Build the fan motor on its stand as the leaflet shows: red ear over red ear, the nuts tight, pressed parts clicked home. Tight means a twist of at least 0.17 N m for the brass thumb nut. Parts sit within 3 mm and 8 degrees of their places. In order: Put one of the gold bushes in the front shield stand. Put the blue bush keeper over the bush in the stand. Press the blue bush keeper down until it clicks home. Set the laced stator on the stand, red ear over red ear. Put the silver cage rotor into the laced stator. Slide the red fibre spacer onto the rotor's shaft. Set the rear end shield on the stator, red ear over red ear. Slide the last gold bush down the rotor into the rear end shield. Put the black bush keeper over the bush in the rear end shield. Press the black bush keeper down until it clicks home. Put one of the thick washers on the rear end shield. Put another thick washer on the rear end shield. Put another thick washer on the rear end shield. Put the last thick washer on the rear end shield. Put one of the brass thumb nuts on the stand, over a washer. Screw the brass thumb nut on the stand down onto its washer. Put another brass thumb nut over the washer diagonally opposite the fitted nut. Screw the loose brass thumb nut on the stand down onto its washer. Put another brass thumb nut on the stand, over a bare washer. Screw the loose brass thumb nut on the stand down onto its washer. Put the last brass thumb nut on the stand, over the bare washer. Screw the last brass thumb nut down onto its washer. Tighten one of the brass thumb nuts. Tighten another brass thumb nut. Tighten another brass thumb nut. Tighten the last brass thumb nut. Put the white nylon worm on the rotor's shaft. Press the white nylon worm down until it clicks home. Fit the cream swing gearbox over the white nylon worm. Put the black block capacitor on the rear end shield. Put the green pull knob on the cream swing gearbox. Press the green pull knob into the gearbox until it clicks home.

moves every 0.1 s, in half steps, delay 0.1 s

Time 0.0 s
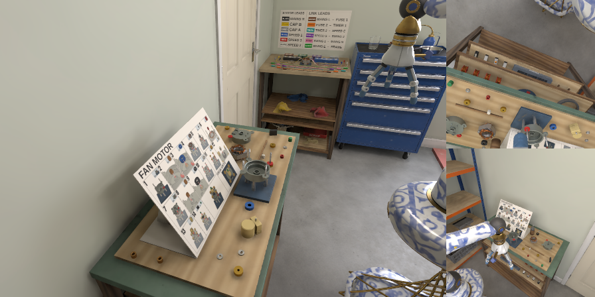C533 R631583459500600500454500411142t500418647i571541647m429541647e693525407

hold
R500494500
R500480500e500482500
R500464500e500464500
R500454500e500454500
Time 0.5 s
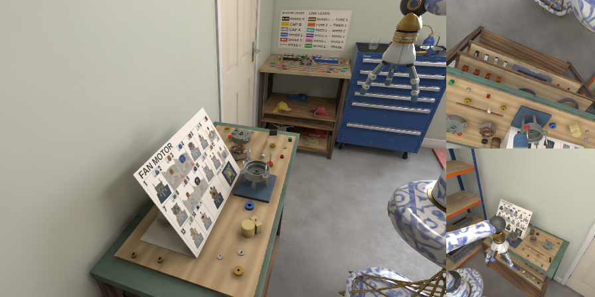C533 R631580459500600500454500411142t500418647i571541647m429541647e693524407

R500454500e500456500
R500460500e500458500
R500474500e500466500
hold
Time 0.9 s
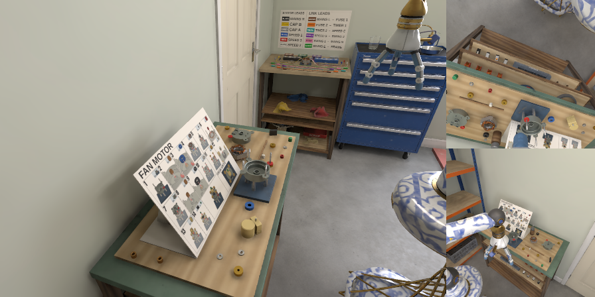C533 R631571459500600500454500411142t500418647i571541647m429541647e693515407

hold
hold
hold
hold
B501501500
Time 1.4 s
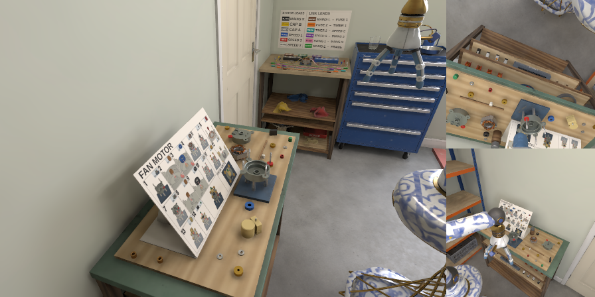C533 R631570459500600500454500411142t500418647i571541647m429541647e693513407

B506506500
B514514500
B522522500
B529528500
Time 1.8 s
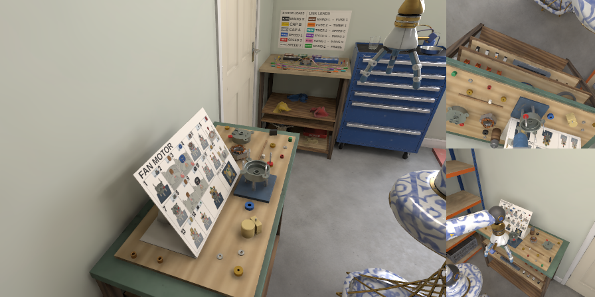C533 R625570457500600500454500411142t500418647i571541647m429541647e686513404

B535534500
B540539499
B543543499
B546546500
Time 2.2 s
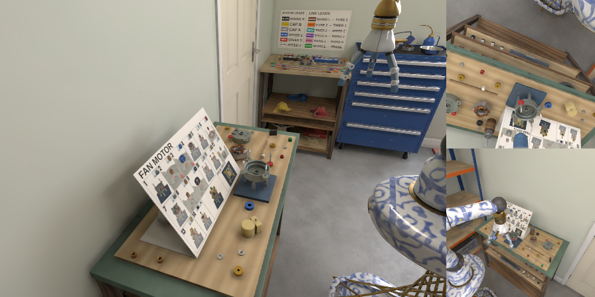C533 R603570451500600500454500411142t500418647i571541647m429541647e664513398

B547547500
B548547500
B547546499
B543542500
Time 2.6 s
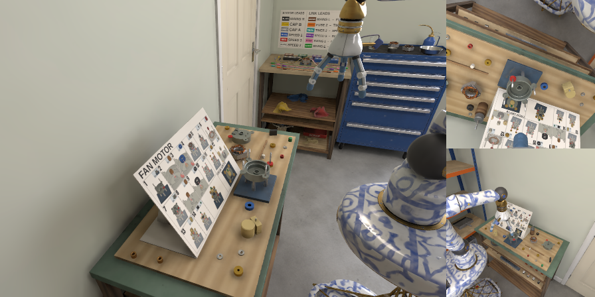C533 R575570442500600500454500411142t500418647i571541647m429541647e637513389

B539538500
B534533500
B527527499
B520521500
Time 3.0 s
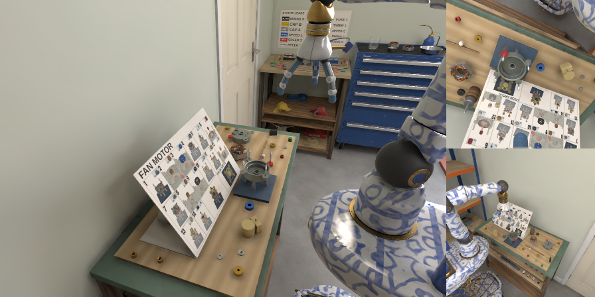C533 R556570436500600500454500411142t500418647i571541647m429541647e617513384

B513513500
hold
hold
hold
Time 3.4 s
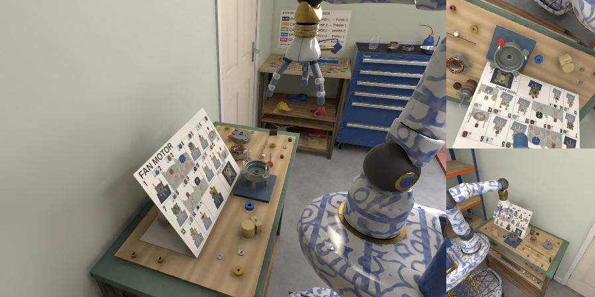C533 R551570435500600500454500411142t500418647i571541647m429541647e613513382

hold
hold
hold
hold
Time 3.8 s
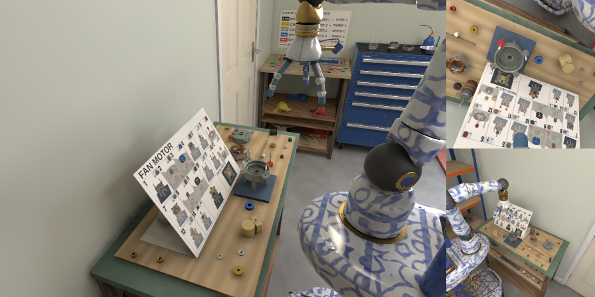C533 R552570435500600500454500411142t500418647i571541647m429541647e613513382

R482500487t500505500i495497500m505497500
R463502475t500511500i491495500m509495500
R446506463t500511500i490494500m510494500
R435510454502502501500t500509499i491495499m509495499
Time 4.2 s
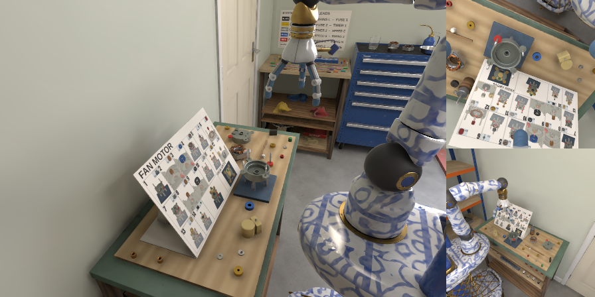C533 R547571432500600500454500411131t500426647i564537647m436537647e611513382

R430512447t500507500i491495500m509495500
R428512446t500505500i490495500m510494500
R426512445t500506500i490494500m510494500
R424514444501502503500t500507500i490494500m510494500
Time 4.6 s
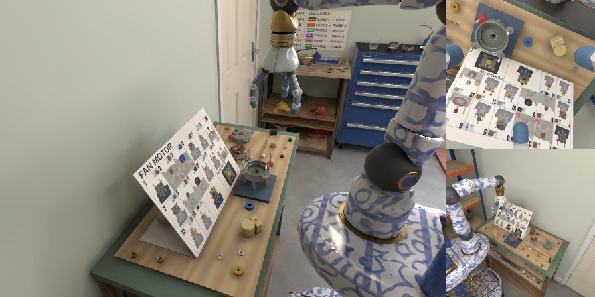C533 R532573421500600501453501412108t500435647i552530647m448530647e604511381

R427516443t500508500i490494500m510494500
R427518443t500508500i490494500m510494500
R428518446t500508500i490494500m510494500
R426520445501502503500t500508500i490494500m510494500
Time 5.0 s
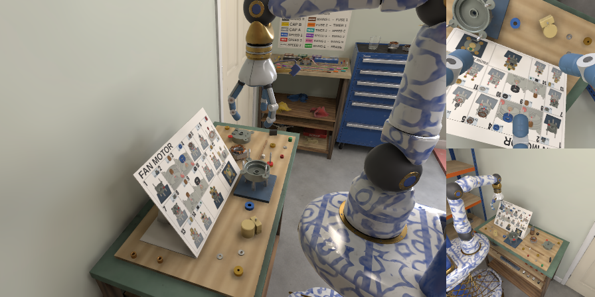C533 R514578407500600502452501412080t500446647i539522647m461522647e590510378

R429520444t500509500i489494500m511494500
R428522446502502501500t500511500i489494500m511494500
R427522448t500512500i489494500m511494500
R427524448501502503500t500512500i489494500m511494500
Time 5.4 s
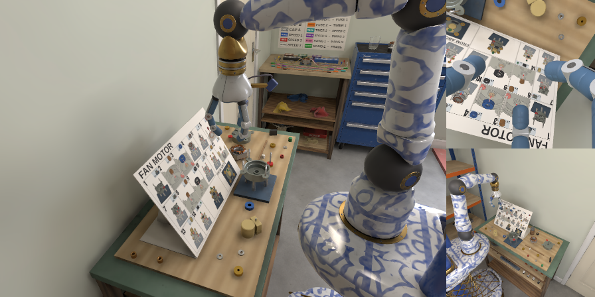C533 R498582395500600503451503413052t500459647i526515647m474515647e577511374

R430526447t500512500i495497500m505497500
R427528448501502503500t500512500i496497500m504497500
R426528450t500509500m501499500
R426530450t500509497i486492494m514492494e433528468
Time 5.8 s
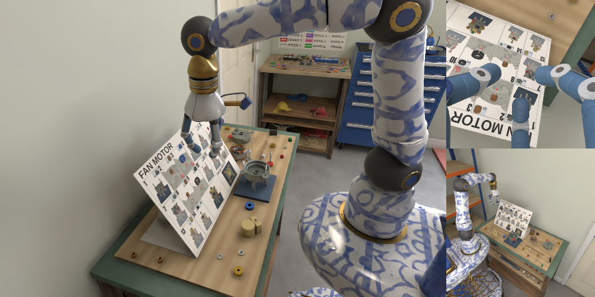C533 R483588384499600504449503414032t500474647i520511647m480511647e563515369

R428532450501502503500t500502500i499500500m501500500
R430534451t500504499i496498498m504498498
R429538453501502503500t500512496i489494494m511494494
R428540455t500501500i504502501m496502501
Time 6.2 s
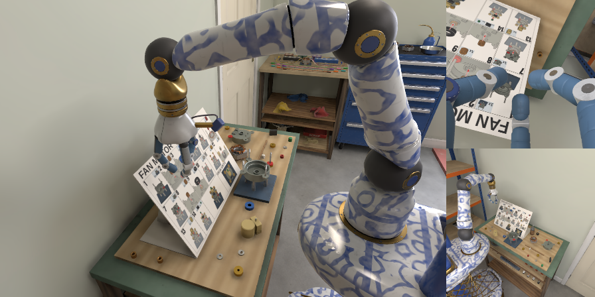C533 R468595374499600505448503414015t500481645i512507644m488507644e549523363

R427542457t500497502
R428544459501502503500
R429550462
R432554465
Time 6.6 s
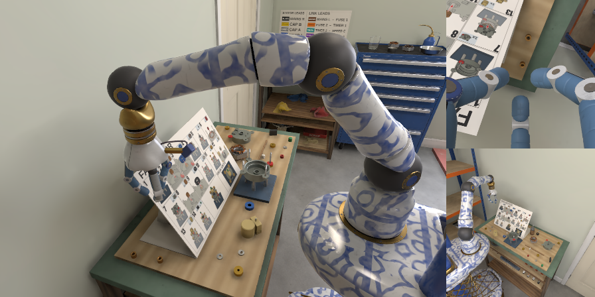C533 R454604366499600505447504415026t500479647i518510646m482510646e538531359

R433558473501502503500
R436562476
R440568482
R445574491501500503500
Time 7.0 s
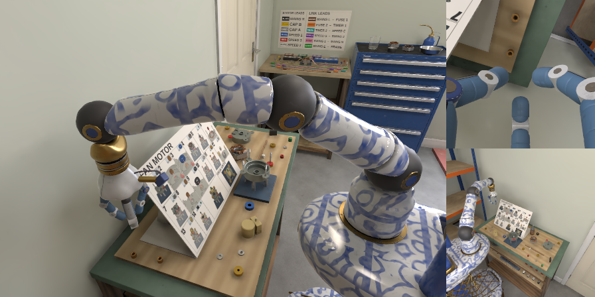C533 R441617360499600506446504416027t500478647i518511646m481511646e524547357

R453580503
R464582512501502503500
R475584526
R485584533502502501500
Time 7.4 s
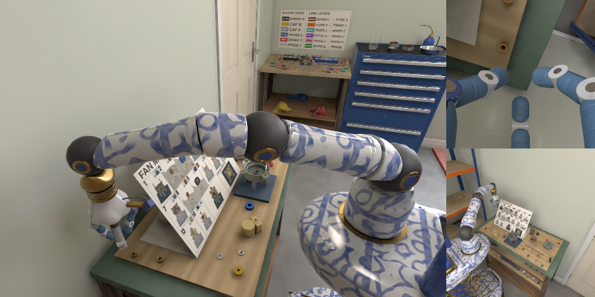C533 R431636361498600507445505416027t500478647i518511646m481511646e514567360

R494576539
R501564538501500503500
R505552533e498504499
R506540525e497504497
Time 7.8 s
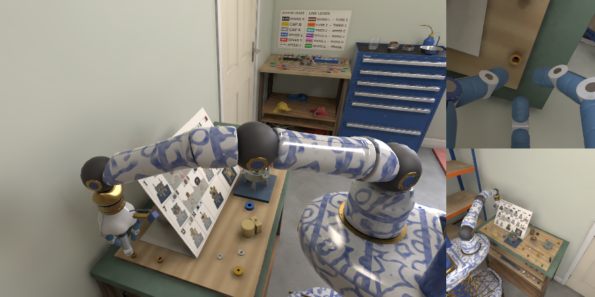C533 R431651369498600507445505417027t500478647i518511646m481511646e512571362

R503522512
hold
hold
hold
R498522499
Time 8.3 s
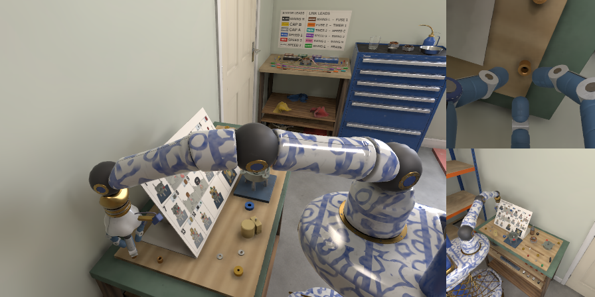C533 R431654370497600507445505417027t500478647i518511646m481511646e512571361

R497544497
R497544497
R498528499
R502516501
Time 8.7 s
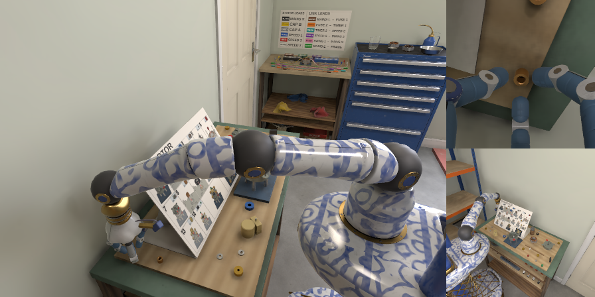C533 R431660370498600507445505417027t500478647i518511646m481511646e511575361

R500512500
hold
hold
hold
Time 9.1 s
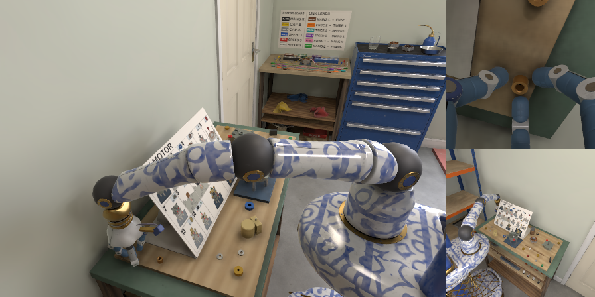C533 R431663370497600507445505417027t500478647i518511646m481511646e510577362

Rt500505500i496498500m504498500
hold
Rt500505500
Rt500505500i496498500m504498500
Rt500505500i496498500m504498500
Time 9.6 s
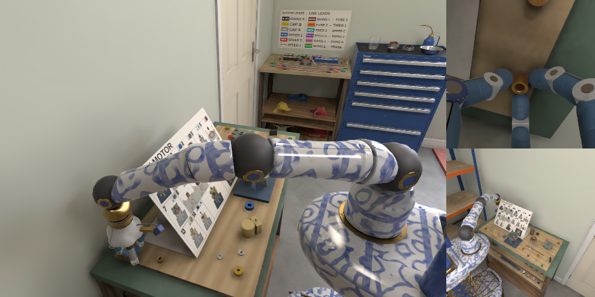C533 R431663370497600507445505417019t500483647i515509646m485509646e510577361

Rt500505500i496498500m504498500
Rt500500499i496497500m499500500
Rt500503498i497498498m503497498
Rt500507497i494496496m508495496
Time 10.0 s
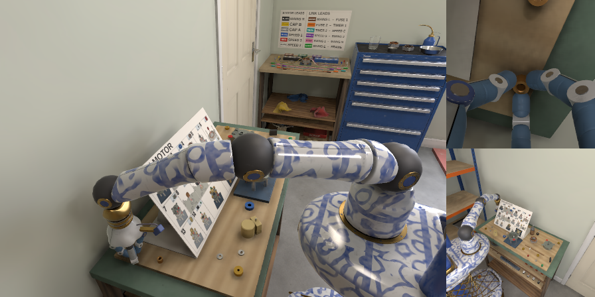C533 R431663370497600507445505417014t500486647i512507647m486508647e510577361

Rt500508497i494496496m509495496
hold
Rm508495496
hold
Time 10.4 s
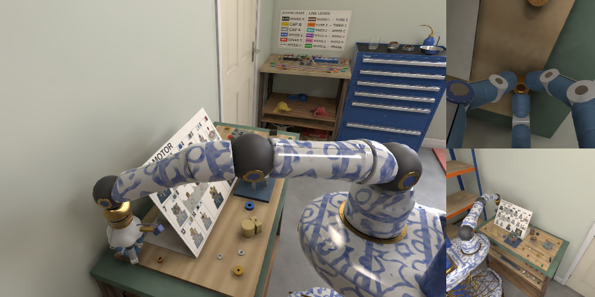C533 R431663370497600507445505417012t500487647i512507646m487508647e510577361

hold
R501484494
R499466487500502500500
R499452478500504500500
R501446472500506500500
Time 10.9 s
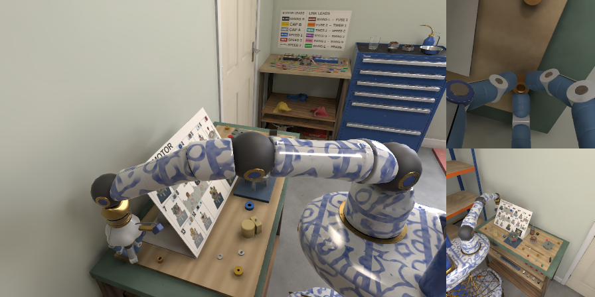C533 R431658368497600507444505417012t500487647i512507646m487508647e511574360

R514438469500508500500
R529428469500510500500
R545422476500512500500
R561420486498514499500i493497496m508494495
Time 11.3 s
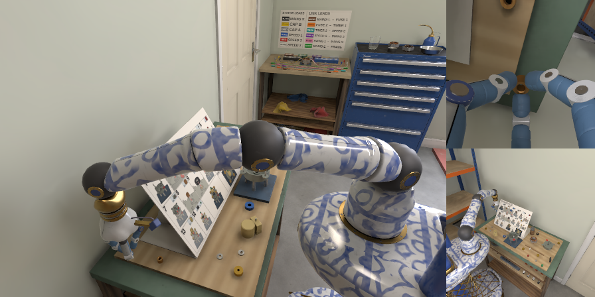C533 R433647362498600508440505420012t500487647i512507646m487508647e514566357

R576426497498514499500t500507497i492496496m509493495
R584432507498516499500t500508496i490495495m510493494
R589440517500516500500t500509496m511493494
R589446526501516498500e573422498
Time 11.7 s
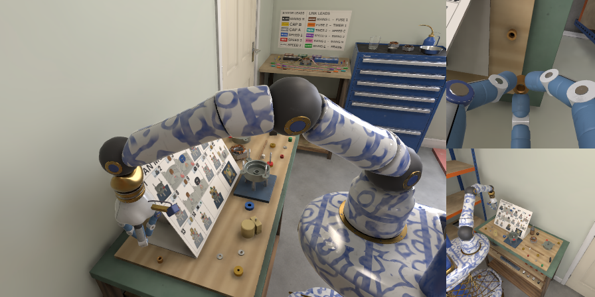C533 R450630361497600507431503428011t500487647i511507646m487508646e531539353

R591454536499516497500e572430506
R590460544499518497500
R588466552499518497500
R588470559501518498500
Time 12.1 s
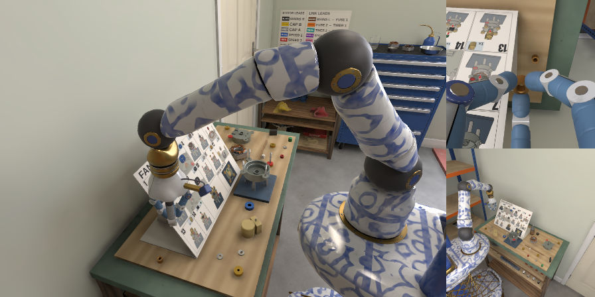C533 R467622368498600506424503435011t500488647i511507646m487508646e543528355

R584476566500518500500
R580480571499518497500
R575484577499518497500
R572488580501518498500
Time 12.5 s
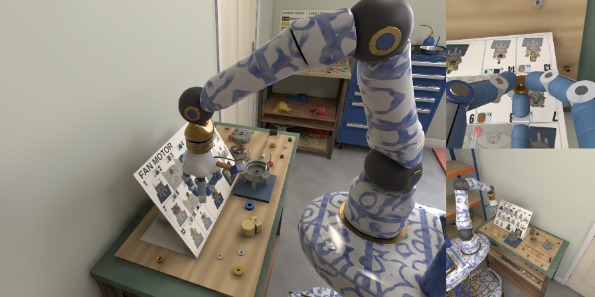C533 R486616383499600506415502447011t500488647i511507646m487508646e560517364

R569494585501518498500
R563498585501516498500
R559502590501516498500
R558506591500518500500
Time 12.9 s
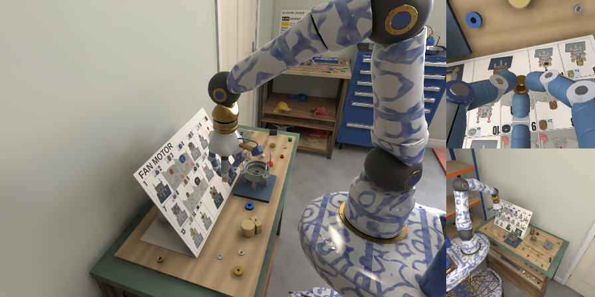C533 R499615398499600506410502457011t500488647i511507646m487508646e567514370

R555512592500516500500e503500517
R552518589501516498500e490504513
R550526590501516498500e480508515
R548532589501514498500e470510519
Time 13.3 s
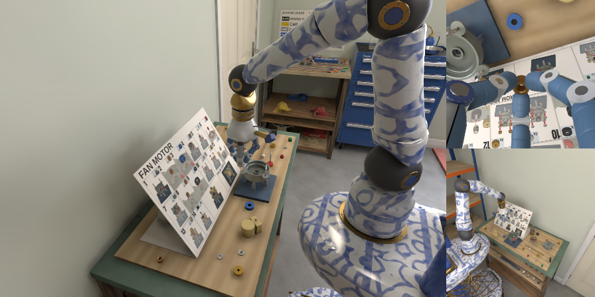C533 R511617418500600505405502468011t500488647i511507646m487508646e568513374

R548542585500512500500e461514524
R544550579502512501500
R540558564503512499500
R534560548503510499500
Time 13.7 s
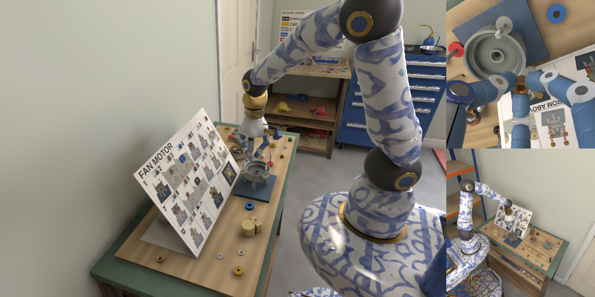C533 R520626435500600505403501477011t500488647i511507646m487508646e560517379

R522554529500506500500
R513540515500504500500
R506522505
hold
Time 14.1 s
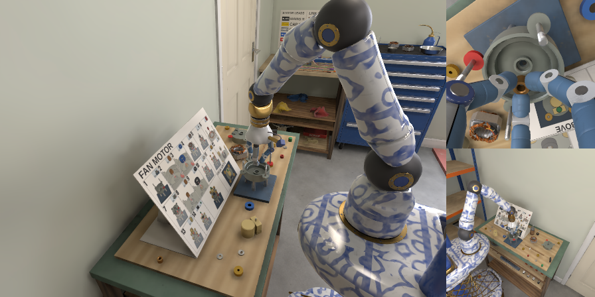C533 R526638443501600505402502483011t500488647i511507646m487508646e552521386

hold
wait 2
R500500500
R497504501
R493506501499500497500
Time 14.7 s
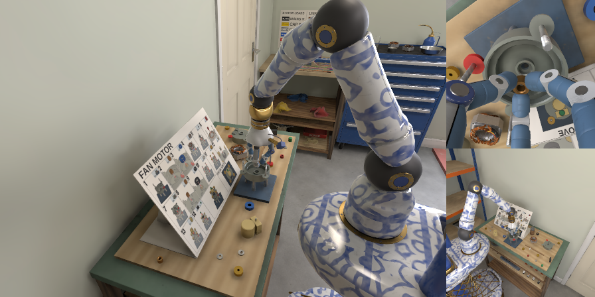C533 R526638443501600505402502483011t500488647i511507646m487508646e552521386

R493508501
R497510501
R500512500
R501512498
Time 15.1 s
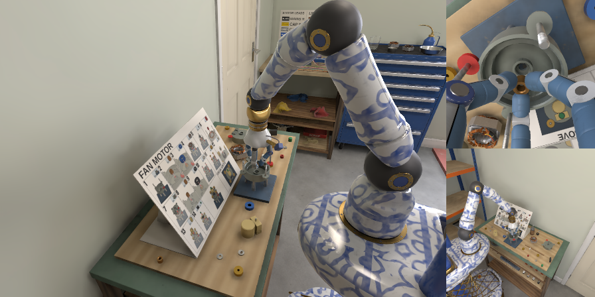C533 R524640443502600504402503483011t500488647i511507646m487508646e550523386

R501510498
R500510500
R499512502
R500512500
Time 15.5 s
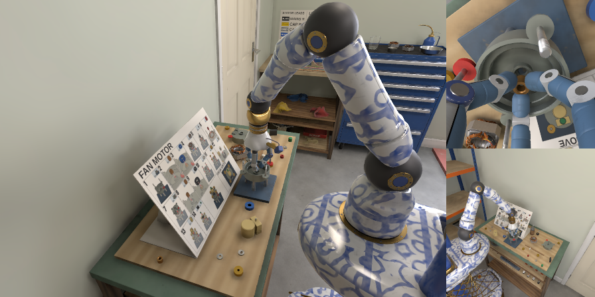C533 R524643443502600504402503483011t500488647i511507646m487508646e548524388

R502510501
R502510501
R500508500
R498506499
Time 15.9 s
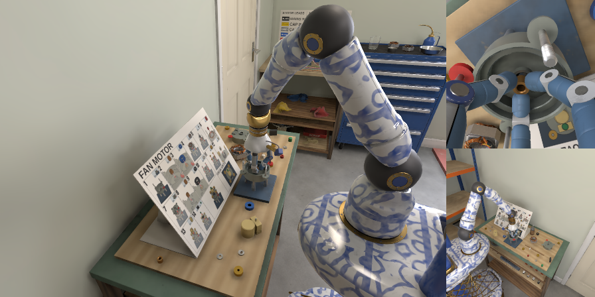C533 R525645443502600504402503483011t500488647i511507646m487508646e547525388

hold
R500502500
Rt499506497i495496497m508494496
Rt500503498i497498498m504497498
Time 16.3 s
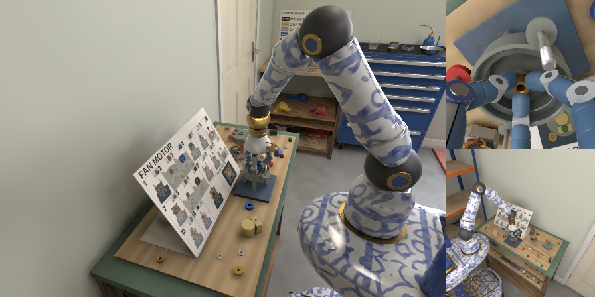C533 R524646443502600504402503483011t500488647i511507646m487508646e547525389

Rt500501500i499500500m501500500
Rt500499500i500501500m499500500
Rt500499500i501501500m499501500
Rt500498499i502501500m499501499
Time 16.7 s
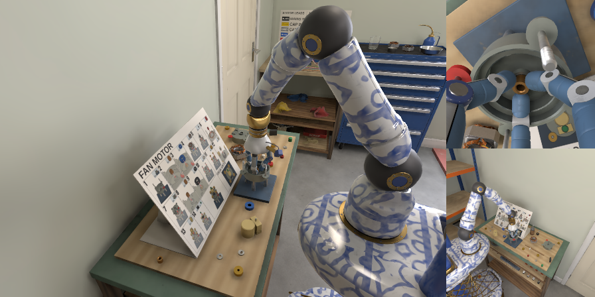C533 R524646443502600504402503483015t500486647i512507646m486509647e547525389

Ri502502500m499501499
Ri502501500
Rt500498500
Rm500499500
hold
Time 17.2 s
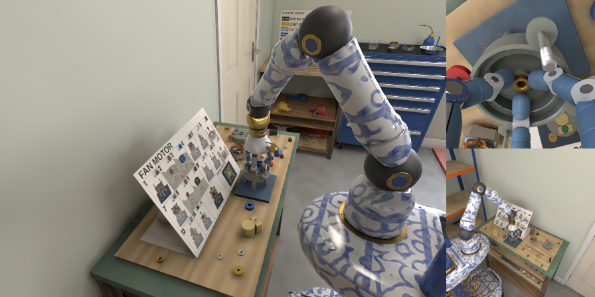C533 R524646443502600504402503483019t500483646i514509646m485509646e547525389

hold
R500476500
R499452497
R497430488e537472466
R491422476499500502500t500496500i504502500m497502500e548468462
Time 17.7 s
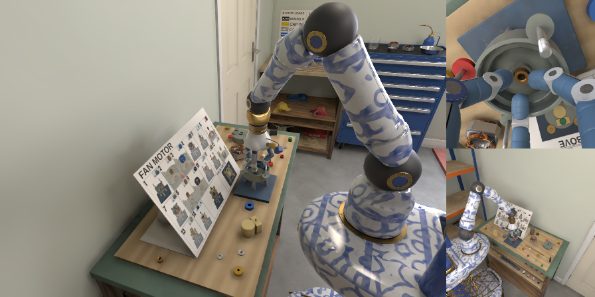C533 R524640443502600505402503483019t500483646i514509646m485508646e552521385

R484430453497500501500t500491500i509505500m492505500e552470462
R480454432496500500500t500487500i512506501m489507501e547476464
R475500423496500500500i509505501
R476542426497500501500
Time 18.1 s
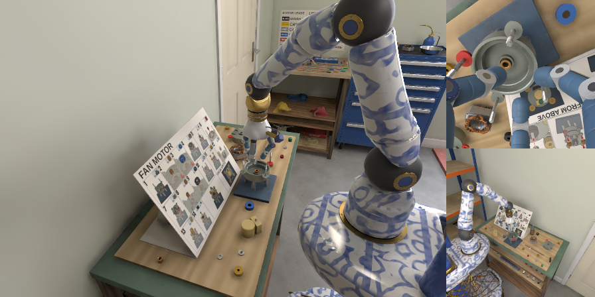C533 R522627434501600503402502483035t500474646i522513646m479512646e560517379

R479570438497500501500
R485580450497500503500
R491582465
R495578478497500501500
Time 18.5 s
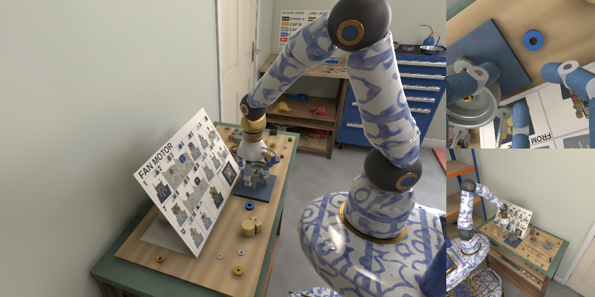C533 R517640420501600502402501483046t500469646i526515647m474515647e554519376

R498564486
R499546493
R499526497
R500508500499500502500
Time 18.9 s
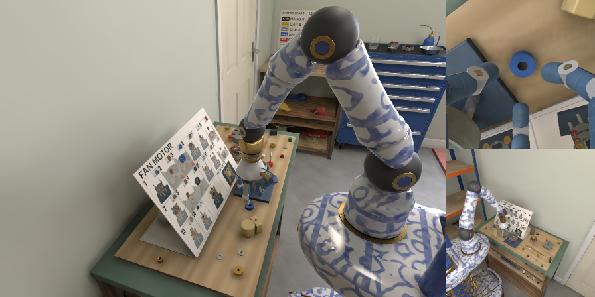C533 R516654416500600500401500483046t500469646i526515647m474515647e545525379

hold
hold
R498520499e481512503
R496540498e469524510
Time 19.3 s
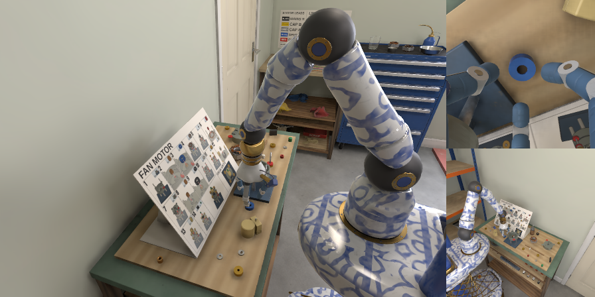C533 R516655416500600500402500483046t500469646i526515647m474515647e543526380

R496540498
R500528500
R503516499
R500510500
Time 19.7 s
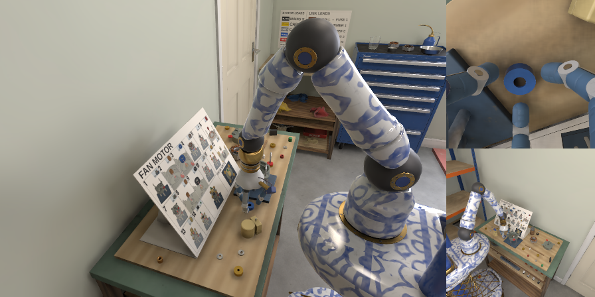C533 R516663416500600500401500483046t500469646i526515647m474515647e539529382

hold
R500502500
Rt500502500i497499500m503498500
Rt500505500i496498500m505497500
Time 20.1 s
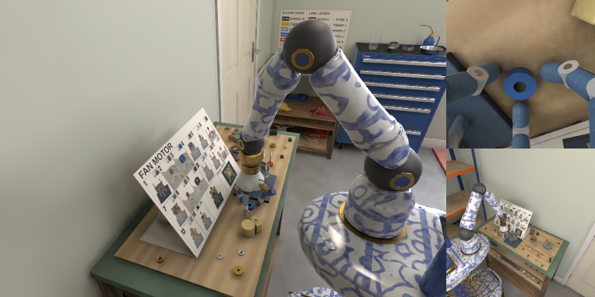C533 R516664416499600500401499483046t500469646i526515647m474515647e538530383

Ri496498500
Rt500505500i495497500m505497500
Rt500505500m505497500
Rt500505500i495497500m505497500
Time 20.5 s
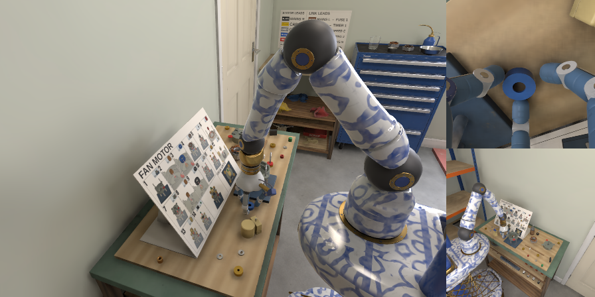C533 R516664416499600499401499483036t500475646i525514647m479512647e539530383

Rt500505500i494497499m505497499
Rt500499500m500499499
Ri494497499
Rt500503499i498499499m502497499
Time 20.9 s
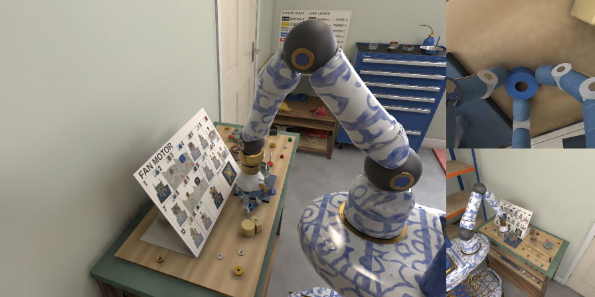C533 R516664416499600500401499483031t500476647i521512647m481511647e539530383

Rt500508498i495497498m508495497
Rt500511496i492495496m512494495
Rt500510496i489493495m513493494
hold
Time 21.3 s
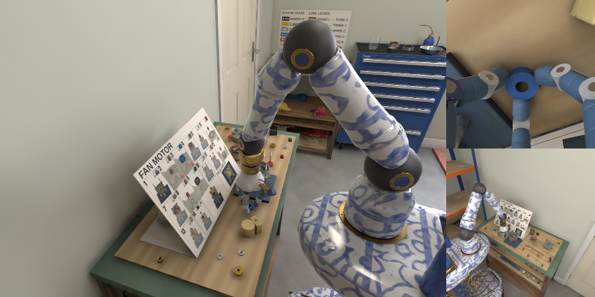C533 R516664416499600500401499483028t500479646i520512646m483511646e538530383

R500500500t500506498i493495497m508494496
hold
hold
R500484500i493496497
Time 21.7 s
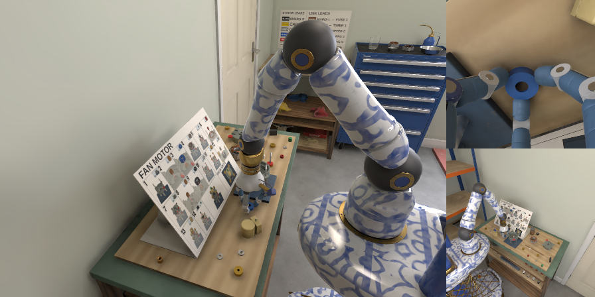C533 R516664416499600500401499483028t500479647i520511646m483511646e538530383

R501464503
R502448505
R503440508
R503430512t500508497i491496497m509494496
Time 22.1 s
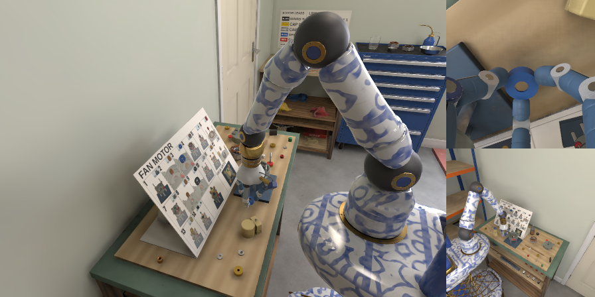C533 R516656417499600500401499483028t500479647i521511646m483511646e542526381

R505420518i490495496m510493495
R508412526t500509496i489494495m511492494
R510408537
R515414550498500499500m511493495
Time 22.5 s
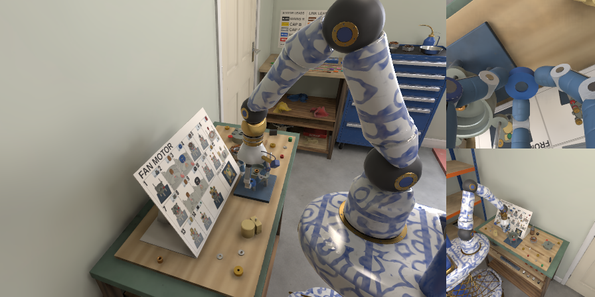C533 R517638421499600500402499483027t500479646i520511646m483510646e554519377

R519426565i490494496e528488510
R523460580
R527498587
R522536569t500508497i491495496m510494495
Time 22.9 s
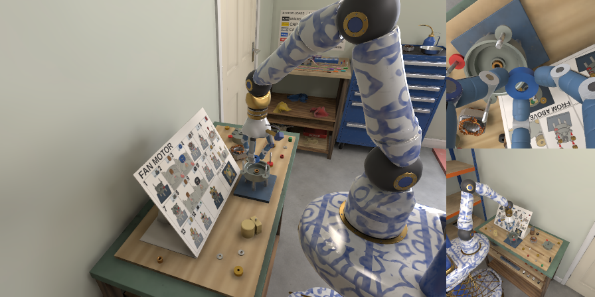C533 R523627438499600499402499483027t500479646i520512646m483511646e559517382

R514558541t500506498i493496498m508495497
R507558518t500507497i492495497m509494496
R504544506t500508497i491494496m510493495
R502524501t500509496i489494495m512492494
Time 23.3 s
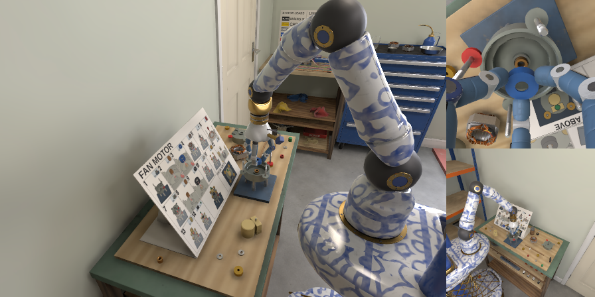C533 R524637444500600499402499483028t500479646i520512647m483511647e552521387

Rt500508497i491495496m510494495
Rt500506497i493496497m508495496
hold
R500500500
R498506499t500507498
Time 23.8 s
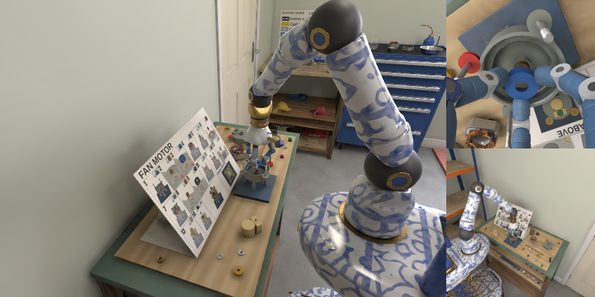C533 R524639444499600499402499483028t500479646i520511646m483511646e550523388

R500510500
R500510500
R500510500
R500512500
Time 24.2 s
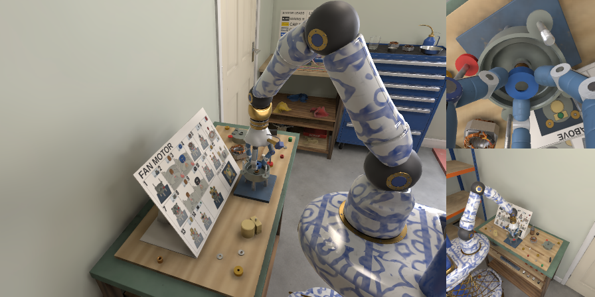C533 R524641444499600499402499483028t500479647i521511646m483511646e550523389

R500512500
R500510500
R500510500
R500508500
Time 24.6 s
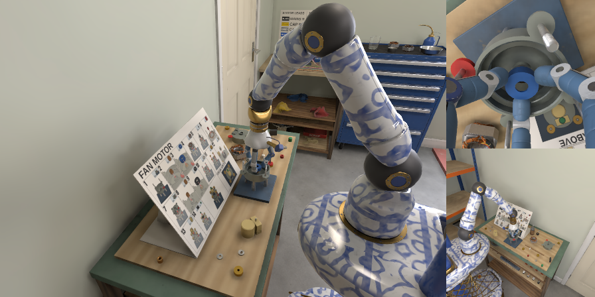C533 R524643444499600499402499483028t500479647i521511646m483511646e548524390

R500508500
R500506500
R500504500
R500504500
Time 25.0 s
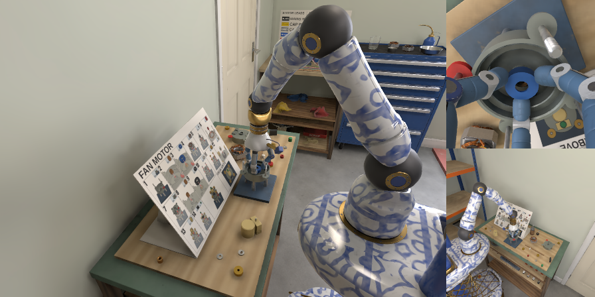C533 R524645444499600499402499483028t500479647i521511646m483511646e547525391

hold
Rt500506498i493497498m506495498
Rt500502499i497499499m503498499
Rt500499500i501500500m500501500
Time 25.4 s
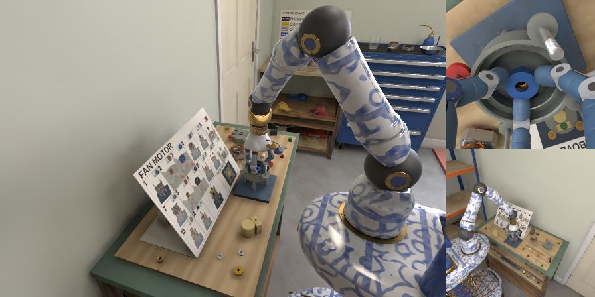C533 R524646444499600499402499483028t500479647i520511646m483511647e547525391

Ri501500500m499501500
Rt500498500i502501500
Rm499501500
hold
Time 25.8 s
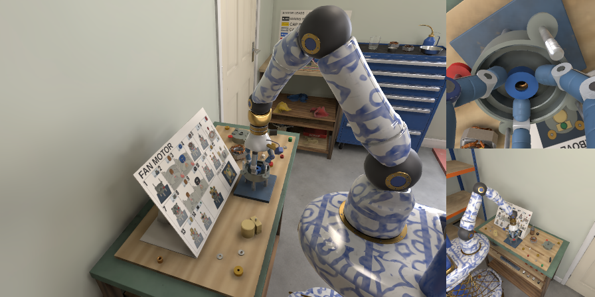C533 R524645444499600499402499483031t500476647i522512647m482512647e547525391

Rm498501500
Ri501501500
Rm498501500
hold
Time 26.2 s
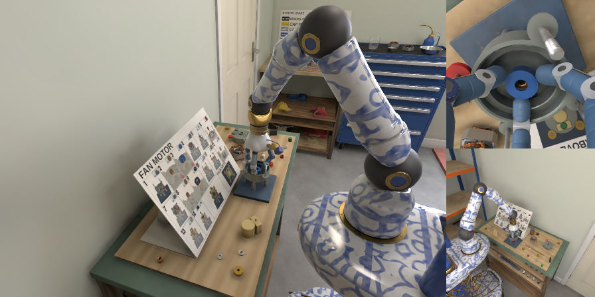C533 R524645444499600499402499483032t500476647i522512646m482512647e547525391

Rm498501500
Ri502501500
R500496500
R500490500501500498500
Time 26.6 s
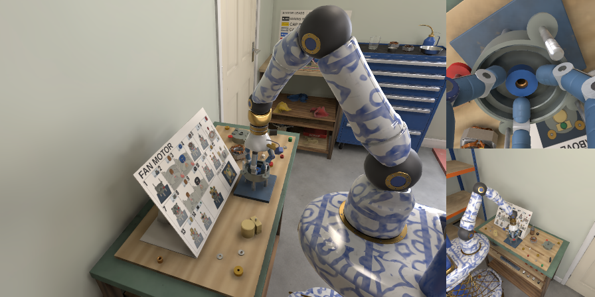C533 R524645444499600499402499483034t500476647i523513646m481512646e547525391

R500488500i499500500m498501500
R499490497i498499500m499500500
R499494497e499498493
Ri498499500e496500494
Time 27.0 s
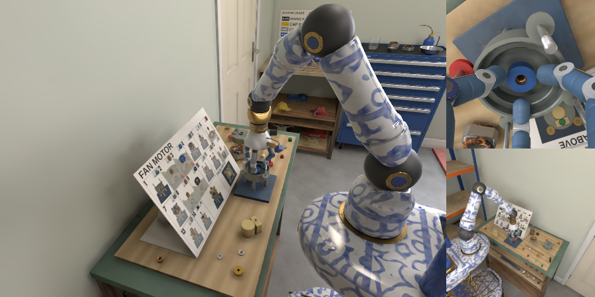C533 R524643443500600500402500483034t500476647i523513646m479513646e548524390

hold
Rt500502500m501499500
Rt500508499i495497500m505496500
Rt500506499i491495500m509494500
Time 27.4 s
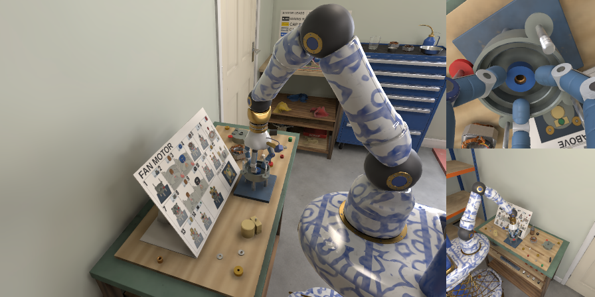C533 R524643443500600500402500483032t500477647i521512646m480512646e548524389

Rt500505500m506496500
Rt500504500i496498500m504497500
Ri497499500m503498500
Rt500505498i493496497m507496497
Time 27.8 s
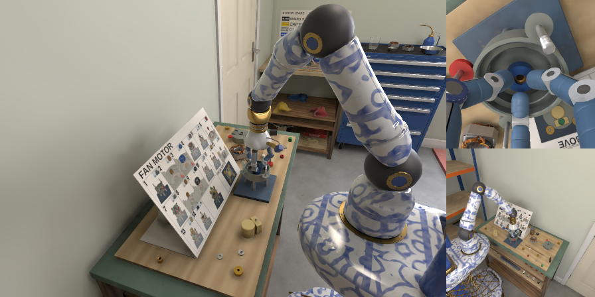C533 R524643443500600500402500483015t500485646i513508646m487507647e548524389

Rt500500501i499500500m501500500
Rt500504498i495497497m506497497
R500502500t500510495i488493492m513493492
R500506500t500500501i502501501m498501501
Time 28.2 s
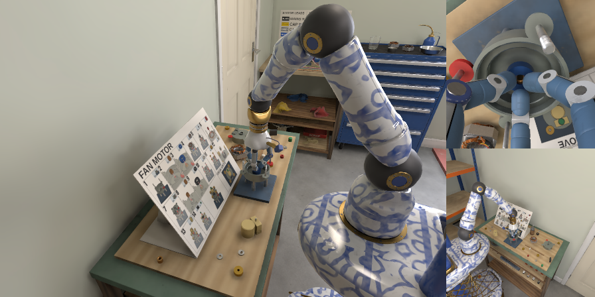C533 R524643443500600500402500483000t500490644i507504643m494503643e547524389

R500510500
R502510501
R500512500
R500516500t500497502i502501502
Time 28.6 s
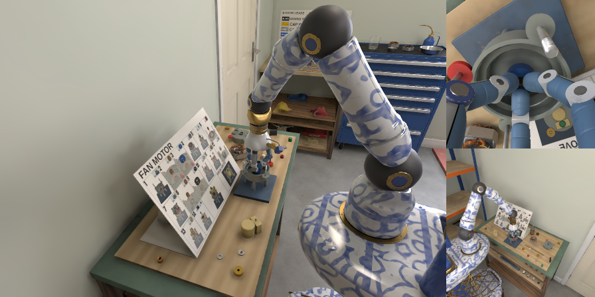C533 R524644443500600500402500483007t500489645i510506645m490506645e547525390

R500520500t500496502m497502502
R500524500t500495502i503501502
R500526500m496502502
Rt500494503i504502503m496502503
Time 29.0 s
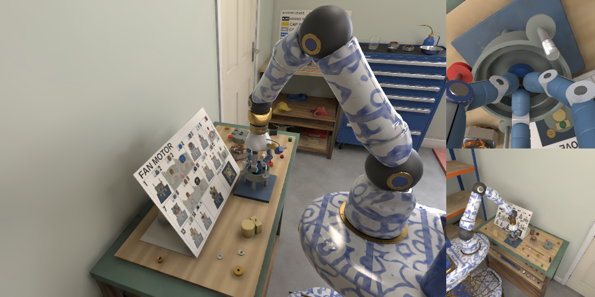C533 R524645443500600500402500483007t500489645i510506645m490506645e547525390

Rt500494503m495502503
Rt500497501i501500501m499500501
R500520500t500501500i497498499m503498499
R500492500t500500501i498499500m502499500
R500452500t500497501i501501501m498501501
R496418509500498500500t500495502i505503502m495503502
R495408522500496500500t500495501m494503502
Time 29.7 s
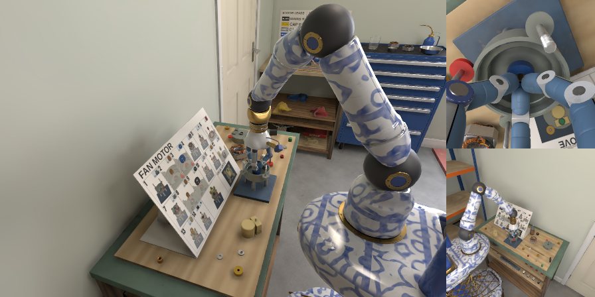C533 R524641443500600500402500483005t500489645i509505645m491505645e549523389

R490430552500494500500i504502501m496502501e506496505
R485458579500490500500
R483482578500488500500t500494500i506504500m494504500
R488494561500490500500t500488500i510506500m490506500
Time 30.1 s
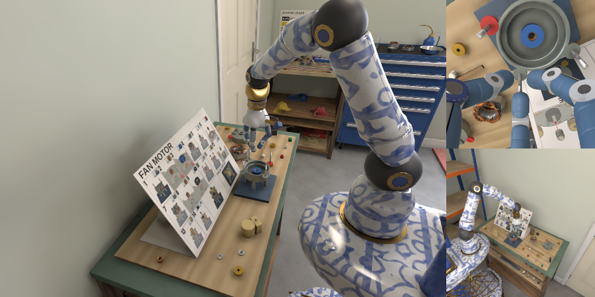C533 R522626455500600500403500477017t500484646i514508646m486508647e550523392

R492502547500494500500t500484500i514508500m486508500
R492504542500494500500t500483500i516509500m484509500
R489506543502492501500t500483500i516509500m484509500
R490506542502492501500t500484500i515509500m485509500
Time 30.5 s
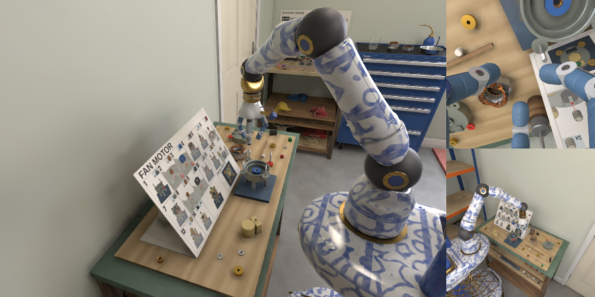C533 R520626466500600499404500471054t500465647i530517646m470517647e546528399

R492508542500492500500
R492512542500494500500
R492514542502494501500
R491516540502494501500
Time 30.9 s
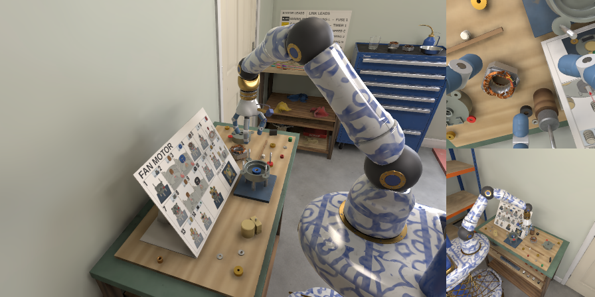C533 R518628474500600499406500466081t500452647i541524646m458524647e543533406

R492516538500494500500
R494520539500494500500
R493522536502494501500
R494522532502494501500
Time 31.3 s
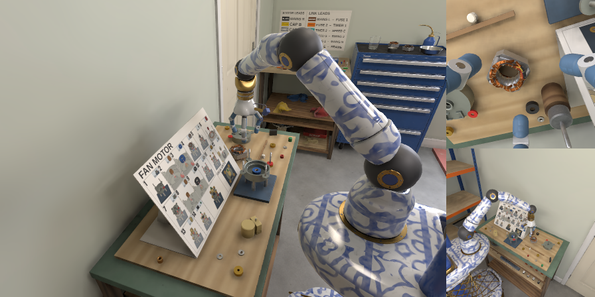C533 R516632483500600499407500462081t500451647i542524646m458524647e541540413

R494522528500494500500e489528524
R494522524e489528519
R496522520502498501500e493522516
R498520514501496503500e496518514
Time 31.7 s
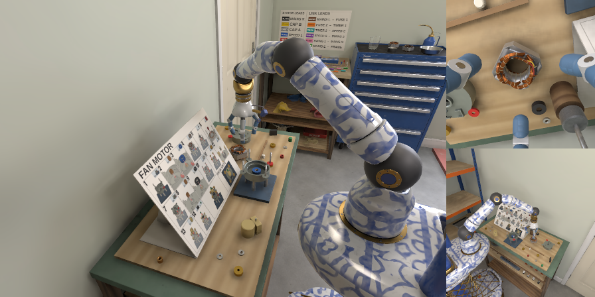C533 R515636488500600499409500459081t500451647i542524646m458524647e540544417

R498520510e497514512
R499520508
R500514504
hold
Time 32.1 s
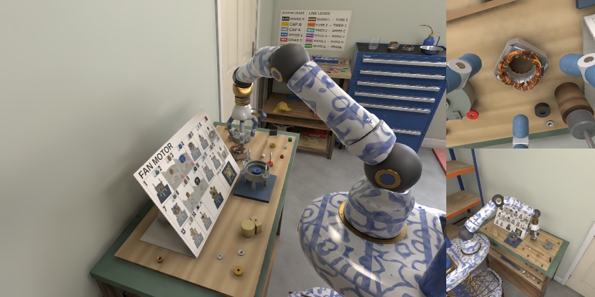C533 R514641491499600499409499457081t500451647i542524646m458524647e539548419

hold
hold
R493520506
R487540510500498500500
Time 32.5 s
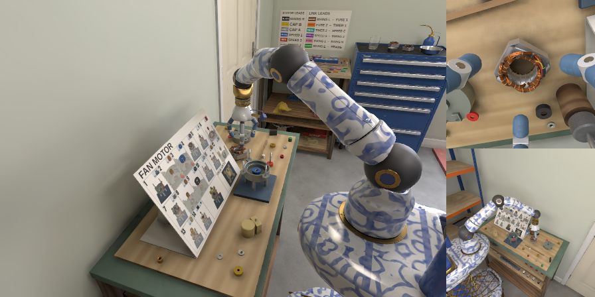C533 R514642491499600499409499458081t500451647i542524646m458524647e539548420

R484548512
R484546511
R490538507
R497526503
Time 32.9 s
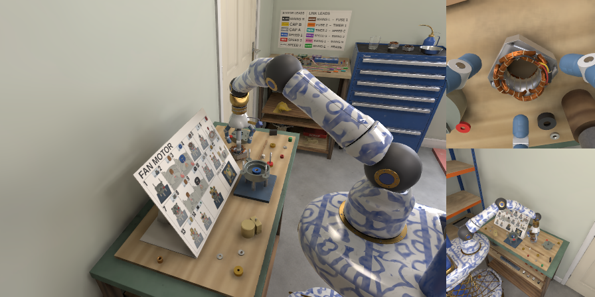C533 R511652493499600499410499457081t500451647i542524646m458524647e537555423

R500516500
R500510500
R500506500501500498500
hold
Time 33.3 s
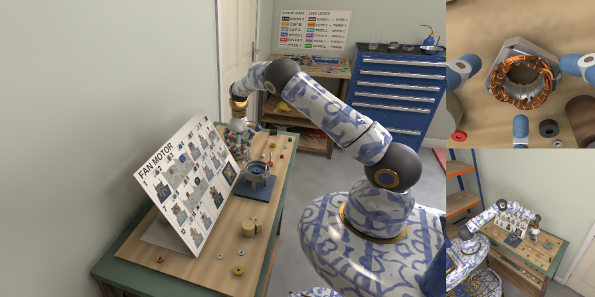C533 R511655493499600499410499457081t500451647i542524646m458524647e536557425

hold
Rt500503500i498498500m502498500
Rt500505500i496497500m504497500
Rt500505500i496497500
Rt500505500i496498500m504498500
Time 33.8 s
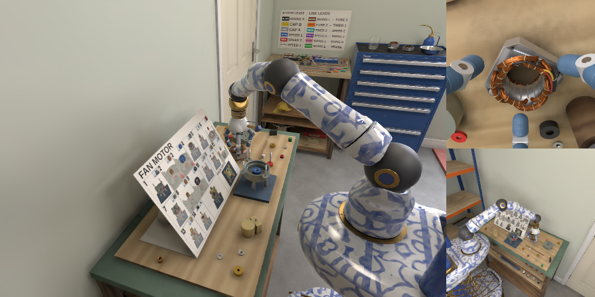C533 R511655493500600500410500457074t500456647i539522646m461522647e536557424

Rt500505500i496498500m504498500
Rt500505500i496498500m505498500
Rt500505500i496498500m504498500
Rt500505500i496498500m504497500
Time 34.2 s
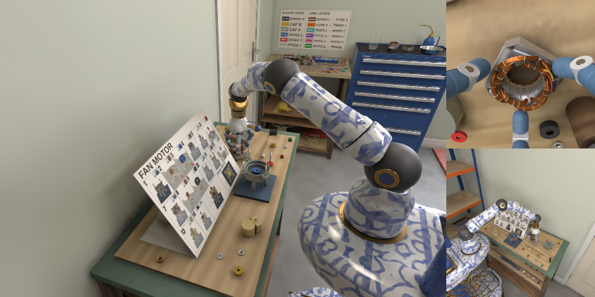C533 R511655493500600500410500457065t500461647i536520646m465520647e536557424

Rt500505500i501500500m500499500
Rt500501500i499499500m502499500
Rt500507498i490494498m511494497
Rt500514496i480489494m519489494
Rt500518494i476486491m524486491
hold
Ri477487492m523487492
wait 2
R500486500
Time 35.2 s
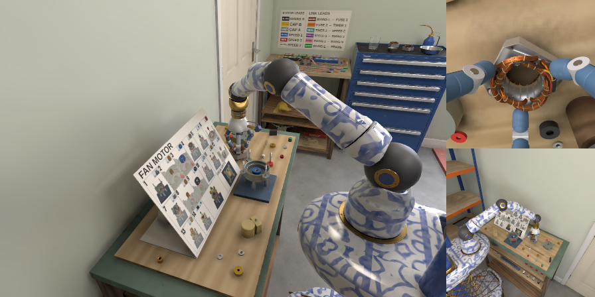C533 R511655493500600500410500457059t500465646i534519646m467519646e536557424

R500470500
R500454500
R501438498
R502426496500510500500
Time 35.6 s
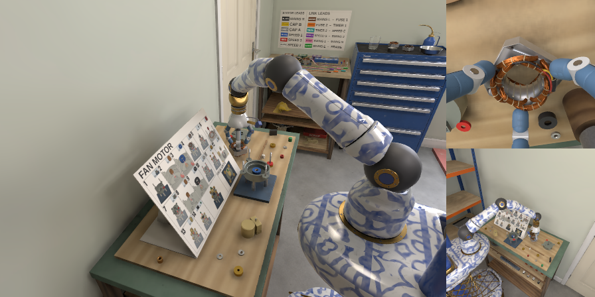C533 R511649493500600500410500457059t500465646i533519646m467519646e537555423

R502414495500522500500
R506406492500532500500e505466474
R511398490500540500500
R516392488500548500500
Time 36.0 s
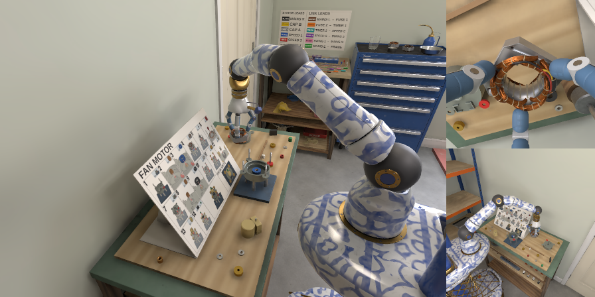C533 R512628492500600500403500477059t500465646i533519646m467519647e539546417

R522390486500552500500
R530392483500554500500
R536394479500556500500
R542396475500560500500
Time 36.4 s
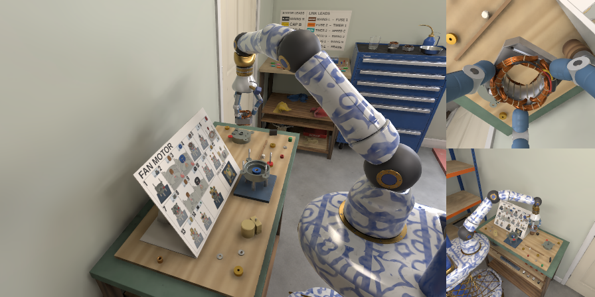C533 R518606488500600500401500516059t500465646i533519646m467519647e544536411

R548402471500562500500e522460461
R554410463499564502500e525458454
R557420451499564502500m523488492
R554438432500564500500
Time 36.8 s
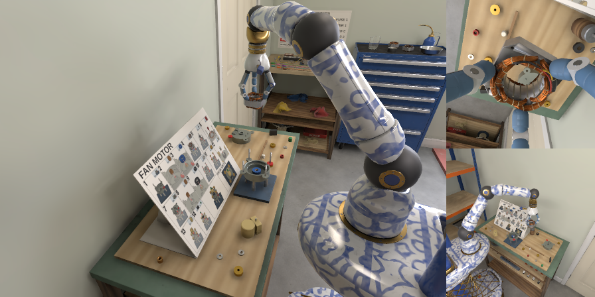C533 R529587480499600500419499559059t500465646i533519646m467519647e550527401

R542462416498564499500
R516500409498564499500
R494534410498562499500
R477562420498560499500e506490437
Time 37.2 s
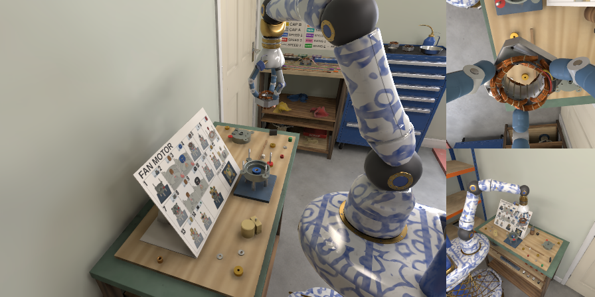C533 R533587462499600500454500589059t500465646i534519646m467519647e558518385

R469574427500560500500e486502448
R470582440500558500500e472510459
R473588448500556500500
R478594460500554500500
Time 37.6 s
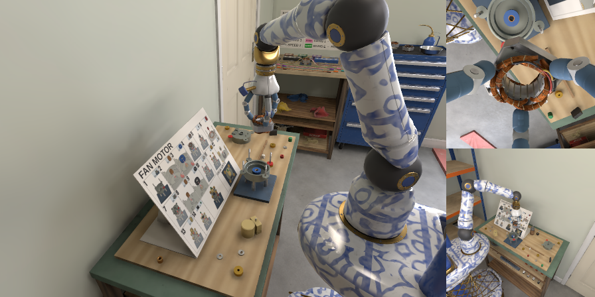C533 R528602450500600500491500600059t500465646i534519646m467519647e555518377

R482596466500550500500
R489590475500542500500
R495582482500536500500
R500564489500526500500
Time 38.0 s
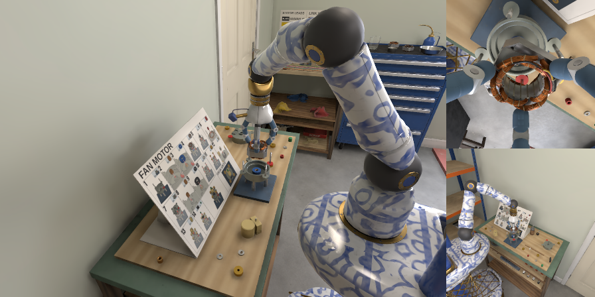C533 R524625443500600499528500596059t500465646i534519646m467519647e543526373

R501546494500516500500
R502522496
R501506498
hold
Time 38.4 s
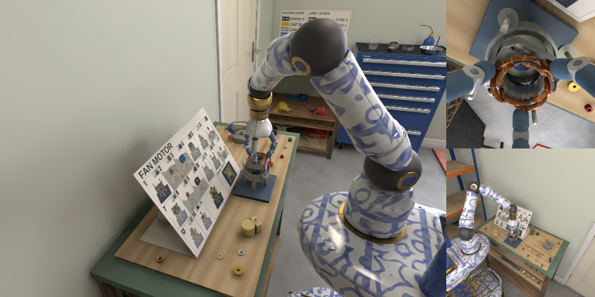C533 R524632443501600499535501594059t500465646i534519646m467519647e540528374

hold
hold
hold
R500494500
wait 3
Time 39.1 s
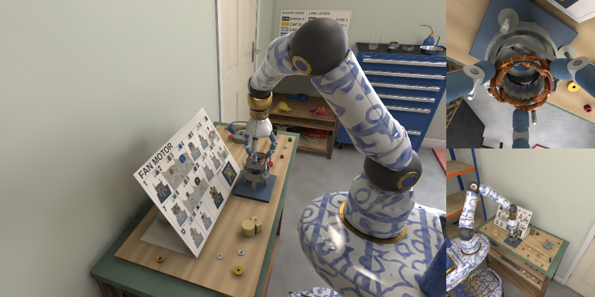C533 R524632443500600499535501594059t500465646i534519646m467519647e540528374

R502498501e497504497
R502504501e494504499
R503506499499500502500e497502503
R501508498
R501508498
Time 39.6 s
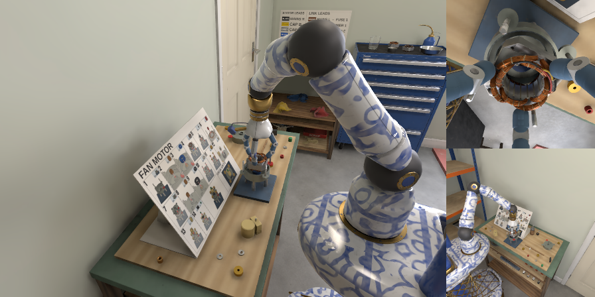C533 R524633443500600499535501594059t500465646i534519646m467519647e539529375

R500508500
R500508500
R502508501
R502508501
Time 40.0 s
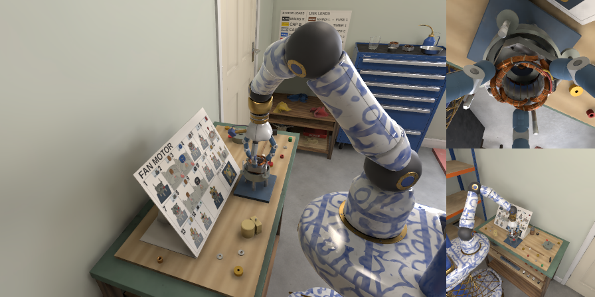C533 R524636442500600499535501594059t500465646i534519646m467519647e538530375

R500508500
R501508498
R500506500
hold
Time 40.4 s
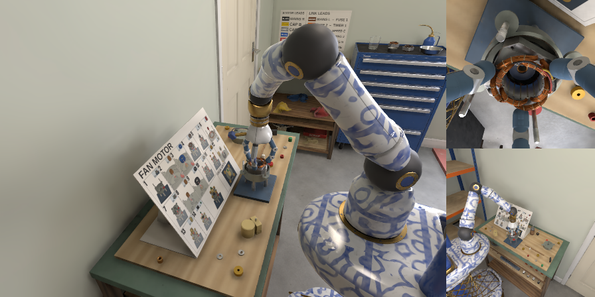C533 R524638442500600499535501594059t500465646i534519646m468519647e537531376

R500498500
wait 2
R500502500t500511497i484492496m515492496
Rt500503499i496498499m504498499
Rt500499500i501500500m499500500
Rt500499500i501500500m499501500
Rt500498500i501501500m499501500
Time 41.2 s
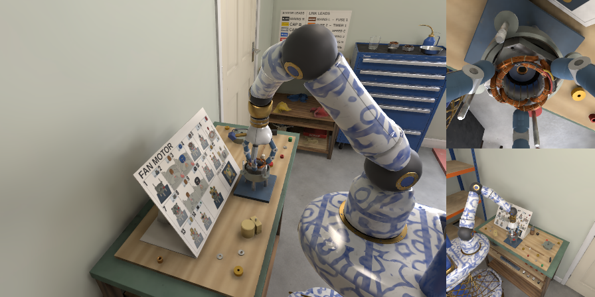C533 R524639442499600499535501594063t500463646i536520647m466521647e537531376

Rt500498500i502501500m498501500
Rt500492500i506503500m494503500
Ri507504500m494503500
Rm497502500
Ri500501500m499500500
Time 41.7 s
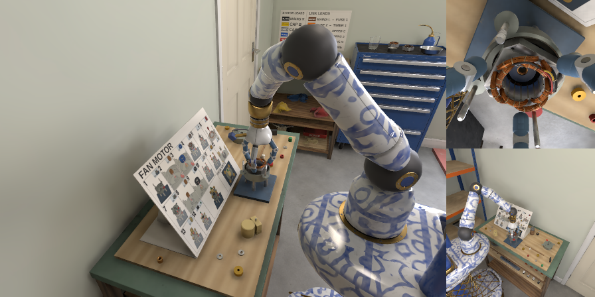C533 R524639442500600499535501594076t500456646i541523647m461523647e537531376

R502490501i498499500
R502462501
R500436500
R499426497
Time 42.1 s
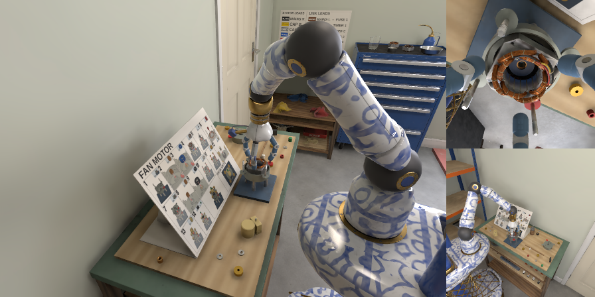C533 R524632443499600499535501594076t500455646i540523647m460523647e540528374

R501434498
R500462500
hold
R499500502
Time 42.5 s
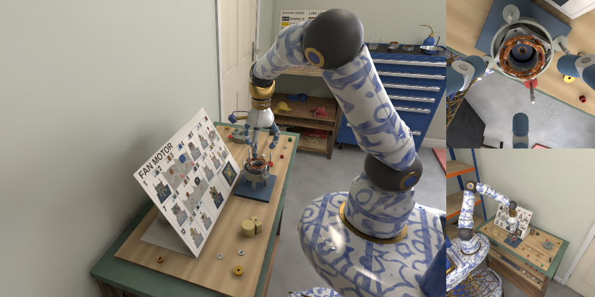C533 R525623442500600499535501594076t500455646i540523647m460523647e544525372

hold
B500498500
B502489500
B504475500
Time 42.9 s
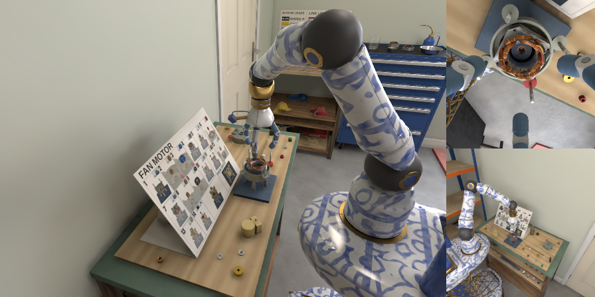C533 R525623443500600499535501594076t500455646i540523647m460523647e544525372

B507461500
B509452500
B509450500
B508455500
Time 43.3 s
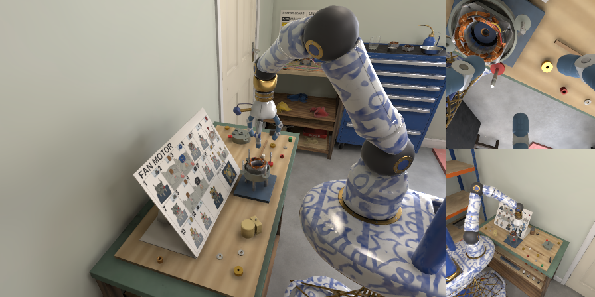C533 R531623462500600499535501594076t500455646i540523647m460523647e550525392

B506464500
R499498497 B504479500
hold
hold
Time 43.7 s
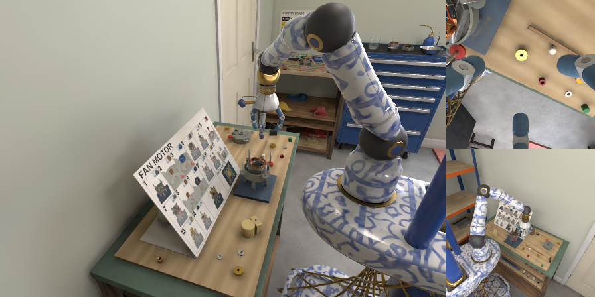C533 R534623472500600499535501594076t500455646i540523647m460523647e553525402

hold
hold
hold
hold
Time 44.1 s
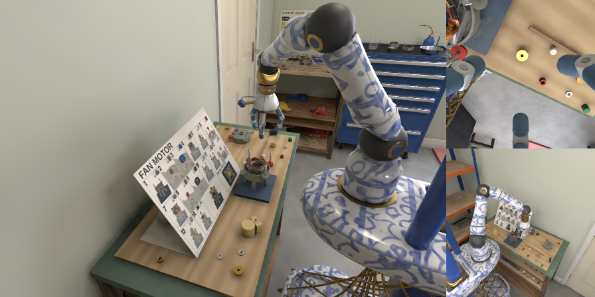C533 R534623472500600499535501594076t500455646i540523647m460523647e553525401

R494484515499504502500t500502500i498499500m502499500
R486470536497508501500t500508500i493496500m507496500
R485470563495514502500t500512500i490494500m510494500
R483478587495518502500t500512500i490494500m511494500
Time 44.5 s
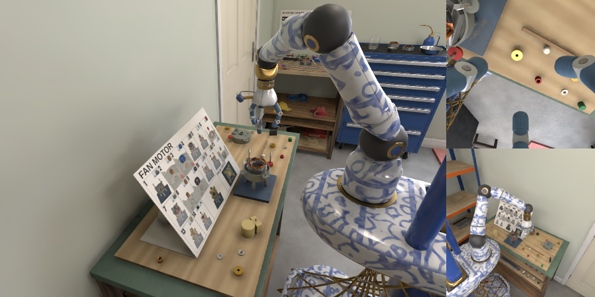C533 R531618478499600497540503592063t500462646i535520647m466520647e551527406

R483484602492522503500t500512500i489494500m511494500
R481488603492524503500t500512500i489494500m511494500
R477492606494526504500t500512500i489494500m511494500
R469494600494528504500t500501500i498498499m503498499e478566598
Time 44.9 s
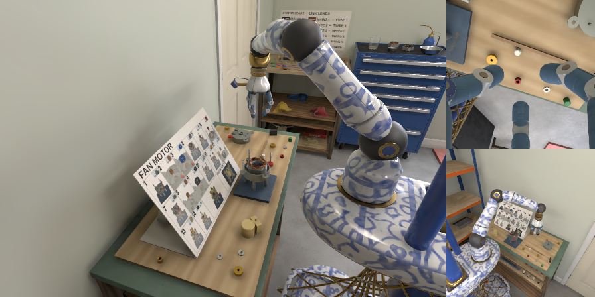C533 R528615497497600492553508585037t500475647i523514647m477513647e545534421

R452498588494530504500t500507497i490494496m510494496
R432504568493530501500t500503500i496498500m504498500
R418510523493528501500t500504499i495497499m505497499
R409514477492530503500t500509497i490494495m511494495
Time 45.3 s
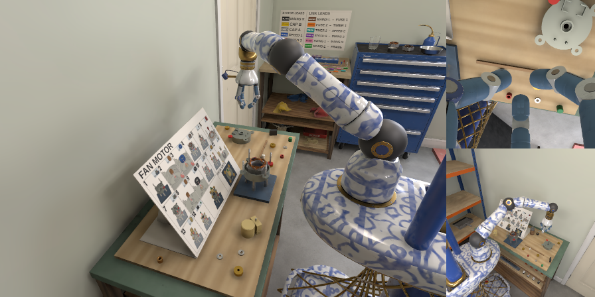C533 R515616513495599486571513569020t500482646i516509646m485509646e541551443

R411514443494530504500t500499500i500500501m499500500
R422514428493528501500t500504499i495497498m505497498
R428514422491526500500t500495503i505503504m494503504e472500450
R432518422491524500500t500501500i498499499m502499500e474502451
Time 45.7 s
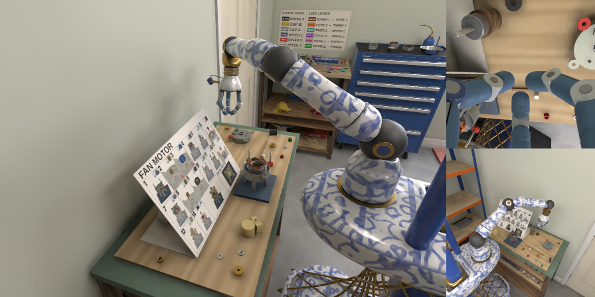C533 R497619499491598482584517552012t500485645i512507644m489506644e536553436

R440522428491520500500t500496502i504503503m495503503e478504455
R446524434493518501500t500498501i503502501e481504463
R458528457495512502500e484512477
R471528476496508500500m498501500
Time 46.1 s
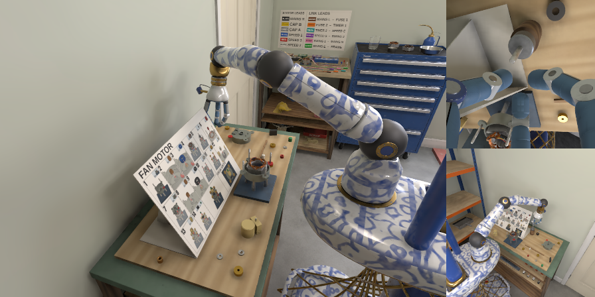C533 R486624486488597478589520540020t500482646i515509646m485509647e531554428

R486518492
hold
R501500498499500502500
hold
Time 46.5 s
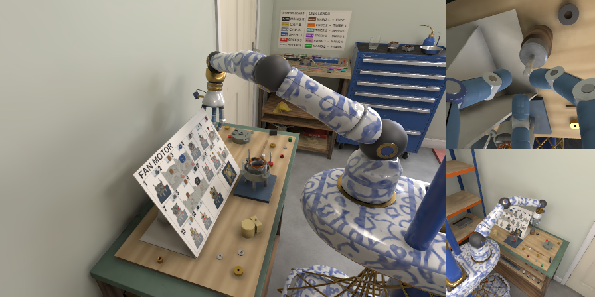C533 R484627485489597477590520538021t500482647i516509646m484509646e531556428

hold
R500510500
R500522500
R500528500
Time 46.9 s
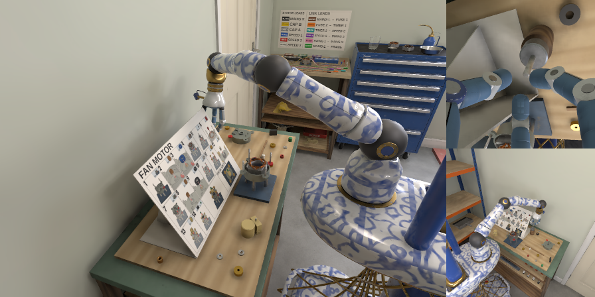C533 R484629484488597477590520538021t500482647i516509646m484509646e530557428

R502526501
R502524501
R502522501
R500516500
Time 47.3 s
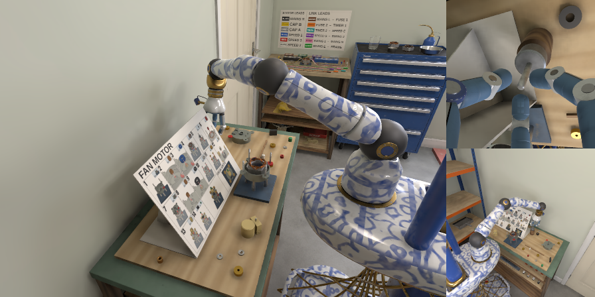C533 R484634484488597477590520538021t500482647i516509646m484509646e530558428

R500510500
R500504500
R500502500
Rt500503500i498499500m502499500
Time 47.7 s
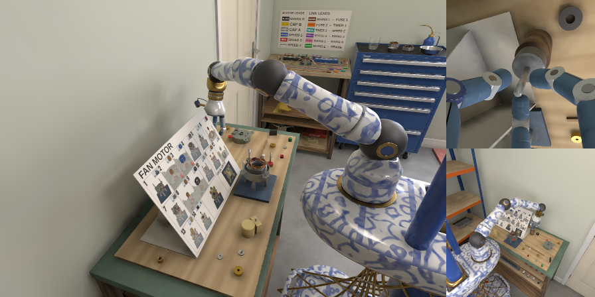C533 R484636484488597477590520538021t500482647i516509646m484509646e529559428

Rt500505500i496498500m504498500
Rt500505500
Rt500505500i496498500m504498500
Rt500505500i496497500m504498500
Rt500505500i496497500m504498500
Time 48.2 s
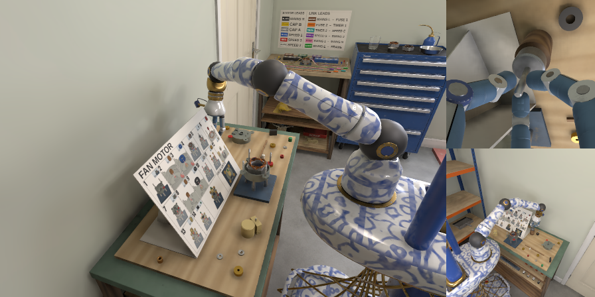C533 R484636484488597477590520538011t500488647i512507646m488507647e529559428

Rt500505500i496497500m504497500
Rt500500499i500499500m504497500
Rt500504497i495497497m504497497
Rt500511494i488493492m512493492
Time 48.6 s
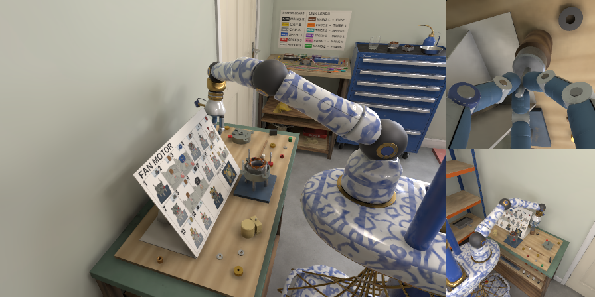C533 R484636484488597477590520538005t500490647i510506647m491505647e529559428

Rt500513493i485492490m513493490
Rt500512494m513493492
Ri487492492
hold
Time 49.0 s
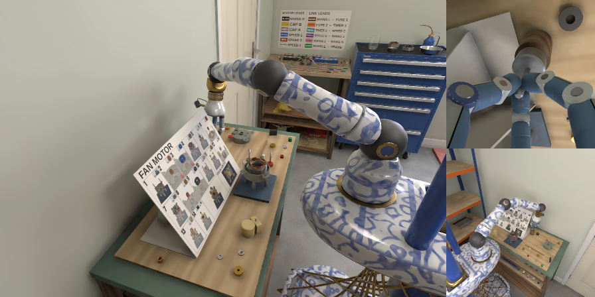C533 R484636484488597477590520538003t500492646i508505646m492505646e529559428

hold
R500484500
R500470500
R500456500
R502444501t500512494i486491491m514491491
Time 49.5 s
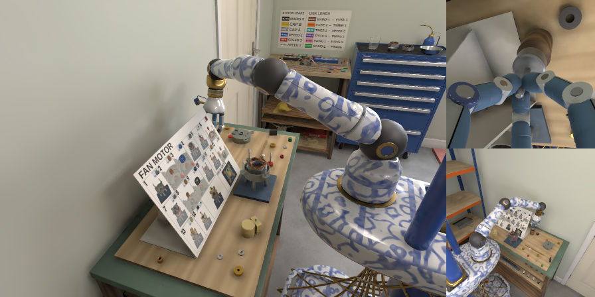C533 R484632484488597477590520538003t500492646i509505646m492505646e530558428

R505434504t500513492i484490489m516490489
R510424507t500515492i482489488m518489488
R527420518t500515491i481489487m518489487e519476511
R543416526e524472511
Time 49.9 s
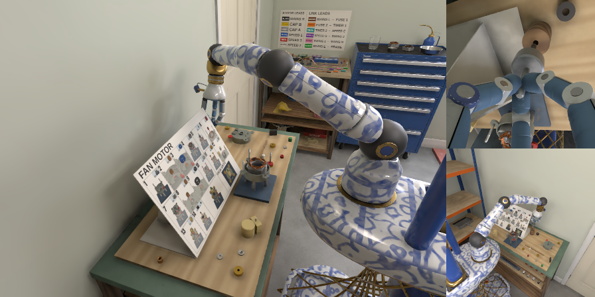C533 R486618486488597477590520538002t500492646i508505646m492505646e533553429

R556416516500502500500
R563414497
R565420472499502497500
R564428450499502497500
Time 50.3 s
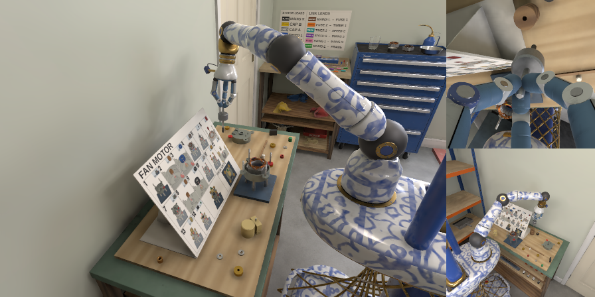C533 R498600488487597478591520537002t500492646i508505646m492505646e539544428

R561442433499502497500
R558456419499502497500e544440417
R554474408499502497500e549446410
R549492404499502497500
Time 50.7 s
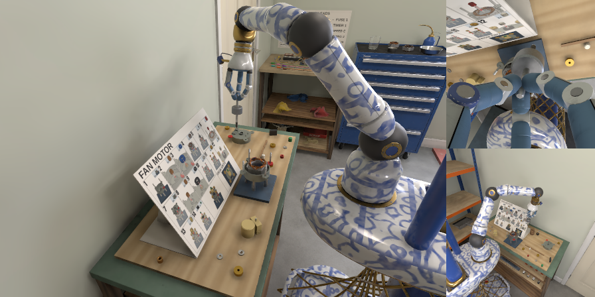C533 R511589471488597478591520535002t500492646i508505646m492505646e550527409

R548514403
R543532408499502497500
R537554418
R532572429
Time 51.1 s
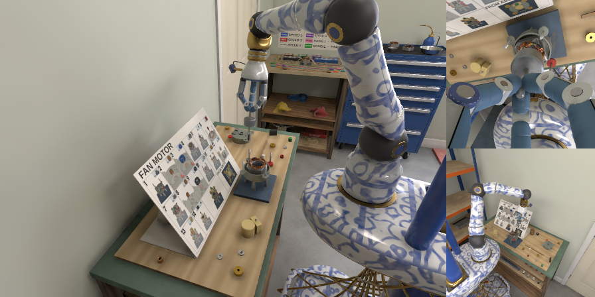C533 R520596452488597478592519534002t500492646i508505646m492505646e564519394

R525578450499500497500
R519574467
R512562483501502498500e482510487
R506544492
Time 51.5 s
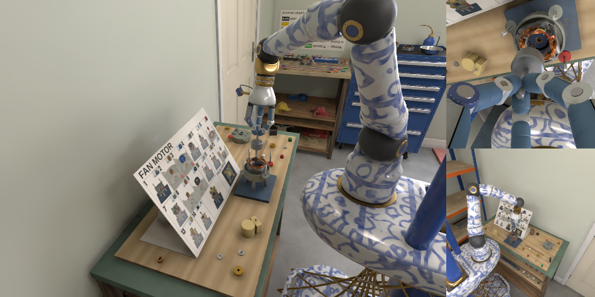C533 R524612444489597478593518533002t500492646i508505646m492505646e565519390

R502524496
R503506499
hold
Ri482488487
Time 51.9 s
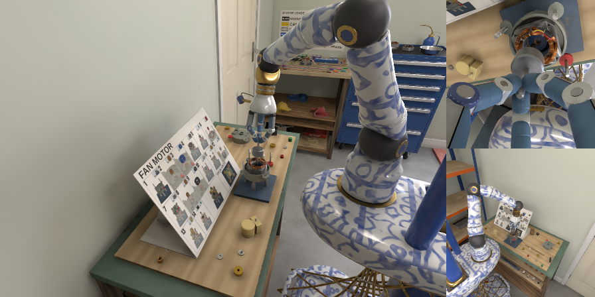C533 R525615443489597478593518533002t500492646i508505646m492505646e563520390

R499498502501500498500
R497502501504500495500
R494504499509500495500
R495506498509500495500
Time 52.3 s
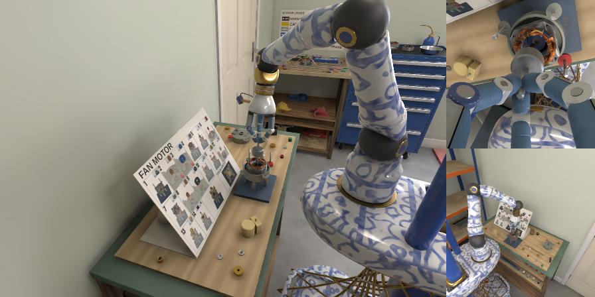C533 R524615443491598480593516533002t500492646i508505646m492505646e563520389

R500504500503500497500
R502506501
R501508503
R500510500
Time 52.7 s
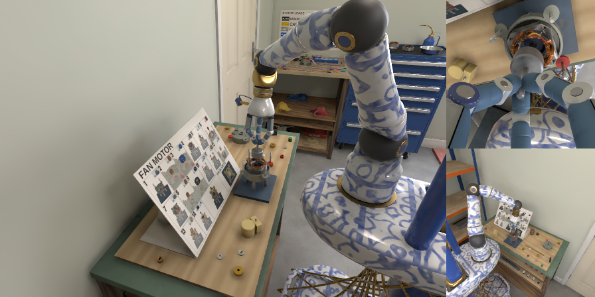C533 R524618443492598483593513534002t500492646i508505646m492505646e561522387

R500508500
R500508500
R500510500
R500510500
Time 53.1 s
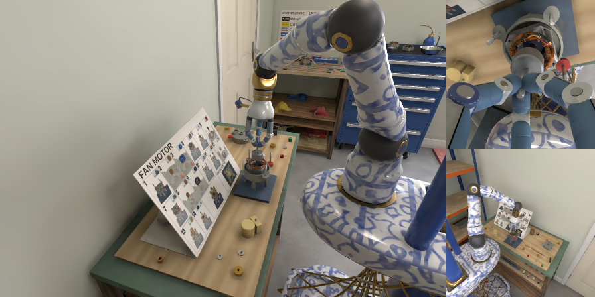C533 R524620443492598483593513534002t500492646i508505646m492505646e560522387

R500510500
R502510501
R502510501
R500508500
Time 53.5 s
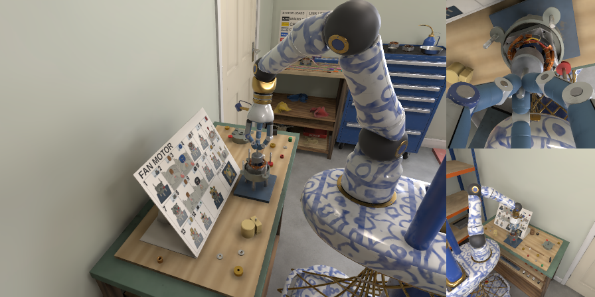C533 R524623443492598483593513534002t500492646i508505646m492505646e558523388

R500508500
R500510500
R500510500
R500510500
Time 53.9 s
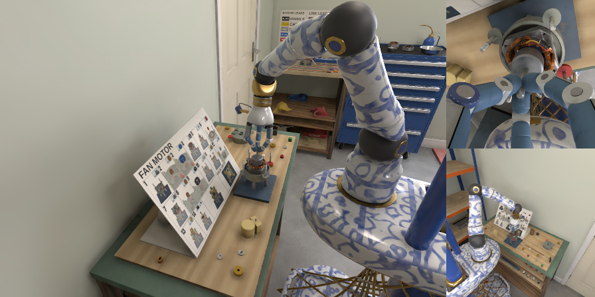C533 R524625443492598483593513534002t500492646i508505646m492505646e557524388

R500510500
R500510500
R500508500
R502508501
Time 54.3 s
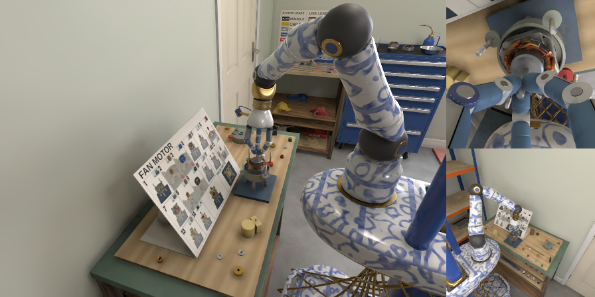C533 R524627443492598483593513534002t500492646i508505646m492505646e556524389

R502510501
R500510500
R500510500
R500510500
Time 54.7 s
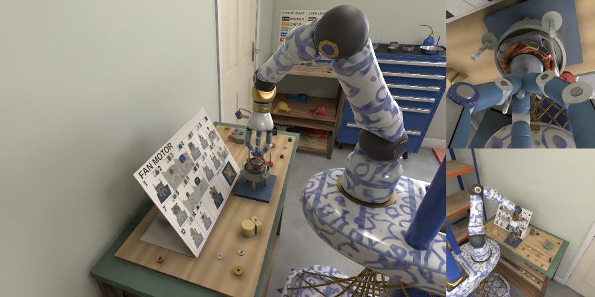C533 R524630443492598483593513534002t500492646i508505646m492505646e555525389

R500508500
R500504500
R500502500t500508496i489493494m511493494
Rt500501500i499499500m501499500
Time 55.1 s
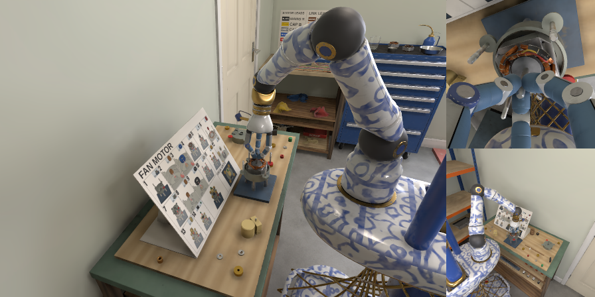C533 R524631443492598483593513533004t500492646i509505646m491505646e553526390

Rt500499500i501500500m499500500
Rt500499500i501501500m499501500
Rt500498499i502501499m499501499
Rt500498499m498501499
Rt500492500i506503500m494503500
hold
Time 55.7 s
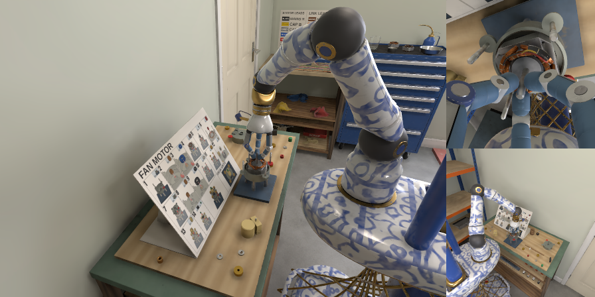C533 R524631443492598483593513533011t500487646i512507646m488507646e553526390

Ri503502501
Rm499501500
R500494500t500497500i503502500m497502500
R501474503t500496500i504502500m497502500
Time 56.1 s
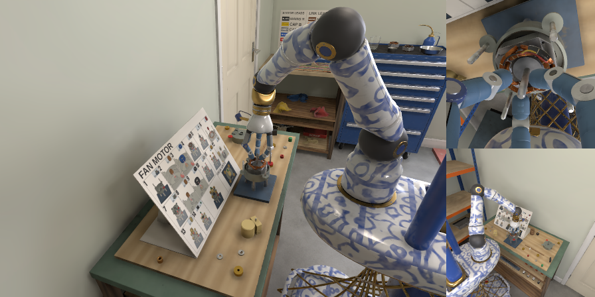C533 R524631443492598483593513533021t500482646i516509647m484510646e554526390

R509456510
R527458534503500499500m498501500
R544474559506500496500
R554500576508500497500
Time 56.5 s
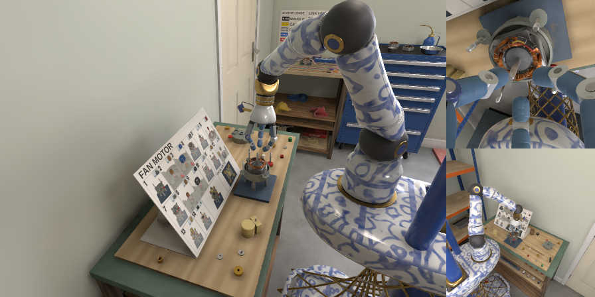C533 R529624450493599485593512534028t500478646i519511647m481511646e558523392

R556522580508500497500
R558536576506500496500e466520553
R554542575507500494500
R552550571509498495500
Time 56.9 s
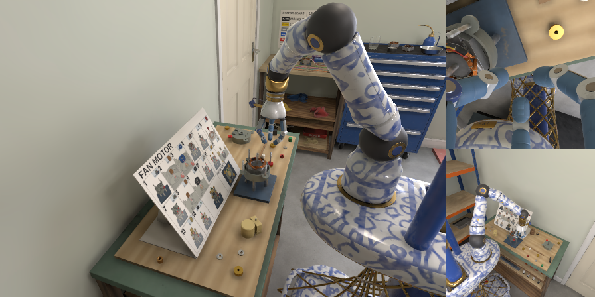C533 R540629465495599489594509534028t500478646i519511647m481511646e553525400

R552554569511498496500
R553558567508500497500
R548562565508500497500
R542564558508500497500e473540565
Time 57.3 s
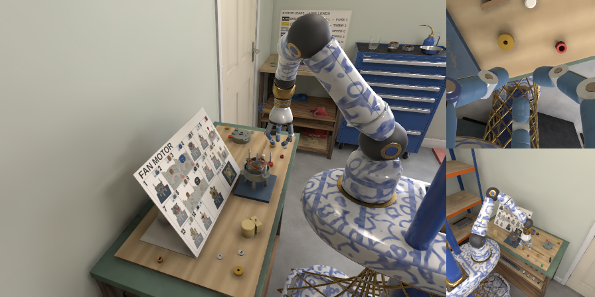C533 R550641480497600494594505535028t500478646i519511647m481511646e547531415

R534558546508500497500e476538553
R525550533
R515540520505500498500
R507522510
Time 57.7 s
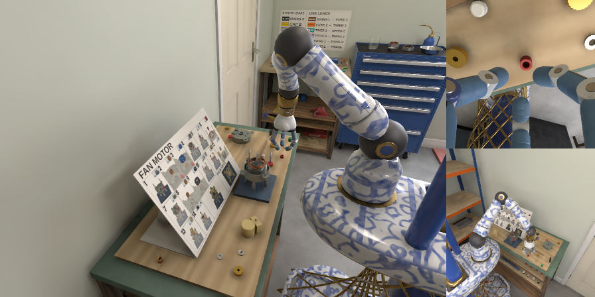C533 R557653489499600498594502535028t500478646i519511647m481511646e542539427

hold
hold
R500502500
R499520497
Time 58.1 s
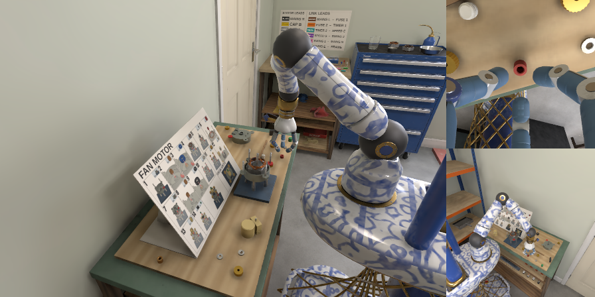C533 R557655489499600499594501535028t500478646i519511647m481511646e542541429

R499538497
R500538500
R500528500
R500516500
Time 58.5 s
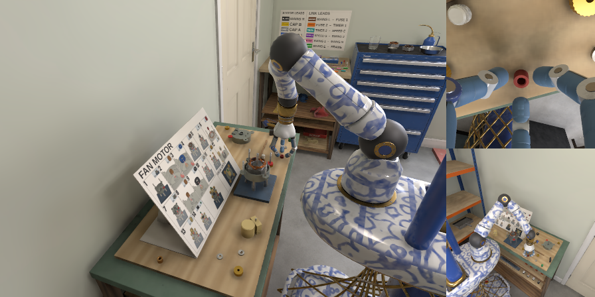C533 R557662489499600499594501535028t500478646i519511647m481511646e540544433

R500510500
hold
R500502500
Rt500503500i497499500m502499500
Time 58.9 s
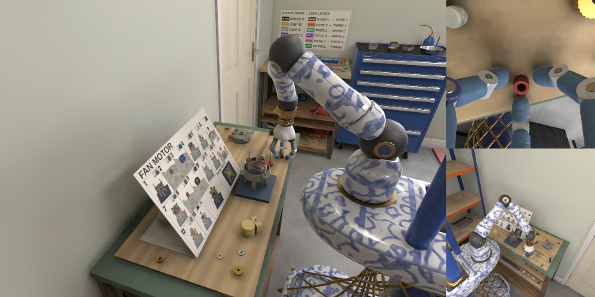C533 R557664489499600499594501535028t500478646i519511647m481511646e540545433

Rt500505500i495497500m504498500
hold
Rt500505500i495497500m504497500
Rt500505500i495497500m504497500
Rt500505500i495497500m504497500
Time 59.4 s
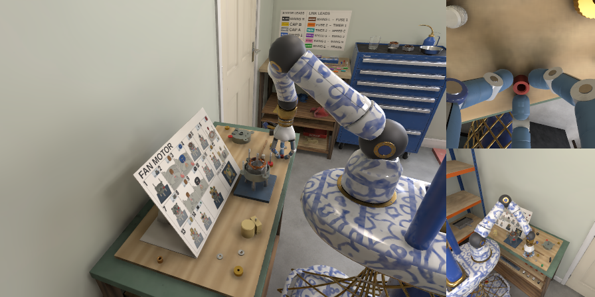C533 R557664489499600499594501535018t500484646i514508647m485509646e540545433

Rt500505500i495497500m504498500
Rt500502499i496498498m503498498
Rt500505497i492495495m508495496
Rt500508495i488493492m512493493
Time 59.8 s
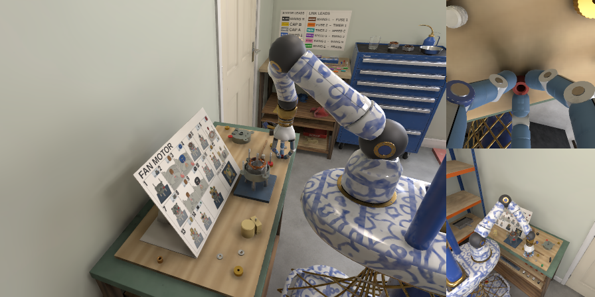C533 R557664489499600499594501535013t500487647i512507648m486508647e540545433

Ri489494493m511494494
hold
hold
R497484497
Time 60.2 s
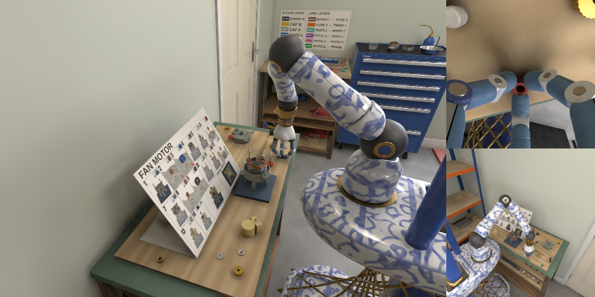C533 R557664489499600499594501535011t500487646i511506646m487507646e540545433

R493468490
R487456481
R481450474
R476442465e509466436
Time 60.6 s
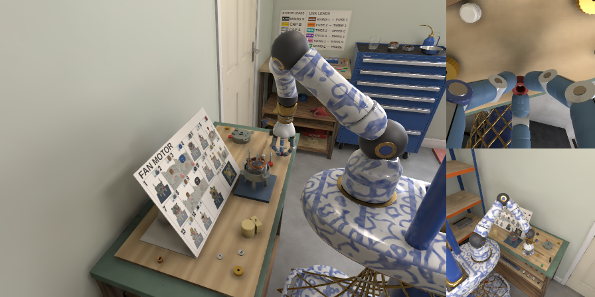C533 R555657487499600499594501535011t500487646i511506646m487507646e542539426

R469436456500500500500e513464427
R464432449e519462419
R460430443
R455428438
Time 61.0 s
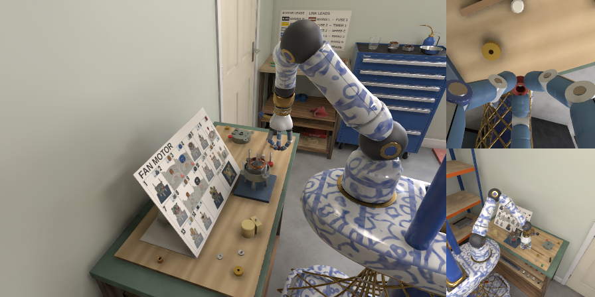C533 R549645478499600500594501535011t500487646i511506646m487507646e544533414

R452430435
R452434435
R449438432
R448444429
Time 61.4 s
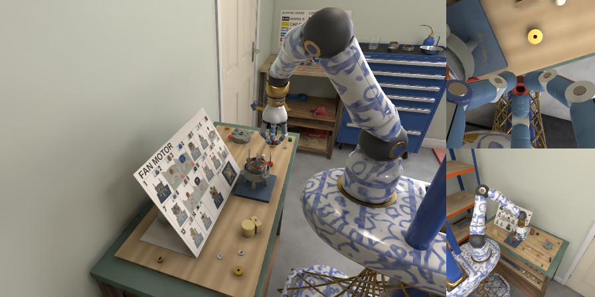C533 R540630465499600500594501535011t500487646i511506646m487507646e552526396

R447452426497502501500
R448470429
R453492438i491495495m510493494
R467514457
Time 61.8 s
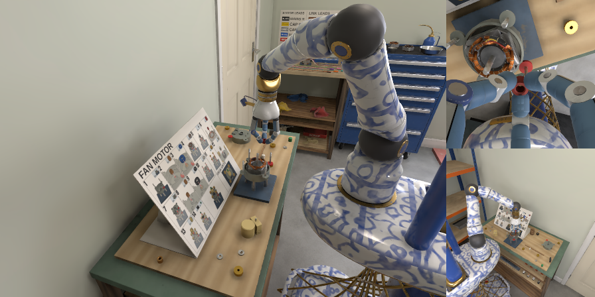C533 R528620448499600499594501535011t500487646i511506646m487507646e559525379

R482526477
R494520493500500500500
R498506499e492506494
hold
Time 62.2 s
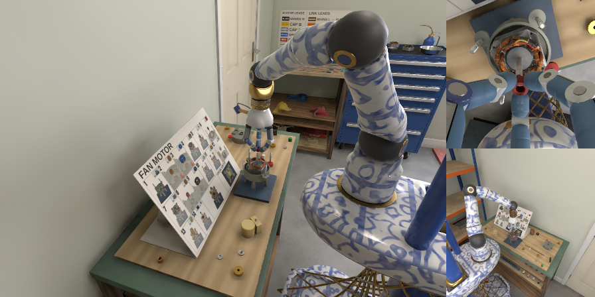C533 R525624443500600499594500534011t500487646i511506646m487507646e557527377

hold
R500500500
R500504500
R498508499
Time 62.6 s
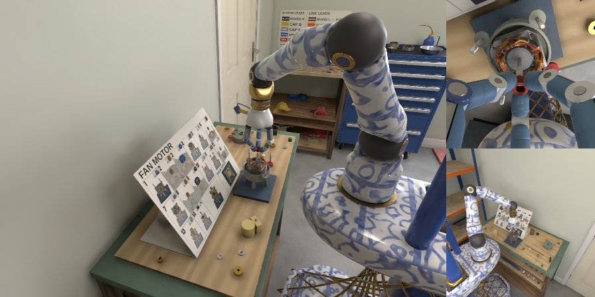C533 R525624443500600499594501534011t500487646i511506646m487507646e557527377

R497508501
R500508500
R500508500
R500510500
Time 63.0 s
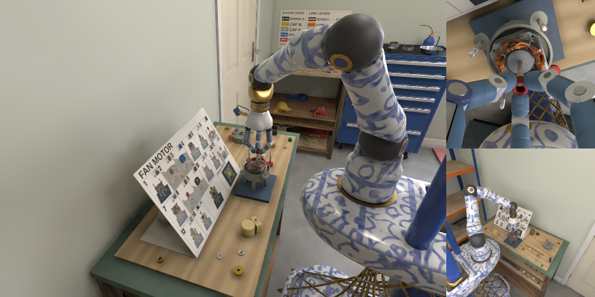C533 R524626443500600499594501534011t500487646i511506646m487507646e556527377

R500512500
R500512500
R500510500
R500510500
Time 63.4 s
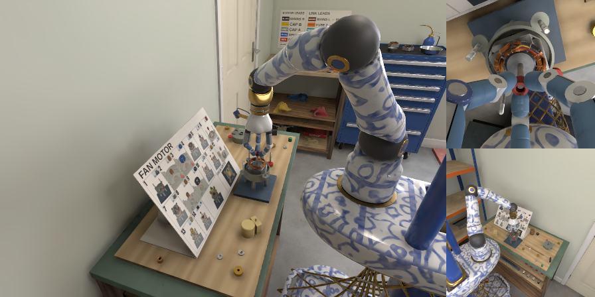C533 R524628443500600499594501535011t500487646i511506646m487507646e555528378

R500512500
R502512501
R502512501
R500510500
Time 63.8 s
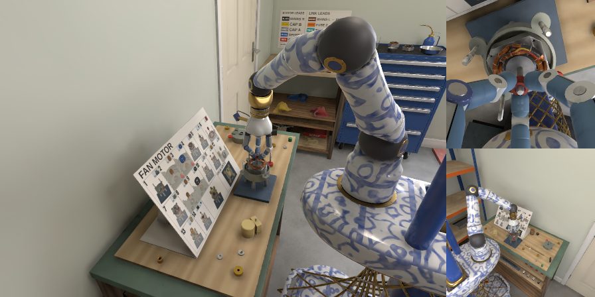C533 R524631443500600499594501535011t500487646i511506646m487507646e554529378

R500510500
R500510500
R500512500
R500512500
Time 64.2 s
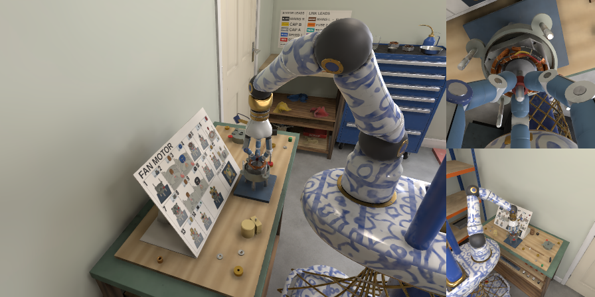C533 R524634443500600499594501534011t500487646i511506646m487507646e552529379

R500512500
R499510502
R500510500
R500508500
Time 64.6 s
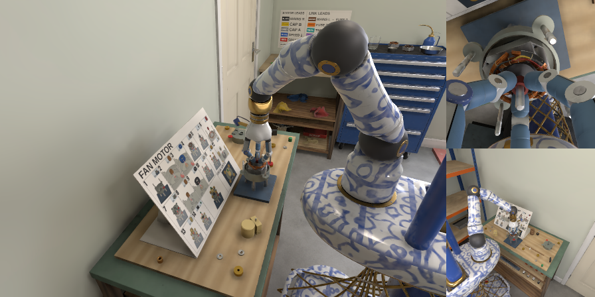C533 R524636443500600499594501534011t500487646i511506646m487507646e551530380

R500504500t500506497i494496497m508495496
Rt500502499i498499499m502499499
Rt500499500i500501500m499500500
Rt500499500i501501500m499501500
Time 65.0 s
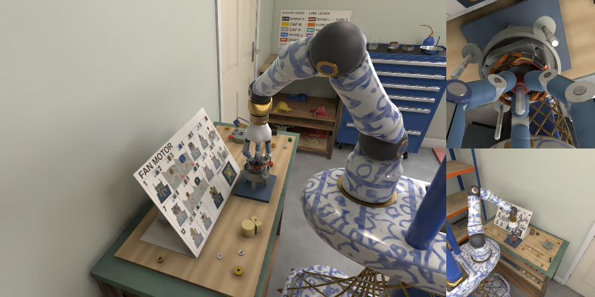C533 R524637443500600499594501535013t500486646i511507647m486507647e551530380

Rt500498500i502501500m499501500
Rt500497500i503501500m498501500
Rt500496500i504502500m496502500
Rt500495500i505502500
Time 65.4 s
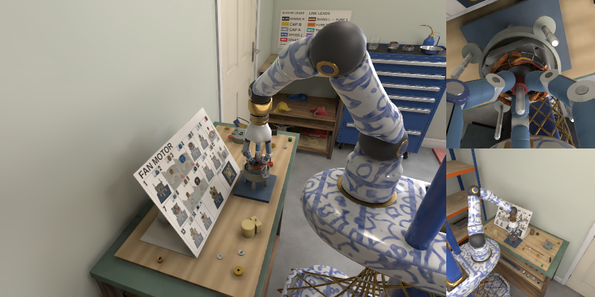C533 R524637443499600499594501534014t500485646i512507646m486508646e551530380

Rt500495501i505502501m496503501
Ri504502501m496502501
R500502500t500496502i504502502m496502501
hold
R500500500t500495502i504503502m496503501
hold
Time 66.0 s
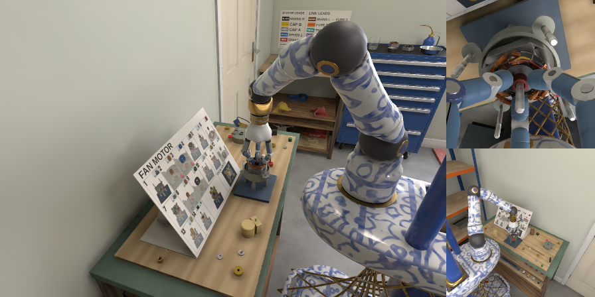C533 R524636443499600499594501534020t500483646i515508646m483509646e551530380

Ri504503502
Rm497502502
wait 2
R501486512500498500500t500493502i507504502m495503502
R502472525500494500500t500486502i513508502m489507502
R504468539500492500500t500484500i515509500m488507500
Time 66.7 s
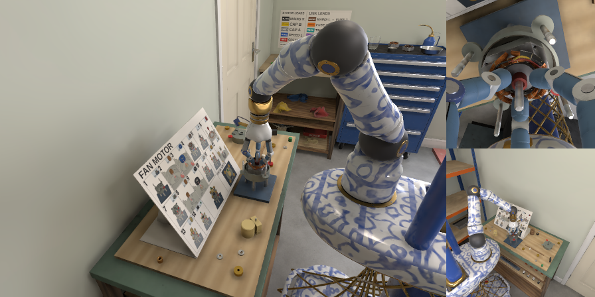C533 R525634445500600499594501535030t500477647i519511647m479511647e552529381

R507468549500492500500t500486499i513507499m488508499
R508470556500490500500t500487499i512507499m487508499
R510468561500488500500t500486499i513507499m486508499
R512468562500486500500t500484500i514508500m485509500
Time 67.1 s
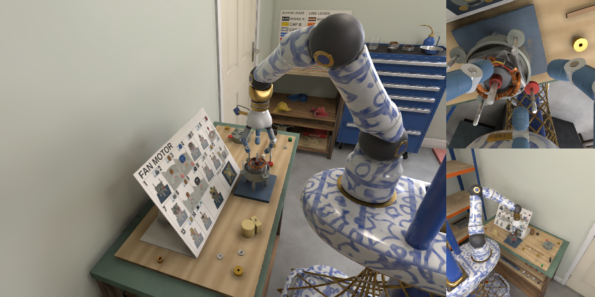C533 R526628455499600499591501542066t500459647i535520647m464521647e551527389

R511470564500484500500t500483500i516509500m484509500
R513474565500484500500t500483500i516509500m484509500
R514476567500484500500m490506500
R514482567500484500500m495503499e487508549
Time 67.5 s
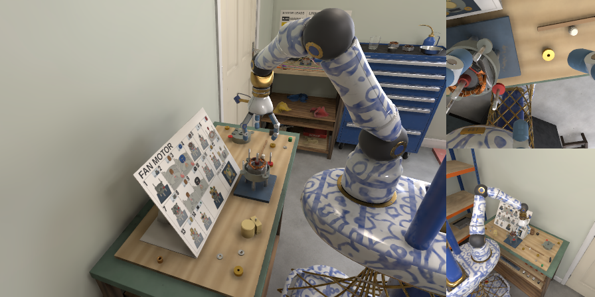C533 R529621469499600499585501552109t500438647i554531647m445531647e551527400

R514490567501484498500e483514549
R509504568503482499500e481518553
R503516567502482501500
R492530562500482500500
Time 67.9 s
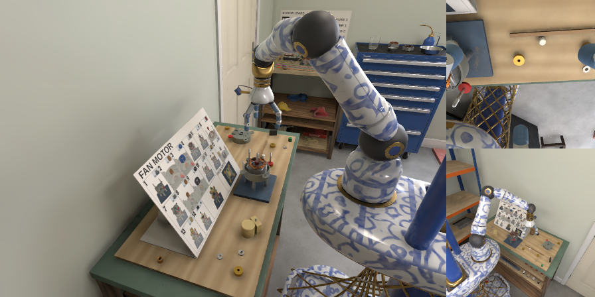C533 R531620484500600499578501563116t500434647i557533647m443533646e546530411

R482538555500482500500
R475540552502482501500
R469538550501482503500
R466534553501484503500
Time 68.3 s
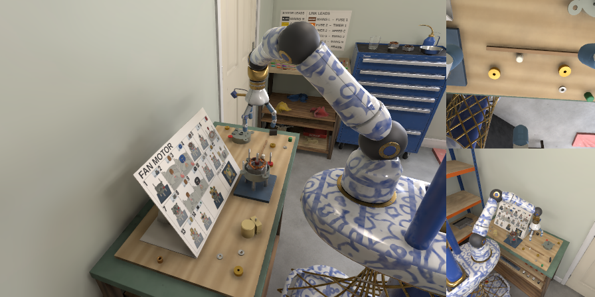C533 R528627494500600498570501571116t500434647i557533647m443533646e542536420

R466532557502484501500
R470530557502484501500
R471530559502484501500
R477530562502484501500
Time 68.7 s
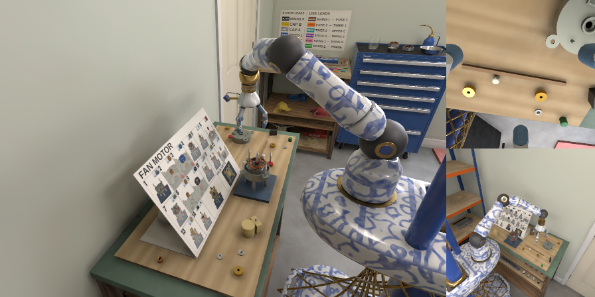C533 R521634506500600498561501579116t500434647i557533647m443533646e539546432

R480532559501484503500
R480536555501486503500e495556550
R477536551502488501500e497558547
R476534544502490501500
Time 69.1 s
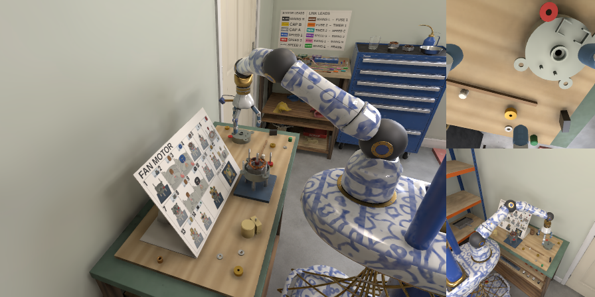C533 R516641518499600498552502586116t500434647i557533647m443533646e538557444

R477528536501492503500
R482524527502494501500
R485520519502496501500
R491512509
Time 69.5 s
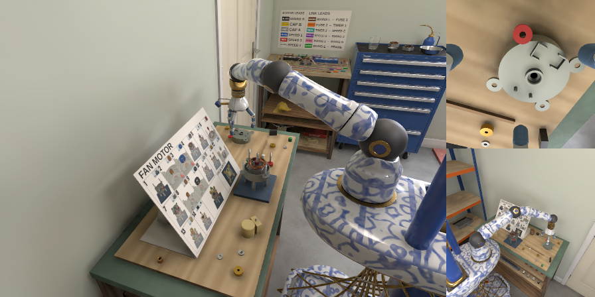C533 R512648526500600498546502589116t500434647i557533647m443533646e539567452

R497504503
hold
hold
R519516502500498500500
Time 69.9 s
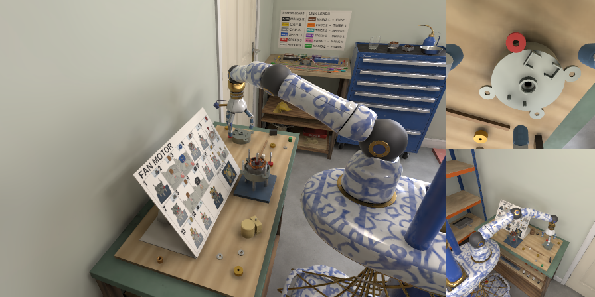C533 R510650528499600499546501589116t500434647i557533647m443533646e539569454

R533534504
R525538502
R509534500
R501534498
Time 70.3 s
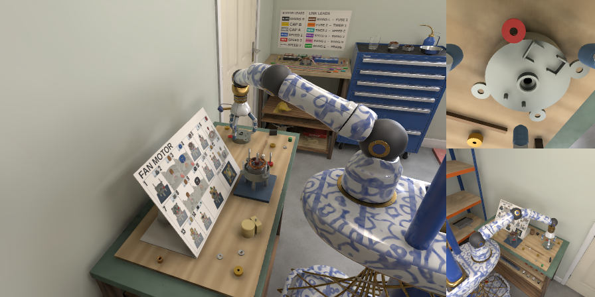C533 R515656528499600499545502589116t500434647i557533647m443533646e539570454

R500532500
R499524502
R500514500
hold
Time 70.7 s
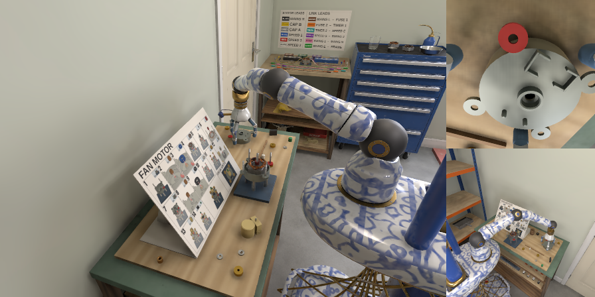C533 R515662528499600499545502589116t500434647i557533647m443533646e539573455

hold
hold
Rt500506500i496498500m505497500
hold
Rm505497500
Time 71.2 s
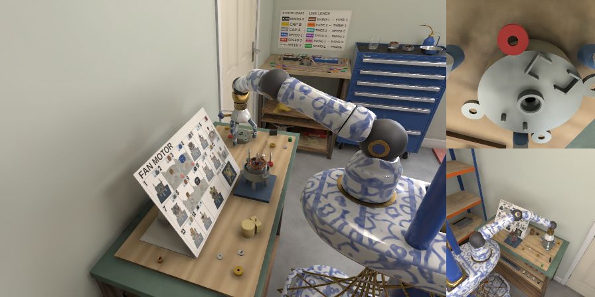C533 R515662528499600499545501589111t500437647i555532647m445532646e539573455

Ri496498500m505497500
Rm505497500
Rt500501500i496498500m505497500
Rt500503500i496498500m501500500
Rt500504500i501500500
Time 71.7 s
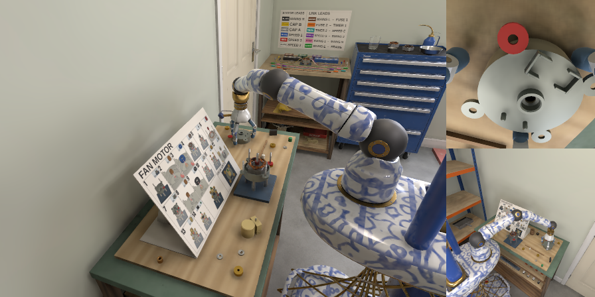C533 R515662528499600499545501589102t500440647i551530647m451528646e539573455

Rt500504500i501500500
R500500500t500503500
Rt500503500
hold
Rt500502500
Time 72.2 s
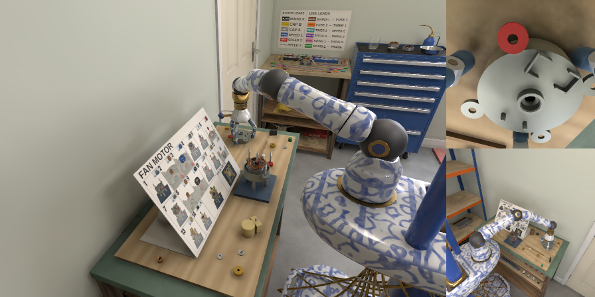C533 R515662528499600499545501589098t500446647i552529647m450529646e539573455

hold
Rt500501500
Rt500501500
Rt500497500i499500500m502499500
Rt500503500i491496500m509495500
Rt500512499i481489499m520489499
Rt500521497i471483496m530483495
Rt500518497i470485495m530484494
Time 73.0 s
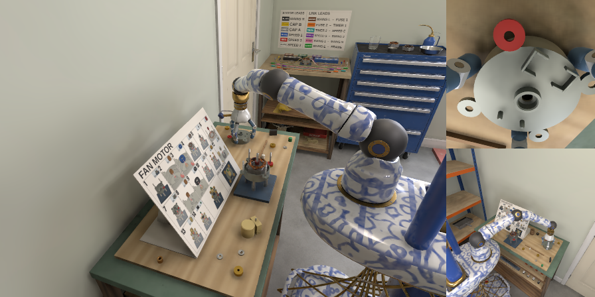C533 R515662528499600499545501589089t500453646i550526647m453525646e539573455

Ri469486495m530486494
Ri469487495
hold
Rm530487494
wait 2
R500488496500496500500
R501476492500490500500
R502468481500480500500
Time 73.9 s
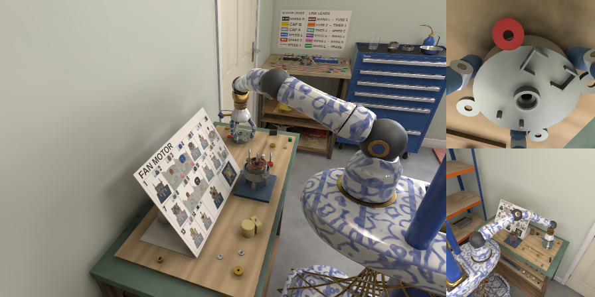C533 R515660527499600499542501591087t500453646i549525647m453524647e539571454

R504464471500472500500
R505460463500462500500e494452464
R505456459500454500500
R506454452498448499500
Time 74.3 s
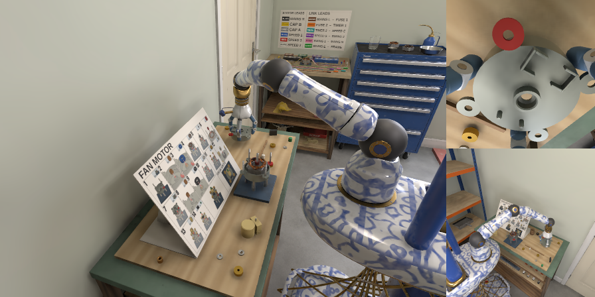C533 R516652520499600499516501599087t500453646i549525647m453524647e538561447

R508454449499444497500
R507454446501438498500i469488495m531488494
R507456444498434499500
R507458446498432499500
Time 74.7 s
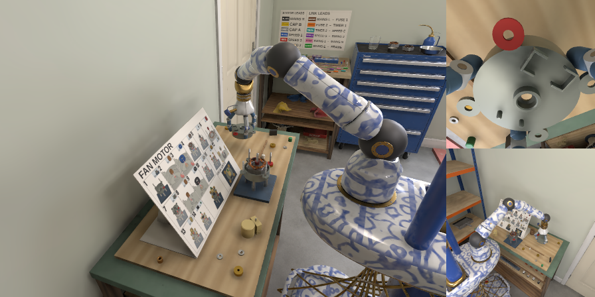C533 R517644510499600500478500598087t500453646i549525647m453524647e540551440

R506460448498434499500e522448461
R506462448498434499500
R508464449499434497500
R506466448501434498500
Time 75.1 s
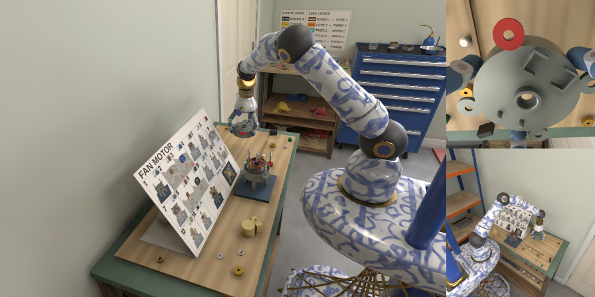C533 R518636499499600499434500575087t500453646i549525647m453524647e545539432

R506466448498434499500
R507468446498434499500
R506470448498434499500
R507470446498434499500
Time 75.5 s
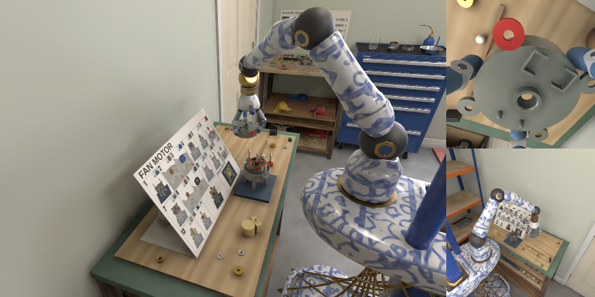C533 R520628486499600499404499529087t500453646i549525647m453524647e555527424

R505470445498434499500
R507472444500434500500
R508476442500434500500i468489494m531489493e540472470
R507476440498434499500
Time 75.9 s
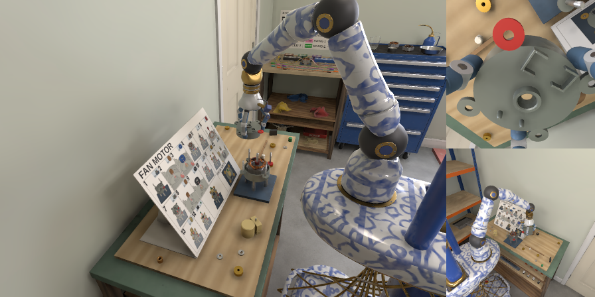C533 R521623475499600500402499481087t500454646i549526647m453524646e564520418

R506478437498434499500
R507482435498434499500
R509488432500434500500
R508496427500432500500
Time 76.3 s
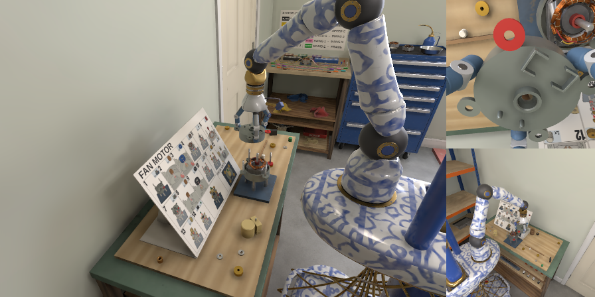C533 R523619461499600500423499436087t500454646i549526647m453524646e574515413

R508506427498436499500
R508522433498442499500
R505536445498448499500
R504540462500462500500
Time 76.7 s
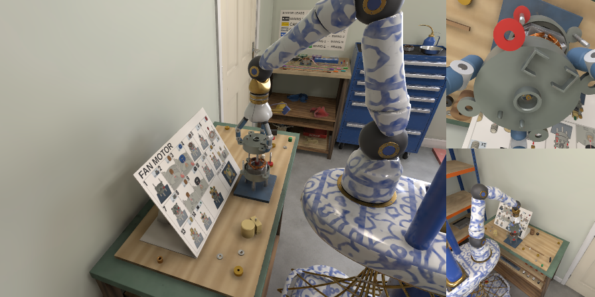C533 R525623447500600499457499410087t500454646i549526647m453524646e579513410

R503534479500476500500t500515497m532489493
R501520492
hold
hold
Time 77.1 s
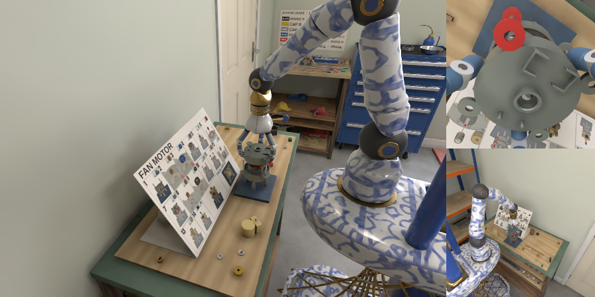C533 R525628444500600499467499405087t500454646i549526647m453525646e577513410

R502498501
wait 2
R499502502
R500506504
R500506504
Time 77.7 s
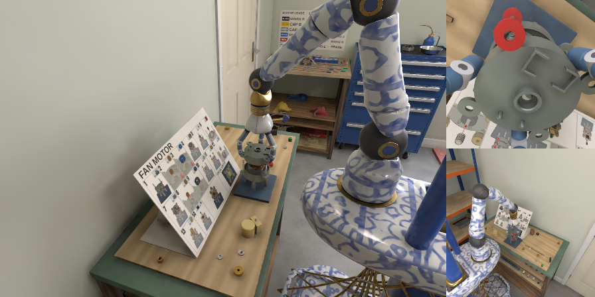C533 R525629444500600499467499406087t500454646i549526647m453525646e577513410

R501506503
R500506500
R500508500
R500510500
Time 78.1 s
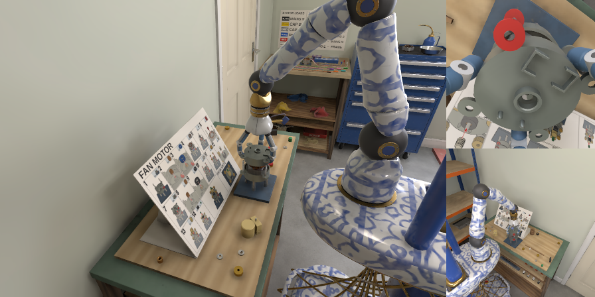C533 R525631445500600499467499406087t500454646i549526647m453525646e575514411

R500512500
R501512498i467489494m533490493
R501510498
R500510500
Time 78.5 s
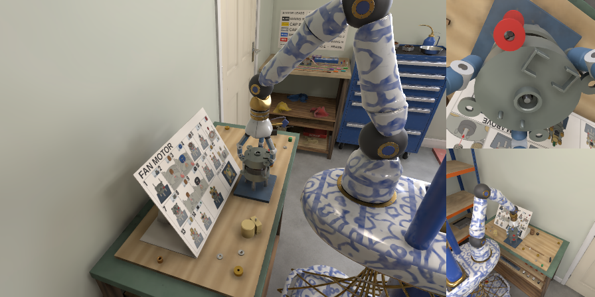C533 R525633445500600499467499406087t500454646i549526647m454525646e574515411

R500510500
R500510500
R500510500
R500510500
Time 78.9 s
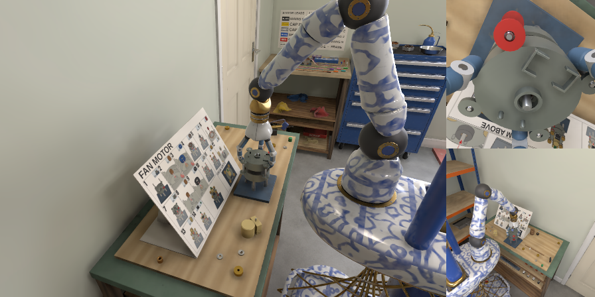C533 R525636445500600499467499406087t500454646i550526647m454525646e572515412

R502510501
R502510501
R500510500
R500506500t500513498m532489494
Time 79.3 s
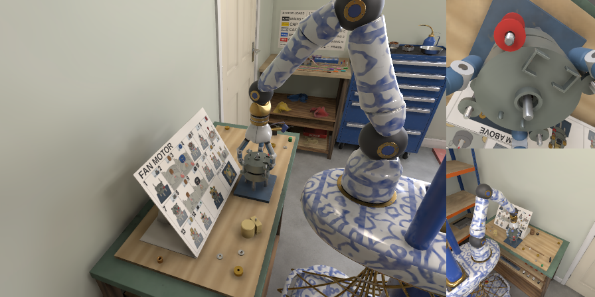C533 R525638445500600499467499406087t500454646i549526647m454525646e570516412

R500504500t500508499i480492499m519493498
Rt500501500i496499500m503499500
Rt500499500i501500500m499500500
Rt500499500i501501500m499501500
Rt500498500i501501500m499501500
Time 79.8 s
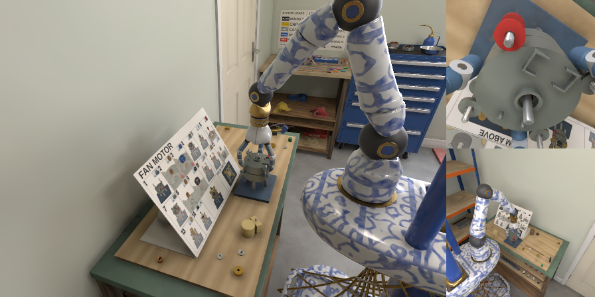C533 R525639445500600499467499406092t500453646i552527647m451526647e570516413

Rt500498500i501501500m499501500
Rt500490500i506504500m495504500
Rt500487500i507506500m493506500
Rt500489500i505505500m495504500
Ri501502500m499501500
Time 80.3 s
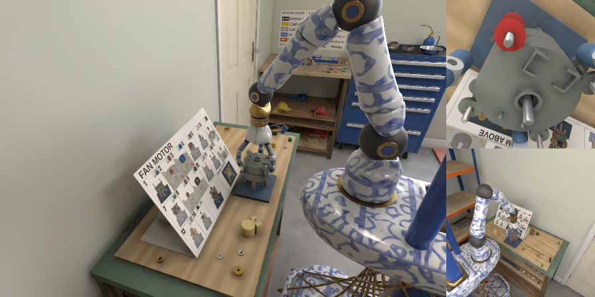C533 R525639445500600499467499406111t500440646i558533647m445531647e570516413

Ri498499500
Ri497498500
Ri496498500
hold
hold
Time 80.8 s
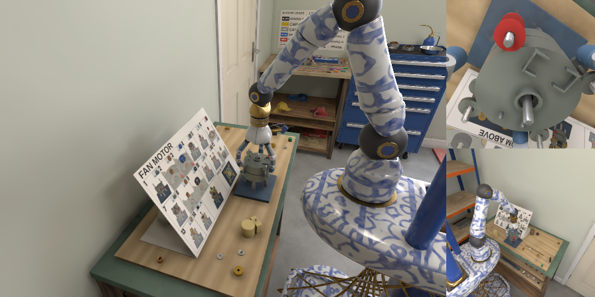C533 R525639445500600499467499406109t500438646i554531647m446531647e570516413

R500474500t500503500i497499500m504498500
R497446497500502500500t500509500i493496500m509495500
R484426482500510500500t500510500i490494500m510494500
R468418464501518498500t500508500i490494500m510494500
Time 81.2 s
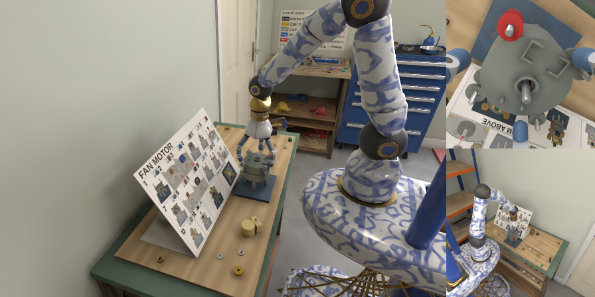C533 R524629443499600499464499407094t500446646i548528647m453527647e576514410

R456422447501524498500t500506500i490494500m511494500
R449432438500526500500t500504500i490494500m511494500
R442442428500528500500t500505500i490494500m511494500
R437452424501530498500t500509500i489494500m511494500
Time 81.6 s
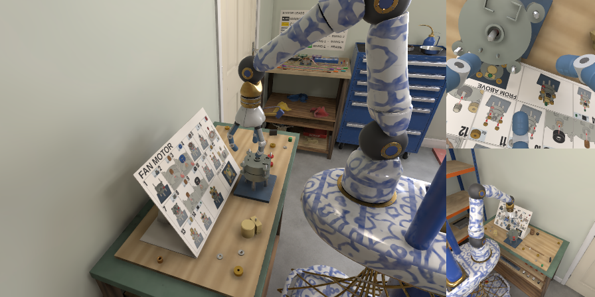C533 R514614431500600500447501415071t500452646i536521647m465520647e580512406

R435460419501532498500t500512500i489494500m511494500
R434466418502534501500t500512500i489494500m511494500
R434474418502534501500t500512500i489494500m510495500e463512470
R431478415499536502500t500512500i495497500m505497500
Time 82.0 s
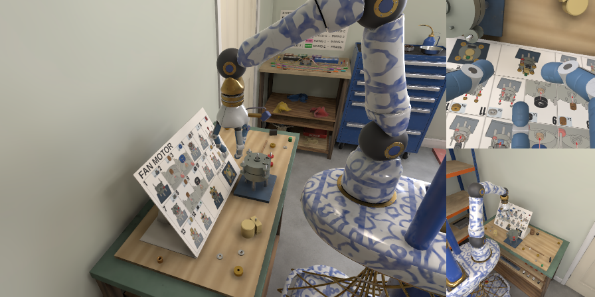C533 R500607413502600502428503430041t500467646i523514647m478513647e574514401

R431486415499536502500t500512500i495497500m503498500
R431490419502536501500t500504499i492495497m508495497
R430494416502538501500t500501500i498499500m501499500
R431500415501538503500t500503500i497498499m503498499
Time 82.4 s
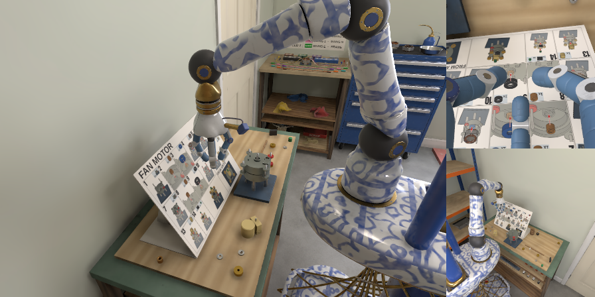C533 R487604398502600503414503449026t500476646i517510646m484509646e565518396

R432504417501538503500t500511497i490494495m509495495
R430510416501538503500t500501500i501501500m499501500
R429516418501536503500t500498501i504503502m496503502
R431522419501536503500t500496502i507504503
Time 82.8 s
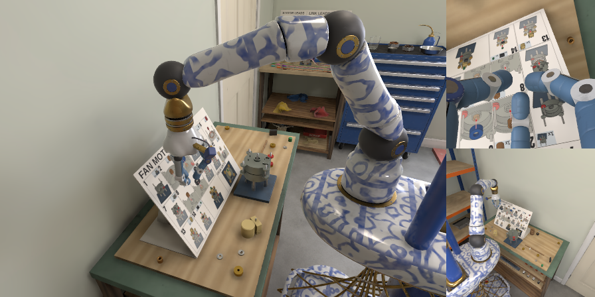C533 R471606378503600504403504478021t500480646i515509645m485509645e549530385

R432530422501536503500
R430540425501536503500
R431554430501536503500m499500500
R438562442501534503500
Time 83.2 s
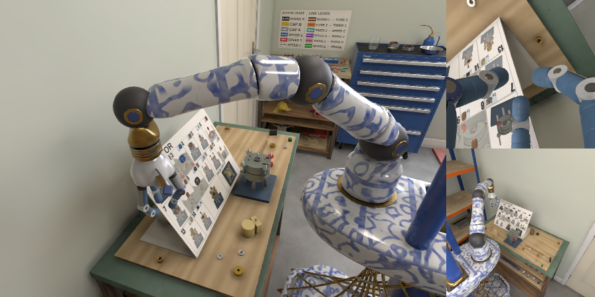C533 R457614361504600504400504505027t500478647i518511647m482511647e533551377

R455558463501526503500
R470554480501518503500
R476548489501514503500
R478548490499514502500e471604511
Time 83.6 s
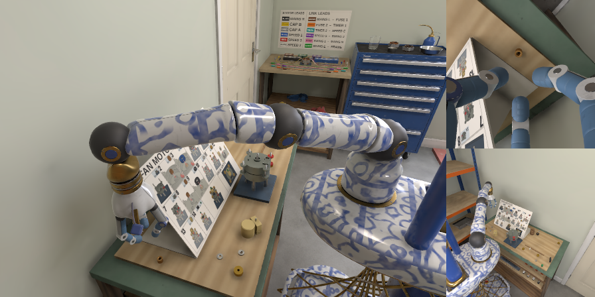C533 R449626355504600505402503520027t500478647i519511647m481511647e525572375

R484560502499518502500e483554503
R492576514502522501500e504498495
R500582524502522501500
R506584536501522503500
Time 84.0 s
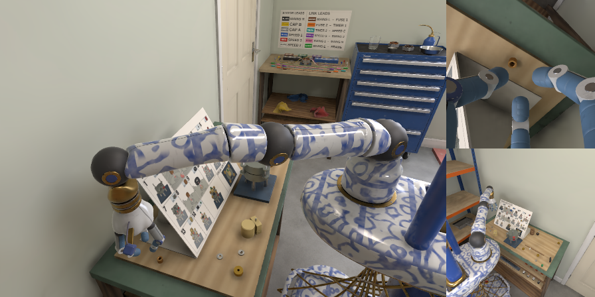C533 R447638357504600506406502533027t500478647i519511647m481511647e523578376

R511576540501520503500
R513556534501514503500
R509536524502508501500
R504518511
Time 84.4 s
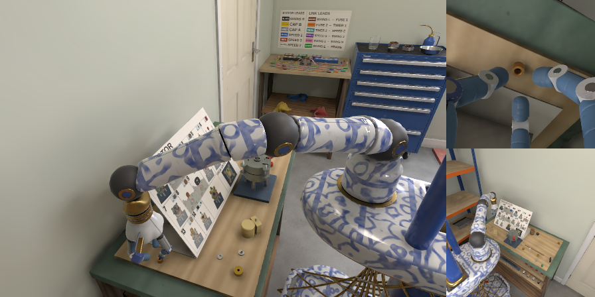C533 R450654364504600506411501545027t500478647i519511647m481511647e525572375

R501504503
hold
hold
R501520503
R502540505501500503500
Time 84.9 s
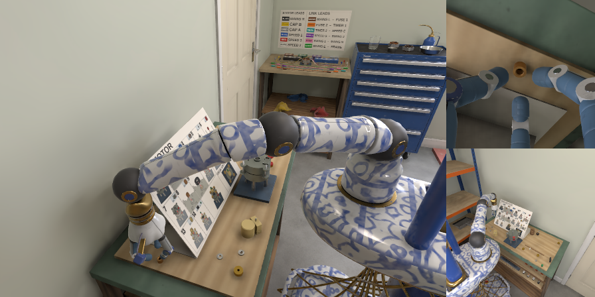C533 R450654365504600506411501545027t500478647i519511647m481511647e525572375

R502540505
R502528501
R502518501
R500510500
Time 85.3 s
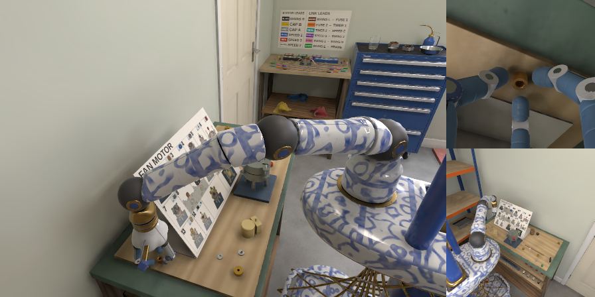C533 R450662365503600507411500545027t500478647i519511647m481511647e524574374

R500504500
hold
Rt500503500i498499500m502499500
Rt500505500i496498500m504498500
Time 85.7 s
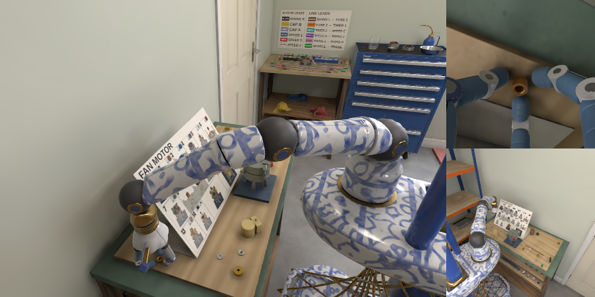C533 R450663365503600507411500545027t500479647i518510646m481511647e524575374

Rt500505500
Rt500505500i496498500m504497500
Rt500505500i496497500m504497500
Rt500505500i496498500m504497500
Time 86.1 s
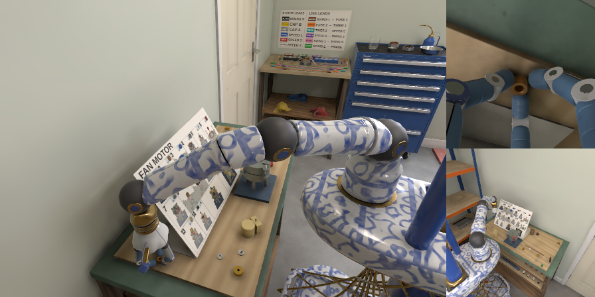C533 R450663365503600507411500545016t500485647i514508647m486508647e524575374

Rt500501500i496497500m501500500
Ri498499500m500500499
Rt500505498i496497498m506496497
Rt500509496i492496496m511493495
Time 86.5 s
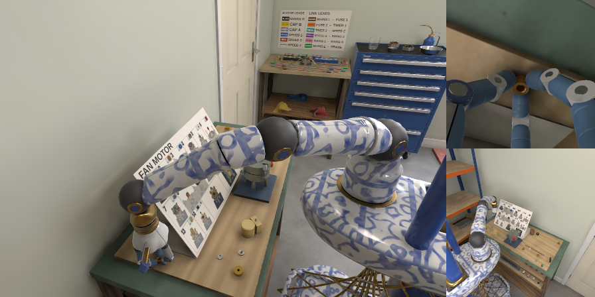C533 R450663365503600507411500545014t500486647i512507647m486508647e524575374

Rt500511495i489494493m513492493
Rt500507497i493496496m509494496
hold
hold
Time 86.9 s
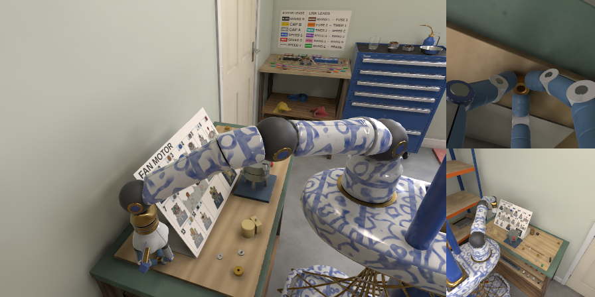C533 R450663365503600507411500545012t500487647i512507646m487508647e524575374

Rm509494495
hold
R500502500
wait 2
R500484500t500508496i491495495m510492494
R499466497t500509495i489495494m511491493
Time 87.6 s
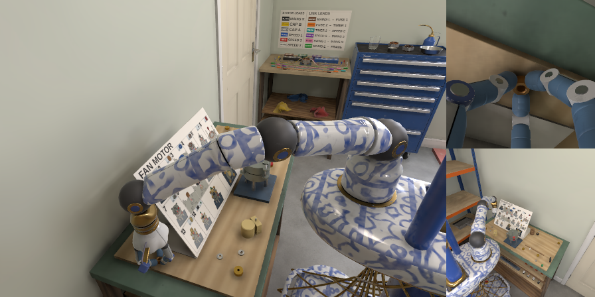C533 R450663365503600507411500545012t500487647i512507646m488508647e524575374

R496456485t500508496i491496495m510492494
R493458471t500507497i493497497m508494496
R495458452
R504452441
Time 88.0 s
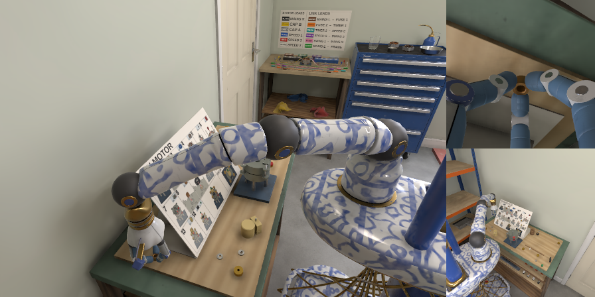C533 R449655361503600507411500545012t500487647i511507646m487507647e525573374

R530442448502500501500i493496496m509494495
R558438469502502501500
R579440494
R588446515t500508496i492495496m511493494
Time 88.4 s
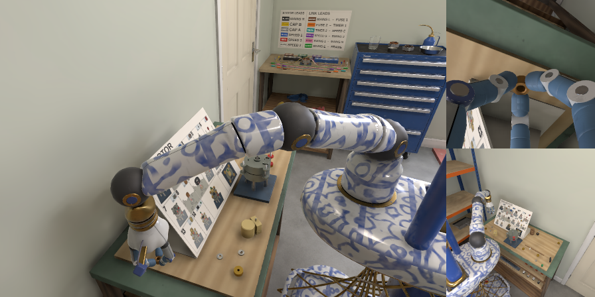C533 R459641352502600508411499546012t500487647i511507646m487507647e534557368

R588452533t500509495i491494495m512493493
R589456546501502498500i490494495m512492493
R585462555
R581466564t500509496
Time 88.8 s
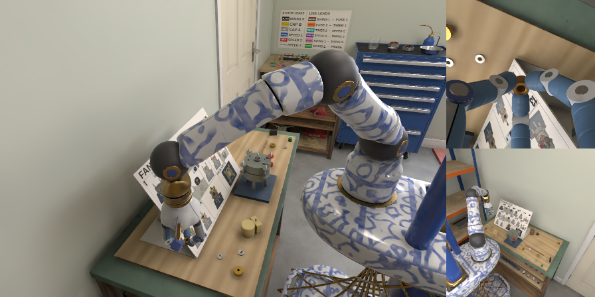C533 R477632360502600507411498546011t500488646i512507646m488507647e549536371

R576468571503502497500
R571470576e558448532
R567472580
R562474582
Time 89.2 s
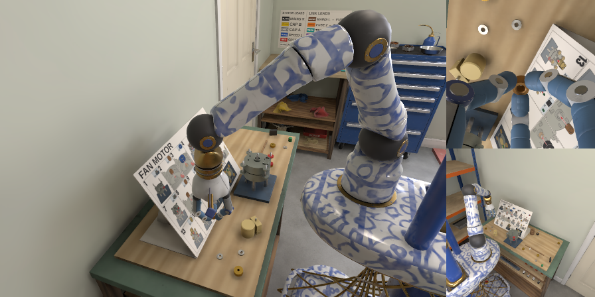C533 R493626376502600509412498547011t500487647i511507646m487507647e562523379

R558478587501502498500
R553480592
R550482594
R547484595503502499500
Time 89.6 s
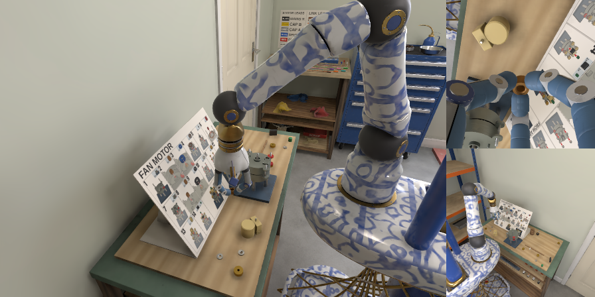C533 R504622395502600509412498547011t500487647i511507646m487507647e572516389

R545486596
R544488598
R541490599503502499500
R539494598
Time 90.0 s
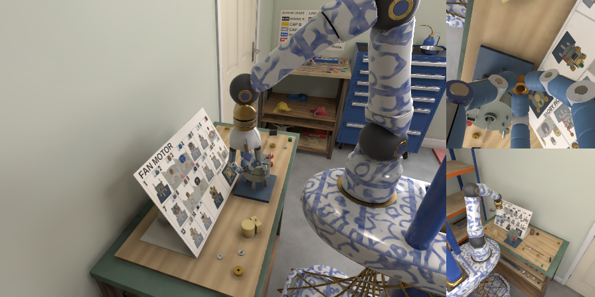C533 R512619413502600509412497548011t500487647i511507646m487507647e578513396

R538498598
R538502598
R535508588503502499500t500508496i492495495m510493494
R532514576t500509496i491495495m511493494
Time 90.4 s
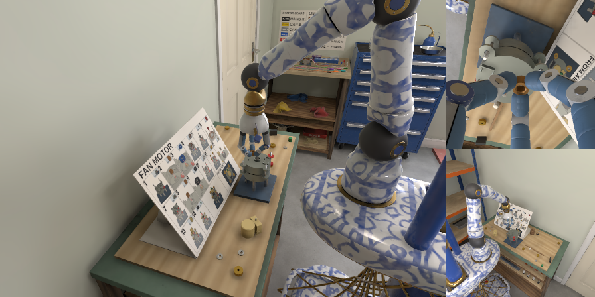C533 R521620435502599510413497549011t500487647i511507646m487507647e582512403

R526522551m512492493
R516524529t500508496i492496495m510493494
R508516512t500507497i493496497m509494495
Ri494496497
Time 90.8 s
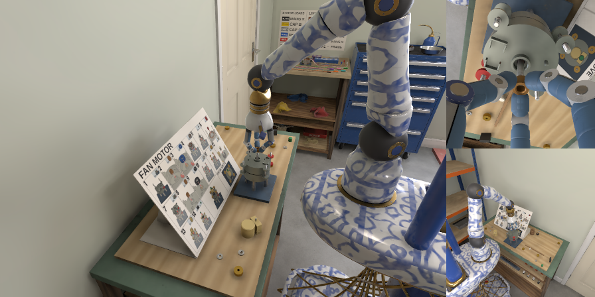C533 R525624443502599510413497549011t500487647i512507646m487507647e580513404

Rm508494496
hold
hold
R499502502498500499500
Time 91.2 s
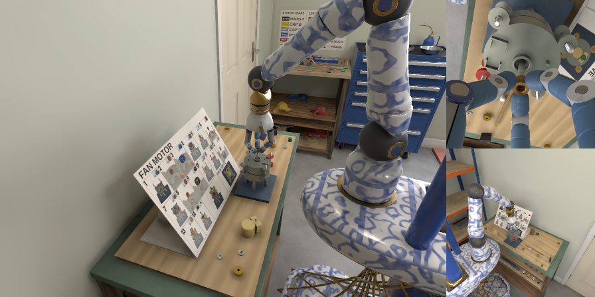C533 R525624443502599511413497549012t500487647i512507646m487507647e580513404

R499506502495500498500
R499508502
R500506500
R500506500
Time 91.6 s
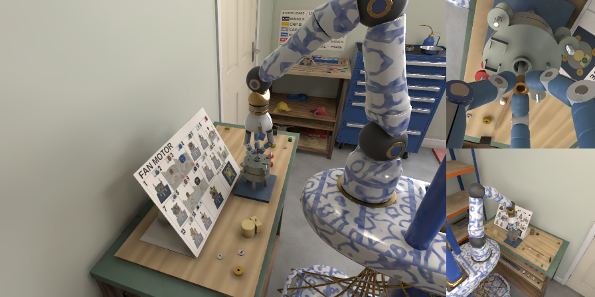C533 R525625443504600508413499549012t500487647i512507646m487507647e577513404

R500508500e488502492
R500510500
R501512498
R501512498
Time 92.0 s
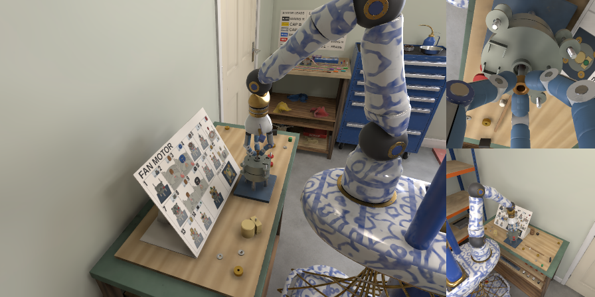C533 R525628443504600508413499549012t500487647i512507646m487507647e575514403

R500510500
R500510500
R500510500
R500510500
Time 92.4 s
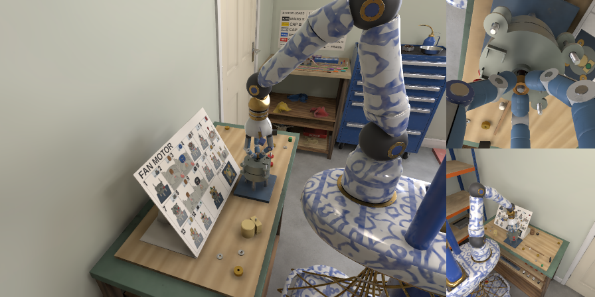C533 R525630443504600508413499549012t500487647i512507646m487507647e573514403

R500508500
Rt500505498i495498498m506495497
R500502500t500502499i498499499m502498499
Rt500499500i501500500m499500500
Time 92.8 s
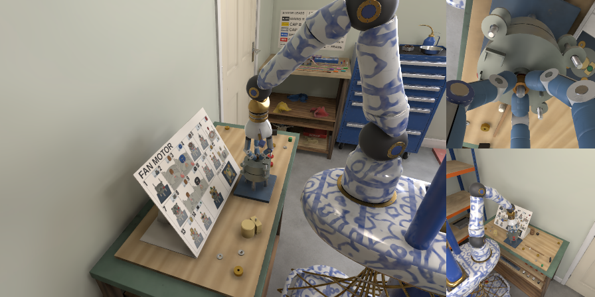C533 R525631443504600508413499549012t500487647i512507646m487507647e572515403

Rt500499500i501500500m499501500
Rt500498500i502501500m499501500
Rt500498500i502501500m498501500
Rt500496500i504502500m497502500
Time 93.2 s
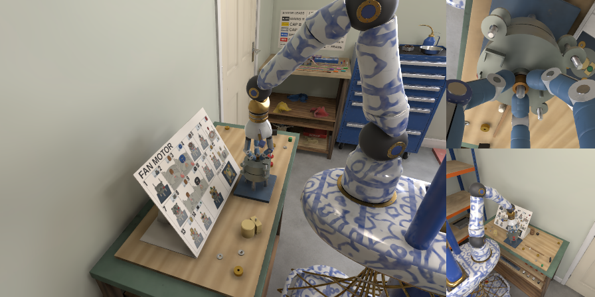C533 R525631443504600508413499549017t500484647i514508646m485508647e572515403

Ri502501500m498501499
Rt500498499
Ri501501500
hold
hold
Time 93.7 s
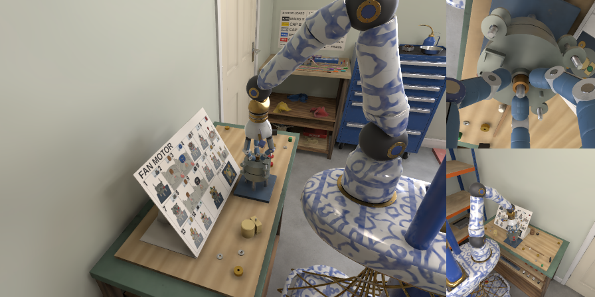C533 R525631443504600508413499549022t500481646i517509647m483509646e572515403

hold
R501490503490500502500
R503480503482500507500t500502500i498499500m502499500
R503484503486500507500t500504500i496498500m504498500
Rt500504500m504498500
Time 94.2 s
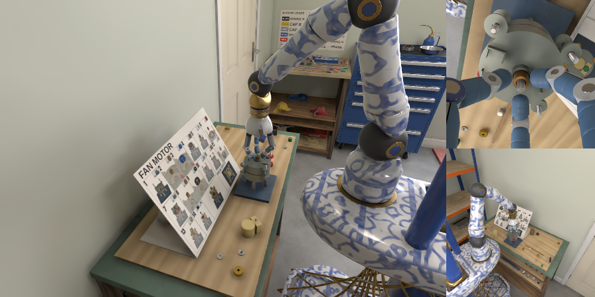C533 R525629443500600500413500549019t500483646i515509647m485509647e575514405

R498500499t500501499i498499499m502499499
Rt500504498i494497497m506497497
Rt500501500i499499500m501500500
Rt500503500i496498499m504498499
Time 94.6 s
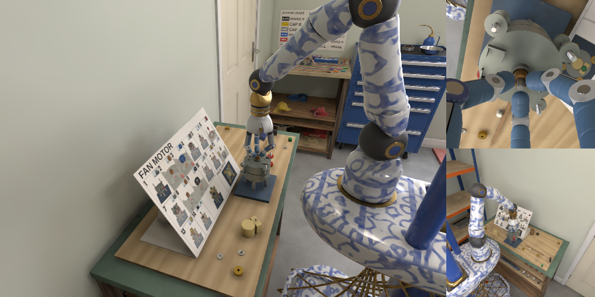C533 R525629443500600500413500549011t500486645i511507645m489506645e575514405

Rt500505498i494496497m506496497
Rt500507497i491495495m509494495
Rt500498501i502501501m498501501
Rt500501500i499500500m501500500
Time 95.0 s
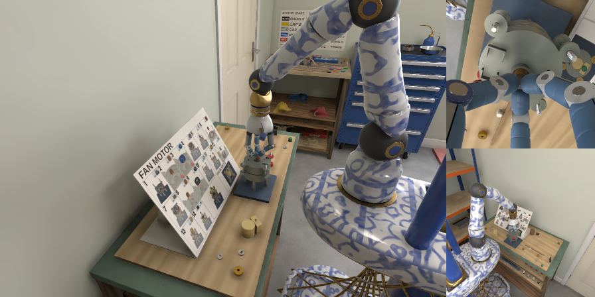C533 R525629443500600500413500549004t500489645i508505644m492504644e575514405

Ri498499499m502499499
Rt500503499m504498499
R500506500i497498499
R500510500
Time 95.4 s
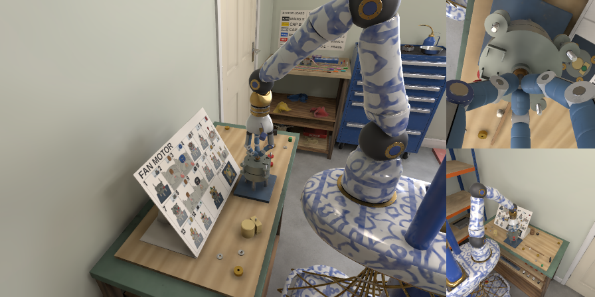C533 R525629443500600500413500549003t500490645i508505644m492504645e575514405

R500512500
R501516498
Rt500501500i499499500m501499499
Rt500500501i500499500
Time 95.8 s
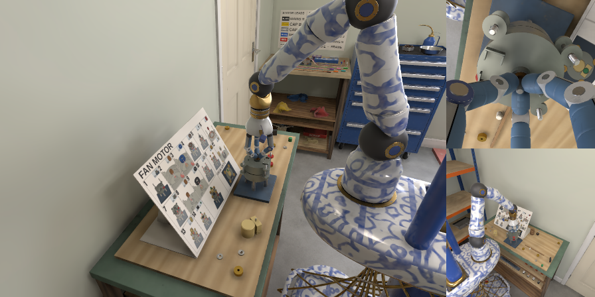C533 R525631443500600500413500549004t500489645i508505645m492505645e573514405

Rm499500500
Rt500499500i501500500m499501501
R500498500
R498476504m500500501
R492454514m500500499
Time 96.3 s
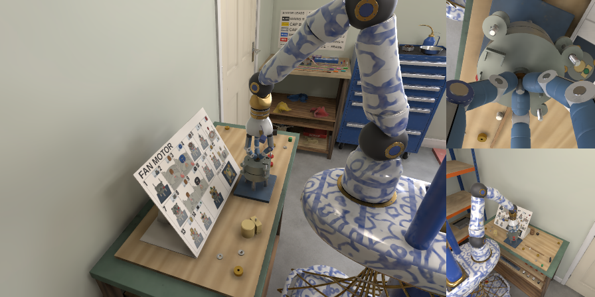C533 R525631443500600500413500549007t500488646i510506645m491505645e573514405

R481454544t500499500i501501500m500500499
R467466575500502500500t500493501i506504501m493504501
R459484593t500488501i511507501m487507502
R458496600500504500500t500484500i515509501m484509501
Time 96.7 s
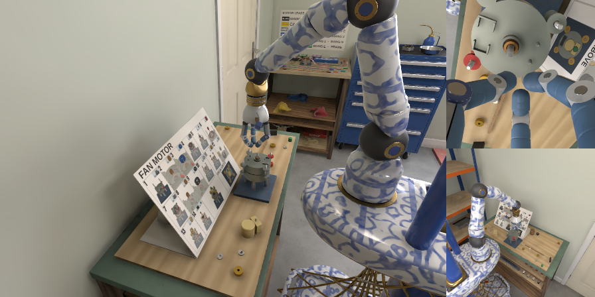C533 R521622452500600500413500550011t500485646i511507645m490506645e572515407

R459506602t500488500m488507501
R457512601502504501500
R457516601
R455520601502504501500i502501500m498501500
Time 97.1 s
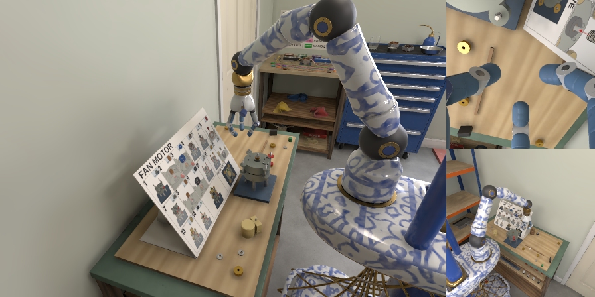C533 R512623473500600499415501552043t500470647i525515646m475515646e557523417

R456526599i501500500e442568562
R455530596502502501500
R452534593502504501500
R451538590
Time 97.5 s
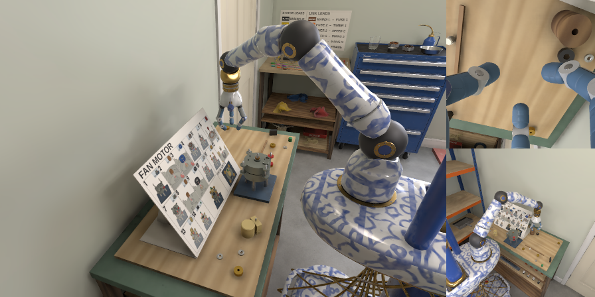C533 R502628493501600499416501554046t500469647i527515646m473516647e545538431

R445548585501504503500
R441558574
R440570541501502503500
R444576503503502503500
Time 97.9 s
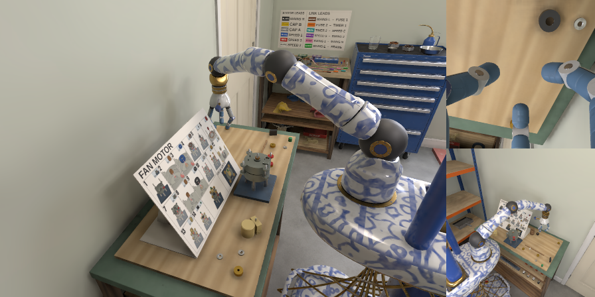C533 R491637511501600498417502556046t500469647i527515646m473516646e539560448

R455568463503504503500
R471554437
R486536437
R495526452
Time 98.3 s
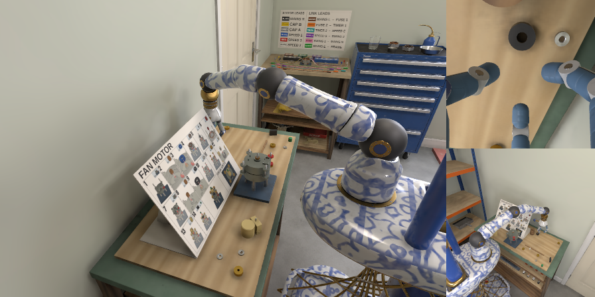C533 R482653504500600499418501558046t500469647i527515646m473516646e533567444

R498514475
hold
hold
hold
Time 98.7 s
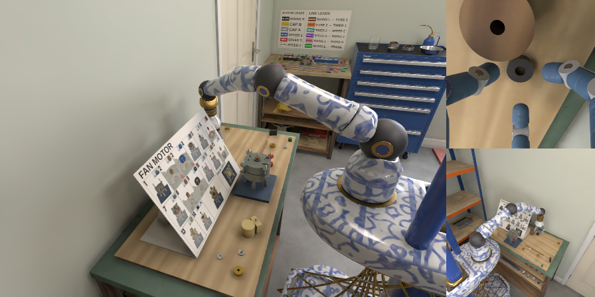C533 R482655499499600499418500558046t500469647i527515646m473516646e532565442

R502518501
R502538501
R499540502
R499528502
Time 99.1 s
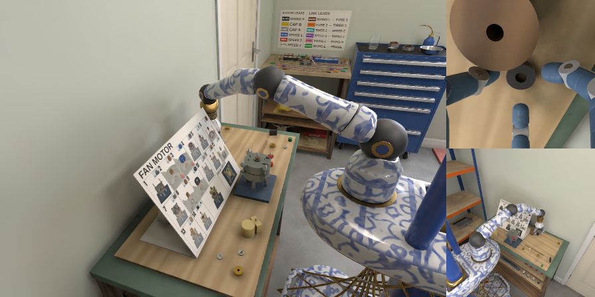C533 R482660499500600499418500558046t500469647i527515646m473516646e532567442

R500518500
R500512500
R500506500
hold
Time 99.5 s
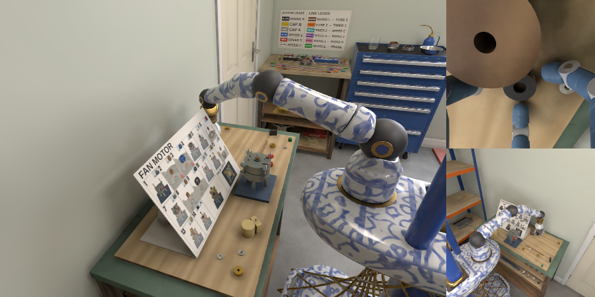C533 R482664500499600499418500558046t500469647i527515646m473516646e531570443

hold
Rt500503500i498499500m502499500
Rt500505500i496498500m504498500
Rt500505500
Rt500506500i496498500m504498500
Rt500506500i496498500m504498500
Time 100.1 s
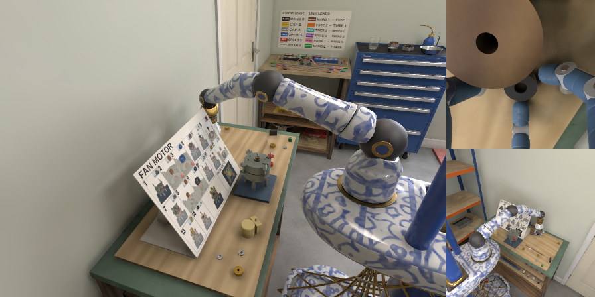C533 R482664499500600499418500558038t500473647i523513646m477514646e531570443

R499502502500500500500t500506499i496498500m504498500
Rt500507499i496498500m504497500
Rt500506499i496497500m504497500
Rt500501500i499500500m500499500
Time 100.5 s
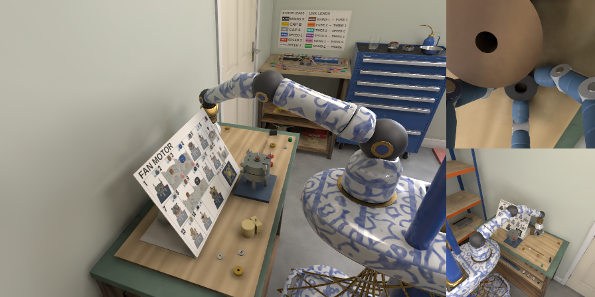C533 R482664500500600499418500558029t500479647i520511647m480511647e531570443

Rt500503498i495497498m505497498
R500502500t500506497i491495496m509495496
Rt500509496i488494495m512494495
Ri489494495m511494495
hold
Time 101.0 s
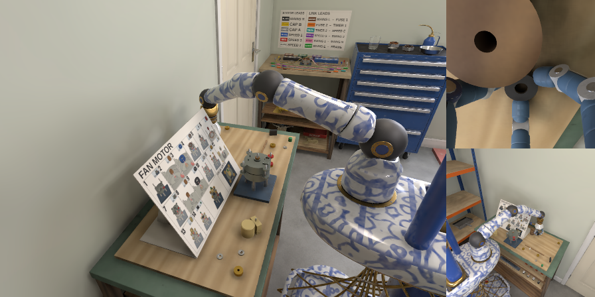C533 R482664500499600499418500558027t500479646i519511646m481511646e531570443

hold
R501484507
R503468517500498500500e503496503
R508456527
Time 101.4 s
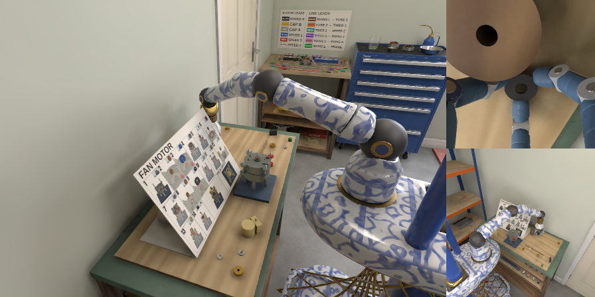C533 R482660501499600499418500557027t500479646i519511646m481511646e532570444

R511450534500496500500
R520440539500496500500
R530432540500496500500
R544424533500494500500
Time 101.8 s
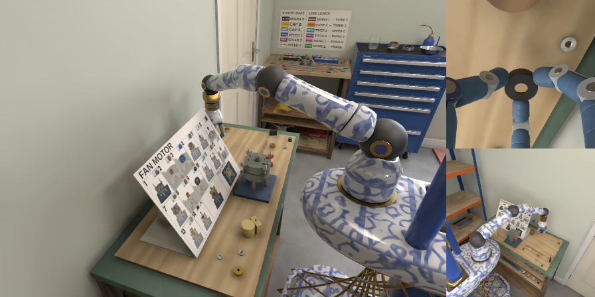C533 R485650508499600499417500555027t500479646i519511646m481511646e534568447

R558420526501494498500
R569422511501494498500
R579426496498494499500
R581432475498492499500
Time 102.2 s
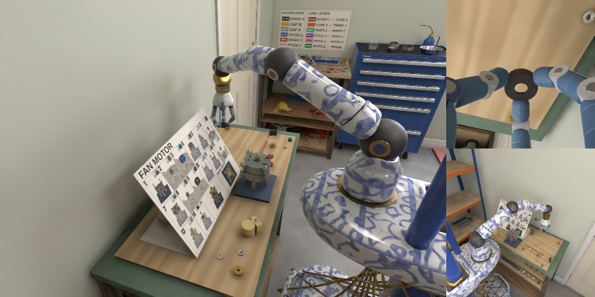C533 R500632512499600499414500551027t500479646i519511646m481511646e543551445

R580440459501492498500
R571450438501492498500e540416435
R563458423499492497500
R551466411499492497500
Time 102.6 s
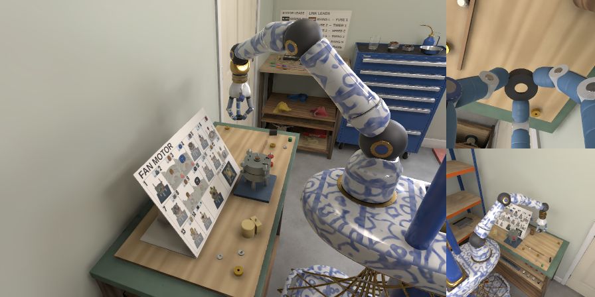C533 R515621500499600500411499546027t500479646i519511646m481511646e552532432

R543472403498492499500
R530480397498492499500
R521488393497494497500
R513494392497494497500
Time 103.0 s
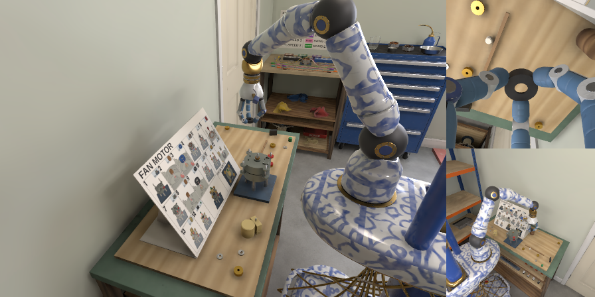C533 R522617479499600500409499541027t500479646i519511646m481511646e565520418

R508498390498492499500
R505504391498492499500
R502510392498494499500
R502518402498496499500
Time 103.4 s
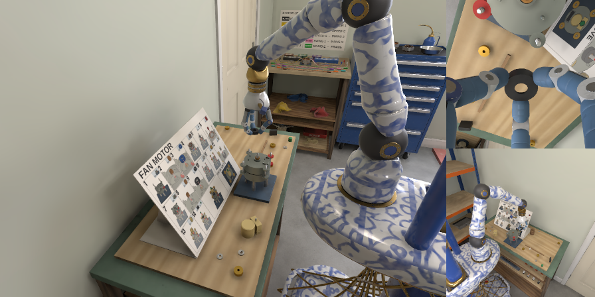C533 R524617459499600500407500536027t500479646i519511646m481511646e574515411

R503524418498496499500
R507528446
R506528468498498499500
R504518486
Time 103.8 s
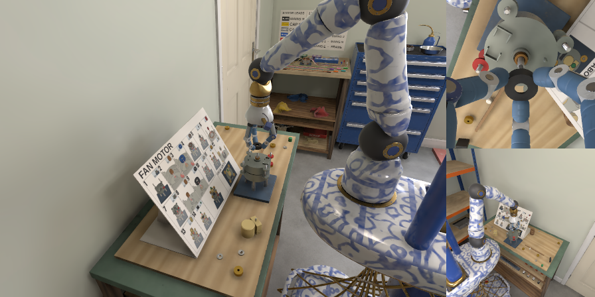C533 R525622444500600500406500534027t500479646i519511646m481511646e580513407

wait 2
R500500500
hold
R500504500
R498506499
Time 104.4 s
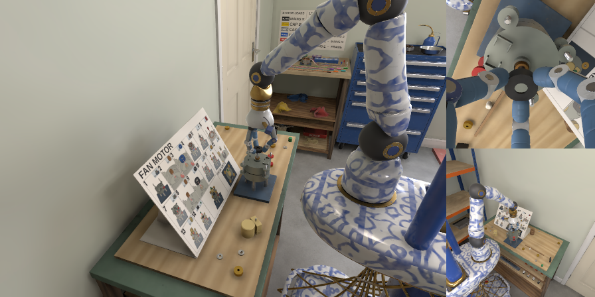C533 R525624443500600499406500534027t500479646i519511646m481511646e579513407

R498508499
R500508500
R500508500
R500510500
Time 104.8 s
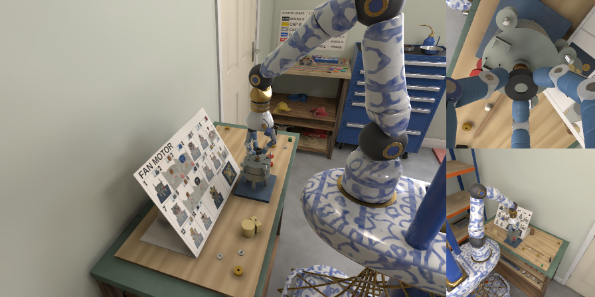C533 R525625443500600499406501534027t500479646i519511646m481511646e578513407

R500512500
R500512500
R501510498
R501510498
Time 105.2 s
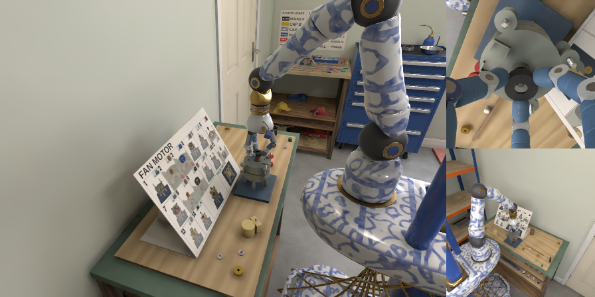C533 R525628443500600499406500534027t500479646i519511646m481511646e576514407

R502512501
R502512501
R500512500
R500510500
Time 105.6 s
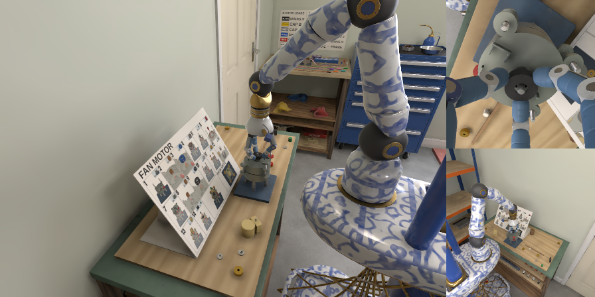C533 R525631443500600499406500534027t500479646i519511646m481511646e574514407

R500506500
R500502500t500504498i493496497m506497497
Rt500501500i499499500m501499500
Rt500499500i501500500m499500500
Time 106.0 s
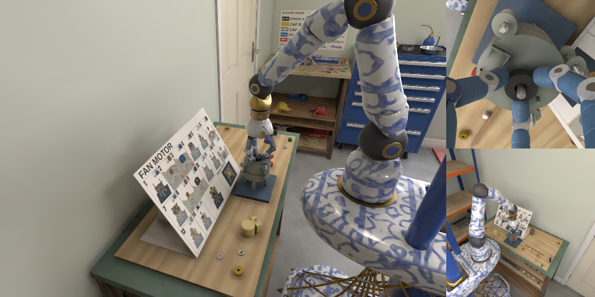C533 R525632443500600499406500534028t500479646i519511646m481511646e573515407

R500500500t500499500i501501500m499501500
Rt500498500i502501500m499501500
Rt500497500i502501500m498501500
Rt500496500i503502500m497502500
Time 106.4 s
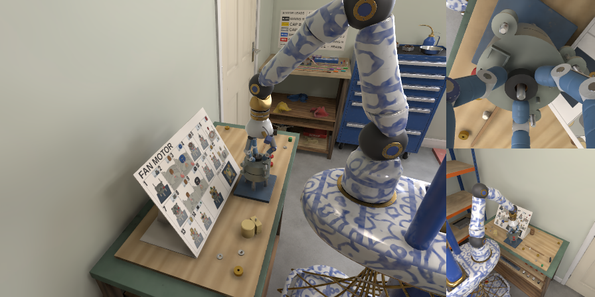C533 R525632443500600499406500534033t500476647i521512647m479512647e573515407

hold
Rt500498500m498501500
hold
Rt500499500i501500500m499500500
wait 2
R500484500
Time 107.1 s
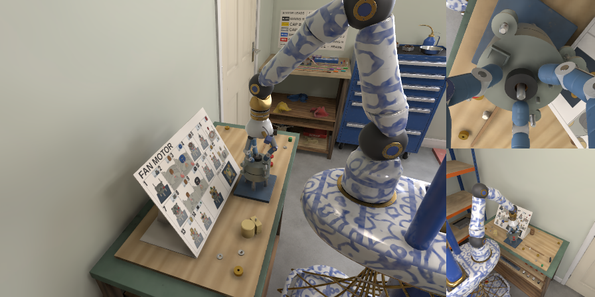C533 R525632443500600499406500534040t500472647i524514647m476514647e573515407

R500470500
R500468500
R499474502
R499486502
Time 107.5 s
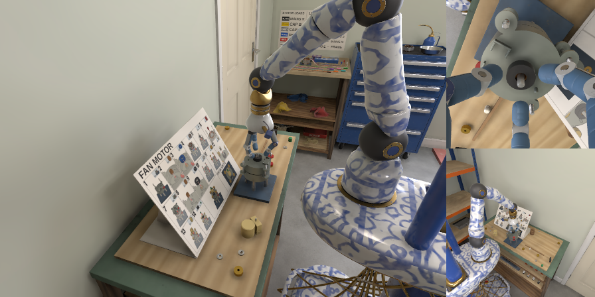C533 R525626443500600499406500534040t500472647i524514647m476514647e578513407

hold
R500498500
Rt500505500i495497500m505497500
Rt500511500i490494500m510494500
Rt500512500i489494500m511494500
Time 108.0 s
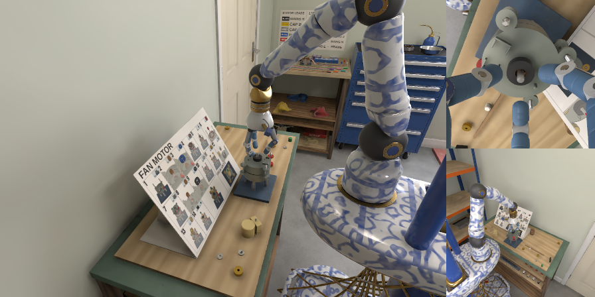C533 R525625443500600499406500534038t500473647i523513647m477513647e578513407

Rt500503499i495497498m505497498
Rt500513494i483490491m517490491
R500500500t500504500i497498500m503498500
Rt500509496i489494494m511494494
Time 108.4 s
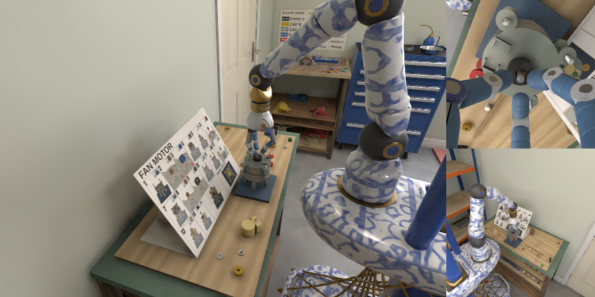C533 R525625443500600499406500534005t500488644i508504643m492505643e578513407

Rt500495503i505503504m495503504
Rt500501500i498499500m502499500
Rt500510495i487493492m513493492
R500508500t500500501i499500500m500500501
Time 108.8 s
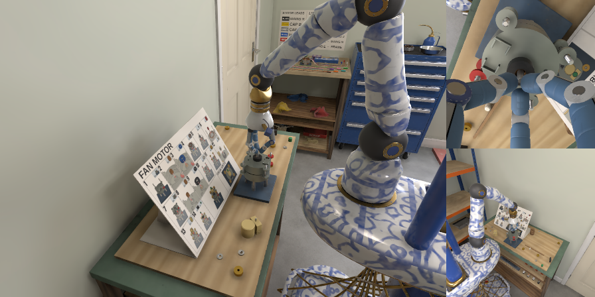C533 R525625443500600499406500534006t500488645i509505645m491505645e578513407

R500524500t500496503i505504503m494504503
R500528500
R500520500
R500512500t500499500i502501501
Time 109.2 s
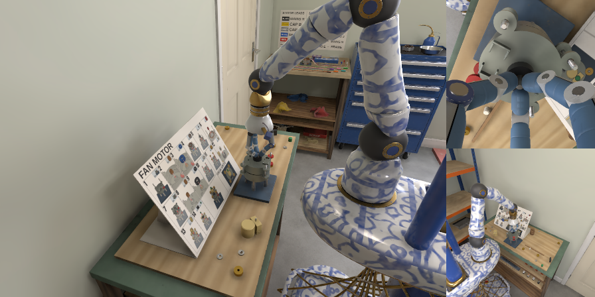C533 R525629443500600499406501534008t500488646i510506646m490506646e575514407

R500516500
R500520500t500498501
R500524500i502501501
R500526500i501500501
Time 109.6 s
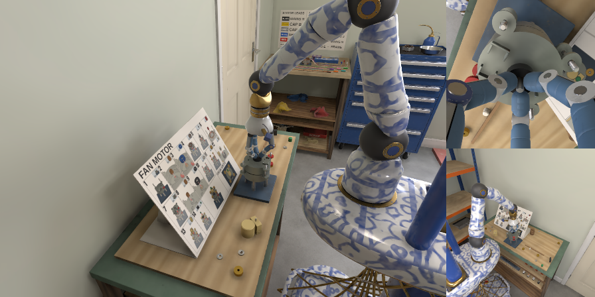C533 R525630443500600499406500534009t500488646i510506645m489506645e575514407

Rt500502499i496497498m504498498
Rt500507497i491494495m509495495
Rt500511495i485491492m515491492
Rt500514493i483490489m517489489
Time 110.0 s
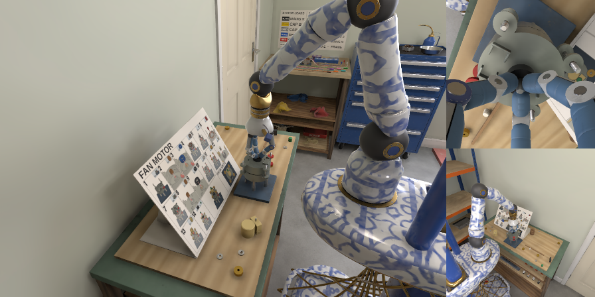C533 R525630443500600499406500534005t500489644i508505644m492506644e574514407

Rt500515492i481489487m519489487
R497504501t500508496i490494494m510494494
R500476500t500499500i500501500m500501500
R500452500t500498500i501501500m499501500
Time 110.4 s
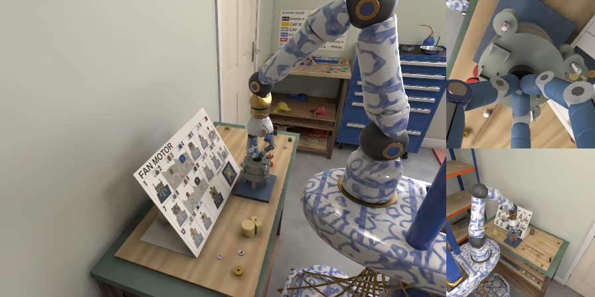C533 R525630443500600499406501534003t500490644i507504644m492505644e574514407

R503444499t500498500i502501500m499501500
R500460500t500498501i504502501m497502501
Rt500496502i505503502m495502502
R500496500t500496502i505503502m495502502
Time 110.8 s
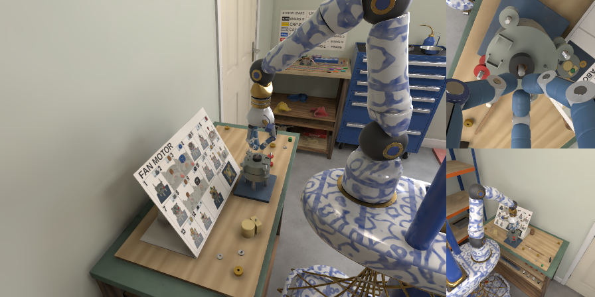C533 R525621443500600499406500534009t500487644i510506644m490507644e581512407

Rt500496502i504502502m496502502
hold
Rt500495502i504502502m496502502
Rt500481505i517510505m483510505
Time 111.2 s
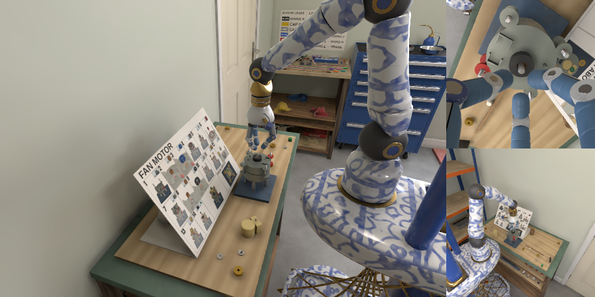C533 R525621443500600499406500534018t500483647i514508647m486509646e582512407

Rt500462505i537521505m464521505
Rt500446500i548528500m452527500
Rt500457496i541523495m459523495
Rt500473494i524514494
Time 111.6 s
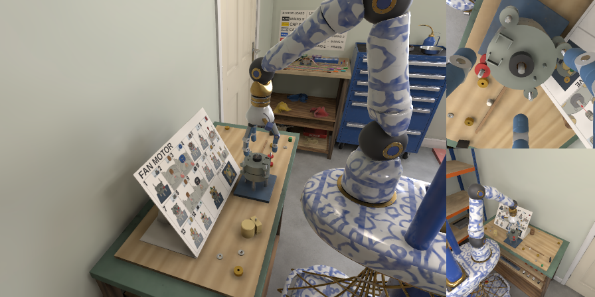C533 R525621443500600499406500534112t500435652i555532652m446531652e582512407

hold
hold
hold
hold
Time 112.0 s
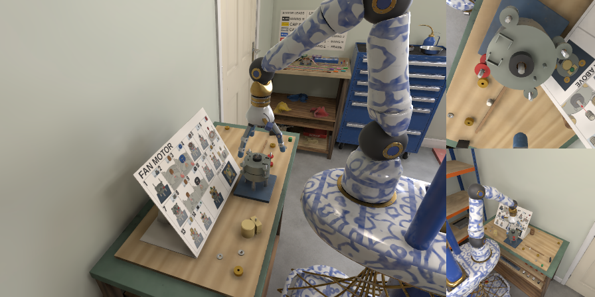C533 R525621443500600499406500534142t500418647i571541647m429541647e581512407

R502490505t500511500i496497500m505498500
R506480511t500513500i491495500m510495500
R513478521t500511500i491495500m510494500
R517484530t500507499i491495499m509495499
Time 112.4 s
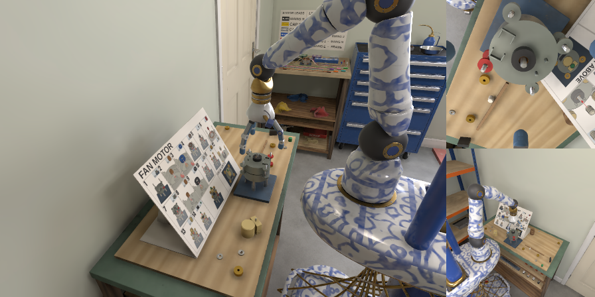C533 R526618444500600499406500534130t500429647i564537647m437537647e583512407

R523492537t500506500i491495500m509494500
R526498540t500505500i491495500m510494500
R528504545t500505500i490494500m510494500
R528510545t500506500i491495500m510494500
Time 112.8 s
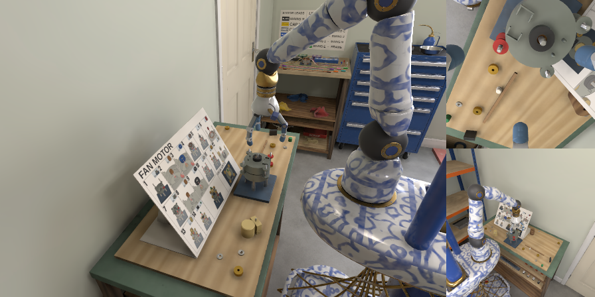C533 R531617452500600499406500534107t500436647i553531647m448530647e584512408

R526514544t500507500i491495500m510494500
R527516543t500508500i490494500m510494499e480504506
R526518544t500508500i490494497m510494494
R525520542t500508500i490494493m511494490
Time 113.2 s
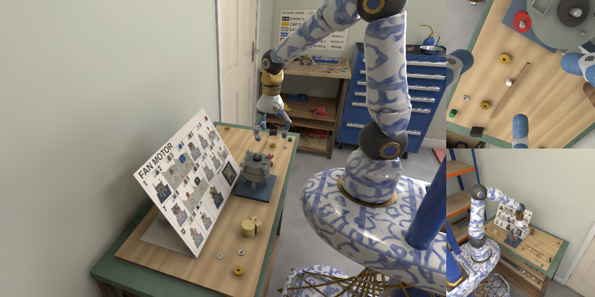C533 R537620463500600499406500534079t500447647i540523646m462521645e580513411

R527522543t500508500i490494489m511494488
R527522543t500510496i490494489m510494492
R524522544t500512491i490495492m509495495
R525524542t500512488i491495496m508495498
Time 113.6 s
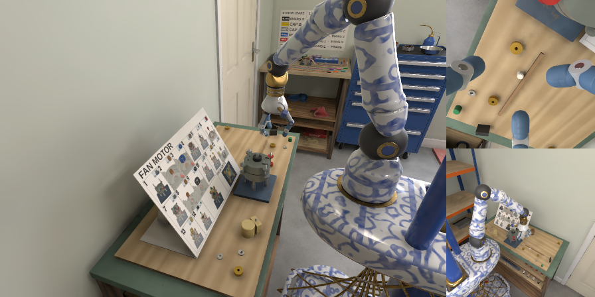C533 R542624471500600499406500534054t500457644i528516635m474515634e576514414

R526526540t500512490i493496499m505497499
R524526539t500509495m503498500
R524526539t500507498
R524528539t500505499
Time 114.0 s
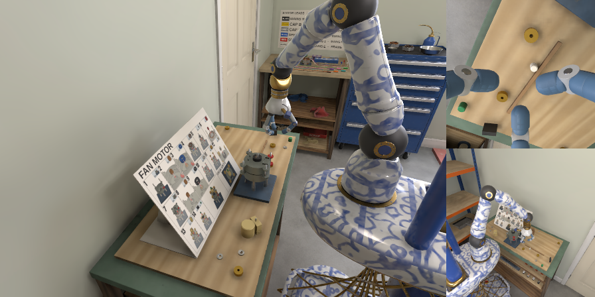C533 R547630480500600499406500534034t500471633i520512633m480511633e572517420

R524528539t500505500
R524528539t500495501i497498498m503499498
R522528538t500503500i499500500m501500500
R522530538
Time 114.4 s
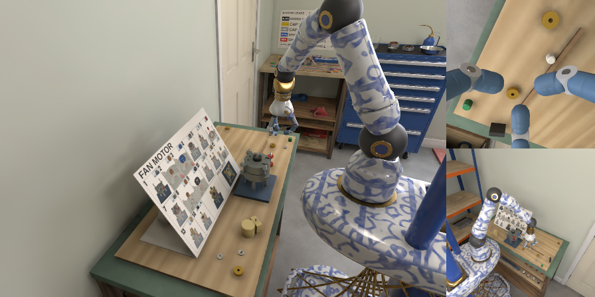C533 R552637489499600498406500534030t500473633i518511632m482510632e567522429

R523532537t500505499m499501501
R523532537i501500500
R523532537e487524534
R523532537
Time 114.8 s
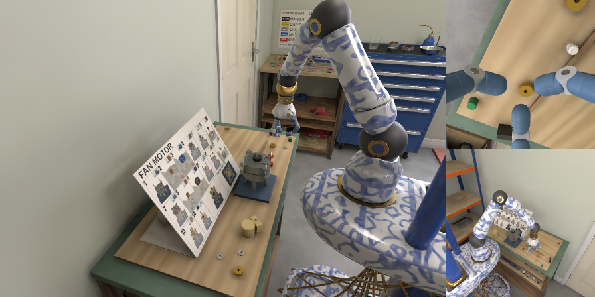C533 R557643496499600498406500534028t500478633i519511633m481511633e565525436

R521532536
R522534534
R519532530
R516530527
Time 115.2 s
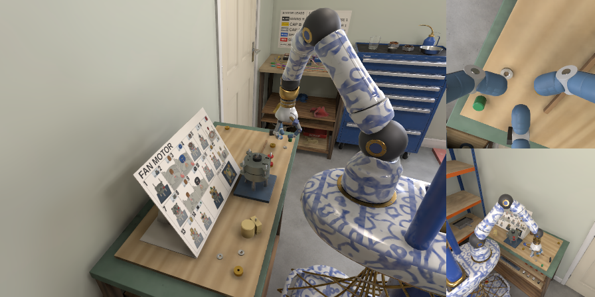C533 R562651504499600499406500534028t500478632i519511632m481511633e564532446

R514528522
R512526518503500499500
R509524515
R507522510
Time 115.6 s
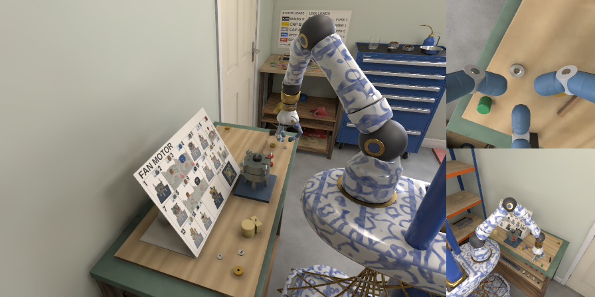C533 R564657508500600499406500534028t500478632i519511632m481511633e563537451

R502512505
hold
R500500500
hold
R500504500
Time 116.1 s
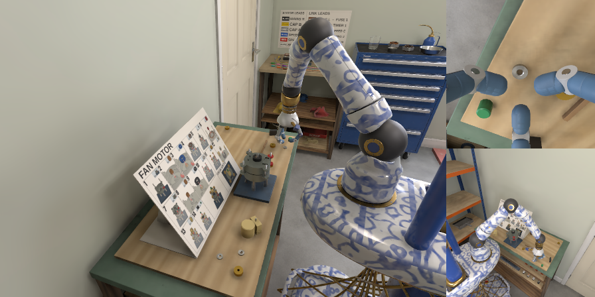C533 R564659509499600500406500534028t500478632i519511632m481511633e563538452

R501526498
R503548499
R500544500
R500524500
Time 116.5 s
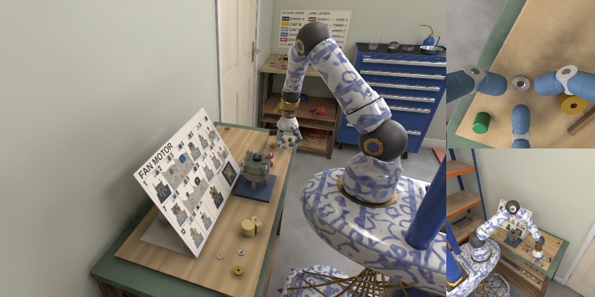C533 R565665509500600499406500534028t500478632i519511632m481511633e563541455

R501512498
R500508500
hold
hold
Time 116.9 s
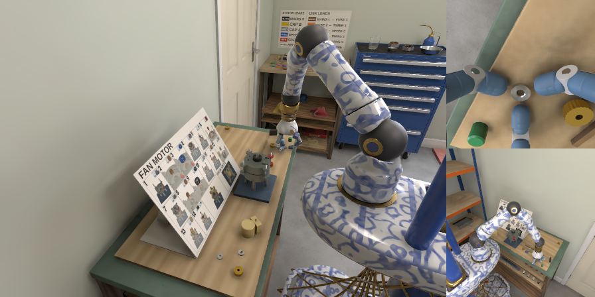C533 R565668509499600500406500534028t500478632i519511632m481511632e563543457

Rt500502500i498499500m502499500
R500502500t500505500i496498500m504498500
hold
Rt500504500i496498500m504498500
Rt500503500i496498500m504497500
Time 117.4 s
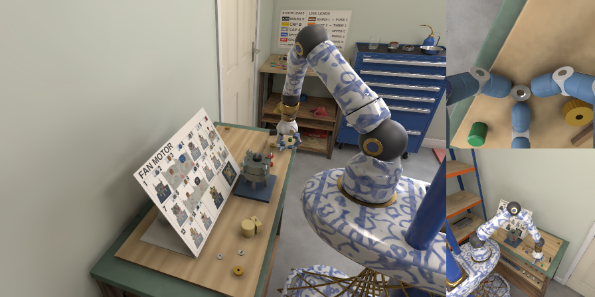C533 R565668509499600500406499534020t500483632i516509632m485509632e563543457

Rt500503500
Rt500503500i496498500m504497500
Rt500504500m504498500
Rt500500499i499499499m501499499
Rt500502498i496498497m504498497
hold
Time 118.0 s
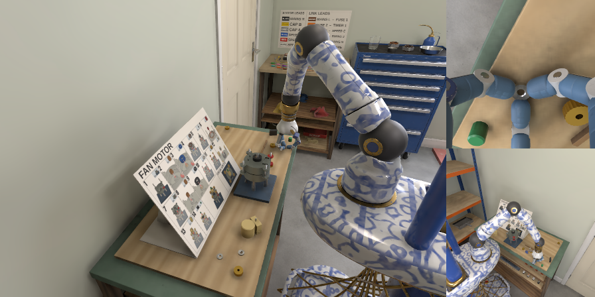C533 R565668509499600500406499534014t500485633i513508633m488507633e563543457

hold
R500486500
R499472497
R493460490
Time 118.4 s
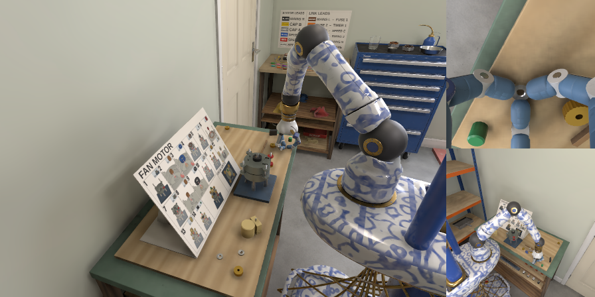C533 R565667509499600500406499534013t500485632i513507631m488507632e563542457

R484454482i496498498
R474448471
R465444460500500500500
R457440450
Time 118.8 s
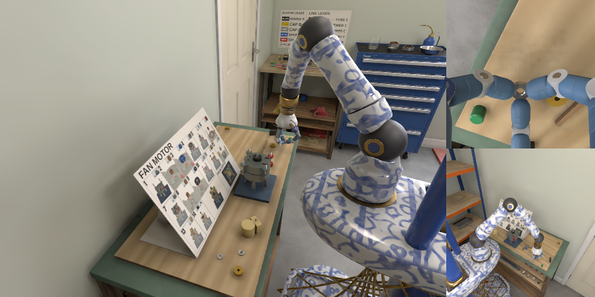C533 R560656504499600500406499534013t500485632i513507632m488507632e563533446

R451436443
R443436435
R441440432
R439440429
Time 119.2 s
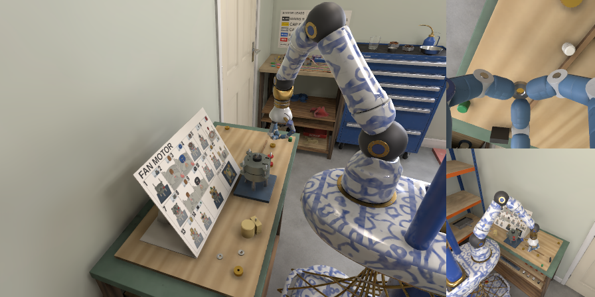C533 R550643492499600500406499534013t500485632i512507632m488507632e564524431

R438444427497500501500
R436450428
R433454424i497497497
R432460422e509484449
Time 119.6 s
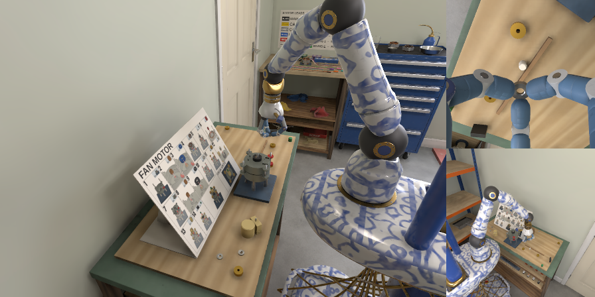C533 R537631476499600500406500534013t500485632i512507632m488507632e568518418

R432468422
R436486428t500503498m503498498
R444504438i496498498
R463520455
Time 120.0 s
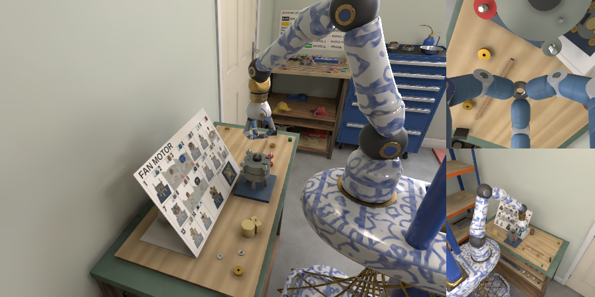C533 R524626462500600500406500534013t500485632i513507631m489507632e568517411

R478528475
R491520490
hold
hold
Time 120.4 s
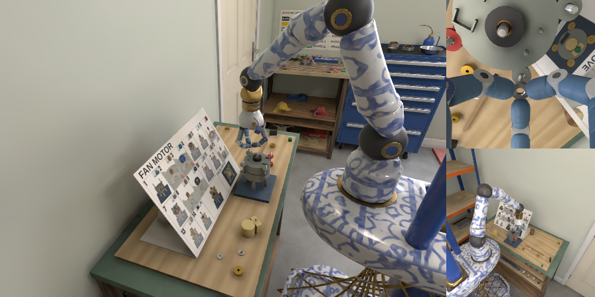C533 R519630455500600499406500534013t500485632i513507632m488507632e565518410

hold
hold
R500502504
R499506506
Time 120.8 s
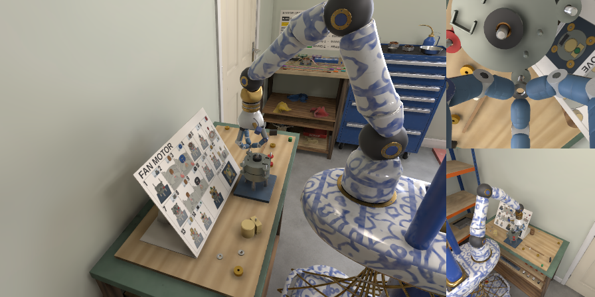C533 R519631455500600499406500534013t500485632i513507632m488507632e564518410

R498508505
R499508502
R500508500
R502510501i497497498
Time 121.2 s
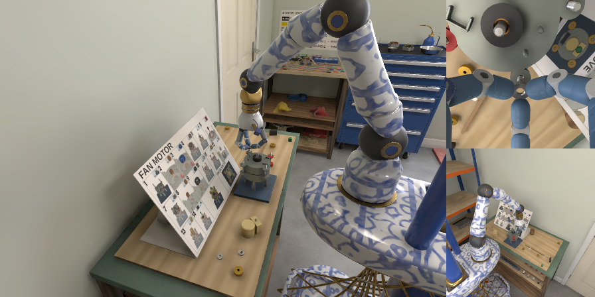C533 R519632456500600499406500534013t500485632i513507632m488507632e563519410

R500512500
R500512500
R500512500
R500510500
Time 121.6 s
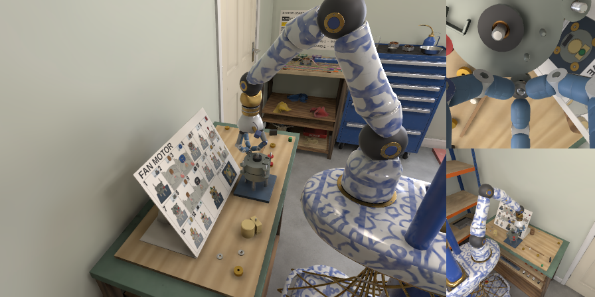C533 R519635456500600499406500534013t500485632i513506632m488507632e561520411

R500508500
Rt500502498i497498498
R500502500t500501499i499499499m501499499
Rt500499500i501500500m499500500
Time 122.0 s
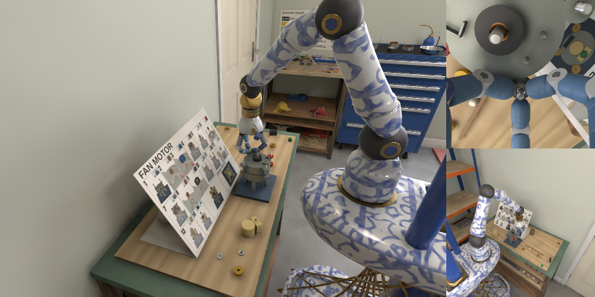C533 R519636456500600499406500534013t500485632i513506632m488507632e561520411

Ri501501500m499501500
Rt500498500i502501500m498501500
Rt500495500i504503500m494503500
Rt500495501i504503501m495503501
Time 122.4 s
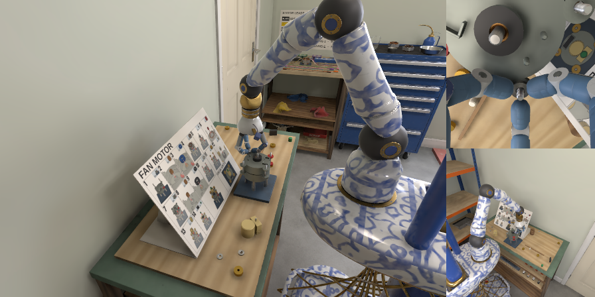C533 R519636456500600499406500534018t500483632i515507632m486508632e561520411

Ri503503501m496503501
hold
hold
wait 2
R499478488t500499500i501501500m499501500
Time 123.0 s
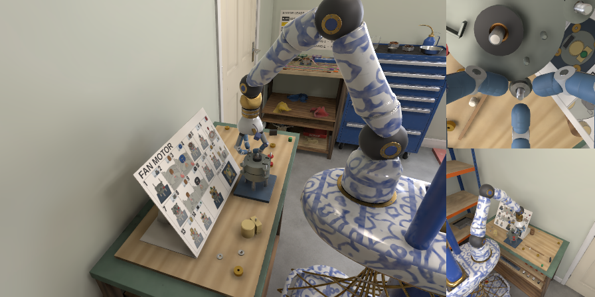C533 R519636456500600499406500534026t500479633i518510633m482510632e561520411

R496456474
R493446447
R488454423m499500500
R485472406
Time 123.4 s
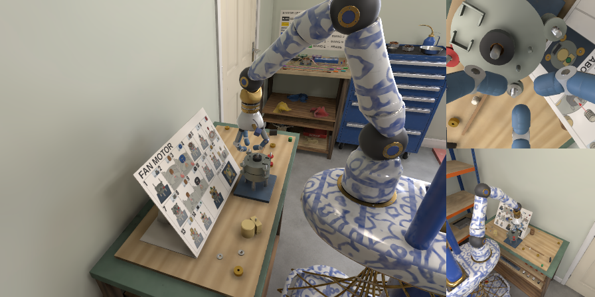C533 R517628448499600500406500534028t500478633i519511633m481511633e567517408

R485492397
R483508396
R483518396
R484526399
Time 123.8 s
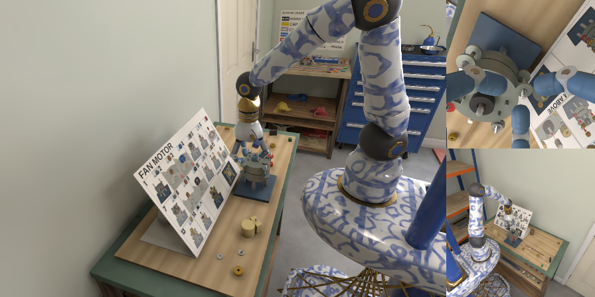C533 R514627424500600500406500534028t500478633i519511633m481511633e573514400

R485532397
R485538401e478512460
R487544402
R485546406
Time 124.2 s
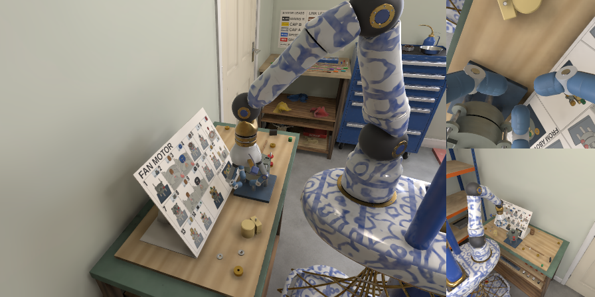C533 R511636402501600500406500534028t500478633i519511633m481511633e569517392

R486548408
R486554408
R486556413
R487558420
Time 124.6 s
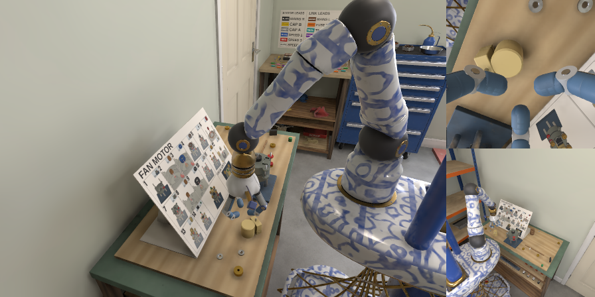C533 R508647383501600500406501534028t500478633i519511633m481511633e561523382

R489556432
R491548450
R495540467
R498522486
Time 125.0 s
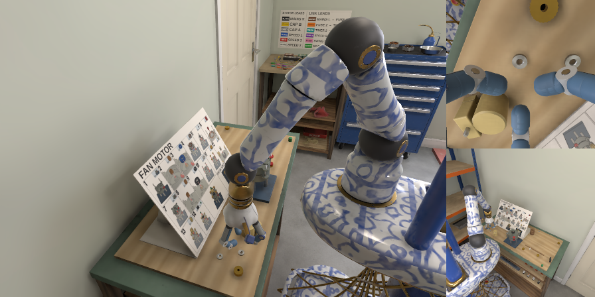C533 R506658371501600500406501534028t500478633i519511633m481511633e554530375

R500508496
R500500500
hold
hold
hold
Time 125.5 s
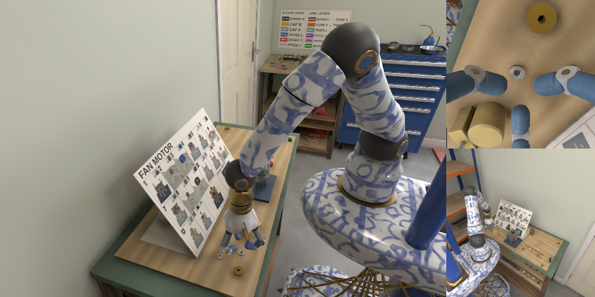C533 R506659371500600499406501534028t500478633i519511633m481511633e554530374

R504526502
R508550501
R506544501
R502524501
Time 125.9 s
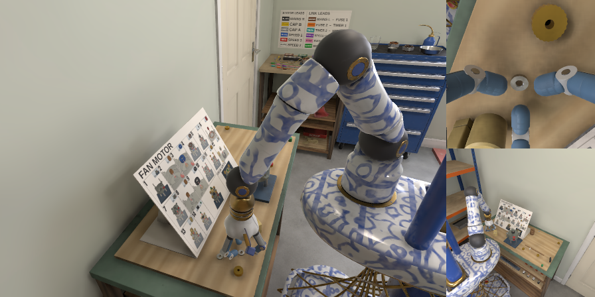C533 R507665371501600499406501534028t500478633i519511633m481511633e551533374

R500512500
R500508500
hold
hold
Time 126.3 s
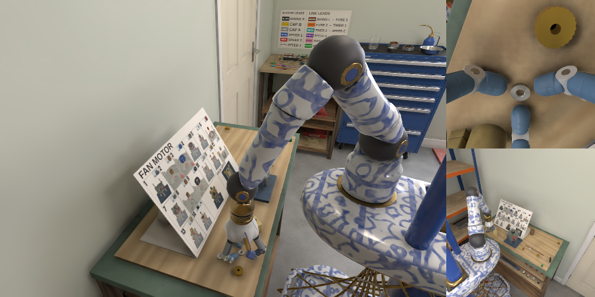C533 R507668371501600499406501534028t500478633i519511632m481511632e548535373

Rt500505500i496497500m504498500
R500502500
Ri496497500m504498500
Rt500504500i496498500m504498500
Ri496498500m504498500
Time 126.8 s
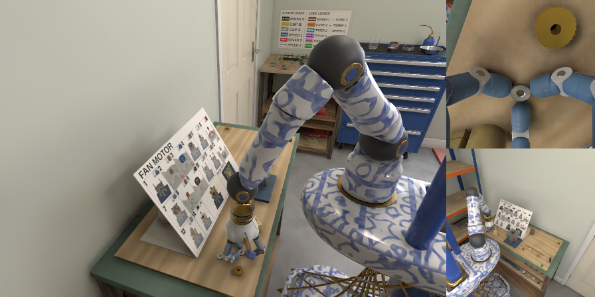C533 R507668371500600499406501534020t500483632i515509632m484509632e548535373

Rt500503500i496498500m504497500
Rt500504500i496498500m504497500
Rt500500499i499499499m501499499
Rt500502498i496498497m504498497
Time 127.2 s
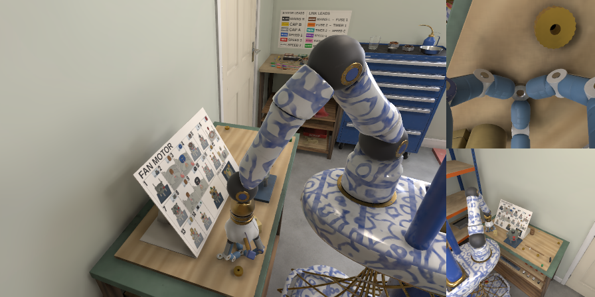C533 R507668371500600499406501534013t500485633i512507633m487507633e548535373

R502502501
R502500501
hold
hold
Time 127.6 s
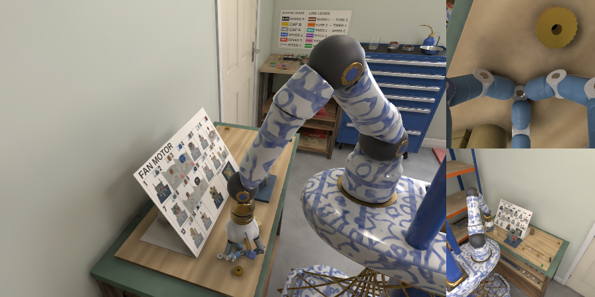C533 R507668371500600499406501534013t500485632i512507632m488508632e548535374

R500488500i496497498m504497498
R499472502
R501458507
R501450513
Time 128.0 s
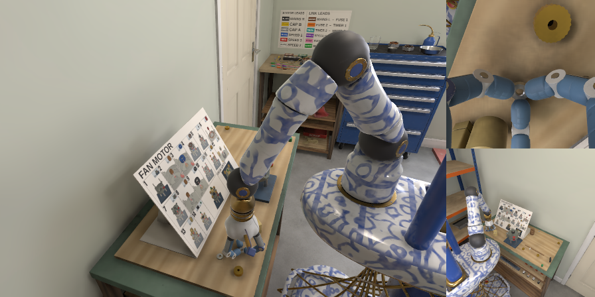C533 R507664371500600499406501534013t500485632i512506632m488507632e550533374

R502442525
R503434538
R504428554
R505426563
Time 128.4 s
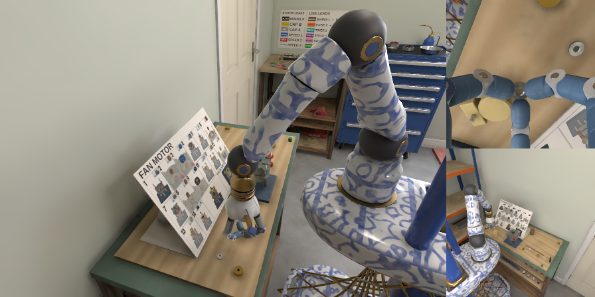C533 R508651377500600499406500534013t500485632i512506632m488507632e557526379

R506428575
R506432586
R508440591
R506446595
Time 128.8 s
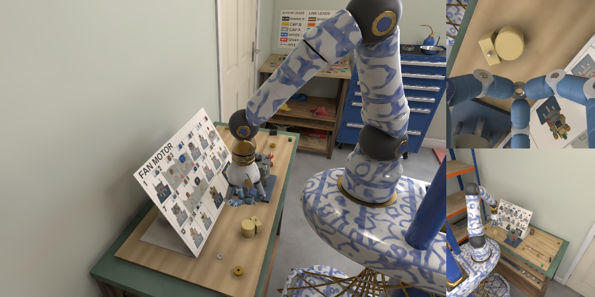C533 R509634396500600499406500534013t500485632i512506632m488507632e569517391

R506452599
R507460602
R508470604
R508482604
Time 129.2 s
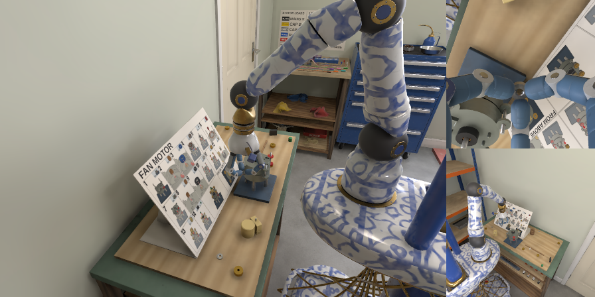C533 R510626415500600499406500534013t500485632i512506632m488507632e573515397

R507500597
R505516581
R504528554502502501500e466514507
R503530532
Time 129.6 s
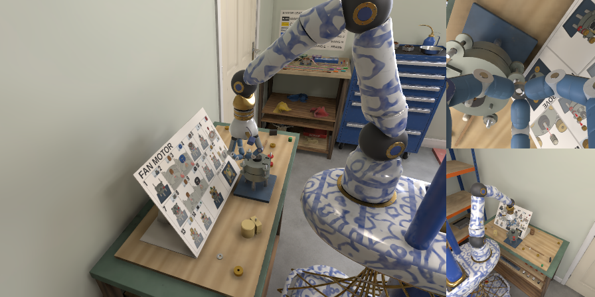C533 R512628435500600499406500534013t500485632i512506632m488507632e568516403

R501520513
R500508504
hold
Rt500503498m503497497
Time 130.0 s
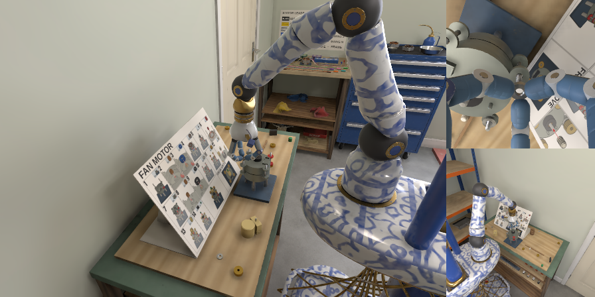C533 R512631437499600499406500534013t500485632i512506632m488507632e566517403

hold
hold
R500502500
R500506500
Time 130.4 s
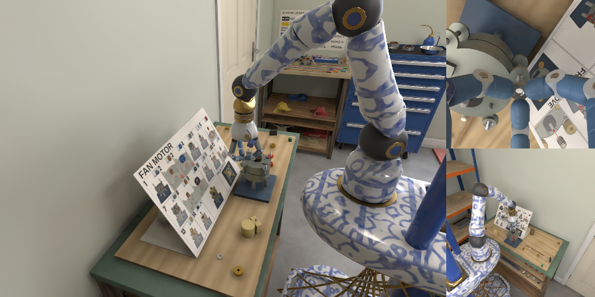C533 R512631437499600499406500534013t500485632i512506632m487507632e566517403

R500510500
R500510500
R500510500
R500512500
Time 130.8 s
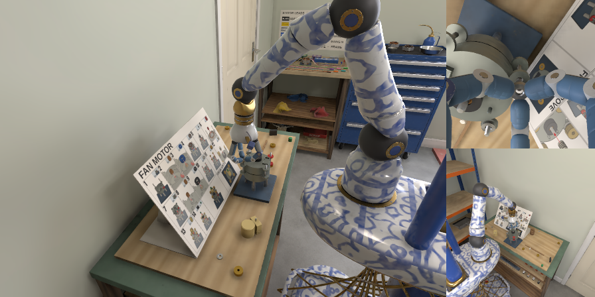C533 R512633437499600499406500535013t500485632i512506632m487507632e564518403

R500512500
R500512500
R500510500
R500506500
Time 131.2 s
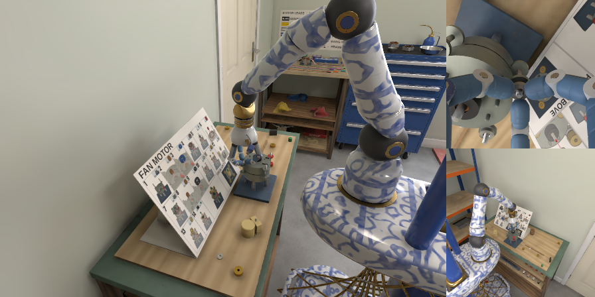C533 R512636437499600499406500534013t500485632i512506632m487507632e563519403

R502504501t500502498i498498498m503498498
Rt500501500i499499500m501499500
Rt500499500i501500500m499500500
Rt500498500i501501500m498501500
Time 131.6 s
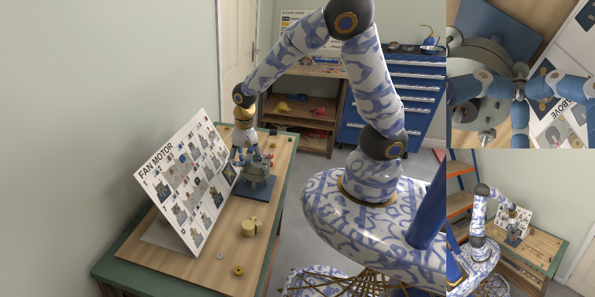C533 R512636437499600499406500534013t500485632i512506632m488507632e562519404

Rt500497500i502502500
Rt500495500i506504500m495503500
hold
Rm497503500
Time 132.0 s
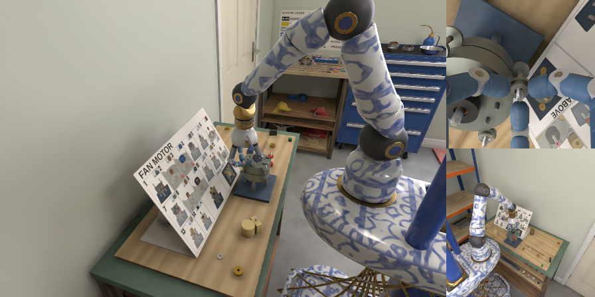C533 R512636437499600499406500535023t500480632i516509632m483509632e562519404

hold
hold
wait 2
R496478489500502500500t500499500i501501500m499500500
R493454477500506500500
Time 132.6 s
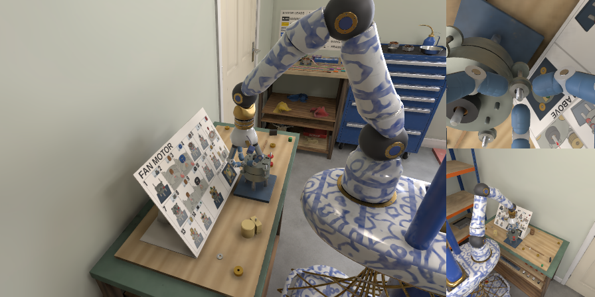C533 R512635436500600499406500535026t500479632i518510632m482511632e563519403

R486446452500512500500
R477454429500516500500
R470476410500518500500
R469498403498522499500
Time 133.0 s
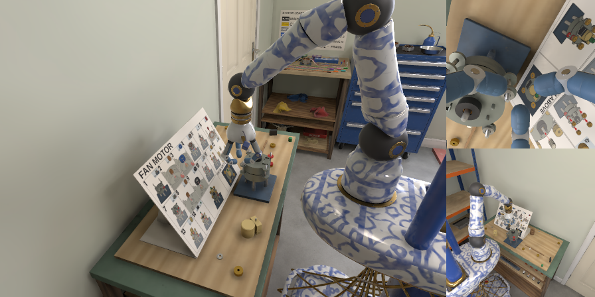C533 R507626422499600500411500545028t500478632i519511632m481511632e570516398

R470516401498524499500
R470528401498524499500
R472538405500524500500
R471544408499524502500
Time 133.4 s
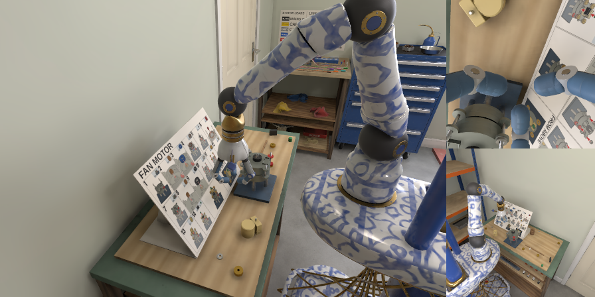C533 R501631402501600500420501560028t500478632i519511632m481511632e565519390

R473550409499524502500
R473554413497524501500e462536444
R474560416497524501500e462542442
R474562421499522502500
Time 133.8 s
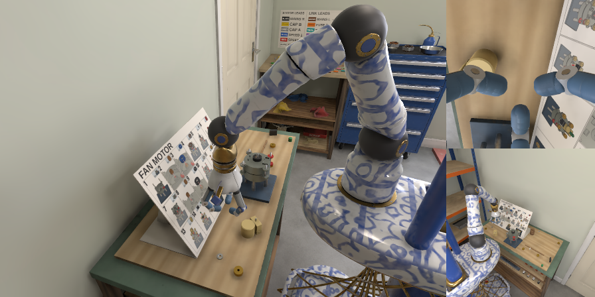C533 R496643383501600499432501573028t500478632i519511632m481511632e556527378

R477562429500518500500
R481560439499514502500
R487554455499510502500
R492542473499508502500
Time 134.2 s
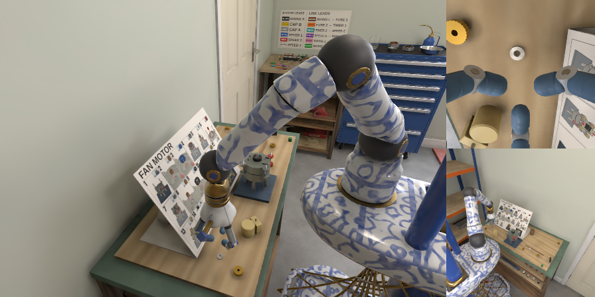C533 R492656369501600500441501580028t500478632i519511632m481511632e550536369

R497524488
hold
hold
R499498502
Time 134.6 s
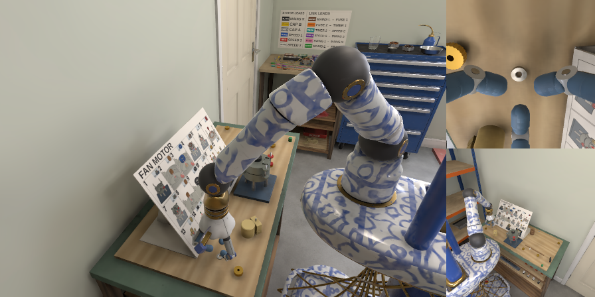C533 R491659368500600499442501582028t500478632i519511632m481511632e548538368

R499502502
R500512500500506500500
R502524501500510500500
R502532501500512500500
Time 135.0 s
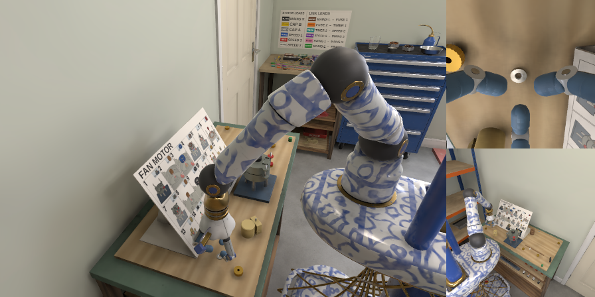C533 R491661368500600499445501584028t500478632i519511632m481511632e547540367

R504532502500512500500
R502524501500508500500
R502516501
R502510501
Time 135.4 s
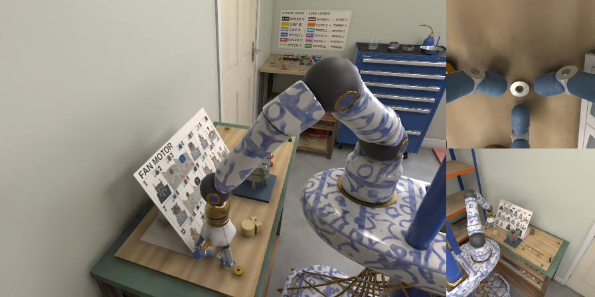C533 R492666368501600499450501587028t500478632i519511632m481511632e545542366

R502508501
hold
hold
hold
Rt500500501
R500502500i500500501
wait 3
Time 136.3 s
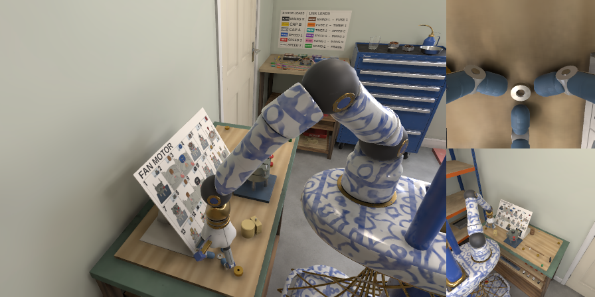C533 R492668368501600499450501587028t500478632i519511632m481511632e544543366

hold
Rt500505500i496497500m504498500
hold
Ri496497500
Rt500504500i496498500m504498500
Ri496498500
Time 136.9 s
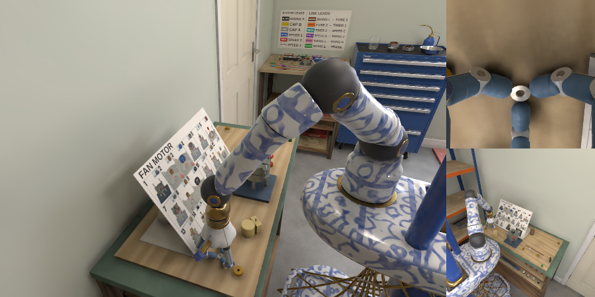C533 R492668368501600499450501587019t500483632i515509632m485509632e544543366

R499502502t500503500i496498500m504498500
Rt500504500i496498500m504498500
Rt500500499i498499499m502499499
Rt500502498i496498497m504498497
hold
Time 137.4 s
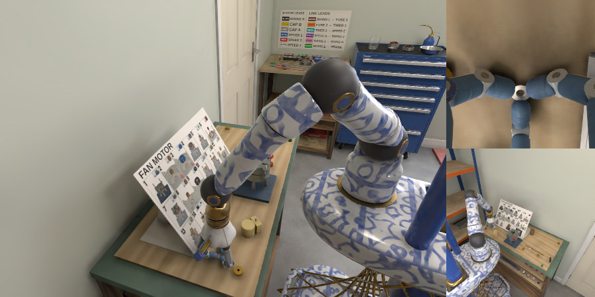C533 R492668368501600499450501587013t500485633i513507633m487507633e544543366

hold
Rm503498498
hold
hold
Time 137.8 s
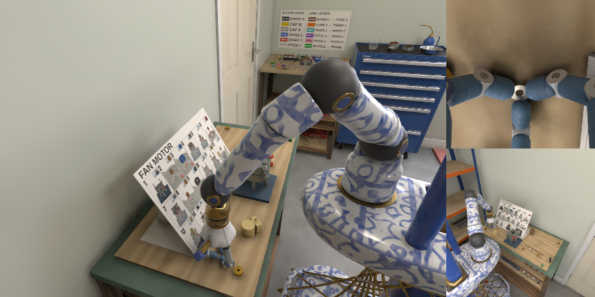C533 R492668368501600499450501587013t500485632i512507632m488508632e544543366

R500488500
R502474501
R507464510
R513458521t500503498m504497497
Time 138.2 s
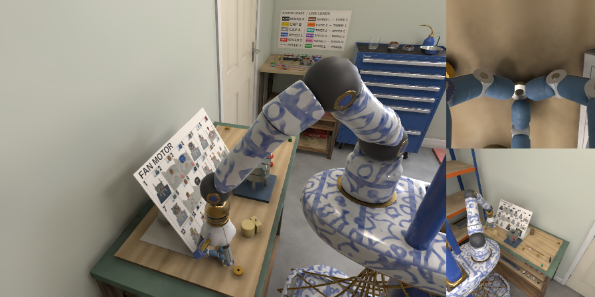C533 R492665368501600499450501587013t500485632i512507632m488507632e546542366

R519454537500502500500
R526452549
R535450559500502500500
R541446571500504500500
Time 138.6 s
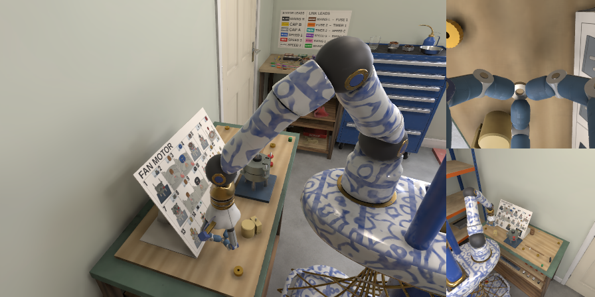C533 R496656375500600499451501587013t500485632i512507632m488507632e551534371

R545448577501504498500
R546448579501504498500
R547450582501504498500
R549452583501504498500
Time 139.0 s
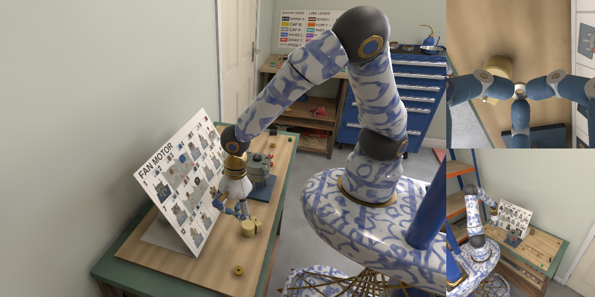C533 R504645391500600499453501588013t500485632i512507632m488507632e560523381

R550456585501504498500
R549458587501504498500
R551460588501506498500
R551462588
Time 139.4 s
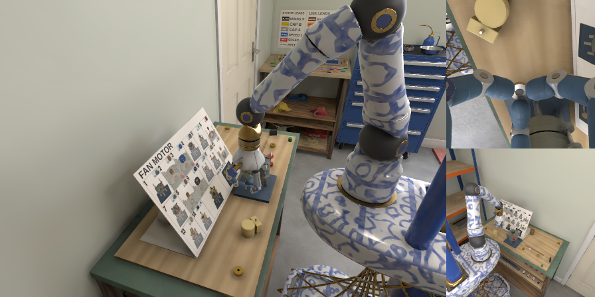C533 R516634411499600499456501590013t500485632i512507632m488507632e574515394

R551468588501504498500
R550472590501504498500
R551478593503504499500
R551484593503504499500i497497498m503497498
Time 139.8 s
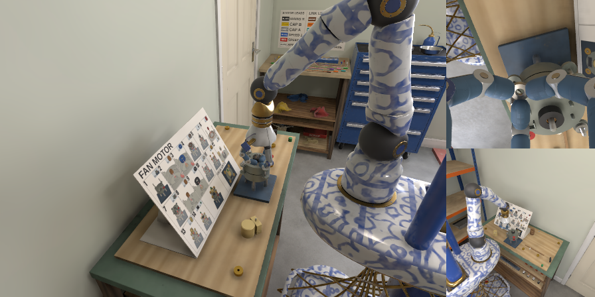C533 R526627430499600498459501591013t500485632i512507632m488507632e583512402

R548498585
R540510572501502498500e478504505
R527522552e465508500
R515526531
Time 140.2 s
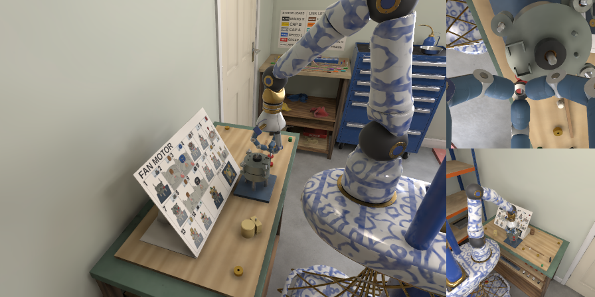C533 R536628446499600498460501592013t500485632i512507632m488507632e580512405

R507518514503502499500
hold
hold
hold
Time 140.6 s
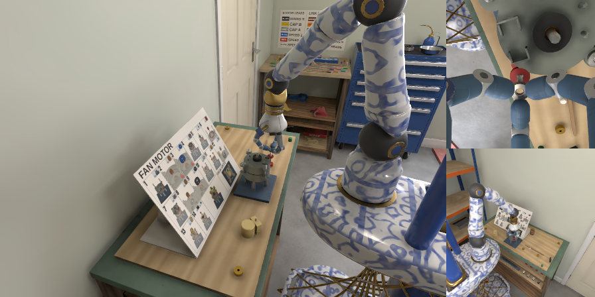C533 R537631449500600499461501592013t500485632i512507632m488507632e578513405

R500500500
R500504500
R500506500
R500506500
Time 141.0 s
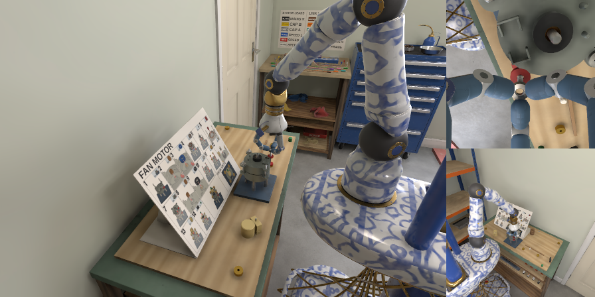C533 R537632449500600499461500592013t500485632i512507632m488507632e577513405

R500506500
R500508500
R499510502
R500510500
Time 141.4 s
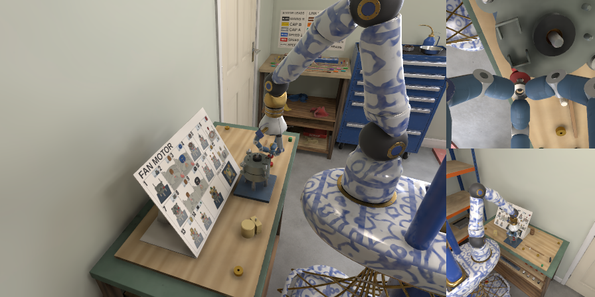C533 R537633449500600499461500592013t500485632i512507632m488507632e575514405

R500510500
R500512500
R500512500
R500508500
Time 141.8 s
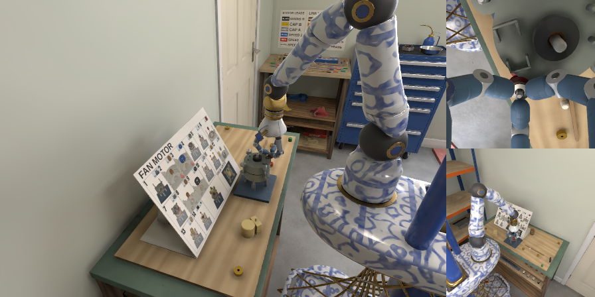C533 R537636449500600499461500592013t500485632i512506632m488507632e573514405

R500504500i498498498m502497498
Rt500501499i499499499m501499499
Rt500499500i501500500m499500500
Ri501501500m499501500
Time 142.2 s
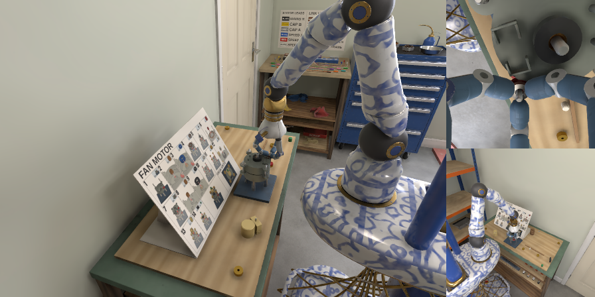C533 R537636449500600499461500592013t500485632i512506632m487506632e572515405

Rt500498500i502502500m498502500
Rt500495500i505504500m495504500
Ri505503501m496503501
Rt500497501m497502501
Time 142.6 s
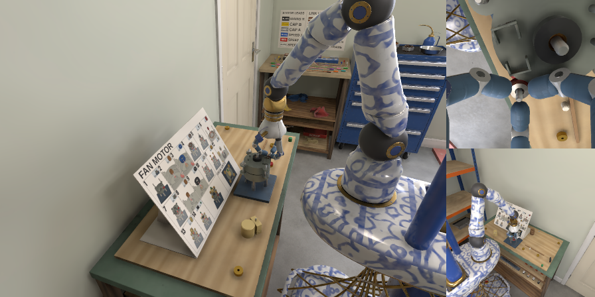C533 R537636449500600499461500592022t500480632i516509632m483509632e572515405

hold
Ri501501500m499501500
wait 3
R500478500
R500458500
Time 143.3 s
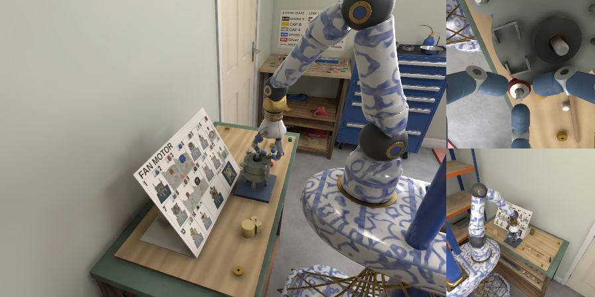C533 R537636449500600499461500592026t500479633i518510632m482510632e572515405

R503448499
R500452500
R499468502
hold
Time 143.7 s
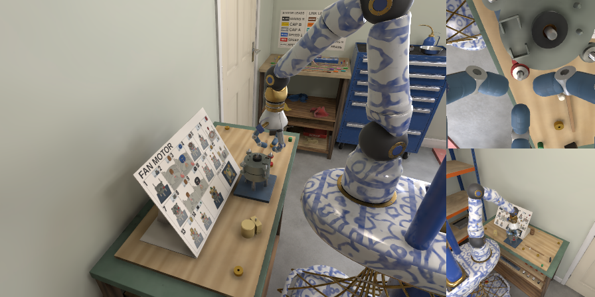C533 R537627449499600500461500592026t500479633i518510632m482511632e582512405

hold
hold
B500499500
B501493500
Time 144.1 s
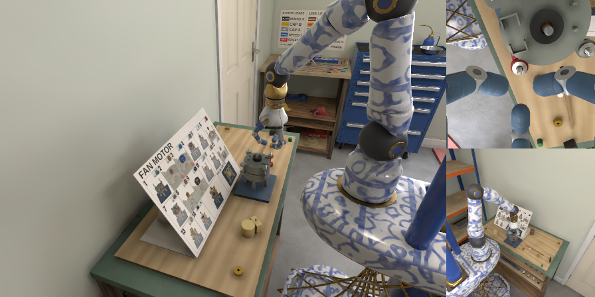C533 R537625449500600500461500592026t500479633i518510632m482511632e583512405

R500500500 B503482500
B505469500
B507458499
B508450499
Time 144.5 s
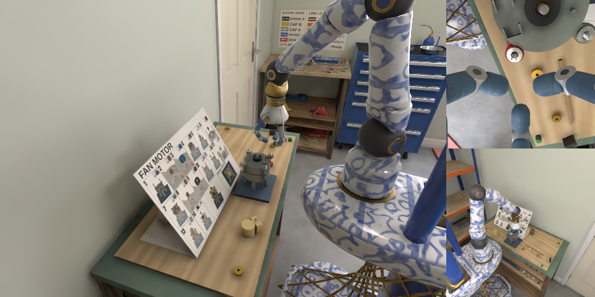C533 R540625458500600500461500592026t500479633i518510632m482511632e587512417

B509445500
B510443500
B510444500
B508451499
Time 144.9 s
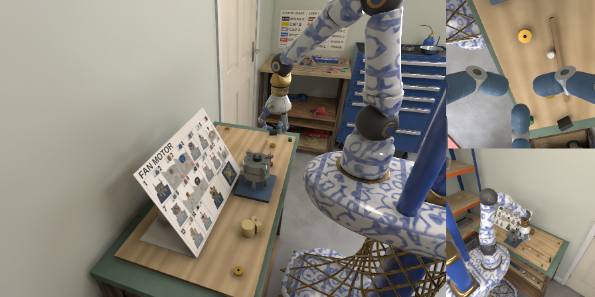C533 R548625481500600499461500592026t500479633i518510632m482511632e594512439

B507458499
B505468500
B503480500
hold
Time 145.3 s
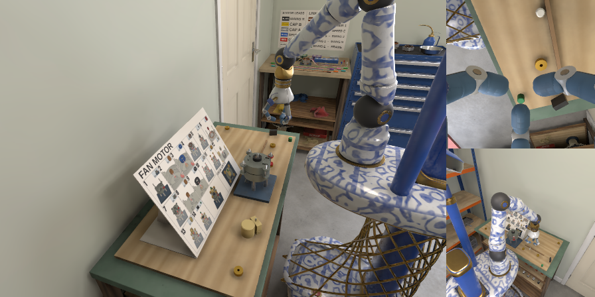C533 R553625496500600499461500592026t500479633i518510632m482511632e598512451

hold
hold
hold
hold
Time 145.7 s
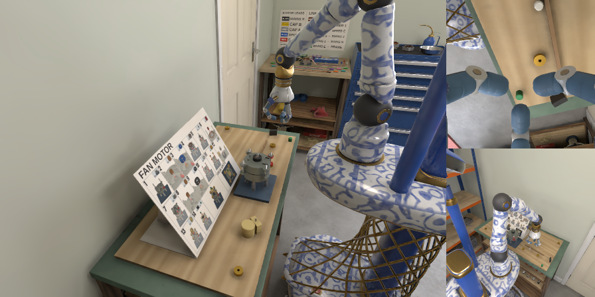C533 R553625497500600500461500592026t500479633i518511632m482511632e599512453

hold
R486482502t500499500i501500500m499500500
R465466509500502500500
R438468516500504500500
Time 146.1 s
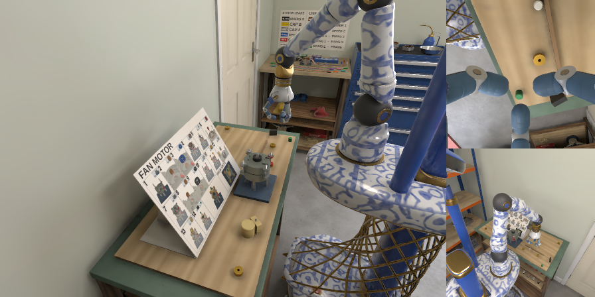C533 R551623497500600500462500592027t500479633i519510632m482511632e598512453

R417482524500506500500t500499500
R404498529500506500500
R399514530500506500500
R401526526500506500500
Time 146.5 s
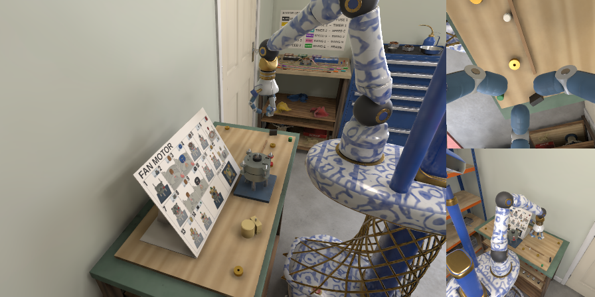C533 R533620502501600499465501594028t500478633i519511632m481511632e579519452

R402536524501506503500
R403542521501508503500
R406546515501508503500
R406552511501506503500e425568511
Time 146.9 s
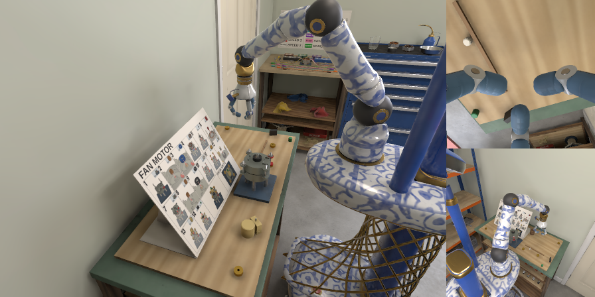C533 R515627506501600499469502595028t500478633i519511632m481511632e565528454

R408554505501506503500
R408556501501508503500
R409560497501508503500
R414562492501506503500
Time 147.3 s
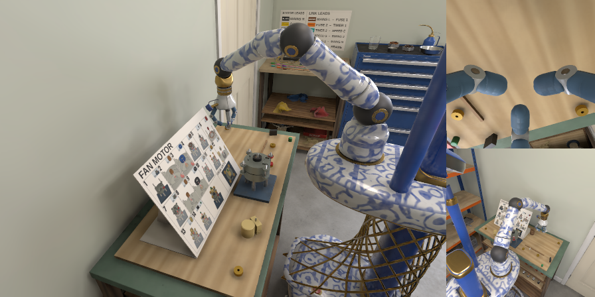C533 R493640507501600498475502597028t500478633i519511632m481511632e547548458

R416562487501506503500
R420558482501506503500
R428556479
R446546483501502503500
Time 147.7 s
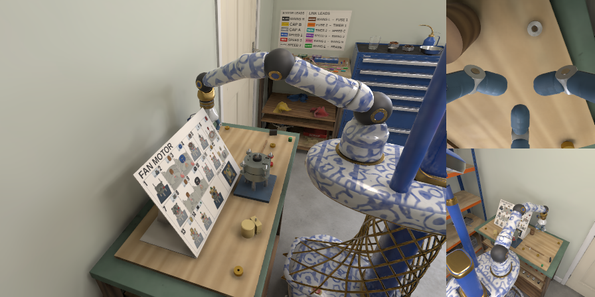C533 R478651504501600498479502598028t500478633i519511632m481511632e540561461

R462536487500502504500
R481520494
hold
hold
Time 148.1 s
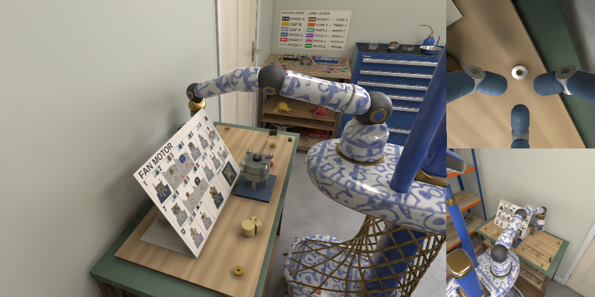C533 R470659502500600498480502598028t500478633i519511632m481511632e537572463

R500498500
R500504500
R500526500
R501546498
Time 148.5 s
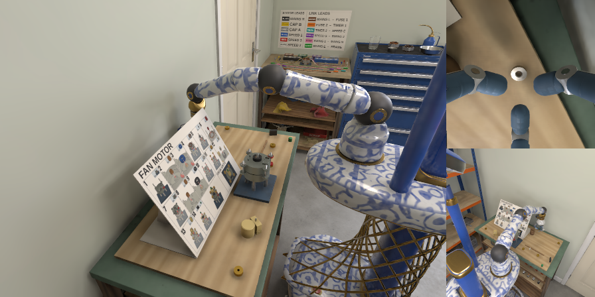C533 R470659502500600498480502598028t500478633i519511632m481511632e537572463

R501542498
R502524501
R502510501
R502508501
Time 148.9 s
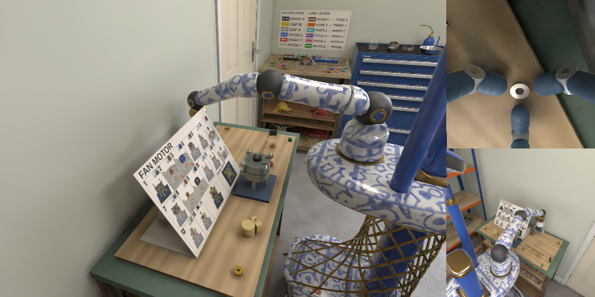C533 R470667501500600498480502598028t500478633i519511632m481511632e536576463

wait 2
R500502500
Ri500501500m500501500
Rt500503500i498499500m502499500
Rt500505500i496498500m504498500
hold
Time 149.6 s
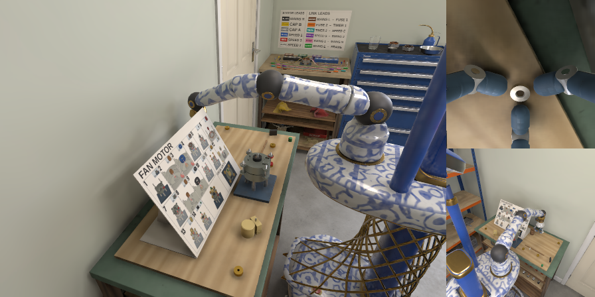C533 R470668501499600498480502598026t500479632i518510632m482510632e536576463

Rt500504500i496498500m504498500
R500504500t500503500i496498500m504498500
Rt500503500i496498500m504498500
R500502500t500503500i496498500m504498500
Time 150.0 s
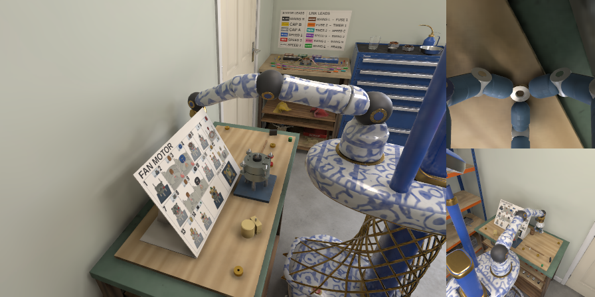C533 R470668501499600498480502598017t500484632i514508632m486508632e536576463

Rt500499500i496498500m500500501
Rt500500499i498499499m502499499
Rt500502498i496498497m504498497
Rt500503498i497498497
hold
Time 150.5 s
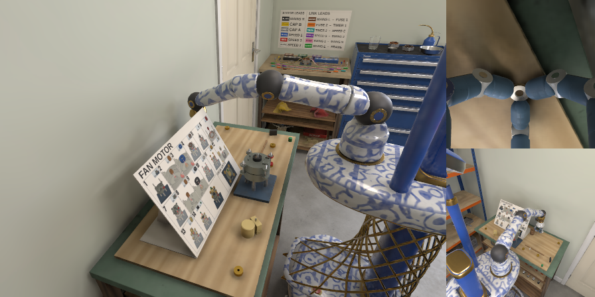C533 R470668501499600498480501598013t500485632i512507632m487507632e536576463

hold
R500488500m504497498
R500472500t500503499i497498498
R500456500
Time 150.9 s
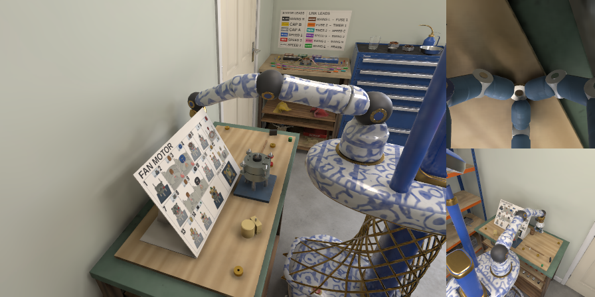C533 R470666501500600498480502598013t500485632i512506631m488507632e536575463

R502446501
R503434497
R509422495501502498500
R520412494
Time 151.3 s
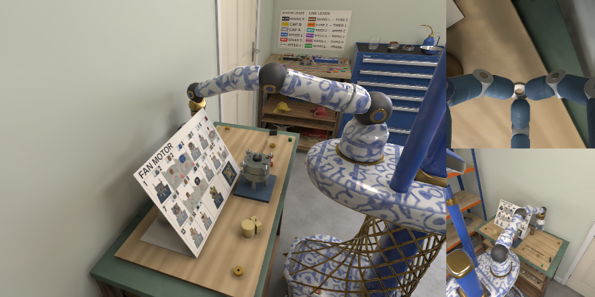C533 R470654501499600498480501598013t500485632i512506632m488507632e538566462

R536408492500504500500
R553408495500506500500
R567414497
R579424500499506497500e551420470
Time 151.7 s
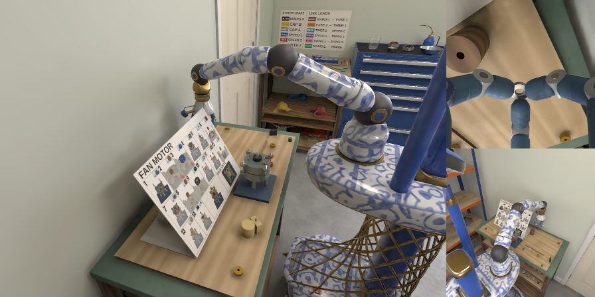C533 R477637500499600499483501599013t500485632i512506632m488507632e544553458

R590432500499506497500
R597442499499506497500
R599450498499506497500m504497497
R603458495499506497500
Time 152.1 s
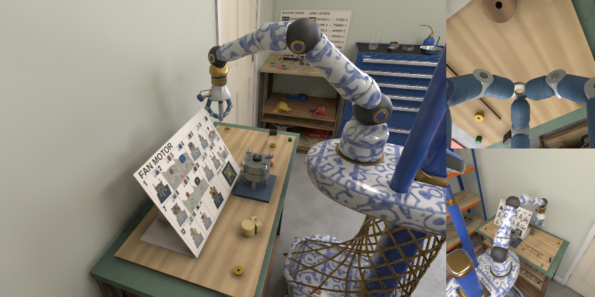C533 R495623500499600499487501599013t500485632i512506632m488507632e556536452

R604464487501506498500
R604470474501506498500
R600478461499506497500
R591488444499508497500
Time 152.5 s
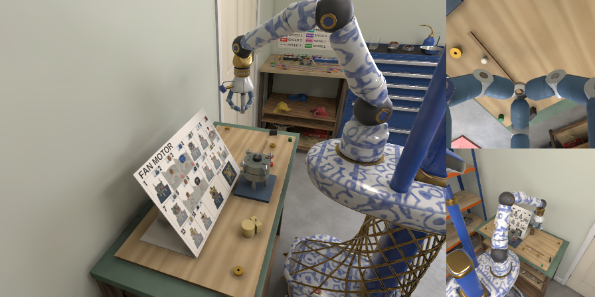C533 R516615497499600499491501600013t500485632i512506632m488507632e574521448

R575496426499508497500
R552504407500506496500
R533510396499506497500
R515516393499506497500
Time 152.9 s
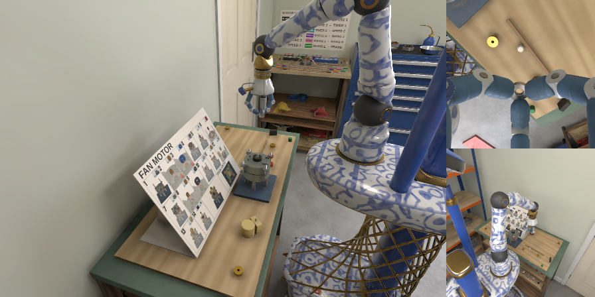C533 R532613482499600499496501600013t500485632i512506632m488507632e595513447

R502520392499506497500
R491522391500506500500
R486526393500506500500
R485528397e480510456
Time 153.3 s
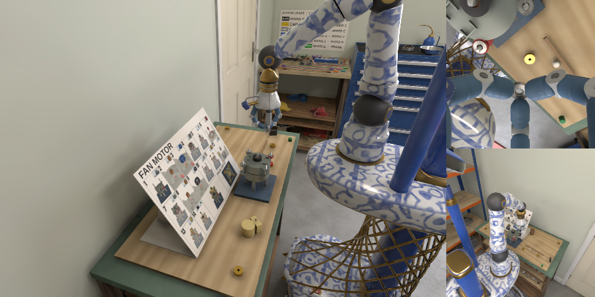C533 R534617460500600500500500600013t500485632i512506632m488507632e601511446

R482532398498504499500
R484534408497504501500
R492536424497504501500i498498499m504497497
R499536449
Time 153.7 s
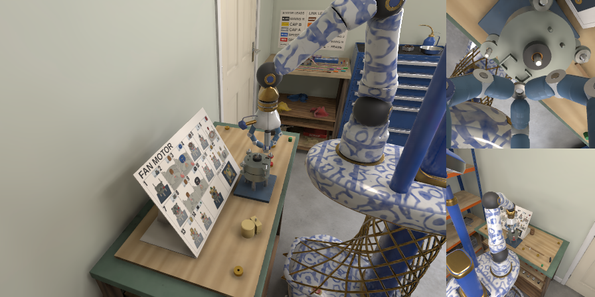C533 R530625436501600500504500600013t500485632i512506632m488507632e595514434

R503532469500502500500
R504518486
Rt500502498i499500500m502497498
hold
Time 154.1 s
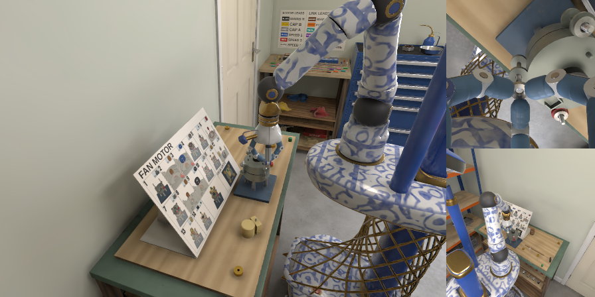C533 R531631430501600500505500600013t500485632i512506632m488507632e593516430

R499500502
Rt500502499i498499499m503499498
hold
R500502500
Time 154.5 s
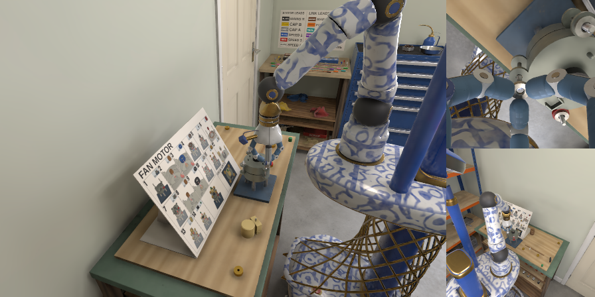C533 R531631430501600500505500600013t500485631i513507633m488506632e593516430

R500506500
R500506500
R500504500
R503506499
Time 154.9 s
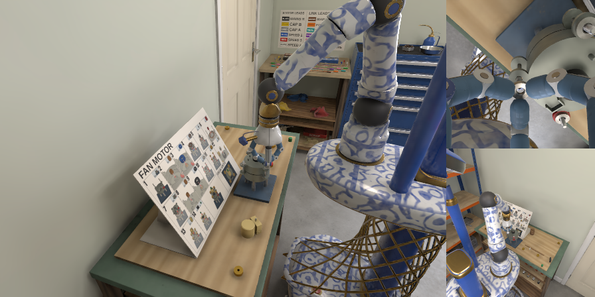C533 R531632430501600500505500600013t500485631i513507633m488506632e592516430

R502508501i497498497
R500510500
R500510500
R500512500
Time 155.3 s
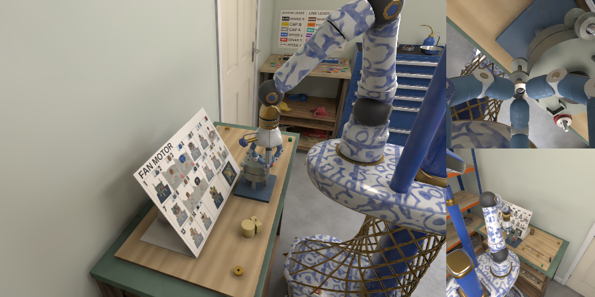C533 R531634430501600500505500600013t500485632i513506632m488506632e591517429

R500512500
R500510500
R500506500
R500504500t500501500i498499499m502499499
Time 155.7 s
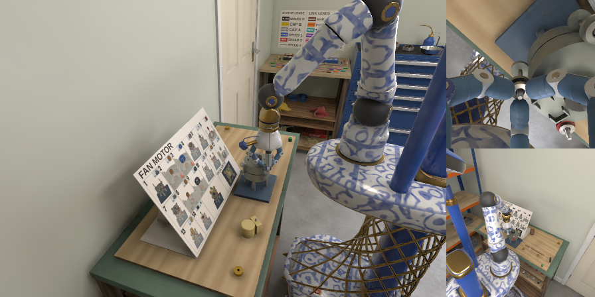C533 R531636430501600500505500600013t500485632i513506632m488506632e590517428

Rt500501500i499500500m501500500
Rt500499500i501501500m499501500
Rt500498500i502501500m498501500
Rt500497500i503501500m497501500
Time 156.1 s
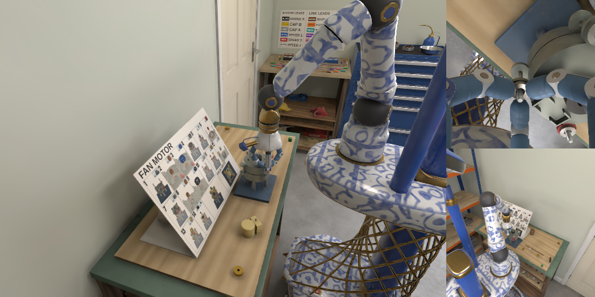C533 R531636430501600500505500600014t500485632i513507632m487506632e589518428

Rt500495500i505503500m495503500
hold
Rm497503501
Rt500499501
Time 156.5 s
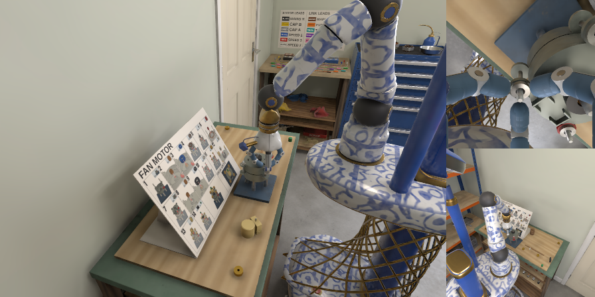C533 R531636430501600500505500600024t500480632i517509632m483509632e589518428

hold
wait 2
R500470500
R500440500
R501428503
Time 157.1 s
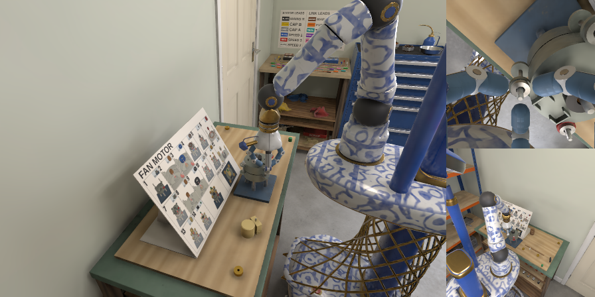C533 R531634430501600500505500600026t500479633i518510632m482510633e591517429

R499434502
R500458500
R500484500
hold
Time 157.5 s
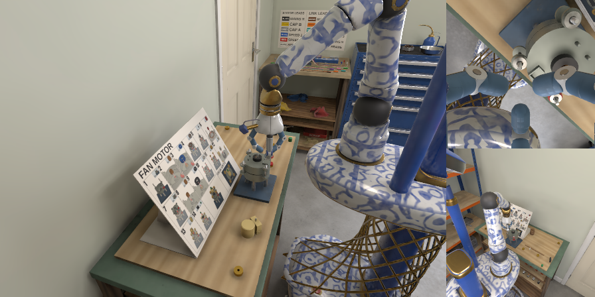C533 R531621430501600500505500600026t500479633i518510632m482510633e598513436

hold
Rt500499500i500501501
Rt500493506i506504507m494504506
Rt500479512i523513515m478513515
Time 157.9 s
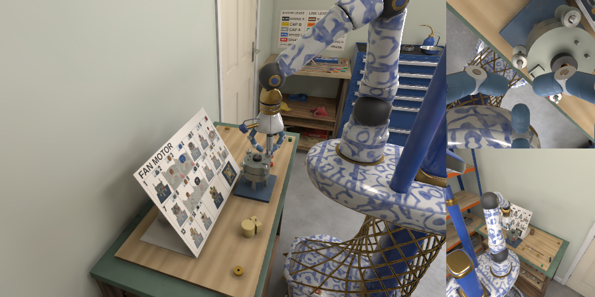C533 R531621430501600500505500600029t500477634i519511634m481511634e598513435

Rt500454515i538522515m462522515
Rt500453508i544525507m456525507
Rt500464500i532519499m467519499
Rt500481497m483510497
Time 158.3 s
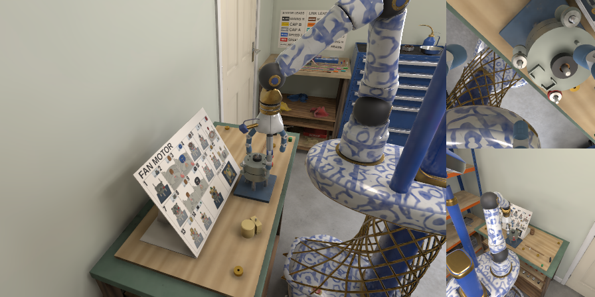C533 R531621430501600500505500600123t500431649i560535650m440535649e598513435

hold
hold
hold
R497488492500494500500t500506500i497498500m502499500
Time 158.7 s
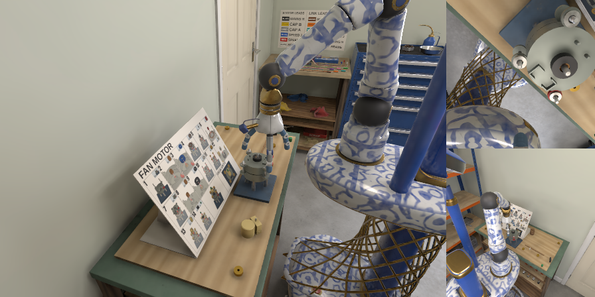C533 R531621430501600500505500600142t500418646i570541646m430541647e598513435

R494478484500488500500t500514500i493495500m507496500
R491476472500484500500i490494500m510494500
R488482462500478500500t500509500i490494500m509495500
R484490453500472500500t500506500i490494500m509495499
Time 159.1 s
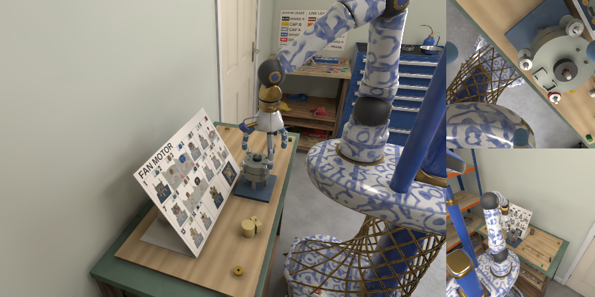C533 R530617426501600500496500600125t500431647i562535647m438536647e599513435

R482498448500466500500i490494500m509495500
R479506445498462499500t500504500i490494500m509495500
R479510443498460499500t500505500i490494500m510494500
R479514443498456499500t500507500i490494500m509494500
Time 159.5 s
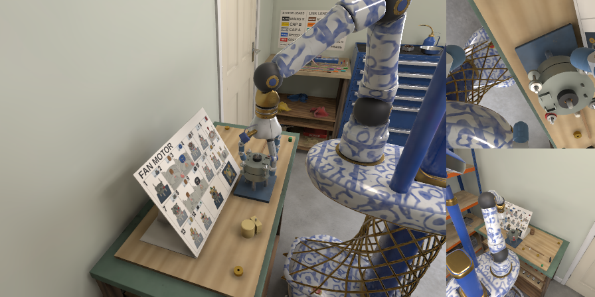C533 R526617415501600500470500596104t500437647i550528647m449530647e595515430

R481516445499454502500t500508500i490494500m510494500
R480520447499454502500t500508500i490494500m510494500e478518466
R481522445498454499500t500508500i489494500m510494500e476520465
R481524445498452499500t500508500i489494500m511494500e474522469
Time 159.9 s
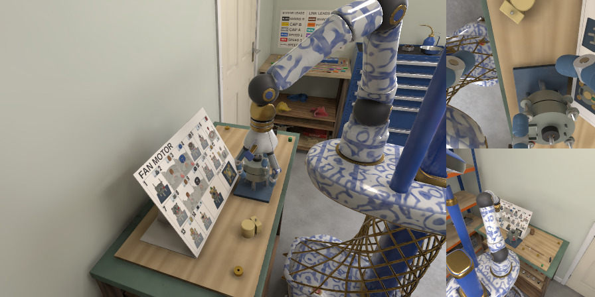C533 R521622401501600500437501578076t500448647i536520647m462522647e589520421

R482524448497450501500t500509500i489494500m511494500
R482524446499450502500t500512500i495497500m511494500
R482526446499450502500t500512500i495497500m505497500
R482528448498450499500t500512500i496498500m504497500
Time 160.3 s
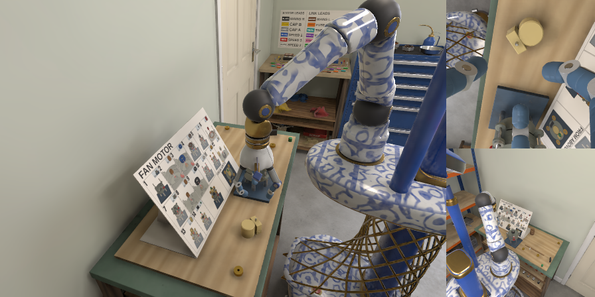C533 R517627390501600500413501550051t500461647i527515647m474515647e583525416

R481530450498450499500t500503499i498499499m503498499
R481530450499450502500t500504499i493496498m508496498
R483530449499450502500t500503500i499500500m501500500
R483530449497452501500t500504500
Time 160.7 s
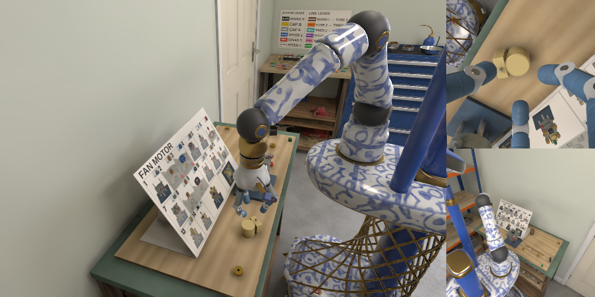C533 R514633380501600500402501519040t500467646i522513646m479512646e578530412

R483534451498454499500t500504501
R483536451500454500500t500502499i498499499m502499499
R484536451499456502500t500505498i493496497m507496497
R485534454497458501500t500501500i501500500m499500500
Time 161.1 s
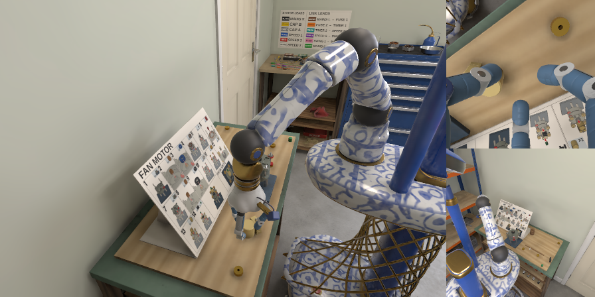C533 R510641368501600500402501481035t500472646i521512645m479512646e570540406

R485536456498460499500
R485536460498466499500
R488534464499470502500
R491528470499476502500
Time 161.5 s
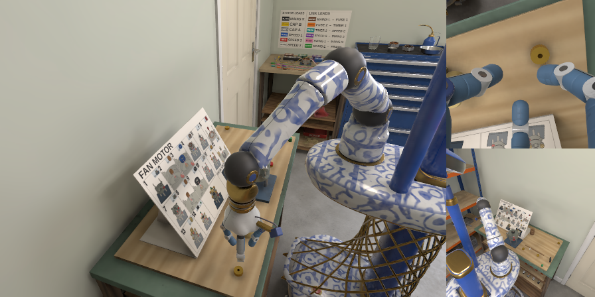C533 R507648361502600500409502459038t500472647i523513646m477513646e565547403

R492526474499480502500
R492526483497484501500
R496524489498490499500
R498514495500496500500
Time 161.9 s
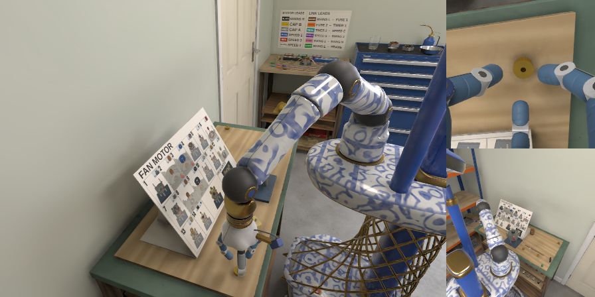C533 R505654356501600499415501447039t500472647i523513646m476513646e562553400

hold
hold
hold
R500508500500488500500
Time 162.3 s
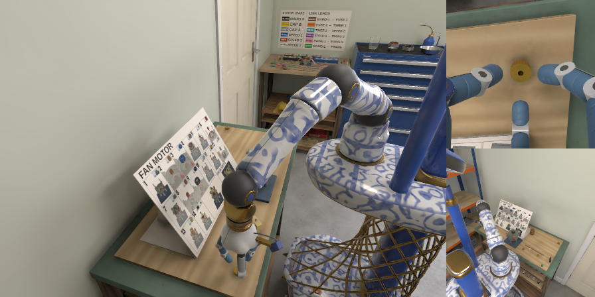C533 R505655355501600500416501446039t500472647i523513646m476513646e562555400

R500518500500476500500
R499522502500472500500
R499522502499474502500
R499522502
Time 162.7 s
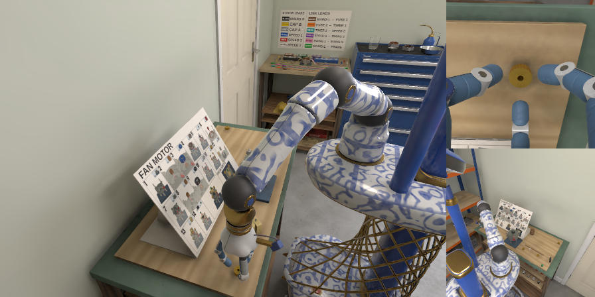C533 R505658356501600500426501433039t500472647i523513646m476513646e560556400

R500524500500494500500e499512493
R500520500e500512491
R500514500
hold
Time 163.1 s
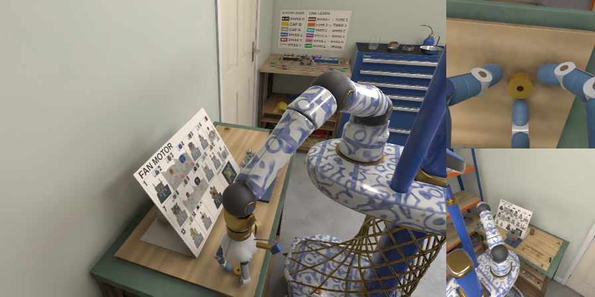C533 R505663355501600500429500430039t500472647i523513646m476513646e560559399

hold
Rt500503500i498499500m502499500
Rt500505500i496498500m504498500
Rt500505500
Rt500505500i496498500m504498500
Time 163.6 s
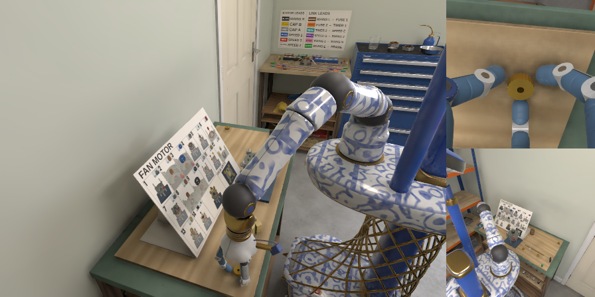C533 R505663356501600499429500430032t500477647i521512646m479512646e560559399

Rt500505500i496498500m504498500
Rt500505500i496498500m504498500
Rt500505500i496498500m504498500
Rt500501500i496498500m504498500
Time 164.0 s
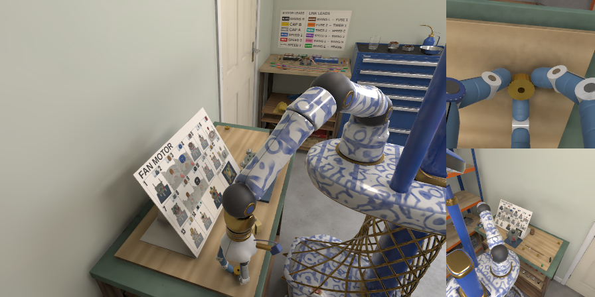C533 R505663356501600499429500430023t500482647i517510647m483510647e560559399

Rt500503499i497498499m503498499
Rt500506497i493496496m508495496
Rt500510495i489493493m512493493
Rt500510495i488493493
Ri489493494
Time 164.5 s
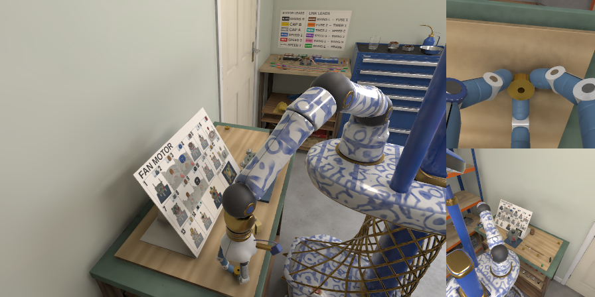C533 R505663356501600499429500430020t500483646i516509646m484509646e560559399

hold
hold
R501484507500496500500
R503470519500490500500
R506460536500482500500
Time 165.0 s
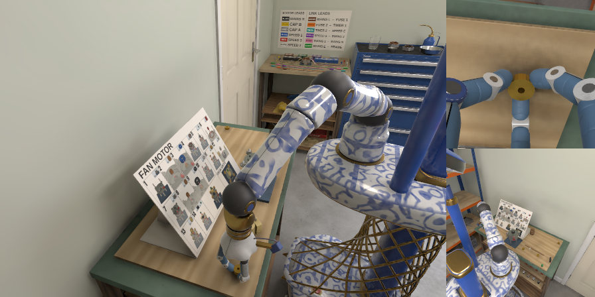C533 R505661356501600499430500428020t500483646i516509646m484509646e560558399

R509456550500476500500
R511452564500468500500
R512448577501458498500
R512444591501448498500
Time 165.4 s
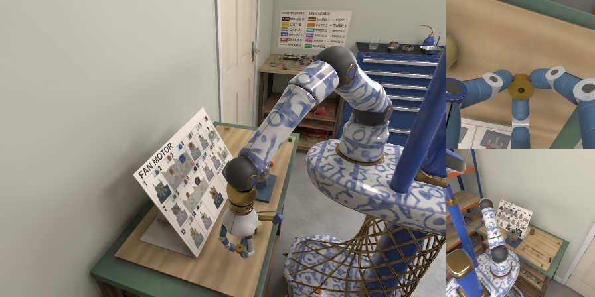C533 R507651370500600499450499413020t500483646i516509646m484509646e562543410

R514442601501442498500
R516442606501436498500
R516446608501432498500
R516448612501428498500
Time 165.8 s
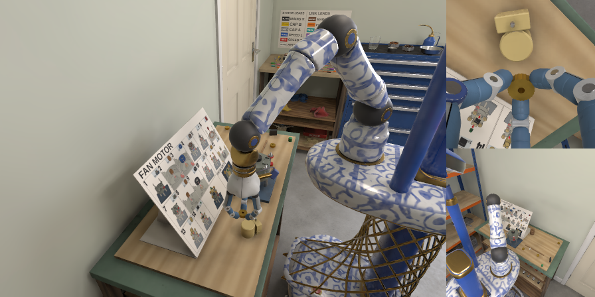C533 R510640389500600499487499401020t500483646i516509646m484509646e565533423

R518450613501428498500
R518452613501428498500e543460565
R517456615503428499500
R516460617502428501500
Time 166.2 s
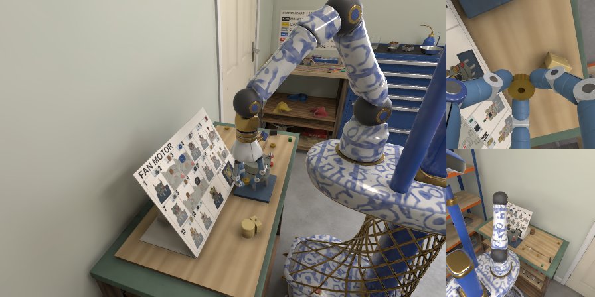C533 R513629416500600499545499411020t500483646i516509646m484509646e576521442

R518464617500432500500
R518472617501436498500
R516480617501440498500
R515496605501450498500
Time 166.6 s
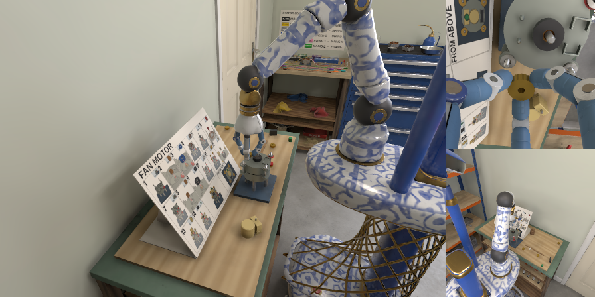C533 R517623438500600499578499437020t500483646i516509646m484509646e583517451

R514508592502460501500
R510520566502472501500
R505524537502484501500
R502518516501492498500
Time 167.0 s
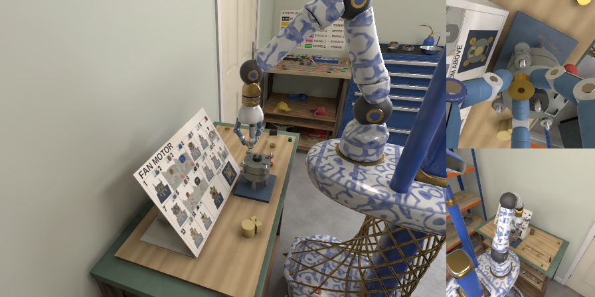C533 R519626455500600499591500459020t500483646i516509646m484509646e586516457

hold
R500500500502500501500
hold
hold
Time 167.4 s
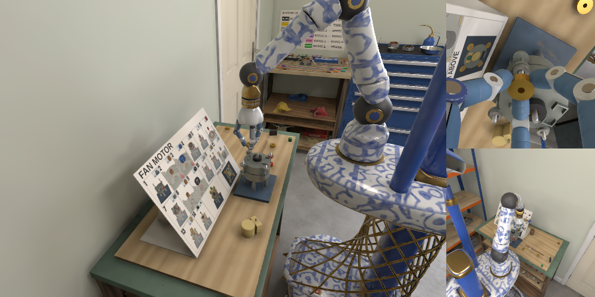C533 R519627456500600500592500461020t500483646i516509646m484509646e585517458

hold
R500504500
R500506500
R500506500
R502504501
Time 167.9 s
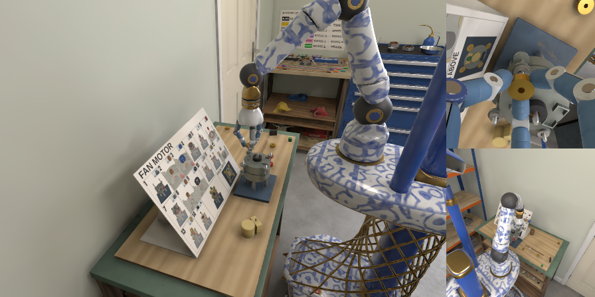C533 R519628456500600500592500461020t500483646i516509646m484509646e584517458

R502506501
R500508500
R500510500
R500508500
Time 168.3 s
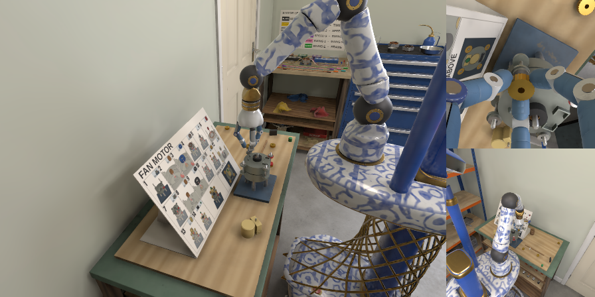C533 R519630456500600500592500461020t500483646i516509646m484509646e583517458

R500506500
hold
hold
hold
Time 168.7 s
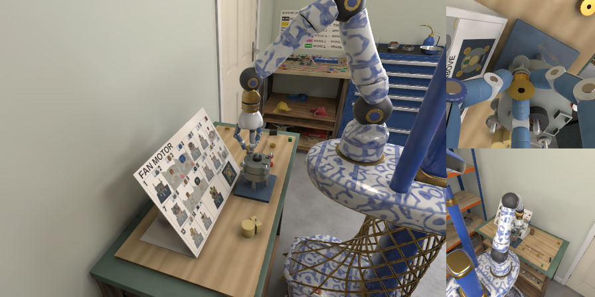C533 R519631456500600500592500461020t500483646i516509646m484509646e583518458

R500500500500548500500
R502500501500594500500
R502500501500616500500
R502500501500616500500
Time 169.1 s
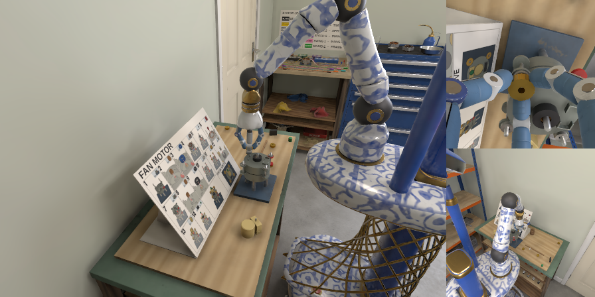C533 R519631456500600500567500426020t500483646i516508646m485510646e583517456

R502498501500616500500
R502498501500618500500
R502500501500618500500e499500478
R502498501500616500500m510491494
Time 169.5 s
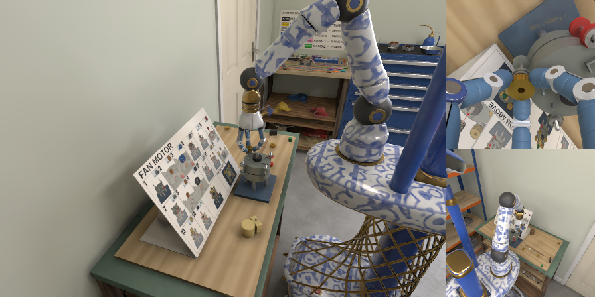C533 R519631456500600500488500401020t500483646i516508646m485510646e582517452

R502498501500618500500
R502498501500618500500
R500498500500616500500
R500498500500618500500
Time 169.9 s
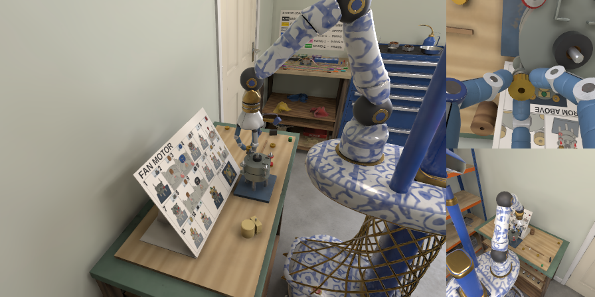C533 R519631456500600500424500435020t500483646i516509646m485510646e582517450

R500498500499618502500
R500498500499616502500
R500498500500618500500
R500498500500618500500
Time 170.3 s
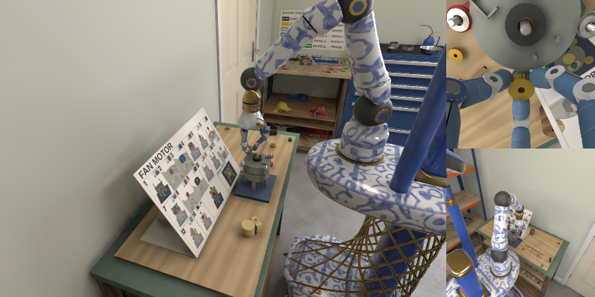C533 R519631456500600499401500514020t500483646i516508646m485510646e582517447

R500498500500618500500e498502475
R500498500500616500500i488495495m509491495
R500498500500616500500
R500498500499618502500
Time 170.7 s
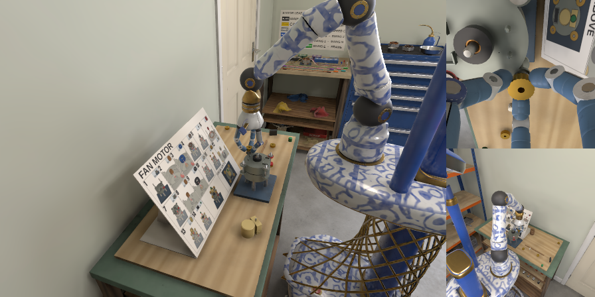C533 R519631455500600499455501589020t500483646i516509646m484509646e581518441

R500498500499616502500
R499498502500616500500
R499498502500616500500
R499498502500618500500t500507497i492495496m508495496
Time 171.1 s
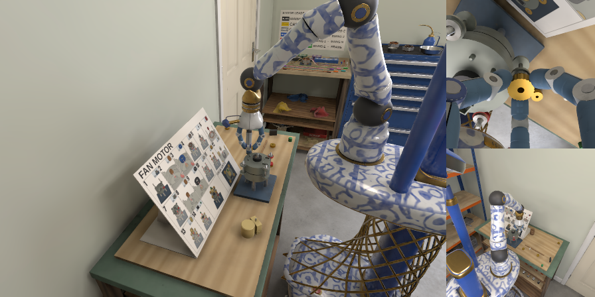C533 R519631455500600499527501596020t500482646i515509646m484508646e581519438

R499498502500616500500t500503499i498498499m503498499e497510463
R499498502502600501500t500499500i501500500m500501500
R502494501502522501500i502501500m499501500
R502490501500434500500t500498500i502501500
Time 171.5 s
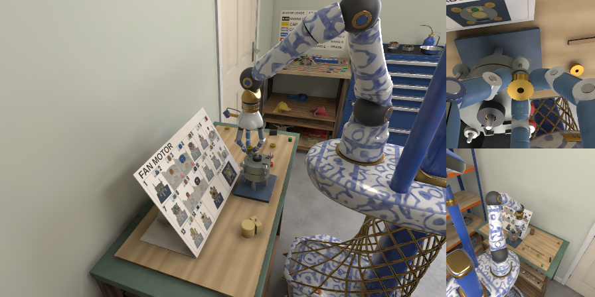C533 R519631455500600499588500547022t500482647i516509646m483510647e580521431

R502492501500388500500t500498500i502502500m498500500
R500496500501380498500t500497500i502502500m498501500
R500500500501380498500
R500500500500380500500
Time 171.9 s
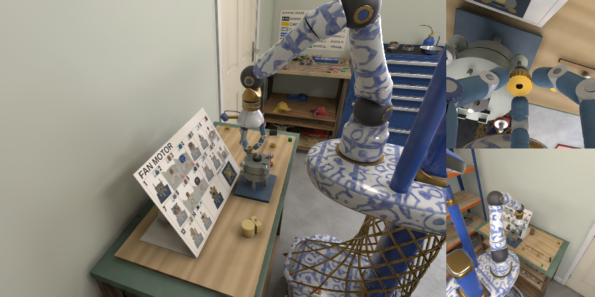C533 R519630456500600500544500590027t500478647i518511646m481510647e582519436

R502500501500380500500i501500500m499501500
R502500501500380500500t500499500i501500500
R500500500500378500500
R500500500500380500500
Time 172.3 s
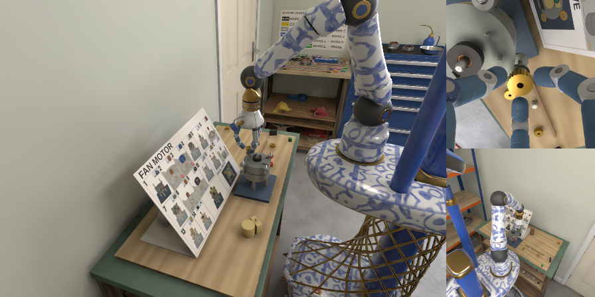C533 R519630456500600500459500591030t500477647i520511646m480511647e583518442

R500500500501382498500
R500500500501380498500e497500512
R500500500500380500500i501500500
R501500498500380500500
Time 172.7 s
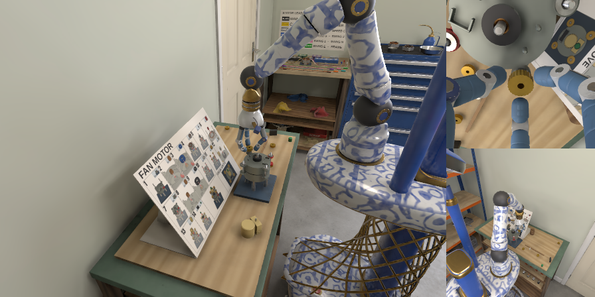C533 R519630456500600500401500516031t500476647i520512646m480511647e583517446

R500500500500380500500
R500498500501380498500
R500498500501380498500
R500500500500380500500
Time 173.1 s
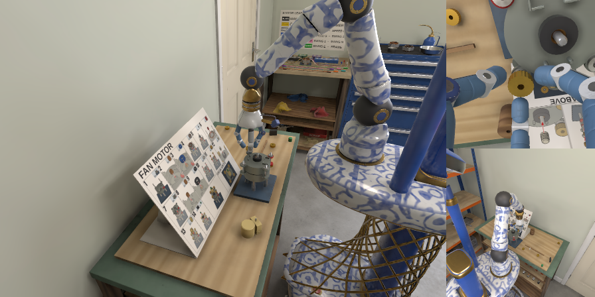C533 R519630456500600500418500443032t500476647i521512646m480511647e583517449

R500500500500380500500
R500500500500378500500
R500500500500380500500
R500500500500380500500e500500509
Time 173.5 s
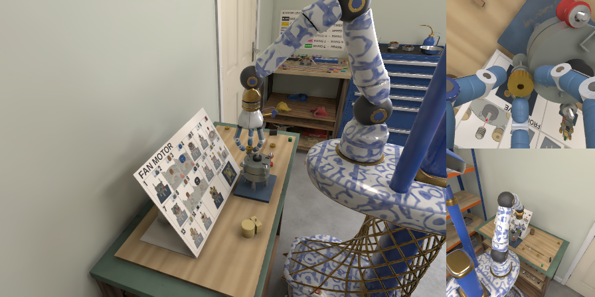C533 R519630456500600500492500400032t500476647i521512646m480511647e583517453

R500504500500380500500
R501506498500380500500t500503500i498499500m503499500
R502504501500380500500t500506500i496498500m505498500
R500502500500388500500i496498500m505497500
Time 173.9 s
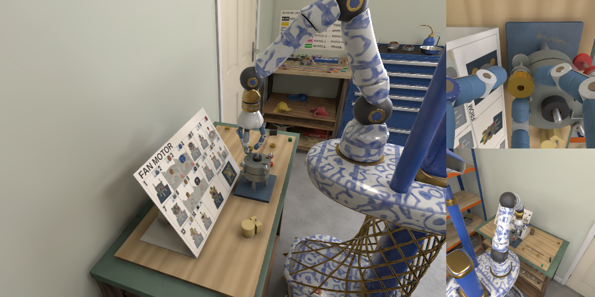C533 R519631455500600499579500438029t500478647i520511646m481511647e583517457

R500500500500428500500t500506500i496498500m505497500
R500500500t500500499i496498500m505497499
Rt500503499i497498499m504498498
R500500500500500500500t500507497i493495496m509496495
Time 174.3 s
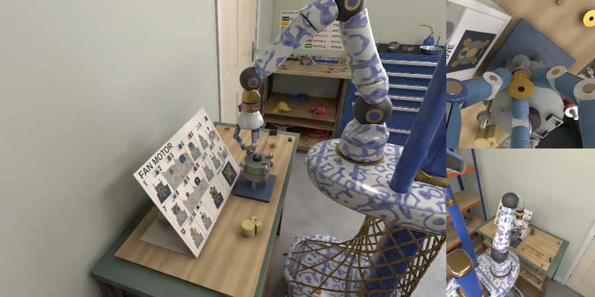C533 R519631456500600499597500476022t500481647i517510647m484509648e583517458

R500500500t500511495i489493493m513494493
R500500500500508500500t500511495i488493493m513494493
R502498501500550500500t500507497i492495496m509496496
R502498501500594500500
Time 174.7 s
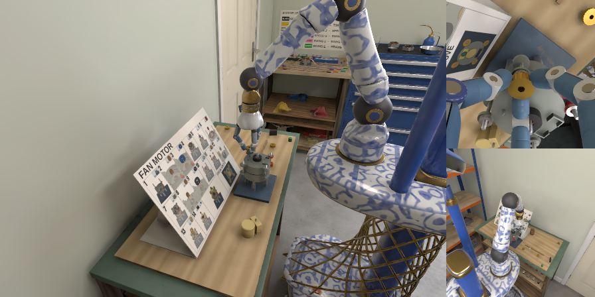C533 R519631456500600499596500471020t500482646i516509646m485509646e583518458

R502498501500616500500i492495496m509495496
R502498501500618500500t500509496i490494495m511494494
R502498501500620500500t500510496i489494495m512493494
R502498501500622500500t500510495i488494494m512493493
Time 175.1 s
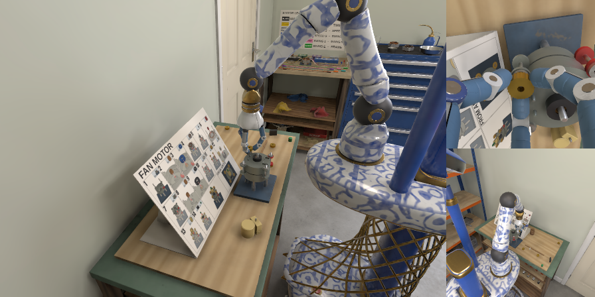C533 R519631456500600499533499406020t500482647i516509646m485509647e583517455

R502498501500620500500
R500498500500620500500i489493494e499500478
R500498500500620500500t500510496
R501498498500620500500
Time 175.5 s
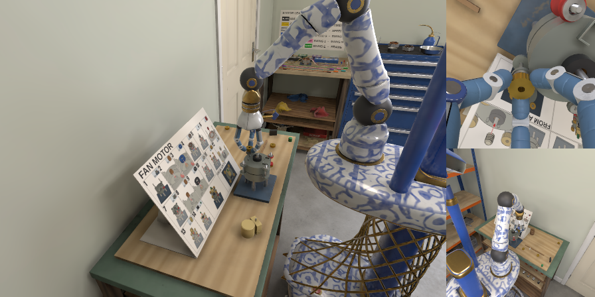C533 R519631456500600500448500414020t500482646i516509646m485509646e582517450

R502498501500620500500
R500498500500620500500
R500498500500620500500
R500498500499620502500
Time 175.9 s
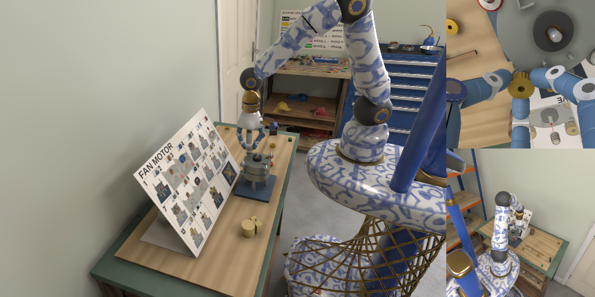C533 R519631456500600500401500485020t500482647i516509646m485509646e582517447

R500498500499622502500
R500498500500620500500
R500498500500620500500e499502473
R500498500500618500500
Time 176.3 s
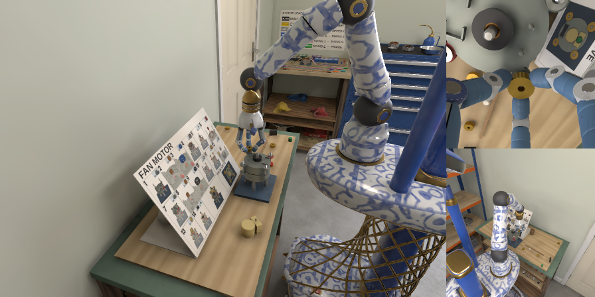C533 R519631456500600499418500558020t500482647i517509646m485509646e582518445

R500496500499620502500
R499496502499622502500
R499498502500620500500
R497498501500620500500i488494494m511492494
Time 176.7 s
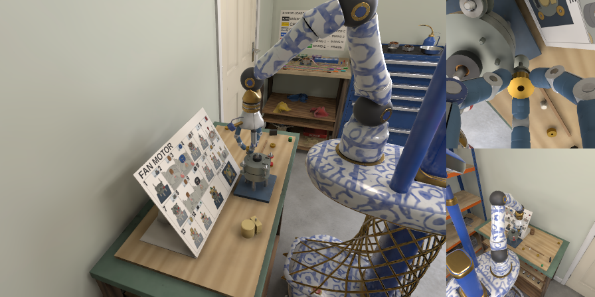C533 R519631455500600499503501600020t500482647i517509646m485509646e581519438

R499496502502620501500
R499496502502620501500t500508497i491496496m509494496
R499496502500618500500t500503499i497498499m503499499
R499496502500604500500t500499500i501500500m500501500e497510468
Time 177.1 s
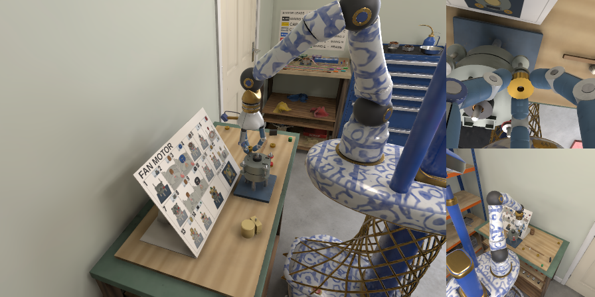C533 R519631455500600499579500562021t500482647i516509646m484509647e580520433

R501494503500524500500t500499500i502500500m500501499
R501492503500436500500t500498500i502501500m499500499
R501494503500390500500t500498500i503501500m499500499
R500500500500380500500t500497500i503502500m498501500
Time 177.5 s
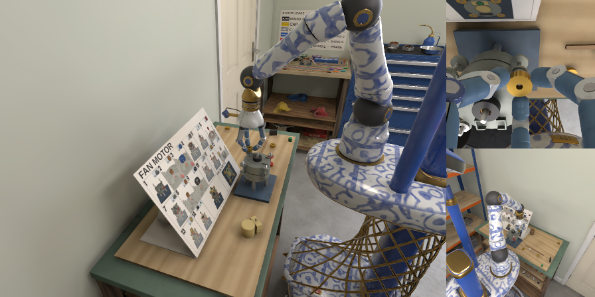C533 R519630456500600499571501571025t500479647i518510646m482510647e581520433

R501500498500380500500t500497499i502501500
R500500500500378500500m498501500
R500500500500378500500
R500500500500380500500i500501500m499501500
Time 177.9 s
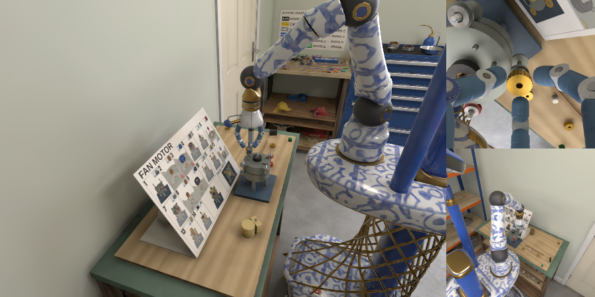C533 R519630456500600499490501600030t500476647i520511646m481511647e582518439

R500500500500380500500m499501500e502496514
R500500500500380500500
R501500498501380498500
R500500500501380498500
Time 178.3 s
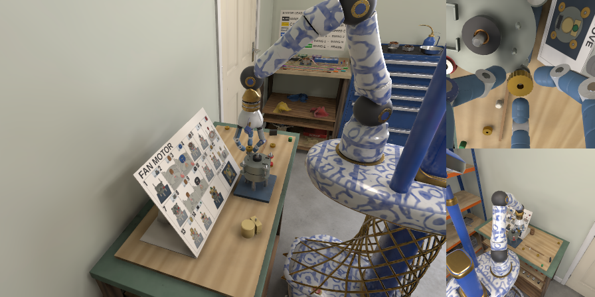C533 R519630456500600499417500556032t500476647i520512646m480512647e582518443

R500500500500380500500
R500500500500380500500
R500498500500380500500
R500498500500382500500t500501500
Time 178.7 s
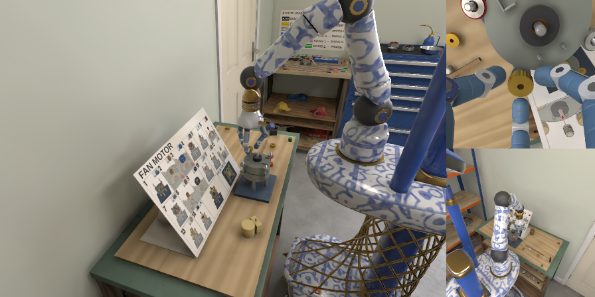C533 R519630456500600500404500473032t500476647i520512646m480512647e583517447

R500500500500378500500
R502500501500378500500
R500500500500380500500
R500500500500380500500e500500509
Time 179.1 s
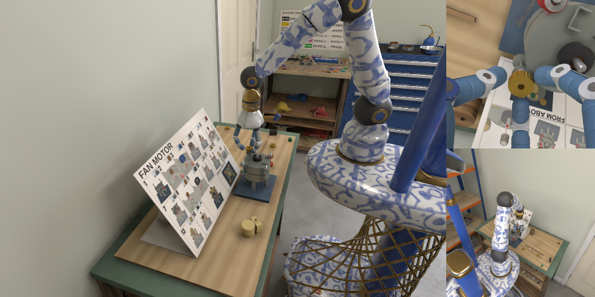C533 R519630456500600499460499408031t500477646i520512646m480512647e583517451

R500500500500382500500
R501500498500380500500
R500502500502380501500
R500506500502380501500t500503500i498499500m502499500
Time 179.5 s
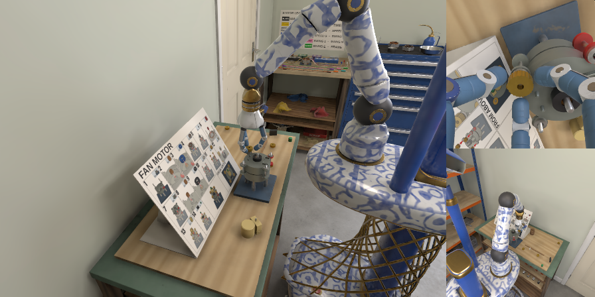C533 R519630456500600499545499411031t500477646i520512646m480512647e583517454

R500504500500380500500t500505500i496498500m504498500
R500502500500388500500t500505500
R500500500500428500500t500505500i496498500m504497500
R500500500500472500500t500502500i496497500m504497500
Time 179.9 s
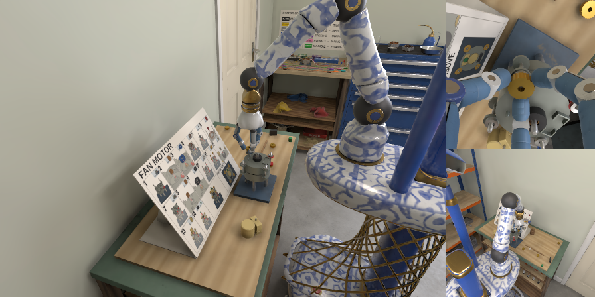C533 R519631456500600500596500471024t500481647i517510647m483510647e583517458

Ri499499500m501499500
Rt500505498i495496497m506497497
R500500500500508500500t500509496i490494494m510495494
R500500500500550500500t500511495i488492493m513493493
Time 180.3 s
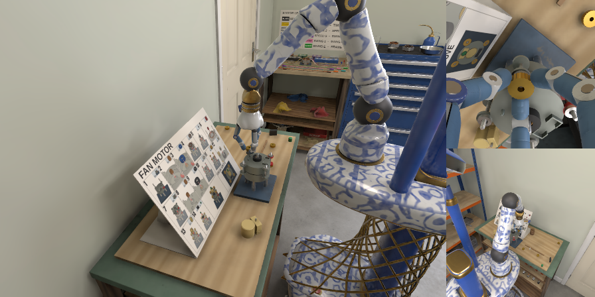C533 R519631456500600500597500475021t500482647i516510646m484509647e583517458

R500500500500594500500
R500500500500616500500
R500498500500620500500i488494494m511492494
R502498501500620500500
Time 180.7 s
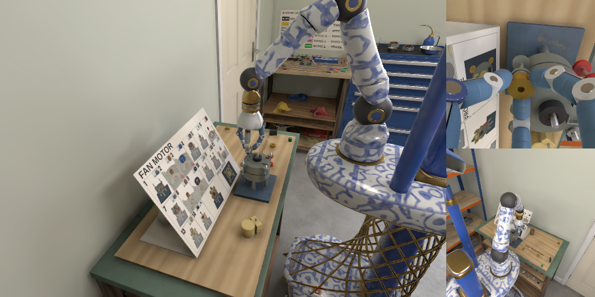C533 R519631456500600500561500421020t500483646i516508646m485510646e582517456

R500498500500620500500e500498476
R500498500500622500500
R500498500500620500500
R500498500500620500500
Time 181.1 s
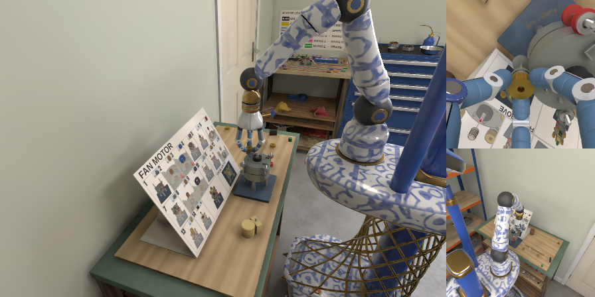C533 R519631456500600500479500402020t500483647i516508646m485509646e582517452

R500498500500620500500
R500498500499622502500
R500498500499620502500i487495494m510492494
R500498500500618500500
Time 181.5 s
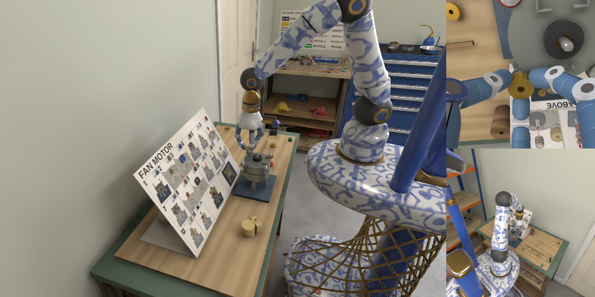C533 R519631456500600500411499455020t500483646i516508646m485509646e582517448

R499498502500618500500
R499498502500620500500
R499498502499622502500e498502475
R499498502499622502500
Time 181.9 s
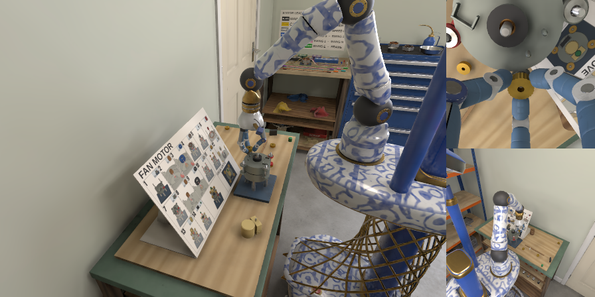C533 R519631455500600500408500539020t500482647i516509646m484509646e582518445

R499498502500620500500
R501498503500622500500
R501498503500622500500
R501498503500620500500
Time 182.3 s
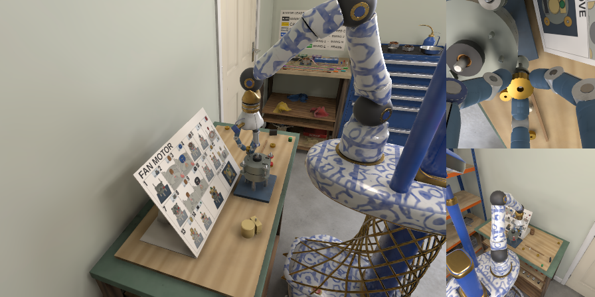C533 R519631455500600499482501598020t500482647i515509646m484509646e581518439

R501498503500620500500
R501498503502618501500
R501498503502618501500t500508497i491497496m508494496
R501496503500620500500t500503499i497499499m503498499e498510464
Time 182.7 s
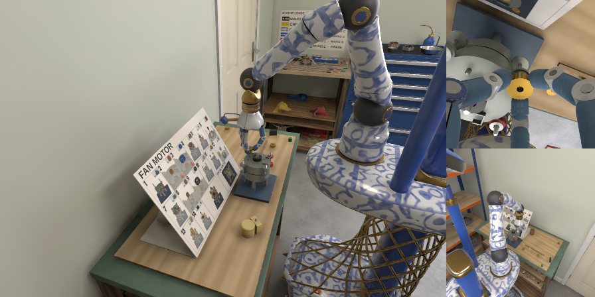C533 R519632455500600500564500577020t500482647i515509646m484509646e580520433

R501496503499606502500t500499500i501500500m500501500
R502494501500522500500i502500500m500501500
R503492499500436500500t500498499i502501499m499500499
R500496500501388498500t500498499i502501499m498501499
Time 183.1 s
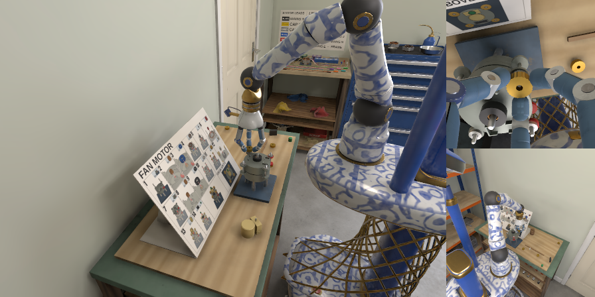C533 R519631456500600499584501555024t500480647i516509646m482510647e580521430

R500498500503380499500t500497499i503502500m497502499
R500500500500380500500m498501500
R503500499500380500500t500498500
R500500500500380500500i501501501m499501501
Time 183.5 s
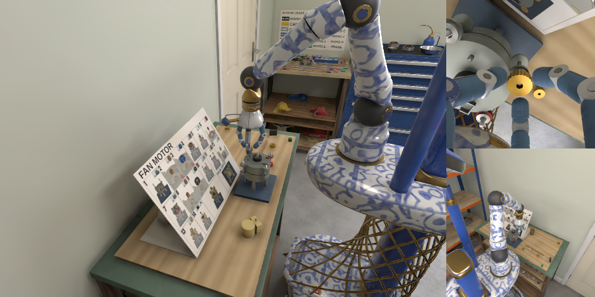C533 R519630456500600500502500600030t500477646i519511646m480511646e582518438

R500500500500380500500
R500500500500380500500i501501500e500498515
R500500500501380498500
R501500498501380498500
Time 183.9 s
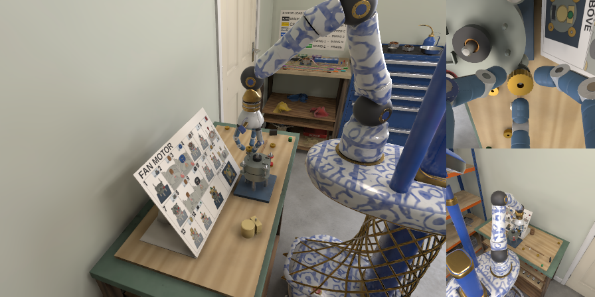C533 R519630455500600500424500565032t500476646i520512646m479512647e582518442

R500498500500382500500
R500498500500382500500
R500500500501380498500
R500500500501380498500
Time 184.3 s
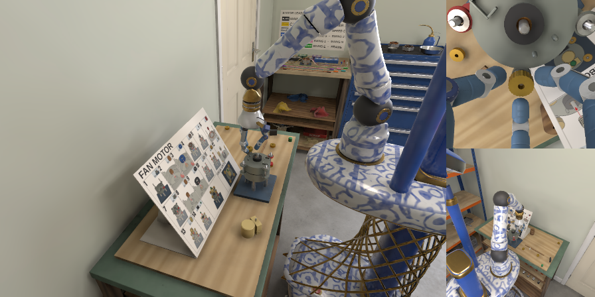C533 R519630455500600500401500484032t500476646i520512646m479512647e583517446

R500500500500380500500
R500500500500380500500
R500500500500380500500
R500500500500380500500
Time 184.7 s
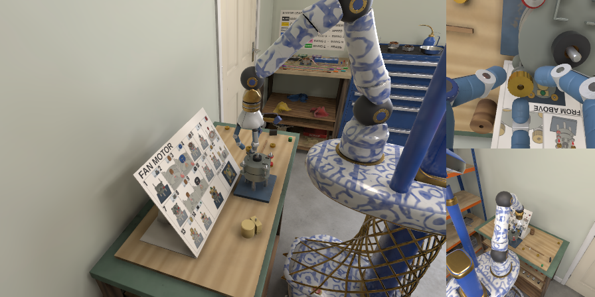C533 R519630456500600500450499414032t500476646i520512646m479512647e583517451

R500500500500380500500e500500509
R500500500501380498500
R501500498501380498500
R500502500500380500500
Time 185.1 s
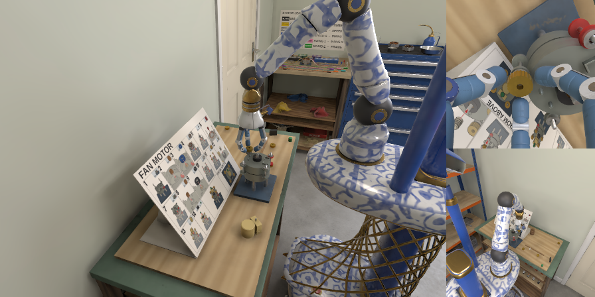C533 R519630455500600500524500403032t500476646i520512646m479512647e583517452

R502506501500380500500t500502500i498499500m503498500
R500504500500380500500t500504500i496498500m505497500
R500502500500388500500t500504500
R500500500500428500500t500504500i496498500m505497499
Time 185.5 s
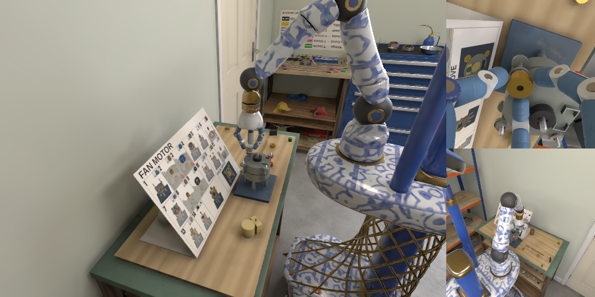C533 R519631456500600500593500464025t500479646i518511646m483510647e582517457

R500500500500472500500t500504500i496498500m505497499
Rt500499500i499499500m501500500
Rt500503499i496497498m505498498
R502500501499510502500t500507497i491494495m510495495
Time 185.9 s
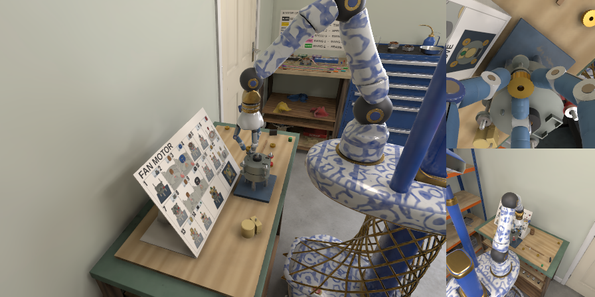C533 R519631456500600500597500476023t500480647i516510647m484509647e582517458

R500500500499550502500t500510496i488492494m513493493
R500500500500594500500t500506497i492495496m509495495
R500498500500614500500t500507497
R500498500500620500500i490496495m510494495
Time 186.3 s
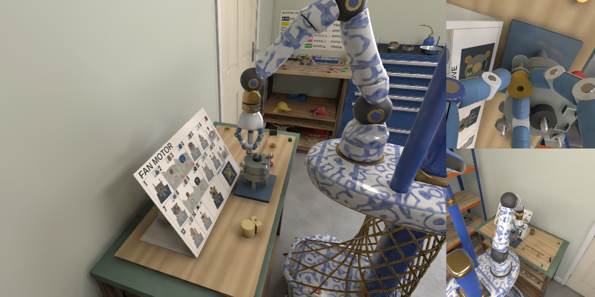C533 R519631455500600500570500428021t500481646i516509646m485509646e583517456

R502498501500620500500t500509496i489495494m511493494
R502498501498620499500i488495494e499500478
R501498503500620500500i489495495
R502498501500622500500m512493494
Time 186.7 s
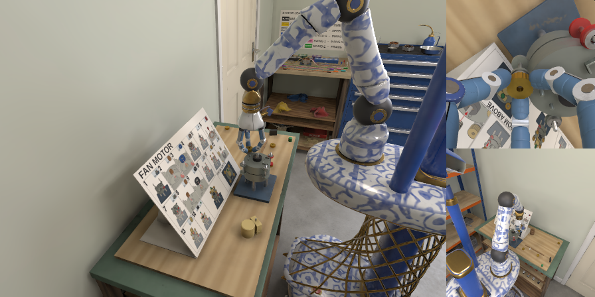C533 R519631455500600499489499401020t500481646i515509646m485509646e582517451

R502498501500620500500
R502498501500620500500
R502498501500620500500
R502498501500620500500
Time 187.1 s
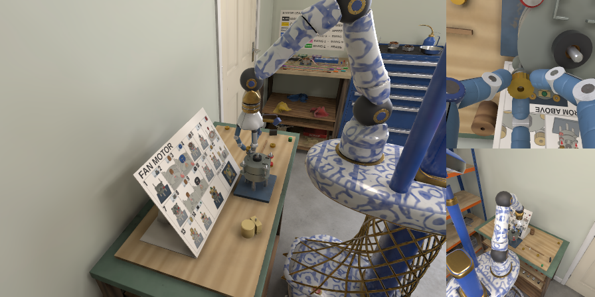C533 R519631456500600500416500445020t500482646i515510646m485509646e582517448

R502498501500620500500
R502498501500620500500
R502498501499620502500
R500498500499620502500i488493494m511491494e500502476
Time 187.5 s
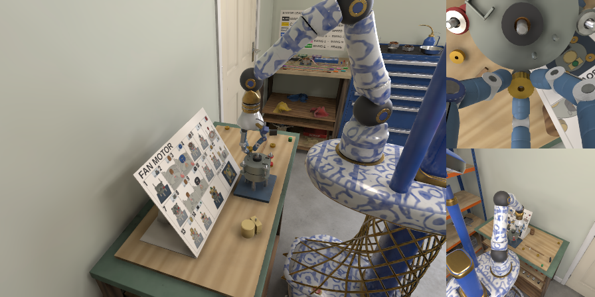C533 R519632456500600500402500518020t500482646i516510646m485509646e582518445

R500498500500620500500
R500496500500620500500
R502496501499622502500
R502498501499620502500
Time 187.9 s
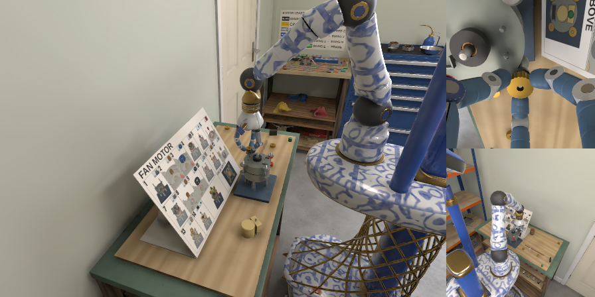C533 R519632456500600499462500592020t500481646i516509646m485508646e581518440

R500498500500618500500
R500496500500620500500
R500496500500620500500e498508466
R500496500500620500500t500507497i491496495m509494495
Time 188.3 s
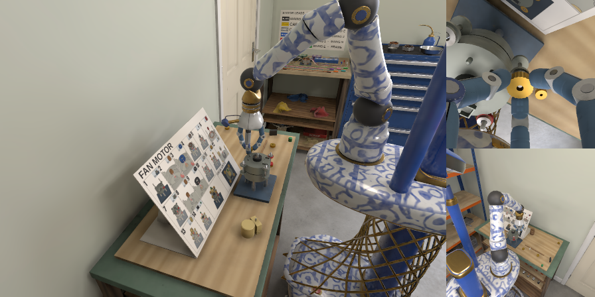C533 R519632456500600499546501589020t500481646i515509646m485508647e580520434

R500496500499620502500t500502499i497499499m503498499
R499496502501606503500t500499500i501500500m500501500
R499494502500528500500t500499500i501500500m499500500
R500492500501442498500t500498500i502501500m499500499
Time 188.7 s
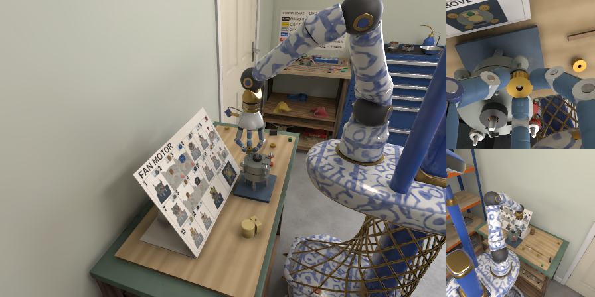C533 R519631455499600500591501542023t500480646i516509646m483510647e580521429

R501494503501396498500t500498500i502501500m499500499
R502498501500390500500t500497500i503502500m498501499
R500500500500390500500t500499500m497502500
R500500500500388500500t500499500
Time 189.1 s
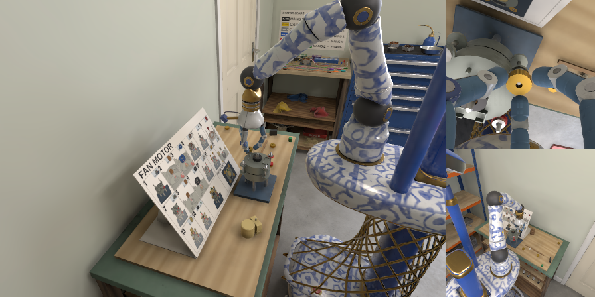C533 R519630456500600500541500591028t500477646i519511646m481510646e581519434

R500500500500388500500i501501500
R500500500500390500500m499501500e502496516
R500500500500390500500
R501500498501388498500m500501500
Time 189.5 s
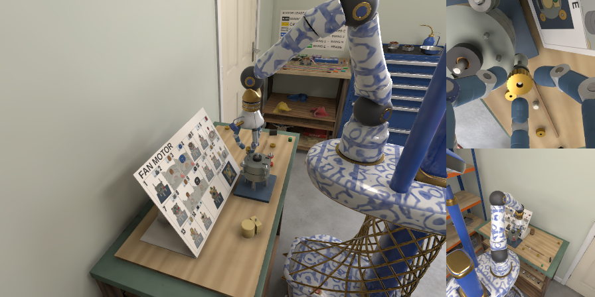C533 R519630456499600500461500592031t500477646i520512646m479511647e582518439

R500500500501390498500
R500500500500390500500
R500502500500390500500
R500504500500390500500t500502500i498499500m502499500
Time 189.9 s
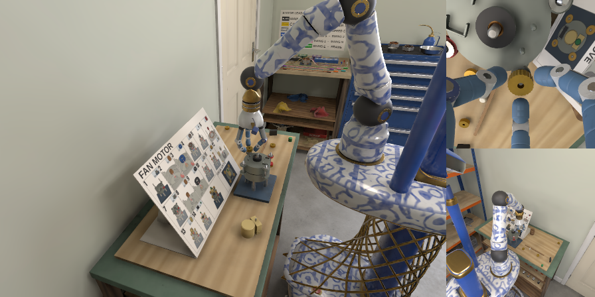C533 R519631456499600500407500536031t500477646i520512646m479512647e582517443

R500504500501388498500t500505500i496498500m504497500
R500502500501396498500m504497500
R500500500500436500500t500505500i496498500m504497500
R500500500500474500500t500505500i500499500m505498500
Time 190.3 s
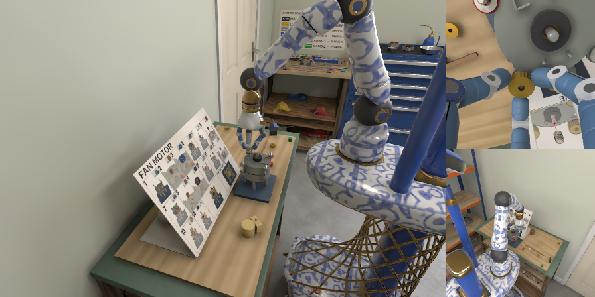C533 R519631456500600500409500459023t500481647i517511647m483509647e582517448

Rt500501499i499499499m502500499
Rt500504498i494496497m506497497
R500500500498508499500t500507497i490493495m510495495
R500500500498544499500t500507497i491494496m509495496
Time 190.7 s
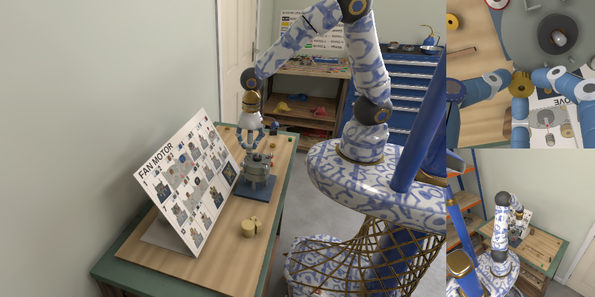C533 R519631456500600500409500459021t500482646i516510646m484509647e582517448

R500500500500584500500
R500498500500604500500i490495496m509495496e500502476
R500498500499608502500t500508496i489495495m509494495
R500500500500608500500t500509496i487494494m510493494
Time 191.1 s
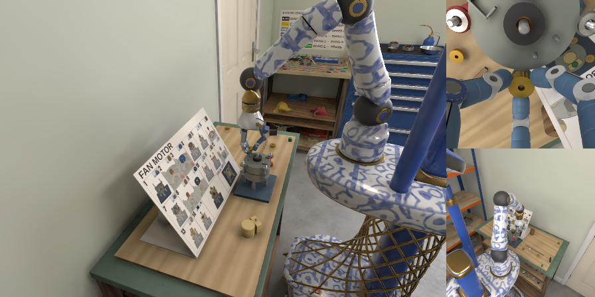C533 R519631456500600499401500516020t500482646i517509646m485509646e582518445

R500500500500608500500m511493494
R500498500500608500500
R500498500500608500500
R499498502500608500500
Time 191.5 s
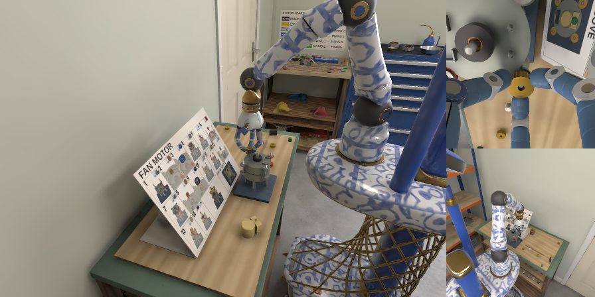C533 R519631455500600499450501587020t500482646i516509646m485508646e581518440

R499498502502608501500
R499498502502606501500
R499498502499606502500
R499498502499608502500e498506471
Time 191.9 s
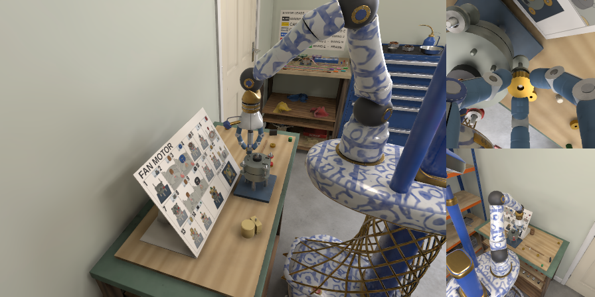C533 R519631455500600499526501597020t500482647i516509646m485508646e581519436

R501498503500608500500t500508497i491496496m508495496
R499498502500608500500t500503499i497499499m503499499
R501498503500600500500t500499500i501500500m500501500
R501498503502566501500i501501500m499501500
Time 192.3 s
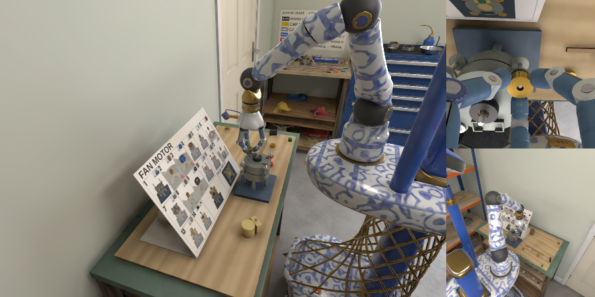C533 R519631455500600499586501551022t500481647i516509647m483509647e580521430

Rt500499500i502501500
Rt500498499i503502500m499501499
Rt500497499i503502500m497501499
Rt500497499
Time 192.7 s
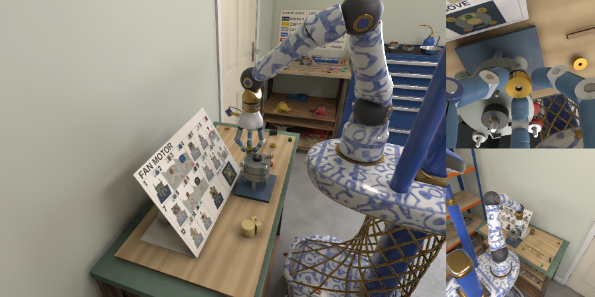C533 R519631456500600500591500542027t500479647i518510647m482510647e580521428

Rm498501500
hold
Rm500501500
R502496501500498500500t500497500i504502500m497503500
R507476510500488500500
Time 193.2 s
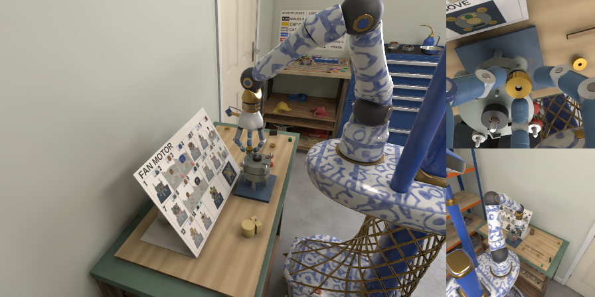C533 R519631456500600500590500543032t500475646i520512647m479512646e580521429

R514458524500474500500
R531464553500444500500
R547482582500416500500
R553506592501400498500
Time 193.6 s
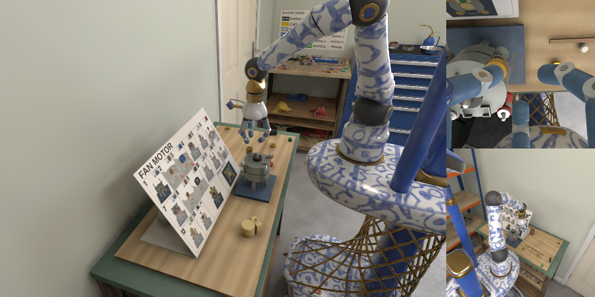C533 R525625466499600500568501573038t500473646i524513647m477514646e587516438

R553522587501392498500
R548532580501390498500
R546536578501390498500
R545540575501390498500
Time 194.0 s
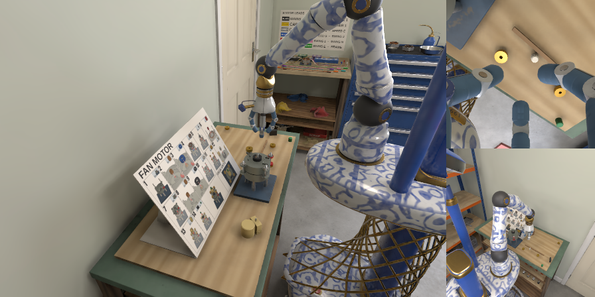C533 R536631484499600499496501600038t500473646i524513647m477514646e587515449

R544544574500390500500e475512541
R542552573500390500500
R542556573502392501500
R541562571502398501500
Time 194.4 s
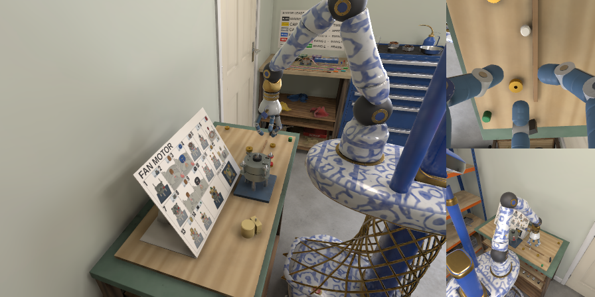C533 R545642500499600499426500567038t500473646i524513647m477514646e581518460

R539564561500412500500
R528558545500436500500
R518546528502460501500
R510526513502480501500
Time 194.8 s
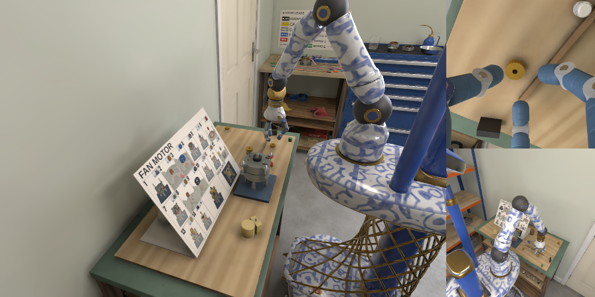C533 R551654510499600498403500524038t500473646i524513647m477514646e577524473

hold
hold
hold
hold
R499518502
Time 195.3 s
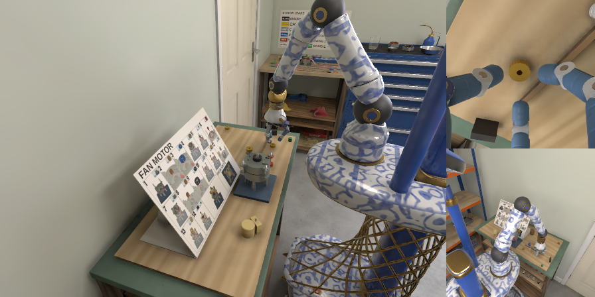C533 R551655511499600499402499521038t500473646i524513647m477514646e576524474

R500534504501500498500
R500538504
R500530500
R501520498
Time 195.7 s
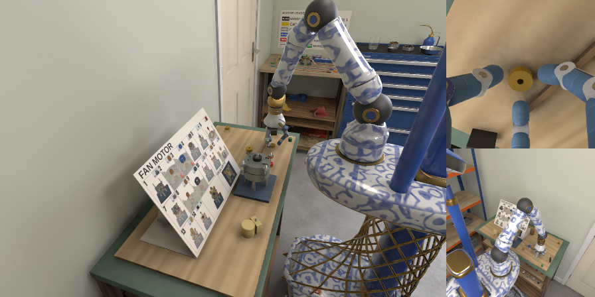C533 R551662511500600499402500521038t500473646i524513647m477514646e572528478

R500512500
hold
hold
Rt500502500i498499500m502499500
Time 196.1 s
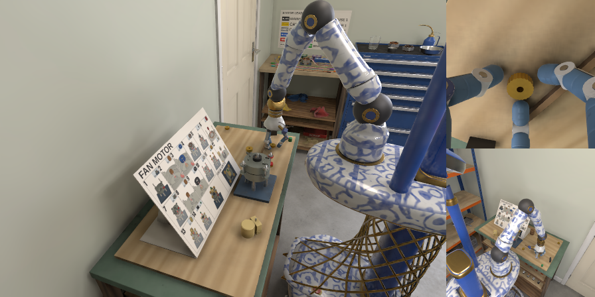C533 R551664511500600499402500521038t500473646i524513647m477514646e571529479

Rt500504500i496498500m503498500
Ri496498500m503498500
Rt500504500i496498500m503498500
Rt500504500i496498500m503498500
Ri496498500m504498500
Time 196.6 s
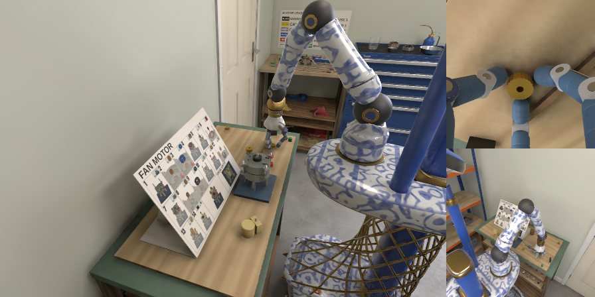C533 R551664511500600499402500521029t500478646i519511647m480511646e571529479

Rt500504500i496498500
Rt500504500i496497500m504498500
Rt500499501i499500500
Rt500501499i496498498m503498499
Rt500506497i492495495m507496496
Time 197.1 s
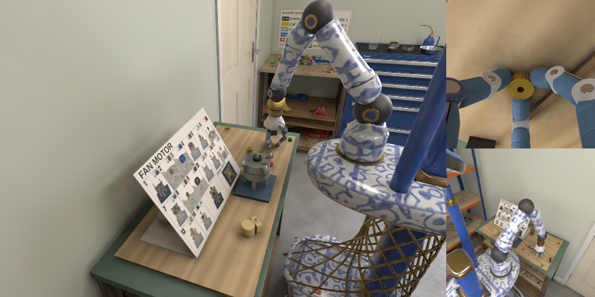C533 R551664511500600499402500521023t500481647i516510647m483510647e572529479

Rt500509496i489493494m510494495
Rt500507497i492495496m508496496
hold
hold
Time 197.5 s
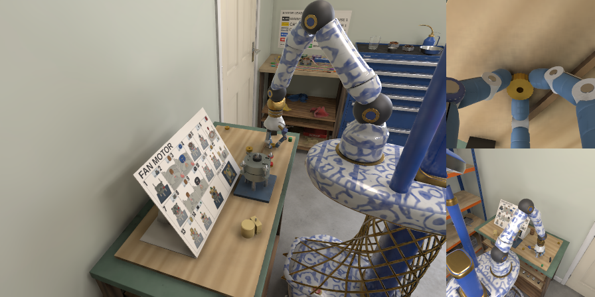C533 R551664511500600499402500521021t500482646i515509646m484509646e571529479

R499484493500492500500
R497468483500480500500
R493456466500464500500
R488450453500450500500
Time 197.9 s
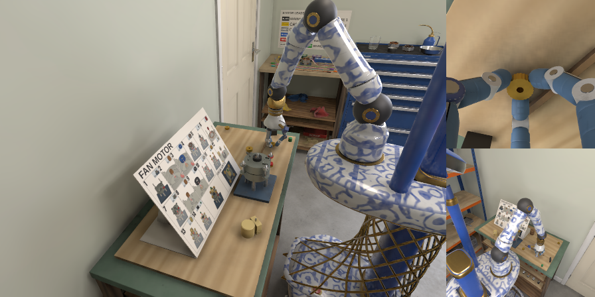C533 R550660509500600499401500515021t500482646i515509646m484509646e573527477

R484448443500434500500
R482446433498420499500
R481446426498410499500t500507497i490494495m509495495
R480446421498404499500t500508497i489494495m511494495
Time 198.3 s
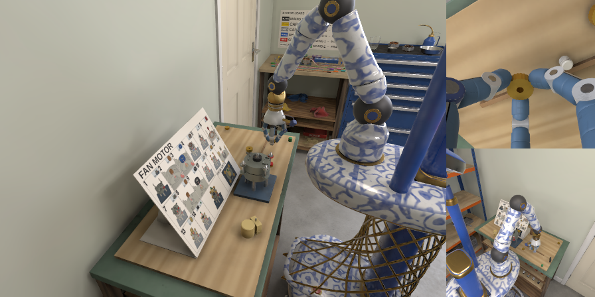C533 R547648496500600499408500461021t500482646i515509646m484509646e585518465

R480448421500400500500t500509496i488493494m511494494
R480452421500396500500
R481456424498398499500
R479458423498398499500
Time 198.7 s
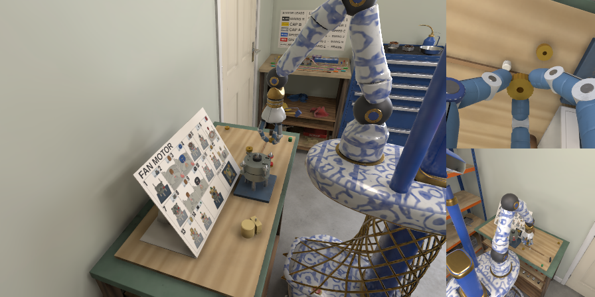C533 R543637479500600500459500409020t500482646i515509646m484509646e594513459

R478458422497396501500
R478460420497396501500
R477464418498396499500
R477466413500396500500
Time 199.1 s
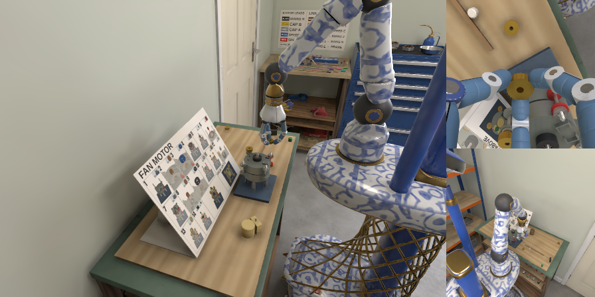C533 R539630465500600500523500403020t500482646i515508646m484509646e599512455

R476470406498398499500
R475474404498400499500
R475488404498408499500
R478504411497420501500
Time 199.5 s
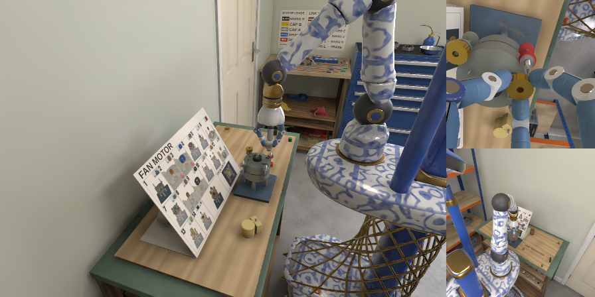C533 R534623443501600500588500452020t500482646i515508646m484509646e598512451

R483518435497444501500e466508487
R490526463497468501500
R497520483499484502500t500507497i490495496m509495496
Rt500506497i491496496m507496496
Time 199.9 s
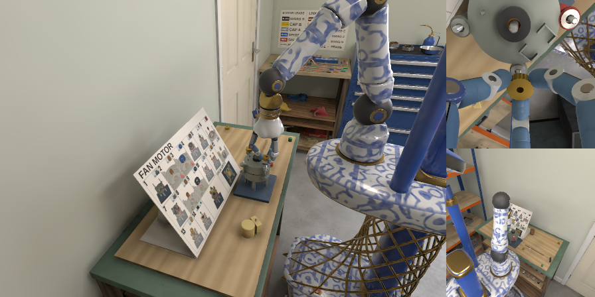C533 R531627430501600500599499487020t500482646i515508646m484509646e592514449

R502500501t500506498i492496497m507496497
R502500501498502499500i492495496
hold
hold
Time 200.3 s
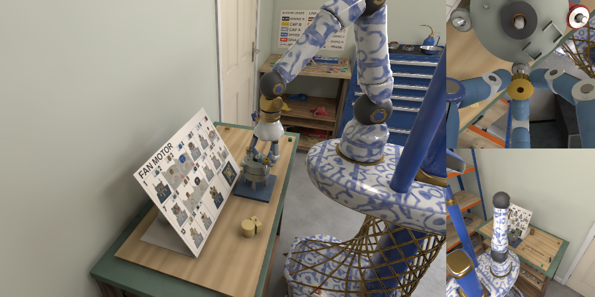C533 R531627430500600499599500488021t500482646i516509647m484509646e592513449

R499500502
R499504502
R498506504502500501500
R499506502
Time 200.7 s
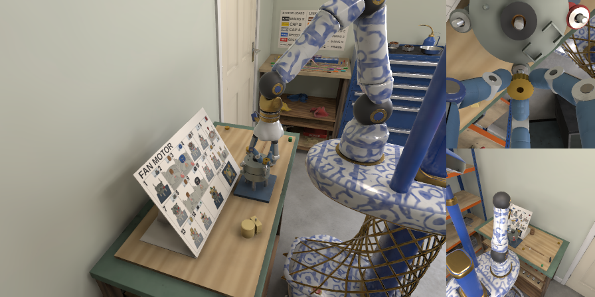C533 R531628430500600499599500488021t500482646i515509646m484509646e591514449

R500504500
R500506500
R500510500
R500512500
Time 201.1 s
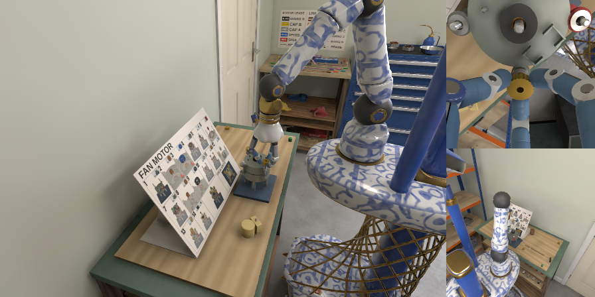C533 R531629430500600500599500488021t500482646i515509646m484509646e590514449

R500508500
R500504500
R500502500
hold
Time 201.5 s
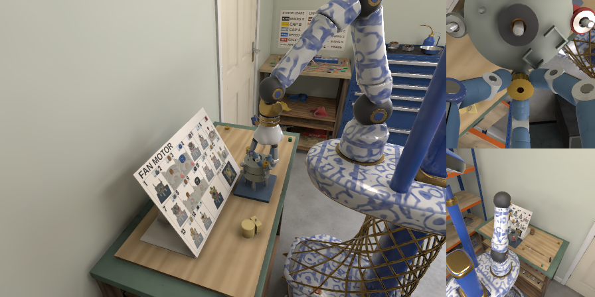C533 R531631430500600500599500488021t500482646i515509646m484509646e589514449

hold
R499500502500548500500
R499500502500594500500t500506497m509495496
R500500500500614500500i491495496
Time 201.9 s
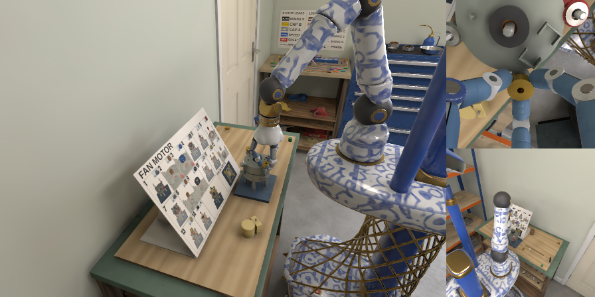C533 R531631430500600500594500466021t500482646i516509646m484510646e589514449

R500500500500616500500t500507497i490494495m510493495
R500500500500618500500t500508496i488493494m511492494
R500500500500616500500
R500500500500616500500
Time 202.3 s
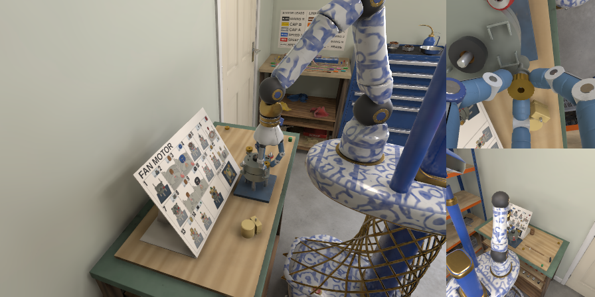C533 R531631430500600500536500407020t500483646i516509646m485510646e590514447

R498498499500616500500
R498498499500618500500
R497500501500618500500
R499500502500618500500
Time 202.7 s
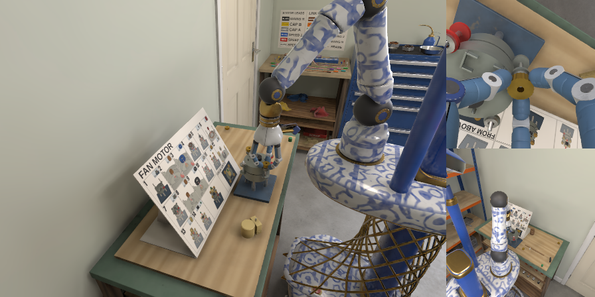C533 R531631430500600500454500411020t500482646i516508646m485509646e590514445

R499498502500618500500
R499498502499616502500i487495494m509493495
R497500501499618502500
R497498501500616500500
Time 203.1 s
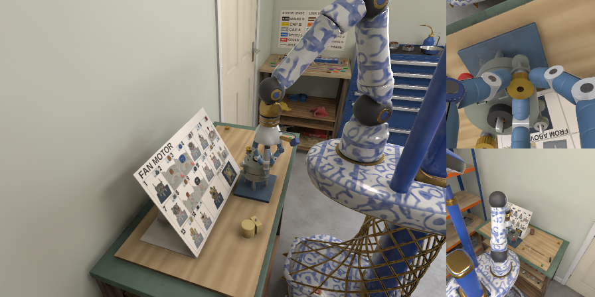C533 R531631430500600500401500487020t500482646i516508646m485509646e590514443

R497498501500616500500
R499500502500616500500
R499498502500616500500
R499498502500618500500e504502482
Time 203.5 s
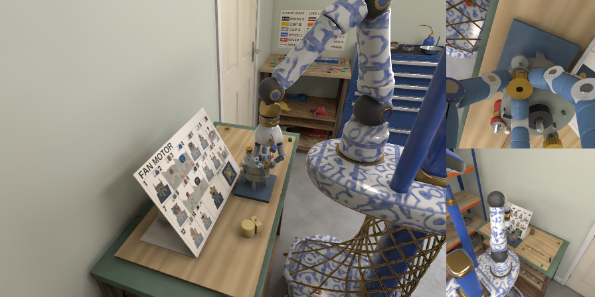C533 R531631430501600500424501565020t500481646i515508646m485508646e590514441

R499498502499618502500
R499498502499618502500
R499498502500618500500
R499498502500618500500
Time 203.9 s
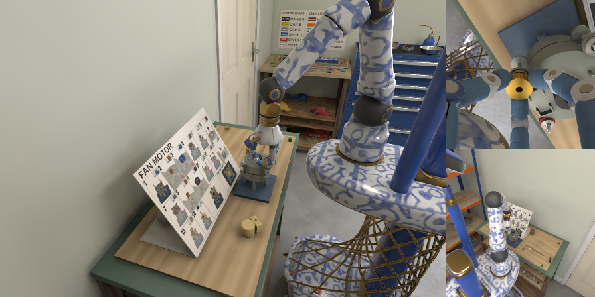C533 R531631430500600499490501599020t500481646i515508646m484508646e591515438

R499498502502616501500t500507497i492496496m508496496
R499498502500616500500t500502499i497499499m503499499
R499498502500602500500t500499500i501500500m501500500
R497494501500522500500t500498500i501500500m499500500
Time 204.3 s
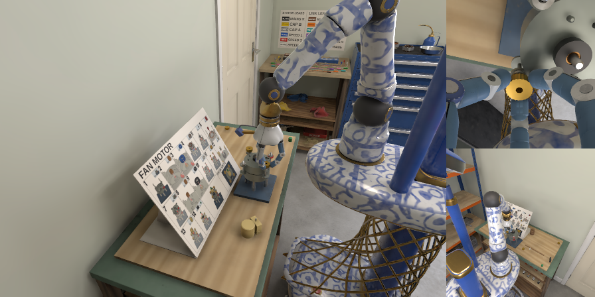C533 R531631430500600499573500569022t500480646i515509647m482509647e592515435

R498492499500434500500t500498500i502501500m499500499
R500494500500388500500t500498500i503501500m499500499
R500498500500380500500
R500500500500380500500i502501500
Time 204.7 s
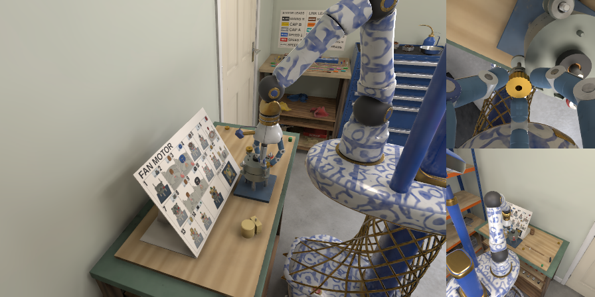C533 R531630430500600499517501598027t500478646i518509647m481510646e592514438

R500500500500380500500i502502500m499501500
R503500499500380500500t500499500i502502500m499502500
R500500500500380500500
R500498500500380500500
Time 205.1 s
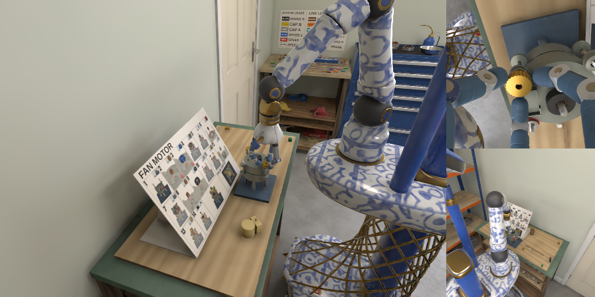C533 R531630430500600500435500576030t500477646i520511647m480511646e591514441

R500498500500382500500
R500500500500378500500
R500500500500378500500e497500501
R500500500500380500500
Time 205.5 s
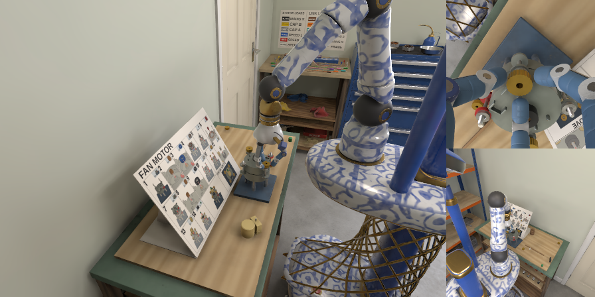C533 R531630430500600499400500499031t500477646i520512647m480511646e591514442

R501500498500382500500
R499500502500380500500
R499500502500378500500
R500500500500378500500
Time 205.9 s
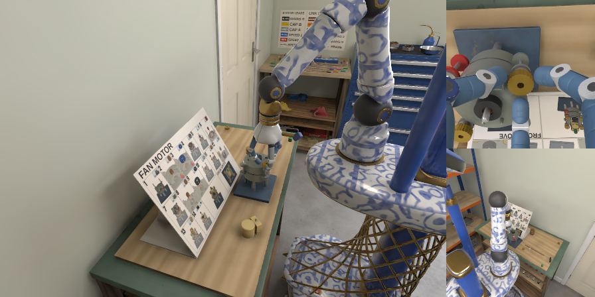C533 R531630430500600499429499430031t500477646i520512647m480511646e591514443

R501500498502380501500
R500498500502382501500
R500498500500382500500
R500500500500380500500
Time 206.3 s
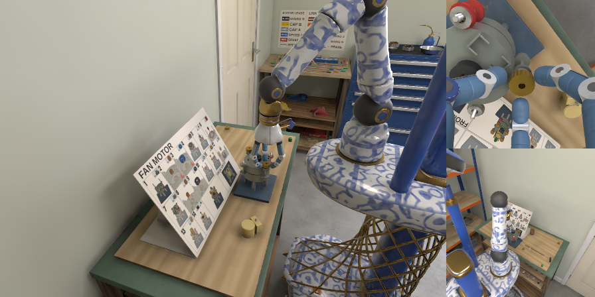C533 R531630430500600500508500400031t500477646i520512647m480511646e590514446

R500502500500380500500
R502504501500380500500
R500504500500378500500t500502500i498499500m501499500
R500504500500380500500t500504500i496498500m503498500
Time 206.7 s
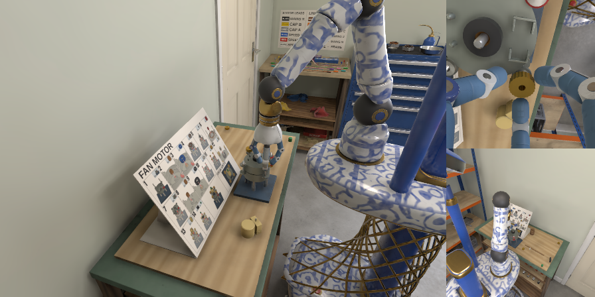C533 R531631430500600500588500452030t500477646i520511647m480511646e589514449

R500502500500388500500e498502504
R502500501500428500500t500504500i496497500m503498500
R500498500500474500500t500504501i496497500m504498501
Rt500504500i500500499m499501500
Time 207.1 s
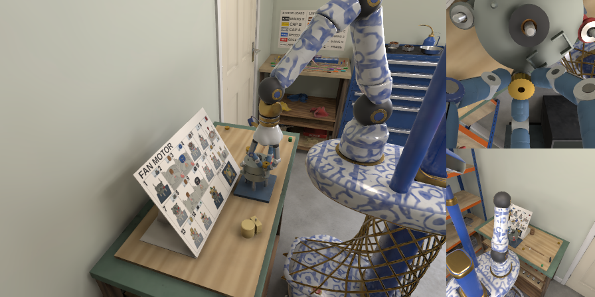C533 R531631430500600500600500504023t500482647i517510647m482510647e589515449

R500500500t500502499i496498498m503499498
R500500500500508500500t500504497i491494495m509495495
R500500500500548500500t500508495i486492493m513493493
R500500500500594500500m512493494
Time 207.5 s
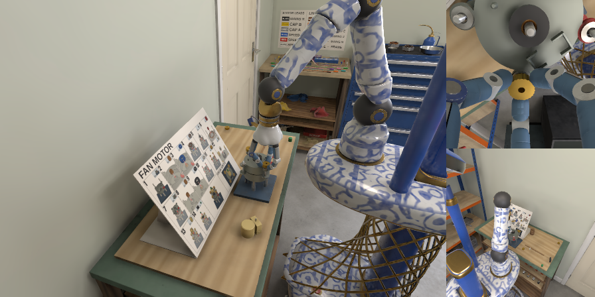C533 R531631430500600500600500498021t500483646i516509646m483509646e589515449

R500498500500618500500
R500498500500620500500t500507497i487494494
R500498500500620500500
R500498500500620500500
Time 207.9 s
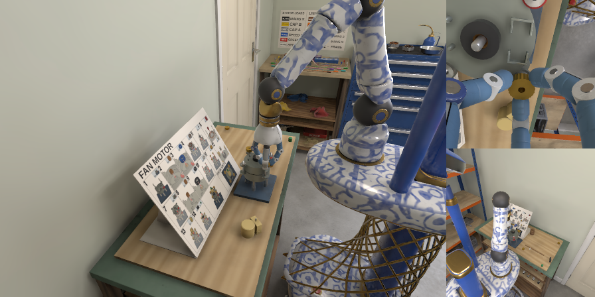C533 R531631430500600499557499418020t500483646i516508646m484509646e589514447

R498498499500620500500
R498498499500618500500
R498498499500620500500i486495493m510494495
R497498501500622500500
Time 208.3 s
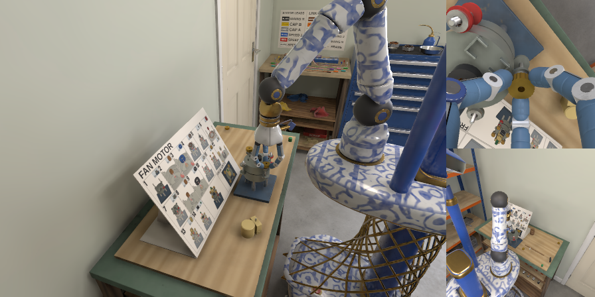C533 R531631430500600499474499403020t500483646i517508646m484509645e590514445

R497498501500622500500
R497498501500618500500t500508496i485496493m509494495
R497498501500620500500
R497498501500622500500
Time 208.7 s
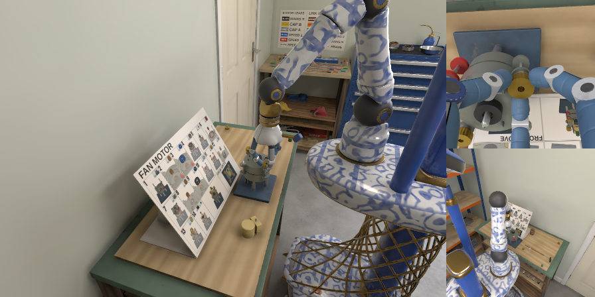C533 R531631430500600499409500459020t500482646i516508646m484508645e590514443

R497498501500620500500
R497498501500620500500i486497494
R497498501502620501500e505500483
R498498504502620501500
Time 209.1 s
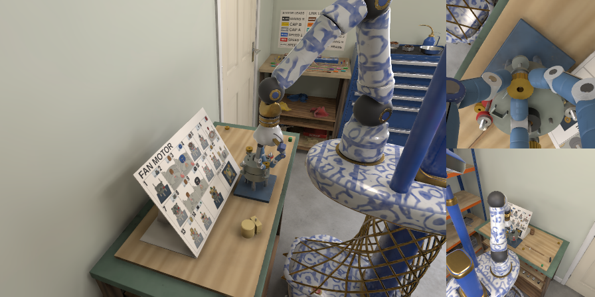C533 R531631430501600499406501534020t500482646i516508646m484508645e590514442

R498498504499620502500
R498498504499620502500
R498498504500620500500
R499498502500622500500
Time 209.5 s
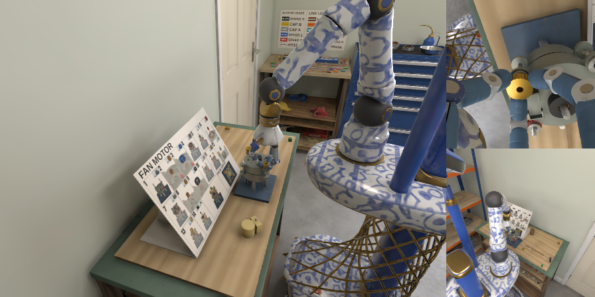C533 R531631430500600499476501597020t500482646i515508646m483507646e591515438

R499498502500620500500
R501498503500620500500t500507497i492497496m509497496
R499498502500620500500t500502499i497499499m503499499
R499496502502606501500t500499500i501500500m499500500
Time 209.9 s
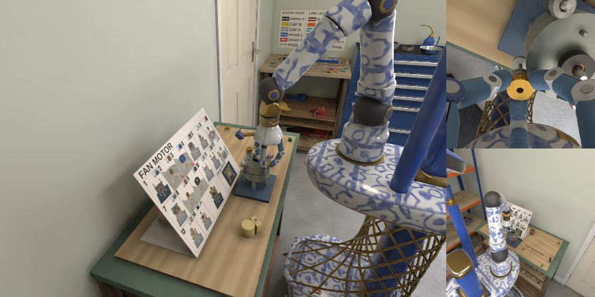C533 R531631430500600499551501586020t500482646i515509646m482508646e592515436

R500494500502522501500t500498500m499500500
R502494501500434500500t500498500i502501500m499500500
R502496501500390500500t500497500i502501500m499501500e500498509
R500498500500380500500t500498500
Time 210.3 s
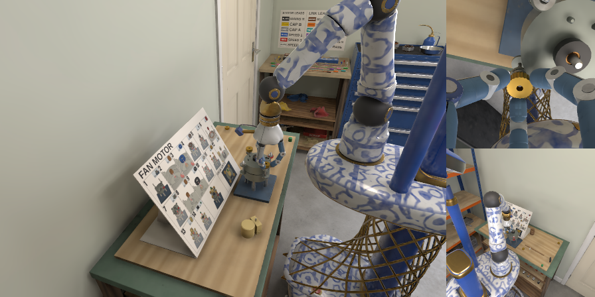C533 R531630430500600500549500587025t500480646i516510646m480508646e592515436

R501500498501380498500
R500500500500380500500t500499500i503502500m500501500
R500500500500378500500m500502500
R500498500500380500500t500499500
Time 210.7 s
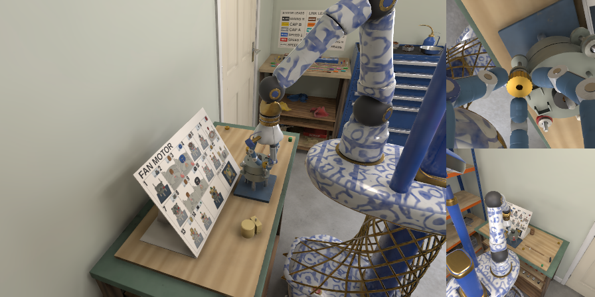C533 R531630430500600500464500593029t500478646i519511646m480510646e592514438

R500498500500380500500
R500500500500380500500
R500500500501380498500
R500500500501380498500
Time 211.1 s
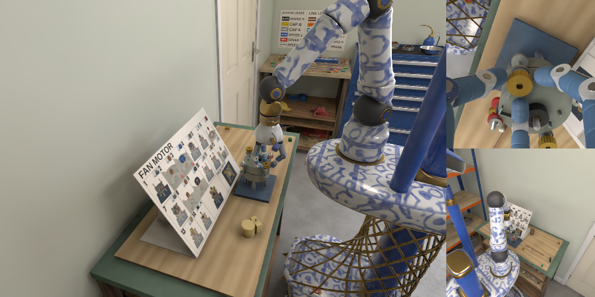C533 R531630430500600500402500522031t500477646i520512646m480511646e591514441

R500500500500380500500
R502500501500380500500
R500500500500380500500
R500500500500380500500
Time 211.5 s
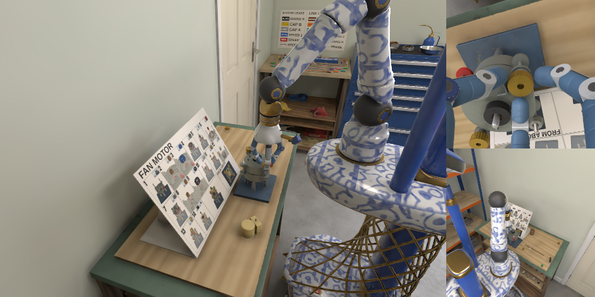C533 R531630430500600500414500448031t500477646i520512646m480511646e591514443

R500500500500380500500e499500502
R500498500500378500500
R501498498501378498500
R500500500500380500500
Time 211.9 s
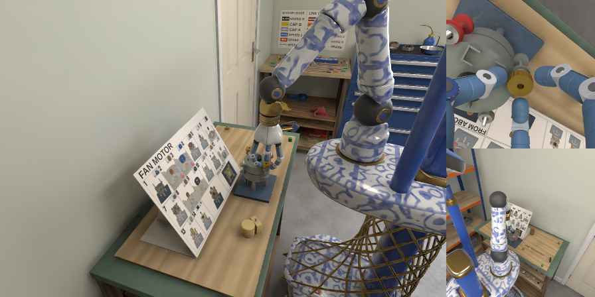C533 R531630430500600499485499401031t500477646i520512646m480511646e591514444

R500500500500380500500
R500500500500380500500
R500502500500378500500
R500506500500380500500t500501500i498499500m502499500
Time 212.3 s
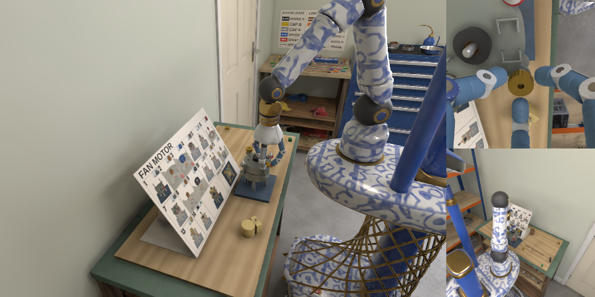C533 R531630430500600500575499433031t500477646i520512646m480511646e590514447

R502506501500380500500t500504500i496498500m504498500
R502502501500388500500
R500500500500430500500t500504501i496497500m504498500
Rt500504501i496497500m504498500
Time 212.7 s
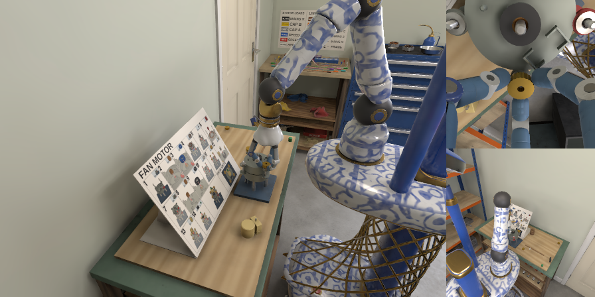C533 R531631430500600500600500501023t500481646i517510647m483509647e589515449

R500500500500496500500t500499500i499499500m501500500
Rt500503498i494496497m505497497
Rt500507496i490494494m510495495
R500500500500508500500t500510495i488492493m512494493
R500498500500548500500t500509496i488493494m512494494
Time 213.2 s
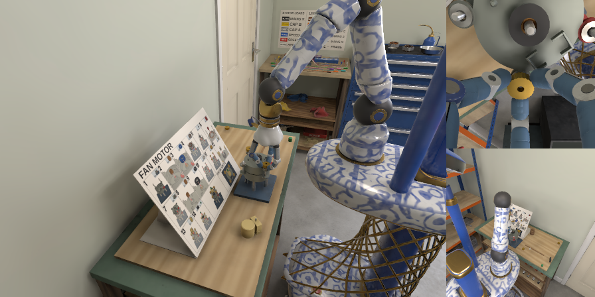C533 R531631430500600500600500502021t500482646i516509646m484508646e588515449

R500498500499594502500
R500498500499616502500
R500498500500620500500
R500498500501620498500
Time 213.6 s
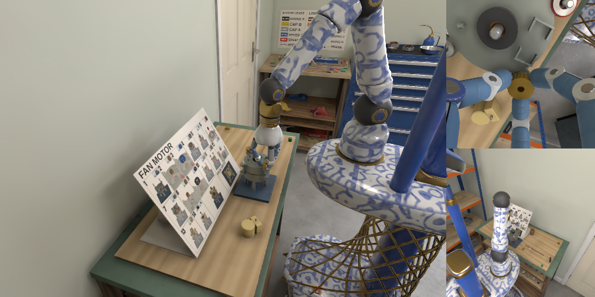C533 R531631430500600499580500441020t500482646i516509646m485509646e589514448

R500498500500620500500e504500482
R500498500500620500500
R500498500500620500500
R499498502500620500500
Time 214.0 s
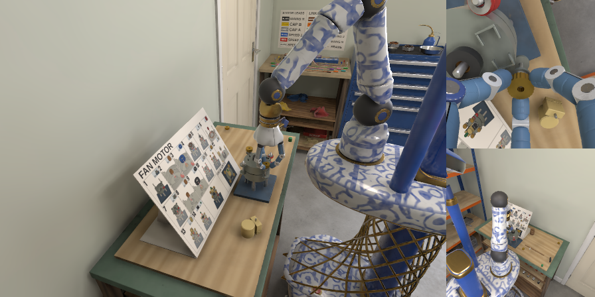C533 R531631430500600500506500400020t500482646i516509646m485509646e590514445

R500498500500620500500
R500498500500620500500i487495494m510493495
R500498500500620500500
R500498500500620500500
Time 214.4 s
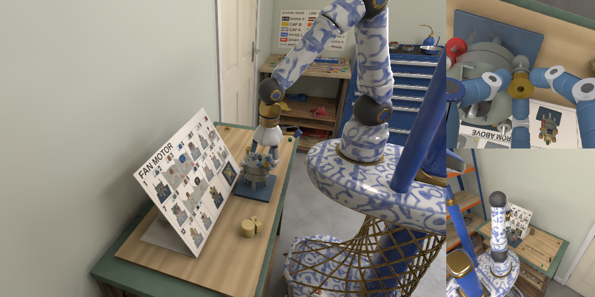C533 R531631430500600500427500431020t500482646i516509646m485508646e590514443

R500498500500622500500
R500498500500622500500
R500498500500620500500
R500498500500620500500
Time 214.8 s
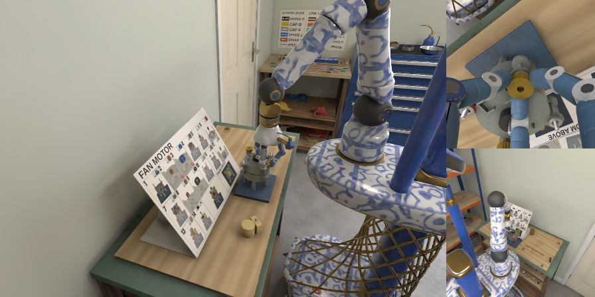C533 R531631430501600500401501512020t500482646i516509646m484508646e590514441

R499498502500620500500
R499498502502620501500
R500498500502620501500
R500498500499620502500e508500482
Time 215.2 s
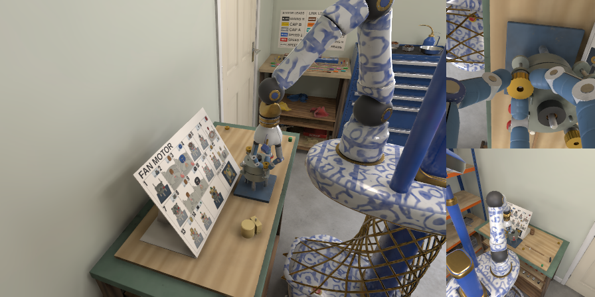C533 R531631430501600500446500584020t500482646i515509646m484508646e591515438

R499496502499620502500
R499496502500620500500
R499498502500620500500t500506497i491496495m509496496
R500498500500618500500t500502499i497499499m503499499
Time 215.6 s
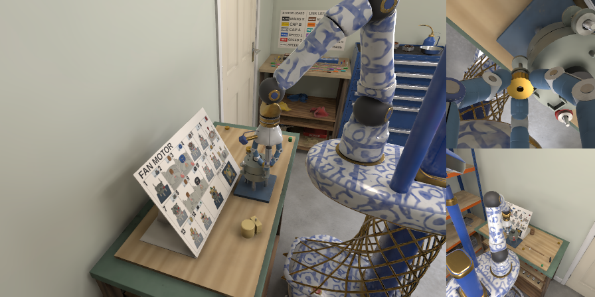C533 R531631430501600499529500596020t500482646i515509646m484508646e592515435

R500496500500604500500t500499500i501500500m500501500
R497494501502524501500t500499500i501501500m499500500
R497492501502434501500t500498500i501501500m498500500
R499494502500390500500t500498500i502501500
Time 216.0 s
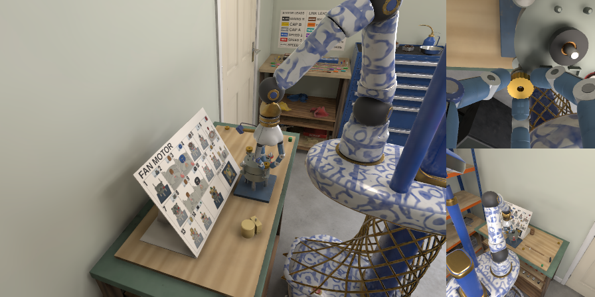C533 R531631430500600500565500576024t500480646i517510647m482509647e592515434

R500498500500380500500t500498500i503502500m499501499
R500500500500380500500i502501500
R500500500500378500500
R502500501500380500500t500499500i501501500m499502500
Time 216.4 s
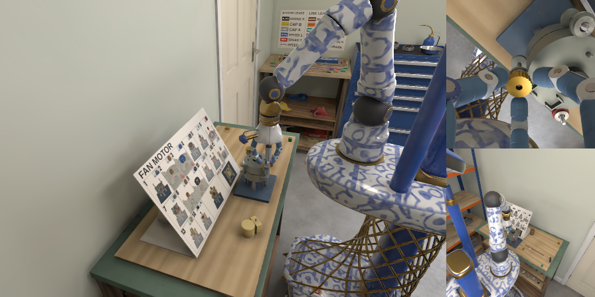C533 R531630430500600500495500600028t500478646i519511647m481510646e592514437

R500500500501380498500
R500498500501380498500t500499500
R500500500500380500500t500499500i501500500
R502500501500380500500
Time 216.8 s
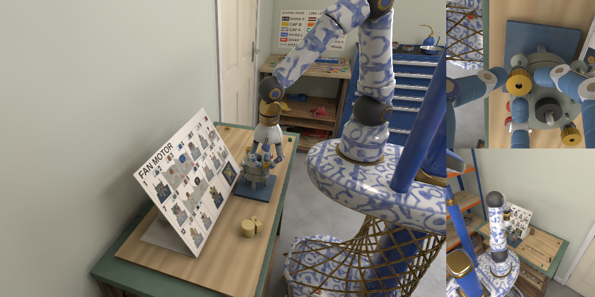C533 R531630430500600500420500560030t500477646i520512647m480511646e591514440

R500500500500380500500
R500500500501380498500e498500504
R500498500501382498500
R500498500500378500500
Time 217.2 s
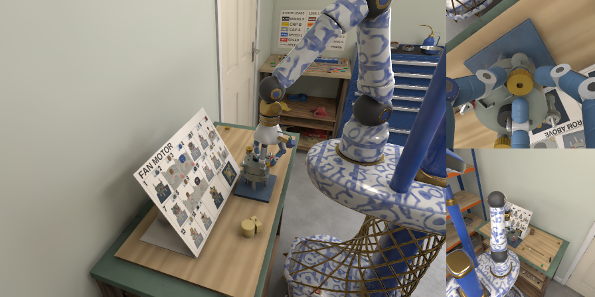C533 R531630430500600500406500467031t500477646i520512647m480512646e591514442

R500500500500380500500
R500500500500380500500
R500500500500380500500
R500500500500380500500
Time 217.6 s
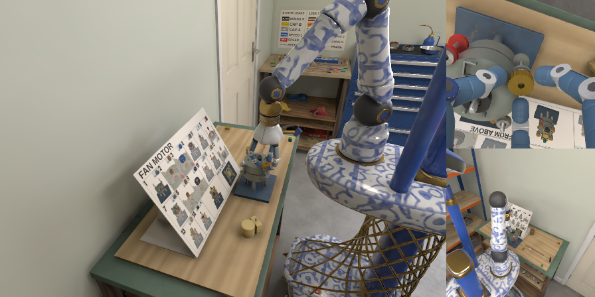C533 R531630430500600500465500406031t500477646i520512647m480512646e591514445

R500500500500380500500
R500500500500380500500
R500500500500380500500
R500502500500380500500
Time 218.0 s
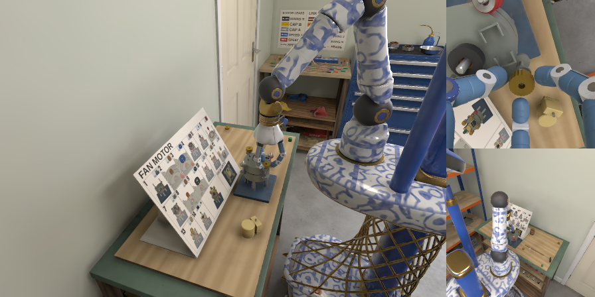C533 R531630430500600499540499409031t500477646i520512647m480512646e590514446

R500506500500380500500t500502500i497499500m502499500e495502502
R500504500500378500500t500504500i496497500m504498500
R501502498500386500500i496497500m504498500
R502500501500428500500t500504500i495497500m504498500
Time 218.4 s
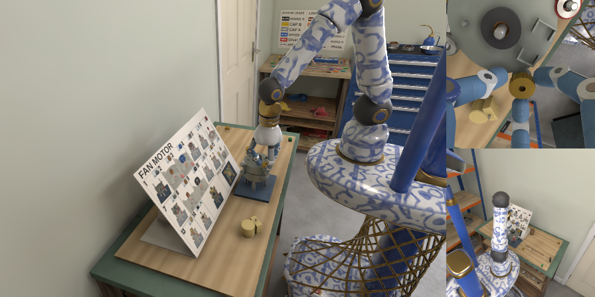C533 R531631430500600499599500483026t500479646i518510647m482510647e589515448

Rt500504500i500500499m504498500
R500500500500496500500t500504500i500500499m500501500
Rt500502499i495497498m504498498
R499500502500508500500t500505498i489493496m508495496
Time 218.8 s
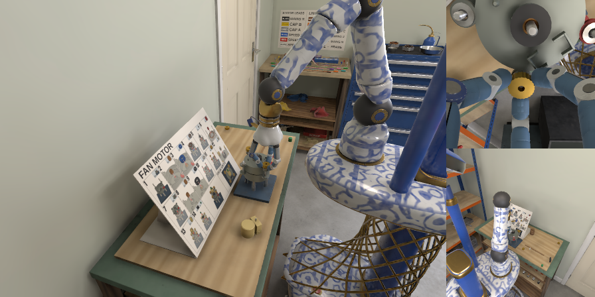C533 R531631430500600499600500504023t500482647i518511647m483509647e589515449

R500500500500550500500t500504497i490494496
R500498500500594500500t500505497i490494495m510495495
R500498500500616500500t500506497i489495495
R500498500500620500500t500507497i488495495m511494495
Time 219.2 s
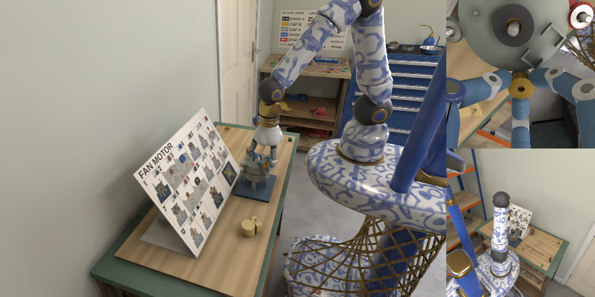C533 R531631430500600499596499471021t500482646i516509647m484509646e589515448

R500498500500620500500t500508496i486494493m511493494
R500498500500622500500m512493494
R500498500500622500500
R500498500500620500500
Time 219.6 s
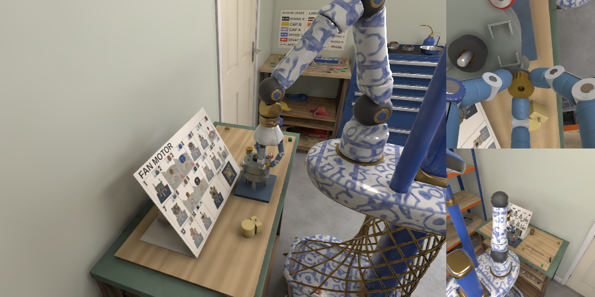C533 R531631430500600499538499407020t500482646i516509647m485509646e590514446

R500498500500620500500
R497498501500620500500
R497498501500622500500
R499498502500622500500
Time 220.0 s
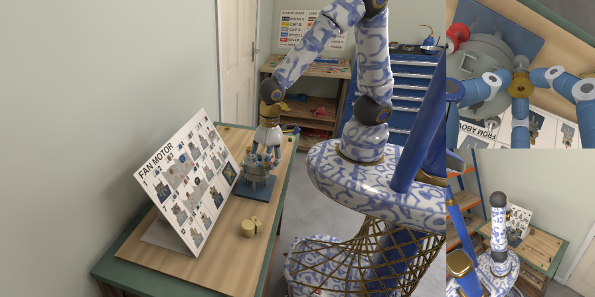C533 R531631430500600499444499417020t500482646i516508647m485508646e590514443

R499498502500620500500
R500498500500622500500e504500482
R500498500500622500500
R500498500500620500500
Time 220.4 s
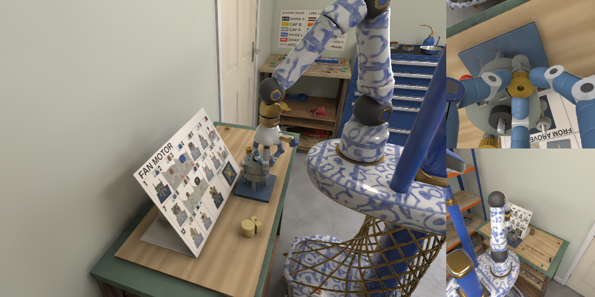C533 R531631430500600500402500481020t500482646i516508647m485508646e591514441

R499498502500622500500
R497498501500620500500
R497498501500620500500t500509496i486496494m511494494
R499496502500620500500
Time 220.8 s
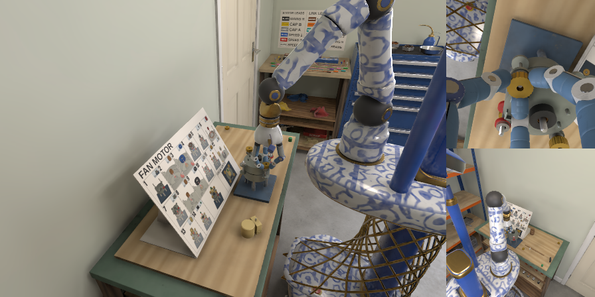C533 R531631430501600500430501571020t500481646i516508646m485508646e591515438

R500496500499620502500
R499498502501620503500
R499498502500620500500
R499496502500620500500t500507497i491496496m510496495
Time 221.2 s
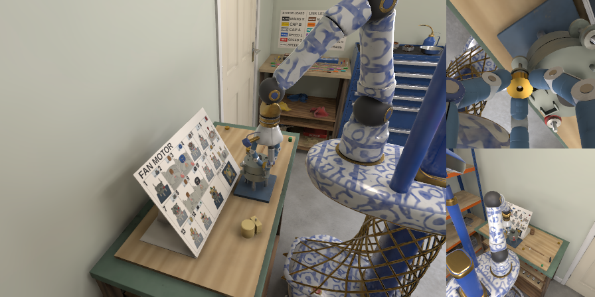C533 R531632430500600500510500600020t500482646i515509646m484508646e591515436

R499496502500622500500t500502499i497499499m504499499e505502478
R499496502500606500500t500499500i501500500m500501500
R497494501500522500500t500499500i501501500m499500500
R499492502500434500500t500498500i501501499m499500499
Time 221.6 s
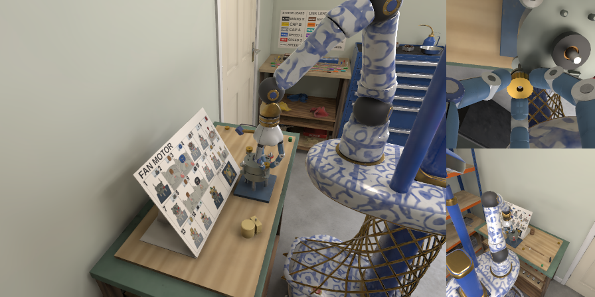C533 R531631430500600499576500565023t500481646i516509647m482510647e592515433

R500494500500390500500t500497500i502501500m499500499
R500498500500382500500i503501500m499501499
R500500500500380500500t500499500i502501500
R500500500500378500500i503502500
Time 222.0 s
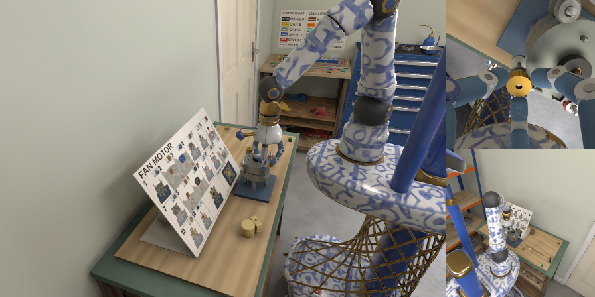C533 R531630430500600499509501600028t500478646i518510646m480510646e592514436

R502500501500378500500t500499500m499501500
R500500500500380500500m500502500
R500500500500380500500
R500500500500380500500
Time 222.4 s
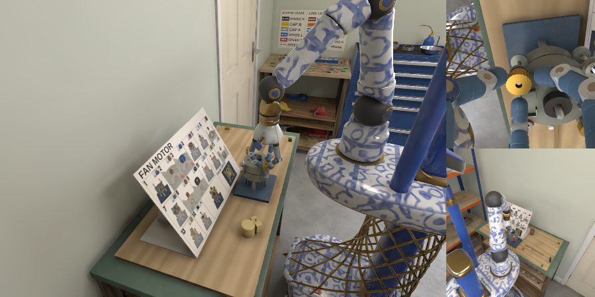C533 R531630430500600500437500577031t500477646i520512646m480511646e592514439

R500500500500380500500
R500500500500380500500
R500500500500380500500e500502504
R500498500501380498500
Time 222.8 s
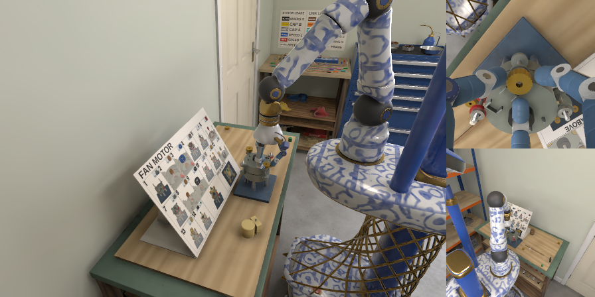C533 R531630430500600500400500490031t500477646i521512646m480512646e591514441

R501498498501380498500
R500500500500380500500
R500500500500380500500
R500500500500380500500
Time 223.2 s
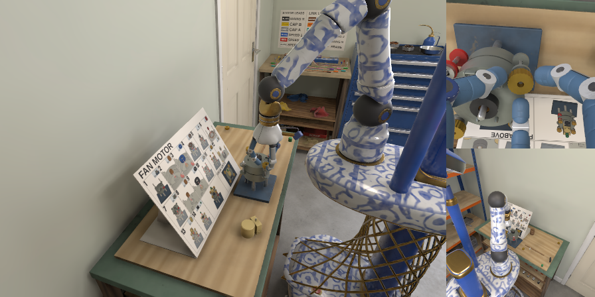C533 R531630430500600500444500417031t500477646i521512646m480512646e591514443

R500500500500380500500
R500500500500382500500
R500500500500380500500
R500500500500380500500
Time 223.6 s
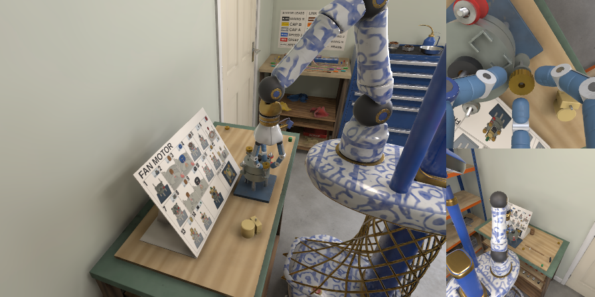C533 R531630430500600500517500401031t500477646i521512646m480512646e590514445

R500502500500380500500
R502504501500380500500t500502500i498499500m502499500
R502504501500380500500t500504500i496498500m504498500e496500505
R500502500500388500500
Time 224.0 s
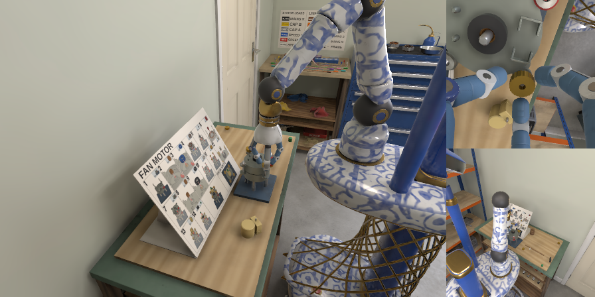C533 R531631430500600500587500450031t500477646i520512646m480512646e589515448

R500500500500428500500t500504500i496498500m504498500
R500500500500472500500t500504500i496497500m504498500
R500500500t500504501i500499500m500499500
Rt500501500i498498499m503499499
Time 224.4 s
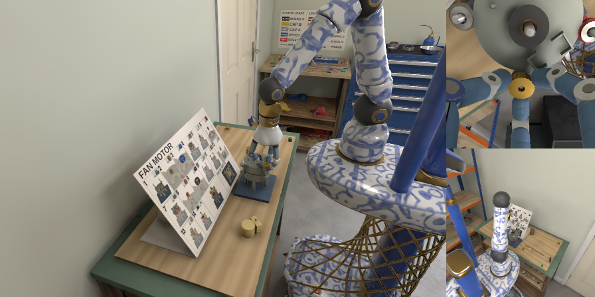C533 R531631430500600500600500502023t500482646i517510647m483510647e589514448

R500500500500508500500t500503498i493496496m507496497
R500500500500546500500t500507496i488493494m512494494
R500500500500586500500t500509495i486492493m513493493
R499500502500606500500i485493493m513492493
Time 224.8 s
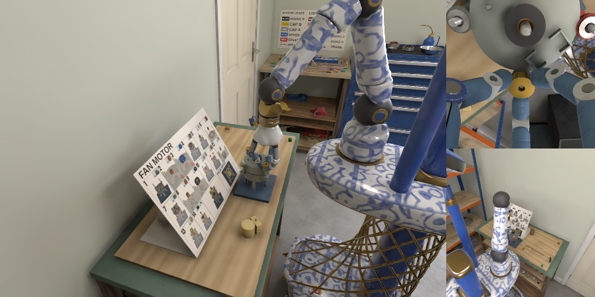C533 R531631430500600500598500480020t500483646i517509646m484509646e589514447

R500500500500610500500t500510495i484493491m514491492
R500498500500610500500t500511494i482492490m516490491
R500498500500610500500t500512494i481491490
R500498500500612500500i481492490
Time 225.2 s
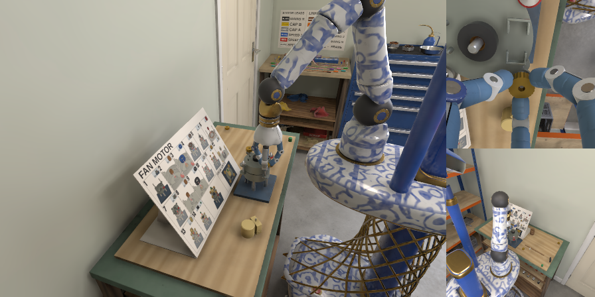C533 R531631430500600499562499422020t500483646i516509646m485509646e589514446

R500498500500610500500
R498498499500610500500
R498498499500610500500
R498498499500612500500
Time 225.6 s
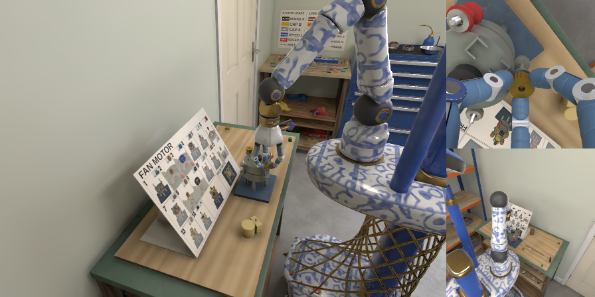C533 R531631430500600499477500403019t500483646i516509646m485509646e590514444

R498498499500612500500e505500485
R497498501500610500500
R497498501500610500500
R497498501500610500500
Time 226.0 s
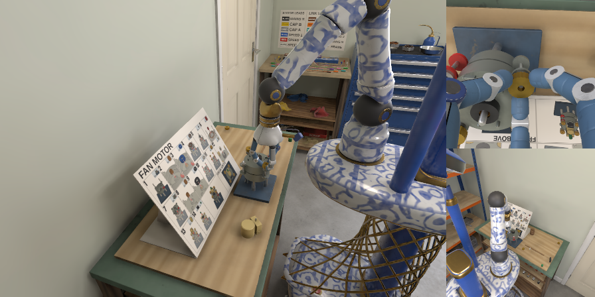C533 R531631430500600499414500449019t500483646i516508646m485508646e590514441

R497498501500610500500
R497498501500612500500
R497498501502606501500
R497498501502588501500
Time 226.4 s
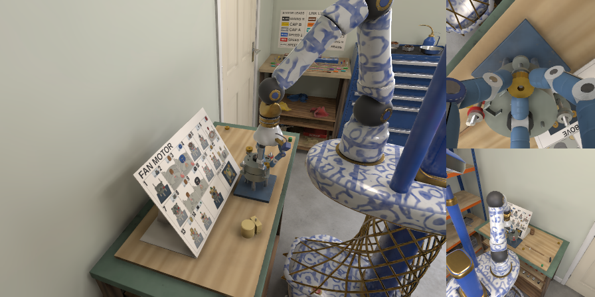C533 R531631430501600499404501527019t500483646i516508646m485508646e591515439

R497498501499568502500
R497498501499558502500
R497498503500554500500
R497498501500554500500
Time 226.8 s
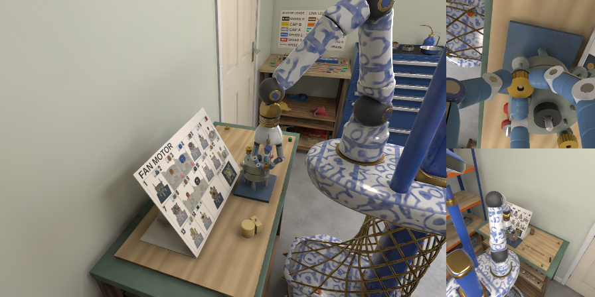C533 R531631430500600499426500567019t500482646i516508646m484508646e591515438

R497498501500554500500
R499498502499554502500i482494491
R497498503500554500500
R497498503500556500500
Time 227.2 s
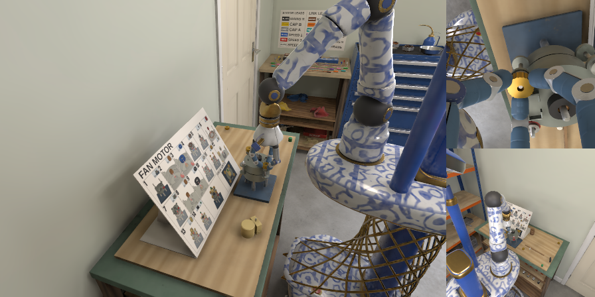C533 R531631430500600499461501592019t500482646i516508646m485508646e591515437

R497498501502556501500e504500486
R499496502501556503500
R497498503500554500500
R497498503500554500500
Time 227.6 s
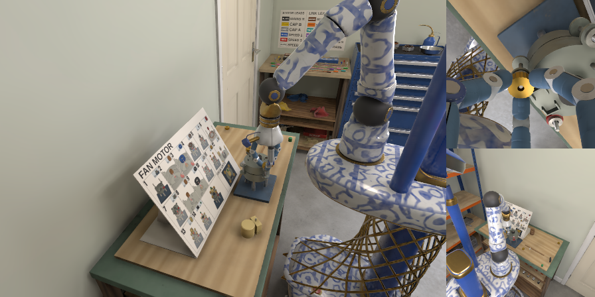C533 R531631430500600500500500600020t500483646i516508646m485510646e592515435

R498498504500556500500i481496491m514488491
R499498502499556502500
R499498502500554500500t500513494i481497491m514486491
R499498502500554500500
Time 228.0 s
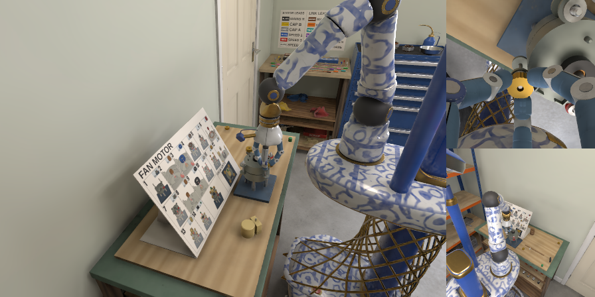C533 R531632430500600499535501594019t500483646i516506646m486511646e592515434

R499498502502554501500i480498491m513485491
R499498502502540501500i480499491m513483490
R499498502500526500500
R499498502500520500500
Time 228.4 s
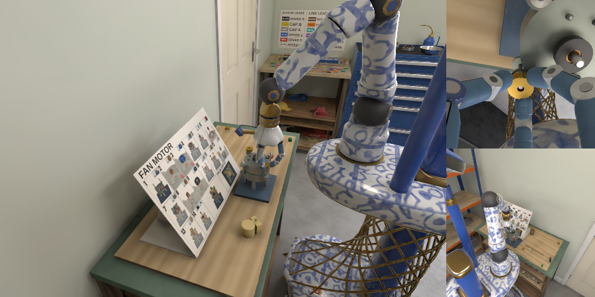C533 R531632430500600500566500575019t500483646i516506646m486512646e592515432

R500500500500494500500i480500491m512481490
hold
Ri479501491
hold
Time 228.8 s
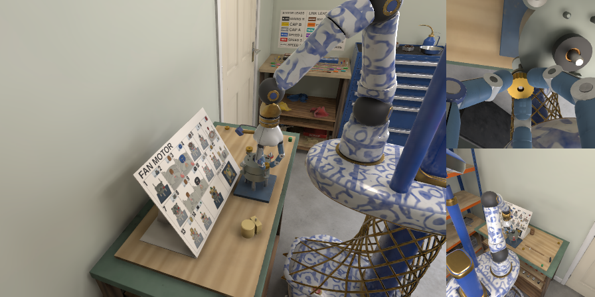C533 R531632430500600500566500576019t500483646i515507646m485511646e592515433

hold
Rt500507497i490498496m508491495
Rt500501500i499500500m501499500
Rt500499500i501500500m499500500
Rt500498500i501501500m498500500
Rt500498499i501501499
Rt500498500i502502500m498500500
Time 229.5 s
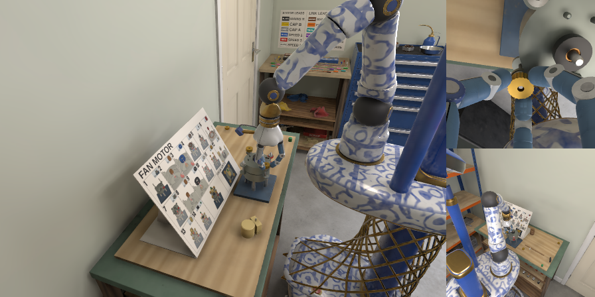C533 R531632430500600500566500575025t500480646i518508646m483512647e592515432

Rt500498500i502502500m497501500
hold
Rt500498500i502502500m498500500
Ri501502500
R500488504500496500500t500494501i504504501m496501500
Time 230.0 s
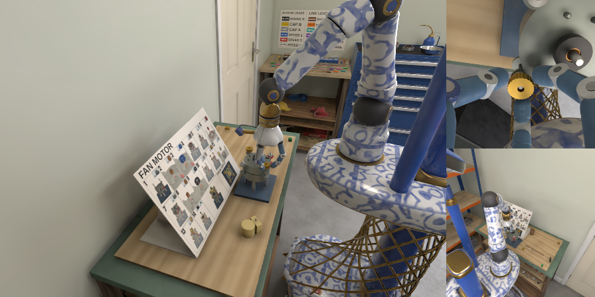C533 R531632430500600500566500575030t500478646i520510646m480513647e592515432

R496466514500492500500
R492450534500482500500i503502500
R486448562500470500500m498500500
R479458587500458500500i501501500
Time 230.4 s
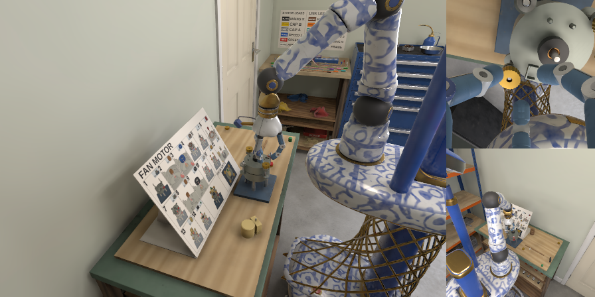C533 R530624435500600499558500581038t500473647i523513647m477514647e595514436

R474472602501450498500
R474486609503446499500
R475498611502442501500
R475506611500438500500
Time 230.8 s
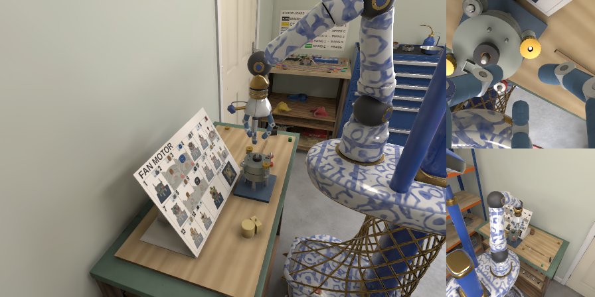C533 R524619459500600499520501598039t500473647i524514647m476514647e591514443

R473512615500434500500
R472518612502432501500
R474522609502432501500
R475524609502430501500
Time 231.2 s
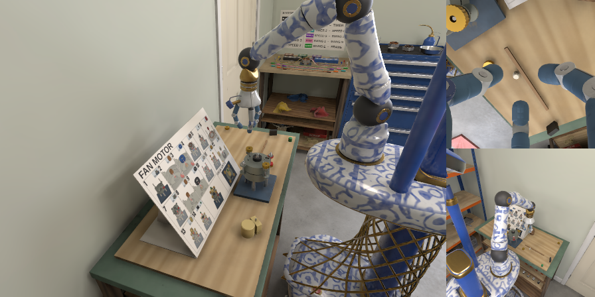C533 R518622480500600499478501597039t500473647i524514647m476514647e582517447

R474528609502430501500
R474530607502430501500
R475534605502430501500e449542561
R474536607500430500500e453548567
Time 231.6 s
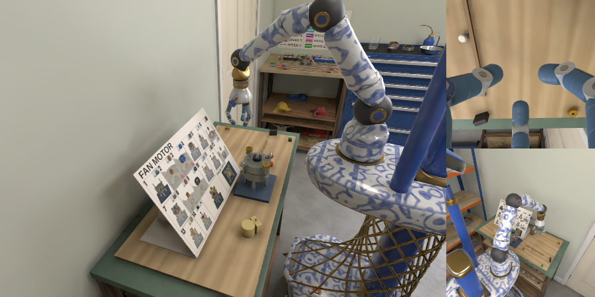C533 R512629506500600499428501570039t500473647i524514647m476514647e568527462

R474538607499432502500e460552574
R475540605501434503500
R473544604501436503500
R472546602502438501500
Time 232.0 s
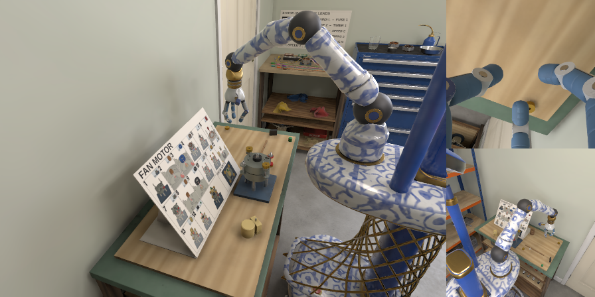C533 R508636526500600499406500534039t500473647i524514647m476514647e561536474

R473550600502442501500
R476550594501448503500
R477550586501454503500
R481546568502464501500
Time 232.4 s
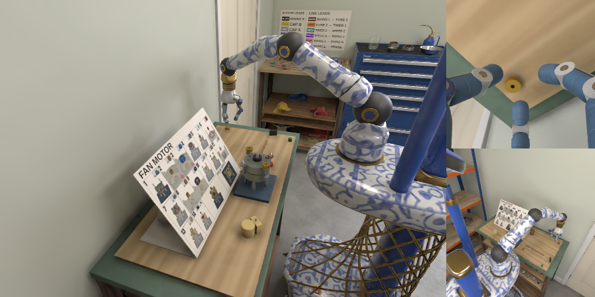C533 R503647547500600498400500495039t500473647i524514647m476514647e556553492

R485540548502476501500
R490528528501486503500
R495514511
R499502502502498501500
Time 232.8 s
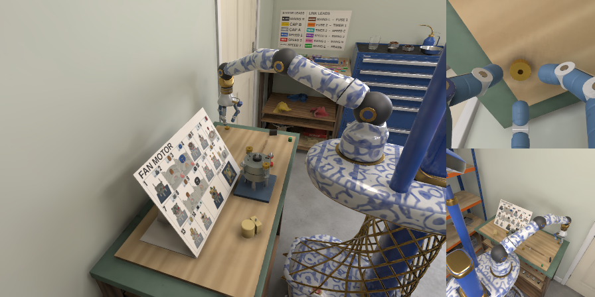C533 R500654556499600498402499479039t500473647i524514647m476514647e555569502

hold
R498498499
hold
hold
R500510500500488500500
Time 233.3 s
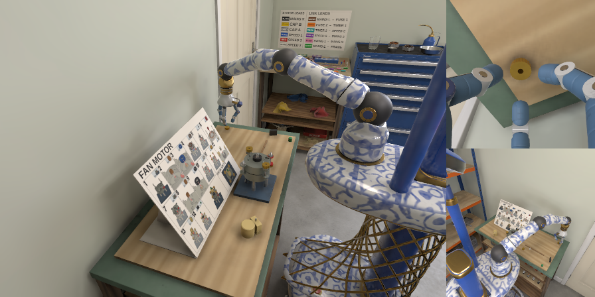C533 R500654556499600499402499479039t500473647i524514647m476514647e555568501

R500520500500478500500
R500524500500474500500
R500524500502474501500
R500526500502484501500
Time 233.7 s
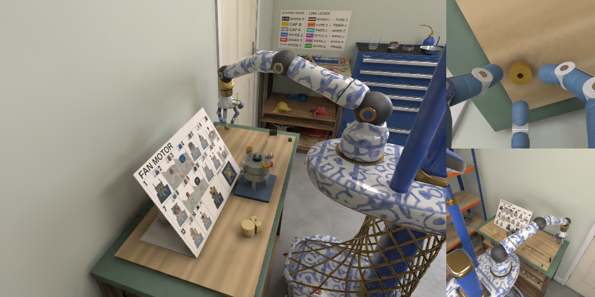C533 R500658556499600499406499466039t500473647i524514647m476514647e555570502

R500526500500494500500
R500520500
R500512500
hold
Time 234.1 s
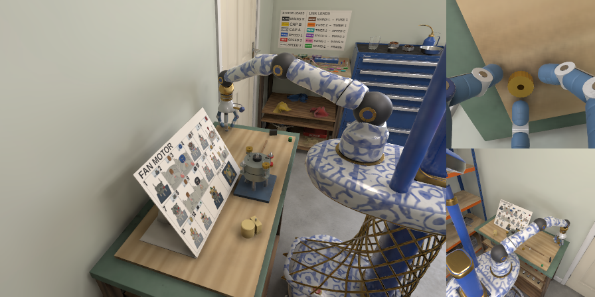C533 R500663556499600499409499460039t500473647i524514647m476514647e555573503

hold
Rt500504500i497498500m503498500
Rt500506500i495497500m505497500
Rt500506500
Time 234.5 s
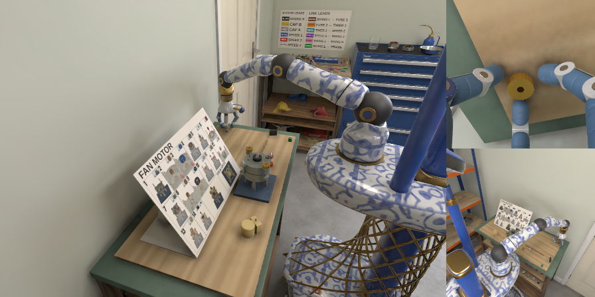C533 R500663556499600499409499460034t500476647i522513647m478512647e555573503

Rt500506500i495497500m505497500
Rt500506500i495497500m505497500
Rt500506500i495497500m505497500
Rt500501499i494497499m503499499
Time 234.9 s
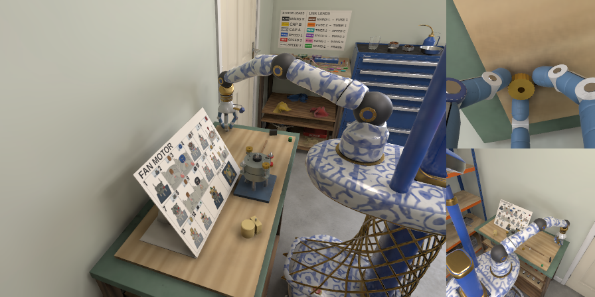C533 R500663556499600499408499460023t500482647i518510647m483510647e555573503

Rt500502499i498499499
Rt500506498i494496497m507496497
R500502500t500510496i489494494m511493494
Rt500512495i486492493m514491493
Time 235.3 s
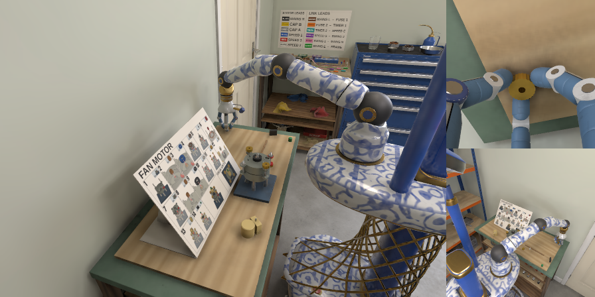C533 R500663556499600499408499460021t500483647i517509647m484510647e555573503

hold
Rt500510495
hold
hold
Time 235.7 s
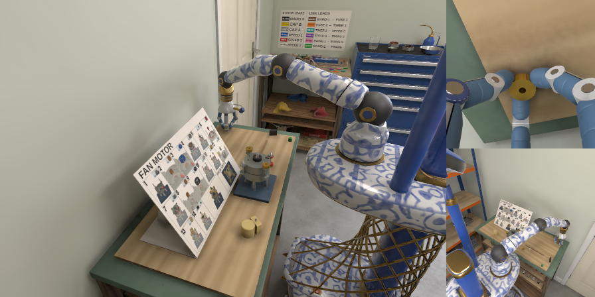C533 R500663556499600499408499460020t500484646i516509647m484509647e555573503

R503486493500496500500
R506472481500490500500
R511460465500482500500
R517458453500474500500
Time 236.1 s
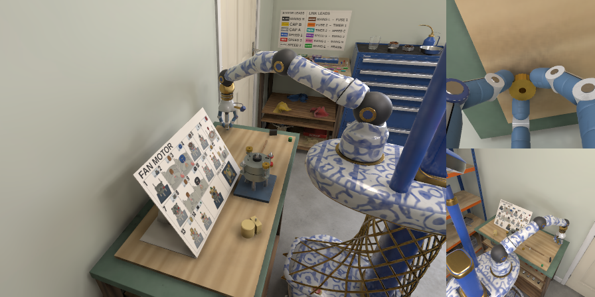C533 R501660553499600499411499455020t500484646i516509647m484509647e555569501

R522456440500464500500
R528452427501456498500
R532446413501446498500
R534446404499438497500
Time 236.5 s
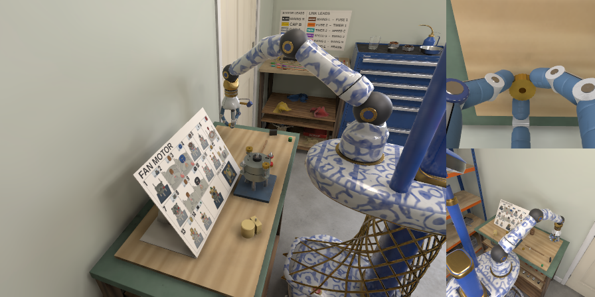C533 R506650540499600500427499432020t500484646i516509647m484509647e559551494

R535446397498430499500
R536448395498426499500e548426447
R536452394499424497500
R535454391499422497500
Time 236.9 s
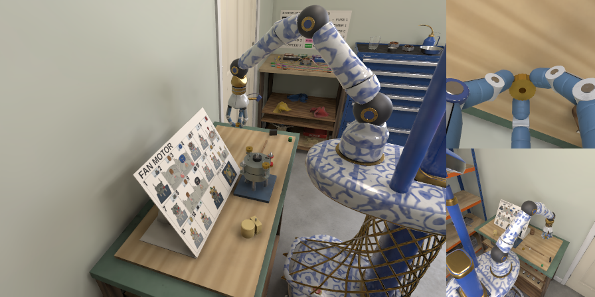C533 R513639519498600500469500405020t500484646i516509647m484509647e569533483

R537454392499420497500
R537456392499418497500
R536460389497420497500i486494493m513491493
R537464387497422497500
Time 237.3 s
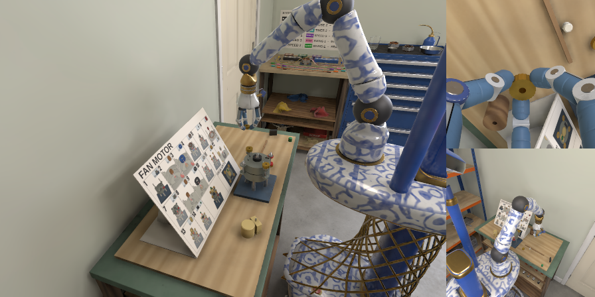C533 R522629492499600501534501406020t500484646i516509647m484509647e584519470

R538468390499424497500
R539470388498426499500
R537476387498432499500
R537486387498436499500
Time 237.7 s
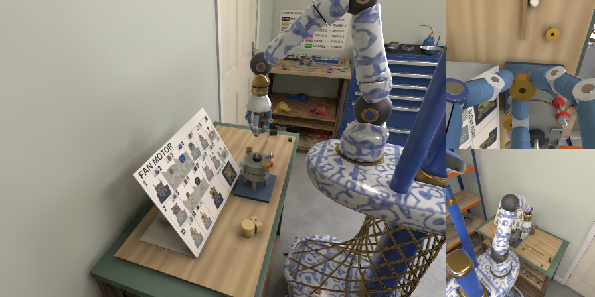C533 R530623469499600501577501436020t500484646i516510646m484509647e596513459

R535498397497446497500
R528508412497458497500
R518520440498472499500
R512524464498482499500
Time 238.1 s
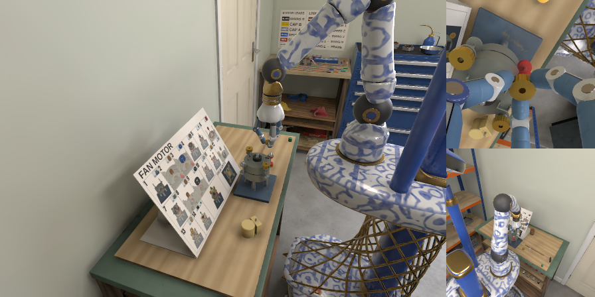C533 R536624452500600501592500462020t500484646i516510646m484509647e600512455

R505516483
hold
hold
hold
R499502502
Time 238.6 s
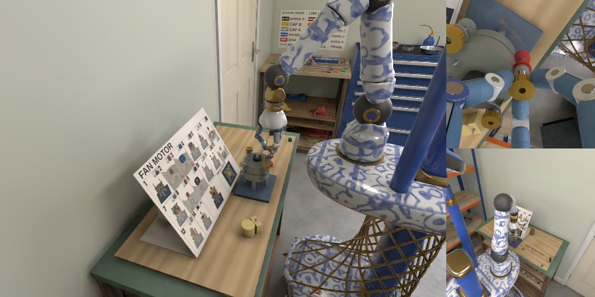C533 R537627449500600500594500467020t500484646i516510646m484509647e599512454

R499506502
R501508503
R501510503i487492494m514492493
R500512500
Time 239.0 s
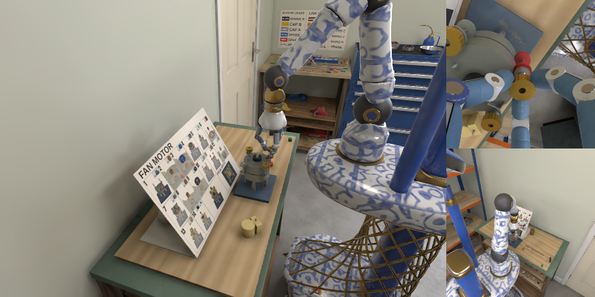C533 R537629449500600500594500467020t500484646i516510646m484509647e597512455

R500512500
R500508500
R500504500
R500502500
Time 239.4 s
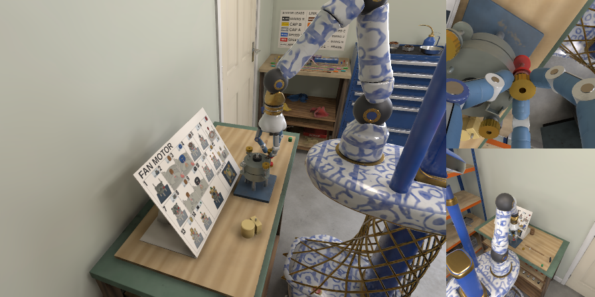C533 R537631449501600500594499467020t500484646i516509647m484509647e596513456

hold
hold
R499500502500546500500
R501500503500594500500
R501500503502616501500
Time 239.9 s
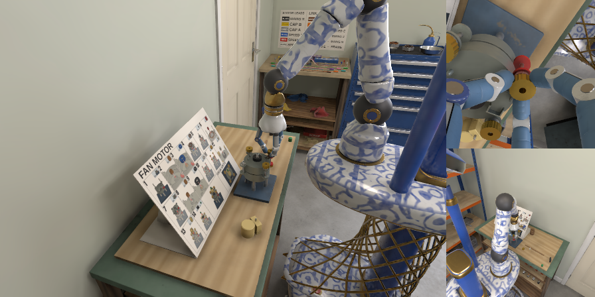C533 R537631449501600500585499447020t500484646i517509647m485510647e596513455

R502500501502616501500t500509496i486494493
R502500501500616500500
R502500501499618502500
R502500501500616500500
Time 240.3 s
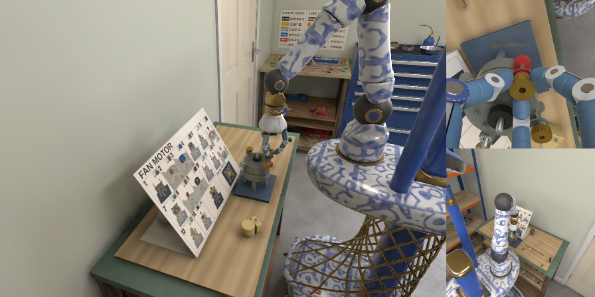C533 R538631449500600500517500401020t500484646i517509647m485510647e596512454

R502500501500616500500
R500500500500616500500
R500500500500618500500
R500500500500618500500i485494493m512490493
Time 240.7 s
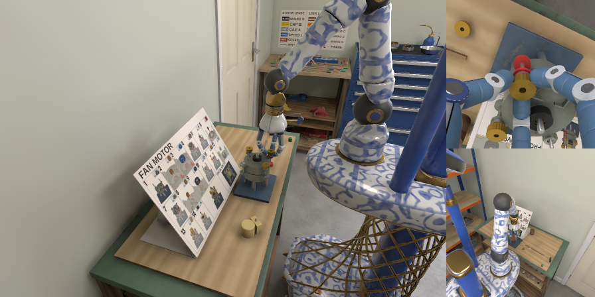C533 R538631449500600500437500422020t500484646i517509647m485510647e597512453

R501500498500616500500
R501500498500616500500
R500500500500616500500
R500500500500616500500
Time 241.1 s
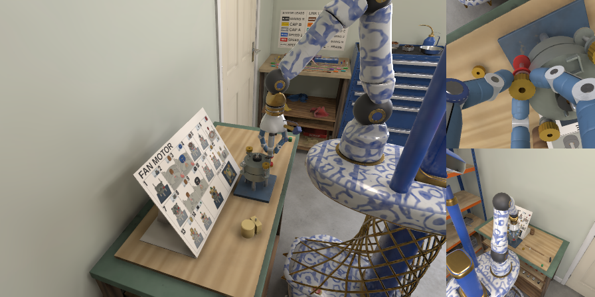C533 R538631449500600500400500496020t500484647i516509647m484509647e597512451

R498500499500618500500
R498500499499616502500
R498500499501616503500
R498500499500616500500
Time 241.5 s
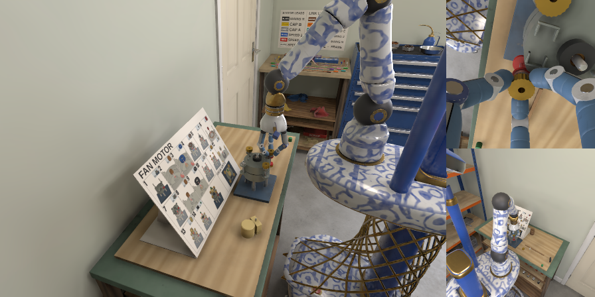C533 R538631449500600500424500565020t500483647i516509647m484508647e596512451

R498500499500616500500
R497500501500618500500
R497500501500616500500
R497500501500616500500
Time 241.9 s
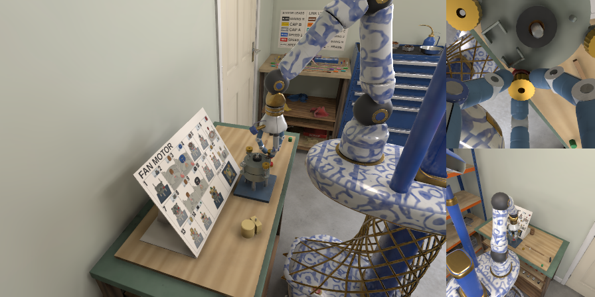C533 R538631449500600500509500600020t500483647i516509647m484508647e596512450

R497500501502618501500t500508497i490496495m511494495
R497500501502616501500t500503499i497498499m504498499
R499498502499602502500t500499500i501500500m499500500
R501494503500520500500t500498500i501500500m499500500
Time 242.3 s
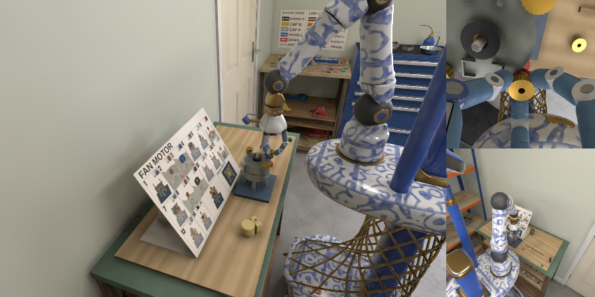C533 R537631449500600500580500559021t500483647i516510647m483509647e596512449

R502492501500434500500t500498500i501501500m499500500
R502494501500390500500t500498499i502501499m499501499
R502498501500380500500t500495500i504502500m497502499
R500498500500380500500i503502500
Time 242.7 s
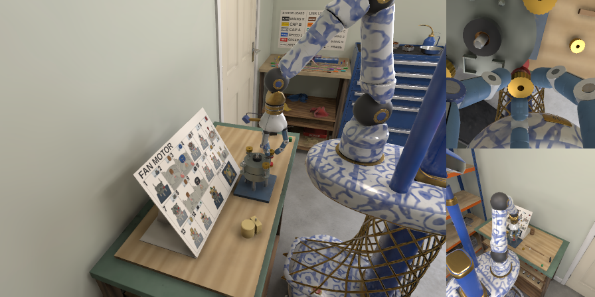C533 R538630449500600500556500583025t500480647i517510647m481510647e597512449

R500500500500380500500t500497500m499502500
R500500500500380500500m500501500
R500500500500380500500
R500498500500380500500
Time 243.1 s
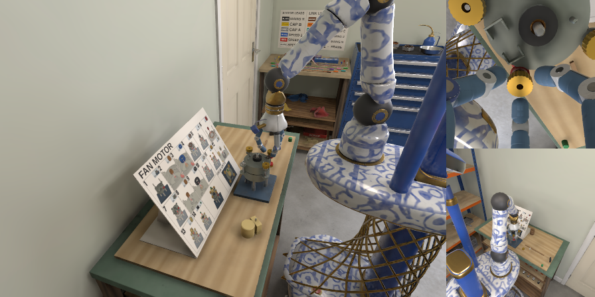C533 R538630449500600500462500592032t500476647i520512647m479512647e597512450

R500500500500380500500
R500500500501380498500
R500500500501378498500
R500500500500382500500
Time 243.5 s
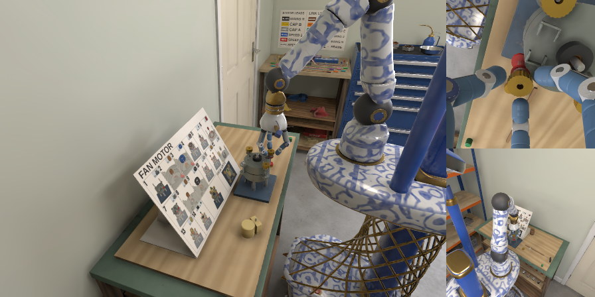C533 R538630449500600500408500539032t500476647i520512647m479512647e597512451

R500500500500380500500
R500500500500380500500
R500500500501378498500
R502500501501380498500
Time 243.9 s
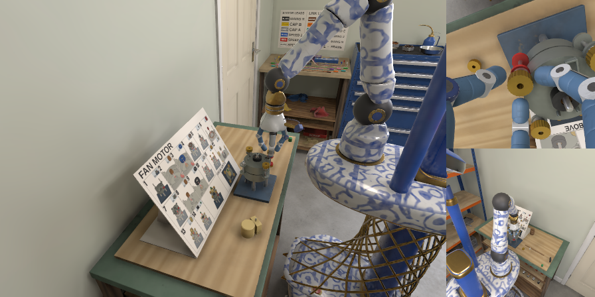C533 R537630449500600500411500455032t500476647i520512647m479512647e597512452

R500498500500380500500
R500498500500380500500
R500500500500380500500
R500500500500380500500
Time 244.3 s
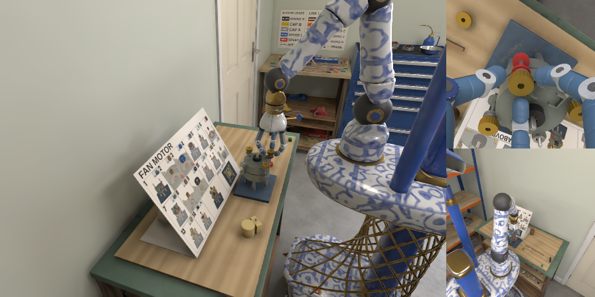C533 R538630449500600500489500401032t500476647i520512647m479512647e597512453

R500500500500380500500
R500502500501380498500
R500506500501380498500t500503500i497498500m503499500
R500506500500380500500t500505500i495497500m505498500
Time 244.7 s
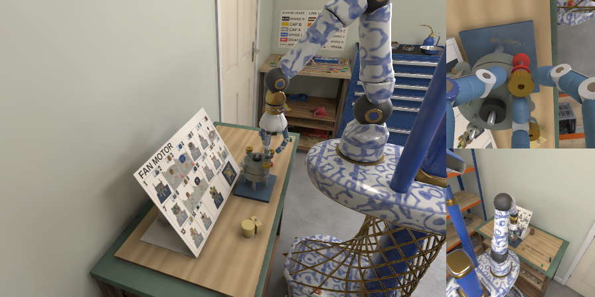C533 R538630449500600500569500427032t500476647i520512647m479512647e596512455

R502502501500388500500t500505500m504497500
R502498501500430500500t500505500i495497500m504497500
R500498500500472500500t500505500i500499500m505497500
Rt500503499i496497498m504498498
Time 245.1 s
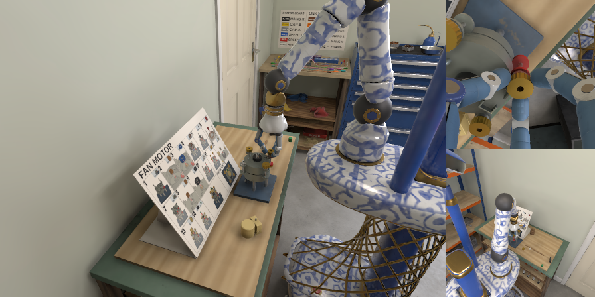C533 R538631449500600500599500484023t500481647i516510647m483509647e597512455

R500500500t500506496i491494495m509496495
R500500500500508500500t500507496m510495494
R500500500500548500500
R500498500499594502500
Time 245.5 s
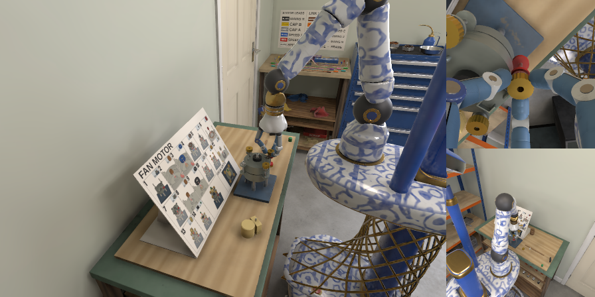C533 R538631449500600500598500478021t500482646i516509647m484509646e596512455

R500498500499616502500t500507497i490495495
R499498502500618500500t500508496i488495494m510493495
R499498502500622500500t500509496i487494493m511493494
R500498500500620500500
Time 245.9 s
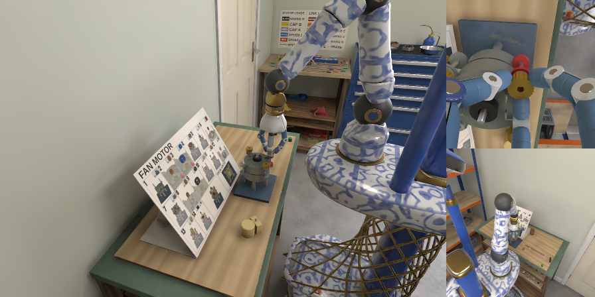C533 R538631449500600500559500420020t500482646i516508647m485510646e597512454

R500498500500622500500i487494493m511492494
R500498500500620500500
R500498500500620500500
R499498502500618500500
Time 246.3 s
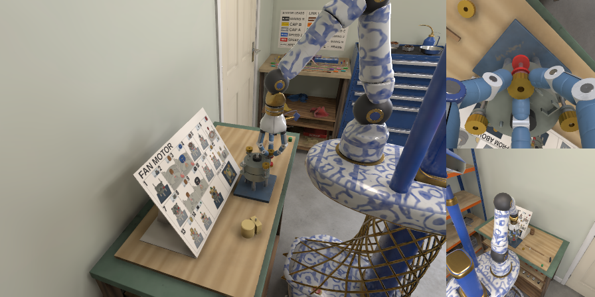C533 R538631449500600500465500406020t500482646i516508646m484509646e596512453

R499498502500620500500
R500498500500620500500
R500498500499620502500
R499498502500620500500i486495494
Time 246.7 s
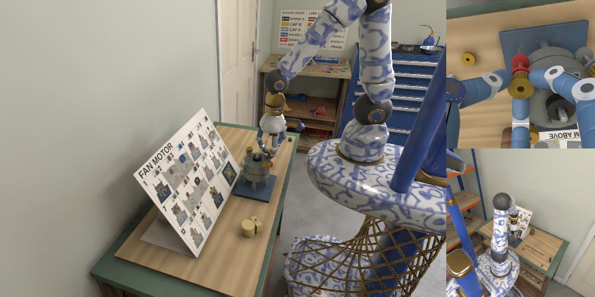C533 R538631449500600500410500456020t500482646i516508646m485509646e596512452

R500498500500620500500
R500498500500620500500
R499498502500622500500
R499498502500620500500
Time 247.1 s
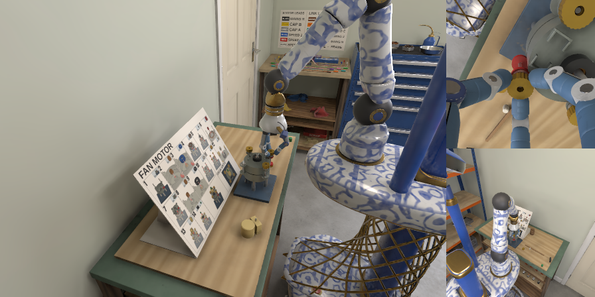C533 R538631449500600500414500552020t500482646i515509646m484509646e596512451

R500498500502618501500
R500498500502620501500
R500498500500620500500
R500498500499620502500
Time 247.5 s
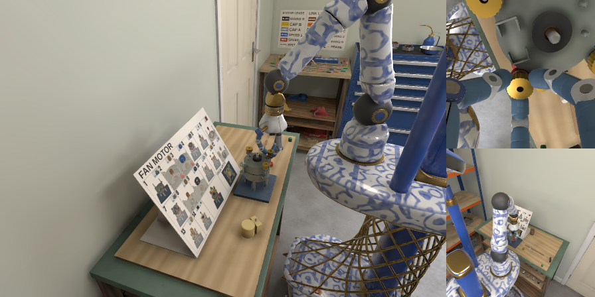C533 R538631449500600500474500596020t500482646i515509646m484509646e596512450

R500498500499620502500
R500498500500620500500t500507497i491496496m509495496
R500498500500618500500t500502499i497499499m503498499
R500498500502604501500t500499500i501500500m499500500
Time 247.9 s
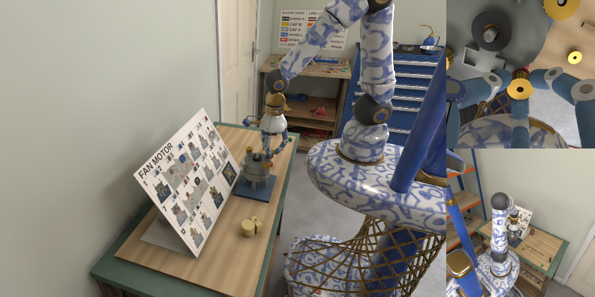C533 R538631449500600499557500582020t500482646i515509647m484509647e596512449

R500496500500522500500t500498500i501500500m499500500
R500494500500436500500t500498500i501501500m499500500
R500496500500390500500t500497500i501501499m498501499
R500498500501380498500i503502499m497502499
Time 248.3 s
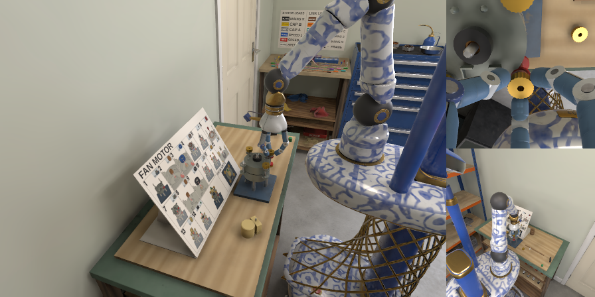C533 R537631449500600500573500569024t500480646i517510647m482510647e597512449

R500500500501380498500t500498500m498502500
R500500500500380500500
R500500500500380500500t500499500
R500498500500382500500
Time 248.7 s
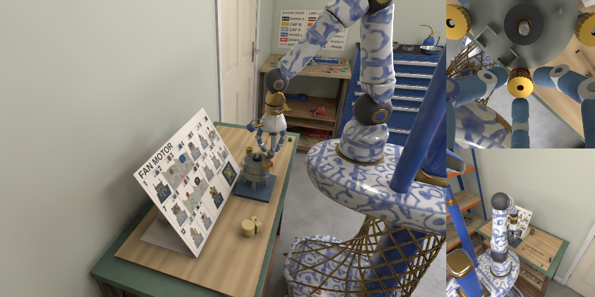C533 R538630449500600500482500598030t500477646i520511646m480512647e597512450

R500500500500380500500i501500500
R500500500498380499500
R500500500499380497500
R500500500500380500500
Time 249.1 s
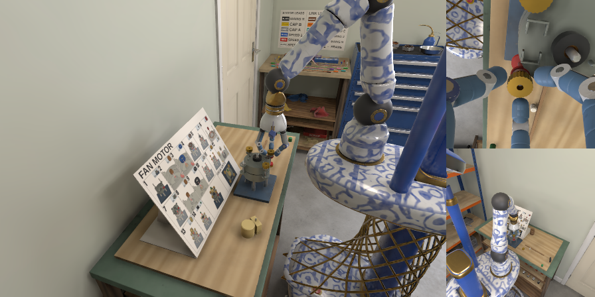C533 R538630449500600500413500549031t500477646i520512646m479512647e597512451

R500500500500380500500
R500498500500380500500
R500498500500380500500
R500500500500380500500
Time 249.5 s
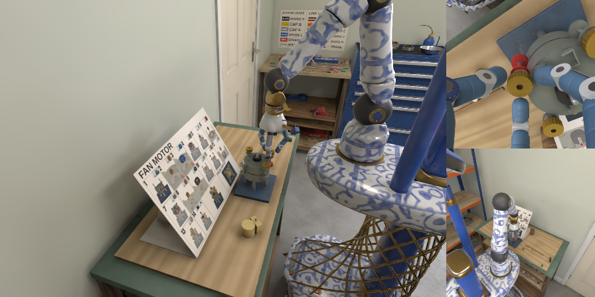C533 R537630449500600500403500475031t500477646i521511646m479512647e597512452

R500500500500380500500
R500500500500380500500
R500500500500380500500
R502500501500380500500
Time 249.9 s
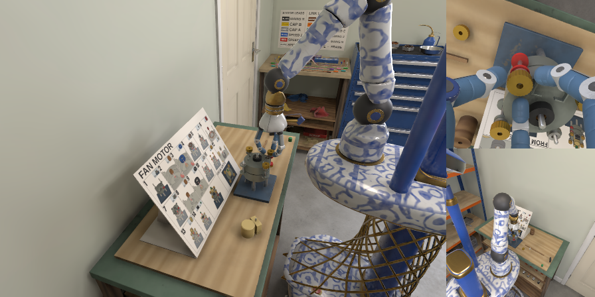C533 R537630449500600500457500410031t500477646i521511646m479512647e597512453

R500500500500380500500
R500500500502380501500e499500497
R500502500502380501500
R500504500500380500500t500503500i498499500m503498500
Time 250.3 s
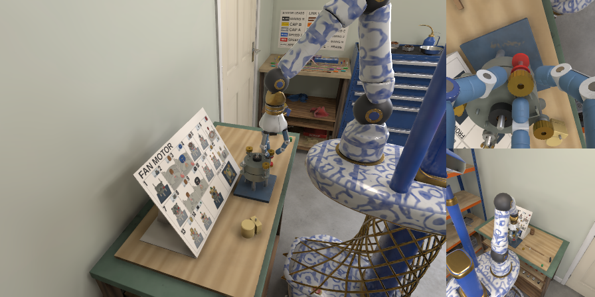C533 R537630449500600500551500414031t500477646i521511646m479512647e597512453

R500504500501380498500t500505500i496498500m505497500
R500502500500388500500m505497500
R500500500500428500500t500505500i496498500m505497499
R502500501500472500500t500505500i501500500m505497500
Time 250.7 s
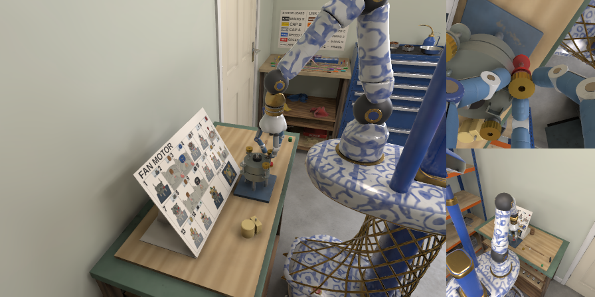C533 R537631449500600500598500479023t500481647i518510646m483509647e596512455

Rt500502499i498498499m504499498
Rt500505497i493495496m509496495
R502500501500510500500t500509495i488493494m513494493
R499498502500550500500i488494494m514494493
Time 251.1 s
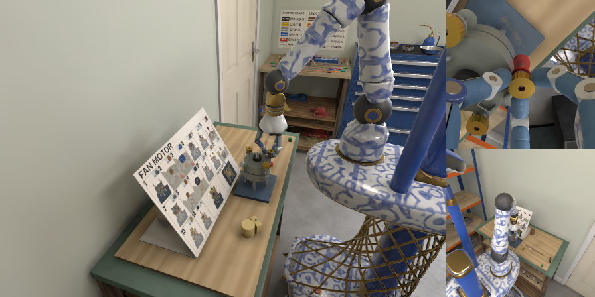C533 R538631449500600500599500484021t500482647i517510646m484508647e596512455

R499498502500592500500
R500498500500614500500t500508496i490495495m512494494
R502498501500622500500i488495495m512493494
R502498501500622500500t500509496
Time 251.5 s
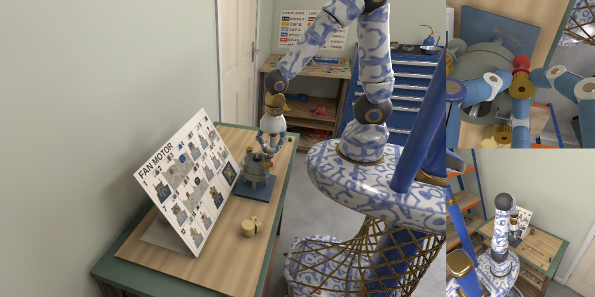C533 R537631449500600500568500426020t500483646i517509646m485509646e596512454

R502498501500620500500
R500498500500620500500
R501498498500620500500
R501498498500622500500
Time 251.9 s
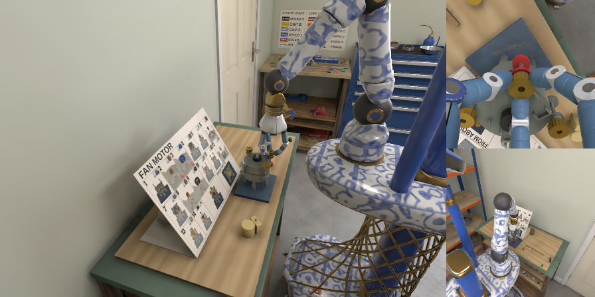C533 R537631449500600500497500400020t500483646i517509646m485508646e596512453

R500498500500620500500
R500498500500622500500
R501498498500620500500
R500498500500622500500
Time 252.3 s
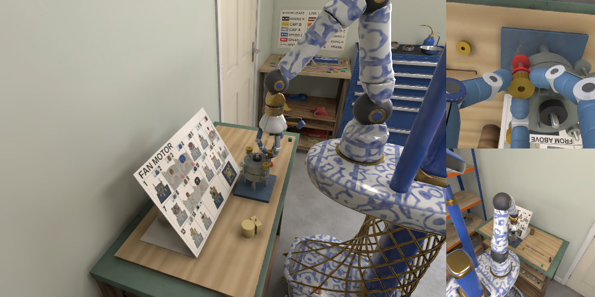C533 R538631449500600500421500438020t500482646i517509646m485508646e596512452

R498498499500620500500
R498498499500620500500
R498498499500620500500
R498498499502620501500
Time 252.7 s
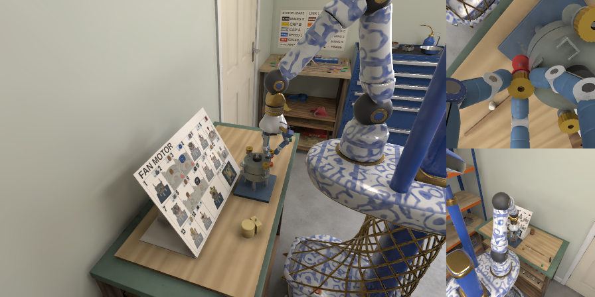C533 R538631449501600500405501532020t500482646i516509646m485508647e596512450

R498498499502620501500
R498498499499620502500
R498498499499620502500
R497498501499622502500
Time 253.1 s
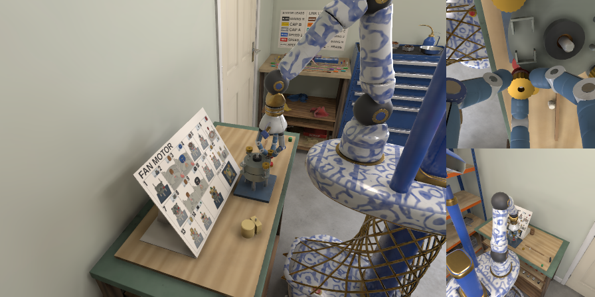C533 R538631449500600500464500593020t500482646i516509646m484508647e596512449

R497498501500622500500i488496495m513493493
R497498501502620501500
R497498501502620501500t500507497i491497496m510495495
R499496502500622500500t500502499i497499499m504498499
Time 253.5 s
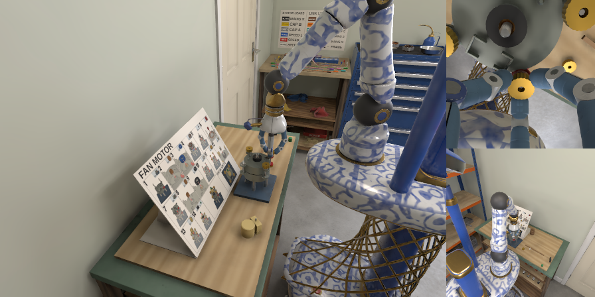C533 R538632449500600500549500587020t500483646i516509646m484508647e596512448

R499496502499606502500t500499500i501500500m500501500
R499494502500524500500t500499500i501500500m499501500
R502492501500434500500t500498500i502501500m499500499
R502494501500390500500t500498500i502501500m499500499
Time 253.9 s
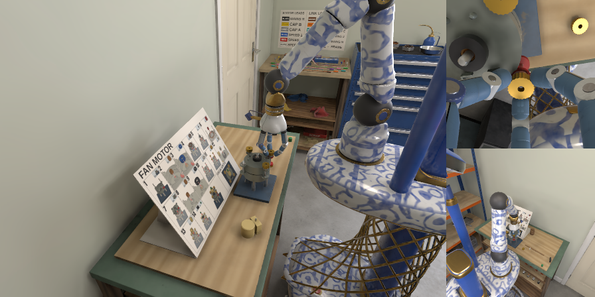C533 R537631449500600500584500554023t500481646i517510646m482510648e596512448

R502498501500380500500t500497500i503502500m498501499
R500500500500380500500i501501500
R500500500500378500500t500498500i501501500m498502500
R500500500500380500500
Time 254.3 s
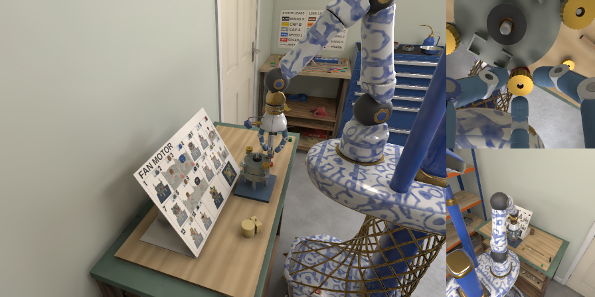C533 R538630449500600500517500598028t500478646i520511646m481510646e597512449

R500500500500380500500t500499500
R500500500500380500500
R500500500500380500500
R500500500501378498500i501500500
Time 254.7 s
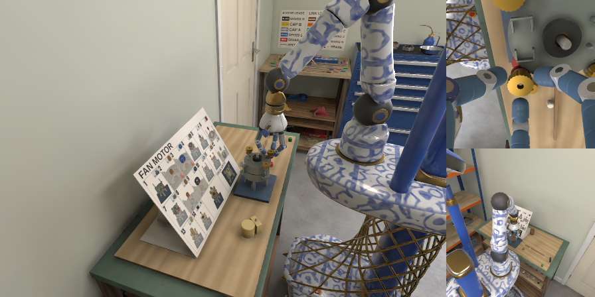C533 R538630449500600500436500577031t500477647i520511646m480511647e597512450

R500500500501380498500
R499500502500380500500
R499500502500382500500
R500498500500380500500
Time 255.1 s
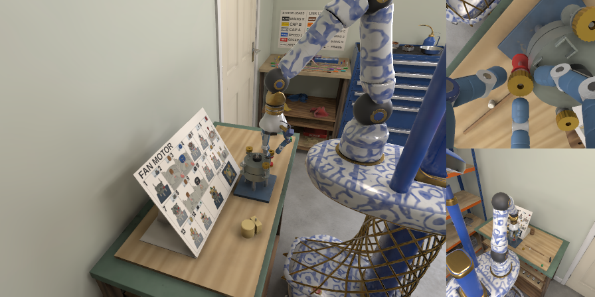C533 R538630449500600500401500488031t500477647i521511646m480512647e597512451

R501498498501380498500
R500500500501378498500
R500500500500380500500
R500500500500378500500
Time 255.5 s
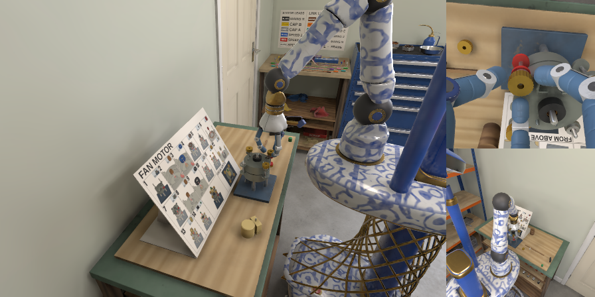C533 R538630449500600500446500416031t500477647i521511646m480512647e597512452

R500500500500380500500
R500500500500380500500
R500500500500380500500
R502502501500380500500
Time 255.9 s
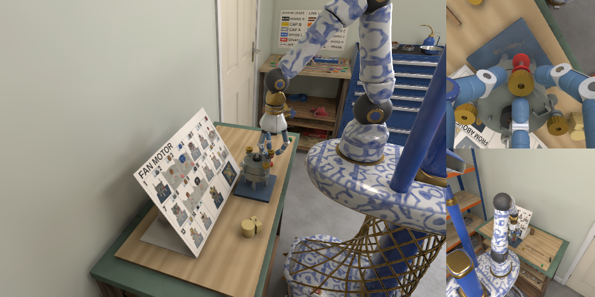C533 R538630449500600500530500405031t500477647i521511646m480512647e597512453

R500506500501380498500t500503500i498499500m502499500
R500504500501380498500t500505500i496498500m504498500e496502500
R500500500500388500500i496498500m504498500
R500498500499428502500t500505500i496498500m504498500
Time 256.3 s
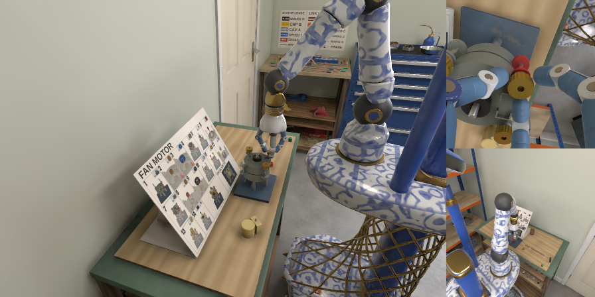C533 R538631449501600500592500462026t500480647i518510647m482510647e596512454

Rt500503500i496498500m504497500
R500500500500496500500t500501499i499500499m501499499
Rt500504498i495497497m507497497
R500500500500508500500t500508496i490494495m511495494
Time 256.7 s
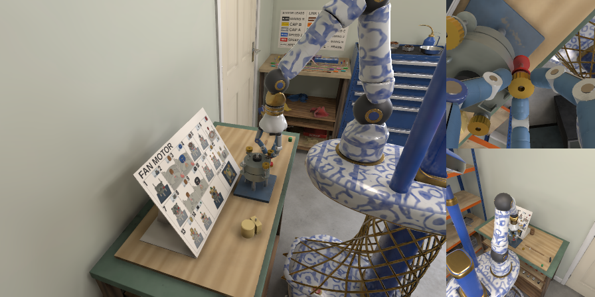C533 R538631449500600500598500482023t500481647i517510647m483509647e596512454

R500500500500550500500t500510495i488493493m513493493
R502500501500594500500t500509496i488493494
R502500501500616500500
R500498500500620500500
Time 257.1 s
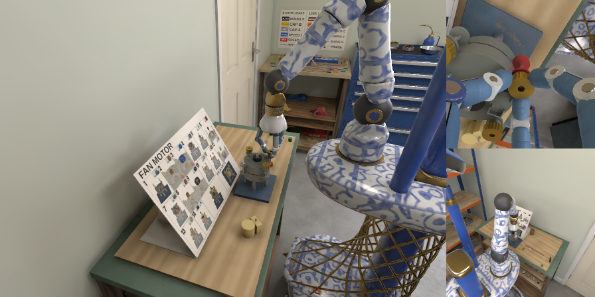C533 R538631449500600500587500450020t500483646i516508646m485509646e596512454

R500498500500622500500i488495494
R500500500500620500500
R500500500500620500500
R500498500500622500500
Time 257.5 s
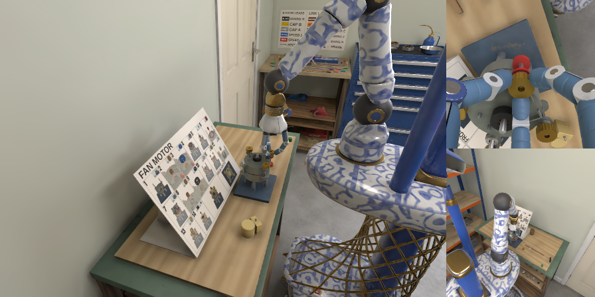C533 R538631449500600500518500402020t500483646i516508646m485509646e596512452

R500498500500622500500
R500500500500620500500
R500500500500620500500
R500498500500620500500
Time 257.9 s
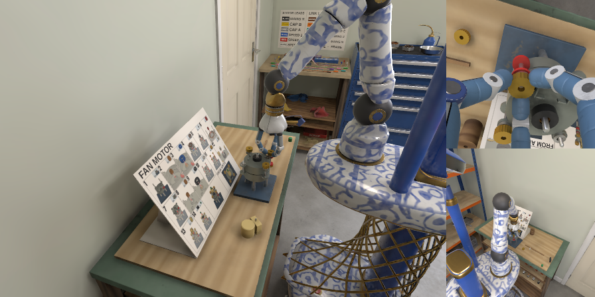C533 R538631449500600500427500432020t500483646i516508646m485509646e596512451

R500498500499620502500
R500498500499622502500
R500498500500620500500
R499500502500620500500
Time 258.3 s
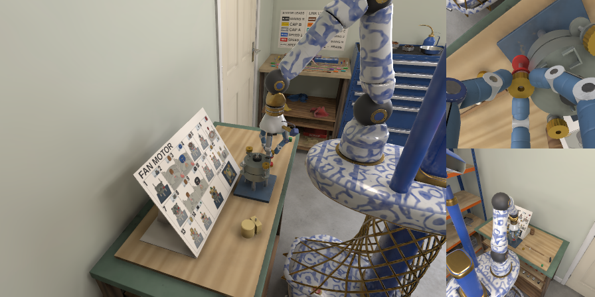C533 R538631449500600500401500513020t500483646i516508646m485509646e596512450

R499500502500620500500
R500498500500622500500t500509496i487496494m511492494
R499498502500620500500
R499498502502620501500
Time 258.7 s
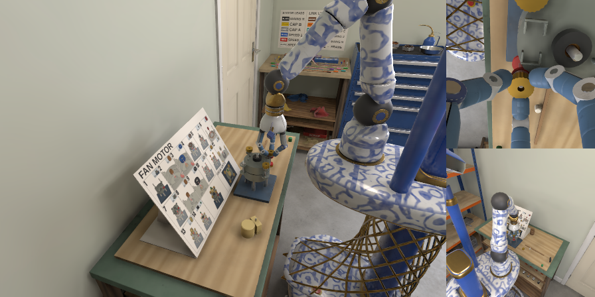C533 R538631449501600500447501585020t500483646i516509646m484509646e596512449

R499498502502620501500
R499498502499622502500
R499498502499622502500
R500498500500622500500t500507497i491497496m509495496
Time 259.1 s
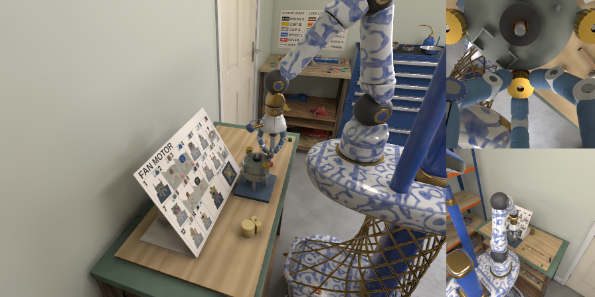C533 R538631449500600499531501595020t500482646i515509646m484508646e596512448

R500498500500620500500t500502499i497499499m503498499
R502498501500604500500t500499500i501500500m499500500
R502496501502524501500t500499500m499500500
R500494500502436501500t500498500i501501500m499501500
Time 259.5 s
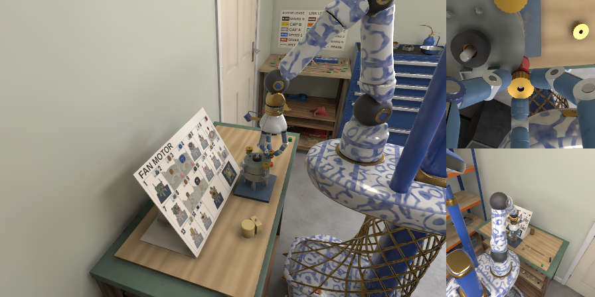C533 R538631449500600499588500548023t500481647i517509646m482509647e597512448

R500496500500390500500t500498500i502501500m498501500
R500498500501380498500t500497499i503502499m498502499
R500500500501378498500t500498500i502501500
R500500500500380500500t500498500i502501500
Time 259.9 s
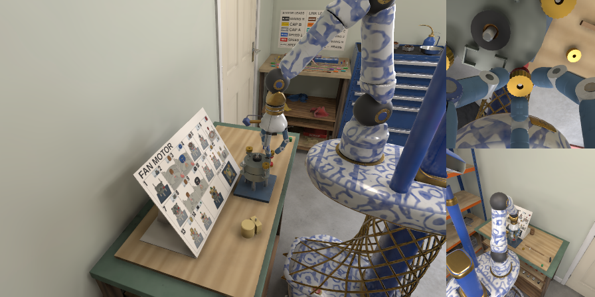C533 R538631449500600500540500592027t500479646i518510646m481510647e597512448

R500500500498380499500i501501501
R500498500500380500500m499501501
R500498500500378500500
R502500501500380500500
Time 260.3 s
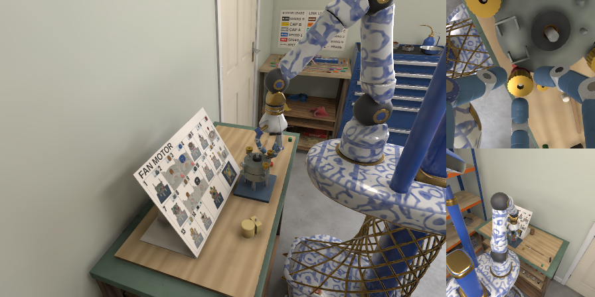C533 R538630449500600500445500583031t500477646i520512647m479511646e597512450

R500500500501382498500
R500500500501380498500
R500500500500380500500
R500500500500378500500
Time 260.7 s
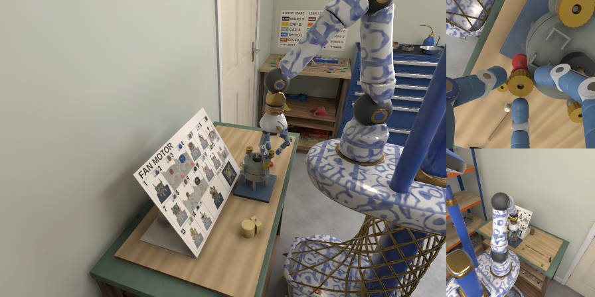C533 R538631449500600500401500511032t500477646i520512647m479512647e597512451

R500500500500380500500
R500500500501382498500
R500500500501382498500
R500498500500380500500
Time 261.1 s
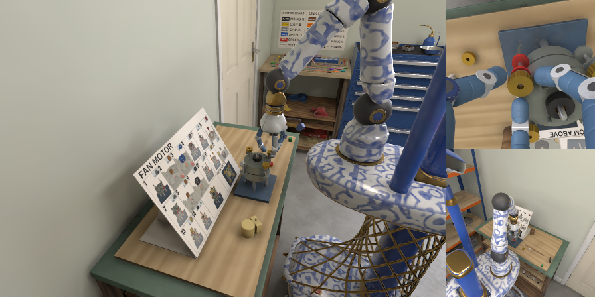C533 R538631449500600500427500431032t500477646i520512647m479512647e597512452

R500498500500380500500
R500500500500380500500
R500500500501380498500
R500500500500380500500
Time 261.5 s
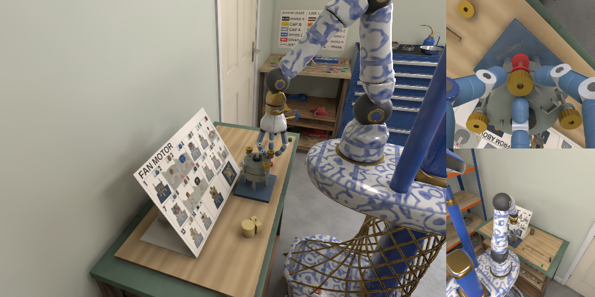C533 R538631449500600500507500400032t500477646i520512647m479512647e597512453

R500502500500380500500e496500498
R500506500500378500500t500502500i498499500m503499500
R500506500500380500500t500504500i496498500m505498500
R502502501500388500500t500504500i496498500m505497500
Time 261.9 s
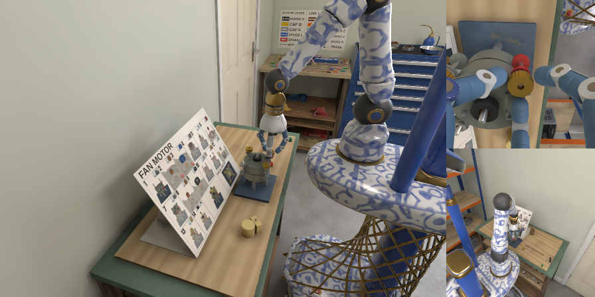C533 R538631449500600500581500442029t500478646i519511647m480511647e596512453

R502500501500428500500t500504500i496497500m505497500
R500498500500472500500t500504500i496497500m505497500
Rt500501500i498499499m503499499
R500500500t500505498i493496496m508496496
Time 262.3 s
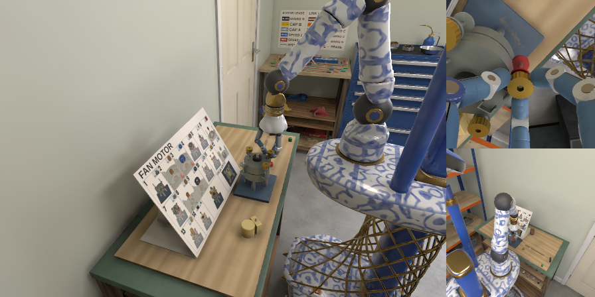C533 R538631449500600500598500481022t500481647i516510647m483509648e596512454

R500500500500508500500t500509495i489493493m513494492
R500500500500546500500t500513493i483490490m518491489
R500498500500586500500t500513493i483490490m518490489
R500498500500606500500
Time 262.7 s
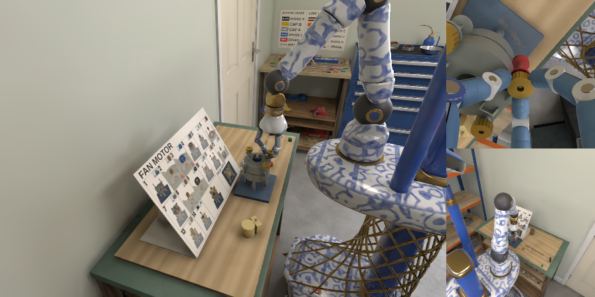C533 R538632449500600500592500460020t500482646i516508646m485509646e596512453

R500498500500610500500t500512494m517490490
R500498500500612500500
R502498501500612500500
R502498501500610500500
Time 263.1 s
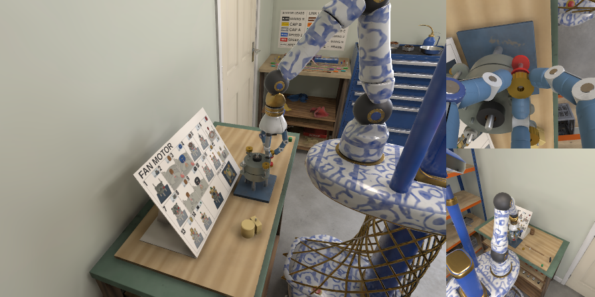C533 R538632449500600500535500406019t500482646i516508646m485509646e596512452

R502498501500610500500
R502498501500612500500
R502498501500610500500i482492490
R500498500500610500500
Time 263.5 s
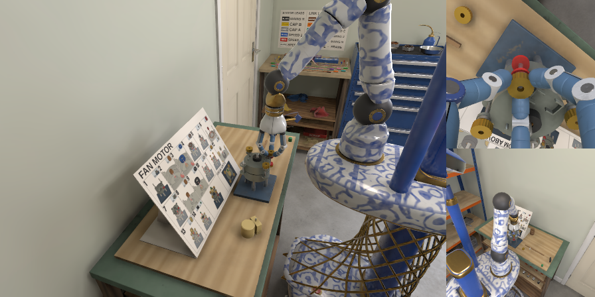C533 R538632449500600500456500410019t500482646i516508646m485509646e596512451

R500496500500610500500
R500496500500612500500
R500498500500610500500
R502498501500610500500
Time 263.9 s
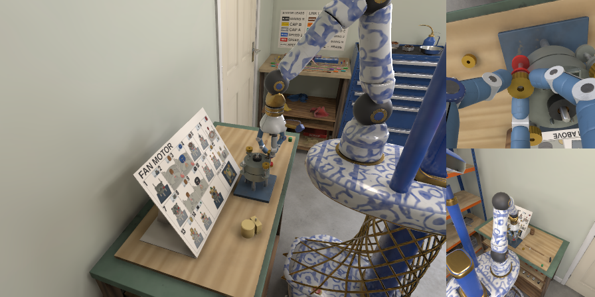C533 R538632449500600500405500469019t500482646i516509646m485508646e596512450

R500496500500610500500
R501496498500610500500
R501496498500606500500
R500496500500586500500
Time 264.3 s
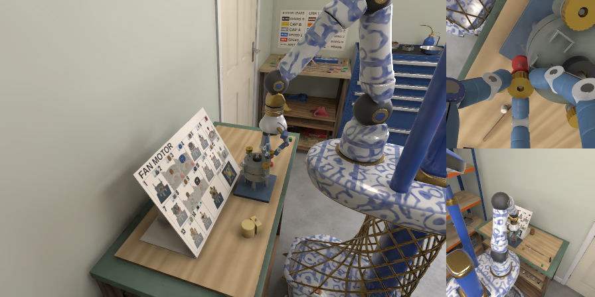C533 R538632449501600500412501547019t500482646i516509646m485509646e596512450

R500496500499568502500
R500496500501558503500
R500496500502554501500
R500496500500556500500i481493490m516489490
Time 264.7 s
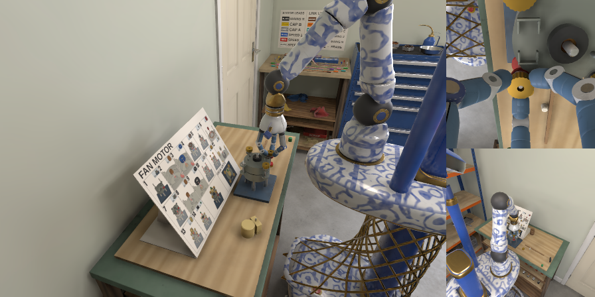C533 R538632449500600500445500583019t500482646i516508646m485509646e596512449

R500496500500554500500
R500496500500554500500
R500496500500554500500
R500496500500554500500
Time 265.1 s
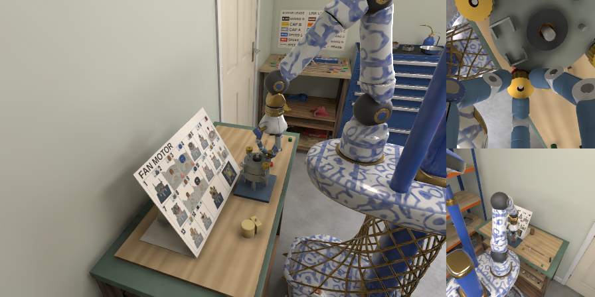C533 R538632449500600500481500598020t500482646i516509646m485509646e596512449

R500496500500556500500
R500496500500556500500
R500496500499556502500
R500496500499554502500
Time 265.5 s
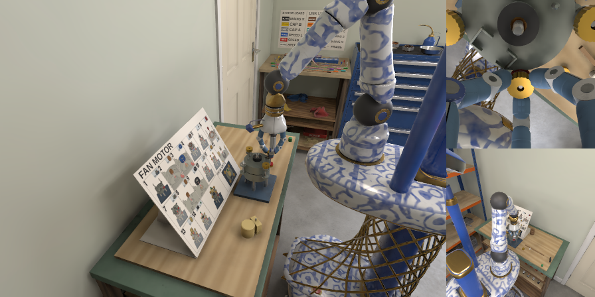C533 R538632449501600500521500598019t500482646i516509646m486509646e596512448

R500496500500552500500i481494490m515487490
R500496500500540500500
R500496500500528500500i480495490m514486490
R499496502500520500500
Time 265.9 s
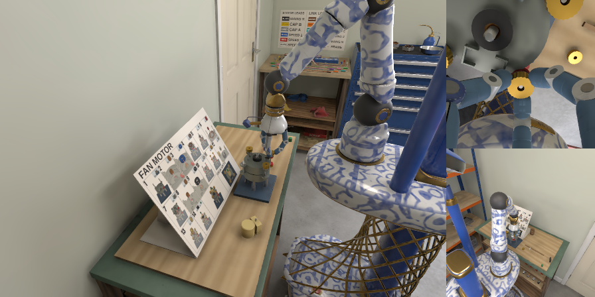C533 R538632449500600500552500586020t500482646i516508646m486510646e596512448

R499496502500518500500
R499496502500520500500m513485490
R500496500500520500500
R500496500500518500500
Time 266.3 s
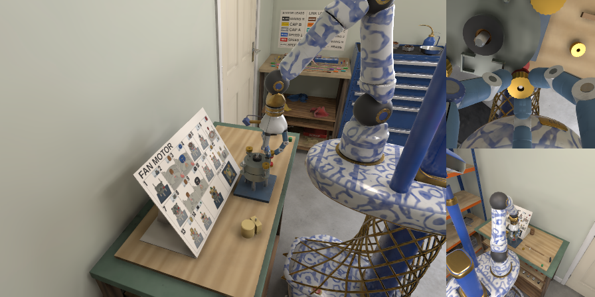C533 R538632449500600500563500578019t500482646i516507646m486510646e596512448

R500498500500518500500i480497490m513483490
R500498500500520500500
R500500500500498500500
Rt501512494i479499490m512481489
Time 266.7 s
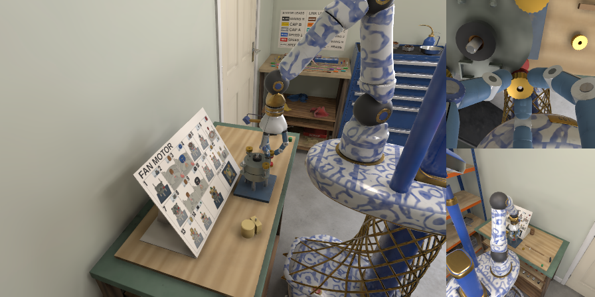C533 R538632449500600500571500570019t500482646i516507646m486511646e596512448

R500498500500494500500
hold
Rt501512494i482496491
Rt500509496i487496494m511487493
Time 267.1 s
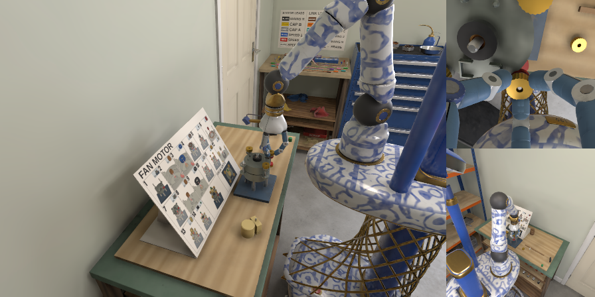C533 R538632449500600499567500574022t500481646i515509646m484510647e596512448

Rt500503499i495499498m504495498
Rt500499500i501500500m499500500
Rt500499500i501501500m499500500
Rt500498500i501501500m498500500
Rt500498500i501501500m498501500
Rt500498499i501502499m497501499
Rm498501499
Ri501501500
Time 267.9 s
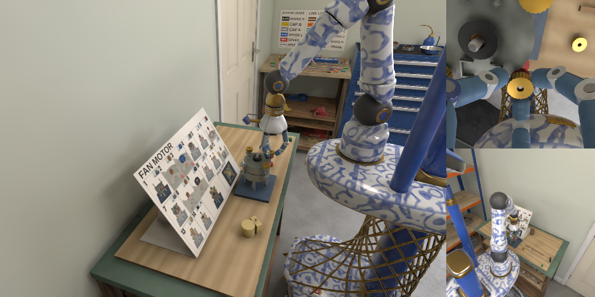C533 R538632449500600500568500574027t500478646i517511646m481511647e596512448

Rt500499501i502501501m498501500
R502496501500498500500t500496501i505502501m496502500
R502476505500484500500t500495501i506502500
R501456512500466500500i505502500
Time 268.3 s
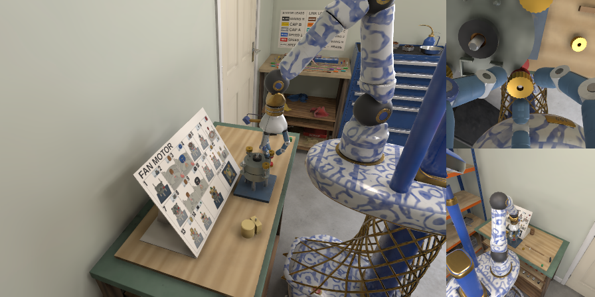C533 R538630449500600500564500577035t500475646i521513646m478513646e598512448

R506454531500438500500m498501500
R511470549500410500500
R512496558500396500500
R511520555501392498500
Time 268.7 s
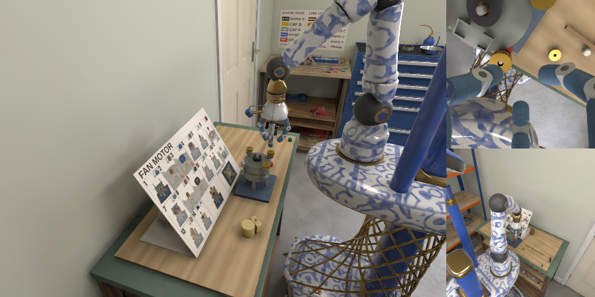C533 R539623456500600499521501598039t500473646i524514646m476514646e603511450

R509538548501390498500
R509544539502390501500
R509548535502390501500
R508552532500388500500
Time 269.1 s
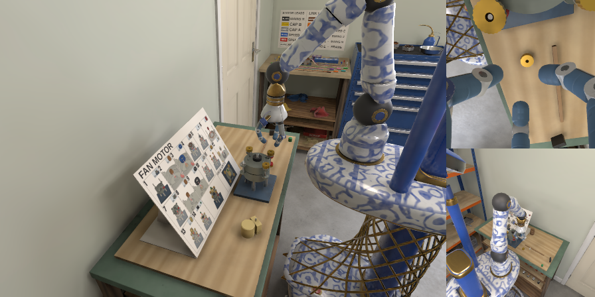C533 R541631466500600500445500584039t500473646i524514646m476514646e599512452

R505556528500388500500
R505560524500390500500
R505560518500398500500
R504560515500408500500
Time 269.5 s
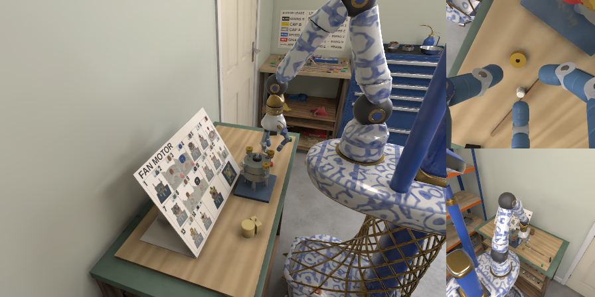C533 R542644472500600499402501519039t500473646i524514646m476514646e589515456

R502552510502430501500
R502544505501450503500
R501526503499474502500
R502508501500492500500
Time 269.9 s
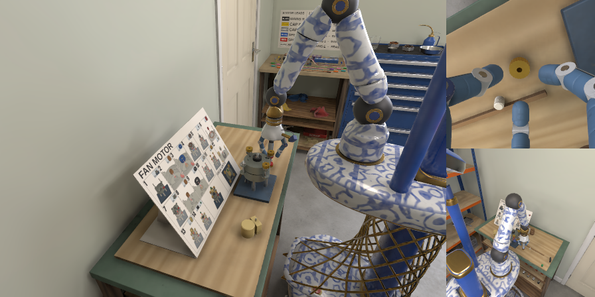C533 R543655474500600499404500472039t500473646i524514646m476514646e579520463

hold
R500498500500500500500
hold
R500500500
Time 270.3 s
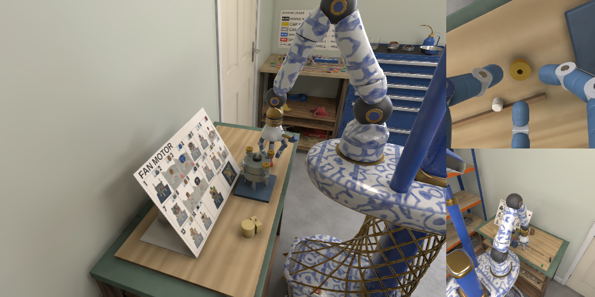C533 R543654474500600499404500472039t500473646i524514646m476514646e579520463

hold
R500506500500492500500
R499512502500486500500
R499516502500482500500
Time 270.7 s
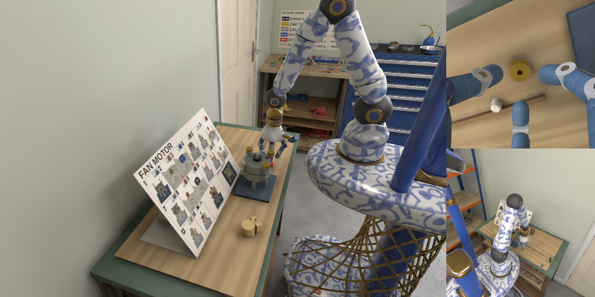C533 R543656474500600499406500467039t500473646i524514646m476514646e578520464

R500516500500482500500
R500516500500482500500
R500516500500484500500
R500520500500490500500
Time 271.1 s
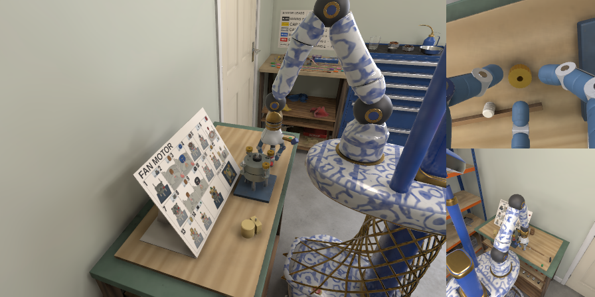C533 R543659474500600499411500455039t500473646i524514646m476514646e575523466

R500524500
R499520502
R500512500
R500506500
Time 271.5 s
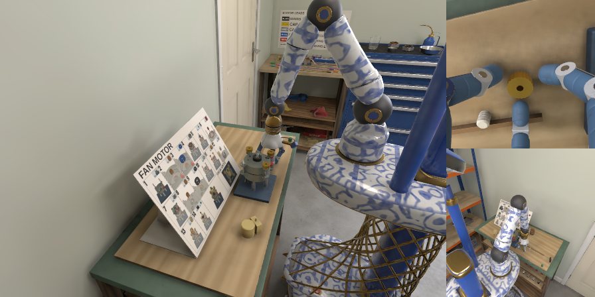C533 R543663474500600499411500454039t500473646i524514646m476514646e572525467

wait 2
Rt500502500i498499500m502499500
Rt500505500i497498500m503498500
Ri497498500
Rt500505500i497498500m504498500
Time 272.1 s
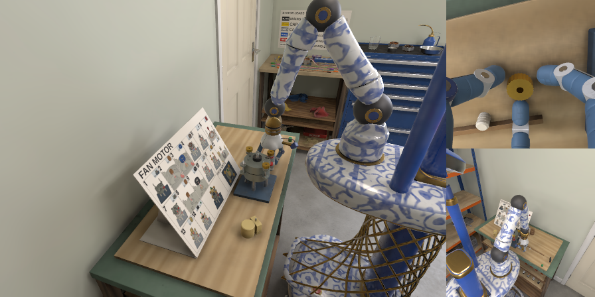C533 R543664474500600499411500454033t500476646i521513646m478513646e571525467

Rt500505500i497498500m503498500
Rt500505500i497498500m503498500
Rt500505500i496498500m504498500
Rt500505500i496498500
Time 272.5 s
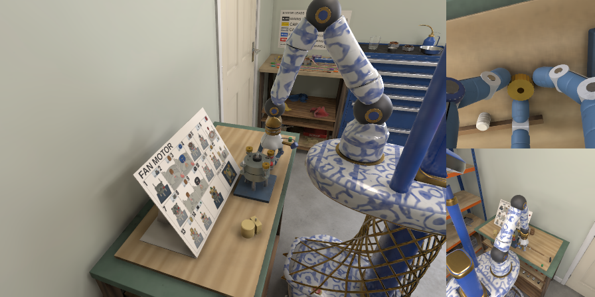C533 R543664474500600499411500454026t500481647i518511646m481511646e571525467

R500500500t500505500i496498500m504498500
Rt500502499i499499499m502499499
Rt500505497i494496497m506496497
Rt500509495i489494494m511493494
Rt500510495i488493494m512493494
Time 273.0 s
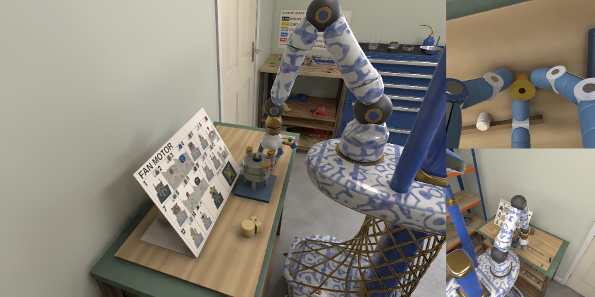C533 R543664474500600499411500454021t500484646i516510646m483510646e571525467

hold
hold
R499480497500492500500
R497460497500482500500
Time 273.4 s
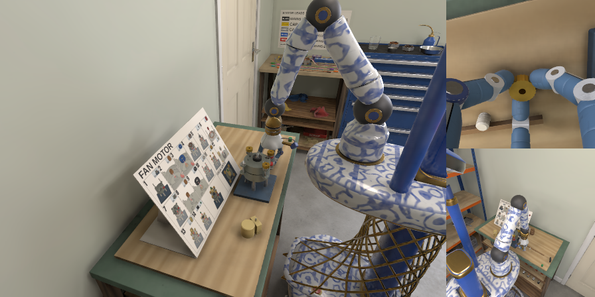C533 R543664474500600499412500453020t500484646i516510646m483510646e571525467

R494444493500466500500
R490436489500450500500
R486426483500434500500
R482422477500422500500
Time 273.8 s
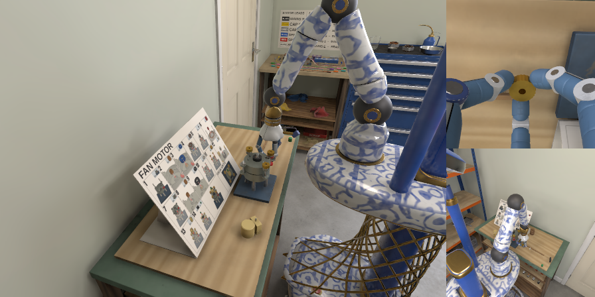C533 R541651472500600500429500430020t500484646i516509646m483510646e581519465

R475420472500412500500
R468422464500404500500
R464426458498400499500
R459432453499398497500
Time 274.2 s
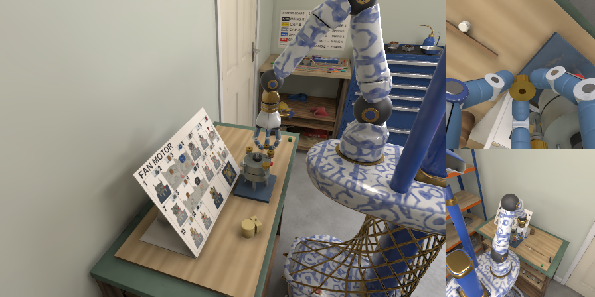C533 R535632464500600500497500400020t500484646i516509646m483510646e594514461

R454442447500398500500e500498485
R448452440500396500500
R442464433498398499500
R438478429498400499500
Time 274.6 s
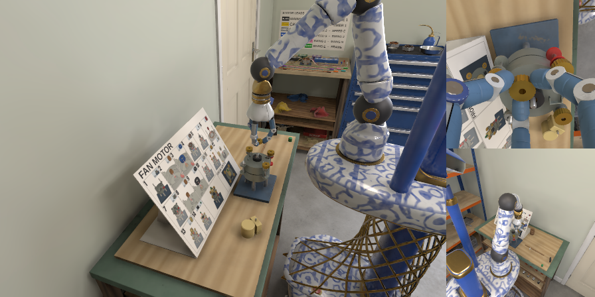C533 R526622453500600501559500419020t500484646i516509646m483510646e593513459

R438500429498410499500
R446520434499422502500
R461534454499444502500
R480536476499468502500
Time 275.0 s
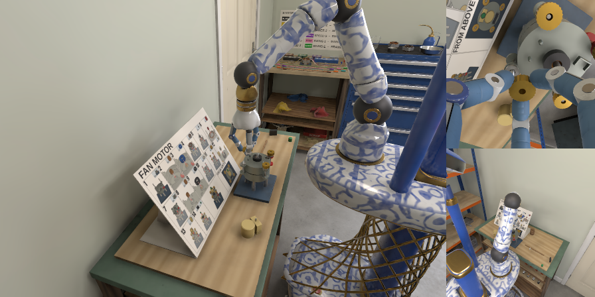C533 R513623439501600500595499469020t500484646i516509646m483510646e581518461

R493522490
hold
R502500501
hold
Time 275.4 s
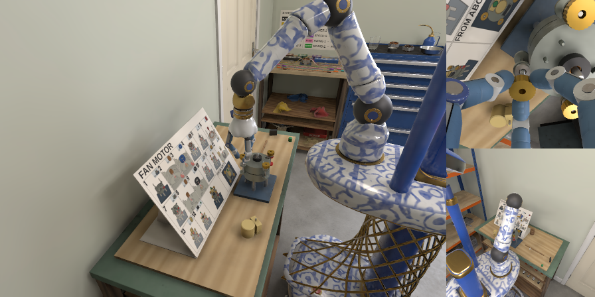C533 R512627437500600500597500478020t500484646i516509646m483510646e576521462

hold
R499504502
R500506504t500508496i488494494m513494493
R501506503
R502504501
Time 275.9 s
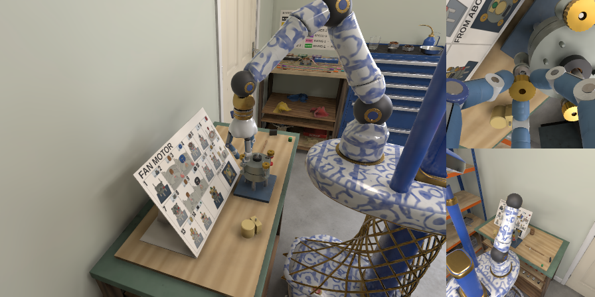C533 R512628437500600500597500477020t500484646i516510646m484510646e576521462

R500506500
R500510500
R500512500
R500508500
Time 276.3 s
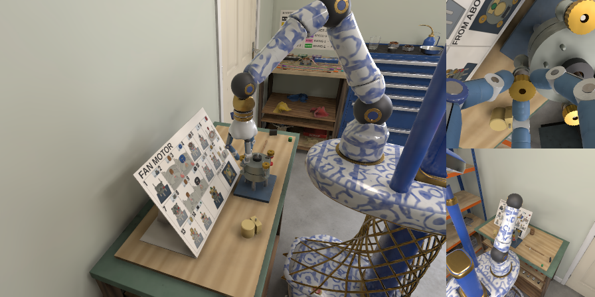C533 R512630438500600500597500477020t500484646i516510646m484510646e575522462

R500504500
R500502500
hold
hold
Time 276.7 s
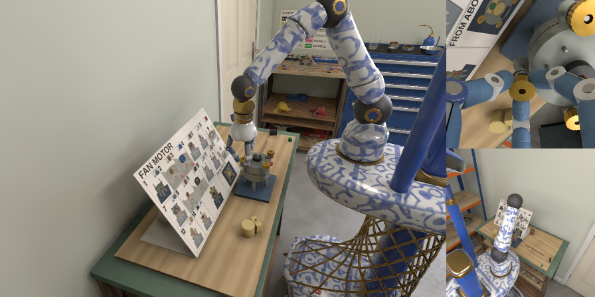C533 R512631437500600500597500477020t500484646i516510646m484510646e574522462

R501500503500548500500
R501500503500598500500
R501498503500620500500t500508497m512493494
R501498503500622500500
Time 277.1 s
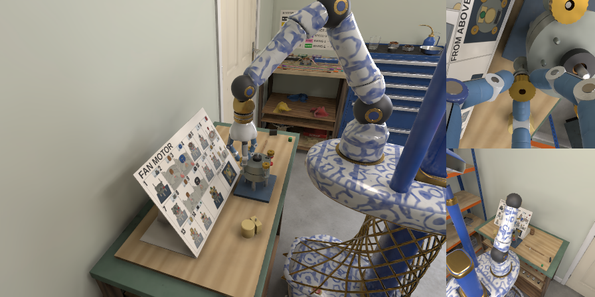C533 R512631438500600500578500437020t500484646i516509646m484510646e575521459

R501498503500622500500
R502498501502622501500
R502498501502620501500
R502498501500624500500
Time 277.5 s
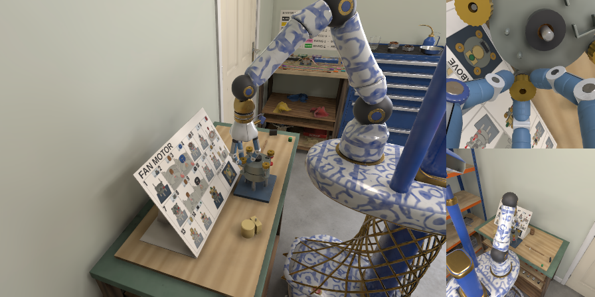C533 R512631438500600500512500401020t500485646i516510646m484510646e576520455

R502498501499624502500
R502498501499622502500
R500498500500620500500
R500498500500622500500
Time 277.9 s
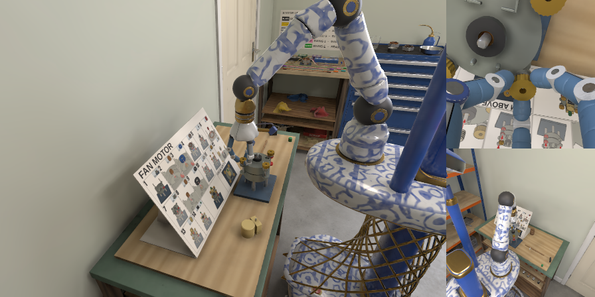C533 R513631437500600500422500437020t500484646i517509646m484511646e577520449

R500498500500622500500i486495493m511492494
R500498500500624500500
R498498499500624500500
R497498501499624502500i486496494m510493495
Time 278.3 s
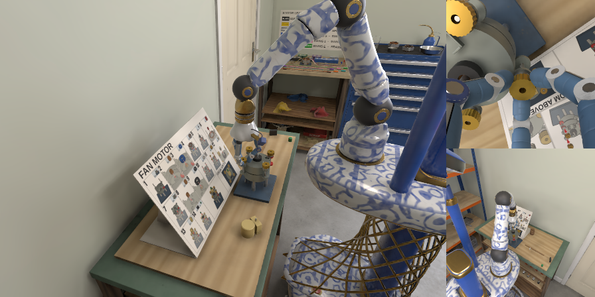C533 R513631437500600500402501521020t500484647i517509646m484510646e577520444

R497498501501622503500
R497498501502620501500
R497498503500622500500
R498498504499622502500
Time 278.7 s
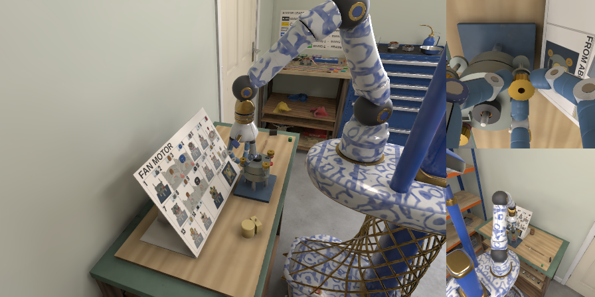C533 R512631437500600500445500583020t500483647i516509646m483509646e578520441

R498498504501622503500
R498498504500622500500t500507497i491497496m509496496e503504469
R498496504500622500500t500502499i497499499m503499499
R498496504502606501500t500499500i501500500m500501500
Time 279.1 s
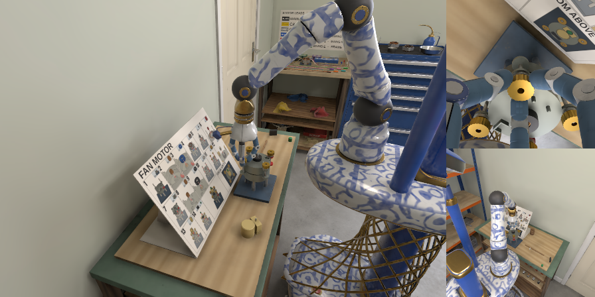C533 R512631437500600499530501596020t500483647i515509646m483508646e578521436

R500492504502524501500t500499500i501501500m499500500
R503490503500436500500t500498500i502501500m499500500
R503492503500390500500t500498500i503502500m499501499
R502498501501380498500t500497499i503502500m498502499
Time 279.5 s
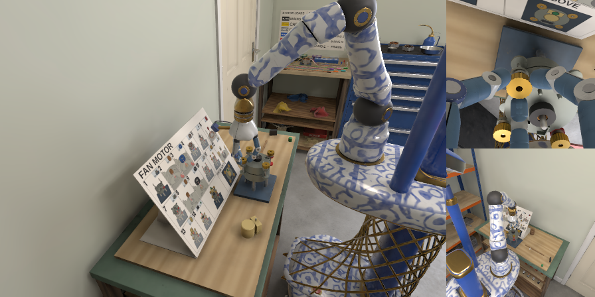C533 R512630437500600500539500592026t500479648i517510646m481509647e579520436

R500500500501380498500i502501500m499501500
R500500500500380500500
R500500500500380500500t500498500
R500500500501378498500t500499500
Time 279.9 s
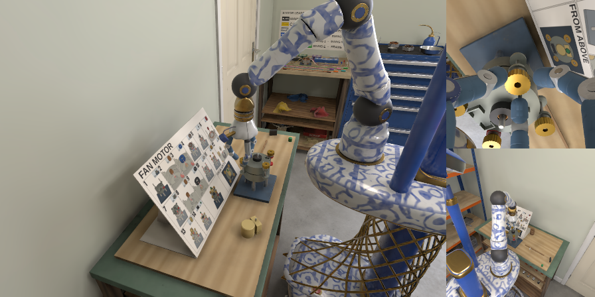C533 R512630437500600500455500589030t500477647i519511646m479511647e578519441

R500500500501378498500i501500500
R500500500499382497500m500501500
R500500500498380499500
R500500500500380500500
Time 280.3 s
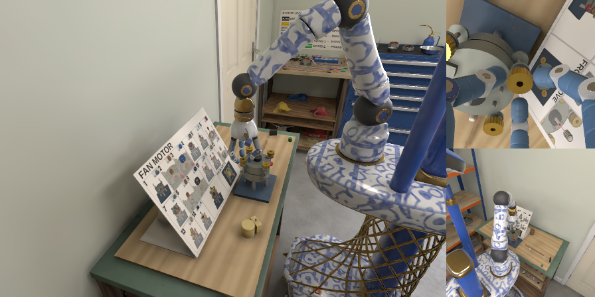C533 R512630437500600500405500533031t500476647i519511646m479511647e578519444

R501500498500380500500i501501501
R500498500501380498500
R500500500501382498500
R500500500500382500500
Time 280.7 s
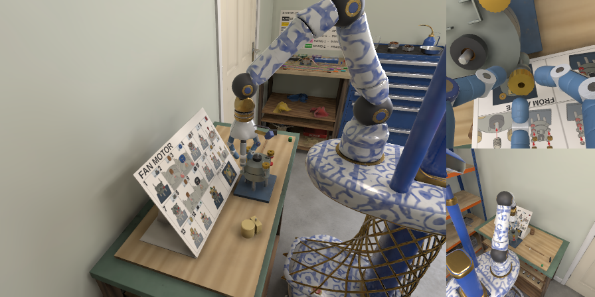C533 R512630437500600500421500439032t500476647i521512647m479511647e577520450

R501500498500378500500
R500500500500380500500e498502514
R500500500501380498500
R500500500501382498500
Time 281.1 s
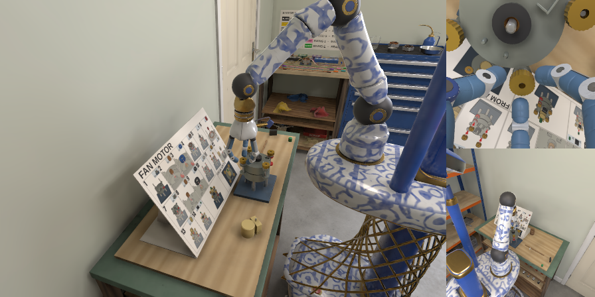C533 R512630437500600500486500401032t500476647i521512647m479511647e577520453

R502500501500380500500
R502500501500378500500
R500502500500378500500
R500506500500378500500t500503500i497498500m503499500
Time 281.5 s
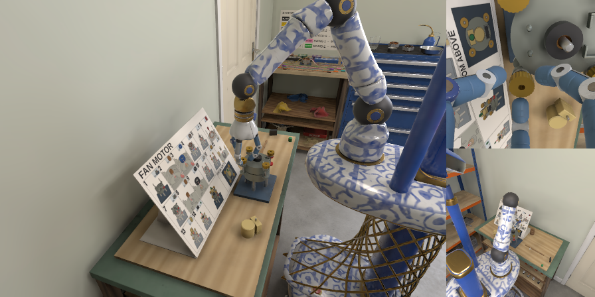C533 R512630437500600500574500433032t500476647i521512647m479511647e576521459

R501506498498380499500t500505500i495497500m505498500
R501502498500390500500t500505500
R500500500500428500500t500505500i495497500m504497500
Rt500505500i495497500m500499500
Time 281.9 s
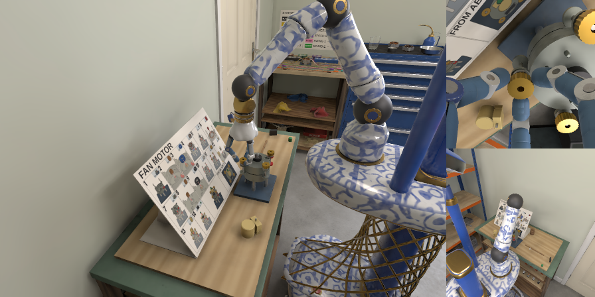C533 R512631437500600500600500501024t500480647i517510647m483510647e574522463

R500498500500496500500t500502499i497497498m503499498
R500500500t500505497i493495495m509496495
R500500500500508500500t500507496i491494494m512495495
R500498500500550500500m510495496
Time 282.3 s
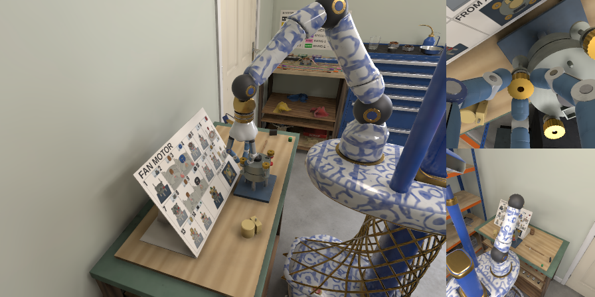C533 R512631437500600500599500514021t500482646i515509647m483509646e574523464

R500498500500594500500
R500498500500616500500i490495495m510494495
R499498502500618500500t500508496i488494494m511494494
R499498502500618500500t500509496i487493493m512493494
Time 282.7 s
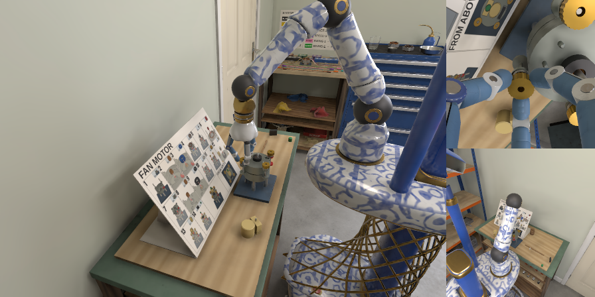C533 R512631437500600500591500459020t500482646i516509647m485509646e575522460

R499498502500618500500i486493493
R499498502500620500500
R499498502502620501500
R499498502502620501500
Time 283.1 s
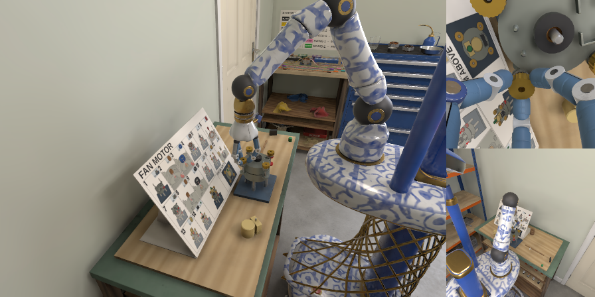C533 R512631437500600499517499401020t500483646i516509647m485510646e576520454

R500498500500620500500
R499498502500620500500
R499496502500620500500
R499496502500620500500i485494493m510492494
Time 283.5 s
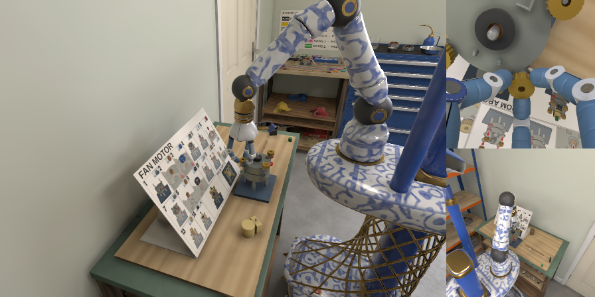C533 R512631437500600500445500417020t500483646i516509647m485510646e576520451

R499498502499620502500
R499498502502620501500
R499496502500618500500
R499496502500618500500e505500474
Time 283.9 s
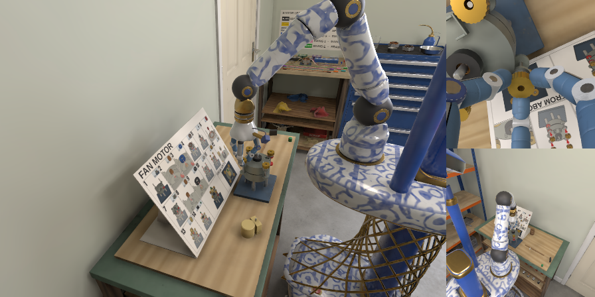C533 R512631437500600500400500500020t500482646i516509647m485509646e577520445

R499496502499620502500
R499498502502620501500
R498496504502622501500
R498496504500620500500
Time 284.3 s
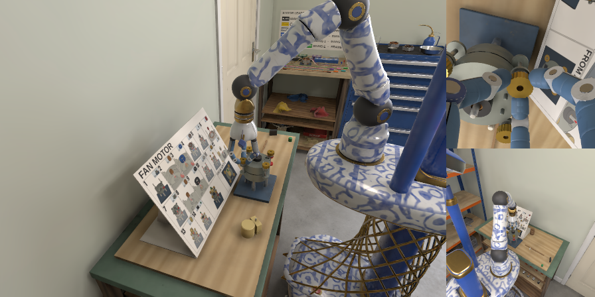C533 R512631437500600500428500569020t500482647i516509647m485508646e578520441

R501496503499618502500
R501496503501620503500i487496494
R499496502502622501500t500508496i490497495m509496496
R498496504500620500500t500503499i497499499m503499499
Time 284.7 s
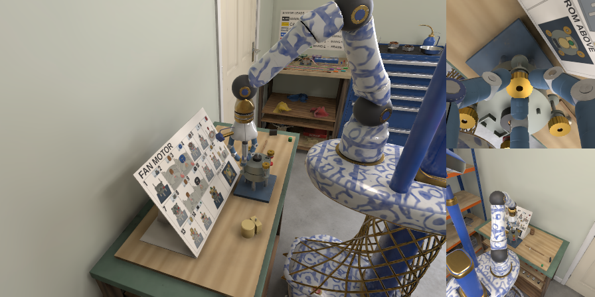C533 R512631437500600500518500598020t500481647i515509647m484508646e578521435

R498496504499602502500t500499500i501500500m500500499
R501494503502522501500t500498500i502500500m500500499
R502494501501434498500t500498500i503501500m500500499
R500496500501388498500t500498500i503501500m499500500
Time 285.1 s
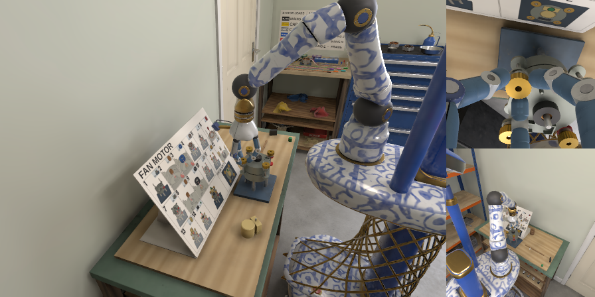C533 R512630437500600500562500579024t500479647i515509647m482509647e579521433

R500498500500380500500t500497500i503502500m498502500
R501500498500378500500m498501500
R500500500500380500500i503502500
R500500500501380498500i502501500m499501500
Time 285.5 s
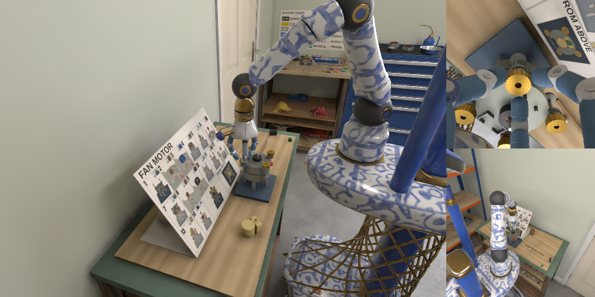C533 R512630437500600500482500598029t500476647i519511647m480510646e579520438

R502500501501380498500
R500500500499380497500t500501500m500501500
R500500500498380499500m500501500e498500514
R500500500500380500500
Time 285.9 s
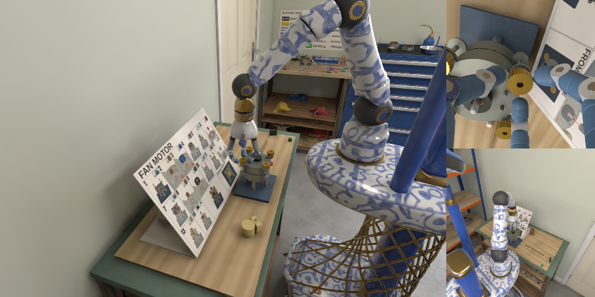C533 R512630437500600500408500540031t500476647i520512647m480511646e578520444

R501500498500380500500
R500500500501378498500
R500500500501380498500
R500498500500380500500
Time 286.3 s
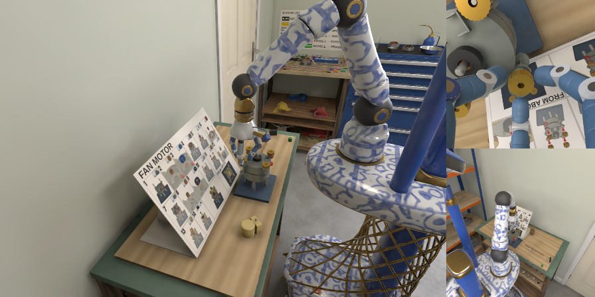C533 R512630437500600500411500455031t500477647i520512647m480512646e577520448

R500498500500380500500
R500500500500380500500
R501502498501380498500
R503500499501380498500
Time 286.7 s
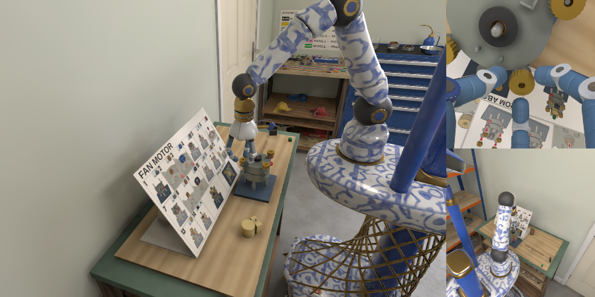C533 R512630437500600500477500403031t500477647i520512647m480512646e577520452

R500500500500380500500
R500500500500382500500
R500500500500380500500
R500502500500380500500
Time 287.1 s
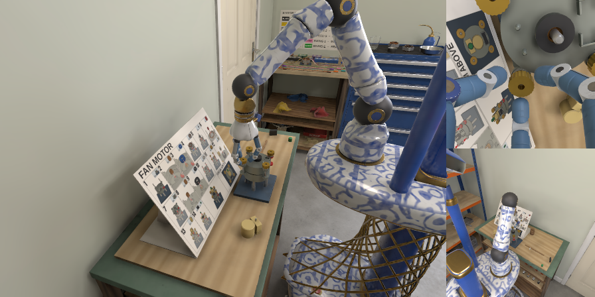C533 R512630437500600500551500414031t500477647i521512647m480512646e576520456

R502506501500380500500t500504500i498499500m502499500
R500506500501378498500t500506500i496498500m504498500e492506523
R500502500501388498500t500506500i496498500
R501500498498428499500t500506500i496498500m504498500
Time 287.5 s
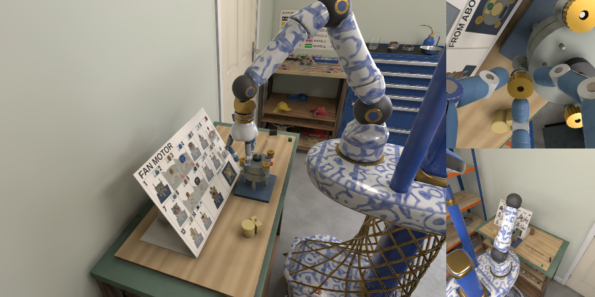C533 R512631437500600500599500485027t500480647i519511647m481511646e575522461

Rt500501499i496498500m504498500
Rt500503498i499499499m501499499
Rt500507497i494496497m506497497
R500500500500508500500t500511495i490494494m510495494
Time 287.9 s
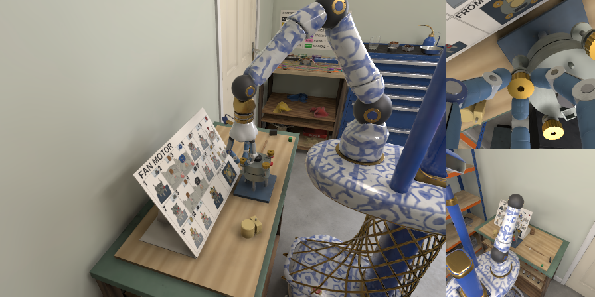C533 R512631437500600500599500516022t500481647i517510647m483509647e574522464

R500498500500548500500t500512495i488492494m512494494
R502498501500594500500
R502498501502616501500i488493494
R502498501500620500500m510492495
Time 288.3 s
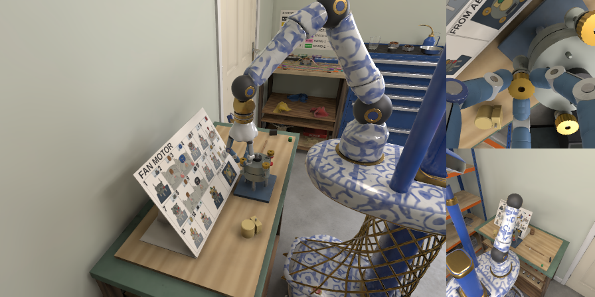C533 R512631437500600499596500472020t500483647i516509646m485510646e575521460

R502498501500620500500
R502498501500622500500
R500498500500622500500
R500498500500620500500
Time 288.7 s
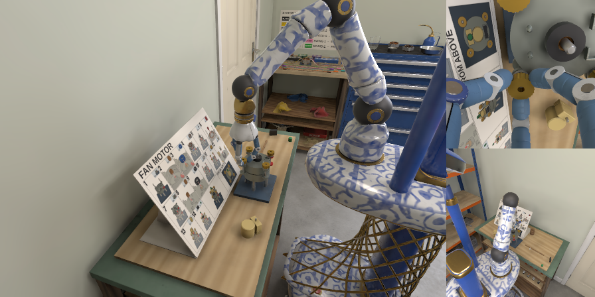C533 R512631437500600500540500408020t500483647i516509646m484509646e576520455

R500498500500620500500
R500498500500620500500
R500498500500620500500
R500498500500622500500
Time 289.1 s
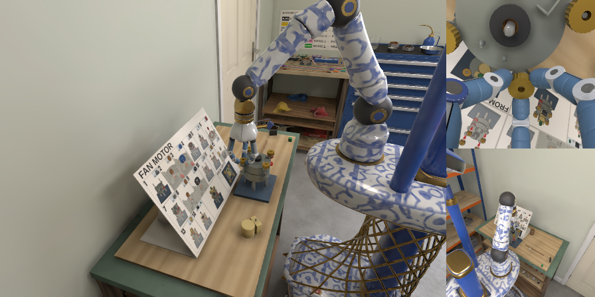C533 R512631437500600500465500406020t500483647i516509646m485509646e576520451

R499498502500620500500
R499498502500618500500
R499496502500618500500
R499496502500620500500
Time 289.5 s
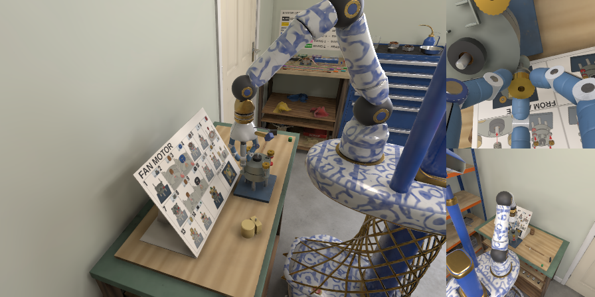C533 R512631437500600500403500478020t500483647i516509646m485509646e577520446

R499498502501622503500
R499498502501620503500
R499496502500622500500
R499496502500622500500
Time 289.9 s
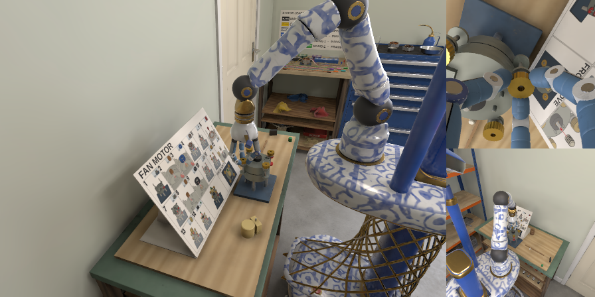C533 R513631437500600500414500552020t500482647i517508646m485509646e578520442

R499498502499620502500e504502471
R499498502501620503500
R498496504502620501500
R498496504500622500500t500509496i491496496m507494496
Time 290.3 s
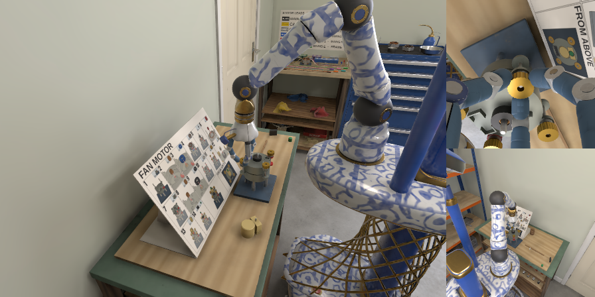C533 R513631437500600500497500600020t500482647i516508646m485509646e578521435

R498496504499620502500t500503499i497499499m503498499
R498496504501606503500t500499500i501500500m500501500
R501494503502524501500t500499500i502500500m500501500
R501492503501434498500t500498500i503501500m500500499
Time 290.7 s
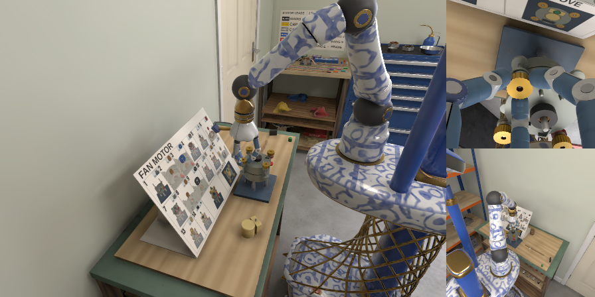C533 R512631437500600500564500577022t500481648i516509646m483510647e579521432

R499494502501388498500t500498499i503502500m499500499
R500498500500380500500t500496499i504503500m497502499
R501500498500380500500i502502500
R502500501501380498500
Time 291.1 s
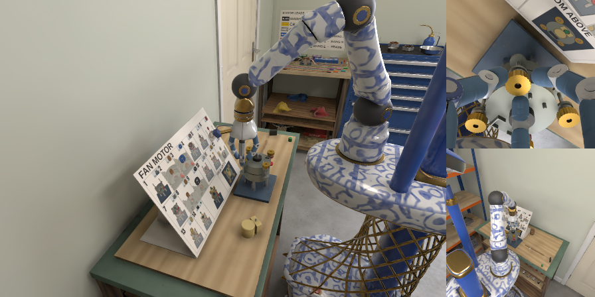C533 R512630437500600500495500600029t500477647i520511646m481511646e579520437

R500500500501380498500t500500499
R500500500498380499500
R500500500498380499500t500501500
R500500500501380498500
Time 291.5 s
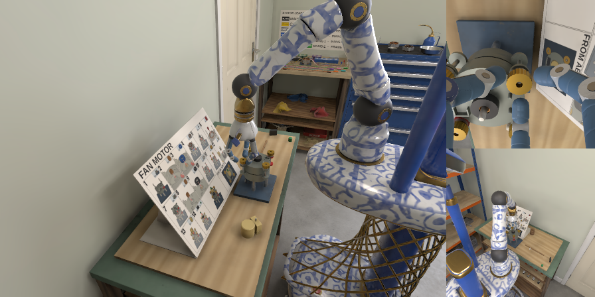C533 R512630437500600500427500568032t500476646i520511646m480512646e578520441

R501500498501382498500
R500500500500382500500
R500500500500380500500
R500500500501380498500
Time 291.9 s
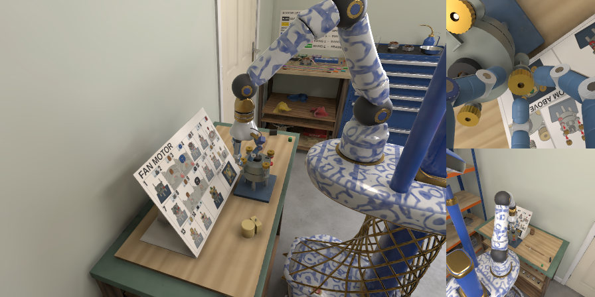C533 R512630437500600500403500477031t500476647i520511646m480512646e578519447

R500500500501380498500e498502514
R500500500498382499500
R501500498500382500500
R500500500500380500500
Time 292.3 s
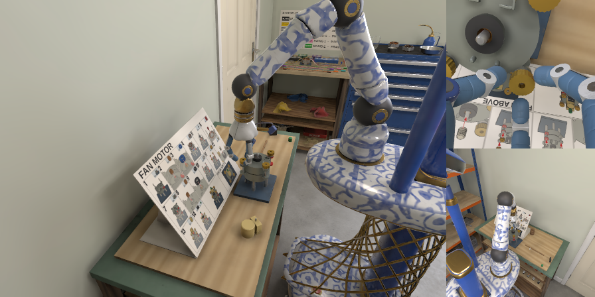C533 R512630437500600500456500410031t500476647i520511646m480512646e577520451

R500500500501380498500
R502500501501380498500
R500500500500378500500
R500500500500382500500
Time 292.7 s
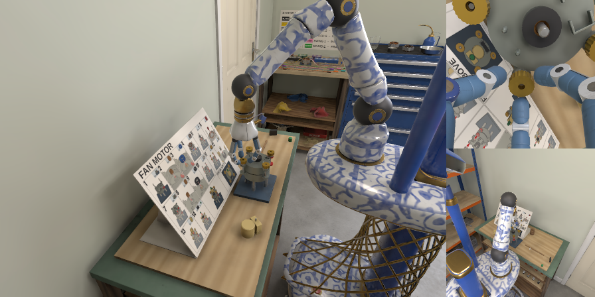C533 R512630437500600500540500409031t500476647i520511646m480512646e576521455

R500502500500380500500
R501506498498380499500t500503500i498499500m501499500
R503504499498380499500t500505500i496498500m503498500e494506524
R500502500500390500500t500505500
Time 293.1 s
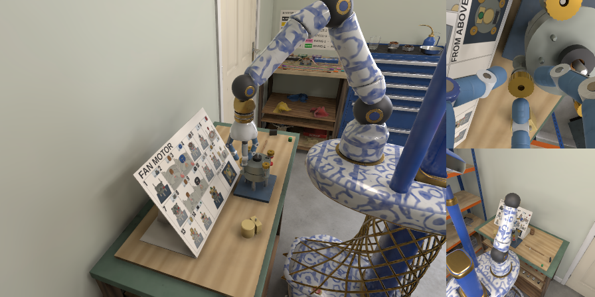C533 R512631437500600500596500473029t500478647i519511646m480512646e575522461

R500500500500428500500t500505500i496498500m503498500
Rt500501500i496498500m503498500
R500500500500496500500i501500500m503498501
Rt500503499i498498499m502499500
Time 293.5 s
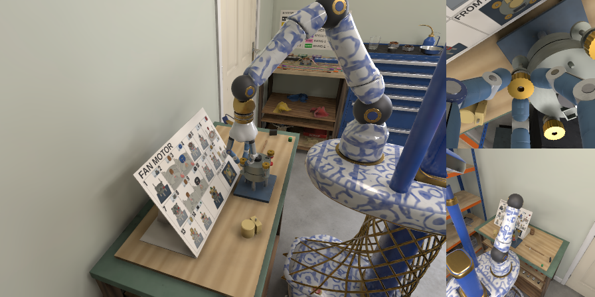C533 R512631437500600500599500515023t500481647i516510647m483510647e574522463

R500500500500508500500t500508497i493495496m506497497
R500500500500550500500t500509496i490494495m508496495
R502500501500594500500
R502498501500614500500m507494496
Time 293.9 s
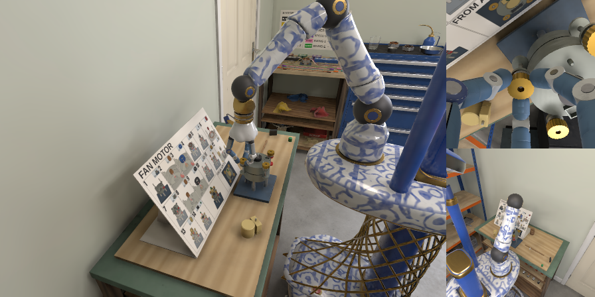C533 R512631437500600500600500501021t500482647i516509646m484510646e574522462

R502498501500618500500t500509496i489495495m508493495
R500498500502620501500t500510496i488494495m509493495
R500498500502620501500i488494494m510493494
R500498500500620500500
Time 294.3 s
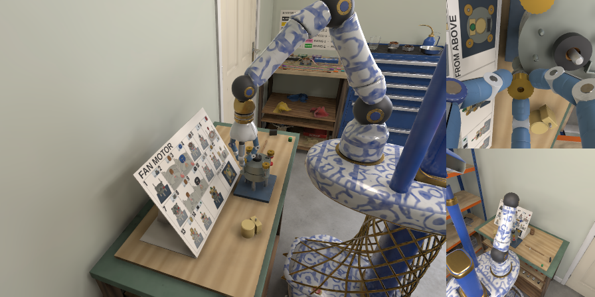C533 R512631437500600500557500418020t500483647i515509646m484510646e576521455

R500498500499620502500
R500498500500618500500i488493494
R500496500500620500500
R499498502500620500500
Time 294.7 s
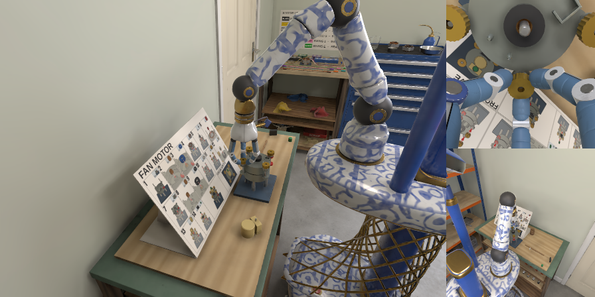C533 R512631437500600500474500404020t500483647i515509646m484510646e576520451

R499498502500620500500
R499496502500622500500
R499496502502618501500
R499498502501620503500i487494494m509491495
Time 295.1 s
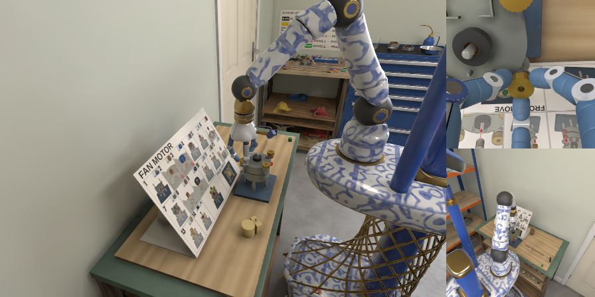C533 R512631437501600500414500449020t500483647i516509646m485510646e577520447

R499498502499622502500
R499496502499620502500
R498496504500620500500
R501496503500622500500e504502471
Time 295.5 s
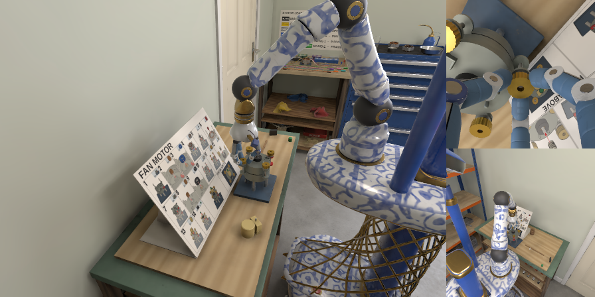C533 R512631437500600499406500533020t500482647i515508646m484509646e577520443

R501498503500620500500
R501496503502618501500
R500496504502620501500
R501496503501620503500
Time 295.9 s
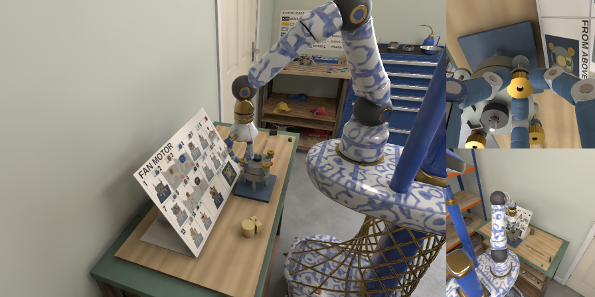C533 R512631437500600500465501594020t500482647i515508646m484508646e578520438

R501496503499622502500t500509496i491496496m508495496
R501496503500622500500t500503499i497499499m503498499
R501496503500604500500t500499500i501500500m500501500
R499494502502522501500t500499500i502501500m499501500
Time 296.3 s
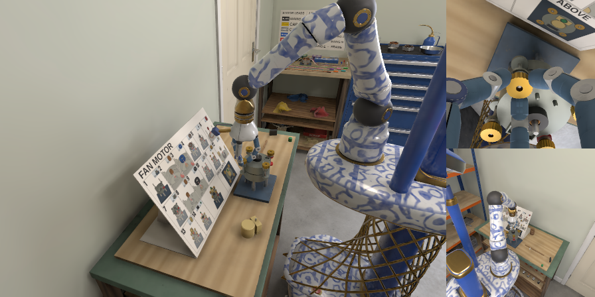C533 R512631437500600499558500581022t500481647i515509647m483509647e578521432

R500492500500434500500t500498499m499501499
R500494500501388498500t500498499i502502499m498501499
R502498501501380498500t500496500i504502500m497502500
R501500498500380500500t500497500i504502500
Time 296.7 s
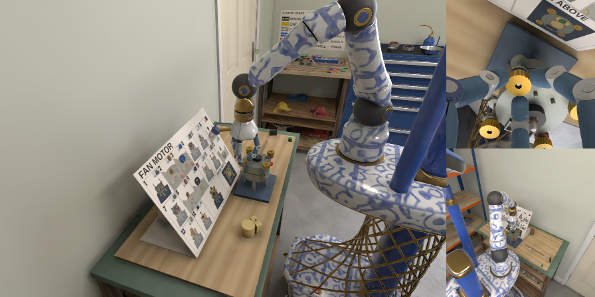C533 R512630437500600500528500596026t500478647i517509646m482510646e579520434

R501500498500380500500m499501501
R500500500500380500500i501501500m500501500
R500500500501380498500t500501500
R500500500501378498500
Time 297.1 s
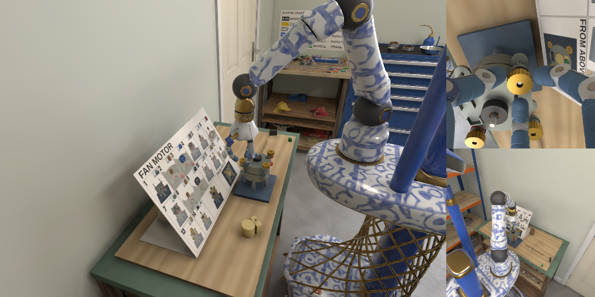C533 R512630437500600500436500576032t500476647i520511646m479512647e578520441

R500500500499380497500
R500500500498380499500
R500500500500382500500e498498514
R500498500500382500500
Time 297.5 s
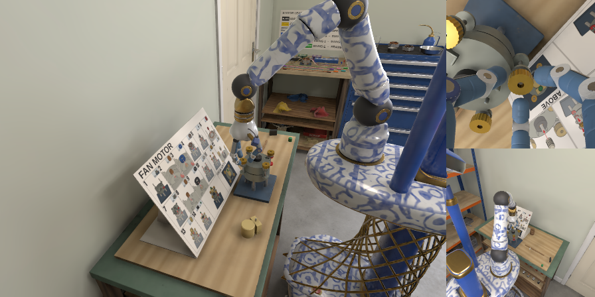C533 R512630437500600500400500510031t500477647i520512646m480512646e578520444

R501498498501380498500
R502500501501378498500
R500500500500380500500
R500500500500382500500
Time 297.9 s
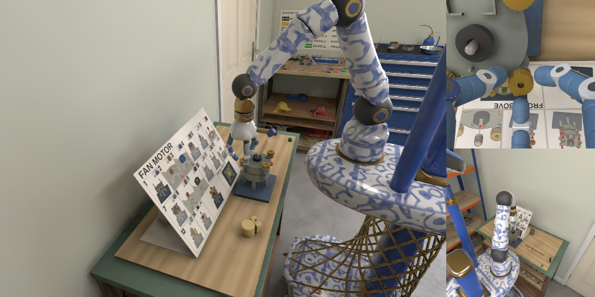C533 R512630437500600500437500422031t500477647i520512646m480512646e577519449

R500500500500380500500
R500500500501380498500
R500500500501380498500
R500500500500380500500
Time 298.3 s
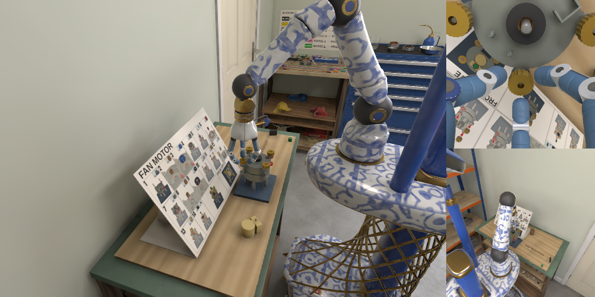C533 R512630437500600500508500400031t500477647i520512646m480512646e577520453

R500500500500380500500e499502517
R502504501500380500500
R501506498500380500500t500504500i498499500m502499500
R500504500498382499500t500506500i496498500m504497500
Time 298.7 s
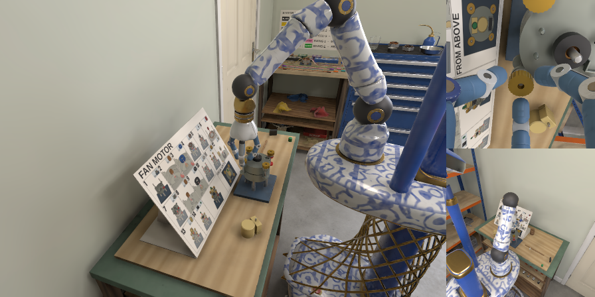C533 R512631437500600500588500452031t500477647i520512646m480512646e575521458

R500502500498388499500t500506500
R500500500500430500500t500506500i496498500m504497500
R503500499500474500500t500501499i496497500m504498500
Rt500502499i499499500m501500500
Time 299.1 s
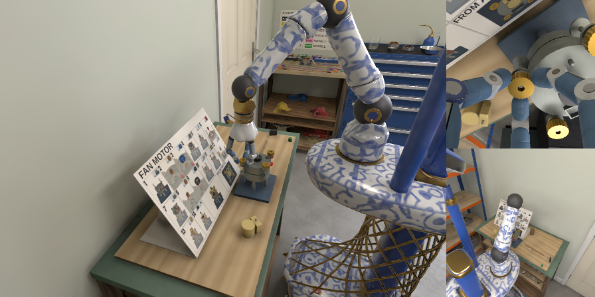C533 R512631437500600500599500514022t500482648i517510647m483509647e574522462

R502500501500500500500t500507497i495497497m505498497
R500500500500508500500t500512496i490495495m510495495
R500500500500548500500t500516493i484492491m516491491
R502498501500592500500t500516492i483490490m517490490
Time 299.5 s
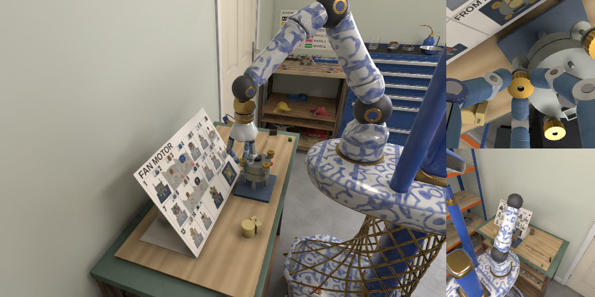C533 R512631437500600500599500513021t500483647i516509646m484509646e574522462

R502498501500614500500m517489490
R503498499500618500500i483491490
R502498501500620500500i482492490
R502498501500618500500
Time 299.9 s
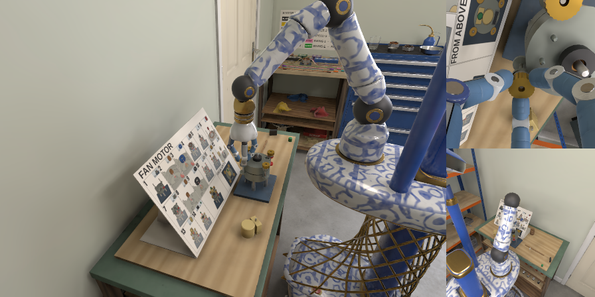C533 R512631437500600500582500442019t500483647i516508646m485509646e575521458

R502498501500618500500
R501496498500616500500
R501496498500618500500
R500498500500618500500
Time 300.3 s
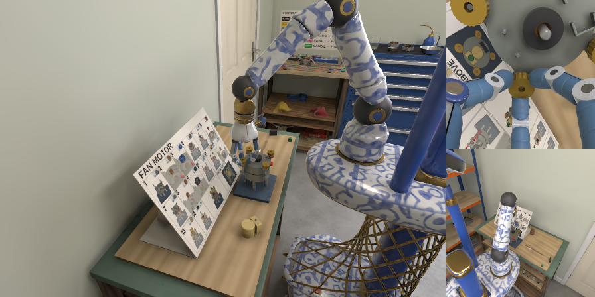C533 R512631437500600500510500401019t500484647i516509646m484509646e576520453

R500496500500618500500
R500496500500618500500
R500496500500618500500
R500496500499616502500
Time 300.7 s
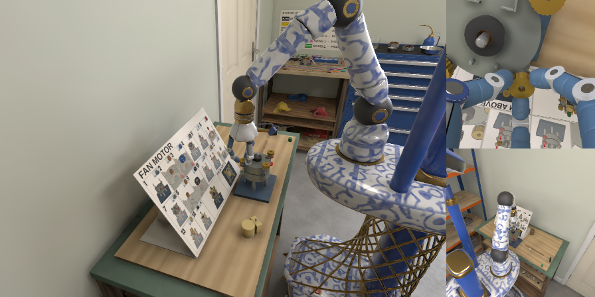C533 R513631437500600500431500428019t500484647i516509646m485509646e577520448

R499496502499618502500e506500472
R497496501500618500500
R497496501500618500500m515488491
R499496502502614501500
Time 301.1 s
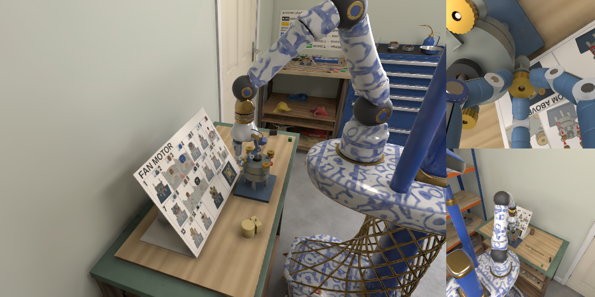C533 R513631437500600499400500505019t500484647i516508646m485509646e577520443

R499496502502592501500
R499496502499570502500
R499496502499558502500i481494490
R498496504500554500500
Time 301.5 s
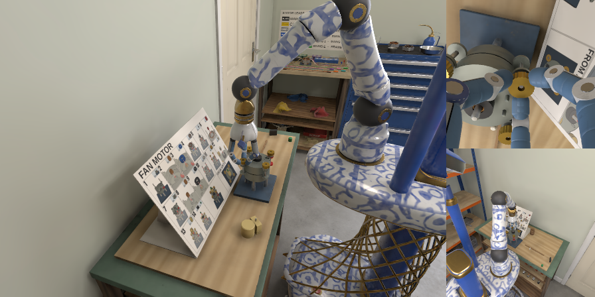C533 R513631437500600500425500567019t500483647i516508646m485509646e578520440

R499496502500554500500
R498496504502554501500
R498496504502554501500
R498496504499556502500
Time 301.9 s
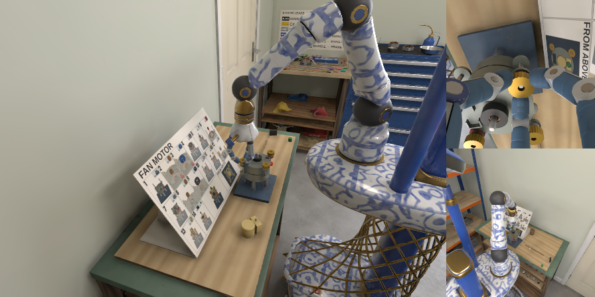C533 R513631437500600500462500592019t500483647i516508646m485509646e578520437

R498496504499556502500
R498496504500554500500
R498496504500554500500
R500496504502554501500
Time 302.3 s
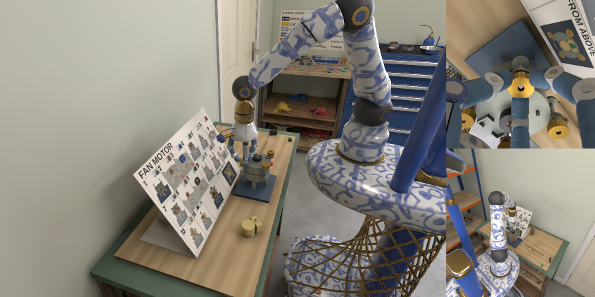C533 R512632437500600499501501600019t500483647i516508646m484509646e578521435

R500496504502556501500
R500496504500556500500i481495490m515487490
R500494504500554500500
R500494504502554501500
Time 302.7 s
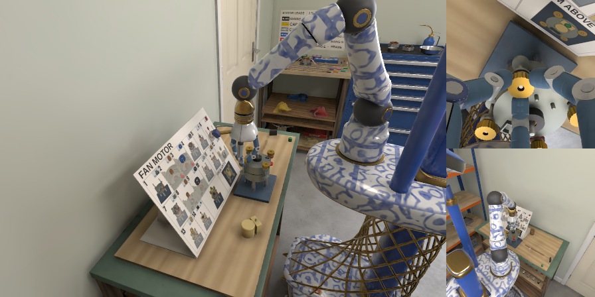C533 R512632437500600499540500592019t500483647i516508646m485509646e578521433

R500496504502554501500
R500496504499552502500t500512495i486495493m511490493
R500494504499536502500t500504498i495499498m504496498
R500494504500516500500t500499500i500501500m499500500
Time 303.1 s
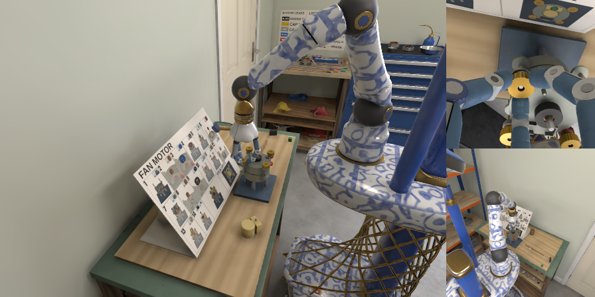C533 R512632437500600499570501571020t500483647i516507646m484509646e579521431

R500496504500506500500t500499500i501502500
R501498503500504500500t500499500i501502500m499500500
R502498501502504501500t500499499i502502500m499500499
R500498500503498499500t500496499i504502500m497502499
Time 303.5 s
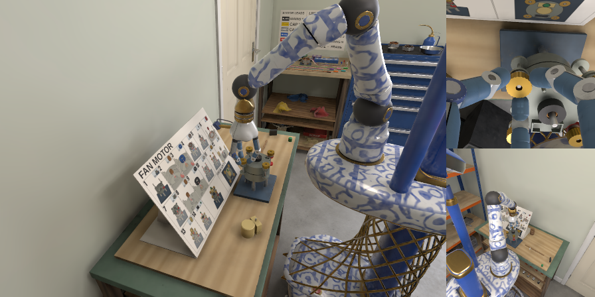C533 R512631437500600499574501567024t500480648i517509646m482510647e579521431

R500496500501460498500t500496499i503502500m497502499
R500496500500418500500
R499496502500398500500t500499500
R502498501501392498500
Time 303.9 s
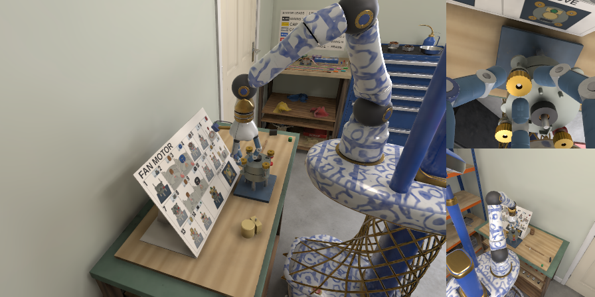C533 R512630437500600500552500585032t500476647i520511646m479512646e579521432

R500500500501394498500
R500500500498394499500m500500501
R500502500498392499500
R500504500500392500500t500503500i498499500m502499500
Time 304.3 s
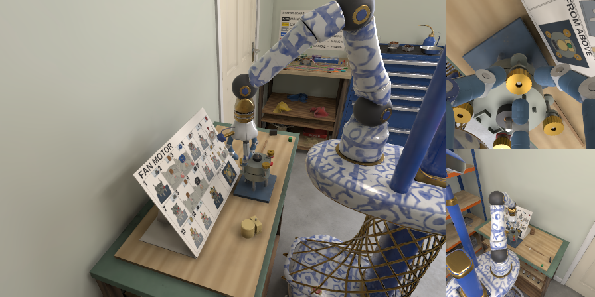C533 R512630437500600500468500595032t500476647i521511646m479512647e578520438

R500504500501394498500t500505500i496498500m505497500
R500502500501402498500t500505500
R500500500500436500500t500505500i496498500m505498500
R500500500500476500500t500501500i496498500m505497500
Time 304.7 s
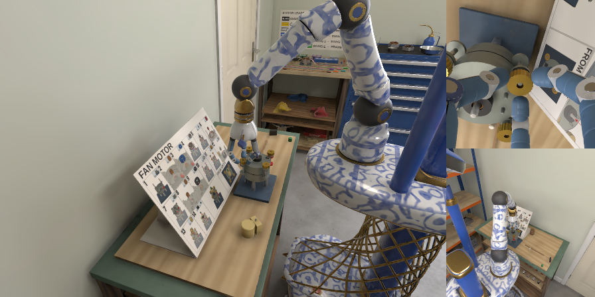C533 R512631437500600500416500555025t500479647i518510646m482510647e578520441

Rt500500499i500501500m505497500
Rt500504498i497498498m503498498
Rt500506498i495497498m504498497
Rt500502500i498499500m501500499
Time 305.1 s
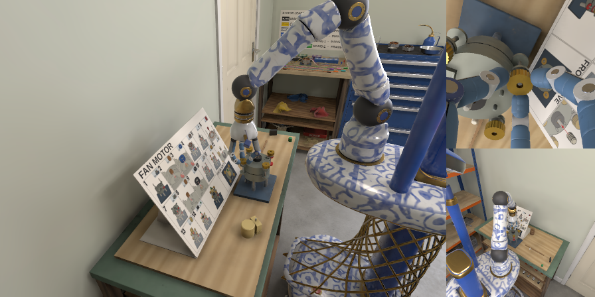C533 R512631437500600500411500545022t500480647i517510646m485508647e578520442

Rt500499501i500500501m499501501
Rt500498500i502501500m498501500
Rt500497500i502501500m498501500
Rt500497500i503502500m497501500
Rt500496500i503502500m495503500
Rt500498500m496502500
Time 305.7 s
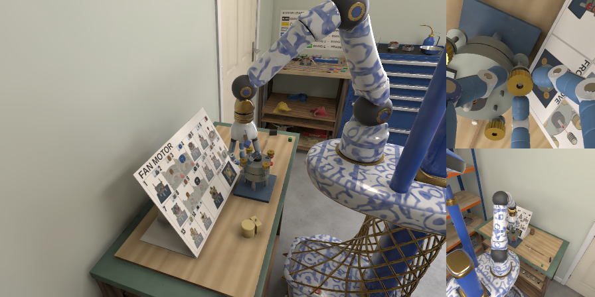C533 R512631437500600500411500546030t500476647i519512647m481511647e578520442

Rt500500499
hold
Rt500505500i497498500m503498500
R503500499t500505500i495497500m505497500
R503500499500502500500t500505500m505497500
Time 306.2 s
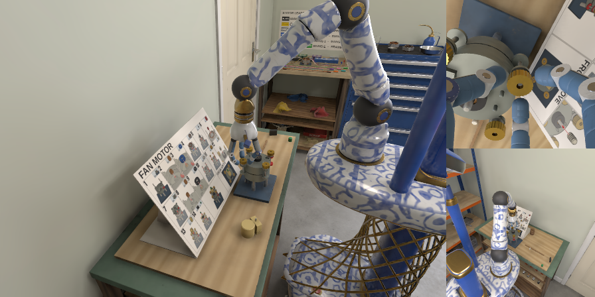C533 R512631437500600500411500546031t500477647i520512647m479512647e578520442

R501500498500516500500t500506500i495497500m505497500
R500500500500530500500t500503500i499499500m505497500e501500487
R500500500500534500500t500503499i496497498m504498498
R500500500500534500500t500508496i488494494m510493494
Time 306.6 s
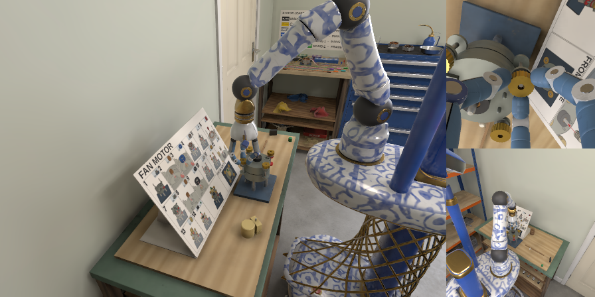C533 R513631437500600500417500555022t500481648i517510648m484510648e578520441

R500500500500534500500t500513493i482491490m515489490
R500500500499534502500t500510495i485494493m512490493
R500498500499536502500t500510495i483495492m512490492
R500498500500536500500t500512494i481496491m513488491
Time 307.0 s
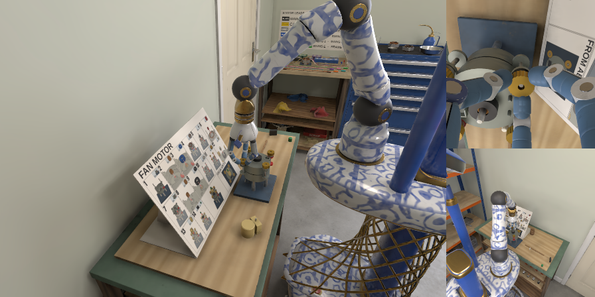C533 R513631437500600500433500574020t500482646i517507647m486510646e578520439

R499498502500542500500t500513494i479495490m514486491
R499498502500548500500t500514493i478495489m513484490
R499498502500540500500i478497489m513483490
R500498500500528500500m512482490
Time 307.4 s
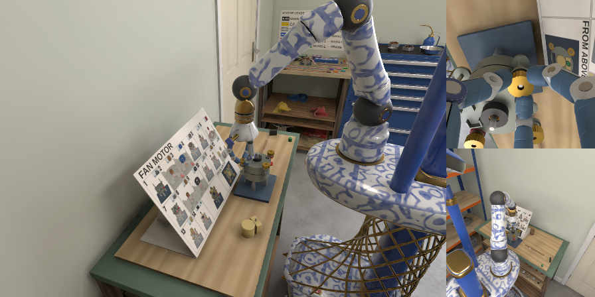C533 R513631437500600500461500592019t500482646i517505646m488512646e578520437

R500498500500520500500i477499490m512481490
R502498501500518500500
R501498503500518500500i477501490m511480490
R500500500500494500500
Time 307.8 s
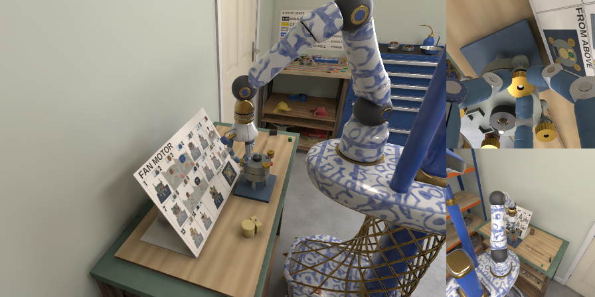C533 R512631437500600500473501596019t500482646i517505646m488512646e578520437

Rm510479489
hold
hold
hold
Rt500507497i490498496m508492496
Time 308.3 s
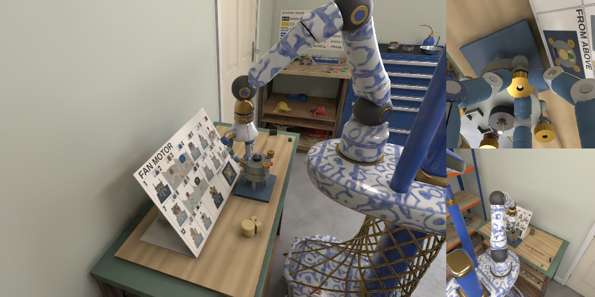C533 R512631437500600500470501595019t500482646i515508646m486511646e578520437

Rt500501500i500499500m500500501
Rt500499500i501500500m499500500
Rt500498500i501501500m498500500
Rt500498499i500502499m498500499
Rt500497499i501502499m497500499
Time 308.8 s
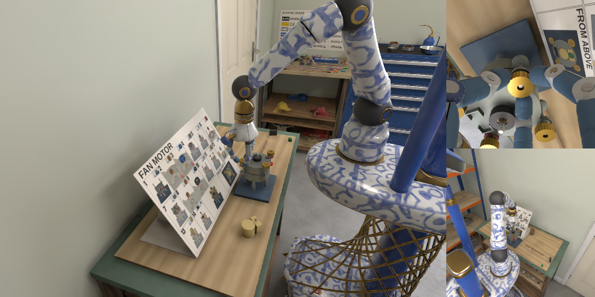C533 R512631437500600500471501596025t500479646i518509646m484513646e578520437

Rt500497500i503503500m496501500
Rm497501500
Rm498501500
Rm498499500
R501488503500494500500i500501500
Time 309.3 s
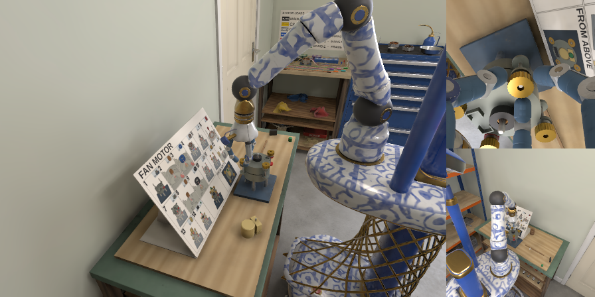C533 R512631437500600500471500596030t500477646i520511647m481513646e578520437

R502470505500484500500
R504462511500460500500t500499500
R508472521500428500500
R509484528500404500500
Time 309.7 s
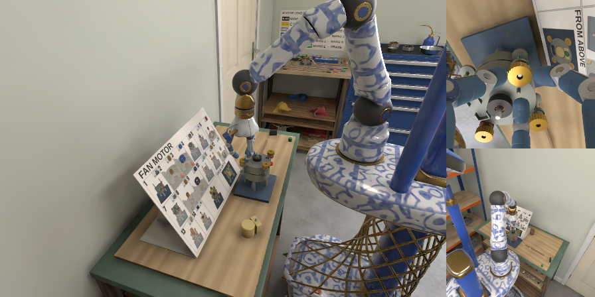C533 R513626438500600500458500591031t500477647i520512647m480512646e581519439

R511490529501396498500
R511494529501394498500
R512498527498394499500
R509500528498392499500
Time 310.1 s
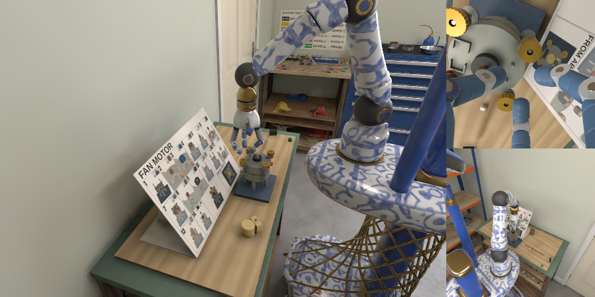C533 R515624445500600500405500530031t500476647i520512647m480512646e584517446

R509500528500392500500
R510504526500394500500
R512506527500394500500
R511510529500398500500
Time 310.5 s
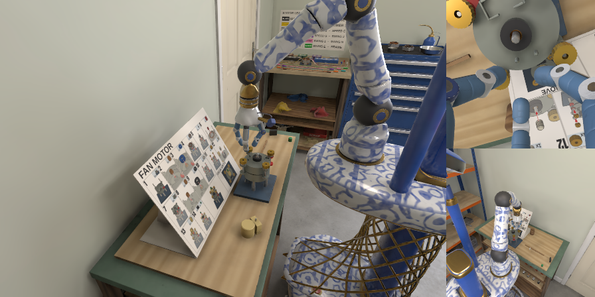C533 R518624450500600499411500454031t500476647i520512647m480512646e585516451

R510514526500406500500
R507520518500432500500
R504530511500464500500
R503528503
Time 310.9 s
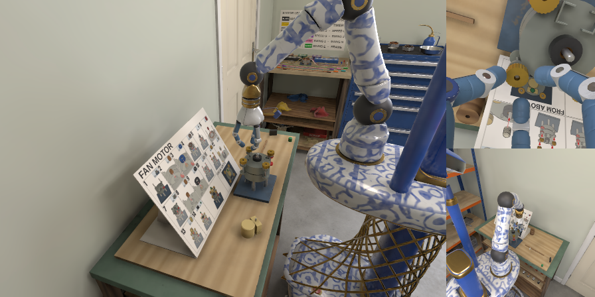C533 R519627455500600499449499414031t500476647i520512647m480512646e584516453

R500516500502498501500
hold
R500498500500500500500
R500498500
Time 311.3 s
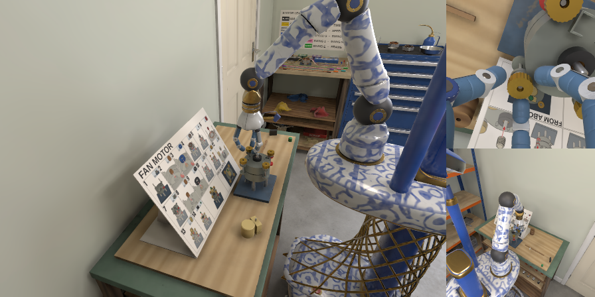C533 R519631456500600500454500411031t500476647i520512647m480512646e582517454

hold
R500500500
R497500501
Rt500505500i496498500m504497500
hold
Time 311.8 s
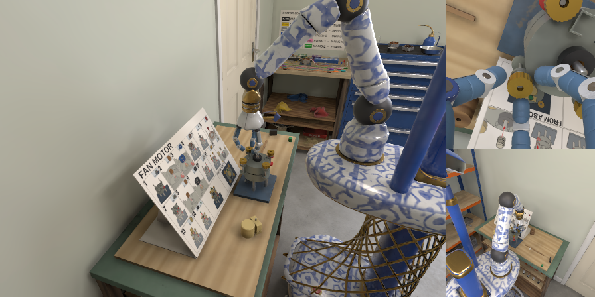C533 R519631456500600499453499411031t500476647i520512647m480512646e582517454

R500500500t500505500i496498500
Rt500505500i496497500m504498500
Rt500500499i499500500m504498500
Rt500503499i497498499m503498499
Rt500508496i490494494m509495495
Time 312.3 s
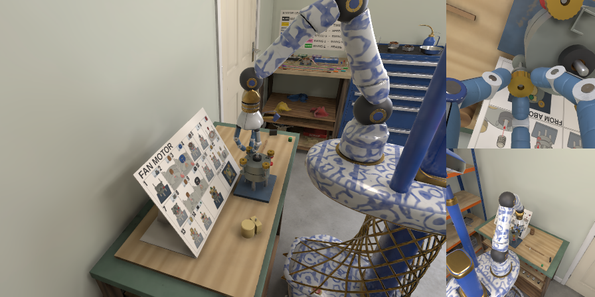C533 R519631456500600499453499411023t500481647i517510647m484509647e582517454

Rt500511495i486492492m512493493
R500500500500508500500i487493493
R500500500500524500500t500510496
R500500500500534500500
R500498500500536500500
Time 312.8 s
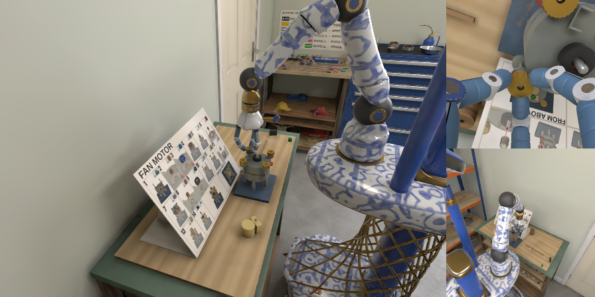C533 R519631456500600499447499415020t500482646i516509646m485509646e582517454

R500498500500534500500
R500500500500534500500e499500487
R500500500500534500500
R500498500500534500500
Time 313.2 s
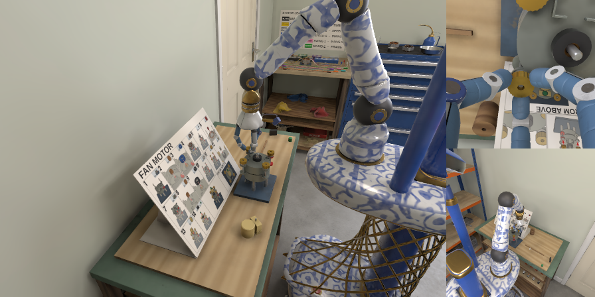C533 R519631456500600499425500434020t500482646i516509646m485509646e582517451

R500498500500538500500
R500500500500546500500
R500500500500552500500
R500498500500554500500
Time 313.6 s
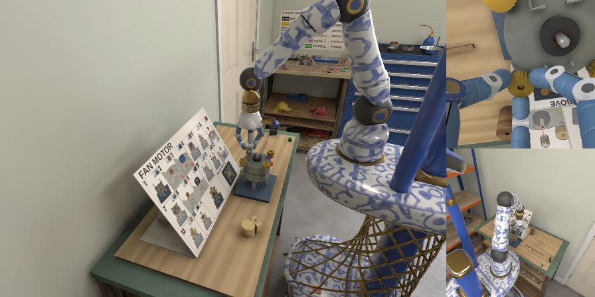C533 R519631456500600499409500460020t500482646i516509646m485509646e582517450

R500498500500554500500
R500500500500554500500
R500500500500554500500
R500498500500554500500
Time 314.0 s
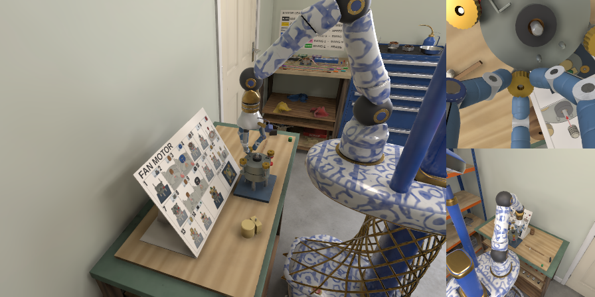C533 R519631456500600499400500498020t500482646i516509646m485509646e582517448

R500498500500554500500
R500498500500556500500
R500498500500556500500
R498498499500554500500i487495494m510492494
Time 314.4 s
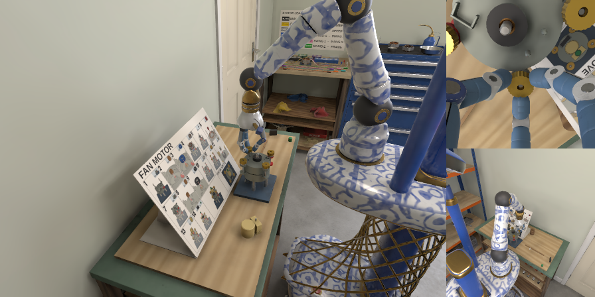C533 R519631456500600499406501533020t500482646i516508646m486509646e582518447

R498498499500554500500
R498498499502554501500t500511495i485494493m512491493
R500498500502554501500t500513494i483493492m514490492
R498498499500556500500t500514493i482492490m515489490
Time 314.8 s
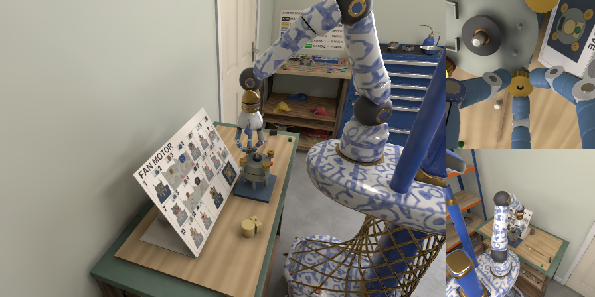C533 R519631456500600500429501570020t500482646i516508646m486509646e581518445

R498498499500556500500
R498498499499554502500
R498498499499554502500i481493491m513488491
R498498499500556500500
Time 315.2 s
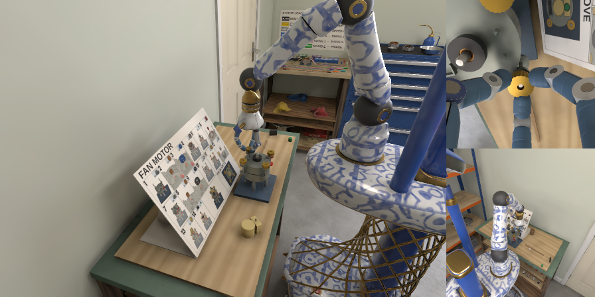C533 R519631456500600499462501593019t500482646i517507646m487510646e581518443

R497498501500548500500i480495490m512486491
R499498502502532501500
R500498500502522501500i481498491m511482490
R500498500500520500500
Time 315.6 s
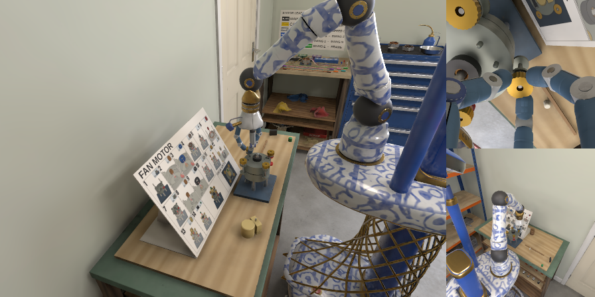C533 R519631456500600500491500600019t500482646i516505646m487512646e581518442

R500498500500518500500i480500491m511481490
R500498500500518500500
R500498500500520500500t501514493i480501491m510480490
R499498502500520500500
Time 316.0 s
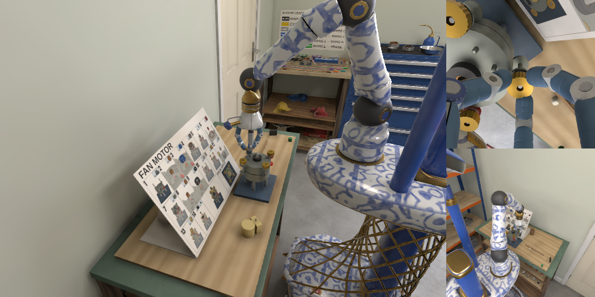C533 R519631456500600499504501600019t500482646i516505646m487512646e581518441

R500500500500496500500t501514493i479501491m509478490
hold
hold
hold
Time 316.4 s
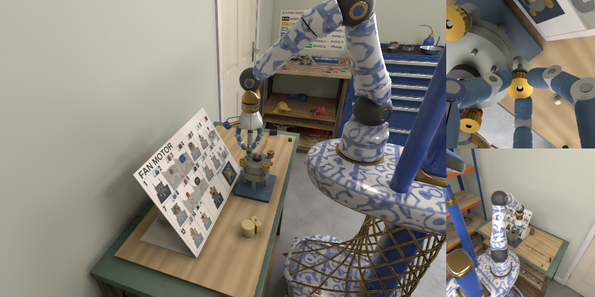C533 R519632456500600499503501600019t500482646i515507646m486511646e581518442

Rt501514494i480501492
Rt501510496i486499494m508485493
Rt500503499i496500499m502495499
Rt500499500i501500500m499500500
Ri501501500m499500500
Rt500498500i501502500m498500500
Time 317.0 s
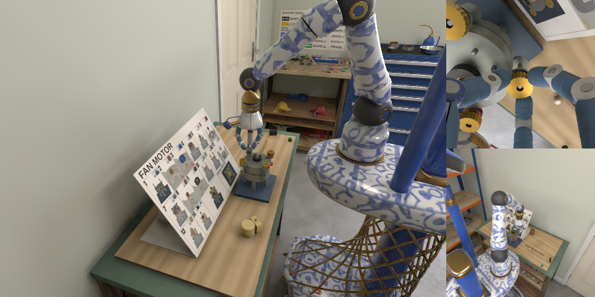C533 R519632455500600499504501600024t500480647i518507646m485513646e581518442

Rt500498500i501502500m498500500
Rt500497499i502502499m497501499
hold
Rt500499500i502502500m498500500
Rt500499501m498499501
R501494498500498500500i501502501m498499501
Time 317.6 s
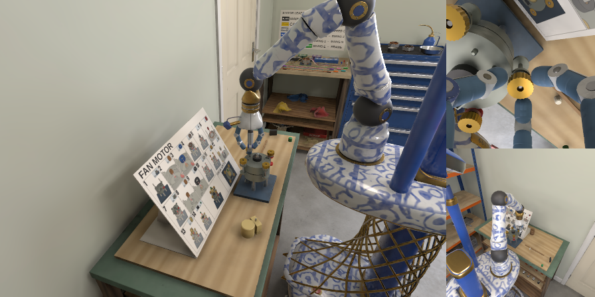C533 R519632455500600499504501600029t500477646i520510646m482513646e581518441

R503474493500488500500
R507456484500472500500m499499500
R515458465500440500500
R523472449500414500500
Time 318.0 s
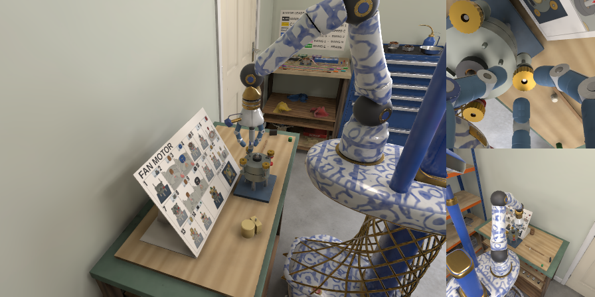C533 R520625453500600499489501599031t500477647i520511646m480512647e587516443

R526484442500398500500
R528492442498394499500
R527502444499394497500
R525508443500394500500
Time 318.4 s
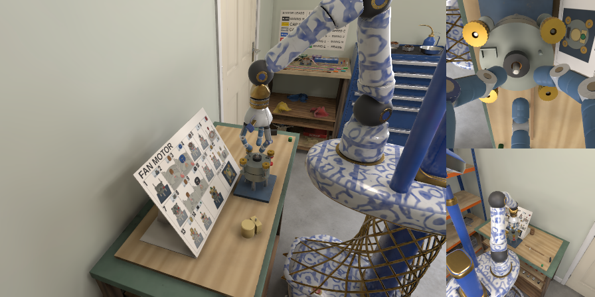C533 R526623441500600499425500566031t500477647i520511646m480512646e593513444

R524518445500404500500
R521526452498420499500
R515536472499450497500
R505536489500480500500
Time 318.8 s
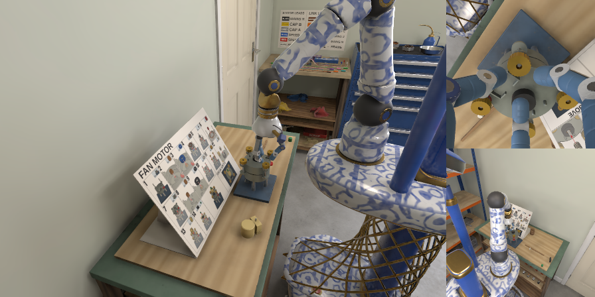C533 R530626431500600500401500513031t500477647i520511646m480512646e593513443

R501522498500496500500
hold
R500500500
hold
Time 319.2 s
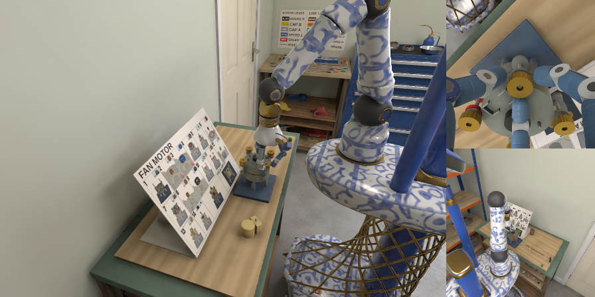C533 R531631430501600500400501503031t500477647i520511646m480512646e590514441

hold
R501500503
Rt500504500i497499500m503498500
Rt500505500i496498500m504498500
R500500500t500506500i496498500m504498500
Rt500506500i496498500m504498500
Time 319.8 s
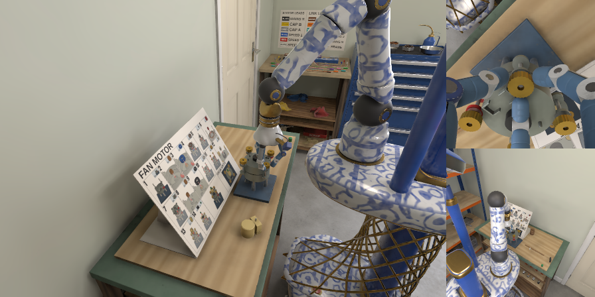C533 R531631430501600500400501504025t500480647i518510647m482510647e590514442

Rt500500499i499500500m504497500
Rt500504498i496497498m504498498
Rt500510495i489493494m510494494
Rt500514494i484491491m515492491
R500500500500504500500t500511495i487493494m511493494
R500500500500516500500i488493494
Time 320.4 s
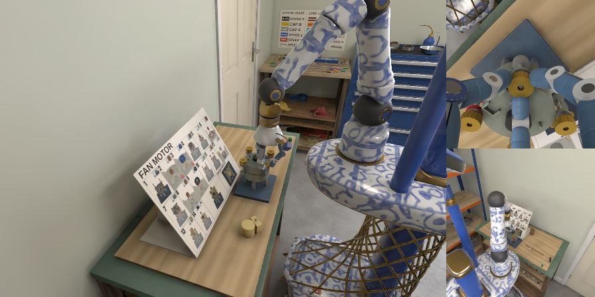C533 R531631430501600500400501504020t500483647i516509646m485509646e590514441

R500500500500530500500
R500500500500536500500t500511495
R500500500500536500500
R500498500500534500500t500512495i485494493m511490493
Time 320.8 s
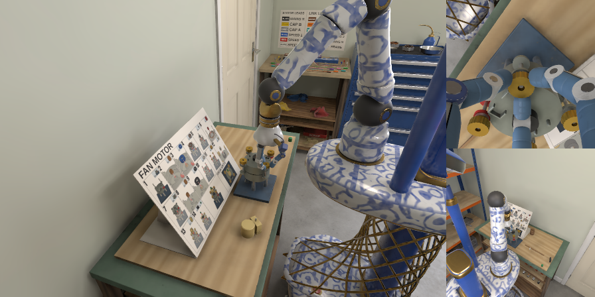C533 R531631430501600500403501524020t500483646i517507646m486511646e590514441

R500498500500534500500t500513494i482494491m512487492
R498500499499534502500t500514493i480495490m513485491
R498500499499534502500i479496490
R500498500500528500500m512484491
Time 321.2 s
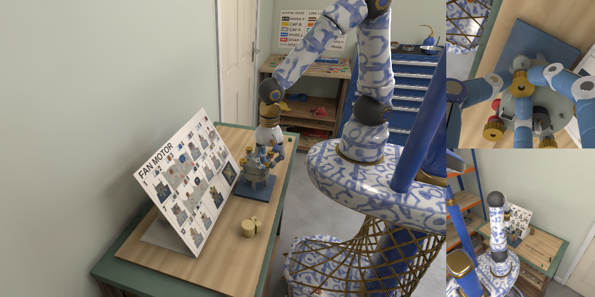C533 R531631430500600499412501547019t500483646i517505646m487512646e591514440

R499498502500522500500i479498491
R499498502500520500500i479500491m511482490
R499498502500518500500
R499498502500518500500i479502491m510480490
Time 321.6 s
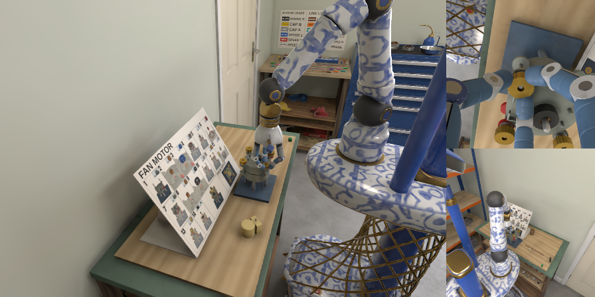C533 R531631430500600499420501559019t500483646i517504646m487513646e591514440

R499498502500520500500
R501498503500520500500i478503491m509479490
R501498503500520500500
R500500500500500500500t501514493i478503491m509478490
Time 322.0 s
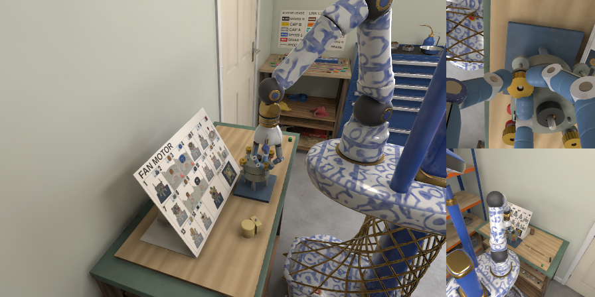C533 R531631430501600499429501571019t500483646i516505646m487512646e591514440

hold
hold
hold
hold
Rt501513494i483497492m511483491
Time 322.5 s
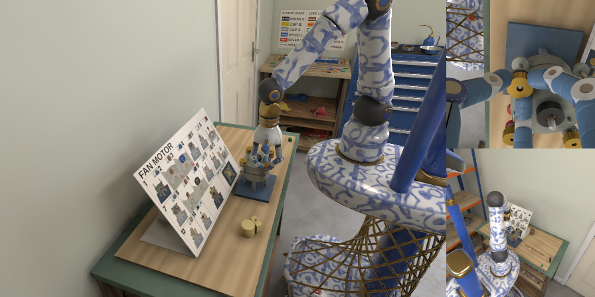C533 R531631430501600499427501569019t500482646i515508646m487512646e590515440

Rt500506498i492499497m505493497
Rt500499500i500501500m499500500
Ri500501500
Rt500498500i501501500m498500500
Rt500498500i501502500m498500500
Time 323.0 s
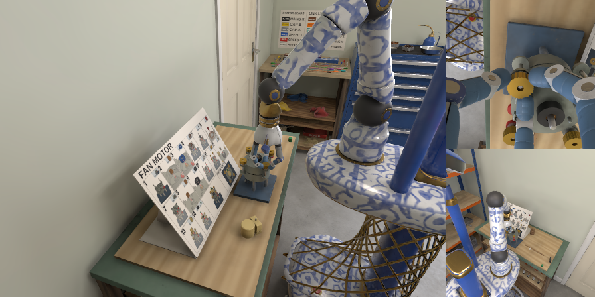C533 R531631430501600499428501569024t500480647i518508646m485514646e591515440

Rt500496500i502503500m496501500
hold
Rm498500500
Ri501501500m498499500
R500498500i501501500m498498500
R502482505500496500500i501501500
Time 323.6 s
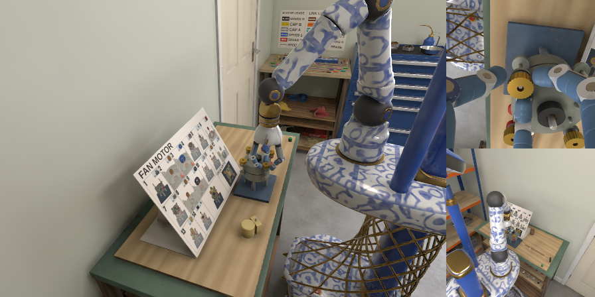C533 R531631430501600499428501569030t500476647i519511646m481513646e591515440

R504462511500492500500
R514460537500470500500m499499500
R526472569500444500500
R531494582500436500500
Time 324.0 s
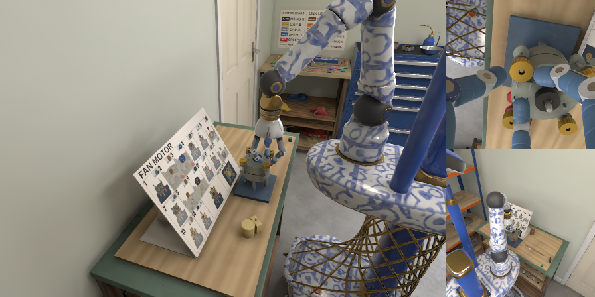C533 R532626433500600499421501562031t500476647i520511646m480512646e595513443

R529514577500440500500
R519530550502460501500
R509536524503482499500
R502526505
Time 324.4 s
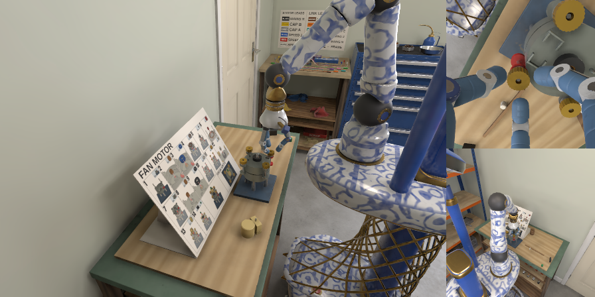C533 R538628448500600499403500526031t500476647i520511646m480512646e599511448

R498512499
hold
hold
hold
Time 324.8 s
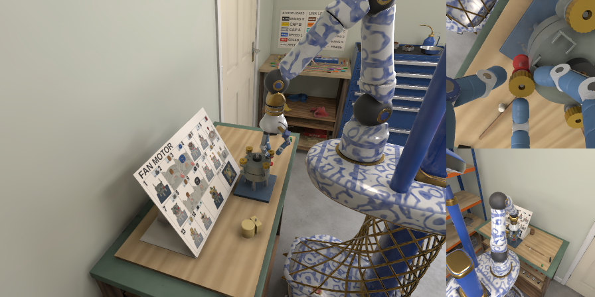C533 R538631449500600500403500525031t500476647i520511646m480512646e596512447

R498500499t500504499i498499500m502499500
Rt500506499i496498500m504498500
Rt500505500
Rt500504500i496498500m504498500
Rt500499500i496498500m504498500
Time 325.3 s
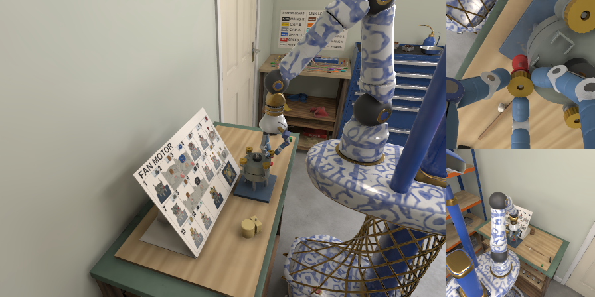C533 R538631449500600500403500525023t500481647i517510647m483510646e596512447

Rt500501500i499500500m500500501
Rt500507498i493496497m506496497
Rt500513495i487492493m512493493
R500500500500502500500t500515492i482490489m517490489
R500500500500514500500t500514493
R500500500499530502500m516491491
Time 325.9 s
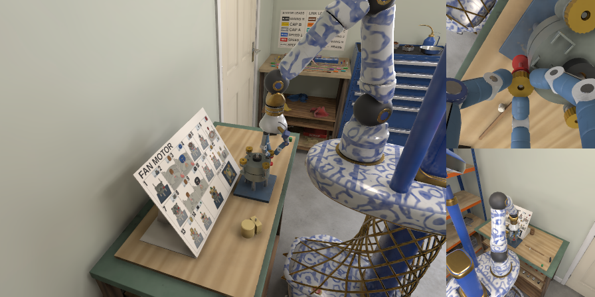C533 R538631449501600500403501526019t500483646i515509646m485509646e596512447

R500498500499536502500i484490490m515490491
R500498500500534500500
R500498500500534500500i482492490m514488491
R500498500500534500500
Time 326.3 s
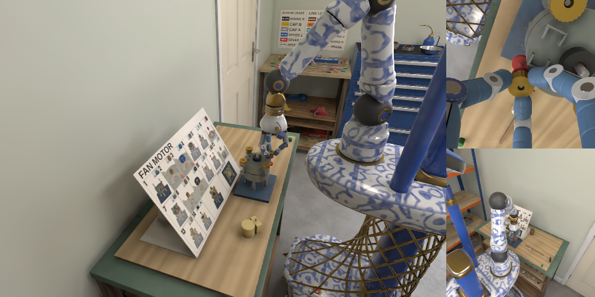C533 R538631449500600500411500546019t500483646i517507646m486511646e596512447

R500498500500536500500i481495490m512486491
R498498499500534500500
R498498499500528500500i479498490m510483491
R498498499500522500500
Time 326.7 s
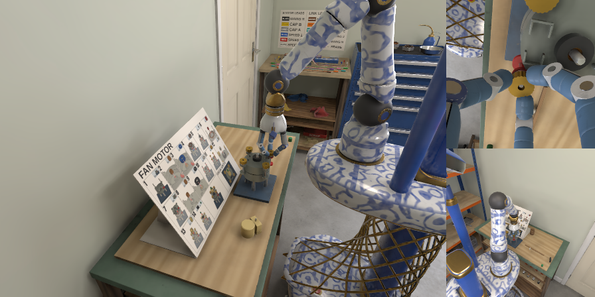C533 R538631449500600500425501566020t500483646i518505646m487512645e596512446

R499498502500520500500i479500491m510482491
R501498503500520500500
R501498503500518500500i480502492m510480491
R501498503500518500500i479503491m510479490
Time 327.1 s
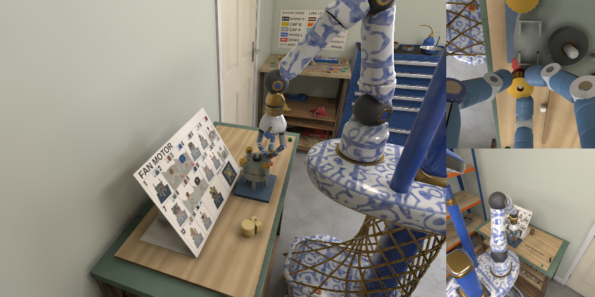C533 R538631449501600500437501578019t500483646i517504645m487513646e596512446

R500500500500494500500
Ri479502491m509479490
hold
hold
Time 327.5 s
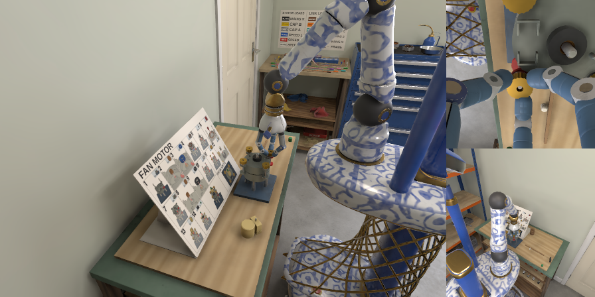C533 R537631449501600500436501577019t500483646i514507645m486511646e596512446

Ri482500492m510479490
Rt500507497i491499497m507492496
Rt500501500i500499500m501500500
Rt500499500i501500500m499500500
Rt500498500i501501500m498500500
Rt500498499m497500499
Rt500497500i501502500m497500500
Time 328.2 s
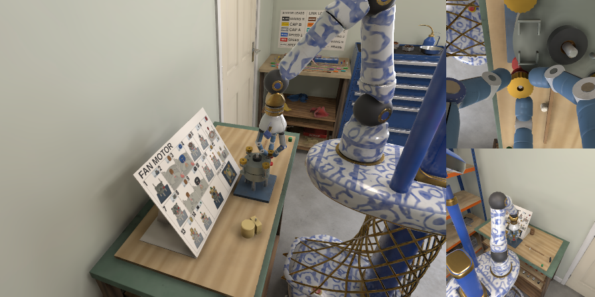C533 R538631449501600500436501577024t500480647i517508646m484513646e596512446

Ri502502499m497501500
Rm499500500
Rt500499500i502501500
Rt500499500i502501501m499499501
R498488499500498500500t500499500i501501501m498499501
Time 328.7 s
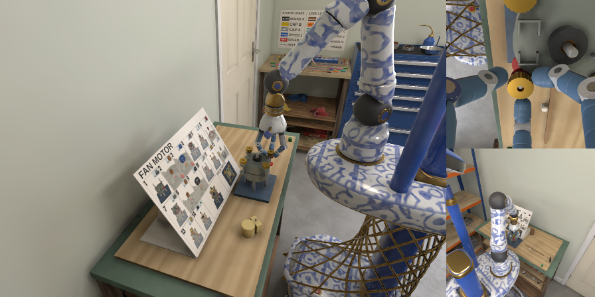C533 R538631449501600500436501577029t500477647i519510646m481513646e596512446

R495466498500496500500t500499500i501501501
R476458489500480500500
R445464476500456500500
R420478464500434500500
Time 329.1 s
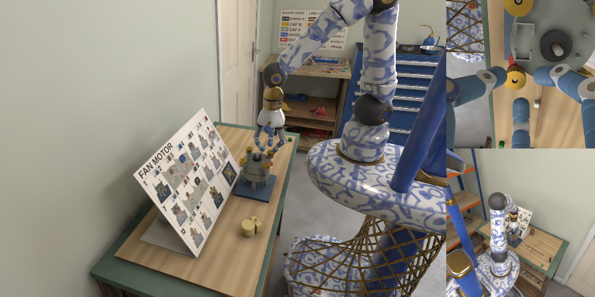C533 R534625447500600500429501570031t500477647i520511647m480512647e598512447

R410494460500422500500
R418510463499428502500i500501500
R431524469499442502500
R454534480499462502500
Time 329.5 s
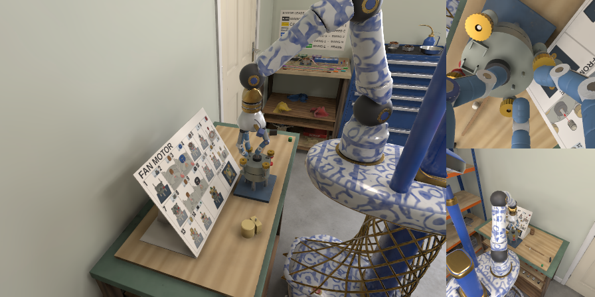C533 R515625438501600500402501521031t500477647i520512647m480512647e582518442

R480536491499482502500
R496528498
hold
hold
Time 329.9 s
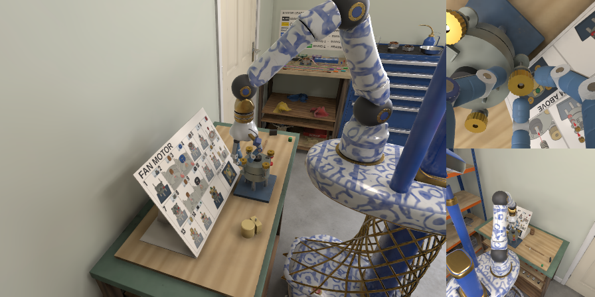C533 R512631437500600499401500513031t500477647i520512647m480512647e578520441

R502500501
hold
R500500500t500505500i496497500m504497500
hold
R501500498500508500500t500505500i496497500m504497500
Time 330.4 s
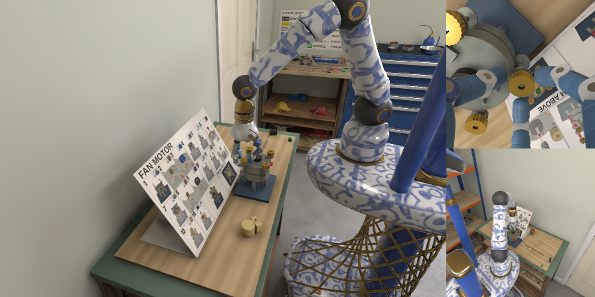C533 R512631437500600499401500513027t500479647i519511647m481511647e578520441

R500500500500524500500t500505500m505497500
R500500500500534500500t500500499i500500499m502499500
R500500500500536500500t500505497i492496496m506496496
R500502500500534500500t500510495i485493493m512492493
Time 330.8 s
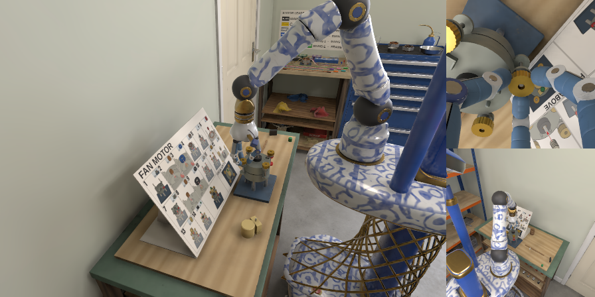C533 R513631437500600499405500531023t500481647i518510647m485510647e578520440

R500500500500534500500
R500498500500534500500t500510496m510492494
R500498500500534500500t500511495i485495493m510490493
R500500500500538500500t500512495i483495492m511488493
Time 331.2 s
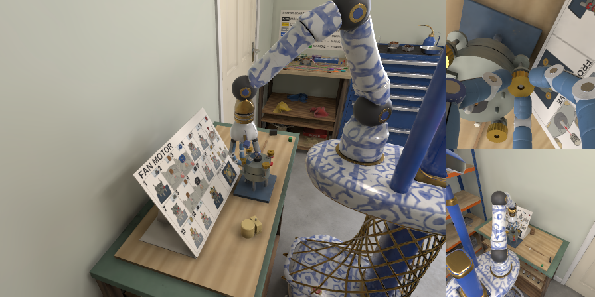C533 R512631437500600499414501550020t500482646i517507646m487511646e578520439

R500500500500548500500t500513494i481495491m512486491
R500498500500546500500t500514493i479495490
R500498500500534500500i479496490m512485491
R500498500500522500500i478497490
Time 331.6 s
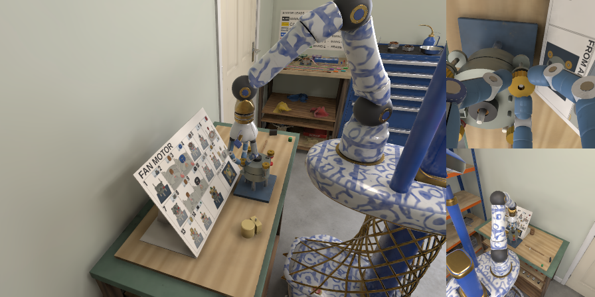C533 R513631437501600499433501574020t500483646i518506646m487511646e578520438

R500498500500518500500
R499498502500518500500t500513494i478498490m512484491
R499498502500520500500
R500500500500494500500m511483491
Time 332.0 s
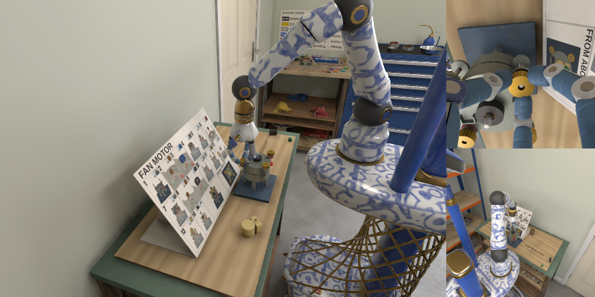C533 R513631437501600499446501584019t500483646i518506646m487511646e578520437

hold
Ri477499490m511483491
hold
hold
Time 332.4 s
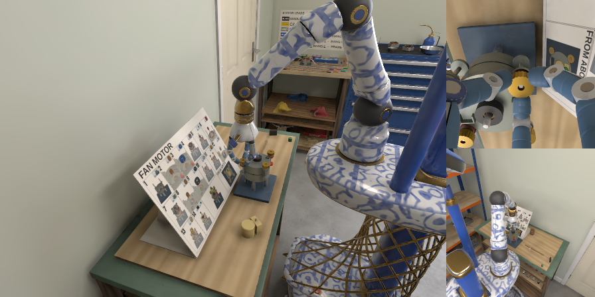C533 R513632437501600499442501581019t500483646i517507646m486509646e578520437

Rt500507497i489497495m508492495
Rt500501500i499500500m501499500
Rt500499500i501500500m500501500
Rt500498500i501501500m499500500
R500500500i501502500m498500500
Rt500498500i501502500m497501500
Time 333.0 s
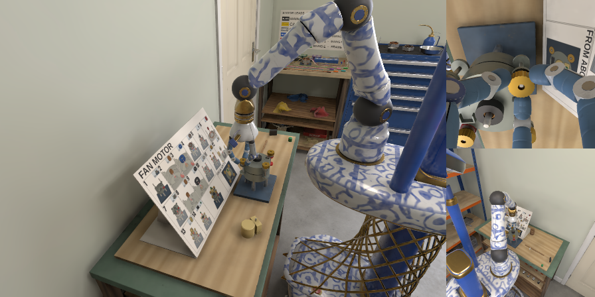C533 R513631437501600499442501582024t500480646i520507647m484511647e578520437

Rt500497500i502503500m497501500
Rt500498500i501502500
Rt500498500m497501500
Ri500502500m498500500
R503490503t500502499i497500499m502498499
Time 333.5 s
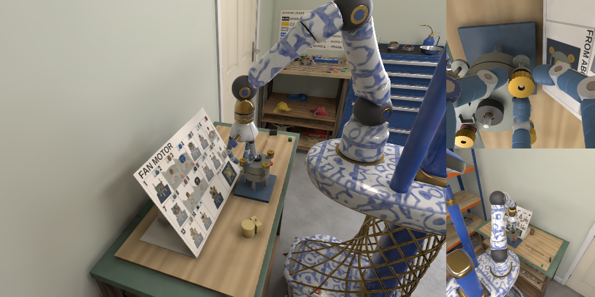C533 R513631437501600499442501582029t500478646i521510647m481512647e578520437

R506470511501500503500t500506498i491497497m508494497
R514456528502502505500t500501500i498500500m501499500
R530458555504504506500t500505498i493496497m506496497
R542474578504504506500t500498501i503501501m497502501
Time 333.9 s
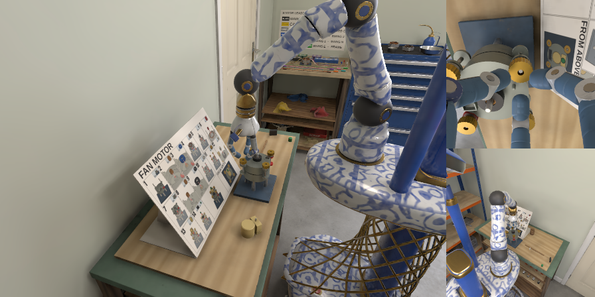C533 R514626440499600500443499582021t500481645i515509645m485509645e582518439

R547492591505504509500
R546510593505504509500m496502502
R547524591505504509500t500499501
R546534588505504509500i501501501
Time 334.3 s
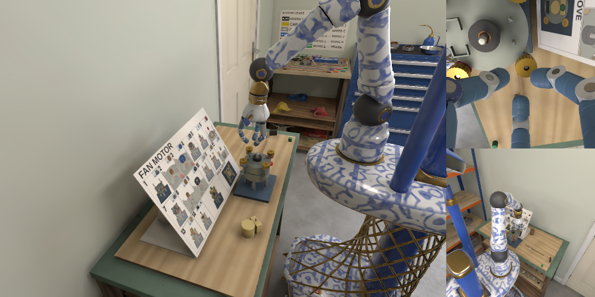C533 R524625460491600503446493584025t500479646i518510646m483510646e594513448

R545544586505506509500
R543554580507506510500
R539564574507504510500
R534572566507504510500
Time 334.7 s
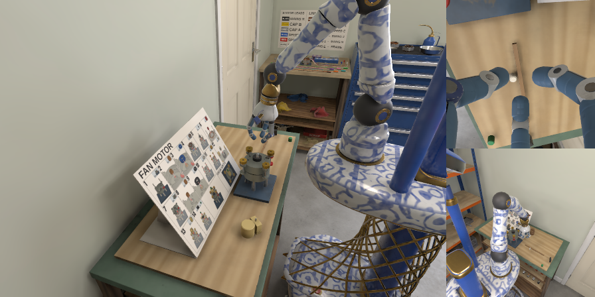C533 R532633476485599506449487585026t500479647i519511647m482510646e594513451

R528576554505504509500
R522570538504504506500
R514558524505502504500
R506540511503500503500
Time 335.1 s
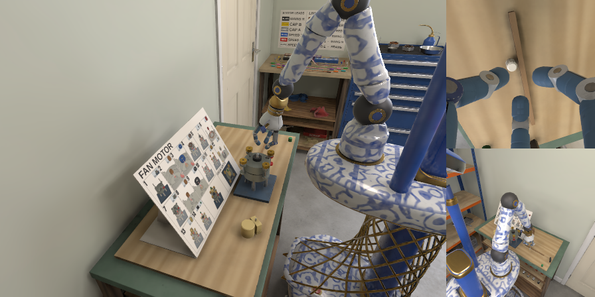C533 R538648488480597510452481586026t500479647i519511647m482510646e584517459

R503518503
hold
hold
hold
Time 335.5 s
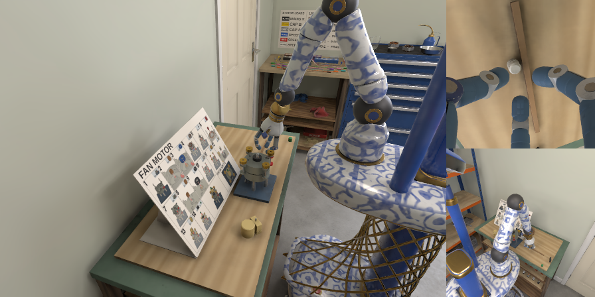C533 R539654489478597511453480586026t500479647i519511647m482510646e581519465

hold
R497510501497494497500
R497520501495488491500
R497526503494486489500
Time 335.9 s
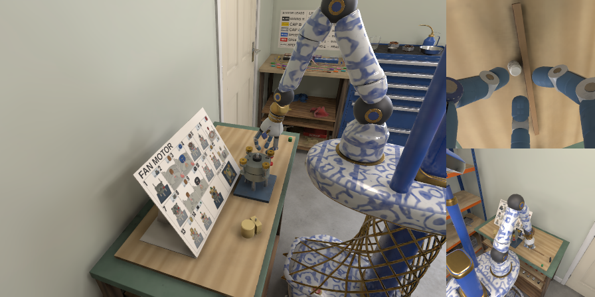C533 R538656489480598508449483584026t500479647i519511647m482510646e579521467

R495526502495486491500
R497526501496490494500
R500524500
R500516500
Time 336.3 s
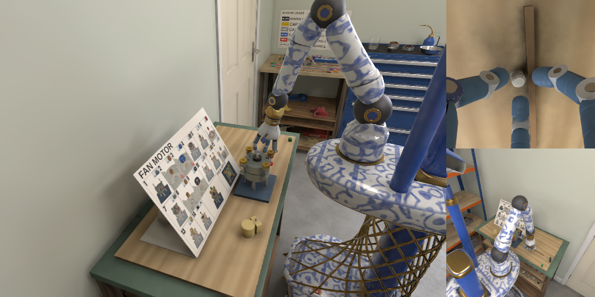C533 R538661490485599505442487581026t500479647i519511647m482510646e575524470

R500510500
R500504500
R500502500
hold
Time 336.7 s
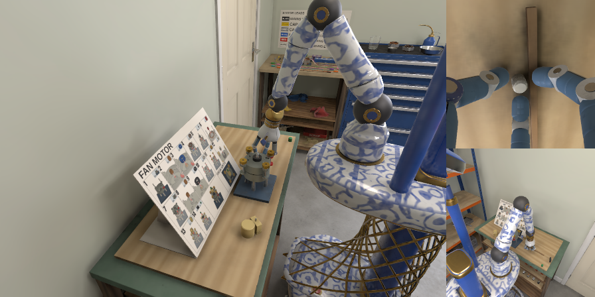C533 R538663489484599505442487581026t500479647i518511646m482510646e573525472

Rt500503500i498499500m502499500
Rt500505500i496498500m504498500
Rt500505500
Rt500505500i495497500m504498500
Rt500505500m504498500
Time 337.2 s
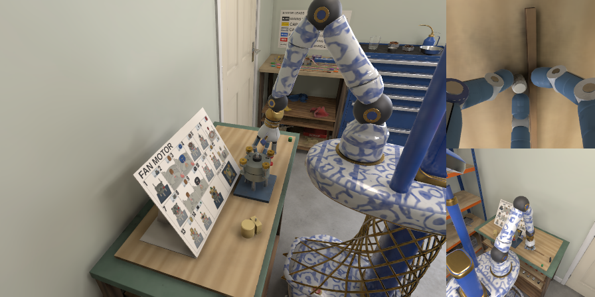C533 R537663489484599505442487581020t500484647i517510647m485508646e573525472

Rt500505500i494497499m504498500
Rt500505500i494496499m504497500
Rt500500499i493496499m500499500
hold
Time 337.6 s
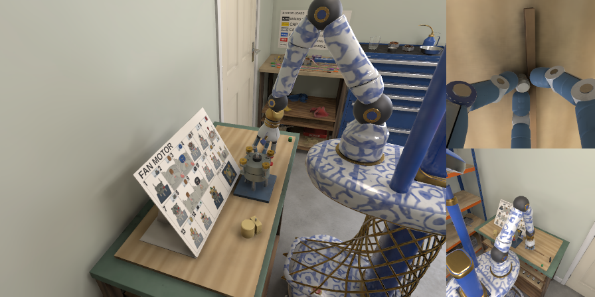C533 R537662490484599505442487581014t500488647i516509648m488507647e574525472

Ri492496498
Rm500500499
Ri492495498
Rt500499500
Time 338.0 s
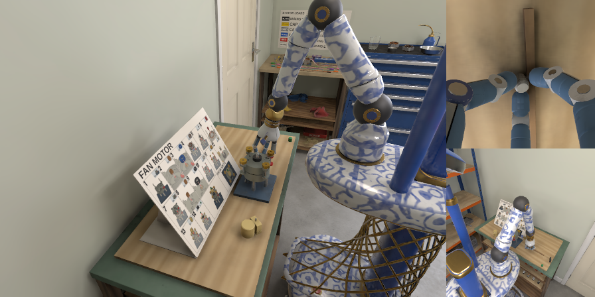C533 R537662489484599505442487581015t500487646i516509648m488507647e574525472

Ri491495498
hold
Ri490495497
Ri490495497
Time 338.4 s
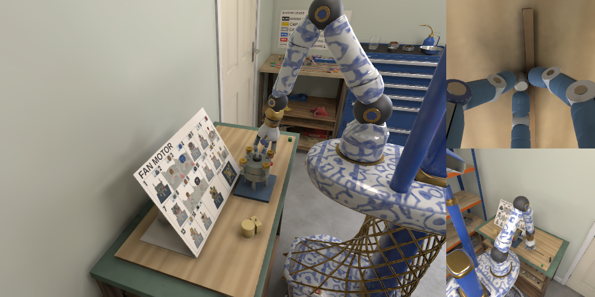C533 R537662490483599505442487581015t500486646i515508649m488507646e574525472

hold
Ri489494497
hold
Ri489494497
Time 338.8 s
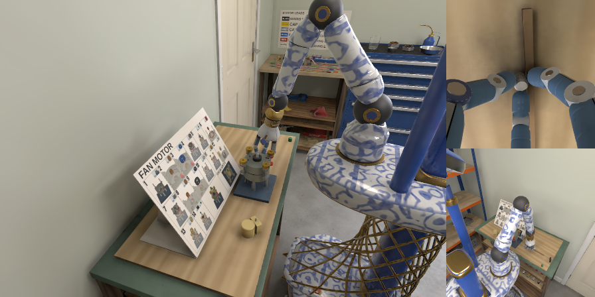C533 R537662490483598505442486581014t500486646i515508650m488507646e574525472

Rt500503499i489494494m504497498
Rt500506497i484492491m508495496
Rt500509496i482490489m511494494
Ri485491491
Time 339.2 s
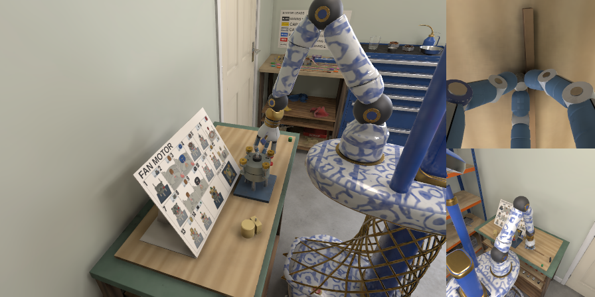C533 R537662490484599505442487581008t500488645i511506648m490506645e574525472

Rt500507497i486492493
hold
Rm508494496
hold
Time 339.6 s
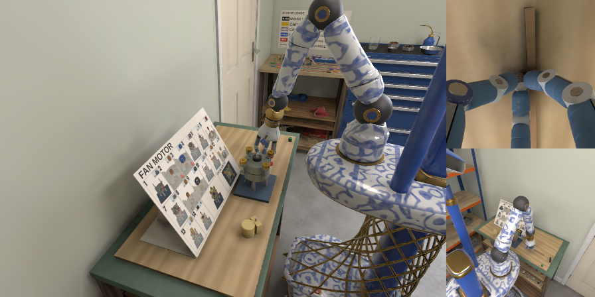C533 R537662490484599505442487581008t500488645i511506648m490506645e574525472

R503504499
R502486496
R501466494500500500500
R497450481t500504498i495496497m505498497
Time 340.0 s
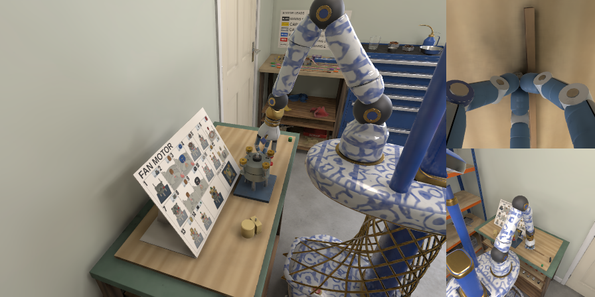C533 R537659489484599505442487581000t500491644i505503646m492503644e576523469

R491442470i493496496m505499498
R486436457t500498502i499500501m498503503
R488444458499498497500t500500503i498499501m500501503
R495472478t500501502m502500502
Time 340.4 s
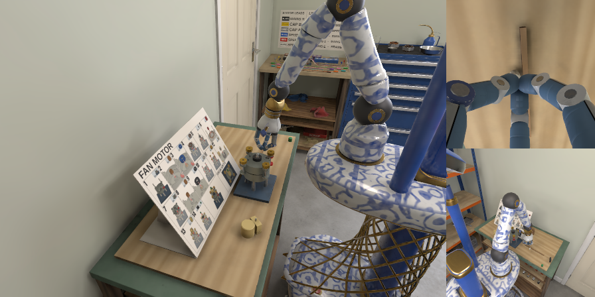C533 R536646481484599505442487580002t500490646i506503647m491505646e584516457

Rt500504500m504498500
R499500502t500504499
Rt500505498i493496496m506497497
hold
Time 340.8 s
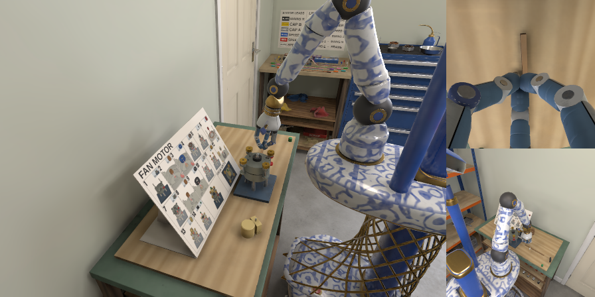C533 R535645480485599504441488580000t500492647i506503648m492504647e585516456

R504508511500484496500t500502498i496498496m503499497
R507518523501462487500t500496499i503502498m497502499
R510526533501444483500t500490500i510505499m492505500
R511530535501434483500t500490500i511506500m491506500
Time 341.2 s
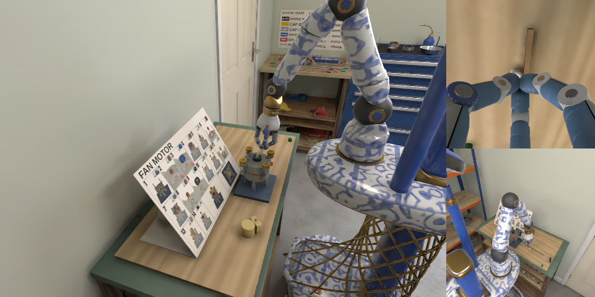C533 R537649484492600502423492564006t500488646i508505646m490505646e581518460

R509532528499440487500
R506532520499456488500t500497500
R503522512499474493500
R500510504
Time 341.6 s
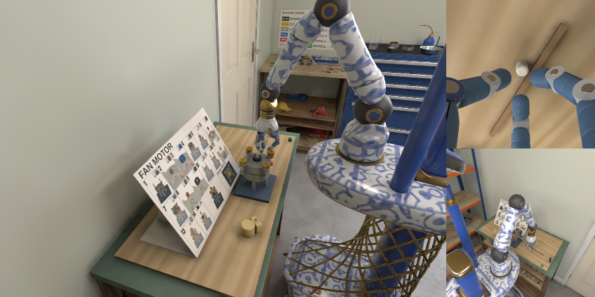C533 R538655489499600499406500535023t500481646i517509647m483510646e575523467

hold
hold
hold
R502502501
R503508499
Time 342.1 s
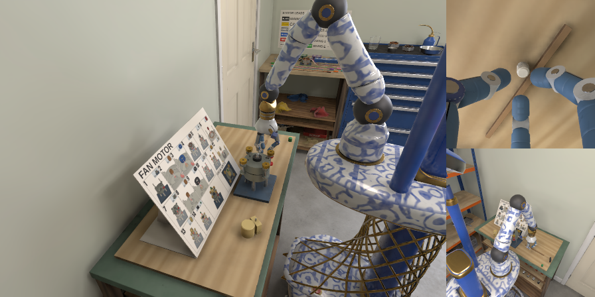C533 R538655489499600500406500534023t500481646i517510647m483510646e575523467

R501510498
R500510500
R500512500
R501512498
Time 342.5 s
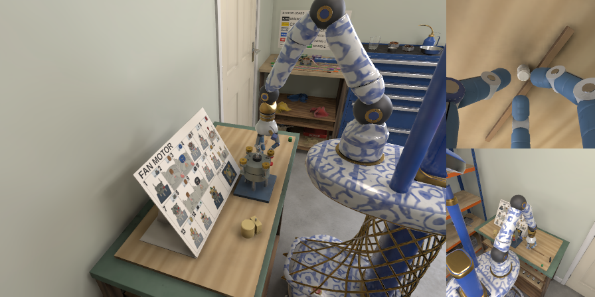C533 R539657489499600500406500534023t500481646i517510647m483510646e574524467

R501512498
R500510500
R500510500
R500512500
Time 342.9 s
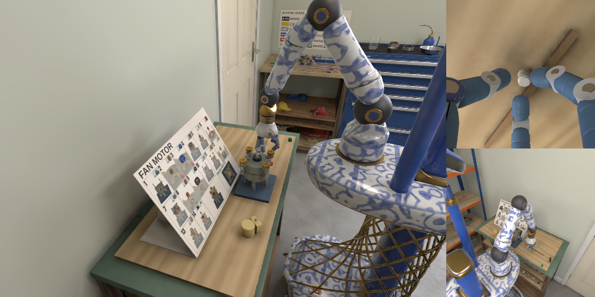C533 R539660489499600500406500534023t500481646i517510647m483510646e572525469

R500512500
R500512500
R500510500
R502508501
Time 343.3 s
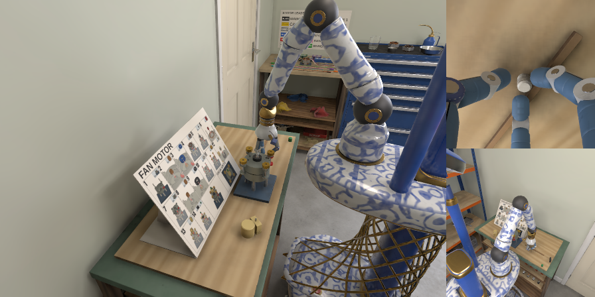C533 R539662489499600500406500534023t500481646i517510647m483510646e570527470

hold
R500502500
Rm500500501
hold
Rt500503500i497499500m502499501
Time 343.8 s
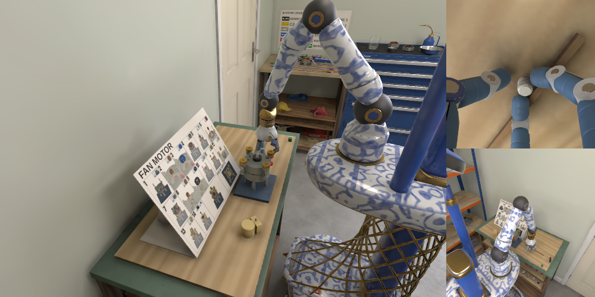C533 R539663489499600500406500534023t500481646i517509647m483509646e569527470

Rt500505500i495498500m505498500
Rm505497500
Rt500505500i495497500m505497500
Rt500505500i499499499m501499499
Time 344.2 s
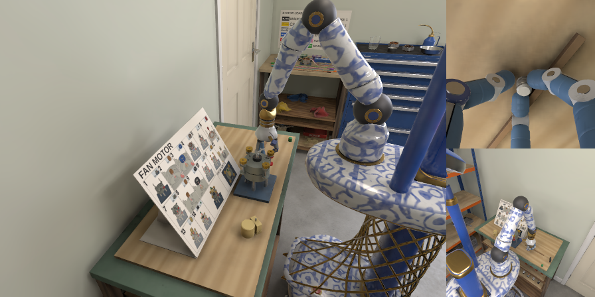C533 R539663489499600500406500534015t500485646i513508647m487507647e569527470

Rt500505500i500500499
Rt500505500
Rt500501499i496498498m505498498
Rt500503497i491495496m509495496
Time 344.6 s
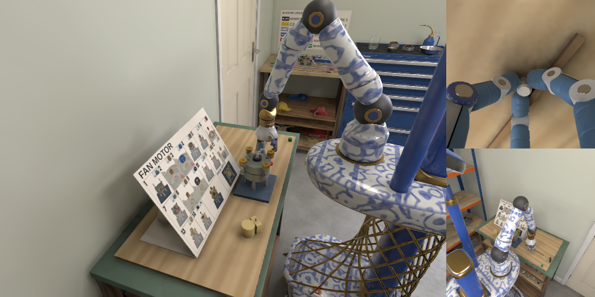C533 R539663489499600500406500534011t500490647i514508647m487507647e569527470

Rt500506496i487493494m513493494
Rt500507496
Rm512496494
hold
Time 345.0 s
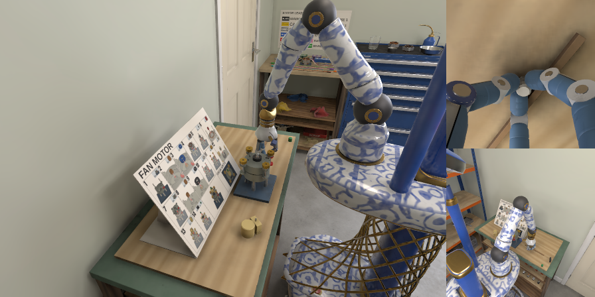C533 R539663489499600500406500534008t500490646i512506646m488505646e569527470

Ri488494494
hold
hold
R504500500
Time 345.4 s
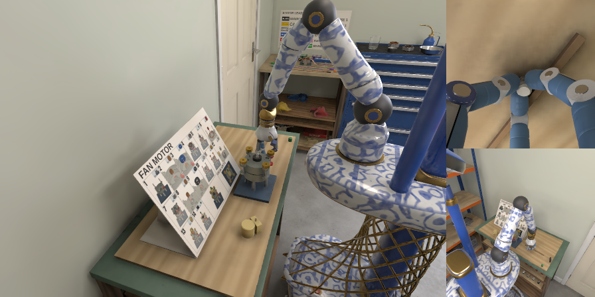C533 R539663489499600500406500534008t500491645i513506646m488505646e569527470

R508500497
R509500495
R508500497t500505498i490496496m509497496
Rt500502500i497499499m503499499
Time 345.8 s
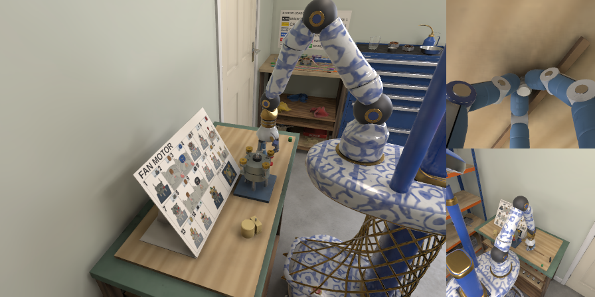C533 R540663488499600500406500534009t500490646i513506647m488505646e570527470

Rt500499500i501500500m499500500
Ri501500500m499501500
Rt500498499i501501499m499501499
Rt500498499i502501499m498501499
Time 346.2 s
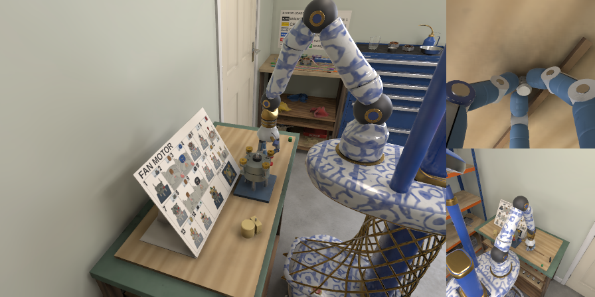C533 R540663488499600500406500534012t500489646i514507647m487506647e570527470

Rt500494500i504503500m496502500
Rt500494501m497503500
Rt500495501i501501500
hold
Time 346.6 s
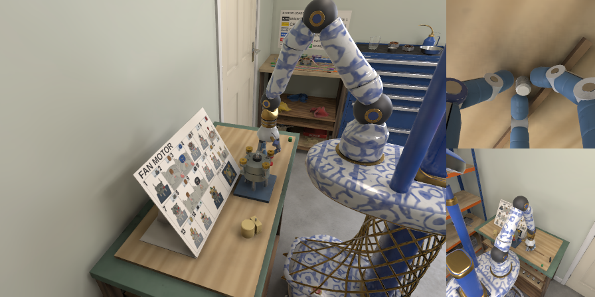C533 R540663488499600500406500534022t500482646i518509647m484509646e570527470

Ri499500500
R498500499
R496500500t500502500i498499500m502499500
Rt500504500i495498500m503498500
Rt500504500
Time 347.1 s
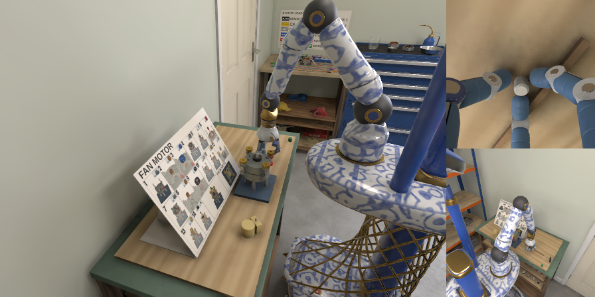C533 R540663488499600500406500534020t500483646i516509647m484509646e570527470

Rt500504500i495498500m504498500
Rt500504500i495497500
Rt500504500m504498500
Rt500501499i498498498m502499499
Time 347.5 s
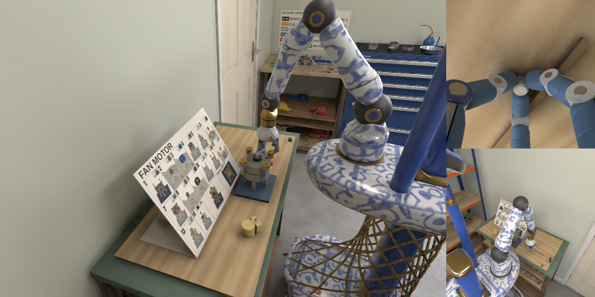C533 R540663488499600500406500534012t500487647i511507648m487507647e570527470

Rt500504498i494496496m506497497
Rt500507496i490494493m510494494
Rt500508496i489494494m510494494
Ri490495494
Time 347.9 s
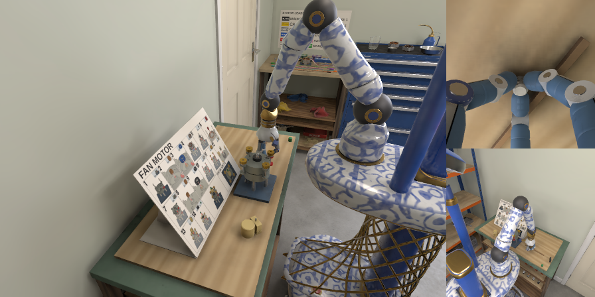C533 R540663488499600500406500534009t500488646i511506646m488506646e570527470

Ri490495495
hold
hold
R498482495t500505498i493497497m506496497
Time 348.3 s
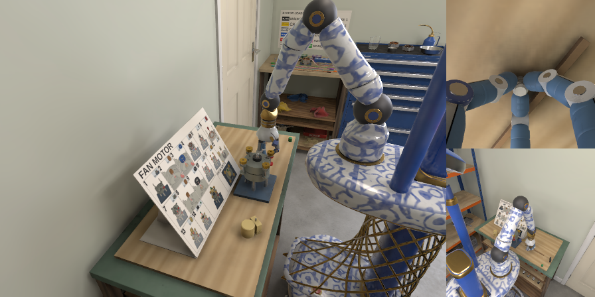C533 R540663488499600500406500534009t500488646i510506646m488506646e570527470

R496466489
R492452479
R488446468
R486436457
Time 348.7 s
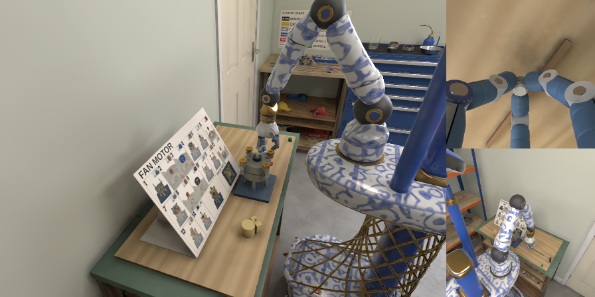C533 R539656485499600500406499534010t500487646i511506646m488506646e574523466

R483430449t500506497i492496496m508496496
R478426440t500507496i491495495m509495495
R477422433t500508496i490494495
R475422428i490494494m510494494
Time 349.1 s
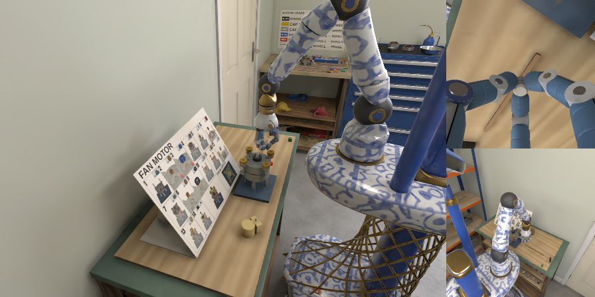C533 R535641474499600500406499534010t500488646i510506646m488507646e584517457

R474424425
R471430422
R472438420
R472456420
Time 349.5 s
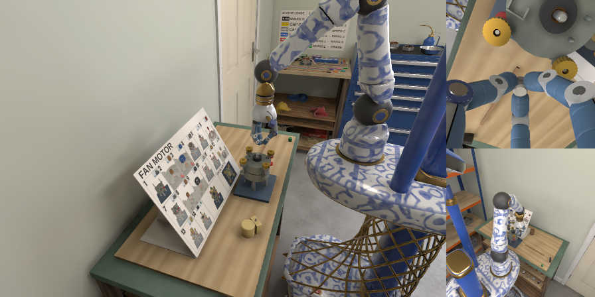C533 R530625457499600500406499534009t500488646i510506646m488506646e594513451

R474478425498500499500
R481504445
R490522469
R497520488
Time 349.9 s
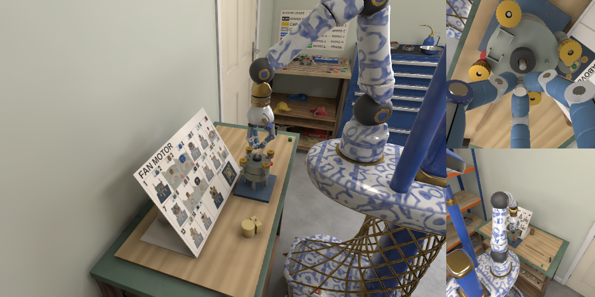C533 R525622444500600500406500534009t500488646i510506646m488506646e593513448

hold
R500500500
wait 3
R502502501i491495495m509493495
R502506501
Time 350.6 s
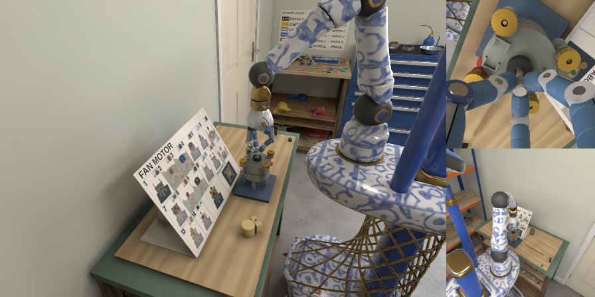C533 R525624443500600500406500534009t500488646i510506646m488506646e591514447

R500508500t500506497i492496496m507494496
R500506500t500505498i494497497m506496497
R500508500
R502510501
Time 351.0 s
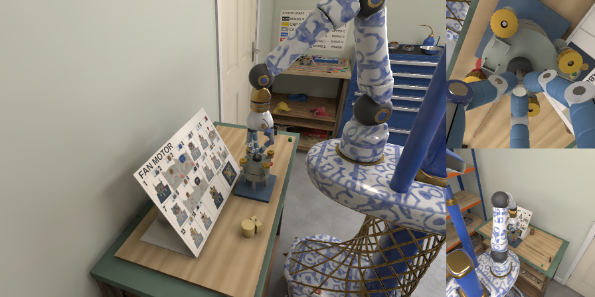C533 R525625443500600500406500534010t500487646i510506646m488506646e590514447

R502510501
R500510500
R500510500
R500510500
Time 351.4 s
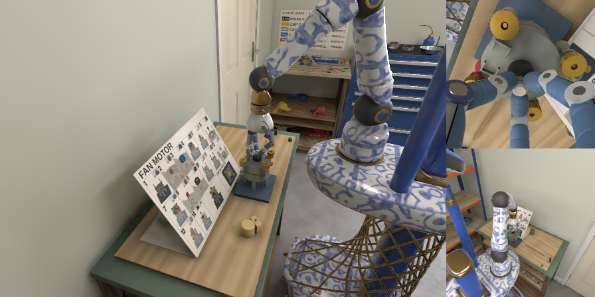C533 R525627443500600500406500534010t500487646i510506646m488506646e589514447

Rt500505498i495498498m506497497
R499502502t500502499i498499499m502499499
Rt500499500i501500500m499500500
Ri501500500m499500500
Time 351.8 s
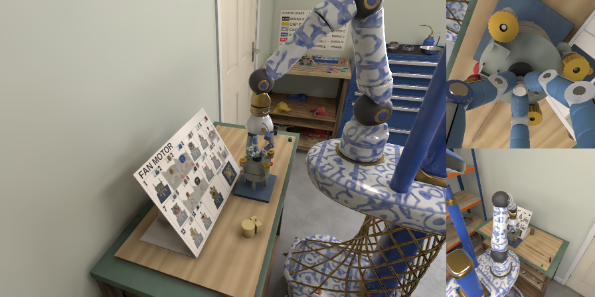C533 R525629443500600500406500534010t500487646i511506647m487506646e588515447

R500500500t500498500i501501500m498501500
Rt500498500i502501500m498501500
Rt500496500i503502500m497502500
Rm498501500
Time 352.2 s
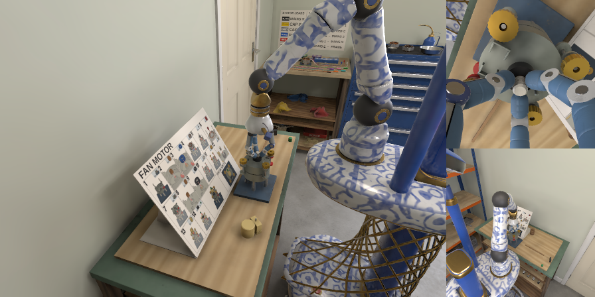C533 R525629443500600500406500534017t500484647i513508647m485508646e588515447

Ri503502500m499501500
Rt500499500
Rt500499500m500501500
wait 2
R500490500
R500482500
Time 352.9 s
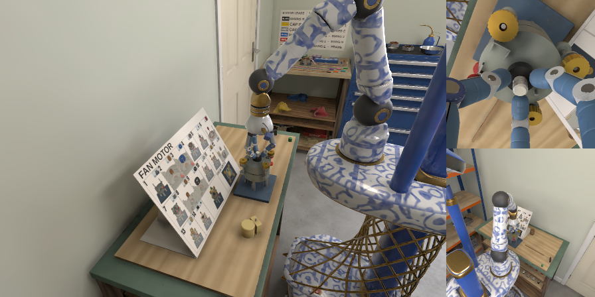C533 R525629443500600500406500534022t500481647i516509647m484509646e588515447

R500480500
R500484500
R500490500
hold
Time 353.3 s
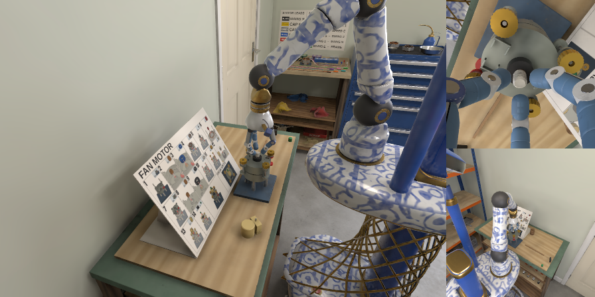C533 R525625443500600500406500534022t500481647i516509647m484509646e591514447

hold
Rt500503500i498498500m502499500
Rt500505500i496497500m504498500
Rt500505500i496497500
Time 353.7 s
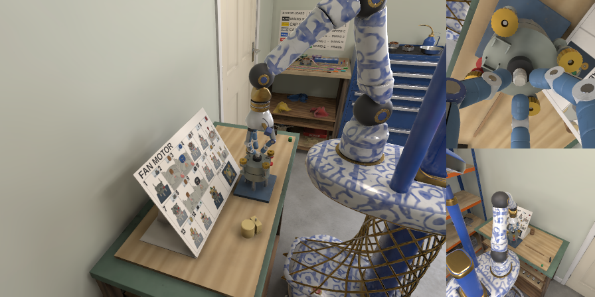C533 R525625443500600500406500534018t500484647i515508647m485508646e591514447

Rt500505500i495498500m504498500
Rt500504500i496498500m504498500
Rt500504498i494497497m505497497
Rt500512494i485491491m515491491
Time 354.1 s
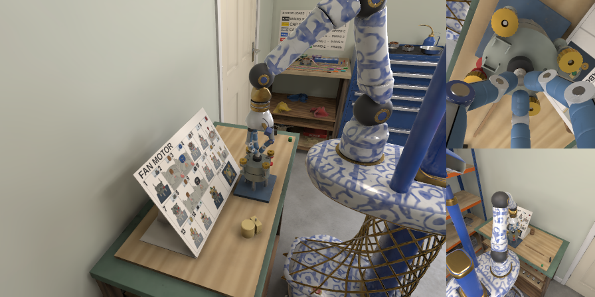C533 R525625443500600500406500534008t500489647i510506647m489506646e591514447

Rt500502499i498499499m502499499
Rt500506497i492495495m508496496
Rt500501500i498499499m501500500
Rt500500501i499500500m500500501
R500502500t500500501
R500506500t500498501i503502502m498501502
R500508500
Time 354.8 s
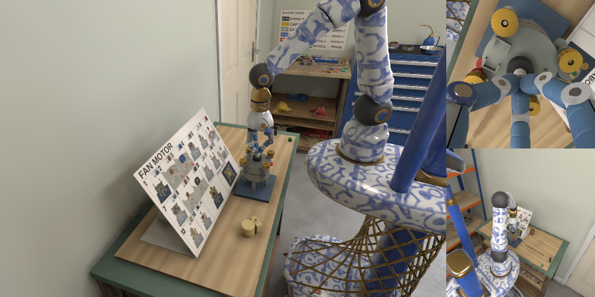C533 R525625443500600500406500534002t500491646i507504645m492504646e590514447

R500510500i502501501
R502512501
R502514501
R500516500m500501500
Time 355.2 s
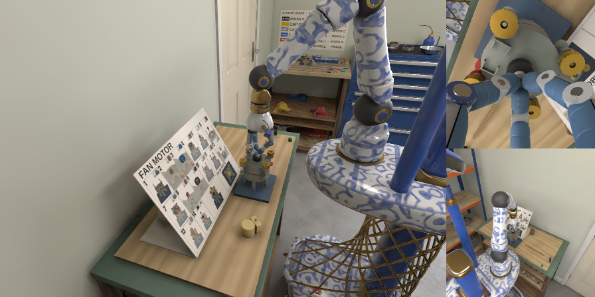C533 R525626443500600500406500534005t500491646i509506647m491505646e590514447

R500518500t500499501m499501501
R500518500i499499500
Ri498499499m499500501
Rt500503499i493496497m504497498
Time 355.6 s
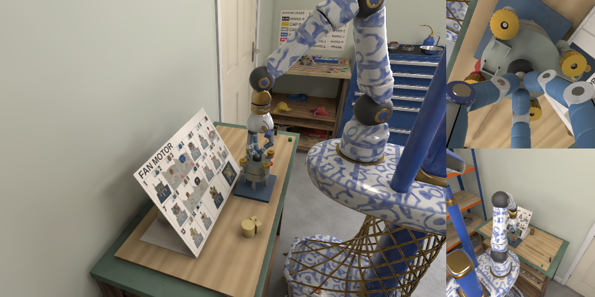C533 R525627443499600500406500534005t500491646i510506647m491506646e589514447

Rt500504498i492495496m505496497
R500512500t500502499i495497497m504497498
R499488493t500501500i499499499m501499500
R496462481500502500500t500499501i501501501m499500501
R487458455500504500500t500498500i503502501m498501500
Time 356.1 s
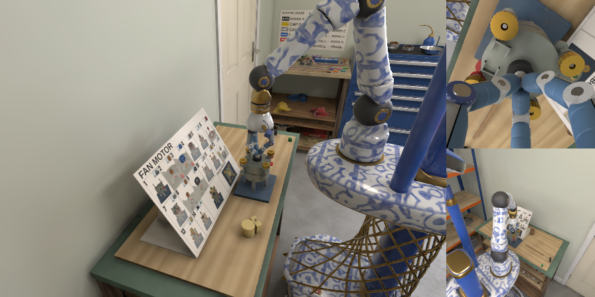C533 R525623441500600500406500535003t500491645i508505646m492505645e591514447

R483474429500508500500t500492501i507504501m494504501
R479498414500510500500t500487501i511506500m489506501
R480514412500510500500t500483501i514508500m485508501
R480526412498510499500t500482500i515509500m483509500
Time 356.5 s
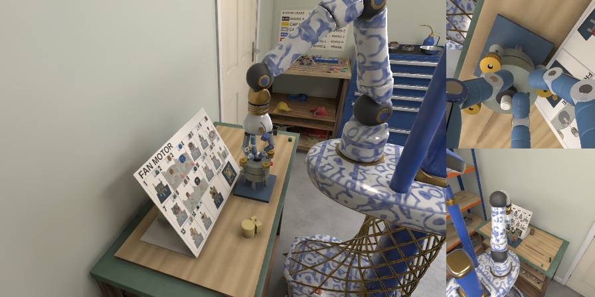C533 R521622425500600500409500541027t500478647i519511646m482510646e587515442

R480534412498510499500t500483500i515508500m484509500
R481540415499510502500
R482544418499510502500i506503500
R483548420497510501500
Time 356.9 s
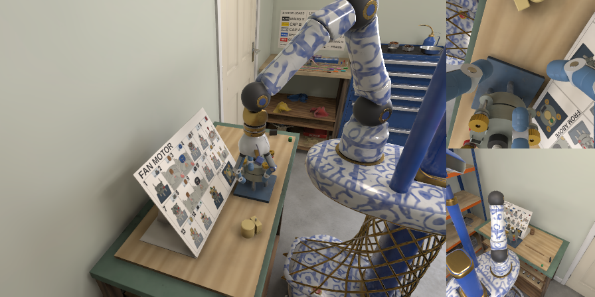C533 R518628409500600500412500547059t500462647i532518646m467519646e580519436

R483552425498510499500e462536448
R485552434500510500500
R489550445499508502500
R492544464
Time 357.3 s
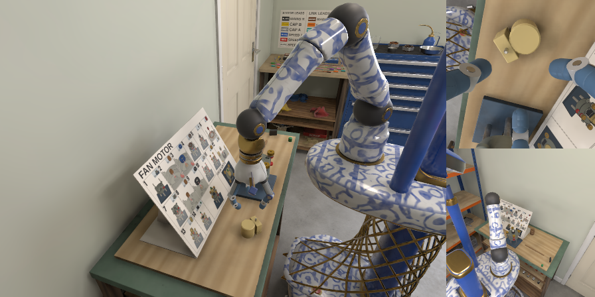C533 R514641392501600500416501554062t500461647i533519646m466519646e570529423

R495538478499502502500
R496522489
hold
R502500501
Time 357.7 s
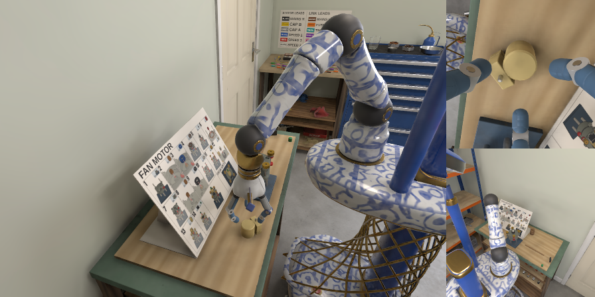C533 R513646389501600500416501554062t500461647i533519646m466519646e568532420

hold
R500502500
R500516500
R501534498
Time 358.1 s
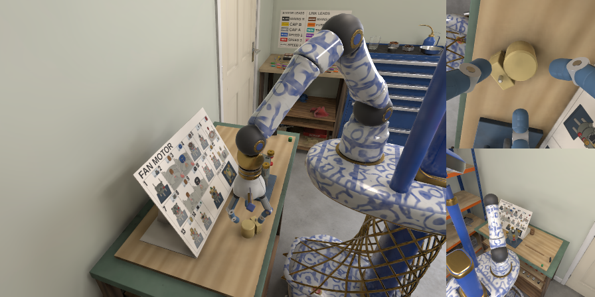C533 R513647389500600500416501554062t500461647i533519646m466519646e567533420

R501540498
R500536500
R502532501
R502530501
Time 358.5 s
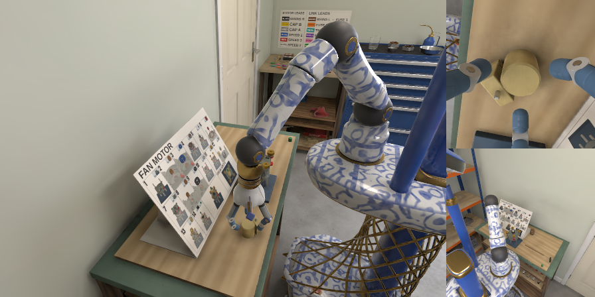C533 R513655389501600500416501554062t500461647i533519646m466519646e564536418

R500524500
R500514500
hold
hold
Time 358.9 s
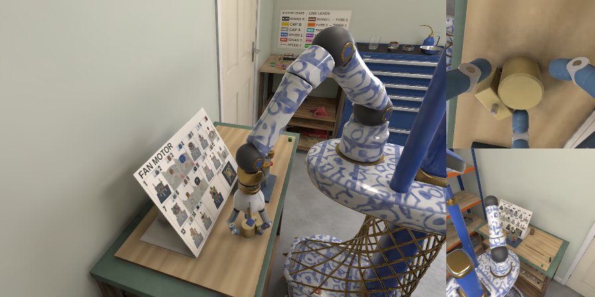C533 R513659389501600500416501554062t500461647i533519646m466519646e563538417

Rt500503500i498499500m502499500
Rt500505500i496498500m504498500
Rt500505500
Rt500505500i496498500m504498500
Rt500505500i496498500m504498500
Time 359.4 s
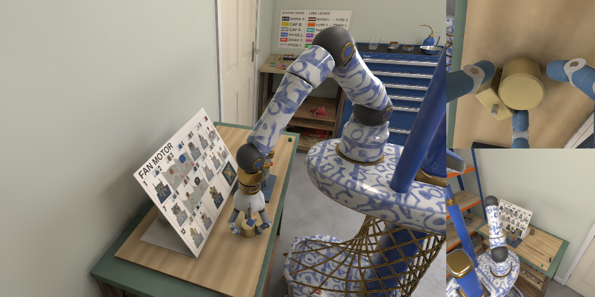C533 R513659389501600500416501554054t500466647i530517646m469518646e563538417

Rt500505500i496498500m504498500
Rt500505500i496498500m504498500
Rt500505500i496498500m504498500
Rt500499500i496497500m499500500
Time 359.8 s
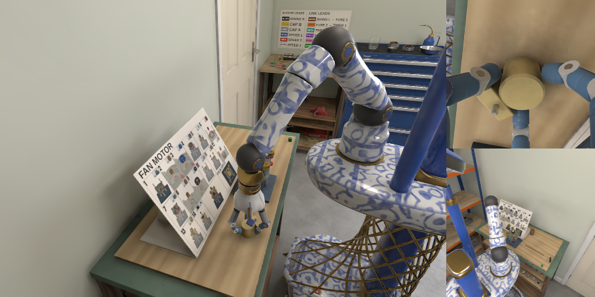C533 R513659389501600500416501554045t500471647i526515646m473516647e563538417

Rt500501500i500499500m500499500
Rt500506498i495497498m506496498
Rt500511497i490495496m512493496
Rt500512495i487493494m515491494
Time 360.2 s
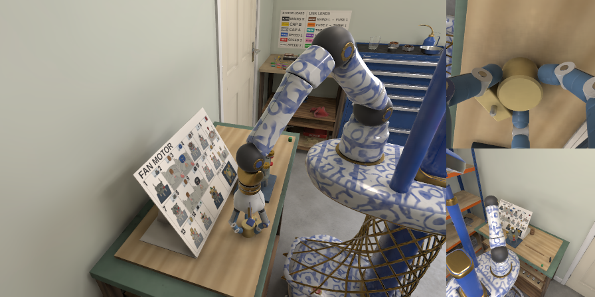C533 R513659389501600500416501554040t500473647i523513646m474515646e563538417

Rt500507498i492495497m509494497
hold
hold
R501484507500492500500t500507497
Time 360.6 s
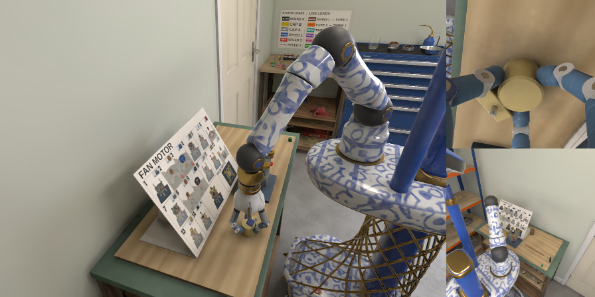C533 R513659389501600500416501554038t500475646i522513646m475515646e563538417

R502466514500482500500
R505452524500468500500
R509444535500454500500
R510438546501440498500t500508497i491495497m511493496
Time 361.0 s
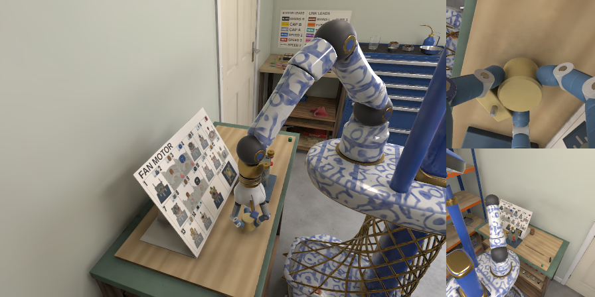C533 R514651392500600500408500539037t500475646i522513646m475515646e566532424

R511434553501426498500t500509497i490494496m512492495
R513432560501414498500t500510496i488494495m513491494
R515432566501406498500
R516434568501404498500
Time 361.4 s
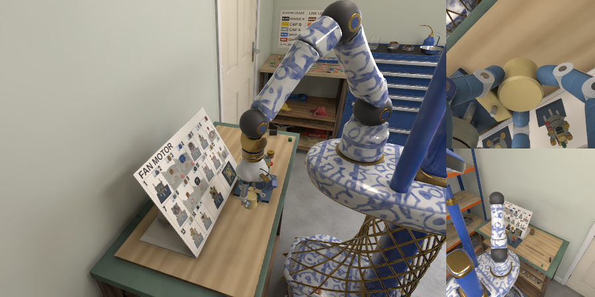C533 R516639402500600500400500492037t500475646i522512646m475515646e571525434

R516436568499402497500
R517438571499400497500
R516440577500400500500
R516444582500400500500
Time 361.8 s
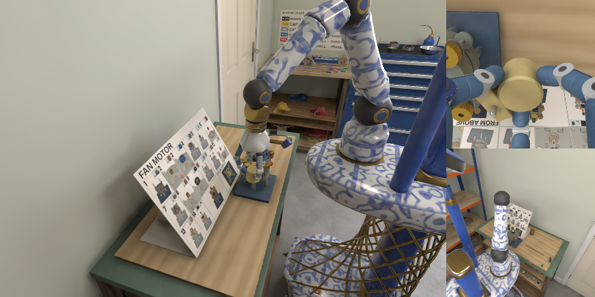C533 R520625417500600499431500428037t500475646i522513646m475514646e581518446

R519448585501402498500
R520464588501410498500
R518486582502426501500
R513510560502448501500
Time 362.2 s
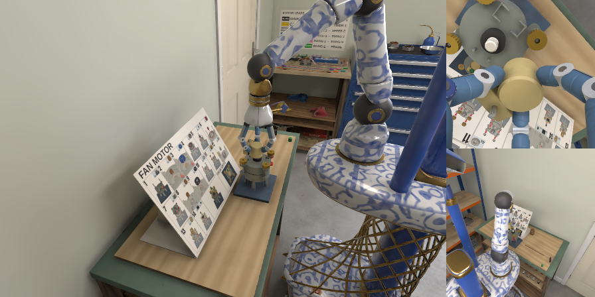C533 R524615435500600499494499400037t500475646i522513646m475514646e593513452

R509524535501470498500
R502520514501486498500
Rt500509497i491495497m511493496
Rt500507498i493496498m509494497
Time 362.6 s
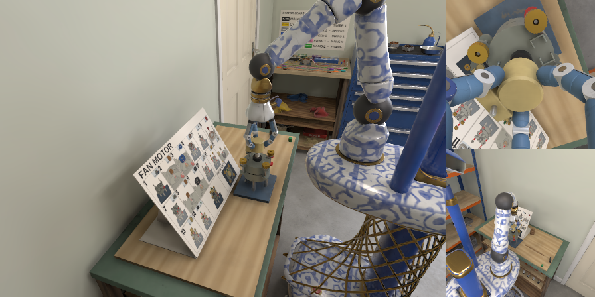C533 R525618444501600499520499402037t500475646i522513646m475514646e594513454

hold
R500500500
R501504498
R502506496
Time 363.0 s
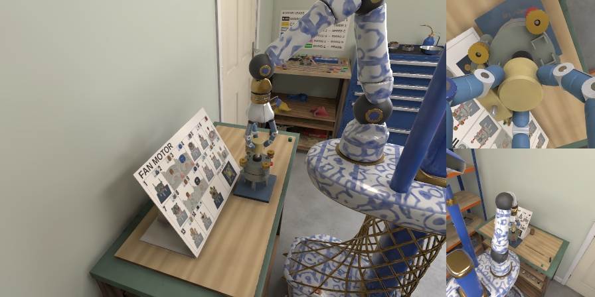C533 R525619444500600499520499402037t500474646i522513646m475515646e593513454

R500506496
R501504498
R500506500
R500510500
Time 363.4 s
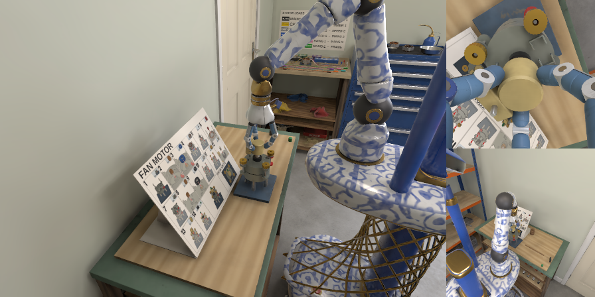C533 R526620443500600499520499402037t500474646i522513646m475515646e593513454

R500512500
R500512500
R500510500
R500510500
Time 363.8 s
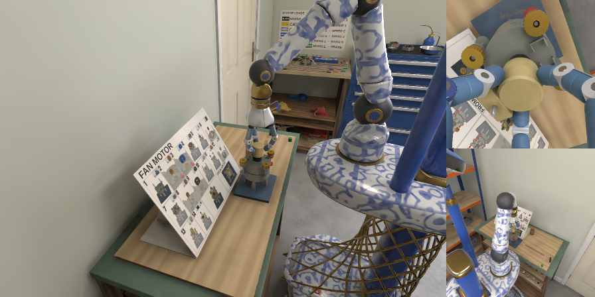C533 R525622443501600499520499402037t500474646i522513646m475515646e591514455

R500510500
R502512501
R502512501
R500510500
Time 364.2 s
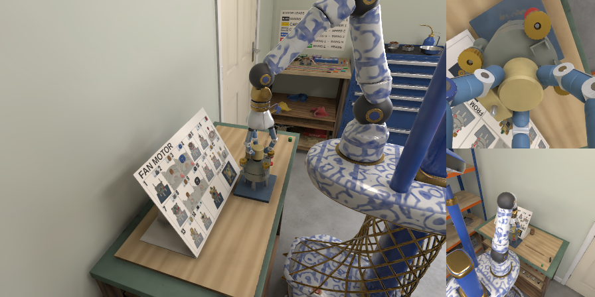C533 R526625443500600499520499402037t500474646i522513646m475515646e590514455

R500510500
R500510500
R500508500
R500506500
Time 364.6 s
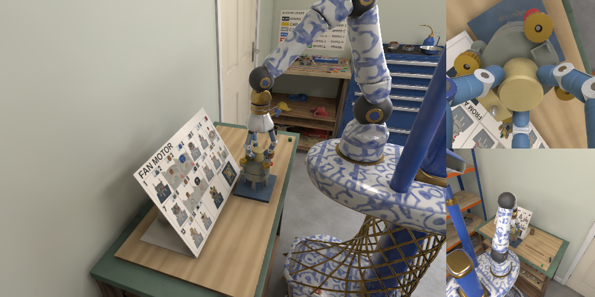C533 R526627443501600499520499402037t500474646i522513646m475515646e589515455

hold
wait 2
Rt500514494i485491492m518490492
Rt500522489i475485484m528484484
R500500500t500526487i471483481m532481480
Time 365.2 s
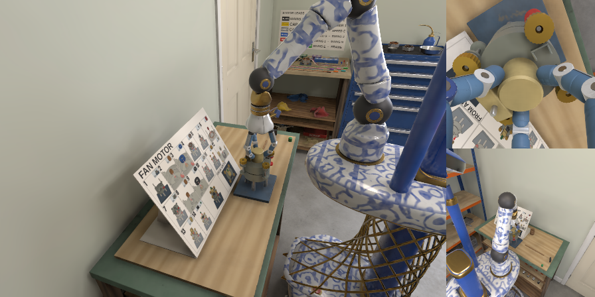C533 R525628443500600499520499402036t500475646i522512646m476515646e588515456

R500502500
R500506500
R500508500
R500512500t500527486i469483480m533480478
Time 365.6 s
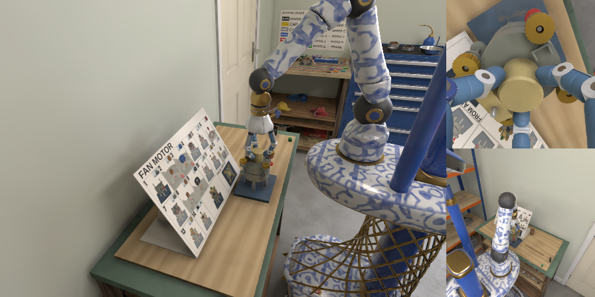C533 R525628443500600499520499402035t500476646i521512645m476515646e588515456

R500516500t500530483i465481475m536478474
R500520500t500533480i462479471m539476470
R500522500t500534479i461478469m540475469
R500522500
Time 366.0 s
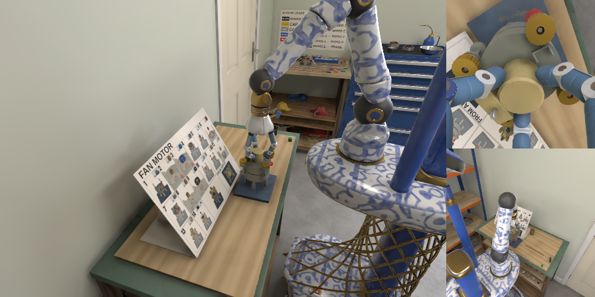C533 R525629444500600500520500402034t500477645i521512644m477515645e587515456

hold
hold
R501526498
R501530498
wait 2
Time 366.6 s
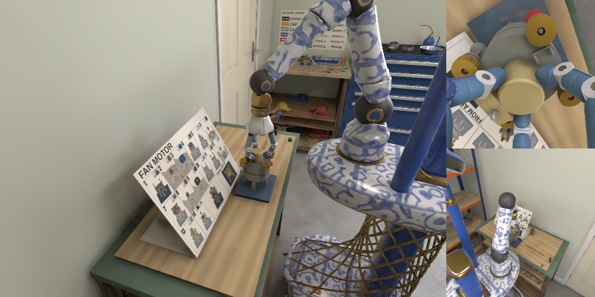C533 R525629444499600499520500402034t500477645i521511644m477515645e587515456

R500516500
R501506498t500526487i469483480m532480480
R501506498t500509496i488493495m513492495
Rt500499500i499500500m501500500
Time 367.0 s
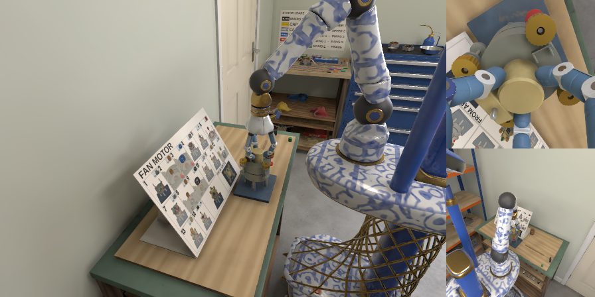C533 R525629443500600499520500402035t500476645i521511644m477515645e587515456

Ri501500500m500501500
R500506500t500499500i501501500m499501500
Rt500499500i501501500m499501500
Rt500498500i501501500m499501500
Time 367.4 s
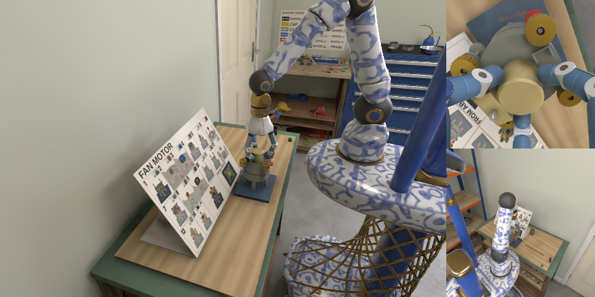C533 R525630443500600499520499402041t500473645i524513645m474517645e587515456

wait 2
Rt500498500i502502500m499499500
Rt500497501i503502501m499499501
Rt500497501i503502501m498499501
Rt500497501i503502501
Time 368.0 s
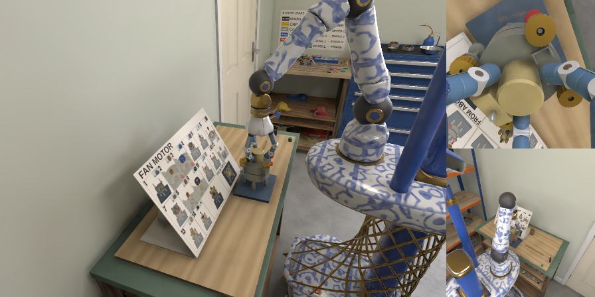C533 R525630443500600499520499402046t500469646i526515646m473516646e587515456

R500496500
R500476500
R501454507t500498500i502501500m498501500
R510444533
R520448564501502498500
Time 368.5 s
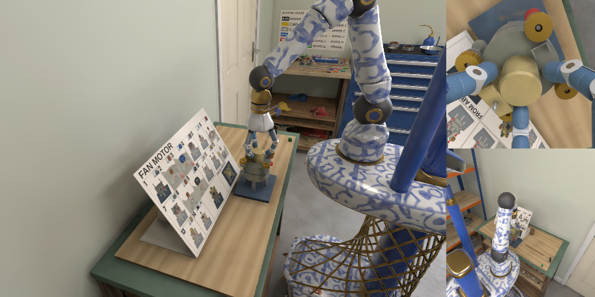C533 R526623445500600499520499402051t500467646i529516646m471517646e593513455

R527464587501504498500
R529478596500506500500
R532490600
R533496602501504498500
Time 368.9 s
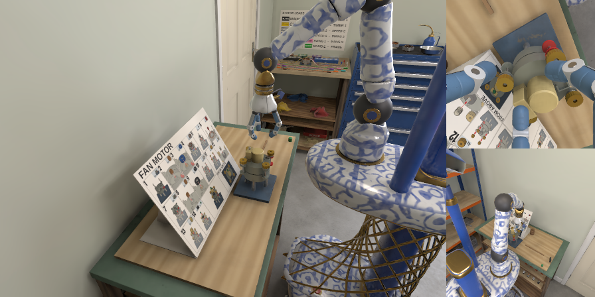C533 R531616463500600499517499401053t500466646i530517646m470517646e601511456

R531502602501506498500
R531506602503506499500
R532512600503506499500
R532516600502506501500
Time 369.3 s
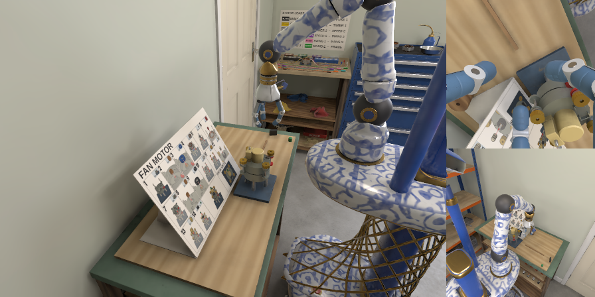C533 R538617485500600499514499401053t500466646i530517646m470517646e602511460

R532520600502506501500
R532522600
R530528599501506498500
R529532598
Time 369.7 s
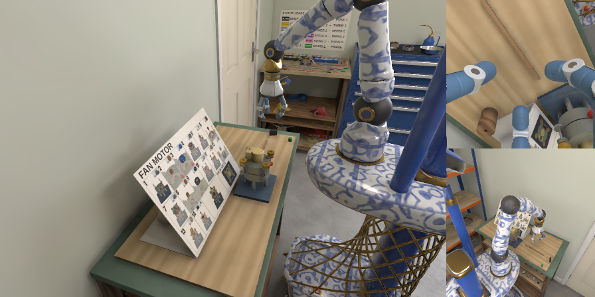C533 R544621503500600499511499401053t500466646i530517646m470517646e600513465

R529536596502506501500
R531540593502506501500
R529548587503506499500
R526556584
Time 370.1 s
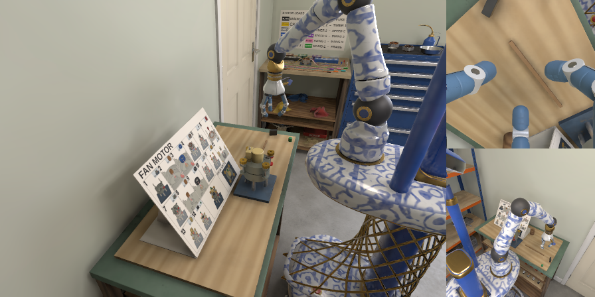C533 R551629526500600499506499400053t500466646i530517646m470517646e594519481

R523560576502504501500e475536557
R519560561e478536549
R512554542e484530541
R508544526503502499500
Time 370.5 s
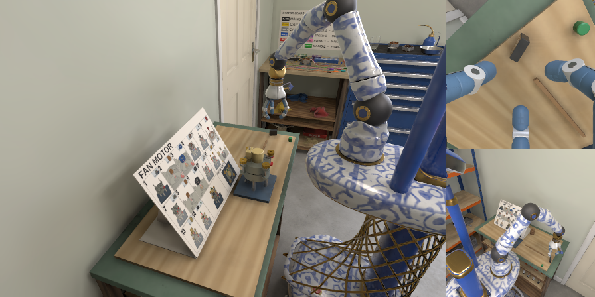C533 R556642540500600499503499400053t500466646i530517646m470517646e590526492

R504526511
R502510501502500501500
hold
R498498499
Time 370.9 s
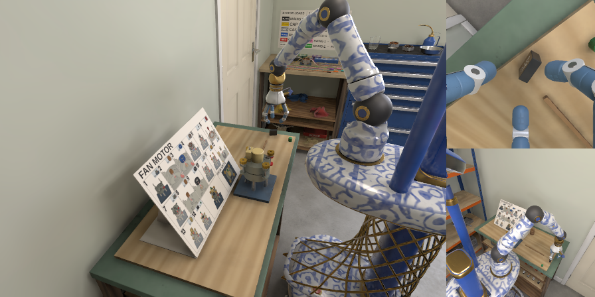C533 R556647543500600500503500400053t500466646i530517646m470517646e589528494

R498502499
R498516499
R498532499
R496542498
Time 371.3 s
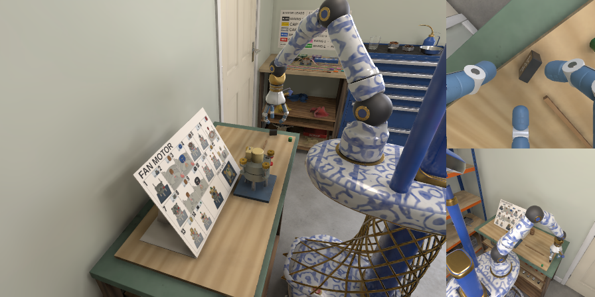C533 R556648543500600500503500400053t500466646i530517646m470517646e589528495

R498542499
R498536499
R500528500
R500520500
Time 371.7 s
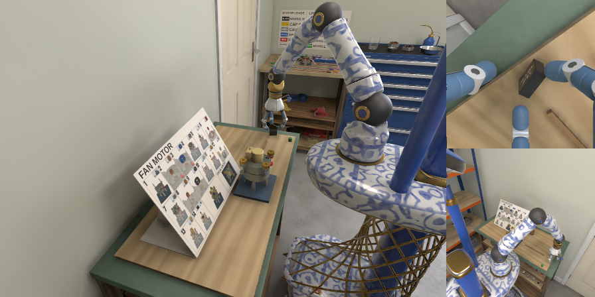C533 R556657543500600500503500400053t500466646i530517646m470517646e586533499

R500510500
R500504500
hold
Rt500502500i498499500m502499500
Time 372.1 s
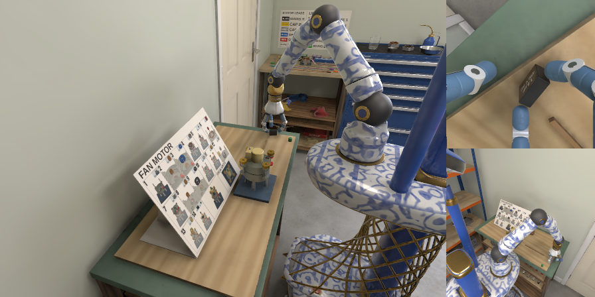C533 R556660543500600500503500400053t500466646i530517646m470517646e585534500

R500500500t500505500i496498500m504498500
hold
Rt500504500i497498500m504498500
Rt500504500i497498500m504498500
Rt500504500i497498500m504498500
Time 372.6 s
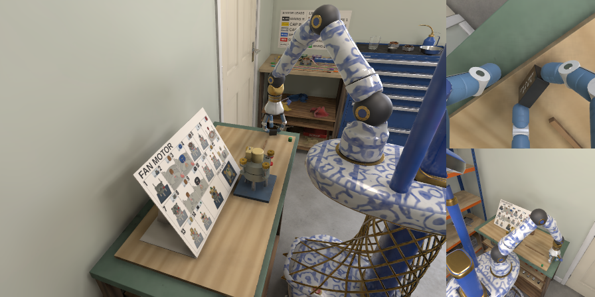C533 R556660543500600500503500400043t500471646i526515646m474515646e585534500

Rt500504500i499500500m501499500
Rt500504500i501501500m499500500
Rt500504500
Rt500504500
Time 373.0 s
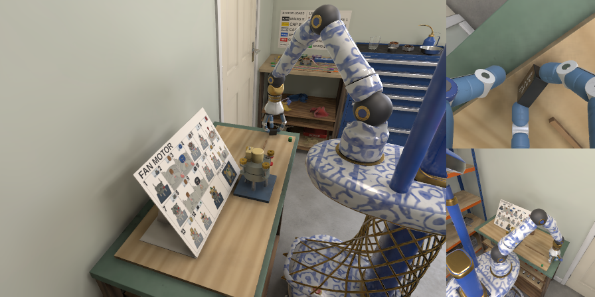C533 R556660543500600500503500400039t500476646i526514646m475514647e585534500

Rt500504500
Rt500504500
Rt500504500
Rt500504500
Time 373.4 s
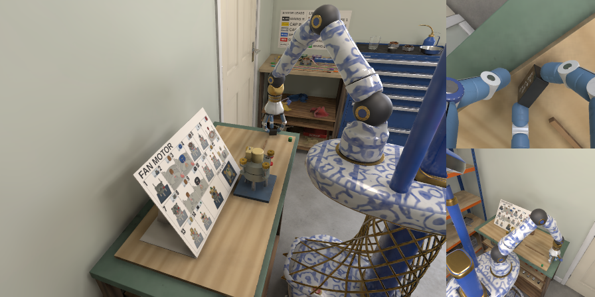C533 R556660543500600500503500400036t500482646i526515646m475514647e585534500

Rt500504500
Rt500504500
Rt500504500
Rt500504500
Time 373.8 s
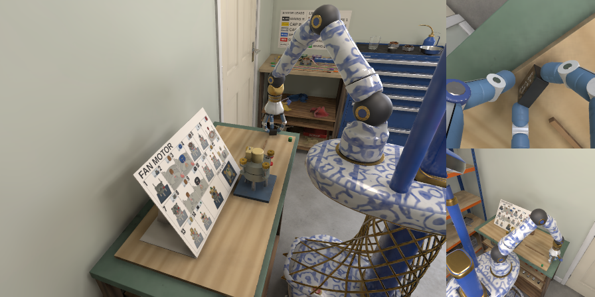C533 R556660543500600500503500400033t500486646i526515646m475514647e585534500

Rt500504500
Rt500504500
Rt500504500
Rt500505500
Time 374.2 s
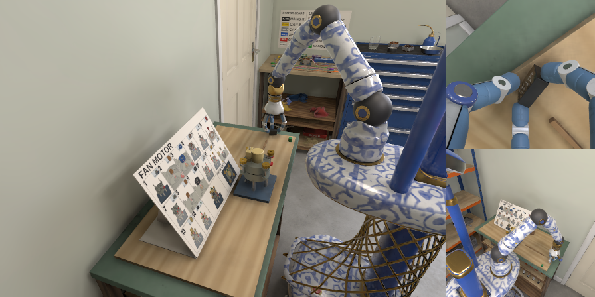C533 R556660543500600500503500400030t500491646i526515646m475514647e585534500

Rt500501499i498499499m503499499
Rt500504497i493496498m508496497
Rt500502500i496498500m505498500
Rt500501500i498500500m502499500
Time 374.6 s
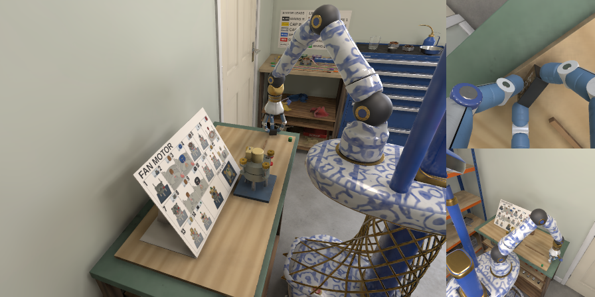C533 R556660543500600500503500400024t500496645i525513646m477513646e585534500

Rt500502499i494499498m506498498
Rt500504497i492497497m508497496
Rt500503498m508497497
hold
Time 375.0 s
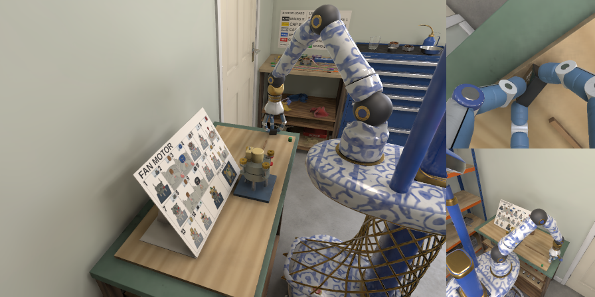C533 R556660543500600500503500400022t500497644i525513646m477512646e585534500

Rm507498498
Ri493498498
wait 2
R500488496
R498476490500504500500
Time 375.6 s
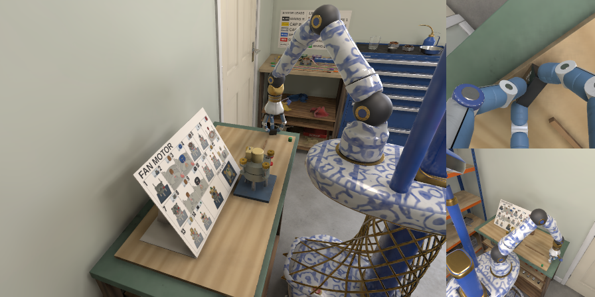C533 R556660543500600500503500400022t500498644i525513646m477512646e585534500

R496466479500510500500
R494458469500514500500
R492448459500518500500
R489438451500522500500
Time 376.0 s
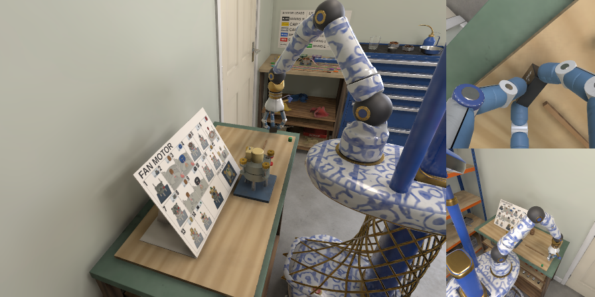C533 R555653539500600500497500400022t500498644i525513646m477512646e586529495

R488430444500528500500
R486424437498532499500i492498498
R486422433498536499500
R486422433498538499500t500501500
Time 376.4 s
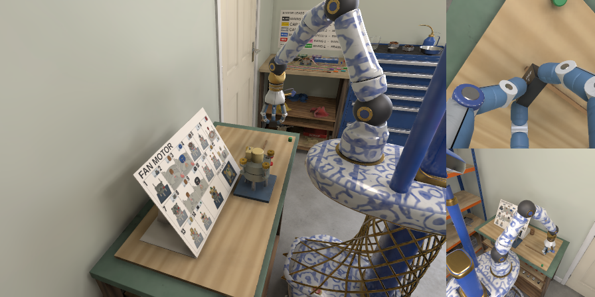C533 R552637525500600500474500403022t500498644i525513646m477512646e592518477

R486426433498538499500
R485428434498538499500
R485430434498538499500t500502499
R487434435498538499500
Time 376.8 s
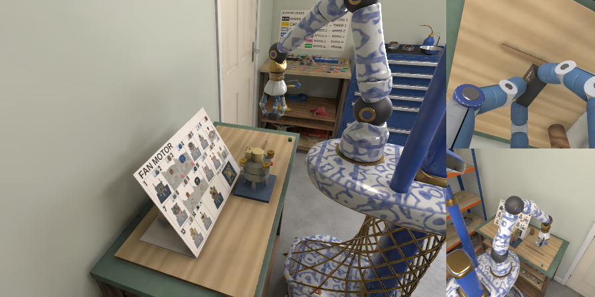C533 R550623513500600501452501412022t500497645i525513646m477512646e598514467

R487438435497538501500
R485440436497538501500
R485442434498538499500
R484444432498538499500
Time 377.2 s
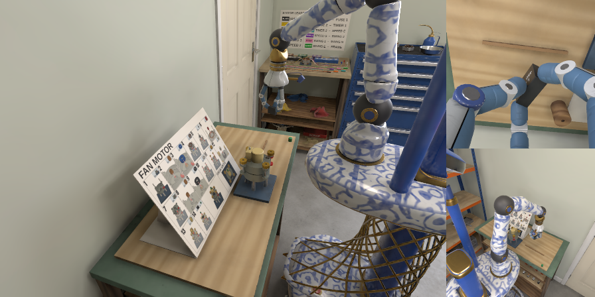C533 R547609499500600500429500429022t500498645i525513646m477512646e607511457

R484446432498538499500
R483448429498538499500
R482454426500536500500m508499498
R484458423500536500500
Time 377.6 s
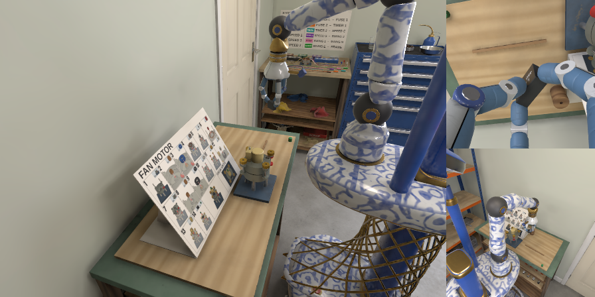C533 R544597482500600500411500454022t500498645i525513646m477512646e615510450

R484464418497538501500
R481474415497538501500
R481492410498538499500
R482510409498538499500m507498497
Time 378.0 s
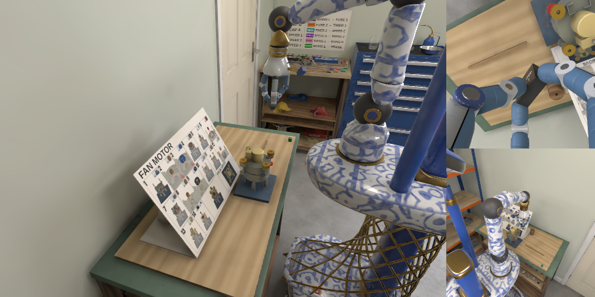C533 R540590464500600501402500480022t500498645i525513646m477512646e617510448

R481536415497538501500
R483560425497538501500
R488582438498536499500
R491594450500534500500m507498498
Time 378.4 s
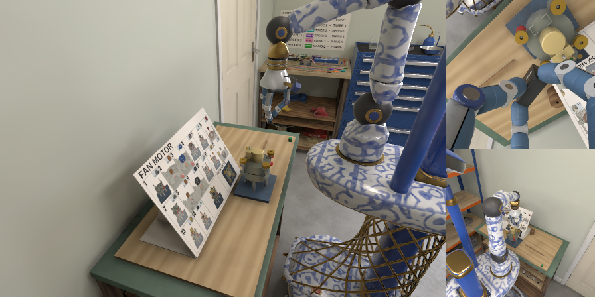C533 R537597449500600500400500504022t500498645i525513646m477512646e614510448

R493592466499530502500i492499497
R497586477499526502500
R499572487499518502500
R500554491499512502500
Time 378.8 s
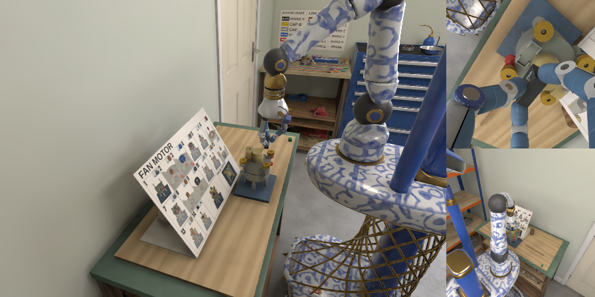C533 R535618440501600500404501528022t500498644i524513646m477512646e601511451

R500530496
hold
Rm508498498
hold
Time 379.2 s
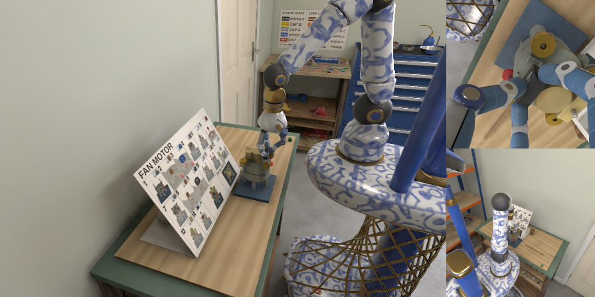C533 R535624439500600500405500532022t500498644i524513646m477512646e599512451

Ri493498498
R501504503
R503508503
R504508502500502500500
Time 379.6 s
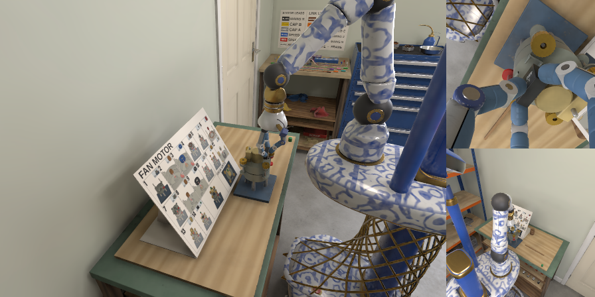C533 R535624439500600500405500532022t500498644i525513646m477512646e598512451

R502508501
R500510500
R500512500
R500512500
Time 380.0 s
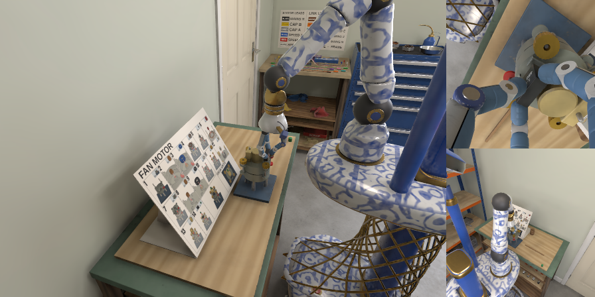C533 R536626440500600500406500533022t500498644i525513646m477512646e597512451

R500510500m508499497
R500508500
R500506500
hold
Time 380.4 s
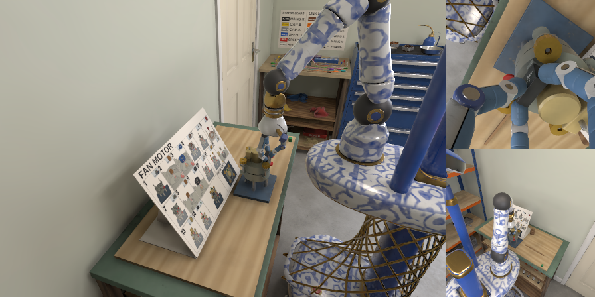C533 R535628439500600500405500533022t500498644i525513646m477512646e596512452

hold
Rm507499498
Rt500501500i496499499m503499499
Rt500499500i501500500m499500500
hold
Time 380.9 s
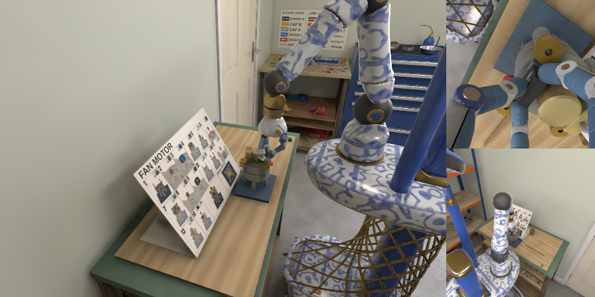C533 R535629439500600500405500533022t500498645i525513646m476512646e595513452

Rt500498500i501501500m499501500
Rt500497500i502502500m499502500
Rt500496500i503502500m497502500
Rt500485501i508505500m492505500
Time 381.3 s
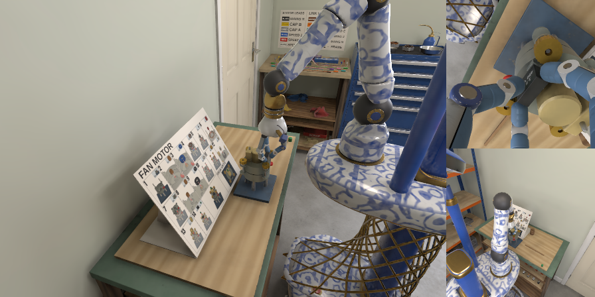C533 R535629439500600500405500533028t500494645i527515646m474514646e595513452

Rt500476502i511507501m490507501
Rt500478502i512508501m489507501
Ri511507501m491506501
Ri508506500m493505500
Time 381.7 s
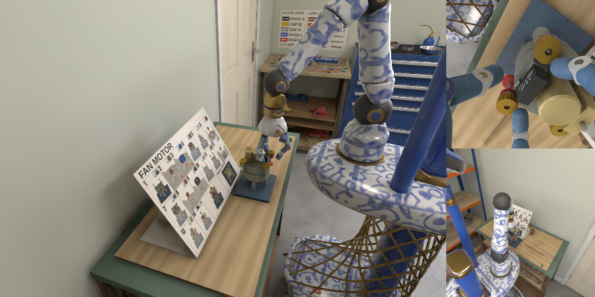C533 R536629439500600500405500533060t500470647i537521646m464520647e596512452

Rt500498500i506505500m495504500
Ri499500500m501499500
Ri495497500m505497500
Ri493495500m507496500
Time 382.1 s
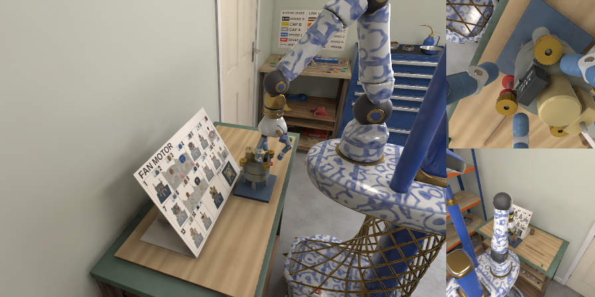C533 R535629439500600500405500533067t500468647i541525647m461523647e595513452

Ri494496500m506496500
Ri495497500m505497500
Ri495497500m504497500
Ri495497500m504497500
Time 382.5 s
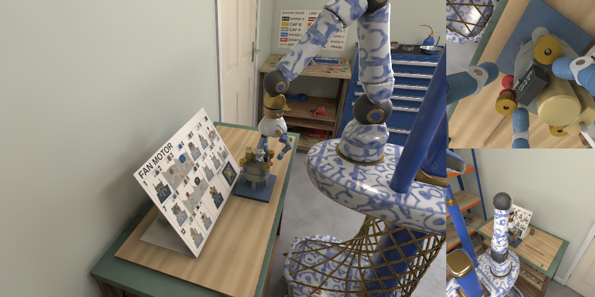C533 R535629440500600500405500533057t500468647i534521647m468519647e595513452

Ri496497500
Ri497497500
Rm502498499
hold
Ri500498500
Rm500499500
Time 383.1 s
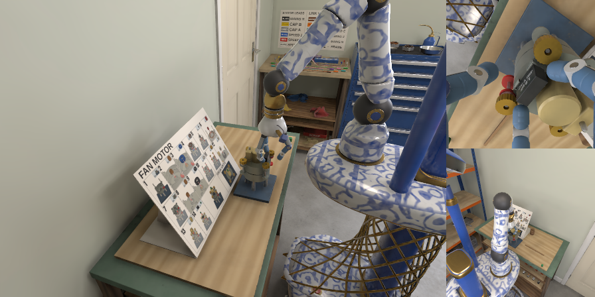C533 R535629440500600500406500533051t500468647i530519647m472517646e595513452

Ri501498499m499500500
Rt500501500i499496499
R503486503t500506500i494495500m503498501
R504462511i491493500m506496500
R513448530t500506500i491495500m504497500
R524444554t500504500i495498500m505497500
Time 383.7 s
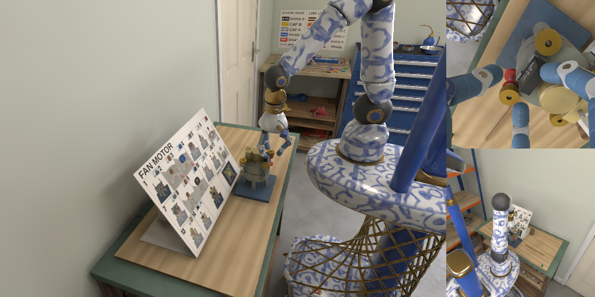C533 R537622442500600500405500533038t500474647i523513647m476514647e601511451

R534458576t500502499i498499499m502499499
R542478589t500506498i494497498m507496498
R544498594t500501500i499500500m501499500
R545512596t500503499i496498499m504498499
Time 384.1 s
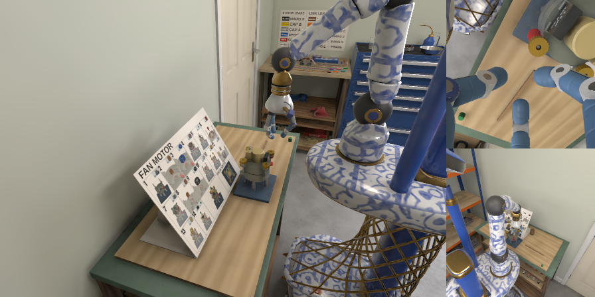C533 R544617457500600499405500533028t500479646i519511645m480511645e611510450

R545522596t500498501i502501501m499501501
R544530594t500498501
R543536591
R543540589
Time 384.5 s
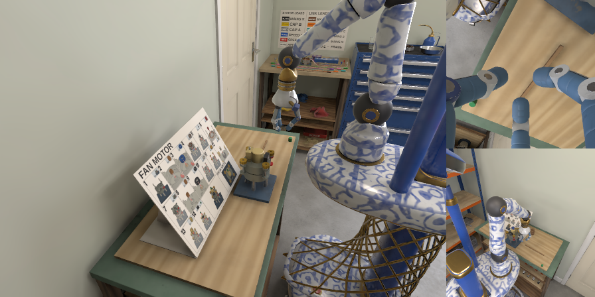C533 R554623480500600499405500533030t500477647i520511646m480512646e612510452

R543544589
R542548589
R538550587
R539552585
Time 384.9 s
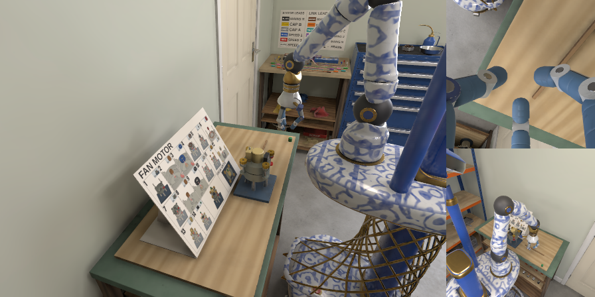C533 R562632498500600499405500533031t500477647i520512646m480512646e605511461

R539556585
R538558582
R536560577
R534560567
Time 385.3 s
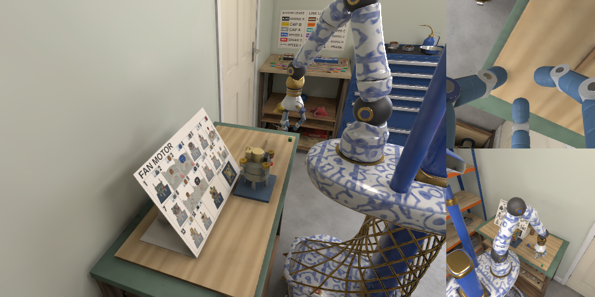C533 R570644515500600499405500533031t500477647i520512646m480512646e597516475

R525554553
R517546536
R511530520
R503512508
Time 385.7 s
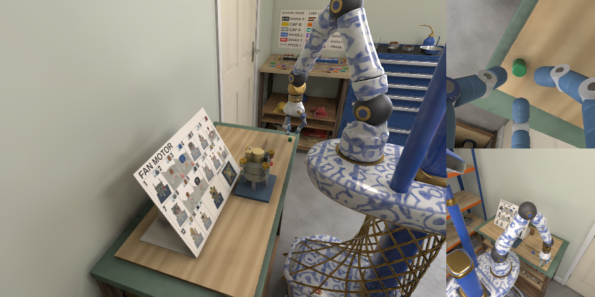C533 R574653524500600499406500533031t500477647i520512646m480512646e594521485

hold
hold
R500502500
R500518500
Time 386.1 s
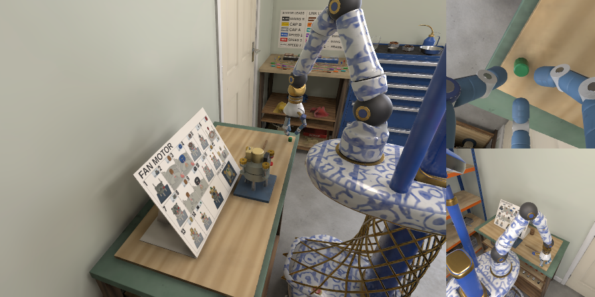C533 R574654524500600500406500533031t500477647i520512646m480512646e593522487

R499534497
R499536497
R498530499
R500522500
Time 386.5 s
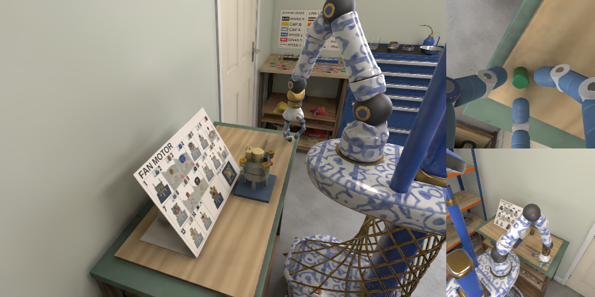C533 R574661524500600500406500533031t500477647i520512646m480512646e590526491

R500514500
R500506500
hold
hold
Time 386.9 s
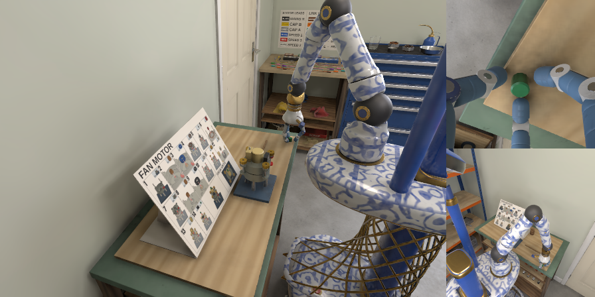C533 R574663524500600500406500533031t500477647i520512646m480512646e590527493

Rt500503500i498499500m502499500
Rt500505500i496498500m504498500
Rt500505500m504497500
Rt500505500i496498500m504497500
Rt500505500i496498500m504497500
Rt500505500i496498500m504498500
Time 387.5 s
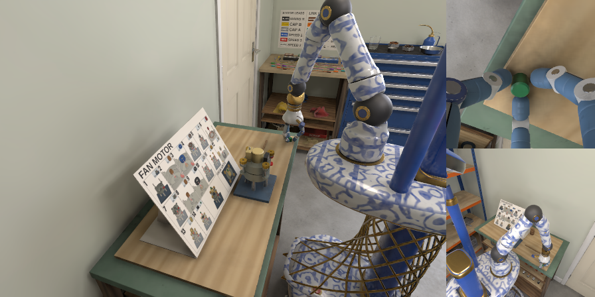C533 R574663524500600500406500533020t500483647i516509646m484509647e590527493

Rt500505500i496497500m504498500
Rt500501499i499499499m501499499
Rt500504497i495497497m505497497
Rt500507496i491495495m509494495
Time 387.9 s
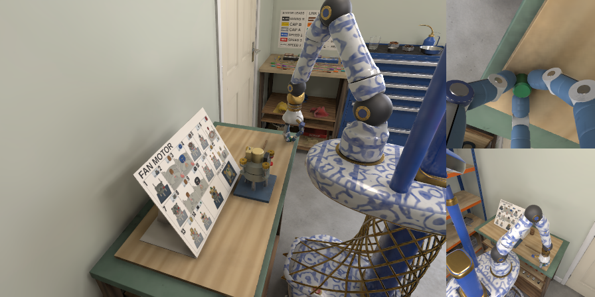C533 R574663524499600500406500533015t500486647i514508647m486508647e590527493

Rt500509496i489494494m511494494
hold
hold
R496486494i491494495
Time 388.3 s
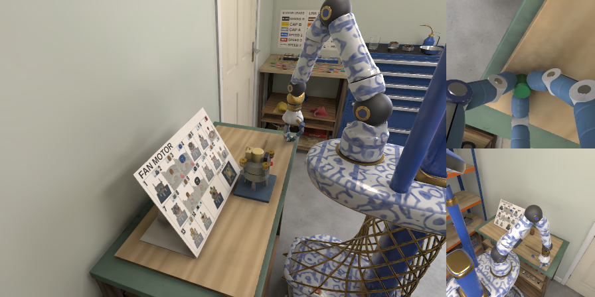C533 R574663524499600500406500533013t500487646i513508646m487507646e590527493

R490470487
R483460475
R476458465
R468452455
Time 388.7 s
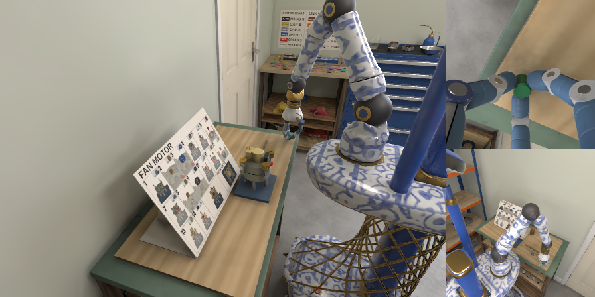C533 R571657520500600500406500533013t500487646i513508646m487507646e591522485

R463448446
R456444437
R451442432
R448442429
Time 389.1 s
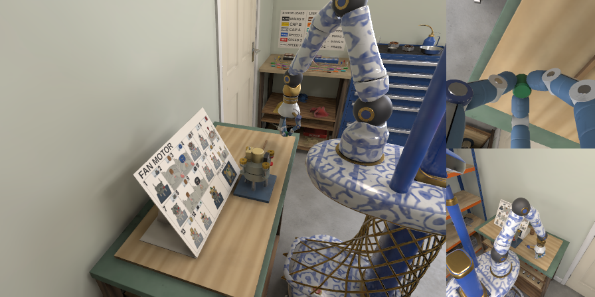C533 R563645508500600500406500533013t500487646i513508646m487507646e594515470

R447442426
R447444426
R447446426
R446448425
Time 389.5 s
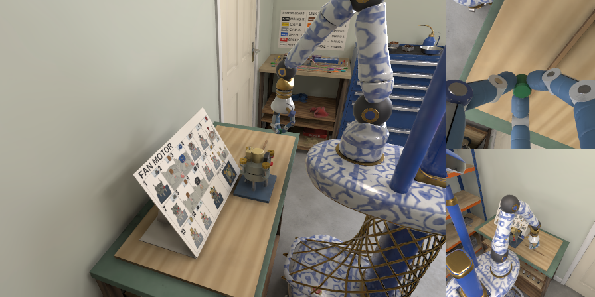C533 R552633492500600501405500533013t500487646i513508646m487507646e600512460

R444450425
R445452423
R443454422
R444460420
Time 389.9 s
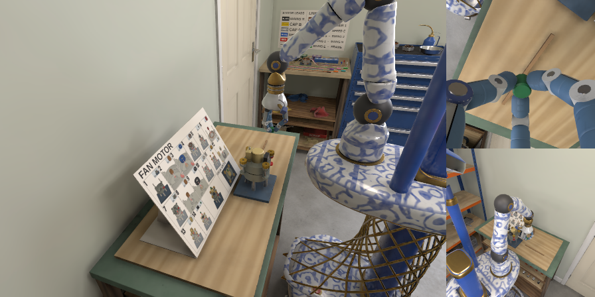C533 R540622476500600501405500533013t500487646i513508646m487507646e602511455

R440464419
R440468419497498501500
R440474419
R446490424
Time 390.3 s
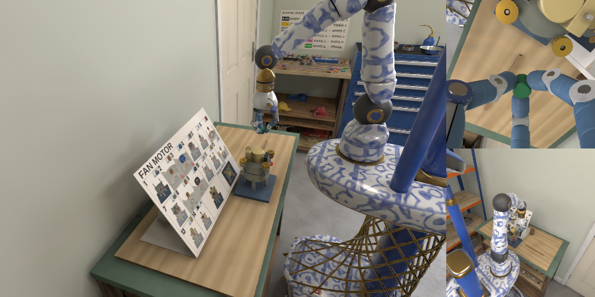C533 R528615458500600500405500532013t500487646i513508646m487507646e597512453

R453504433
R466518452
R481524474
R492518488
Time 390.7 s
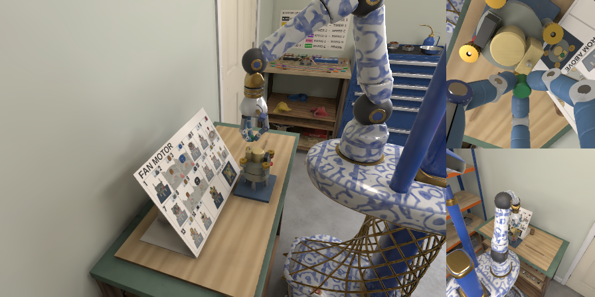C533 R519617446501600500405501532013t500487646i513508646m487507646e589514452

hold
hold
hold
hold
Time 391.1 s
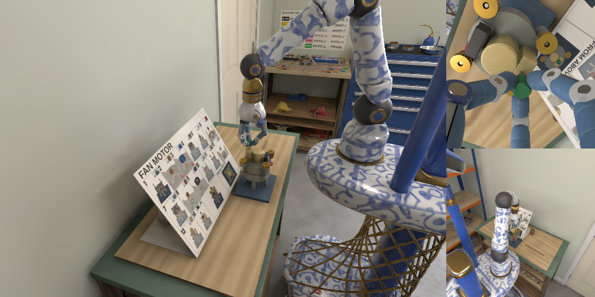C533 R519618445500600500405500532013t500487646i513508646m487507646e589515452

R499504502
R499506502
R499506502
R502506501
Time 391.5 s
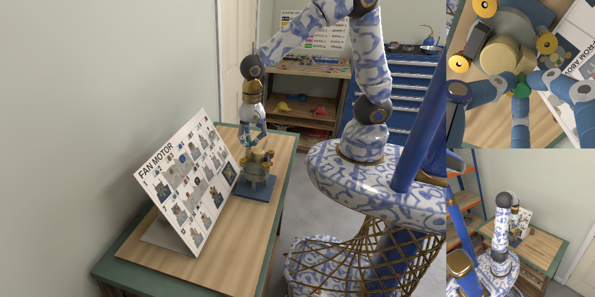C533 R519619445500600499405500532013t500487646i513508646m487507646e588515452

R502508501
R500510500
R500510500
R500508500
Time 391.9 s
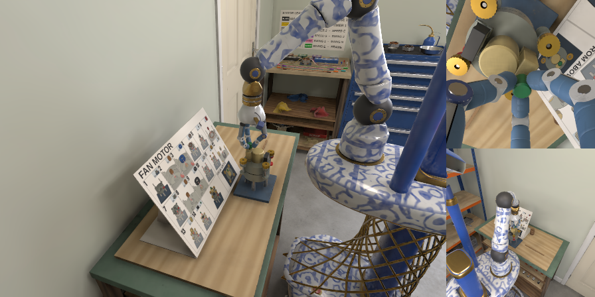C533 R519621445500600499405500532013t500487646i513508646m487507646e587515452

R500506500
R500504500t500504498i494497497m506497497
Rt500501500i499500500m501500500
Rt500499500i501500500m499500500
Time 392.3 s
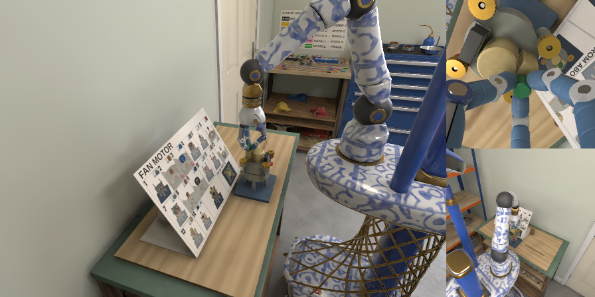C533 R519622445500600499405500532014t500487646i513508646m487508646e587515452

Rt500498500i501501500m499501500
Rt500498499i502501499m498501499
Rt500497500i502501500
Ri502501500m498501500
Rt500497500
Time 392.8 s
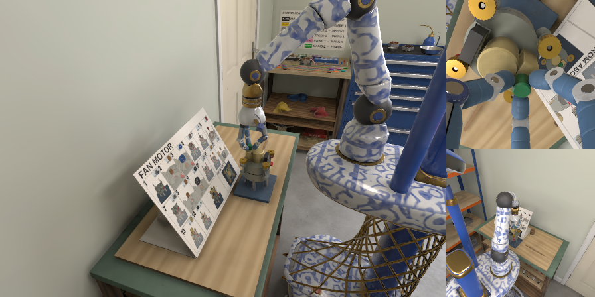C533 R519622445500600499405500532019t500484646i515509646m485509646e587515452

Rt500497500
hold
Ri501500500
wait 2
R500490500
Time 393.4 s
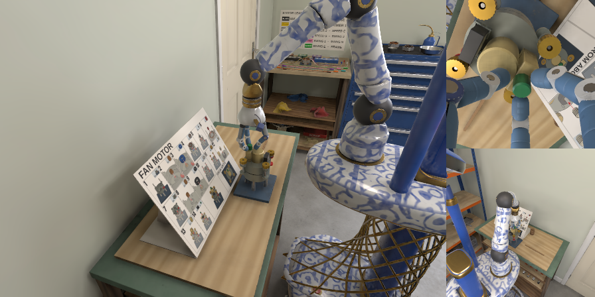C533 R519622445500600499405500532023t500480646i517510646m483509646e587515452

R500482500
R499480502
R497484501
R497492501
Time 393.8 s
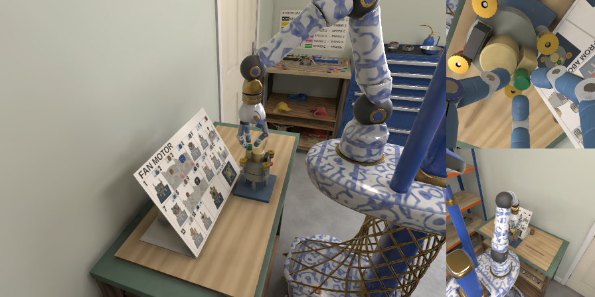C533 R519619445500600499405500532024t500480646i517510646m483509646e588515452

hold
hold
Rt500502500i499499500m502499500
Rt500505500i494496500m503498500
Ri492495500m504498500
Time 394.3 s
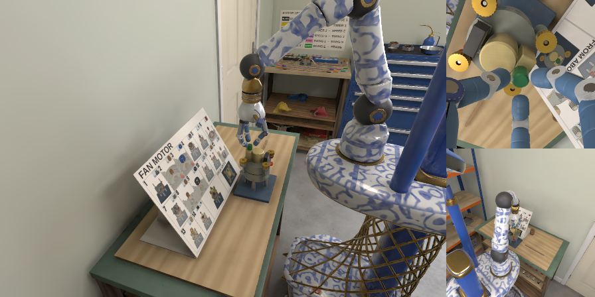C533 R518618445500600499405500532022t500481646i517510646m484509646e588515452

Rt500505500i496498500m504498500
R500498500t500505500i496498500m504498500
Rt500504500m504498500
Rt500503499i495497498m504498498
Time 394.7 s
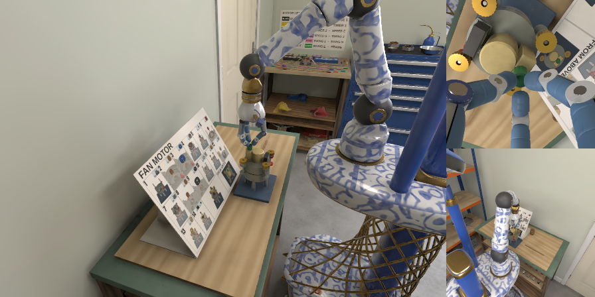C533 R518618445500600499405500532008t500488646i510506647m489506646e589515452

Rt500511494i485491491m514492491
Rt500502499i497498499m503498499
R500504500t500506497i492496495m508495496
R500506500t500501500i499500499m501500500
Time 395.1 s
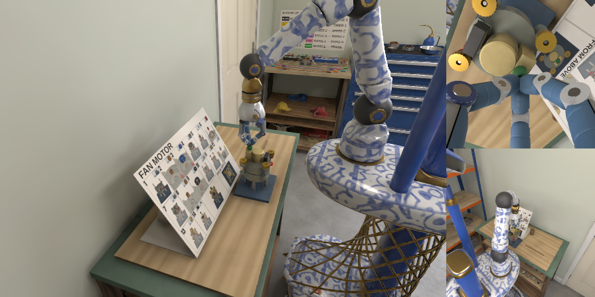C533 R518618445500600499405500532000t500491645i506503645m493504644e589515452

R500508500t500501500i499500500
R502510501
R502514501t500502499i497499499m502499499
R502518501t500506497i493496496m507496496
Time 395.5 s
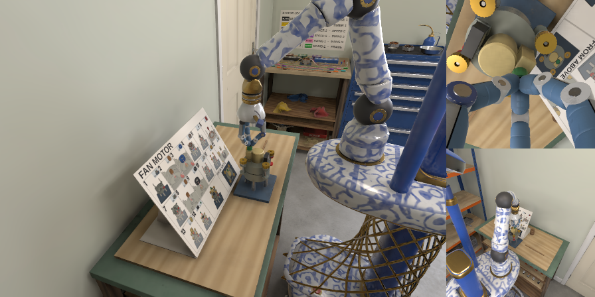C533 R518619445499600499405500532000t500491645i506503644m493503644e588515452

R502520501t500508496i491495495m509495495
R502524501t500509495i489494494m511494494
Rt500511494i486492492m514493492
Rt500513493i485491490m515492490
Ri484491490m516491490
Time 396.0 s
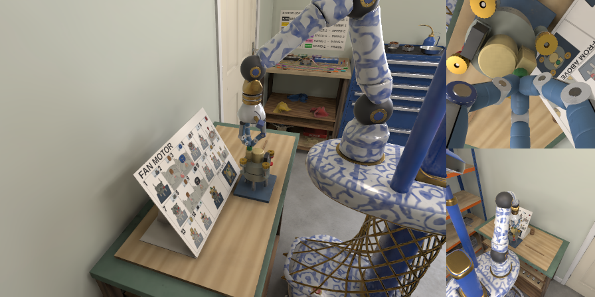C533 R519620445499600499405500532000t500492644i505503643m494503643e588515452

Rt500513493
R499518502m515492490
R504496502t500503497i494497496m506497496
R510472502t500484501i513508502m488508502
R519458502t500474502i526515503m475515503
R530456502t500473503i526516504m475516504
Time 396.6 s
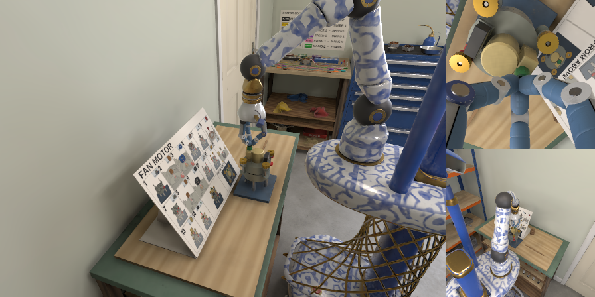C533 R520616445500600499405500532010t500484645i510505644m490506644e592514452

R536464503
R541466501t500493500i508505500
R544466500
R543468502
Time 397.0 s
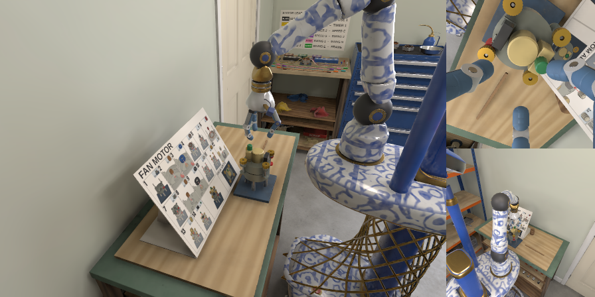C533 R528608446499600500405500532059t500462647i532519647m468519647e603511450

R540472503
R539478502
R532482501
R528486501
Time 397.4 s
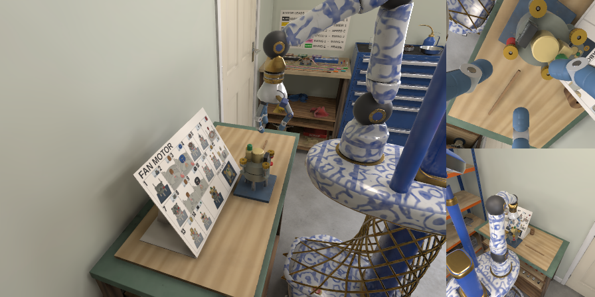C533 R536603446499600500405500532060t500462647i533519646m468519647e613510449

R523490502
R519492502
hold
hold
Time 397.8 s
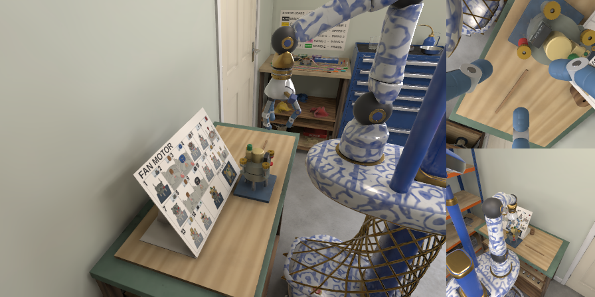C533 R541601446500600500405500532060t500462647i533519646m468519647e617510448

R500500500
hold
hold
hold
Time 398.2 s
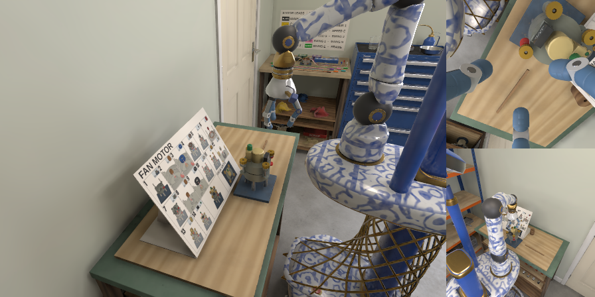C533 R541601446500600500405500532060t500462647i533519646m468519647e617510448

hold
hold
hold
hold
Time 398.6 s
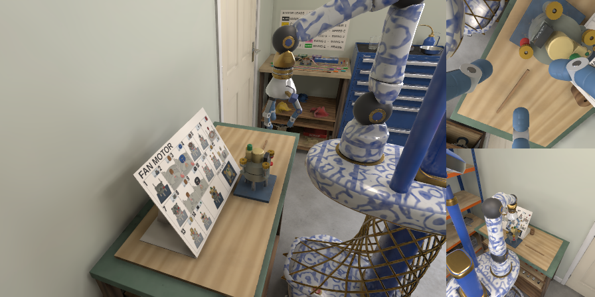C533 R541601446500600500405500532060t500462647i533519646m468519647e617510448

hold
hold
hold
hold
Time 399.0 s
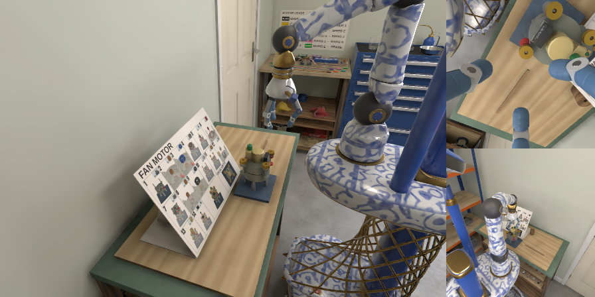C533 R541601446500600500405500532060t500462647i533519646m468519647e617510448

done
